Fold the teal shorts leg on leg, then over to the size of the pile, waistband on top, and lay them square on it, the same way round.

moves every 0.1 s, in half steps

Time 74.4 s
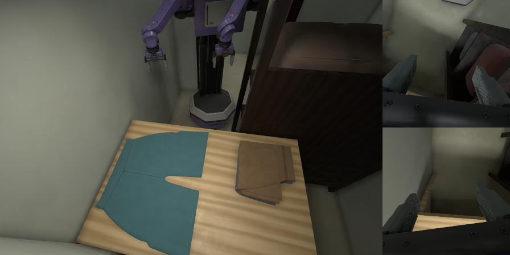C555 R436677484500600500600500510094e493574523 L535677488500600500600500510094e580571538

hold
L503500498497500499500
L505500492496500500500e506498499
L511498484490500499500e512496500
L520498474483500499500e514494504
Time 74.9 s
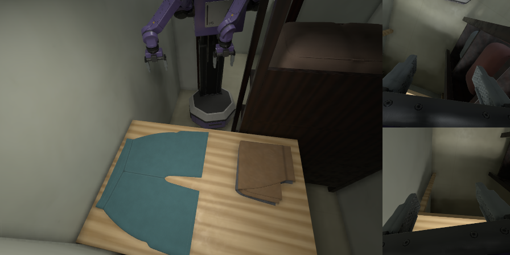C555 R436677484500600500600500510094e493574523 L536677487500600498600500510094e580570538

L526498466476500498500
L532496460470500497500
L535496456467500496500e500486519
L535494454467500496500e502488515
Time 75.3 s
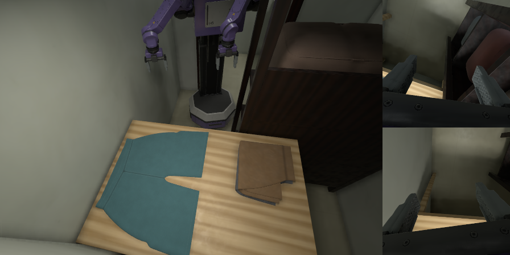C555 R436677484500600500600500510094e493574523 L541676481502599483600500510094e581568540

L535496454470500497500e504492511
L533496457471500498500e502492511
L528496465476500498500e499494510
L520496474480500498500e497494506
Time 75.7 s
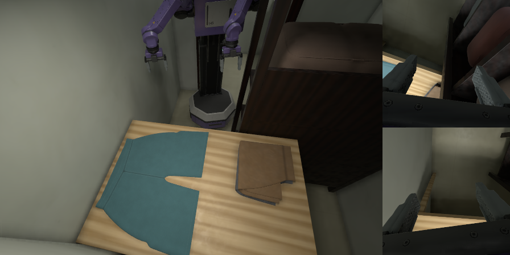C555 R436677484500600500600500510094e493574523 L546676474503595468600500510094e581567542

L513496483487500498500
hold
L502500496
hold
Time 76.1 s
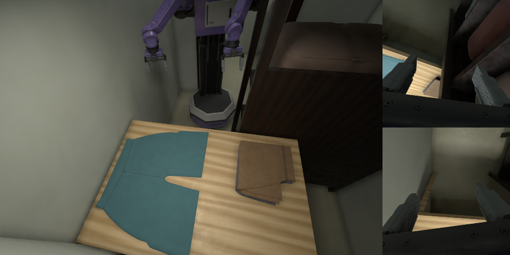C555 R436677484500600500600500510094e493574523 L548675472504593463600500510094e581567542

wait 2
R502500499
R505502492497498499500
R510506482490496499500
R517510467485492497500
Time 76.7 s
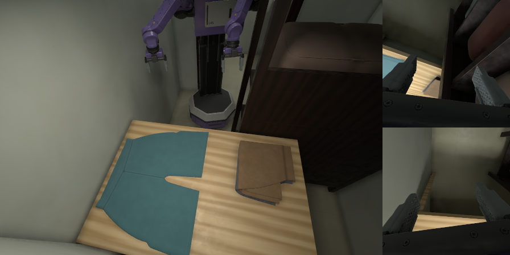C555 R436677483500600498599500511094e493574523 L548675472504593463600500510094e581567542

R524512451477490497500
R532512437470490497500
R541512424461490497500
R547510414458490499500
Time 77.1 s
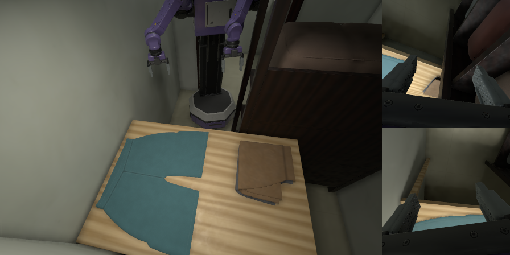C555 R441679474503599484599500516094e491573524 L548675472504593463600500510094e581567542

R549504410454492501500
R551498409454496504500
R550494412455500506500
R551490421459506510500e480482517
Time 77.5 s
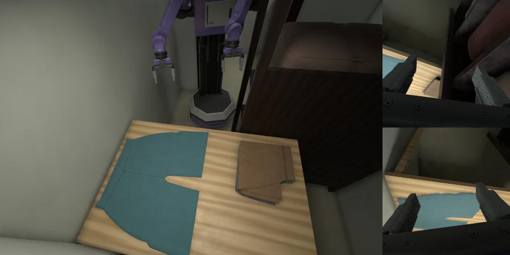C555 R449680459502592460598506519094e489571525 L548675472504593463600500510094e581567542

R547488435465512511500e476480519
R547488454472518512500e474478522
R549490476484522512500e474478522
R553496499494524510500e474478522
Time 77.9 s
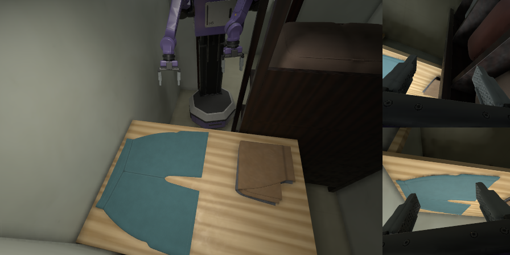C555 R457678450492584446598515509094e485568528 L548676472504593463600500510094e581567542

R559500521507522508500e475480521
R566508545519522505500e477482523
R574512563528518500500e477482523
R584512576535512496500e474484522
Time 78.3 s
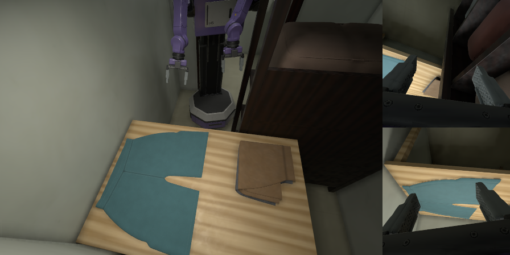C555 R466679455483586453598519498094e482565532 L548676472504593463600500510094e581567542

R591510588542506492500e473484521
R598506595544502488500e474486520
R600502599545498485500e476488519
R598496595544494483500e478490518
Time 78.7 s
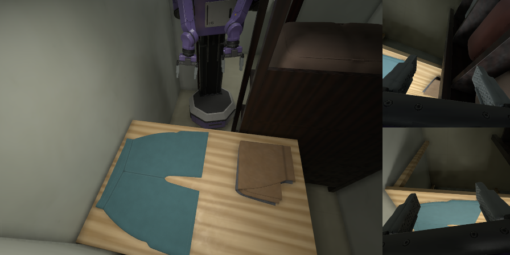C555 R481680470486595473599514499094e479562536 L548675472504593463600500510094e581567542

R592492589541490483500e479492515
R582488579536490483500e481492511
R567486567530490484500e485494509
R551488551522492487500e487496505
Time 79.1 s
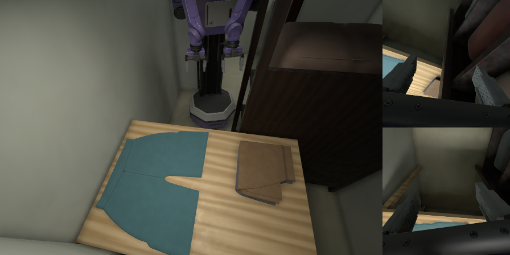C555 R495678483495600493600505507094e476561538 L548675472504593463600500510094e581567542

R535490535515494491500e490498503
R518494519e494498501
R510498508e496500500
Re497500499
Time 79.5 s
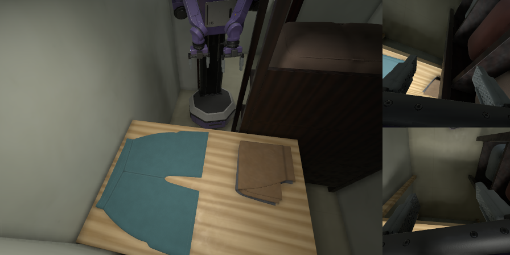C555 R499677488499600500600501510094e475560539 L548675472504593463600500510094e581567542

hold
hold
B500500499
B500500492
B500500481
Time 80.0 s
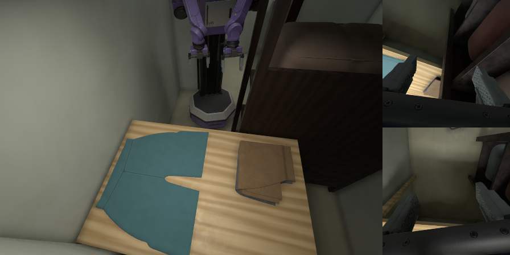C555 R499677488499600500600501509094e475560539 L547675472503593463600500509094e581567542

R498500501 B500500468
R496500500 B500500456
L496500500 B500500446
R497500502 B500500438
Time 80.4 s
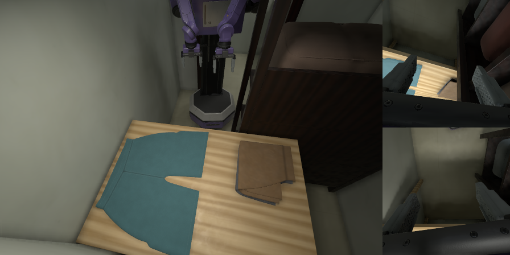C555 R486677493499600500600501497094e469560546 L532675471499593463600500497094e574567537

B500500431
L498500501 B500500426
B500500423
R498498501 B500500421
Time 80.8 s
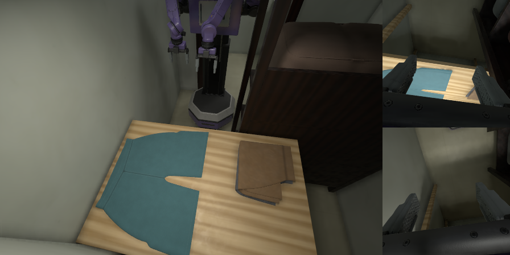C555 R466677505499600500597501476094e460560561 L505676474491593464597500476094e561567529

B500500422
B500500424
B500500429
B500500436
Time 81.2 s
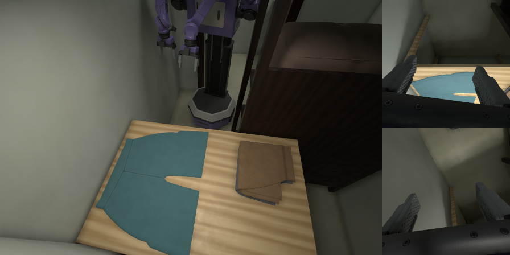C555 R447677523500600500589500454094e454560579 L479676484483593467589500455094e545567525

R502500499 B500500444
B500500454
B500500464
L503500498 B500500476
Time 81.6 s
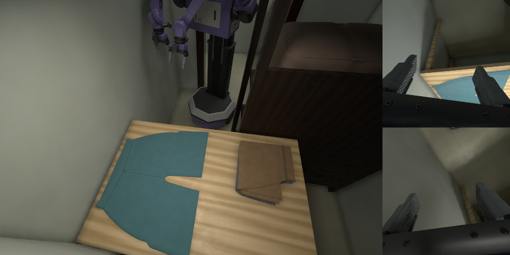C555 R438677536500600500582500442094e453560590 L464676492479593469582500442094e535567524

R503500498 B500500488
B503500499
L503498498 B509500506
B518500511
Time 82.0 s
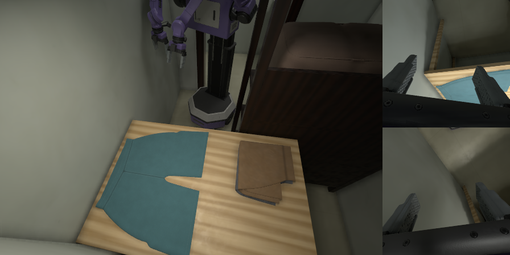C555 R437677536499600500581501441094e452560590 L462675493478593469581500441094e533567522

R497502495 B527500515
B535501520
L497504495 B543501524
B550501526
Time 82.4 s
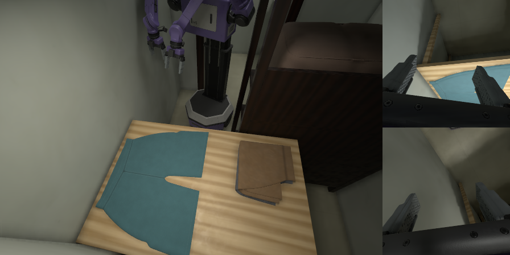C555 R432677519499600500584500445094e444560574 L460675477480593468584500446094e530567511

B556501529
B561502533
R500502496 B565502536
B568502536
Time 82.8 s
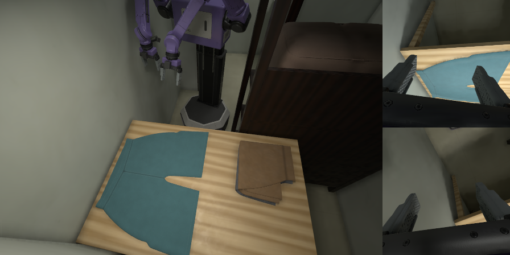C555 R425677488499600500589500454094e432560544 L457675449483593467589500454094e523567490

R502500496 B570503537
L502500499 B572503539
B572503538
B570503536
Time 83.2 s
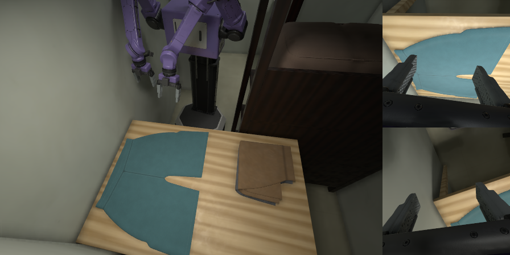C555 R421677451499600500593501464094e422560507 L457675415487593465593500464094e518567464

B568502535
B565502533
R500498504499500498500 B560502532
B555502530
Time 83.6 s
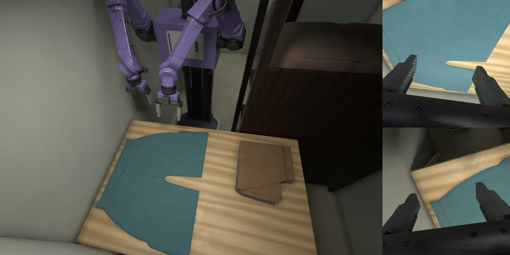C555 R421677416500600500597500474094e416560473 L461676385490593464597500474094e517567440

R502498503 B549502525
B542501522
B534501517
R499498505 B526501513
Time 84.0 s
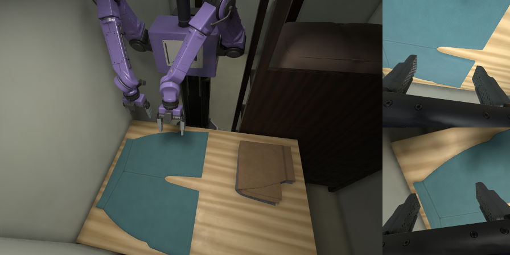C555 R423677394500600500598500481094e414560450 L465676365493593464598500481094e517567424

R499498505 B518501509
B509501504
hold
hold
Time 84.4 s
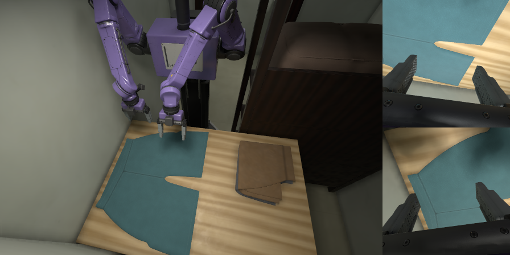C555 R424677388500600500598500482094e413560444 L466676360493593463598500482094e517567419

hold
L500500500
hold
hold
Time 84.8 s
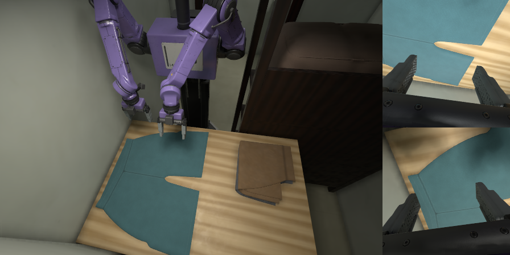C555 R424677389500600500598500482094e413560444 L466676360493593463598500483094e517567419

hold
hold
B500500500
R500508500e500508500 L500508500e500508500
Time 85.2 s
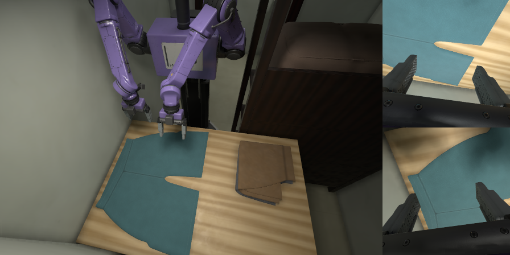C555 R424677389500600500598500482094e414560444 L466675361494593463598500483094e517567419

R500522500e500522500 L500522500e500522500
R500538500e500538500 L500538500e500538500
R500554500e501550497 L500554500e497552499
R500564500e500558493 L500566500e495558499
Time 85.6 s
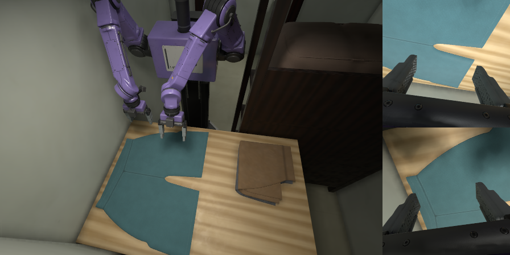C555 R424682389500600500598500482094e414565444 L466681361494593463598500483094e517572419

R500568500e502560492 L500568500e492560498
R500564500e501558495 L500562500e495558499
R500556500e500556500 L500554500e500554500
R500552500e499554503 L500552500e503554501
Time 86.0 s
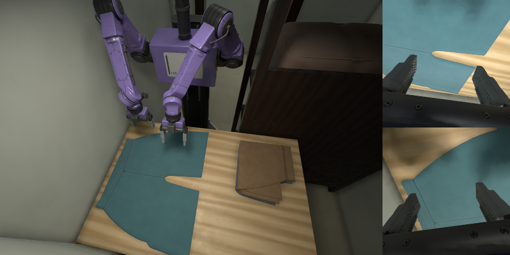C555 R424693388500600500598500482094e414575443 L466691360494593463598500483094e516581419

R500554500e498556501 L500554500e500556500
R500554500e500556500 L500554500e500556500
R500556500e500556500 L500556500e500556500
R500556500e500556500 L500556500e500556500
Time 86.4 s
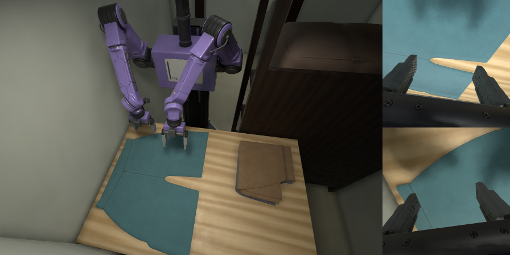C555 R424702388500600500598500482094e414583443 L466700360494593463598500483094e516590419

R501554502e501556502 L500556500e500556500
R501550502e500554504 L501550502e503554501
R500540500e499550510 L500540500e508550502
R500526500e498534508 L500524500e508532502
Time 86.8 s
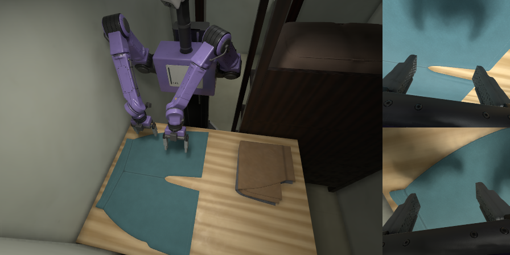C555 R424710389500600500598500482094e414592444 L466708360494593463598500483094e516599419

L500512500
hold
hold
hold
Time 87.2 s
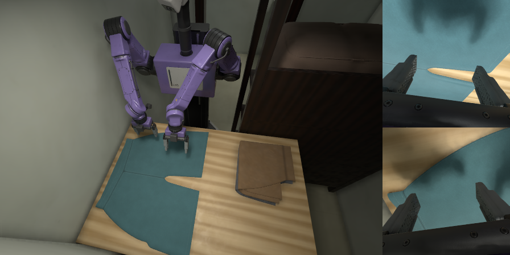C555 R424711389500600500598500482094e413594444 L466709360493593463598500483094e517601419

B505500500
B517500500
B531500498
B544500496
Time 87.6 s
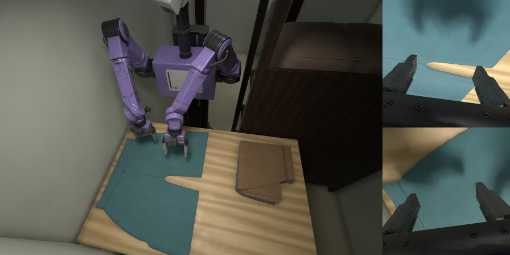C555 R423711380500600499599500483094e413594437 L465709352494593463599500483094e516601413

B554499495
B560499495
B562499497
B561500499
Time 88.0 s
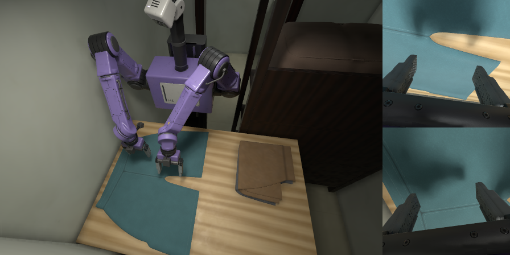C555 R417711355500600500598500482094e408594414 L459709327493593463598500482094e511601389

B557500499
B549500499
B539499498
B526500499
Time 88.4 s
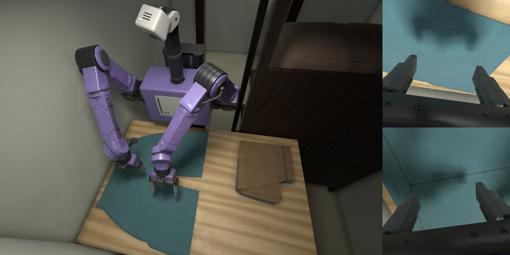C555 R413712336500600500598500481094e404594393 L455710307493593464598500481094e507601367

B511500501
hold
hold
hold
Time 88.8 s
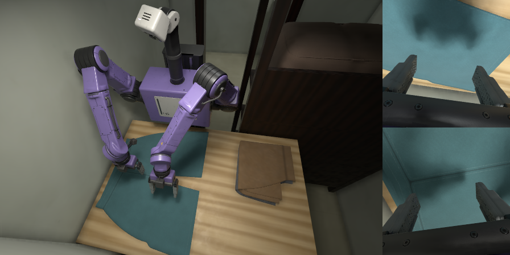C555 R413711335500600500598500481094e403594391 L455709307493593463598500482094e507601365

hold
hold
hold
R501498502
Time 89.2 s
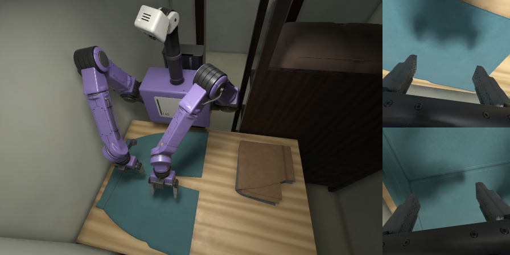C555 R413711335500600500598500482094e403594390 L455710306493593463598500482094e507601365

hold
hold
hold
L501500497
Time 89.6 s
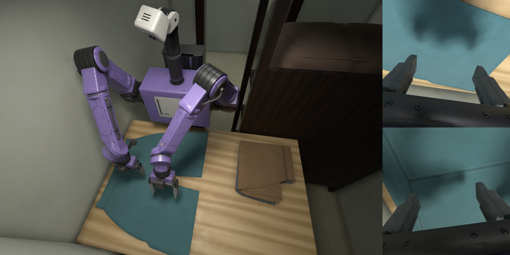C555 R413711335500600500598500482094e403594390 L455710306493593463598500482094e507601365

L504500486502502499500
L506500471502504496500e501510483
L512502453506508494500e501516474
L517504434508514490500e499522466
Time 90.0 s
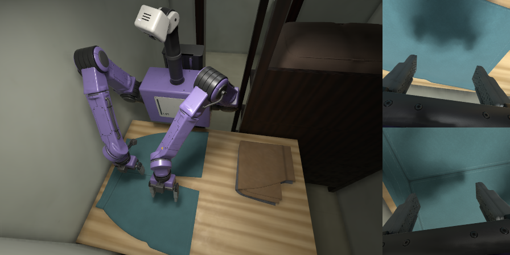C555 R413711335500600500598500482094e403594390 L456710301494594465598498479094e507602362

L527506419510518489500e501530455
L533510406513524490500e503538447
L539514398515528491500e506546443
L546516394517534493500e507554440
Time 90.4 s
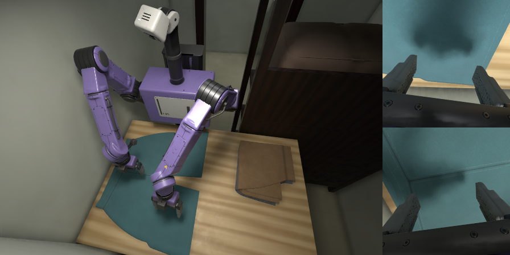C555 R413711335500600500598500482094e403594390 L461711287496596473594495466094e508608354

L550518392516540495500e508558439
L552520395513546499500e509560441
L550520401510550501500e509562444
L549520406505552504500e508562451
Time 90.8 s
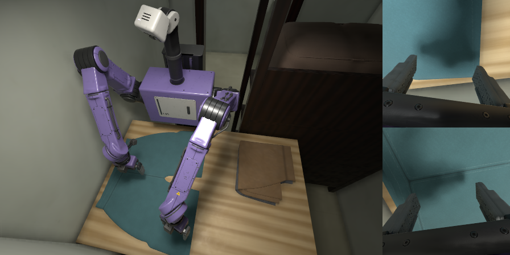C555 R413711335500600500598500482094e403594390 L469715270491598483583498444094e509617344

L543518416501552506500e510560457
L538514427500548507500e509556464
L531510438497544506500e508550470
L524508451494538506500e506540475
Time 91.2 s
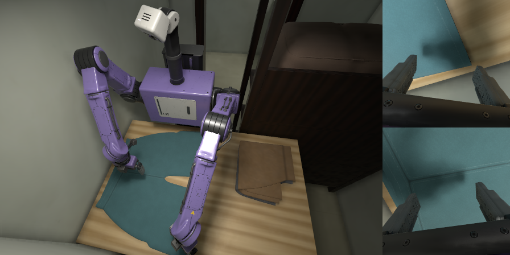C555 R413711335500600500598500482094e403594390 L475717258483598487565501424094e510627338

L518506464494530506500e504530484
L510504478495520503500
hold
hold
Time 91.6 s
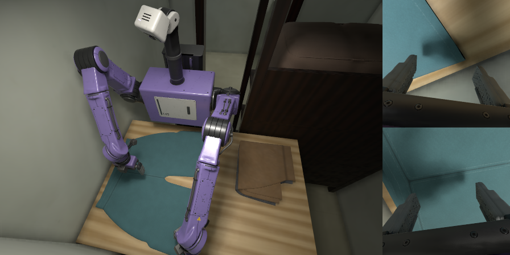C555 R413711335500600500598500482094e403594390 L477718254480597486557500418094e511631336

hold
hold
R499500498500502500500 L502500499
R496500498500504500500
R491502493498510501500
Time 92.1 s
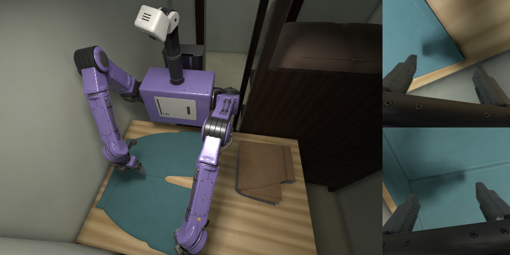C555 R413711334500600500598500481094e403594390 L477718254480597486556500417094e511631336

R489502490499514503496 L500500500500500500496
R485502486499520503500
R482502481498522504496 L500500500500500500497
R478504478498528504500
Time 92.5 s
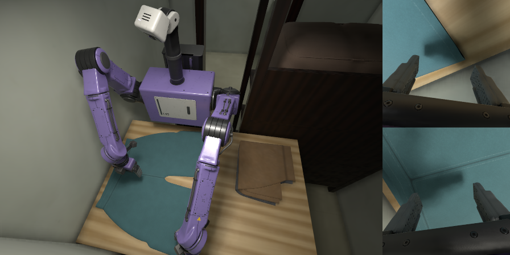C555 R411712332499600499596501472086e405595389 L477718254480597486556500417087e511631336

R473506474498532504497 L500498500500500500496
R469506472498536504500
R468506470496540505496 L500500500500500500496
R465506468496542505500
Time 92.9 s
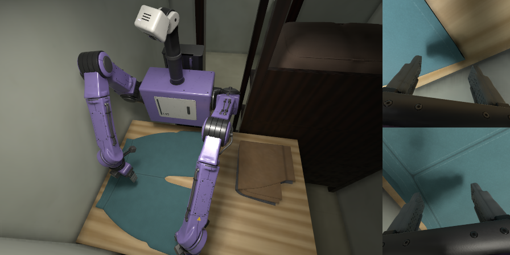C555 R406713328496600498589502454079e408596386 L477717254480597486556500417079e511631336

R464506466495546508495 L501500502500500500496
R462506462495548508500
R462506462495550508496 L500498500500500500496
R460506461494550506500 L500500500
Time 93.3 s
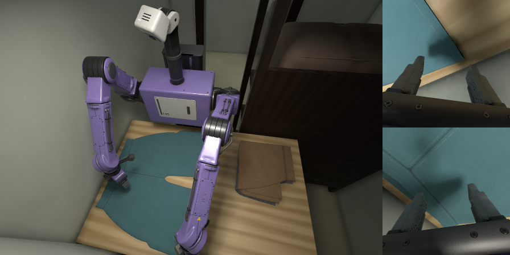C555 R400714322492600498574504432070e412599382 L477717254480597486556500417071e511631336

R458506460494552506496 L500500500500500500496
R458506460495552508500
R459506462497552506495 L500500500500500500496
R459506462497550506500
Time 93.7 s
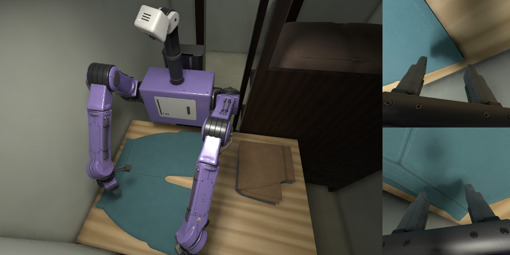C555 R394715316488599498551504414061e415603376 L477717254480597486556500417063e511631336

R459506462495550508496 L500500500500500500496
R460508463495550508500
R461506465495548508496 L498500501500500500496
R464506466494546506500e494528471
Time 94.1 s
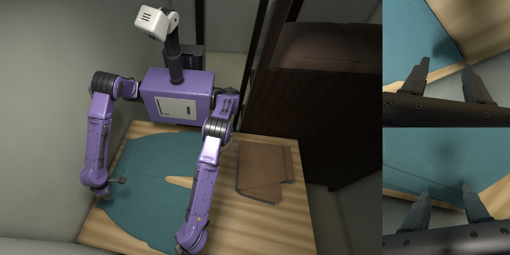C555 R387716310484599500525504403053e417608371 L477718254480597486556500417055e511631336

R465504468494544506497e485526474 L500500500500500500497
R467506468496540505500e483526475
R469506472496538505500
R471504475496534505500
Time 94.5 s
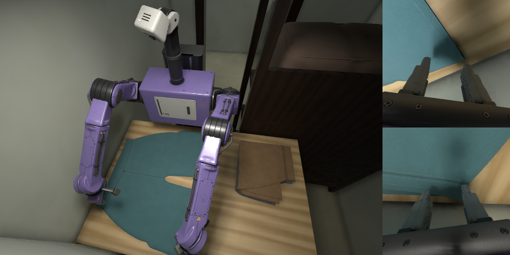C555 R382717305482598502502502400050e415612367 L477718254480597486556500417052e511631336

R475504478498530504497 L500500500500500500497
R479502480498526504500
R484502484498520504500
R488502488499516503500
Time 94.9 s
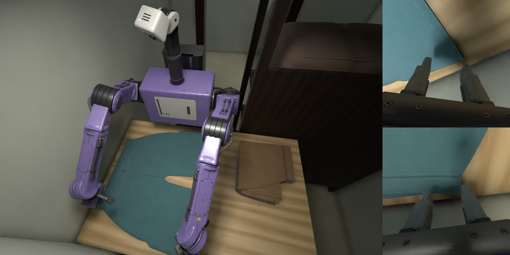C555 R378717302480598503486501401047e415616364 L477718254480597486556500417049e511631336

R491500493498510501500
R495500496500506500500
hold
hold
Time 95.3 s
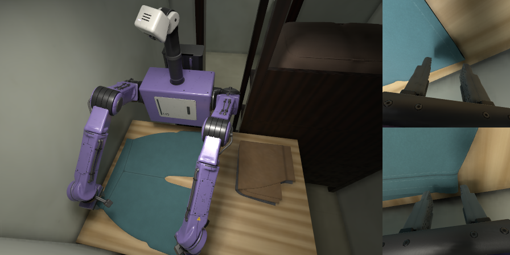C555 R377717301480598504482500402047e415617363 L477718254480597486556500417049e511631336

hold
R500502500 L502502499
R500506500 L502504499
R498512501 L501510495
R497516499 L502516492
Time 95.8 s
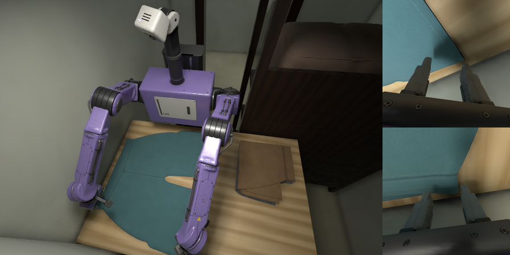C555 R377718301480598504481500402047e414617362 L477718254480597486556500417049e511632335

R497522499 L505522488
R496524498498500501500 L504526486
R497528499 L505528485
R496526498 L504528486
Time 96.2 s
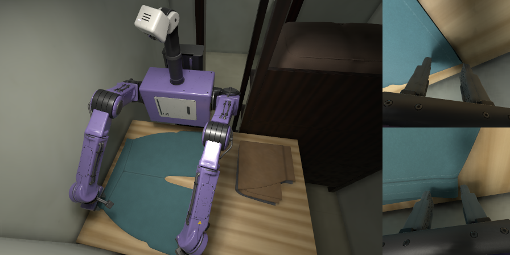C555 R376722300480598504481500402047e414619361 L478722252480597486556500417049e511636334

R497526499 L504526486502500499500
R497522499 L502524487
R497518499 L503520489
R497512499 L502514492
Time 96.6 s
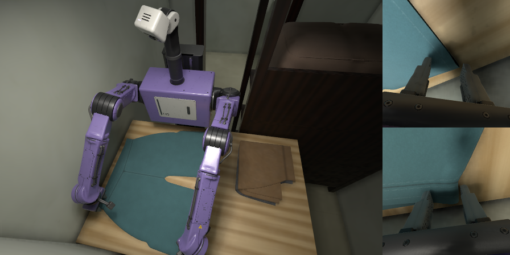C555 R376726300480598503481500402047e414621360 L478726250481597487556500417049e511641332

hold
hold
L500500500
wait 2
R500502500 L500500500
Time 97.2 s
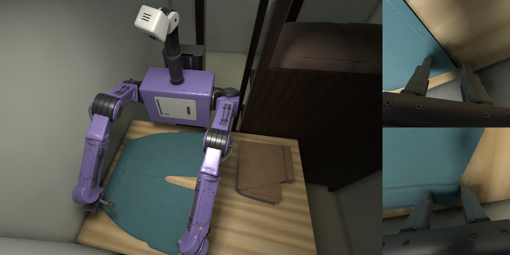C555 R376727300480598503481500402047e413622359 L478727249481597487556500417049e512643331

R500504500 L500502500
R500506500 L500504500
R500506500
R500506500500500500497
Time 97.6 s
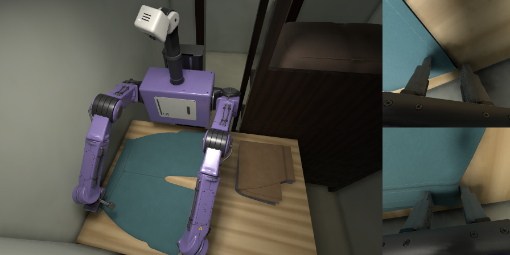C555 R376728300480598504481500402047e413622359 L478728249481597487556500417049e512643331

R500506500 L501502502
L501502502
R500504500 L500504500
R500504500
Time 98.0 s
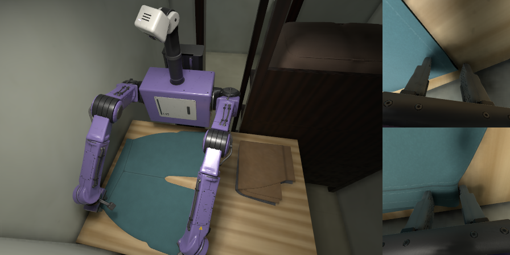C555 R376728300480598504481500402044e413623359 L478728249480597487556500417049e512643331

R500506500
R500504500500500500503 L500504500
hold
R500506500
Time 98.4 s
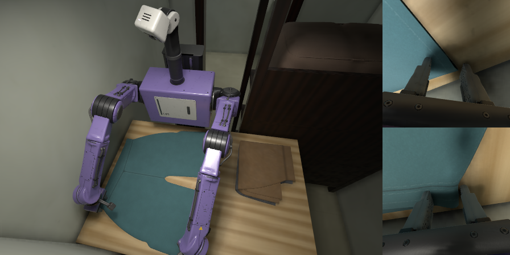C555 R376728300480598504482500402047e413623359 L478728249480597487556500417049e511644331

L500504500
hold
L500504500
hold
L500504500
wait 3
L500504500500500500500
L500506500
hold
R500508500
R501508502500500500494 L498506501500500500494
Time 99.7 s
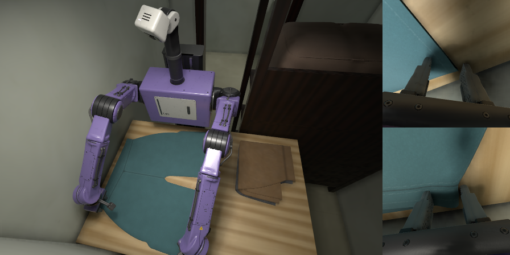C555 R376728300480598504482500402047e413623359 L478729249480597487557500418048e512644331

R500508504
R500506504500500500490 L497506502500500500493
R500508504 L497508502
R500508504500500500493 L497508502500500500496
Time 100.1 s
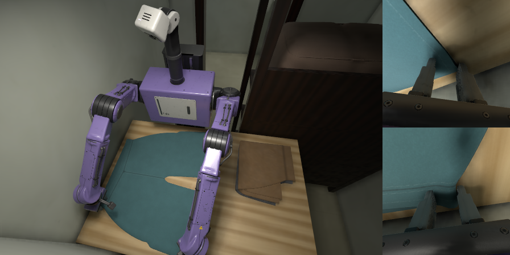C555 R376728301480598504482500402031e413623359 L478729250480597487557501418033e512643331

L496506505
R499506503500500500496 L498506504499500498494
R500506504 L496506505
R500508504501500502495 L498508504499500498496
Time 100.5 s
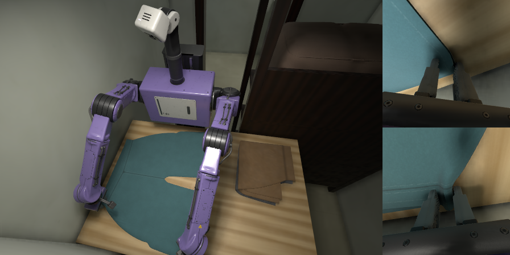C555 R376728302480598504481500402022e413622359 L477729251480597487557500418023e511642332

R501508506 L496508505
R500508504501500502495 L498506504500500500495
R501506506500500500500 L496506505
R500508504500500500496 L497508502500500500495
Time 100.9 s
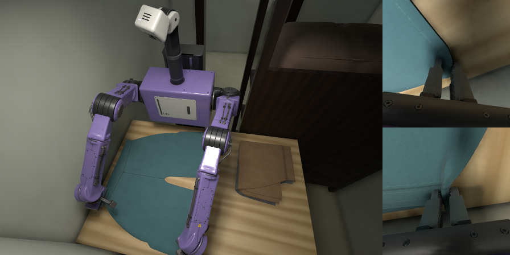C555 R376728302479598504481500402014e414622359 L477729252480597487557501418014e511641332

R500508507 L496508505
R500508507500500500495 L498508504500500500496
L496506505
R500508507500500500497 L496506505502500499497
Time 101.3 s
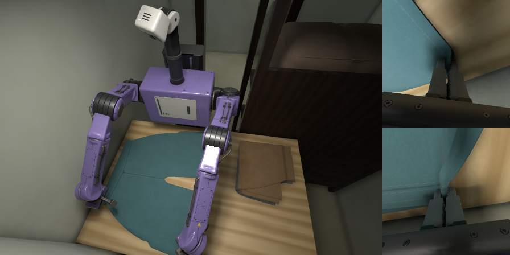C555 R376728303480598503481499402006e414621360 L477729252479597486557501418004e511640332

R500508507
R500508507 L496508505
R500508507 L496508505
R500508507 L496506505
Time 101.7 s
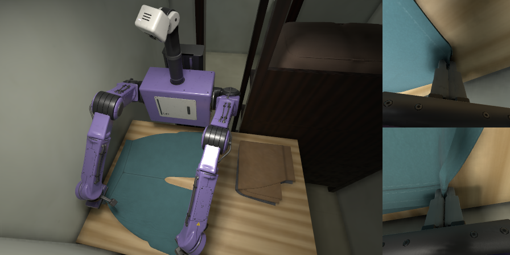C555 R377728304480598503481499402006e414621360 L476729253480597487557501418004e510640333

hold
hold
R499508503503500501500 L498508501
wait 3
R499506503 L498506501499502498500
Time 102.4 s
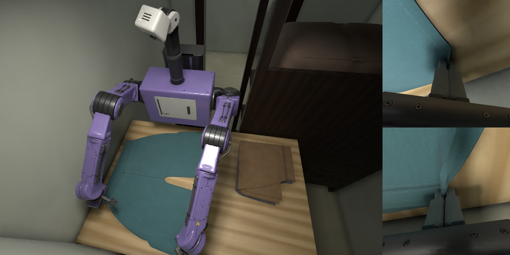C555 R377728304479598503481499402006e414621360 L476729253480597487557501418004e510639333

R500504504 L498502501
R500500504498498501500 L498496504497502499500
R501494506 L500488507495504499500
R501488509497498502500 L502478511495506499500
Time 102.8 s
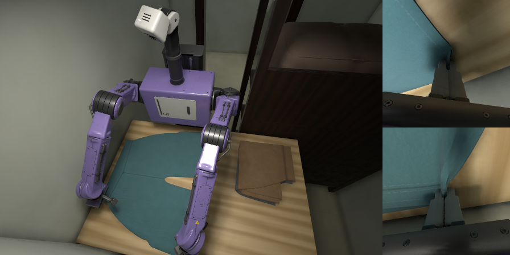C555 R377728304479598502482498402006e415620361 L476728254480597485555499417004e510638333

R502482511497498502490e499476514 L502470515492506498500
R501478513494498501500e495470519 L502464520491508496500
R502474515494498501500e494466525 L502460522491508496500
R504472519494498501500 L504456526490510494500
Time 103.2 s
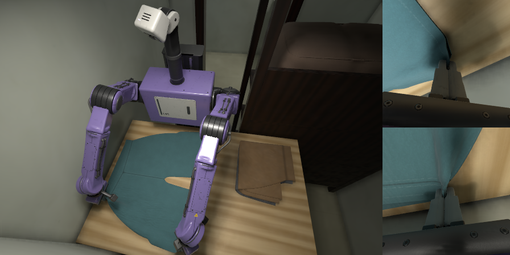C555 R377724306478598499483495402005e415615364 L476722257481596481552494415004e510630337

R505470520492498502500 L506454529488510495500
R505468520492498502500 L506452534488510495500
R506466522492498502500 L505450536488510495500
R504466523492498502500 L505448536488512495500
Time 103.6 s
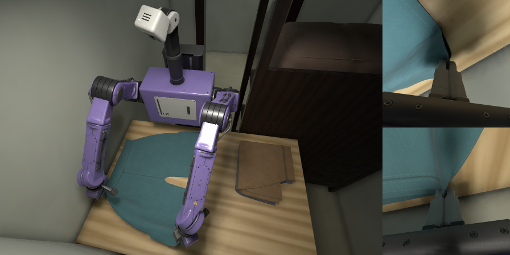C555 R378719310477597494484491402005e416610368 L477714262482595476547486413004e509620343

R505468525492498502500 L506448538488512495500
R504468526492498502500 L506450538488512495500
R505468525492498502500 L506452538488510495500
R505470525494498501500 L505454536488510495500
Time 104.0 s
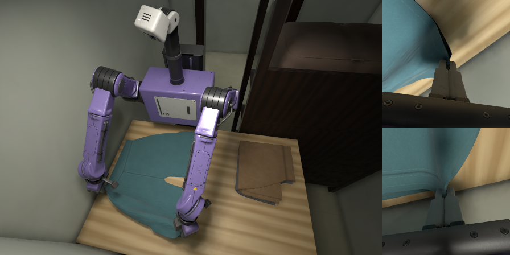C555 R379714314476597490485486402005e418605374 L478706268483594470541479411004e510610350

R505472525494498501500 L504456537489510497500
R504474523494498501500 L504458535491510496500
R503476521494498501500 L505462532491508496500
R503478517494500501500 L505468527494506497500
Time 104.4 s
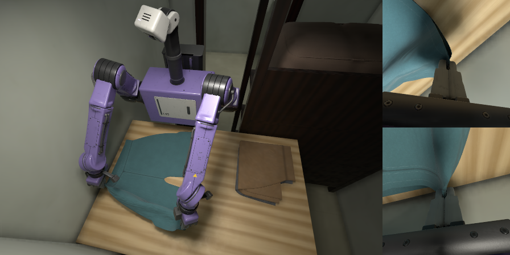C555 R379710317476596486487483402005e420601380 L479700273483592466536473410004e511603358

R504482514496500500500 L502474522494506497500
R502486511 L501480518
L502486511497504499500
R500496504 L501492506
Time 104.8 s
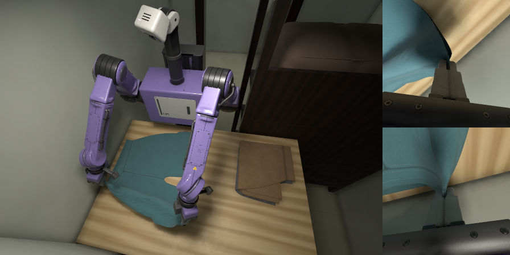C555 R380708319475596485487481403005e421599383 L479697276483592464533471410004e512600362

hold
R501498502498500501500
hold
hold
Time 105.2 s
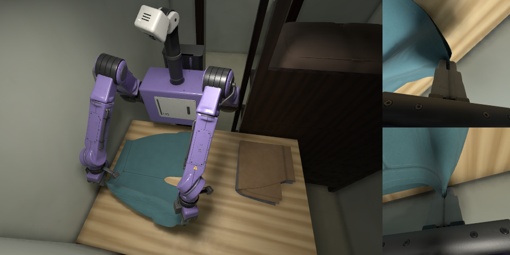C555 R380708319475596484487480403005e421598383 L479696276483592464533471410004e512600362

hold
hold
B496500500
B486500500
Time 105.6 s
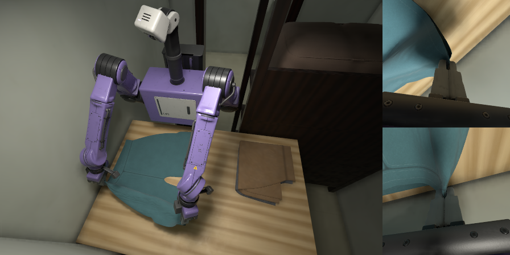C555 R380708320475596484487481403005e421598384 L479697277483592464533471410004e513600363

B471500500
L502494508497500499500 B457500500
R501494509 B447500501
B442500501
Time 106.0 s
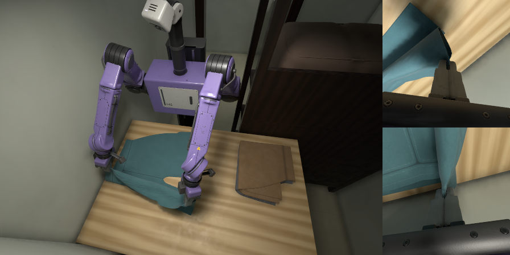C555 R384708339475596484487480403005e424598400 L483696296483591463533470410004e515600379

B442500501
B446500500
B454500500
B466500500
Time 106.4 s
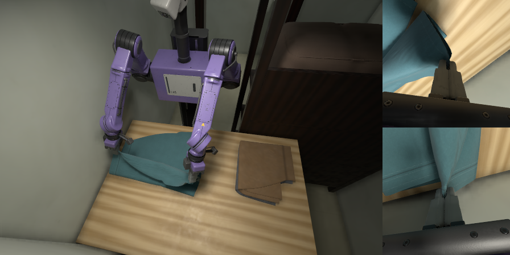C555 R388707361475595484487480403005e428598422 L487696318483591463533470411004e520600402

B482500500
hold
hold
hold
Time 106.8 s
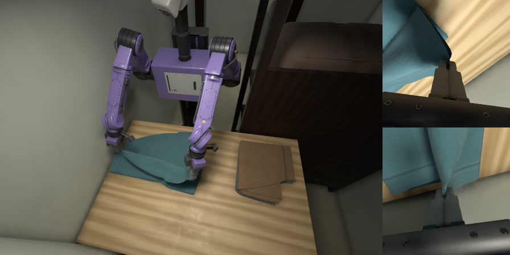C555 R388708362475596484487481403005e429598427 L487697319483592463533470410004e520600406

hold
hold
hold
hold
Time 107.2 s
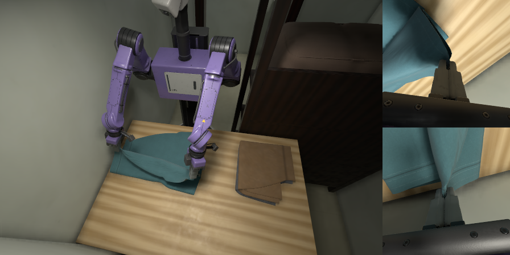C555 R388708363475595484487480403005e429598427 L487696320483591463533470411004e520600406

hold
hold
hold
hold
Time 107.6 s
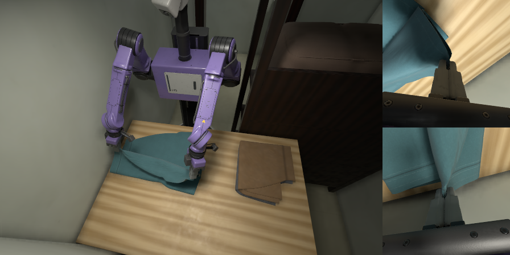C555 R388708363475596484487480403005e429598427 L487696320483591463533470410004e520600406

hold
hold
R499500498 B499500500
R500500496 B497500500
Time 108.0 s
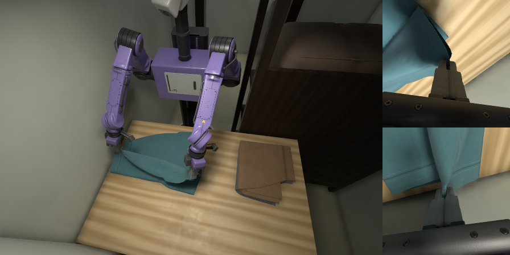C555 R388708363475596484487480403005e429598427 L487697320483591463533470410004e520600406

R499500491 B496500500
R498498489 B495500500
R496498486 B494500500
R496500481 B492500500
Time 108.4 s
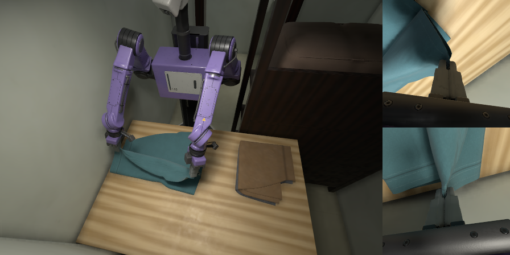C555 R388708363475596484487480403005e429599428 L488697322483591463533470410004e521600408

R496500477 B491500500
R495498475 B490500500
R495498473 B489500500
R494500471 B488500500
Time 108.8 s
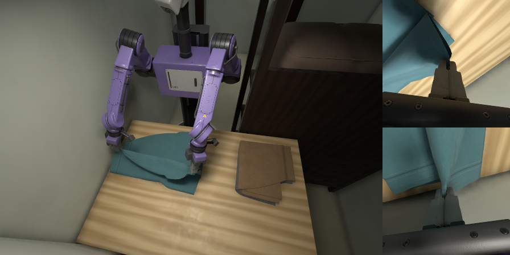C555 R388708363475596484487480403005e429601430 L488696327483591463533470410004e522600413

R494500466 B487500500
R493500465 B486500500
R492498463 B485500500
R494498462 B484500500
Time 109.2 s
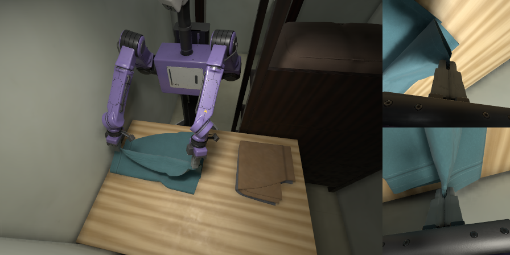C555 R388708363475596484487480403005e429603432 L490696333483591463533470410004e523600418

R493498460 B484500500
R492500458 B484500500
R491500457 B483500500
R492500456 B483500500
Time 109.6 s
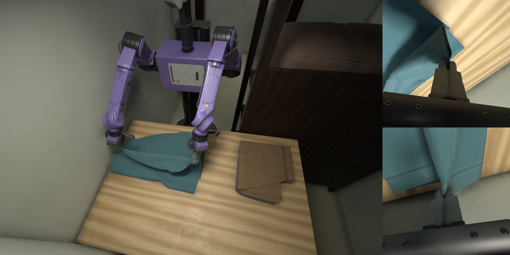C555 R388708364475596484486481403005e429606435 L491697340483591463533470410004e524600425

R492498456 B483500500
R492498456 B483500500
R491500454 B483500500
R491500454 B483500500
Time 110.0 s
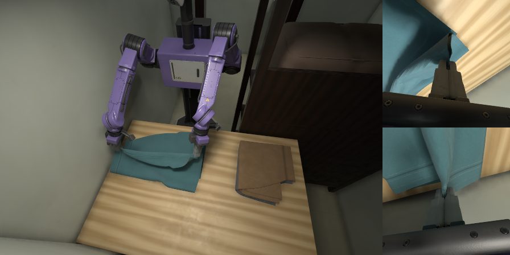C555 R388708364475596484487481403005e428610438 L492696347483591463533470410004e525600432

R492500456 B483500500
R492500458 B483500500
R492498458 B484500500
R492498458 B485500500
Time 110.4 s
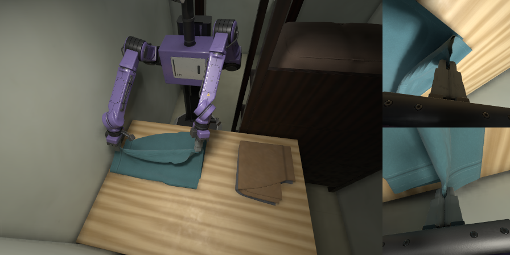C555 R388708364475596484487481403005e428615441 L493696354483591463533470410004e527600439

R493500460 B486500500
R494500462 B486500500
R493500465 B487500500
R493498469 B488500500
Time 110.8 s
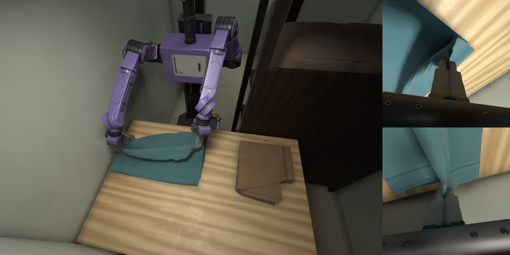C555 R388708363475596484487480403005e427619444 L494696360483591463533470410004e528600445

R494498471 B489500500
R495500473 B489500500
R496500474 B491500500
R497500479 B492500500
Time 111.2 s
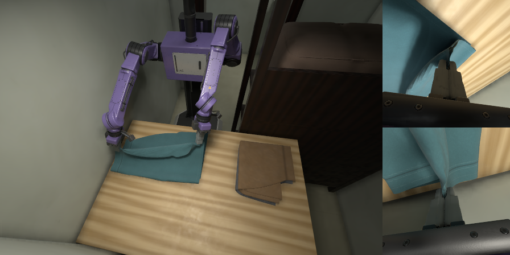C555 R388708363475596484487480403005e426623446 L495696364483591463533470410004e528600450

R496500481 B494500500
R495500484 B495500500
R497498488 B496500500
R498500492
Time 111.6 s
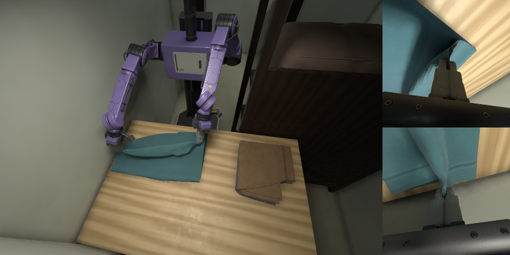C555 R388708363475596484487480403005e425626447 L496696366483591463533470410004e529600452

R500500496 B499500500
hold
hold
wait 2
R501500502498500501500 L501500502497502499500
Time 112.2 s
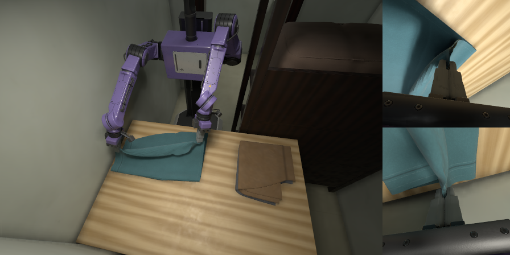C555 R388708362475596484487480403005e425626447 L496696366483591463533470410004e529600452

R501500502497500502500
R500502504494498501500 L501502506495504499500
R501502506492498502500 L502504511492506498500
R501504509489496502500 L503508512488510495500
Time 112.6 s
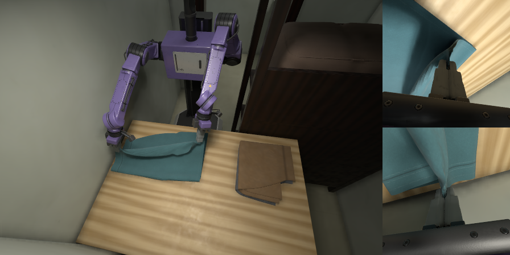C555 R388708363475595481487478403005e426625447 L496697366483591461531468411004e529599453

R502506511486496504500 L503510517485512495500
R503506512484496505500 L503514517484514496500
R504508514482496506500 L505516520482514497500
R502508515482496506500 L506518522481516495500
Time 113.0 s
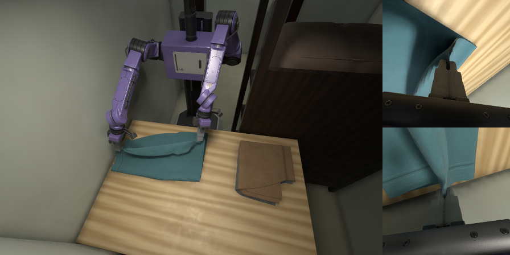C555 R388709364473593473490470405005e428620450 L496699369482587455524459412004e530598455

R501512518481494507500 L505522525478516494500
R501514518481494507500 L504524526478518494500
R502514520478494506500 L505526527478518494500
R503516521478494506500 L506528529475518494500
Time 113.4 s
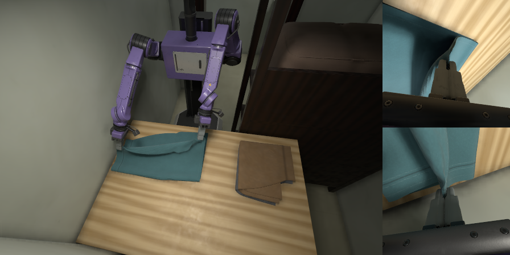C555 R389712367471588463494459409005e431617452 L497703373479582447514449415003e530597456

R503516521476494507500 L507530531475520494500
R503518521476494507500 L507530531475520494500
R503518521476494507500 L507532531475520494500
R503518521476494507500 L507532531475520494500
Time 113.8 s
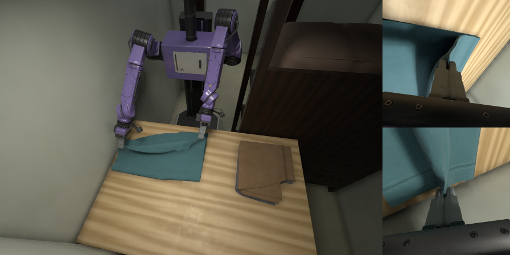C555 R389714370469581451499448415005e433614455 L498708378476575438504437422003e529598456

R503518521477494509500 L507534531475520494500
R503518521479494508500 L507534531475518494500e482518481
R503518521478494506500 L507534531475518494500e490520471
R503518521478494506500 L507534531478518494500e498522464
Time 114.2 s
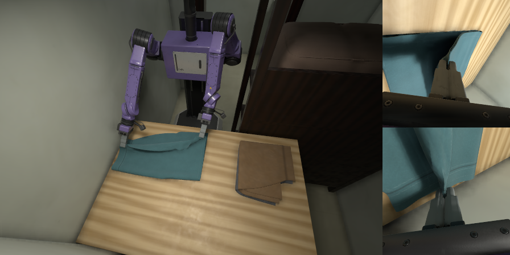C555 R390717374468573440504438422005e433613455 L499713382471567431493427432003e526600454

R503518521478494506500 L506532529478518494500e502526460
R502518520481494507500 L506532529479516496500e502528457
R504518519482494506500 L506530526481514495500e504532456
R503516517482496506500 L507528524481514495500e501534458
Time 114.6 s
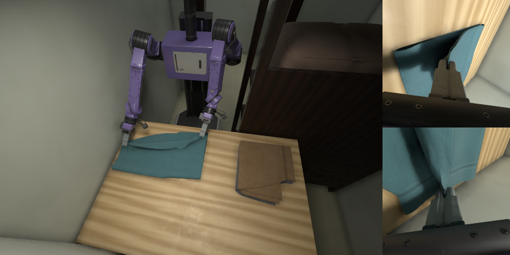C555 R390720377468565431509430429005e433614454 L500718387466559427486420442003e526604447

R503516517484496505500e489512490 L506526522483514494500e495534461
R502514515484496505500e483510491 L505524520484512496500e494534466
R503512512486496504500e479508492 L504522519486510496500e493532469
R503510512488496503500 L503518517489508497500e498528473
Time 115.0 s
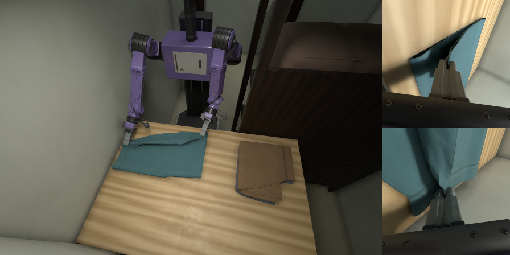C555 R391723379468558425512424436005e431616453 L500722390462553424480415451003e526610441

R501508509 L504516514492508498500e504524475
R501504506494498501500 L503512510493506500500e510518478
R500504504 L503508505495504499500e515514482
R499502503497500502500 L502504503e512508488
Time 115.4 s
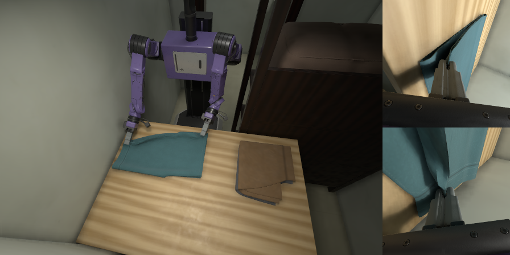C555 R391724381468555423513422439005e430618452 L501725392460550424477414455003e527613437

hold
hold
hold
hold
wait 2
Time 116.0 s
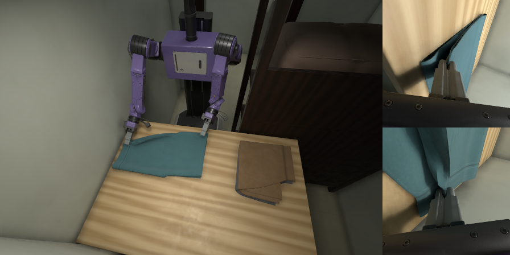C555 R391724381468554422514421440005e430618451 L501725392460550423477413456003e527613437

R500498500500500500510 L500498500500500500504
R502496499500500500512 L500496500500500500514
R501494497 L499494498
R500494496500500500512 L498492497500500500511
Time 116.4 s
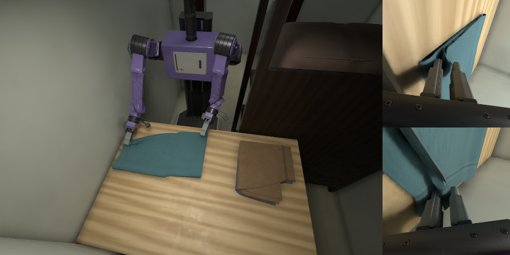C555 R391723381468554422514421440017e430618452 L501724392460550423477413456017e528613437

R499492494 L497492495
R499494494500500500506 L497494495500500500506
R499494494 L497492495
R500496496
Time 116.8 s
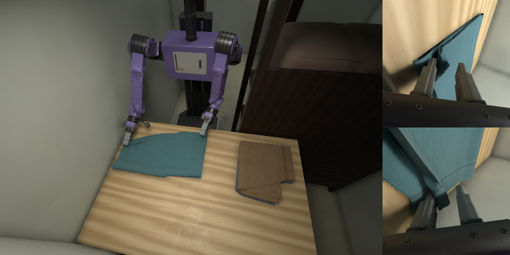C555 R391722380468554422514421440034e430617452 L500723391460550423477413456034e528612438

hold
hold
hold
B499500500
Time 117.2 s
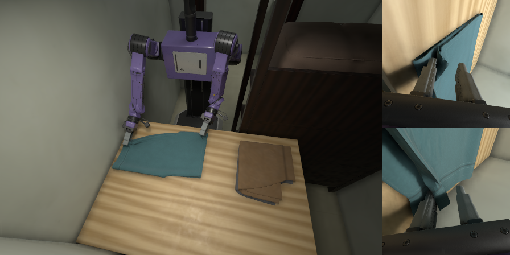C555 R391722379468554422514421440035e430617452 L500723391460550423477413456034e528612438

B490500500
B477500500
B467500500
R502494511 B467500500
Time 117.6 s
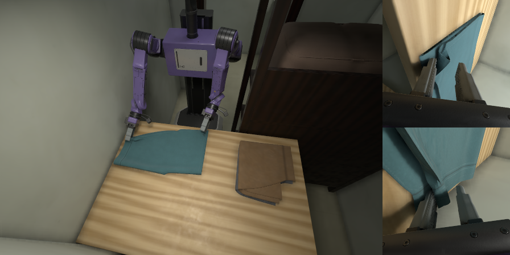C555 R393722389468554422514421440034e432617460 L502723401460550423477413456034e530612446

B477500500
hold
hold
hold
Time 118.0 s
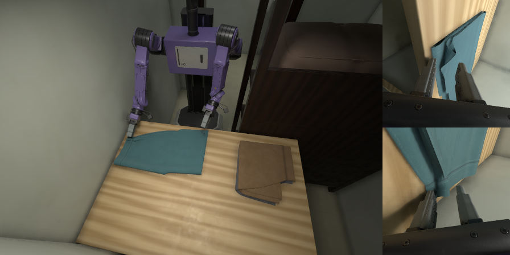C555 R393722393468554422514422440034e433617466 L503723404460550423477413456034e531612452

hold
hold
hold
hold
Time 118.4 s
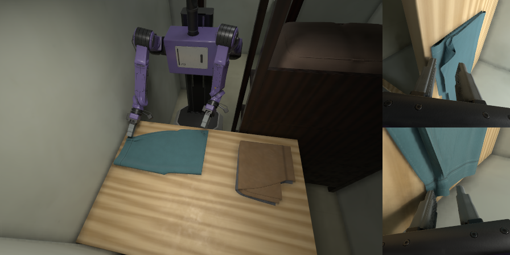C555 R393722393468554422514421440034e433617466 L503723405460550423477413456034e531612452

hold
hold
hold
R500496500 L500496500
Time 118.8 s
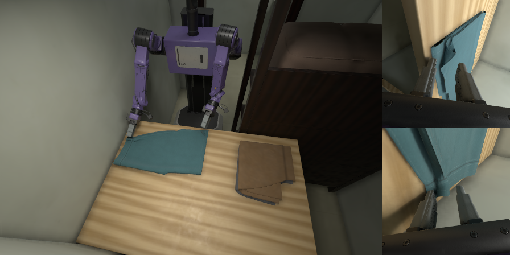C555 R393722393468554422514421440034e433617466 L503723405460550423477413456034e531612452

R500486500e500486500 L500486500e500486500
R500470500e500470500 L500470500e500470500
R500450500e501452502 L500450500e501452502
R501436502e500438504 L500436500e504438507
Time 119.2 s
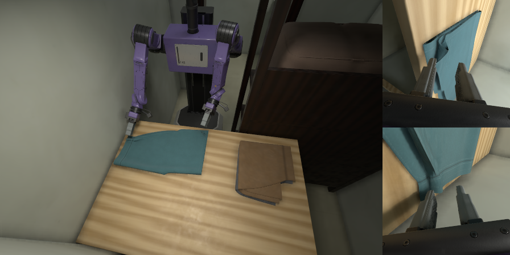C555 R393717393468554422514421440034e433613466 L503718405460550423477413456034e531608452

R500432500e500436504 L500432500e504434507
R500434500e500436504 L500434500e503436505
R500442500e500442500 L500442500e501442502
R500446500e499446498 L500446500e499446498
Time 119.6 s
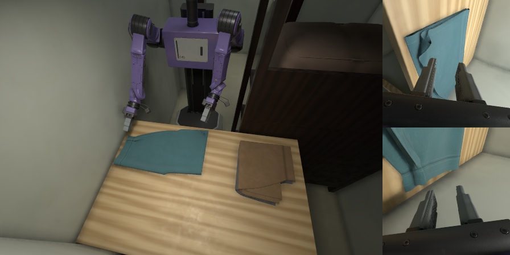C555 R393706393468554422514421440034e433603467 L503707405460550423477413456034e532597453

R500446500e499444498 L500444500e499444498
R500442500e500442500 L500442500e499442498
R500444500e499444498 L500444500e499444498
R501452502e500450496 L500454500e496452493
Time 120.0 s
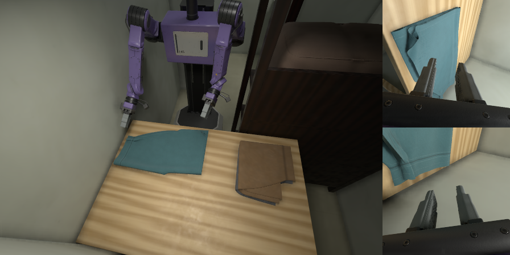C555 R393697393468554422514421440034e433594467 L503698405460550423477413456034e532588453

R500468500e500466493 L500468500e494468490
R500484500 L500484500
hold
R500498500
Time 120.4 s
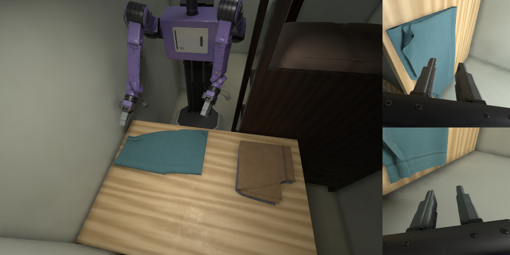C555 R393695393468554422514421440034e433590466 L503695405460550423477413456034e531584451

hold
hold
hold
L497502502502502499500
L491510508506506499500
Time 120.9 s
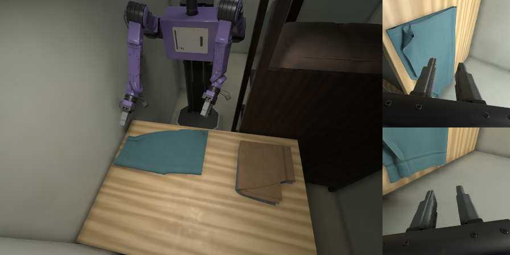C555 R393695393468554422514421440034e433589466 L503695405460550423476413456034e531584451

L480520517514510496500
L468530528522516494500e502498503
L461540540532522491500e499496505
L457548549539526487500e499494505
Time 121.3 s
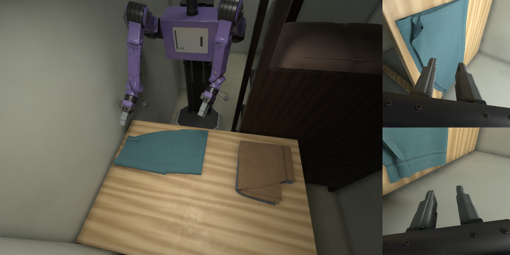C555 R393695393468554422514421440034e433590466 L498700408456559432471419449034e531584452

L457552560543530482500e502494503
L465554570547530477500e505494504
L476552577548532472500e508494505
L488548579549532464500e508494505
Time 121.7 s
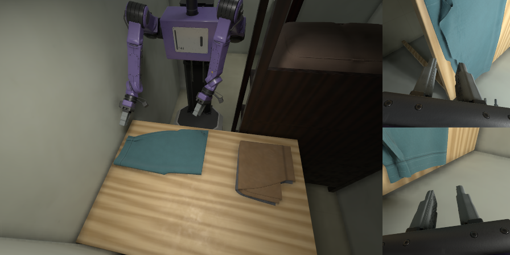C555 R393695393468554422514421440034e433590466 L492708419454578456453437438034e531583452

L504540577547532458500e506494503
L519530572544530456500e506494503
L532520562539526452500
L540512553533524453500
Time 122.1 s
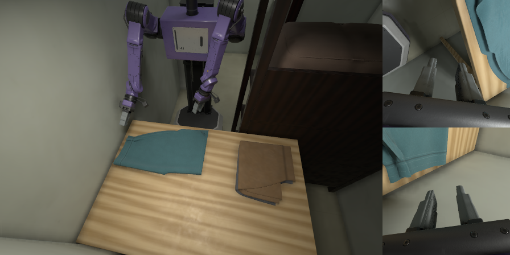C555 R393694393468554422514421440034e433589466 L494714431469594484431467436034e532582453

L546502538526520454500
L545496529521518457500
L542492519515514463500e504498502
L535490512509512469500e503498501
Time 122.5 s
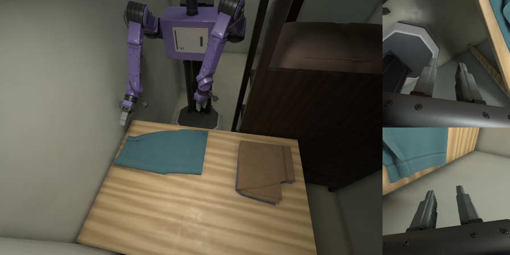C555 R393694393468554422514421440034e433589466 L501714436492600499420493441034e532582454

L525492506506508478500e503498501
L517494501504504486500
hold
hold
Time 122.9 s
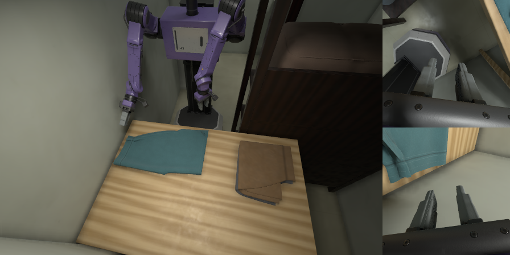C555 R393694393468554422514421440034e433589466 L504713436502600501418502443034e533581454

hold
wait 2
R501504502502500499500
R501512506508502498500
R501524513518504494500
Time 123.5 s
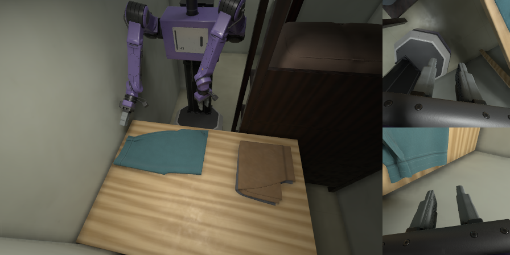C555 R393695393468555423513422439034e433590466 L504713437502600501418502443034e533581454

R500538523528506488500e494498501
R502550536537508485500e492498502
R505558548547510481500e492498502
R509562562555512479500e489496502
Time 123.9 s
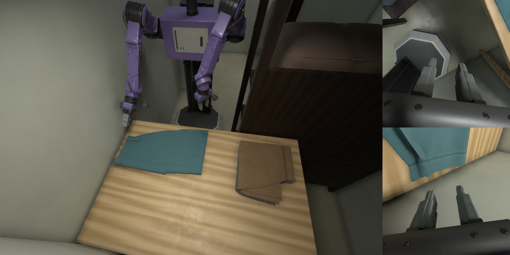C555 R394702398470570435506434425034e432589466 L504713437502600501418502443034e533582454

R514560575560514476500
R519552584563514477500
R523542591565514476500
R524530592563514477500
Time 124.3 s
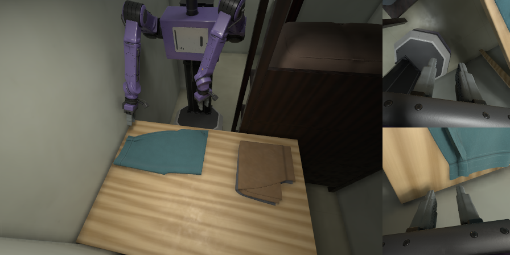C555 R396711410476590465493462408034e430589466 L504713437502600501418502443034e533581453

R524518588559514479500
R523508582552512481500e488498503
R519500568545510485500e486498504
R515496554535506489500e488498503
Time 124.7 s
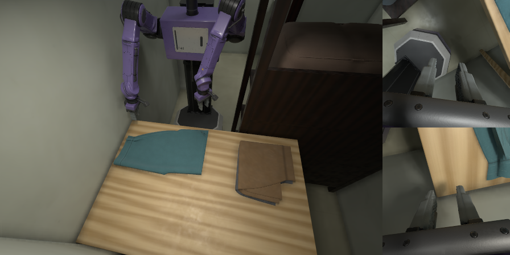C555 R400714424485599494483492402034e428588467 L504713436502600501418502443034e533581454

R510496533524504493500
R506496518
hold
hold
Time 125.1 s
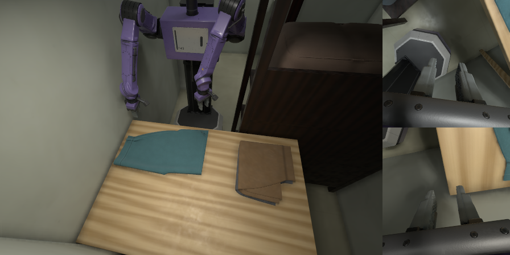C555 R401713428488599505482502402034e428588467 L504713437502600501418502443034e533581454

hold
B501500500
B508500500
B521500500
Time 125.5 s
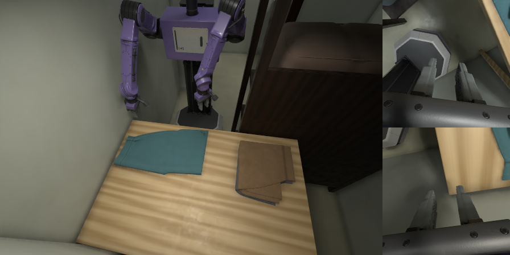C555 R401712427488599504481502402034e427588466 L504713435502600501418502443034e533581452

B535500500
B547500500
B556500500
B560500500
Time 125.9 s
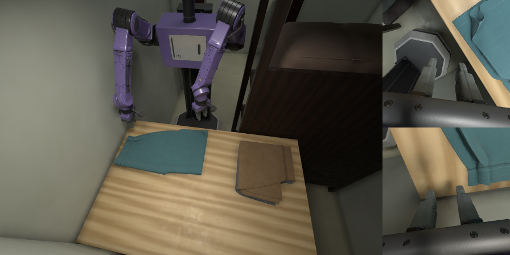C555 R397713405488599505481502402034e424588448 L500713414502600501418502443034e529581434

B559500500
B555500500
B547500500
B535500500
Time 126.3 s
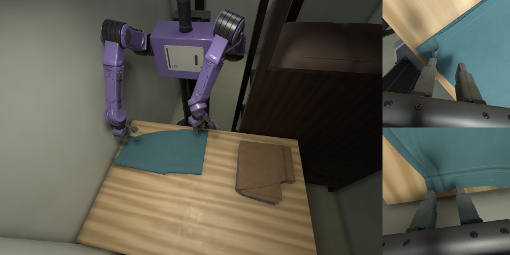C555 R393713383488599505481503402034e420588424 L496713392502600502418503443034e525581411

L500498504 B520500500
hold
hold
hold
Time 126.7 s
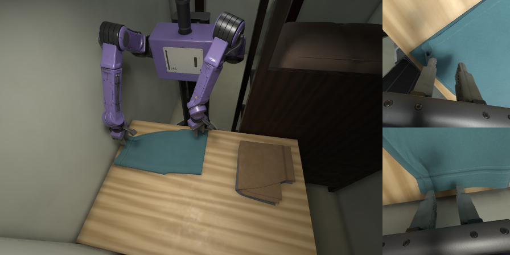C555 R392713381488599505481502402034e419588419 L495713390502600501418502443034e524581406

hold
hold
hold
R501500502
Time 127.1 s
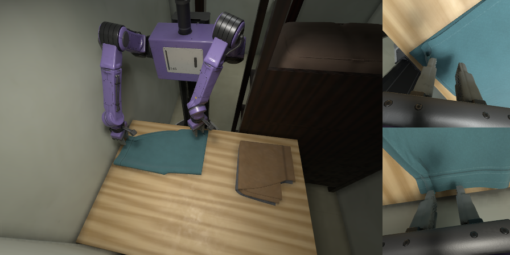C555 R392713380488599505481503402034e419588420 L495713389502600502418503443034e524581406

hold
hold
hold
hold
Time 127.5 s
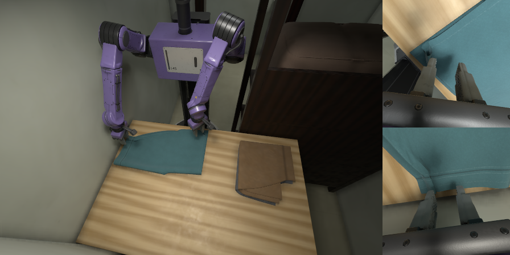C555 R393713381488599505481503402034e419588420 L495713389502600502418502443034e524581406

hold
hold
R501502502500500500474 L501504502500500500475
R501508502 L500508500
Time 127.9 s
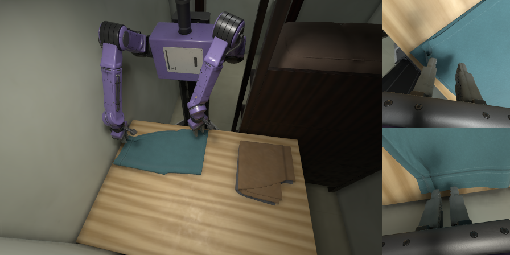C555 R393713381488599505481503402007e419588419 L495713389502600501418502443019e524581406

R499516503 L503516501
R498522504 L503524501
R499528505 L504532502
R500534507 L504536502
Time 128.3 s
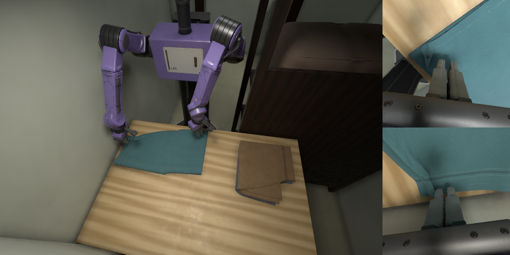C555 R392717381488599505481503402007e418590418 L496717390502600502418503443008e522584405

R500536507 L503538501
R500536507 L503540501
R500534507 L504538502
R499532505 L504534502
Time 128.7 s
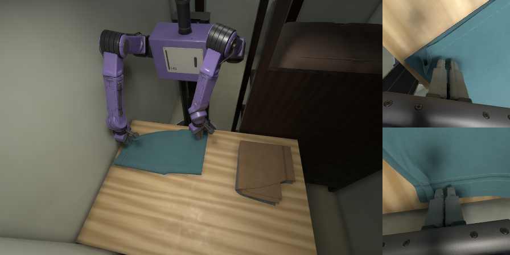C555 R392723383488599505481503402007e418594416 L496723390502600502418503443008e518588403

R499524505 L503526501
R499518503 L503518501
L501512502
L501506502
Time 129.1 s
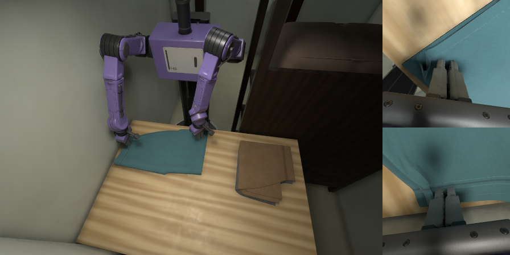C555 R392726383488599505482503402007e417596414 L497727390502600502418503443008e516591401

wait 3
R500502500
L500502500
R500504500
R500504500 L500504500
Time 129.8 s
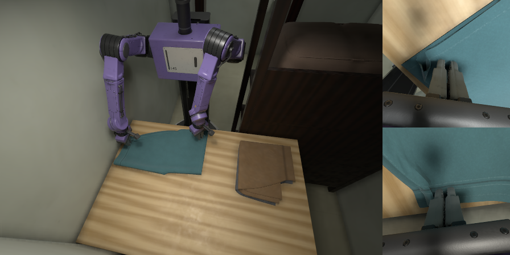C555 R392726383488599505481503402007e417597414 L497727390502600502418503443008e515591401

R500504500 L500504500
R500504500
R500504500
R501504502
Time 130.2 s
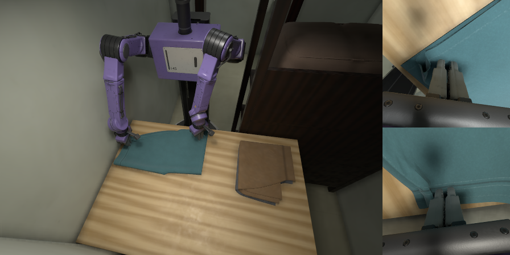C555 R392727383488599505481503402007e417597414 L497727390502600502418503443008e515592401

R501506502 L500502500
L500504500
R500506500
R500504500500500500505 L500504500500500500505
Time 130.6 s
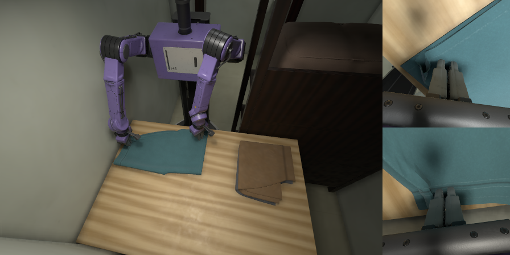C555 R392727383488599505481503402007e417598413 L497728390502600502418503443008e515592401

R499504503 L504504502
R500502504500500500505 L505504504500500500506
R501502506 L508502505
R501502506500500500505 L508502505500500500507
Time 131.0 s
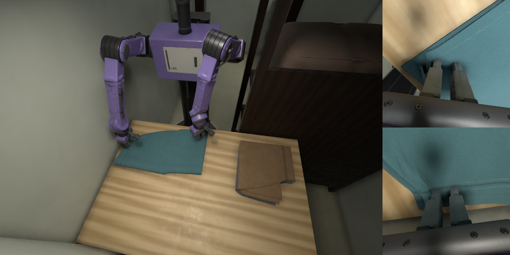C555 R392728383488599505481502402017e417598413 L497728390502600501418502443019e515592401

R501502509 L508502505
R501502509500500500506 L508502505500502500506
R501502509 L509502507
R502504508500500500505 L508502505500500500506
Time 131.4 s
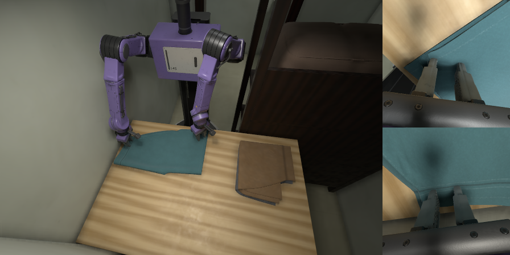C555 R392728385488599504481502402026e417597414 L498728391502600501417502444032e515592401

R502504508 L509502507
R502504508500500500506 L508502505500500500506
R502502511 L509502507
R502504511502500499505 L509502507500500500507
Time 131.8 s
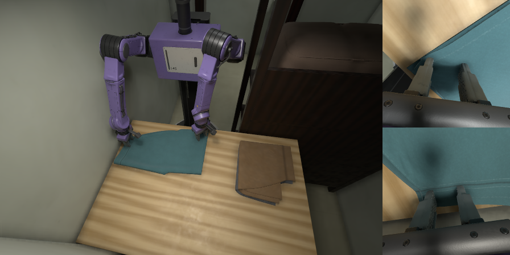C555 R393728386488599504481502402036e417597414 L500728392502600501417502444043e514592402

R502504511 L509504507
R502504508502500499506 L508502505501500497506
R502504508 L508502505501500497500
R502504508500500500506 L508502505502500499506
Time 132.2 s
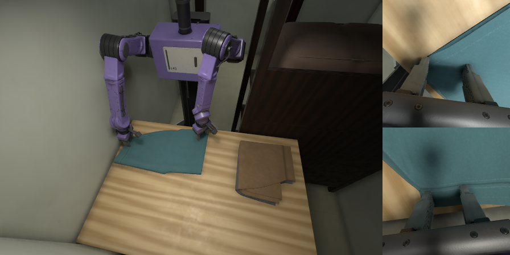C555 R393728387489599504481502402046e417597414 L501728393502600501417502444056e514591402

R502504508 L509504504
R502502508500500500505 L509504504500500500507
R502504508 L510502506
R501504506 L508502505
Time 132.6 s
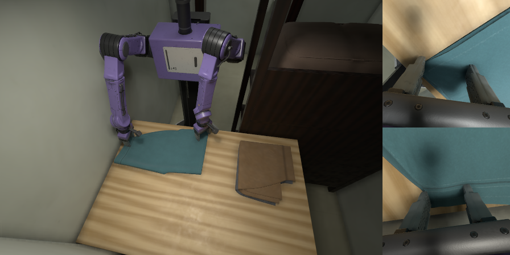C555 R393728388489599504481502402056e417596414 L502728394502600501417502444069e514591402

R501504506 L505502504502500499497
L504504502
hold
hold
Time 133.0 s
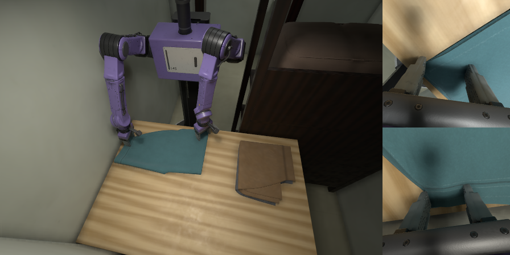C555 R393728389489599504481502402056e417596414 L503729394502600501417502444066e514591402

hold
hold
L503504501502500499503
hold
hold
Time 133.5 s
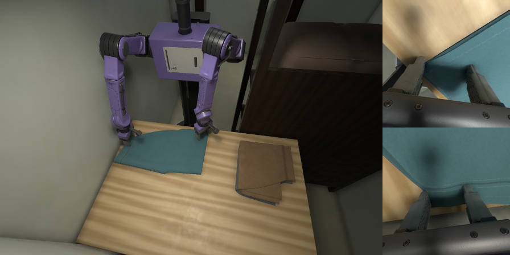C555 R393728389489599504481502402056e417596414 L503729394501600501417502444069e514591402

L500502500499500498497
hold
hold
L501504502
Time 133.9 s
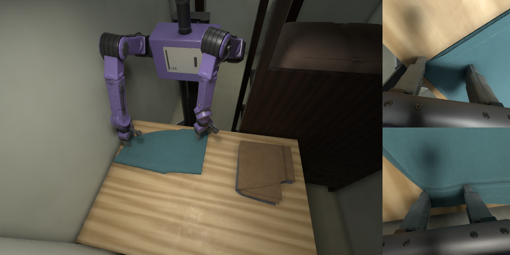C555 R393728389489599504481502402056e417596415 L503728394502600501417502444066e513591403

L501504502502500499500
hold
hold
R501498502 L502498499
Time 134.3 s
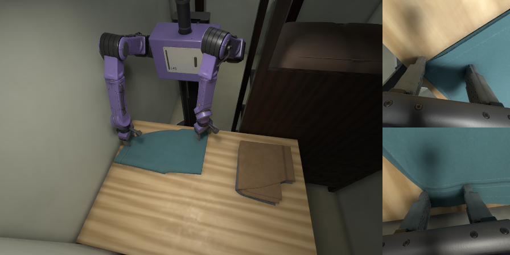C555 R393728389489599504481502402056e417596415 L503729394502600501417502444066e514591403

R501492502 L502492499
R501482502 L501484497
R501474502 L499474494500500500503
R501468502 L498464492500500500500
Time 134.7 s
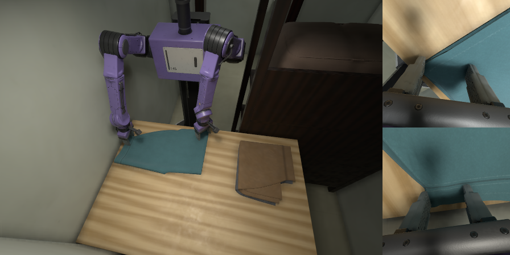C555 R393725389489599504481502402056e417594416 L503726393502600501417502444069e516589403

R502464499 L498458489
R504464495 L498456489
R506462490 L498454489
R509462483 L498458489
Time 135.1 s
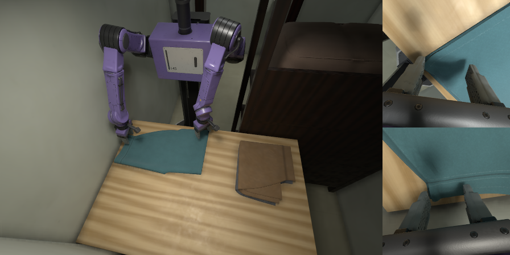C555 R394719388489599504481502402056e418590418 L502719392502600501417502444069e522584405

R513460478 L498462492
R513466478 L499470494
R510474482 L500478496
L500486496
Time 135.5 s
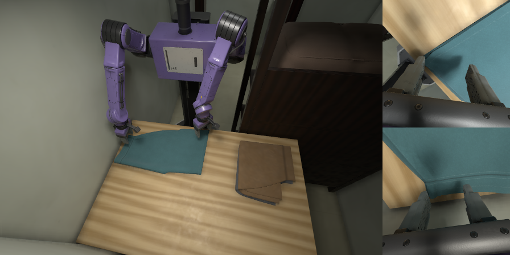C555 R396714385489599504481502402056e421587420 L502714391502600501417502444069e526581406

R503492494 L499494498
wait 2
L500500500
hold
R500500500500498500500
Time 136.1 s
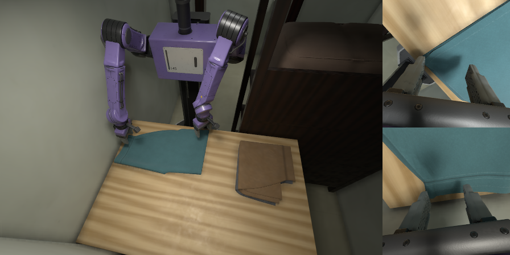C555 R396713384489599504481502402056e421587421 L502713390502600501417502444069e527580406

R499502503502494499500
R502502508502484499500
R504502514502472496500e498496504
R507502519502458496500e499492505
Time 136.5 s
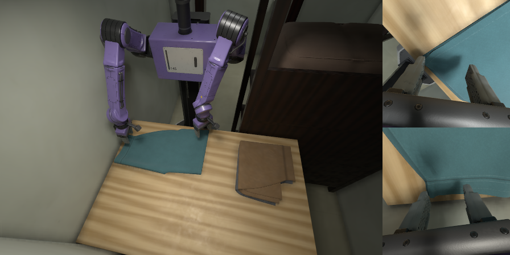C555 R397714386489599504491503400056e421586421 L502713390502600501417502444069e527580406

R509504527503446494500e497492506
R511504531505434492500e493490509
R514504536505426492500e490488511
R516504539505418492500e491486512
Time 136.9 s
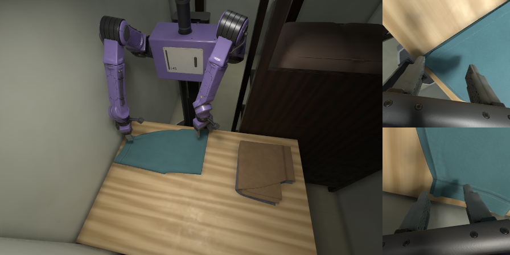C555 R398714391492600503527505404056e420585422 L502713390502600501417502444069e527580406

R517504544505412492500e489486513
R518504545505408492500e489486513
R517502544502408492500e489486513
R517502544503412494500e491486512
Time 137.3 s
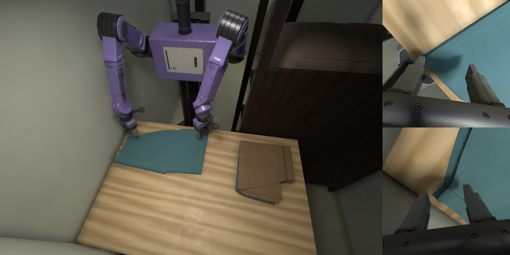C555 R401715398495600502570505429056e418582424 L502713390502600501417502444069e527580406

R515502542501416495500e491488512
R515502537502424496500e491490512
R512500532502432496500e493492511
R511500526501444497500e494492510
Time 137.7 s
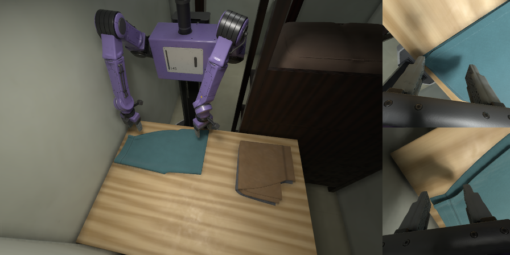C555 R403715403497600501593504463056e417580426 L502713390502600501417502444069e527580406

R508500521501458497500e497494506
R505500513499474498500
hold
R502500503500494500500
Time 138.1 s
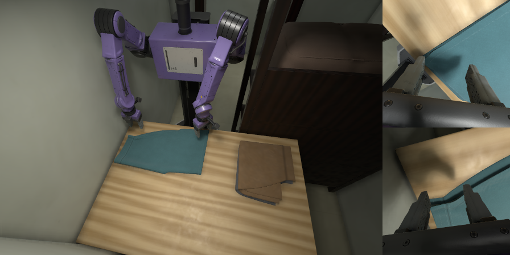C555 R404715406497600500597503478056e416580427 L502713390502600501417502444069e527580406

hold
hold
hold
B504500500
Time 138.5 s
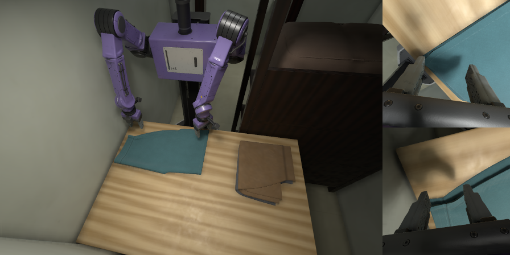C555 R404715406497600500598503478056e416580427 L502713390502600501417502444069e527580406

B516500500
B531500500
B545500500
B553500500
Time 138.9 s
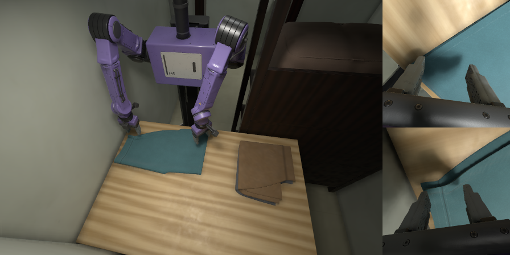C555 R402715392497600500598503478056e414580416 L499713376502600501417502444069e525580395

B553500500
B547500500
B535500500
B519500500
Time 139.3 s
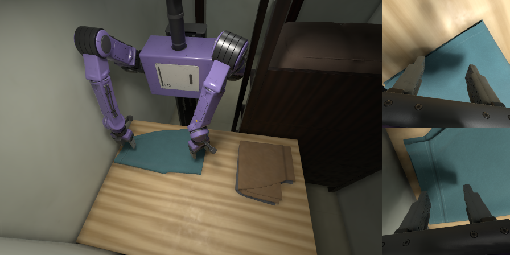C555 R398715373497600501598503478056e411580396 L496714358502600502417503444069e521580375

hold
hold
hold
hold
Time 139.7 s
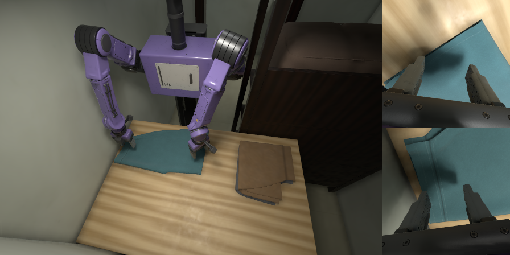C555 R398715374497600500598503478056e410580395 L496713359502600501417502444069e521580374

hold
hold
L510498497499490498500
L533494490499468494500
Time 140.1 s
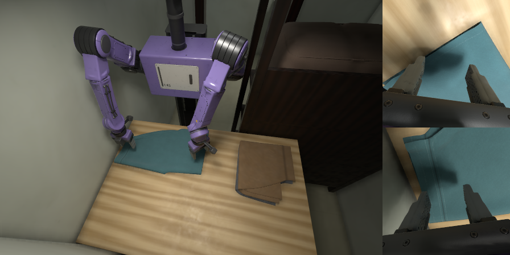C555 R398715373497600500598503478056e410580395 L497713358502600501419503442069e521580374

L566488475498434489500
L598482461498398485500e512484516
L624470455497364483500e515478521
L640460454493336483500e514474527
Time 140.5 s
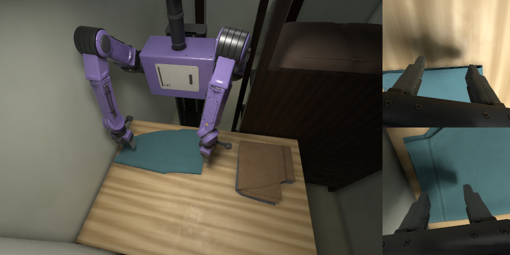C555 R398715373497600500598503478056e410580395 L512710352509600504463507407069e523578376

L646448456489316486500e517470532
L639440460486308492500e519470535
L626436462485310497500e517470536
L610436465481322504500e516472535
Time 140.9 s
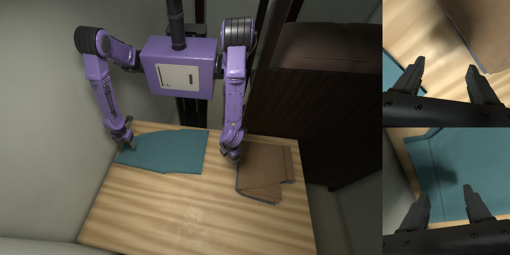C555 R398715373497600500598503478056e410580395 L534701345508599506562500421069e526573381

L589442470483346507500e512478532
L568452474485378509500e511482526
L545466482489416509500e507488519
L526480489493452504500
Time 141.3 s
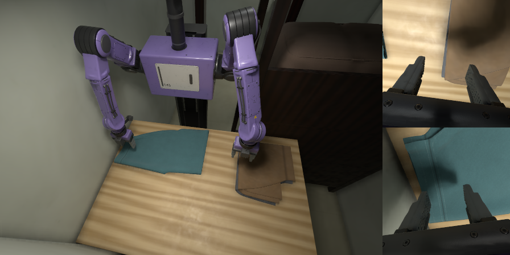C555 R398715373497600500598503478056e410580395 L545694341500600501597500476069e529570386

hold
hold
hold
hold
L499500498500502500500
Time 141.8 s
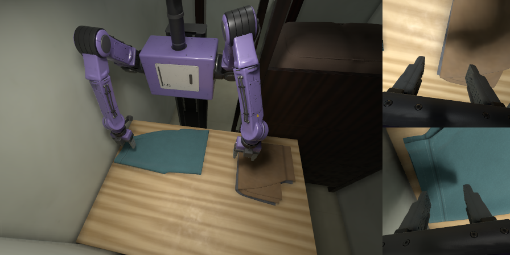C555 R398715373497600500598503478056e410580395 L546693341500600500598500482069e528570387

L494502490500510500500
L480508470501526502500
L461516446503548501500e489526462
L437526421505572501500e481540444
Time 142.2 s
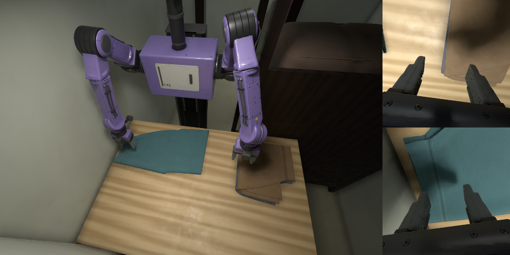C555 R398715374497600500598503478056e410580395 L543694337500600501596500471069e528571384

L408540403506592503500e473556430
L378550396507608508500e472570421
L354560398505618513500e471584420
L337566408506622518500e470592422
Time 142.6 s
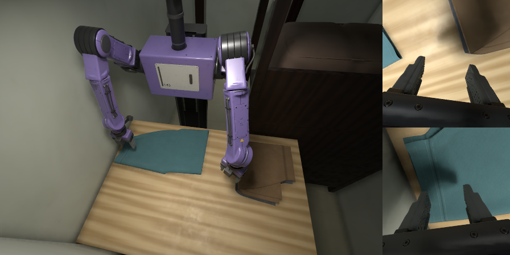C555 R398715373497600500598503478056e410580395 L526701322499600505566505425069e523581372

L329568422503620521500e472598428
L333562438503610524500e475596438
L348554455501596525500e480588451
L374544468498578524500e485576463
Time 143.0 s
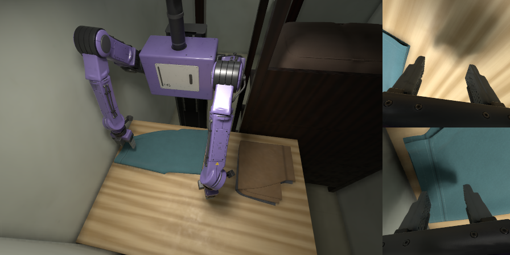C555 R398715373497600500598503478056e410580395 L500711311492599511509512401069e519597362

L407532480498558520500
L443518490498536513500
L469508495
hold
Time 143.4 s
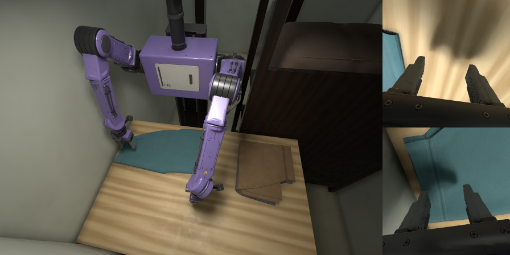C555 R398715373497600500598503478056e410580395 L488715308487598514482511402069e517604358

hold
L500500500
hold
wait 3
R500500496500504500500
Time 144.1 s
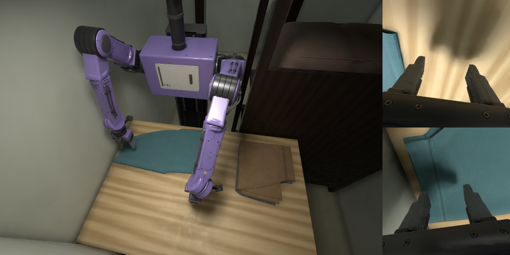C555 R398715373497600500598503478056e410580395 L488715308487598513482511402069e517605358

R496502486500512500500
R493504472500522500500
R486506457502534499500e497516483
R483506443503544501500e495522480
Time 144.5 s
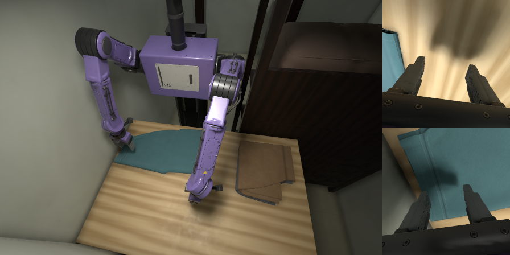C555 R397716370497600501595503469056e411581394 L488715308487598513482511402069e517604358

R478506432503556501500e494528474
R472506421504564502500e497532472
R470506413503572505500e500538468
R467504408504578507500e499544466
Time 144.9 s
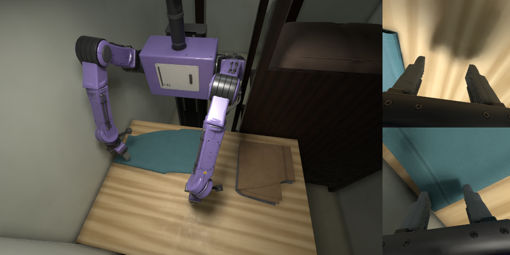C555 R393717358497600504579504440056e410586389 L488715308487598513482511402069e517604358

R466502406503582510500e499546466
R464500407503584512500e499548466
R466496411501584513500e500548468
R466494415500582516500e502548471
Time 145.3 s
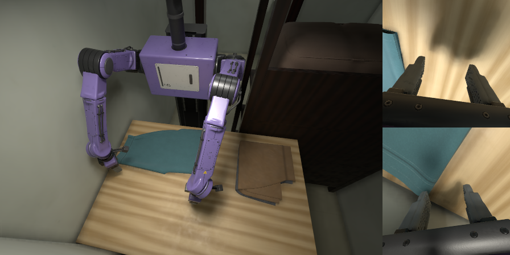C555 R388717343494599508544510411056e410594384 L488715308487598513482511402069e517604358

R469492421500578516500e501548474
R472492428499572517500e502546476
R475490438499566517500e501542478
R479490449497556515500e501536483
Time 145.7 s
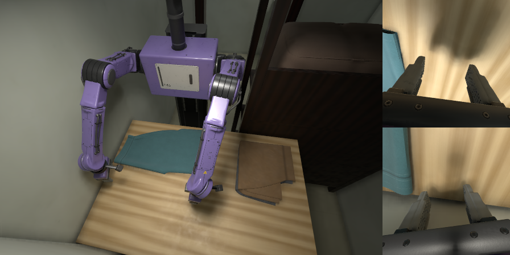C555 R383716331489599512504512401056e410601380 L488715308487598513482511402069e517604358

R485492458497546515500e502530487
R489492469497536511500
R492494479498524508500
hold
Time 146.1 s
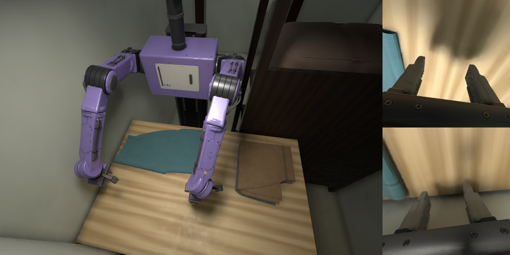C555 R381714326485598514481511402056e410605378 L488715308487598513482511402069e517604358

hold
hold
hold
hold
B493500500
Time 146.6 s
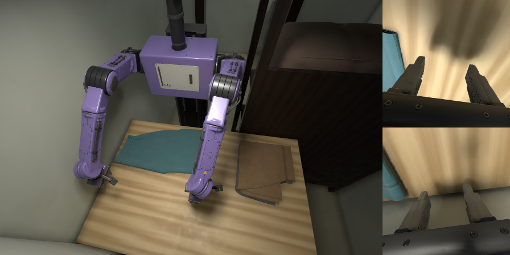C555 R380714325485598514479510403056e410606378 L488715308487598513482511402069e517604358

B479500500
B463500500
B452500500
B447500500
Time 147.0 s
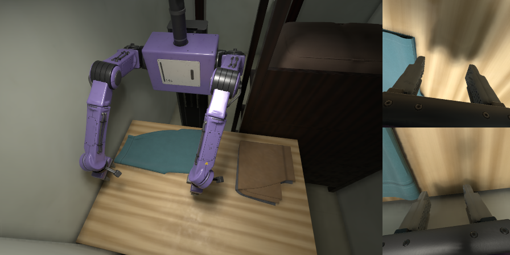C555 R383715337485598514479511403056e413606391 L490716320487598514482512402069e520604372

B448500500
B455500500
B469500500
B486500500
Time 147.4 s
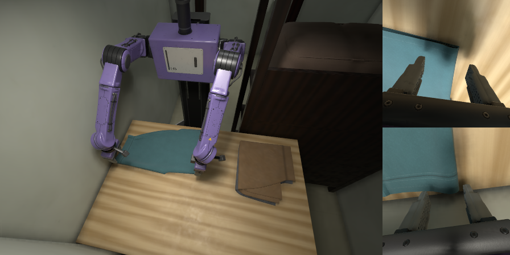C555 R387714358485598513479510403056e416606410 L494715341487598513482510402069e523604390

L499504494500500500500
hold
hold
hold
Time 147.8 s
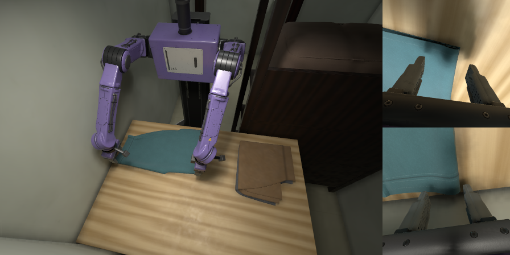C555 R386715357485598514479511403056e417606410 L494716340487598513482511402069e523604391

hold
R501502502500500500496 L501502502500500500473
R499508498 L499508498
R498516497 L499516498501500497500
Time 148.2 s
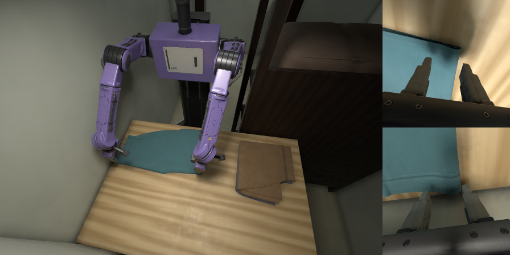C555 R387715358485598514479510403052e417606410 L494716340487598513482510402042e523605391

R496520498 L499520498502500496500
R497524499 L500524500
R496528498 L499528498504500495500
R498532497 L499530498504500495500
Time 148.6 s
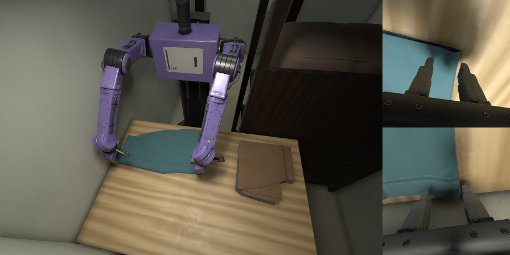C555 R386718357485598514479510403052e416609409 L494719340488598514482512402042e522608390

R498532497 L499532498504500495500
R496530498 L499530498502502496500
R496526498 L499528498501502495500
R497520499500502500500 L499520498
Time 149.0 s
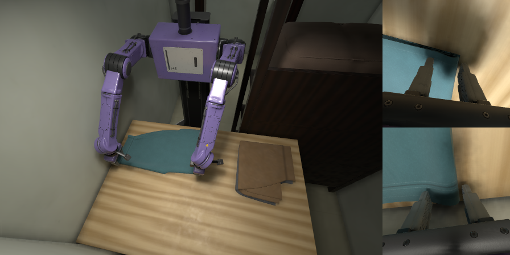C555 R386723357485598514479511403052e415613408 L493724340491598516481515403042e521613388

R499514498 L500516500501500497500
R499508498
hold
hold
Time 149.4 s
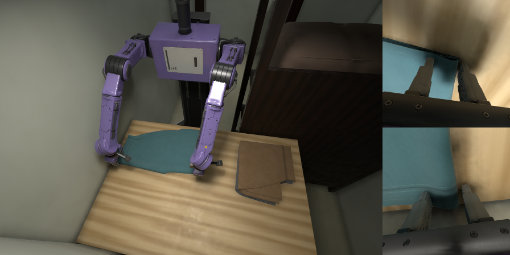C555 R385725356485598514478511403052e415615407 L493726340492598517482515403042e520615388

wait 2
R500502500 L500502500
R500504500 L500504500
R500508500 L500506500
R500508500 L500506500
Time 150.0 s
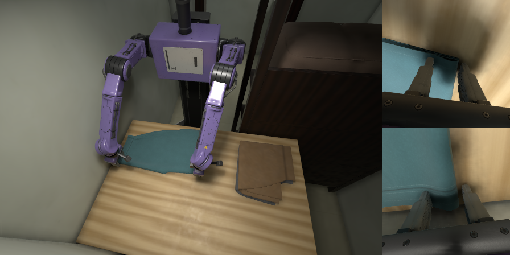C555 R385726356485598514478511403052e415615407 L493727340492598517482515403042e520616388

R500508500 L500508500
R500508500 L500508500
R501508502 L500508500
R501508502 L500508500
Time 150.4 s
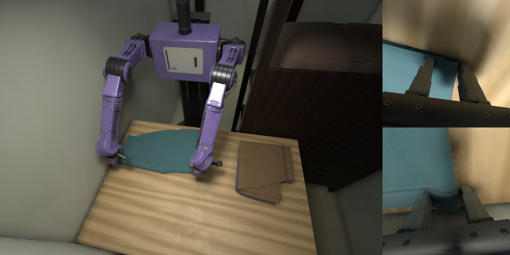C555 R385727356485598514478511403052e415617407 L493728340492598517482515403042e520617388

R501508502 L500508500
R500508500 L500508500
R500508500
R499508498
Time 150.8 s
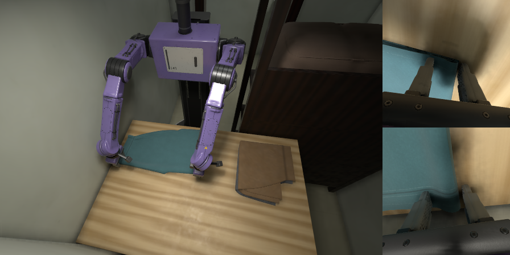C555 R385728357485598514478510403052e415617407 L493728340492598516482515403042e520617388

R499510498 L500506500
hold
hold
R500508500500500500495 L500506500502500499495
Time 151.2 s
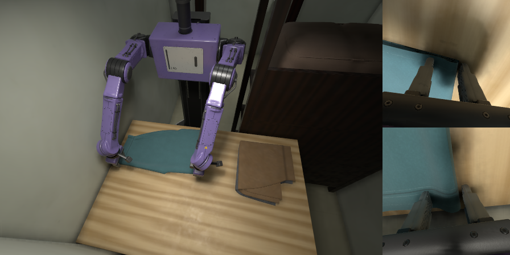C555 R385728357485598514478510403051e414618407 L493728340492598516482514403042e520617388

L501506502
R500506504500500500494 L500506504502500499495
L500506504
R501506506500500500490 L500506507503500501493
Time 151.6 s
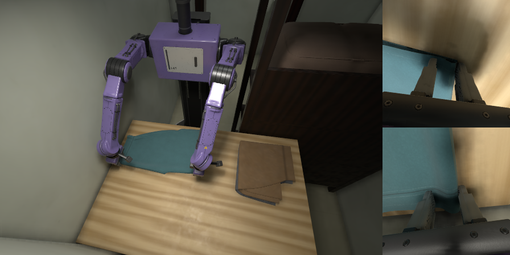C555 R385728357485598513478510403041e415617407 L493729340493598516482514403033e520617388

R501506506501500502490 L501506509
R501508506500500500496 L500506507503500501496
R500506507 L501506509
R500506507500500500492 L501506509500500500494
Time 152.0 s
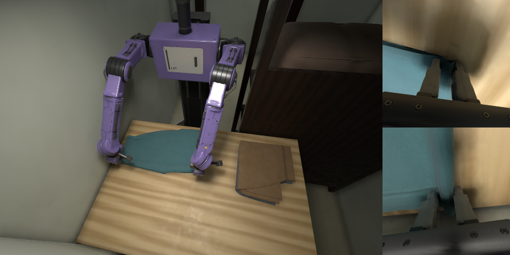C555 R386728358485598514478510403028e415617407 L494729341492598517481515403023e520617388

R501506509 L501506509
R500508507500500500495 L501506506500500500494
R500508507 L501506506
R500508507501500502493 L501508506502500499496
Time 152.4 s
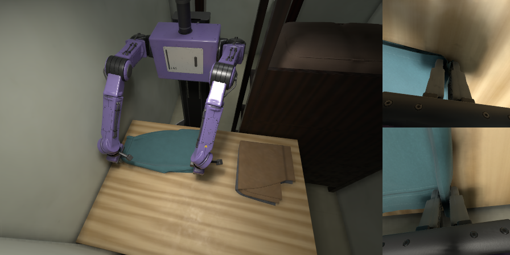C555 R386728359485598513478510403017e415616407 L494729342492598516481515403013e520616388

R501508509 L501506506
R501508509501500502494 L501506506500500500496
R501508509500500500494 L501506506
R501508509502500499495 L502508503
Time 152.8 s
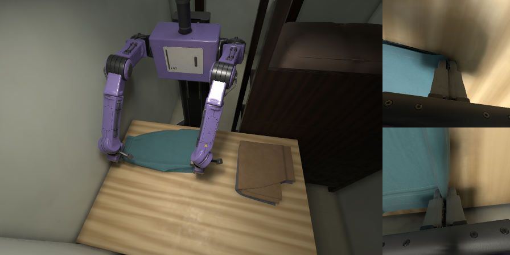C555 R386728360485598513478509403009e416615407 L494729343492598516481515403004e520615388

R502508511502500499495 L503508505
R500508512 L502506508
hold
hold
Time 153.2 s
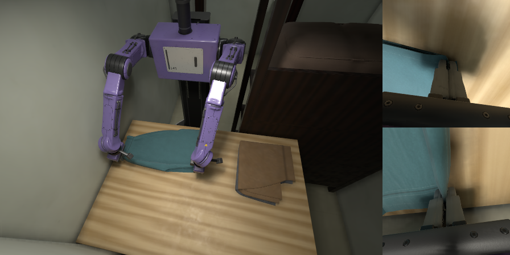C555 R386728361485598513478510403009e416614408 L494729344492598516481515403004e520614389

hold
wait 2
R499502503501498502500 L501502502
R499496503 L502498499500498500500
R500486500497498502500 L501488497498498501500
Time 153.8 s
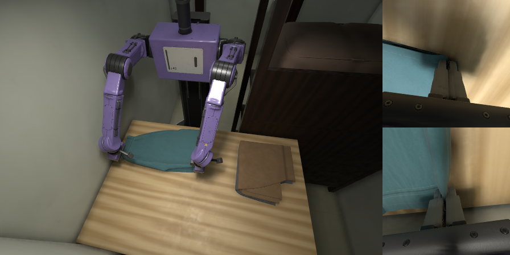C555 R386728361485598513478510403009e416613408 L494728344492598516482515403004e520614389

R499474498494498501500 L501478495494498501500
R498460497492498502500 L501466495492500502500
R501452497492498502500 L501456495489500502500
R500446496490498503500 L500452493488498503500
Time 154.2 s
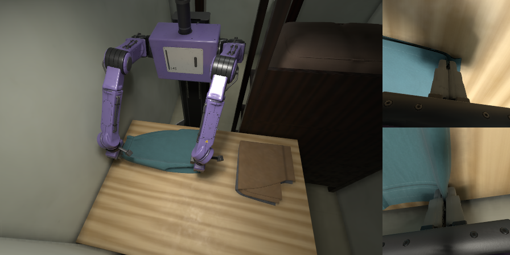C555 R386722360484598509479505402009e417608409 L494723343491599512482510402004e521609390

R500444493489498504500 L499450491488498503500
R499444491488498503500 L498450489488498503500
R499446491488496503500 L499450487488498503500
R499448491488496503500 L499452487488498503500
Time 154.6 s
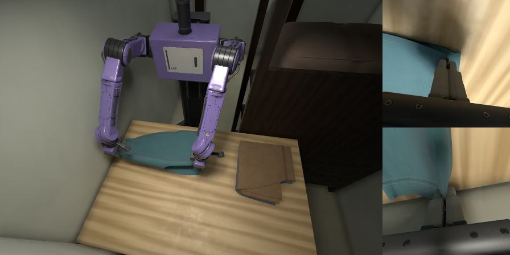C555 R386713359482598502481498402008e419600412 L494715341489599505483503401004e521601393

R498448489489496504500 L498454485486498504500
R499448487486496504500 L499454482486498504500
R498448485486496504500 L499454482484498505500
R498446480484496505500 L499452479483498503500
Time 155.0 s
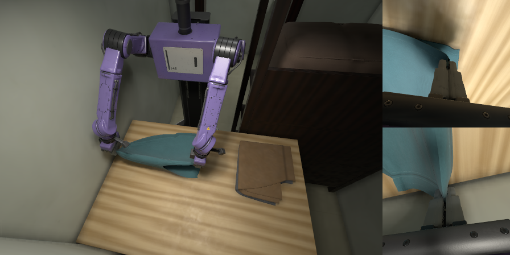C555 R386705357480598494483491402008e421594416 L493708338487599497484494401004e523595396

R497444479484496505500 L498452478481498504500
R497444476482496506500 L498450473481498504500
R496444474482496506500 L497450472480498505500
R495444473481496504500 L497450472480498505500
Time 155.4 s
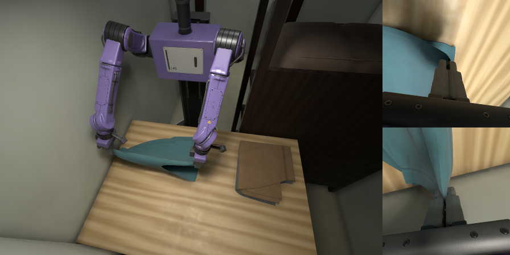C555 R386696353477596485485481403008e423588420 L493700334485598486486484402004e524590399

R495444473481496504500 L496450470480496505500
R495444473480496505500 L496452470480496505500
R497446472480496505500 L496454470480498505500
R496448470481496507500 L498454469480498505500
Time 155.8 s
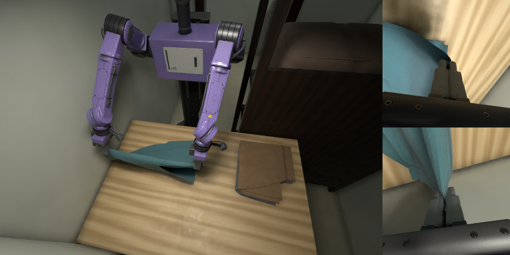C555 R385687349476593474488470405008e424584423 L492692329482595475488473405004e525586402

R496450470482496506500 L497456467480498505500
R495452468482496506500 L497456467480496505500
R494452466480494505500 L496458465480498505500
R495452464480494505500 L495456461479498503500
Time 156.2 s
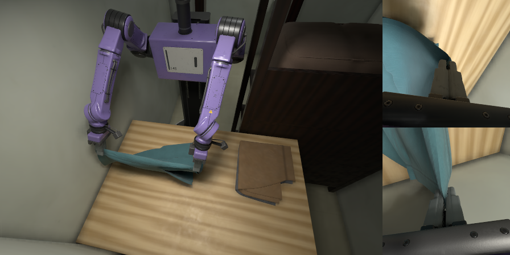C555 R384680343474590464491461408008e425581426 L492685324480591464490462408004e526583405

R494452459480494505500 L495456456477498504500
R494450455478496506500 L496454454477496504500
R493450453478496506500 L495454452476496507500
R493452453476494507500 L494454450476496507500
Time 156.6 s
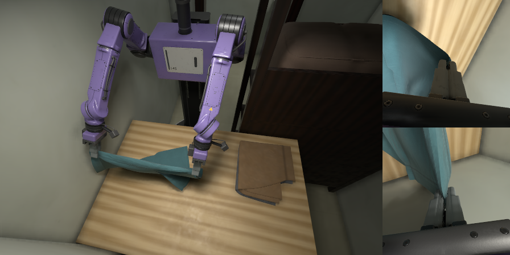C555 R384672336472584454495450413008e425580427 L491678316478585453493451413004e526582406

R492452451476494507500 L494454450475496505500
R493454453478494506500 L494456450477496504500
R493454453480496505500 L495458452477496504500
R492460456480496505500 L494464455480498505500
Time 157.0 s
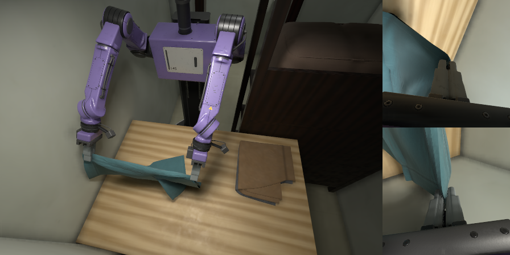C555 R382665329471577443499441420008e424580427 L489672308476578442496440420004e526581406

R494462459481496504500 L496466458480498505500
R496468465484496505500 L496472463484498505500
R496472470486496504500 L496474470486498504500
R497480479490498503500 L497480479489498502500
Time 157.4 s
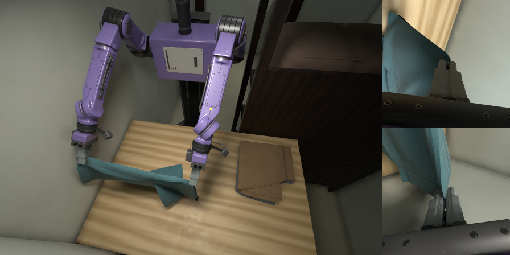C555 R382660323471571436502434425008e423580427 L489667302475572436498433426004e526582405

R496486486492498502500 L498486485491498501500
R498492492
hold
hold
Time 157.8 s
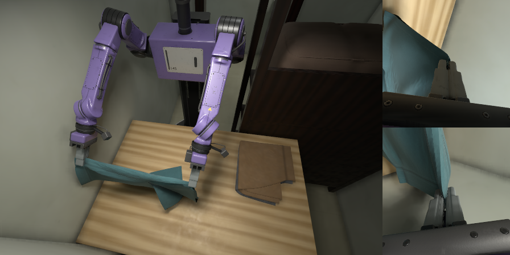C555 R381659321471570435503432427008e423580427 L488666301475570433499431428004e525583405

hold
hold
hold
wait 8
R498496501498500501500 L502496499498500501500
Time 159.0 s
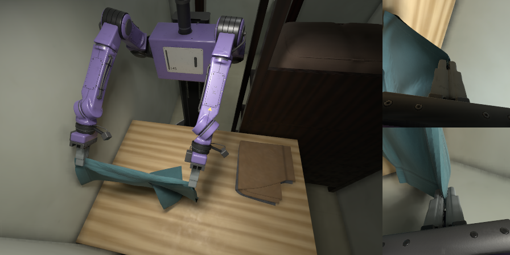C555 R381659321471570434503432427008e423580427 L488666301475570433499431428004e525583405

R500494500496500500500 L502494499496500500500
R499490498493502500500 L501490497493500500500
R500486496488502500500 L501486497488500500500
R499482494484502500500 L500480496484500500500
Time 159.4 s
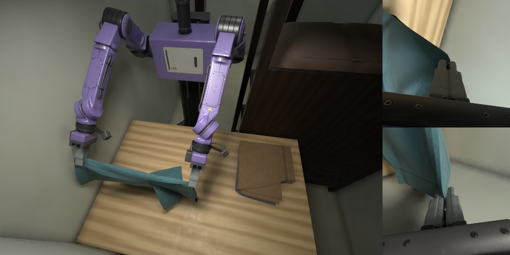C555 R381657321471568433502430429008e423580427 L488665300475568431499429430004e525582405

R499478494481502500500 L499476494482502501500
R499474494477502500500 L499470491479502501500
R499470491474502499500 L499466491475502501500
R498466489471502498500 L499464491472502500500
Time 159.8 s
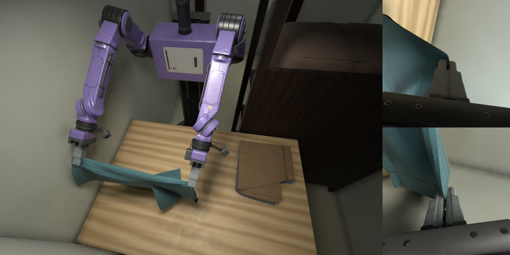C555 R381654319470560426501422437008e423579428 L488661299474560425498422438004e525581407

R498464489471504498500 L498462489469502499500e502492508
R498464489468504498500 L498460489469502499500
R498462489467504499500 L498458489469502499500
R498460489467504499500e500498504 L498458489468502500500
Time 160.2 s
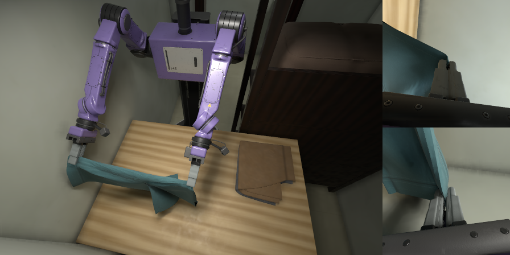C555 R381648317469547417500413451008e422577430 L487655297473547416497413452004e526580408

R498460489467504499500e503498501 L498458489468502500500
R498460489467504499500e503500498 L497458490468502500500
R498462489467502499500e502502496 L499460491469502502500
R499464491469502499500e502504496 L499462491470502501500
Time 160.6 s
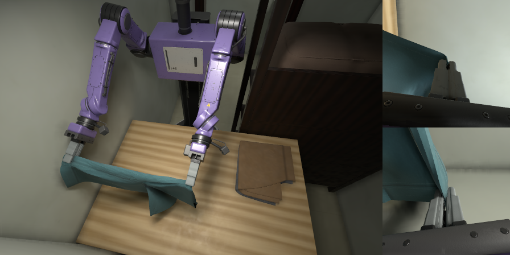C555 R381642316468532411498406467008e422577430 L487648296472532410497405468004e525579408

R498466492471502498500 L499462491472502500500
R499468494474504499500 L498464492475502501500
R499470494476504498500 L497468495477502500500
R500474496478502499500 L498474497479500501500
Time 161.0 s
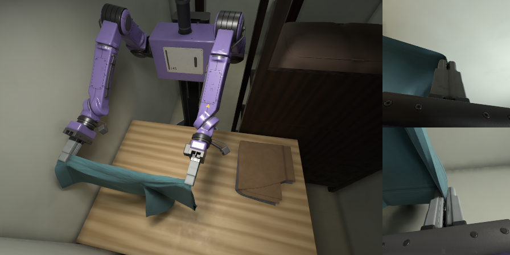C555 R381637314467519408497402481008e423578429 L487643294470519406497402481004e524580408

R500478496481502500500 L501478497482500501500
R499484498486502499500 L501482497487500501500
R499488498 L501486497491500501500
hold
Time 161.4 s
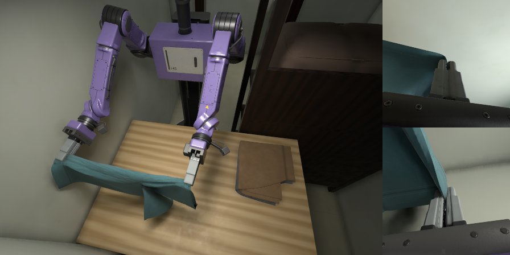C555 R381635314466511407496401489008e423579428 L486640294470511405497401489004e523581408

R500496500496500500500
hold
hold
hold
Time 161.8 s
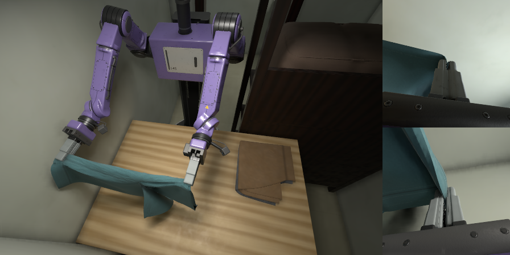C555 R381634313466510406496400491008e423579428 L486639293470510405497401490004e523581408

R500498500500500500500
hold
hold
R499498503
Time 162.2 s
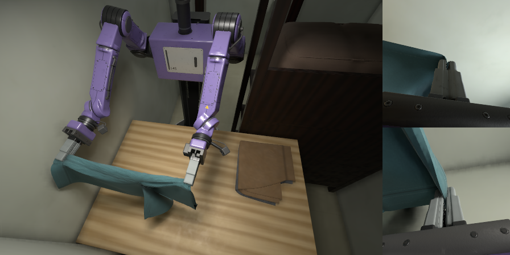C555 R381634313466510406497401490008e423579428 L486639293470510405497401490004e523581408

hold
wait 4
R500496496 L501496497
R498492492 L499492494
R497486483 L497488483
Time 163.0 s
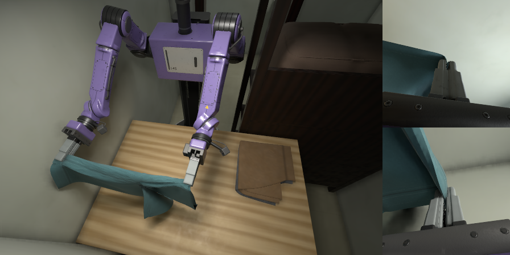C555 R381634313466510406497401490008e423579428 L486639293470510405497401490004e523581408

R495482475 L496484474
R494478466 L496478465
R492472458 L494474459
R490468452 L493468453
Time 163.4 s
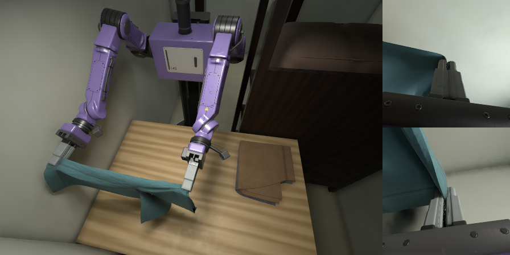C555 R379630307466510407496401490008e422580427 L485635287470510405497401490004e523582406

R490464448 L492464447
R490464443 L491462445
R491462442 L490462443497500499500
R491462442 L490464443
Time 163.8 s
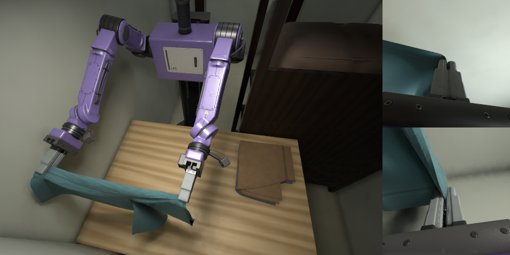C555 R378625298466510407496401490008e420584423 L483630278470510405497400490004e523586402

R490462443 L490462443
R489464446 L489464446
R489466451 L491466450
R492470456 L492470456
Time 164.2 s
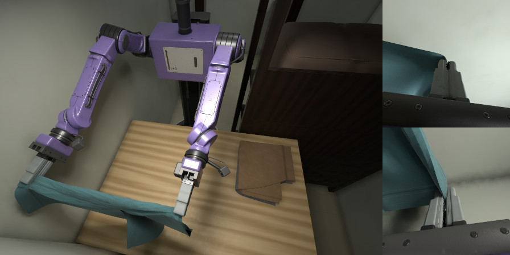C555 R376619289466510407496401490008e418590419 L482624269470510405497400491004e523592398

R495474464 L495474464
R497480472 L495480473
R499484482 L496486481
R501490490
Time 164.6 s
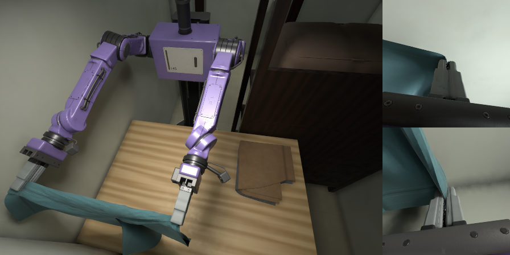C555 R375616284466510406497401490008e418595415 L481622264470510405497400491004e523597395

hold
R500496500 L500496500
hold
hold
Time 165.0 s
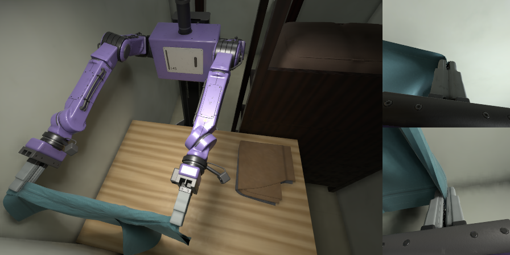C555 R375616284466510406497401490008e418596415 L481621264470510405497400491004e523598394

hold
hold
hold
R500502507 L502504508502500499500
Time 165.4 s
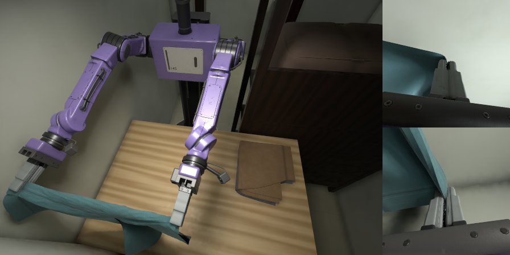C555 R375616284466510406497401490008e418596415 L481621264470510405497400491004e523598394

R500508516500500500500 L505508516503500501500
R503514524503500501500 L506514522504500500500
R504518530 L507518528505500501500
R507522535505500501500 L508522533
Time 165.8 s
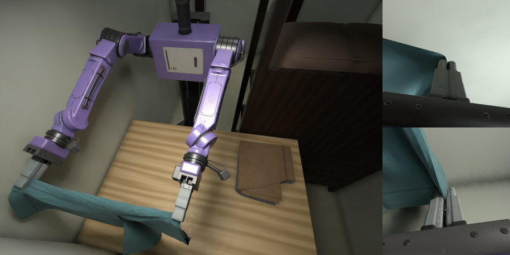C555 R376619287466511407497401489008e418593417 L481624267470512405497401488004e523595396

R507528540505500501500 L510526536505498501500e507470517
R509532543507500500500e509468523 L509530539505498501500e507470519
R509536546507500500500e507468524 L509534543507498500500
R509540550507498500500e508470525 L510540548507498500500
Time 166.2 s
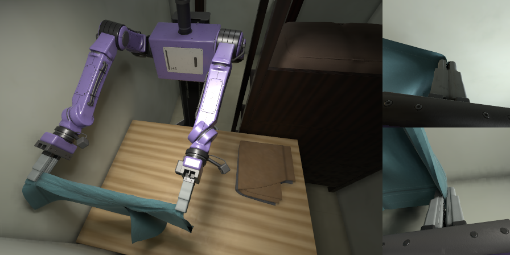C555 R377624294466515407497401485008e419588420 L483629274470515406498401485004e524590399

R509544555507498500500e505470525 L511542549509500499500
R509546558508498502500e506470526 L510544552509500499500
R511550561510500501500e505472525 L511548554510500501500
R512554563510500501500e505474525 L511550558510498501500
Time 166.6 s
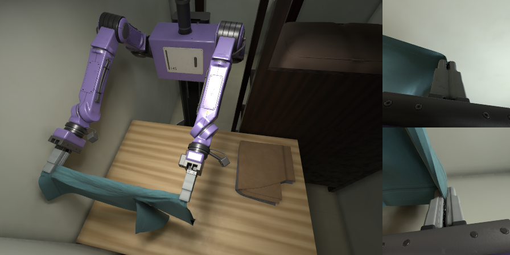C555 R379632303467519408498402480008e420583424 L484636282470520407498402480004e525585402

R511556566512500500500e507476524 L512554560510498501500
R510558568510498501500 L512556563510498501500
R511562570513498502500 L513560565510498501500
R511564575513498502500 L514562566512498500500
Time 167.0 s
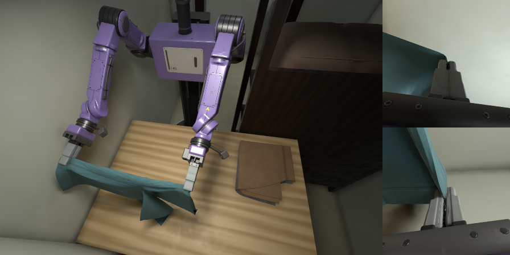C555 R381641314468525409499403474007e420579428 L486646292471525407499403475004e525582406

R513566576513500502500 L515564568512498500500
R513568576513500502500 L516566570512498500500
R514570578513500502500 L514568571512500500500
R514572578513498502500e513494506 L514568571512500500500
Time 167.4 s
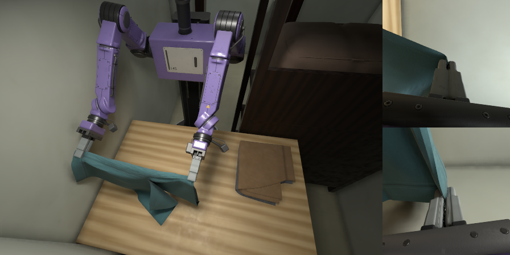C555 R383652326468530410500405468007e421576431 L488656303472531409499405468004e524580408

R514574578513498502500 L515570572513498502500
R513576581513498502500 L515572572513498502500
R513576581513500502500 L514572575513498502500e498500501
R513576581514500501500 L513572573512498500500e498504497
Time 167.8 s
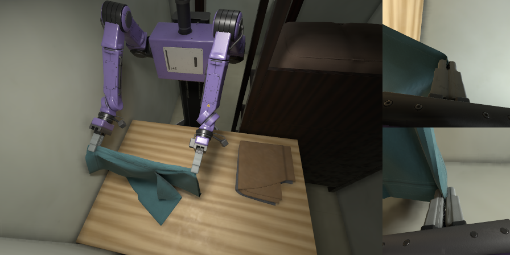C555 R385664339469536412501408462007e423576431 L490668315472537411500407462004e523579409

R515576580514500501500 L516572574512498500500e497506495
R515576580514498501500 L515572572512498500500
R515576580513498502500 L515574572513498502500
R513576581513498502500e488514484 L513574573513498502500
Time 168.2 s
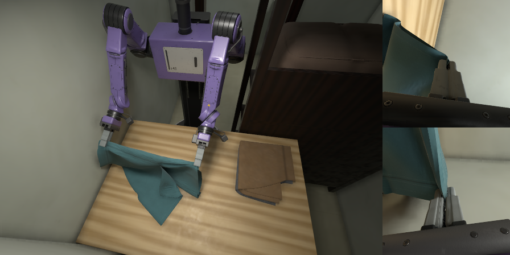C555 R388677351469543415502411455007e425578430 L493679326473542414501410456004e522580408

R513572576513498502500e481516483 L513568569512500500500
R509552555e481512488 L509548550509500499500
Re490508492
L503510510
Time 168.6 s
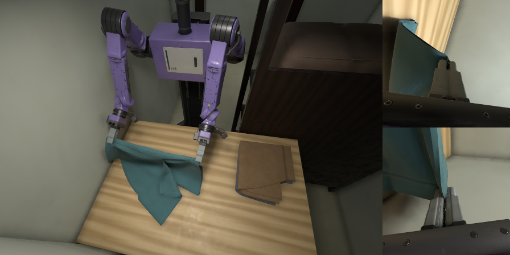C555 R389685360470546417503413451007e422580427 L494687334473546416500412452004e521583407

hold
hold
hold
hold
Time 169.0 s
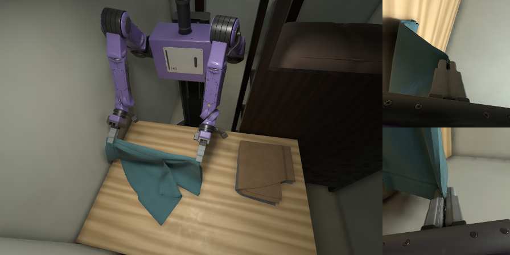C555 R389685360470546417503413451007e422580427 L494687334473546416500412452004e521583407

hold
hold
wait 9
R501506509503500501500 L502506508
R503512517 L503512517503500501500
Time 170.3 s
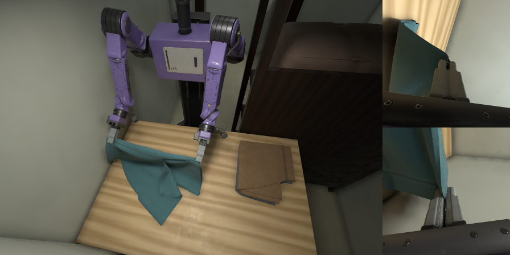C555 R389685360470547417503413450007e422580427 L494688334473546416500412452004e521583407

R505522527505500501500 L506520526
R507528535505500501500 L506528534505498501500
R508536542507500500500 L507536540507498500500
R510542548507500500500 L509542546507498500500e495516487
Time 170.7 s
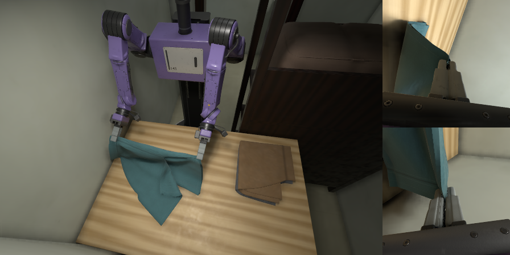C555 R390690366469549418503415448007e423581426 L495692340473549417501414449004e520584406

R509550555510498501500 L509548550507500500500e513522474
R510554559510498501500e491530473 L511552554507500500500e518526468
R511558561511498503500e478532471 L513556557510498501500
R512562563511500503500e479540468 L512560560510498501500
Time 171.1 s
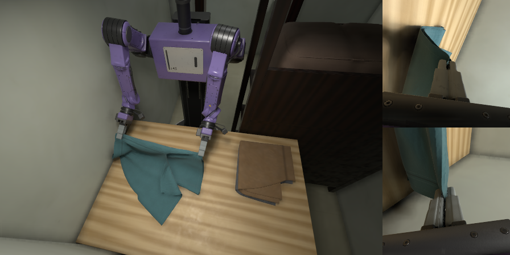C555 R392699375470553421504418443007e422586422 L497700348473552419502416445004e521588402

R511564566511500503500e490546464 L511562561510498501500
R511566566510498501500e503554461 L511562561510500501500
R513564565510498501500 L511562561510500501500e489546474
R512564563512498500500 L512560560510498501500e507550465
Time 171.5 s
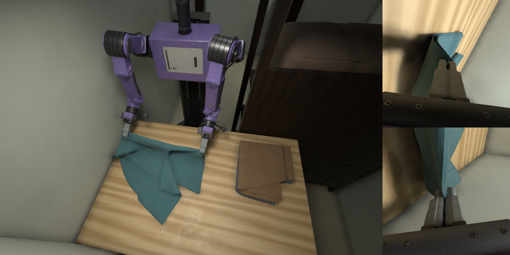C555 R394709385470557424505421439007e421594416 L499711358473557422502419441004e519595398

R512560560510500501500e492558470 L511558558509498499500e510552466
R510556557510500501500e477556472 L511554554509498499500e503550473
R510552552510500501500e475552478 L510550548509500499500
R507546547 L508544542507500500500
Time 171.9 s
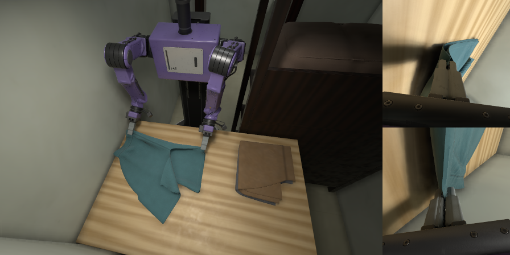C555 R396718394470561427506425435007e419603411 L500719366474560425503422437004e519603393

R506540538507498500500 L507538535
R507532531505498501500 L507530528504498500500
R504520519 L504520519
R502510511503500501500
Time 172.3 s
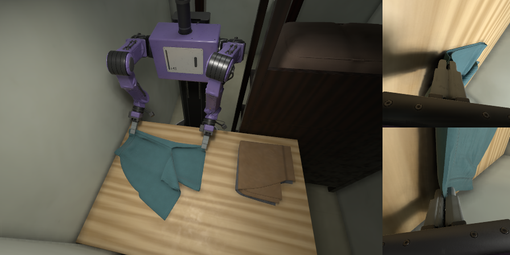C555 R397723398470563428507426433007e419610408 L501724371474562426503424435004e517608392

hold
hold
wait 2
L501498497500500500508
L500494496500500500518
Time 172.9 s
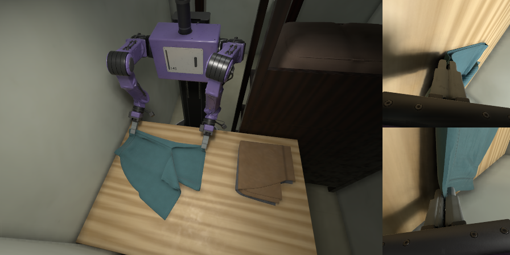C555 R397723399470563428507426433007e419610408 L501724371474562426503424435011e517608392

L501492495
L500490493500500500510
L500490493
L500490493500500500508
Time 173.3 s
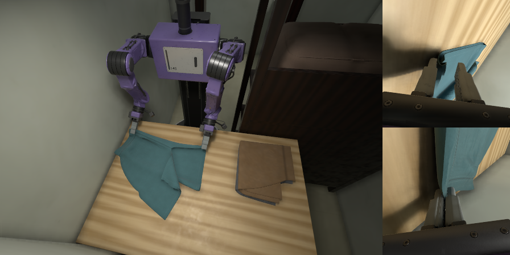C555 R397723399470563428507426433007e419610408 L501723370474562426503424435032e518607392

L500492493
L500492493
hold
hold
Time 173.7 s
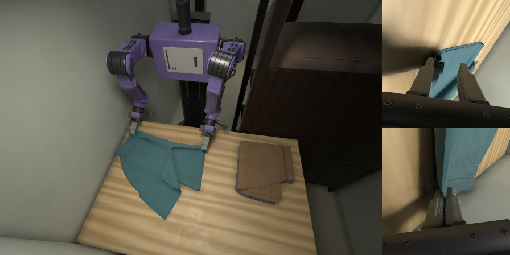C555 R397723399470563428507426433007e419610408 L501722369475562426503424435040e518605392

L501496502
L502494508
L505488513
L507484519
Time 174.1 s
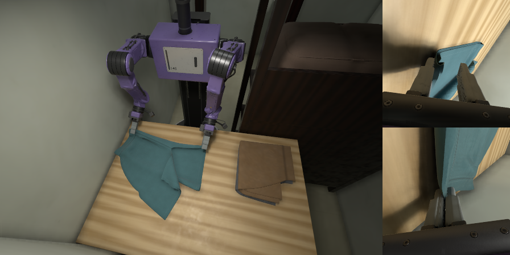C555 R397723399470563428507426433007e419610408 L502721369475562426503424435040e518604393

L507480524
L509478527
L509478527
L508478525
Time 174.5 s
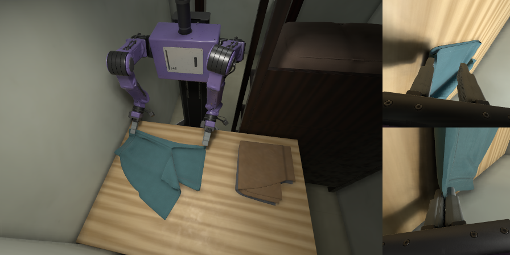C555 R397723399470563428507426433007e419610408 L503717373474562426503424435040e518602394

L507482519
L505486516
hold
hold
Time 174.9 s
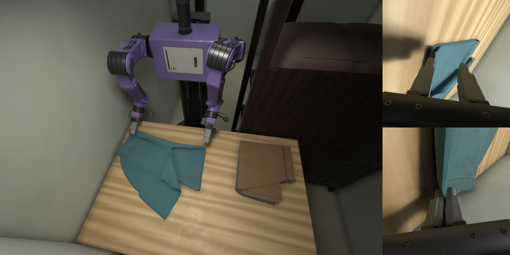C555 R397723399470563428507426433007e419610408 L504715376474562426503424435040e518600395

hold
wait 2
R499502503 L500496500
Re502504496 L500490500e507492496
Re500504493 L500480500e507482496
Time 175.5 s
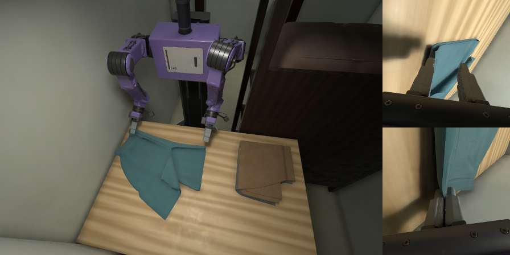C555 R396723399470563428506426433007e419611408 L504714376475562426503424435040e518599395

R500500500e501504490 L500470500e504472495
Re500504488 L500462500e501464497
Re500504488 L500456500e500458500
Re498504489 L500452500e500452500
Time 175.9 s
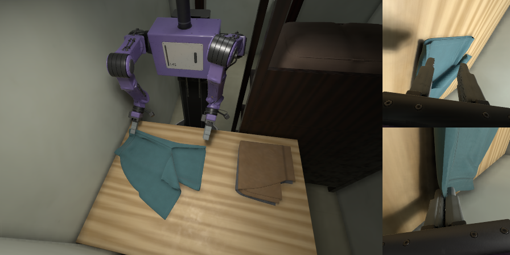C555 R397723399470563428507426433007e419611407 L504708376474562426503424435040e518594395

Re498504492 L500448500e500450500
Re498502492 L500446500e500448500
Re497502495 L500448500e500448500
Re496500498 L500450500e500452500
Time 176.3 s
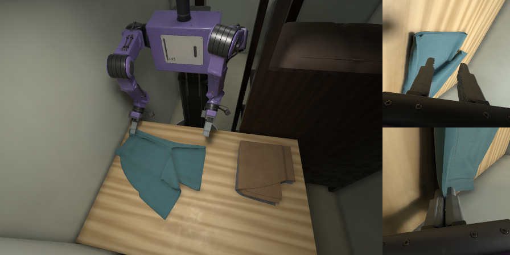C555 R397723399470563428507426433007e419612405 L504699376474562426503424435040e519585395

Re496500498 L500456500e500456500
Re497498499 L501462502e499462498
R501498502 L501470502e499470498
L500478500e500480500
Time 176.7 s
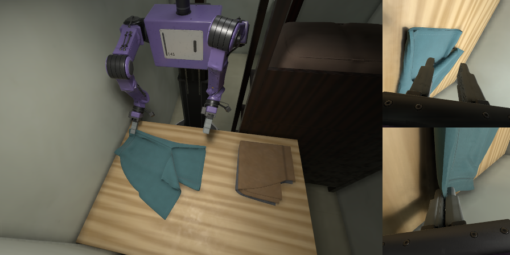C555 R397723399470563428507426433007e418612405 L504694376475562426503424435040e518579395

Le500488500
hold
hold
hold
L495500499500502500500
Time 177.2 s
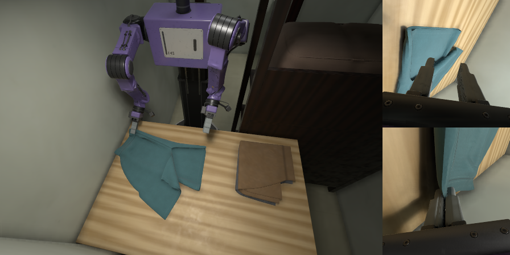C555 R397723399470563428507426433007e418612405 L504693376474562426503424435040e518577395

L488502495500504500497
L474506487499506498500
L463510480501506497497
L449514472500508496500
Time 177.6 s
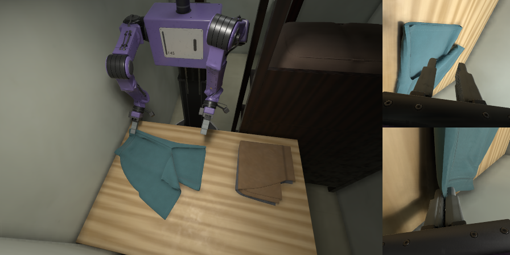C555 R397723399470563428507426433007e418612405 L500694374473562427501424435034e518578395

L437516468499512494495e490508499
L425518463499514494500e506516490
L417520458498516492496e510522485
L411524455499516491500e502524487
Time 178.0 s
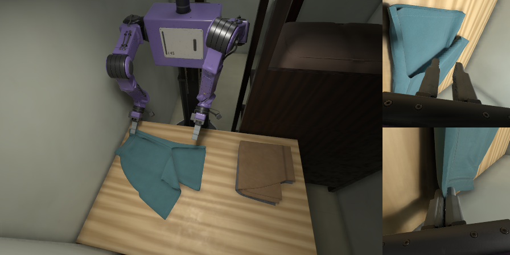C555 R397723399470563428506426433007e418612405 L488697368470563428493423436025e517580394

L404524452499518491495
L399526451499520491500e489534490
L396526450499520491495e496540486
L398526449499520491500e493542488
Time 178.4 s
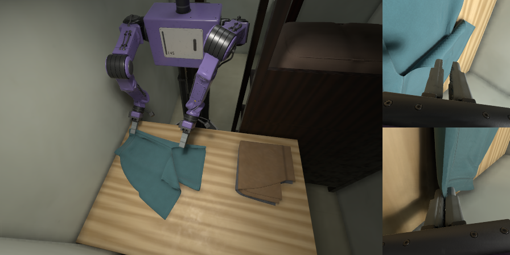C555 R397723399470563428506426433007e418612405 L472701360466564431482424438015e516585392

L401526450499518491496e489544490
L403524450499518491500e481544495
L407522453499518491500e483548494
L415520458499516494500e480544498
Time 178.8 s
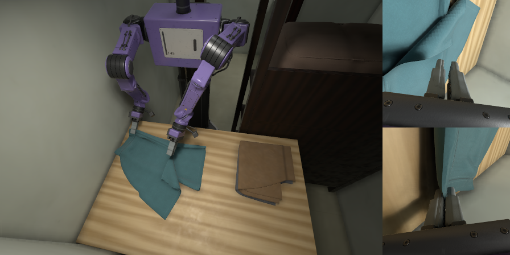C555 R397723399470563428506426433007e418612405 L456705352463566435472425440011e513592391

L422520462499516494497e485544497
L434518467500512496500e486540499
L443514471500510496500e487534501
L457510479500508496500e486524504
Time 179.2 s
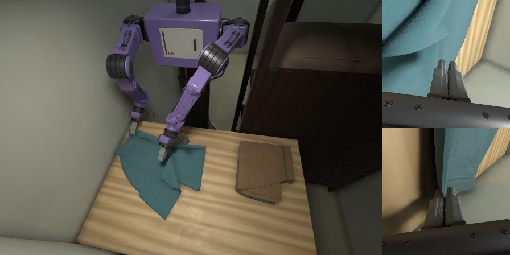C555 R397723399470563428507426433007e418612405 L446708346460567437466426443006e511599391

L470506485e487514505
L483504494499504498500
L492502498
hold
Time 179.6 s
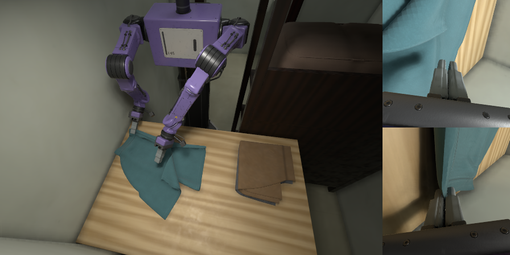C555 R397723399470563428506426433007e418612405 L443709345460567437464426444006e509601392

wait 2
L501506497
L501516497502500499500
L501530495
L500542493503500498500
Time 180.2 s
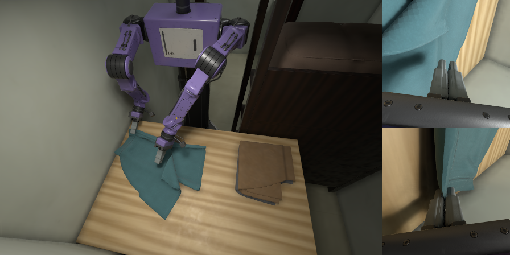C555 R397723399470563428507426433007e418612405 L443711345460567438464426443006e508603391

L502550492503500498500
L501550490503500498500
L500544493
L500534493502500499500
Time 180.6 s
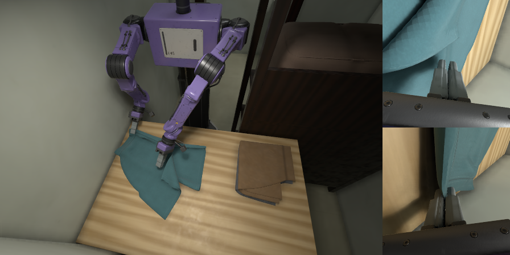C555 R397723399470563428507426433007e418612405 L443719343461569439463427442006e507610392

L504522495
L509512495
L517504493500498500500
L524502493
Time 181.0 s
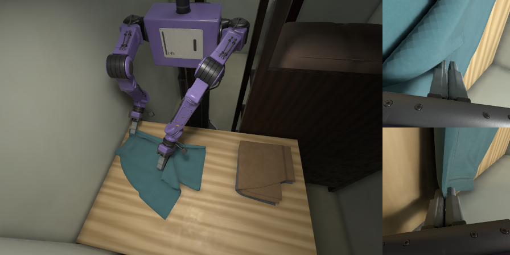C555 R397723399470563428506426433007e418612405 L444722342461569439463428442006e508613391

L530500492
L536500490500498500500e529496485
L541500490
L543502491500498500500
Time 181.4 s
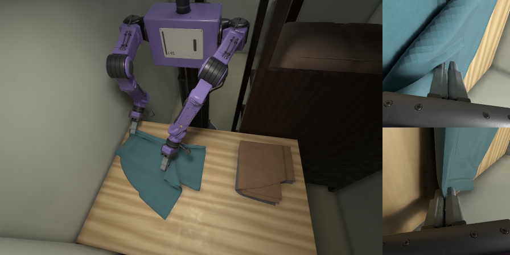C555 R397723399470563428507426433007e418612405 L449722341462569439463428441006e512612390

L545502490500498500500
L545500490500496500500
L543500491
L543500491
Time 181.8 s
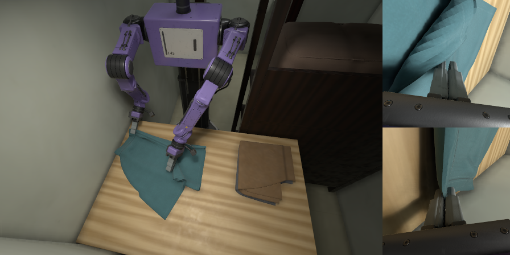C555 R397723399470563428507426433007e418612405 L456722339463569438464428441006e516611388

L543500493500496500500
L543500493
L543500498500496500500e531496489
L545500497500496500500
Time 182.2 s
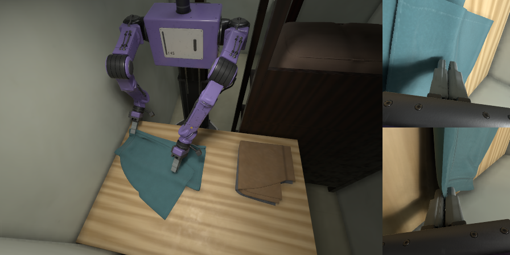C555 R397723399470563428507426433007e418612405 L463722338464569438465428440006e520610386

L547500500498496501500
L549500501498496501500
L549500504498494501500
L550500503498494501500
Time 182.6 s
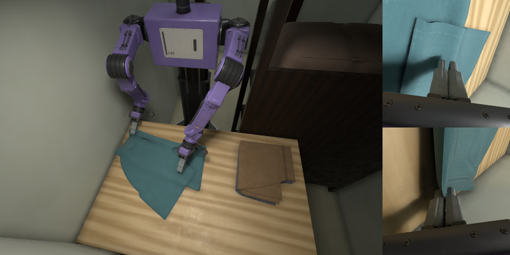C555 R397723399470563428507426433007e418612405 L471722338465569436467427440006e525609385

L547500505498494501500
L547500505
L542498505498496501500e529496494
L541500506498496501500e527496495
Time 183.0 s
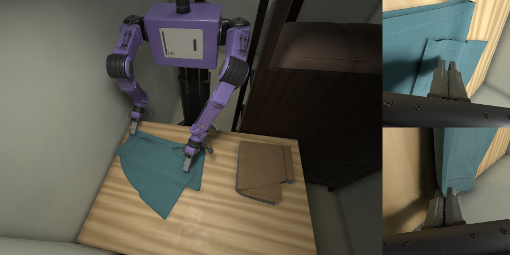C555 R397723399470563428507426433007e418612405 L478722339466568435469427440006e529608384

L535500505498496501500e527500495
L530500503498496501500
L523500503
L515500503
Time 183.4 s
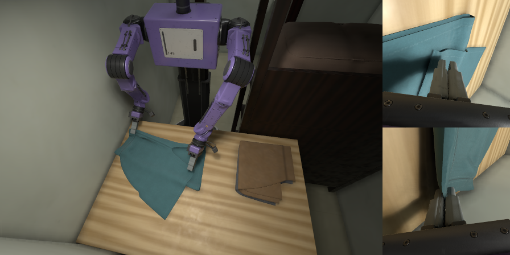C555 R397723399470563428507426433007e418612405 L483722339467567434471426439006e533608383

hold
hold
hold
hold
L498498504
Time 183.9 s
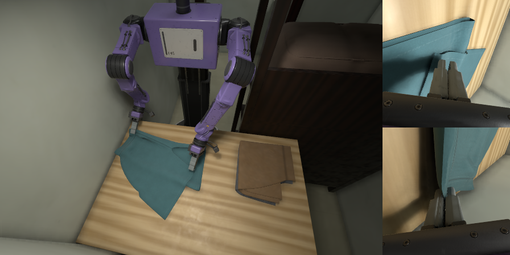C555 R397723399470563428507426433007e418612405 L484722339467567433471426440006e534608383

L489496516497498502500
L473492537492496507500e468500505
L455488566489492513500e443502510
L446482590486490520500e426502516
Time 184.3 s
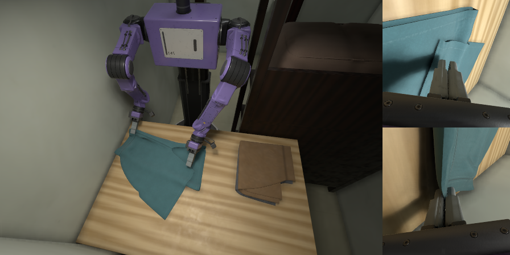C555 R397723399470563428507427433007e418612405 L480721346466563430476422442006e530608384

L446476609484488524500e417508521
L457472612485488525500e415506525
Re497498499 L468472603488490523500e423506527
L482476580491492519500
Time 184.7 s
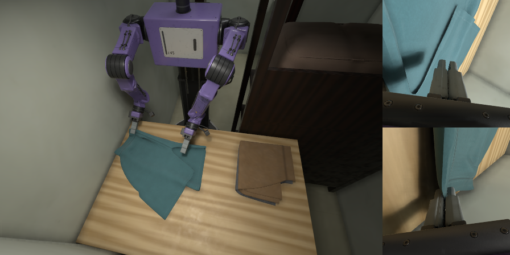C555 R397723399470563428507426433007e418611405 L473717363463553424490416447006e517608387

L490486550
L497492523
L500496507499498503500
hold
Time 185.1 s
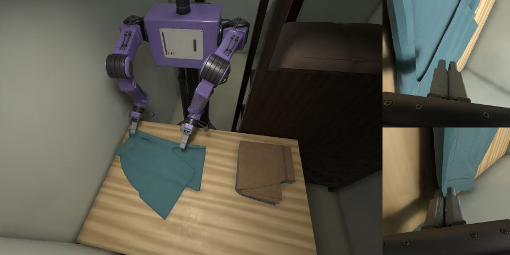C555 R397723399470563428507426433007e418612405 L472715367463550422494415448006e513609389

hold
hold
L497502499500500500504
L496504498500500500511e509508495
L495508496e511514496
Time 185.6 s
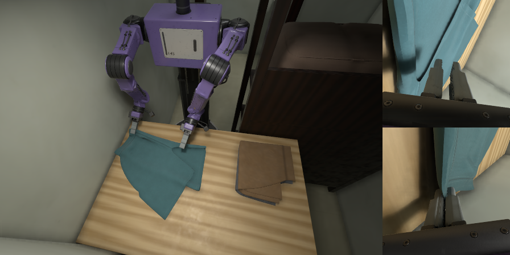C555 R397723399470563428507426433007e418612405 L472715367463550422494415448017e513609389

L493510492500500500510
L490514492
L488516491500500500508
L488516491
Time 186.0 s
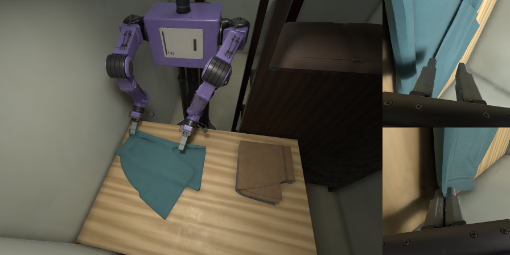C555 R397723399470563428507426433007e418612405 L471717366463550422495415448035e514611388

L488514491500500500503
L490510492
L494508494
hold
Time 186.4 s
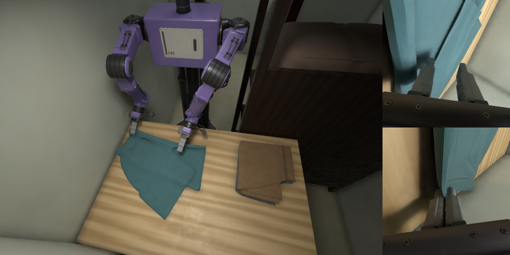C555 R397723399470563428507426433007e418612405 L469719364463550422495415448038e513613389

hold
hold
L500500500
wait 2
L499498498502502499500
L501498497503504498500
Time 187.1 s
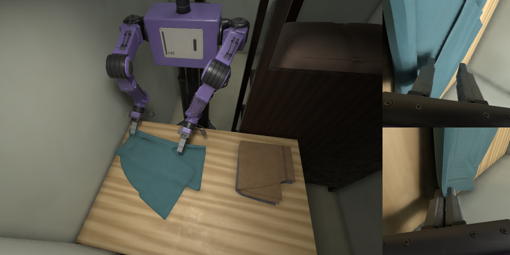C555 R397723399470563428507426433007e418612405 L469720364462550422494415448038e513614389

L503494494506506494500
L506492490509508492500
L506488487514512489500
L509488483518514487500
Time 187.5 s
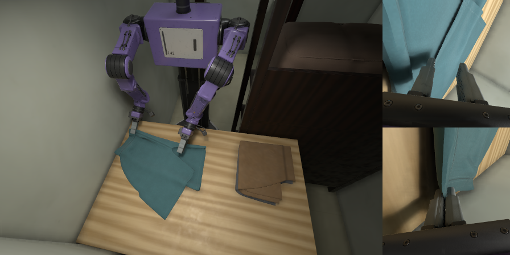C555 R397723399470563428507426433007e418612405 L470718363461556427488418443038e516610387

L508486479521516485500
L510486478523516484500
L511486475527518482500
L512486477527518482500
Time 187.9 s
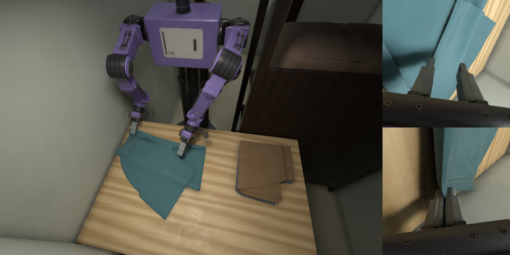C555 R397723399470563428507426433007e418612405 L471717359461569439475428435038e522602386

L513486474528518481500e532450500
L513486474528518481500
L513486474528516481500
L512488477527516482500
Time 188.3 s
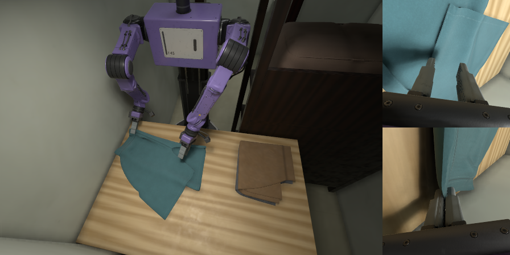C555 R397723399470563428507426433007e418612405 L473714355464581454461442428038e526594386

L511490479524512481500
L511492479522510482500
L512498481520508483500
L512500481519506484500
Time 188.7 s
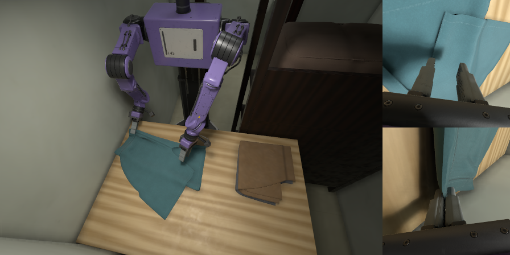C555 R397723399470563428507426433007e418612405 L475714351470589466452455425038e521588389

L512504481518506483500
L511508479518506483500
L511512479518504483500
L512514481518504483500
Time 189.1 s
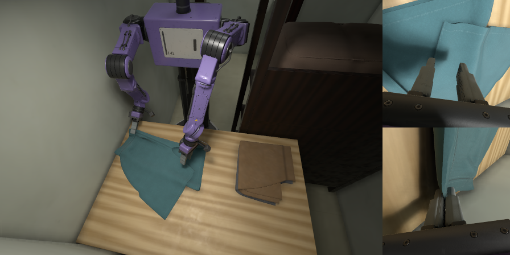C555 R397723399470563428507426433007e418612405 L477715348477594476446467422038e513588392

L512516481518504483500
L514518480516504484500
L512518481516504484500
L513518483516504484500
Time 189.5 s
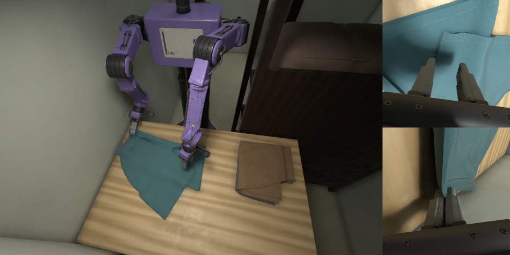C555 R397723399470563428507426433007e418612405 L479718345486598485442480421038e506593395

L511518484514504485500
L510516485512504486500e492540495
L509516488511502487500e500536493
L508512490508502490500
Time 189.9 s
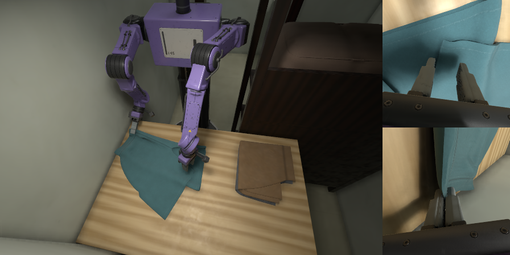C555 R397723399470563428506426433007e418612405 L481721343493600493440490421038e504599394

L507510491505502492500
L506508494504502495500
hold
hold
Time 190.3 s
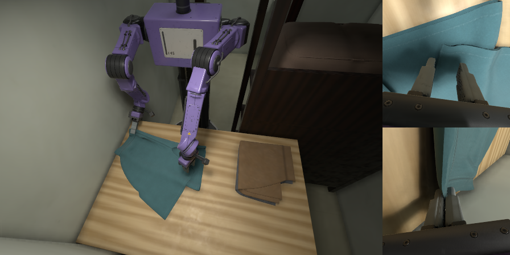C555 R397723399470563428507426433007e418612405 L482722342496600495439494421038e505602394

hold
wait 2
L500504500e510502494
L501508502e512504493
L501514502e511512491
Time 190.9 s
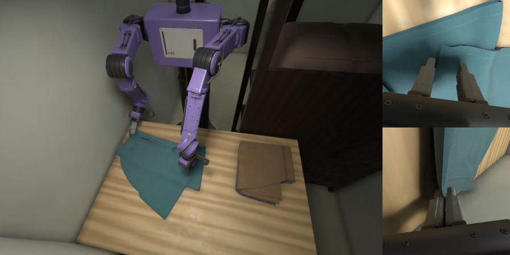C555 R397723399470563428507426433007e418612405 L482723342496600495439494421038e506603393

L501514502e510510494
L500516500e508516493
L500516500e509514495
L500514500e508516493
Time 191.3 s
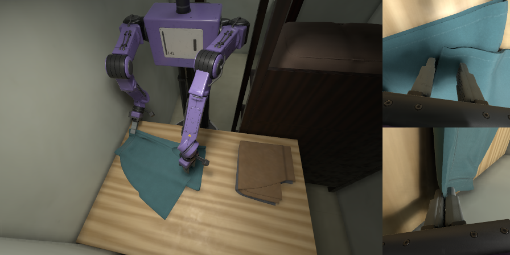C555 R397723399470563428507426433007e418612405 L482725342496600495439494421038e507605392

L500512500e508514493
L500512500e510508497
L500510500e509510495
L501510502e510506497
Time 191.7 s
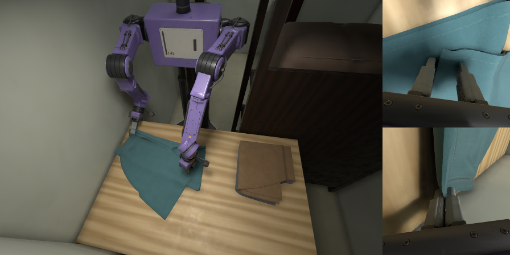C555 R397723399470563428507426433007e418612405 L482727342496600495439494421038e508607391

L500506500e507506496
L500506500e510504497
L500504500e512506493
Le509504495
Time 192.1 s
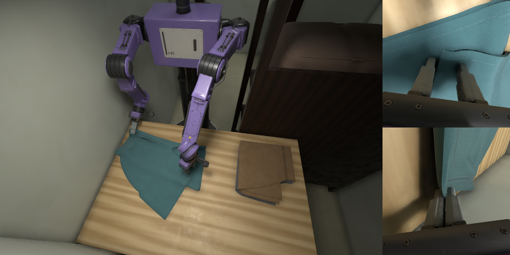C555 R397723399470563428507426433007e418612405 L482728342496600495439494421038e510608390

L501504502
L498504501
L500506500
L500506500
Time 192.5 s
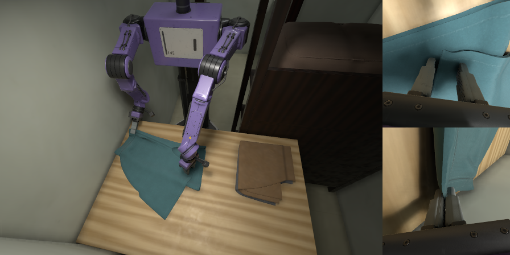C555 R397723399470563428507426433007e418612405 L482729342496600495439494421038e510608390

hold
L500500500
hold
hold
hold
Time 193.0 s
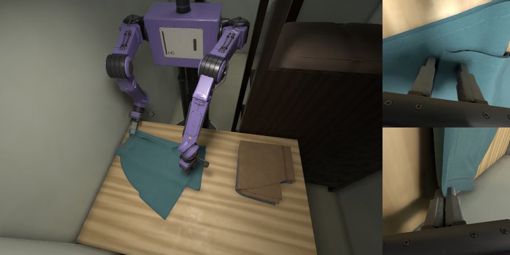C555 R397723399470563428507426433007e418612405 L482729342496600495439494421038e510608390

hold
hold
L499500498500500500495
L499500498500500500490
L498500497
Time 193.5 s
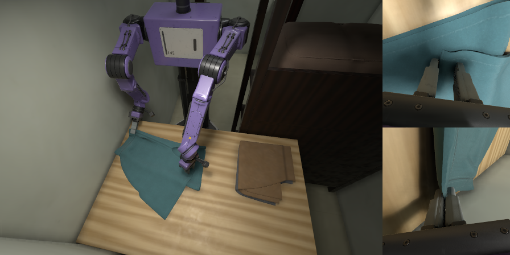C555 R397723399470563428507426433007e418612405 L482729342496600495439494421028e510609390

L495500496500500500497
L495500496
L495500496500500500496
L495502496
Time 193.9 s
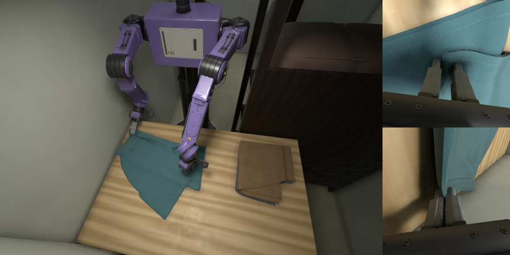C555 R397723399470563428507426433007e418612405 L481729341496600495439494421021e510609390

L497502495500500500495
L497500495
L497500495500500500497
L495500496
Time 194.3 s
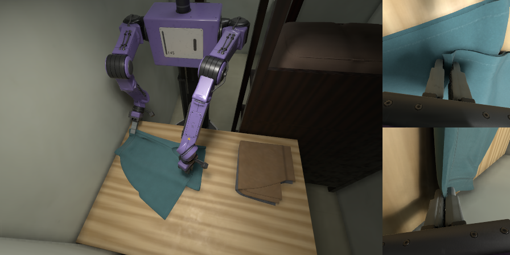C555 R397723399470563428507426433007e418612405 L480729340496600495438494421014e510610390

L495500496500498500495
L495500496
L496500493
L496500493500500500495
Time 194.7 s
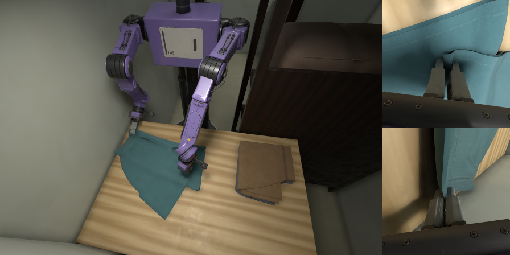C555 R397723399470563428507426433007e418612405 L480729339496600495439494421011e510611390

L497500495500500500495
hold
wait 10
L500496500
L501490502
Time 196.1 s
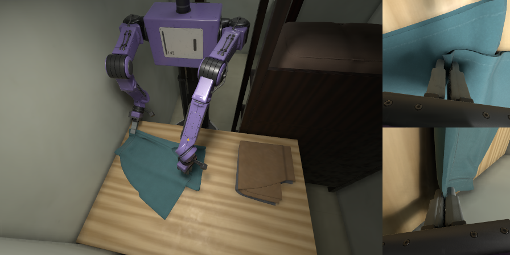C555 R397723399470563428507426433007e418612405 L479728339496600495439494421011e510611390

L502480503
L501472506
L503464510e508458498
L504460511502498499500e511458496
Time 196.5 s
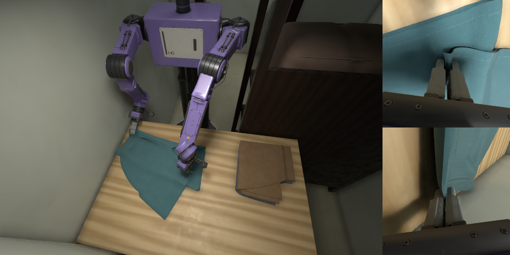C555 R397723399470563428507426433007e418612405 L480725340496600495439494421011e510607390

L506460510
L506460510
L507462512501498497500
L507464517501496497500
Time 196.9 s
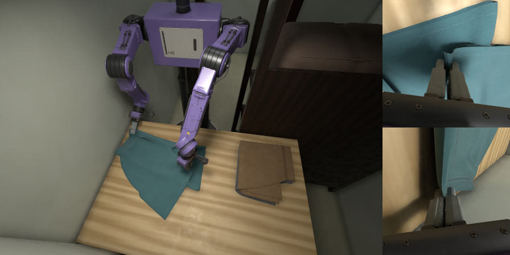C555 R397723399470563428507426433007e418612405 L481718341497600496440494420011e512600390

L510466522501494497500
L513468525503494498500
L515468526503492498500
L516468528503492498500
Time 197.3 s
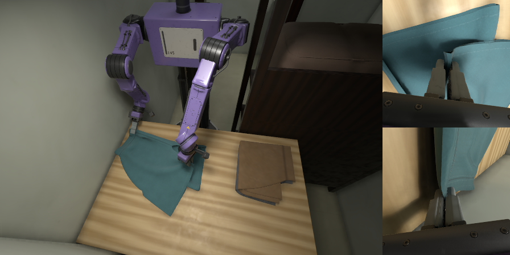C555 R397723399470563428507426433007e418612405 L482713345498600496443496418011e511593392

L516470528503492498500
L516474530505492497500
L516480530505492497500
L516484530505492497500
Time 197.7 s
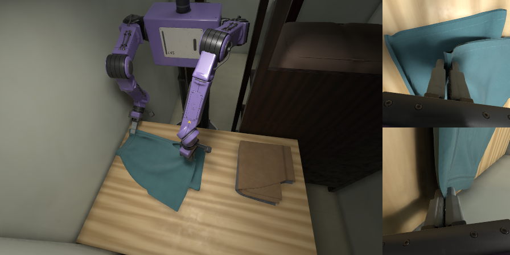C555 R397723399470563428507426433007e418612405 L485709349499600498446498416011e512587393

L515490529503492498500
L515492529503490498500e509480504
L515494529503490498500
L516496530503490498500
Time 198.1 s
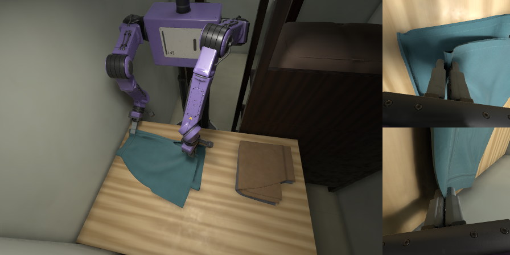C555 R397723399470563428507426433007e418612405 L487707354501600500451500413011e513583394

L517498532506492499500
L517498532506492499500
L516498530505492497500
L513498530503492498500
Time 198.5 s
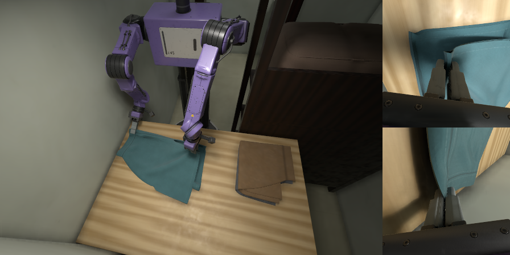C555 R397723399470563428507426433007e418612405 L490707359501600503455503411011e513581395

L511498526503492498500
L512498523503492498500
L508498518
L507500512
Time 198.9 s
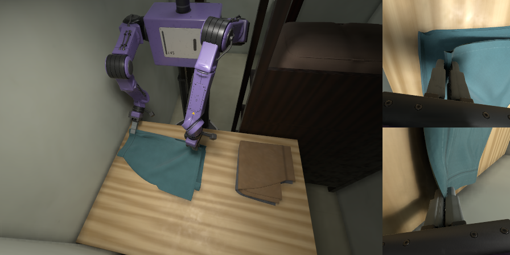C555 R397723399470563428507426433007e418612405 L491707363502600504459505409011e513579396

L504500507500498500500
hold
hold
hold
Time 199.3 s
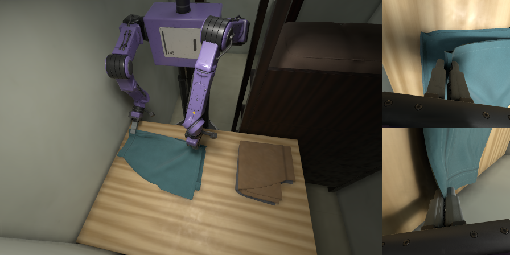C555 R397723399470563428507426433007e418612405 L492707364502600504460505409011e513579396

hold
L502504503
L506508506502498499500
L509518511502494499500
L512526516503492501500
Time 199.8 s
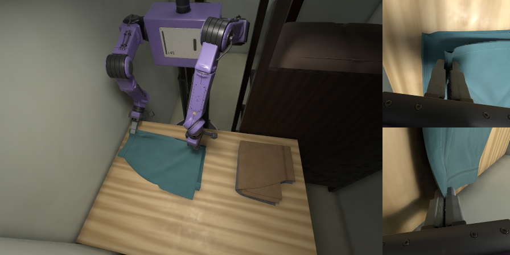C555 R397723399470563428507426433007e418612405 L493709365502600505461506408011e513580396

L516532519503490501500
L517536520502490499500
L517536520502490499500
L514536520502492499500
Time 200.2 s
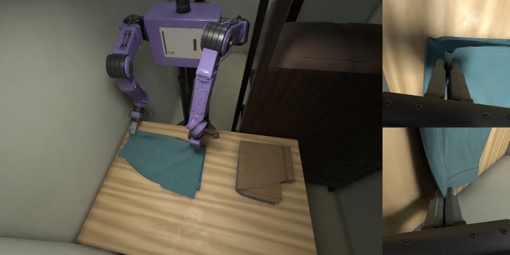C555 R397723399470563428507426433007e418612405 L495714368502600506466507406011e513583394

L509532515502494499500
L508530514500494500500
L506528510
L506528510500496500500
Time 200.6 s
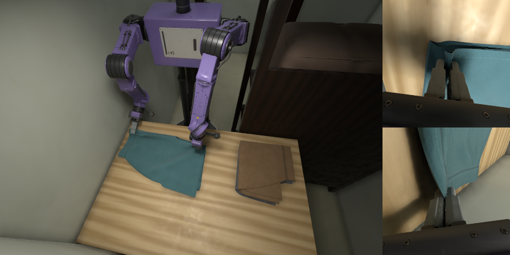C555 R397723399470563428507426433007e418612405 L496719370502600507469507405011e512586393

L506528510500496500500
L506526510500496500500
L506526510500496500500
L505524509500496500500
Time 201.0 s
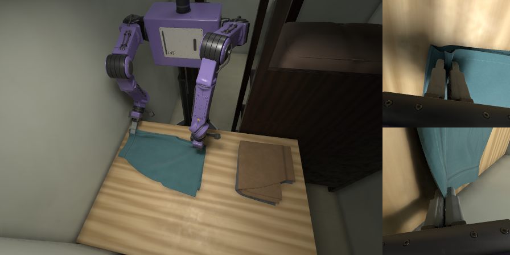C555 R397723399470563428507426433007e418612405 L497724371502600507471507404011e512590392

L504522507
L503518505
L502514503500498500500
L502510503
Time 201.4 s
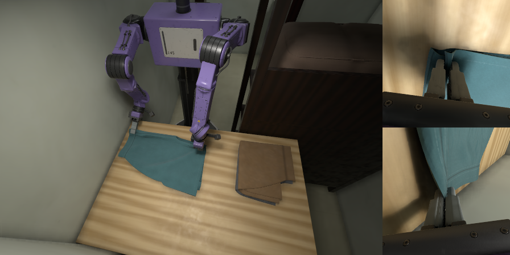C555 R397723399470563428507426433007e418612405 L498727372502600507473507404011e512592392

hold
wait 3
L500502500
L500504500
L500506500
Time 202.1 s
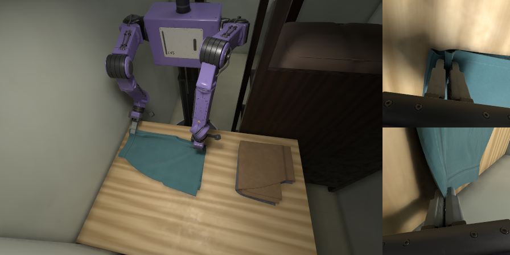C555 R397723399470563428507426433007e418612405 L498727372502600507473507404011e512593391

L501506502500500500510
L502504503500500500504
L503502505
L502502508500500500506
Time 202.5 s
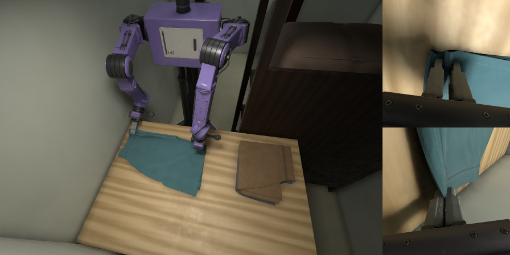C555 R397723399470563428507426433007e418612405 L498728373502600507473507404015e512594391

L502500508500500500512
L502500508
L502500508500500500506
L503500510
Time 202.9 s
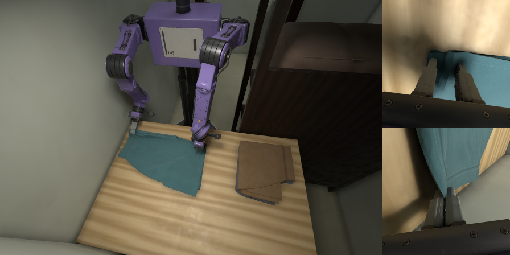C555 R397723399470563428507426433007e418612405 L498728374502600507473507404033e511593392

L503500510500500500506
L502500511
L502500508500500500497
L501500506
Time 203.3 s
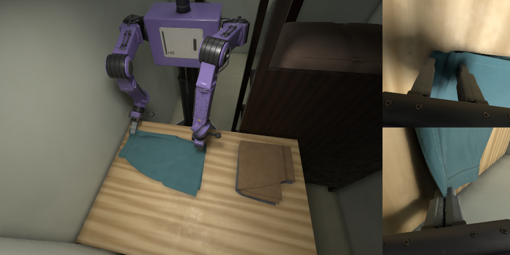C555 R397723399470563428507426433007e418612405 L499728375502600507473507404036e511593392

hold
L500496500
L501488497
L499478494
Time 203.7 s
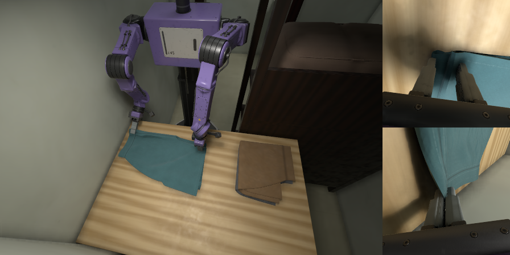C555 R397723399470563428507426433007e418612405 L499727375502600507473507404036e511592392

L498470489500500500503
L496464486
L496462486
L497468488
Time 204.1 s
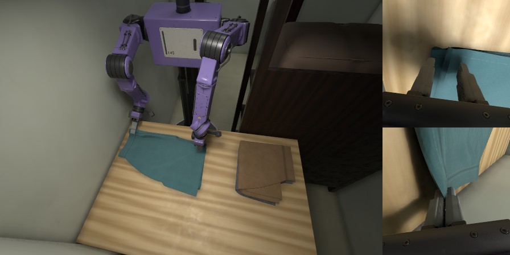C555 R397723399470563428507426433007e418612405 L498722374502600507473507404039e512588393

L499476491
L500486496
hold
hold
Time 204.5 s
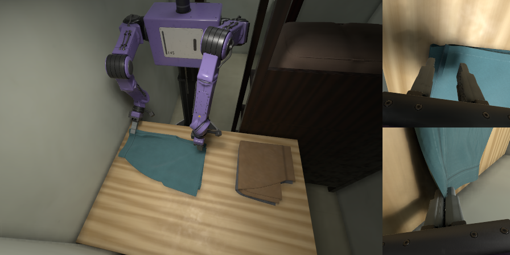C555 R397723399470563428507426433007e418612405 L498719372502600507473507404039e513585393

hold
R501498497500500500508
R500496496500500500518
R501494495
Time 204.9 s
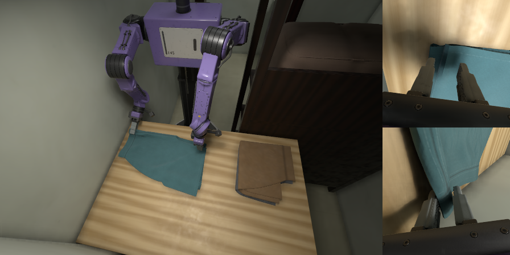C555 R397723398470563428507426433025e418611405 L498719372502600507473507404039e513585393

R501492495500500500510
R500492493
R500490493500500500509
R500492493
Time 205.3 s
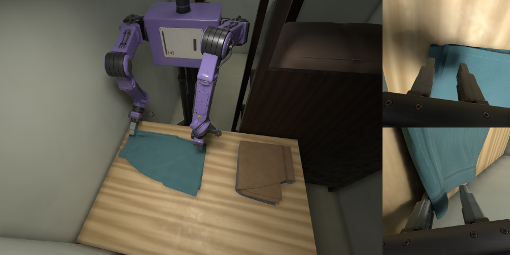C555 R397722397470563428507426433044e418610405 L498719372502600507473507404039e513585393

R501492495
hold
hold
R501498502
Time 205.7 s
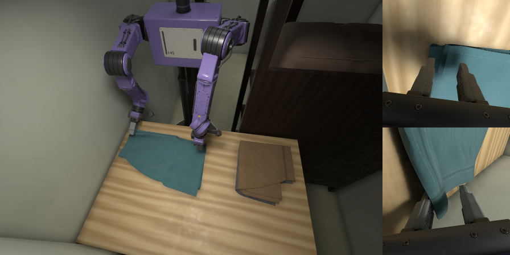C555 R397721397470563428507427432044e418608405 L498719372502600507473507404039e513585393

R502496508
R505494516
R507490524
R510488529
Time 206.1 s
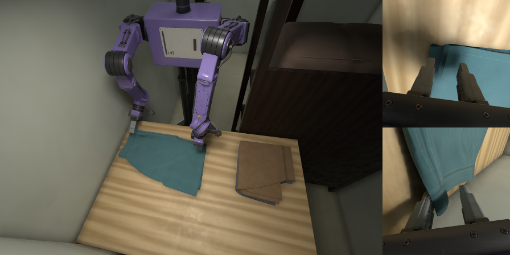C555 R398720399470563428507427432044e418608405 L498719372502600507473507404039e513585393

R510484533
R513482534e503500501
R512478532e489496502
R512476528e487490501
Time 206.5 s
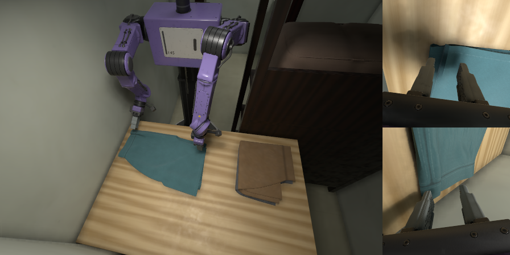C555 R400717404470563428507427432044e419608405 L498719372502600507473507404039e513585393

R510474522
R511468514
R513460506
R514448501
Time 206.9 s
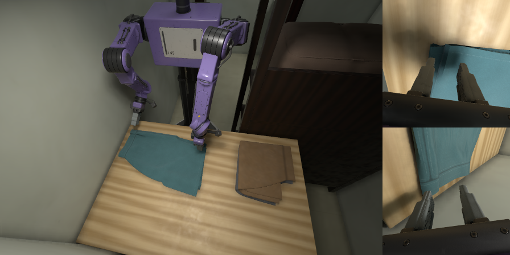C555 R402711407470563429506427432044e419604405 L498719372502600507473507404039e513585393

R516442500
R513446499
R512456500
R507472500
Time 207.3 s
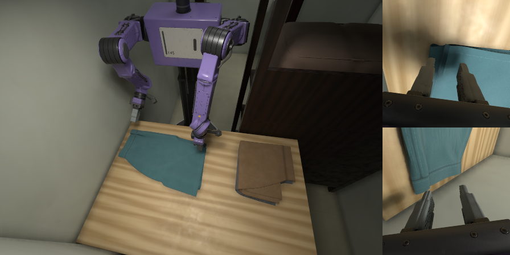C555 R404703407470563429506427432044e419595406 L498719372502600507473507404039e513585393

hold
R500494500
hold
hold
hold
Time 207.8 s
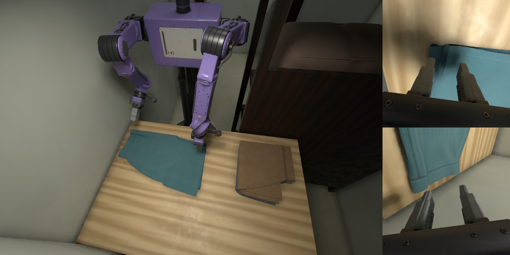C555 R404702407470563428507427432044e419593407 L498719372502600507473507404039e513585393

L500502496500498500495
L499504491498498501484
L498508485
L498512480496498500489
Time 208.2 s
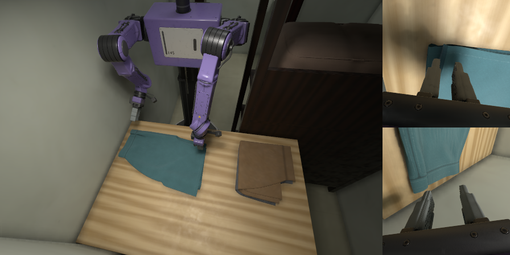C555 R404702407470563428506426433044e419593407 L498720371501600506474506404023e513586393

L496516477496498500500
L496518477494498501497
L495520480
L497520483496498500500
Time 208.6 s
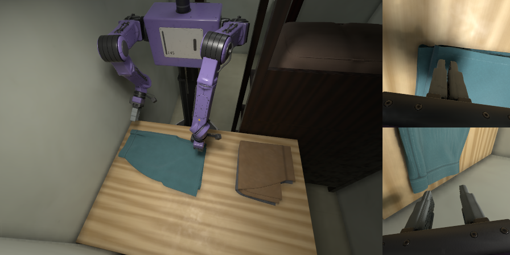C555 R404702407470563428507426433044e419593407 L497722368501600504475504403007e513589392

L498522489
L500524496
L502522499
L500518500
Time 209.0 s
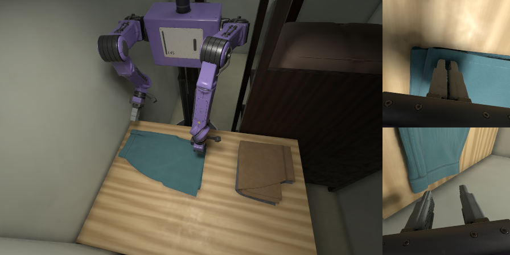C555 R404702407470563428507426433044e419593407 L497726366501600503475503403007e512593391

hold
hold
L500502500
hold
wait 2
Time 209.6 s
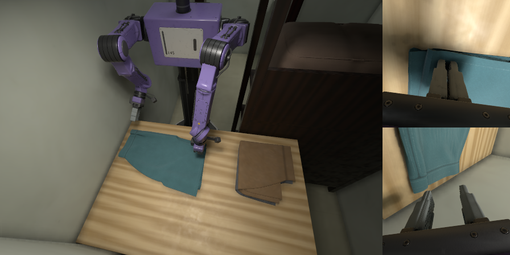C555 R404702407470563428507426433044e419593407 L497728366501600503475503403007e512594391

L500502500
hold
hold
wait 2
L501502502500500500506
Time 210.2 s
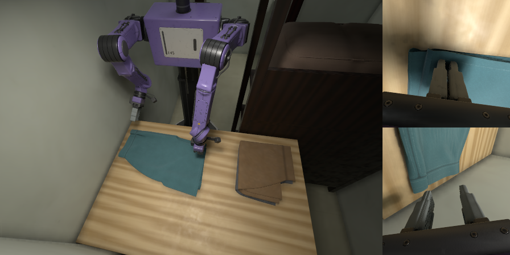C555 R404702407470563428507426433044e419593407 L497728366501600503475503403007e512594391

L501502506
L502502508500500500507
L503502510
L502502511500500500507
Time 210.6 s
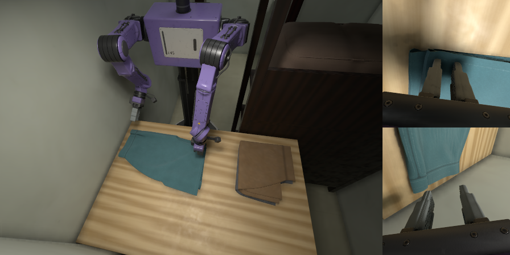C555 R404702407470563428507426433044e419593407 L497728367501600503475503403020e512594391

L503502512
L502500511500500500506
L503502510
L503502510500500500507
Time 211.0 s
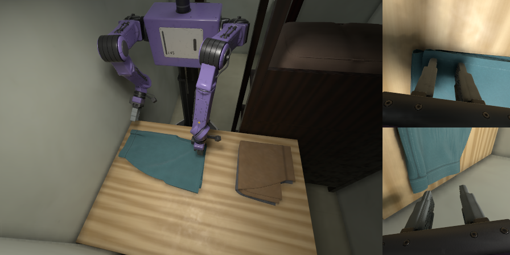C555 R404702407470563428507426433044e419593407 L498728369501600502475503403032e511594391

L503502510
L503502510500500500507
L503502510
L503502510500500500506
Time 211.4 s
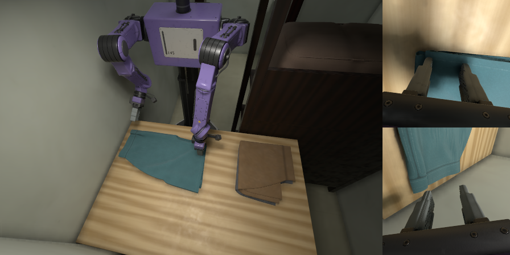C555 R404702407470563428507426433044e419593407 L498728370501600502475502403046e511594392

L502502511
L502502508
L501502506
hold
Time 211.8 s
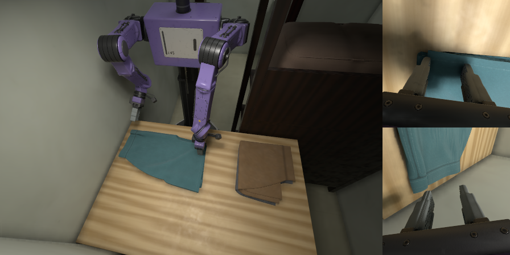C555 R404702407470563428507426433044e419593407 L498728371501600502475502403052e511593392

hold
hold
L501492502
L501482502
L501468502
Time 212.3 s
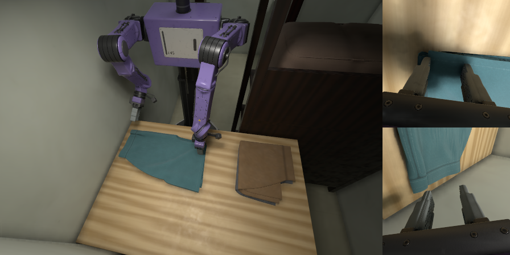C555 R404702407470563428507426433044e419593407 L498727372501600502475502403052e511592392

L500456500
L500446500
L500444500
L500452500
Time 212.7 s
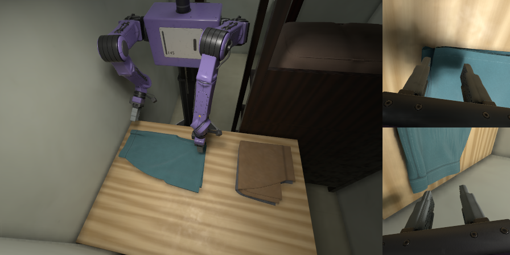C555 R404702407470563428507426433044e419593407 L499720372501600502475502403052e512585394

L501462502
L500476500
hold
hold
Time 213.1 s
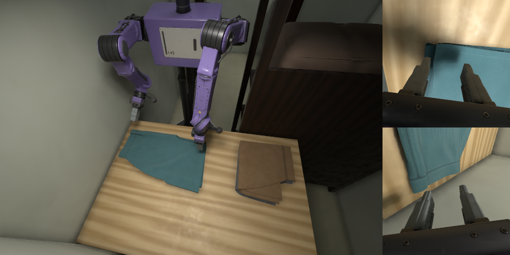C555 R404702407470563428507426433044e419593407 L499715372501600502475502403052e513581395

hold
hold
B504500500
B516500500
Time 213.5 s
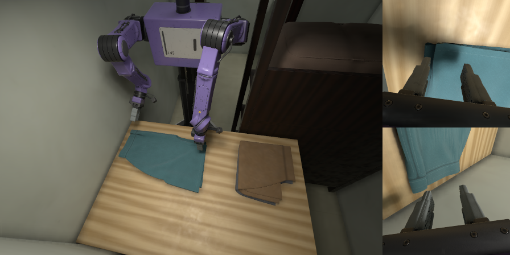C555 R404702406470563428507426433044e419593406 L498715371501600502475502403052e513581395

B529500500
B533500500
B526500500
hold
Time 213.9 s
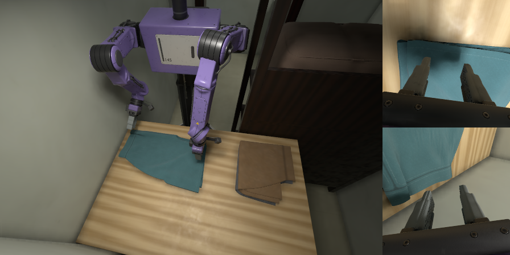C555 R401703392470564429506427432044e417593395 L496716357501600503475503403052e511581383

hold
L503492517498500501500
hold
hold
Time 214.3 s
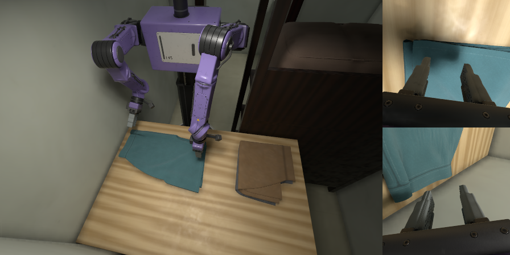C555 R402701396470563428507426433044e417593394 L496714361501600502475502403052e511581383

L498506489
hold
hold
hold
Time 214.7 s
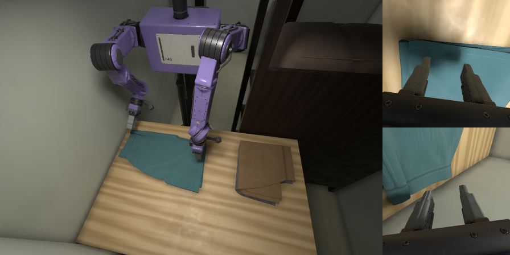C555 R401702394470563428507426433044e417593394 L496715359501600503475503403052e511581383

hold
hold
hold
hold
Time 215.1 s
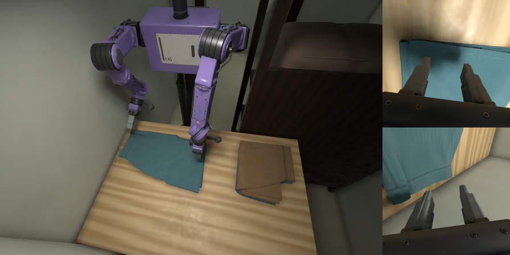C555 R401702394470563428506427432044e417593394 L496715359501600503475503403052e511581383

hold
L513496495499498498500
L556486469496496493500
L626468435490490487500
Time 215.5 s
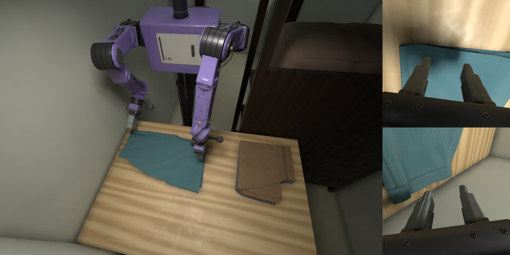C555 R401702394470563428506426433044e417593394 L500714357503600502476502403052e512581382

L703446408487482478500e561462494
L764426409485474474500e578452498
L788414432488470472500e584450504
L769416464492470475500e581452508
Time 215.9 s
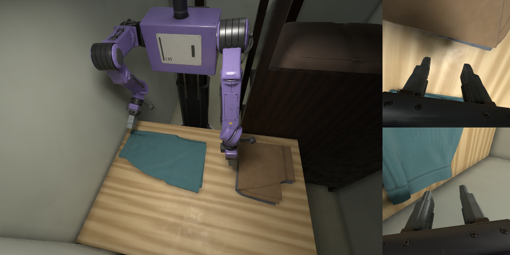C555 R402702394470563428507426433044e417593394 L540703343516599495490497401052e523574382

L713432490495476480500e563464509
L636456503496484486500e538480505
hold
hold
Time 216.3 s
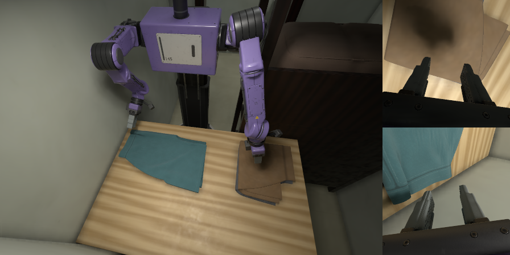C555 R402702394470563428507426433044e417593394 L562696343523597495498496400052e532569383

hold
hold
hold
hold
R500502500501498502500
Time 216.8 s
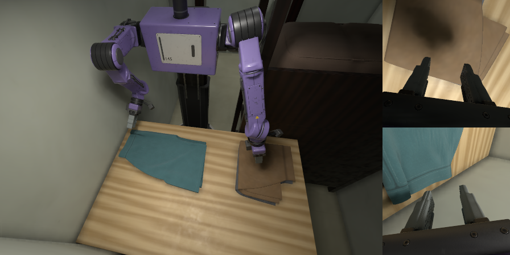C555 R401702394470563428507426433044e417593394 L562696343524597495498495400052e532569383

R500506496504496502500
R501512490510492506500
R504518484515486510500
R507524480522480513500
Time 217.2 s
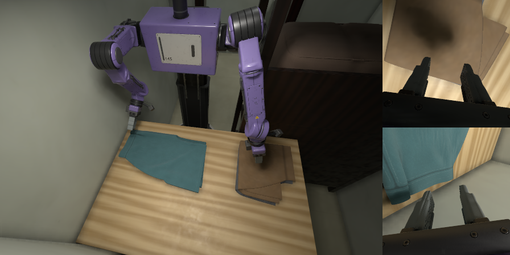C555 R402704392471566430513431429044e416592395 L562696343524597495498495400052e532569383

R506530475527474514500
R506534471532470518500
R505536469537464520500
R504536467542460519500
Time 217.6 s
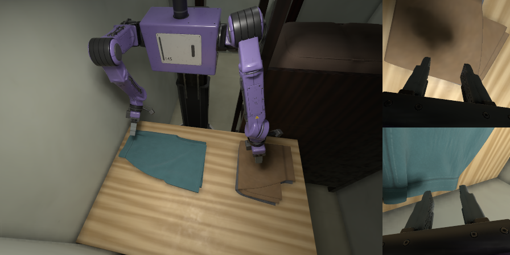C555 R403710388475575438532446422044e417589395 L562696343524597495498495400052e532569383

R504534467546458519500e495466512
R504530467550454517500e494464513
R503524470551452516500e492462514
R504514472552450513500e495462515
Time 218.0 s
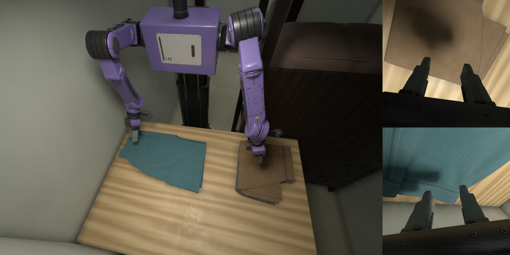C555 R403714383481587455556472422044e416584397 L562695343524597495498495400052e532569383

R505506474552448509500e497462515
R509496476551446504500e496462516
R511484479551446500500e497464518
R511474484549448497500e497464518
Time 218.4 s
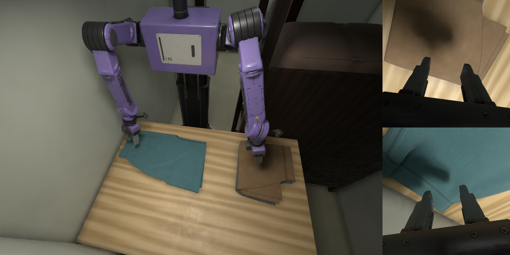C555 R404714379488596476578494437044e416578400 L562696343524597495498495400052e532569383

R513466487545448494500
R515460491541450490500
R517456493537454488500e497472515
R513454495532458488500e499476514
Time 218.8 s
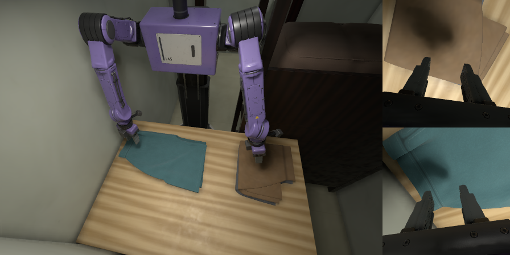C555 R407707377497600496592501460044e415573402 L562696343524597495498495400052e532569383

R513454495527462486500e500480512
R511458496522466487500e499482510
R510464497519472489500e498486508
R506472499514480492500e500490507
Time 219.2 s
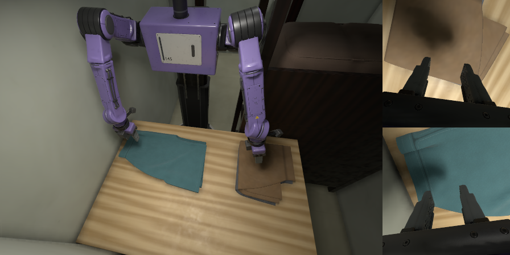C555 R409701376503600508597499477044e415570404 L562696343524597495498495400052e532569383

R504482500509486495500e500494504
hold
R501496502
hold
hold
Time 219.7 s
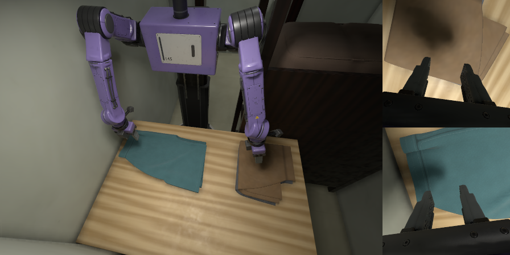C555 R409699376505599511598497482044e415569405 L562696343524597495498495400052e532569383

hold
R496504500
R493510500498500501503
R487520501497500502500
R480528502495500503505
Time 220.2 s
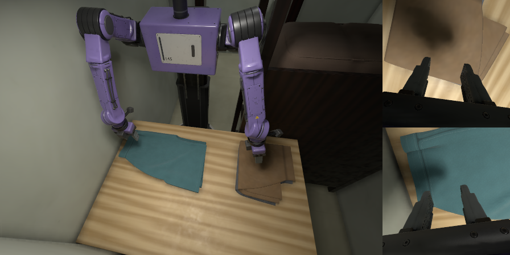C555 R408701376504599510598498482051e415570404 L562696343524597495498495400052e532569383

R473536502491500505500
R470542504491500505503
R468548505490500506500
R467552503490502506500
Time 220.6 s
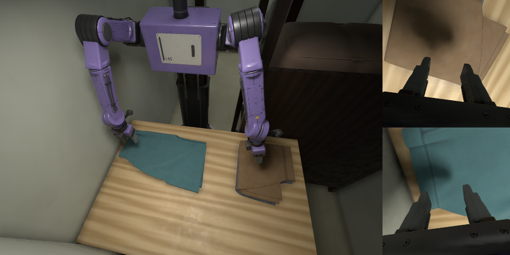C555 R403708377501600506598500482054e412574402 L562696343524597495498495400052e532569383

R469554502490500506500
R472552503491500505504
R479550503
R483546503495500503500
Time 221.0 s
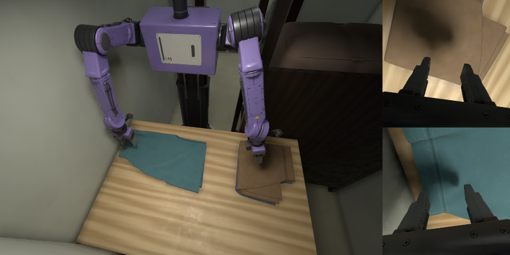C555 R399716377499600502598501482058e409580399 L562696343524597495498495400052e532569383

R489542502
R494540501
R498538501
R500536500
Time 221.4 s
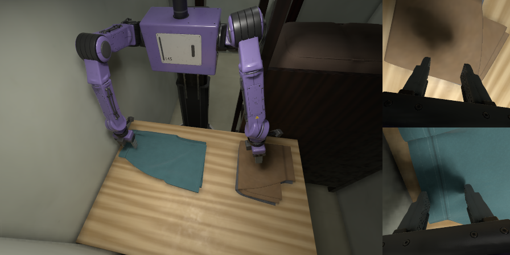C555 R398723377498600500598502482058e407586397 L562696343524597495498495400052e532569383

R500530500
R500524500
R500514500
hold
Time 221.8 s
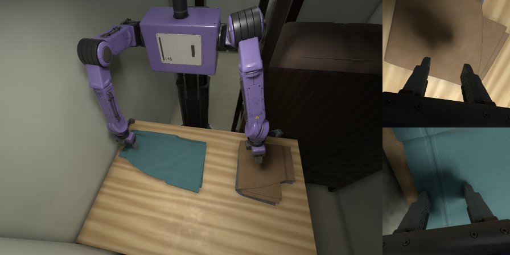C555 R398727377498600500598502482058e407590396 L562696343524597495498495400052e532569383

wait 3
R500502500
R500504500
R500506500
R500506500
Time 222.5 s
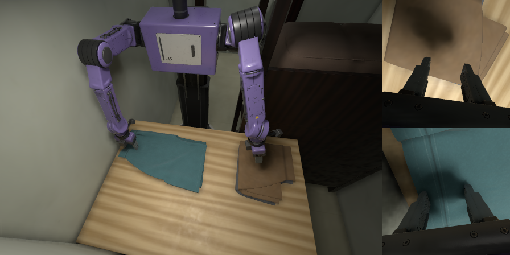C555 R398727377498600500598502482058e407591396 L562696343524597495498495400052e532569383

R500506500
R500506500
R500506500
R501506502
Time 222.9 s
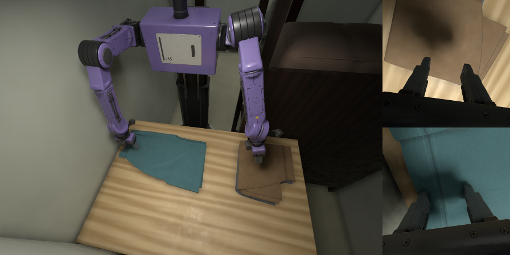C555 R398728377498600500598502482058e407592396 L562695343524597495498495400052e532569383

hold
R500504500500500500491
R501504502
R503504501500500500490
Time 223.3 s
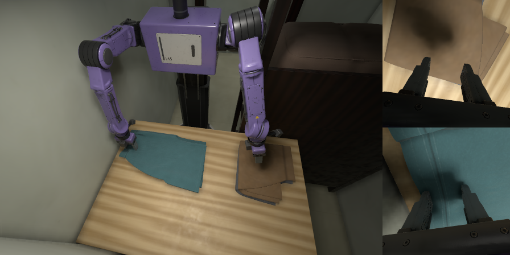C555 R398728377498600500598502482050e407592396 L562696343524597495498495400052e532569383

R504504500500500500497
R506504499502500499497
R506504499
R507506500502500499493
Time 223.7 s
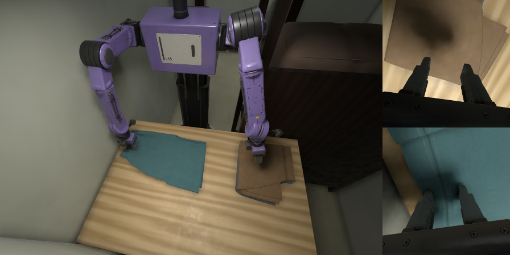C555 R398728377498600501598502482042e408592396 L562696343524597495498495400052e532569383

R507506500
R507504500500500500494
R509504499
R508504498499500498494
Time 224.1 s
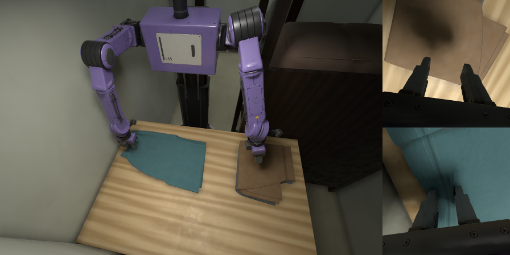C555 R399728377497600501598503482030e409592395 L562695343524597495498495400052e532569383

R508506498
R506506499499500498494
R507504500
R509504499502500499493
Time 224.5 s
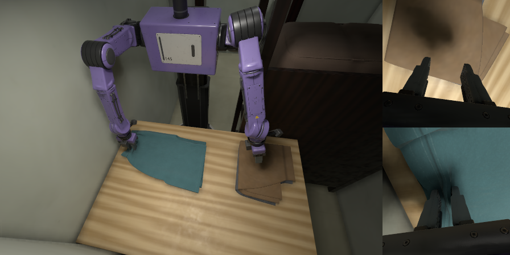C555 R400728377497600500598503482020e409592395 L562695343524597495498495400052e532569383

hold
R508506498502500499495
R506506499
R507506500499500498500
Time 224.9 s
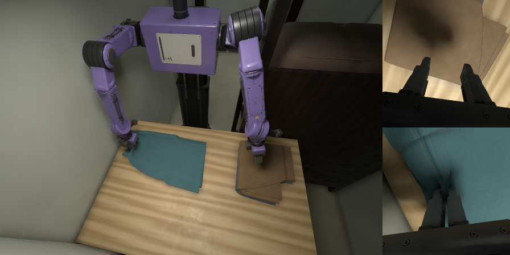C555 R401728376497600501598503482012e410592395 L562695343524597495498495400052e532569383

R509504499
R509504499499500498494
R509506499499500498494
R506506499500502500495
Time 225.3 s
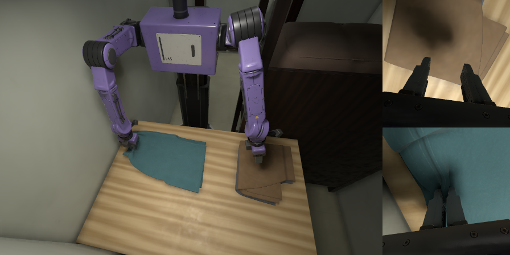C555 R402728376498600500598502482010e410592395 L562695343524597495498495400052e532569383

R504504500502500499495
R504504500502500499495
hold
R503506501
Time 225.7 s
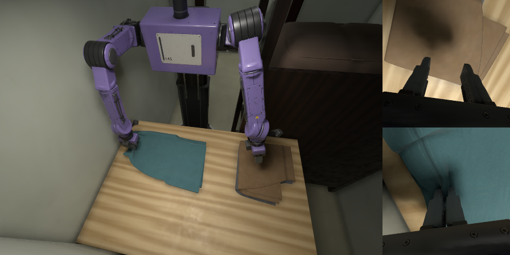C555 R402728376497600501598503482009e411592395 L562695343524597495498495400052e532569383

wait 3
R503498501
R506494499
R512486497501500497500
R515476498
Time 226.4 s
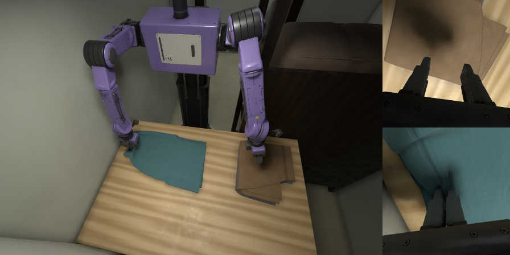C555 R403727376498600501598502482009e411591395 L562696343524597495498495400052e532569383

R520466498501500497500
R521458497
R524456497503500498500
R523454496503500498500
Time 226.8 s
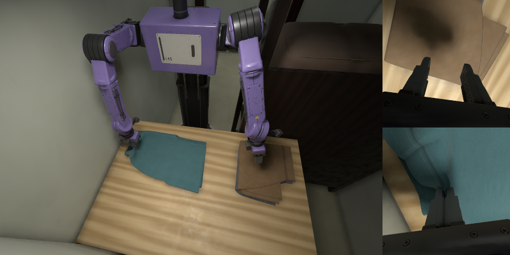C555 R406721376499600501598501482005e413586397 L562695343524597495498495400052e532569383

R523458496502500496500
R521462497
R517470497
R511478498502500499500
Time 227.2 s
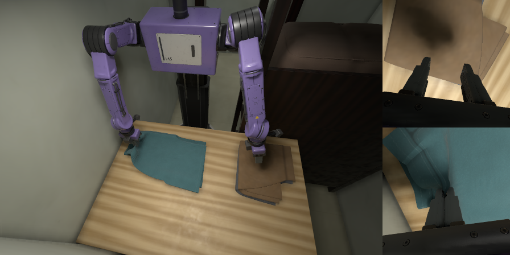C555 R410715375501600502598500482005e415580399 L562696343524597495498495400052e532569383

R506488499
hold
hold
hold
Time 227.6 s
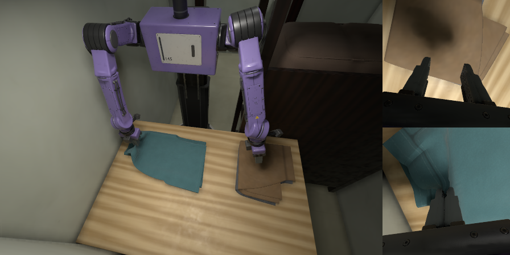C555 R410714375501600503598500482005e416579399 L562696343524597495498495400052e532569383

hold
R499502503
R497506506502500499500e505506497
R493514511e510512494
R488522514502502499500e520520491
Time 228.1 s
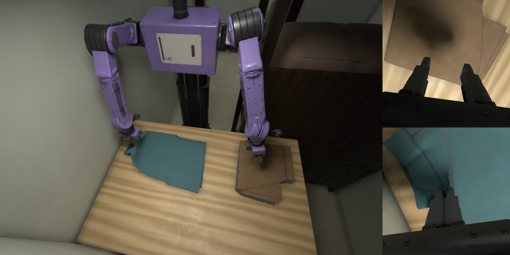C555 R410715376501600504598499482005e417580399 L562695343524597495498495400052e532569383

R484528516e526526489
R480530514e528530488
R478530510498500501500e531532489
R480526505497498502500e527528491
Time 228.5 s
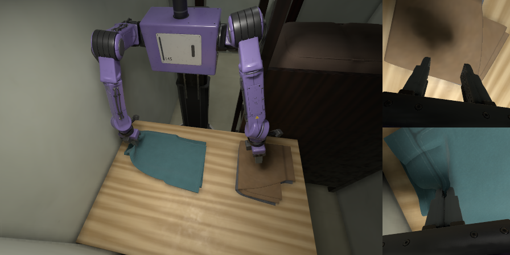C555 R407720378501600504598499481005e421584397 L562696343524597495498495400052e532569383

R483520503495498503500e524524493
R487514501e516516495
Re508508498
hold
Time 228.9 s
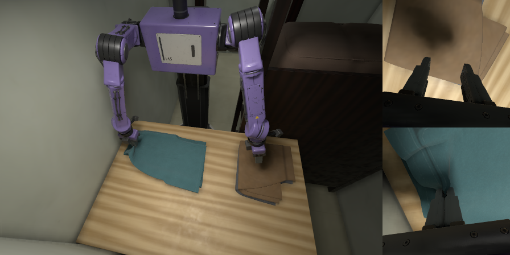C555 R405722378500600502598500482005e424587396 L562696343524597495498495400052e532569383

hold
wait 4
R499504503
R498510504
R496518505498500501500
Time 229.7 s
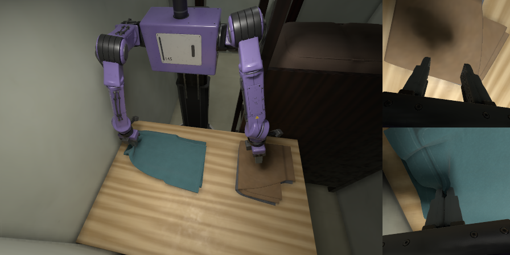C555 R404723378500600502598500482005e423588396 L562696343524597495498495400052e532569383

R494522506
R493522504497500499500
R493518504497500499510
R493512504497500499507
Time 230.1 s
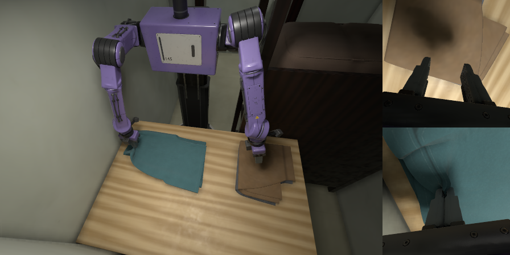C555 R404726379500600500598500482005e419590395 L562696343524597495498495400052e532569383

R490508503498500501517
R488504503
R486502504500500500528
R483502503
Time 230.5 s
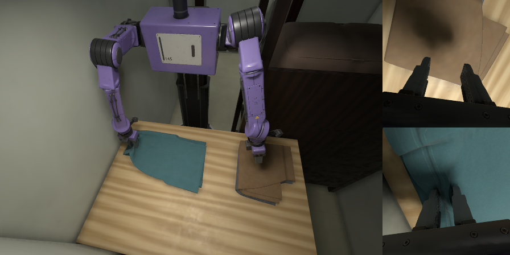C555 R402727379500600500598500482033e417591395 L562696343524597495498495400052e532569383

R483500503500500500521
R483500503
R483500503500500500510
R483500503
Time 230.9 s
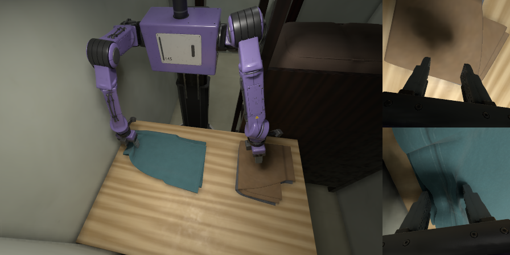C555 R399727380500600500598500482054e414591395 L562696343524597495498495400052e532569383

R485500502500500500508
R486500504
R488498503
R494492501
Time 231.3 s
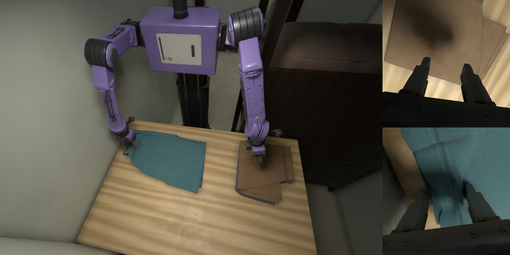C555 R397727380500600500598500482062e412591395 L562696343524597495498495400052e532569383

R499486498500500500508
R505480497501500497500
R509476495500500496506
R511480496500500496500
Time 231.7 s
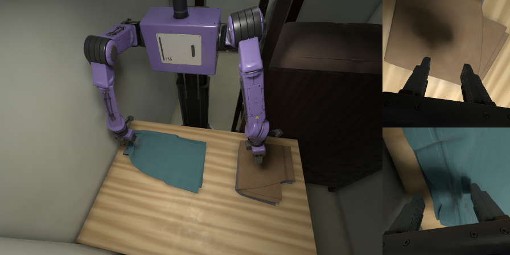C555 R398724380502600500598498482076e413588396 L562696343524597495498495400052e532569383

R510484494499500494508
R511488496498500492500e493490504
R510492497499500491504e490492503
R508494498499500491500e488496503
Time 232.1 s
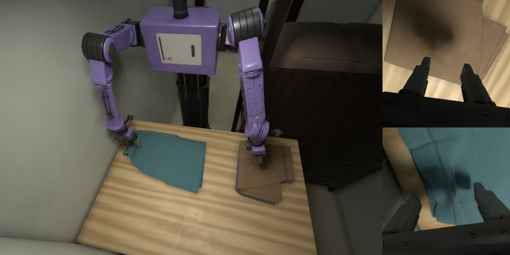C555 R399722379506600499598494482088e412586397 L562696343524597495498495400052e532569383

R505496497
hold
R502498499499500498500
hold
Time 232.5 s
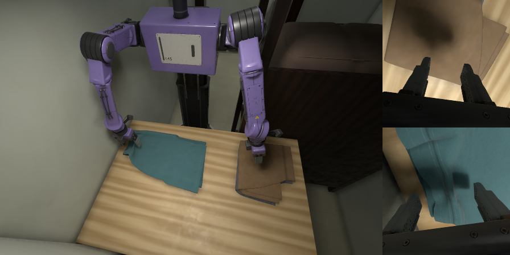C555 R400721379508600499598492482088e411586397 L562696343524597495498495400052e532569383

hold
hold
R500504500
R499510498
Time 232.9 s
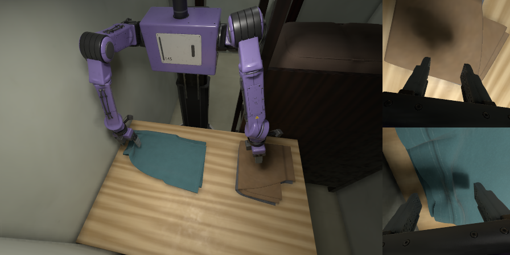C555 R400722379508600499598492482088e410586397 L562696343524597495498495400052e532569383

R498516497
R498522497
R497526495
R497526495
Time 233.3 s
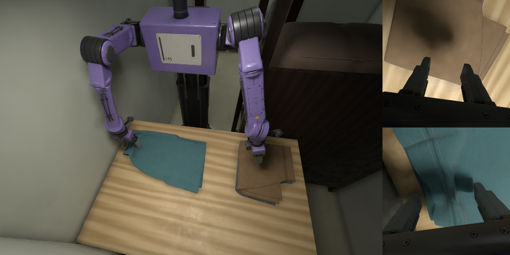C555 R399725378508600499598492482088e410589396 L562696343524597495498495400052e532569383

R499522494
R500518496
hold
R500506500
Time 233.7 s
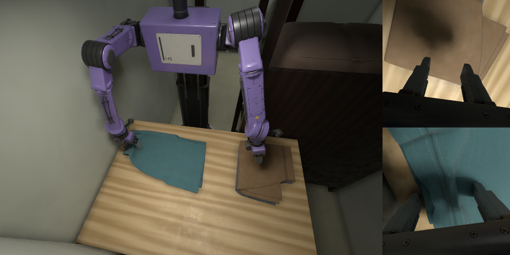C555 R399728377508600499598492482088e409592395 L562696343524597495498495400052e532569383

hold
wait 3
R500502500
R500504500
hold
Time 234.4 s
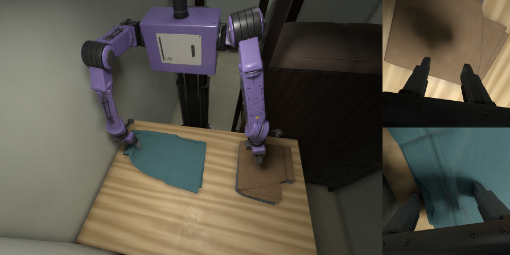C555 R399728377508600499598492482088e409592395 L562696343524597495498495400052e532569383

R500504500
R500504500
R500506500
hold
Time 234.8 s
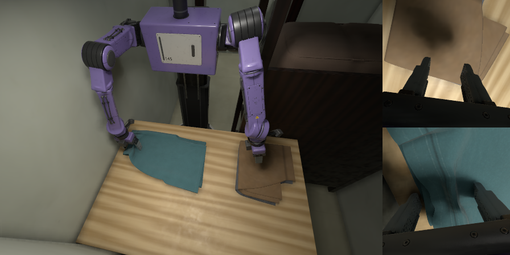C555 R399729377507600498598492482088e409593395 L562695343524597495498495400052e532569383

hold
R500504500
R502504499501500497493
R504504500
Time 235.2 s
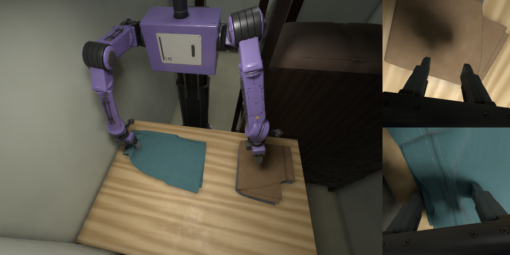C555 R399729377507600499598493482082e409593395 L562696343524597495498495400052e532569383

R508504498500500496490
R511504498500500496490
R512504497500500496496
R515504498499500494500
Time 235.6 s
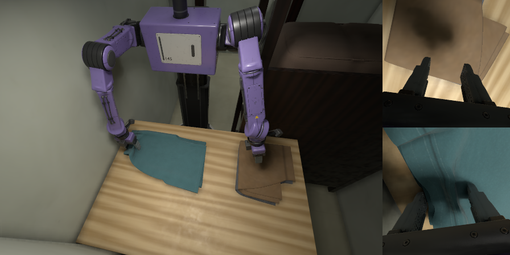C555 R400729377508600499598492481069e409593395 L562695343524597495498495400052e532569383

R515504498499500494490
R517504497499498494490
R517504497499500494495
R517504497
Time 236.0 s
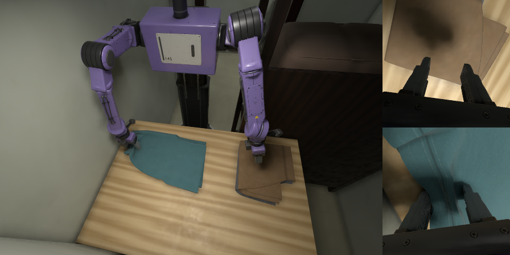C555 R402729377510600498598490481056e409593395 L562695343524597495498495400052e532569383

R516502495499500494492
R516504495
R514502496499500494494
R514504496
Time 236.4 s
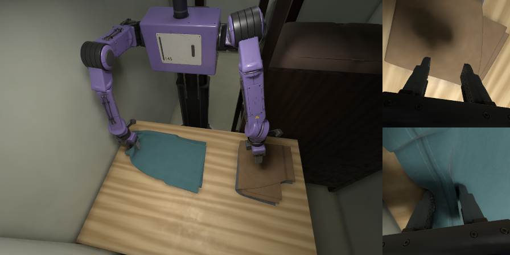C555 R403729377512599498598488481043e408593395 L562695343524597495498495400052e532569383

R512502497
hold
hold
hold
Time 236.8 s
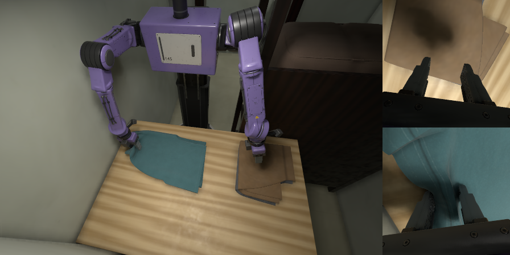C555 R404729377512599498597488481042e408593395 L562695343524597495498495400052e532569383

R503504498
hold
R503504498500500496493
R506504499
R510502497500500496490
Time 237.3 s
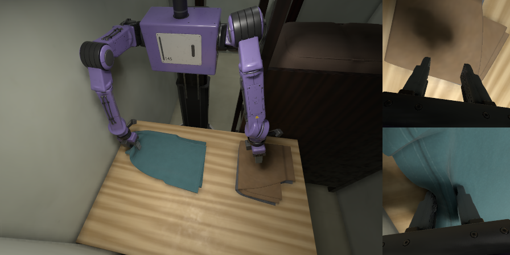C555 R405729377513599498597486481029e407593395 L562695343524597495498495400052e532569383

R510502497
R510502497498500497495
R510502497
R511502498499500498493
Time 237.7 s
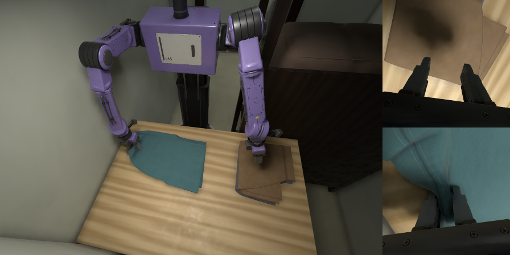C555 R406729376515599497597485481019e406593396 L562695343524597495498495400052e532569383

R512502497
R511502498502498499491
R511502498500498500491
R508504498500500500492
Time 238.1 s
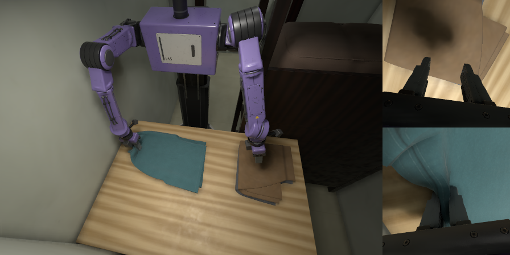C555 R408729376515599497597485482012e407593395 L562695343524597495498495400052e532569383

R506504499
R504504500499500498494
R503504501500500500494
R503504501500500500494
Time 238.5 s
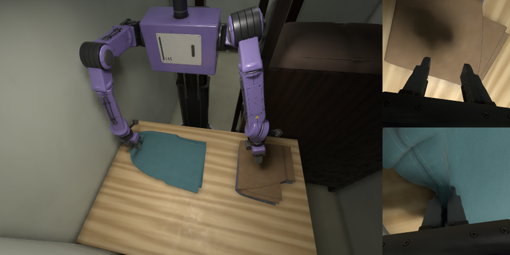C555 R408729376515599497597485482011e407593395 L562695343524597495498495400052e532569383

hold
hold
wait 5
R502498499
R506494499
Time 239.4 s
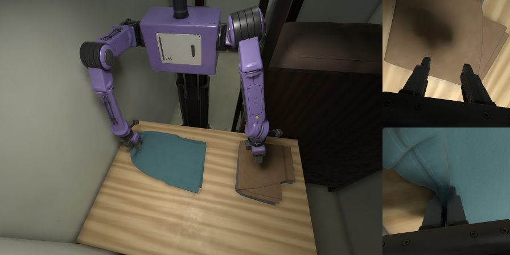C555 R408729376515599497597485481011e407593395 L562695343524597495498495400052e532569383

R511484498501500502500
R515474498502500503500
R519464496503498505500
R521458497505498504500
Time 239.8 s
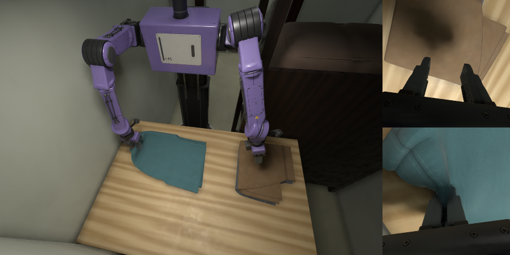C555 R410726375514599498597486481011e412590396 L562695343524597495498495400052e532569383

R523452496505498504500
R523450496505500504500
R525450495503500505500
R523450496504500507500e550462517
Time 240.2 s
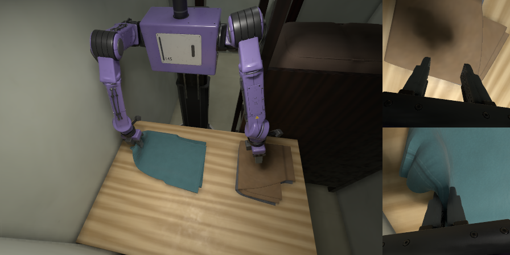C555 R414718375511599500598489482011e421583397 L562696343524597495498495400052e532569383

R523454496e538464517
R520460498505500504500e528468516
R515470498e517476513
R511478498e511484510
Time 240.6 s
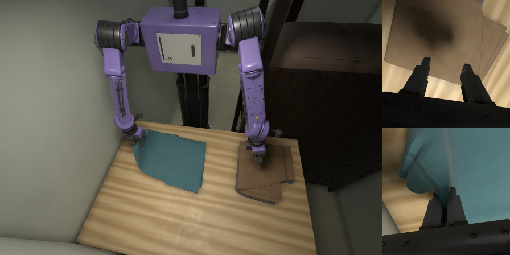C555 R417711374509600502598492482011e426578400 L562696343524597495498495400052e532569383

R506488499501500502500e506490506
hold
hold
hold
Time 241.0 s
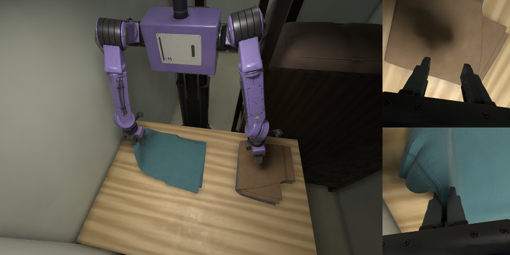C555 R418710374508600502598493482011e427577401 L562695343524597495498495400052e532569383

hold
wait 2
Re477496500
Re458494499
Re444492500
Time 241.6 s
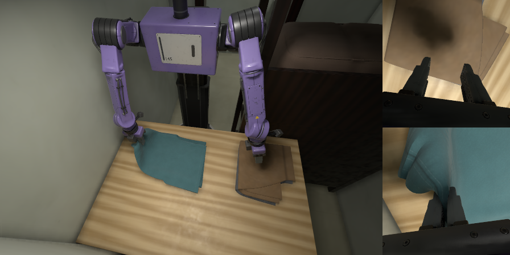C555 R418710374508600502598493481011e424576400 L562696343524597495498495400052e532569383

R500498500e443494501
Re444498503
Re446500504
Re446502504
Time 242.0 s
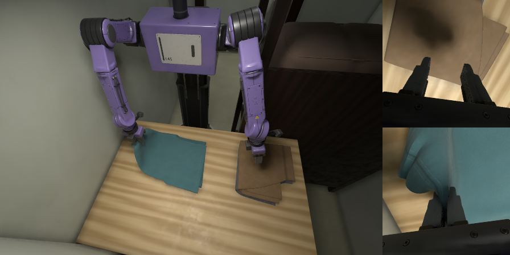C555 R418710374508600502598493481011e415576401 L562696343524597495498495400052e532569383

Re449502504
Re449504504
Re450504506
Re448508507
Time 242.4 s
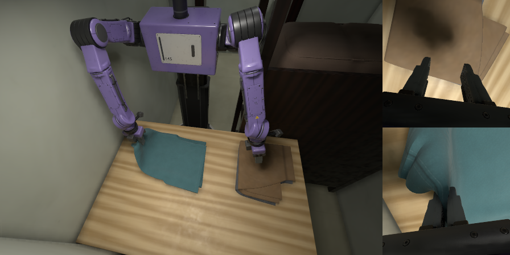C555 R418710374508600502598493481011e407576402 L562696343524597495498495400052e532569383

Re447510508
Re442514509
R502498499e451512508
R503494498
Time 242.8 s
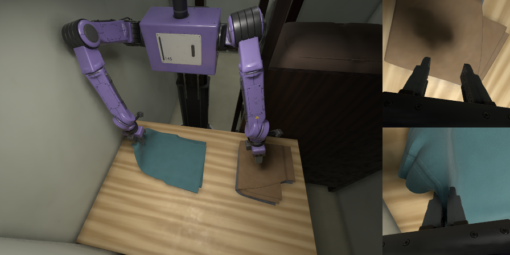C555 R418709374508600502598493481011e399578403 L562695343524597495498495400052e532569383

R510488497
R517480497
R526472496498500501500
R534464494
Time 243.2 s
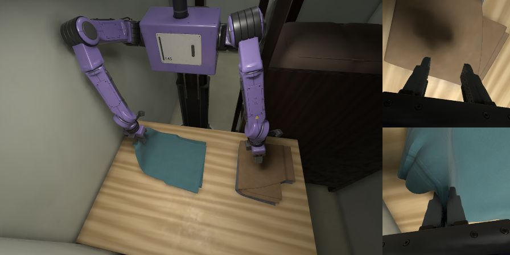C555 R421706373508600502598493481011e398577404 L562696343524597495498495400052e532569383

R541458494
R547452493499498503500
R549448492499500503500
R554442489497500502500
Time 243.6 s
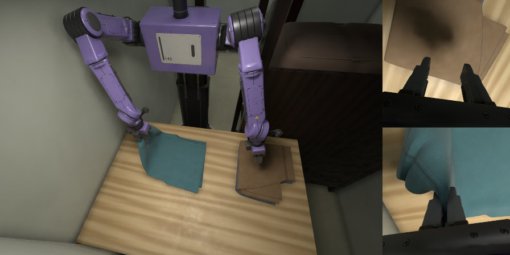C555 R428699372507600501598494482011e403571405 L562696343524597495498495400052e532569383

R557440490
R558440491498500501500
R558440491
R557440490498500501500
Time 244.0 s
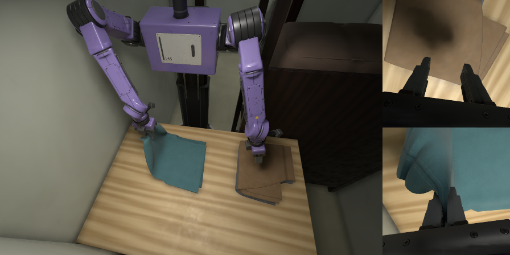C555 R438689370506600500598494482011e409565408 L562696343524597495498495400052e532569383

R555442491e521474520
R552446490e519478517
R550450491e516482516
R548452490e517482513
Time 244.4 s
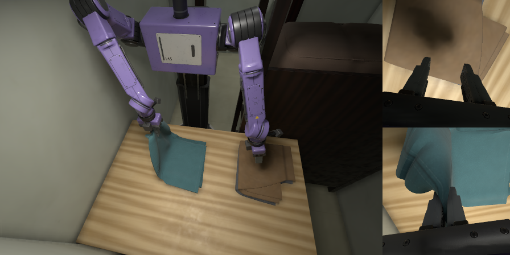C555 R446681368505600499598494481011e412561412 L562696343524597495498495400052e532569383

R549452492e517484513
R550450491e517484513
R553448492e519486512
R553448492e519486512
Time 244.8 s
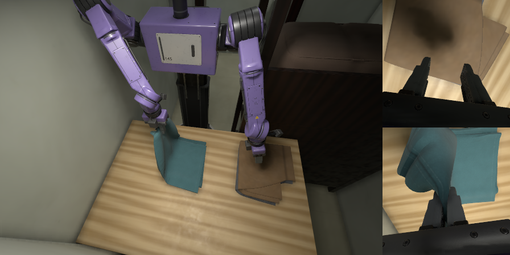C555 R454673367505600499598494482011e415558414 L562696343524597495498495400052e532569383

R555446491e520488514
R557446490e521490511
R557446490
R557444490
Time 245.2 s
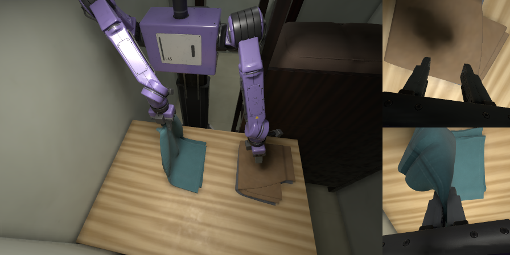C555 R463664365505600499598494482011e419556416 L562696343524597495498495400052e532569383

R555446491
R553450492
R550452491499500498500
R549454492
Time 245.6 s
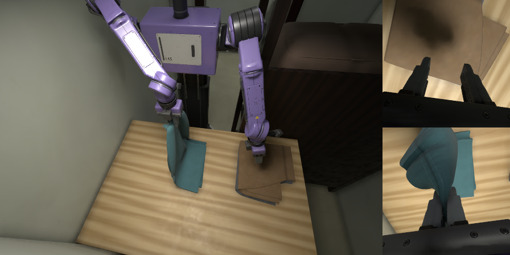C555 R472656364506600499598494481011e423555417 L562696343524597495498495400052e532569383

R544458492
R541462494
R535466493
R529472494
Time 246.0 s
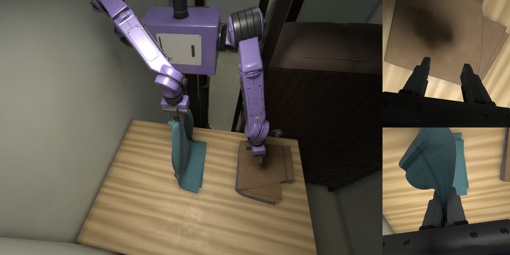C555 R478651363506600499598494481011e426554418 L562696343524597495498495400052e532569383

R524476497
R517482497
R511488498
hold
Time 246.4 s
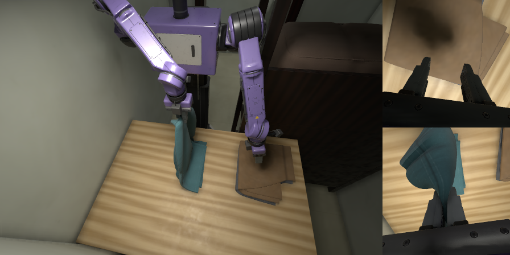C555 R481648362506600499598494481011e428554418 L562696343524597495498495400052e532569383

hold
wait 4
R501496502
R503492501
R507484500
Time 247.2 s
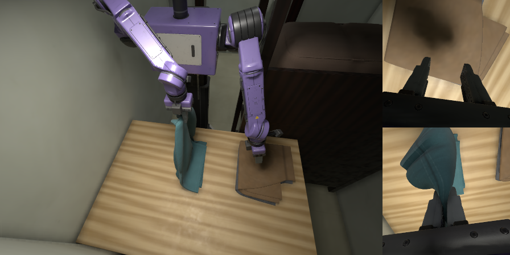C555 R481648362506600499598494481011e428554418 L562696343524597495498495400052e532569383

R511476498
R515470498
R517464497501498497500
R520460498
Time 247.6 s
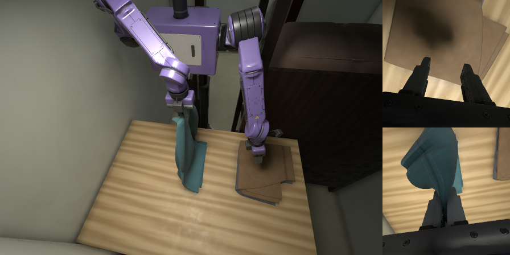C555 R483643362506600499598493482011e429554419 L562696343524597495498495400052e532569383

R520456498
R521456497500500500500
R522454498
R522456498
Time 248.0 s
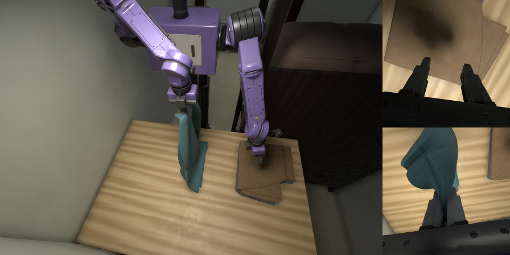C555 R486637361507600499598493482011e430553420 L562696343524597495498495400052e532569383

R521458497e504500500
R519462496
R515468498
R511474498
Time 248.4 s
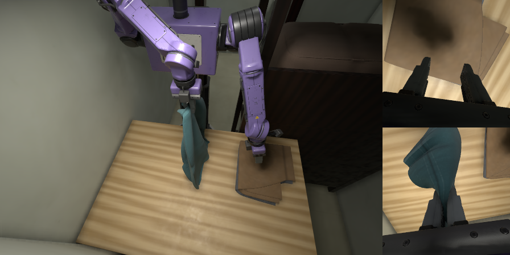C555 R490631360507600499598493482011e431553420 L562696343524597495498495400052e532569383

R509482499
R504488500
hold
R500496500
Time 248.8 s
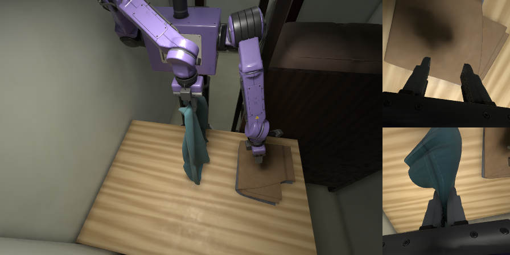C555 R491629360507600499598493482011e431553420 L562696343524597495498495400052e532569383

hold
hold
hold
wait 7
R501494502
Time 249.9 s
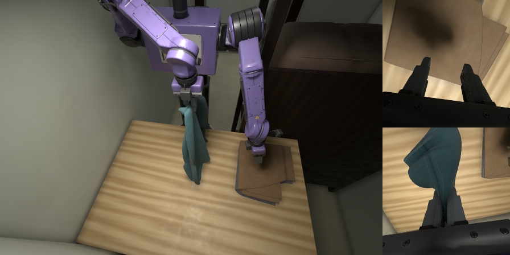C555 R491628360507600499598493482011e431553420 L562696343524597495498495400052e532569383

R503488501
R506480499
R509474499
R513468499
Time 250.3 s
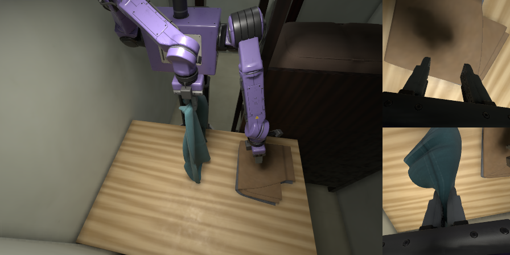C555 R491626360507600499598493482011e432553421 L562696343524597495498495400052e532569383

R515462498
R515462498
R513464499
R509472499
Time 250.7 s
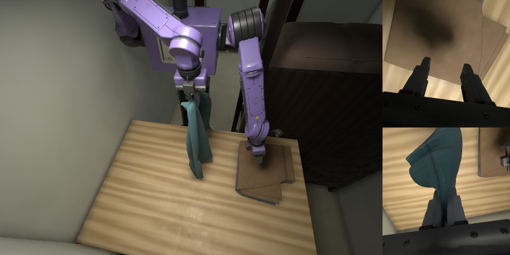C555 R494621360507600499598493482011e433553421 L562696343524597495498495400052e532569383

R506478499
R504486500
hold
hold
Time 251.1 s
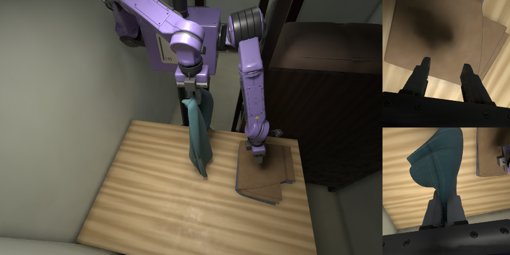C555 R495618359507600499598493482011e434553421 L562696343524597495498495400052e532569383

hold
hold
hold
hold
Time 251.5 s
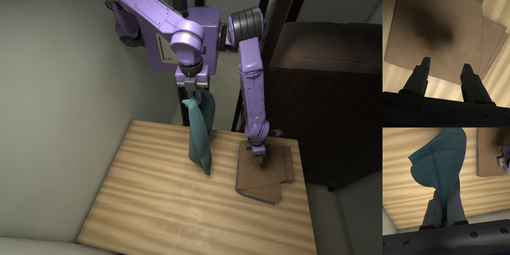C555 R495618359507600499598493482011e434553421 L562696343524597495498495400052e532569383

hold
hold
hold
hold
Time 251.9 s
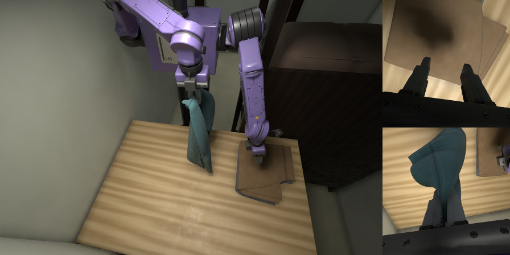C555 R495618359507600499598493482011e434553421 L562696343524597495498495400052e532569383

hold
hold
hold
hold
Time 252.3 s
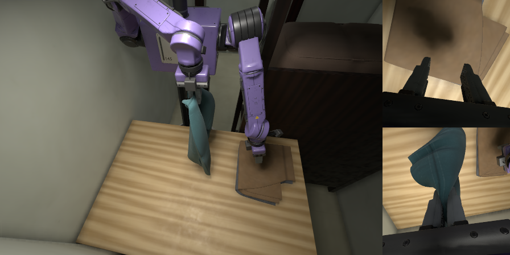C555 R495618359507600499598493482011e434553421 L562696343524597495498495400052e532569383

hold
hold
hold
hold
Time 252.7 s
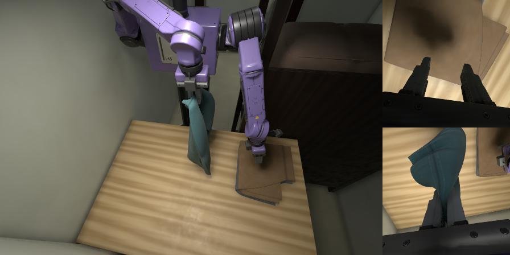C555 R495618359507600499598493482011e434553421 L562696343524597495498495400052e532569383

hold
hold
hold
hold
hold
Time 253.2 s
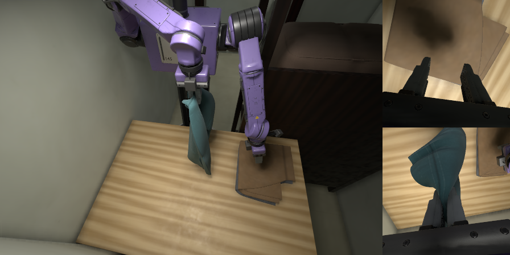C555 R495618359507600499598493482011e434553421 L562696343524597495498495400052e532569383

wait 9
R498500501
R497502502
R493506504
R490510506
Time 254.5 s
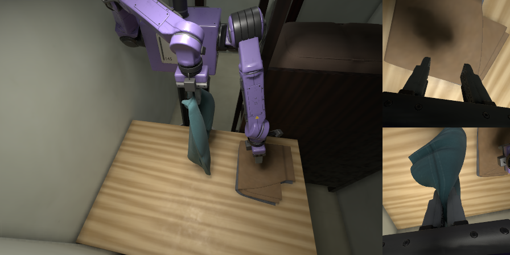C555 R494619360507600499598493482011e434553421 L562696343524597495498495400052e532569383

R487514510
R484518512
R482522513
R479522512
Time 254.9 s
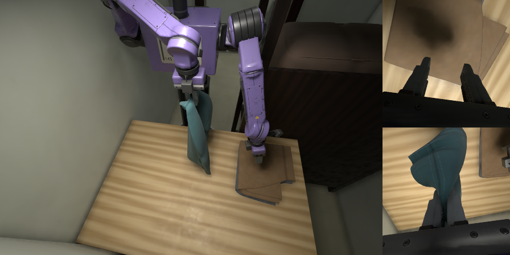C555 R492622361507600499598493482011e432552422 L562696343524597495498495400052e532569383

R479522512
R478522513
R478522513
R477522512
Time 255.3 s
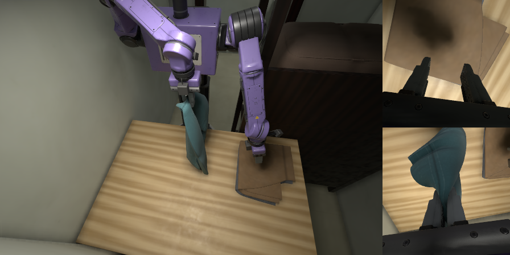C555 R488626363507600499598493482011e429550423 L562696343524597495498495400052e532569383

R478520510500502500500
R477520512
R474518511
R471518510
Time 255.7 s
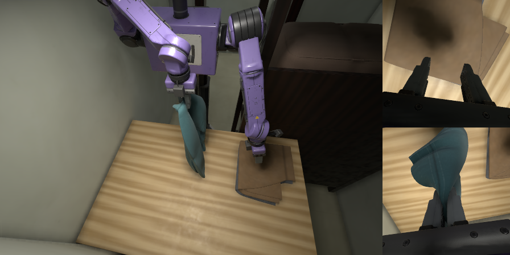C555 R485629365507600499598493481011e427549425 L562696343524597495498495400052e532569383

R469520511
R468520512e474496504
R468520512e473496505
R468520512
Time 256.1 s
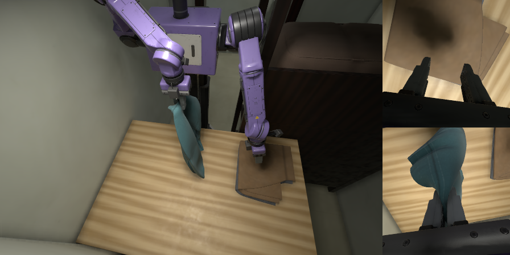C555 R480633367507600499598493481011e423548425 L562696343524597495498495400052e532569383

R468518509
R471516510
R475514508
R479510508
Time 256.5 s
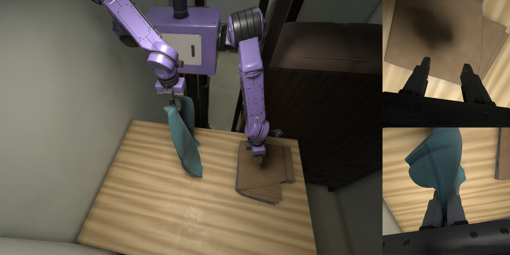C555 R475636368507600499598493481011e420548426 L562696343524597495498495400052e532569383

R482508506
R489504504
R492502502
hold
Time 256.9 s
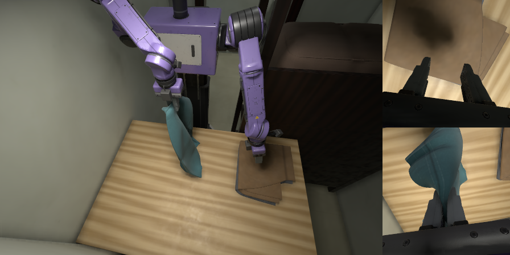C555 R473637368507600499598493481011e419547427 L562696343524597495498495400052e532569383

hold
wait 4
L495500496501500502500
L488502491502500503503
L474504483501500506500
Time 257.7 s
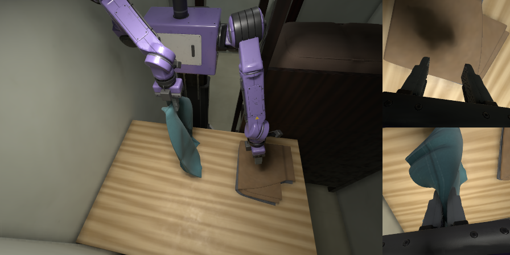C555 R473637369507600499598493481011e418547427 L561696342523597496498496400055e532569383

L461508474502500508500
L449510465503500512500
L438512458503500517505
L427514450504500519500
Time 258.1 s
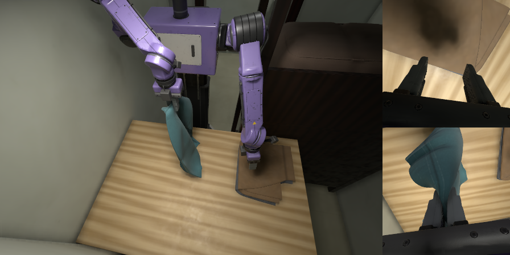C555 R473637369507600499598493481011e418547427 L553697336516599497499498400060e533571381

L419514446503500521503
L414516441503500521500
L413516440503500521500
L412516441503500521500
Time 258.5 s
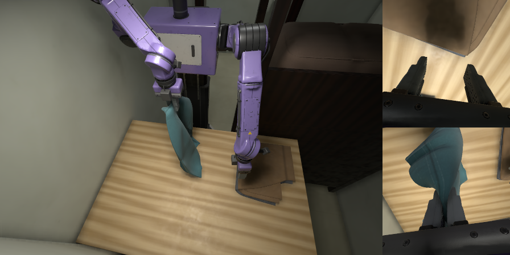C555 R473637368507600499598493481011e418547427 L539700327505600500499500400063e536577378

L414516441504500523505
L418516444503500521500
L425514447503500521500
L433512454501500518500
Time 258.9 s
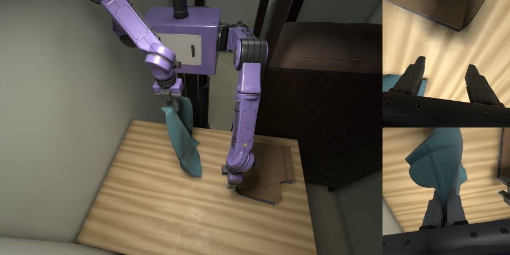C555 R473637368507600499598493481011e418547427 L527703318493600502499502400068e537585374

L442510460502500515500
L455508471500500512500
L469506479501500509503
L481502488
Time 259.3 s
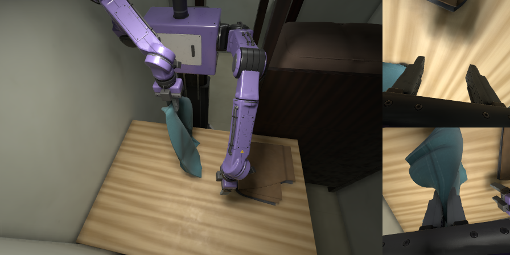C555 R473637368507600499598493481011e418547427 L519704313487599503498503400071e537591372

hold
hold
L500500500
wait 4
R498500501 L497502506500500500494
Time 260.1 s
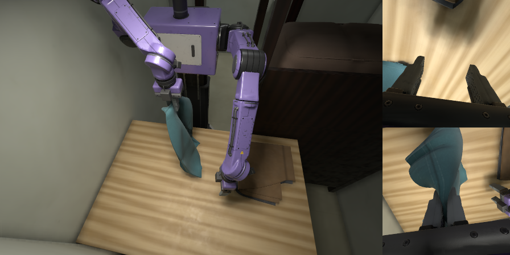C555 R473637368507600499598493481011e418547427 L519704313486599503498503400071e537593372

R498502501 L492504514499500498483
R496506500 L483508526499502498500
R494508501 L475512536498504497484
R491512501 L466518548498506497500
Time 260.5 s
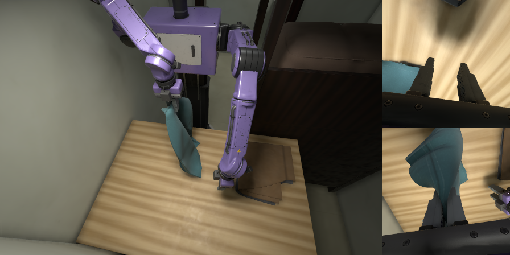C555 R473638368507600499598493481011e418548426 L517705316487599503497502400038e535591372

R491514501 L460520558498506497485
R490516499 L455524566498506497500e458480511
R490516499498498501500 L453526570498508497488
R488518500 L453528570500508496500
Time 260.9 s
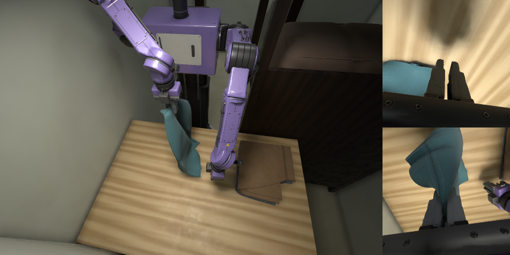C555 R471640368507600499598493481011e418548426 L510709326489599502494501400011e530588374

R488518500 L453528565498506497497
R488518500 L456528559498504497500
R490516499 L460528554
R491516501 L462528546
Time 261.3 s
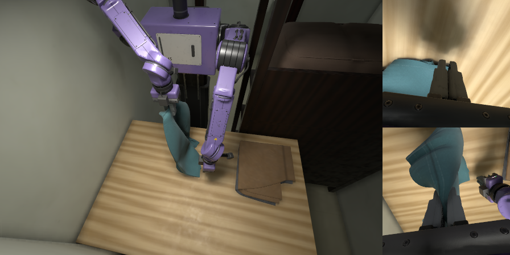C555 R469643368507600498598493482011e417548425 L503714335491600501491500400006e523587376

R493512500 L464530542502502499500
R493510500 L466534536
L466534534
L469534530
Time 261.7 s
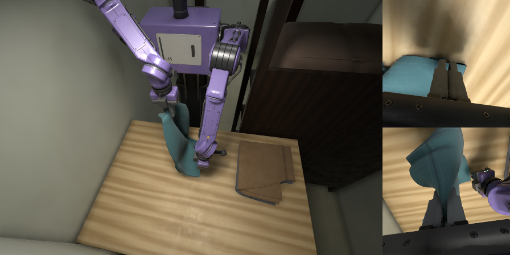C555 R468645368507600498598493482011e417549425 L497719342492600502490501400006e518590376

L472532528
L478526522
L484518516
L492510510
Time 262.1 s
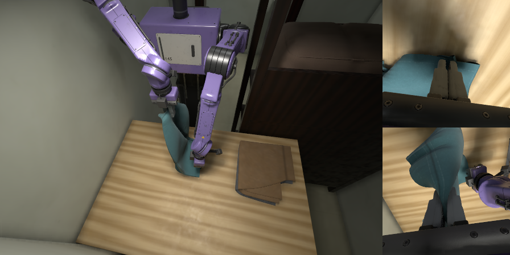C555 R468645368507600498598493482011e417549425 L493723346492600502490501400006e514593377

hold
hold
hold
L498500501
L495502503
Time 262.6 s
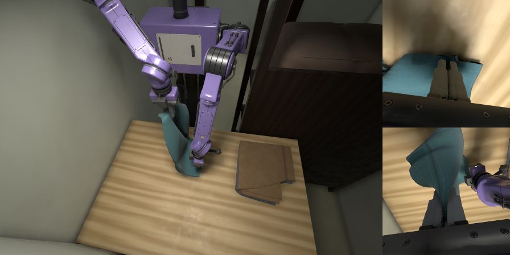C555 R468645368507600498598493482011e417549425 L493724346492600502490501400006e514593377

L491504505
L490506506
L488506507
L488506507
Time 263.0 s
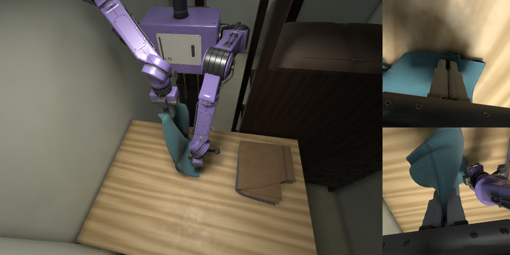C555 R468645368507600498598493482011e417549425 L491725347492600502490501400006e513594377

L490506506
L492508502
L494510501
L497510499
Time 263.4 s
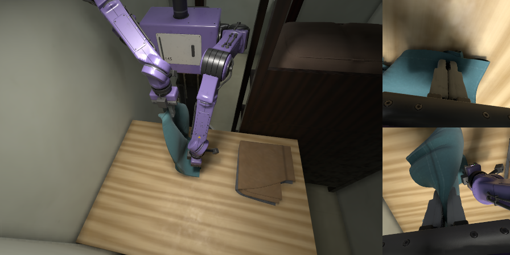C555 R468645368507600498598493482011e417549425 L490726348492600502490501400006e512595377

L498510501
L500508500
L501508502
L501506502
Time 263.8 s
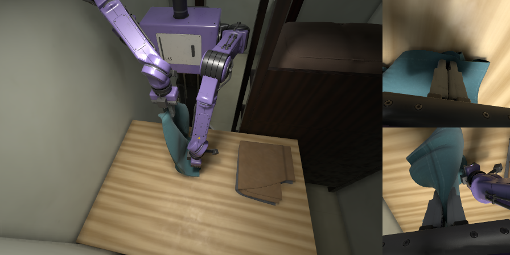C555 R468645368507600498598493482011e417549425 L490727348492600502490501400006e512596377

L500506500
R500500500 L500506500
L500506500
L500506500
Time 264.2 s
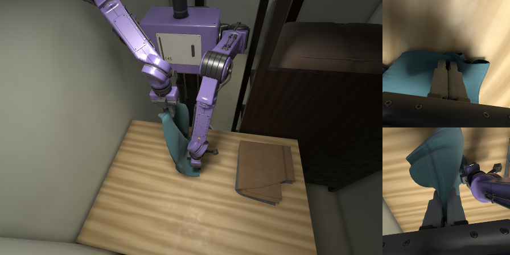C555 R468645368507600498598493482011e417549425 L490728348492600502490501400006e512597377

L500500500
hold
hold
R500498500
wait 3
L500502500
L501502497
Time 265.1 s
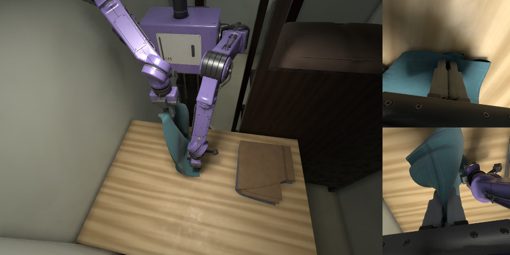C555 R468645368507600498598493482011e417549425 L490728348492600502490501400006e512597377

L500502496
R499498498 L499502491
R500500496 L497502488
R499500494 L496500481
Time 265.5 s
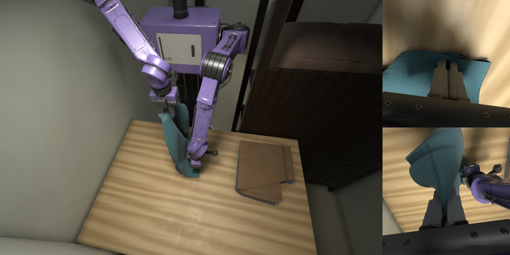C555 R468645368507600498598493482011e417549424 L489728346492600502490501400006e512597377

R499500494 L495500480
R499500491 L494500474
R499500491 L494502471
R498500489 L492502467
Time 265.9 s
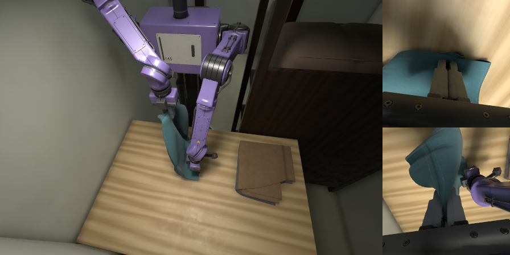C555 R468646366507600498598493482011e417549424 L489728342492600502490501400006e512599377

R498500489 L493500465
R498500489 L492500463
R498500489 L492500463
R497498488 L491500461
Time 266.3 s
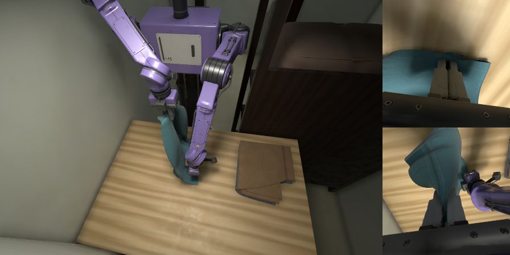C555 R467646365507600498598493482011e417550423 L487728336492600502490501400006e512602376

R497498488 L493502460
R497498488 L493502460
R498500489 L493500460
R498500489 L491500461
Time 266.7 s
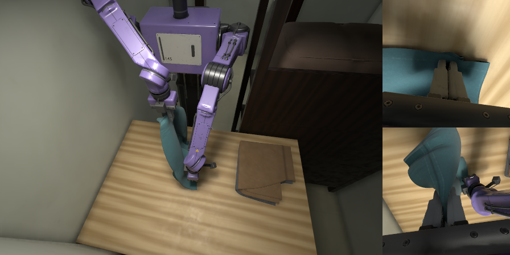C555 R467646363507600498598493482011e417551422 L486728330492600502490501400006e513607376

R498500489 L491500461
R498500489 L492502463
R497500490 L494500466
R498500492 L494500471
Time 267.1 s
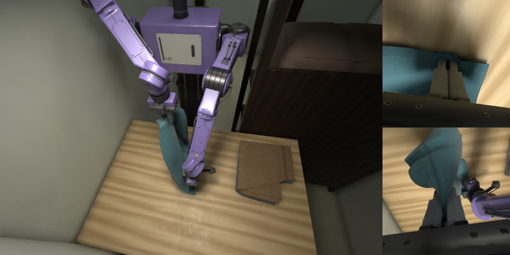C555 R467646361507600498598493482011e418552421 L485728324492600502490501400006e513611375

R498498492 L494500474
R499498494 L493502476
R499498494 L495502480
L496502486
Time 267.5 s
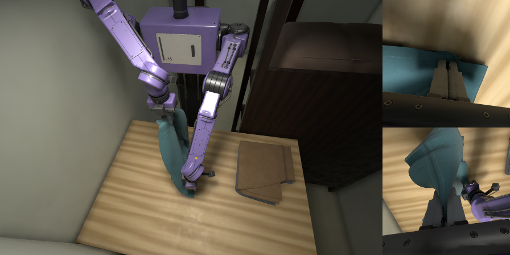C555 R466646360507600498598493482011e418552420 L484728321492600502490501400006e514616375

L498500489
hold
R500500500
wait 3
R500498500
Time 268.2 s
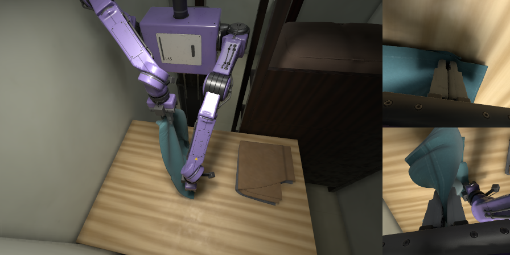C555 R466646360507600498598493482011e418552420 L484728320492600502490501400006e514617375

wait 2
R498500501
R494502501
R489506504501500502500
R482512506502502503500
R475516508503502505500
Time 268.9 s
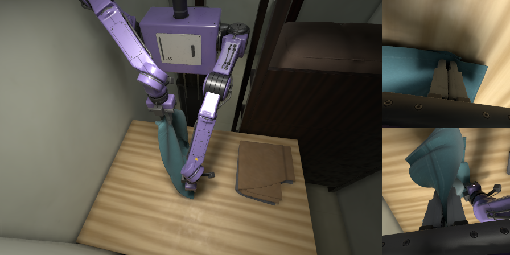C555 R465647360506600498598494482011e417552420 L484728320492600502490501400006e514617375

R468522509503502505500
R464526510503502505500
R458530511504504507500
R454532513504504507500
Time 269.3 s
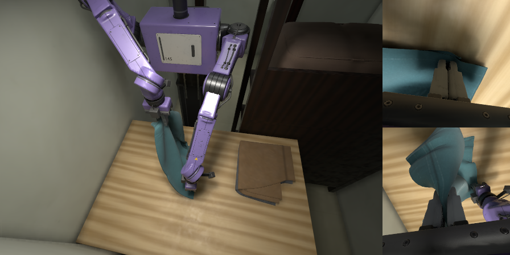C555 R459651362503600500598497480011e416552420 L484728320492600502490501400006e514617375

R453534514504504507500
R453536514504504507500
R453538514504504507500e488508491
R454538513504504507500
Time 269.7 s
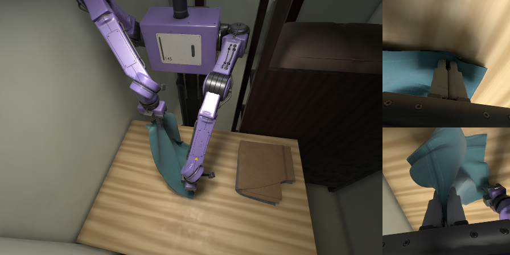C555 R452657364499600502598501478011e415553419 L484728320492600502490501400006e514617375

R458536511504504507500
R459536513504502507500
R462536511503502505500
R463540512503502505500
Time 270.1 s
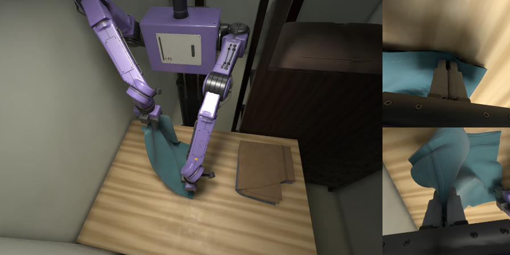C555 R445663366496600504597505476011e414554418 L484728320492600502490501400006e514617375

R461544513
R460548514502504503500
R459550513503504505500
R459552513
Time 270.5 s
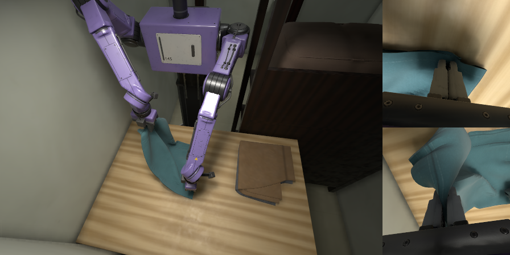C555 R439671368494600506597507475011e413556416 L484728320492600502490501400006e514617375

R459554513503502505500
R459554513502502503500
R460554514502502503500
R461552513502502503500e492524479
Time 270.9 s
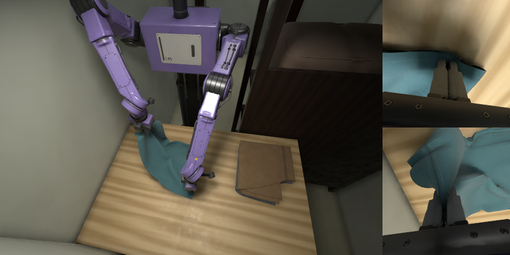C555 R432679370492599507596509474011e412559413 L484728320492600502490501400006e514617376

R463552512502504503500e492526479
R467548510502504503500
R469544511502502503500
R473538509502502503500
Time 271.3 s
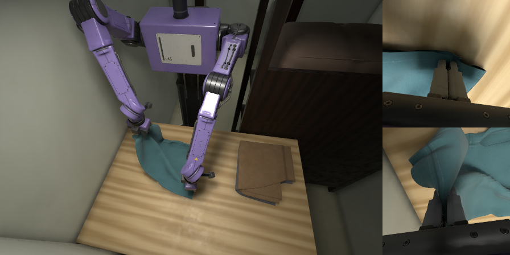C555 R427688371491599509595511472011e411564409 L484728320492600502490501400006e514617375

R477532509
R482524506
R489518504
R492510502
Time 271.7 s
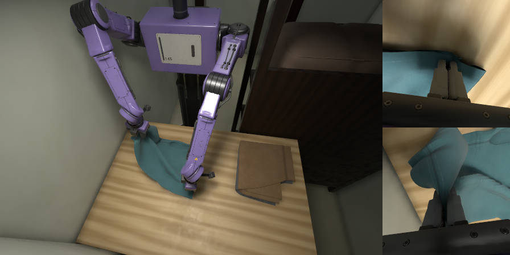C555 R424692373490599509595512472011e411566407 L484728320492600502490501400006e514617375

hold
hold
hold
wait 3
R498504501501500502500
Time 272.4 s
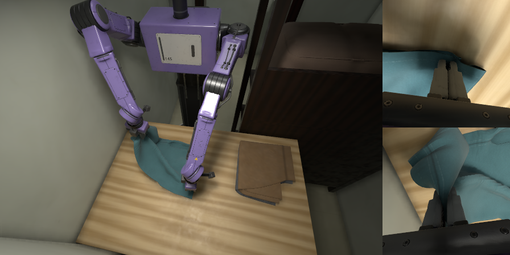C555 R423693373490599509595512472011e411566407 L484728320492600502490501400006e514617375

R495510503
R489520504502502503500
R484528505
R480536505501502506500
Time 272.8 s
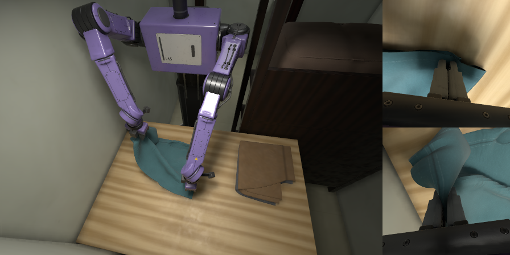C555 R421696373489599510595514471010e412568406 L484728320492600502490501400006e514617375

R476540507501500506500 L500498500
R475544508501500506500 L504484502
R474546511503500505500 L509466507502500499500
R476546510 L512448516503500498500
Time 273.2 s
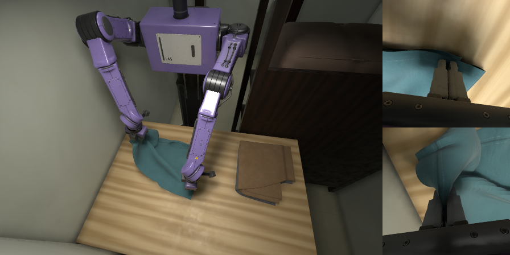C555 R417703375486598511594517471010e413573403 L484725320492600502490501400006e514614375

R477542509502500503500 L514438524505502497500
R478538506500500504500 L512444537507502496500
R481536507 L510454552507502496500
R482534506 L507466570507504496500
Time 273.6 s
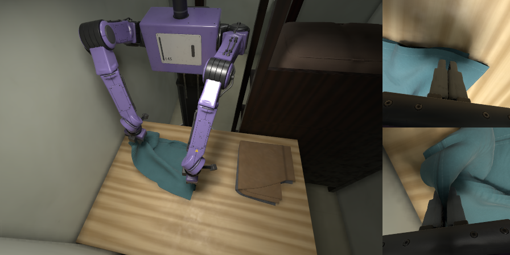C555 R414710376484598512594519472010e414578400 L486717326494600505490504401006e514602375

R484534505499500503500e497528488 L507472586507504496500
R482534506e496526489 L508476600507506496500
R482534506502498503500 L507478607507506496500
R484534505 L506484608506506494500
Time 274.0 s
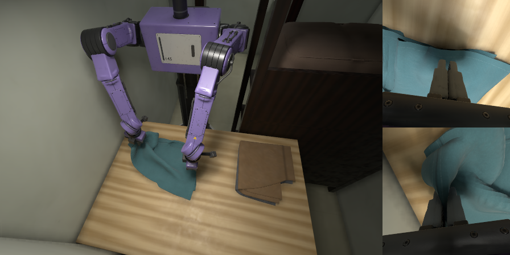C555 R411715376483598512594520472010e414582398 L487713342496600508487508401006e512590379

R484532505 L506490605506506494500
R486530504499498503500 L507502603506506494500
R486526504 L507514598507506496500e491480512
R488524503 L508526595506506494500e492494507
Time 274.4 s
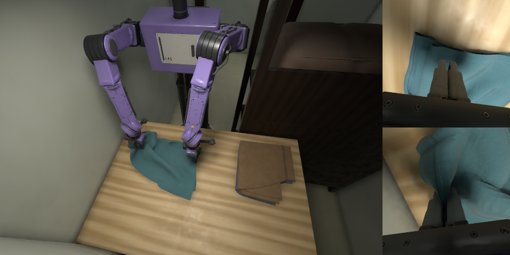C555 R409720377481598512594521473010e414587396 L488713358500599511484511402006e509583383

R490520503 L507534591
R492516502501500502500 L505534576504504495500
L504530558e490514499
R497504499 L502520536
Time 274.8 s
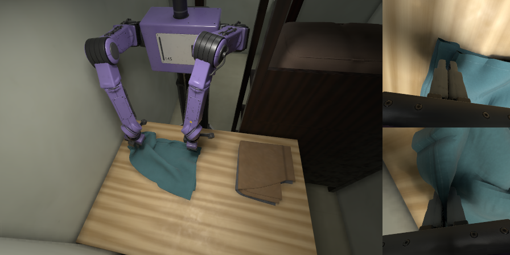C555 R407723377481597512594522473010e414589396 L489719370502599513482513402006e507584383

hold
hold
hold
hold
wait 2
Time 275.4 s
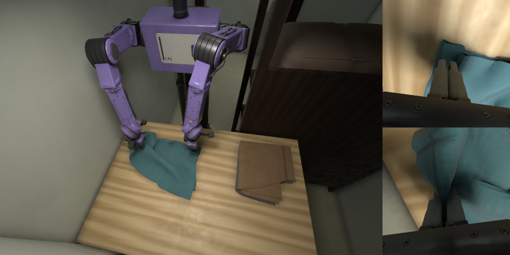C555 R407723377481597512594522473010e414589395 L489719371502599513482513403006e507585383

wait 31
L501502502
L501508502
L499512503
L499514503
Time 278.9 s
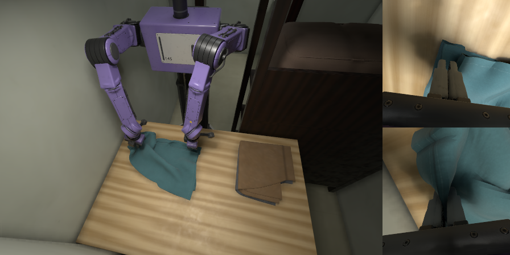C555 R407723377481597512594522473010e414589395 L489721371502599513482513403006e507586382

L500514504497502499500
L502514503
L502514503
L500516504498500501500
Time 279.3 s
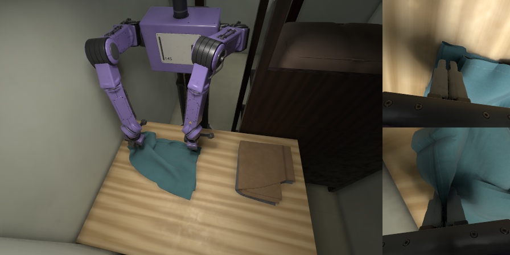C555 R407723377481597512594522473010e414589395 L489723372502599512481512403006e506588383

L500516504
L500516504498500501500
L500514504
L500514504
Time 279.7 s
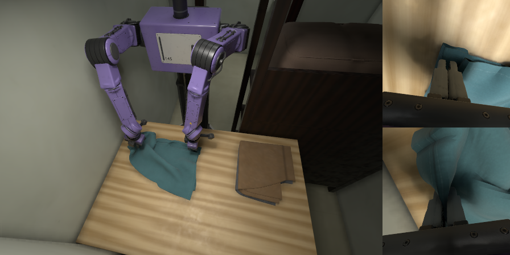C555 R407723377481597512594522473010e414589395 L489725372502599511481511402006e505590382

L502512503
L501512502
L500510500
L500510500
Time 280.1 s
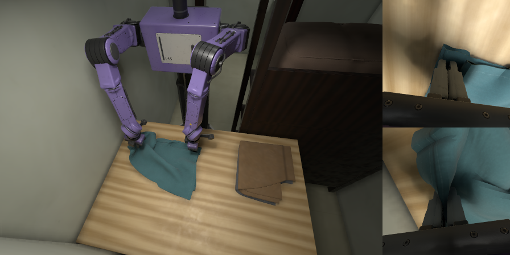C555 R407723377481597512594522473010e414589395 L490727373502599511481511402006e505591382

L500508500
L500506500
L500506500
L500506500
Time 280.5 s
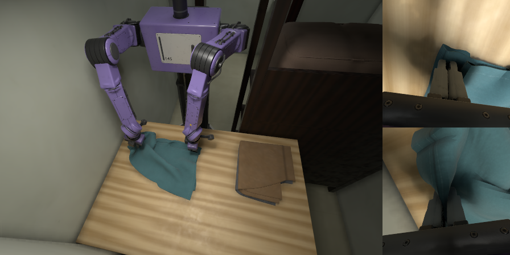C555 R407723377481597512594522473010e414589395 L490728373502599511481511402006e504593382

hold
L500504500
L500504500
L500506500
L500500500
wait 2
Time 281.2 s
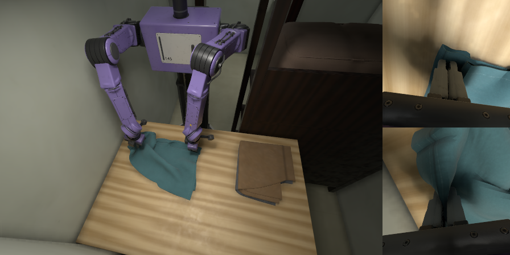C555 R407723377481597512594522473010e414589395 L490729373502599511481511402006e504593382

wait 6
L500502500
L501502502
L503502505
L506502510
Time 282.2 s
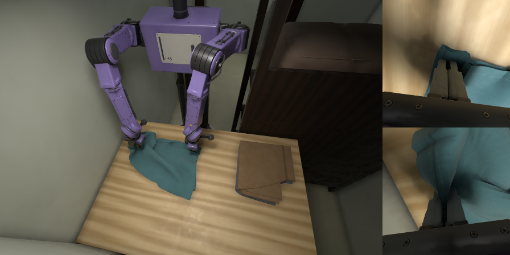C555 R407723377481597512594522473010e414589395 L490729373502599511481511402006e504593382

L508502514
L511502519
L512502523
L514502527
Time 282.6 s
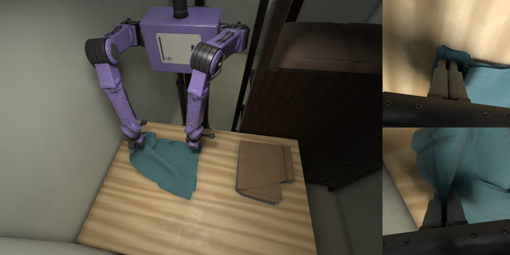C555 R407723377481597512594522473010e414589395 L491729375502599511481511402006e504592382

L516502530
L516502530
L516502530
L515502529
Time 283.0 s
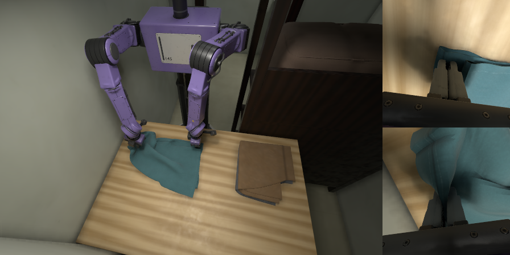C555 R407723377481597512594522473010e414589395 L493729380502599511481511402006e504591382

L515502529
L515502526
L513502522
L510502517
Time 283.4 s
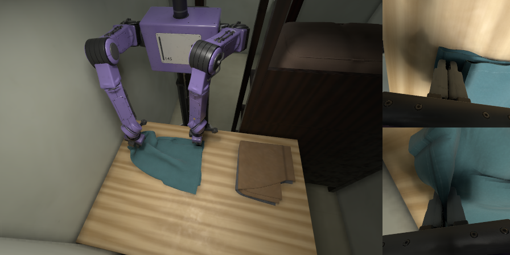C555 R407723377481597512594522473010e414589395 L495729383502599511481511402006e503591383

L508502514
hold
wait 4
L502502503
hold
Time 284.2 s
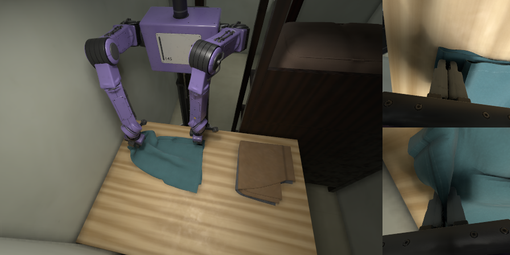C555 R407723377481597512594522473010e414589395 L496729384502599511481511402006e503591383

L502502503500500500503
L499496503
L498490501500500500503
L497480499501500502500
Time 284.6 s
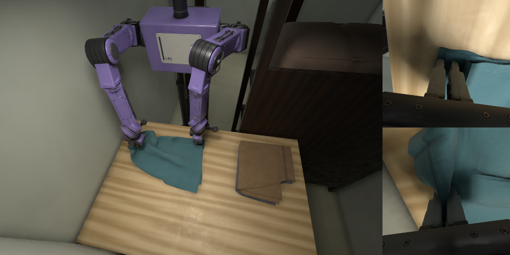C555 R407723377481597512594522473010e414589395 L496728384502599511481511402011e503590383

L495470496502500503504
L492466495
L491470493502500503503
L490478494
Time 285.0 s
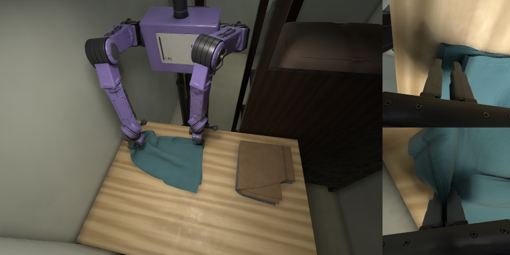C555 R407723377481597512594522473010e414589395 L495724384500599511481511402018e506586383

L487488494501500502503
L479496492498500501500
L474500492496500500500
L477500493
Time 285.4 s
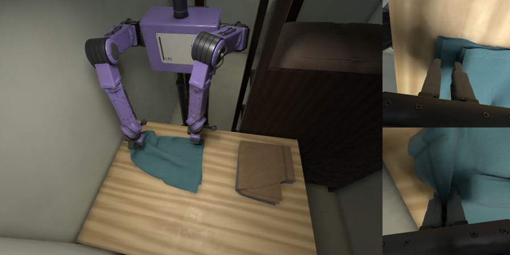C555 R407723377481597512594522473010e414589395 L492722383499599511481511402021e505585384

Le500500500
Le515500491
Le525504483
Le528506481
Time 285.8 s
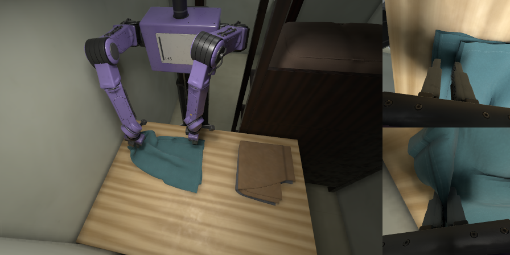C555 R407723377481597512594522473010e414589395 L490722382500600510481510402021e506585383

Le533504481
Le536508479
Le541510478
Le546514475
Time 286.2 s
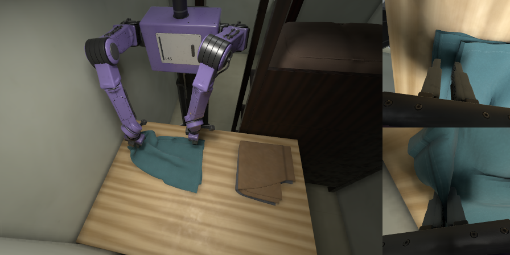C555 R407723377481597512594522473010e414589395 L490722382499600510481510402021e511586380

L500500500500500500504e555516472
L489500497496500500500e539518479
L477502493493502500507
L466502490489502502500
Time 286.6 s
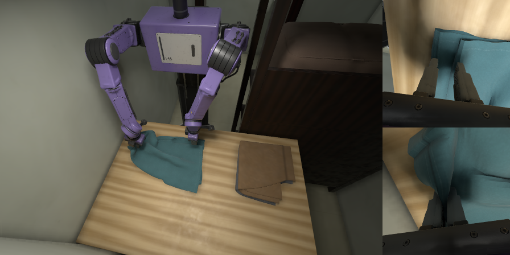C555 R408723377481597513594522473010e414589395 L489722382499600508481508402029e518588377

L459500489488502500503
L457500490488502500500
L457500490488502500503e451496524
L460500491488502500500e458500520
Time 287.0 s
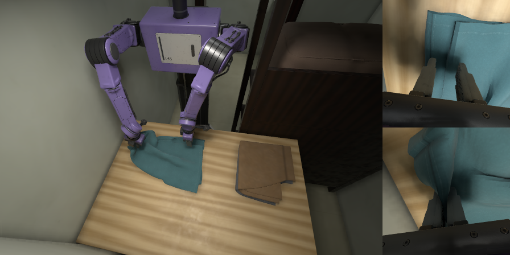C555 R407723377481597512594522473010e414589395 L482723380500600502480502402035e510588380

L462500490488502500500e465500519
L464500491489502502500e471502515
L468502493491502501503e477504512
L476500495e485506506
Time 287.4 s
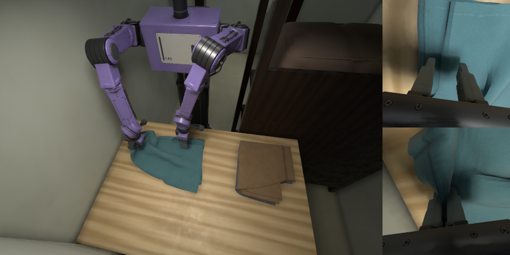C555 R407723377481597512594522473010e414589395 L477723379499600496479496402038e505589382

L482500497494500501500e494506501
Le500502500
hold
hold
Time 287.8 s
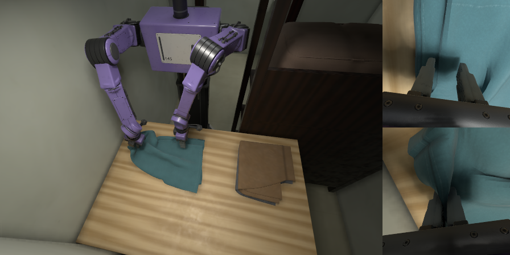C555 R407723377481597512594522473010e414589395 L474723378499600494479494403038e505589383

hold
hold
L500504500
L500506500e507512491
L500512500e510514489
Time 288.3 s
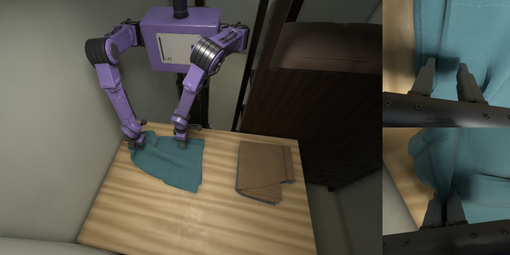C555 R407723377481597512594522473010e414589395 L474723378499600494479494403038e505590382

L500516500e512524486
L502518499e511526487
L500518500e512522488
L500516500e512522488
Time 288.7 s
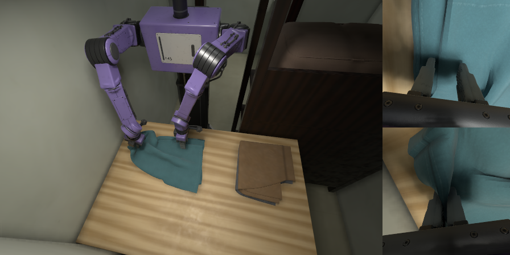C555 R407723377481597512594522473010e414589395 L474726378499600494479494402038e507593380

L500514500e514518489
hold
hold
hold
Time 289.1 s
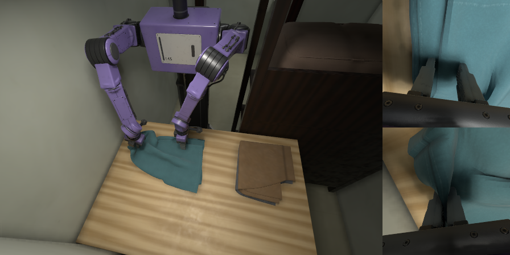C555 R407723377481597512594522473010e414589395 L474727378499600494479494402038e509596379

hold
hold
L501502502e510506494
L500504500e517510490
Le521512488
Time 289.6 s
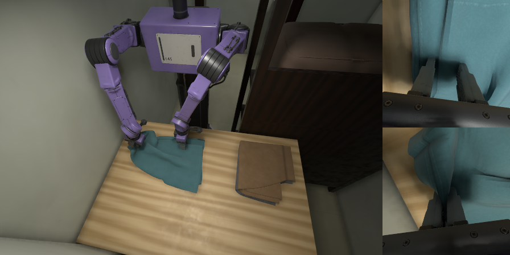C555 R407723377481597512594522473010e414589395 L474728378499600494479494403038e510596378

L500504500
L500504500
hold
L500504500
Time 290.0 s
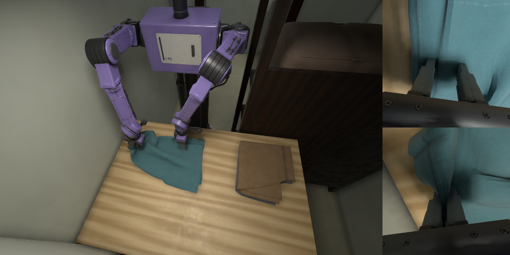C555 R407723377481597512594522473010e414589395 L474728378499600494479494403038e511598377

L500506500
hold
L500506500
L500500500
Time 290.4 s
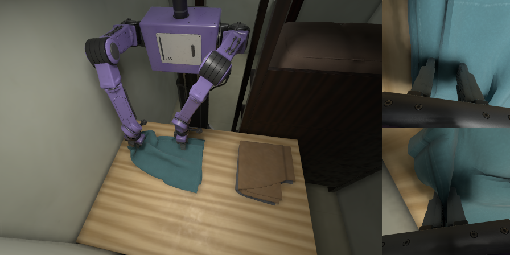C555 R407723377481597512594522473010e414589395 L474729378499600494479494403038e511598377

hold
hold
hold
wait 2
L499500498500500500493
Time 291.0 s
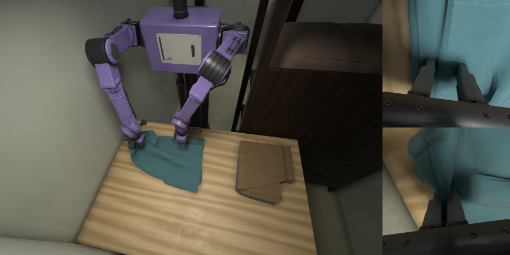C555 R407723377481597512594522473010e414589395 L474729378499600494479494403038e511598377

L500502496500500500490
L499500494
L499500494500500500493
L498500492
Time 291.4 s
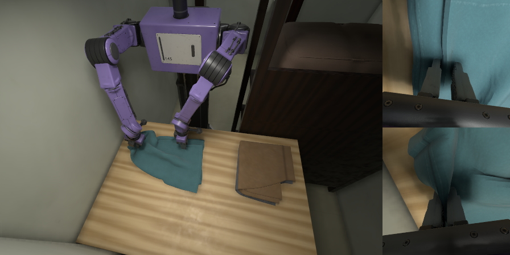C555 R407723377481597512594522473010e414589395 L474729377499600494479494402021e511598377

L498502492500502500497
L498500492
L499500491500500500493
L499500491
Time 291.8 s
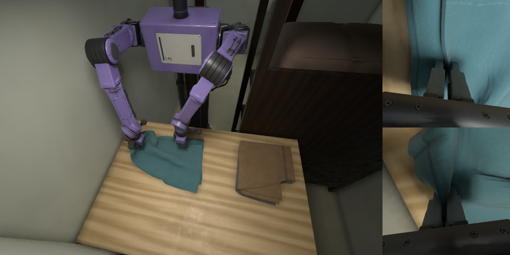C555 R407723377481597512594522473010e414589395 L474729376499600494478494403012e512599377

L499500491500500500497
hold
L499502494499500498497
L499502494
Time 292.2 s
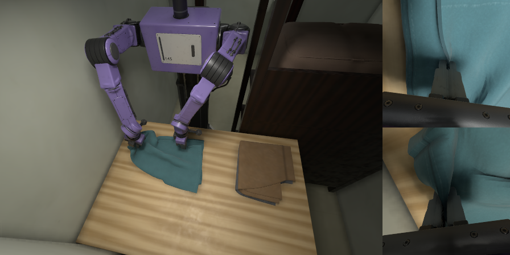C555 R407723377481597512594522473010e414589395 L474728375499600494478494403003e513599376

L499502494500500500504
hold
hold
hold
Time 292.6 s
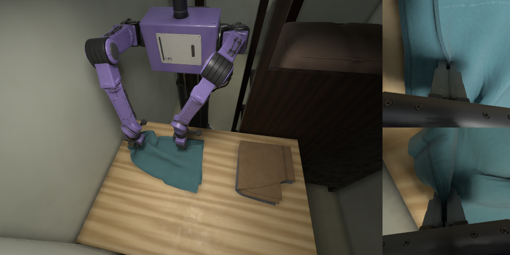C555 R407723377481597512594522473010e414589395 L474729374499600494478494403004e513599376

L499500498500500500495
hold
hold
hold
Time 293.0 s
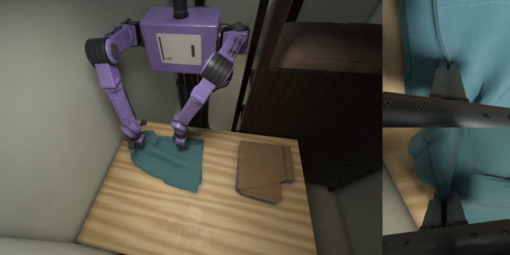C555 R407723377481597512594522473010e414589395 L473728374499600494478494403003e513599376

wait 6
L501496502
L501492502
L500484504
L501478506
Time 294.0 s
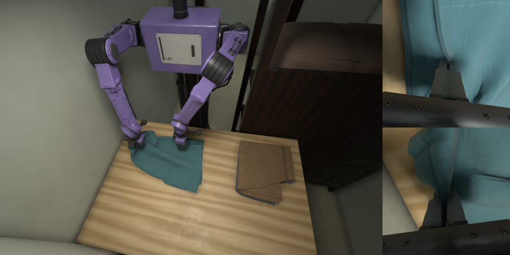C555 R407723377481597513594522473010e414589395 L473727375499600494478494403003e513598376

L502472508
L503472510
L502474508
L501480506
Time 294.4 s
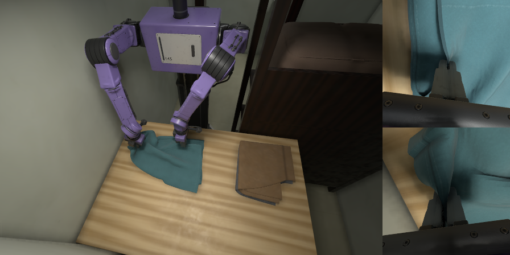C555 R407723377481597512594522473010e414589395 L474723376499600494478494403003e514594377

hold
hold
hold
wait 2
L500492504502500499500
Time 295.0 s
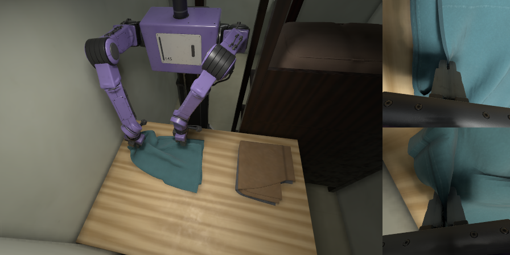C555 R407723377481597512594522473010e414589395 L474722376499600494478494403003e514593377

L502486508504500500500
L504474514508500498500
L507468519511500498500
L509468523512500497500
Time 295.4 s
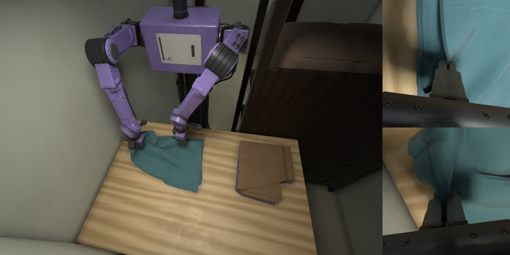C555 R407723377481597512594522473010e414589395 L474719378500600497478497402003e516591377

L507472524512500497500
L507480524512500497500
L506486522512500497500
L506492522512498497500
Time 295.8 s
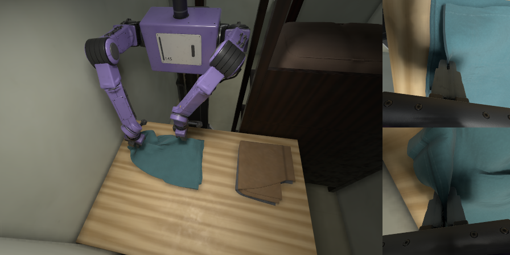C555 R407723377481597512594522473010e414589395 L475715382501600504478504402003e521589376

L506496522512498497500e526512489
L506498522512496497500
L506498522512496497500
L507498519511496498500
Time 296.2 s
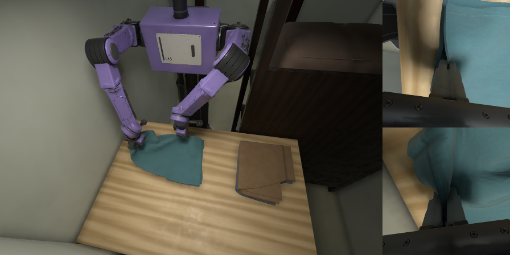C555 R407723377481597512594522473010e414589395 L476714385502599510480511403003e524591374

L504498519508498498500
L504498514506498499500
L502498511506498499500
hold
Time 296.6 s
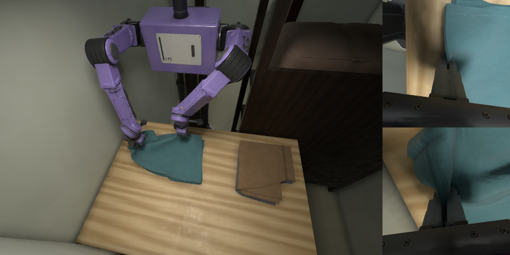C555 R407723377481597512594522473010e414589395 L477714387503599514481515403003e525592374

hold
hold
hold
L502510503
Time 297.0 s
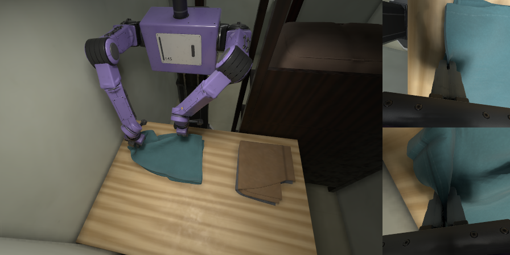C555 R407723377481597512594522473010e414589395 L477714388503599516482516403003e526592373

L501522506
L503534510
L502540511498500501500
L502542511
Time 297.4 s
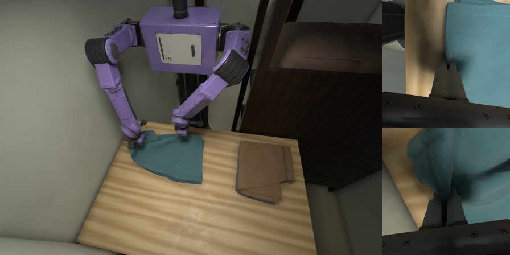C555 R407723377481597512594522473010e414589395 L477719389503599515482516403003e523595373

L501538509
L499534505498500501500
L499530503
L499526503497500499500
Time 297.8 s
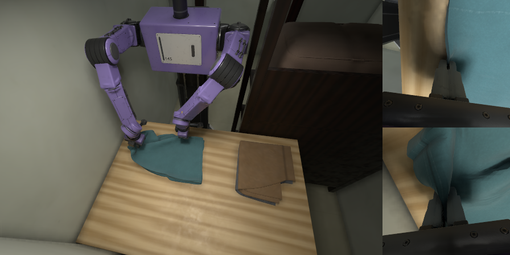C555 R407723377481597512594522473010e414589395 L477725390503599515482515403003e520599374

L501520502
L499512503498500501500e496508500
Le502506499
hold
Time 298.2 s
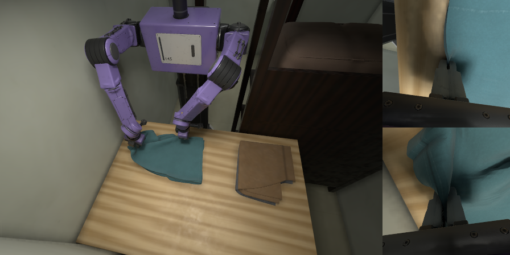C555 R407723377481597512594522473010e414589395 L477727390502599514482514403003e519601374

hold
hold
L502498503500500500510
L502498508500500500521
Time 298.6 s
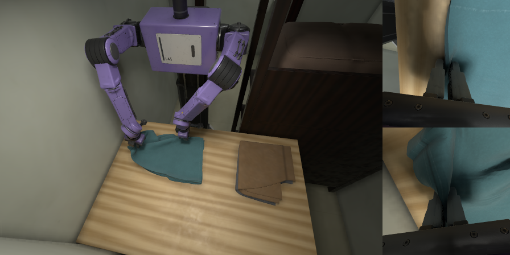C555 R407723377481597512594522473010e414589396 L477727390502599514482514403023e519601374

L503498512
L503498517500500500514
L504498519
L505498520
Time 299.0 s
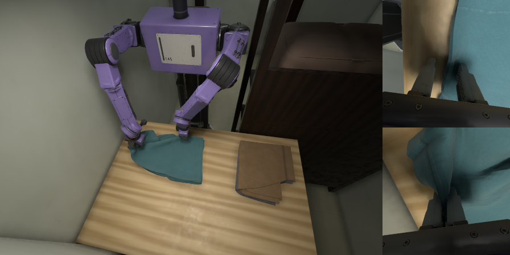C555 R407723377481597512594522473010e414589396 L478726393502599514482514403038e518600374

L505498520
L503500521
L504502523
L503500521
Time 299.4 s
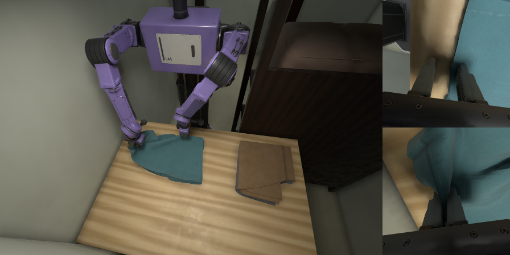C555 R407723377481597512594522473010e414589396 L478726396502599514482514403038e516598375

L501492518496500500500
L500480516493500500500e474474515
L498470513491500501500e476460519
L494462510489500502503e484458516
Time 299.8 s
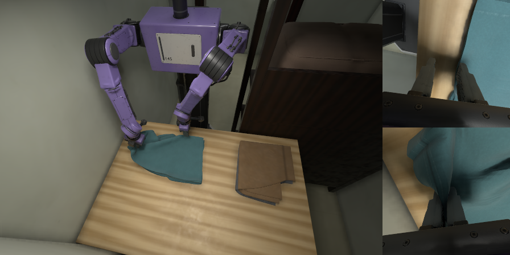C555 R407723377481597513594522473010e414589395 L478723399502599510482510402038e512594377

L490460506489500502500e489458516
L485460502489500502504e491460517
L480462498489500502500e493464516
L475464494491500501504e502476508
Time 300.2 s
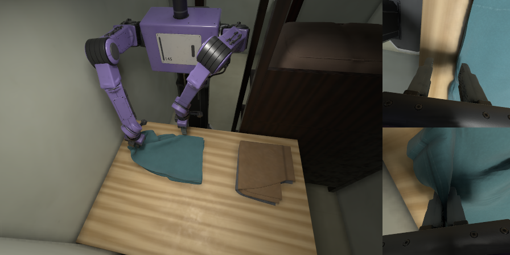C555 R407723377481597512594522473010e414589395 L476717399501600504482504402048e510588380

L473466493494500501500e505482504
L474470492494500501500e503482505
L477478493e499486505
L484484496496500500500e498490504
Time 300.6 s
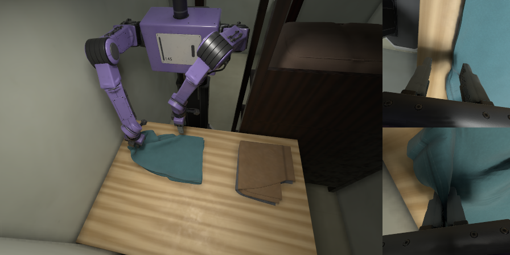C555 R407723377481597513594522473010e414589395 L472712398500600501482501402048e511585381

L489490497e499492503
L495494499498500501503
hold
L500500500500500500500
hold
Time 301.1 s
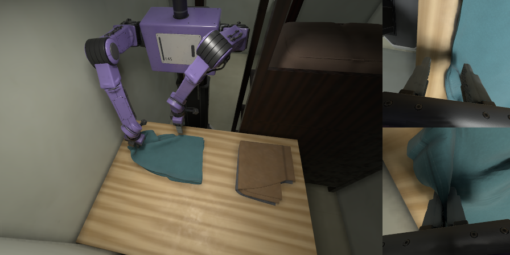C555 R407723377481597512594522473010e414589395 L471712397500600500482500402051e510584382

hold
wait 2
L502500499
L507502491501498497500
L516506479500498493500e502504496
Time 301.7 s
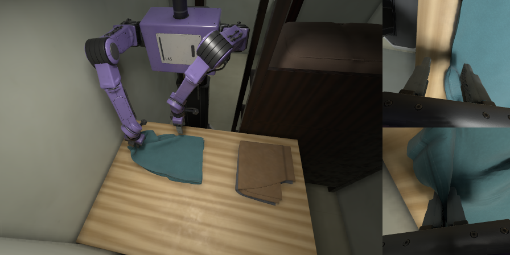C555 R407723377481597512594522473010e414589395 L471712397501600500482500402051e510584381

L529510462500496488500e504504495
L545514443500494484500e507502496
L558518426502492480500e510504494
L572518413506488478500e512506493
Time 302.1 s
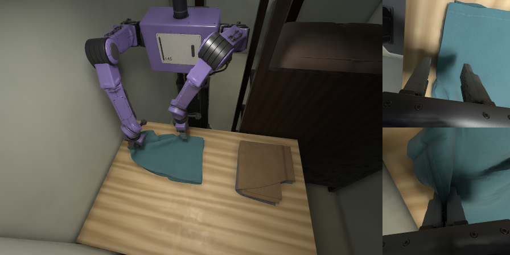C555 R407723377481597512594522473010e414589395 L478714388510599501485502401051e512585381

L582516403507488477500e511510491
L591514398510486478500e513510490
L595510393514486480500e519510489
L595504393516484488500e521512488
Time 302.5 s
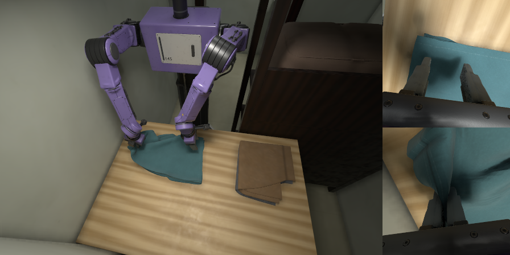C555 R407723377481597512594522473010e414589395 L493716371522597508494509401051e514587379

L591498391518484494500e521512488
L584492387516486504500e521512488
L577486383513488511500e522510490
L566480380507492519500e522510490
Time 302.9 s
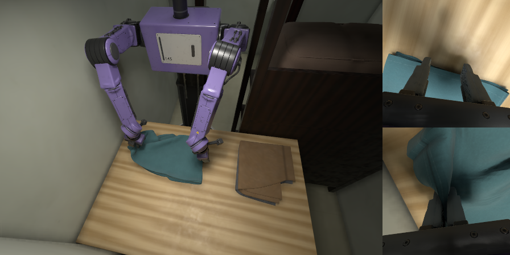C555 R407723377481597512594522473010e414589395 L506715353519596519502519402051e518588377

L557474376502496527500e520510491
L550468375495500531500e521506492
L541462376489502532500e518508492
L534458380483506531500e518504494
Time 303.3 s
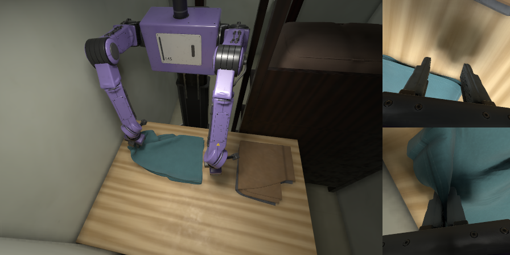C555 R407723377481597512594522473010e414589395 L514710333503599517499517401051e521590375

L527458389481508530500e513506495
L522458399480510526500e515508494
L517462415480510521500e513504495
L514468434483508515500e508502498
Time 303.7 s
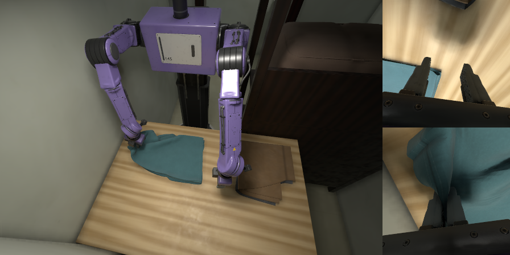C555 R407723377481597512594522473010e414589395 L518704317490599507493506400051e524591374

L510478454487506510500e508502498
L505488474492504507500e504502500
L503494489
hold
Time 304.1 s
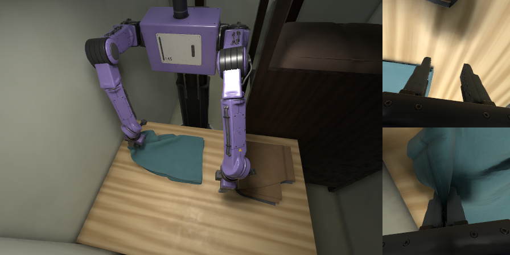C555 R407723377481597512594522473010e414589395 L519702313486599503490501400051e525591374

hold
hold
R502496499
R504490500
R509480499
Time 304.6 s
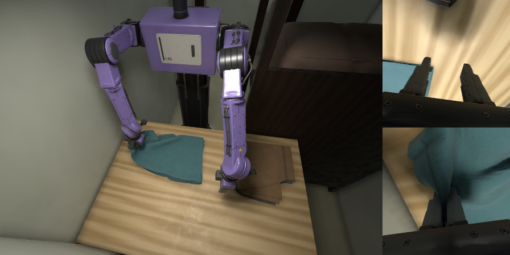C555 R408722377481597512594522473010e414589396 L519702313486599503490501400051e525591374

R513472499499500498500
R517462497
R520458498499498498500
R521456497497498499500
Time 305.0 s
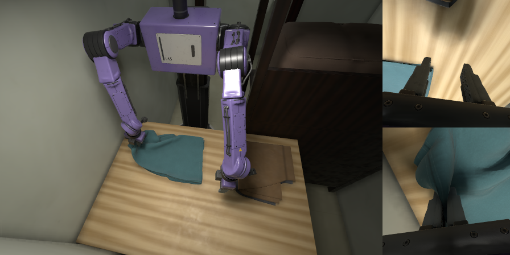C555 R410716377482598512594521473010e415584397 L519702313486599503490501400051e525591374

R524456497
R525456495497500499500
R527454495
R529452494496498498500
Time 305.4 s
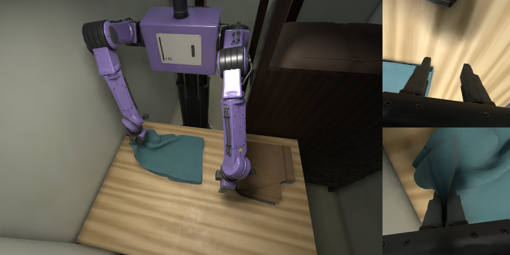C555 R415709376482598510594520473010e416578400 L519702313486599503490501400051e525591374

R532452495
R534452494
R535450493497498499500
R535452493497498499500
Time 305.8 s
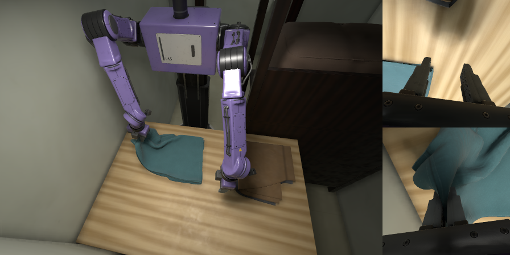C555 R420702375483598508595519474010e418572403 L519702313486599503490501400051e525591374

R536454495
R538456494497498499500
R541456494e502472520
R544454492496496498500e502472520
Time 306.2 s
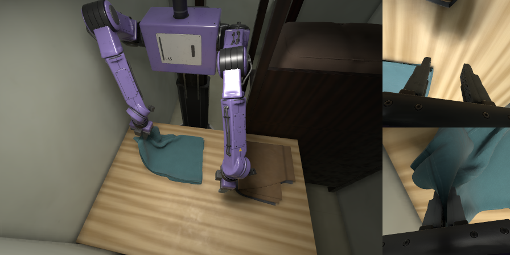C555 R426694374483598506595518475010e420567406 L519702313486599503490501400051e525591374

R549454492e502474520
R548454490498498497500e509474520
R549458492498498497500e511478519
R546460491498498497500e510480517
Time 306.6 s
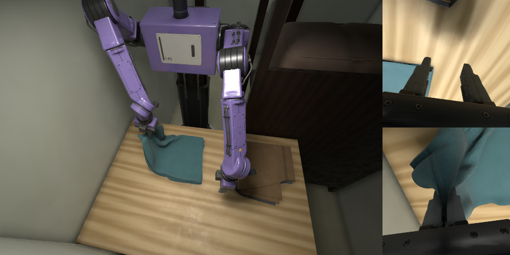C555 R434687372485599504596516476010e421562409 L519702313486599503490501400051e525591374

R540466493496498498500e509484515
R531474493
R523482496
R513488499
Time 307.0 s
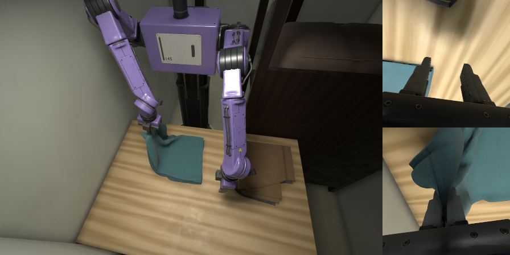C555 R439683371486599503596515476010e423560412 L519702313486599503490501400051e525591374

hold
hold
R500498500
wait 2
R504496500
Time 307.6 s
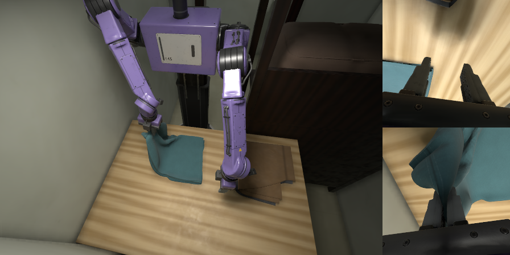C555 R439683371486599503596515476010e423560412 L519702313486599503490501400051e525591374

R512492500499498498500
R522484501
R529478502501496497500
R536472502502496499500
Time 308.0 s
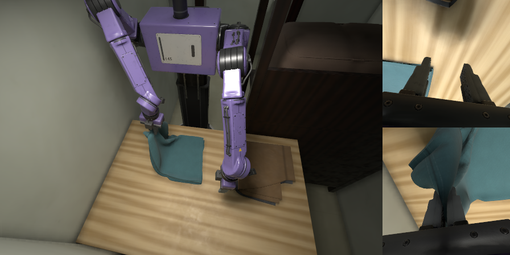C555 R442680371487599502597514478010e424559413 L519702313486599503490501400051e525591374

R542472501502496499500
R545476501502496499500
R546482503502496499500
R548490502500496500500
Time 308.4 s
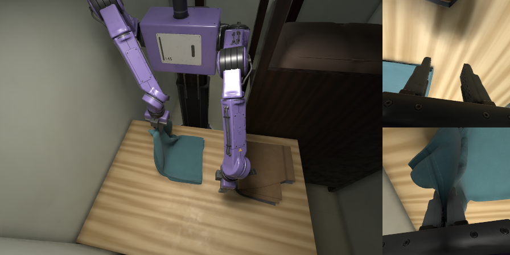C555 R450677372487599503597513480010e426558414 L519702313486599503490501400051e525591374

R548494502500496500500
R552500502501496502500
R555502502502494503500e523516488
R555504502e516520484
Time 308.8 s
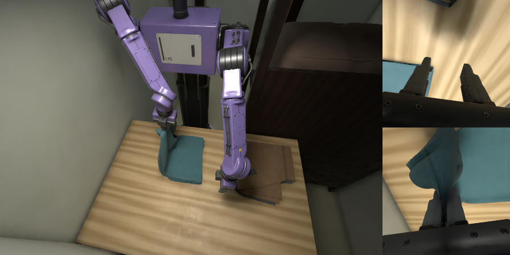C555 R458677372485599503597515482010e431559414 L519702313486599503490501400051e525591374

R550504503502496503500e507522480
R540502502e501520483
R532502502501498502500e499516487
Re499510491
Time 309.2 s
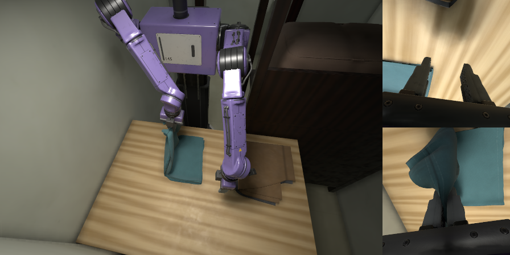C555 R464677372484599503597516484010e431562411 L519702313486599503490501400051e525591374

hold
hold
hold
hold
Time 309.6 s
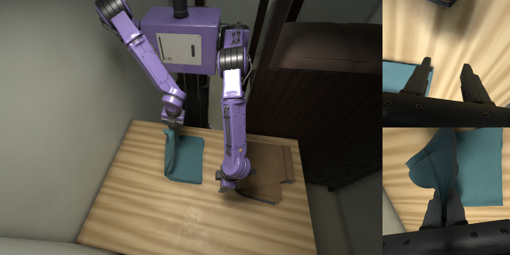C555 R465678372484599503597516484010e431563410 L519702313486599503490501400051e525591374

R500498500
hold
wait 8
R504504500e497506495
R509510499e496514489
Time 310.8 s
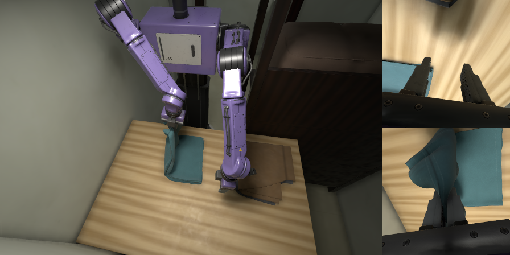C555 R465678372484599503597516484010e431563410 L519702313486599503490501400051e525591374

R516520500e498524480
R522530498501498502500e498534473
R531540498e502546468
R537546496498498501500e506554466
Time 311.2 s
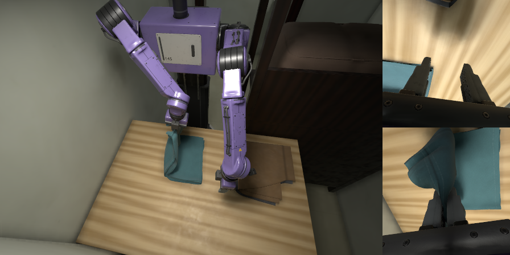C555 R469683372483598504597517484010e431568406 L519702313486599503490501400051e525591374

R541552494498498501500e507560465
R541554494e512564465
R541556494e511568468
R539556495500498500500e510570471
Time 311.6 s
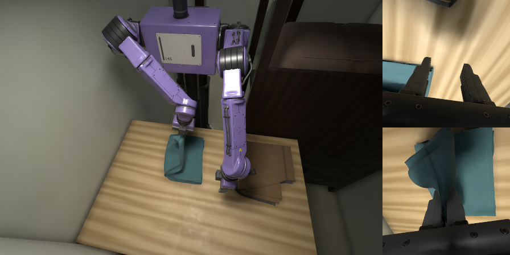C555 R475692370482598503597518485010e433578401 L519702313486599503490501400051e525591374

R538556494e508570474
R536554495e506572475
R535556493499498498500e506574478
R533558492e503576482
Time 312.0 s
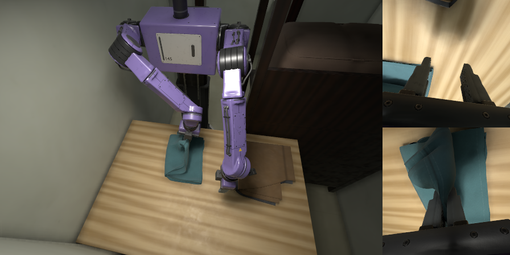C555 R481701369483598503597518486010e434590397 L519702313486599503490501400051e525591374

R533560492499496498500e505580485
R531558493e503580489
R528556493498498497500e504578491
R525552492e501572495
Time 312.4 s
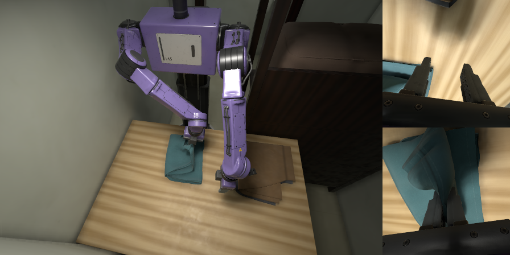C555 R486710368484599503598517487010e435603394 L519702313486599503490501400051e525591374

R524548493e497570499
R522546494501498497500e497570502
R518542494501498497500e499566503
R515540494e499562505
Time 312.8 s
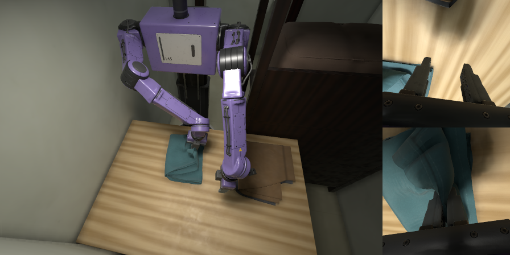C555 R490717367485599503598515487010e435614394 L519702313486599503490501400051e525591374

R511532496498500497500e498550504
R510524497e498538504
R506514499e495524503
Re497512502
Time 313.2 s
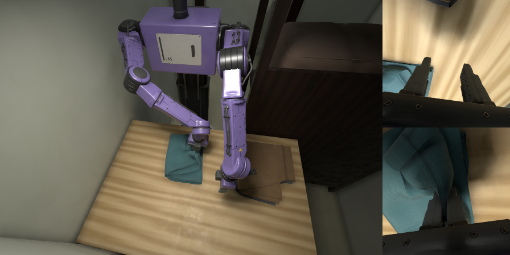C555 R491721366486599502598514487010e435621395 L519702313486599503490501400051e525591374

hold
hold
hold
R504502500500500496511
R511504498499500491523
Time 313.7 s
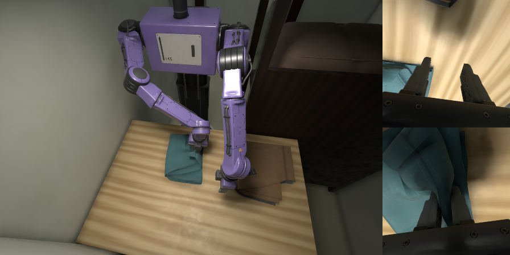C555 R491721366487599502598513487033e434622395 L519702313486599503490501400051e525591374

R515506498499500487500
R518504499498500485511
R518504499497500483500
R518502499497500483511
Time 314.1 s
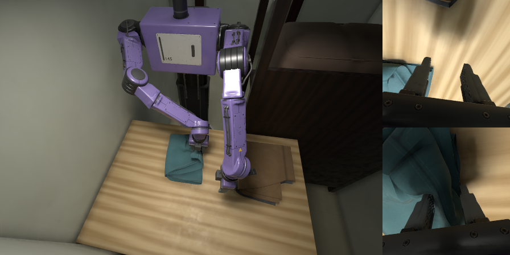C555 R494722366495600501599505487055e432622395 L519702313486599503490501400051e525591374

R517502497497500483500
R517500497497500483512
R518498499497500483500
R518496499497500483511
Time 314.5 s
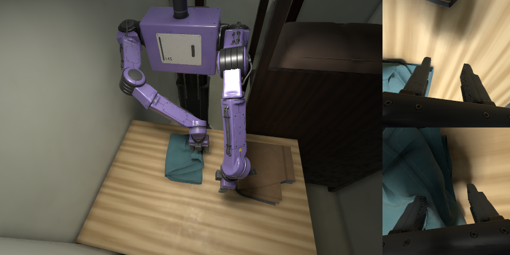C555 R497722366505600499599495487078e430622394 L519702313486599503490501400051e525591374

R518494499498500485500
R517494497498500485512
R517494497498500485500
R515494498498500485500
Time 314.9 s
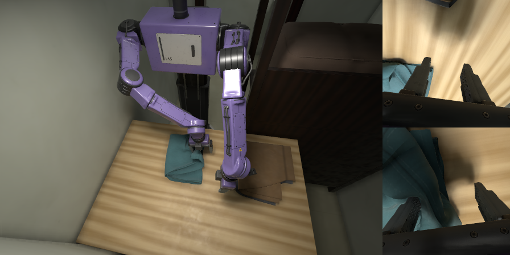C555 R500721365513599498598487487090e427622394 L519702313486599503490501400051e525591374

R511494498497500488500
hold
hold
hold
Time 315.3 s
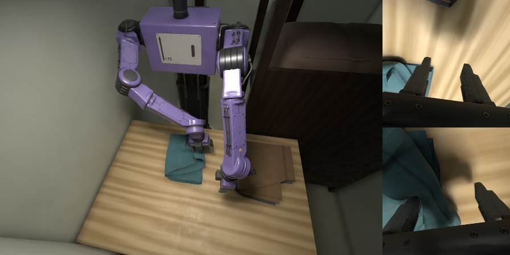C555 R501721365517598497598483487090e426622394 L519702313486599503490501400051e525591374

hold
R503498501499500498500
R504498500498500497500e489506502
R509494499498500492500e488506500
R513492499497500488500
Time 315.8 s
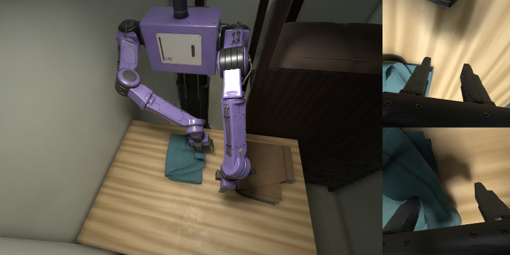C555 R502720365520598496597480487090e425623394 L519702313486599503490501400051e525591374

R517488497498500485500
R521486497497500483500
R521486497497502483500
R521488497497502483500
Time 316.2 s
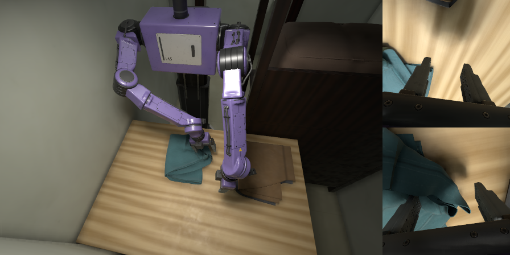C555 R505718364528596495595471487090e422623394 L519702313486599503490501400051e525591374

R521490497496500486500
R522490498496500486500
R524492497497500488500
R524492497497500488500
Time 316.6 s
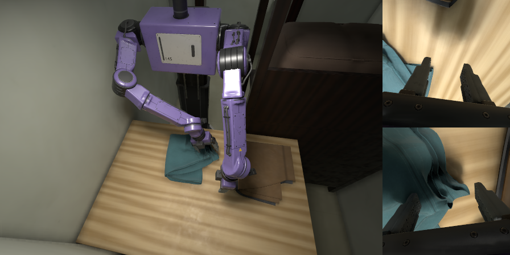C555 R508717364535593493593464488090e421623394 L519702313486599503490501400051e525591374

R524492497498500489500
R525492499498500489500
R525494499498500489500e498516504
R524496497498500489500e502520503
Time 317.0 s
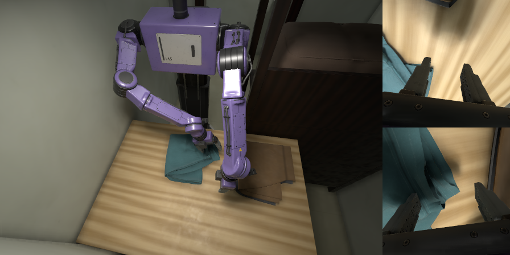C555 R513716364541591492590459488090e422624394 L519702313486599503490501400051e525591374

R524500497498500489500
R525500495498500489497
R526504496498500492500
R526504496498500492500
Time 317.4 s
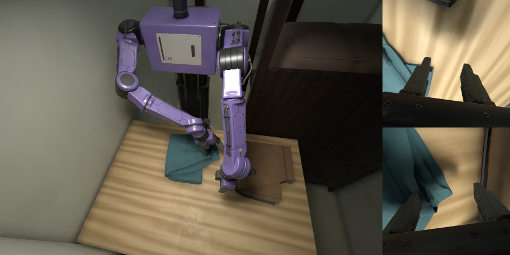C555 R516716363545589491588454489087e422627395 L519702313486599503490501400051e525591374

R527506498498500492500
R524508497498500492497
R524508497498500492500
R524510497499500494495
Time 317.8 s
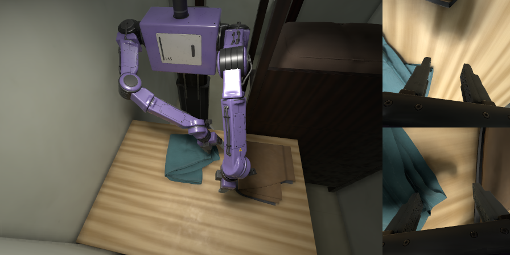C555 R520717362549587490586450489079e425630396 L519702313486599503490501400051e525591374

R527512498500500493500
R528514497499500491494
R528514497498500492500
R528516497498500492497
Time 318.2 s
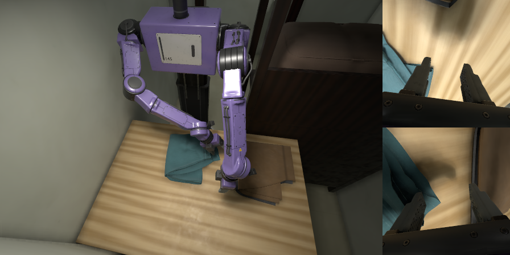C555 R525719362553584490584446490070e428633397 L519702313486599503490501400051e525591374

R524514497
R518512499500500496500
R511506498
R506504499
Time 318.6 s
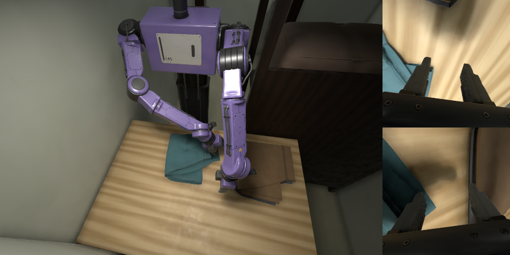C555 R528721362555583490583445490070e430636398 L519702313486599503490501400051e525591374

hold
hold
hold
R500494500
R500488500
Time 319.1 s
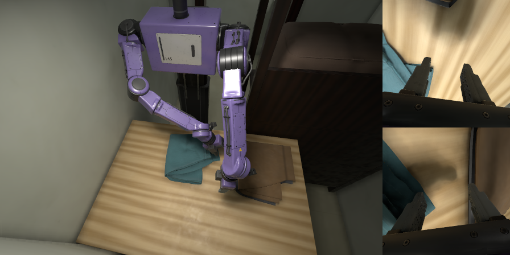C555 R528721362555583490582444490070e431636399 L519702313486599503490501400051e525591374

R498478501e490488494
R498468501e488482491
R498460501499500503500e487476489
R498456501
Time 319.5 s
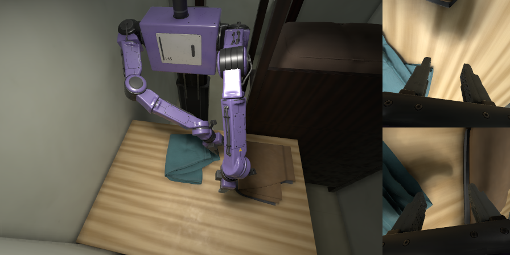C555 R528716362554583490583445490070e429633397 L519702313486599503490501400051e525591374

R489450502502504503500
R480442505505506504500
R464432510509512507500
R451426515511516510500
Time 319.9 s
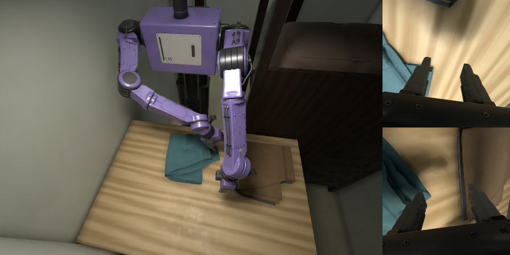C555 R524706362552585490584447485070e425626395 L519702313486599503490501400051e525591374

R442424516513518511500e450424486
R440428517513518511500e448430491
R448440514511516507500e451444496
R460454512510514506500e468458498
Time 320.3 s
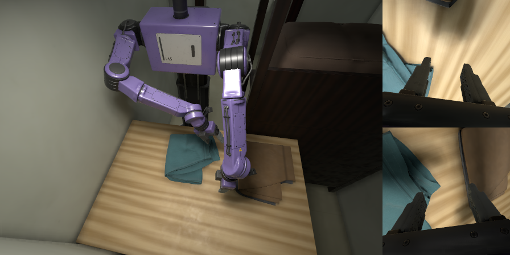C555 R515695365546588490584453473070e417614393 L519702313486599503490501400051e525591374

R476472507
R489486504
hold
hold
hold
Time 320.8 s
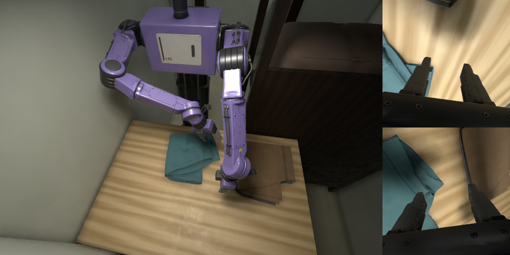C555 R513693366545589491584455470070e415610393 L519702313486599503490501400051e525591374

R499500503
R499504510502502499500
R497514523507506496500e499490498
R493526539512512493500e500482500
R485538558520518491500e503468501
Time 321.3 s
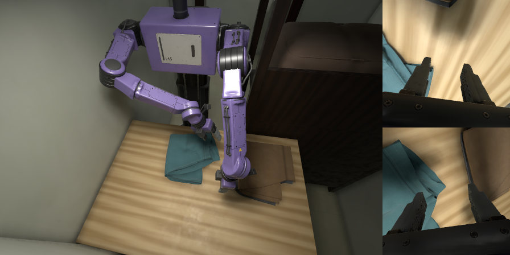C555 R513695368546588492582454466070e415609393 L519702313486599503490501400051e525591374

R473548572527524486500e503464501
R453556581534534487500e499454503
R431558585540544486500e496446505
R408558584547554486500e497444506
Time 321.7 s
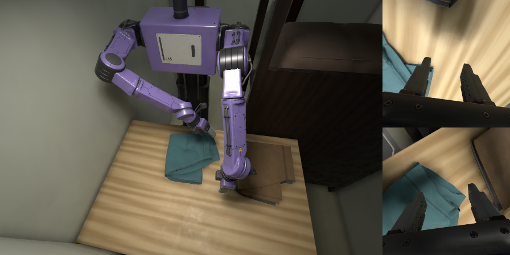C555 R507703381552585499571456446070e415602393 L519702313486599503490501400051e525591374

R387550576550562487500
R370538563553572487500e495438512
R360522546550578487500e496440514
R358506531546584487500e493442516
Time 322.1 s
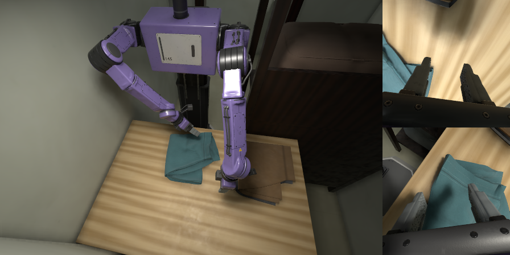C555 R488710391559581501542471414070e415592395 L519702313486599503490501400051e525591374

R360492515540584488500e491444517
R369484503533580490500e496448516
R385478494526572489500e497456515
R406476490518560492500e499464514
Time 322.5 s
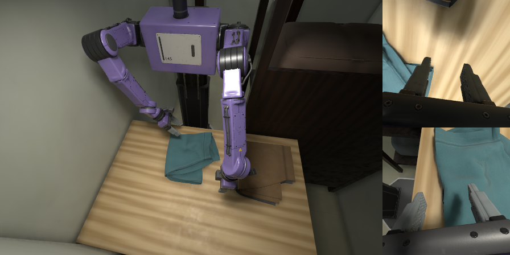C555 R466708393562578490498489401070e414584397 L519702313486599503490501400051e525591374

R432478491512544493500e502474511
R458486495507528496500e504484507
R479492496
hold
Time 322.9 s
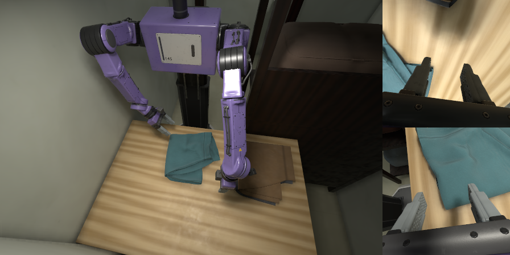C555 R457706392562577482478495403070e414580399 L519702313486599503490501400051e525591374

hold
hold
hold
L499502505503498501500
L500508523509492504500
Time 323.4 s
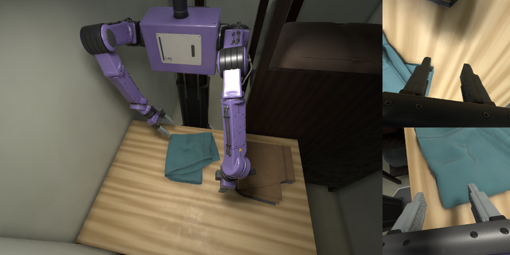C555 R457705392562577482477495403070e414580399 L519702313486599503491502400051e525591374

L502520550518480508500e500502500
L502530582531464514500e502504499
L501536611544448520500e501510497
L496536635555434526500e504514495
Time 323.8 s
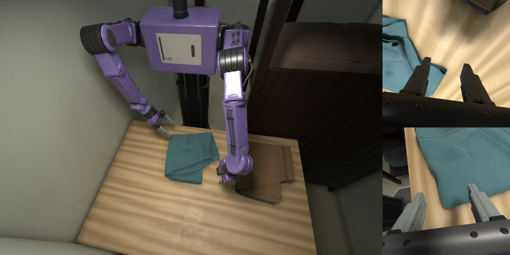C555 R457705392562577482477495403070e414580399 L519707327476596517510520402051e525592374

L491530647561424529500e509514495
L487518647565414531500e509514495
L484506637566406533500e509516495
L486494618564402534500e510518494
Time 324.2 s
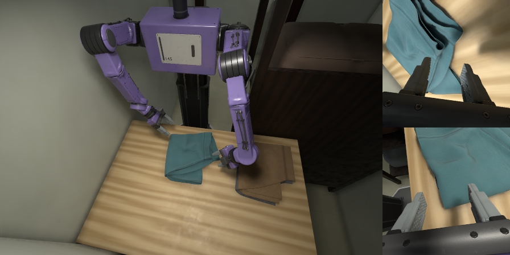C555 R457705392562577482477495403070e414580399 L517710350449581530545555429051e526594373

L489486595559402533500e510520494
L498482571551406531500e509518495
L504480551540414525500e509518495
L512482532531424521500e507514496
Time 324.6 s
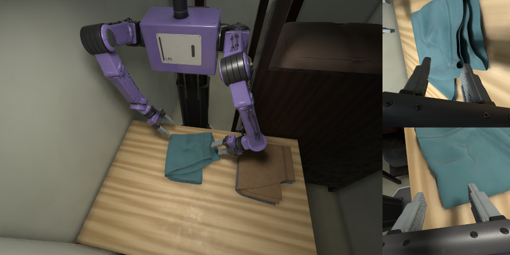C555 R457705392562577482477495403070e414580399 L516707361425564517559577475051e527596372

L516482519524436516500e505510497
L516488511516452511500e503508498
L513492506510468508500e503506498
hold
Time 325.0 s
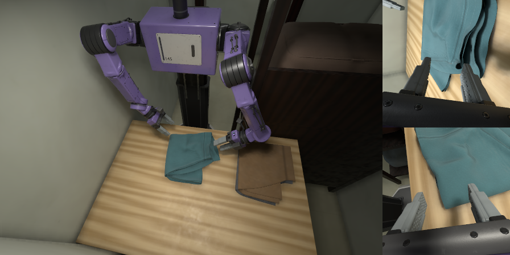C555 R457705392562577482477495403070e414580399 L519705363418558502558582498051e528598372

hold
hold
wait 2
L496502500
L491508501
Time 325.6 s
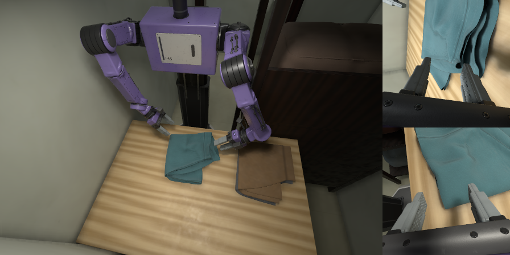C555 R457705392562577482477495403070e414580399 L519705363418557501557582499051e528598372

L483514503
L478522502
L473528502
L472532503
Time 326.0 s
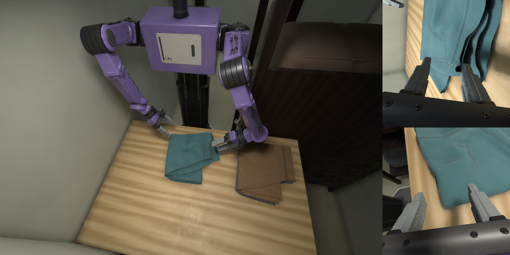C555 R457705392562577482477495403070e414580399 L516708363418557501557582499051e527600372

L472532503
L474530504
L479530501
L484528500
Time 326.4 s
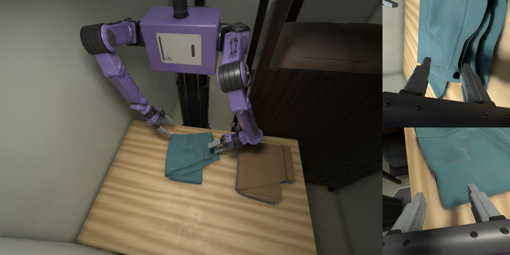C555 R457705392562577482477495403070e414580399 L512713364418557501557582499051e526604372

L489528502e491526501
L491526501
L491526501
L491522501
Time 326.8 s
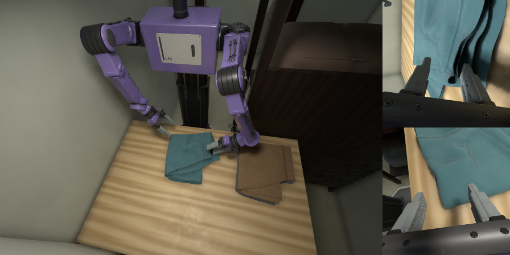C555 R457705392562577482477495403070e414580399 L510717364418557501557582499051e525608372

L487518501
L482514501
L475510501
L472508503
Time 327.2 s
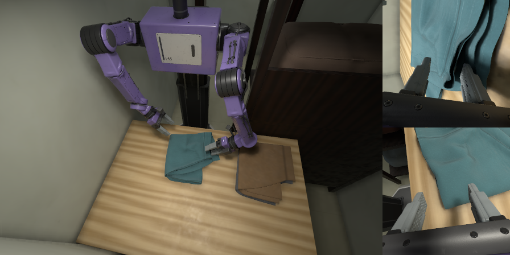C555 R457705392562577482477495403070e414580399 L507720364418557501557582499051e524610372

L473506502
L479504501
L487502501
hold
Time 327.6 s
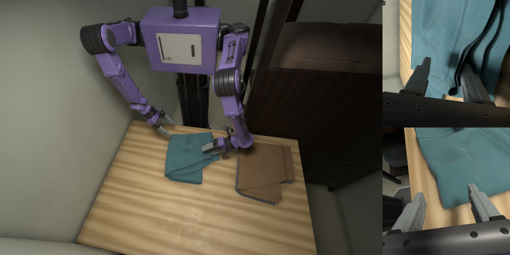C555 R457705392562577482477495403070e414580399 L504721364418557501557582499051e522610372

hold
L500500500
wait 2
L500504500502500499491
L500506500501500497483
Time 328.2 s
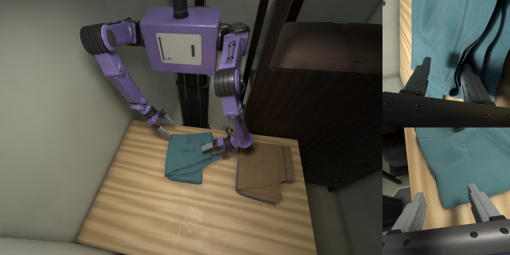C555 R457705392562577482477495403070e414580399 L503721364418557501557582499043e522610372

L500508500
L500508500500500500491
L500508500500500500500
L502508499500500500492
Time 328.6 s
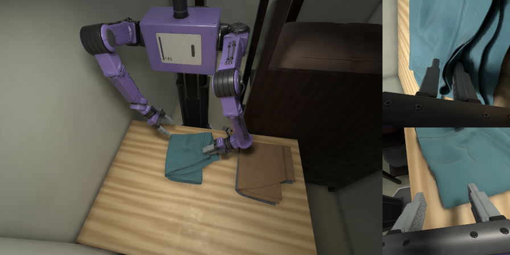C555 R457705392562577482477495403070e414580399 L503722364418558501558582500025e522611372

L502508499
L504508500500500500492
L507510500
L507510500500500500495
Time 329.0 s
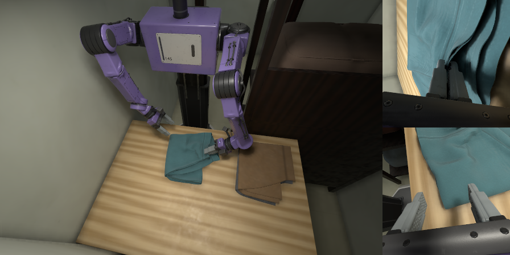C555 R457705392562577482477495403070e414580399 L504724364418558501558582500008e523613372

L507510500
L504508500e498510501
Le498506501
hold
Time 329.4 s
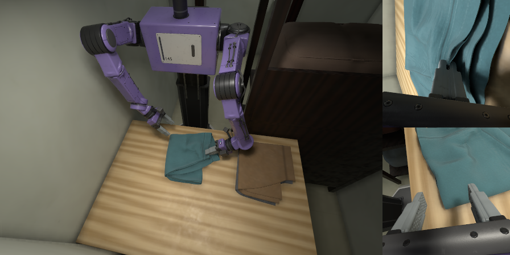C555 R457705392562577482477495403070e414580399 L505725364418558501558582500003e523614372

hold
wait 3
L502496499
L503490498
L504482495499502503500
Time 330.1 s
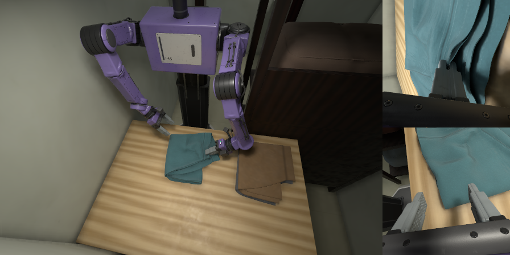C555 R457705392562577482477495403070e414580399 L505725364418558501558582500003e523614372

L504476495
L506474494500502504500
L508474493499502503500
L508478490499502503500e502490499
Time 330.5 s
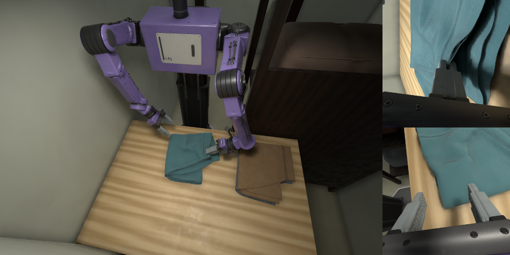C555 R457705392562577482477495403070e414580399 L506721363417556502556583499003e524611372

L511484491499502503500
L513488490501504502500
L514488489
L517490485501504502500
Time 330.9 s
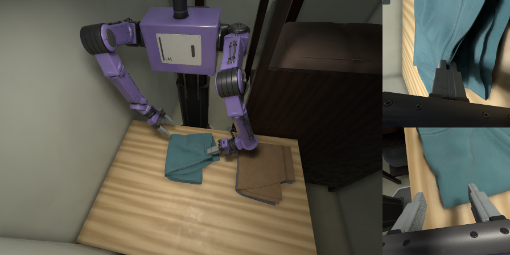C555 R457705392562577482477495403070e414580399 L508719361417556503556583498003e525610372

L518490487
L518492487499502503500
L514494489
L513494490498502501500
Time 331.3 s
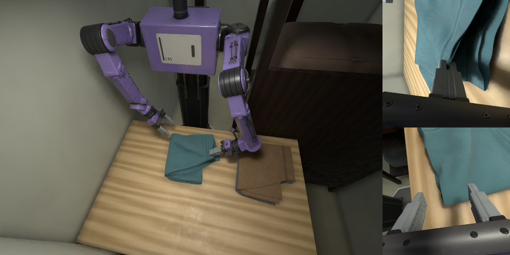C555 R457705392562577482477495403070e414580399 L510717359416555504555584497003e527610371

hold
L505498497500502500500
hold
hold
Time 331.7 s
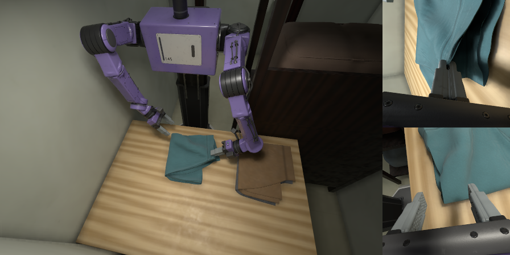C555 R457705392562577482477495403070e414580399 L511717358416555505554584497003e528610371

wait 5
L503502501
L505504501500498500500
L509510504499496503500
L511514507
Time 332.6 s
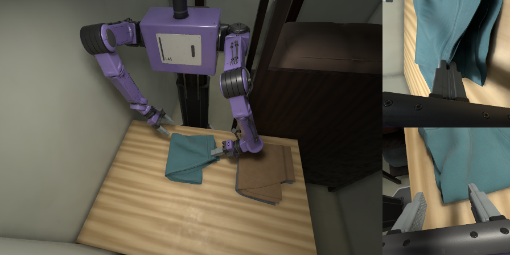C555 R457705392562577482477495403070e414580399 L512717359416554505554584497003e529610371

L512516509499494503500
L514518508
L510518506500496504500
L509520504500496504500
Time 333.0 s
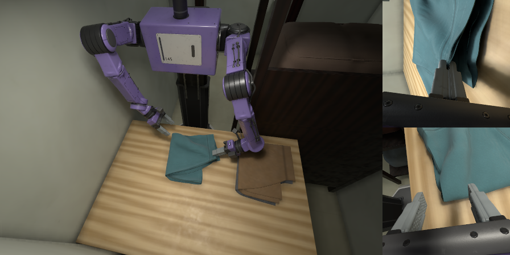C555 R457705392562577482477495403070e414580399 L514720360415553502553585498003e531613371

L508520505500496504500
L508522505500496504500
L505518504e510526501
L504514502e505522501
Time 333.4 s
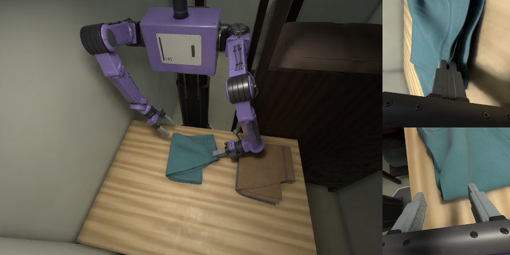C555 R457705392562577482477495403070e414580399 L515724361414551501551586499003e534617371

Le503510501
L501504502501500502500
hold
hold
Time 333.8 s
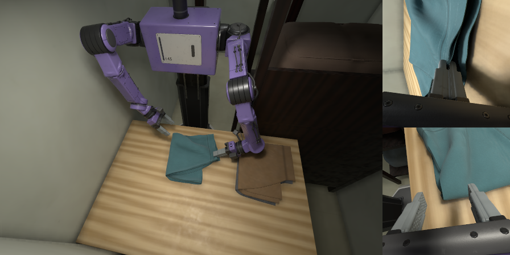C555 R457705392562577482477495403070e414580399 L515725361413550501550587500003e535619371

hold
L497496499500500500510
L496492500500500500519
L493488500
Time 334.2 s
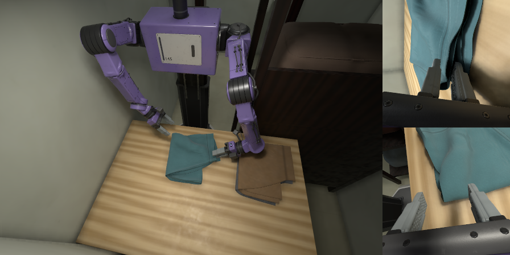C555 R457705392562577482477495403070e414580399 L515724361413550501550587500022e535618371

L494488501
L500488500499500498500
L509490499499500494500
L521488499498500489500e484478500
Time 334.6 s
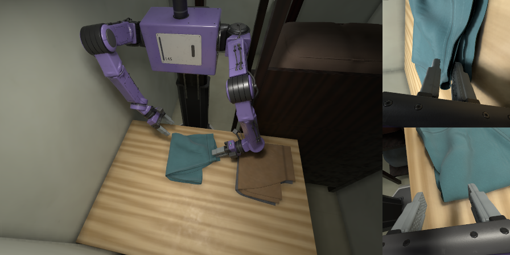C555 R457705392562577482477495403070e414580399 L515722361414551501551586499022e534616371

L530484499500500484500e481476500
L534482499500500481500e473466502
L534478499499502479500
L532472502499504475500
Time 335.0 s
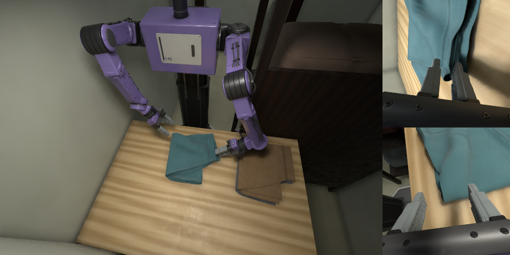C555 R457705392562577482477495403070e414580399 L520720360419559501559581499022e530611371

L527468503498508473500
L524464505499512470500
L518460508498516469497
L509456511497522467500
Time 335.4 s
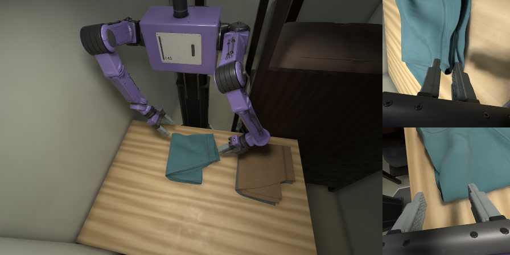C555 R457705392562577482477495403070e414580398 L524714361429570504570571495019e522603372

L501454518496526465495e424436536
L494454522493530465500e423434543
L492458526494530466500e436432545
L496470521495524475500e475438529
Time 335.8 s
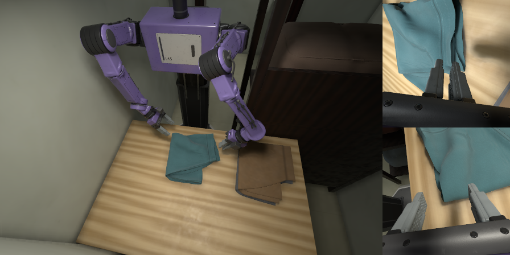C555 R457705392562577482477495403070e414580399 L523707364445583511581556481014e510593379

L498482513e526440508
Le567446491
Le587450486
Le594456486
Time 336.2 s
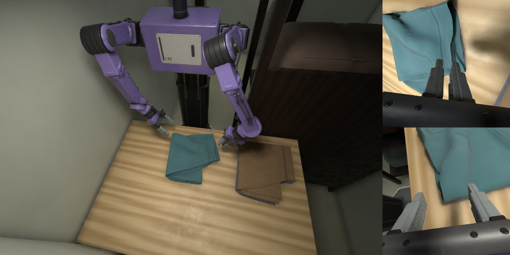C555 R457705392562577482477495403070e414580399 L523705366451586513583551476014e517584379

L498498501500502500497e590462491
L496492505500506496500e558464500
L495488508499510491500e522468510
L495488508
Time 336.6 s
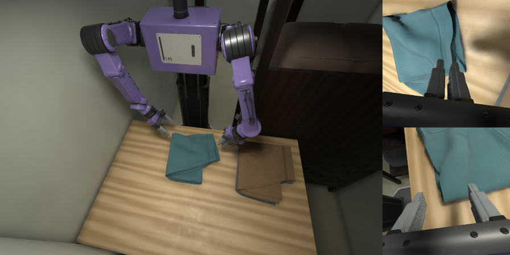C555 R457705392562577482477495403070e414580399 L523704366453587514583549474011e527578378

L498494504499506494500
hold
L501500502
L501500502500500500500
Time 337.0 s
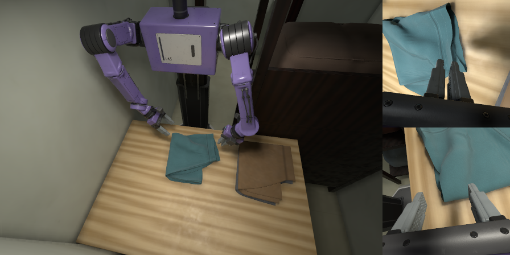C555 R457705392562577482477495403070e414580399 L523703367456588515583547471011e527576379

hold
hold
hold
L499500503
L499502510503502498500
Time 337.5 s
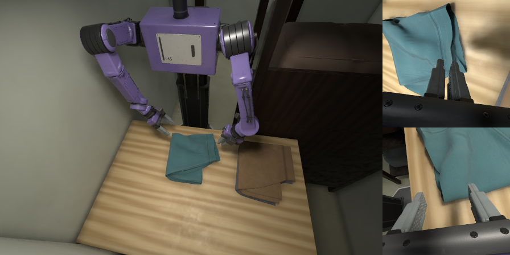C555 R457705392562577482477495403070e414580399 L523703367455588515583547471011e527576379

L499502522508506498500e497500499
L498504536513512495500e496500500
L499504549518516492500e497498502
L501506560521520488500e494500501
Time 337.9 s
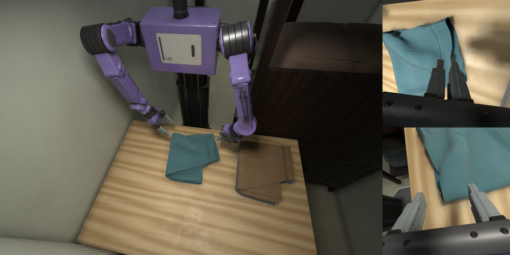C555 R457705392562577482477495403070e414580399 L523704373460588524583546470011e526576379

L506506569523524484500e492498502
L511504575526528480500e490498503
L518504578525532476500e488500503
L524502576524538474500e486500504
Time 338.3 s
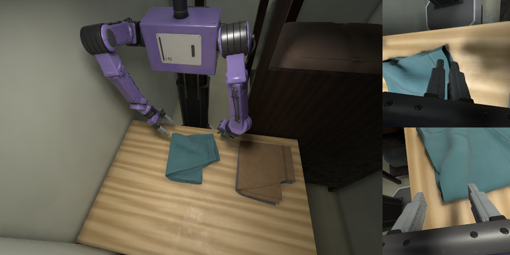C555 R457705392562577482477495403070e414580399 L524705385474587541583542463011e525576380

L530502571520542472500e484500505
L537502562515546470500e482500506
L538500549509548469500e482498506
L538502538505552469500e481498507
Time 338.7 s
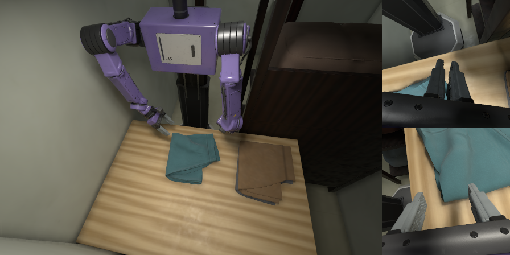C555 R457705392562577482477495403070e414580399 L530705395500586552577533446011e523576381

L537502523500554472500e481498507
L530506508493556476500e481500507
R500500500 L522506494487556482500e481498507
L509510483483556487500e481498507
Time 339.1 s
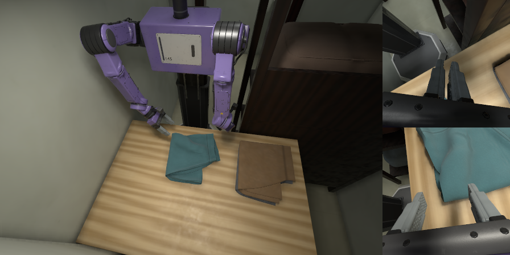C555 R457705392562577482477495403070e414580399 L535706396526586544561521424011e520576382

L496512474480556493500e483498507
L482514469478554499500e483500507
L468514470477552504500e483498507
L458516472478548510500e483498507
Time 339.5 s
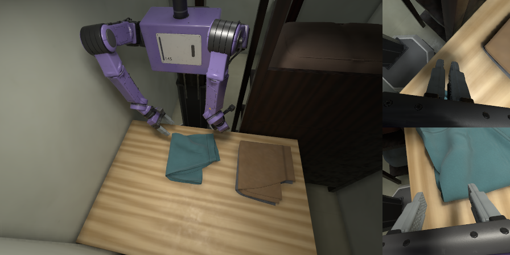C555 R457705392562577482477495403070e414580399 L532708392537589525536510407011e517575383

L448516475480544514500e483498507
L441514479482542517500e485500506
L438512486485538518500e487498505
L437510491489534521500e488498507
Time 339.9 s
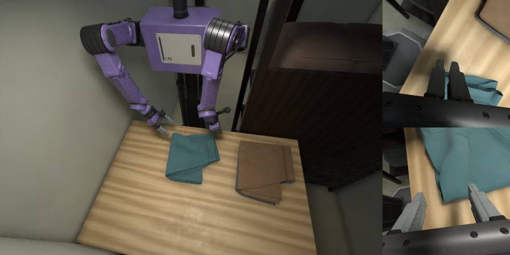C555 R457705392562577482477495403070e414580399 L523710388533594508514503401011e515575384

L441508498491530519500e490498506
L447506501494524517500e491498505
L454504504496520516500e493498504
L463504504498516513500e493498504
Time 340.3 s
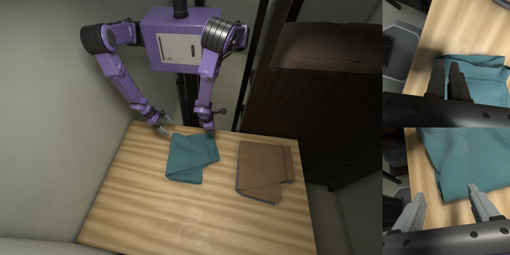C555 R457705392562577482477495403070e414580399 L514712388524597501500501400011e513575384

L472502503499512510500e495500503
Le498500501
hold
hold
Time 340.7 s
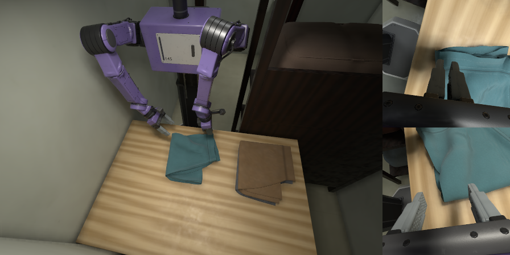C555 R457705392562577482477495403070e414580399 L512712389521598499496500400011e513575385

hold
L500506500500500500503e502506496
L501512502500500500497e506514490
L501524502e509528481
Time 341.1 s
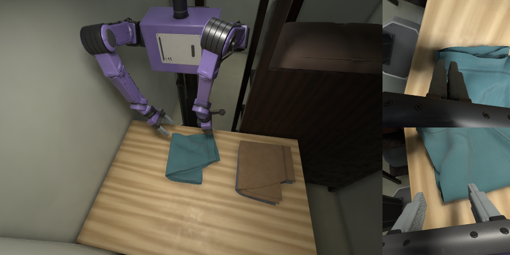C555 R457705392562577482477495403070e414580399 L512713389521598500496500400007e513576384

L501534502e513538474
L503544501e506546475
L503548501498500501494e497550479
L503548501e501552478
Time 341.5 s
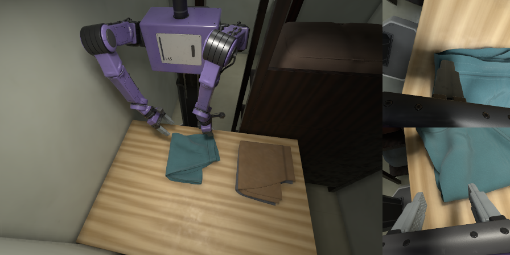C555 R457705392562577482477495403070e414580399 L512720389521598499496500400000e514582380

L502546503e515552475
L501538502e517544478
L503528501e512532486
L502516499e503518494
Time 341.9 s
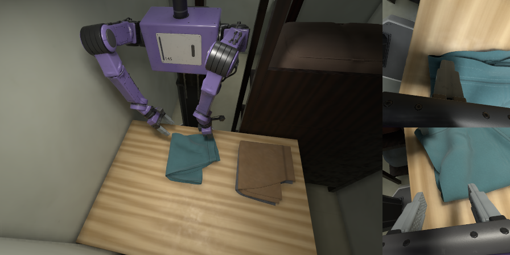C555 R457705392562577482477495403070e414580399 L512726389520598499496500400000e516590377

Le501510497
hold
hold
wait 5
L500502500
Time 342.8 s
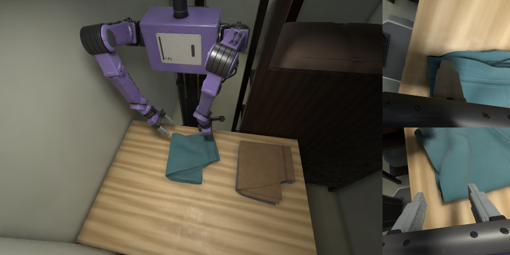C555 R457705392562577482477495403070e414580399 L512726389520598499496500400000e516591377

L500504500
L500506500
L500506500
L500508500
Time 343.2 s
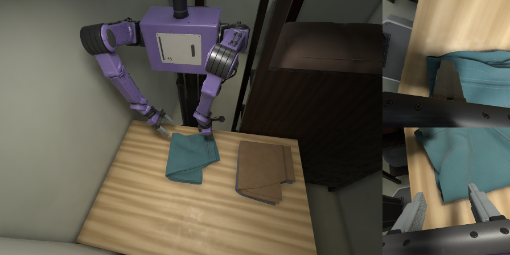C555 R457705392562577482477495403070e414580399 L512727389520598499496500400000e516591376

hold
L500508500
hold
L500500500
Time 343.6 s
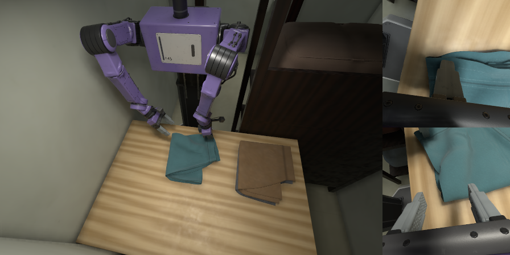C555 R457705392562577482477495403070e414580399 L512728389520598499496500400000e516592376

hold
hold
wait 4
L503502501500502500500
hold
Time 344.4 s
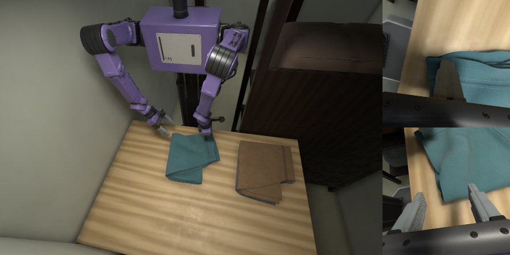C555 R457705392562577482477495403070e414580399 L512727389520598499495500400000e516592376

L507502500500504500500
L510500501
L513502502499504498500
L514502501499506498500
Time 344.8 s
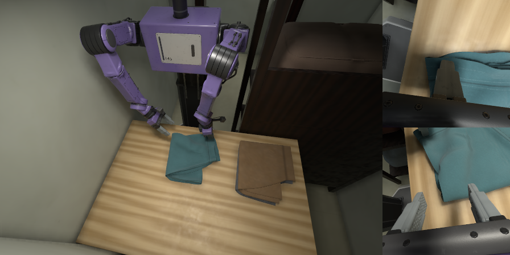C555 R457705392562577482477495403070e414580399 L513727389520598498493500400000e516592376

L516502500
L517502501500506500500
L519502500500506500500
L517502501502508499500
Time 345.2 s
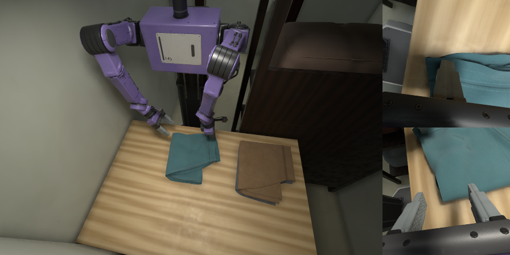C555 R457705392562577482477495403070e414580399 L516727389520598497490499401000e517592376

L516502500
L514502501502506499500
L512502500
L510502501499504498500
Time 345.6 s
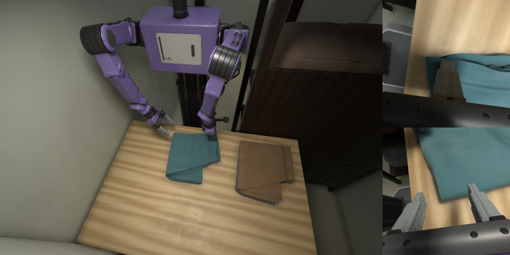C555 R457705392562577482477495403070e414580399 L518727389521598497487500401000e518592376

hold
hold
L503502501500500500500
hold
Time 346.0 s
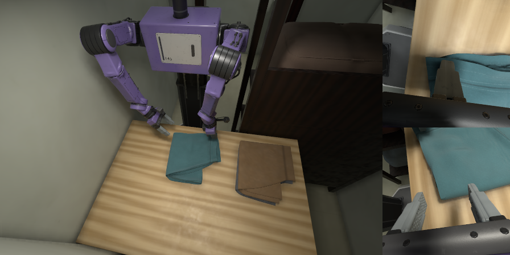C555 R457705392562577482477495403070e414580399 L518727390521598497486500401000e518592376

hold
hold
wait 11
L500498500
R502502499 L500492500500500500510
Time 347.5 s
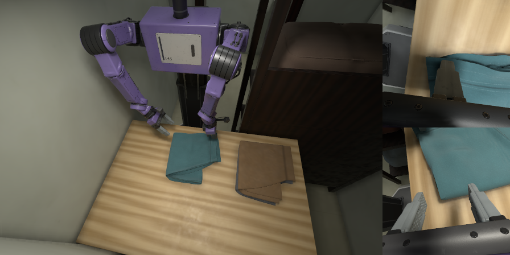C555 R457705392562577482477495403070e414580399 L518727390521598497486500401000e519592375

R504504500499498498500 L500484500500500500508
R506506499 L500476500
R506508499496496498500 L498472501497498499504
R508510498496496498500 L497470499497498499513
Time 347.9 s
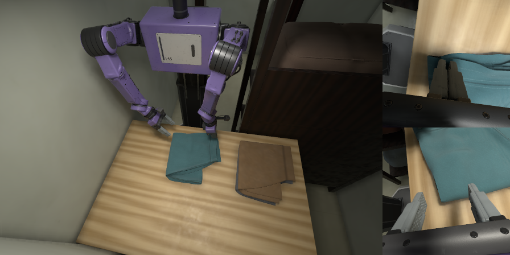C555 R458707392563576482479494402070e414581398 L518724389521598496487499401018e519589376

R511512498495496496500 L492470498
R511512498495494496503 L486472496497498502514
R512514497495494496500 L478474494
R512514497495494496500 L473476493495498503515
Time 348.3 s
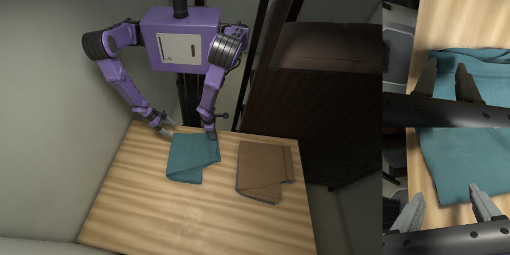C555 R460709391565574482482492402073e414584397 L516719389520598495488497401046e518584378

R514514496494494494500 L465476493
R514516496494494494500 L461478493495498503512
R512516497494494494500 L461482493
R512516497495494496500 L461488493495498503510e489492509
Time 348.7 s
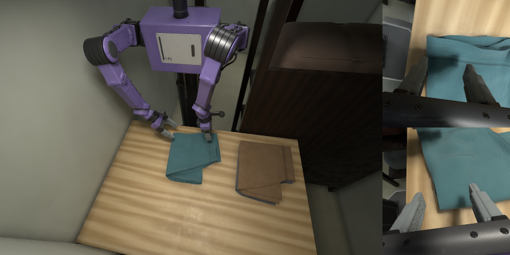C555 R462711391568571482485489402073e413588396 L510716388519598492489495401070e515580381

R512514497495494496500 L464496494e494502501
R512514497497494495503 L465502495495500503510e498512497
R512512497497494495500 L466510497495500503500e492518495
R511512498497496495500 L464514498495500503507e486522496
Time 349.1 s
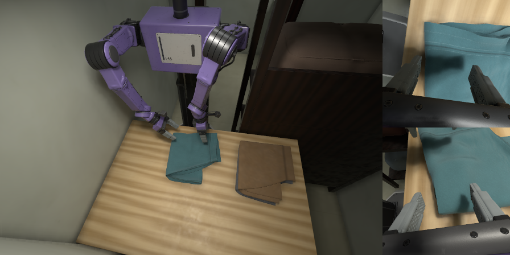C555 R464713390570569483488488402076e413592395 L504716387518598490489492401087e514581381

R508510498496496498500 L465516500495500503500e488524495
R506508499496496498500 L468516500497500502503e493526492
R506506499 L475516501497500502500e496524493
L481512500e495518496
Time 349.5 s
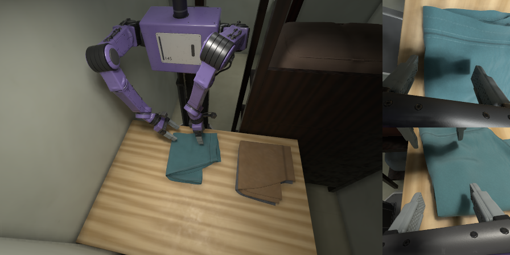C555 R465715390571568483489486402076e413594394 L499719387516598488489490401090e513585380

Le496510498
R500502500
hold
hold
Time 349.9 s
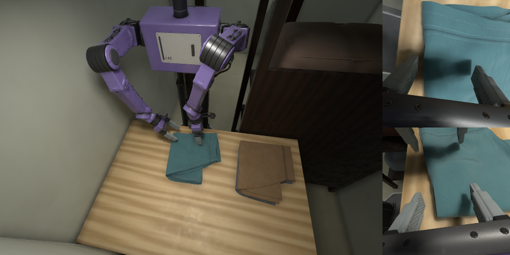C555 R465715390572568483489486402076e413595394 L498719387516598487489489401090e512586380

hold
R500502500 L500502500500498500503
R500504500 L500504500
R500510500 L500508500e504512495
R500514500 L501512502e511518491
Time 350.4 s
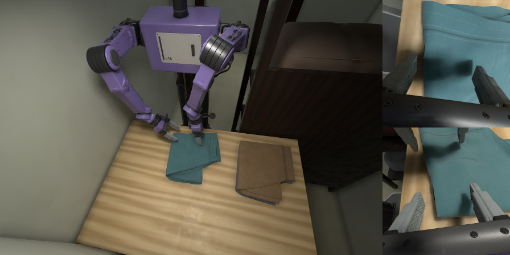C555 R465716390572568483489486402076e413596394 L498720387516598488490489401093e512587379

R501520502 L501516502e517524485
R500522500 L501518502e517526485
R500524500 L501518502e512526488
R500524500 L500518504e505524492
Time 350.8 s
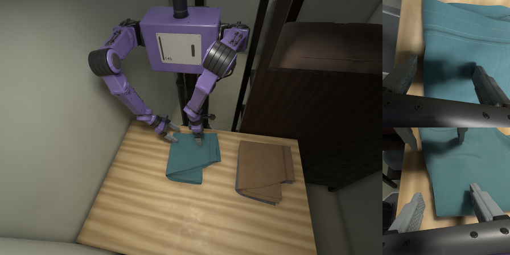C555 R465719390572568483489486402076e413599393 L498723387516598488490489401093e515590377

R500522500 L499516503
R500520500 L499516503
R500516500 L501512502
R500512500 L501510502
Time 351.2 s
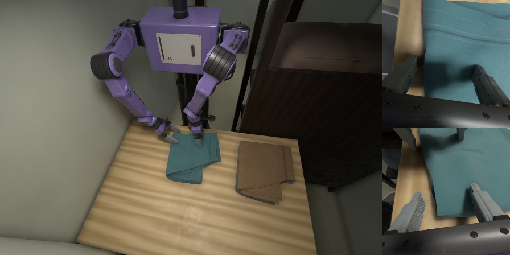C555 R465722390572568483489486402076e413602393 L498725388516598488490489401093e515593377

hold
hold
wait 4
L500502500
hold
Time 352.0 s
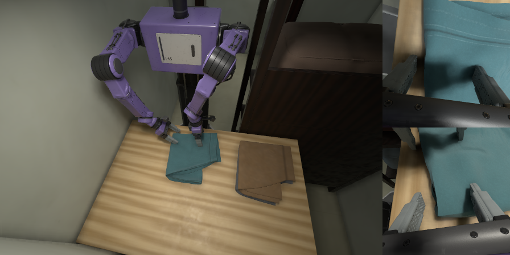C555 R465723390572568483489486402076e413603393 L498726388516598488490489401093e514594377

L500504500
L500504500
L500504500
L500504500
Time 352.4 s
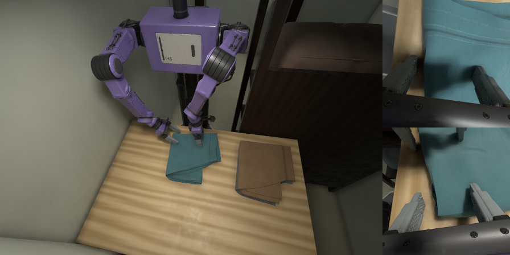C555 R465723390572568483489486402076e413603393 L498727388516598488490489401093e514595376

L500504500
hold
L500504500
hold
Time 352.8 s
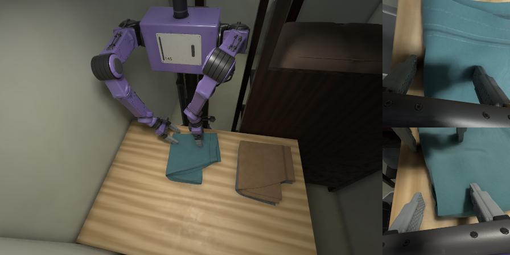C555 R465723390572568483489486402076e413603393 L498727388516598488490489401093e514595376

L500504500
L500504500
hold
L500504500
L500500500
hold
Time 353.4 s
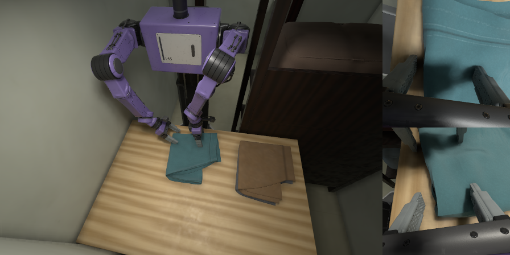C555 R465723390572568483489486402076e413603393 L498728388516598488490489401093e514596376

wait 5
R500502500
R500504500
hold
R500504500
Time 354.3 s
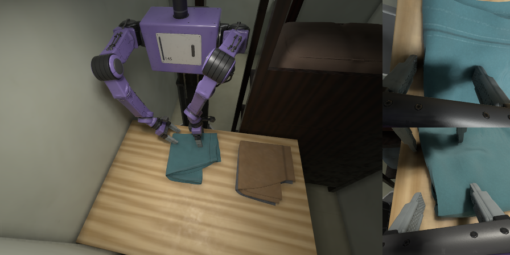C555 R465723390572568483489486402076e413604393 L498728388516598487490489401093e514595376

R500504500
R500506500
R500506500
R500506500
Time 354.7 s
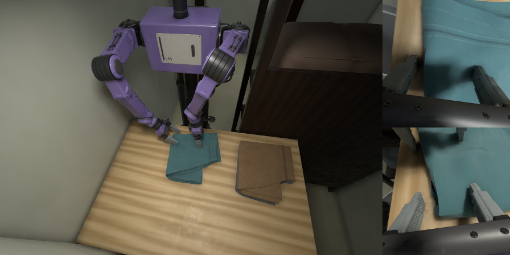C555 R465724390572568483489486402076e413604393 L498728388516598487490489401093e514595376

hold
R500506500
hold
R501506502
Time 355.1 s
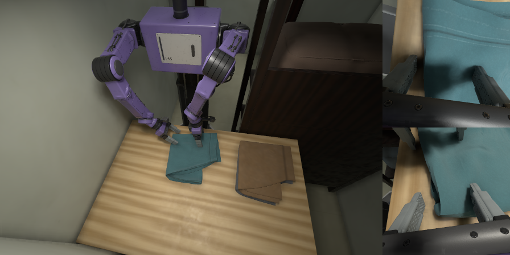C555 R465725390572568483489486402076e413605393 L498728388516598487490489401093e514595376

R501506502
R500506500
R500506500
R500506500
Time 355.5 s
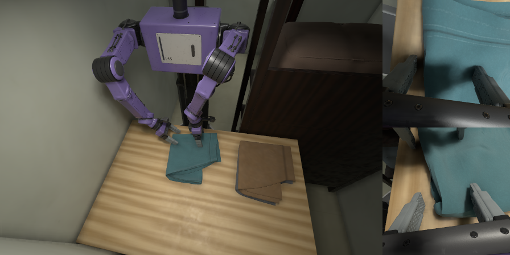C555 R465726390572568482489486402077e413606393 L498728388516598487490489401093e514595376

R500500500500500500500
hold
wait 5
R501502502
L500502500500502500500
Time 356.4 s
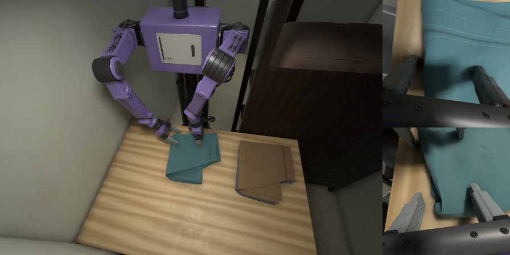C555 R465725390572567482489485402077e413606393 L498728388516598487490489401093e514595376

R501504502
hold
R501502497 L501502497
R500502496500500500495 L500502493500500500493
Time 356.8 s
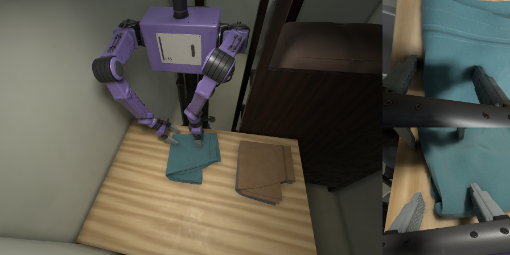C555 R465726390572567482489485402077e413606393 L498728388516598488489489401093e514595376

R500502493498500501500 L501502490497500499500
R499502491497500502493 L499502487496500500488
R499502491 L500502488496500500500
R499502491496498500494 L500502488496500500490
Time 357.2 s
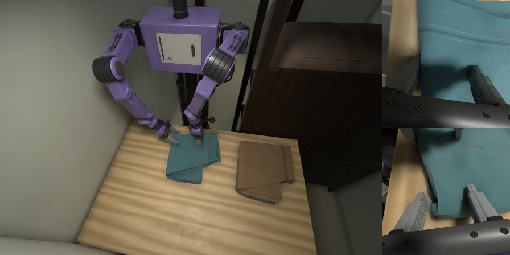C555 R465726388571568481489484402060e413606393 L498728386516598486489488401070e514595376

R499502491496500500500 L499502487496500500490
R499502491494500501492 L500500488496500500495
R498502489494500501490 L499502487
R499500491494500501495 L499502487494500501492
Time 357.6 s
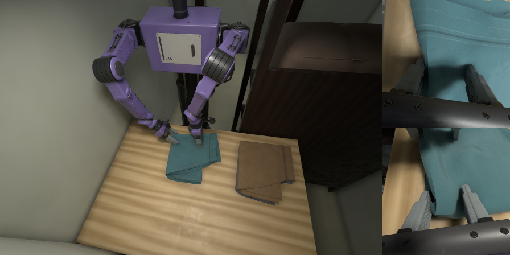C555 R465726387571567479490480402048e413606393 L498728384516597484489485402057e514595376

R499502491491500501500 L499502487493500500500
R499502491491500501493 L498500489493500500494
R498502489489500502500 L499502487491500501500
R498502489489500502495 L500502488491500501493
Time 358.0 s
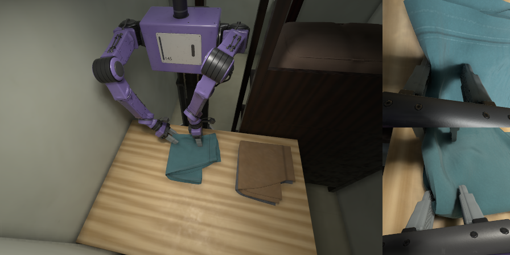C555 R465726386571566476490476404038e412607393 L498728383515597480489481402045e513596377

R499502487488502503500 L499502487491500501500
R500502488487500501493 L499502487489500502493
R499502487487500501500 L500502484487500501500
R498502489489500502494 L499502487487500501493
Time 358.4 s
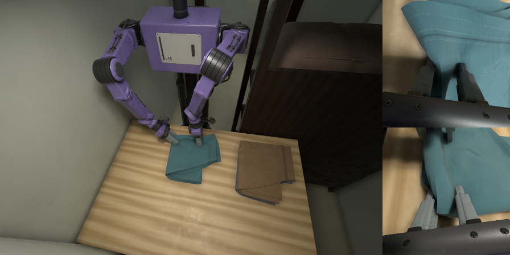C555 R464725385571565471490469405027e412607393 L498728381514596474489476404031e512596377

R499502491 L500502484482500501500e501516497
R499500491496500500493 L499502487482500501493e504520495
R500498488 L499502487485500502500e504516495
R499498491500500500490 L500500488489500502493
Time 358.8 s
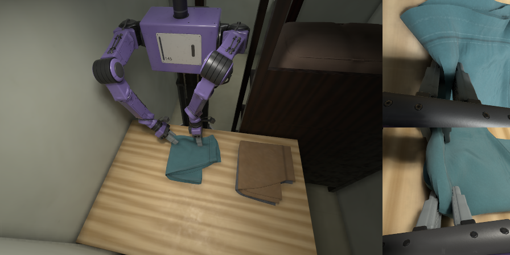C555 R464725383570564470490466406019e412608393 L497727380514593466490468406019e512598377

R500500493500500500490 L500500488
R500502496501500502497 L499500491
L500500493
R499502498501500502490 L501500495500500500492
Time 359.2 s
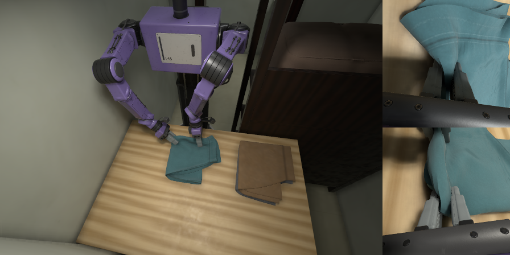C555 R464725383570564470490466406019e412607393 L497727378513593464490466407014e512598376

hold
hold
hold
R499502498500500500491 L502502499500498500493
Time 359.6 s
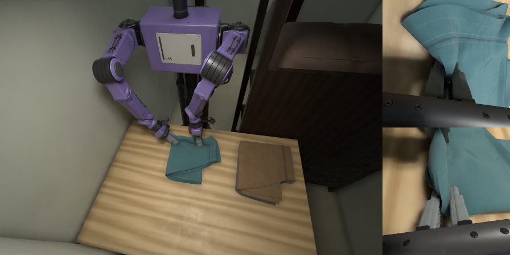C555 R464725383570564470490466406017e412607393 L497727378513592464490465407012e513598376

hold
hold
L502504499502500499500
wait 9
R499498498 L502500499
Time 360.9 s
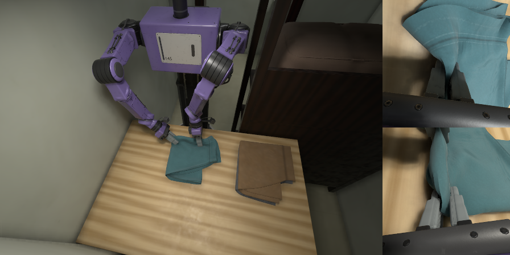C555 R464725383571564469490466406017e412607393 L497727378513592464490465407012e513598376

R499494498 L502494499
R498486497 L501486497
R500478496 L501478497503500498500
R500468496 L500470496
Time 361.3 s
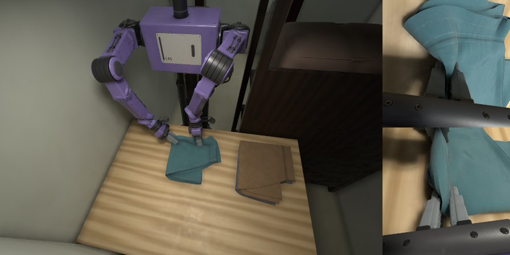C555 R464723382570564470490466406016e412605393 L497725378513593465490466407012e513596377

R499462494 L500464493503500498500
R499460494500502500493 L500460493
R499458494500502500493 L500460493503500498500
R499462494500502500493 L500462493
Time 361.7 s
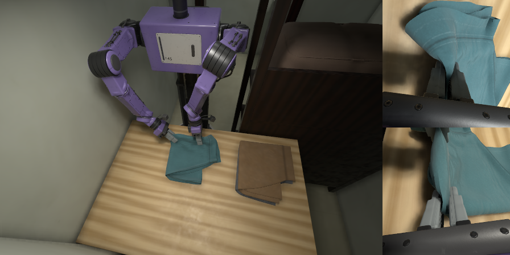C555 R464717381570564469490466406015e412599394 L497719376514593466490468406011e514590378

R499466494 L500466496504500500500
R500472496 L500472496
R500478496 L501480497
L501488497
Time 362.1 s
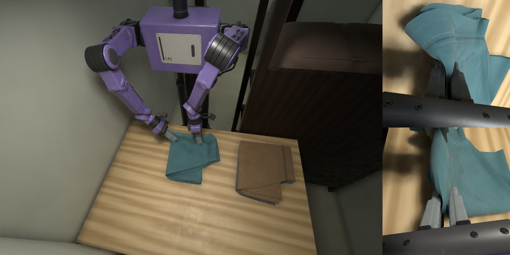C555 R464712380570564469489466406015e411594394 L497714376514594468490469405011e516584379

hold
hold
hold
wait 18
R498498497 L501498497
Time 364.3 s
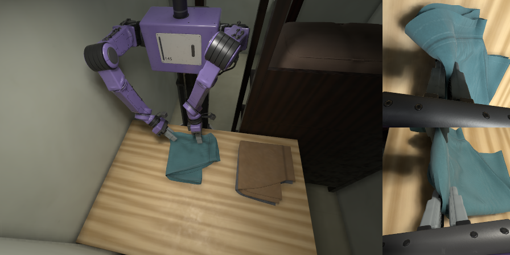C555 R464712380570564469489466406014e411594395 L497714375514594468490469405011e516584379

R498496492 L499496491
R496494481 L496492481502498499500
R495492473498498501500 L495490473503498498500
R492488463 L494488462505500497500e513492499
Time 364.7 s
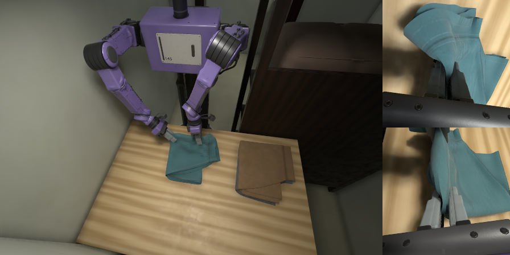C555 R464711377570564469490466406014e411593395 L497713373515594469490471405011e517583379

R491486454 L491484454507500496500e521490497
R490482448 L490482448507500496500
R491480445 L491480445508500498500
R490478443498498501500 L490478443508500498500
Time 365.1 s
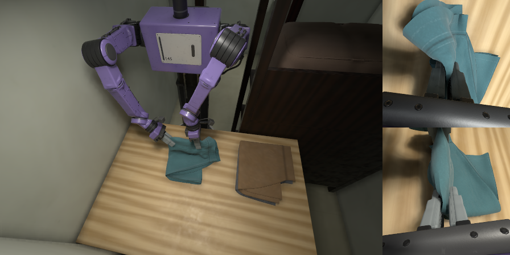C555 R462708369570564469490466407014e411591395 L495710364517595473489475404011e520581379

R490478443 L490476443507500496500
R488476444497498499500 L490474443507500496500
R490476448497500499500 L491474445505500497500
R491470450496500500500 L492470447505500497500
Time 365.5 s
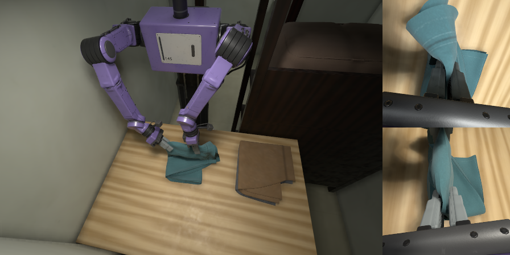C555 R461704360570564469491465407014e411588396 L493706355518596477489479403011e524581378

R493464448 L493464448507500496500
R494454446494500501500 L495456447507500496500e534500494
R495446445494500501500 L495448445506500494500e534498494
R495440445492502502500 L497444444506500494500
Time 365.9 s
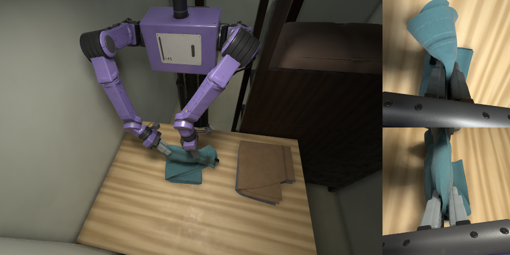C555 R460697352570564467492462408014e412584397 L493699347521596480489482402011e529581377

R496438446492502502500 L498440445508502493500
R497440451490500503500 L498442450
R498444457492500502500 L497448455506502494500
R499456466494500501500 L499458466504500495500
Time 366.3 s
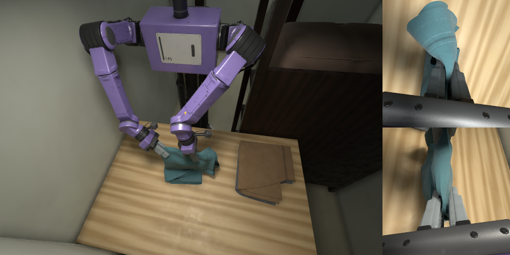C555 R459688344569563464492458410014e414578399 L492690339523596483487486402011e533580377

R499466475496500500500 L499470475
L501480486
L500490493502500499500
R499496498
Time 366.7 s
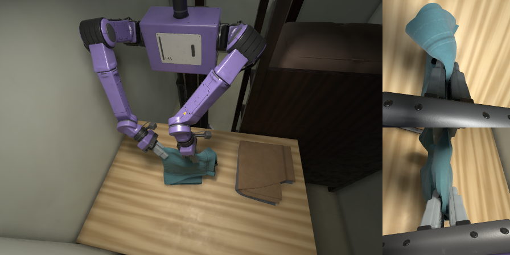C555 R459685341569563463492457410014e415576400 L492687336524596485487487402011e533579377

hold
hold
hold
hold
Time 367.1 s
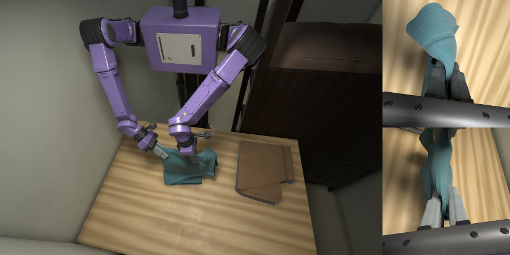C555 R459685341569563463492456410014e415576400 L492687336524596485487488402011e533579377

hold
hold
hold
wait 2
R500492496497502499500 L500492496
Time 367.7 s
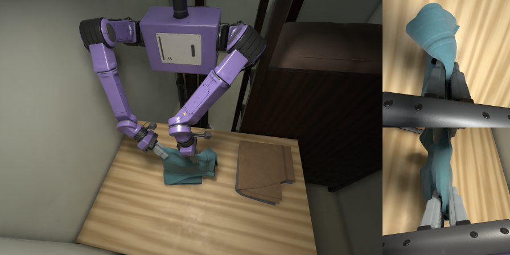C555 R459685341569563463492456410014e415576400 L492687336524596485487488402011e533579377

R501484490494502501500 L501484490
R500470481491502501500 L499472479
R501458474487504501500 L502462471502502499500
R501448467484504500500 L500450465
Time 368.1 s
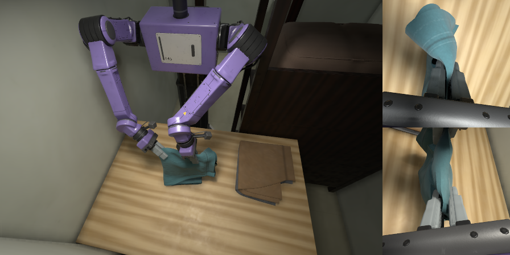C555 R459681339568562460491453412014e415574401 L492684333524596485487488402011e534579377

R502442464482504501500 L504444463
R500442465482504501500 L502442464502502499500e515494503
R502442468482504501500 L503444466
R503446473484504500500 L502448471502504499500
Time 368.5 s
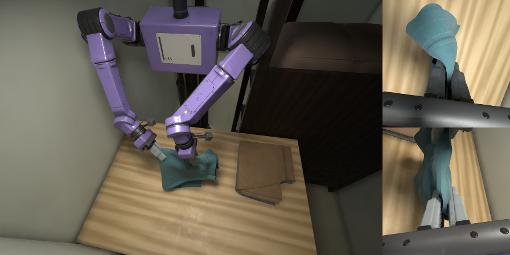C555 R460672333566558453489445417014e415570404 L492675328525596486486489402011e536577377

R504448479485504502500 L504450475502504499500
R503448482485502502500 L505450481502504499500
R503448485485502502500 L506448483502504499500
R504450486487502501500 L505450485502504499500
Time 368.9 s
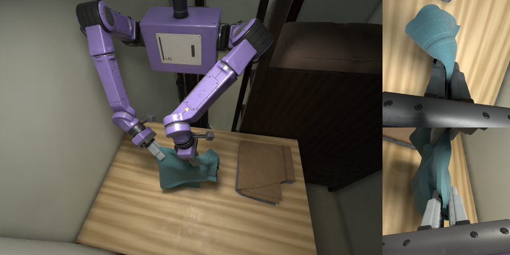C555 R460664330565554447489438422014e416566407 L493667324524596486484490402011e537575378

R503456489487502501500 L504454486
R502466492 L503464489502502499500
R500474493494500501500 L500474493502502499500
R500484496496500500494
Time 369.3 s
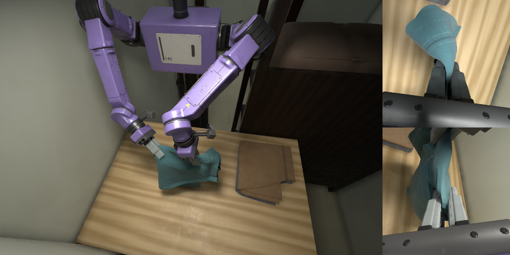C555 R461658328564552443488434426013e416563409 L493661322524596487482491402011e538574379

R501492497497500499494 L501492497
R500496500497500499494
hold
hold
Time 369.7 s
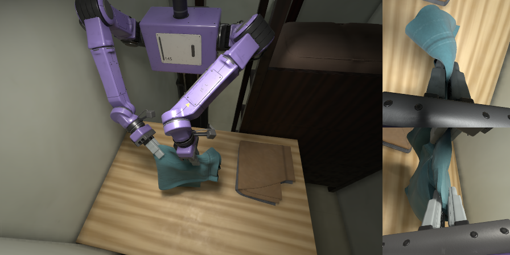C555 R461657327564551443488433427012e416563409 L493660321524596487482491402011e538574379

hold
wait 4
R499498503
hold
hold
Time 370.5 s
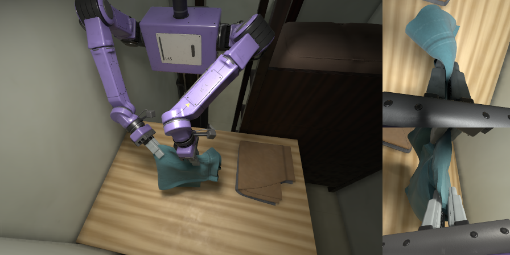C555 R461657328564551443488433427012e416563409 L493660321524596487482491402011e538574379

hold
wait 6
Le485486509
Le464470521
Le444460531
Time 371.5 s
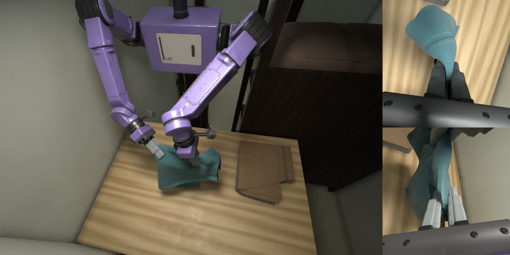C555 R461657328564551443488433427012e416562409 L493660322524596487482492402011e536572380

Le434458537
R498498501500500500500 Le428464540
Le435472536
hold
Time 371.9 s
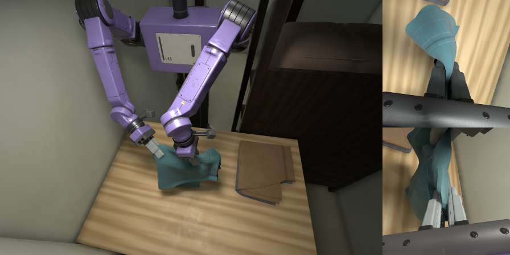C555 R461657328564551443488433427012e416563409 L493660322524596487482492402011e525566386

hold
hold
hold
hold
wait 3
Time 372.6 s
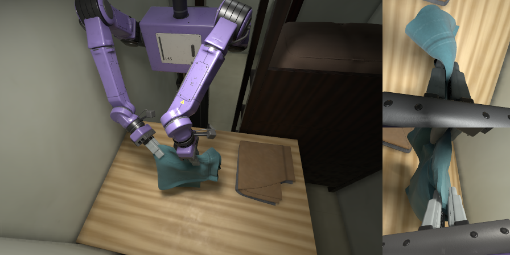C555 R461657328564551443488433427012e416562409 L493660322524596487482491402011e523565387

hold
B505500500
B517500500
R499500498 B532500500
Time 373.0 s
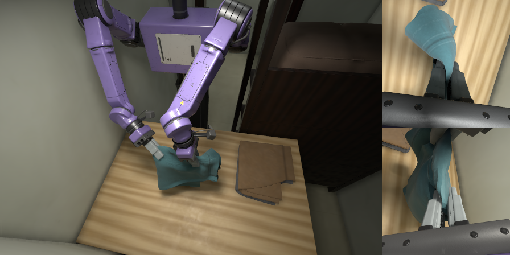C555 R460656325564551442488432427012e416562407 L493659319524596486482491402011e522565385

B545500500
B552500500
B554500499
B549500499
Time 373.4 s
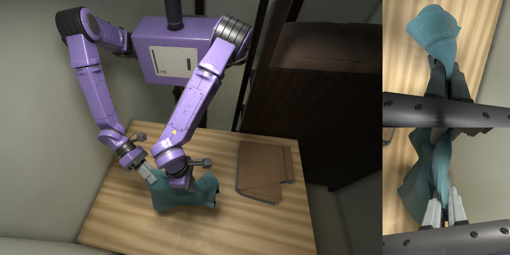C555 R456658301564551443488433427012e412562386 L488661295524596488482492402011e519565364

B538500500
B522500500
hold
hold
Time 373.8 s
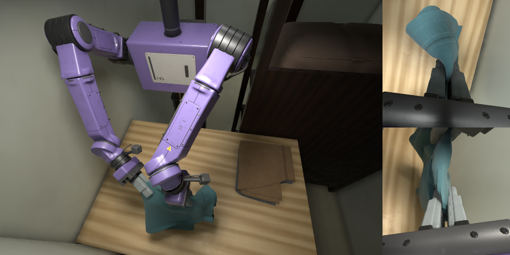C555 R454658293564551443488433427012e410562375 L487661287524596487482492402011e516565353

hold
hold
hold
hold
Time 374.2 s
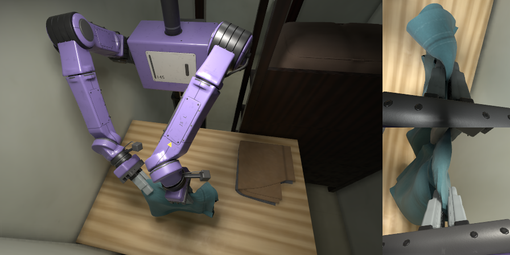C555 R454657294564551443488433427012e410562376 L487660288524596487482491402011e517565354

hold
hold
hold
hold
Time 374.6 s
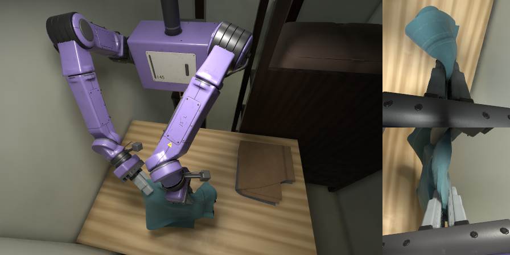C555 R454657294564551443488433427012e410562376 L487660288524596487482491402011e517565354

hold
hold
hold
hold
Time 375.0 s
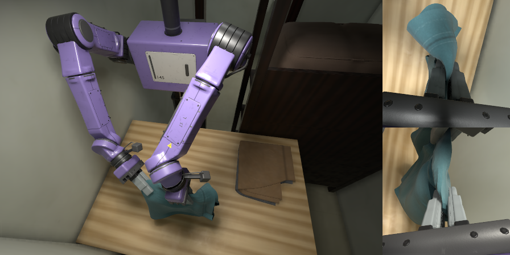C555 R454657294564551443488433427012e410562376 L487660288524596487482492402011e517565354

hold
hold
hold
hold
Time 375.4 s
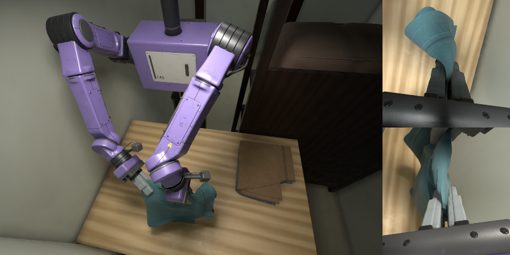C555 R454657294564551443488433427012e410562376 L487660288524596487482491402011e517565354

hold
hold
hold
hold
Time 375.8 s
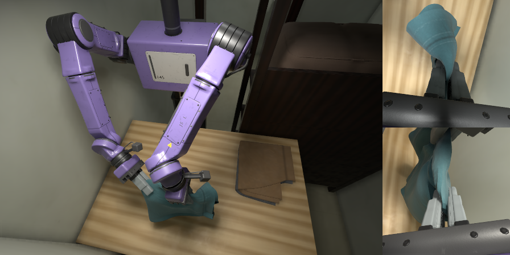C555 R454657294564551443488433427012e410562376 L487660288524596487482491402011e517565354

hold
hold
hold
hold
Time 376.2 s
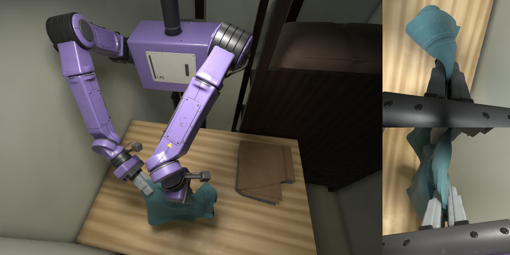C555 R454657294564551443488433427012e410562376 L487660288524596487482491402011e517565354

hold
hold
hold
hold
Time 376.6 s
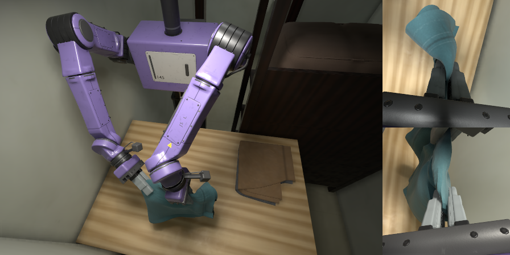C555 R454657294564551443488433427012e410562376 L487660288524596487482491402011e517565354

hold
hold
hold
hold
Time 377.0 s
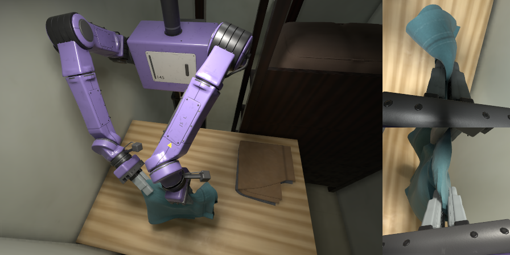C555 R454657294564551443488433427012e410562376 L487660288524596487482491402011e517565354

hold
hold
hold
hold
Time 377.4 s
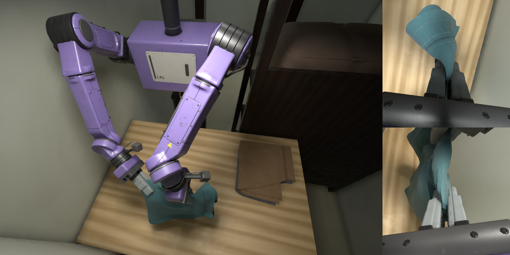C555 R454657294564551443488433427012e410562376 L487660288524596487482491402011e517565354

hold
hold
hold
hold
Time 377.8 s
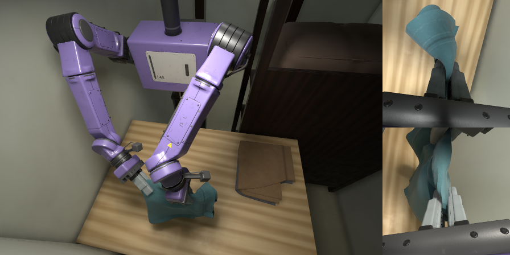C555 R454657294564551443488433427012e410562376 L487660288524596487482491402011e517565354

hold
hold
hold
hold
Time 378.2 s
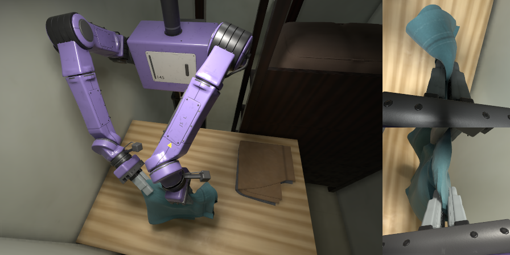C555 R454657294564551443488433427012e410562376 L487660288524596487482491402011e517565354

hold
hold
hold
hold
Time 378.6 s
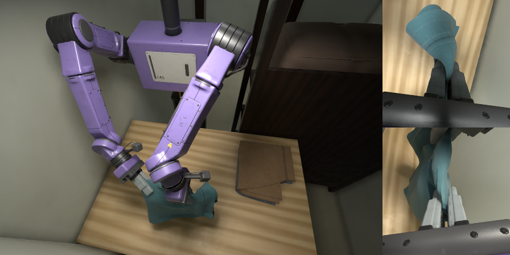C555 R454657294564551443488433427012e410562376 L487660288524596487482491402011e517565354

hold
hold
hold
hold
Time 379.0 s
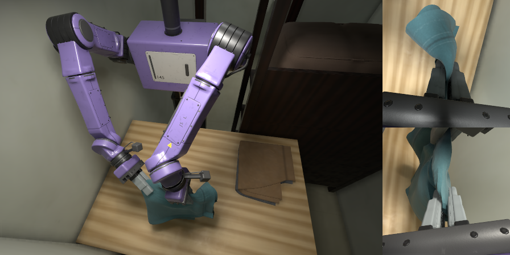C555 R454657294564551443488433427012e410562376 L487660288524596487482491402011e517565354

hold
hold
L499500503
L500502504502500499500e478496510
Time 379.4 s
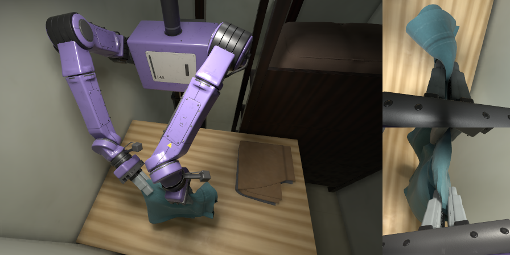C555 R454657294564551443488433427012e410562376 L487660288524596487482491402011e517565354

L500504507e453492523
L500500504e437492535
L500496500e437494535
L500492496497500499500e455496526
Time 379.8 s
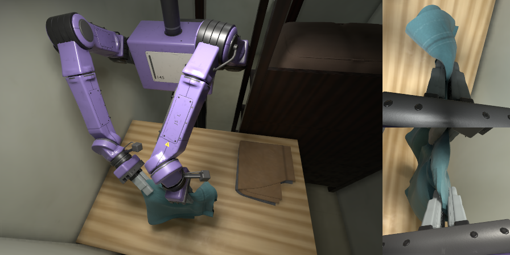C555 R454657294564551443488433427012e410562376 L487661288525596488482492402011e509564358

Le474498515
hold
hold
hold
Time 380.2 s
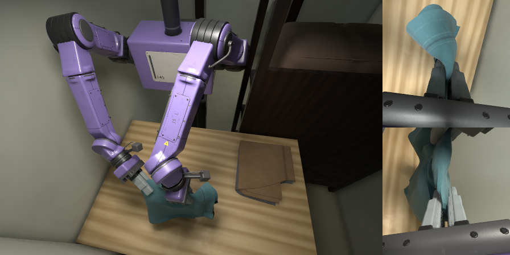C555 R454657294564551443488433427012e410562376 L487660288525596487482491402011e505564360

hold
hold
hold
L501498502
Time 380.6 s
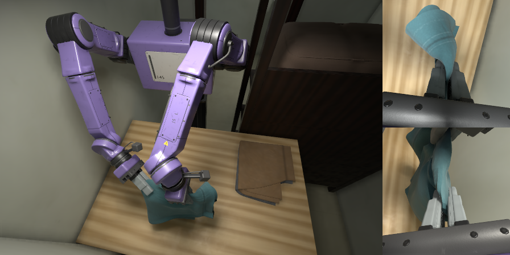C555 R454657294564551443488433427012e410562376 L487660288525596487482491402011e505564360

hold
hold
L501498502
hold
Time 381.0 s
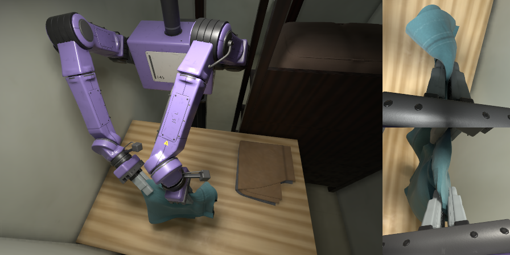C555 R454657294564551443488433427012e410562376 L487660288525596487482491402011e505564360

hold
hold
hold
hold
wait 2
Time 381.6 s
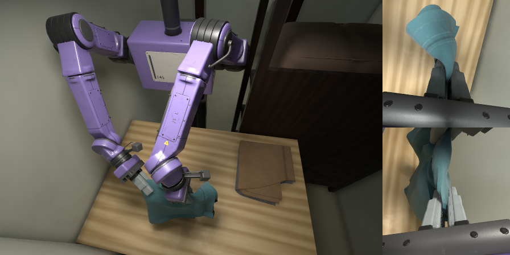C555 R454657294564551443488433427012e410562376 L487660288525596487482491402011e506564360

R501500502e457508498
Re413518498
Re381534498
Re371546502
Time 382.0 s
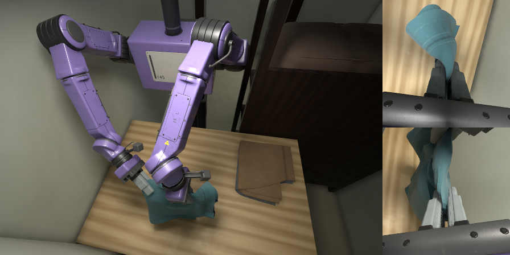C555 R455657294564551443488433427012e400565375 L487660288525596487482491402011e506564360

Re373558505
Re381568507
R494502501500500500500
L489498502
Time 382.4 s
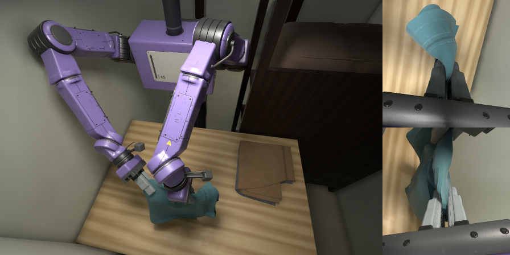C555 R456658294564552443489433427012e391568375 L488660288524596487482491402011e506564360

hold
hold
L497498502
R498498501
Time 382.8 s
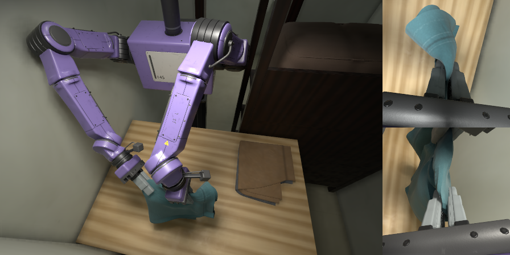C555 R455658294564551443489433427012e391568375 L487660288525596487482491402011e505564360

hold
hold
hold
hold
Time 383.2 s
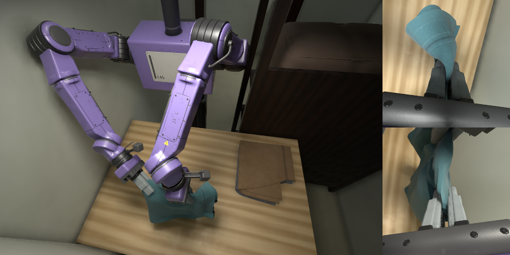C555 R455658294564551443489433427012e391568376 L487660288525596487482491402011e505564360

hold
hold
hold
hold
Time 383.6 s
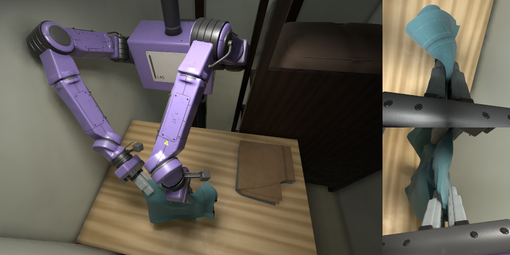C555 R455658294564551443489433427012e392568375 L487660288525596487482491402011e505564360

hold
hold
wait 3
Re512494500
Re535484500
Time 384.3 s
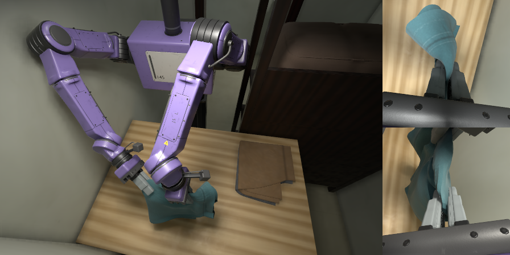C555 R455658294564551443489433427012e392568375 L487660288525596487482491402011e505564360

Re560476499
Re576472499
Re577476501
R502498499498500501500
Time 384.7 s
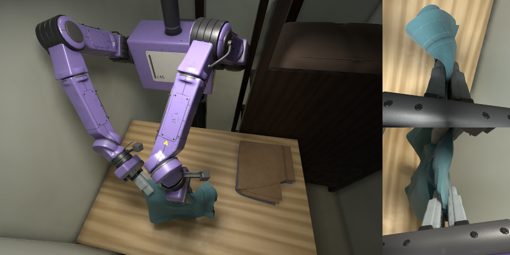C555 R455658294564551443489433427012e402564375 L487660288525596487482491402011e505564360

R500498500
hold
hold
hold
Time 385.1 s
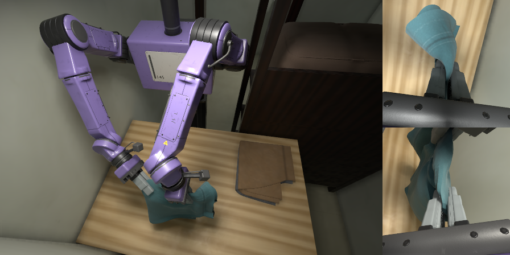C555 R455658294564551443489433427012e406563375 L487660288525596487482491402011e505564360

hold
hold
hold
hold
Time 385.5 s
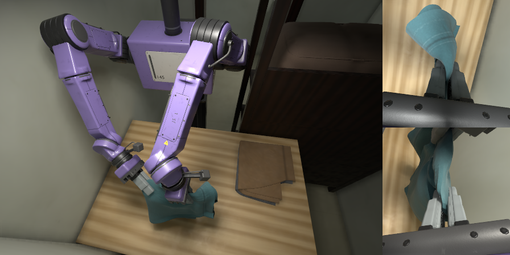C555 R455658294564551443489433427012e406563375 L487660288525596487482491402011e505564360

hold
R505498501 L505498501
R513498502 L513498502e516494495
R524498502 L526498501e529490494
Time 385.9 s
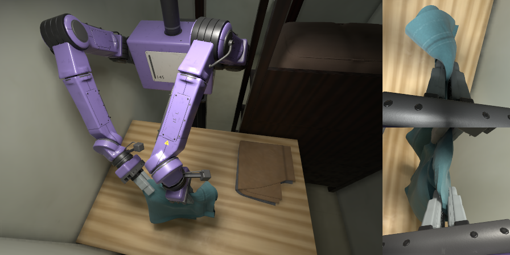C555 R456658294564551443489433427012e406563375 L488660288525596487482491402011e506563360

R536498502497500499500 L538498501498500501500e535486496
R549498501 L549500501
R559498502496500498500 L558498500496500500500
R568498502496500498500 L568498502
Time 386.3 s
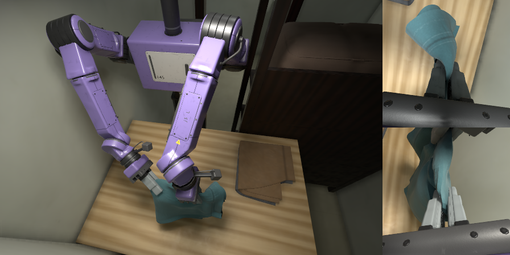C555 R463658294564550442489432428012e410564375 L495660288524596485482490402011e511561359

R574498503496500498500 L575498502496500500500
R578498503495498499500e533510492 L581498503
R581498503496498498500e530512492 L583498502497500499500
R581498503496498498500e529514490 L583498502496500498500
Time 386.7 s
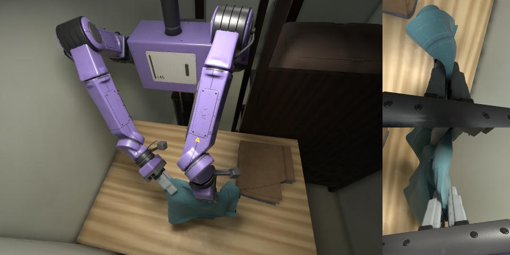C555 R476657294565548442488430429012e416565374 L508660288524596484482488402011e517557360

R578498503495500496500e523518488 L580498502495500499500
R575498502e516520488 L575498502
R571496502496500498500e512520488 L571498502
R562496503496498498500e509518488 L564498502497500499500
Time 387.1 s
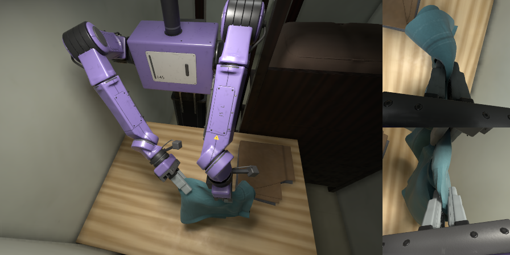C555 R488657294566546441487429430012e419568372 L520660288524595481482486403011e523555362

R552496502e507516489 L555498502497500499500
R539498503e509512492 L540500502
R527498503497500499500e510508497 L527500503
Re506504499 L514498501
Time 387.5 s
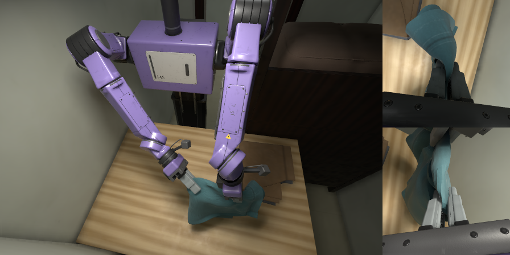C555 R495657295567545441487428431012e421570370 L527660288524595481482485403011e527553362

R505498501
L503498501
hold
hold
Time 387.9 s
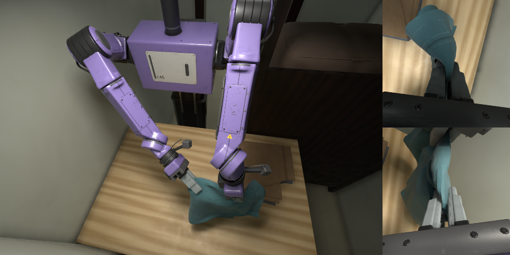C555 R495657295566545440487428432012e421570370 L527660288524595481482485403011e528553362

hold
hold
hold
R508498502 L507498500
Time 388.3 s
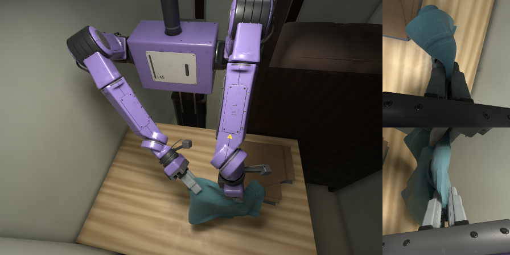C555 R495657295566545440487428432012e421570370 L527660288524595481482485403011e528553362

R517498501499498498500e501508495 L519498500499500498500
R534498503496496498500e501518490 L536498502
R548500502495496496500e503526485 L550498503496500498500
R561498501495496496500e507530484 L562500503
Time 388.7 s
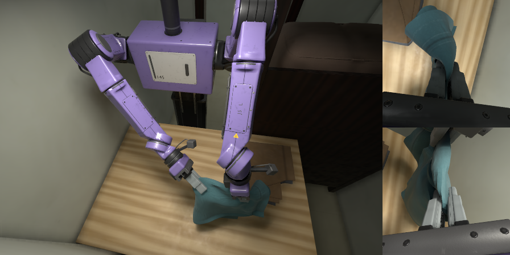C555 R501657295568543441487428432012e421573369 L533660289525595480482484403011e530553363

R568498504495494496500e513534483 L569500503495500496500
R569498503495494496500e514536485 L569500503
R565498504495494496500e512536486 L565498504497498495500
R553498503495496496500e509532488 L553498503
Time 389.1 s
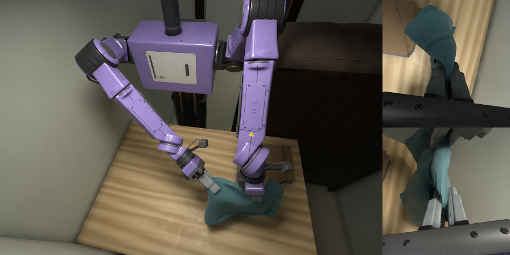C555 R511657295571541442488426434012e424578367 L544660289526594478482482403011e534552363

R537498504e506524490 L540498502
R522498501e503514494
Re500508496 L512498500499500498500
hold
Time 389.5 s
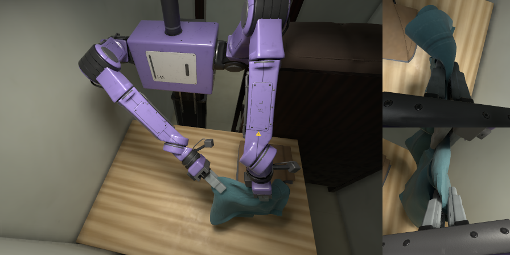C555 R515657295571540442488426434012e425581365 L548660289527594478482482403011e536552364

R499498503
hold
hold
hold
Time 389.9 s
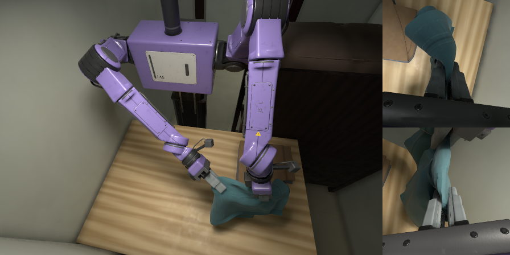C555 R515657295571540442488426434012e425581365 L548660289527594478482482403011e536552364

hold
hold
hold
hold
hold
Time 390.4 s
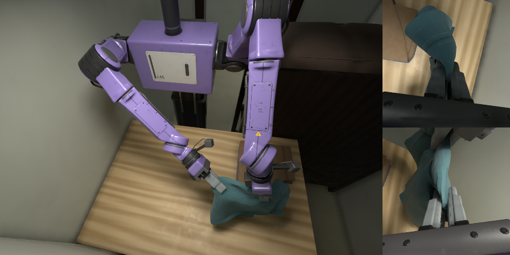C555 R515657295571540442488426434012e425581365 L548660289527594478482482403011e536552364

hold
hold
Re487510494
Re466526485
Re448540479
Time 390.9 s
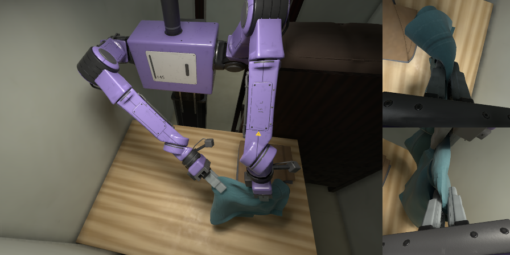C555 R516657295571540442488426434012e423582365 L548660289527594478482482403011e536552364

Re440550477
Re441556479
R498498501499498498500e445560481
Re450560486
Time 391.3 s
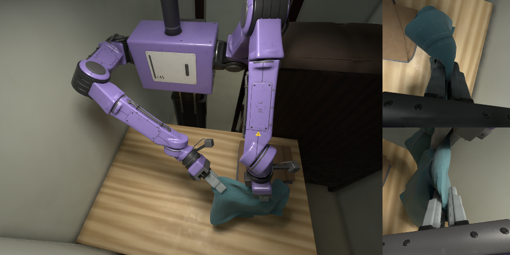C555 R515657295571540442488426434012e414590361 L548660289527594478482482403011e536552364

Re456558489
Re460560491
Re459566494
Re465568495
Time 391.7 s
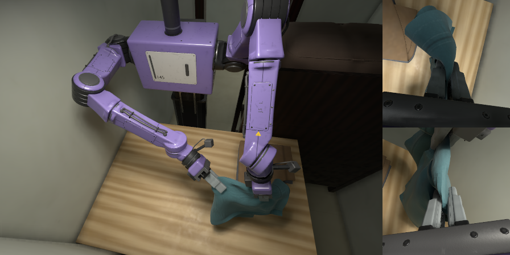C555 R515657295572539442487426434012e408599360 L548660289527594478482482403011e536552364

Re464574498
Re470574501
R500498500e473576505
R505498501e490562503 L508500502
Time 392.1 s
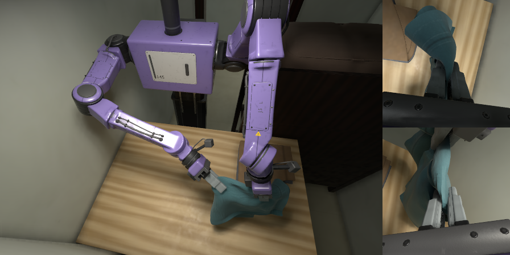C555 R516657295572539442488426434012e403610360 L548660289527594478482482403011e536552364

R515500503e505542501 L517500501499500498500
R532498502497498499500e521520499 L533498501
R547500505495498499500 L547500505498500497500
R557498506 L559498505498500497500
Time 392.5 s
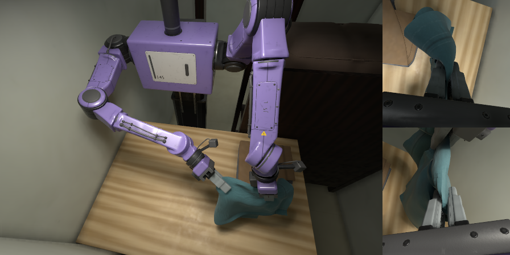C555 R521657295572538442488425435012e405616360 L553660289528593477482482403011e538552364

R564496506495498499500 L564500506498500497500
R561496506495498499500 L563498505498500497500
R560498507 L560498504497500495500
R553498508496498500500 L554498505
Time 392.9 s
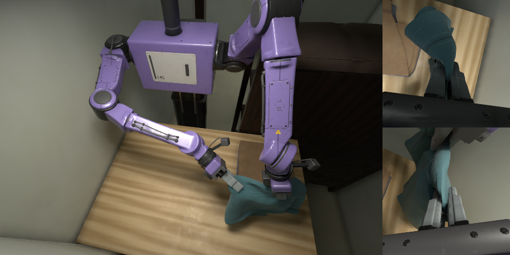C555 R531657296573537442488424436012e414618359 L563660290530592476481481404011e542552365

R552498509 L551498507
R547498509495498499500 L549498508498498497500
R548498511 L550500510
R546498510 L545500509
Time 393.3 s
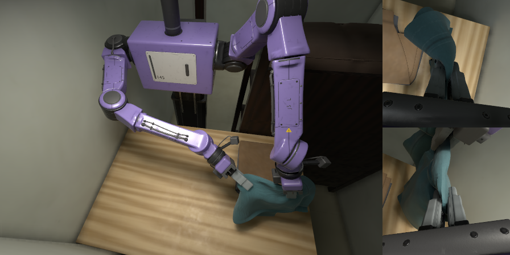C555 R539657297573536442488423438012e421619360 L571660291531592476482480404011e545552365

R540496509 L540500509496500498500
R530496508 L532498507
R520496507497498499500 L524498505
R512498505
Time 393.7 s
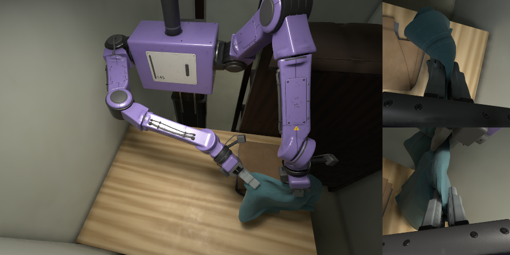C555 R544657298574535442488422438012e427620361 L576660292531591474482479404011e548552366

L505498501
hold
hold
hold
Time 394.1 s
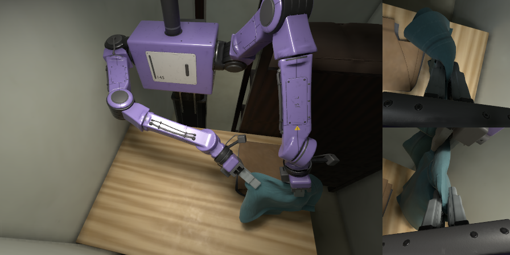C555 R544657298574535442489422438012e428620361 L576660292532591474482479404011e548552366

hold
hold
hold
hold
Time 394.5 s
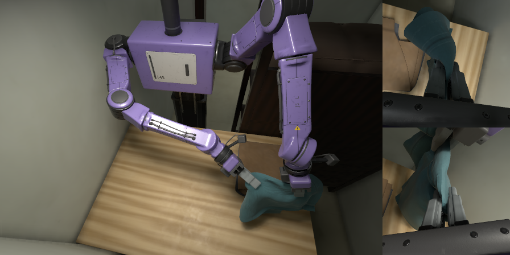C555 R544657298574535442489422438012e428620361 L577660292532591474482479404011e548552366

hold
hold
hold
hold
hold
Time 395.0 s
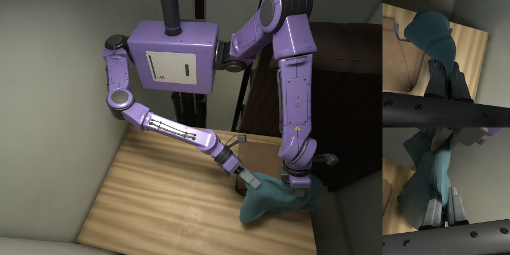C555 R544657298574535442489422438012e428620361 L577660292532591474482479404011e548552366

R499500503502500499500 L499500503
R500504504 L500502504
R500508507503500498500 L501506506
R501514509503500498500 L501510509
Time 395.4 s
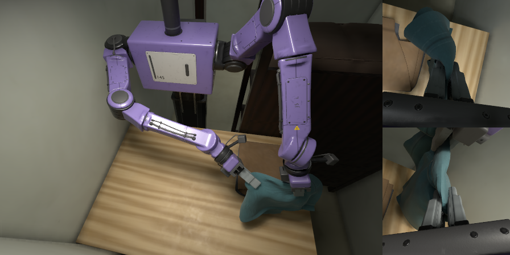C555 R544658298574535443488423438012e428620361 L577660292532591474482479404011e548552366

R501518513506500499500 L503512512
R502522515506500499500 L504514514
R503522517508500498500 L504514514
R503522517508500498500 L503514517500498500500
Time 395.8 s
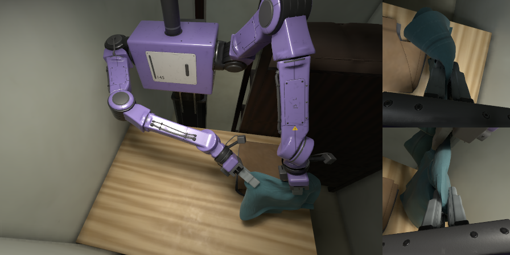C555 R545661300574537444487425435012e428622362 L577663294532591474482479404011e547552366

R504520519508500498500 L501514518
R503520521507500500500 L502514520
R503520524509500499500 L503516524
R503520528509500499500 L505518527
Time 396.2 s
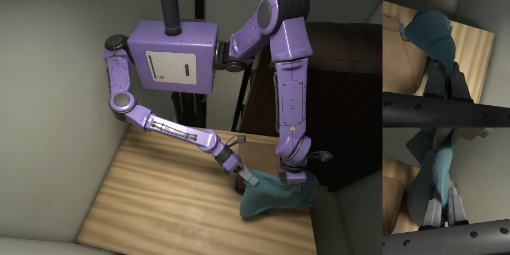C555 R545665303574539445487428431012e428624362 L577665297532591475482479404011e546552365

R504520530508500498500 L506518529
R504518530508500498500 L506516529
R505516527508500498500 L505516527
R504514526508500498500 L504514526
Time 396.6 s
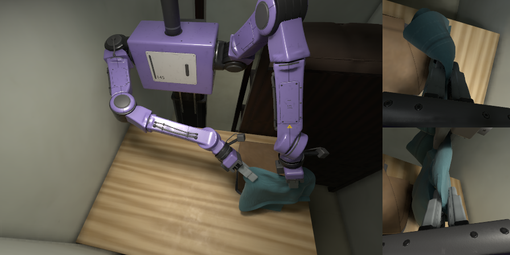C555 R546668308575541447486432428012e427626362 L578668302532591474482479404011e545552365

R502512520506500499500 L503510521
R502508515 L502508515
L502504511
R500502507
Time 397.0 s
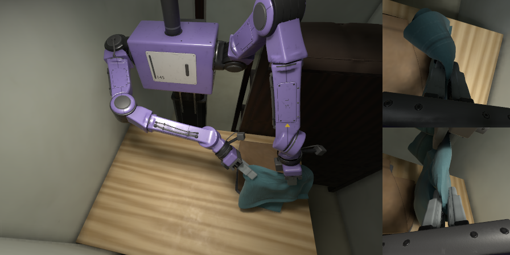C555 R547669310575542448486434426012e427627363 L579670305532591475482479404011e544552365

hold
hold
hold
hold
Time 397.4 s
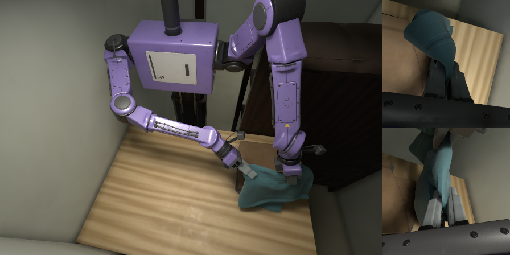C555 R547670311575542448486434426012e427627363 L579670305532591475482479404011e544552365

hold
hold
hold
hold
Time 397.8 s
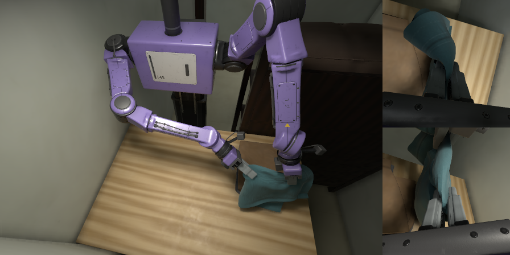C555 R547670311575542448486434426012e427627363 L579670305532591475483479404011e544552365

hold
hold
hold
hold
hold
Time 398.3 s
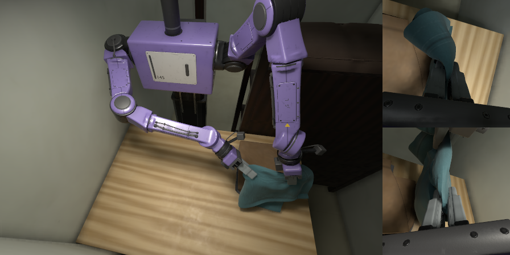C555 R547670311575542448486434426012e427627363 L579670305532591475483479404011e544552365

hold
hold
hold
R499502503502500499500 L499502503
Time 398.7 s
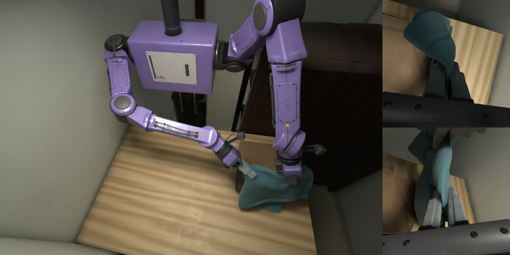C555 R547670311575542448486434426012e427627363 L579670305532591475483479404011e544552365

R500504507 L500504507
R501510513504500500500 L501512513
R502516520504498500500 L502516520
R504524526506498499500 L503522524
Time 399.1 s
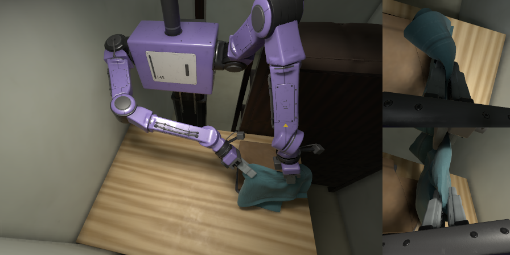C555 R547672313575543449486436425012e427628363 L579672307532591475483479404011e543552364

R506528529506498499500 L505528527497502499500
R505530532508500498500 L505532532
R506532534509500499500 L506534534
R506532534509500499500 L505532532
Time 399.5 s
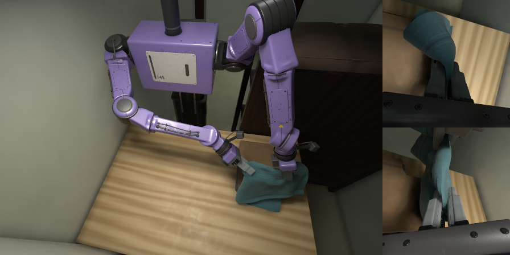C555 R548677318575544451485439422011e427631364 L580677312532591473482478404011e539554361

R506532534509500499500 L504532530
R505532532508500498500 L506532529497500499500
R505532532508500498500 L506534529
R505536532508500498500 L506536529498500501500
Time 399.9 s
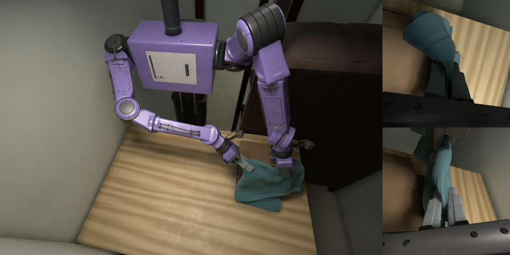C555 R549682323576546453485443419011e428635365 L581683316531591473482477404011e534558357

R505536532508500498500 L504538530498500501500
R506538534508500498500 L504540530
R505538532506498499500 L504540530498500501500
R504534530506498499500 L505536527498502501500
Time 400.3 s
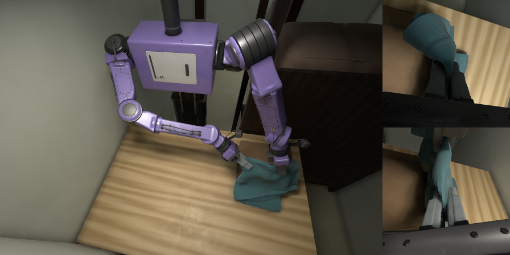C555 R550688328576547455485446417011e428640367 L582689321531591472482477404011e530564352

R504530526506500499500 L505532525
R503524521506500499500 L504524519499500503500
R502518515 L504518514
R501510509
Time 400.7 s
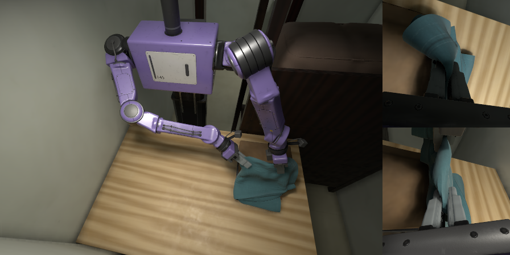C555 R550692331576548457484449416011e429643369 L583693324529591472482476405011e529568349

hold
R499500503
L498500501
hold
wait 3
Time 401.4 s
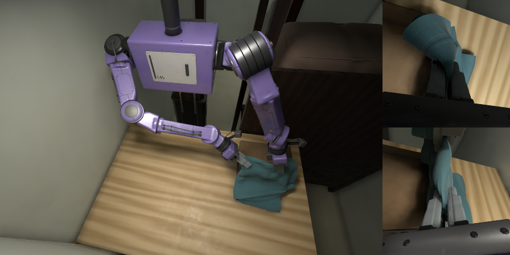C555 R551692331576548457484449415011e429643369 L582694324529591472482476405011e529569348

hold
B499500500
B490500500
B476500500
B465500500
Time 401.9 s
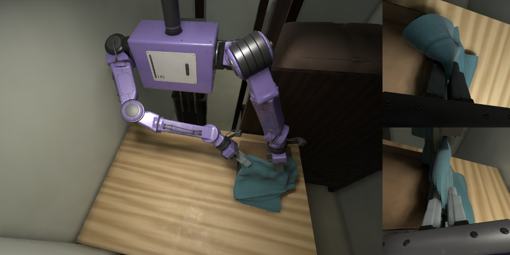C555 R551693334577548457484450415011e430643374 L583695327529592473482477404011e529569353

B465500500
B475500500
hold
hold
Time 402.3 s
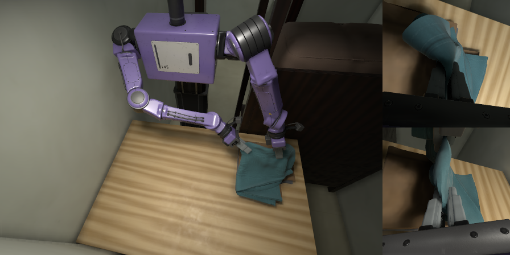C555 R554692348576548456484448416011e432643384 L586693341529591471482475405011e531569363

hold
hold
hold
hold
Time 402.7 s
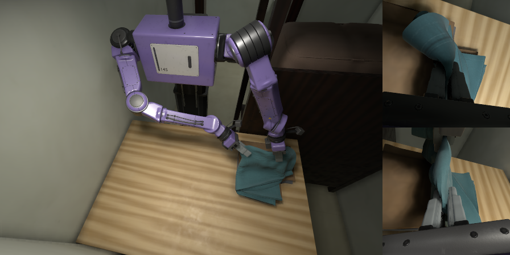C555 R553692345576548457484449415011e432643384 L585694338529591472482476404011e531569363

hold
hold
hold
hold
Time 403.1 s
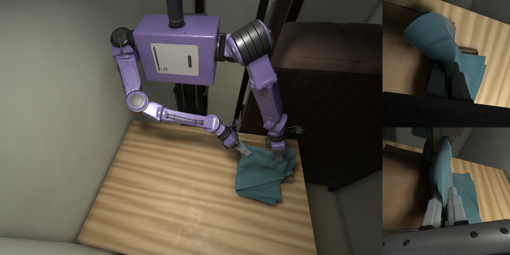C555 R553693345576548457484449415011e432643384 L585694338529591472482476404011e531569363

hold
hold
hold
hold
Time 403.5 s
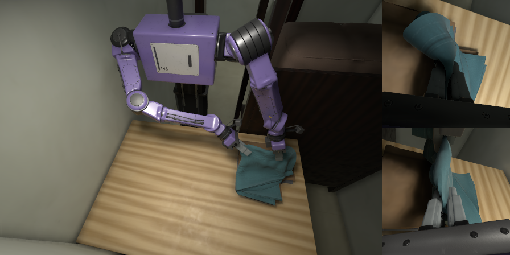C555 R553692346576548457484449416011e432643384 L585694339529591472482476405011e531569363

hold
hold
hold
R498508501e500508500 L498508501e500508500
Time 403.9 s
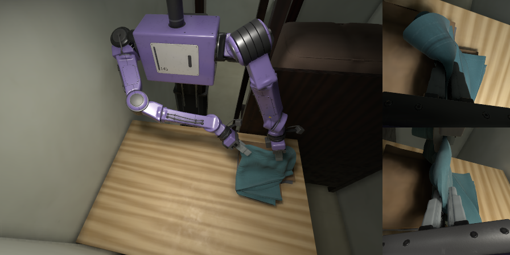C555 R553692346576548457484449415011e432643384 L585694339529591472482476405011e531569363

R500524500e500524500 L500524500e500524500
R500544500e501542502 L500544500e499544498
R500558500e502556503 L500558500e497560495
R500562500e502560503 L500562500e496564493
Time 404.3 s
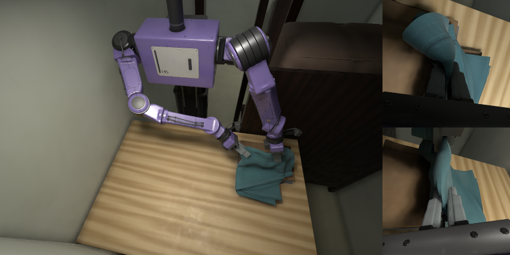C555 R553698346576548457484449415011e432648384 L585700339529591472482476405011e531575362

R498560501e501558502 L500558500e495560496
R498556501e500556500 L500556500e496558498
R498550501e499552498 L500550500e500550504
R500534500e497542495 L500536500e503536510
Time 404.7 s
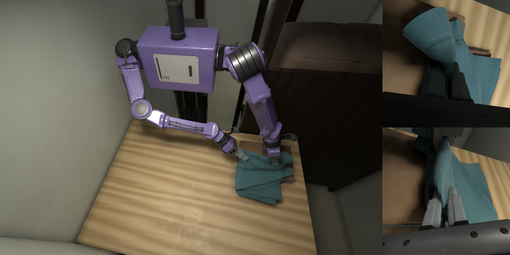C555 R553708346577548457484449416011e432657384 L585709339529591472482476405011e531584362

Re497524495 Le502518508
hold
R498502501 L500502500
hold
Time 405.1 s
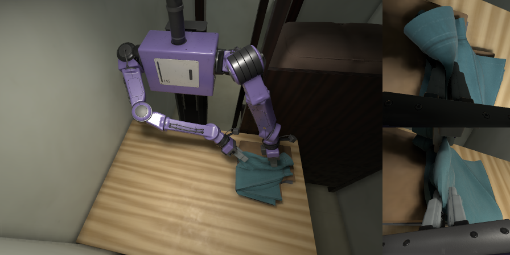C555 R553709346577548457484449416011e432660384 L585711339529591472482476405011e531586363

hold
hold
R501504506504500500500 L501504506498500501500
R504504514506500499500 L504504514
R507508528511500498500 L505508525498500504500
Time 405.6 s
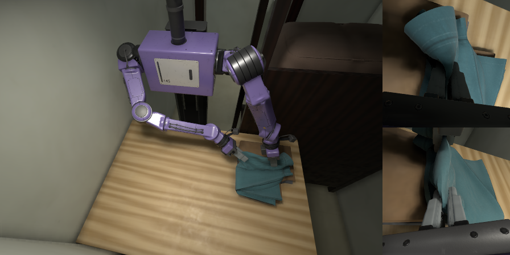C555 R553710347577548457484450415011e432661384 L585711340529591471482476405011e531587363

R508510537514498496500 L509510532496502505500
R510512541516498495500 L510514536496502505500
R509512539516498495500 L510514536496502505500
R509512534514500496500 L508514530496500505500
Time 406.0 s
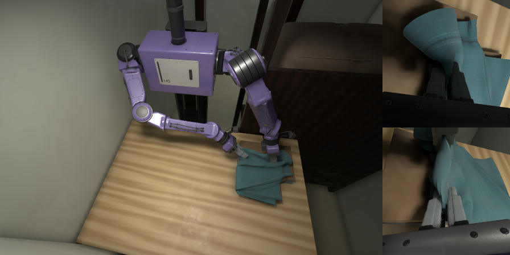C555 R555711352578549461484457411011e432662385 L586713345526591469482473405011e533588362

R507512531512500497500 L507514528496500505500
R506512526511500498500 L507514524
R505514525509500499500 L506514522498502504500
R506514522508500498500 L506514518498502504500
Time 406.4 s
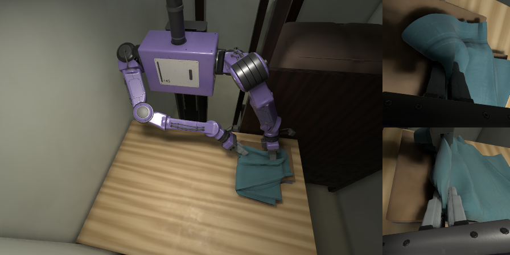C555 R556713357578551464483462409011e432664386 L587715349524591467482471406011e535591360

R504514519506500499500 L505514516498502504500
R504512514506500499500 L504512511498500504500
R502508511 L503510510
R502506508
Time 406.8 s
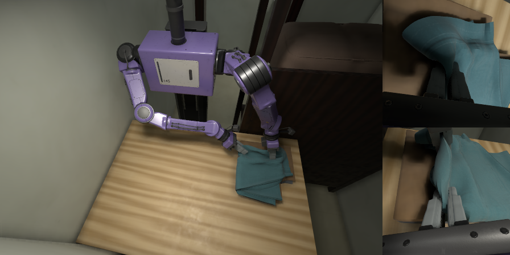C555 R556715359579551465482465408012e432665387 L588717351522591466483469407011e538593359

L503504505500500500500
hold
hold
L501504502
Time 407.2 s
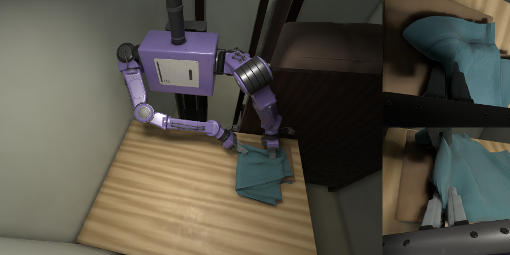C555 R556715360579551465482465408012e433666387 L588717352522591465483468407011e538593359

hold
R501500502503498501500 L501500502
R502496503 L503496501
R502494503 L505492501
R505490504502496499500 L506490503
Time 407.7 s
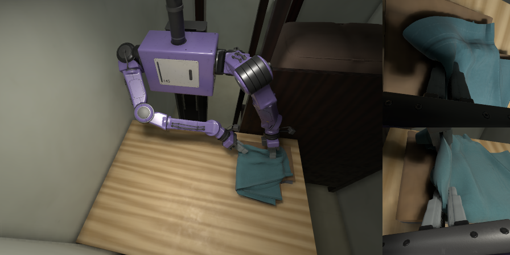C555 R557715360579551466483466408011e433665387 L588716352521591465483469407011e538592359

R506490503501496497500 L508492502502500499500
R508494505 L511494503
R510496506500498496500 L511498503
R511500507 L515498505
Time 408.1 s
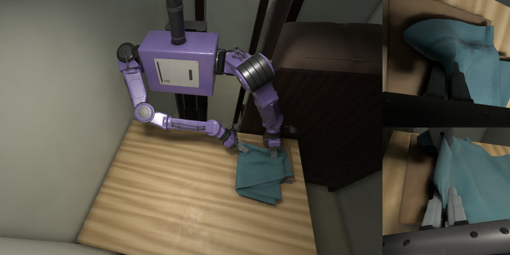C555 R558714361580550467483466407011e433665387 L590715352522592466483469406011e539591360

R513500506500498496500 L515500505
R513500506 L516500507
R511500507501498497500 L513500506
R509500507501498497500 L510500506
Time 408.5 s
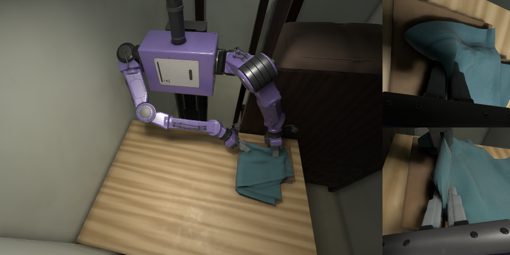C555 R560714361581548468484466407011e434666388 L592715353522592466483469406011e541591360

R508500505
L505500501
hold
hold
hold
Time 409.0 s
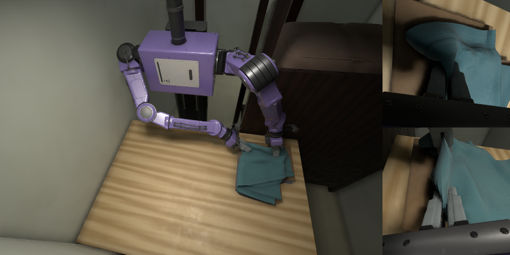C555 R561714362582548468484466407011e435666388 L592715354522592466483469406011e541591360

hold
R499500503501500497500 L501502502
R499500503502502496510 L501502502502500499510
R500502507505502497503 L501502506503500498503
R501502509508502498506 L502502508507500496500
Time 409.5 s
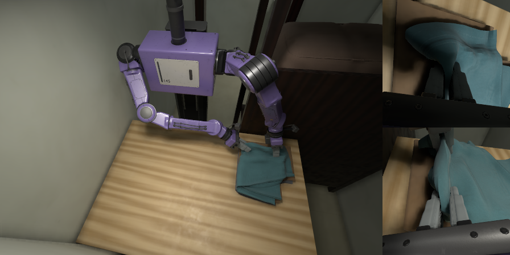C555 R561714362582547468482468407017e435667389 L593715354522592467482470406015e541592360

R502502511510500497500 L502502511509498495506
R501502513512500497509 L501502513510498494517
R502502515514500496500 L503502517512498493500
R501502518515500498512 L504502519514498492512
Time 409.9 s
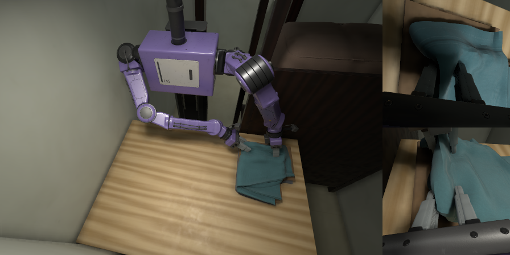C555 R561714364583548471482474405042e434667389 L593716356526593473482477404043e539592359

R501502518517500497500 L504502519514500492500
R501500518517500497512 L502500520514500492513
R502498520517500497500 L502500520513500490500
R502498520517500497512 L502498520513498490512
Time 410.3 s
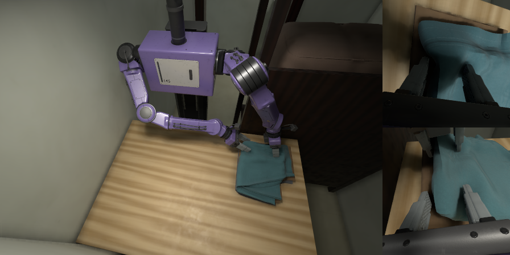C555 R561714367584549475481484403066e434667389 L594716359530593480482485403068e535593359

R502498520515500498500 L504498519514498492500
R502498515514500496510 L504498519512498493511
R501496513512500497500 L503498517510500494500
R502496511512500497506 L501498513509500495507
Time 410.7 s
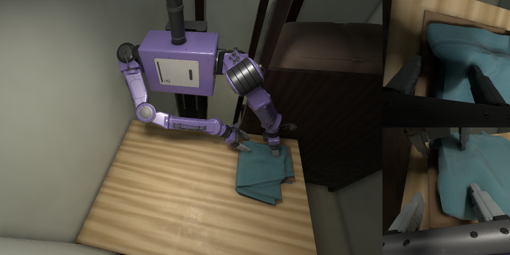C555 R562714370584550479481491402082e434667388 L594715362534593486482492402087e532594359

R501496509 L502498511507500496500
R501498506506498499503 L501498506505500497503
hold
hold
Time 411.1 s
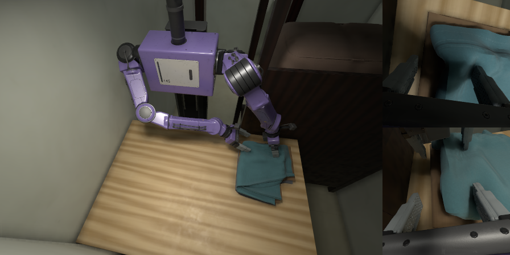C555 R562713371585550481482495402085e434666388 L594715363536593488481495402090e531594359

hold
hold
R499496503 L501494502
R498492501 L501488502499500498500
R498484501 L503480501498498497500
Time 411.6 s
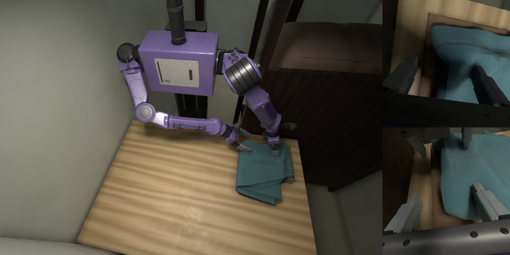C555 R562713371585550482482495402085e434666387 L595714363536593488481495402090e530593359

R499478498498500501500 L502474499495498496500
R499476498 L503470498495498496500
R498476497497502502500 L506470499494500494500
R498480492497502502500 L511470496492500495500
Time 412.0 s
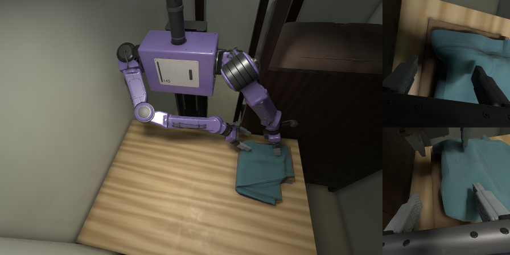C555 R562709371584550481481494402085e433664386 L595710363538591486482492402090e528590361

R494482485495500503500 L515472491490500494500
R492486475493500504500 L520474483489498493500
R491488468491500505500 L526476478489498493500
R491490466491500505500 L530480476489500493500
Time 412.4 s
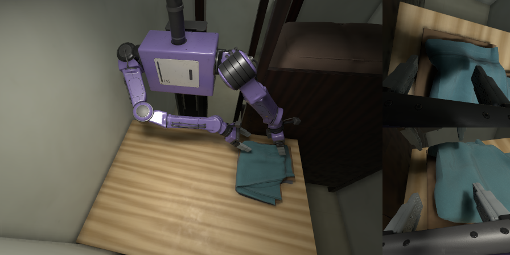C555 R560707367583551479481490402085e433661384 L599705360542589481482487402090e526590362

R491492466491500505500 L530486476487500494500
R494496471493500504500 L526492478
R495498475495500503500 L523496480491498496500
R497500479494500501500 L519500482e513506495
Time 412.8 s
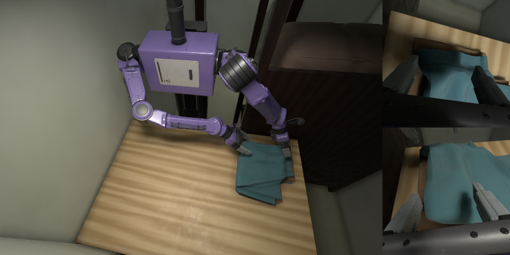C555 R559706362582552477482486403085e433658383 L603704357544587476482482403090e527591361

R496502481494500501500 L517502485495500499500e512508493
R496504486 L513504487495500499500e510508494
R498504489
R499502494498500501500 L504502495
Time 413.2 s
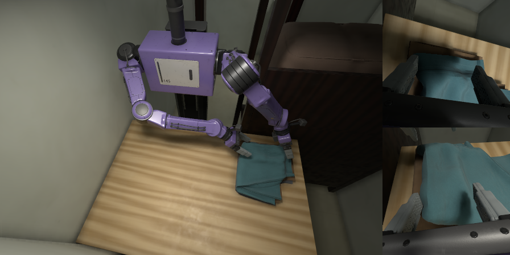C555 R559707360582552476482483403085e433657382 L605705355544586474482480404090e528592360

hold
hold
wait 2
R500504500 L502504499
R500508500 L502508499
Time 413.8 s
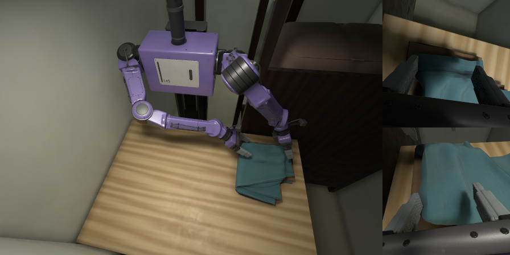C555 R559707360582552475482483403085e433657382 L605705355545586474482479404090e529593360

R500510500 L501514497
R500512500 L501516497
R500512500 L502516499
R500512500 L502514499
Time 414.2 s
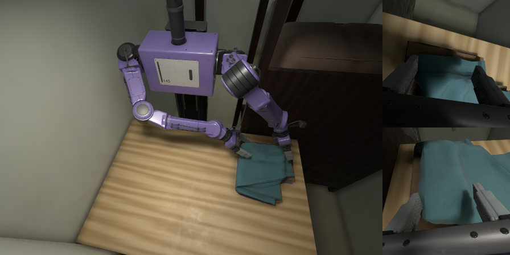C555 R559709360582552475482483403085e434658383 L605708354545586474482480404090e529595358

R500512500 L500514500
R500510500 L500514500
R500510500 L500514500
R500510500 L501512497
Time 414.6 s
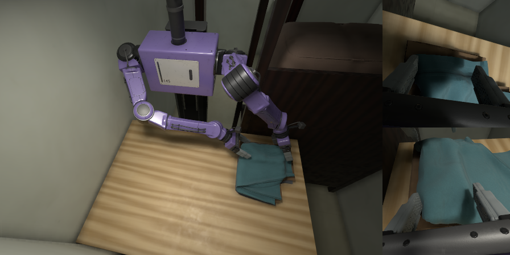C555 R559710360582552476482483403085e434659383 L606710354545586474482479404090e529598357

R500510500 L502512499
R499510498 L502510499
R499508498 L502510499
R499508498 L502510499
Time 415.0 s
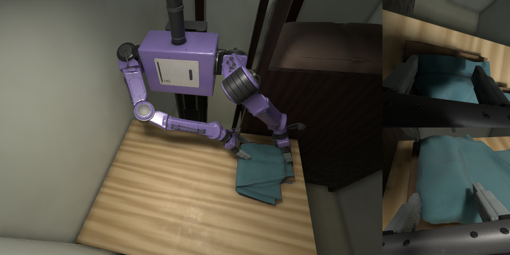C555 R559712359582552475482483403085e434660384 L606712354545586474482479404090e529600356

R500508500 L500510500
R500508500 L500510500
R500508500 L500510500
R500508500 L501510497
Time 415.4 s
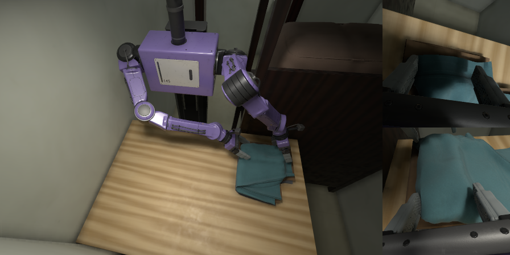C555 R559713359582552476482483403085e434660384 L606713354545586474482480404090e529601356

R500508500 L501510497
R500508500 L501510497
R499508498 L500510500
L500508500
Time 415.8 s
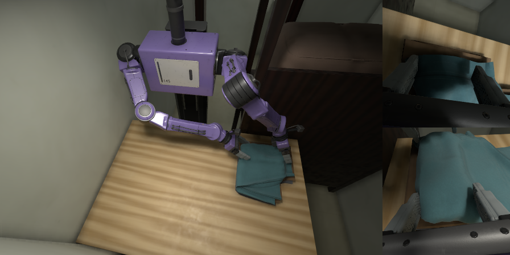C555 R559715359582552476482483403085e435661385 L606715354545586474482480404090e529603355

hold
R500502500
hold
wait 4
R500492500
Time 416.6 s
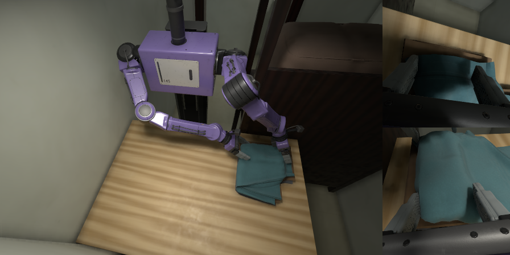C555 R559715359582552475482483403085e435661385 L606715354545586474482480404090e529604355

R501484502
R501474502
R502468503501500497500
R502464503
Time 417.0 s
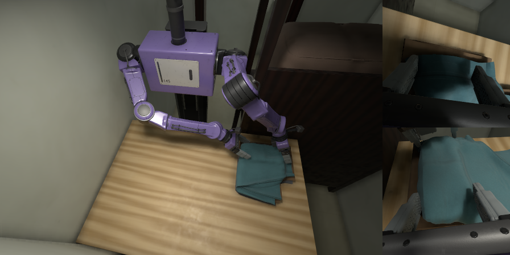C555 R559711360582552476482483403085e434660384 L606715353545586474482480404090e529604355

R501466502502500496500
R500474496
R500480488502500496500
R499486479
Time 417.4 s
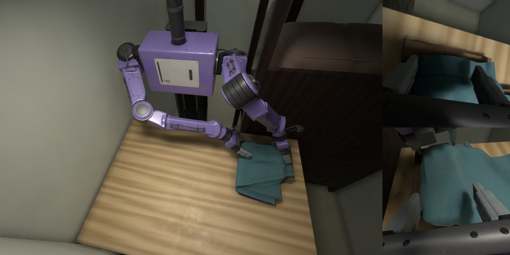C555 R559707359583551476481485403085e433658383 L606715354545586474482480404090e529604355

R497488472502500496500
R497492472
R496494474
R496502481
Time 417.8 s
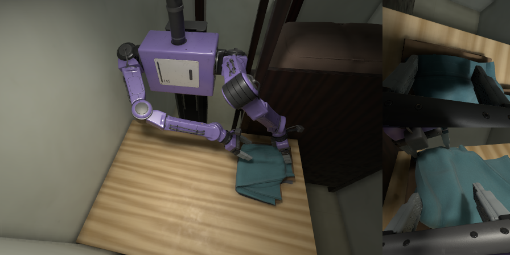C555 R559705355584550477481486403085e433655381 L606715353545586474482480404090e529604355

R497510488
R499516494
R500518496
hold
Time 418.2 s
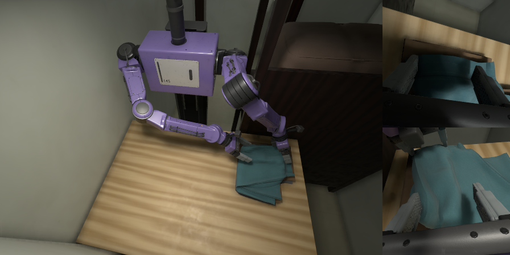C555 R559708353584550477481486403085e434655382 L606715354545586474482480404090e529604355

hold
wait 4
R500502500
hold
R499502498
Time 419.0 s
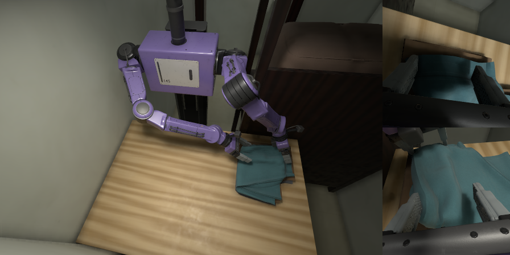C555 R559708353584550477481486403085e434655382 L606715354545586474482480404090e529604355

hold
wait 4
R500504500
R501508502
R501510502
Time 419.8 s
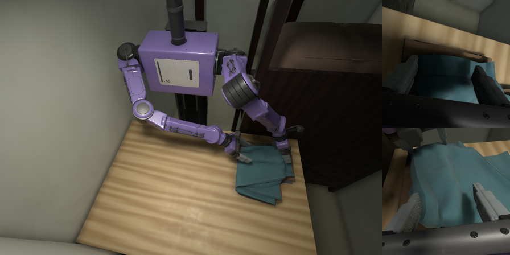C555 R558709353584550477481486403085e434656382 L606715354545586474482480404090e529604355

R501512502
R501512502
R501512502
R501512502
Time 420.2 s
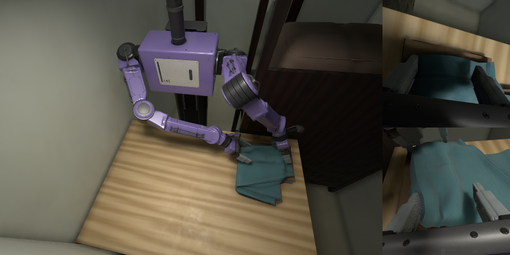C555 R559711354584550477481486403085e435657383 L606715354545586474482480404090e529604355

R500512500
R500514500
R500514500500500500500
R500514500
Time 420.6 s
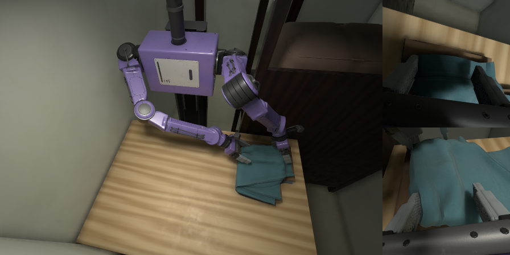C555 R559713354584550477481486403085e435658383 L606715354545586474482480404090e529604355

R500512500
R500512500
R500512500
R500498500500500500500
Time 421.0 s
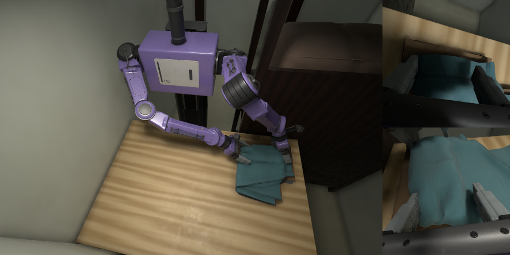C555 R559714354584549477481486403085e436659384 L606715354545586474482480404090e529604355

hold
hold
hold
hold
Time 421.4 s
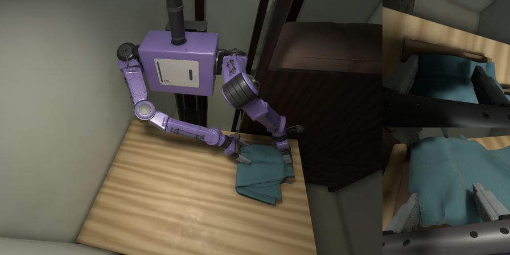C555 R559714354584549477482486403085e435658384 L606715354545586474482480404090e529604355

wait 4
R499502503498498501500
R501502506
R501502509
R502500511
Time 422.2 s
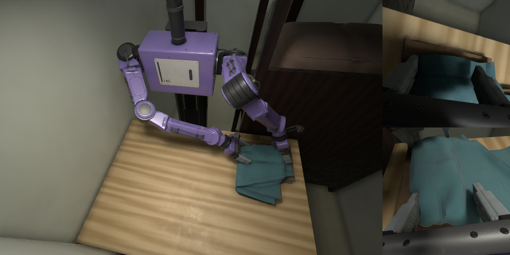C555 R559714355584550478482486403085e435658384 L606715354545586474482480404090e529604355

R500500512
R501502513
R501502513
R503502512
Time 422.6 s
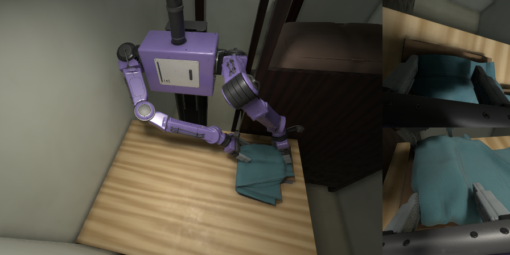C555 R559714357584550478482486403085e435660384 L606715354545586474482480404090e529604355

R503502512
R503500512
R500500512
R502500511
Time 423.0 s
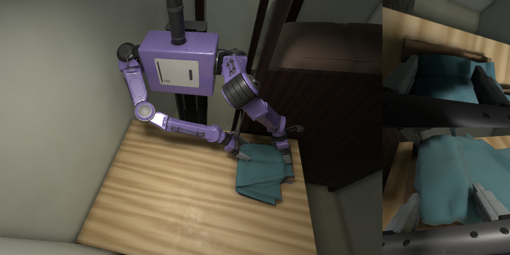C555 R559714359584550478482486403085e434661385 L606715354545586474482480404090e529604355

R500500507
R501500506
hold
hold
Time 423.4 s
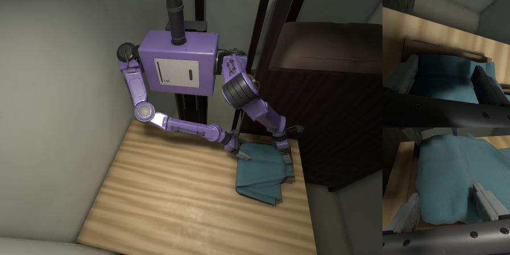C555 R559714360584550477482486403085e434662385 L606715354545586474482480404090e529604355

hold
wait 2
R500498504503500501500
R498494508504502500500
R498490513506502499500
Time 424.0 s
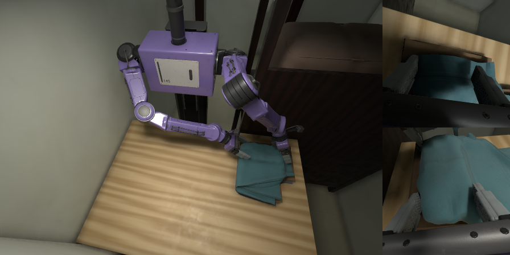C555 R559714361584550478482487402085e434662385 L606715353545586474482480404090e529604355

R496488516506502499500
R490488518503500498500
R483488519
R473486518496500498500
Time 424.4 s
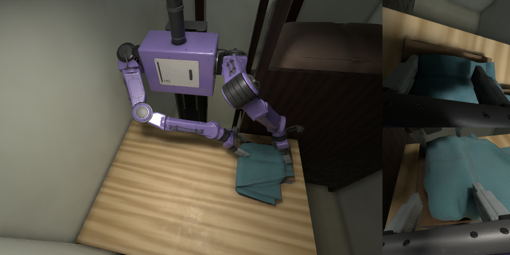C555 R558712363584550479482489402085e431663385 L606715353545586474482480404090e529604355

R466486518492500498500
R460488519489500497500
R458492520489500497500
R460496523488498495500
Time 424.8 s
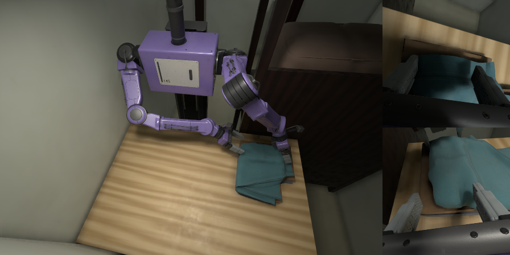C555 R551710367585547476481484403085e424667386 L606715354545586474482480404090e529604355

R464500526485498495500
R465506532482498497500
R466510534479498496500
R469512534479498496500
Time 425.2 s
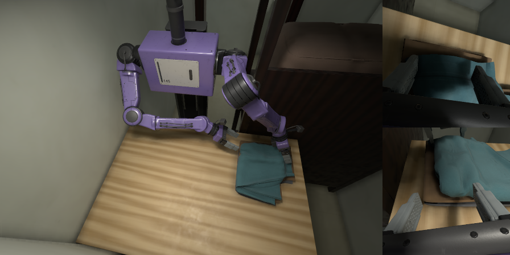C555 R546711371586543473482475405085e417672390 L606715354545586474482480404090e529604355

R471512533482498497500
R477510528485498497500
R483508519489500497500
R491506512492500498500
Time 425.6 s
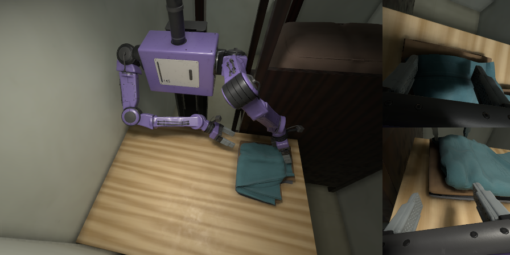C555 R542712376587539470482467407085e412678395 L606715354545586474482480404090e529604355

hold
hold
hold
hold
R506492499507500500500
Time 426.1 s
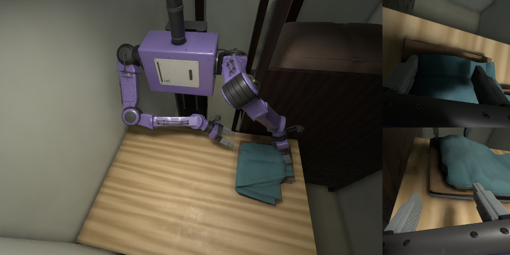C555 R542713376587538469482466408085e411680396 L606715354545586474482480404090e529604355

R514484501514500501500
R528474500524500502500
R538468501532500502500
R544468500534502503500
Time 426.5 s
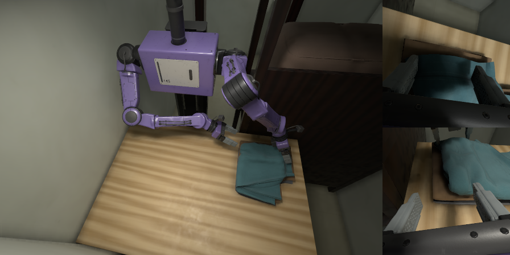C555 R546709376587543474482478404085e414675392 L606715353545586474482480404090e529604355

R545472501533502504500
R544480500525500504500
R542488496521500504500
R541494494515500503500
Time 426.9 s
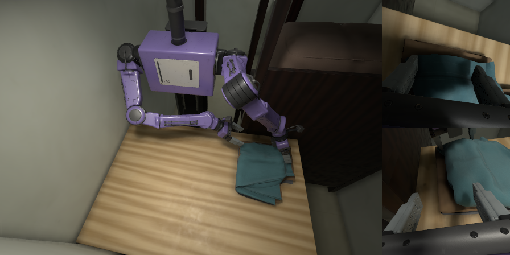C555 R553706376586548481482492402085e422668387 L606715354545586474482480404090e529604355

R541498494514500501500
R539500495513500502500
R536500495510500501500
R529498494507500500500
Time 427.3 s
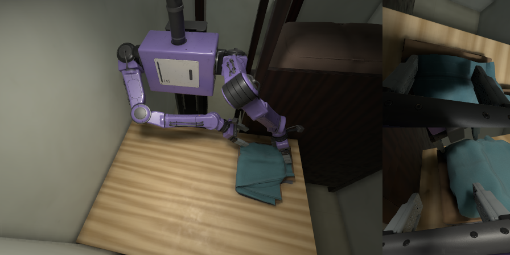C555 R560706375585549484482499402085e429665386 L606715354545586474482480404090e529604355

R523500496
R514506496503500501500
R506512499
R503516501
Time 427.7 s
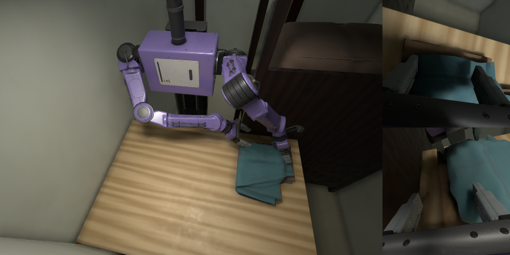C555 R562707374585550485482500402085e432664386 L606715354545586474482480404090e529604355

R501516502
R500512500
hold
R500502500
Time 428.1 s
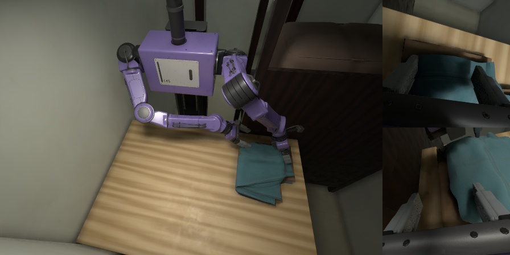C555 R562709374585550485482500402085e433665387 L606715354545586474482480404090e529604355

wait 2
R500502500
R500506500500502500500
R500510500
R500512500
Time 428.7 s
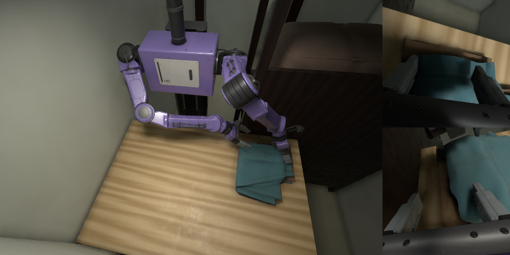C555 R562710374585550484481500402085e433666387 L606715354545586474482480404090e529604355

R500512500
R500512500
R500512500
R500512500
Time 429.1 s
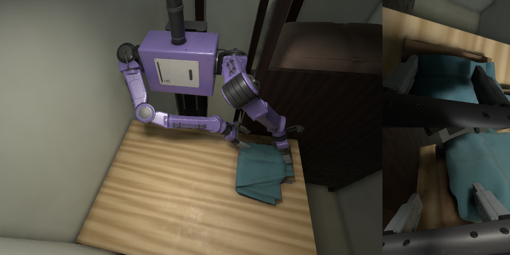C555 R562712374585550484481500402085e433667388 L606715354545586474482480404090e529604355

R500512500
R500514500
R500514500
R500514500
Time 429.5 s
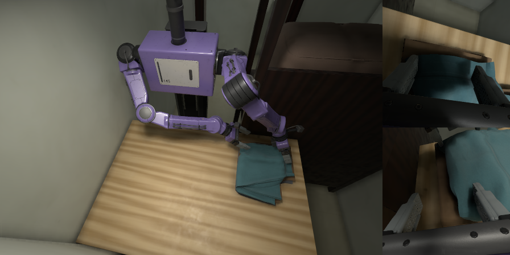C555 R562713374585550484481500402085e434667389 L606715354545586474482480404090e529604355

R500514500
R500514500
R500514500
R500498500
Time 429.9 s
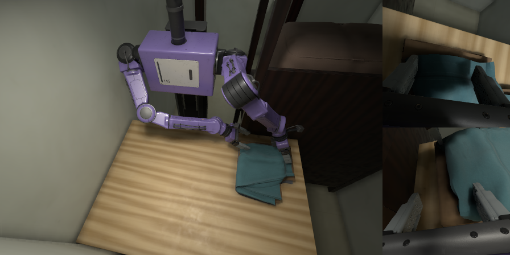C555 R562715374585549484481499402085e434668389 L606715354545586474482480404090e529604355

hold
hold
hold
hold
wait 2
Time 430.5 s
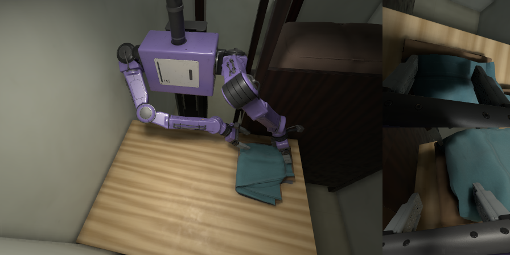C555 R562714374585550484481500402085e434668389 L606715354545586474482480404090e529604355

R498500501
R499502503
R499502505
R500502507
R501502509
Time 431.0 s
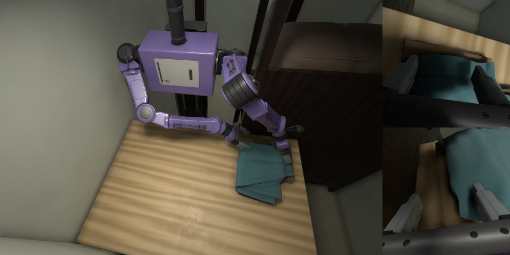C555 R562714375585550484481500402085e434668389 L606715354545586474482480404090e529604355

R502502511
R502504511
R502504511
R502504511
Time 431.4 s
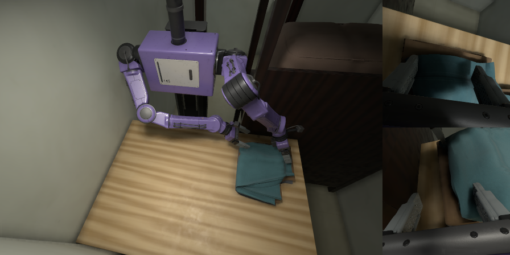C555 R562714377585550483481500402085e434669390 L606715354545586474482480404090e529604355

R502504511
R501502509
R501502509
hold
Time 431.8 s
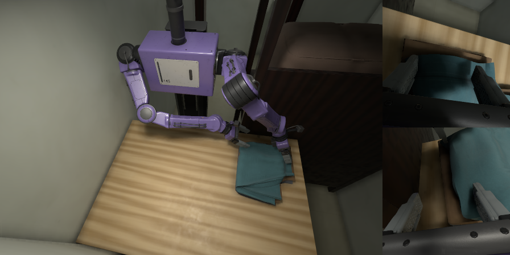C555 R563715378585550483481500402085e434670391 L606715354545586474482480404090e529604355

hold
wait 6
L500502500
L500504500
L500508500
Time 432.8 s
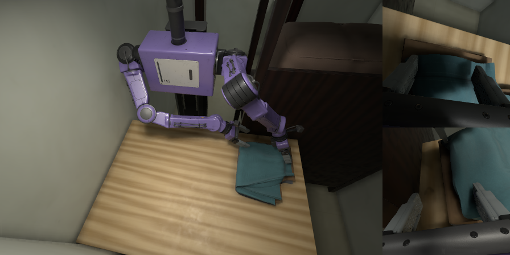C555 R563715378585550483481500402085e434670391 L606715354545586474482480404090e529604355

L500510500
L500512500
R500500500500500500500 L500498500
hold
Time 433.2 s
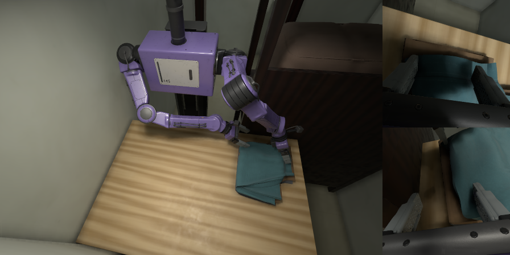C555 R562715378585550483481499402085e434670391 L606716354545586474482480404090e529605354

hold
hold
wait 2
L502500499498502501500
hold
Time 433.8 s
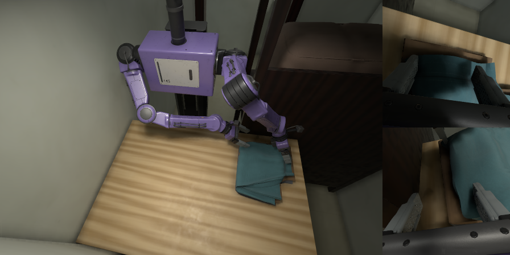C555 R562715378585550483481499402085e434670391 L606716354544586473482479404090e529604355

L503502501
L504502500
L505502501
L507502500
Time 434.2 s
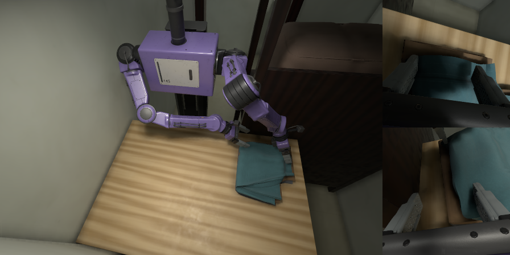C555 R562715378585550483481499402085e434670391 L607716354544586473482479404090e530604355

L508502502
L508502502
L508502502
L508502502
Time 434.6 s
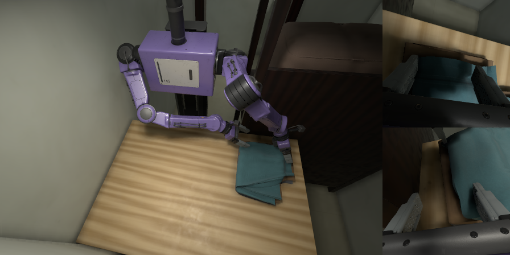C555 R562715378585550483481499402085e434670391 L608716354544586473482479404090e531605354

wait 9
L502502499
hold
hold
hold
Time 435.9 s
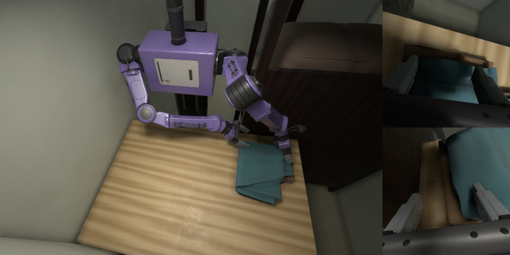C555 R562715378585550483481499402085e434670391 L609716354544586473482479404090e532605354

hold
R500496500 L500498500
R501490502 L500492500500500500503
R501480502 L500484500
R499472503503500501500 L503476501
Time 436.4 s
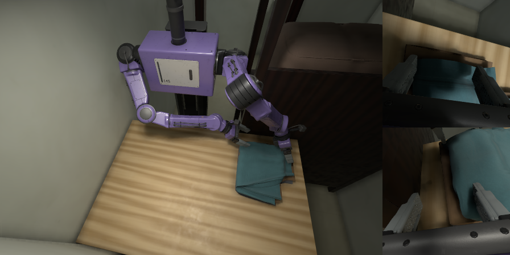C555 R563713378585550483481499402085e433670390 L609715354544586473482479404093e532604354

R498468501 L503470501
R497468502502498499503 L501468502
R493474500498498501500 L501466502502500499500
R487478501495500499504 L502464499503500498500
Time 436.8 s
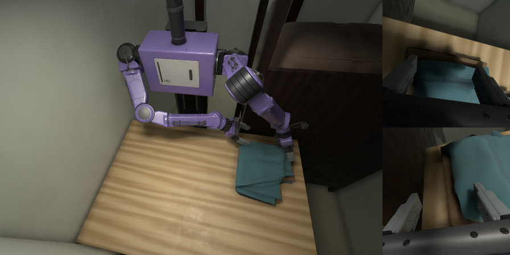C555 R562708378585550484482500402092e432667388 L609710354544586473482480404093e532599356

R475482501488500500500 L503462498506500499500
R466484501483500499500 L503462498508500498500
R460486503481500500500 L502462499509500499500
R457490502480500498500 L502466499509500499500
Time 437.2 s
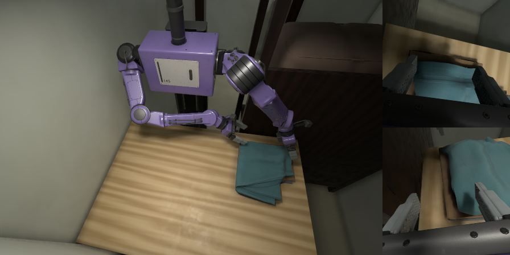C555 R557706379585548480482491402092e427668388 L609704354545586477481484403093e532592360

R458498499478500499500 L502470499508498498500
R457504498477498497500 L503474501508498498500
R456512493477498497500 L502476499506500499500
R454516490475498496500 L502478499506500499500
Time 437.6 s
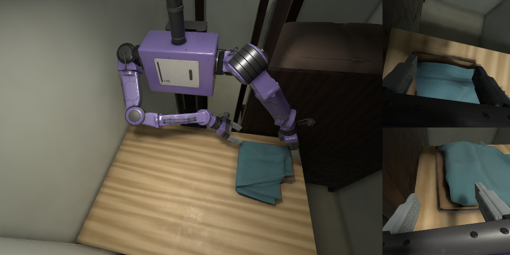C555 R550706378586544475482479404092e420671389 L610699354546587481482488402093e533586363

R456520489477498497500 L502480499506500499500
R460520491477498497500 L502484499
R467516492482498497500 L500488500504500500500
R475512494487498498500 L500492500
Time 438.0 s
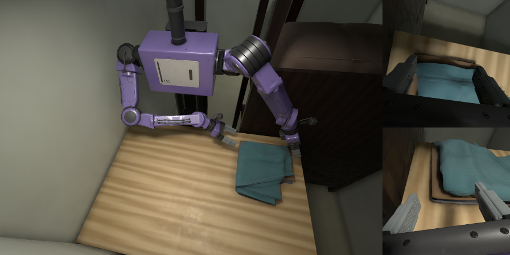C555 R543709376587539471483468407092e413675392 L610697354546587483482491402093e535582366

L500494500
R492504498496500500500
hold
hold
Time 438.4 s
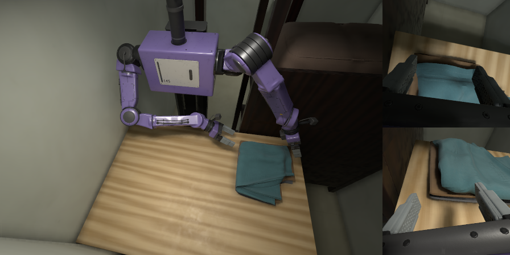C555 R542710376587539470483466408092e411676393 L610696354546587483482491402093e536580367

hold
hold
B504500500
B517500500
B533500500
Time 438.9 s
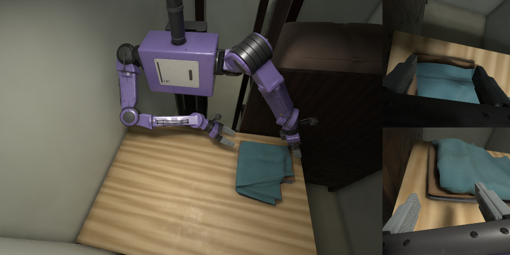C555 R542710374587539469483465408092e411676390 L610696352546587483482490402093e535580365

R499502491502500499500 B543500500
B542500500
B532500499
B516500499
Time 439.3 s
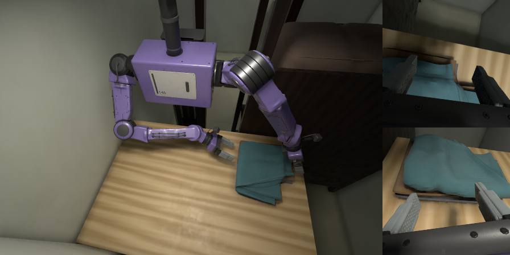C555 R538710355587539470483467407092e408676374 L606697333546587484482492402093e532580348

R501496513
hold
hold
L500502496
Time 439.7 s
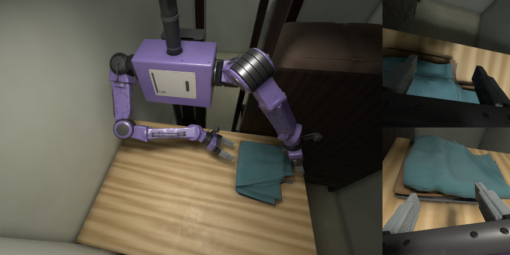C555 R538710357587538469483466408092e407676373 L606696334546587483482491402093e532580348

hold
hold
hold
hold
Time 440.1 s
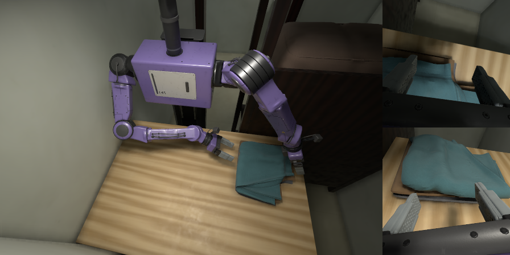C555 R538710356587538470483466408092e407676373 L606696334546587483481491402093e532580347

hold
hold
L501500497
L506502490497502502500
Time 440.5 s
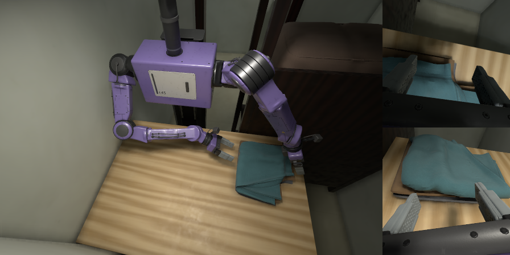C555 R538710356587538470483466408092e407676373 L606697334546587483481491402093e532580347

L512510472491506505500e511516487
L521518448487510510500e518532475
L529530427483516515500e528548465
L533538418484518524500e542562461
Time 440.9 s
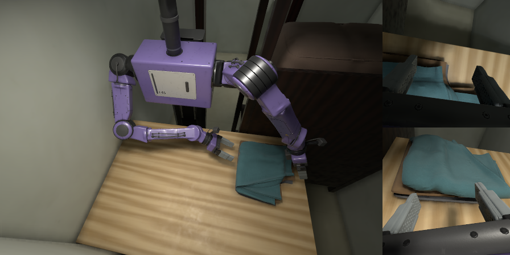C555 R538710356587538470483466408092e407676373 L609699327541588476478485404093e535584344

L533548422486520531500e550576459
L532556440493520539500e557588459
L529560467504516546500e562596463
L530560499515512549500e566600470
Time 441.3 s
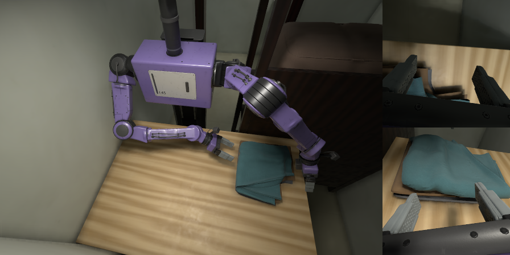C555 R538710356587538470483466408092e407676373 L614707316521593468471475408093e543597338

L531554533528504548500e564600478
L533544560538498545500e563592488
L532532574543494537500e556578497
L529522576543490530500e548566502
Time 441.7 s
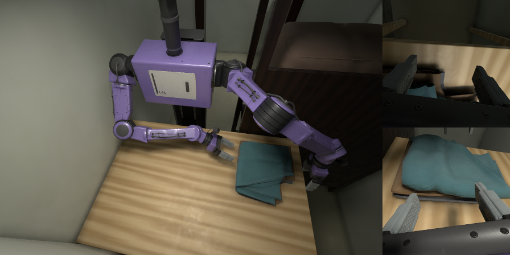C555 R538710356587539470483466408092e407676373 L619715322496599485476484404093e553612335

L525512566537490520500
L519506547526492513500
L511500526516496507500
hold
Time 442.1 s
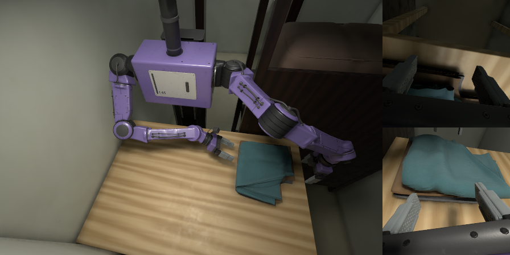C555 R538710356587539470483466408092e407676373 L623717331487599501481499402093e558619336

L500498504
hold
hold
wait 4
L500502500501500502500
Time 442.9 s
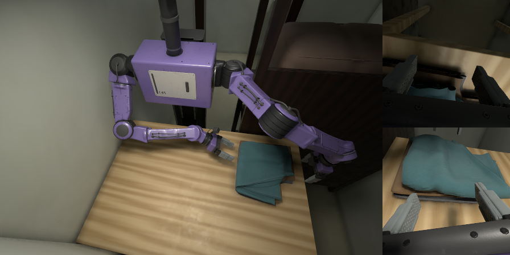C555 R538710356587538470483466408092e407676373 L623717332486599503481500402093e559619336

L500504500500500504500
L503510501502500511500
L504512502502500515500
L505516501504500519500
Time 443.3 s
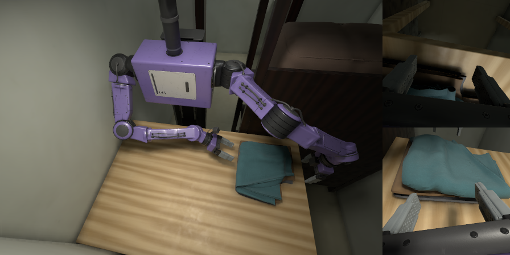C555 R538710356587538470483466408092e407676373 L623718332480598504481500402093e562621337

L508520502503500521500
L507522500504500523500
L508522502504500523500
L507520500504500523500
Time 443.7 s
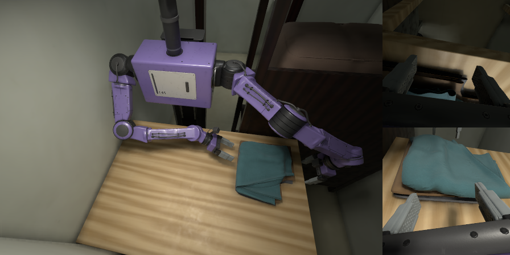C555 R538710356587538470483466408092e407676373 L624722332468595506481500402093e570626341

L507518500503498521500
L505512501503498517500
L504508502502498511500
L503504501500500507500
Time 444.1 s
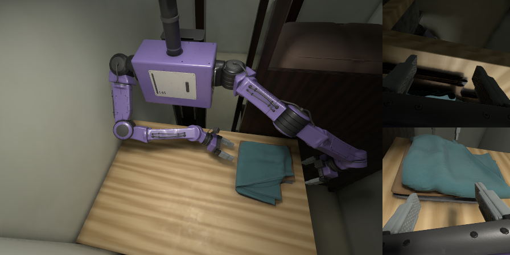C555 R538710356587539470483466408092e407676373 L625724332460591508482500402093e576632345

hold
hold
L500500500500500500500
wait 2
L497492502499500498500
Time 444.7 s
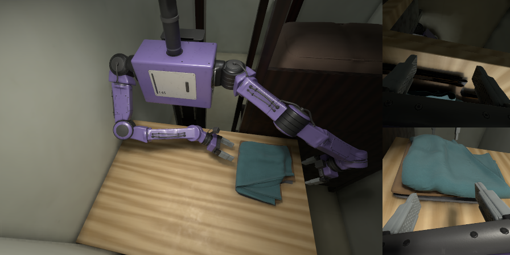C555 R538710356587538470483466408092e407676373 L625724332459591508482500402093e577633346

L496484505497500495491
L493472511493500492500
L490460518491500489487
L488450523489500486500
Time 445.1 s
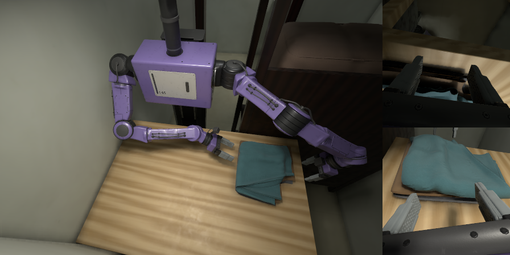C555 R538710356587538470483466408092e407676373 L624721333462592505482498402075e574627343

L487446529488500484491
L484450532487500482500
L483458533488498484489
L480468537488498484500
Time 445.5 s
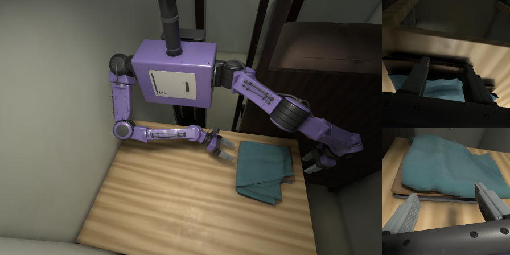C555 R538710356587538470483466408092e407676373 L622713338471596498482492402055e567616340

L478476541488498484487
L473482549488498484500
L469484553488498484486
L465486558486498485500
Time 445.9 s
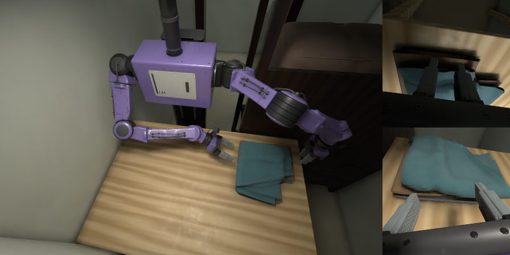C555 R538710356587538470483466408092e407676373 L618709345480597491482487402028e561608339

L464488561486498485490
L464490561486498485500
L466492557487498487496
L468494549488498488500
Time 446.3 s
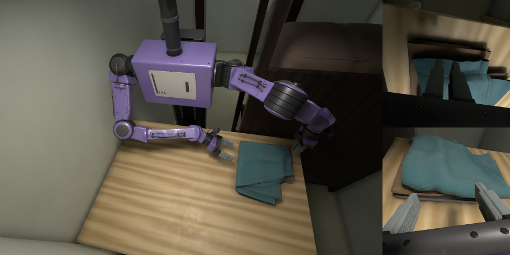C555 R538710356587538470483466408092e407676373 L613708354488598483482481404014e559600341

L474496539489498490500
L478502529493498492500
L481508523494498494500
L484516516495498496500
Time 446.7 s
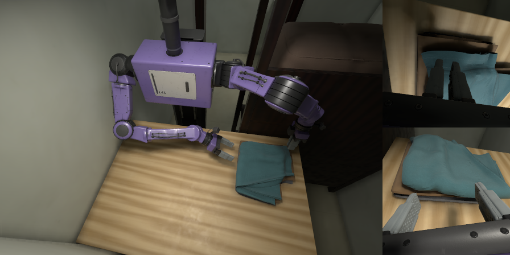C555 R538710356587538470483466408092e407676373 L609708360493597478482477404014e559597342

L486520515495498496500
L490520511e516500507
L491518508
hold
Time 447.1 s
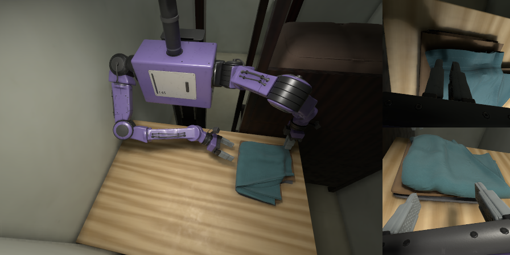C555 R538710356587538470483466408092e407676373 L607711362495597476482475405014e561597343

L497506502
hold
hold
hold
L500504500
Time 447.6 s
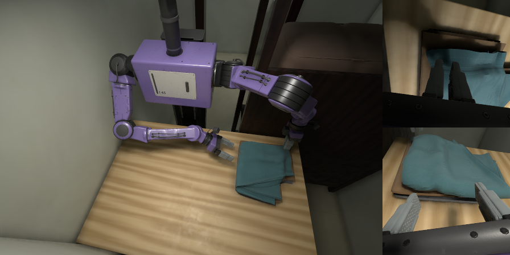C555 R538710356587538470483466408092e407676373 L607712362495597476482475405014e561597343

L500508500499500498500
L500512500
L500512500
L500512500
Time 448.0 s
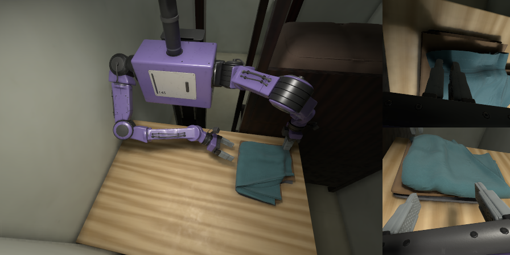C555 R538710356587538470483466408092e407676373 L607713362496597475482475405014e562598343

L500512500
L500514500
L500514500
L500512500
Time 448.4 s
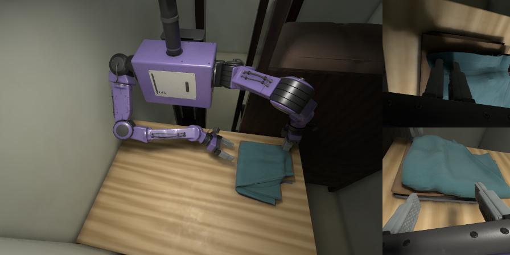C555 R538710356587538470483466408092e407676373 L607716362496597475482475405014e564599343

L500512500
L500512500
L500514500
L501514502
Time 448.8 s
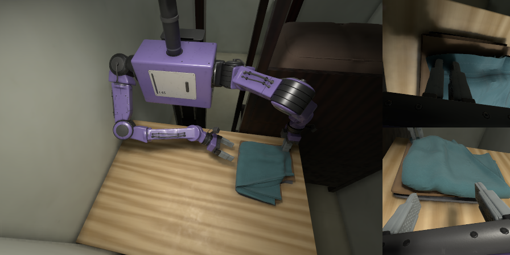C555 R538710356587538470483466408092e407676373 L607718362496597475482475405014e565601343

L501514502
L501514502
L500514500
L500514500
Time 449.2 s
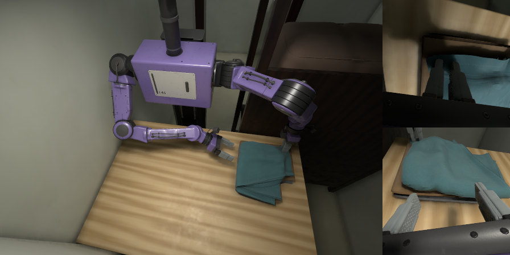C555 R538710356587538470483466408092e407676373 L607719362496597475482475405014e566602343

L500516500
L500498500
hold
hold
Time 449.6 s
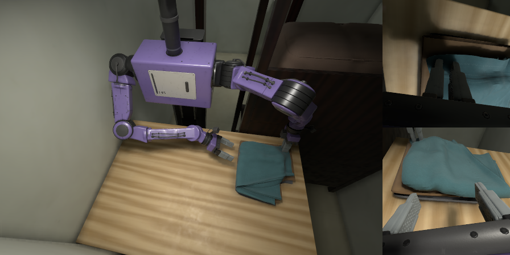C555 R538710356587538470483466408092e407676373 L607719362496597475482475405014e566602343

hold
hold
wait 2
L499504498
L499504498501500502500
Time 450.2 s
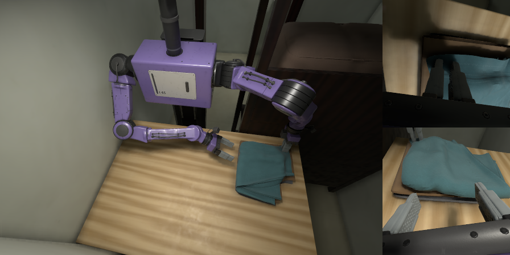C555 R538710356587538470483466408092e407676373 L607719362496597475482475405014e566602343

hold
L499504498503500501500
L499504498506500499500
L498504497511500498504
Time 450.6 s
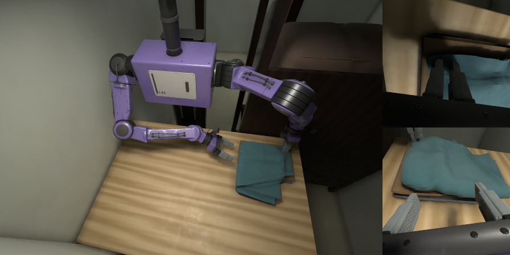C555 R538710356587538470483466408092e407676373 L607719362496597477482476405014e565602343

L499502494512500497500
L498504492512500497507
L498502489512500497500
L498502489512500497507
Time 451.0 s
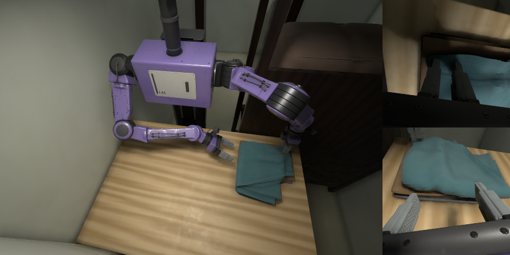C555 R538710356587538470483466408092e407676373 L607719361497598483482483403022e561603340

L497502488512500497500
L497504488512500497507
L496502486511500498500
L497502488511500498508
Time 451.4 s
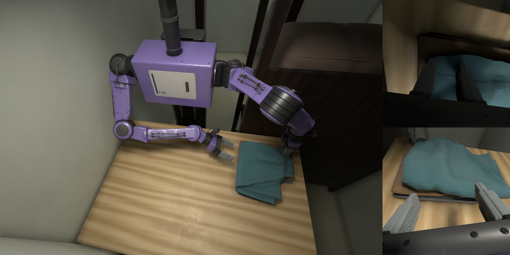C555 R538710356587538470483466408092e407676373 L607720360498599490482490402035e556605338

L497502488509500499500
L496502486507500500508
L498502485506500499500
L498502485506500499509
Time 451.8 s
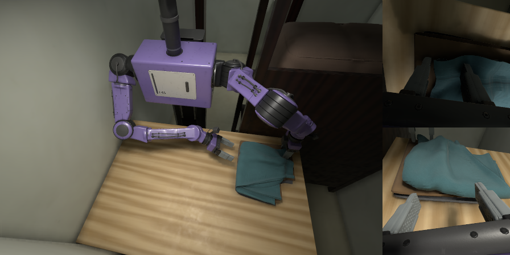C555 R538710356587538470483466408092e407676373 L606720358499600494482494402050e552606337

L496504486
L496502486504500500508
L496502486
L497502488504500500507
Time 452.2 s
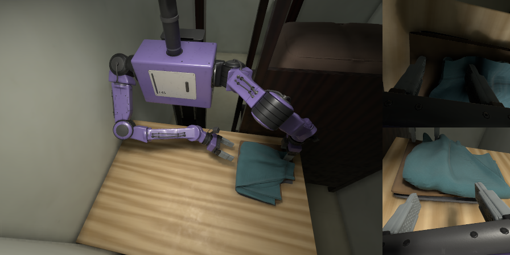C555 R538710356587538470483466408092e407676373 L606720356499600497482497402067e550607336

L497502488
L498502489502500499506
L498502489502500499500
L499502491502500499505
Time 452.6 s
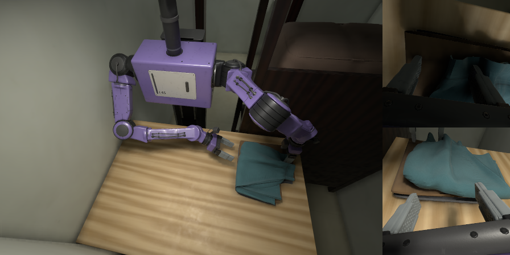C555 R538710356587538470483466408092e407676373 L606720354500600498482498402079e548607335

L498502492
L499502494502500499503
hold
hold
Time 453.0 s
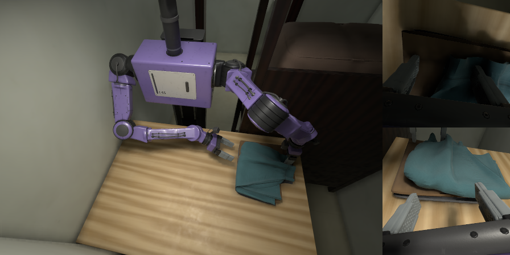C555 R538710356587538470483466408092e407676373 L605720353500600499482499402086e547608335

hold
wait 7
L499500503
L501502506501500502500
L502502511
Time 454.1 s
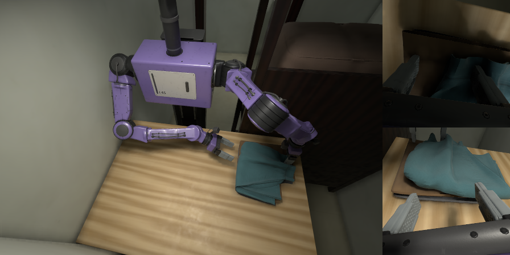C555 R538710356587538470483466408092e407676373 L605720354500600499482499402087e547608335

L504502514
L504502519
L503502521
L504502523502500499500
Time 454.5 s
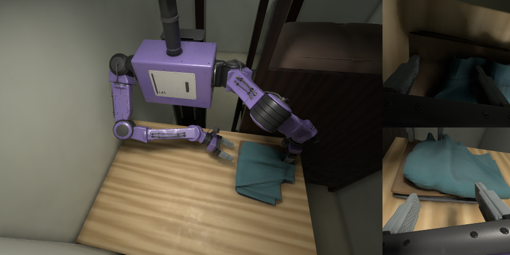C555 R538710356587538470483466408092e407676373 L606720356499600499482499402087e549608335

L503502524
L503502524
L503502524
L503500521
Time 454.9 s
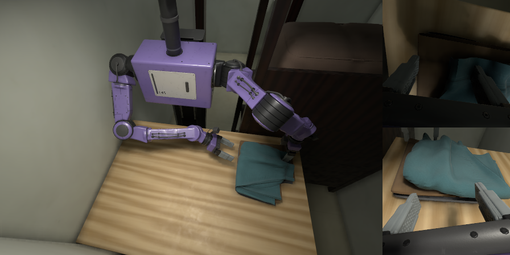C555 R538710356587538470483466408092e407676373 L606720360500600499482499402087e551608336

L504502519
L503502517
L504502514
L502500511
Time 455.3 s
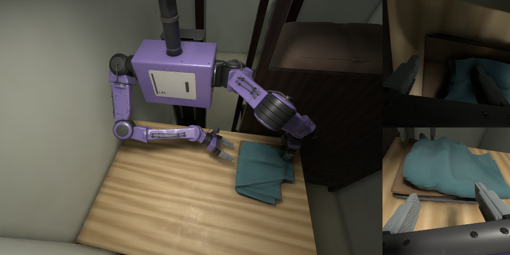C555 R538710356587538470483466408092e407676373 L607721362499600499482499402087e553608336

hold
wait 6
L501502502
L500502504
L502502508
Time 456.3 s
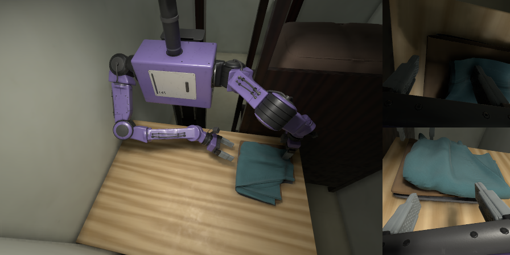C555 R538710356587538470483466408092e407676373 L607721363500600499482499402087e553608336

L503502512
L502502515
L503502517
L504502519
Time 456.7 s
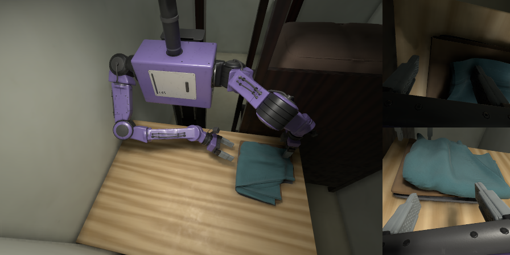C555 R538710356587538470483466408092e407676373 L608721365499600499482499402087e554608337

L504502523
L504502523
L504502523
L503502521
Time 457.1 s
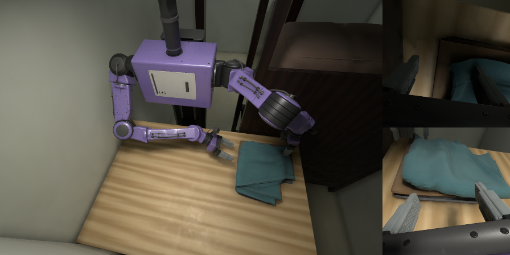C555 R538710356587538470483466408092e407676373 L608721368499600499482499402087e556608337

L503502521
L504502519
L503502517
L504502514
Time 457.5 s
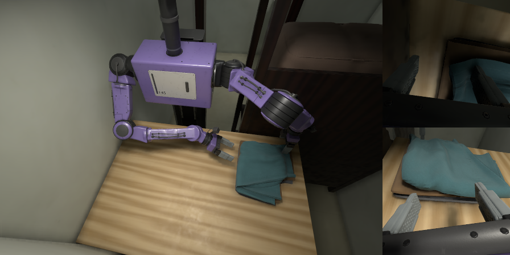C555 R538710356587538470483466408092e407676373 L609721371499600499482499402087e558608338

hold
hold
hold
hold
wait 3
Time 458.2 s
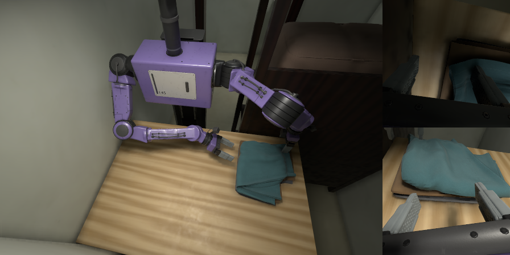C555 R538710356587538470483466408092e407676373 L609721372499600499482499402087e559608338

L501496502502500499503
L501490502500500500505
L501478502
L502470499499502503500
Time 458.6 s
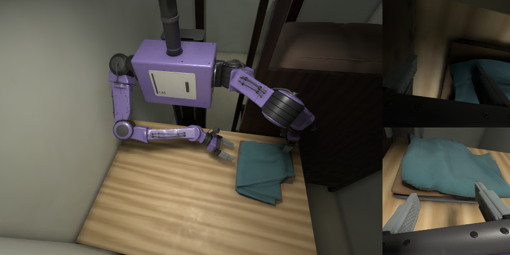C555 R538710356587538470483466408092e407676373 L609719372499600499482499402092e559607338

L502464499500502504500
L502464499501500506500
L504468495501500509500
L509470488501500513500
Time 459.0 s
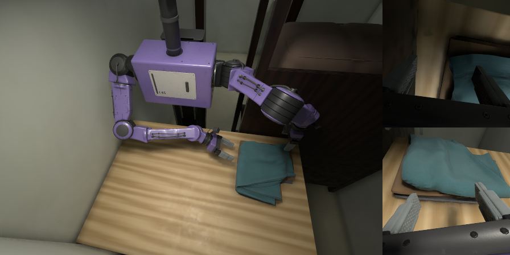C555 R538710356587538470483466408092e407676373 L610713371496600499481498402092e557604339

L512472477500502519500
L517474469501502525500
L519476461501502530500
L520478456500500532500
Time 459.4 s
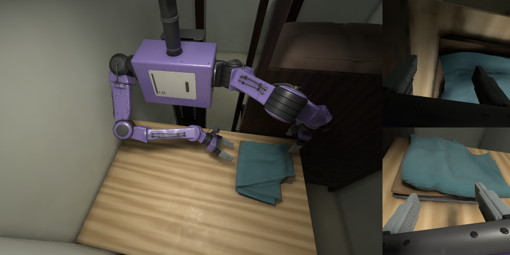C555 R538710356587538470483466408092e407676373 L612709366482598500481496402092e560604340

L522482455501500534500
L519488454500502532500
L516494456500502532500
L514500457499502531500
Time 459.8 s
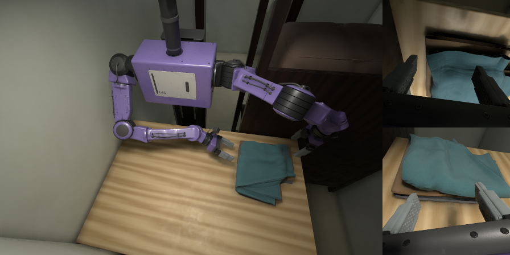C555 R538710356587538470483466408092e407676373 L615707359465593500481493402092e567606343

L513504455500502532500
L514508452499502533500
L514510452499504533500
L513510455499504531500e548554525
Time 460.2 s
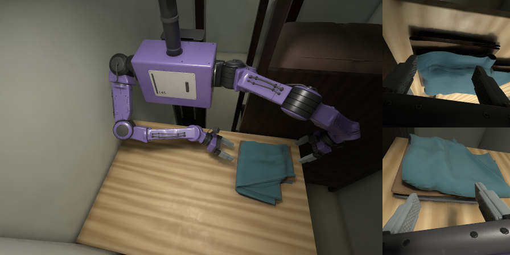C555 R538710356587538470483466408092e407676373 L617709351448585501481490402092e577612347

L511510459499502526500e538564517
L508510463498502524500e527566514
L506508471498502520500e522558513
L504506479499500514500e516542511
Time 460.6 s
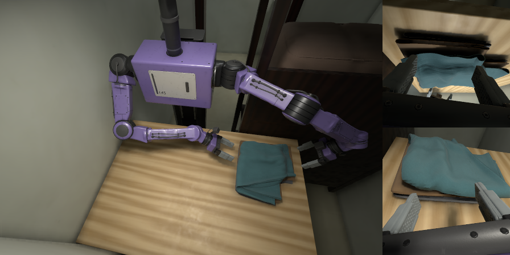C555 R538710356587539470483466408092e407676373 L619710346437578502481487403092e582622350

Le508526505
L501502495499500503500
hold
L499500498
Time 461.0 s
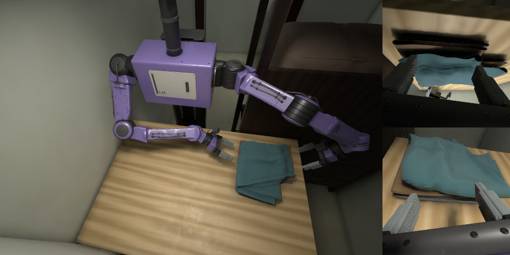C555 R538710356587538470483466408092e407676373 L619711345435576502481486403092e583625351

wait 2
L496496498501498497500
L493494492501494495496
L487488487505490488500e463486469
L482484481505486481491e443480455
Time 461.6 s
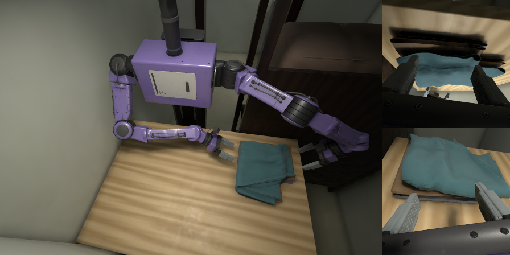C555 R538710356587538470483466408092e407676373 L618710344437578501483488402088e581624349

L476480475506482475500
L473478470509478472494
L470476469509474469500
L469478467511474468494
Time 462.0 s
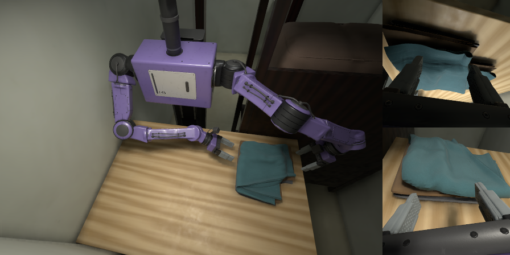C555 R538710356587538470483466408092e407676374 L614707339449586498493494400076e568620340

L469482467509474469500
L470486469510476471496
L469492472513476474500
L468498473514474476494
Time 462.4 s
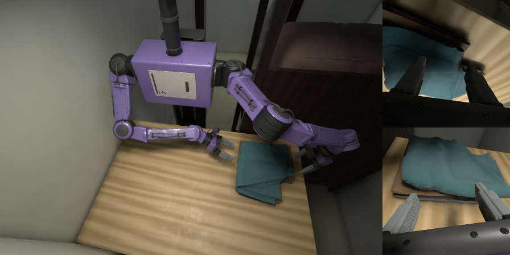C555 R538710356587538470483466408092e407676374 L609704334465594497507499400066e552619334

L466504474515474477500
L463508473515472477495
L463510473515472477500
L463510473516472476497
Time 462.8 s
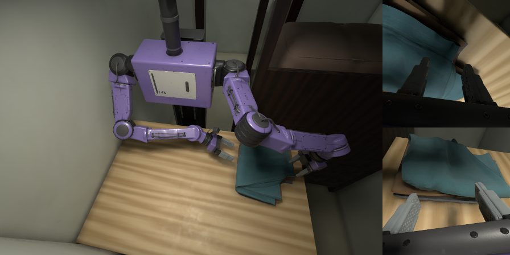C555 R538710356587538470483466408092e407676373 L604705330478597501522506403055e537623331

L466512474516474479500
L468514477515476482500
L475516485514480485500
L479516489511484487500
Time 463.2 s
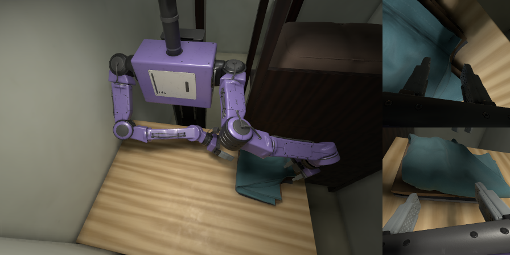C555 R538710356587538470483466408092e407676373 L599707326488599507536511407052e525629331

L487516494510488489500
L492516498507490491500
L496516500506492494500
L497514502
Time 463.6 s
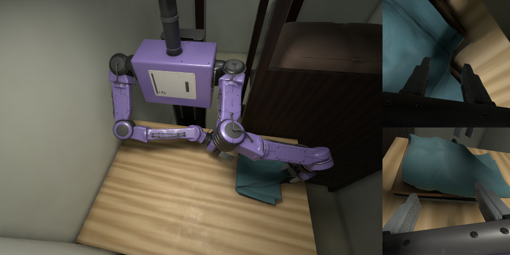C555 R538710356587538470483466408092e407676373 L597710326493599511543513411052e521633332

hold
L498504501502500499500
hold
L500500500
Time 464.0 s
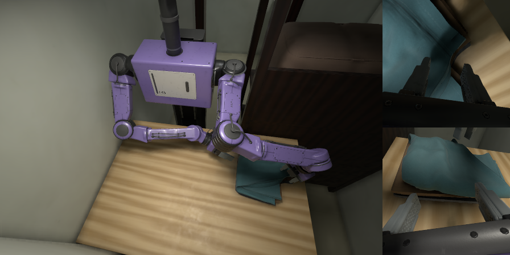C555 R538710356587538470483466408092e407676373 L597711326494599512544513411052e520634332

hold
hold
L500502500500498500500
L500506500500496500500
L500512500500494500500
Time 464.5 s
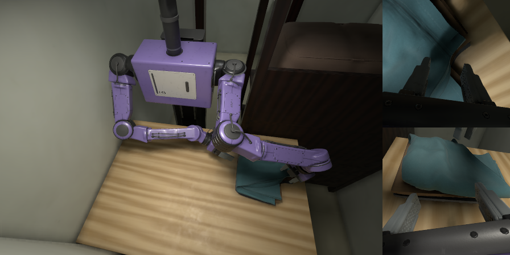C555 R538710356587538470483466408092e407676373 L597711326494599512544513411052e520635332

L502514499500494500500
L503514501500494500500
L503514501500494500500
L502514499502492499500
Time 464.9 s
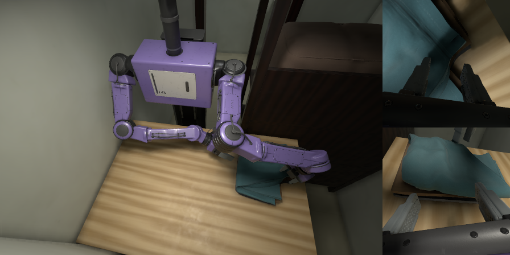C555 R538710356587538470483466408092e407676373 L597714326493599512547514413052e521636333

L502516499
L502516499503494501500
L503514501501494502500
L503512501
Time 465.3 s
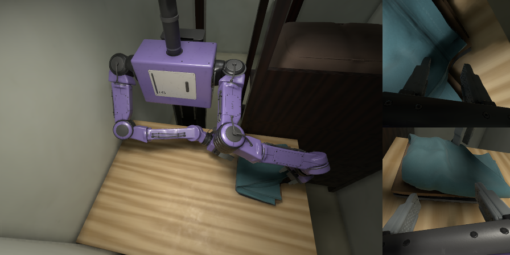C555 R538710356587538470483466408092e407676373 L597716325493599513550515415052e522638333

L500510500500496500500
L500510500
L500508500
L500508500
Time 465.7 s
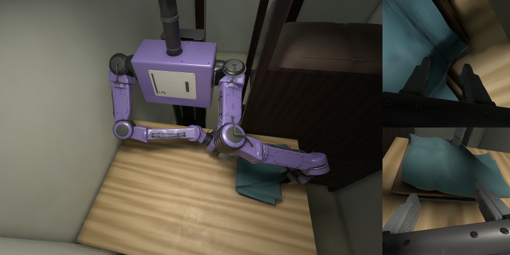C555 R538710356587538470483466408092e407676373 L598718325492599513552515416052e523639333

L500508500
L500508500
L500508500
L500508500
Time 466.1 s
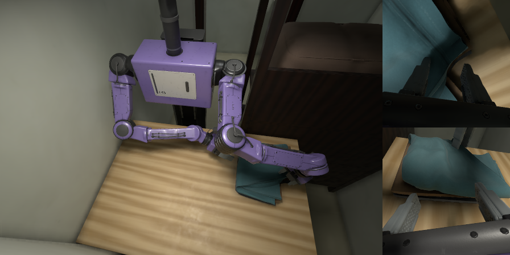C555 R538710356587538470483466408092e407676373 L598719325492599513552515416052e523640333

L500510500
L500510500
L500510500
L500508500
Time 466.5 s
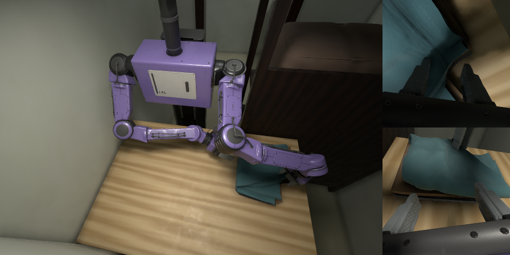C555 R538710356587538470483466408092e407676373 L598721325492599513552515416052e523641333

L500508500
L500500500
hold
hold
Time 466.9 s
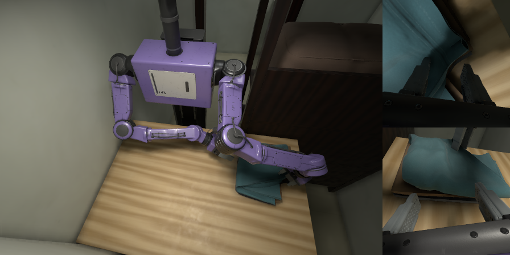C555 R538710356587538470483466408092e407676373 L598721325492599513552515416052e523641333

hold
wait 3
L498502501497500499500
L499502503496502498497
L498502504496502498497
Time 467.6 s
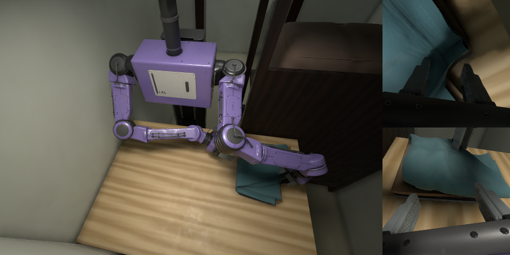C555 R538710356587538470483466408092e407676373 L597721325493599512552514416051e523641333

L498502504497502499496
L498502504501500502500
L499502505504500502495
L497502506
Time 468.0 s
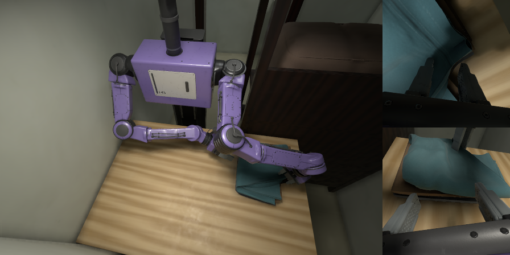C555 R538710356587538470483466408092e407676373 L597721326492599512551514415042e523640333

L495502508504500502494
L493502509506500503500
L495500508508500505493
L496500509510500506500
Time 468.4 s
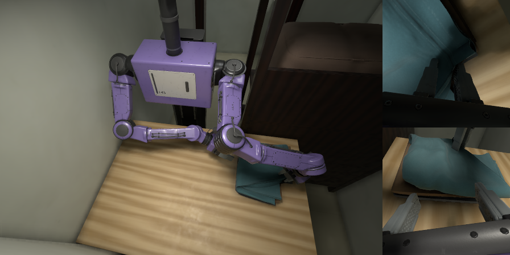C555 R538710356587538470483466408092e407676373 L596721327491598515551518416029e523640333

L496500509511500507490
L494502510514500508490
L495502508515500510496
L495502508518500510500
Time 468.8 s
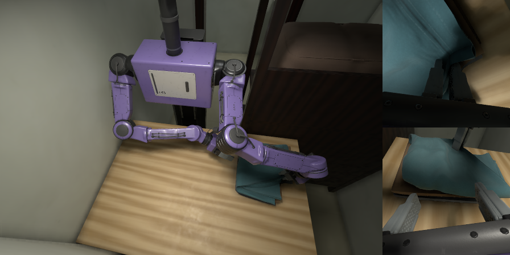C555 R538710356587538470483466408092e407676373 L595721329487597522550526417015e525640333

L495500508519500512495
L496500509522500513500
L496500509522500513497
L497502506518500510500
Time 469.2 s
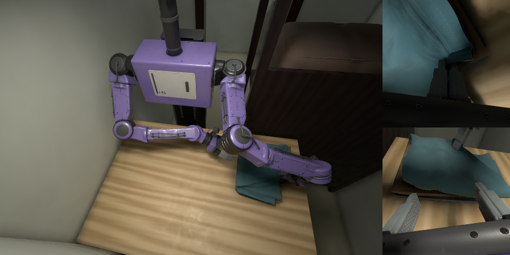C555 R538710356587538470483466408092e407676373 L595720330480593532548538421007e530640332

L498502504514500508503
hold
hold
L501504502503500501497
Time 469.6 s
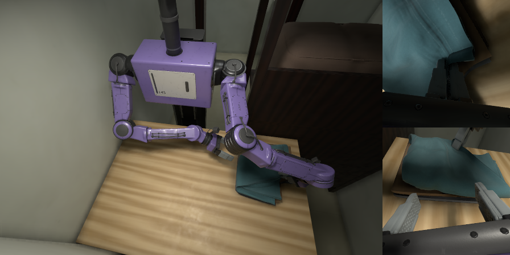C555 R538710356587538470483466408092e407676373 L595720330477590537547544423009e532641332

hold
L501502502501500502503
hold
L500502500500500500500
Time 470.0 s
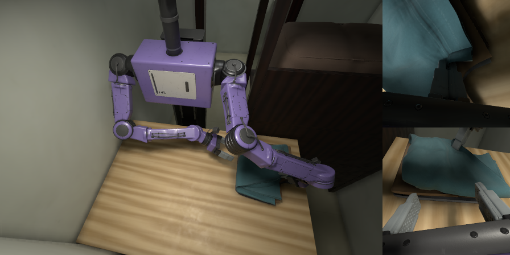C555 R538710356587538470483466408092e407676373 L595720330477589538546545424005e533641332

hold
L500502500500500500495
hold
L500504500500500500500
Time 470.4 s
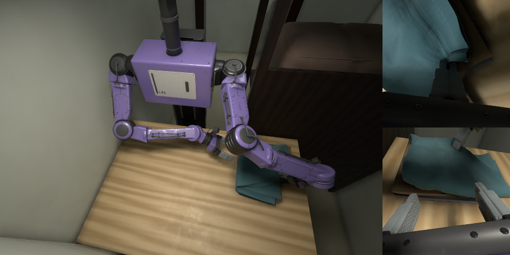C555 R538710356587538470483466408092e407676373 L595720330476589538546545424003e533641332

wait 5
L499500503
L499496503
L499492503503500501500
L498486501505500501500
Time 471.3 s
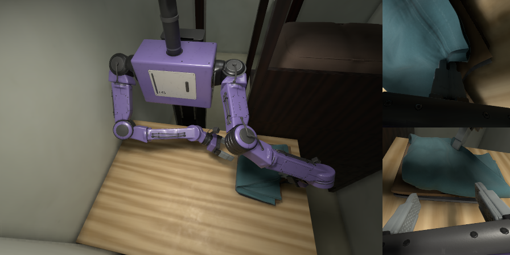C555 R538710356587538470483466408092e407676373 L595720330477589538546545424003e533640332

L498480501506500503500
L498474501506500503500
L498472504508500505500
L498470504508500505500
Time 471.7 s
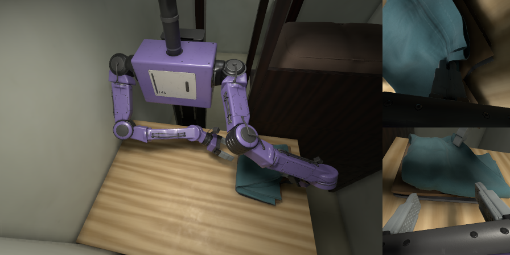C555 R538710356587538470483466408092e407676373 L594716330475588541546548425003e533638332

L498472504508500505500
L498472504508500505500
L495474503508500505500
L493476504506498506500
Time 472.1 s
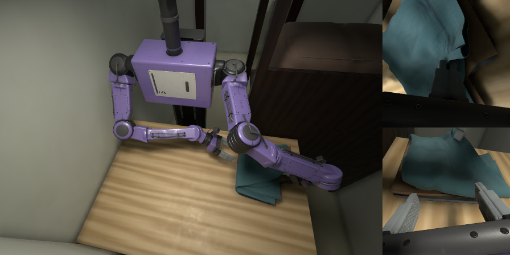C555 R538710356587538470483466408092e407676373 L594712331473585545544553427003e534636331

L492476507507498508500
L493474509507498508500
L493474509505498509500
L492474507505496509500
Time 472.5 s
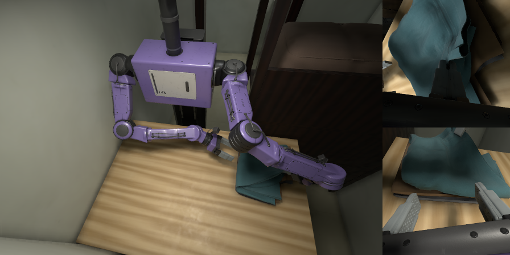C555 R538710356587538470483466408092e407676373 L593708332469583547543556429003e535633331

L491476508506496510500
L491476508506496510500
L491478508505496509500
L493482509504496507500
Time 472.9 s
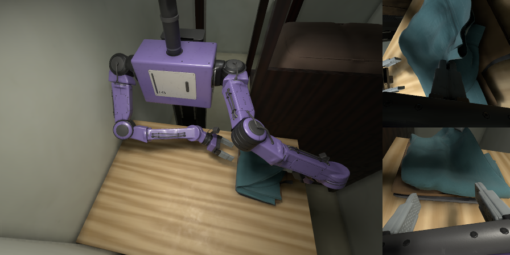C555 R538710356587538470483466408092e407676373 L592704333464579549541561432003e537630331

L494486506503498505500
L496490505
hold
L498498501501500502500
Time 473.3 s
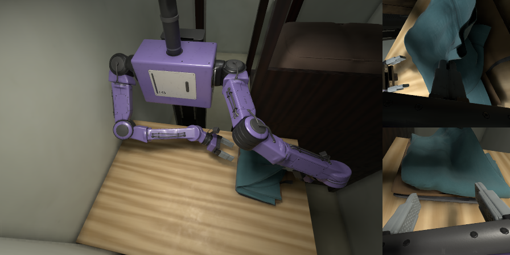C555 R538710356587538470483466408092e407676373 L591702334462578550541562433003e538628331

hold
hold
hold
L502500499
L502504499499500498500
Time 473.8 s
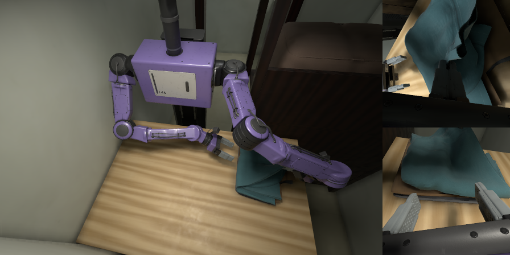C555 R538710356587538470483466408092e407676373 L591702334461578550540563433003e538628331

L504508495500502496500
L506514494499502494500
L507518491498504492500
L508522490495504491500
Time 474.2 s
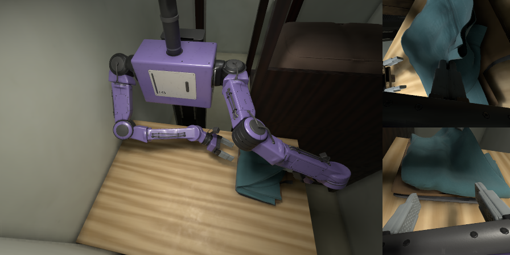C555 R538710356587538470483466408092e407676373 L592704333464579550541561433003e537630331

L510524489494504490500
L511524491494504490500
L509524492494502490500
L508524493495502491500
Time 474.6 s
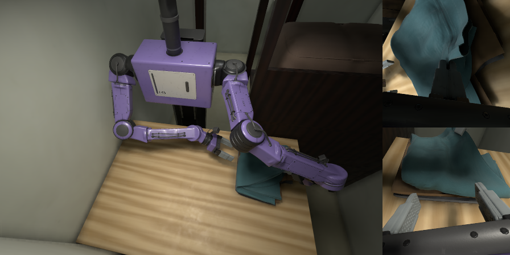C555 R538710356587538470483466408092e407676373 L593708332469582548543557430003e536633331

L506524494493502492500
L504524495494500494500
L502524496491500493500e489522502
L503526498491500493500
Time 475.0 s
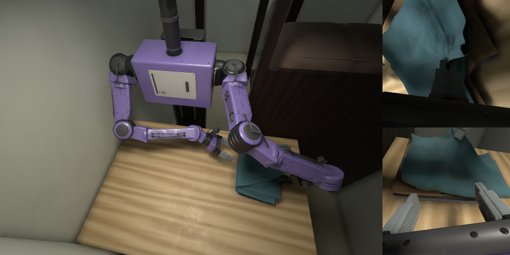C555 R538710356587538470483466408092e407676373 L594712331473585545545553428003e535636331

L503528498491500493500
L502526496491500496500
L501524497491500496500
L501522497491500496500
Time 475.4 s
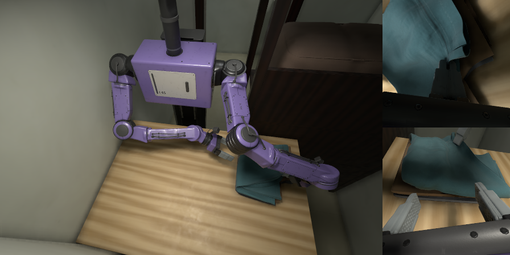C555 R538710356587538470483466408092e407676373 L594716330475588541546548425003e533639332

L502518499
L500512500495500496500
L502508499495500496500
L502504499492500495510
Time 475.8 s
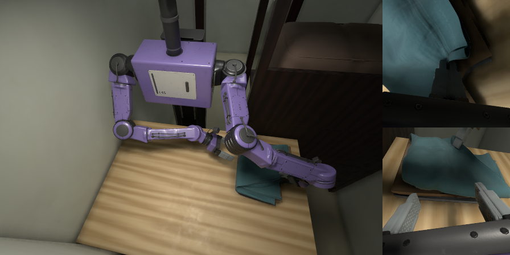C555 R538710356587538470483466408092e407676373 L595719330477590538547544424003e532640332

L502502496486500492505
L503502494481500488500
L506502490475500485507
L506500490471500482516
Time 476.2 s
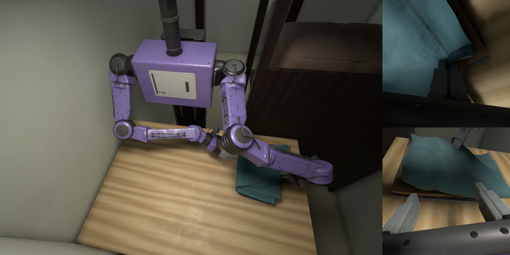C555 R538710356587538470483466408092e407676373 L595719329482594530549535420008e528640332

L507500489470500481500
L507500489471500482510
L509498488474500483500
L509498488477500485509
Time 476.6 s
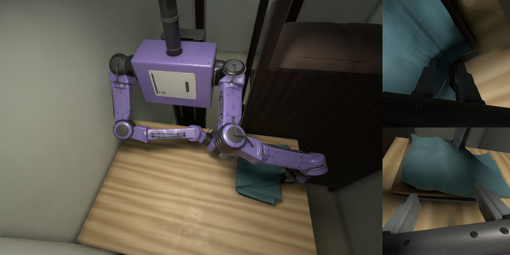C555 R538710356587538470483466408092e407676373 L596719327491599514552517416032e522639333

L507498489482500490500
L506498490488500491506
L505498492492500495500
L503498494495500496503
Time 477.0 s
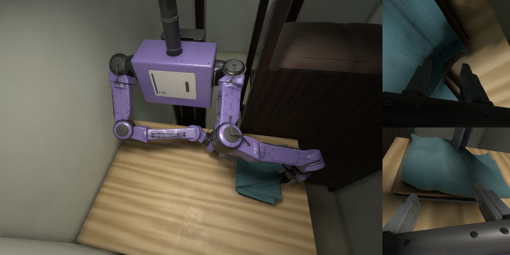C555 R538710356587538470483466408092e407676373 L597719326497600506552507415047e520639333

L502492496497502499500
L501486497
L500474500500504500500
L500468500501506502500
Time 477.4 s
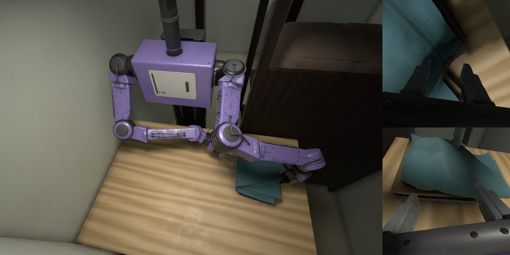C555 R538710356587538470483466408092e407676373 L598717325497600505551505414050e520638333

L500468500503510501500
L502472499503512501500
L504482500503516501500e502494499
L507490500503520501500
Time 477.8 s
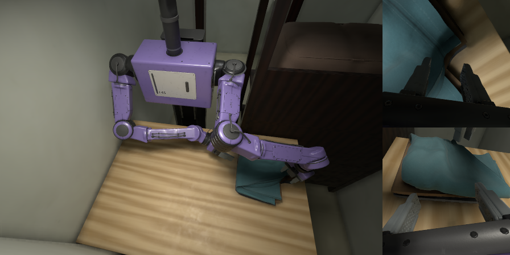C555 R538710356587538470483466408092e407676373 L598712325497600506546507411050e520635333

L511496503503526501500
L516498504503530501500
L522498506503534501500
L525498506503536501500
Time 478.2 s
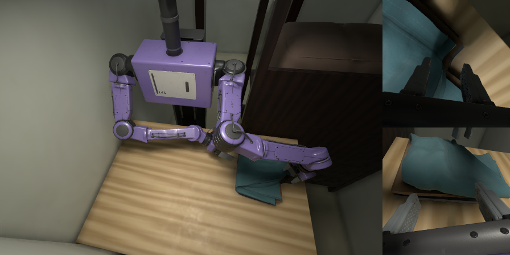C555 R538710356587538470483466408092e407676373 L600712325498600508532508406050e522634332

L526500505503536501500
L524500505503534501500
L519500505501528502500
L514498504500520500500
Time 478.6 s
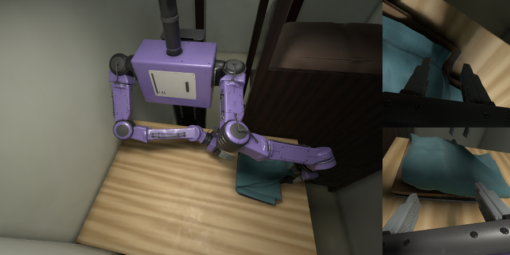C555 R538710356587538470483466408092e407676373 L604712326499600510513510401050e525633332

L508498502500512500500
hold
hold
hold
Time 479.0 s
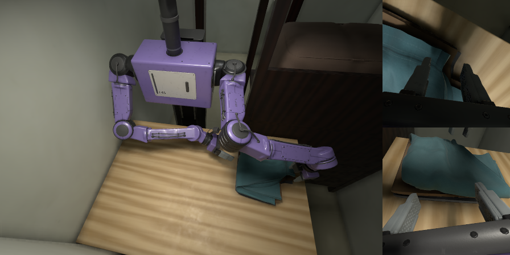C555 R538710356587538470483466408092e407676373 L605712326499600510508510401050e526633331

L500502500500500500496
L498506501500504500500
L498510501502510499500
L498512501502512499500
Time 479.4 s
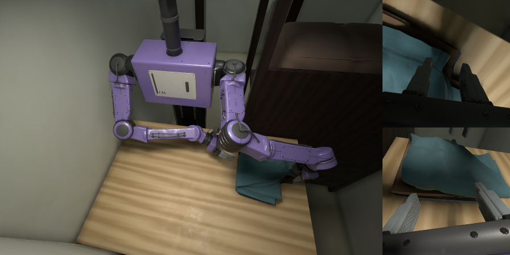C555 R538710356587538470483466408092e407676373 L605712327499599510506510401046e526633332

L498514501502514499500
L498514501500514500500
L500516500500514500500
L500516500500514500500
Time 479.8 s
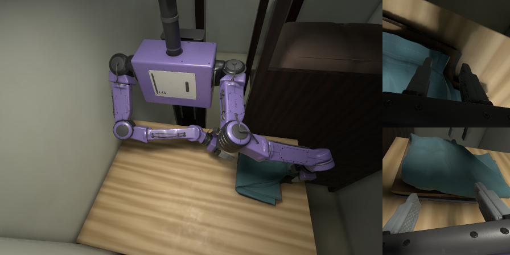C555 R538710356587538470483466408092e407676373 L605715327500599511498511401046e526634332

L500514500500514500500
L498512501
L498510501500506500500
L500510500
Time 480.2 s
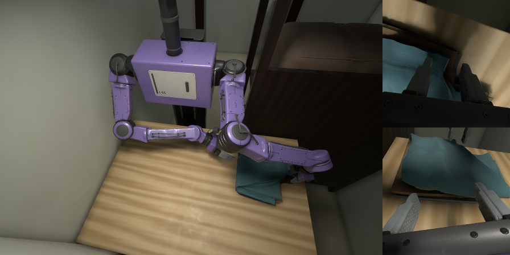C555 R538710356587538470483466408092e407676373 L605717327501599511492511401046e526635332

L500510500
L500508500
L500508500
L500508500
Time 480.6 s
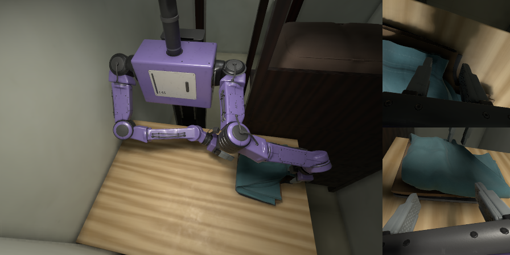C555 R538710356587538470483466408092e407676373 L605718327501599511492511401046e526636332

L500508500
L500508500
L500508500497500499500
L500508500
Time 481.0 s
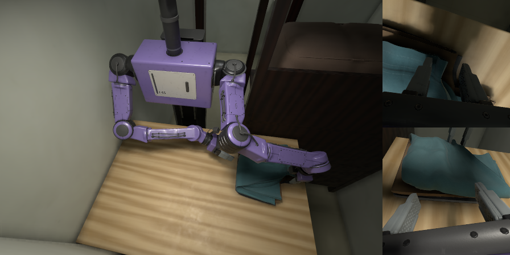C555 R538710356587538470483466408092e407676373 L605720327501599510492510401046e526637332

L499508503
L498508501
L500508500
L500510500
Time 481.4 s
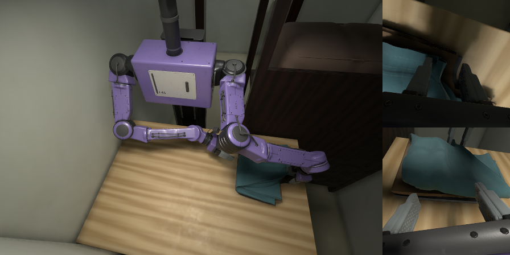C555 R538710356587538470483466408092e407676373 L605721327501600510492510401046e526637332

L500510500
L500498500
L500498500
hold
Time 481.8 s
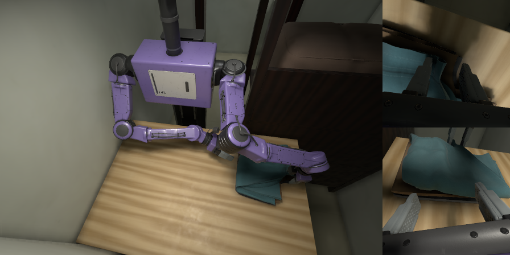C555 R538710356587538470483466408092e407676373 L605721327501600509492510401046e526637332

hold
hold
hold
L501500502498500501500
hold
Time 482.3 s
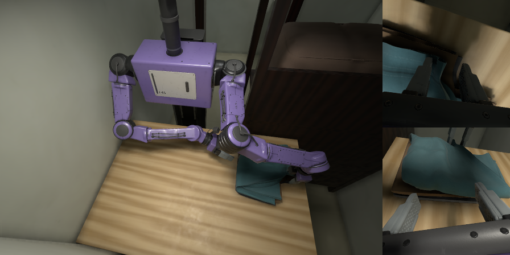C555 R538710356587538470483466408092e407676373 L605721327501600509492509401046e526637332

L500500504
L500500504503500501495
L500500507504500500500
L500500507506500499494
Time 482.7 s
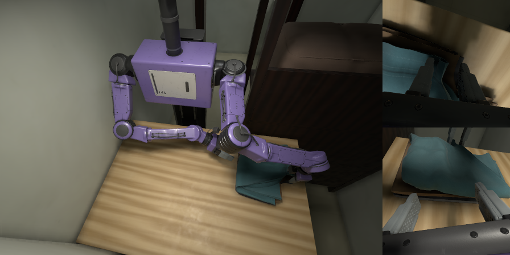C555 R538710356587538470483466408092e407676373 L605721328501599511492511401036e527637332

L501500509506500499500
L501500509509500499494
L502500511512500500500
L502500511513500499493
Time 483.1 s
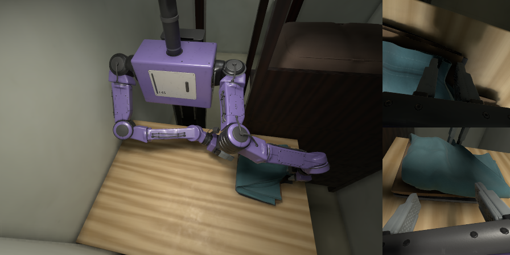C555 R538710356587538470483466408092e407676373 L605721329501599516492516402023e526638332

L502498511515500498500
L501498509518500499494
L501498509522500498500
L501498509525500499493
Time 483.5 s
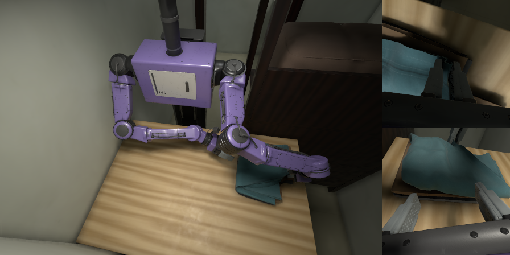C555 R538710356587538470483466408092e407676373 L605721330502597526492526404009e527640332

L501498509527500498500
L500498507528500497497
L500498504524500497500
L500498504521500497505
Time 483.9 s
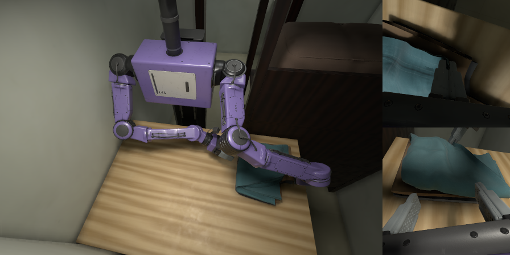C555 R538710356587538470483466408092e407676373 L605720331503592539493539408004e527642333

L499500503513500499500
hold
hold
L501500502500500500497
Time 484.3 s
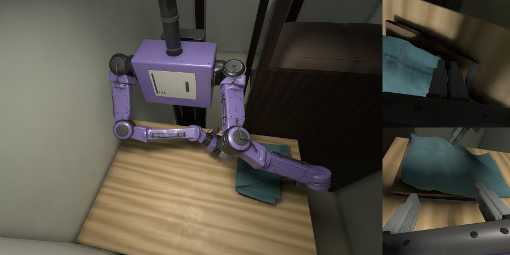C555 R538710356587538470483466408092e407676373 L605720332503590543493544410007e528644333

hold
hold
L500500500500500500504
L500500500500500500495
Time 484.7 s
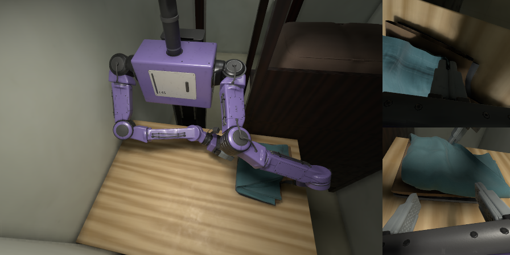C555 R538710356587538470483466408092e407676373 L606720332503590543493543410004e528644333

hold
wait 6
L498494501
L499488503503498501500
L498478504504494500500
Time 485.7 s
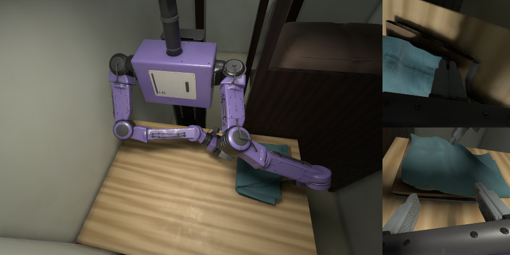C555 R538710356587538470483466408092e407676373 L605720332503590543493544410003e528643333

L497470506504492500500
L497468506504490500500
L497470506504490500500
L496476509507488500500
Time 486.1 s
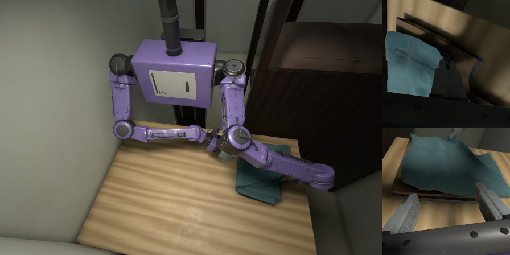C555 R538710356587538470483466408092e407676373 L605715333501589546497546411003e528641332

L495482512505486501500
L495486515504482500500
L493488516504480500500
L491488519503476501500
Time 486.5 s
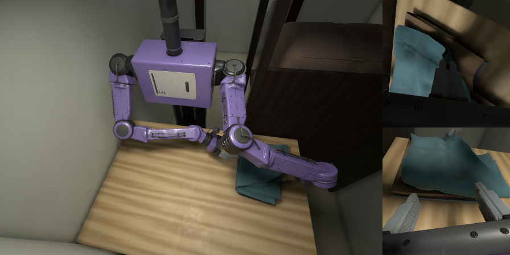C555 R538710356587538470483466408092e407676373 L604713335497588548505548412003e529640332

L489488521503476501500
L490490522503474501500
L492492521503476501500
L491494519503478501500
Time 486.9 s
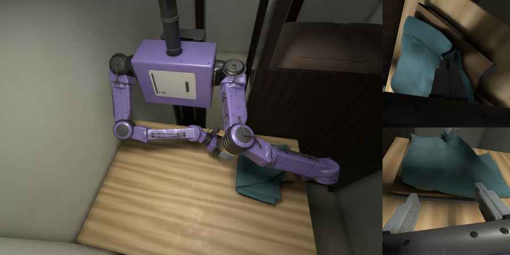C555 R538710356587538470483466408092e407676373 L603711338490587548517549415003e530639332

L491494517503480501500
L494496513503484501500
L496496509500488500500
L497498506
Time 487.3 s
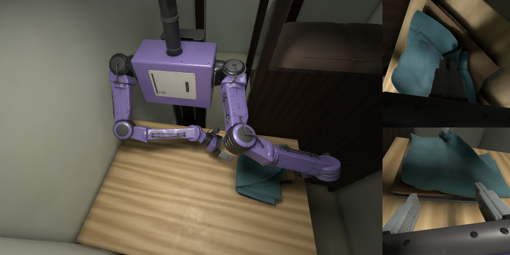C555 R538710356587538470483466408092e407676373 L602710340486586548525550417003e531638332

hold
hold
hold
hold
L501502497
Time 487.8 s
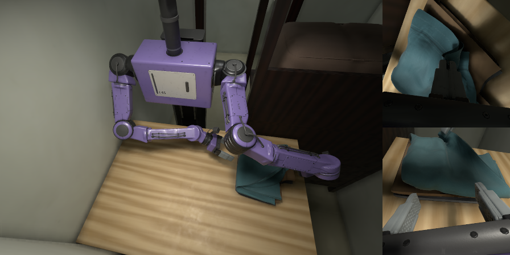C555 R538710356587538470483466408092e407676373 L601710341485587547526550417003e531638332

L503502494503502501500
L505506488
L506510483503504501500
L507512480503506501500
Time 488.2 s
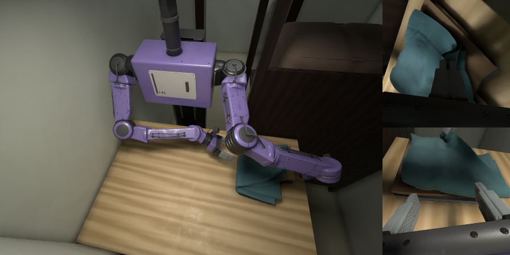C555 R538710356587538470483466408092e407676373 L602711339485586549524551417003e532639332

L507514477504506500500
L507516477504506500500
L508516479504506500500
L508514482504506500500
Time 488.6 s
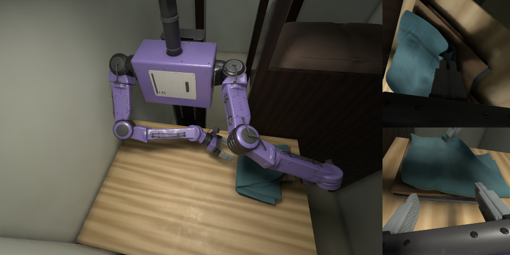C555 R538710356587538470483466408092e407676373 L604714335487585552521553418003e535641332

L505514485504504500500
L500512493505500501500
L499512498504494502500
L498510504504488502500
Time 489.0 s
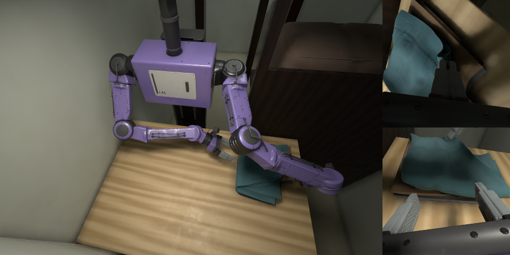C555 R538710356587538470483466408092e407676373 L604716334486583554521555419003e537643333

L497510506504484502500
L496508509504482500500
L495506512503480501500
L495504512503480501500
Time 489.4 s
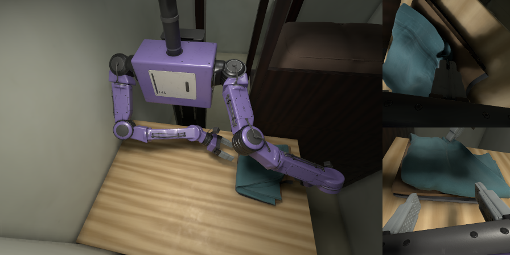C555 R538710356587538470483466408092e407676373 L603717335481582554529557423003e540644333

L496502514503482501500
L495502515503482501500
L495500515503482501500
L495500515503482501500
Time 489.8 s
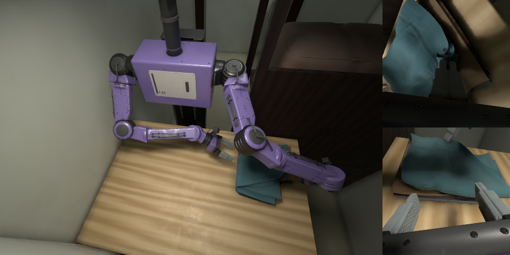C555 R538710356587538470483466408092e407676373 L603717337475581553536558427003e541644333

L495500512501484502500
L497500511501488502500
L498500508500490500500
hold
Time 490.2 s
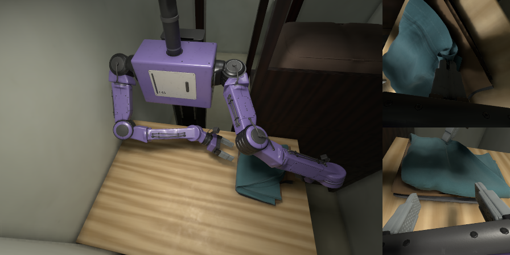C555 R538710356587538470483466408092e407676373 L602717339471581551540559430003e543644334

hold
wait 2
L500502500501500502500
L500504500
L500506500503500501500
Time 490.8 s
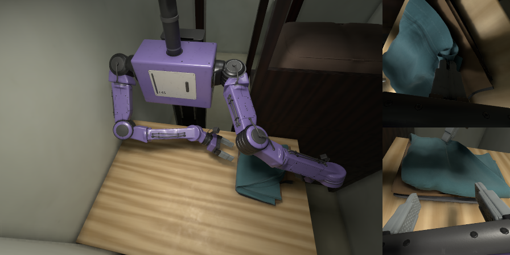C555 R538710356587538470483466408092e407676373 L602718339470581551541559430003e543644334

L500508500503500501500
L500508500
L500508500
L500508500501500502500
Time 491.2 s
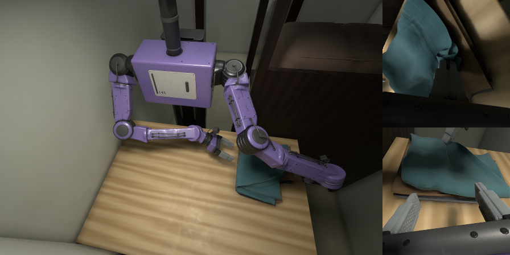C555 R538710356587538470483466408092e407676373 L602719339470580552541560431003e544645334

L500508500
L500508500503500501500
L500508500503500501500
L500500500500500500500
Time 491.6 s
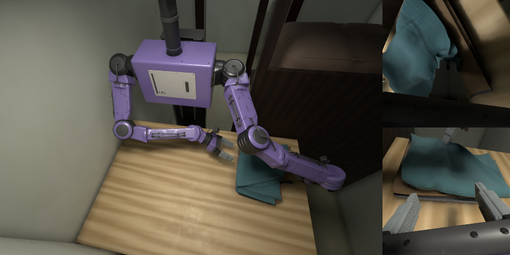C555 R538710356587538470483466408092e407676373 L602719339469579553540561432003e545645334

hold
hold
hold
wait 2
L500502500503500501500
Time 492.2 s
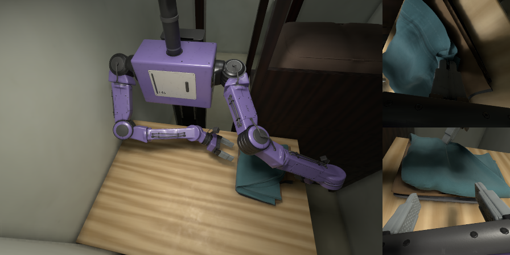C555 R538710356587538470483466408092e407676373 L602719339469579553540561431003e545645334

L500504500
hold
L500504500
hold
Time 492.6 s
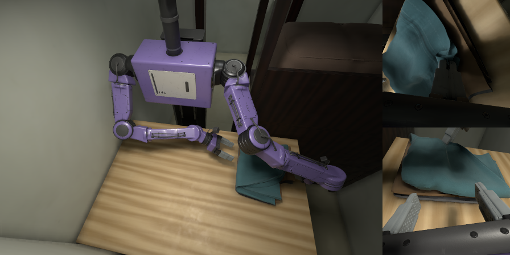C555 R538710356587538470483466408092e407676373 L602719339469579554540562432003e546645334

L502504499500502500500
L501504497500506500500
L501504495500508500500
L503504494500512500500
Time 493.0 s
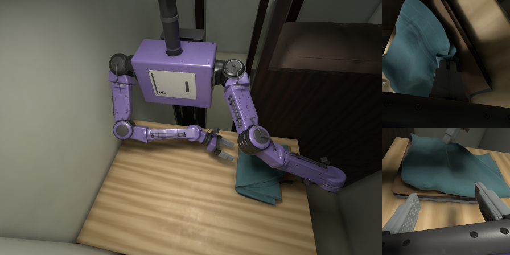C555 R538710356587538470483466408092e407676373 L602719338470578555538562431003e545645334

L504504491500514500500
L504504491500516500500
L504504491500516500500
L502504492500514500500
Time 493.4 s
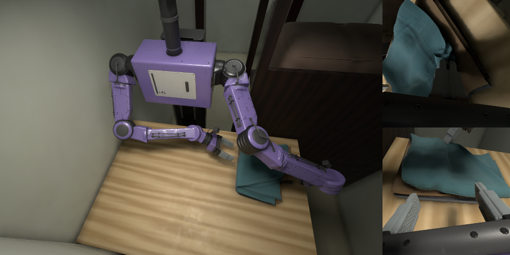C555 R538710356587538470483466408092e407676373 L603720337475578557532562428003e545646334

L502504492499512498500
L502504492499510498500
hold
L501504497500504500500
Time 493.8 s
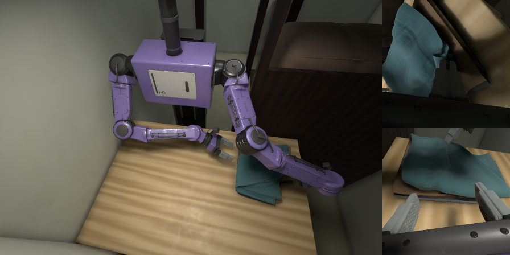C555 R538710356587538470483466408092e407676373 L603720336478578558528562427003e544646334

L501504497
hold
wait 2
L501500495494506497500
L502498492486512496500
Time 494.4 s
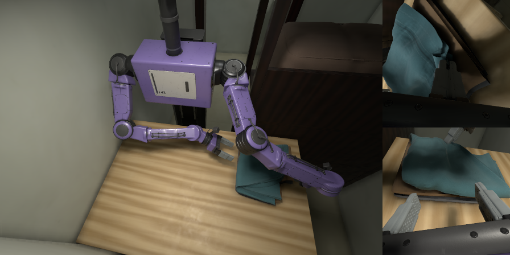C555 R538710356587538470483466408092e407676373 L603720336479578558527562426003e543646334

L505496488478520494500
L506494490474524492500
L505494488473526493500
L505496488473528493500
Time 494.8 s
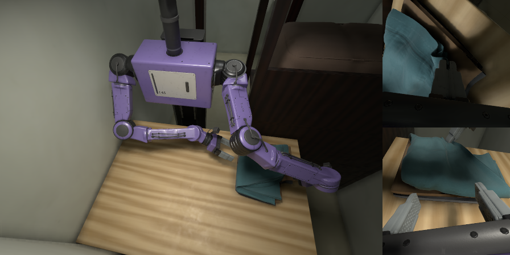C555 R538710356587538470483466408092e407676373 L604719334488586549520551416003e536643333

L505500488474530495500
L506502487475532496500
L506502490475530496500
L506502490473528497500
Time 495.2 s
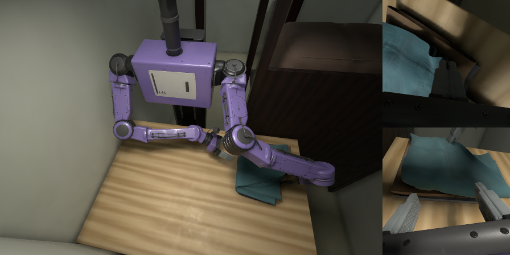C555 R538710356587538470483466408092e407676373 L605719332497593538506538408003e530641332

L504502491474524499500
L503504494474518499500
L502504496475510501500
L502504499475506501500
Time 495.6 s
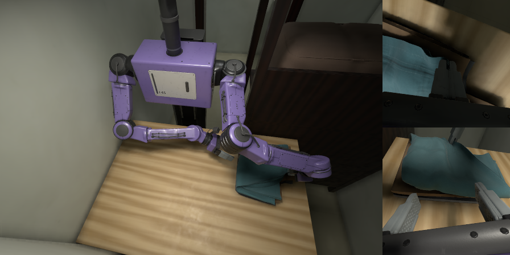C555 R538710356587538470483466408092e407676373 L606720331501597524496524403003e528637332

L500504500477502500500
L498504501481500500500
L498504501487496498500
L499502503492494498500
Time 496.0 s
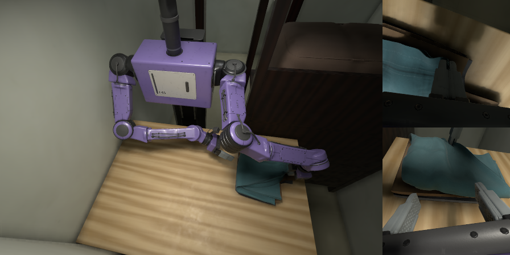C555 R538710356587538470483466408092e407676373 L606720331501599513496513401003e527635332

L499502505496490498500
L497500506497486499500
L496500509500482500500
L495500512500478500500
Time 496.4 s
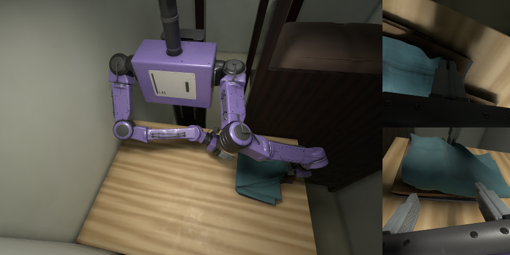C555 R538710356587538470483466408092e407676373 L605721332501599511502511401003e527635332

L496500514501476502500
L495500515501474502500
L495500515501476502500
L495500515501476502500
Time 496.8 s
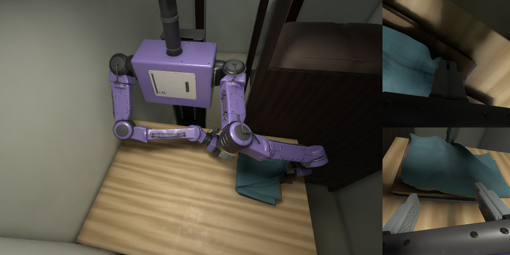C555 R538710356587538470483466408092e407676373 L605720334499599512516512402003e527635332

L495500512500476500500e498506501
L495500512500476500500e498508501
L495500512500476500500e498508501
L495500515501474502500e503506501
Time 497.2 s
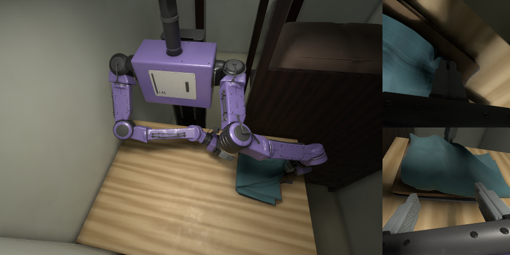C555 R538710356587538470483466408092e407676373 L604720336497599512528512405003e527636332

L495500515501474502500
L495500515501476502500
L495500512501478502500
L495500512503480501500
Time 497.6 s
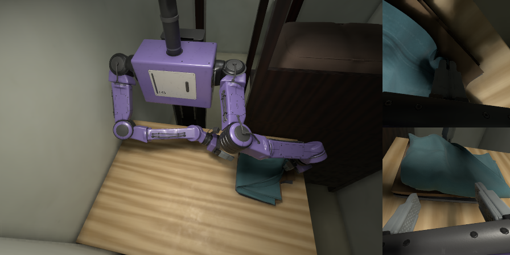C555 R538710356587538470483466408092e407676373 L603720338495599511541513410003e527637332

L496500509503484501500
L497500506502488499500
L498500504500492500500
L499500503
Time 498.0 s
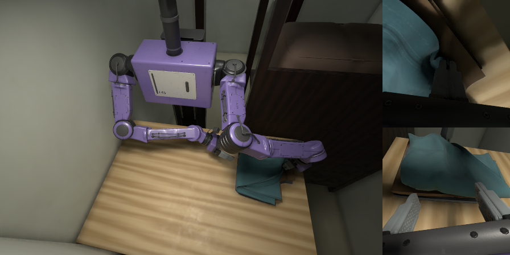C555 R538710356587538470483466408092e407676373 L603720339494599512548514413003e527637332

hold
hold
hold
L500500500499500498500
L500500500496500498500
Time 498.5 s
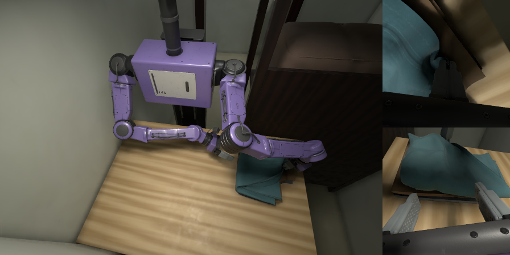C555 R538710356587538470483466408092e407676373 L603720339494599512548513414003e528637332

L500500500492500495500
L499500503489500493500
L499502503488500491500
L499502503486500492500
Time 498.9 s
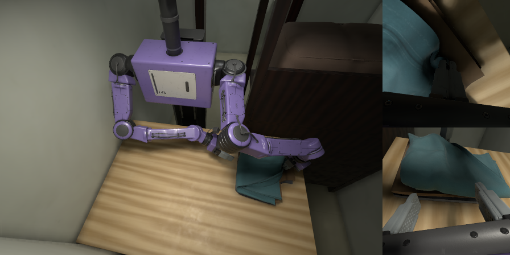C555 R538710356587538470483466408092e407676373 L603720339497600507549507413003e526636332

L500502500489500493500
L500502500491500496500
L500502500494500497500
L499502498496504500500
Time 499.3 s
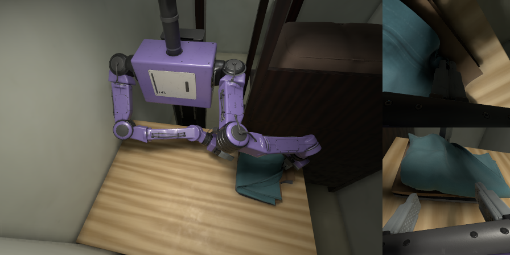C555 R538710356587538470483466408092e407676373 L603720339500600501549501413003e525636332

L501504497497508499500
L501504495500510500500
L502504492500514500500
L505502488500516500500
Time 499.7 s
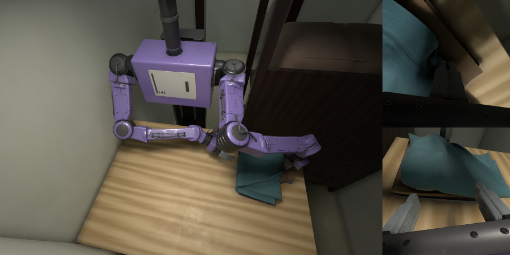C555 R538710356587538470483466408092e407676373 L603720339500600500545500411003e525636332

L505502488500518500500
L505502488500520500500
L505502488500520500500
L505502488500520500500
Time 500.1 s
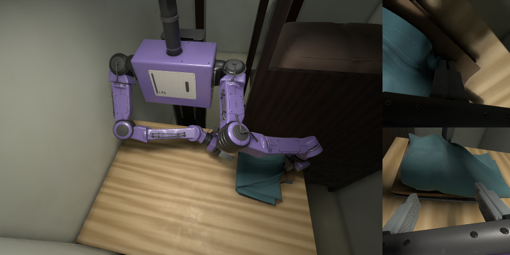C555 R538710356587538470483466408092e407676373 L604721337500600500535500406003e526635332

L505502488500518500500
L505500488499518498500
L505500488499520498500
L505500488499520498500
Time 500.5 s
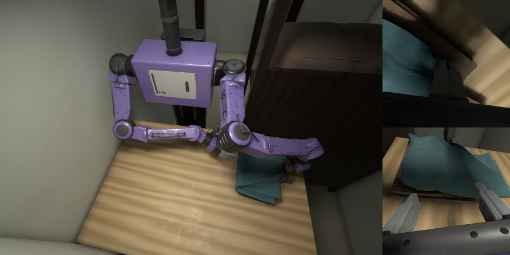C555 R538710356587538470483466408092e407676373 L604721335500600500525500403003e526635332

L505500488500520500500
L503500489500520500500
L504500491500520500500
L502500492500518500500
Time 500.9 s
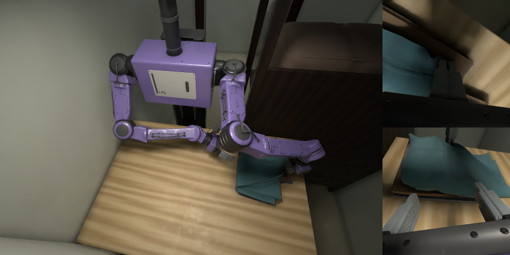C555 R538710356587538470483466408092e407676373 L605721333500600500515500401003e527635332

L503500494500514500500
L501502495500510500500
hold
hold
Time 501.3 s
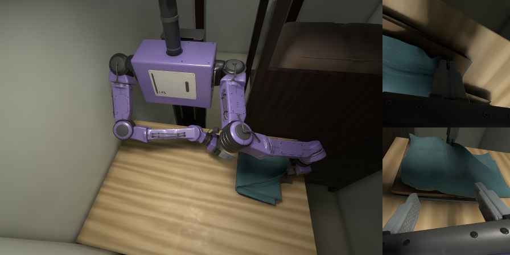C555 R538710356587538470483466408092e407676373 L605721332500600501508501400003e527634332

hold
L500496500500498500500e496502500
L498492501500496500500e496500500
L495486503498492501500e491498501
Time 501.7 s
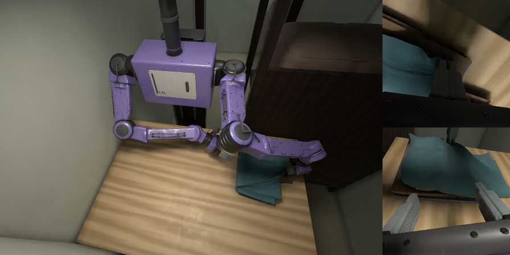C555 R538710356587538470483466408092e407676373 L605720332500600501509501400003e527635332

L492480507498488501500e488490500
L491474508498484501500
L490470511500482500500
L488468512500482500500
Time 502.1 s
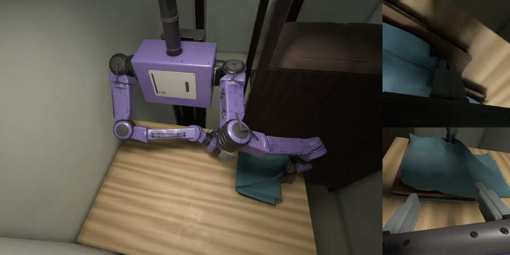C555 R538710356587538470483466408092e407676373 L604716334500600500518500402003e525633332

L487468513500480500500
L487470513500480500500
L486472515500480500500
L488472519500480500500
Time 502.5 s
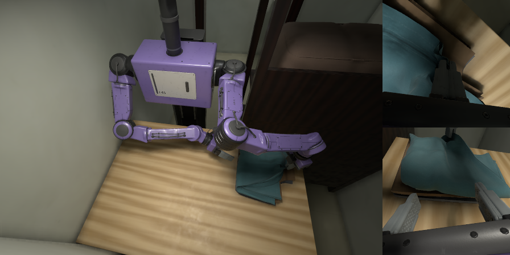C555 R538710356587538470483466408092e407676373 L602711336500600500528500404003e522630332

L485470523500480500500
L485468525500478500500
L483470526500478500500
L481472527501480502500
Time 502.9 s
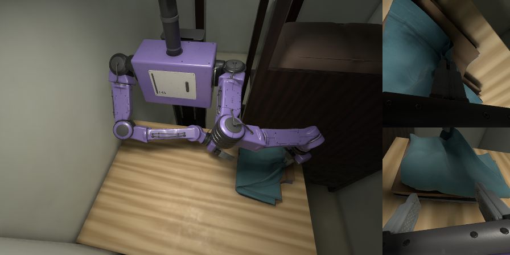C555 R538710356587538470483466408092e407676373 L599706340501600499539499408003e520627332

L481476527501482502500
L481482530501482502500
L481488530500484500500
L481494530500486500500
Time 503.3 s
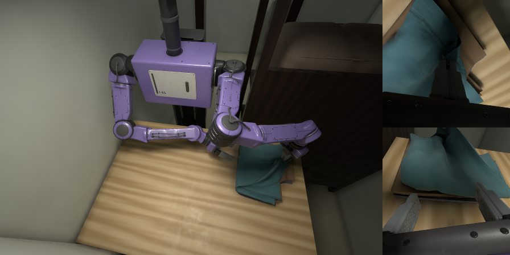C555 R538710356587538470483466408092e407676373 L596704344500600500548500412003e517625333

L479498531500488500500
L477502532500490500500
L474506534500492500500
L473508537500492500500
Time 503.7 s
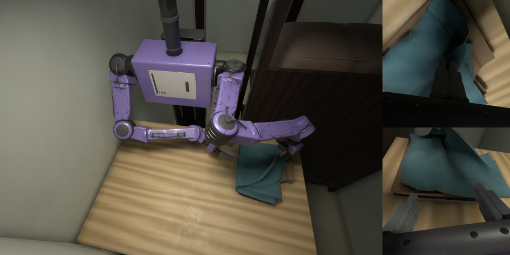C555 R538710356587538470483466408092e407676373 L593704349500600499552499415003e514624333

L473510537501492502500
L473512537501492502500e481512504
L475512533500492500500
L477512532500494500500
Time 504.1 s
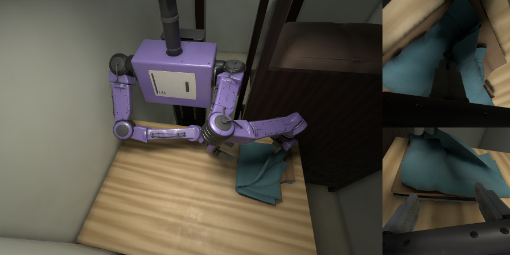C555 R538710356587538470483466408092e407676373 L589706355500600500556500417003e511626334

L480510526500496500500
L484508521
L490506515500496500500
hold
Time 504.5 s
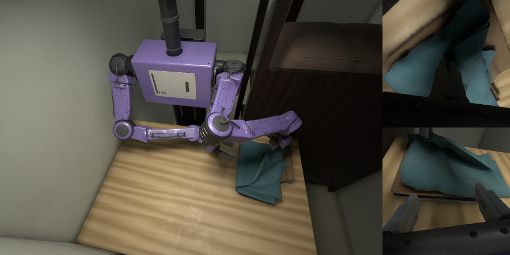C555 R538710356587538470483466408092e407676373 L586707358500600500558499418003e510627335

hold
hold
L498500501
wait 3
L498504501
L499506503499498498500
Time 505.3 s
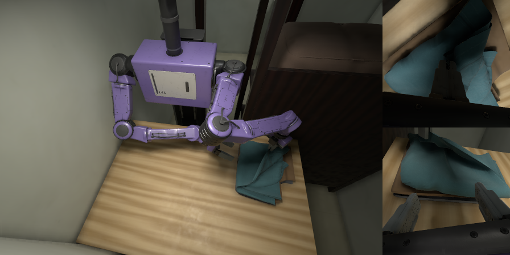C555 R538710356587538470483466408092e407676373 L586707359500600500558499419003e510627335

L499510503498496497500
L498512504496494498500
L498512504495494496500
L499510503495494496500
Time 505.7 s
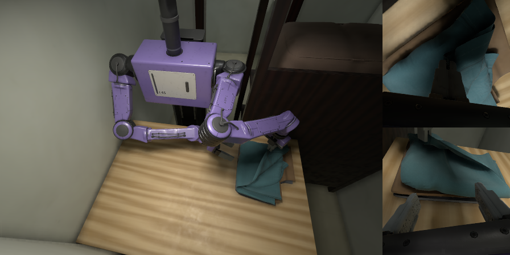C555 R538710356587538470483466408092e407676373 L586709359502600498560497420003e509628335

L498508501
L500506500496496498500
L501504497497496499510
L504502495497496499505
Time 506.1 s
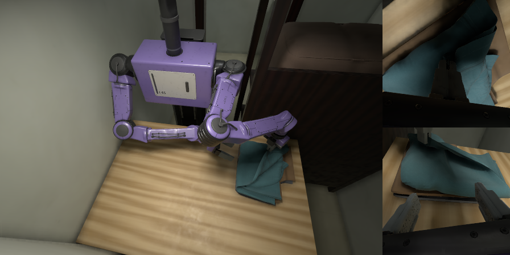C555 R538710356587538470483466408092e407676373 L586710359503600496562495422008e508629335

L507500491499496498507
L510500489
L511498487499498498513
L512498486
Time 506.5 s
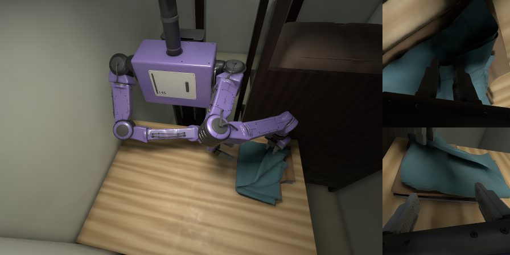C555 R538710356587538470483466408092e407676373 L587711358504600496563494423027e509630335

L512498486498498501513
L512498486
L512500486500498500510
L512500486
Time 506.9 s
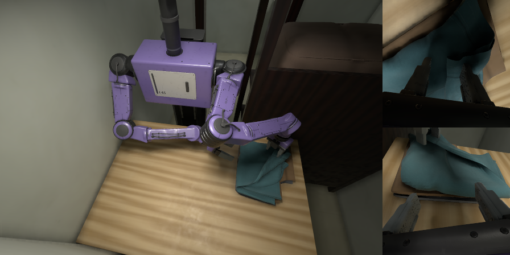C555 R538710356587538470483466408092e407676373 L589710355504600495564494423050e511629335

L512500486500498500510
L512500486500498500500
L513500487501498502511
L512500488503498501500
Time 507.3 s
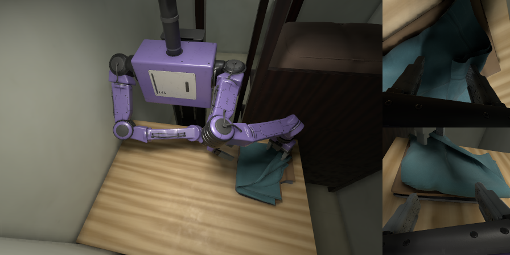C555 R538710356587538470483466408092e407676373 L591710353504600495565494424071e512630334

L512500488504498502511
L512500488
L510500489501498502507
L507500491501500502500
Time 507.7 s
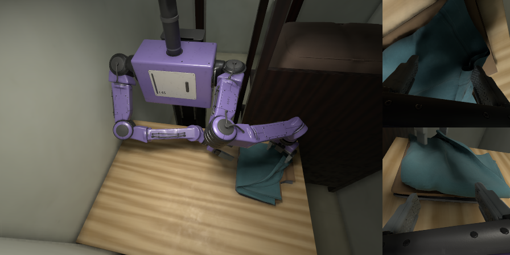C555 R538710356587538470483466408092e407676373 L593710351503600497565496424089e514630334

L506500494501500502503
hold
hold
hold
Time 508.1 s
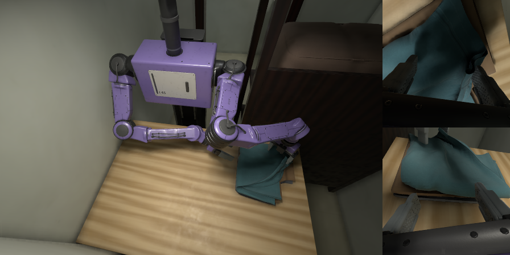C555 R538710356587538470483466408092e407676373 L594711350502600498565497424092e515630333

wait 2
L501500497503500501500
L504500495504502502500
L508502490508504505500
L512502488509508507496
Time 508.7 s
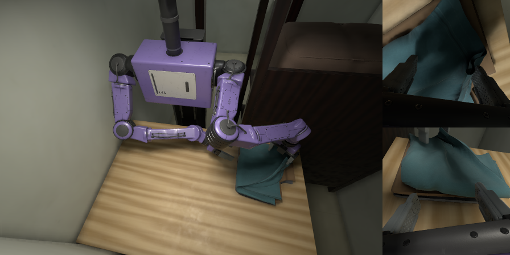C555 R538710356587538470483466408092e407676373 L594711350501600499565499424092e516630333

L514502485512510509500
L516502484513512511495
L518502483514512512500
L516502484515514510500
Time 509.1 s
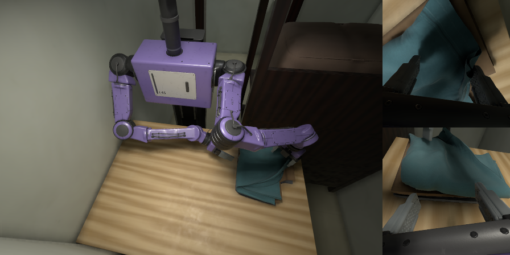C555 R538710356587538470483466408092e407676373 L596711347495600507560508420084e520630332

L515504482515514510500
L514504485514512508495
L512506486514512508500
L512508486514512508497
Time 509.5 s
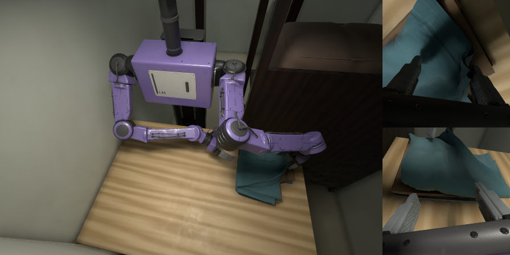C555 R538710356587538470483466408092e407676373 L599712345491598515554518417079e524630331

L511510487514512508500
L511510487514512508500
L510510489512512509500
L508510490511512507497
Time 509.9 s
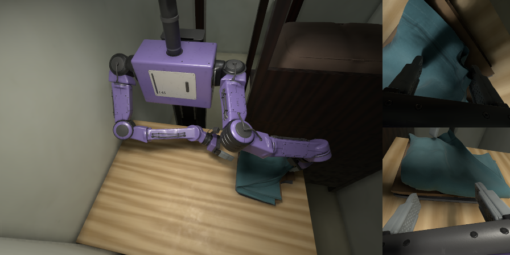C555 R538710356587538470483466408092e407676373 L601713342488596523547526416076e528632331

L508510490510512506500
L507512491506512503500
L507512491505510501500
L506512494503510501500
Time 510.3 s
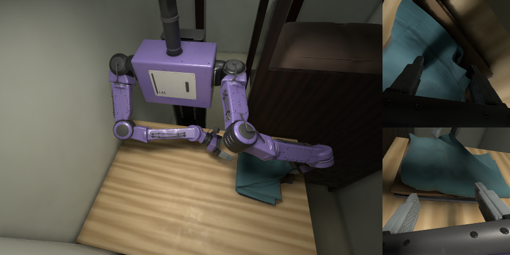C555 R538710356587538470483466408092e407676373 L602715341487595529541532414073e531634331

L506510494500508500497
L504510495496506498506
L502508496494504497500
L500508500491502496500
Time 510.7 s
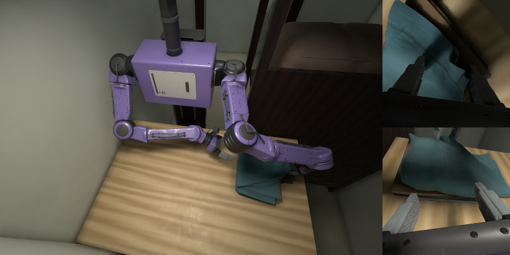C555 R538710356587538470483466408092e407676373 L603717340489595528537531412069e531635331

L500506500488502495500
L500506500485500495500
L500506500485500495500
L500506500487500494497
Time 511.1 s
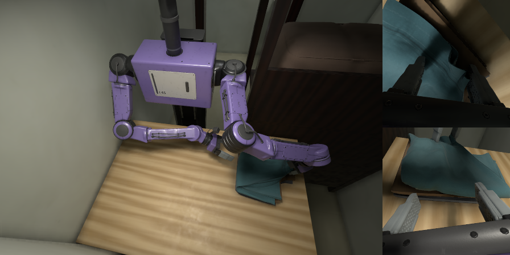C555 R538710356587538470483466408092e407676373 L603718340491597522538523410069e529634331

L500506500490500494509
hold
L500502500495500499500
L500502500497500499500
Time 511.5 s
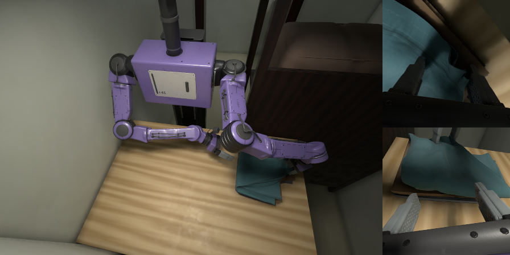C555 R538710356587538470483466408092e407676373 L603719340493598517538518409068e528634331

hold
hold
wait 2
L500500500497500499500
hold
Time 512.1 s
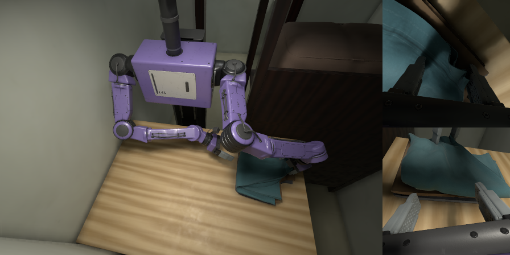C555 R538710356587538470483466408092e407676373 L603719340494598516538517409068e528634331

L500502500495500499500
L499502503494500497497
L499504503494500497508e494506501
hold
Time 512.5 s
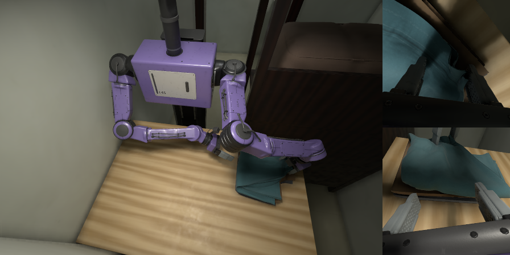C555 R538710356587538470483466408092e407676373 L603719340495599513538514409066e528634331

hold
L499502503497500499497
hold
L499500505500500500495
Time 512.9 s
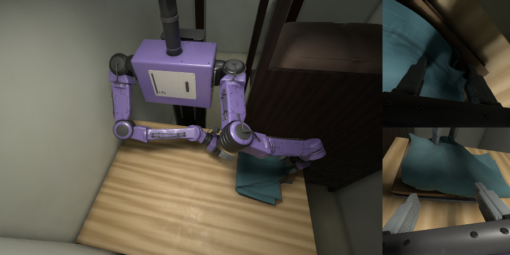C555 R538710356587538470483466408092e407676373 L603719341495599512539513409059e527634332

L497500506503498501500
L497500506503498501494
L498502508503498501500
L498502508503498501495
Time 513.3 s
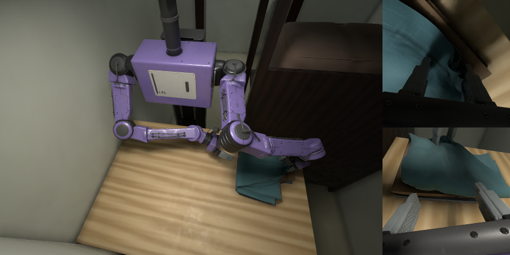C555 R538710356587538470483466408092e407676373 L602719342494599514539515409048e527634332

L498502508504498502500
L497500506504498502495
L497500506504496502500
L499500505505496501497
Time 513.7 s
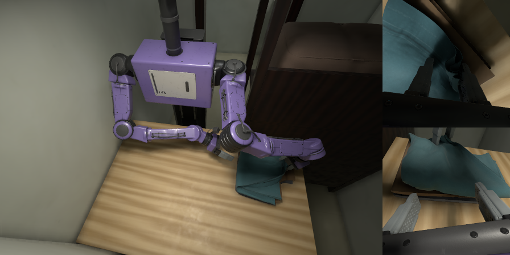C555 R538710356587538470483466408092e407676373 L602719343493599516541517410040e527634331

L499500505
hold
hold
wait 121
L498502501498500501500
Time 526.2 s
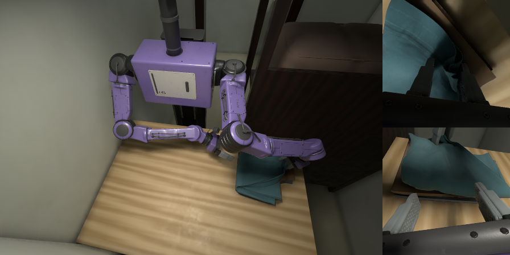C555 R538710356587538470483466408092e407676373 L602719343492598517541519411040e528635332

L498502501497500499500
L499504503495500499500
L499504503495500499497
hold
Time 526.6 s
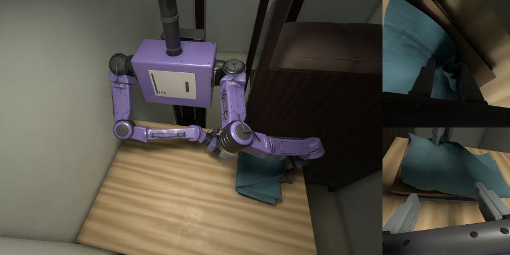C555 R538710356587538470483466408092e407676373 L601719344493599515541516410037e527634331

L499502503497498499497
L499502503500498500490
L498502504502498499497
L498502504503496501506
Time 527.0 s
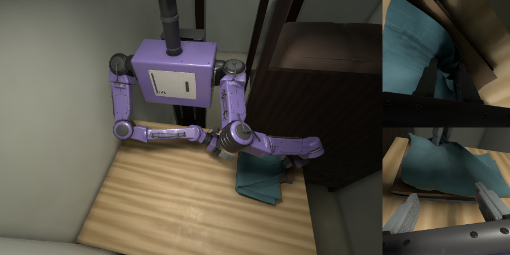C555 R538710356587538470483466408092e407676373 L601720344493599514542516411033e527634331

L498502504504496502500
L499500505504496502496
L497500506506496503490
L497500506506496503500
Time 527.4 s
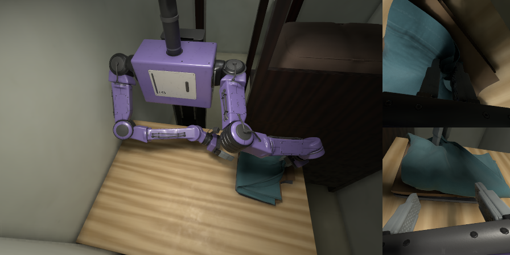C555 R538710356587538470483466408092e407676373 L601719345491598517544519412023e528634331

L499502505506494503500
hold
hold
L499500503503498501500
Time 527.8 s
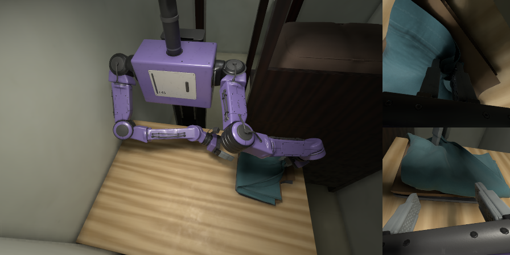C555 R538710356587538470483466408092e407676373 L601720345489598519546522414023e529635331

hold
hold
hold
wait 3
L498502501504500502500
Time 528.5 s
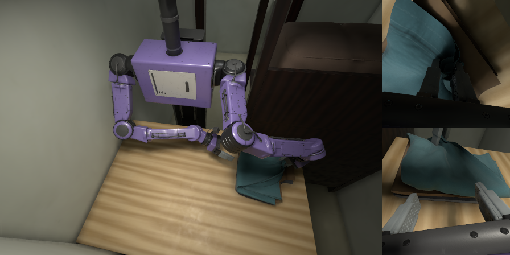C555 R538710356587538470483466408092e407676373 L601719345489597520546522414023e529635331

L498500501509500504500
L499500503517502509500
L499498503521502511504
L499500503521502511500
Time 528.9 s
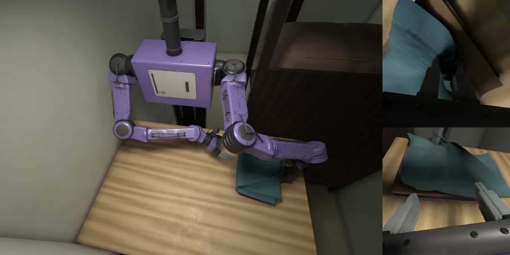C555 R538710356587538470483466408092e407676373 L601719346486595527545530416027e531636331

L499500503517502509503
L499500505513504506500
L499502505506506503505
L498500508503508501500
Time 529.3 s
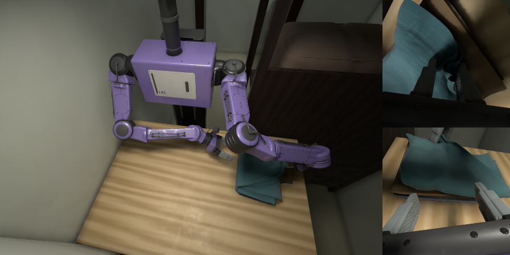C555 R538710356587538470483466408092e407676373 L600719346483592534542538418035e533636332

L498502508500508500508
L499500510500510500500
L500502507500510500509
L498502508500510500500
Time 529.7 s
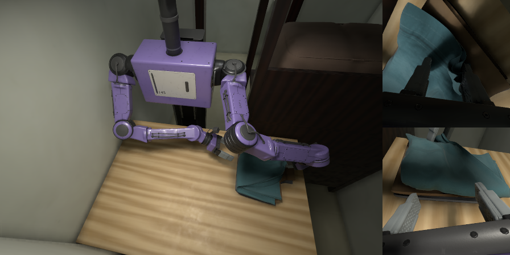C555 R538710356587538470483466408092e407676373 L600718348484592535538538415051e531635331

L500504507499510498507
L500502507497512499500
L502504503497512499507
L502502503497512499500
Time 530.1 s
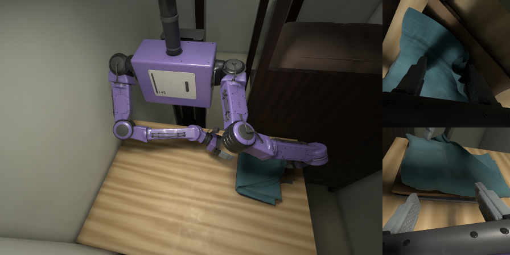C555 R538710356587538470483466408092e407676373 L600717349487593534533537413064e530635331

L503504501496512498507
L503504501495512499500
L503506501495510499506
L503504501495508499500
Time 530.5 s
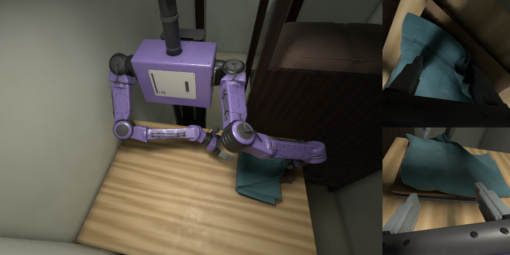C555 R538710356587538470483466408092e407676373 L601717349490594532527534410076e529634331

L502506499497506499500
hold
hold
hold
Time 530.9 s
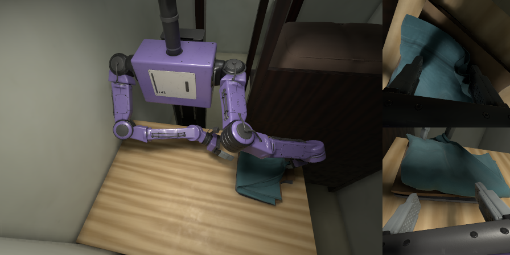C555 R538710356587538470483466408092e407676373 L601717349491595531525533409076e528634331

L501504497499502498500
L501504495
L502506492497504499500
L504506491497506499500
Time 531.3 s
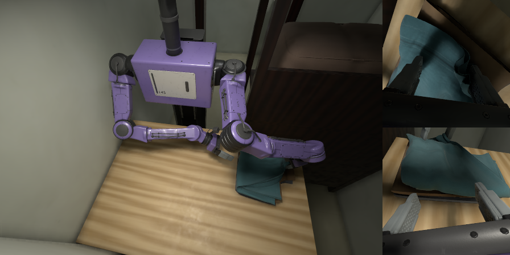C555 R538710356587538470483466408092e407676373 L601717349492595531524532408076e528634331

L505506488497508499500
L506506487496508498500
L507506484495508499500
L507506484495510499500
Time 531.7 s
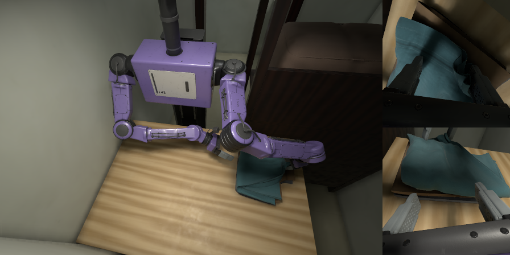C555 R538710356587538470483466408092e407676373 L602718347494595529520530407076e528634331

L507508484495510499500
L507508484495508499500
L507506484495508499500
L508506486495506499500
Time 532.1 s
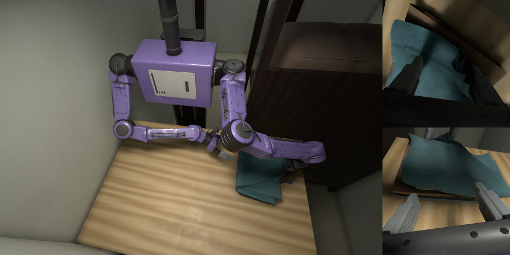C555 R538710356587538469483466408092e407676373 L603718346496596527516527405076e528633331

L506506487497506499500
L504506491497504499500
hold
hold
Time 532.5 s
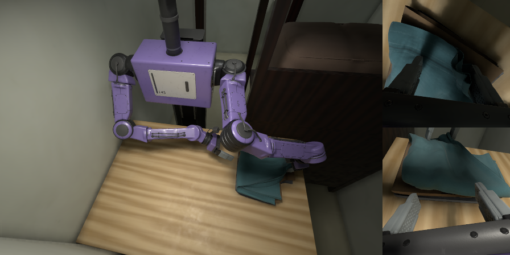C555 R538710356587538469483466408092e407676373 L603718345496597525514526404076e528633331

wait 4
L501504495
L503504494500502500500
L502504492502504499500
L503504489
L504504486504506500500
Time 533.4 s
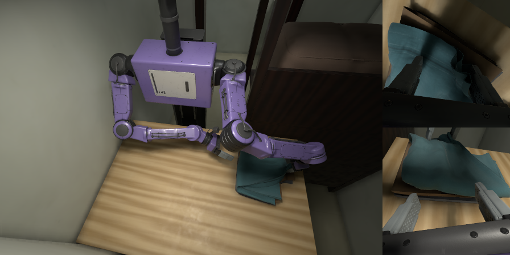C555 R538710356587538469483466408092e407676373 L604718344497597526512526404076e528633331

L504504486
L504504484504506500500
L504504484504508500500
L504504484504508500500
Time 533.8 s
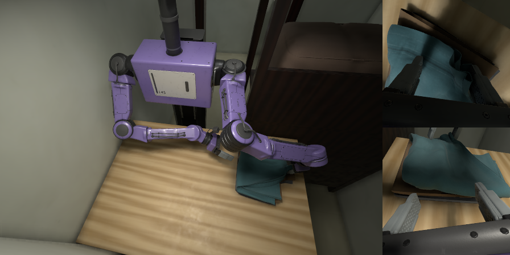C555 R538710356587538469483466408092e407676373 L604718342498596528509528405075e528633331

L504504484503508501500
L503504485503506501500
L504504486503506501500
hold
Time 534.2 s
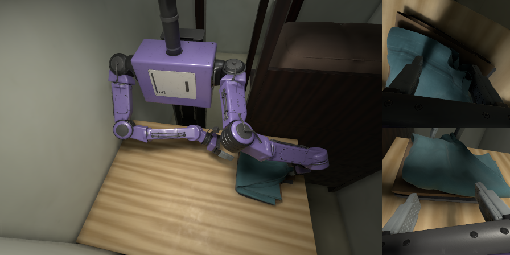C555 R538710356587538469483466408092e407676373 L605718341499595530505530405076e528634331

L501506490
L500506493502502499500
hold
hold
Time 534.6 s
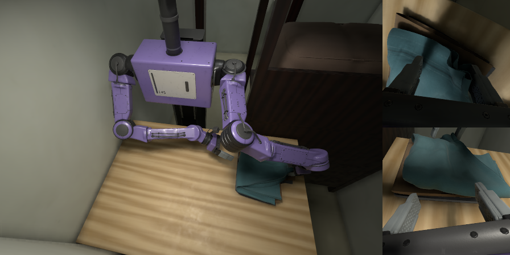C555 R538710356587538469483466408092e407676373 L605718340499595531504531405075e528634331

L501506495500500500500
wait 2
L500502496503498501500
L500498496
L499494498505494501500
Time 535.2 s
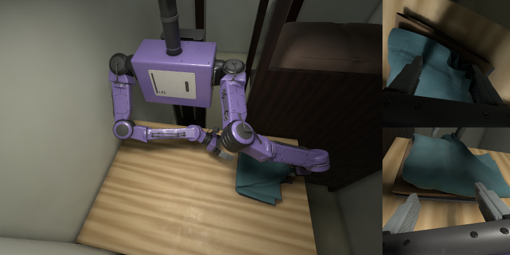C555 R538710356587538469483466408092e407676373 L605718340499595532504532405076e529634331

L497492499504492500503
L497492502503488501500
L496494505502486499500
L494496506500480500500
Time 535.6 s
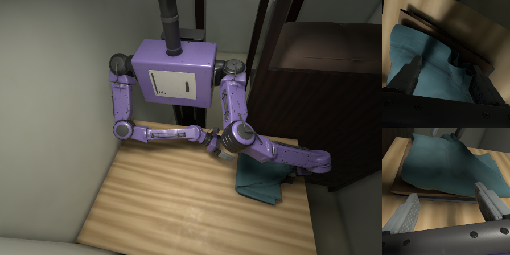C555 R538710356587538470483466408092e407676373 L604717340496594533509534406079e529634331

L492498507497474499505
L492500507497470499500
L491500505497468499504
L491500505497468499500
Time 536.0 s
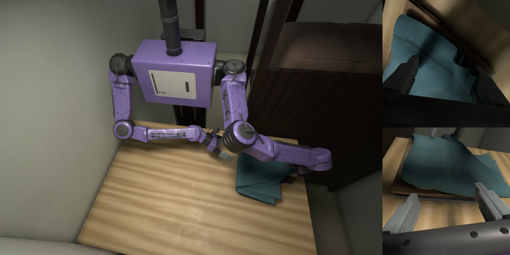C555 R538710356587538470483466408092e407676373 L603716341492595532524533408088e530634331

L490500503497470499500
L490500503497476499500e498508501
L492500502497482499503e498510501
L496502500497488499500e498508501
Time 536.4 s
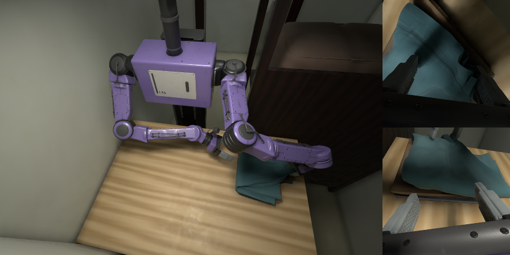C555 R538710356587538470483466408092e407676373 L602716341488595529537531412091e530635331

L497504499498492501500
L498506501500494500500
L498508501
L498508501
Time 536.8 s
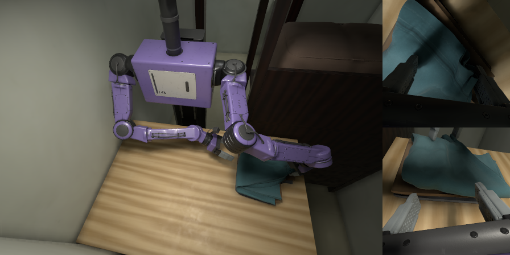C555 R538710356587538470483466408092e407676373 L602717341487595528540531414091e530635331

hold
L500504500500502500500
L503504501500506500500
L506504499500512500500
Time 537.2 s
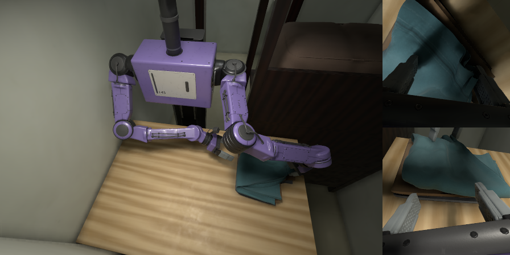C555 R538710356587538470483466408092e407676373 L602718341487595528540530413091e530636331

L509504499501518502500
L511504498501524502500
L512504497500526500500
L514502496500528500500
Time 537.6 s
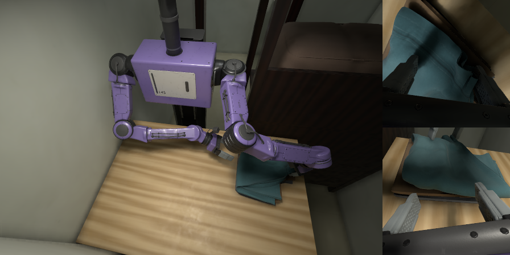C555 R538710356587538470483466408092e407676374 L603718341490595529530530410090e531635331

L514502496502528499500
L514502496502528499500
L514502496502526499500
L514502496500528500500
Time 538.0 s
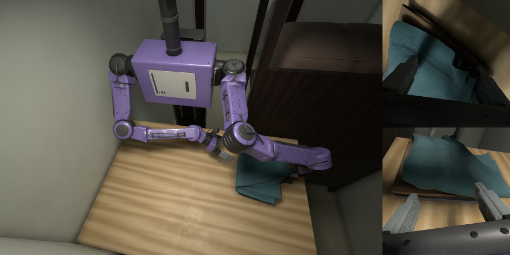C555 R538710356587538470483466408092e407676373 L605718341495595530516531406090e530635331

L513502495500528500500
L513502495500526500500
L510502494500524500500
L509502495500520500500
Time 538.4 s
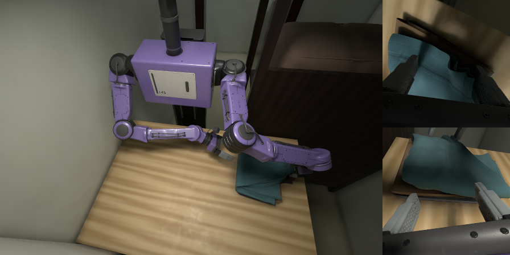C555 R538710356587538470483466408092e407676373 L607718340499595531502531405090e530635331

L507502496500516500500
hold
hold
hold
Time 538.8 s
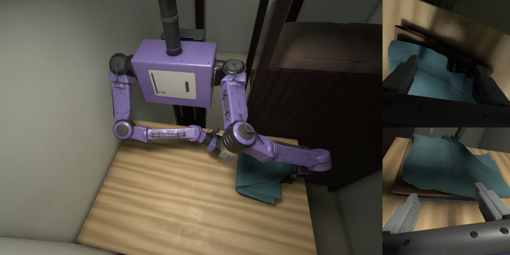C555 R538710356587538470483466408092e407676373 L608718340501595531496531405090e530635331

hold
L499498498500498500500
L497494499500494500500
L494492501500490500500
L491490505500486500500
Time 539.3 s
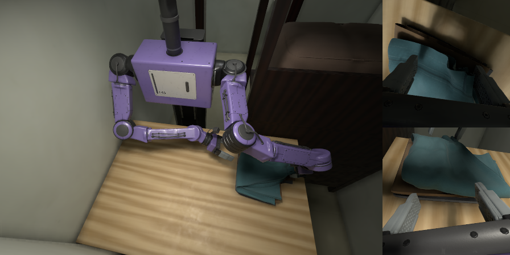C555 R538710356587538470483466408092e407676373 L608717340500595531499531405091e530634331

L489492509500482500500
L487494510500478500500
L485498509500474500500
L483500510500470500500
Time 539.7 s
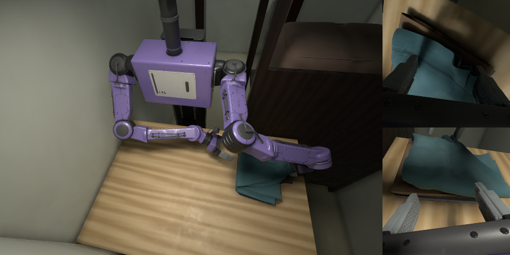C555 R538710356587538470483466408092e407676373 L606716341497595530511531405091e529634331

L481500511499466498500
L479500512497464499500
L479500512497466499500
L482500508498468501500
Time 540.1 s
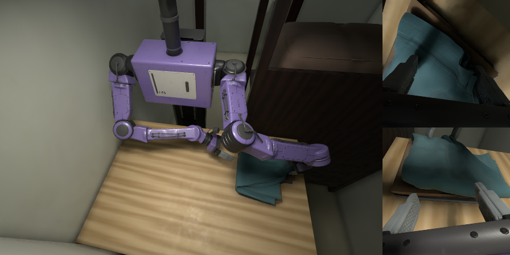C555 R538710356587538470483466408092e407676373 L602716343491596528529529409091e529634331

L485500506500476500500
L490500506500482500500
L493502504
hold
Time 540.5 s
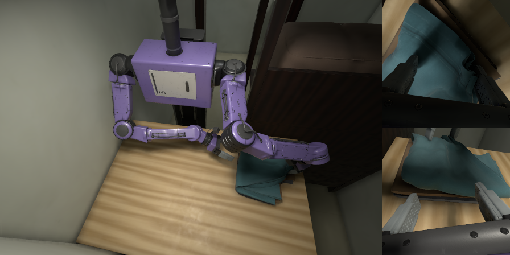C555 R538710356587538470483466408092e407676373 L601717344489596527537529412091e529634331

L498504501500498500500
L500506500
L500508500
hold
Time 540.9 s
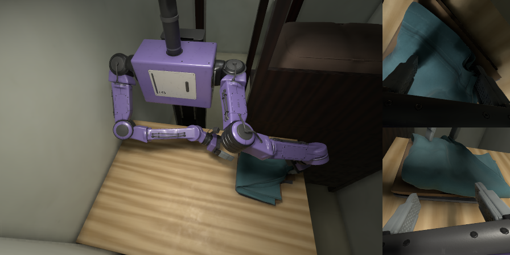C555 R538710356587538470483466408092e407676373 L601717344489596527538529412091e529634331

L501504502500502500500
L504504500500506500500
L507504500500512500500
L510504501501518502500
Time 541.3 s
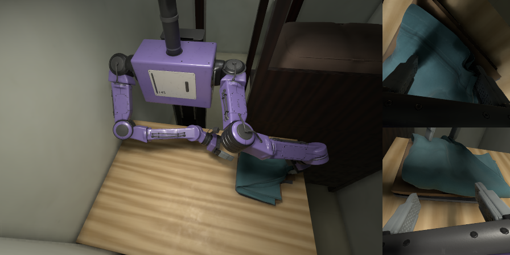C555 R538710356587538470483466408092e407676374 L601717344490596527535529411091e529634331

L513504499501524502500
L515504498502526499500
L515504498502528499500
L515504498502528499500
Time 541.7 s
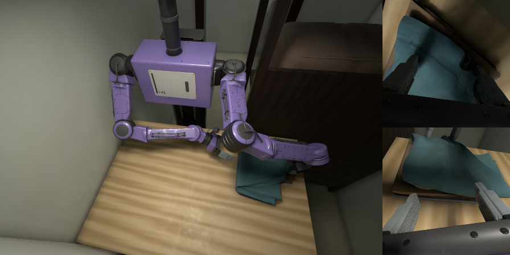C555 R538710356587538470483466408092e407676374 L603717344494596528522529407090e529634331

L517504497500528500500
L517504497500526500500
L516504495500526500500
L516504495502528499500
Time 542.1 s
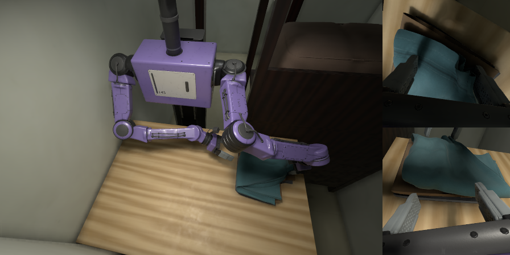C555 R538710356587538470483466408092e407676373 L606717344497596528508528404090e530634331

L516504495502528499500
L513504495502526499500
L511504496502520499500
L509504495502514499500
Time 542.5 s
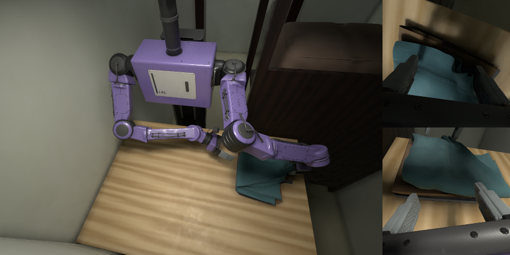C555 R538710356587538470483466408092e407676373 L608717343501596529495529404090e529633331

hold
L503504498500504500500
hold
L502504499
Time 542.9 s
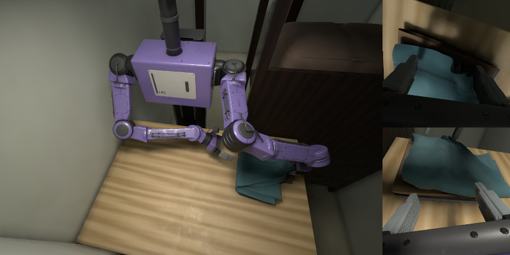C555 R538710356587538470483466408092e407676373 L608717343502596529492529405090e530633331

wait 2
L502500499502498499500
L500498500503496501500
L498494501502494503500
L498492504501492506500
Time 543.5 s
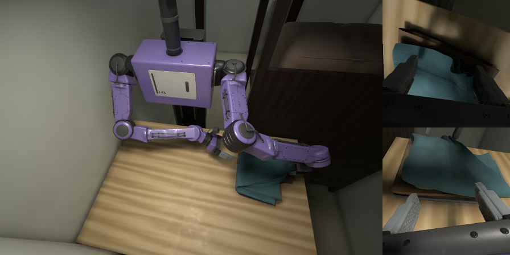C555 R538710356587538470483466408092e407676373 L608717343501596529493529405091e530633331

L494492506501488506500
L492496510501484509500
L491498512501482509500
L489500513501480509500
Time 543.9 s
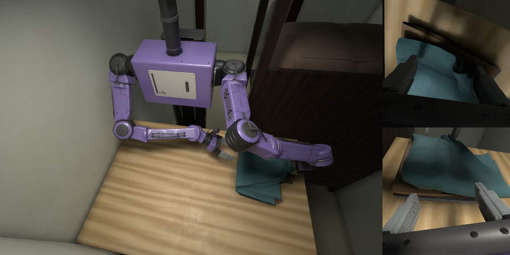C555 R538710356587538470483466408092e407676373 L607716344495595530499530405091e533632331

L491500512500482507500
L493500511500486507500
L495500508500490504500
L499502505
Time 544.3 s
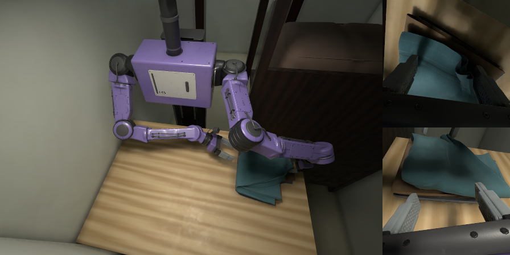C555 R538710356587538470483466408092e407676373 L606716346488595529507530405091e535631331

L499504503
L500506500
L500506500
L500506500
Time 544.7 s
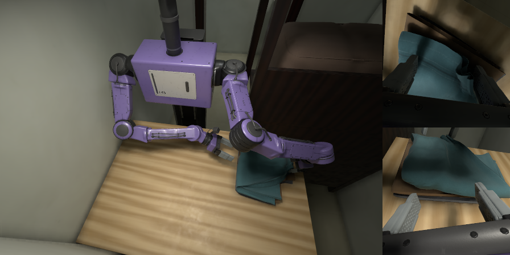C555 R538710356587538470483466408092e407676373 L606717346488595529508530405091e536631331

L500504500500502500500
L501504497
L501504495500504500500
L504504491500506500500
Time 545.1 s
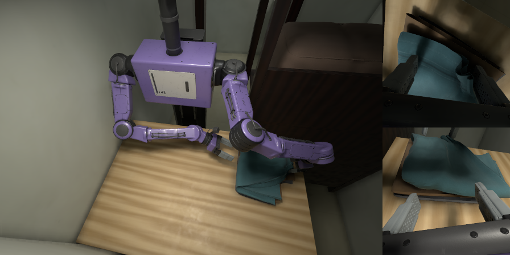C555 R538710356587538470483466408092e407676373 L606717346488595529507530405090e536632331

L505504488500510500500
L506504487500510500500
L506504487500512500500
L505504485501510502500
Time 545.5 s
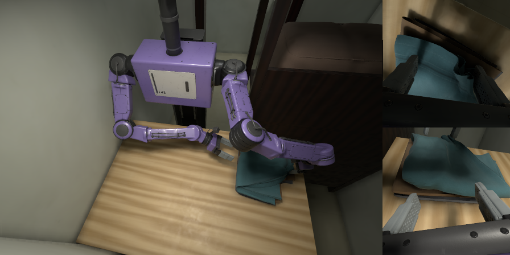C555 R538710356587538470483466408092e407676373 L607717344490595529502529404091e536632331

L505504485503510501500
L505502488500508500500
L505502488500508500500
Le496506500
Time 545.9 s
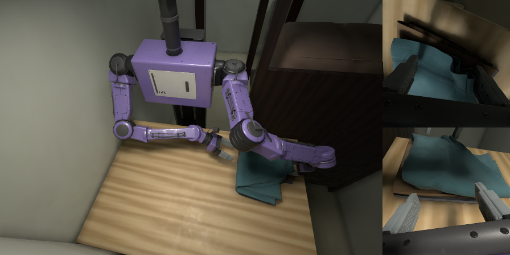C555 R538710356587538470483466408092e407676373 L608718342491595530497530405091e536632331

hold
hold
hold
hold
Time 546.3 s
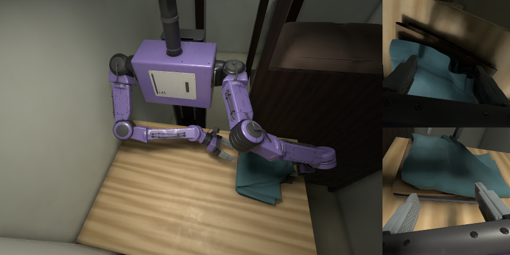C555 R538710356587538469483466408092e407676373 L608718342491595530496530405091e536633331

L500500496498502497500
L500498493499502494500
L499498487497504490500
L497496483495506487500
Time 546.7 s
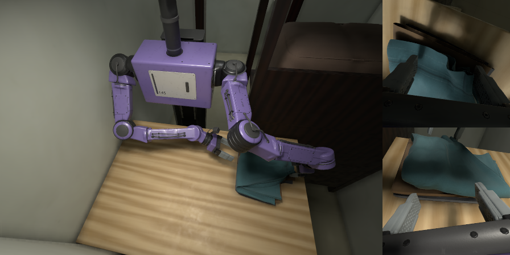C555 R538710356587538470483466408092e407676373 L608718340495596529495529404091e534633331

L495496480495506487500
L494496478493506488500
L496498477493506492500
L495500475492504495500
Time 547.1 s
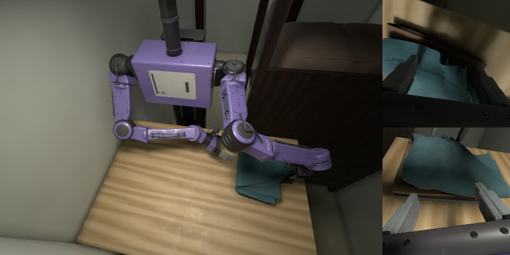C555 R538710356587538470483466408092e407676373 L607717337501597525494525403091e529633331

L495500473492504498500
L495500473491504501500
L495500473489504502500
L495500473487504501500
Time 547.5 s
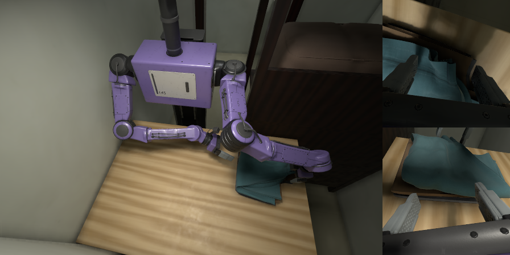C555 R538710356587538470483466408092e407676373 L606717332502598520492520402091e528632331

L496502474487502501500
L495502475488502500500
L496502477489502502500
L496502477489502502500
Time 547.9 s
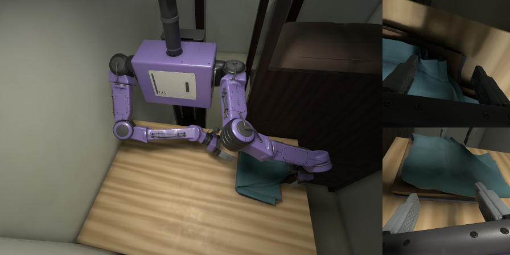C555 R538710356587538470483466408092e407676373 L606717328502599514490514401091e528631331

L497504479491502501500
L496506481491502501500
L497506483491502501500
L497506483492502502500
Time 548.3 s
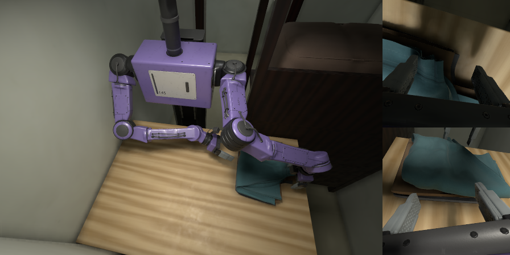C555 R538710356587538470483466408092e407676373 L605718325501600509489509401091e528630331

L497506483494502501500
L497504483494502501500
L497504483493502500500
L496502481493502500500
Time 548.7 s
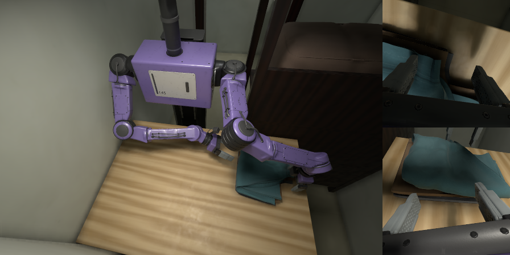C555 R538710356587538470483466408092e407676373 L605719322501600505488505401091e529630331

L495502480493502500500
L495502480494502501500
L495502480494502501500
L496500481
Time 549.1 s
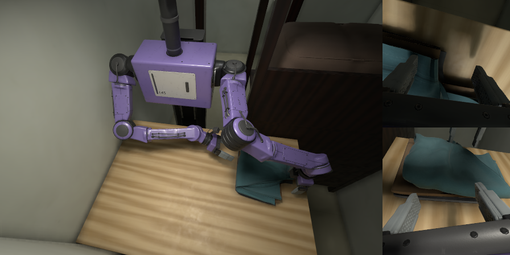C555 R538710356587538470483466408092e407676373 L604719319500600502487502401091e528629331

L495500484496500500500
L497500488
L498502492
L499504494
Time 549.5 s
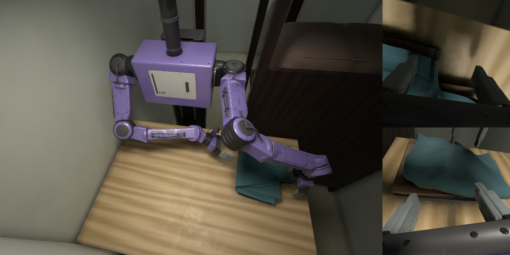C555 R538710356587538470483466408092e407676373 L603719317500600500487500401091e528629331

hold
L498504497
L499504498
L499504498
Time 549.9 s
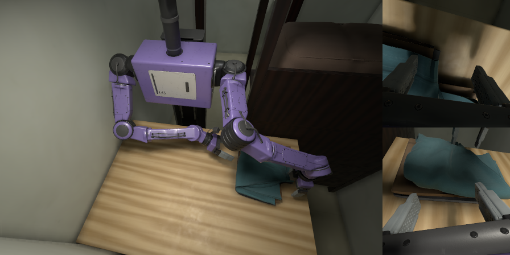C555 R538710356587538470483466408092e407676373 L603720317500600501487501401091e528630331

hold
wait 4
L500498500498502501500
L500492500
L500484500
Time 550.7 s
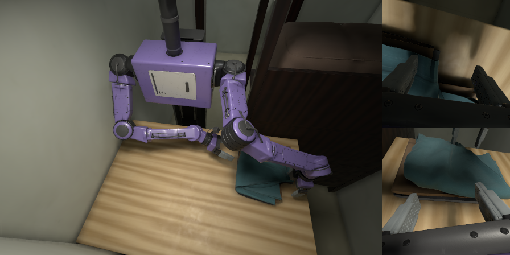C555 R538710356587538470483466408092e407676373 L603720317500600500486500401091e528629331

L500478500
L501474502
L500472504498500501496
L501474509
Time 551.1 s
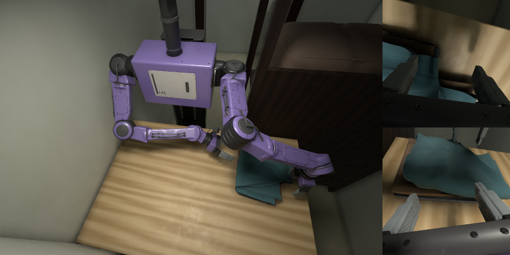C555 R538710356587538470483466408092e407676373 L603716317500600500486500401087e528627331

L503474517500500500489
L505474527
L506474538500502500487
L508476549
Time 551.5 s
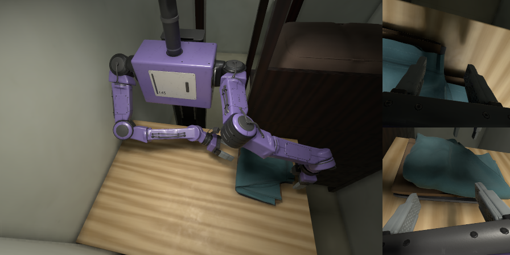C555 R538710356587538470483466408092e407676373 L604712321500600500486500401063e528624331

L508478553500502500489e503482501
L509482558500502500500e503484501
L508488556500502500490e507488500
L508492556e512492500
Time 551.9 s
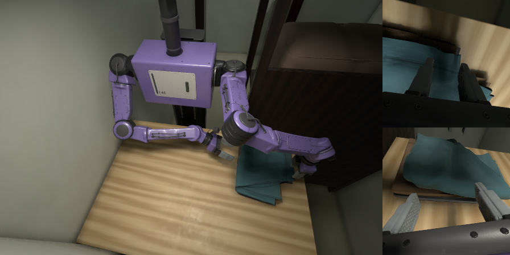C555 R538710356587538470483466408092e407676373 L605709329500600499485499401042e528621331

L506496554500502500490e512492500
L508500556
L508502556500504500491
L507504559
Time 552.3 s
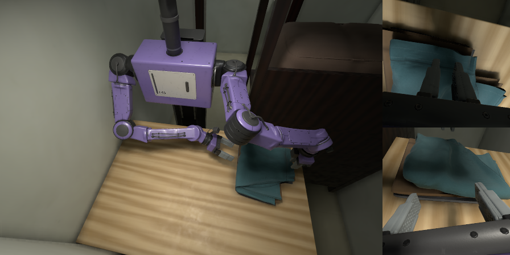C555 R538710356587538470483466408092e407676373 L607709338500600499484499401023e530619331

L507504559500502500491
L506506557500502500500
L508506556500502500495
L507506552
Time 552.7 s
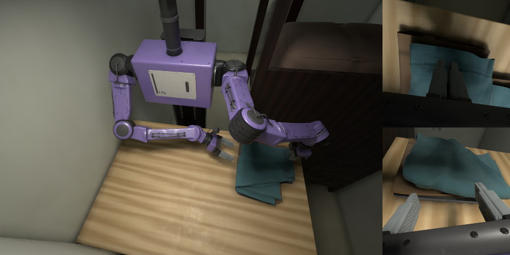C555 R538710356587538470483466408092e407676373 L608710347500600499482499402008e534618331

L507506547503502501500
L506506541
L503508533502502499500
L502510527
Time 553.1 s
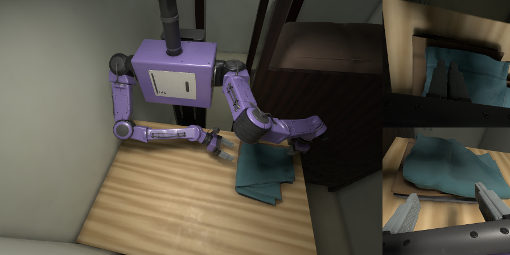C555 R538710356587538470483466408092e407676373 L609711354500600500482500402008e537618331

L501510521
L500512516500500500500
L501514513
L501514509
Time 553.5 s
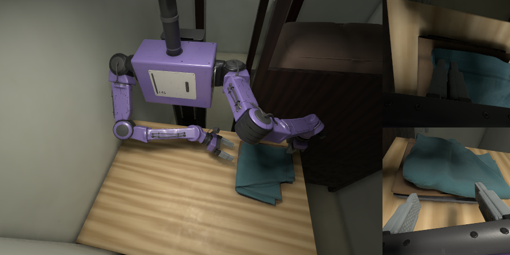C555 R538710356587538470483466408092e407676373 L609713357500600500481500402008e539619331

L501510506
L500506504
hold
hold
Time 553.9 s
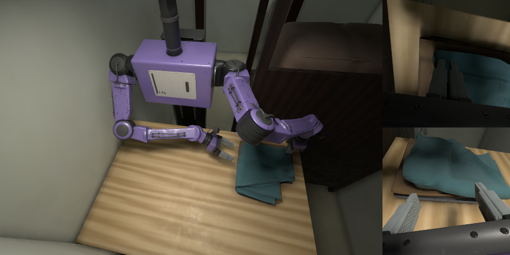C555 R538710356587538470483466408092e407676373 L609714358500600500481500402008e540620331

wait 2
L500504500
L500510500
L500514500
L500514500
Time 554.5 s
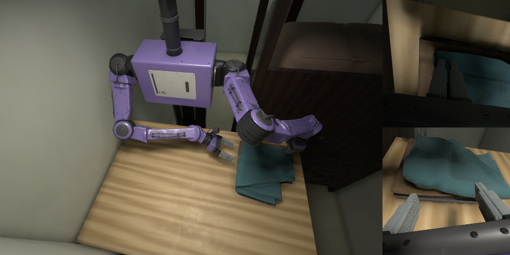C555 R538710356587538470483466408092e407676373 L609715358500600500481500402008e540621331

L500514500
L500514500500500500497
L500516500
L500516500500500500508
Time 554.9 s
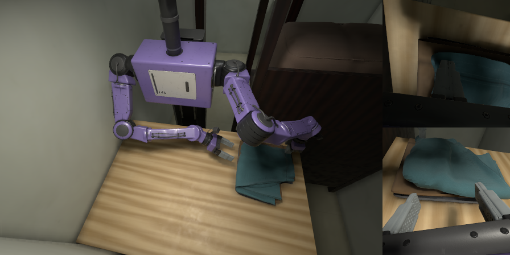C555 R538710356587538470483466408092e407676373 L609718358500600500481500402000e541622331

L500516500
L500516500
L498516501
L500498500
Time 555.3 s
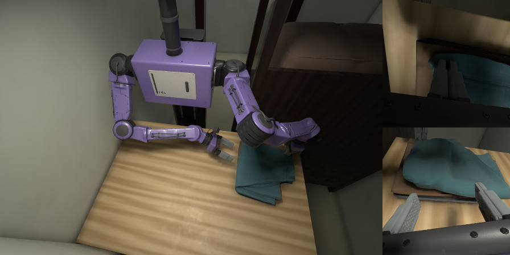C555 R538710356587538470483466408092e407676373 L609720358500600500481500402006e541624331

hold
hold
hold
hold
hold
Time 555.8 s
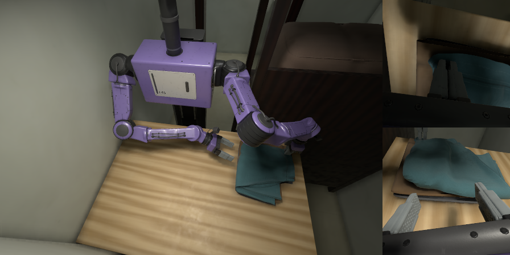C555 R538710356587538470483466408092e407676373 L609719358500600500481500402006e541623331

L499500503
hold
L500500507
L501500509
L501500513
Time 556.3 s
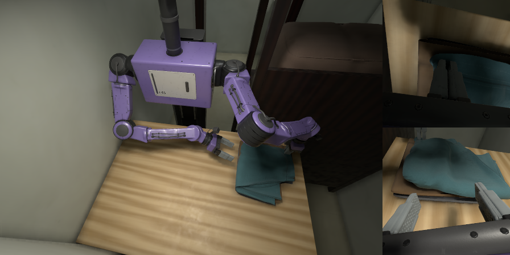C555 R538710356587538470483466408092e407676373 L609719359500600500481500402006e541623331

L501502513
L502502515
L501502513
L501500513
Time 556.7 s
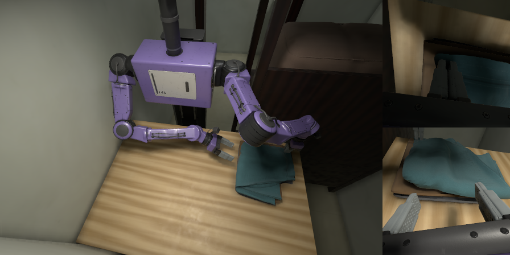C555 R538710356587538470483466408092e407676373 L609719361500600500481500402006e543623332

L503500512
L502500511
hold
hold
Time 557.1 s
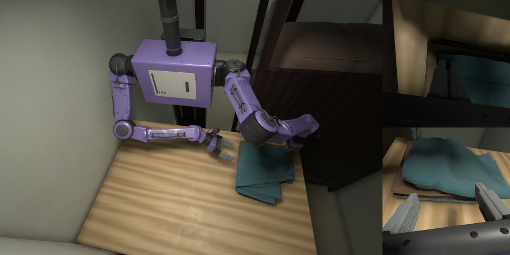C555 R538710356587538470483466408092e407676373 L610719363500600500481500402006e543623332

hold
hold
hold
hold
hold
L501500502
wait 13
L500496500
L500490500
L500478500
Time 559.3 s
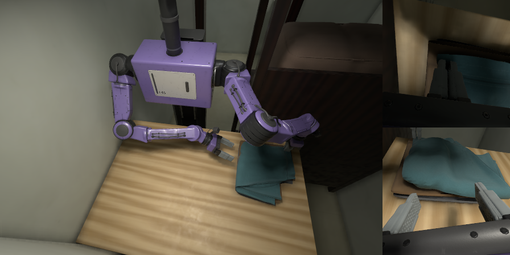C555 R538710356587538470483466408092e407676373 L610718363500600500481500402006e543622332

L499470503
L500466500
L498468501
L495472499
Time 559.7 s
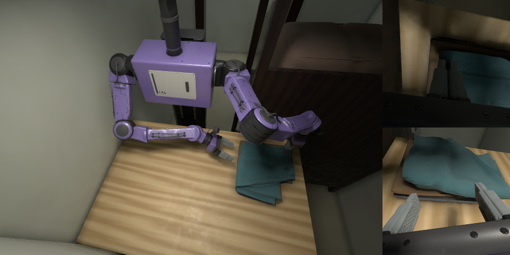C555 R538710356587538470483466408092e407676373 L610713363500600500481500402006e542619332

L490474499
L480478498501500502500
L473478497500500504500
L465480495501500506500
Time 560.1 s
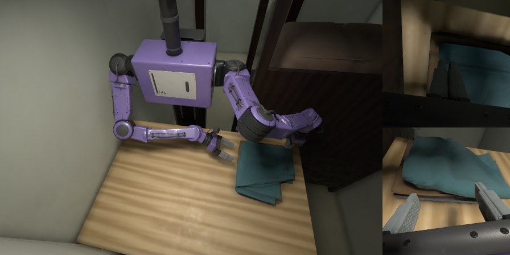C555 R538710356587538470483466408092e407676373 L607710363499600500481500402006e540616332

L460482496501500506500
L459488494501500506500
L459490494501500506500
L460496496501500506500
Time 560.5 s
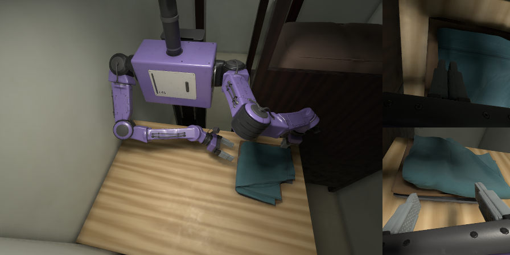C555 R538710356587538470483466408092e407676373 L601707362496600501481500402006e535613332

L461500497
L460502498500500504500
L460504498500500504500
L461506497500500504500
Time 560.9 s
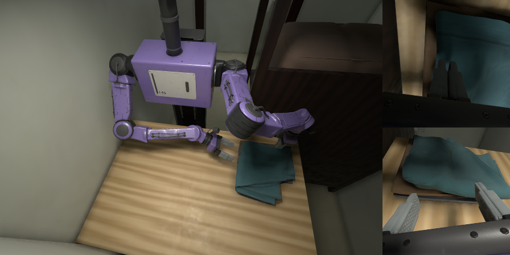C555 R538710356587538470483466408092e407676373 L595707361494600501481500402006e530612332

L464506498
L471506498
L478504499501500502500
L486502499
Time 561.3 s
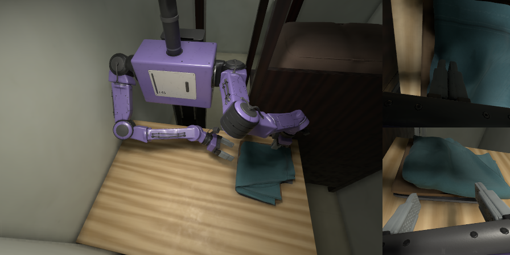C555 R538710356587538470483466408092e407676373 L590708361492600501481500402006e527612333

hold
hold
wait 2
L500504500
L500510500
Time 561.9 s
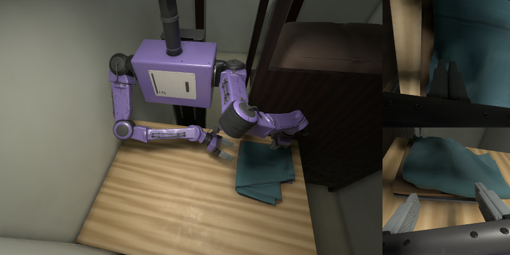C555 R538710356587538470483466408092e407676373 L589708361492600502481500402006e526612333

L500514500
L500516500
L500516500
L498516501
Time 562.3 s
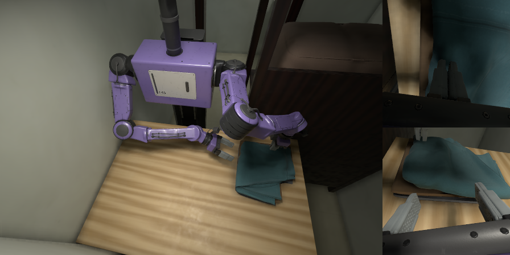C555 R538710356587538470483466408092e407676373 L589711361492600502481500402006e527613332

L500516500
L501514502e501518497
L501514502
L500516500
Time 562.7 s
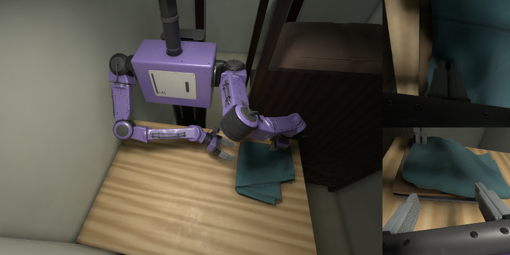C555 R538710356587538470483466408092e407676373 L589713361492600502481500402006e527615332

L499516498
L500516500
L500516500
L500514500
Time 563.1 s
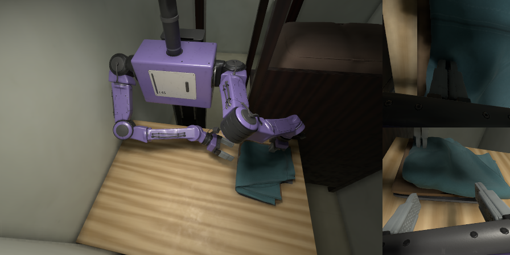C555 R538710356587538470483466408092e407676373 L589716361492600502481500402006e527618332

L500514500
L498516501
L498518501
L500498500
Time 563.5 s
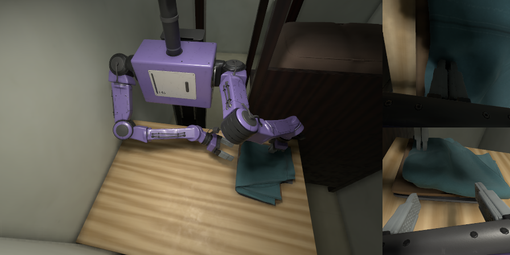C555 R538710356587538470483466408092e407676373 L589718361492600501481500402006e528619331

L500496500
hold
hold
hold
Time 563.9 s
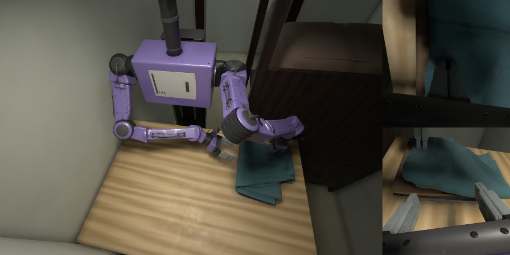C555 R538710356587538470483466408092e407676373 L589717361492600501481500402006e528618332

hold
L499502503
L500502504
L501502506
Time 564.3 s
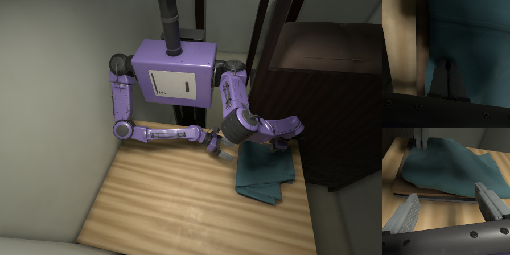C555 R538710356587538470483466408092e407676373 L589717361492600501481500402006e528618332

L501502509
L501502509
L502502511
L502502511
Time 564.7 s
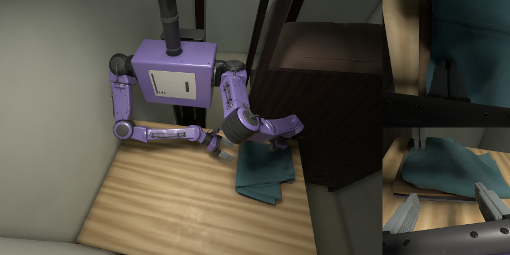C555 R538710356587538470483466408092e407676373 L589717362492600501481500402006e529618331

L503502512
L502502511
L502502511
hold
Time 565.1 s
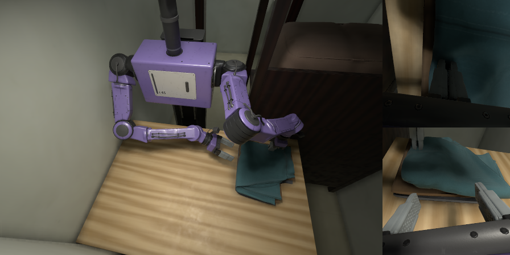C555 R538710356587538470483466408092e407676373 L589717364492600501481500402006e530618331

L501500506
hold
hold
L501502502
hold
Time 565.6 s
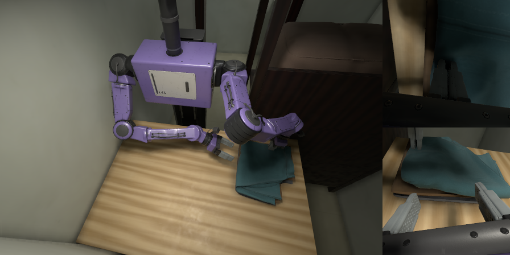C555 R538710356587538470483466408092e407676373 L589717365492600501481500402006e530618331

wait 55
L500496500
L500488500
L500476500501500502500
L501468502
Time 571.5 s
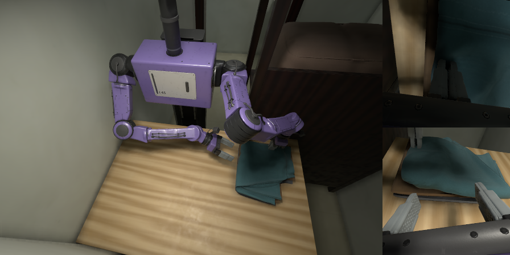C555 R538710356587538470483466408092e407676373 L589716365492600502481500402006e530617332

L501460502
L501458502500500500504
L502456496
L507456491500500500509
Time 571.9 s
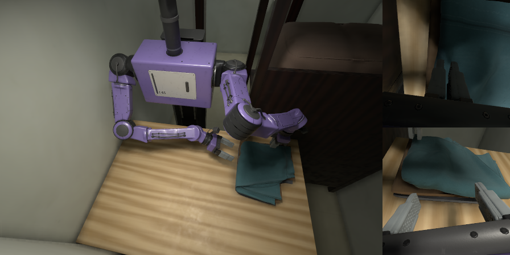C555 R538710356587538470483466408092e407676373 L590709365491600502481500402010e529613332

L511456484
L516456476499498498512
L521456469500500496500
L524454465500500496512
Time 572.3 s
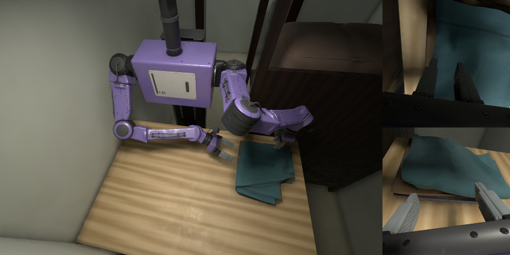C555 R538710356587538470483466408092e407676373 L592702361492600501482500402030e527609333

L526454461500500496500
L528454460500500496510
L527456459498500497500
L525456460500500496508
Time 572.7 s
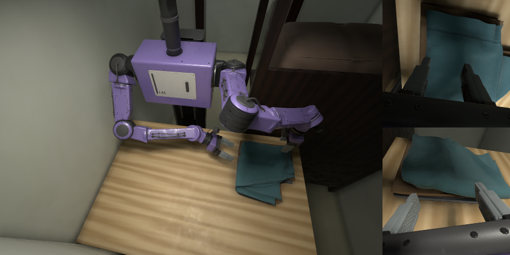C555 R538710356587538470483466408092e407676373 L596695355495600501482500402052e525606334

L523456461
L522456462500500496510
L523456461
L524454458498500497509e499494503
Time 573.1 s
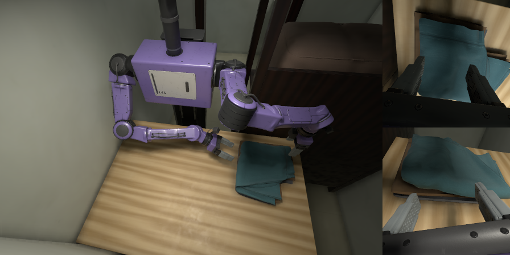C555 R538710356587538470483466408092e407676373 L600688349497600501481500402070e524604335

L524452458
L524454458499500498508
L524456458499500498500
L522458462499500498505
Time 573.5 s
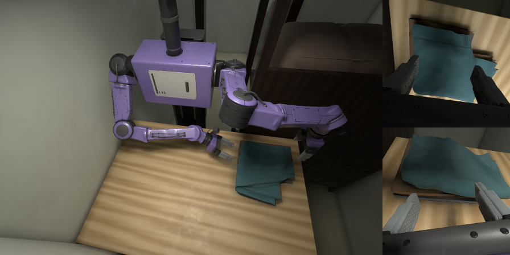C555 R538710356587538470483466408092e407676373 L604681342498600500482500402087e525602336

L519462465
L517468469499500498500
L514476476
L509482483
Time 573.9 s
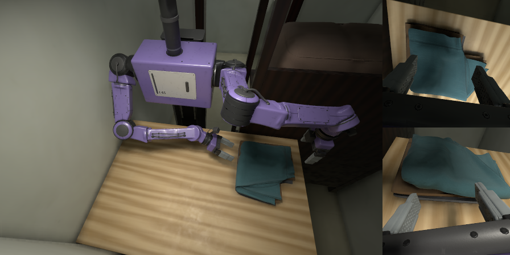C555 R538710356587538470483466408092e407676373 L607675337499600500482500402092e526601336

hold
L501494495
hold
hold
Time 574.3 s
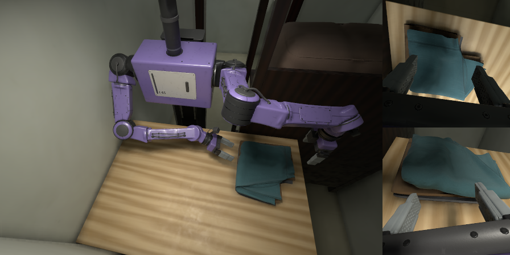C555 R538710356587538470483466408092e407676373 L607674335499600500482500402092e526600336

hold
R500496500
R498490501
R496480500
R494472501
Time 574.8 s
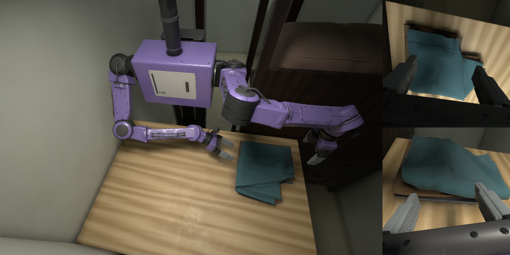C555 R538709356587538469483466408092e407675373 L607674335499600500482500402092e526600336

R493464500
R492458498
R492452498
R490448499
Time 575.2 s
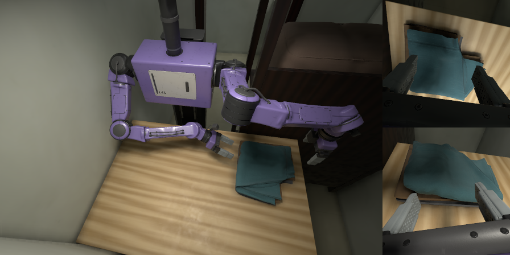C555 R537702356587538470483466408092e405672370 L607674335499600500482500402092e526600336

R491444501
R491444501
R491444501
R490448499
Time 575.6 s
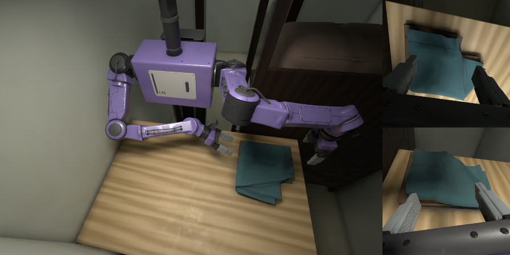C555 R535694356587539469483466408092e404667366 L607674335499600500482500402092e526600336

R491452501
R493460500
R496470500
R497478499
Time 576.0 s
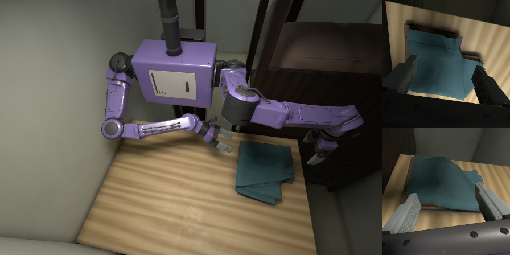C555 R534687356587538470483466408092e403662364 L607674335499600500482500402092e526600336

R497488499
hold
hold
hold
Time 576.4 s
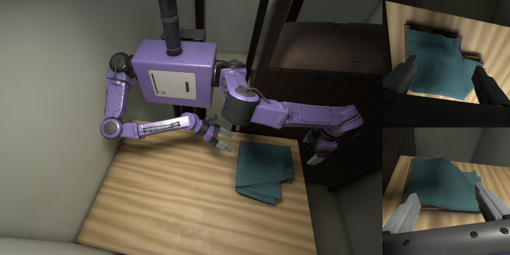C555 R534685356587539470483466408092e402661363 L607674335499600500482500402092e526600336

hold
hold
hold
hold
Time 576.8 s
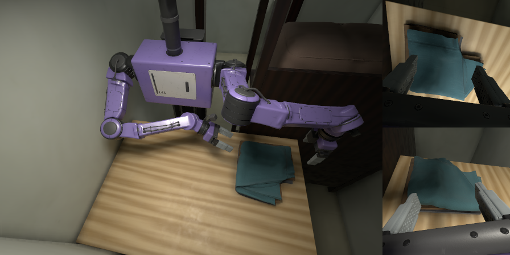C555 R534685356587538470483466408092e402661363 L607674335499600500482500402092e526600336

hold
hold
hold
hold
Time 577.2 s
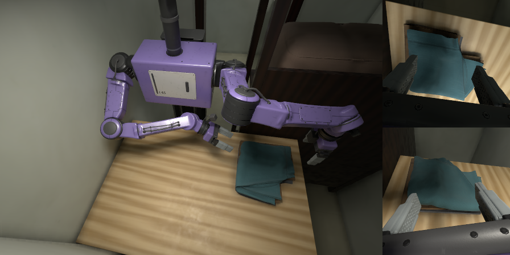C555 R534685356587538470483466408092e402661363 L607674335499600500482500402092e526600336

done
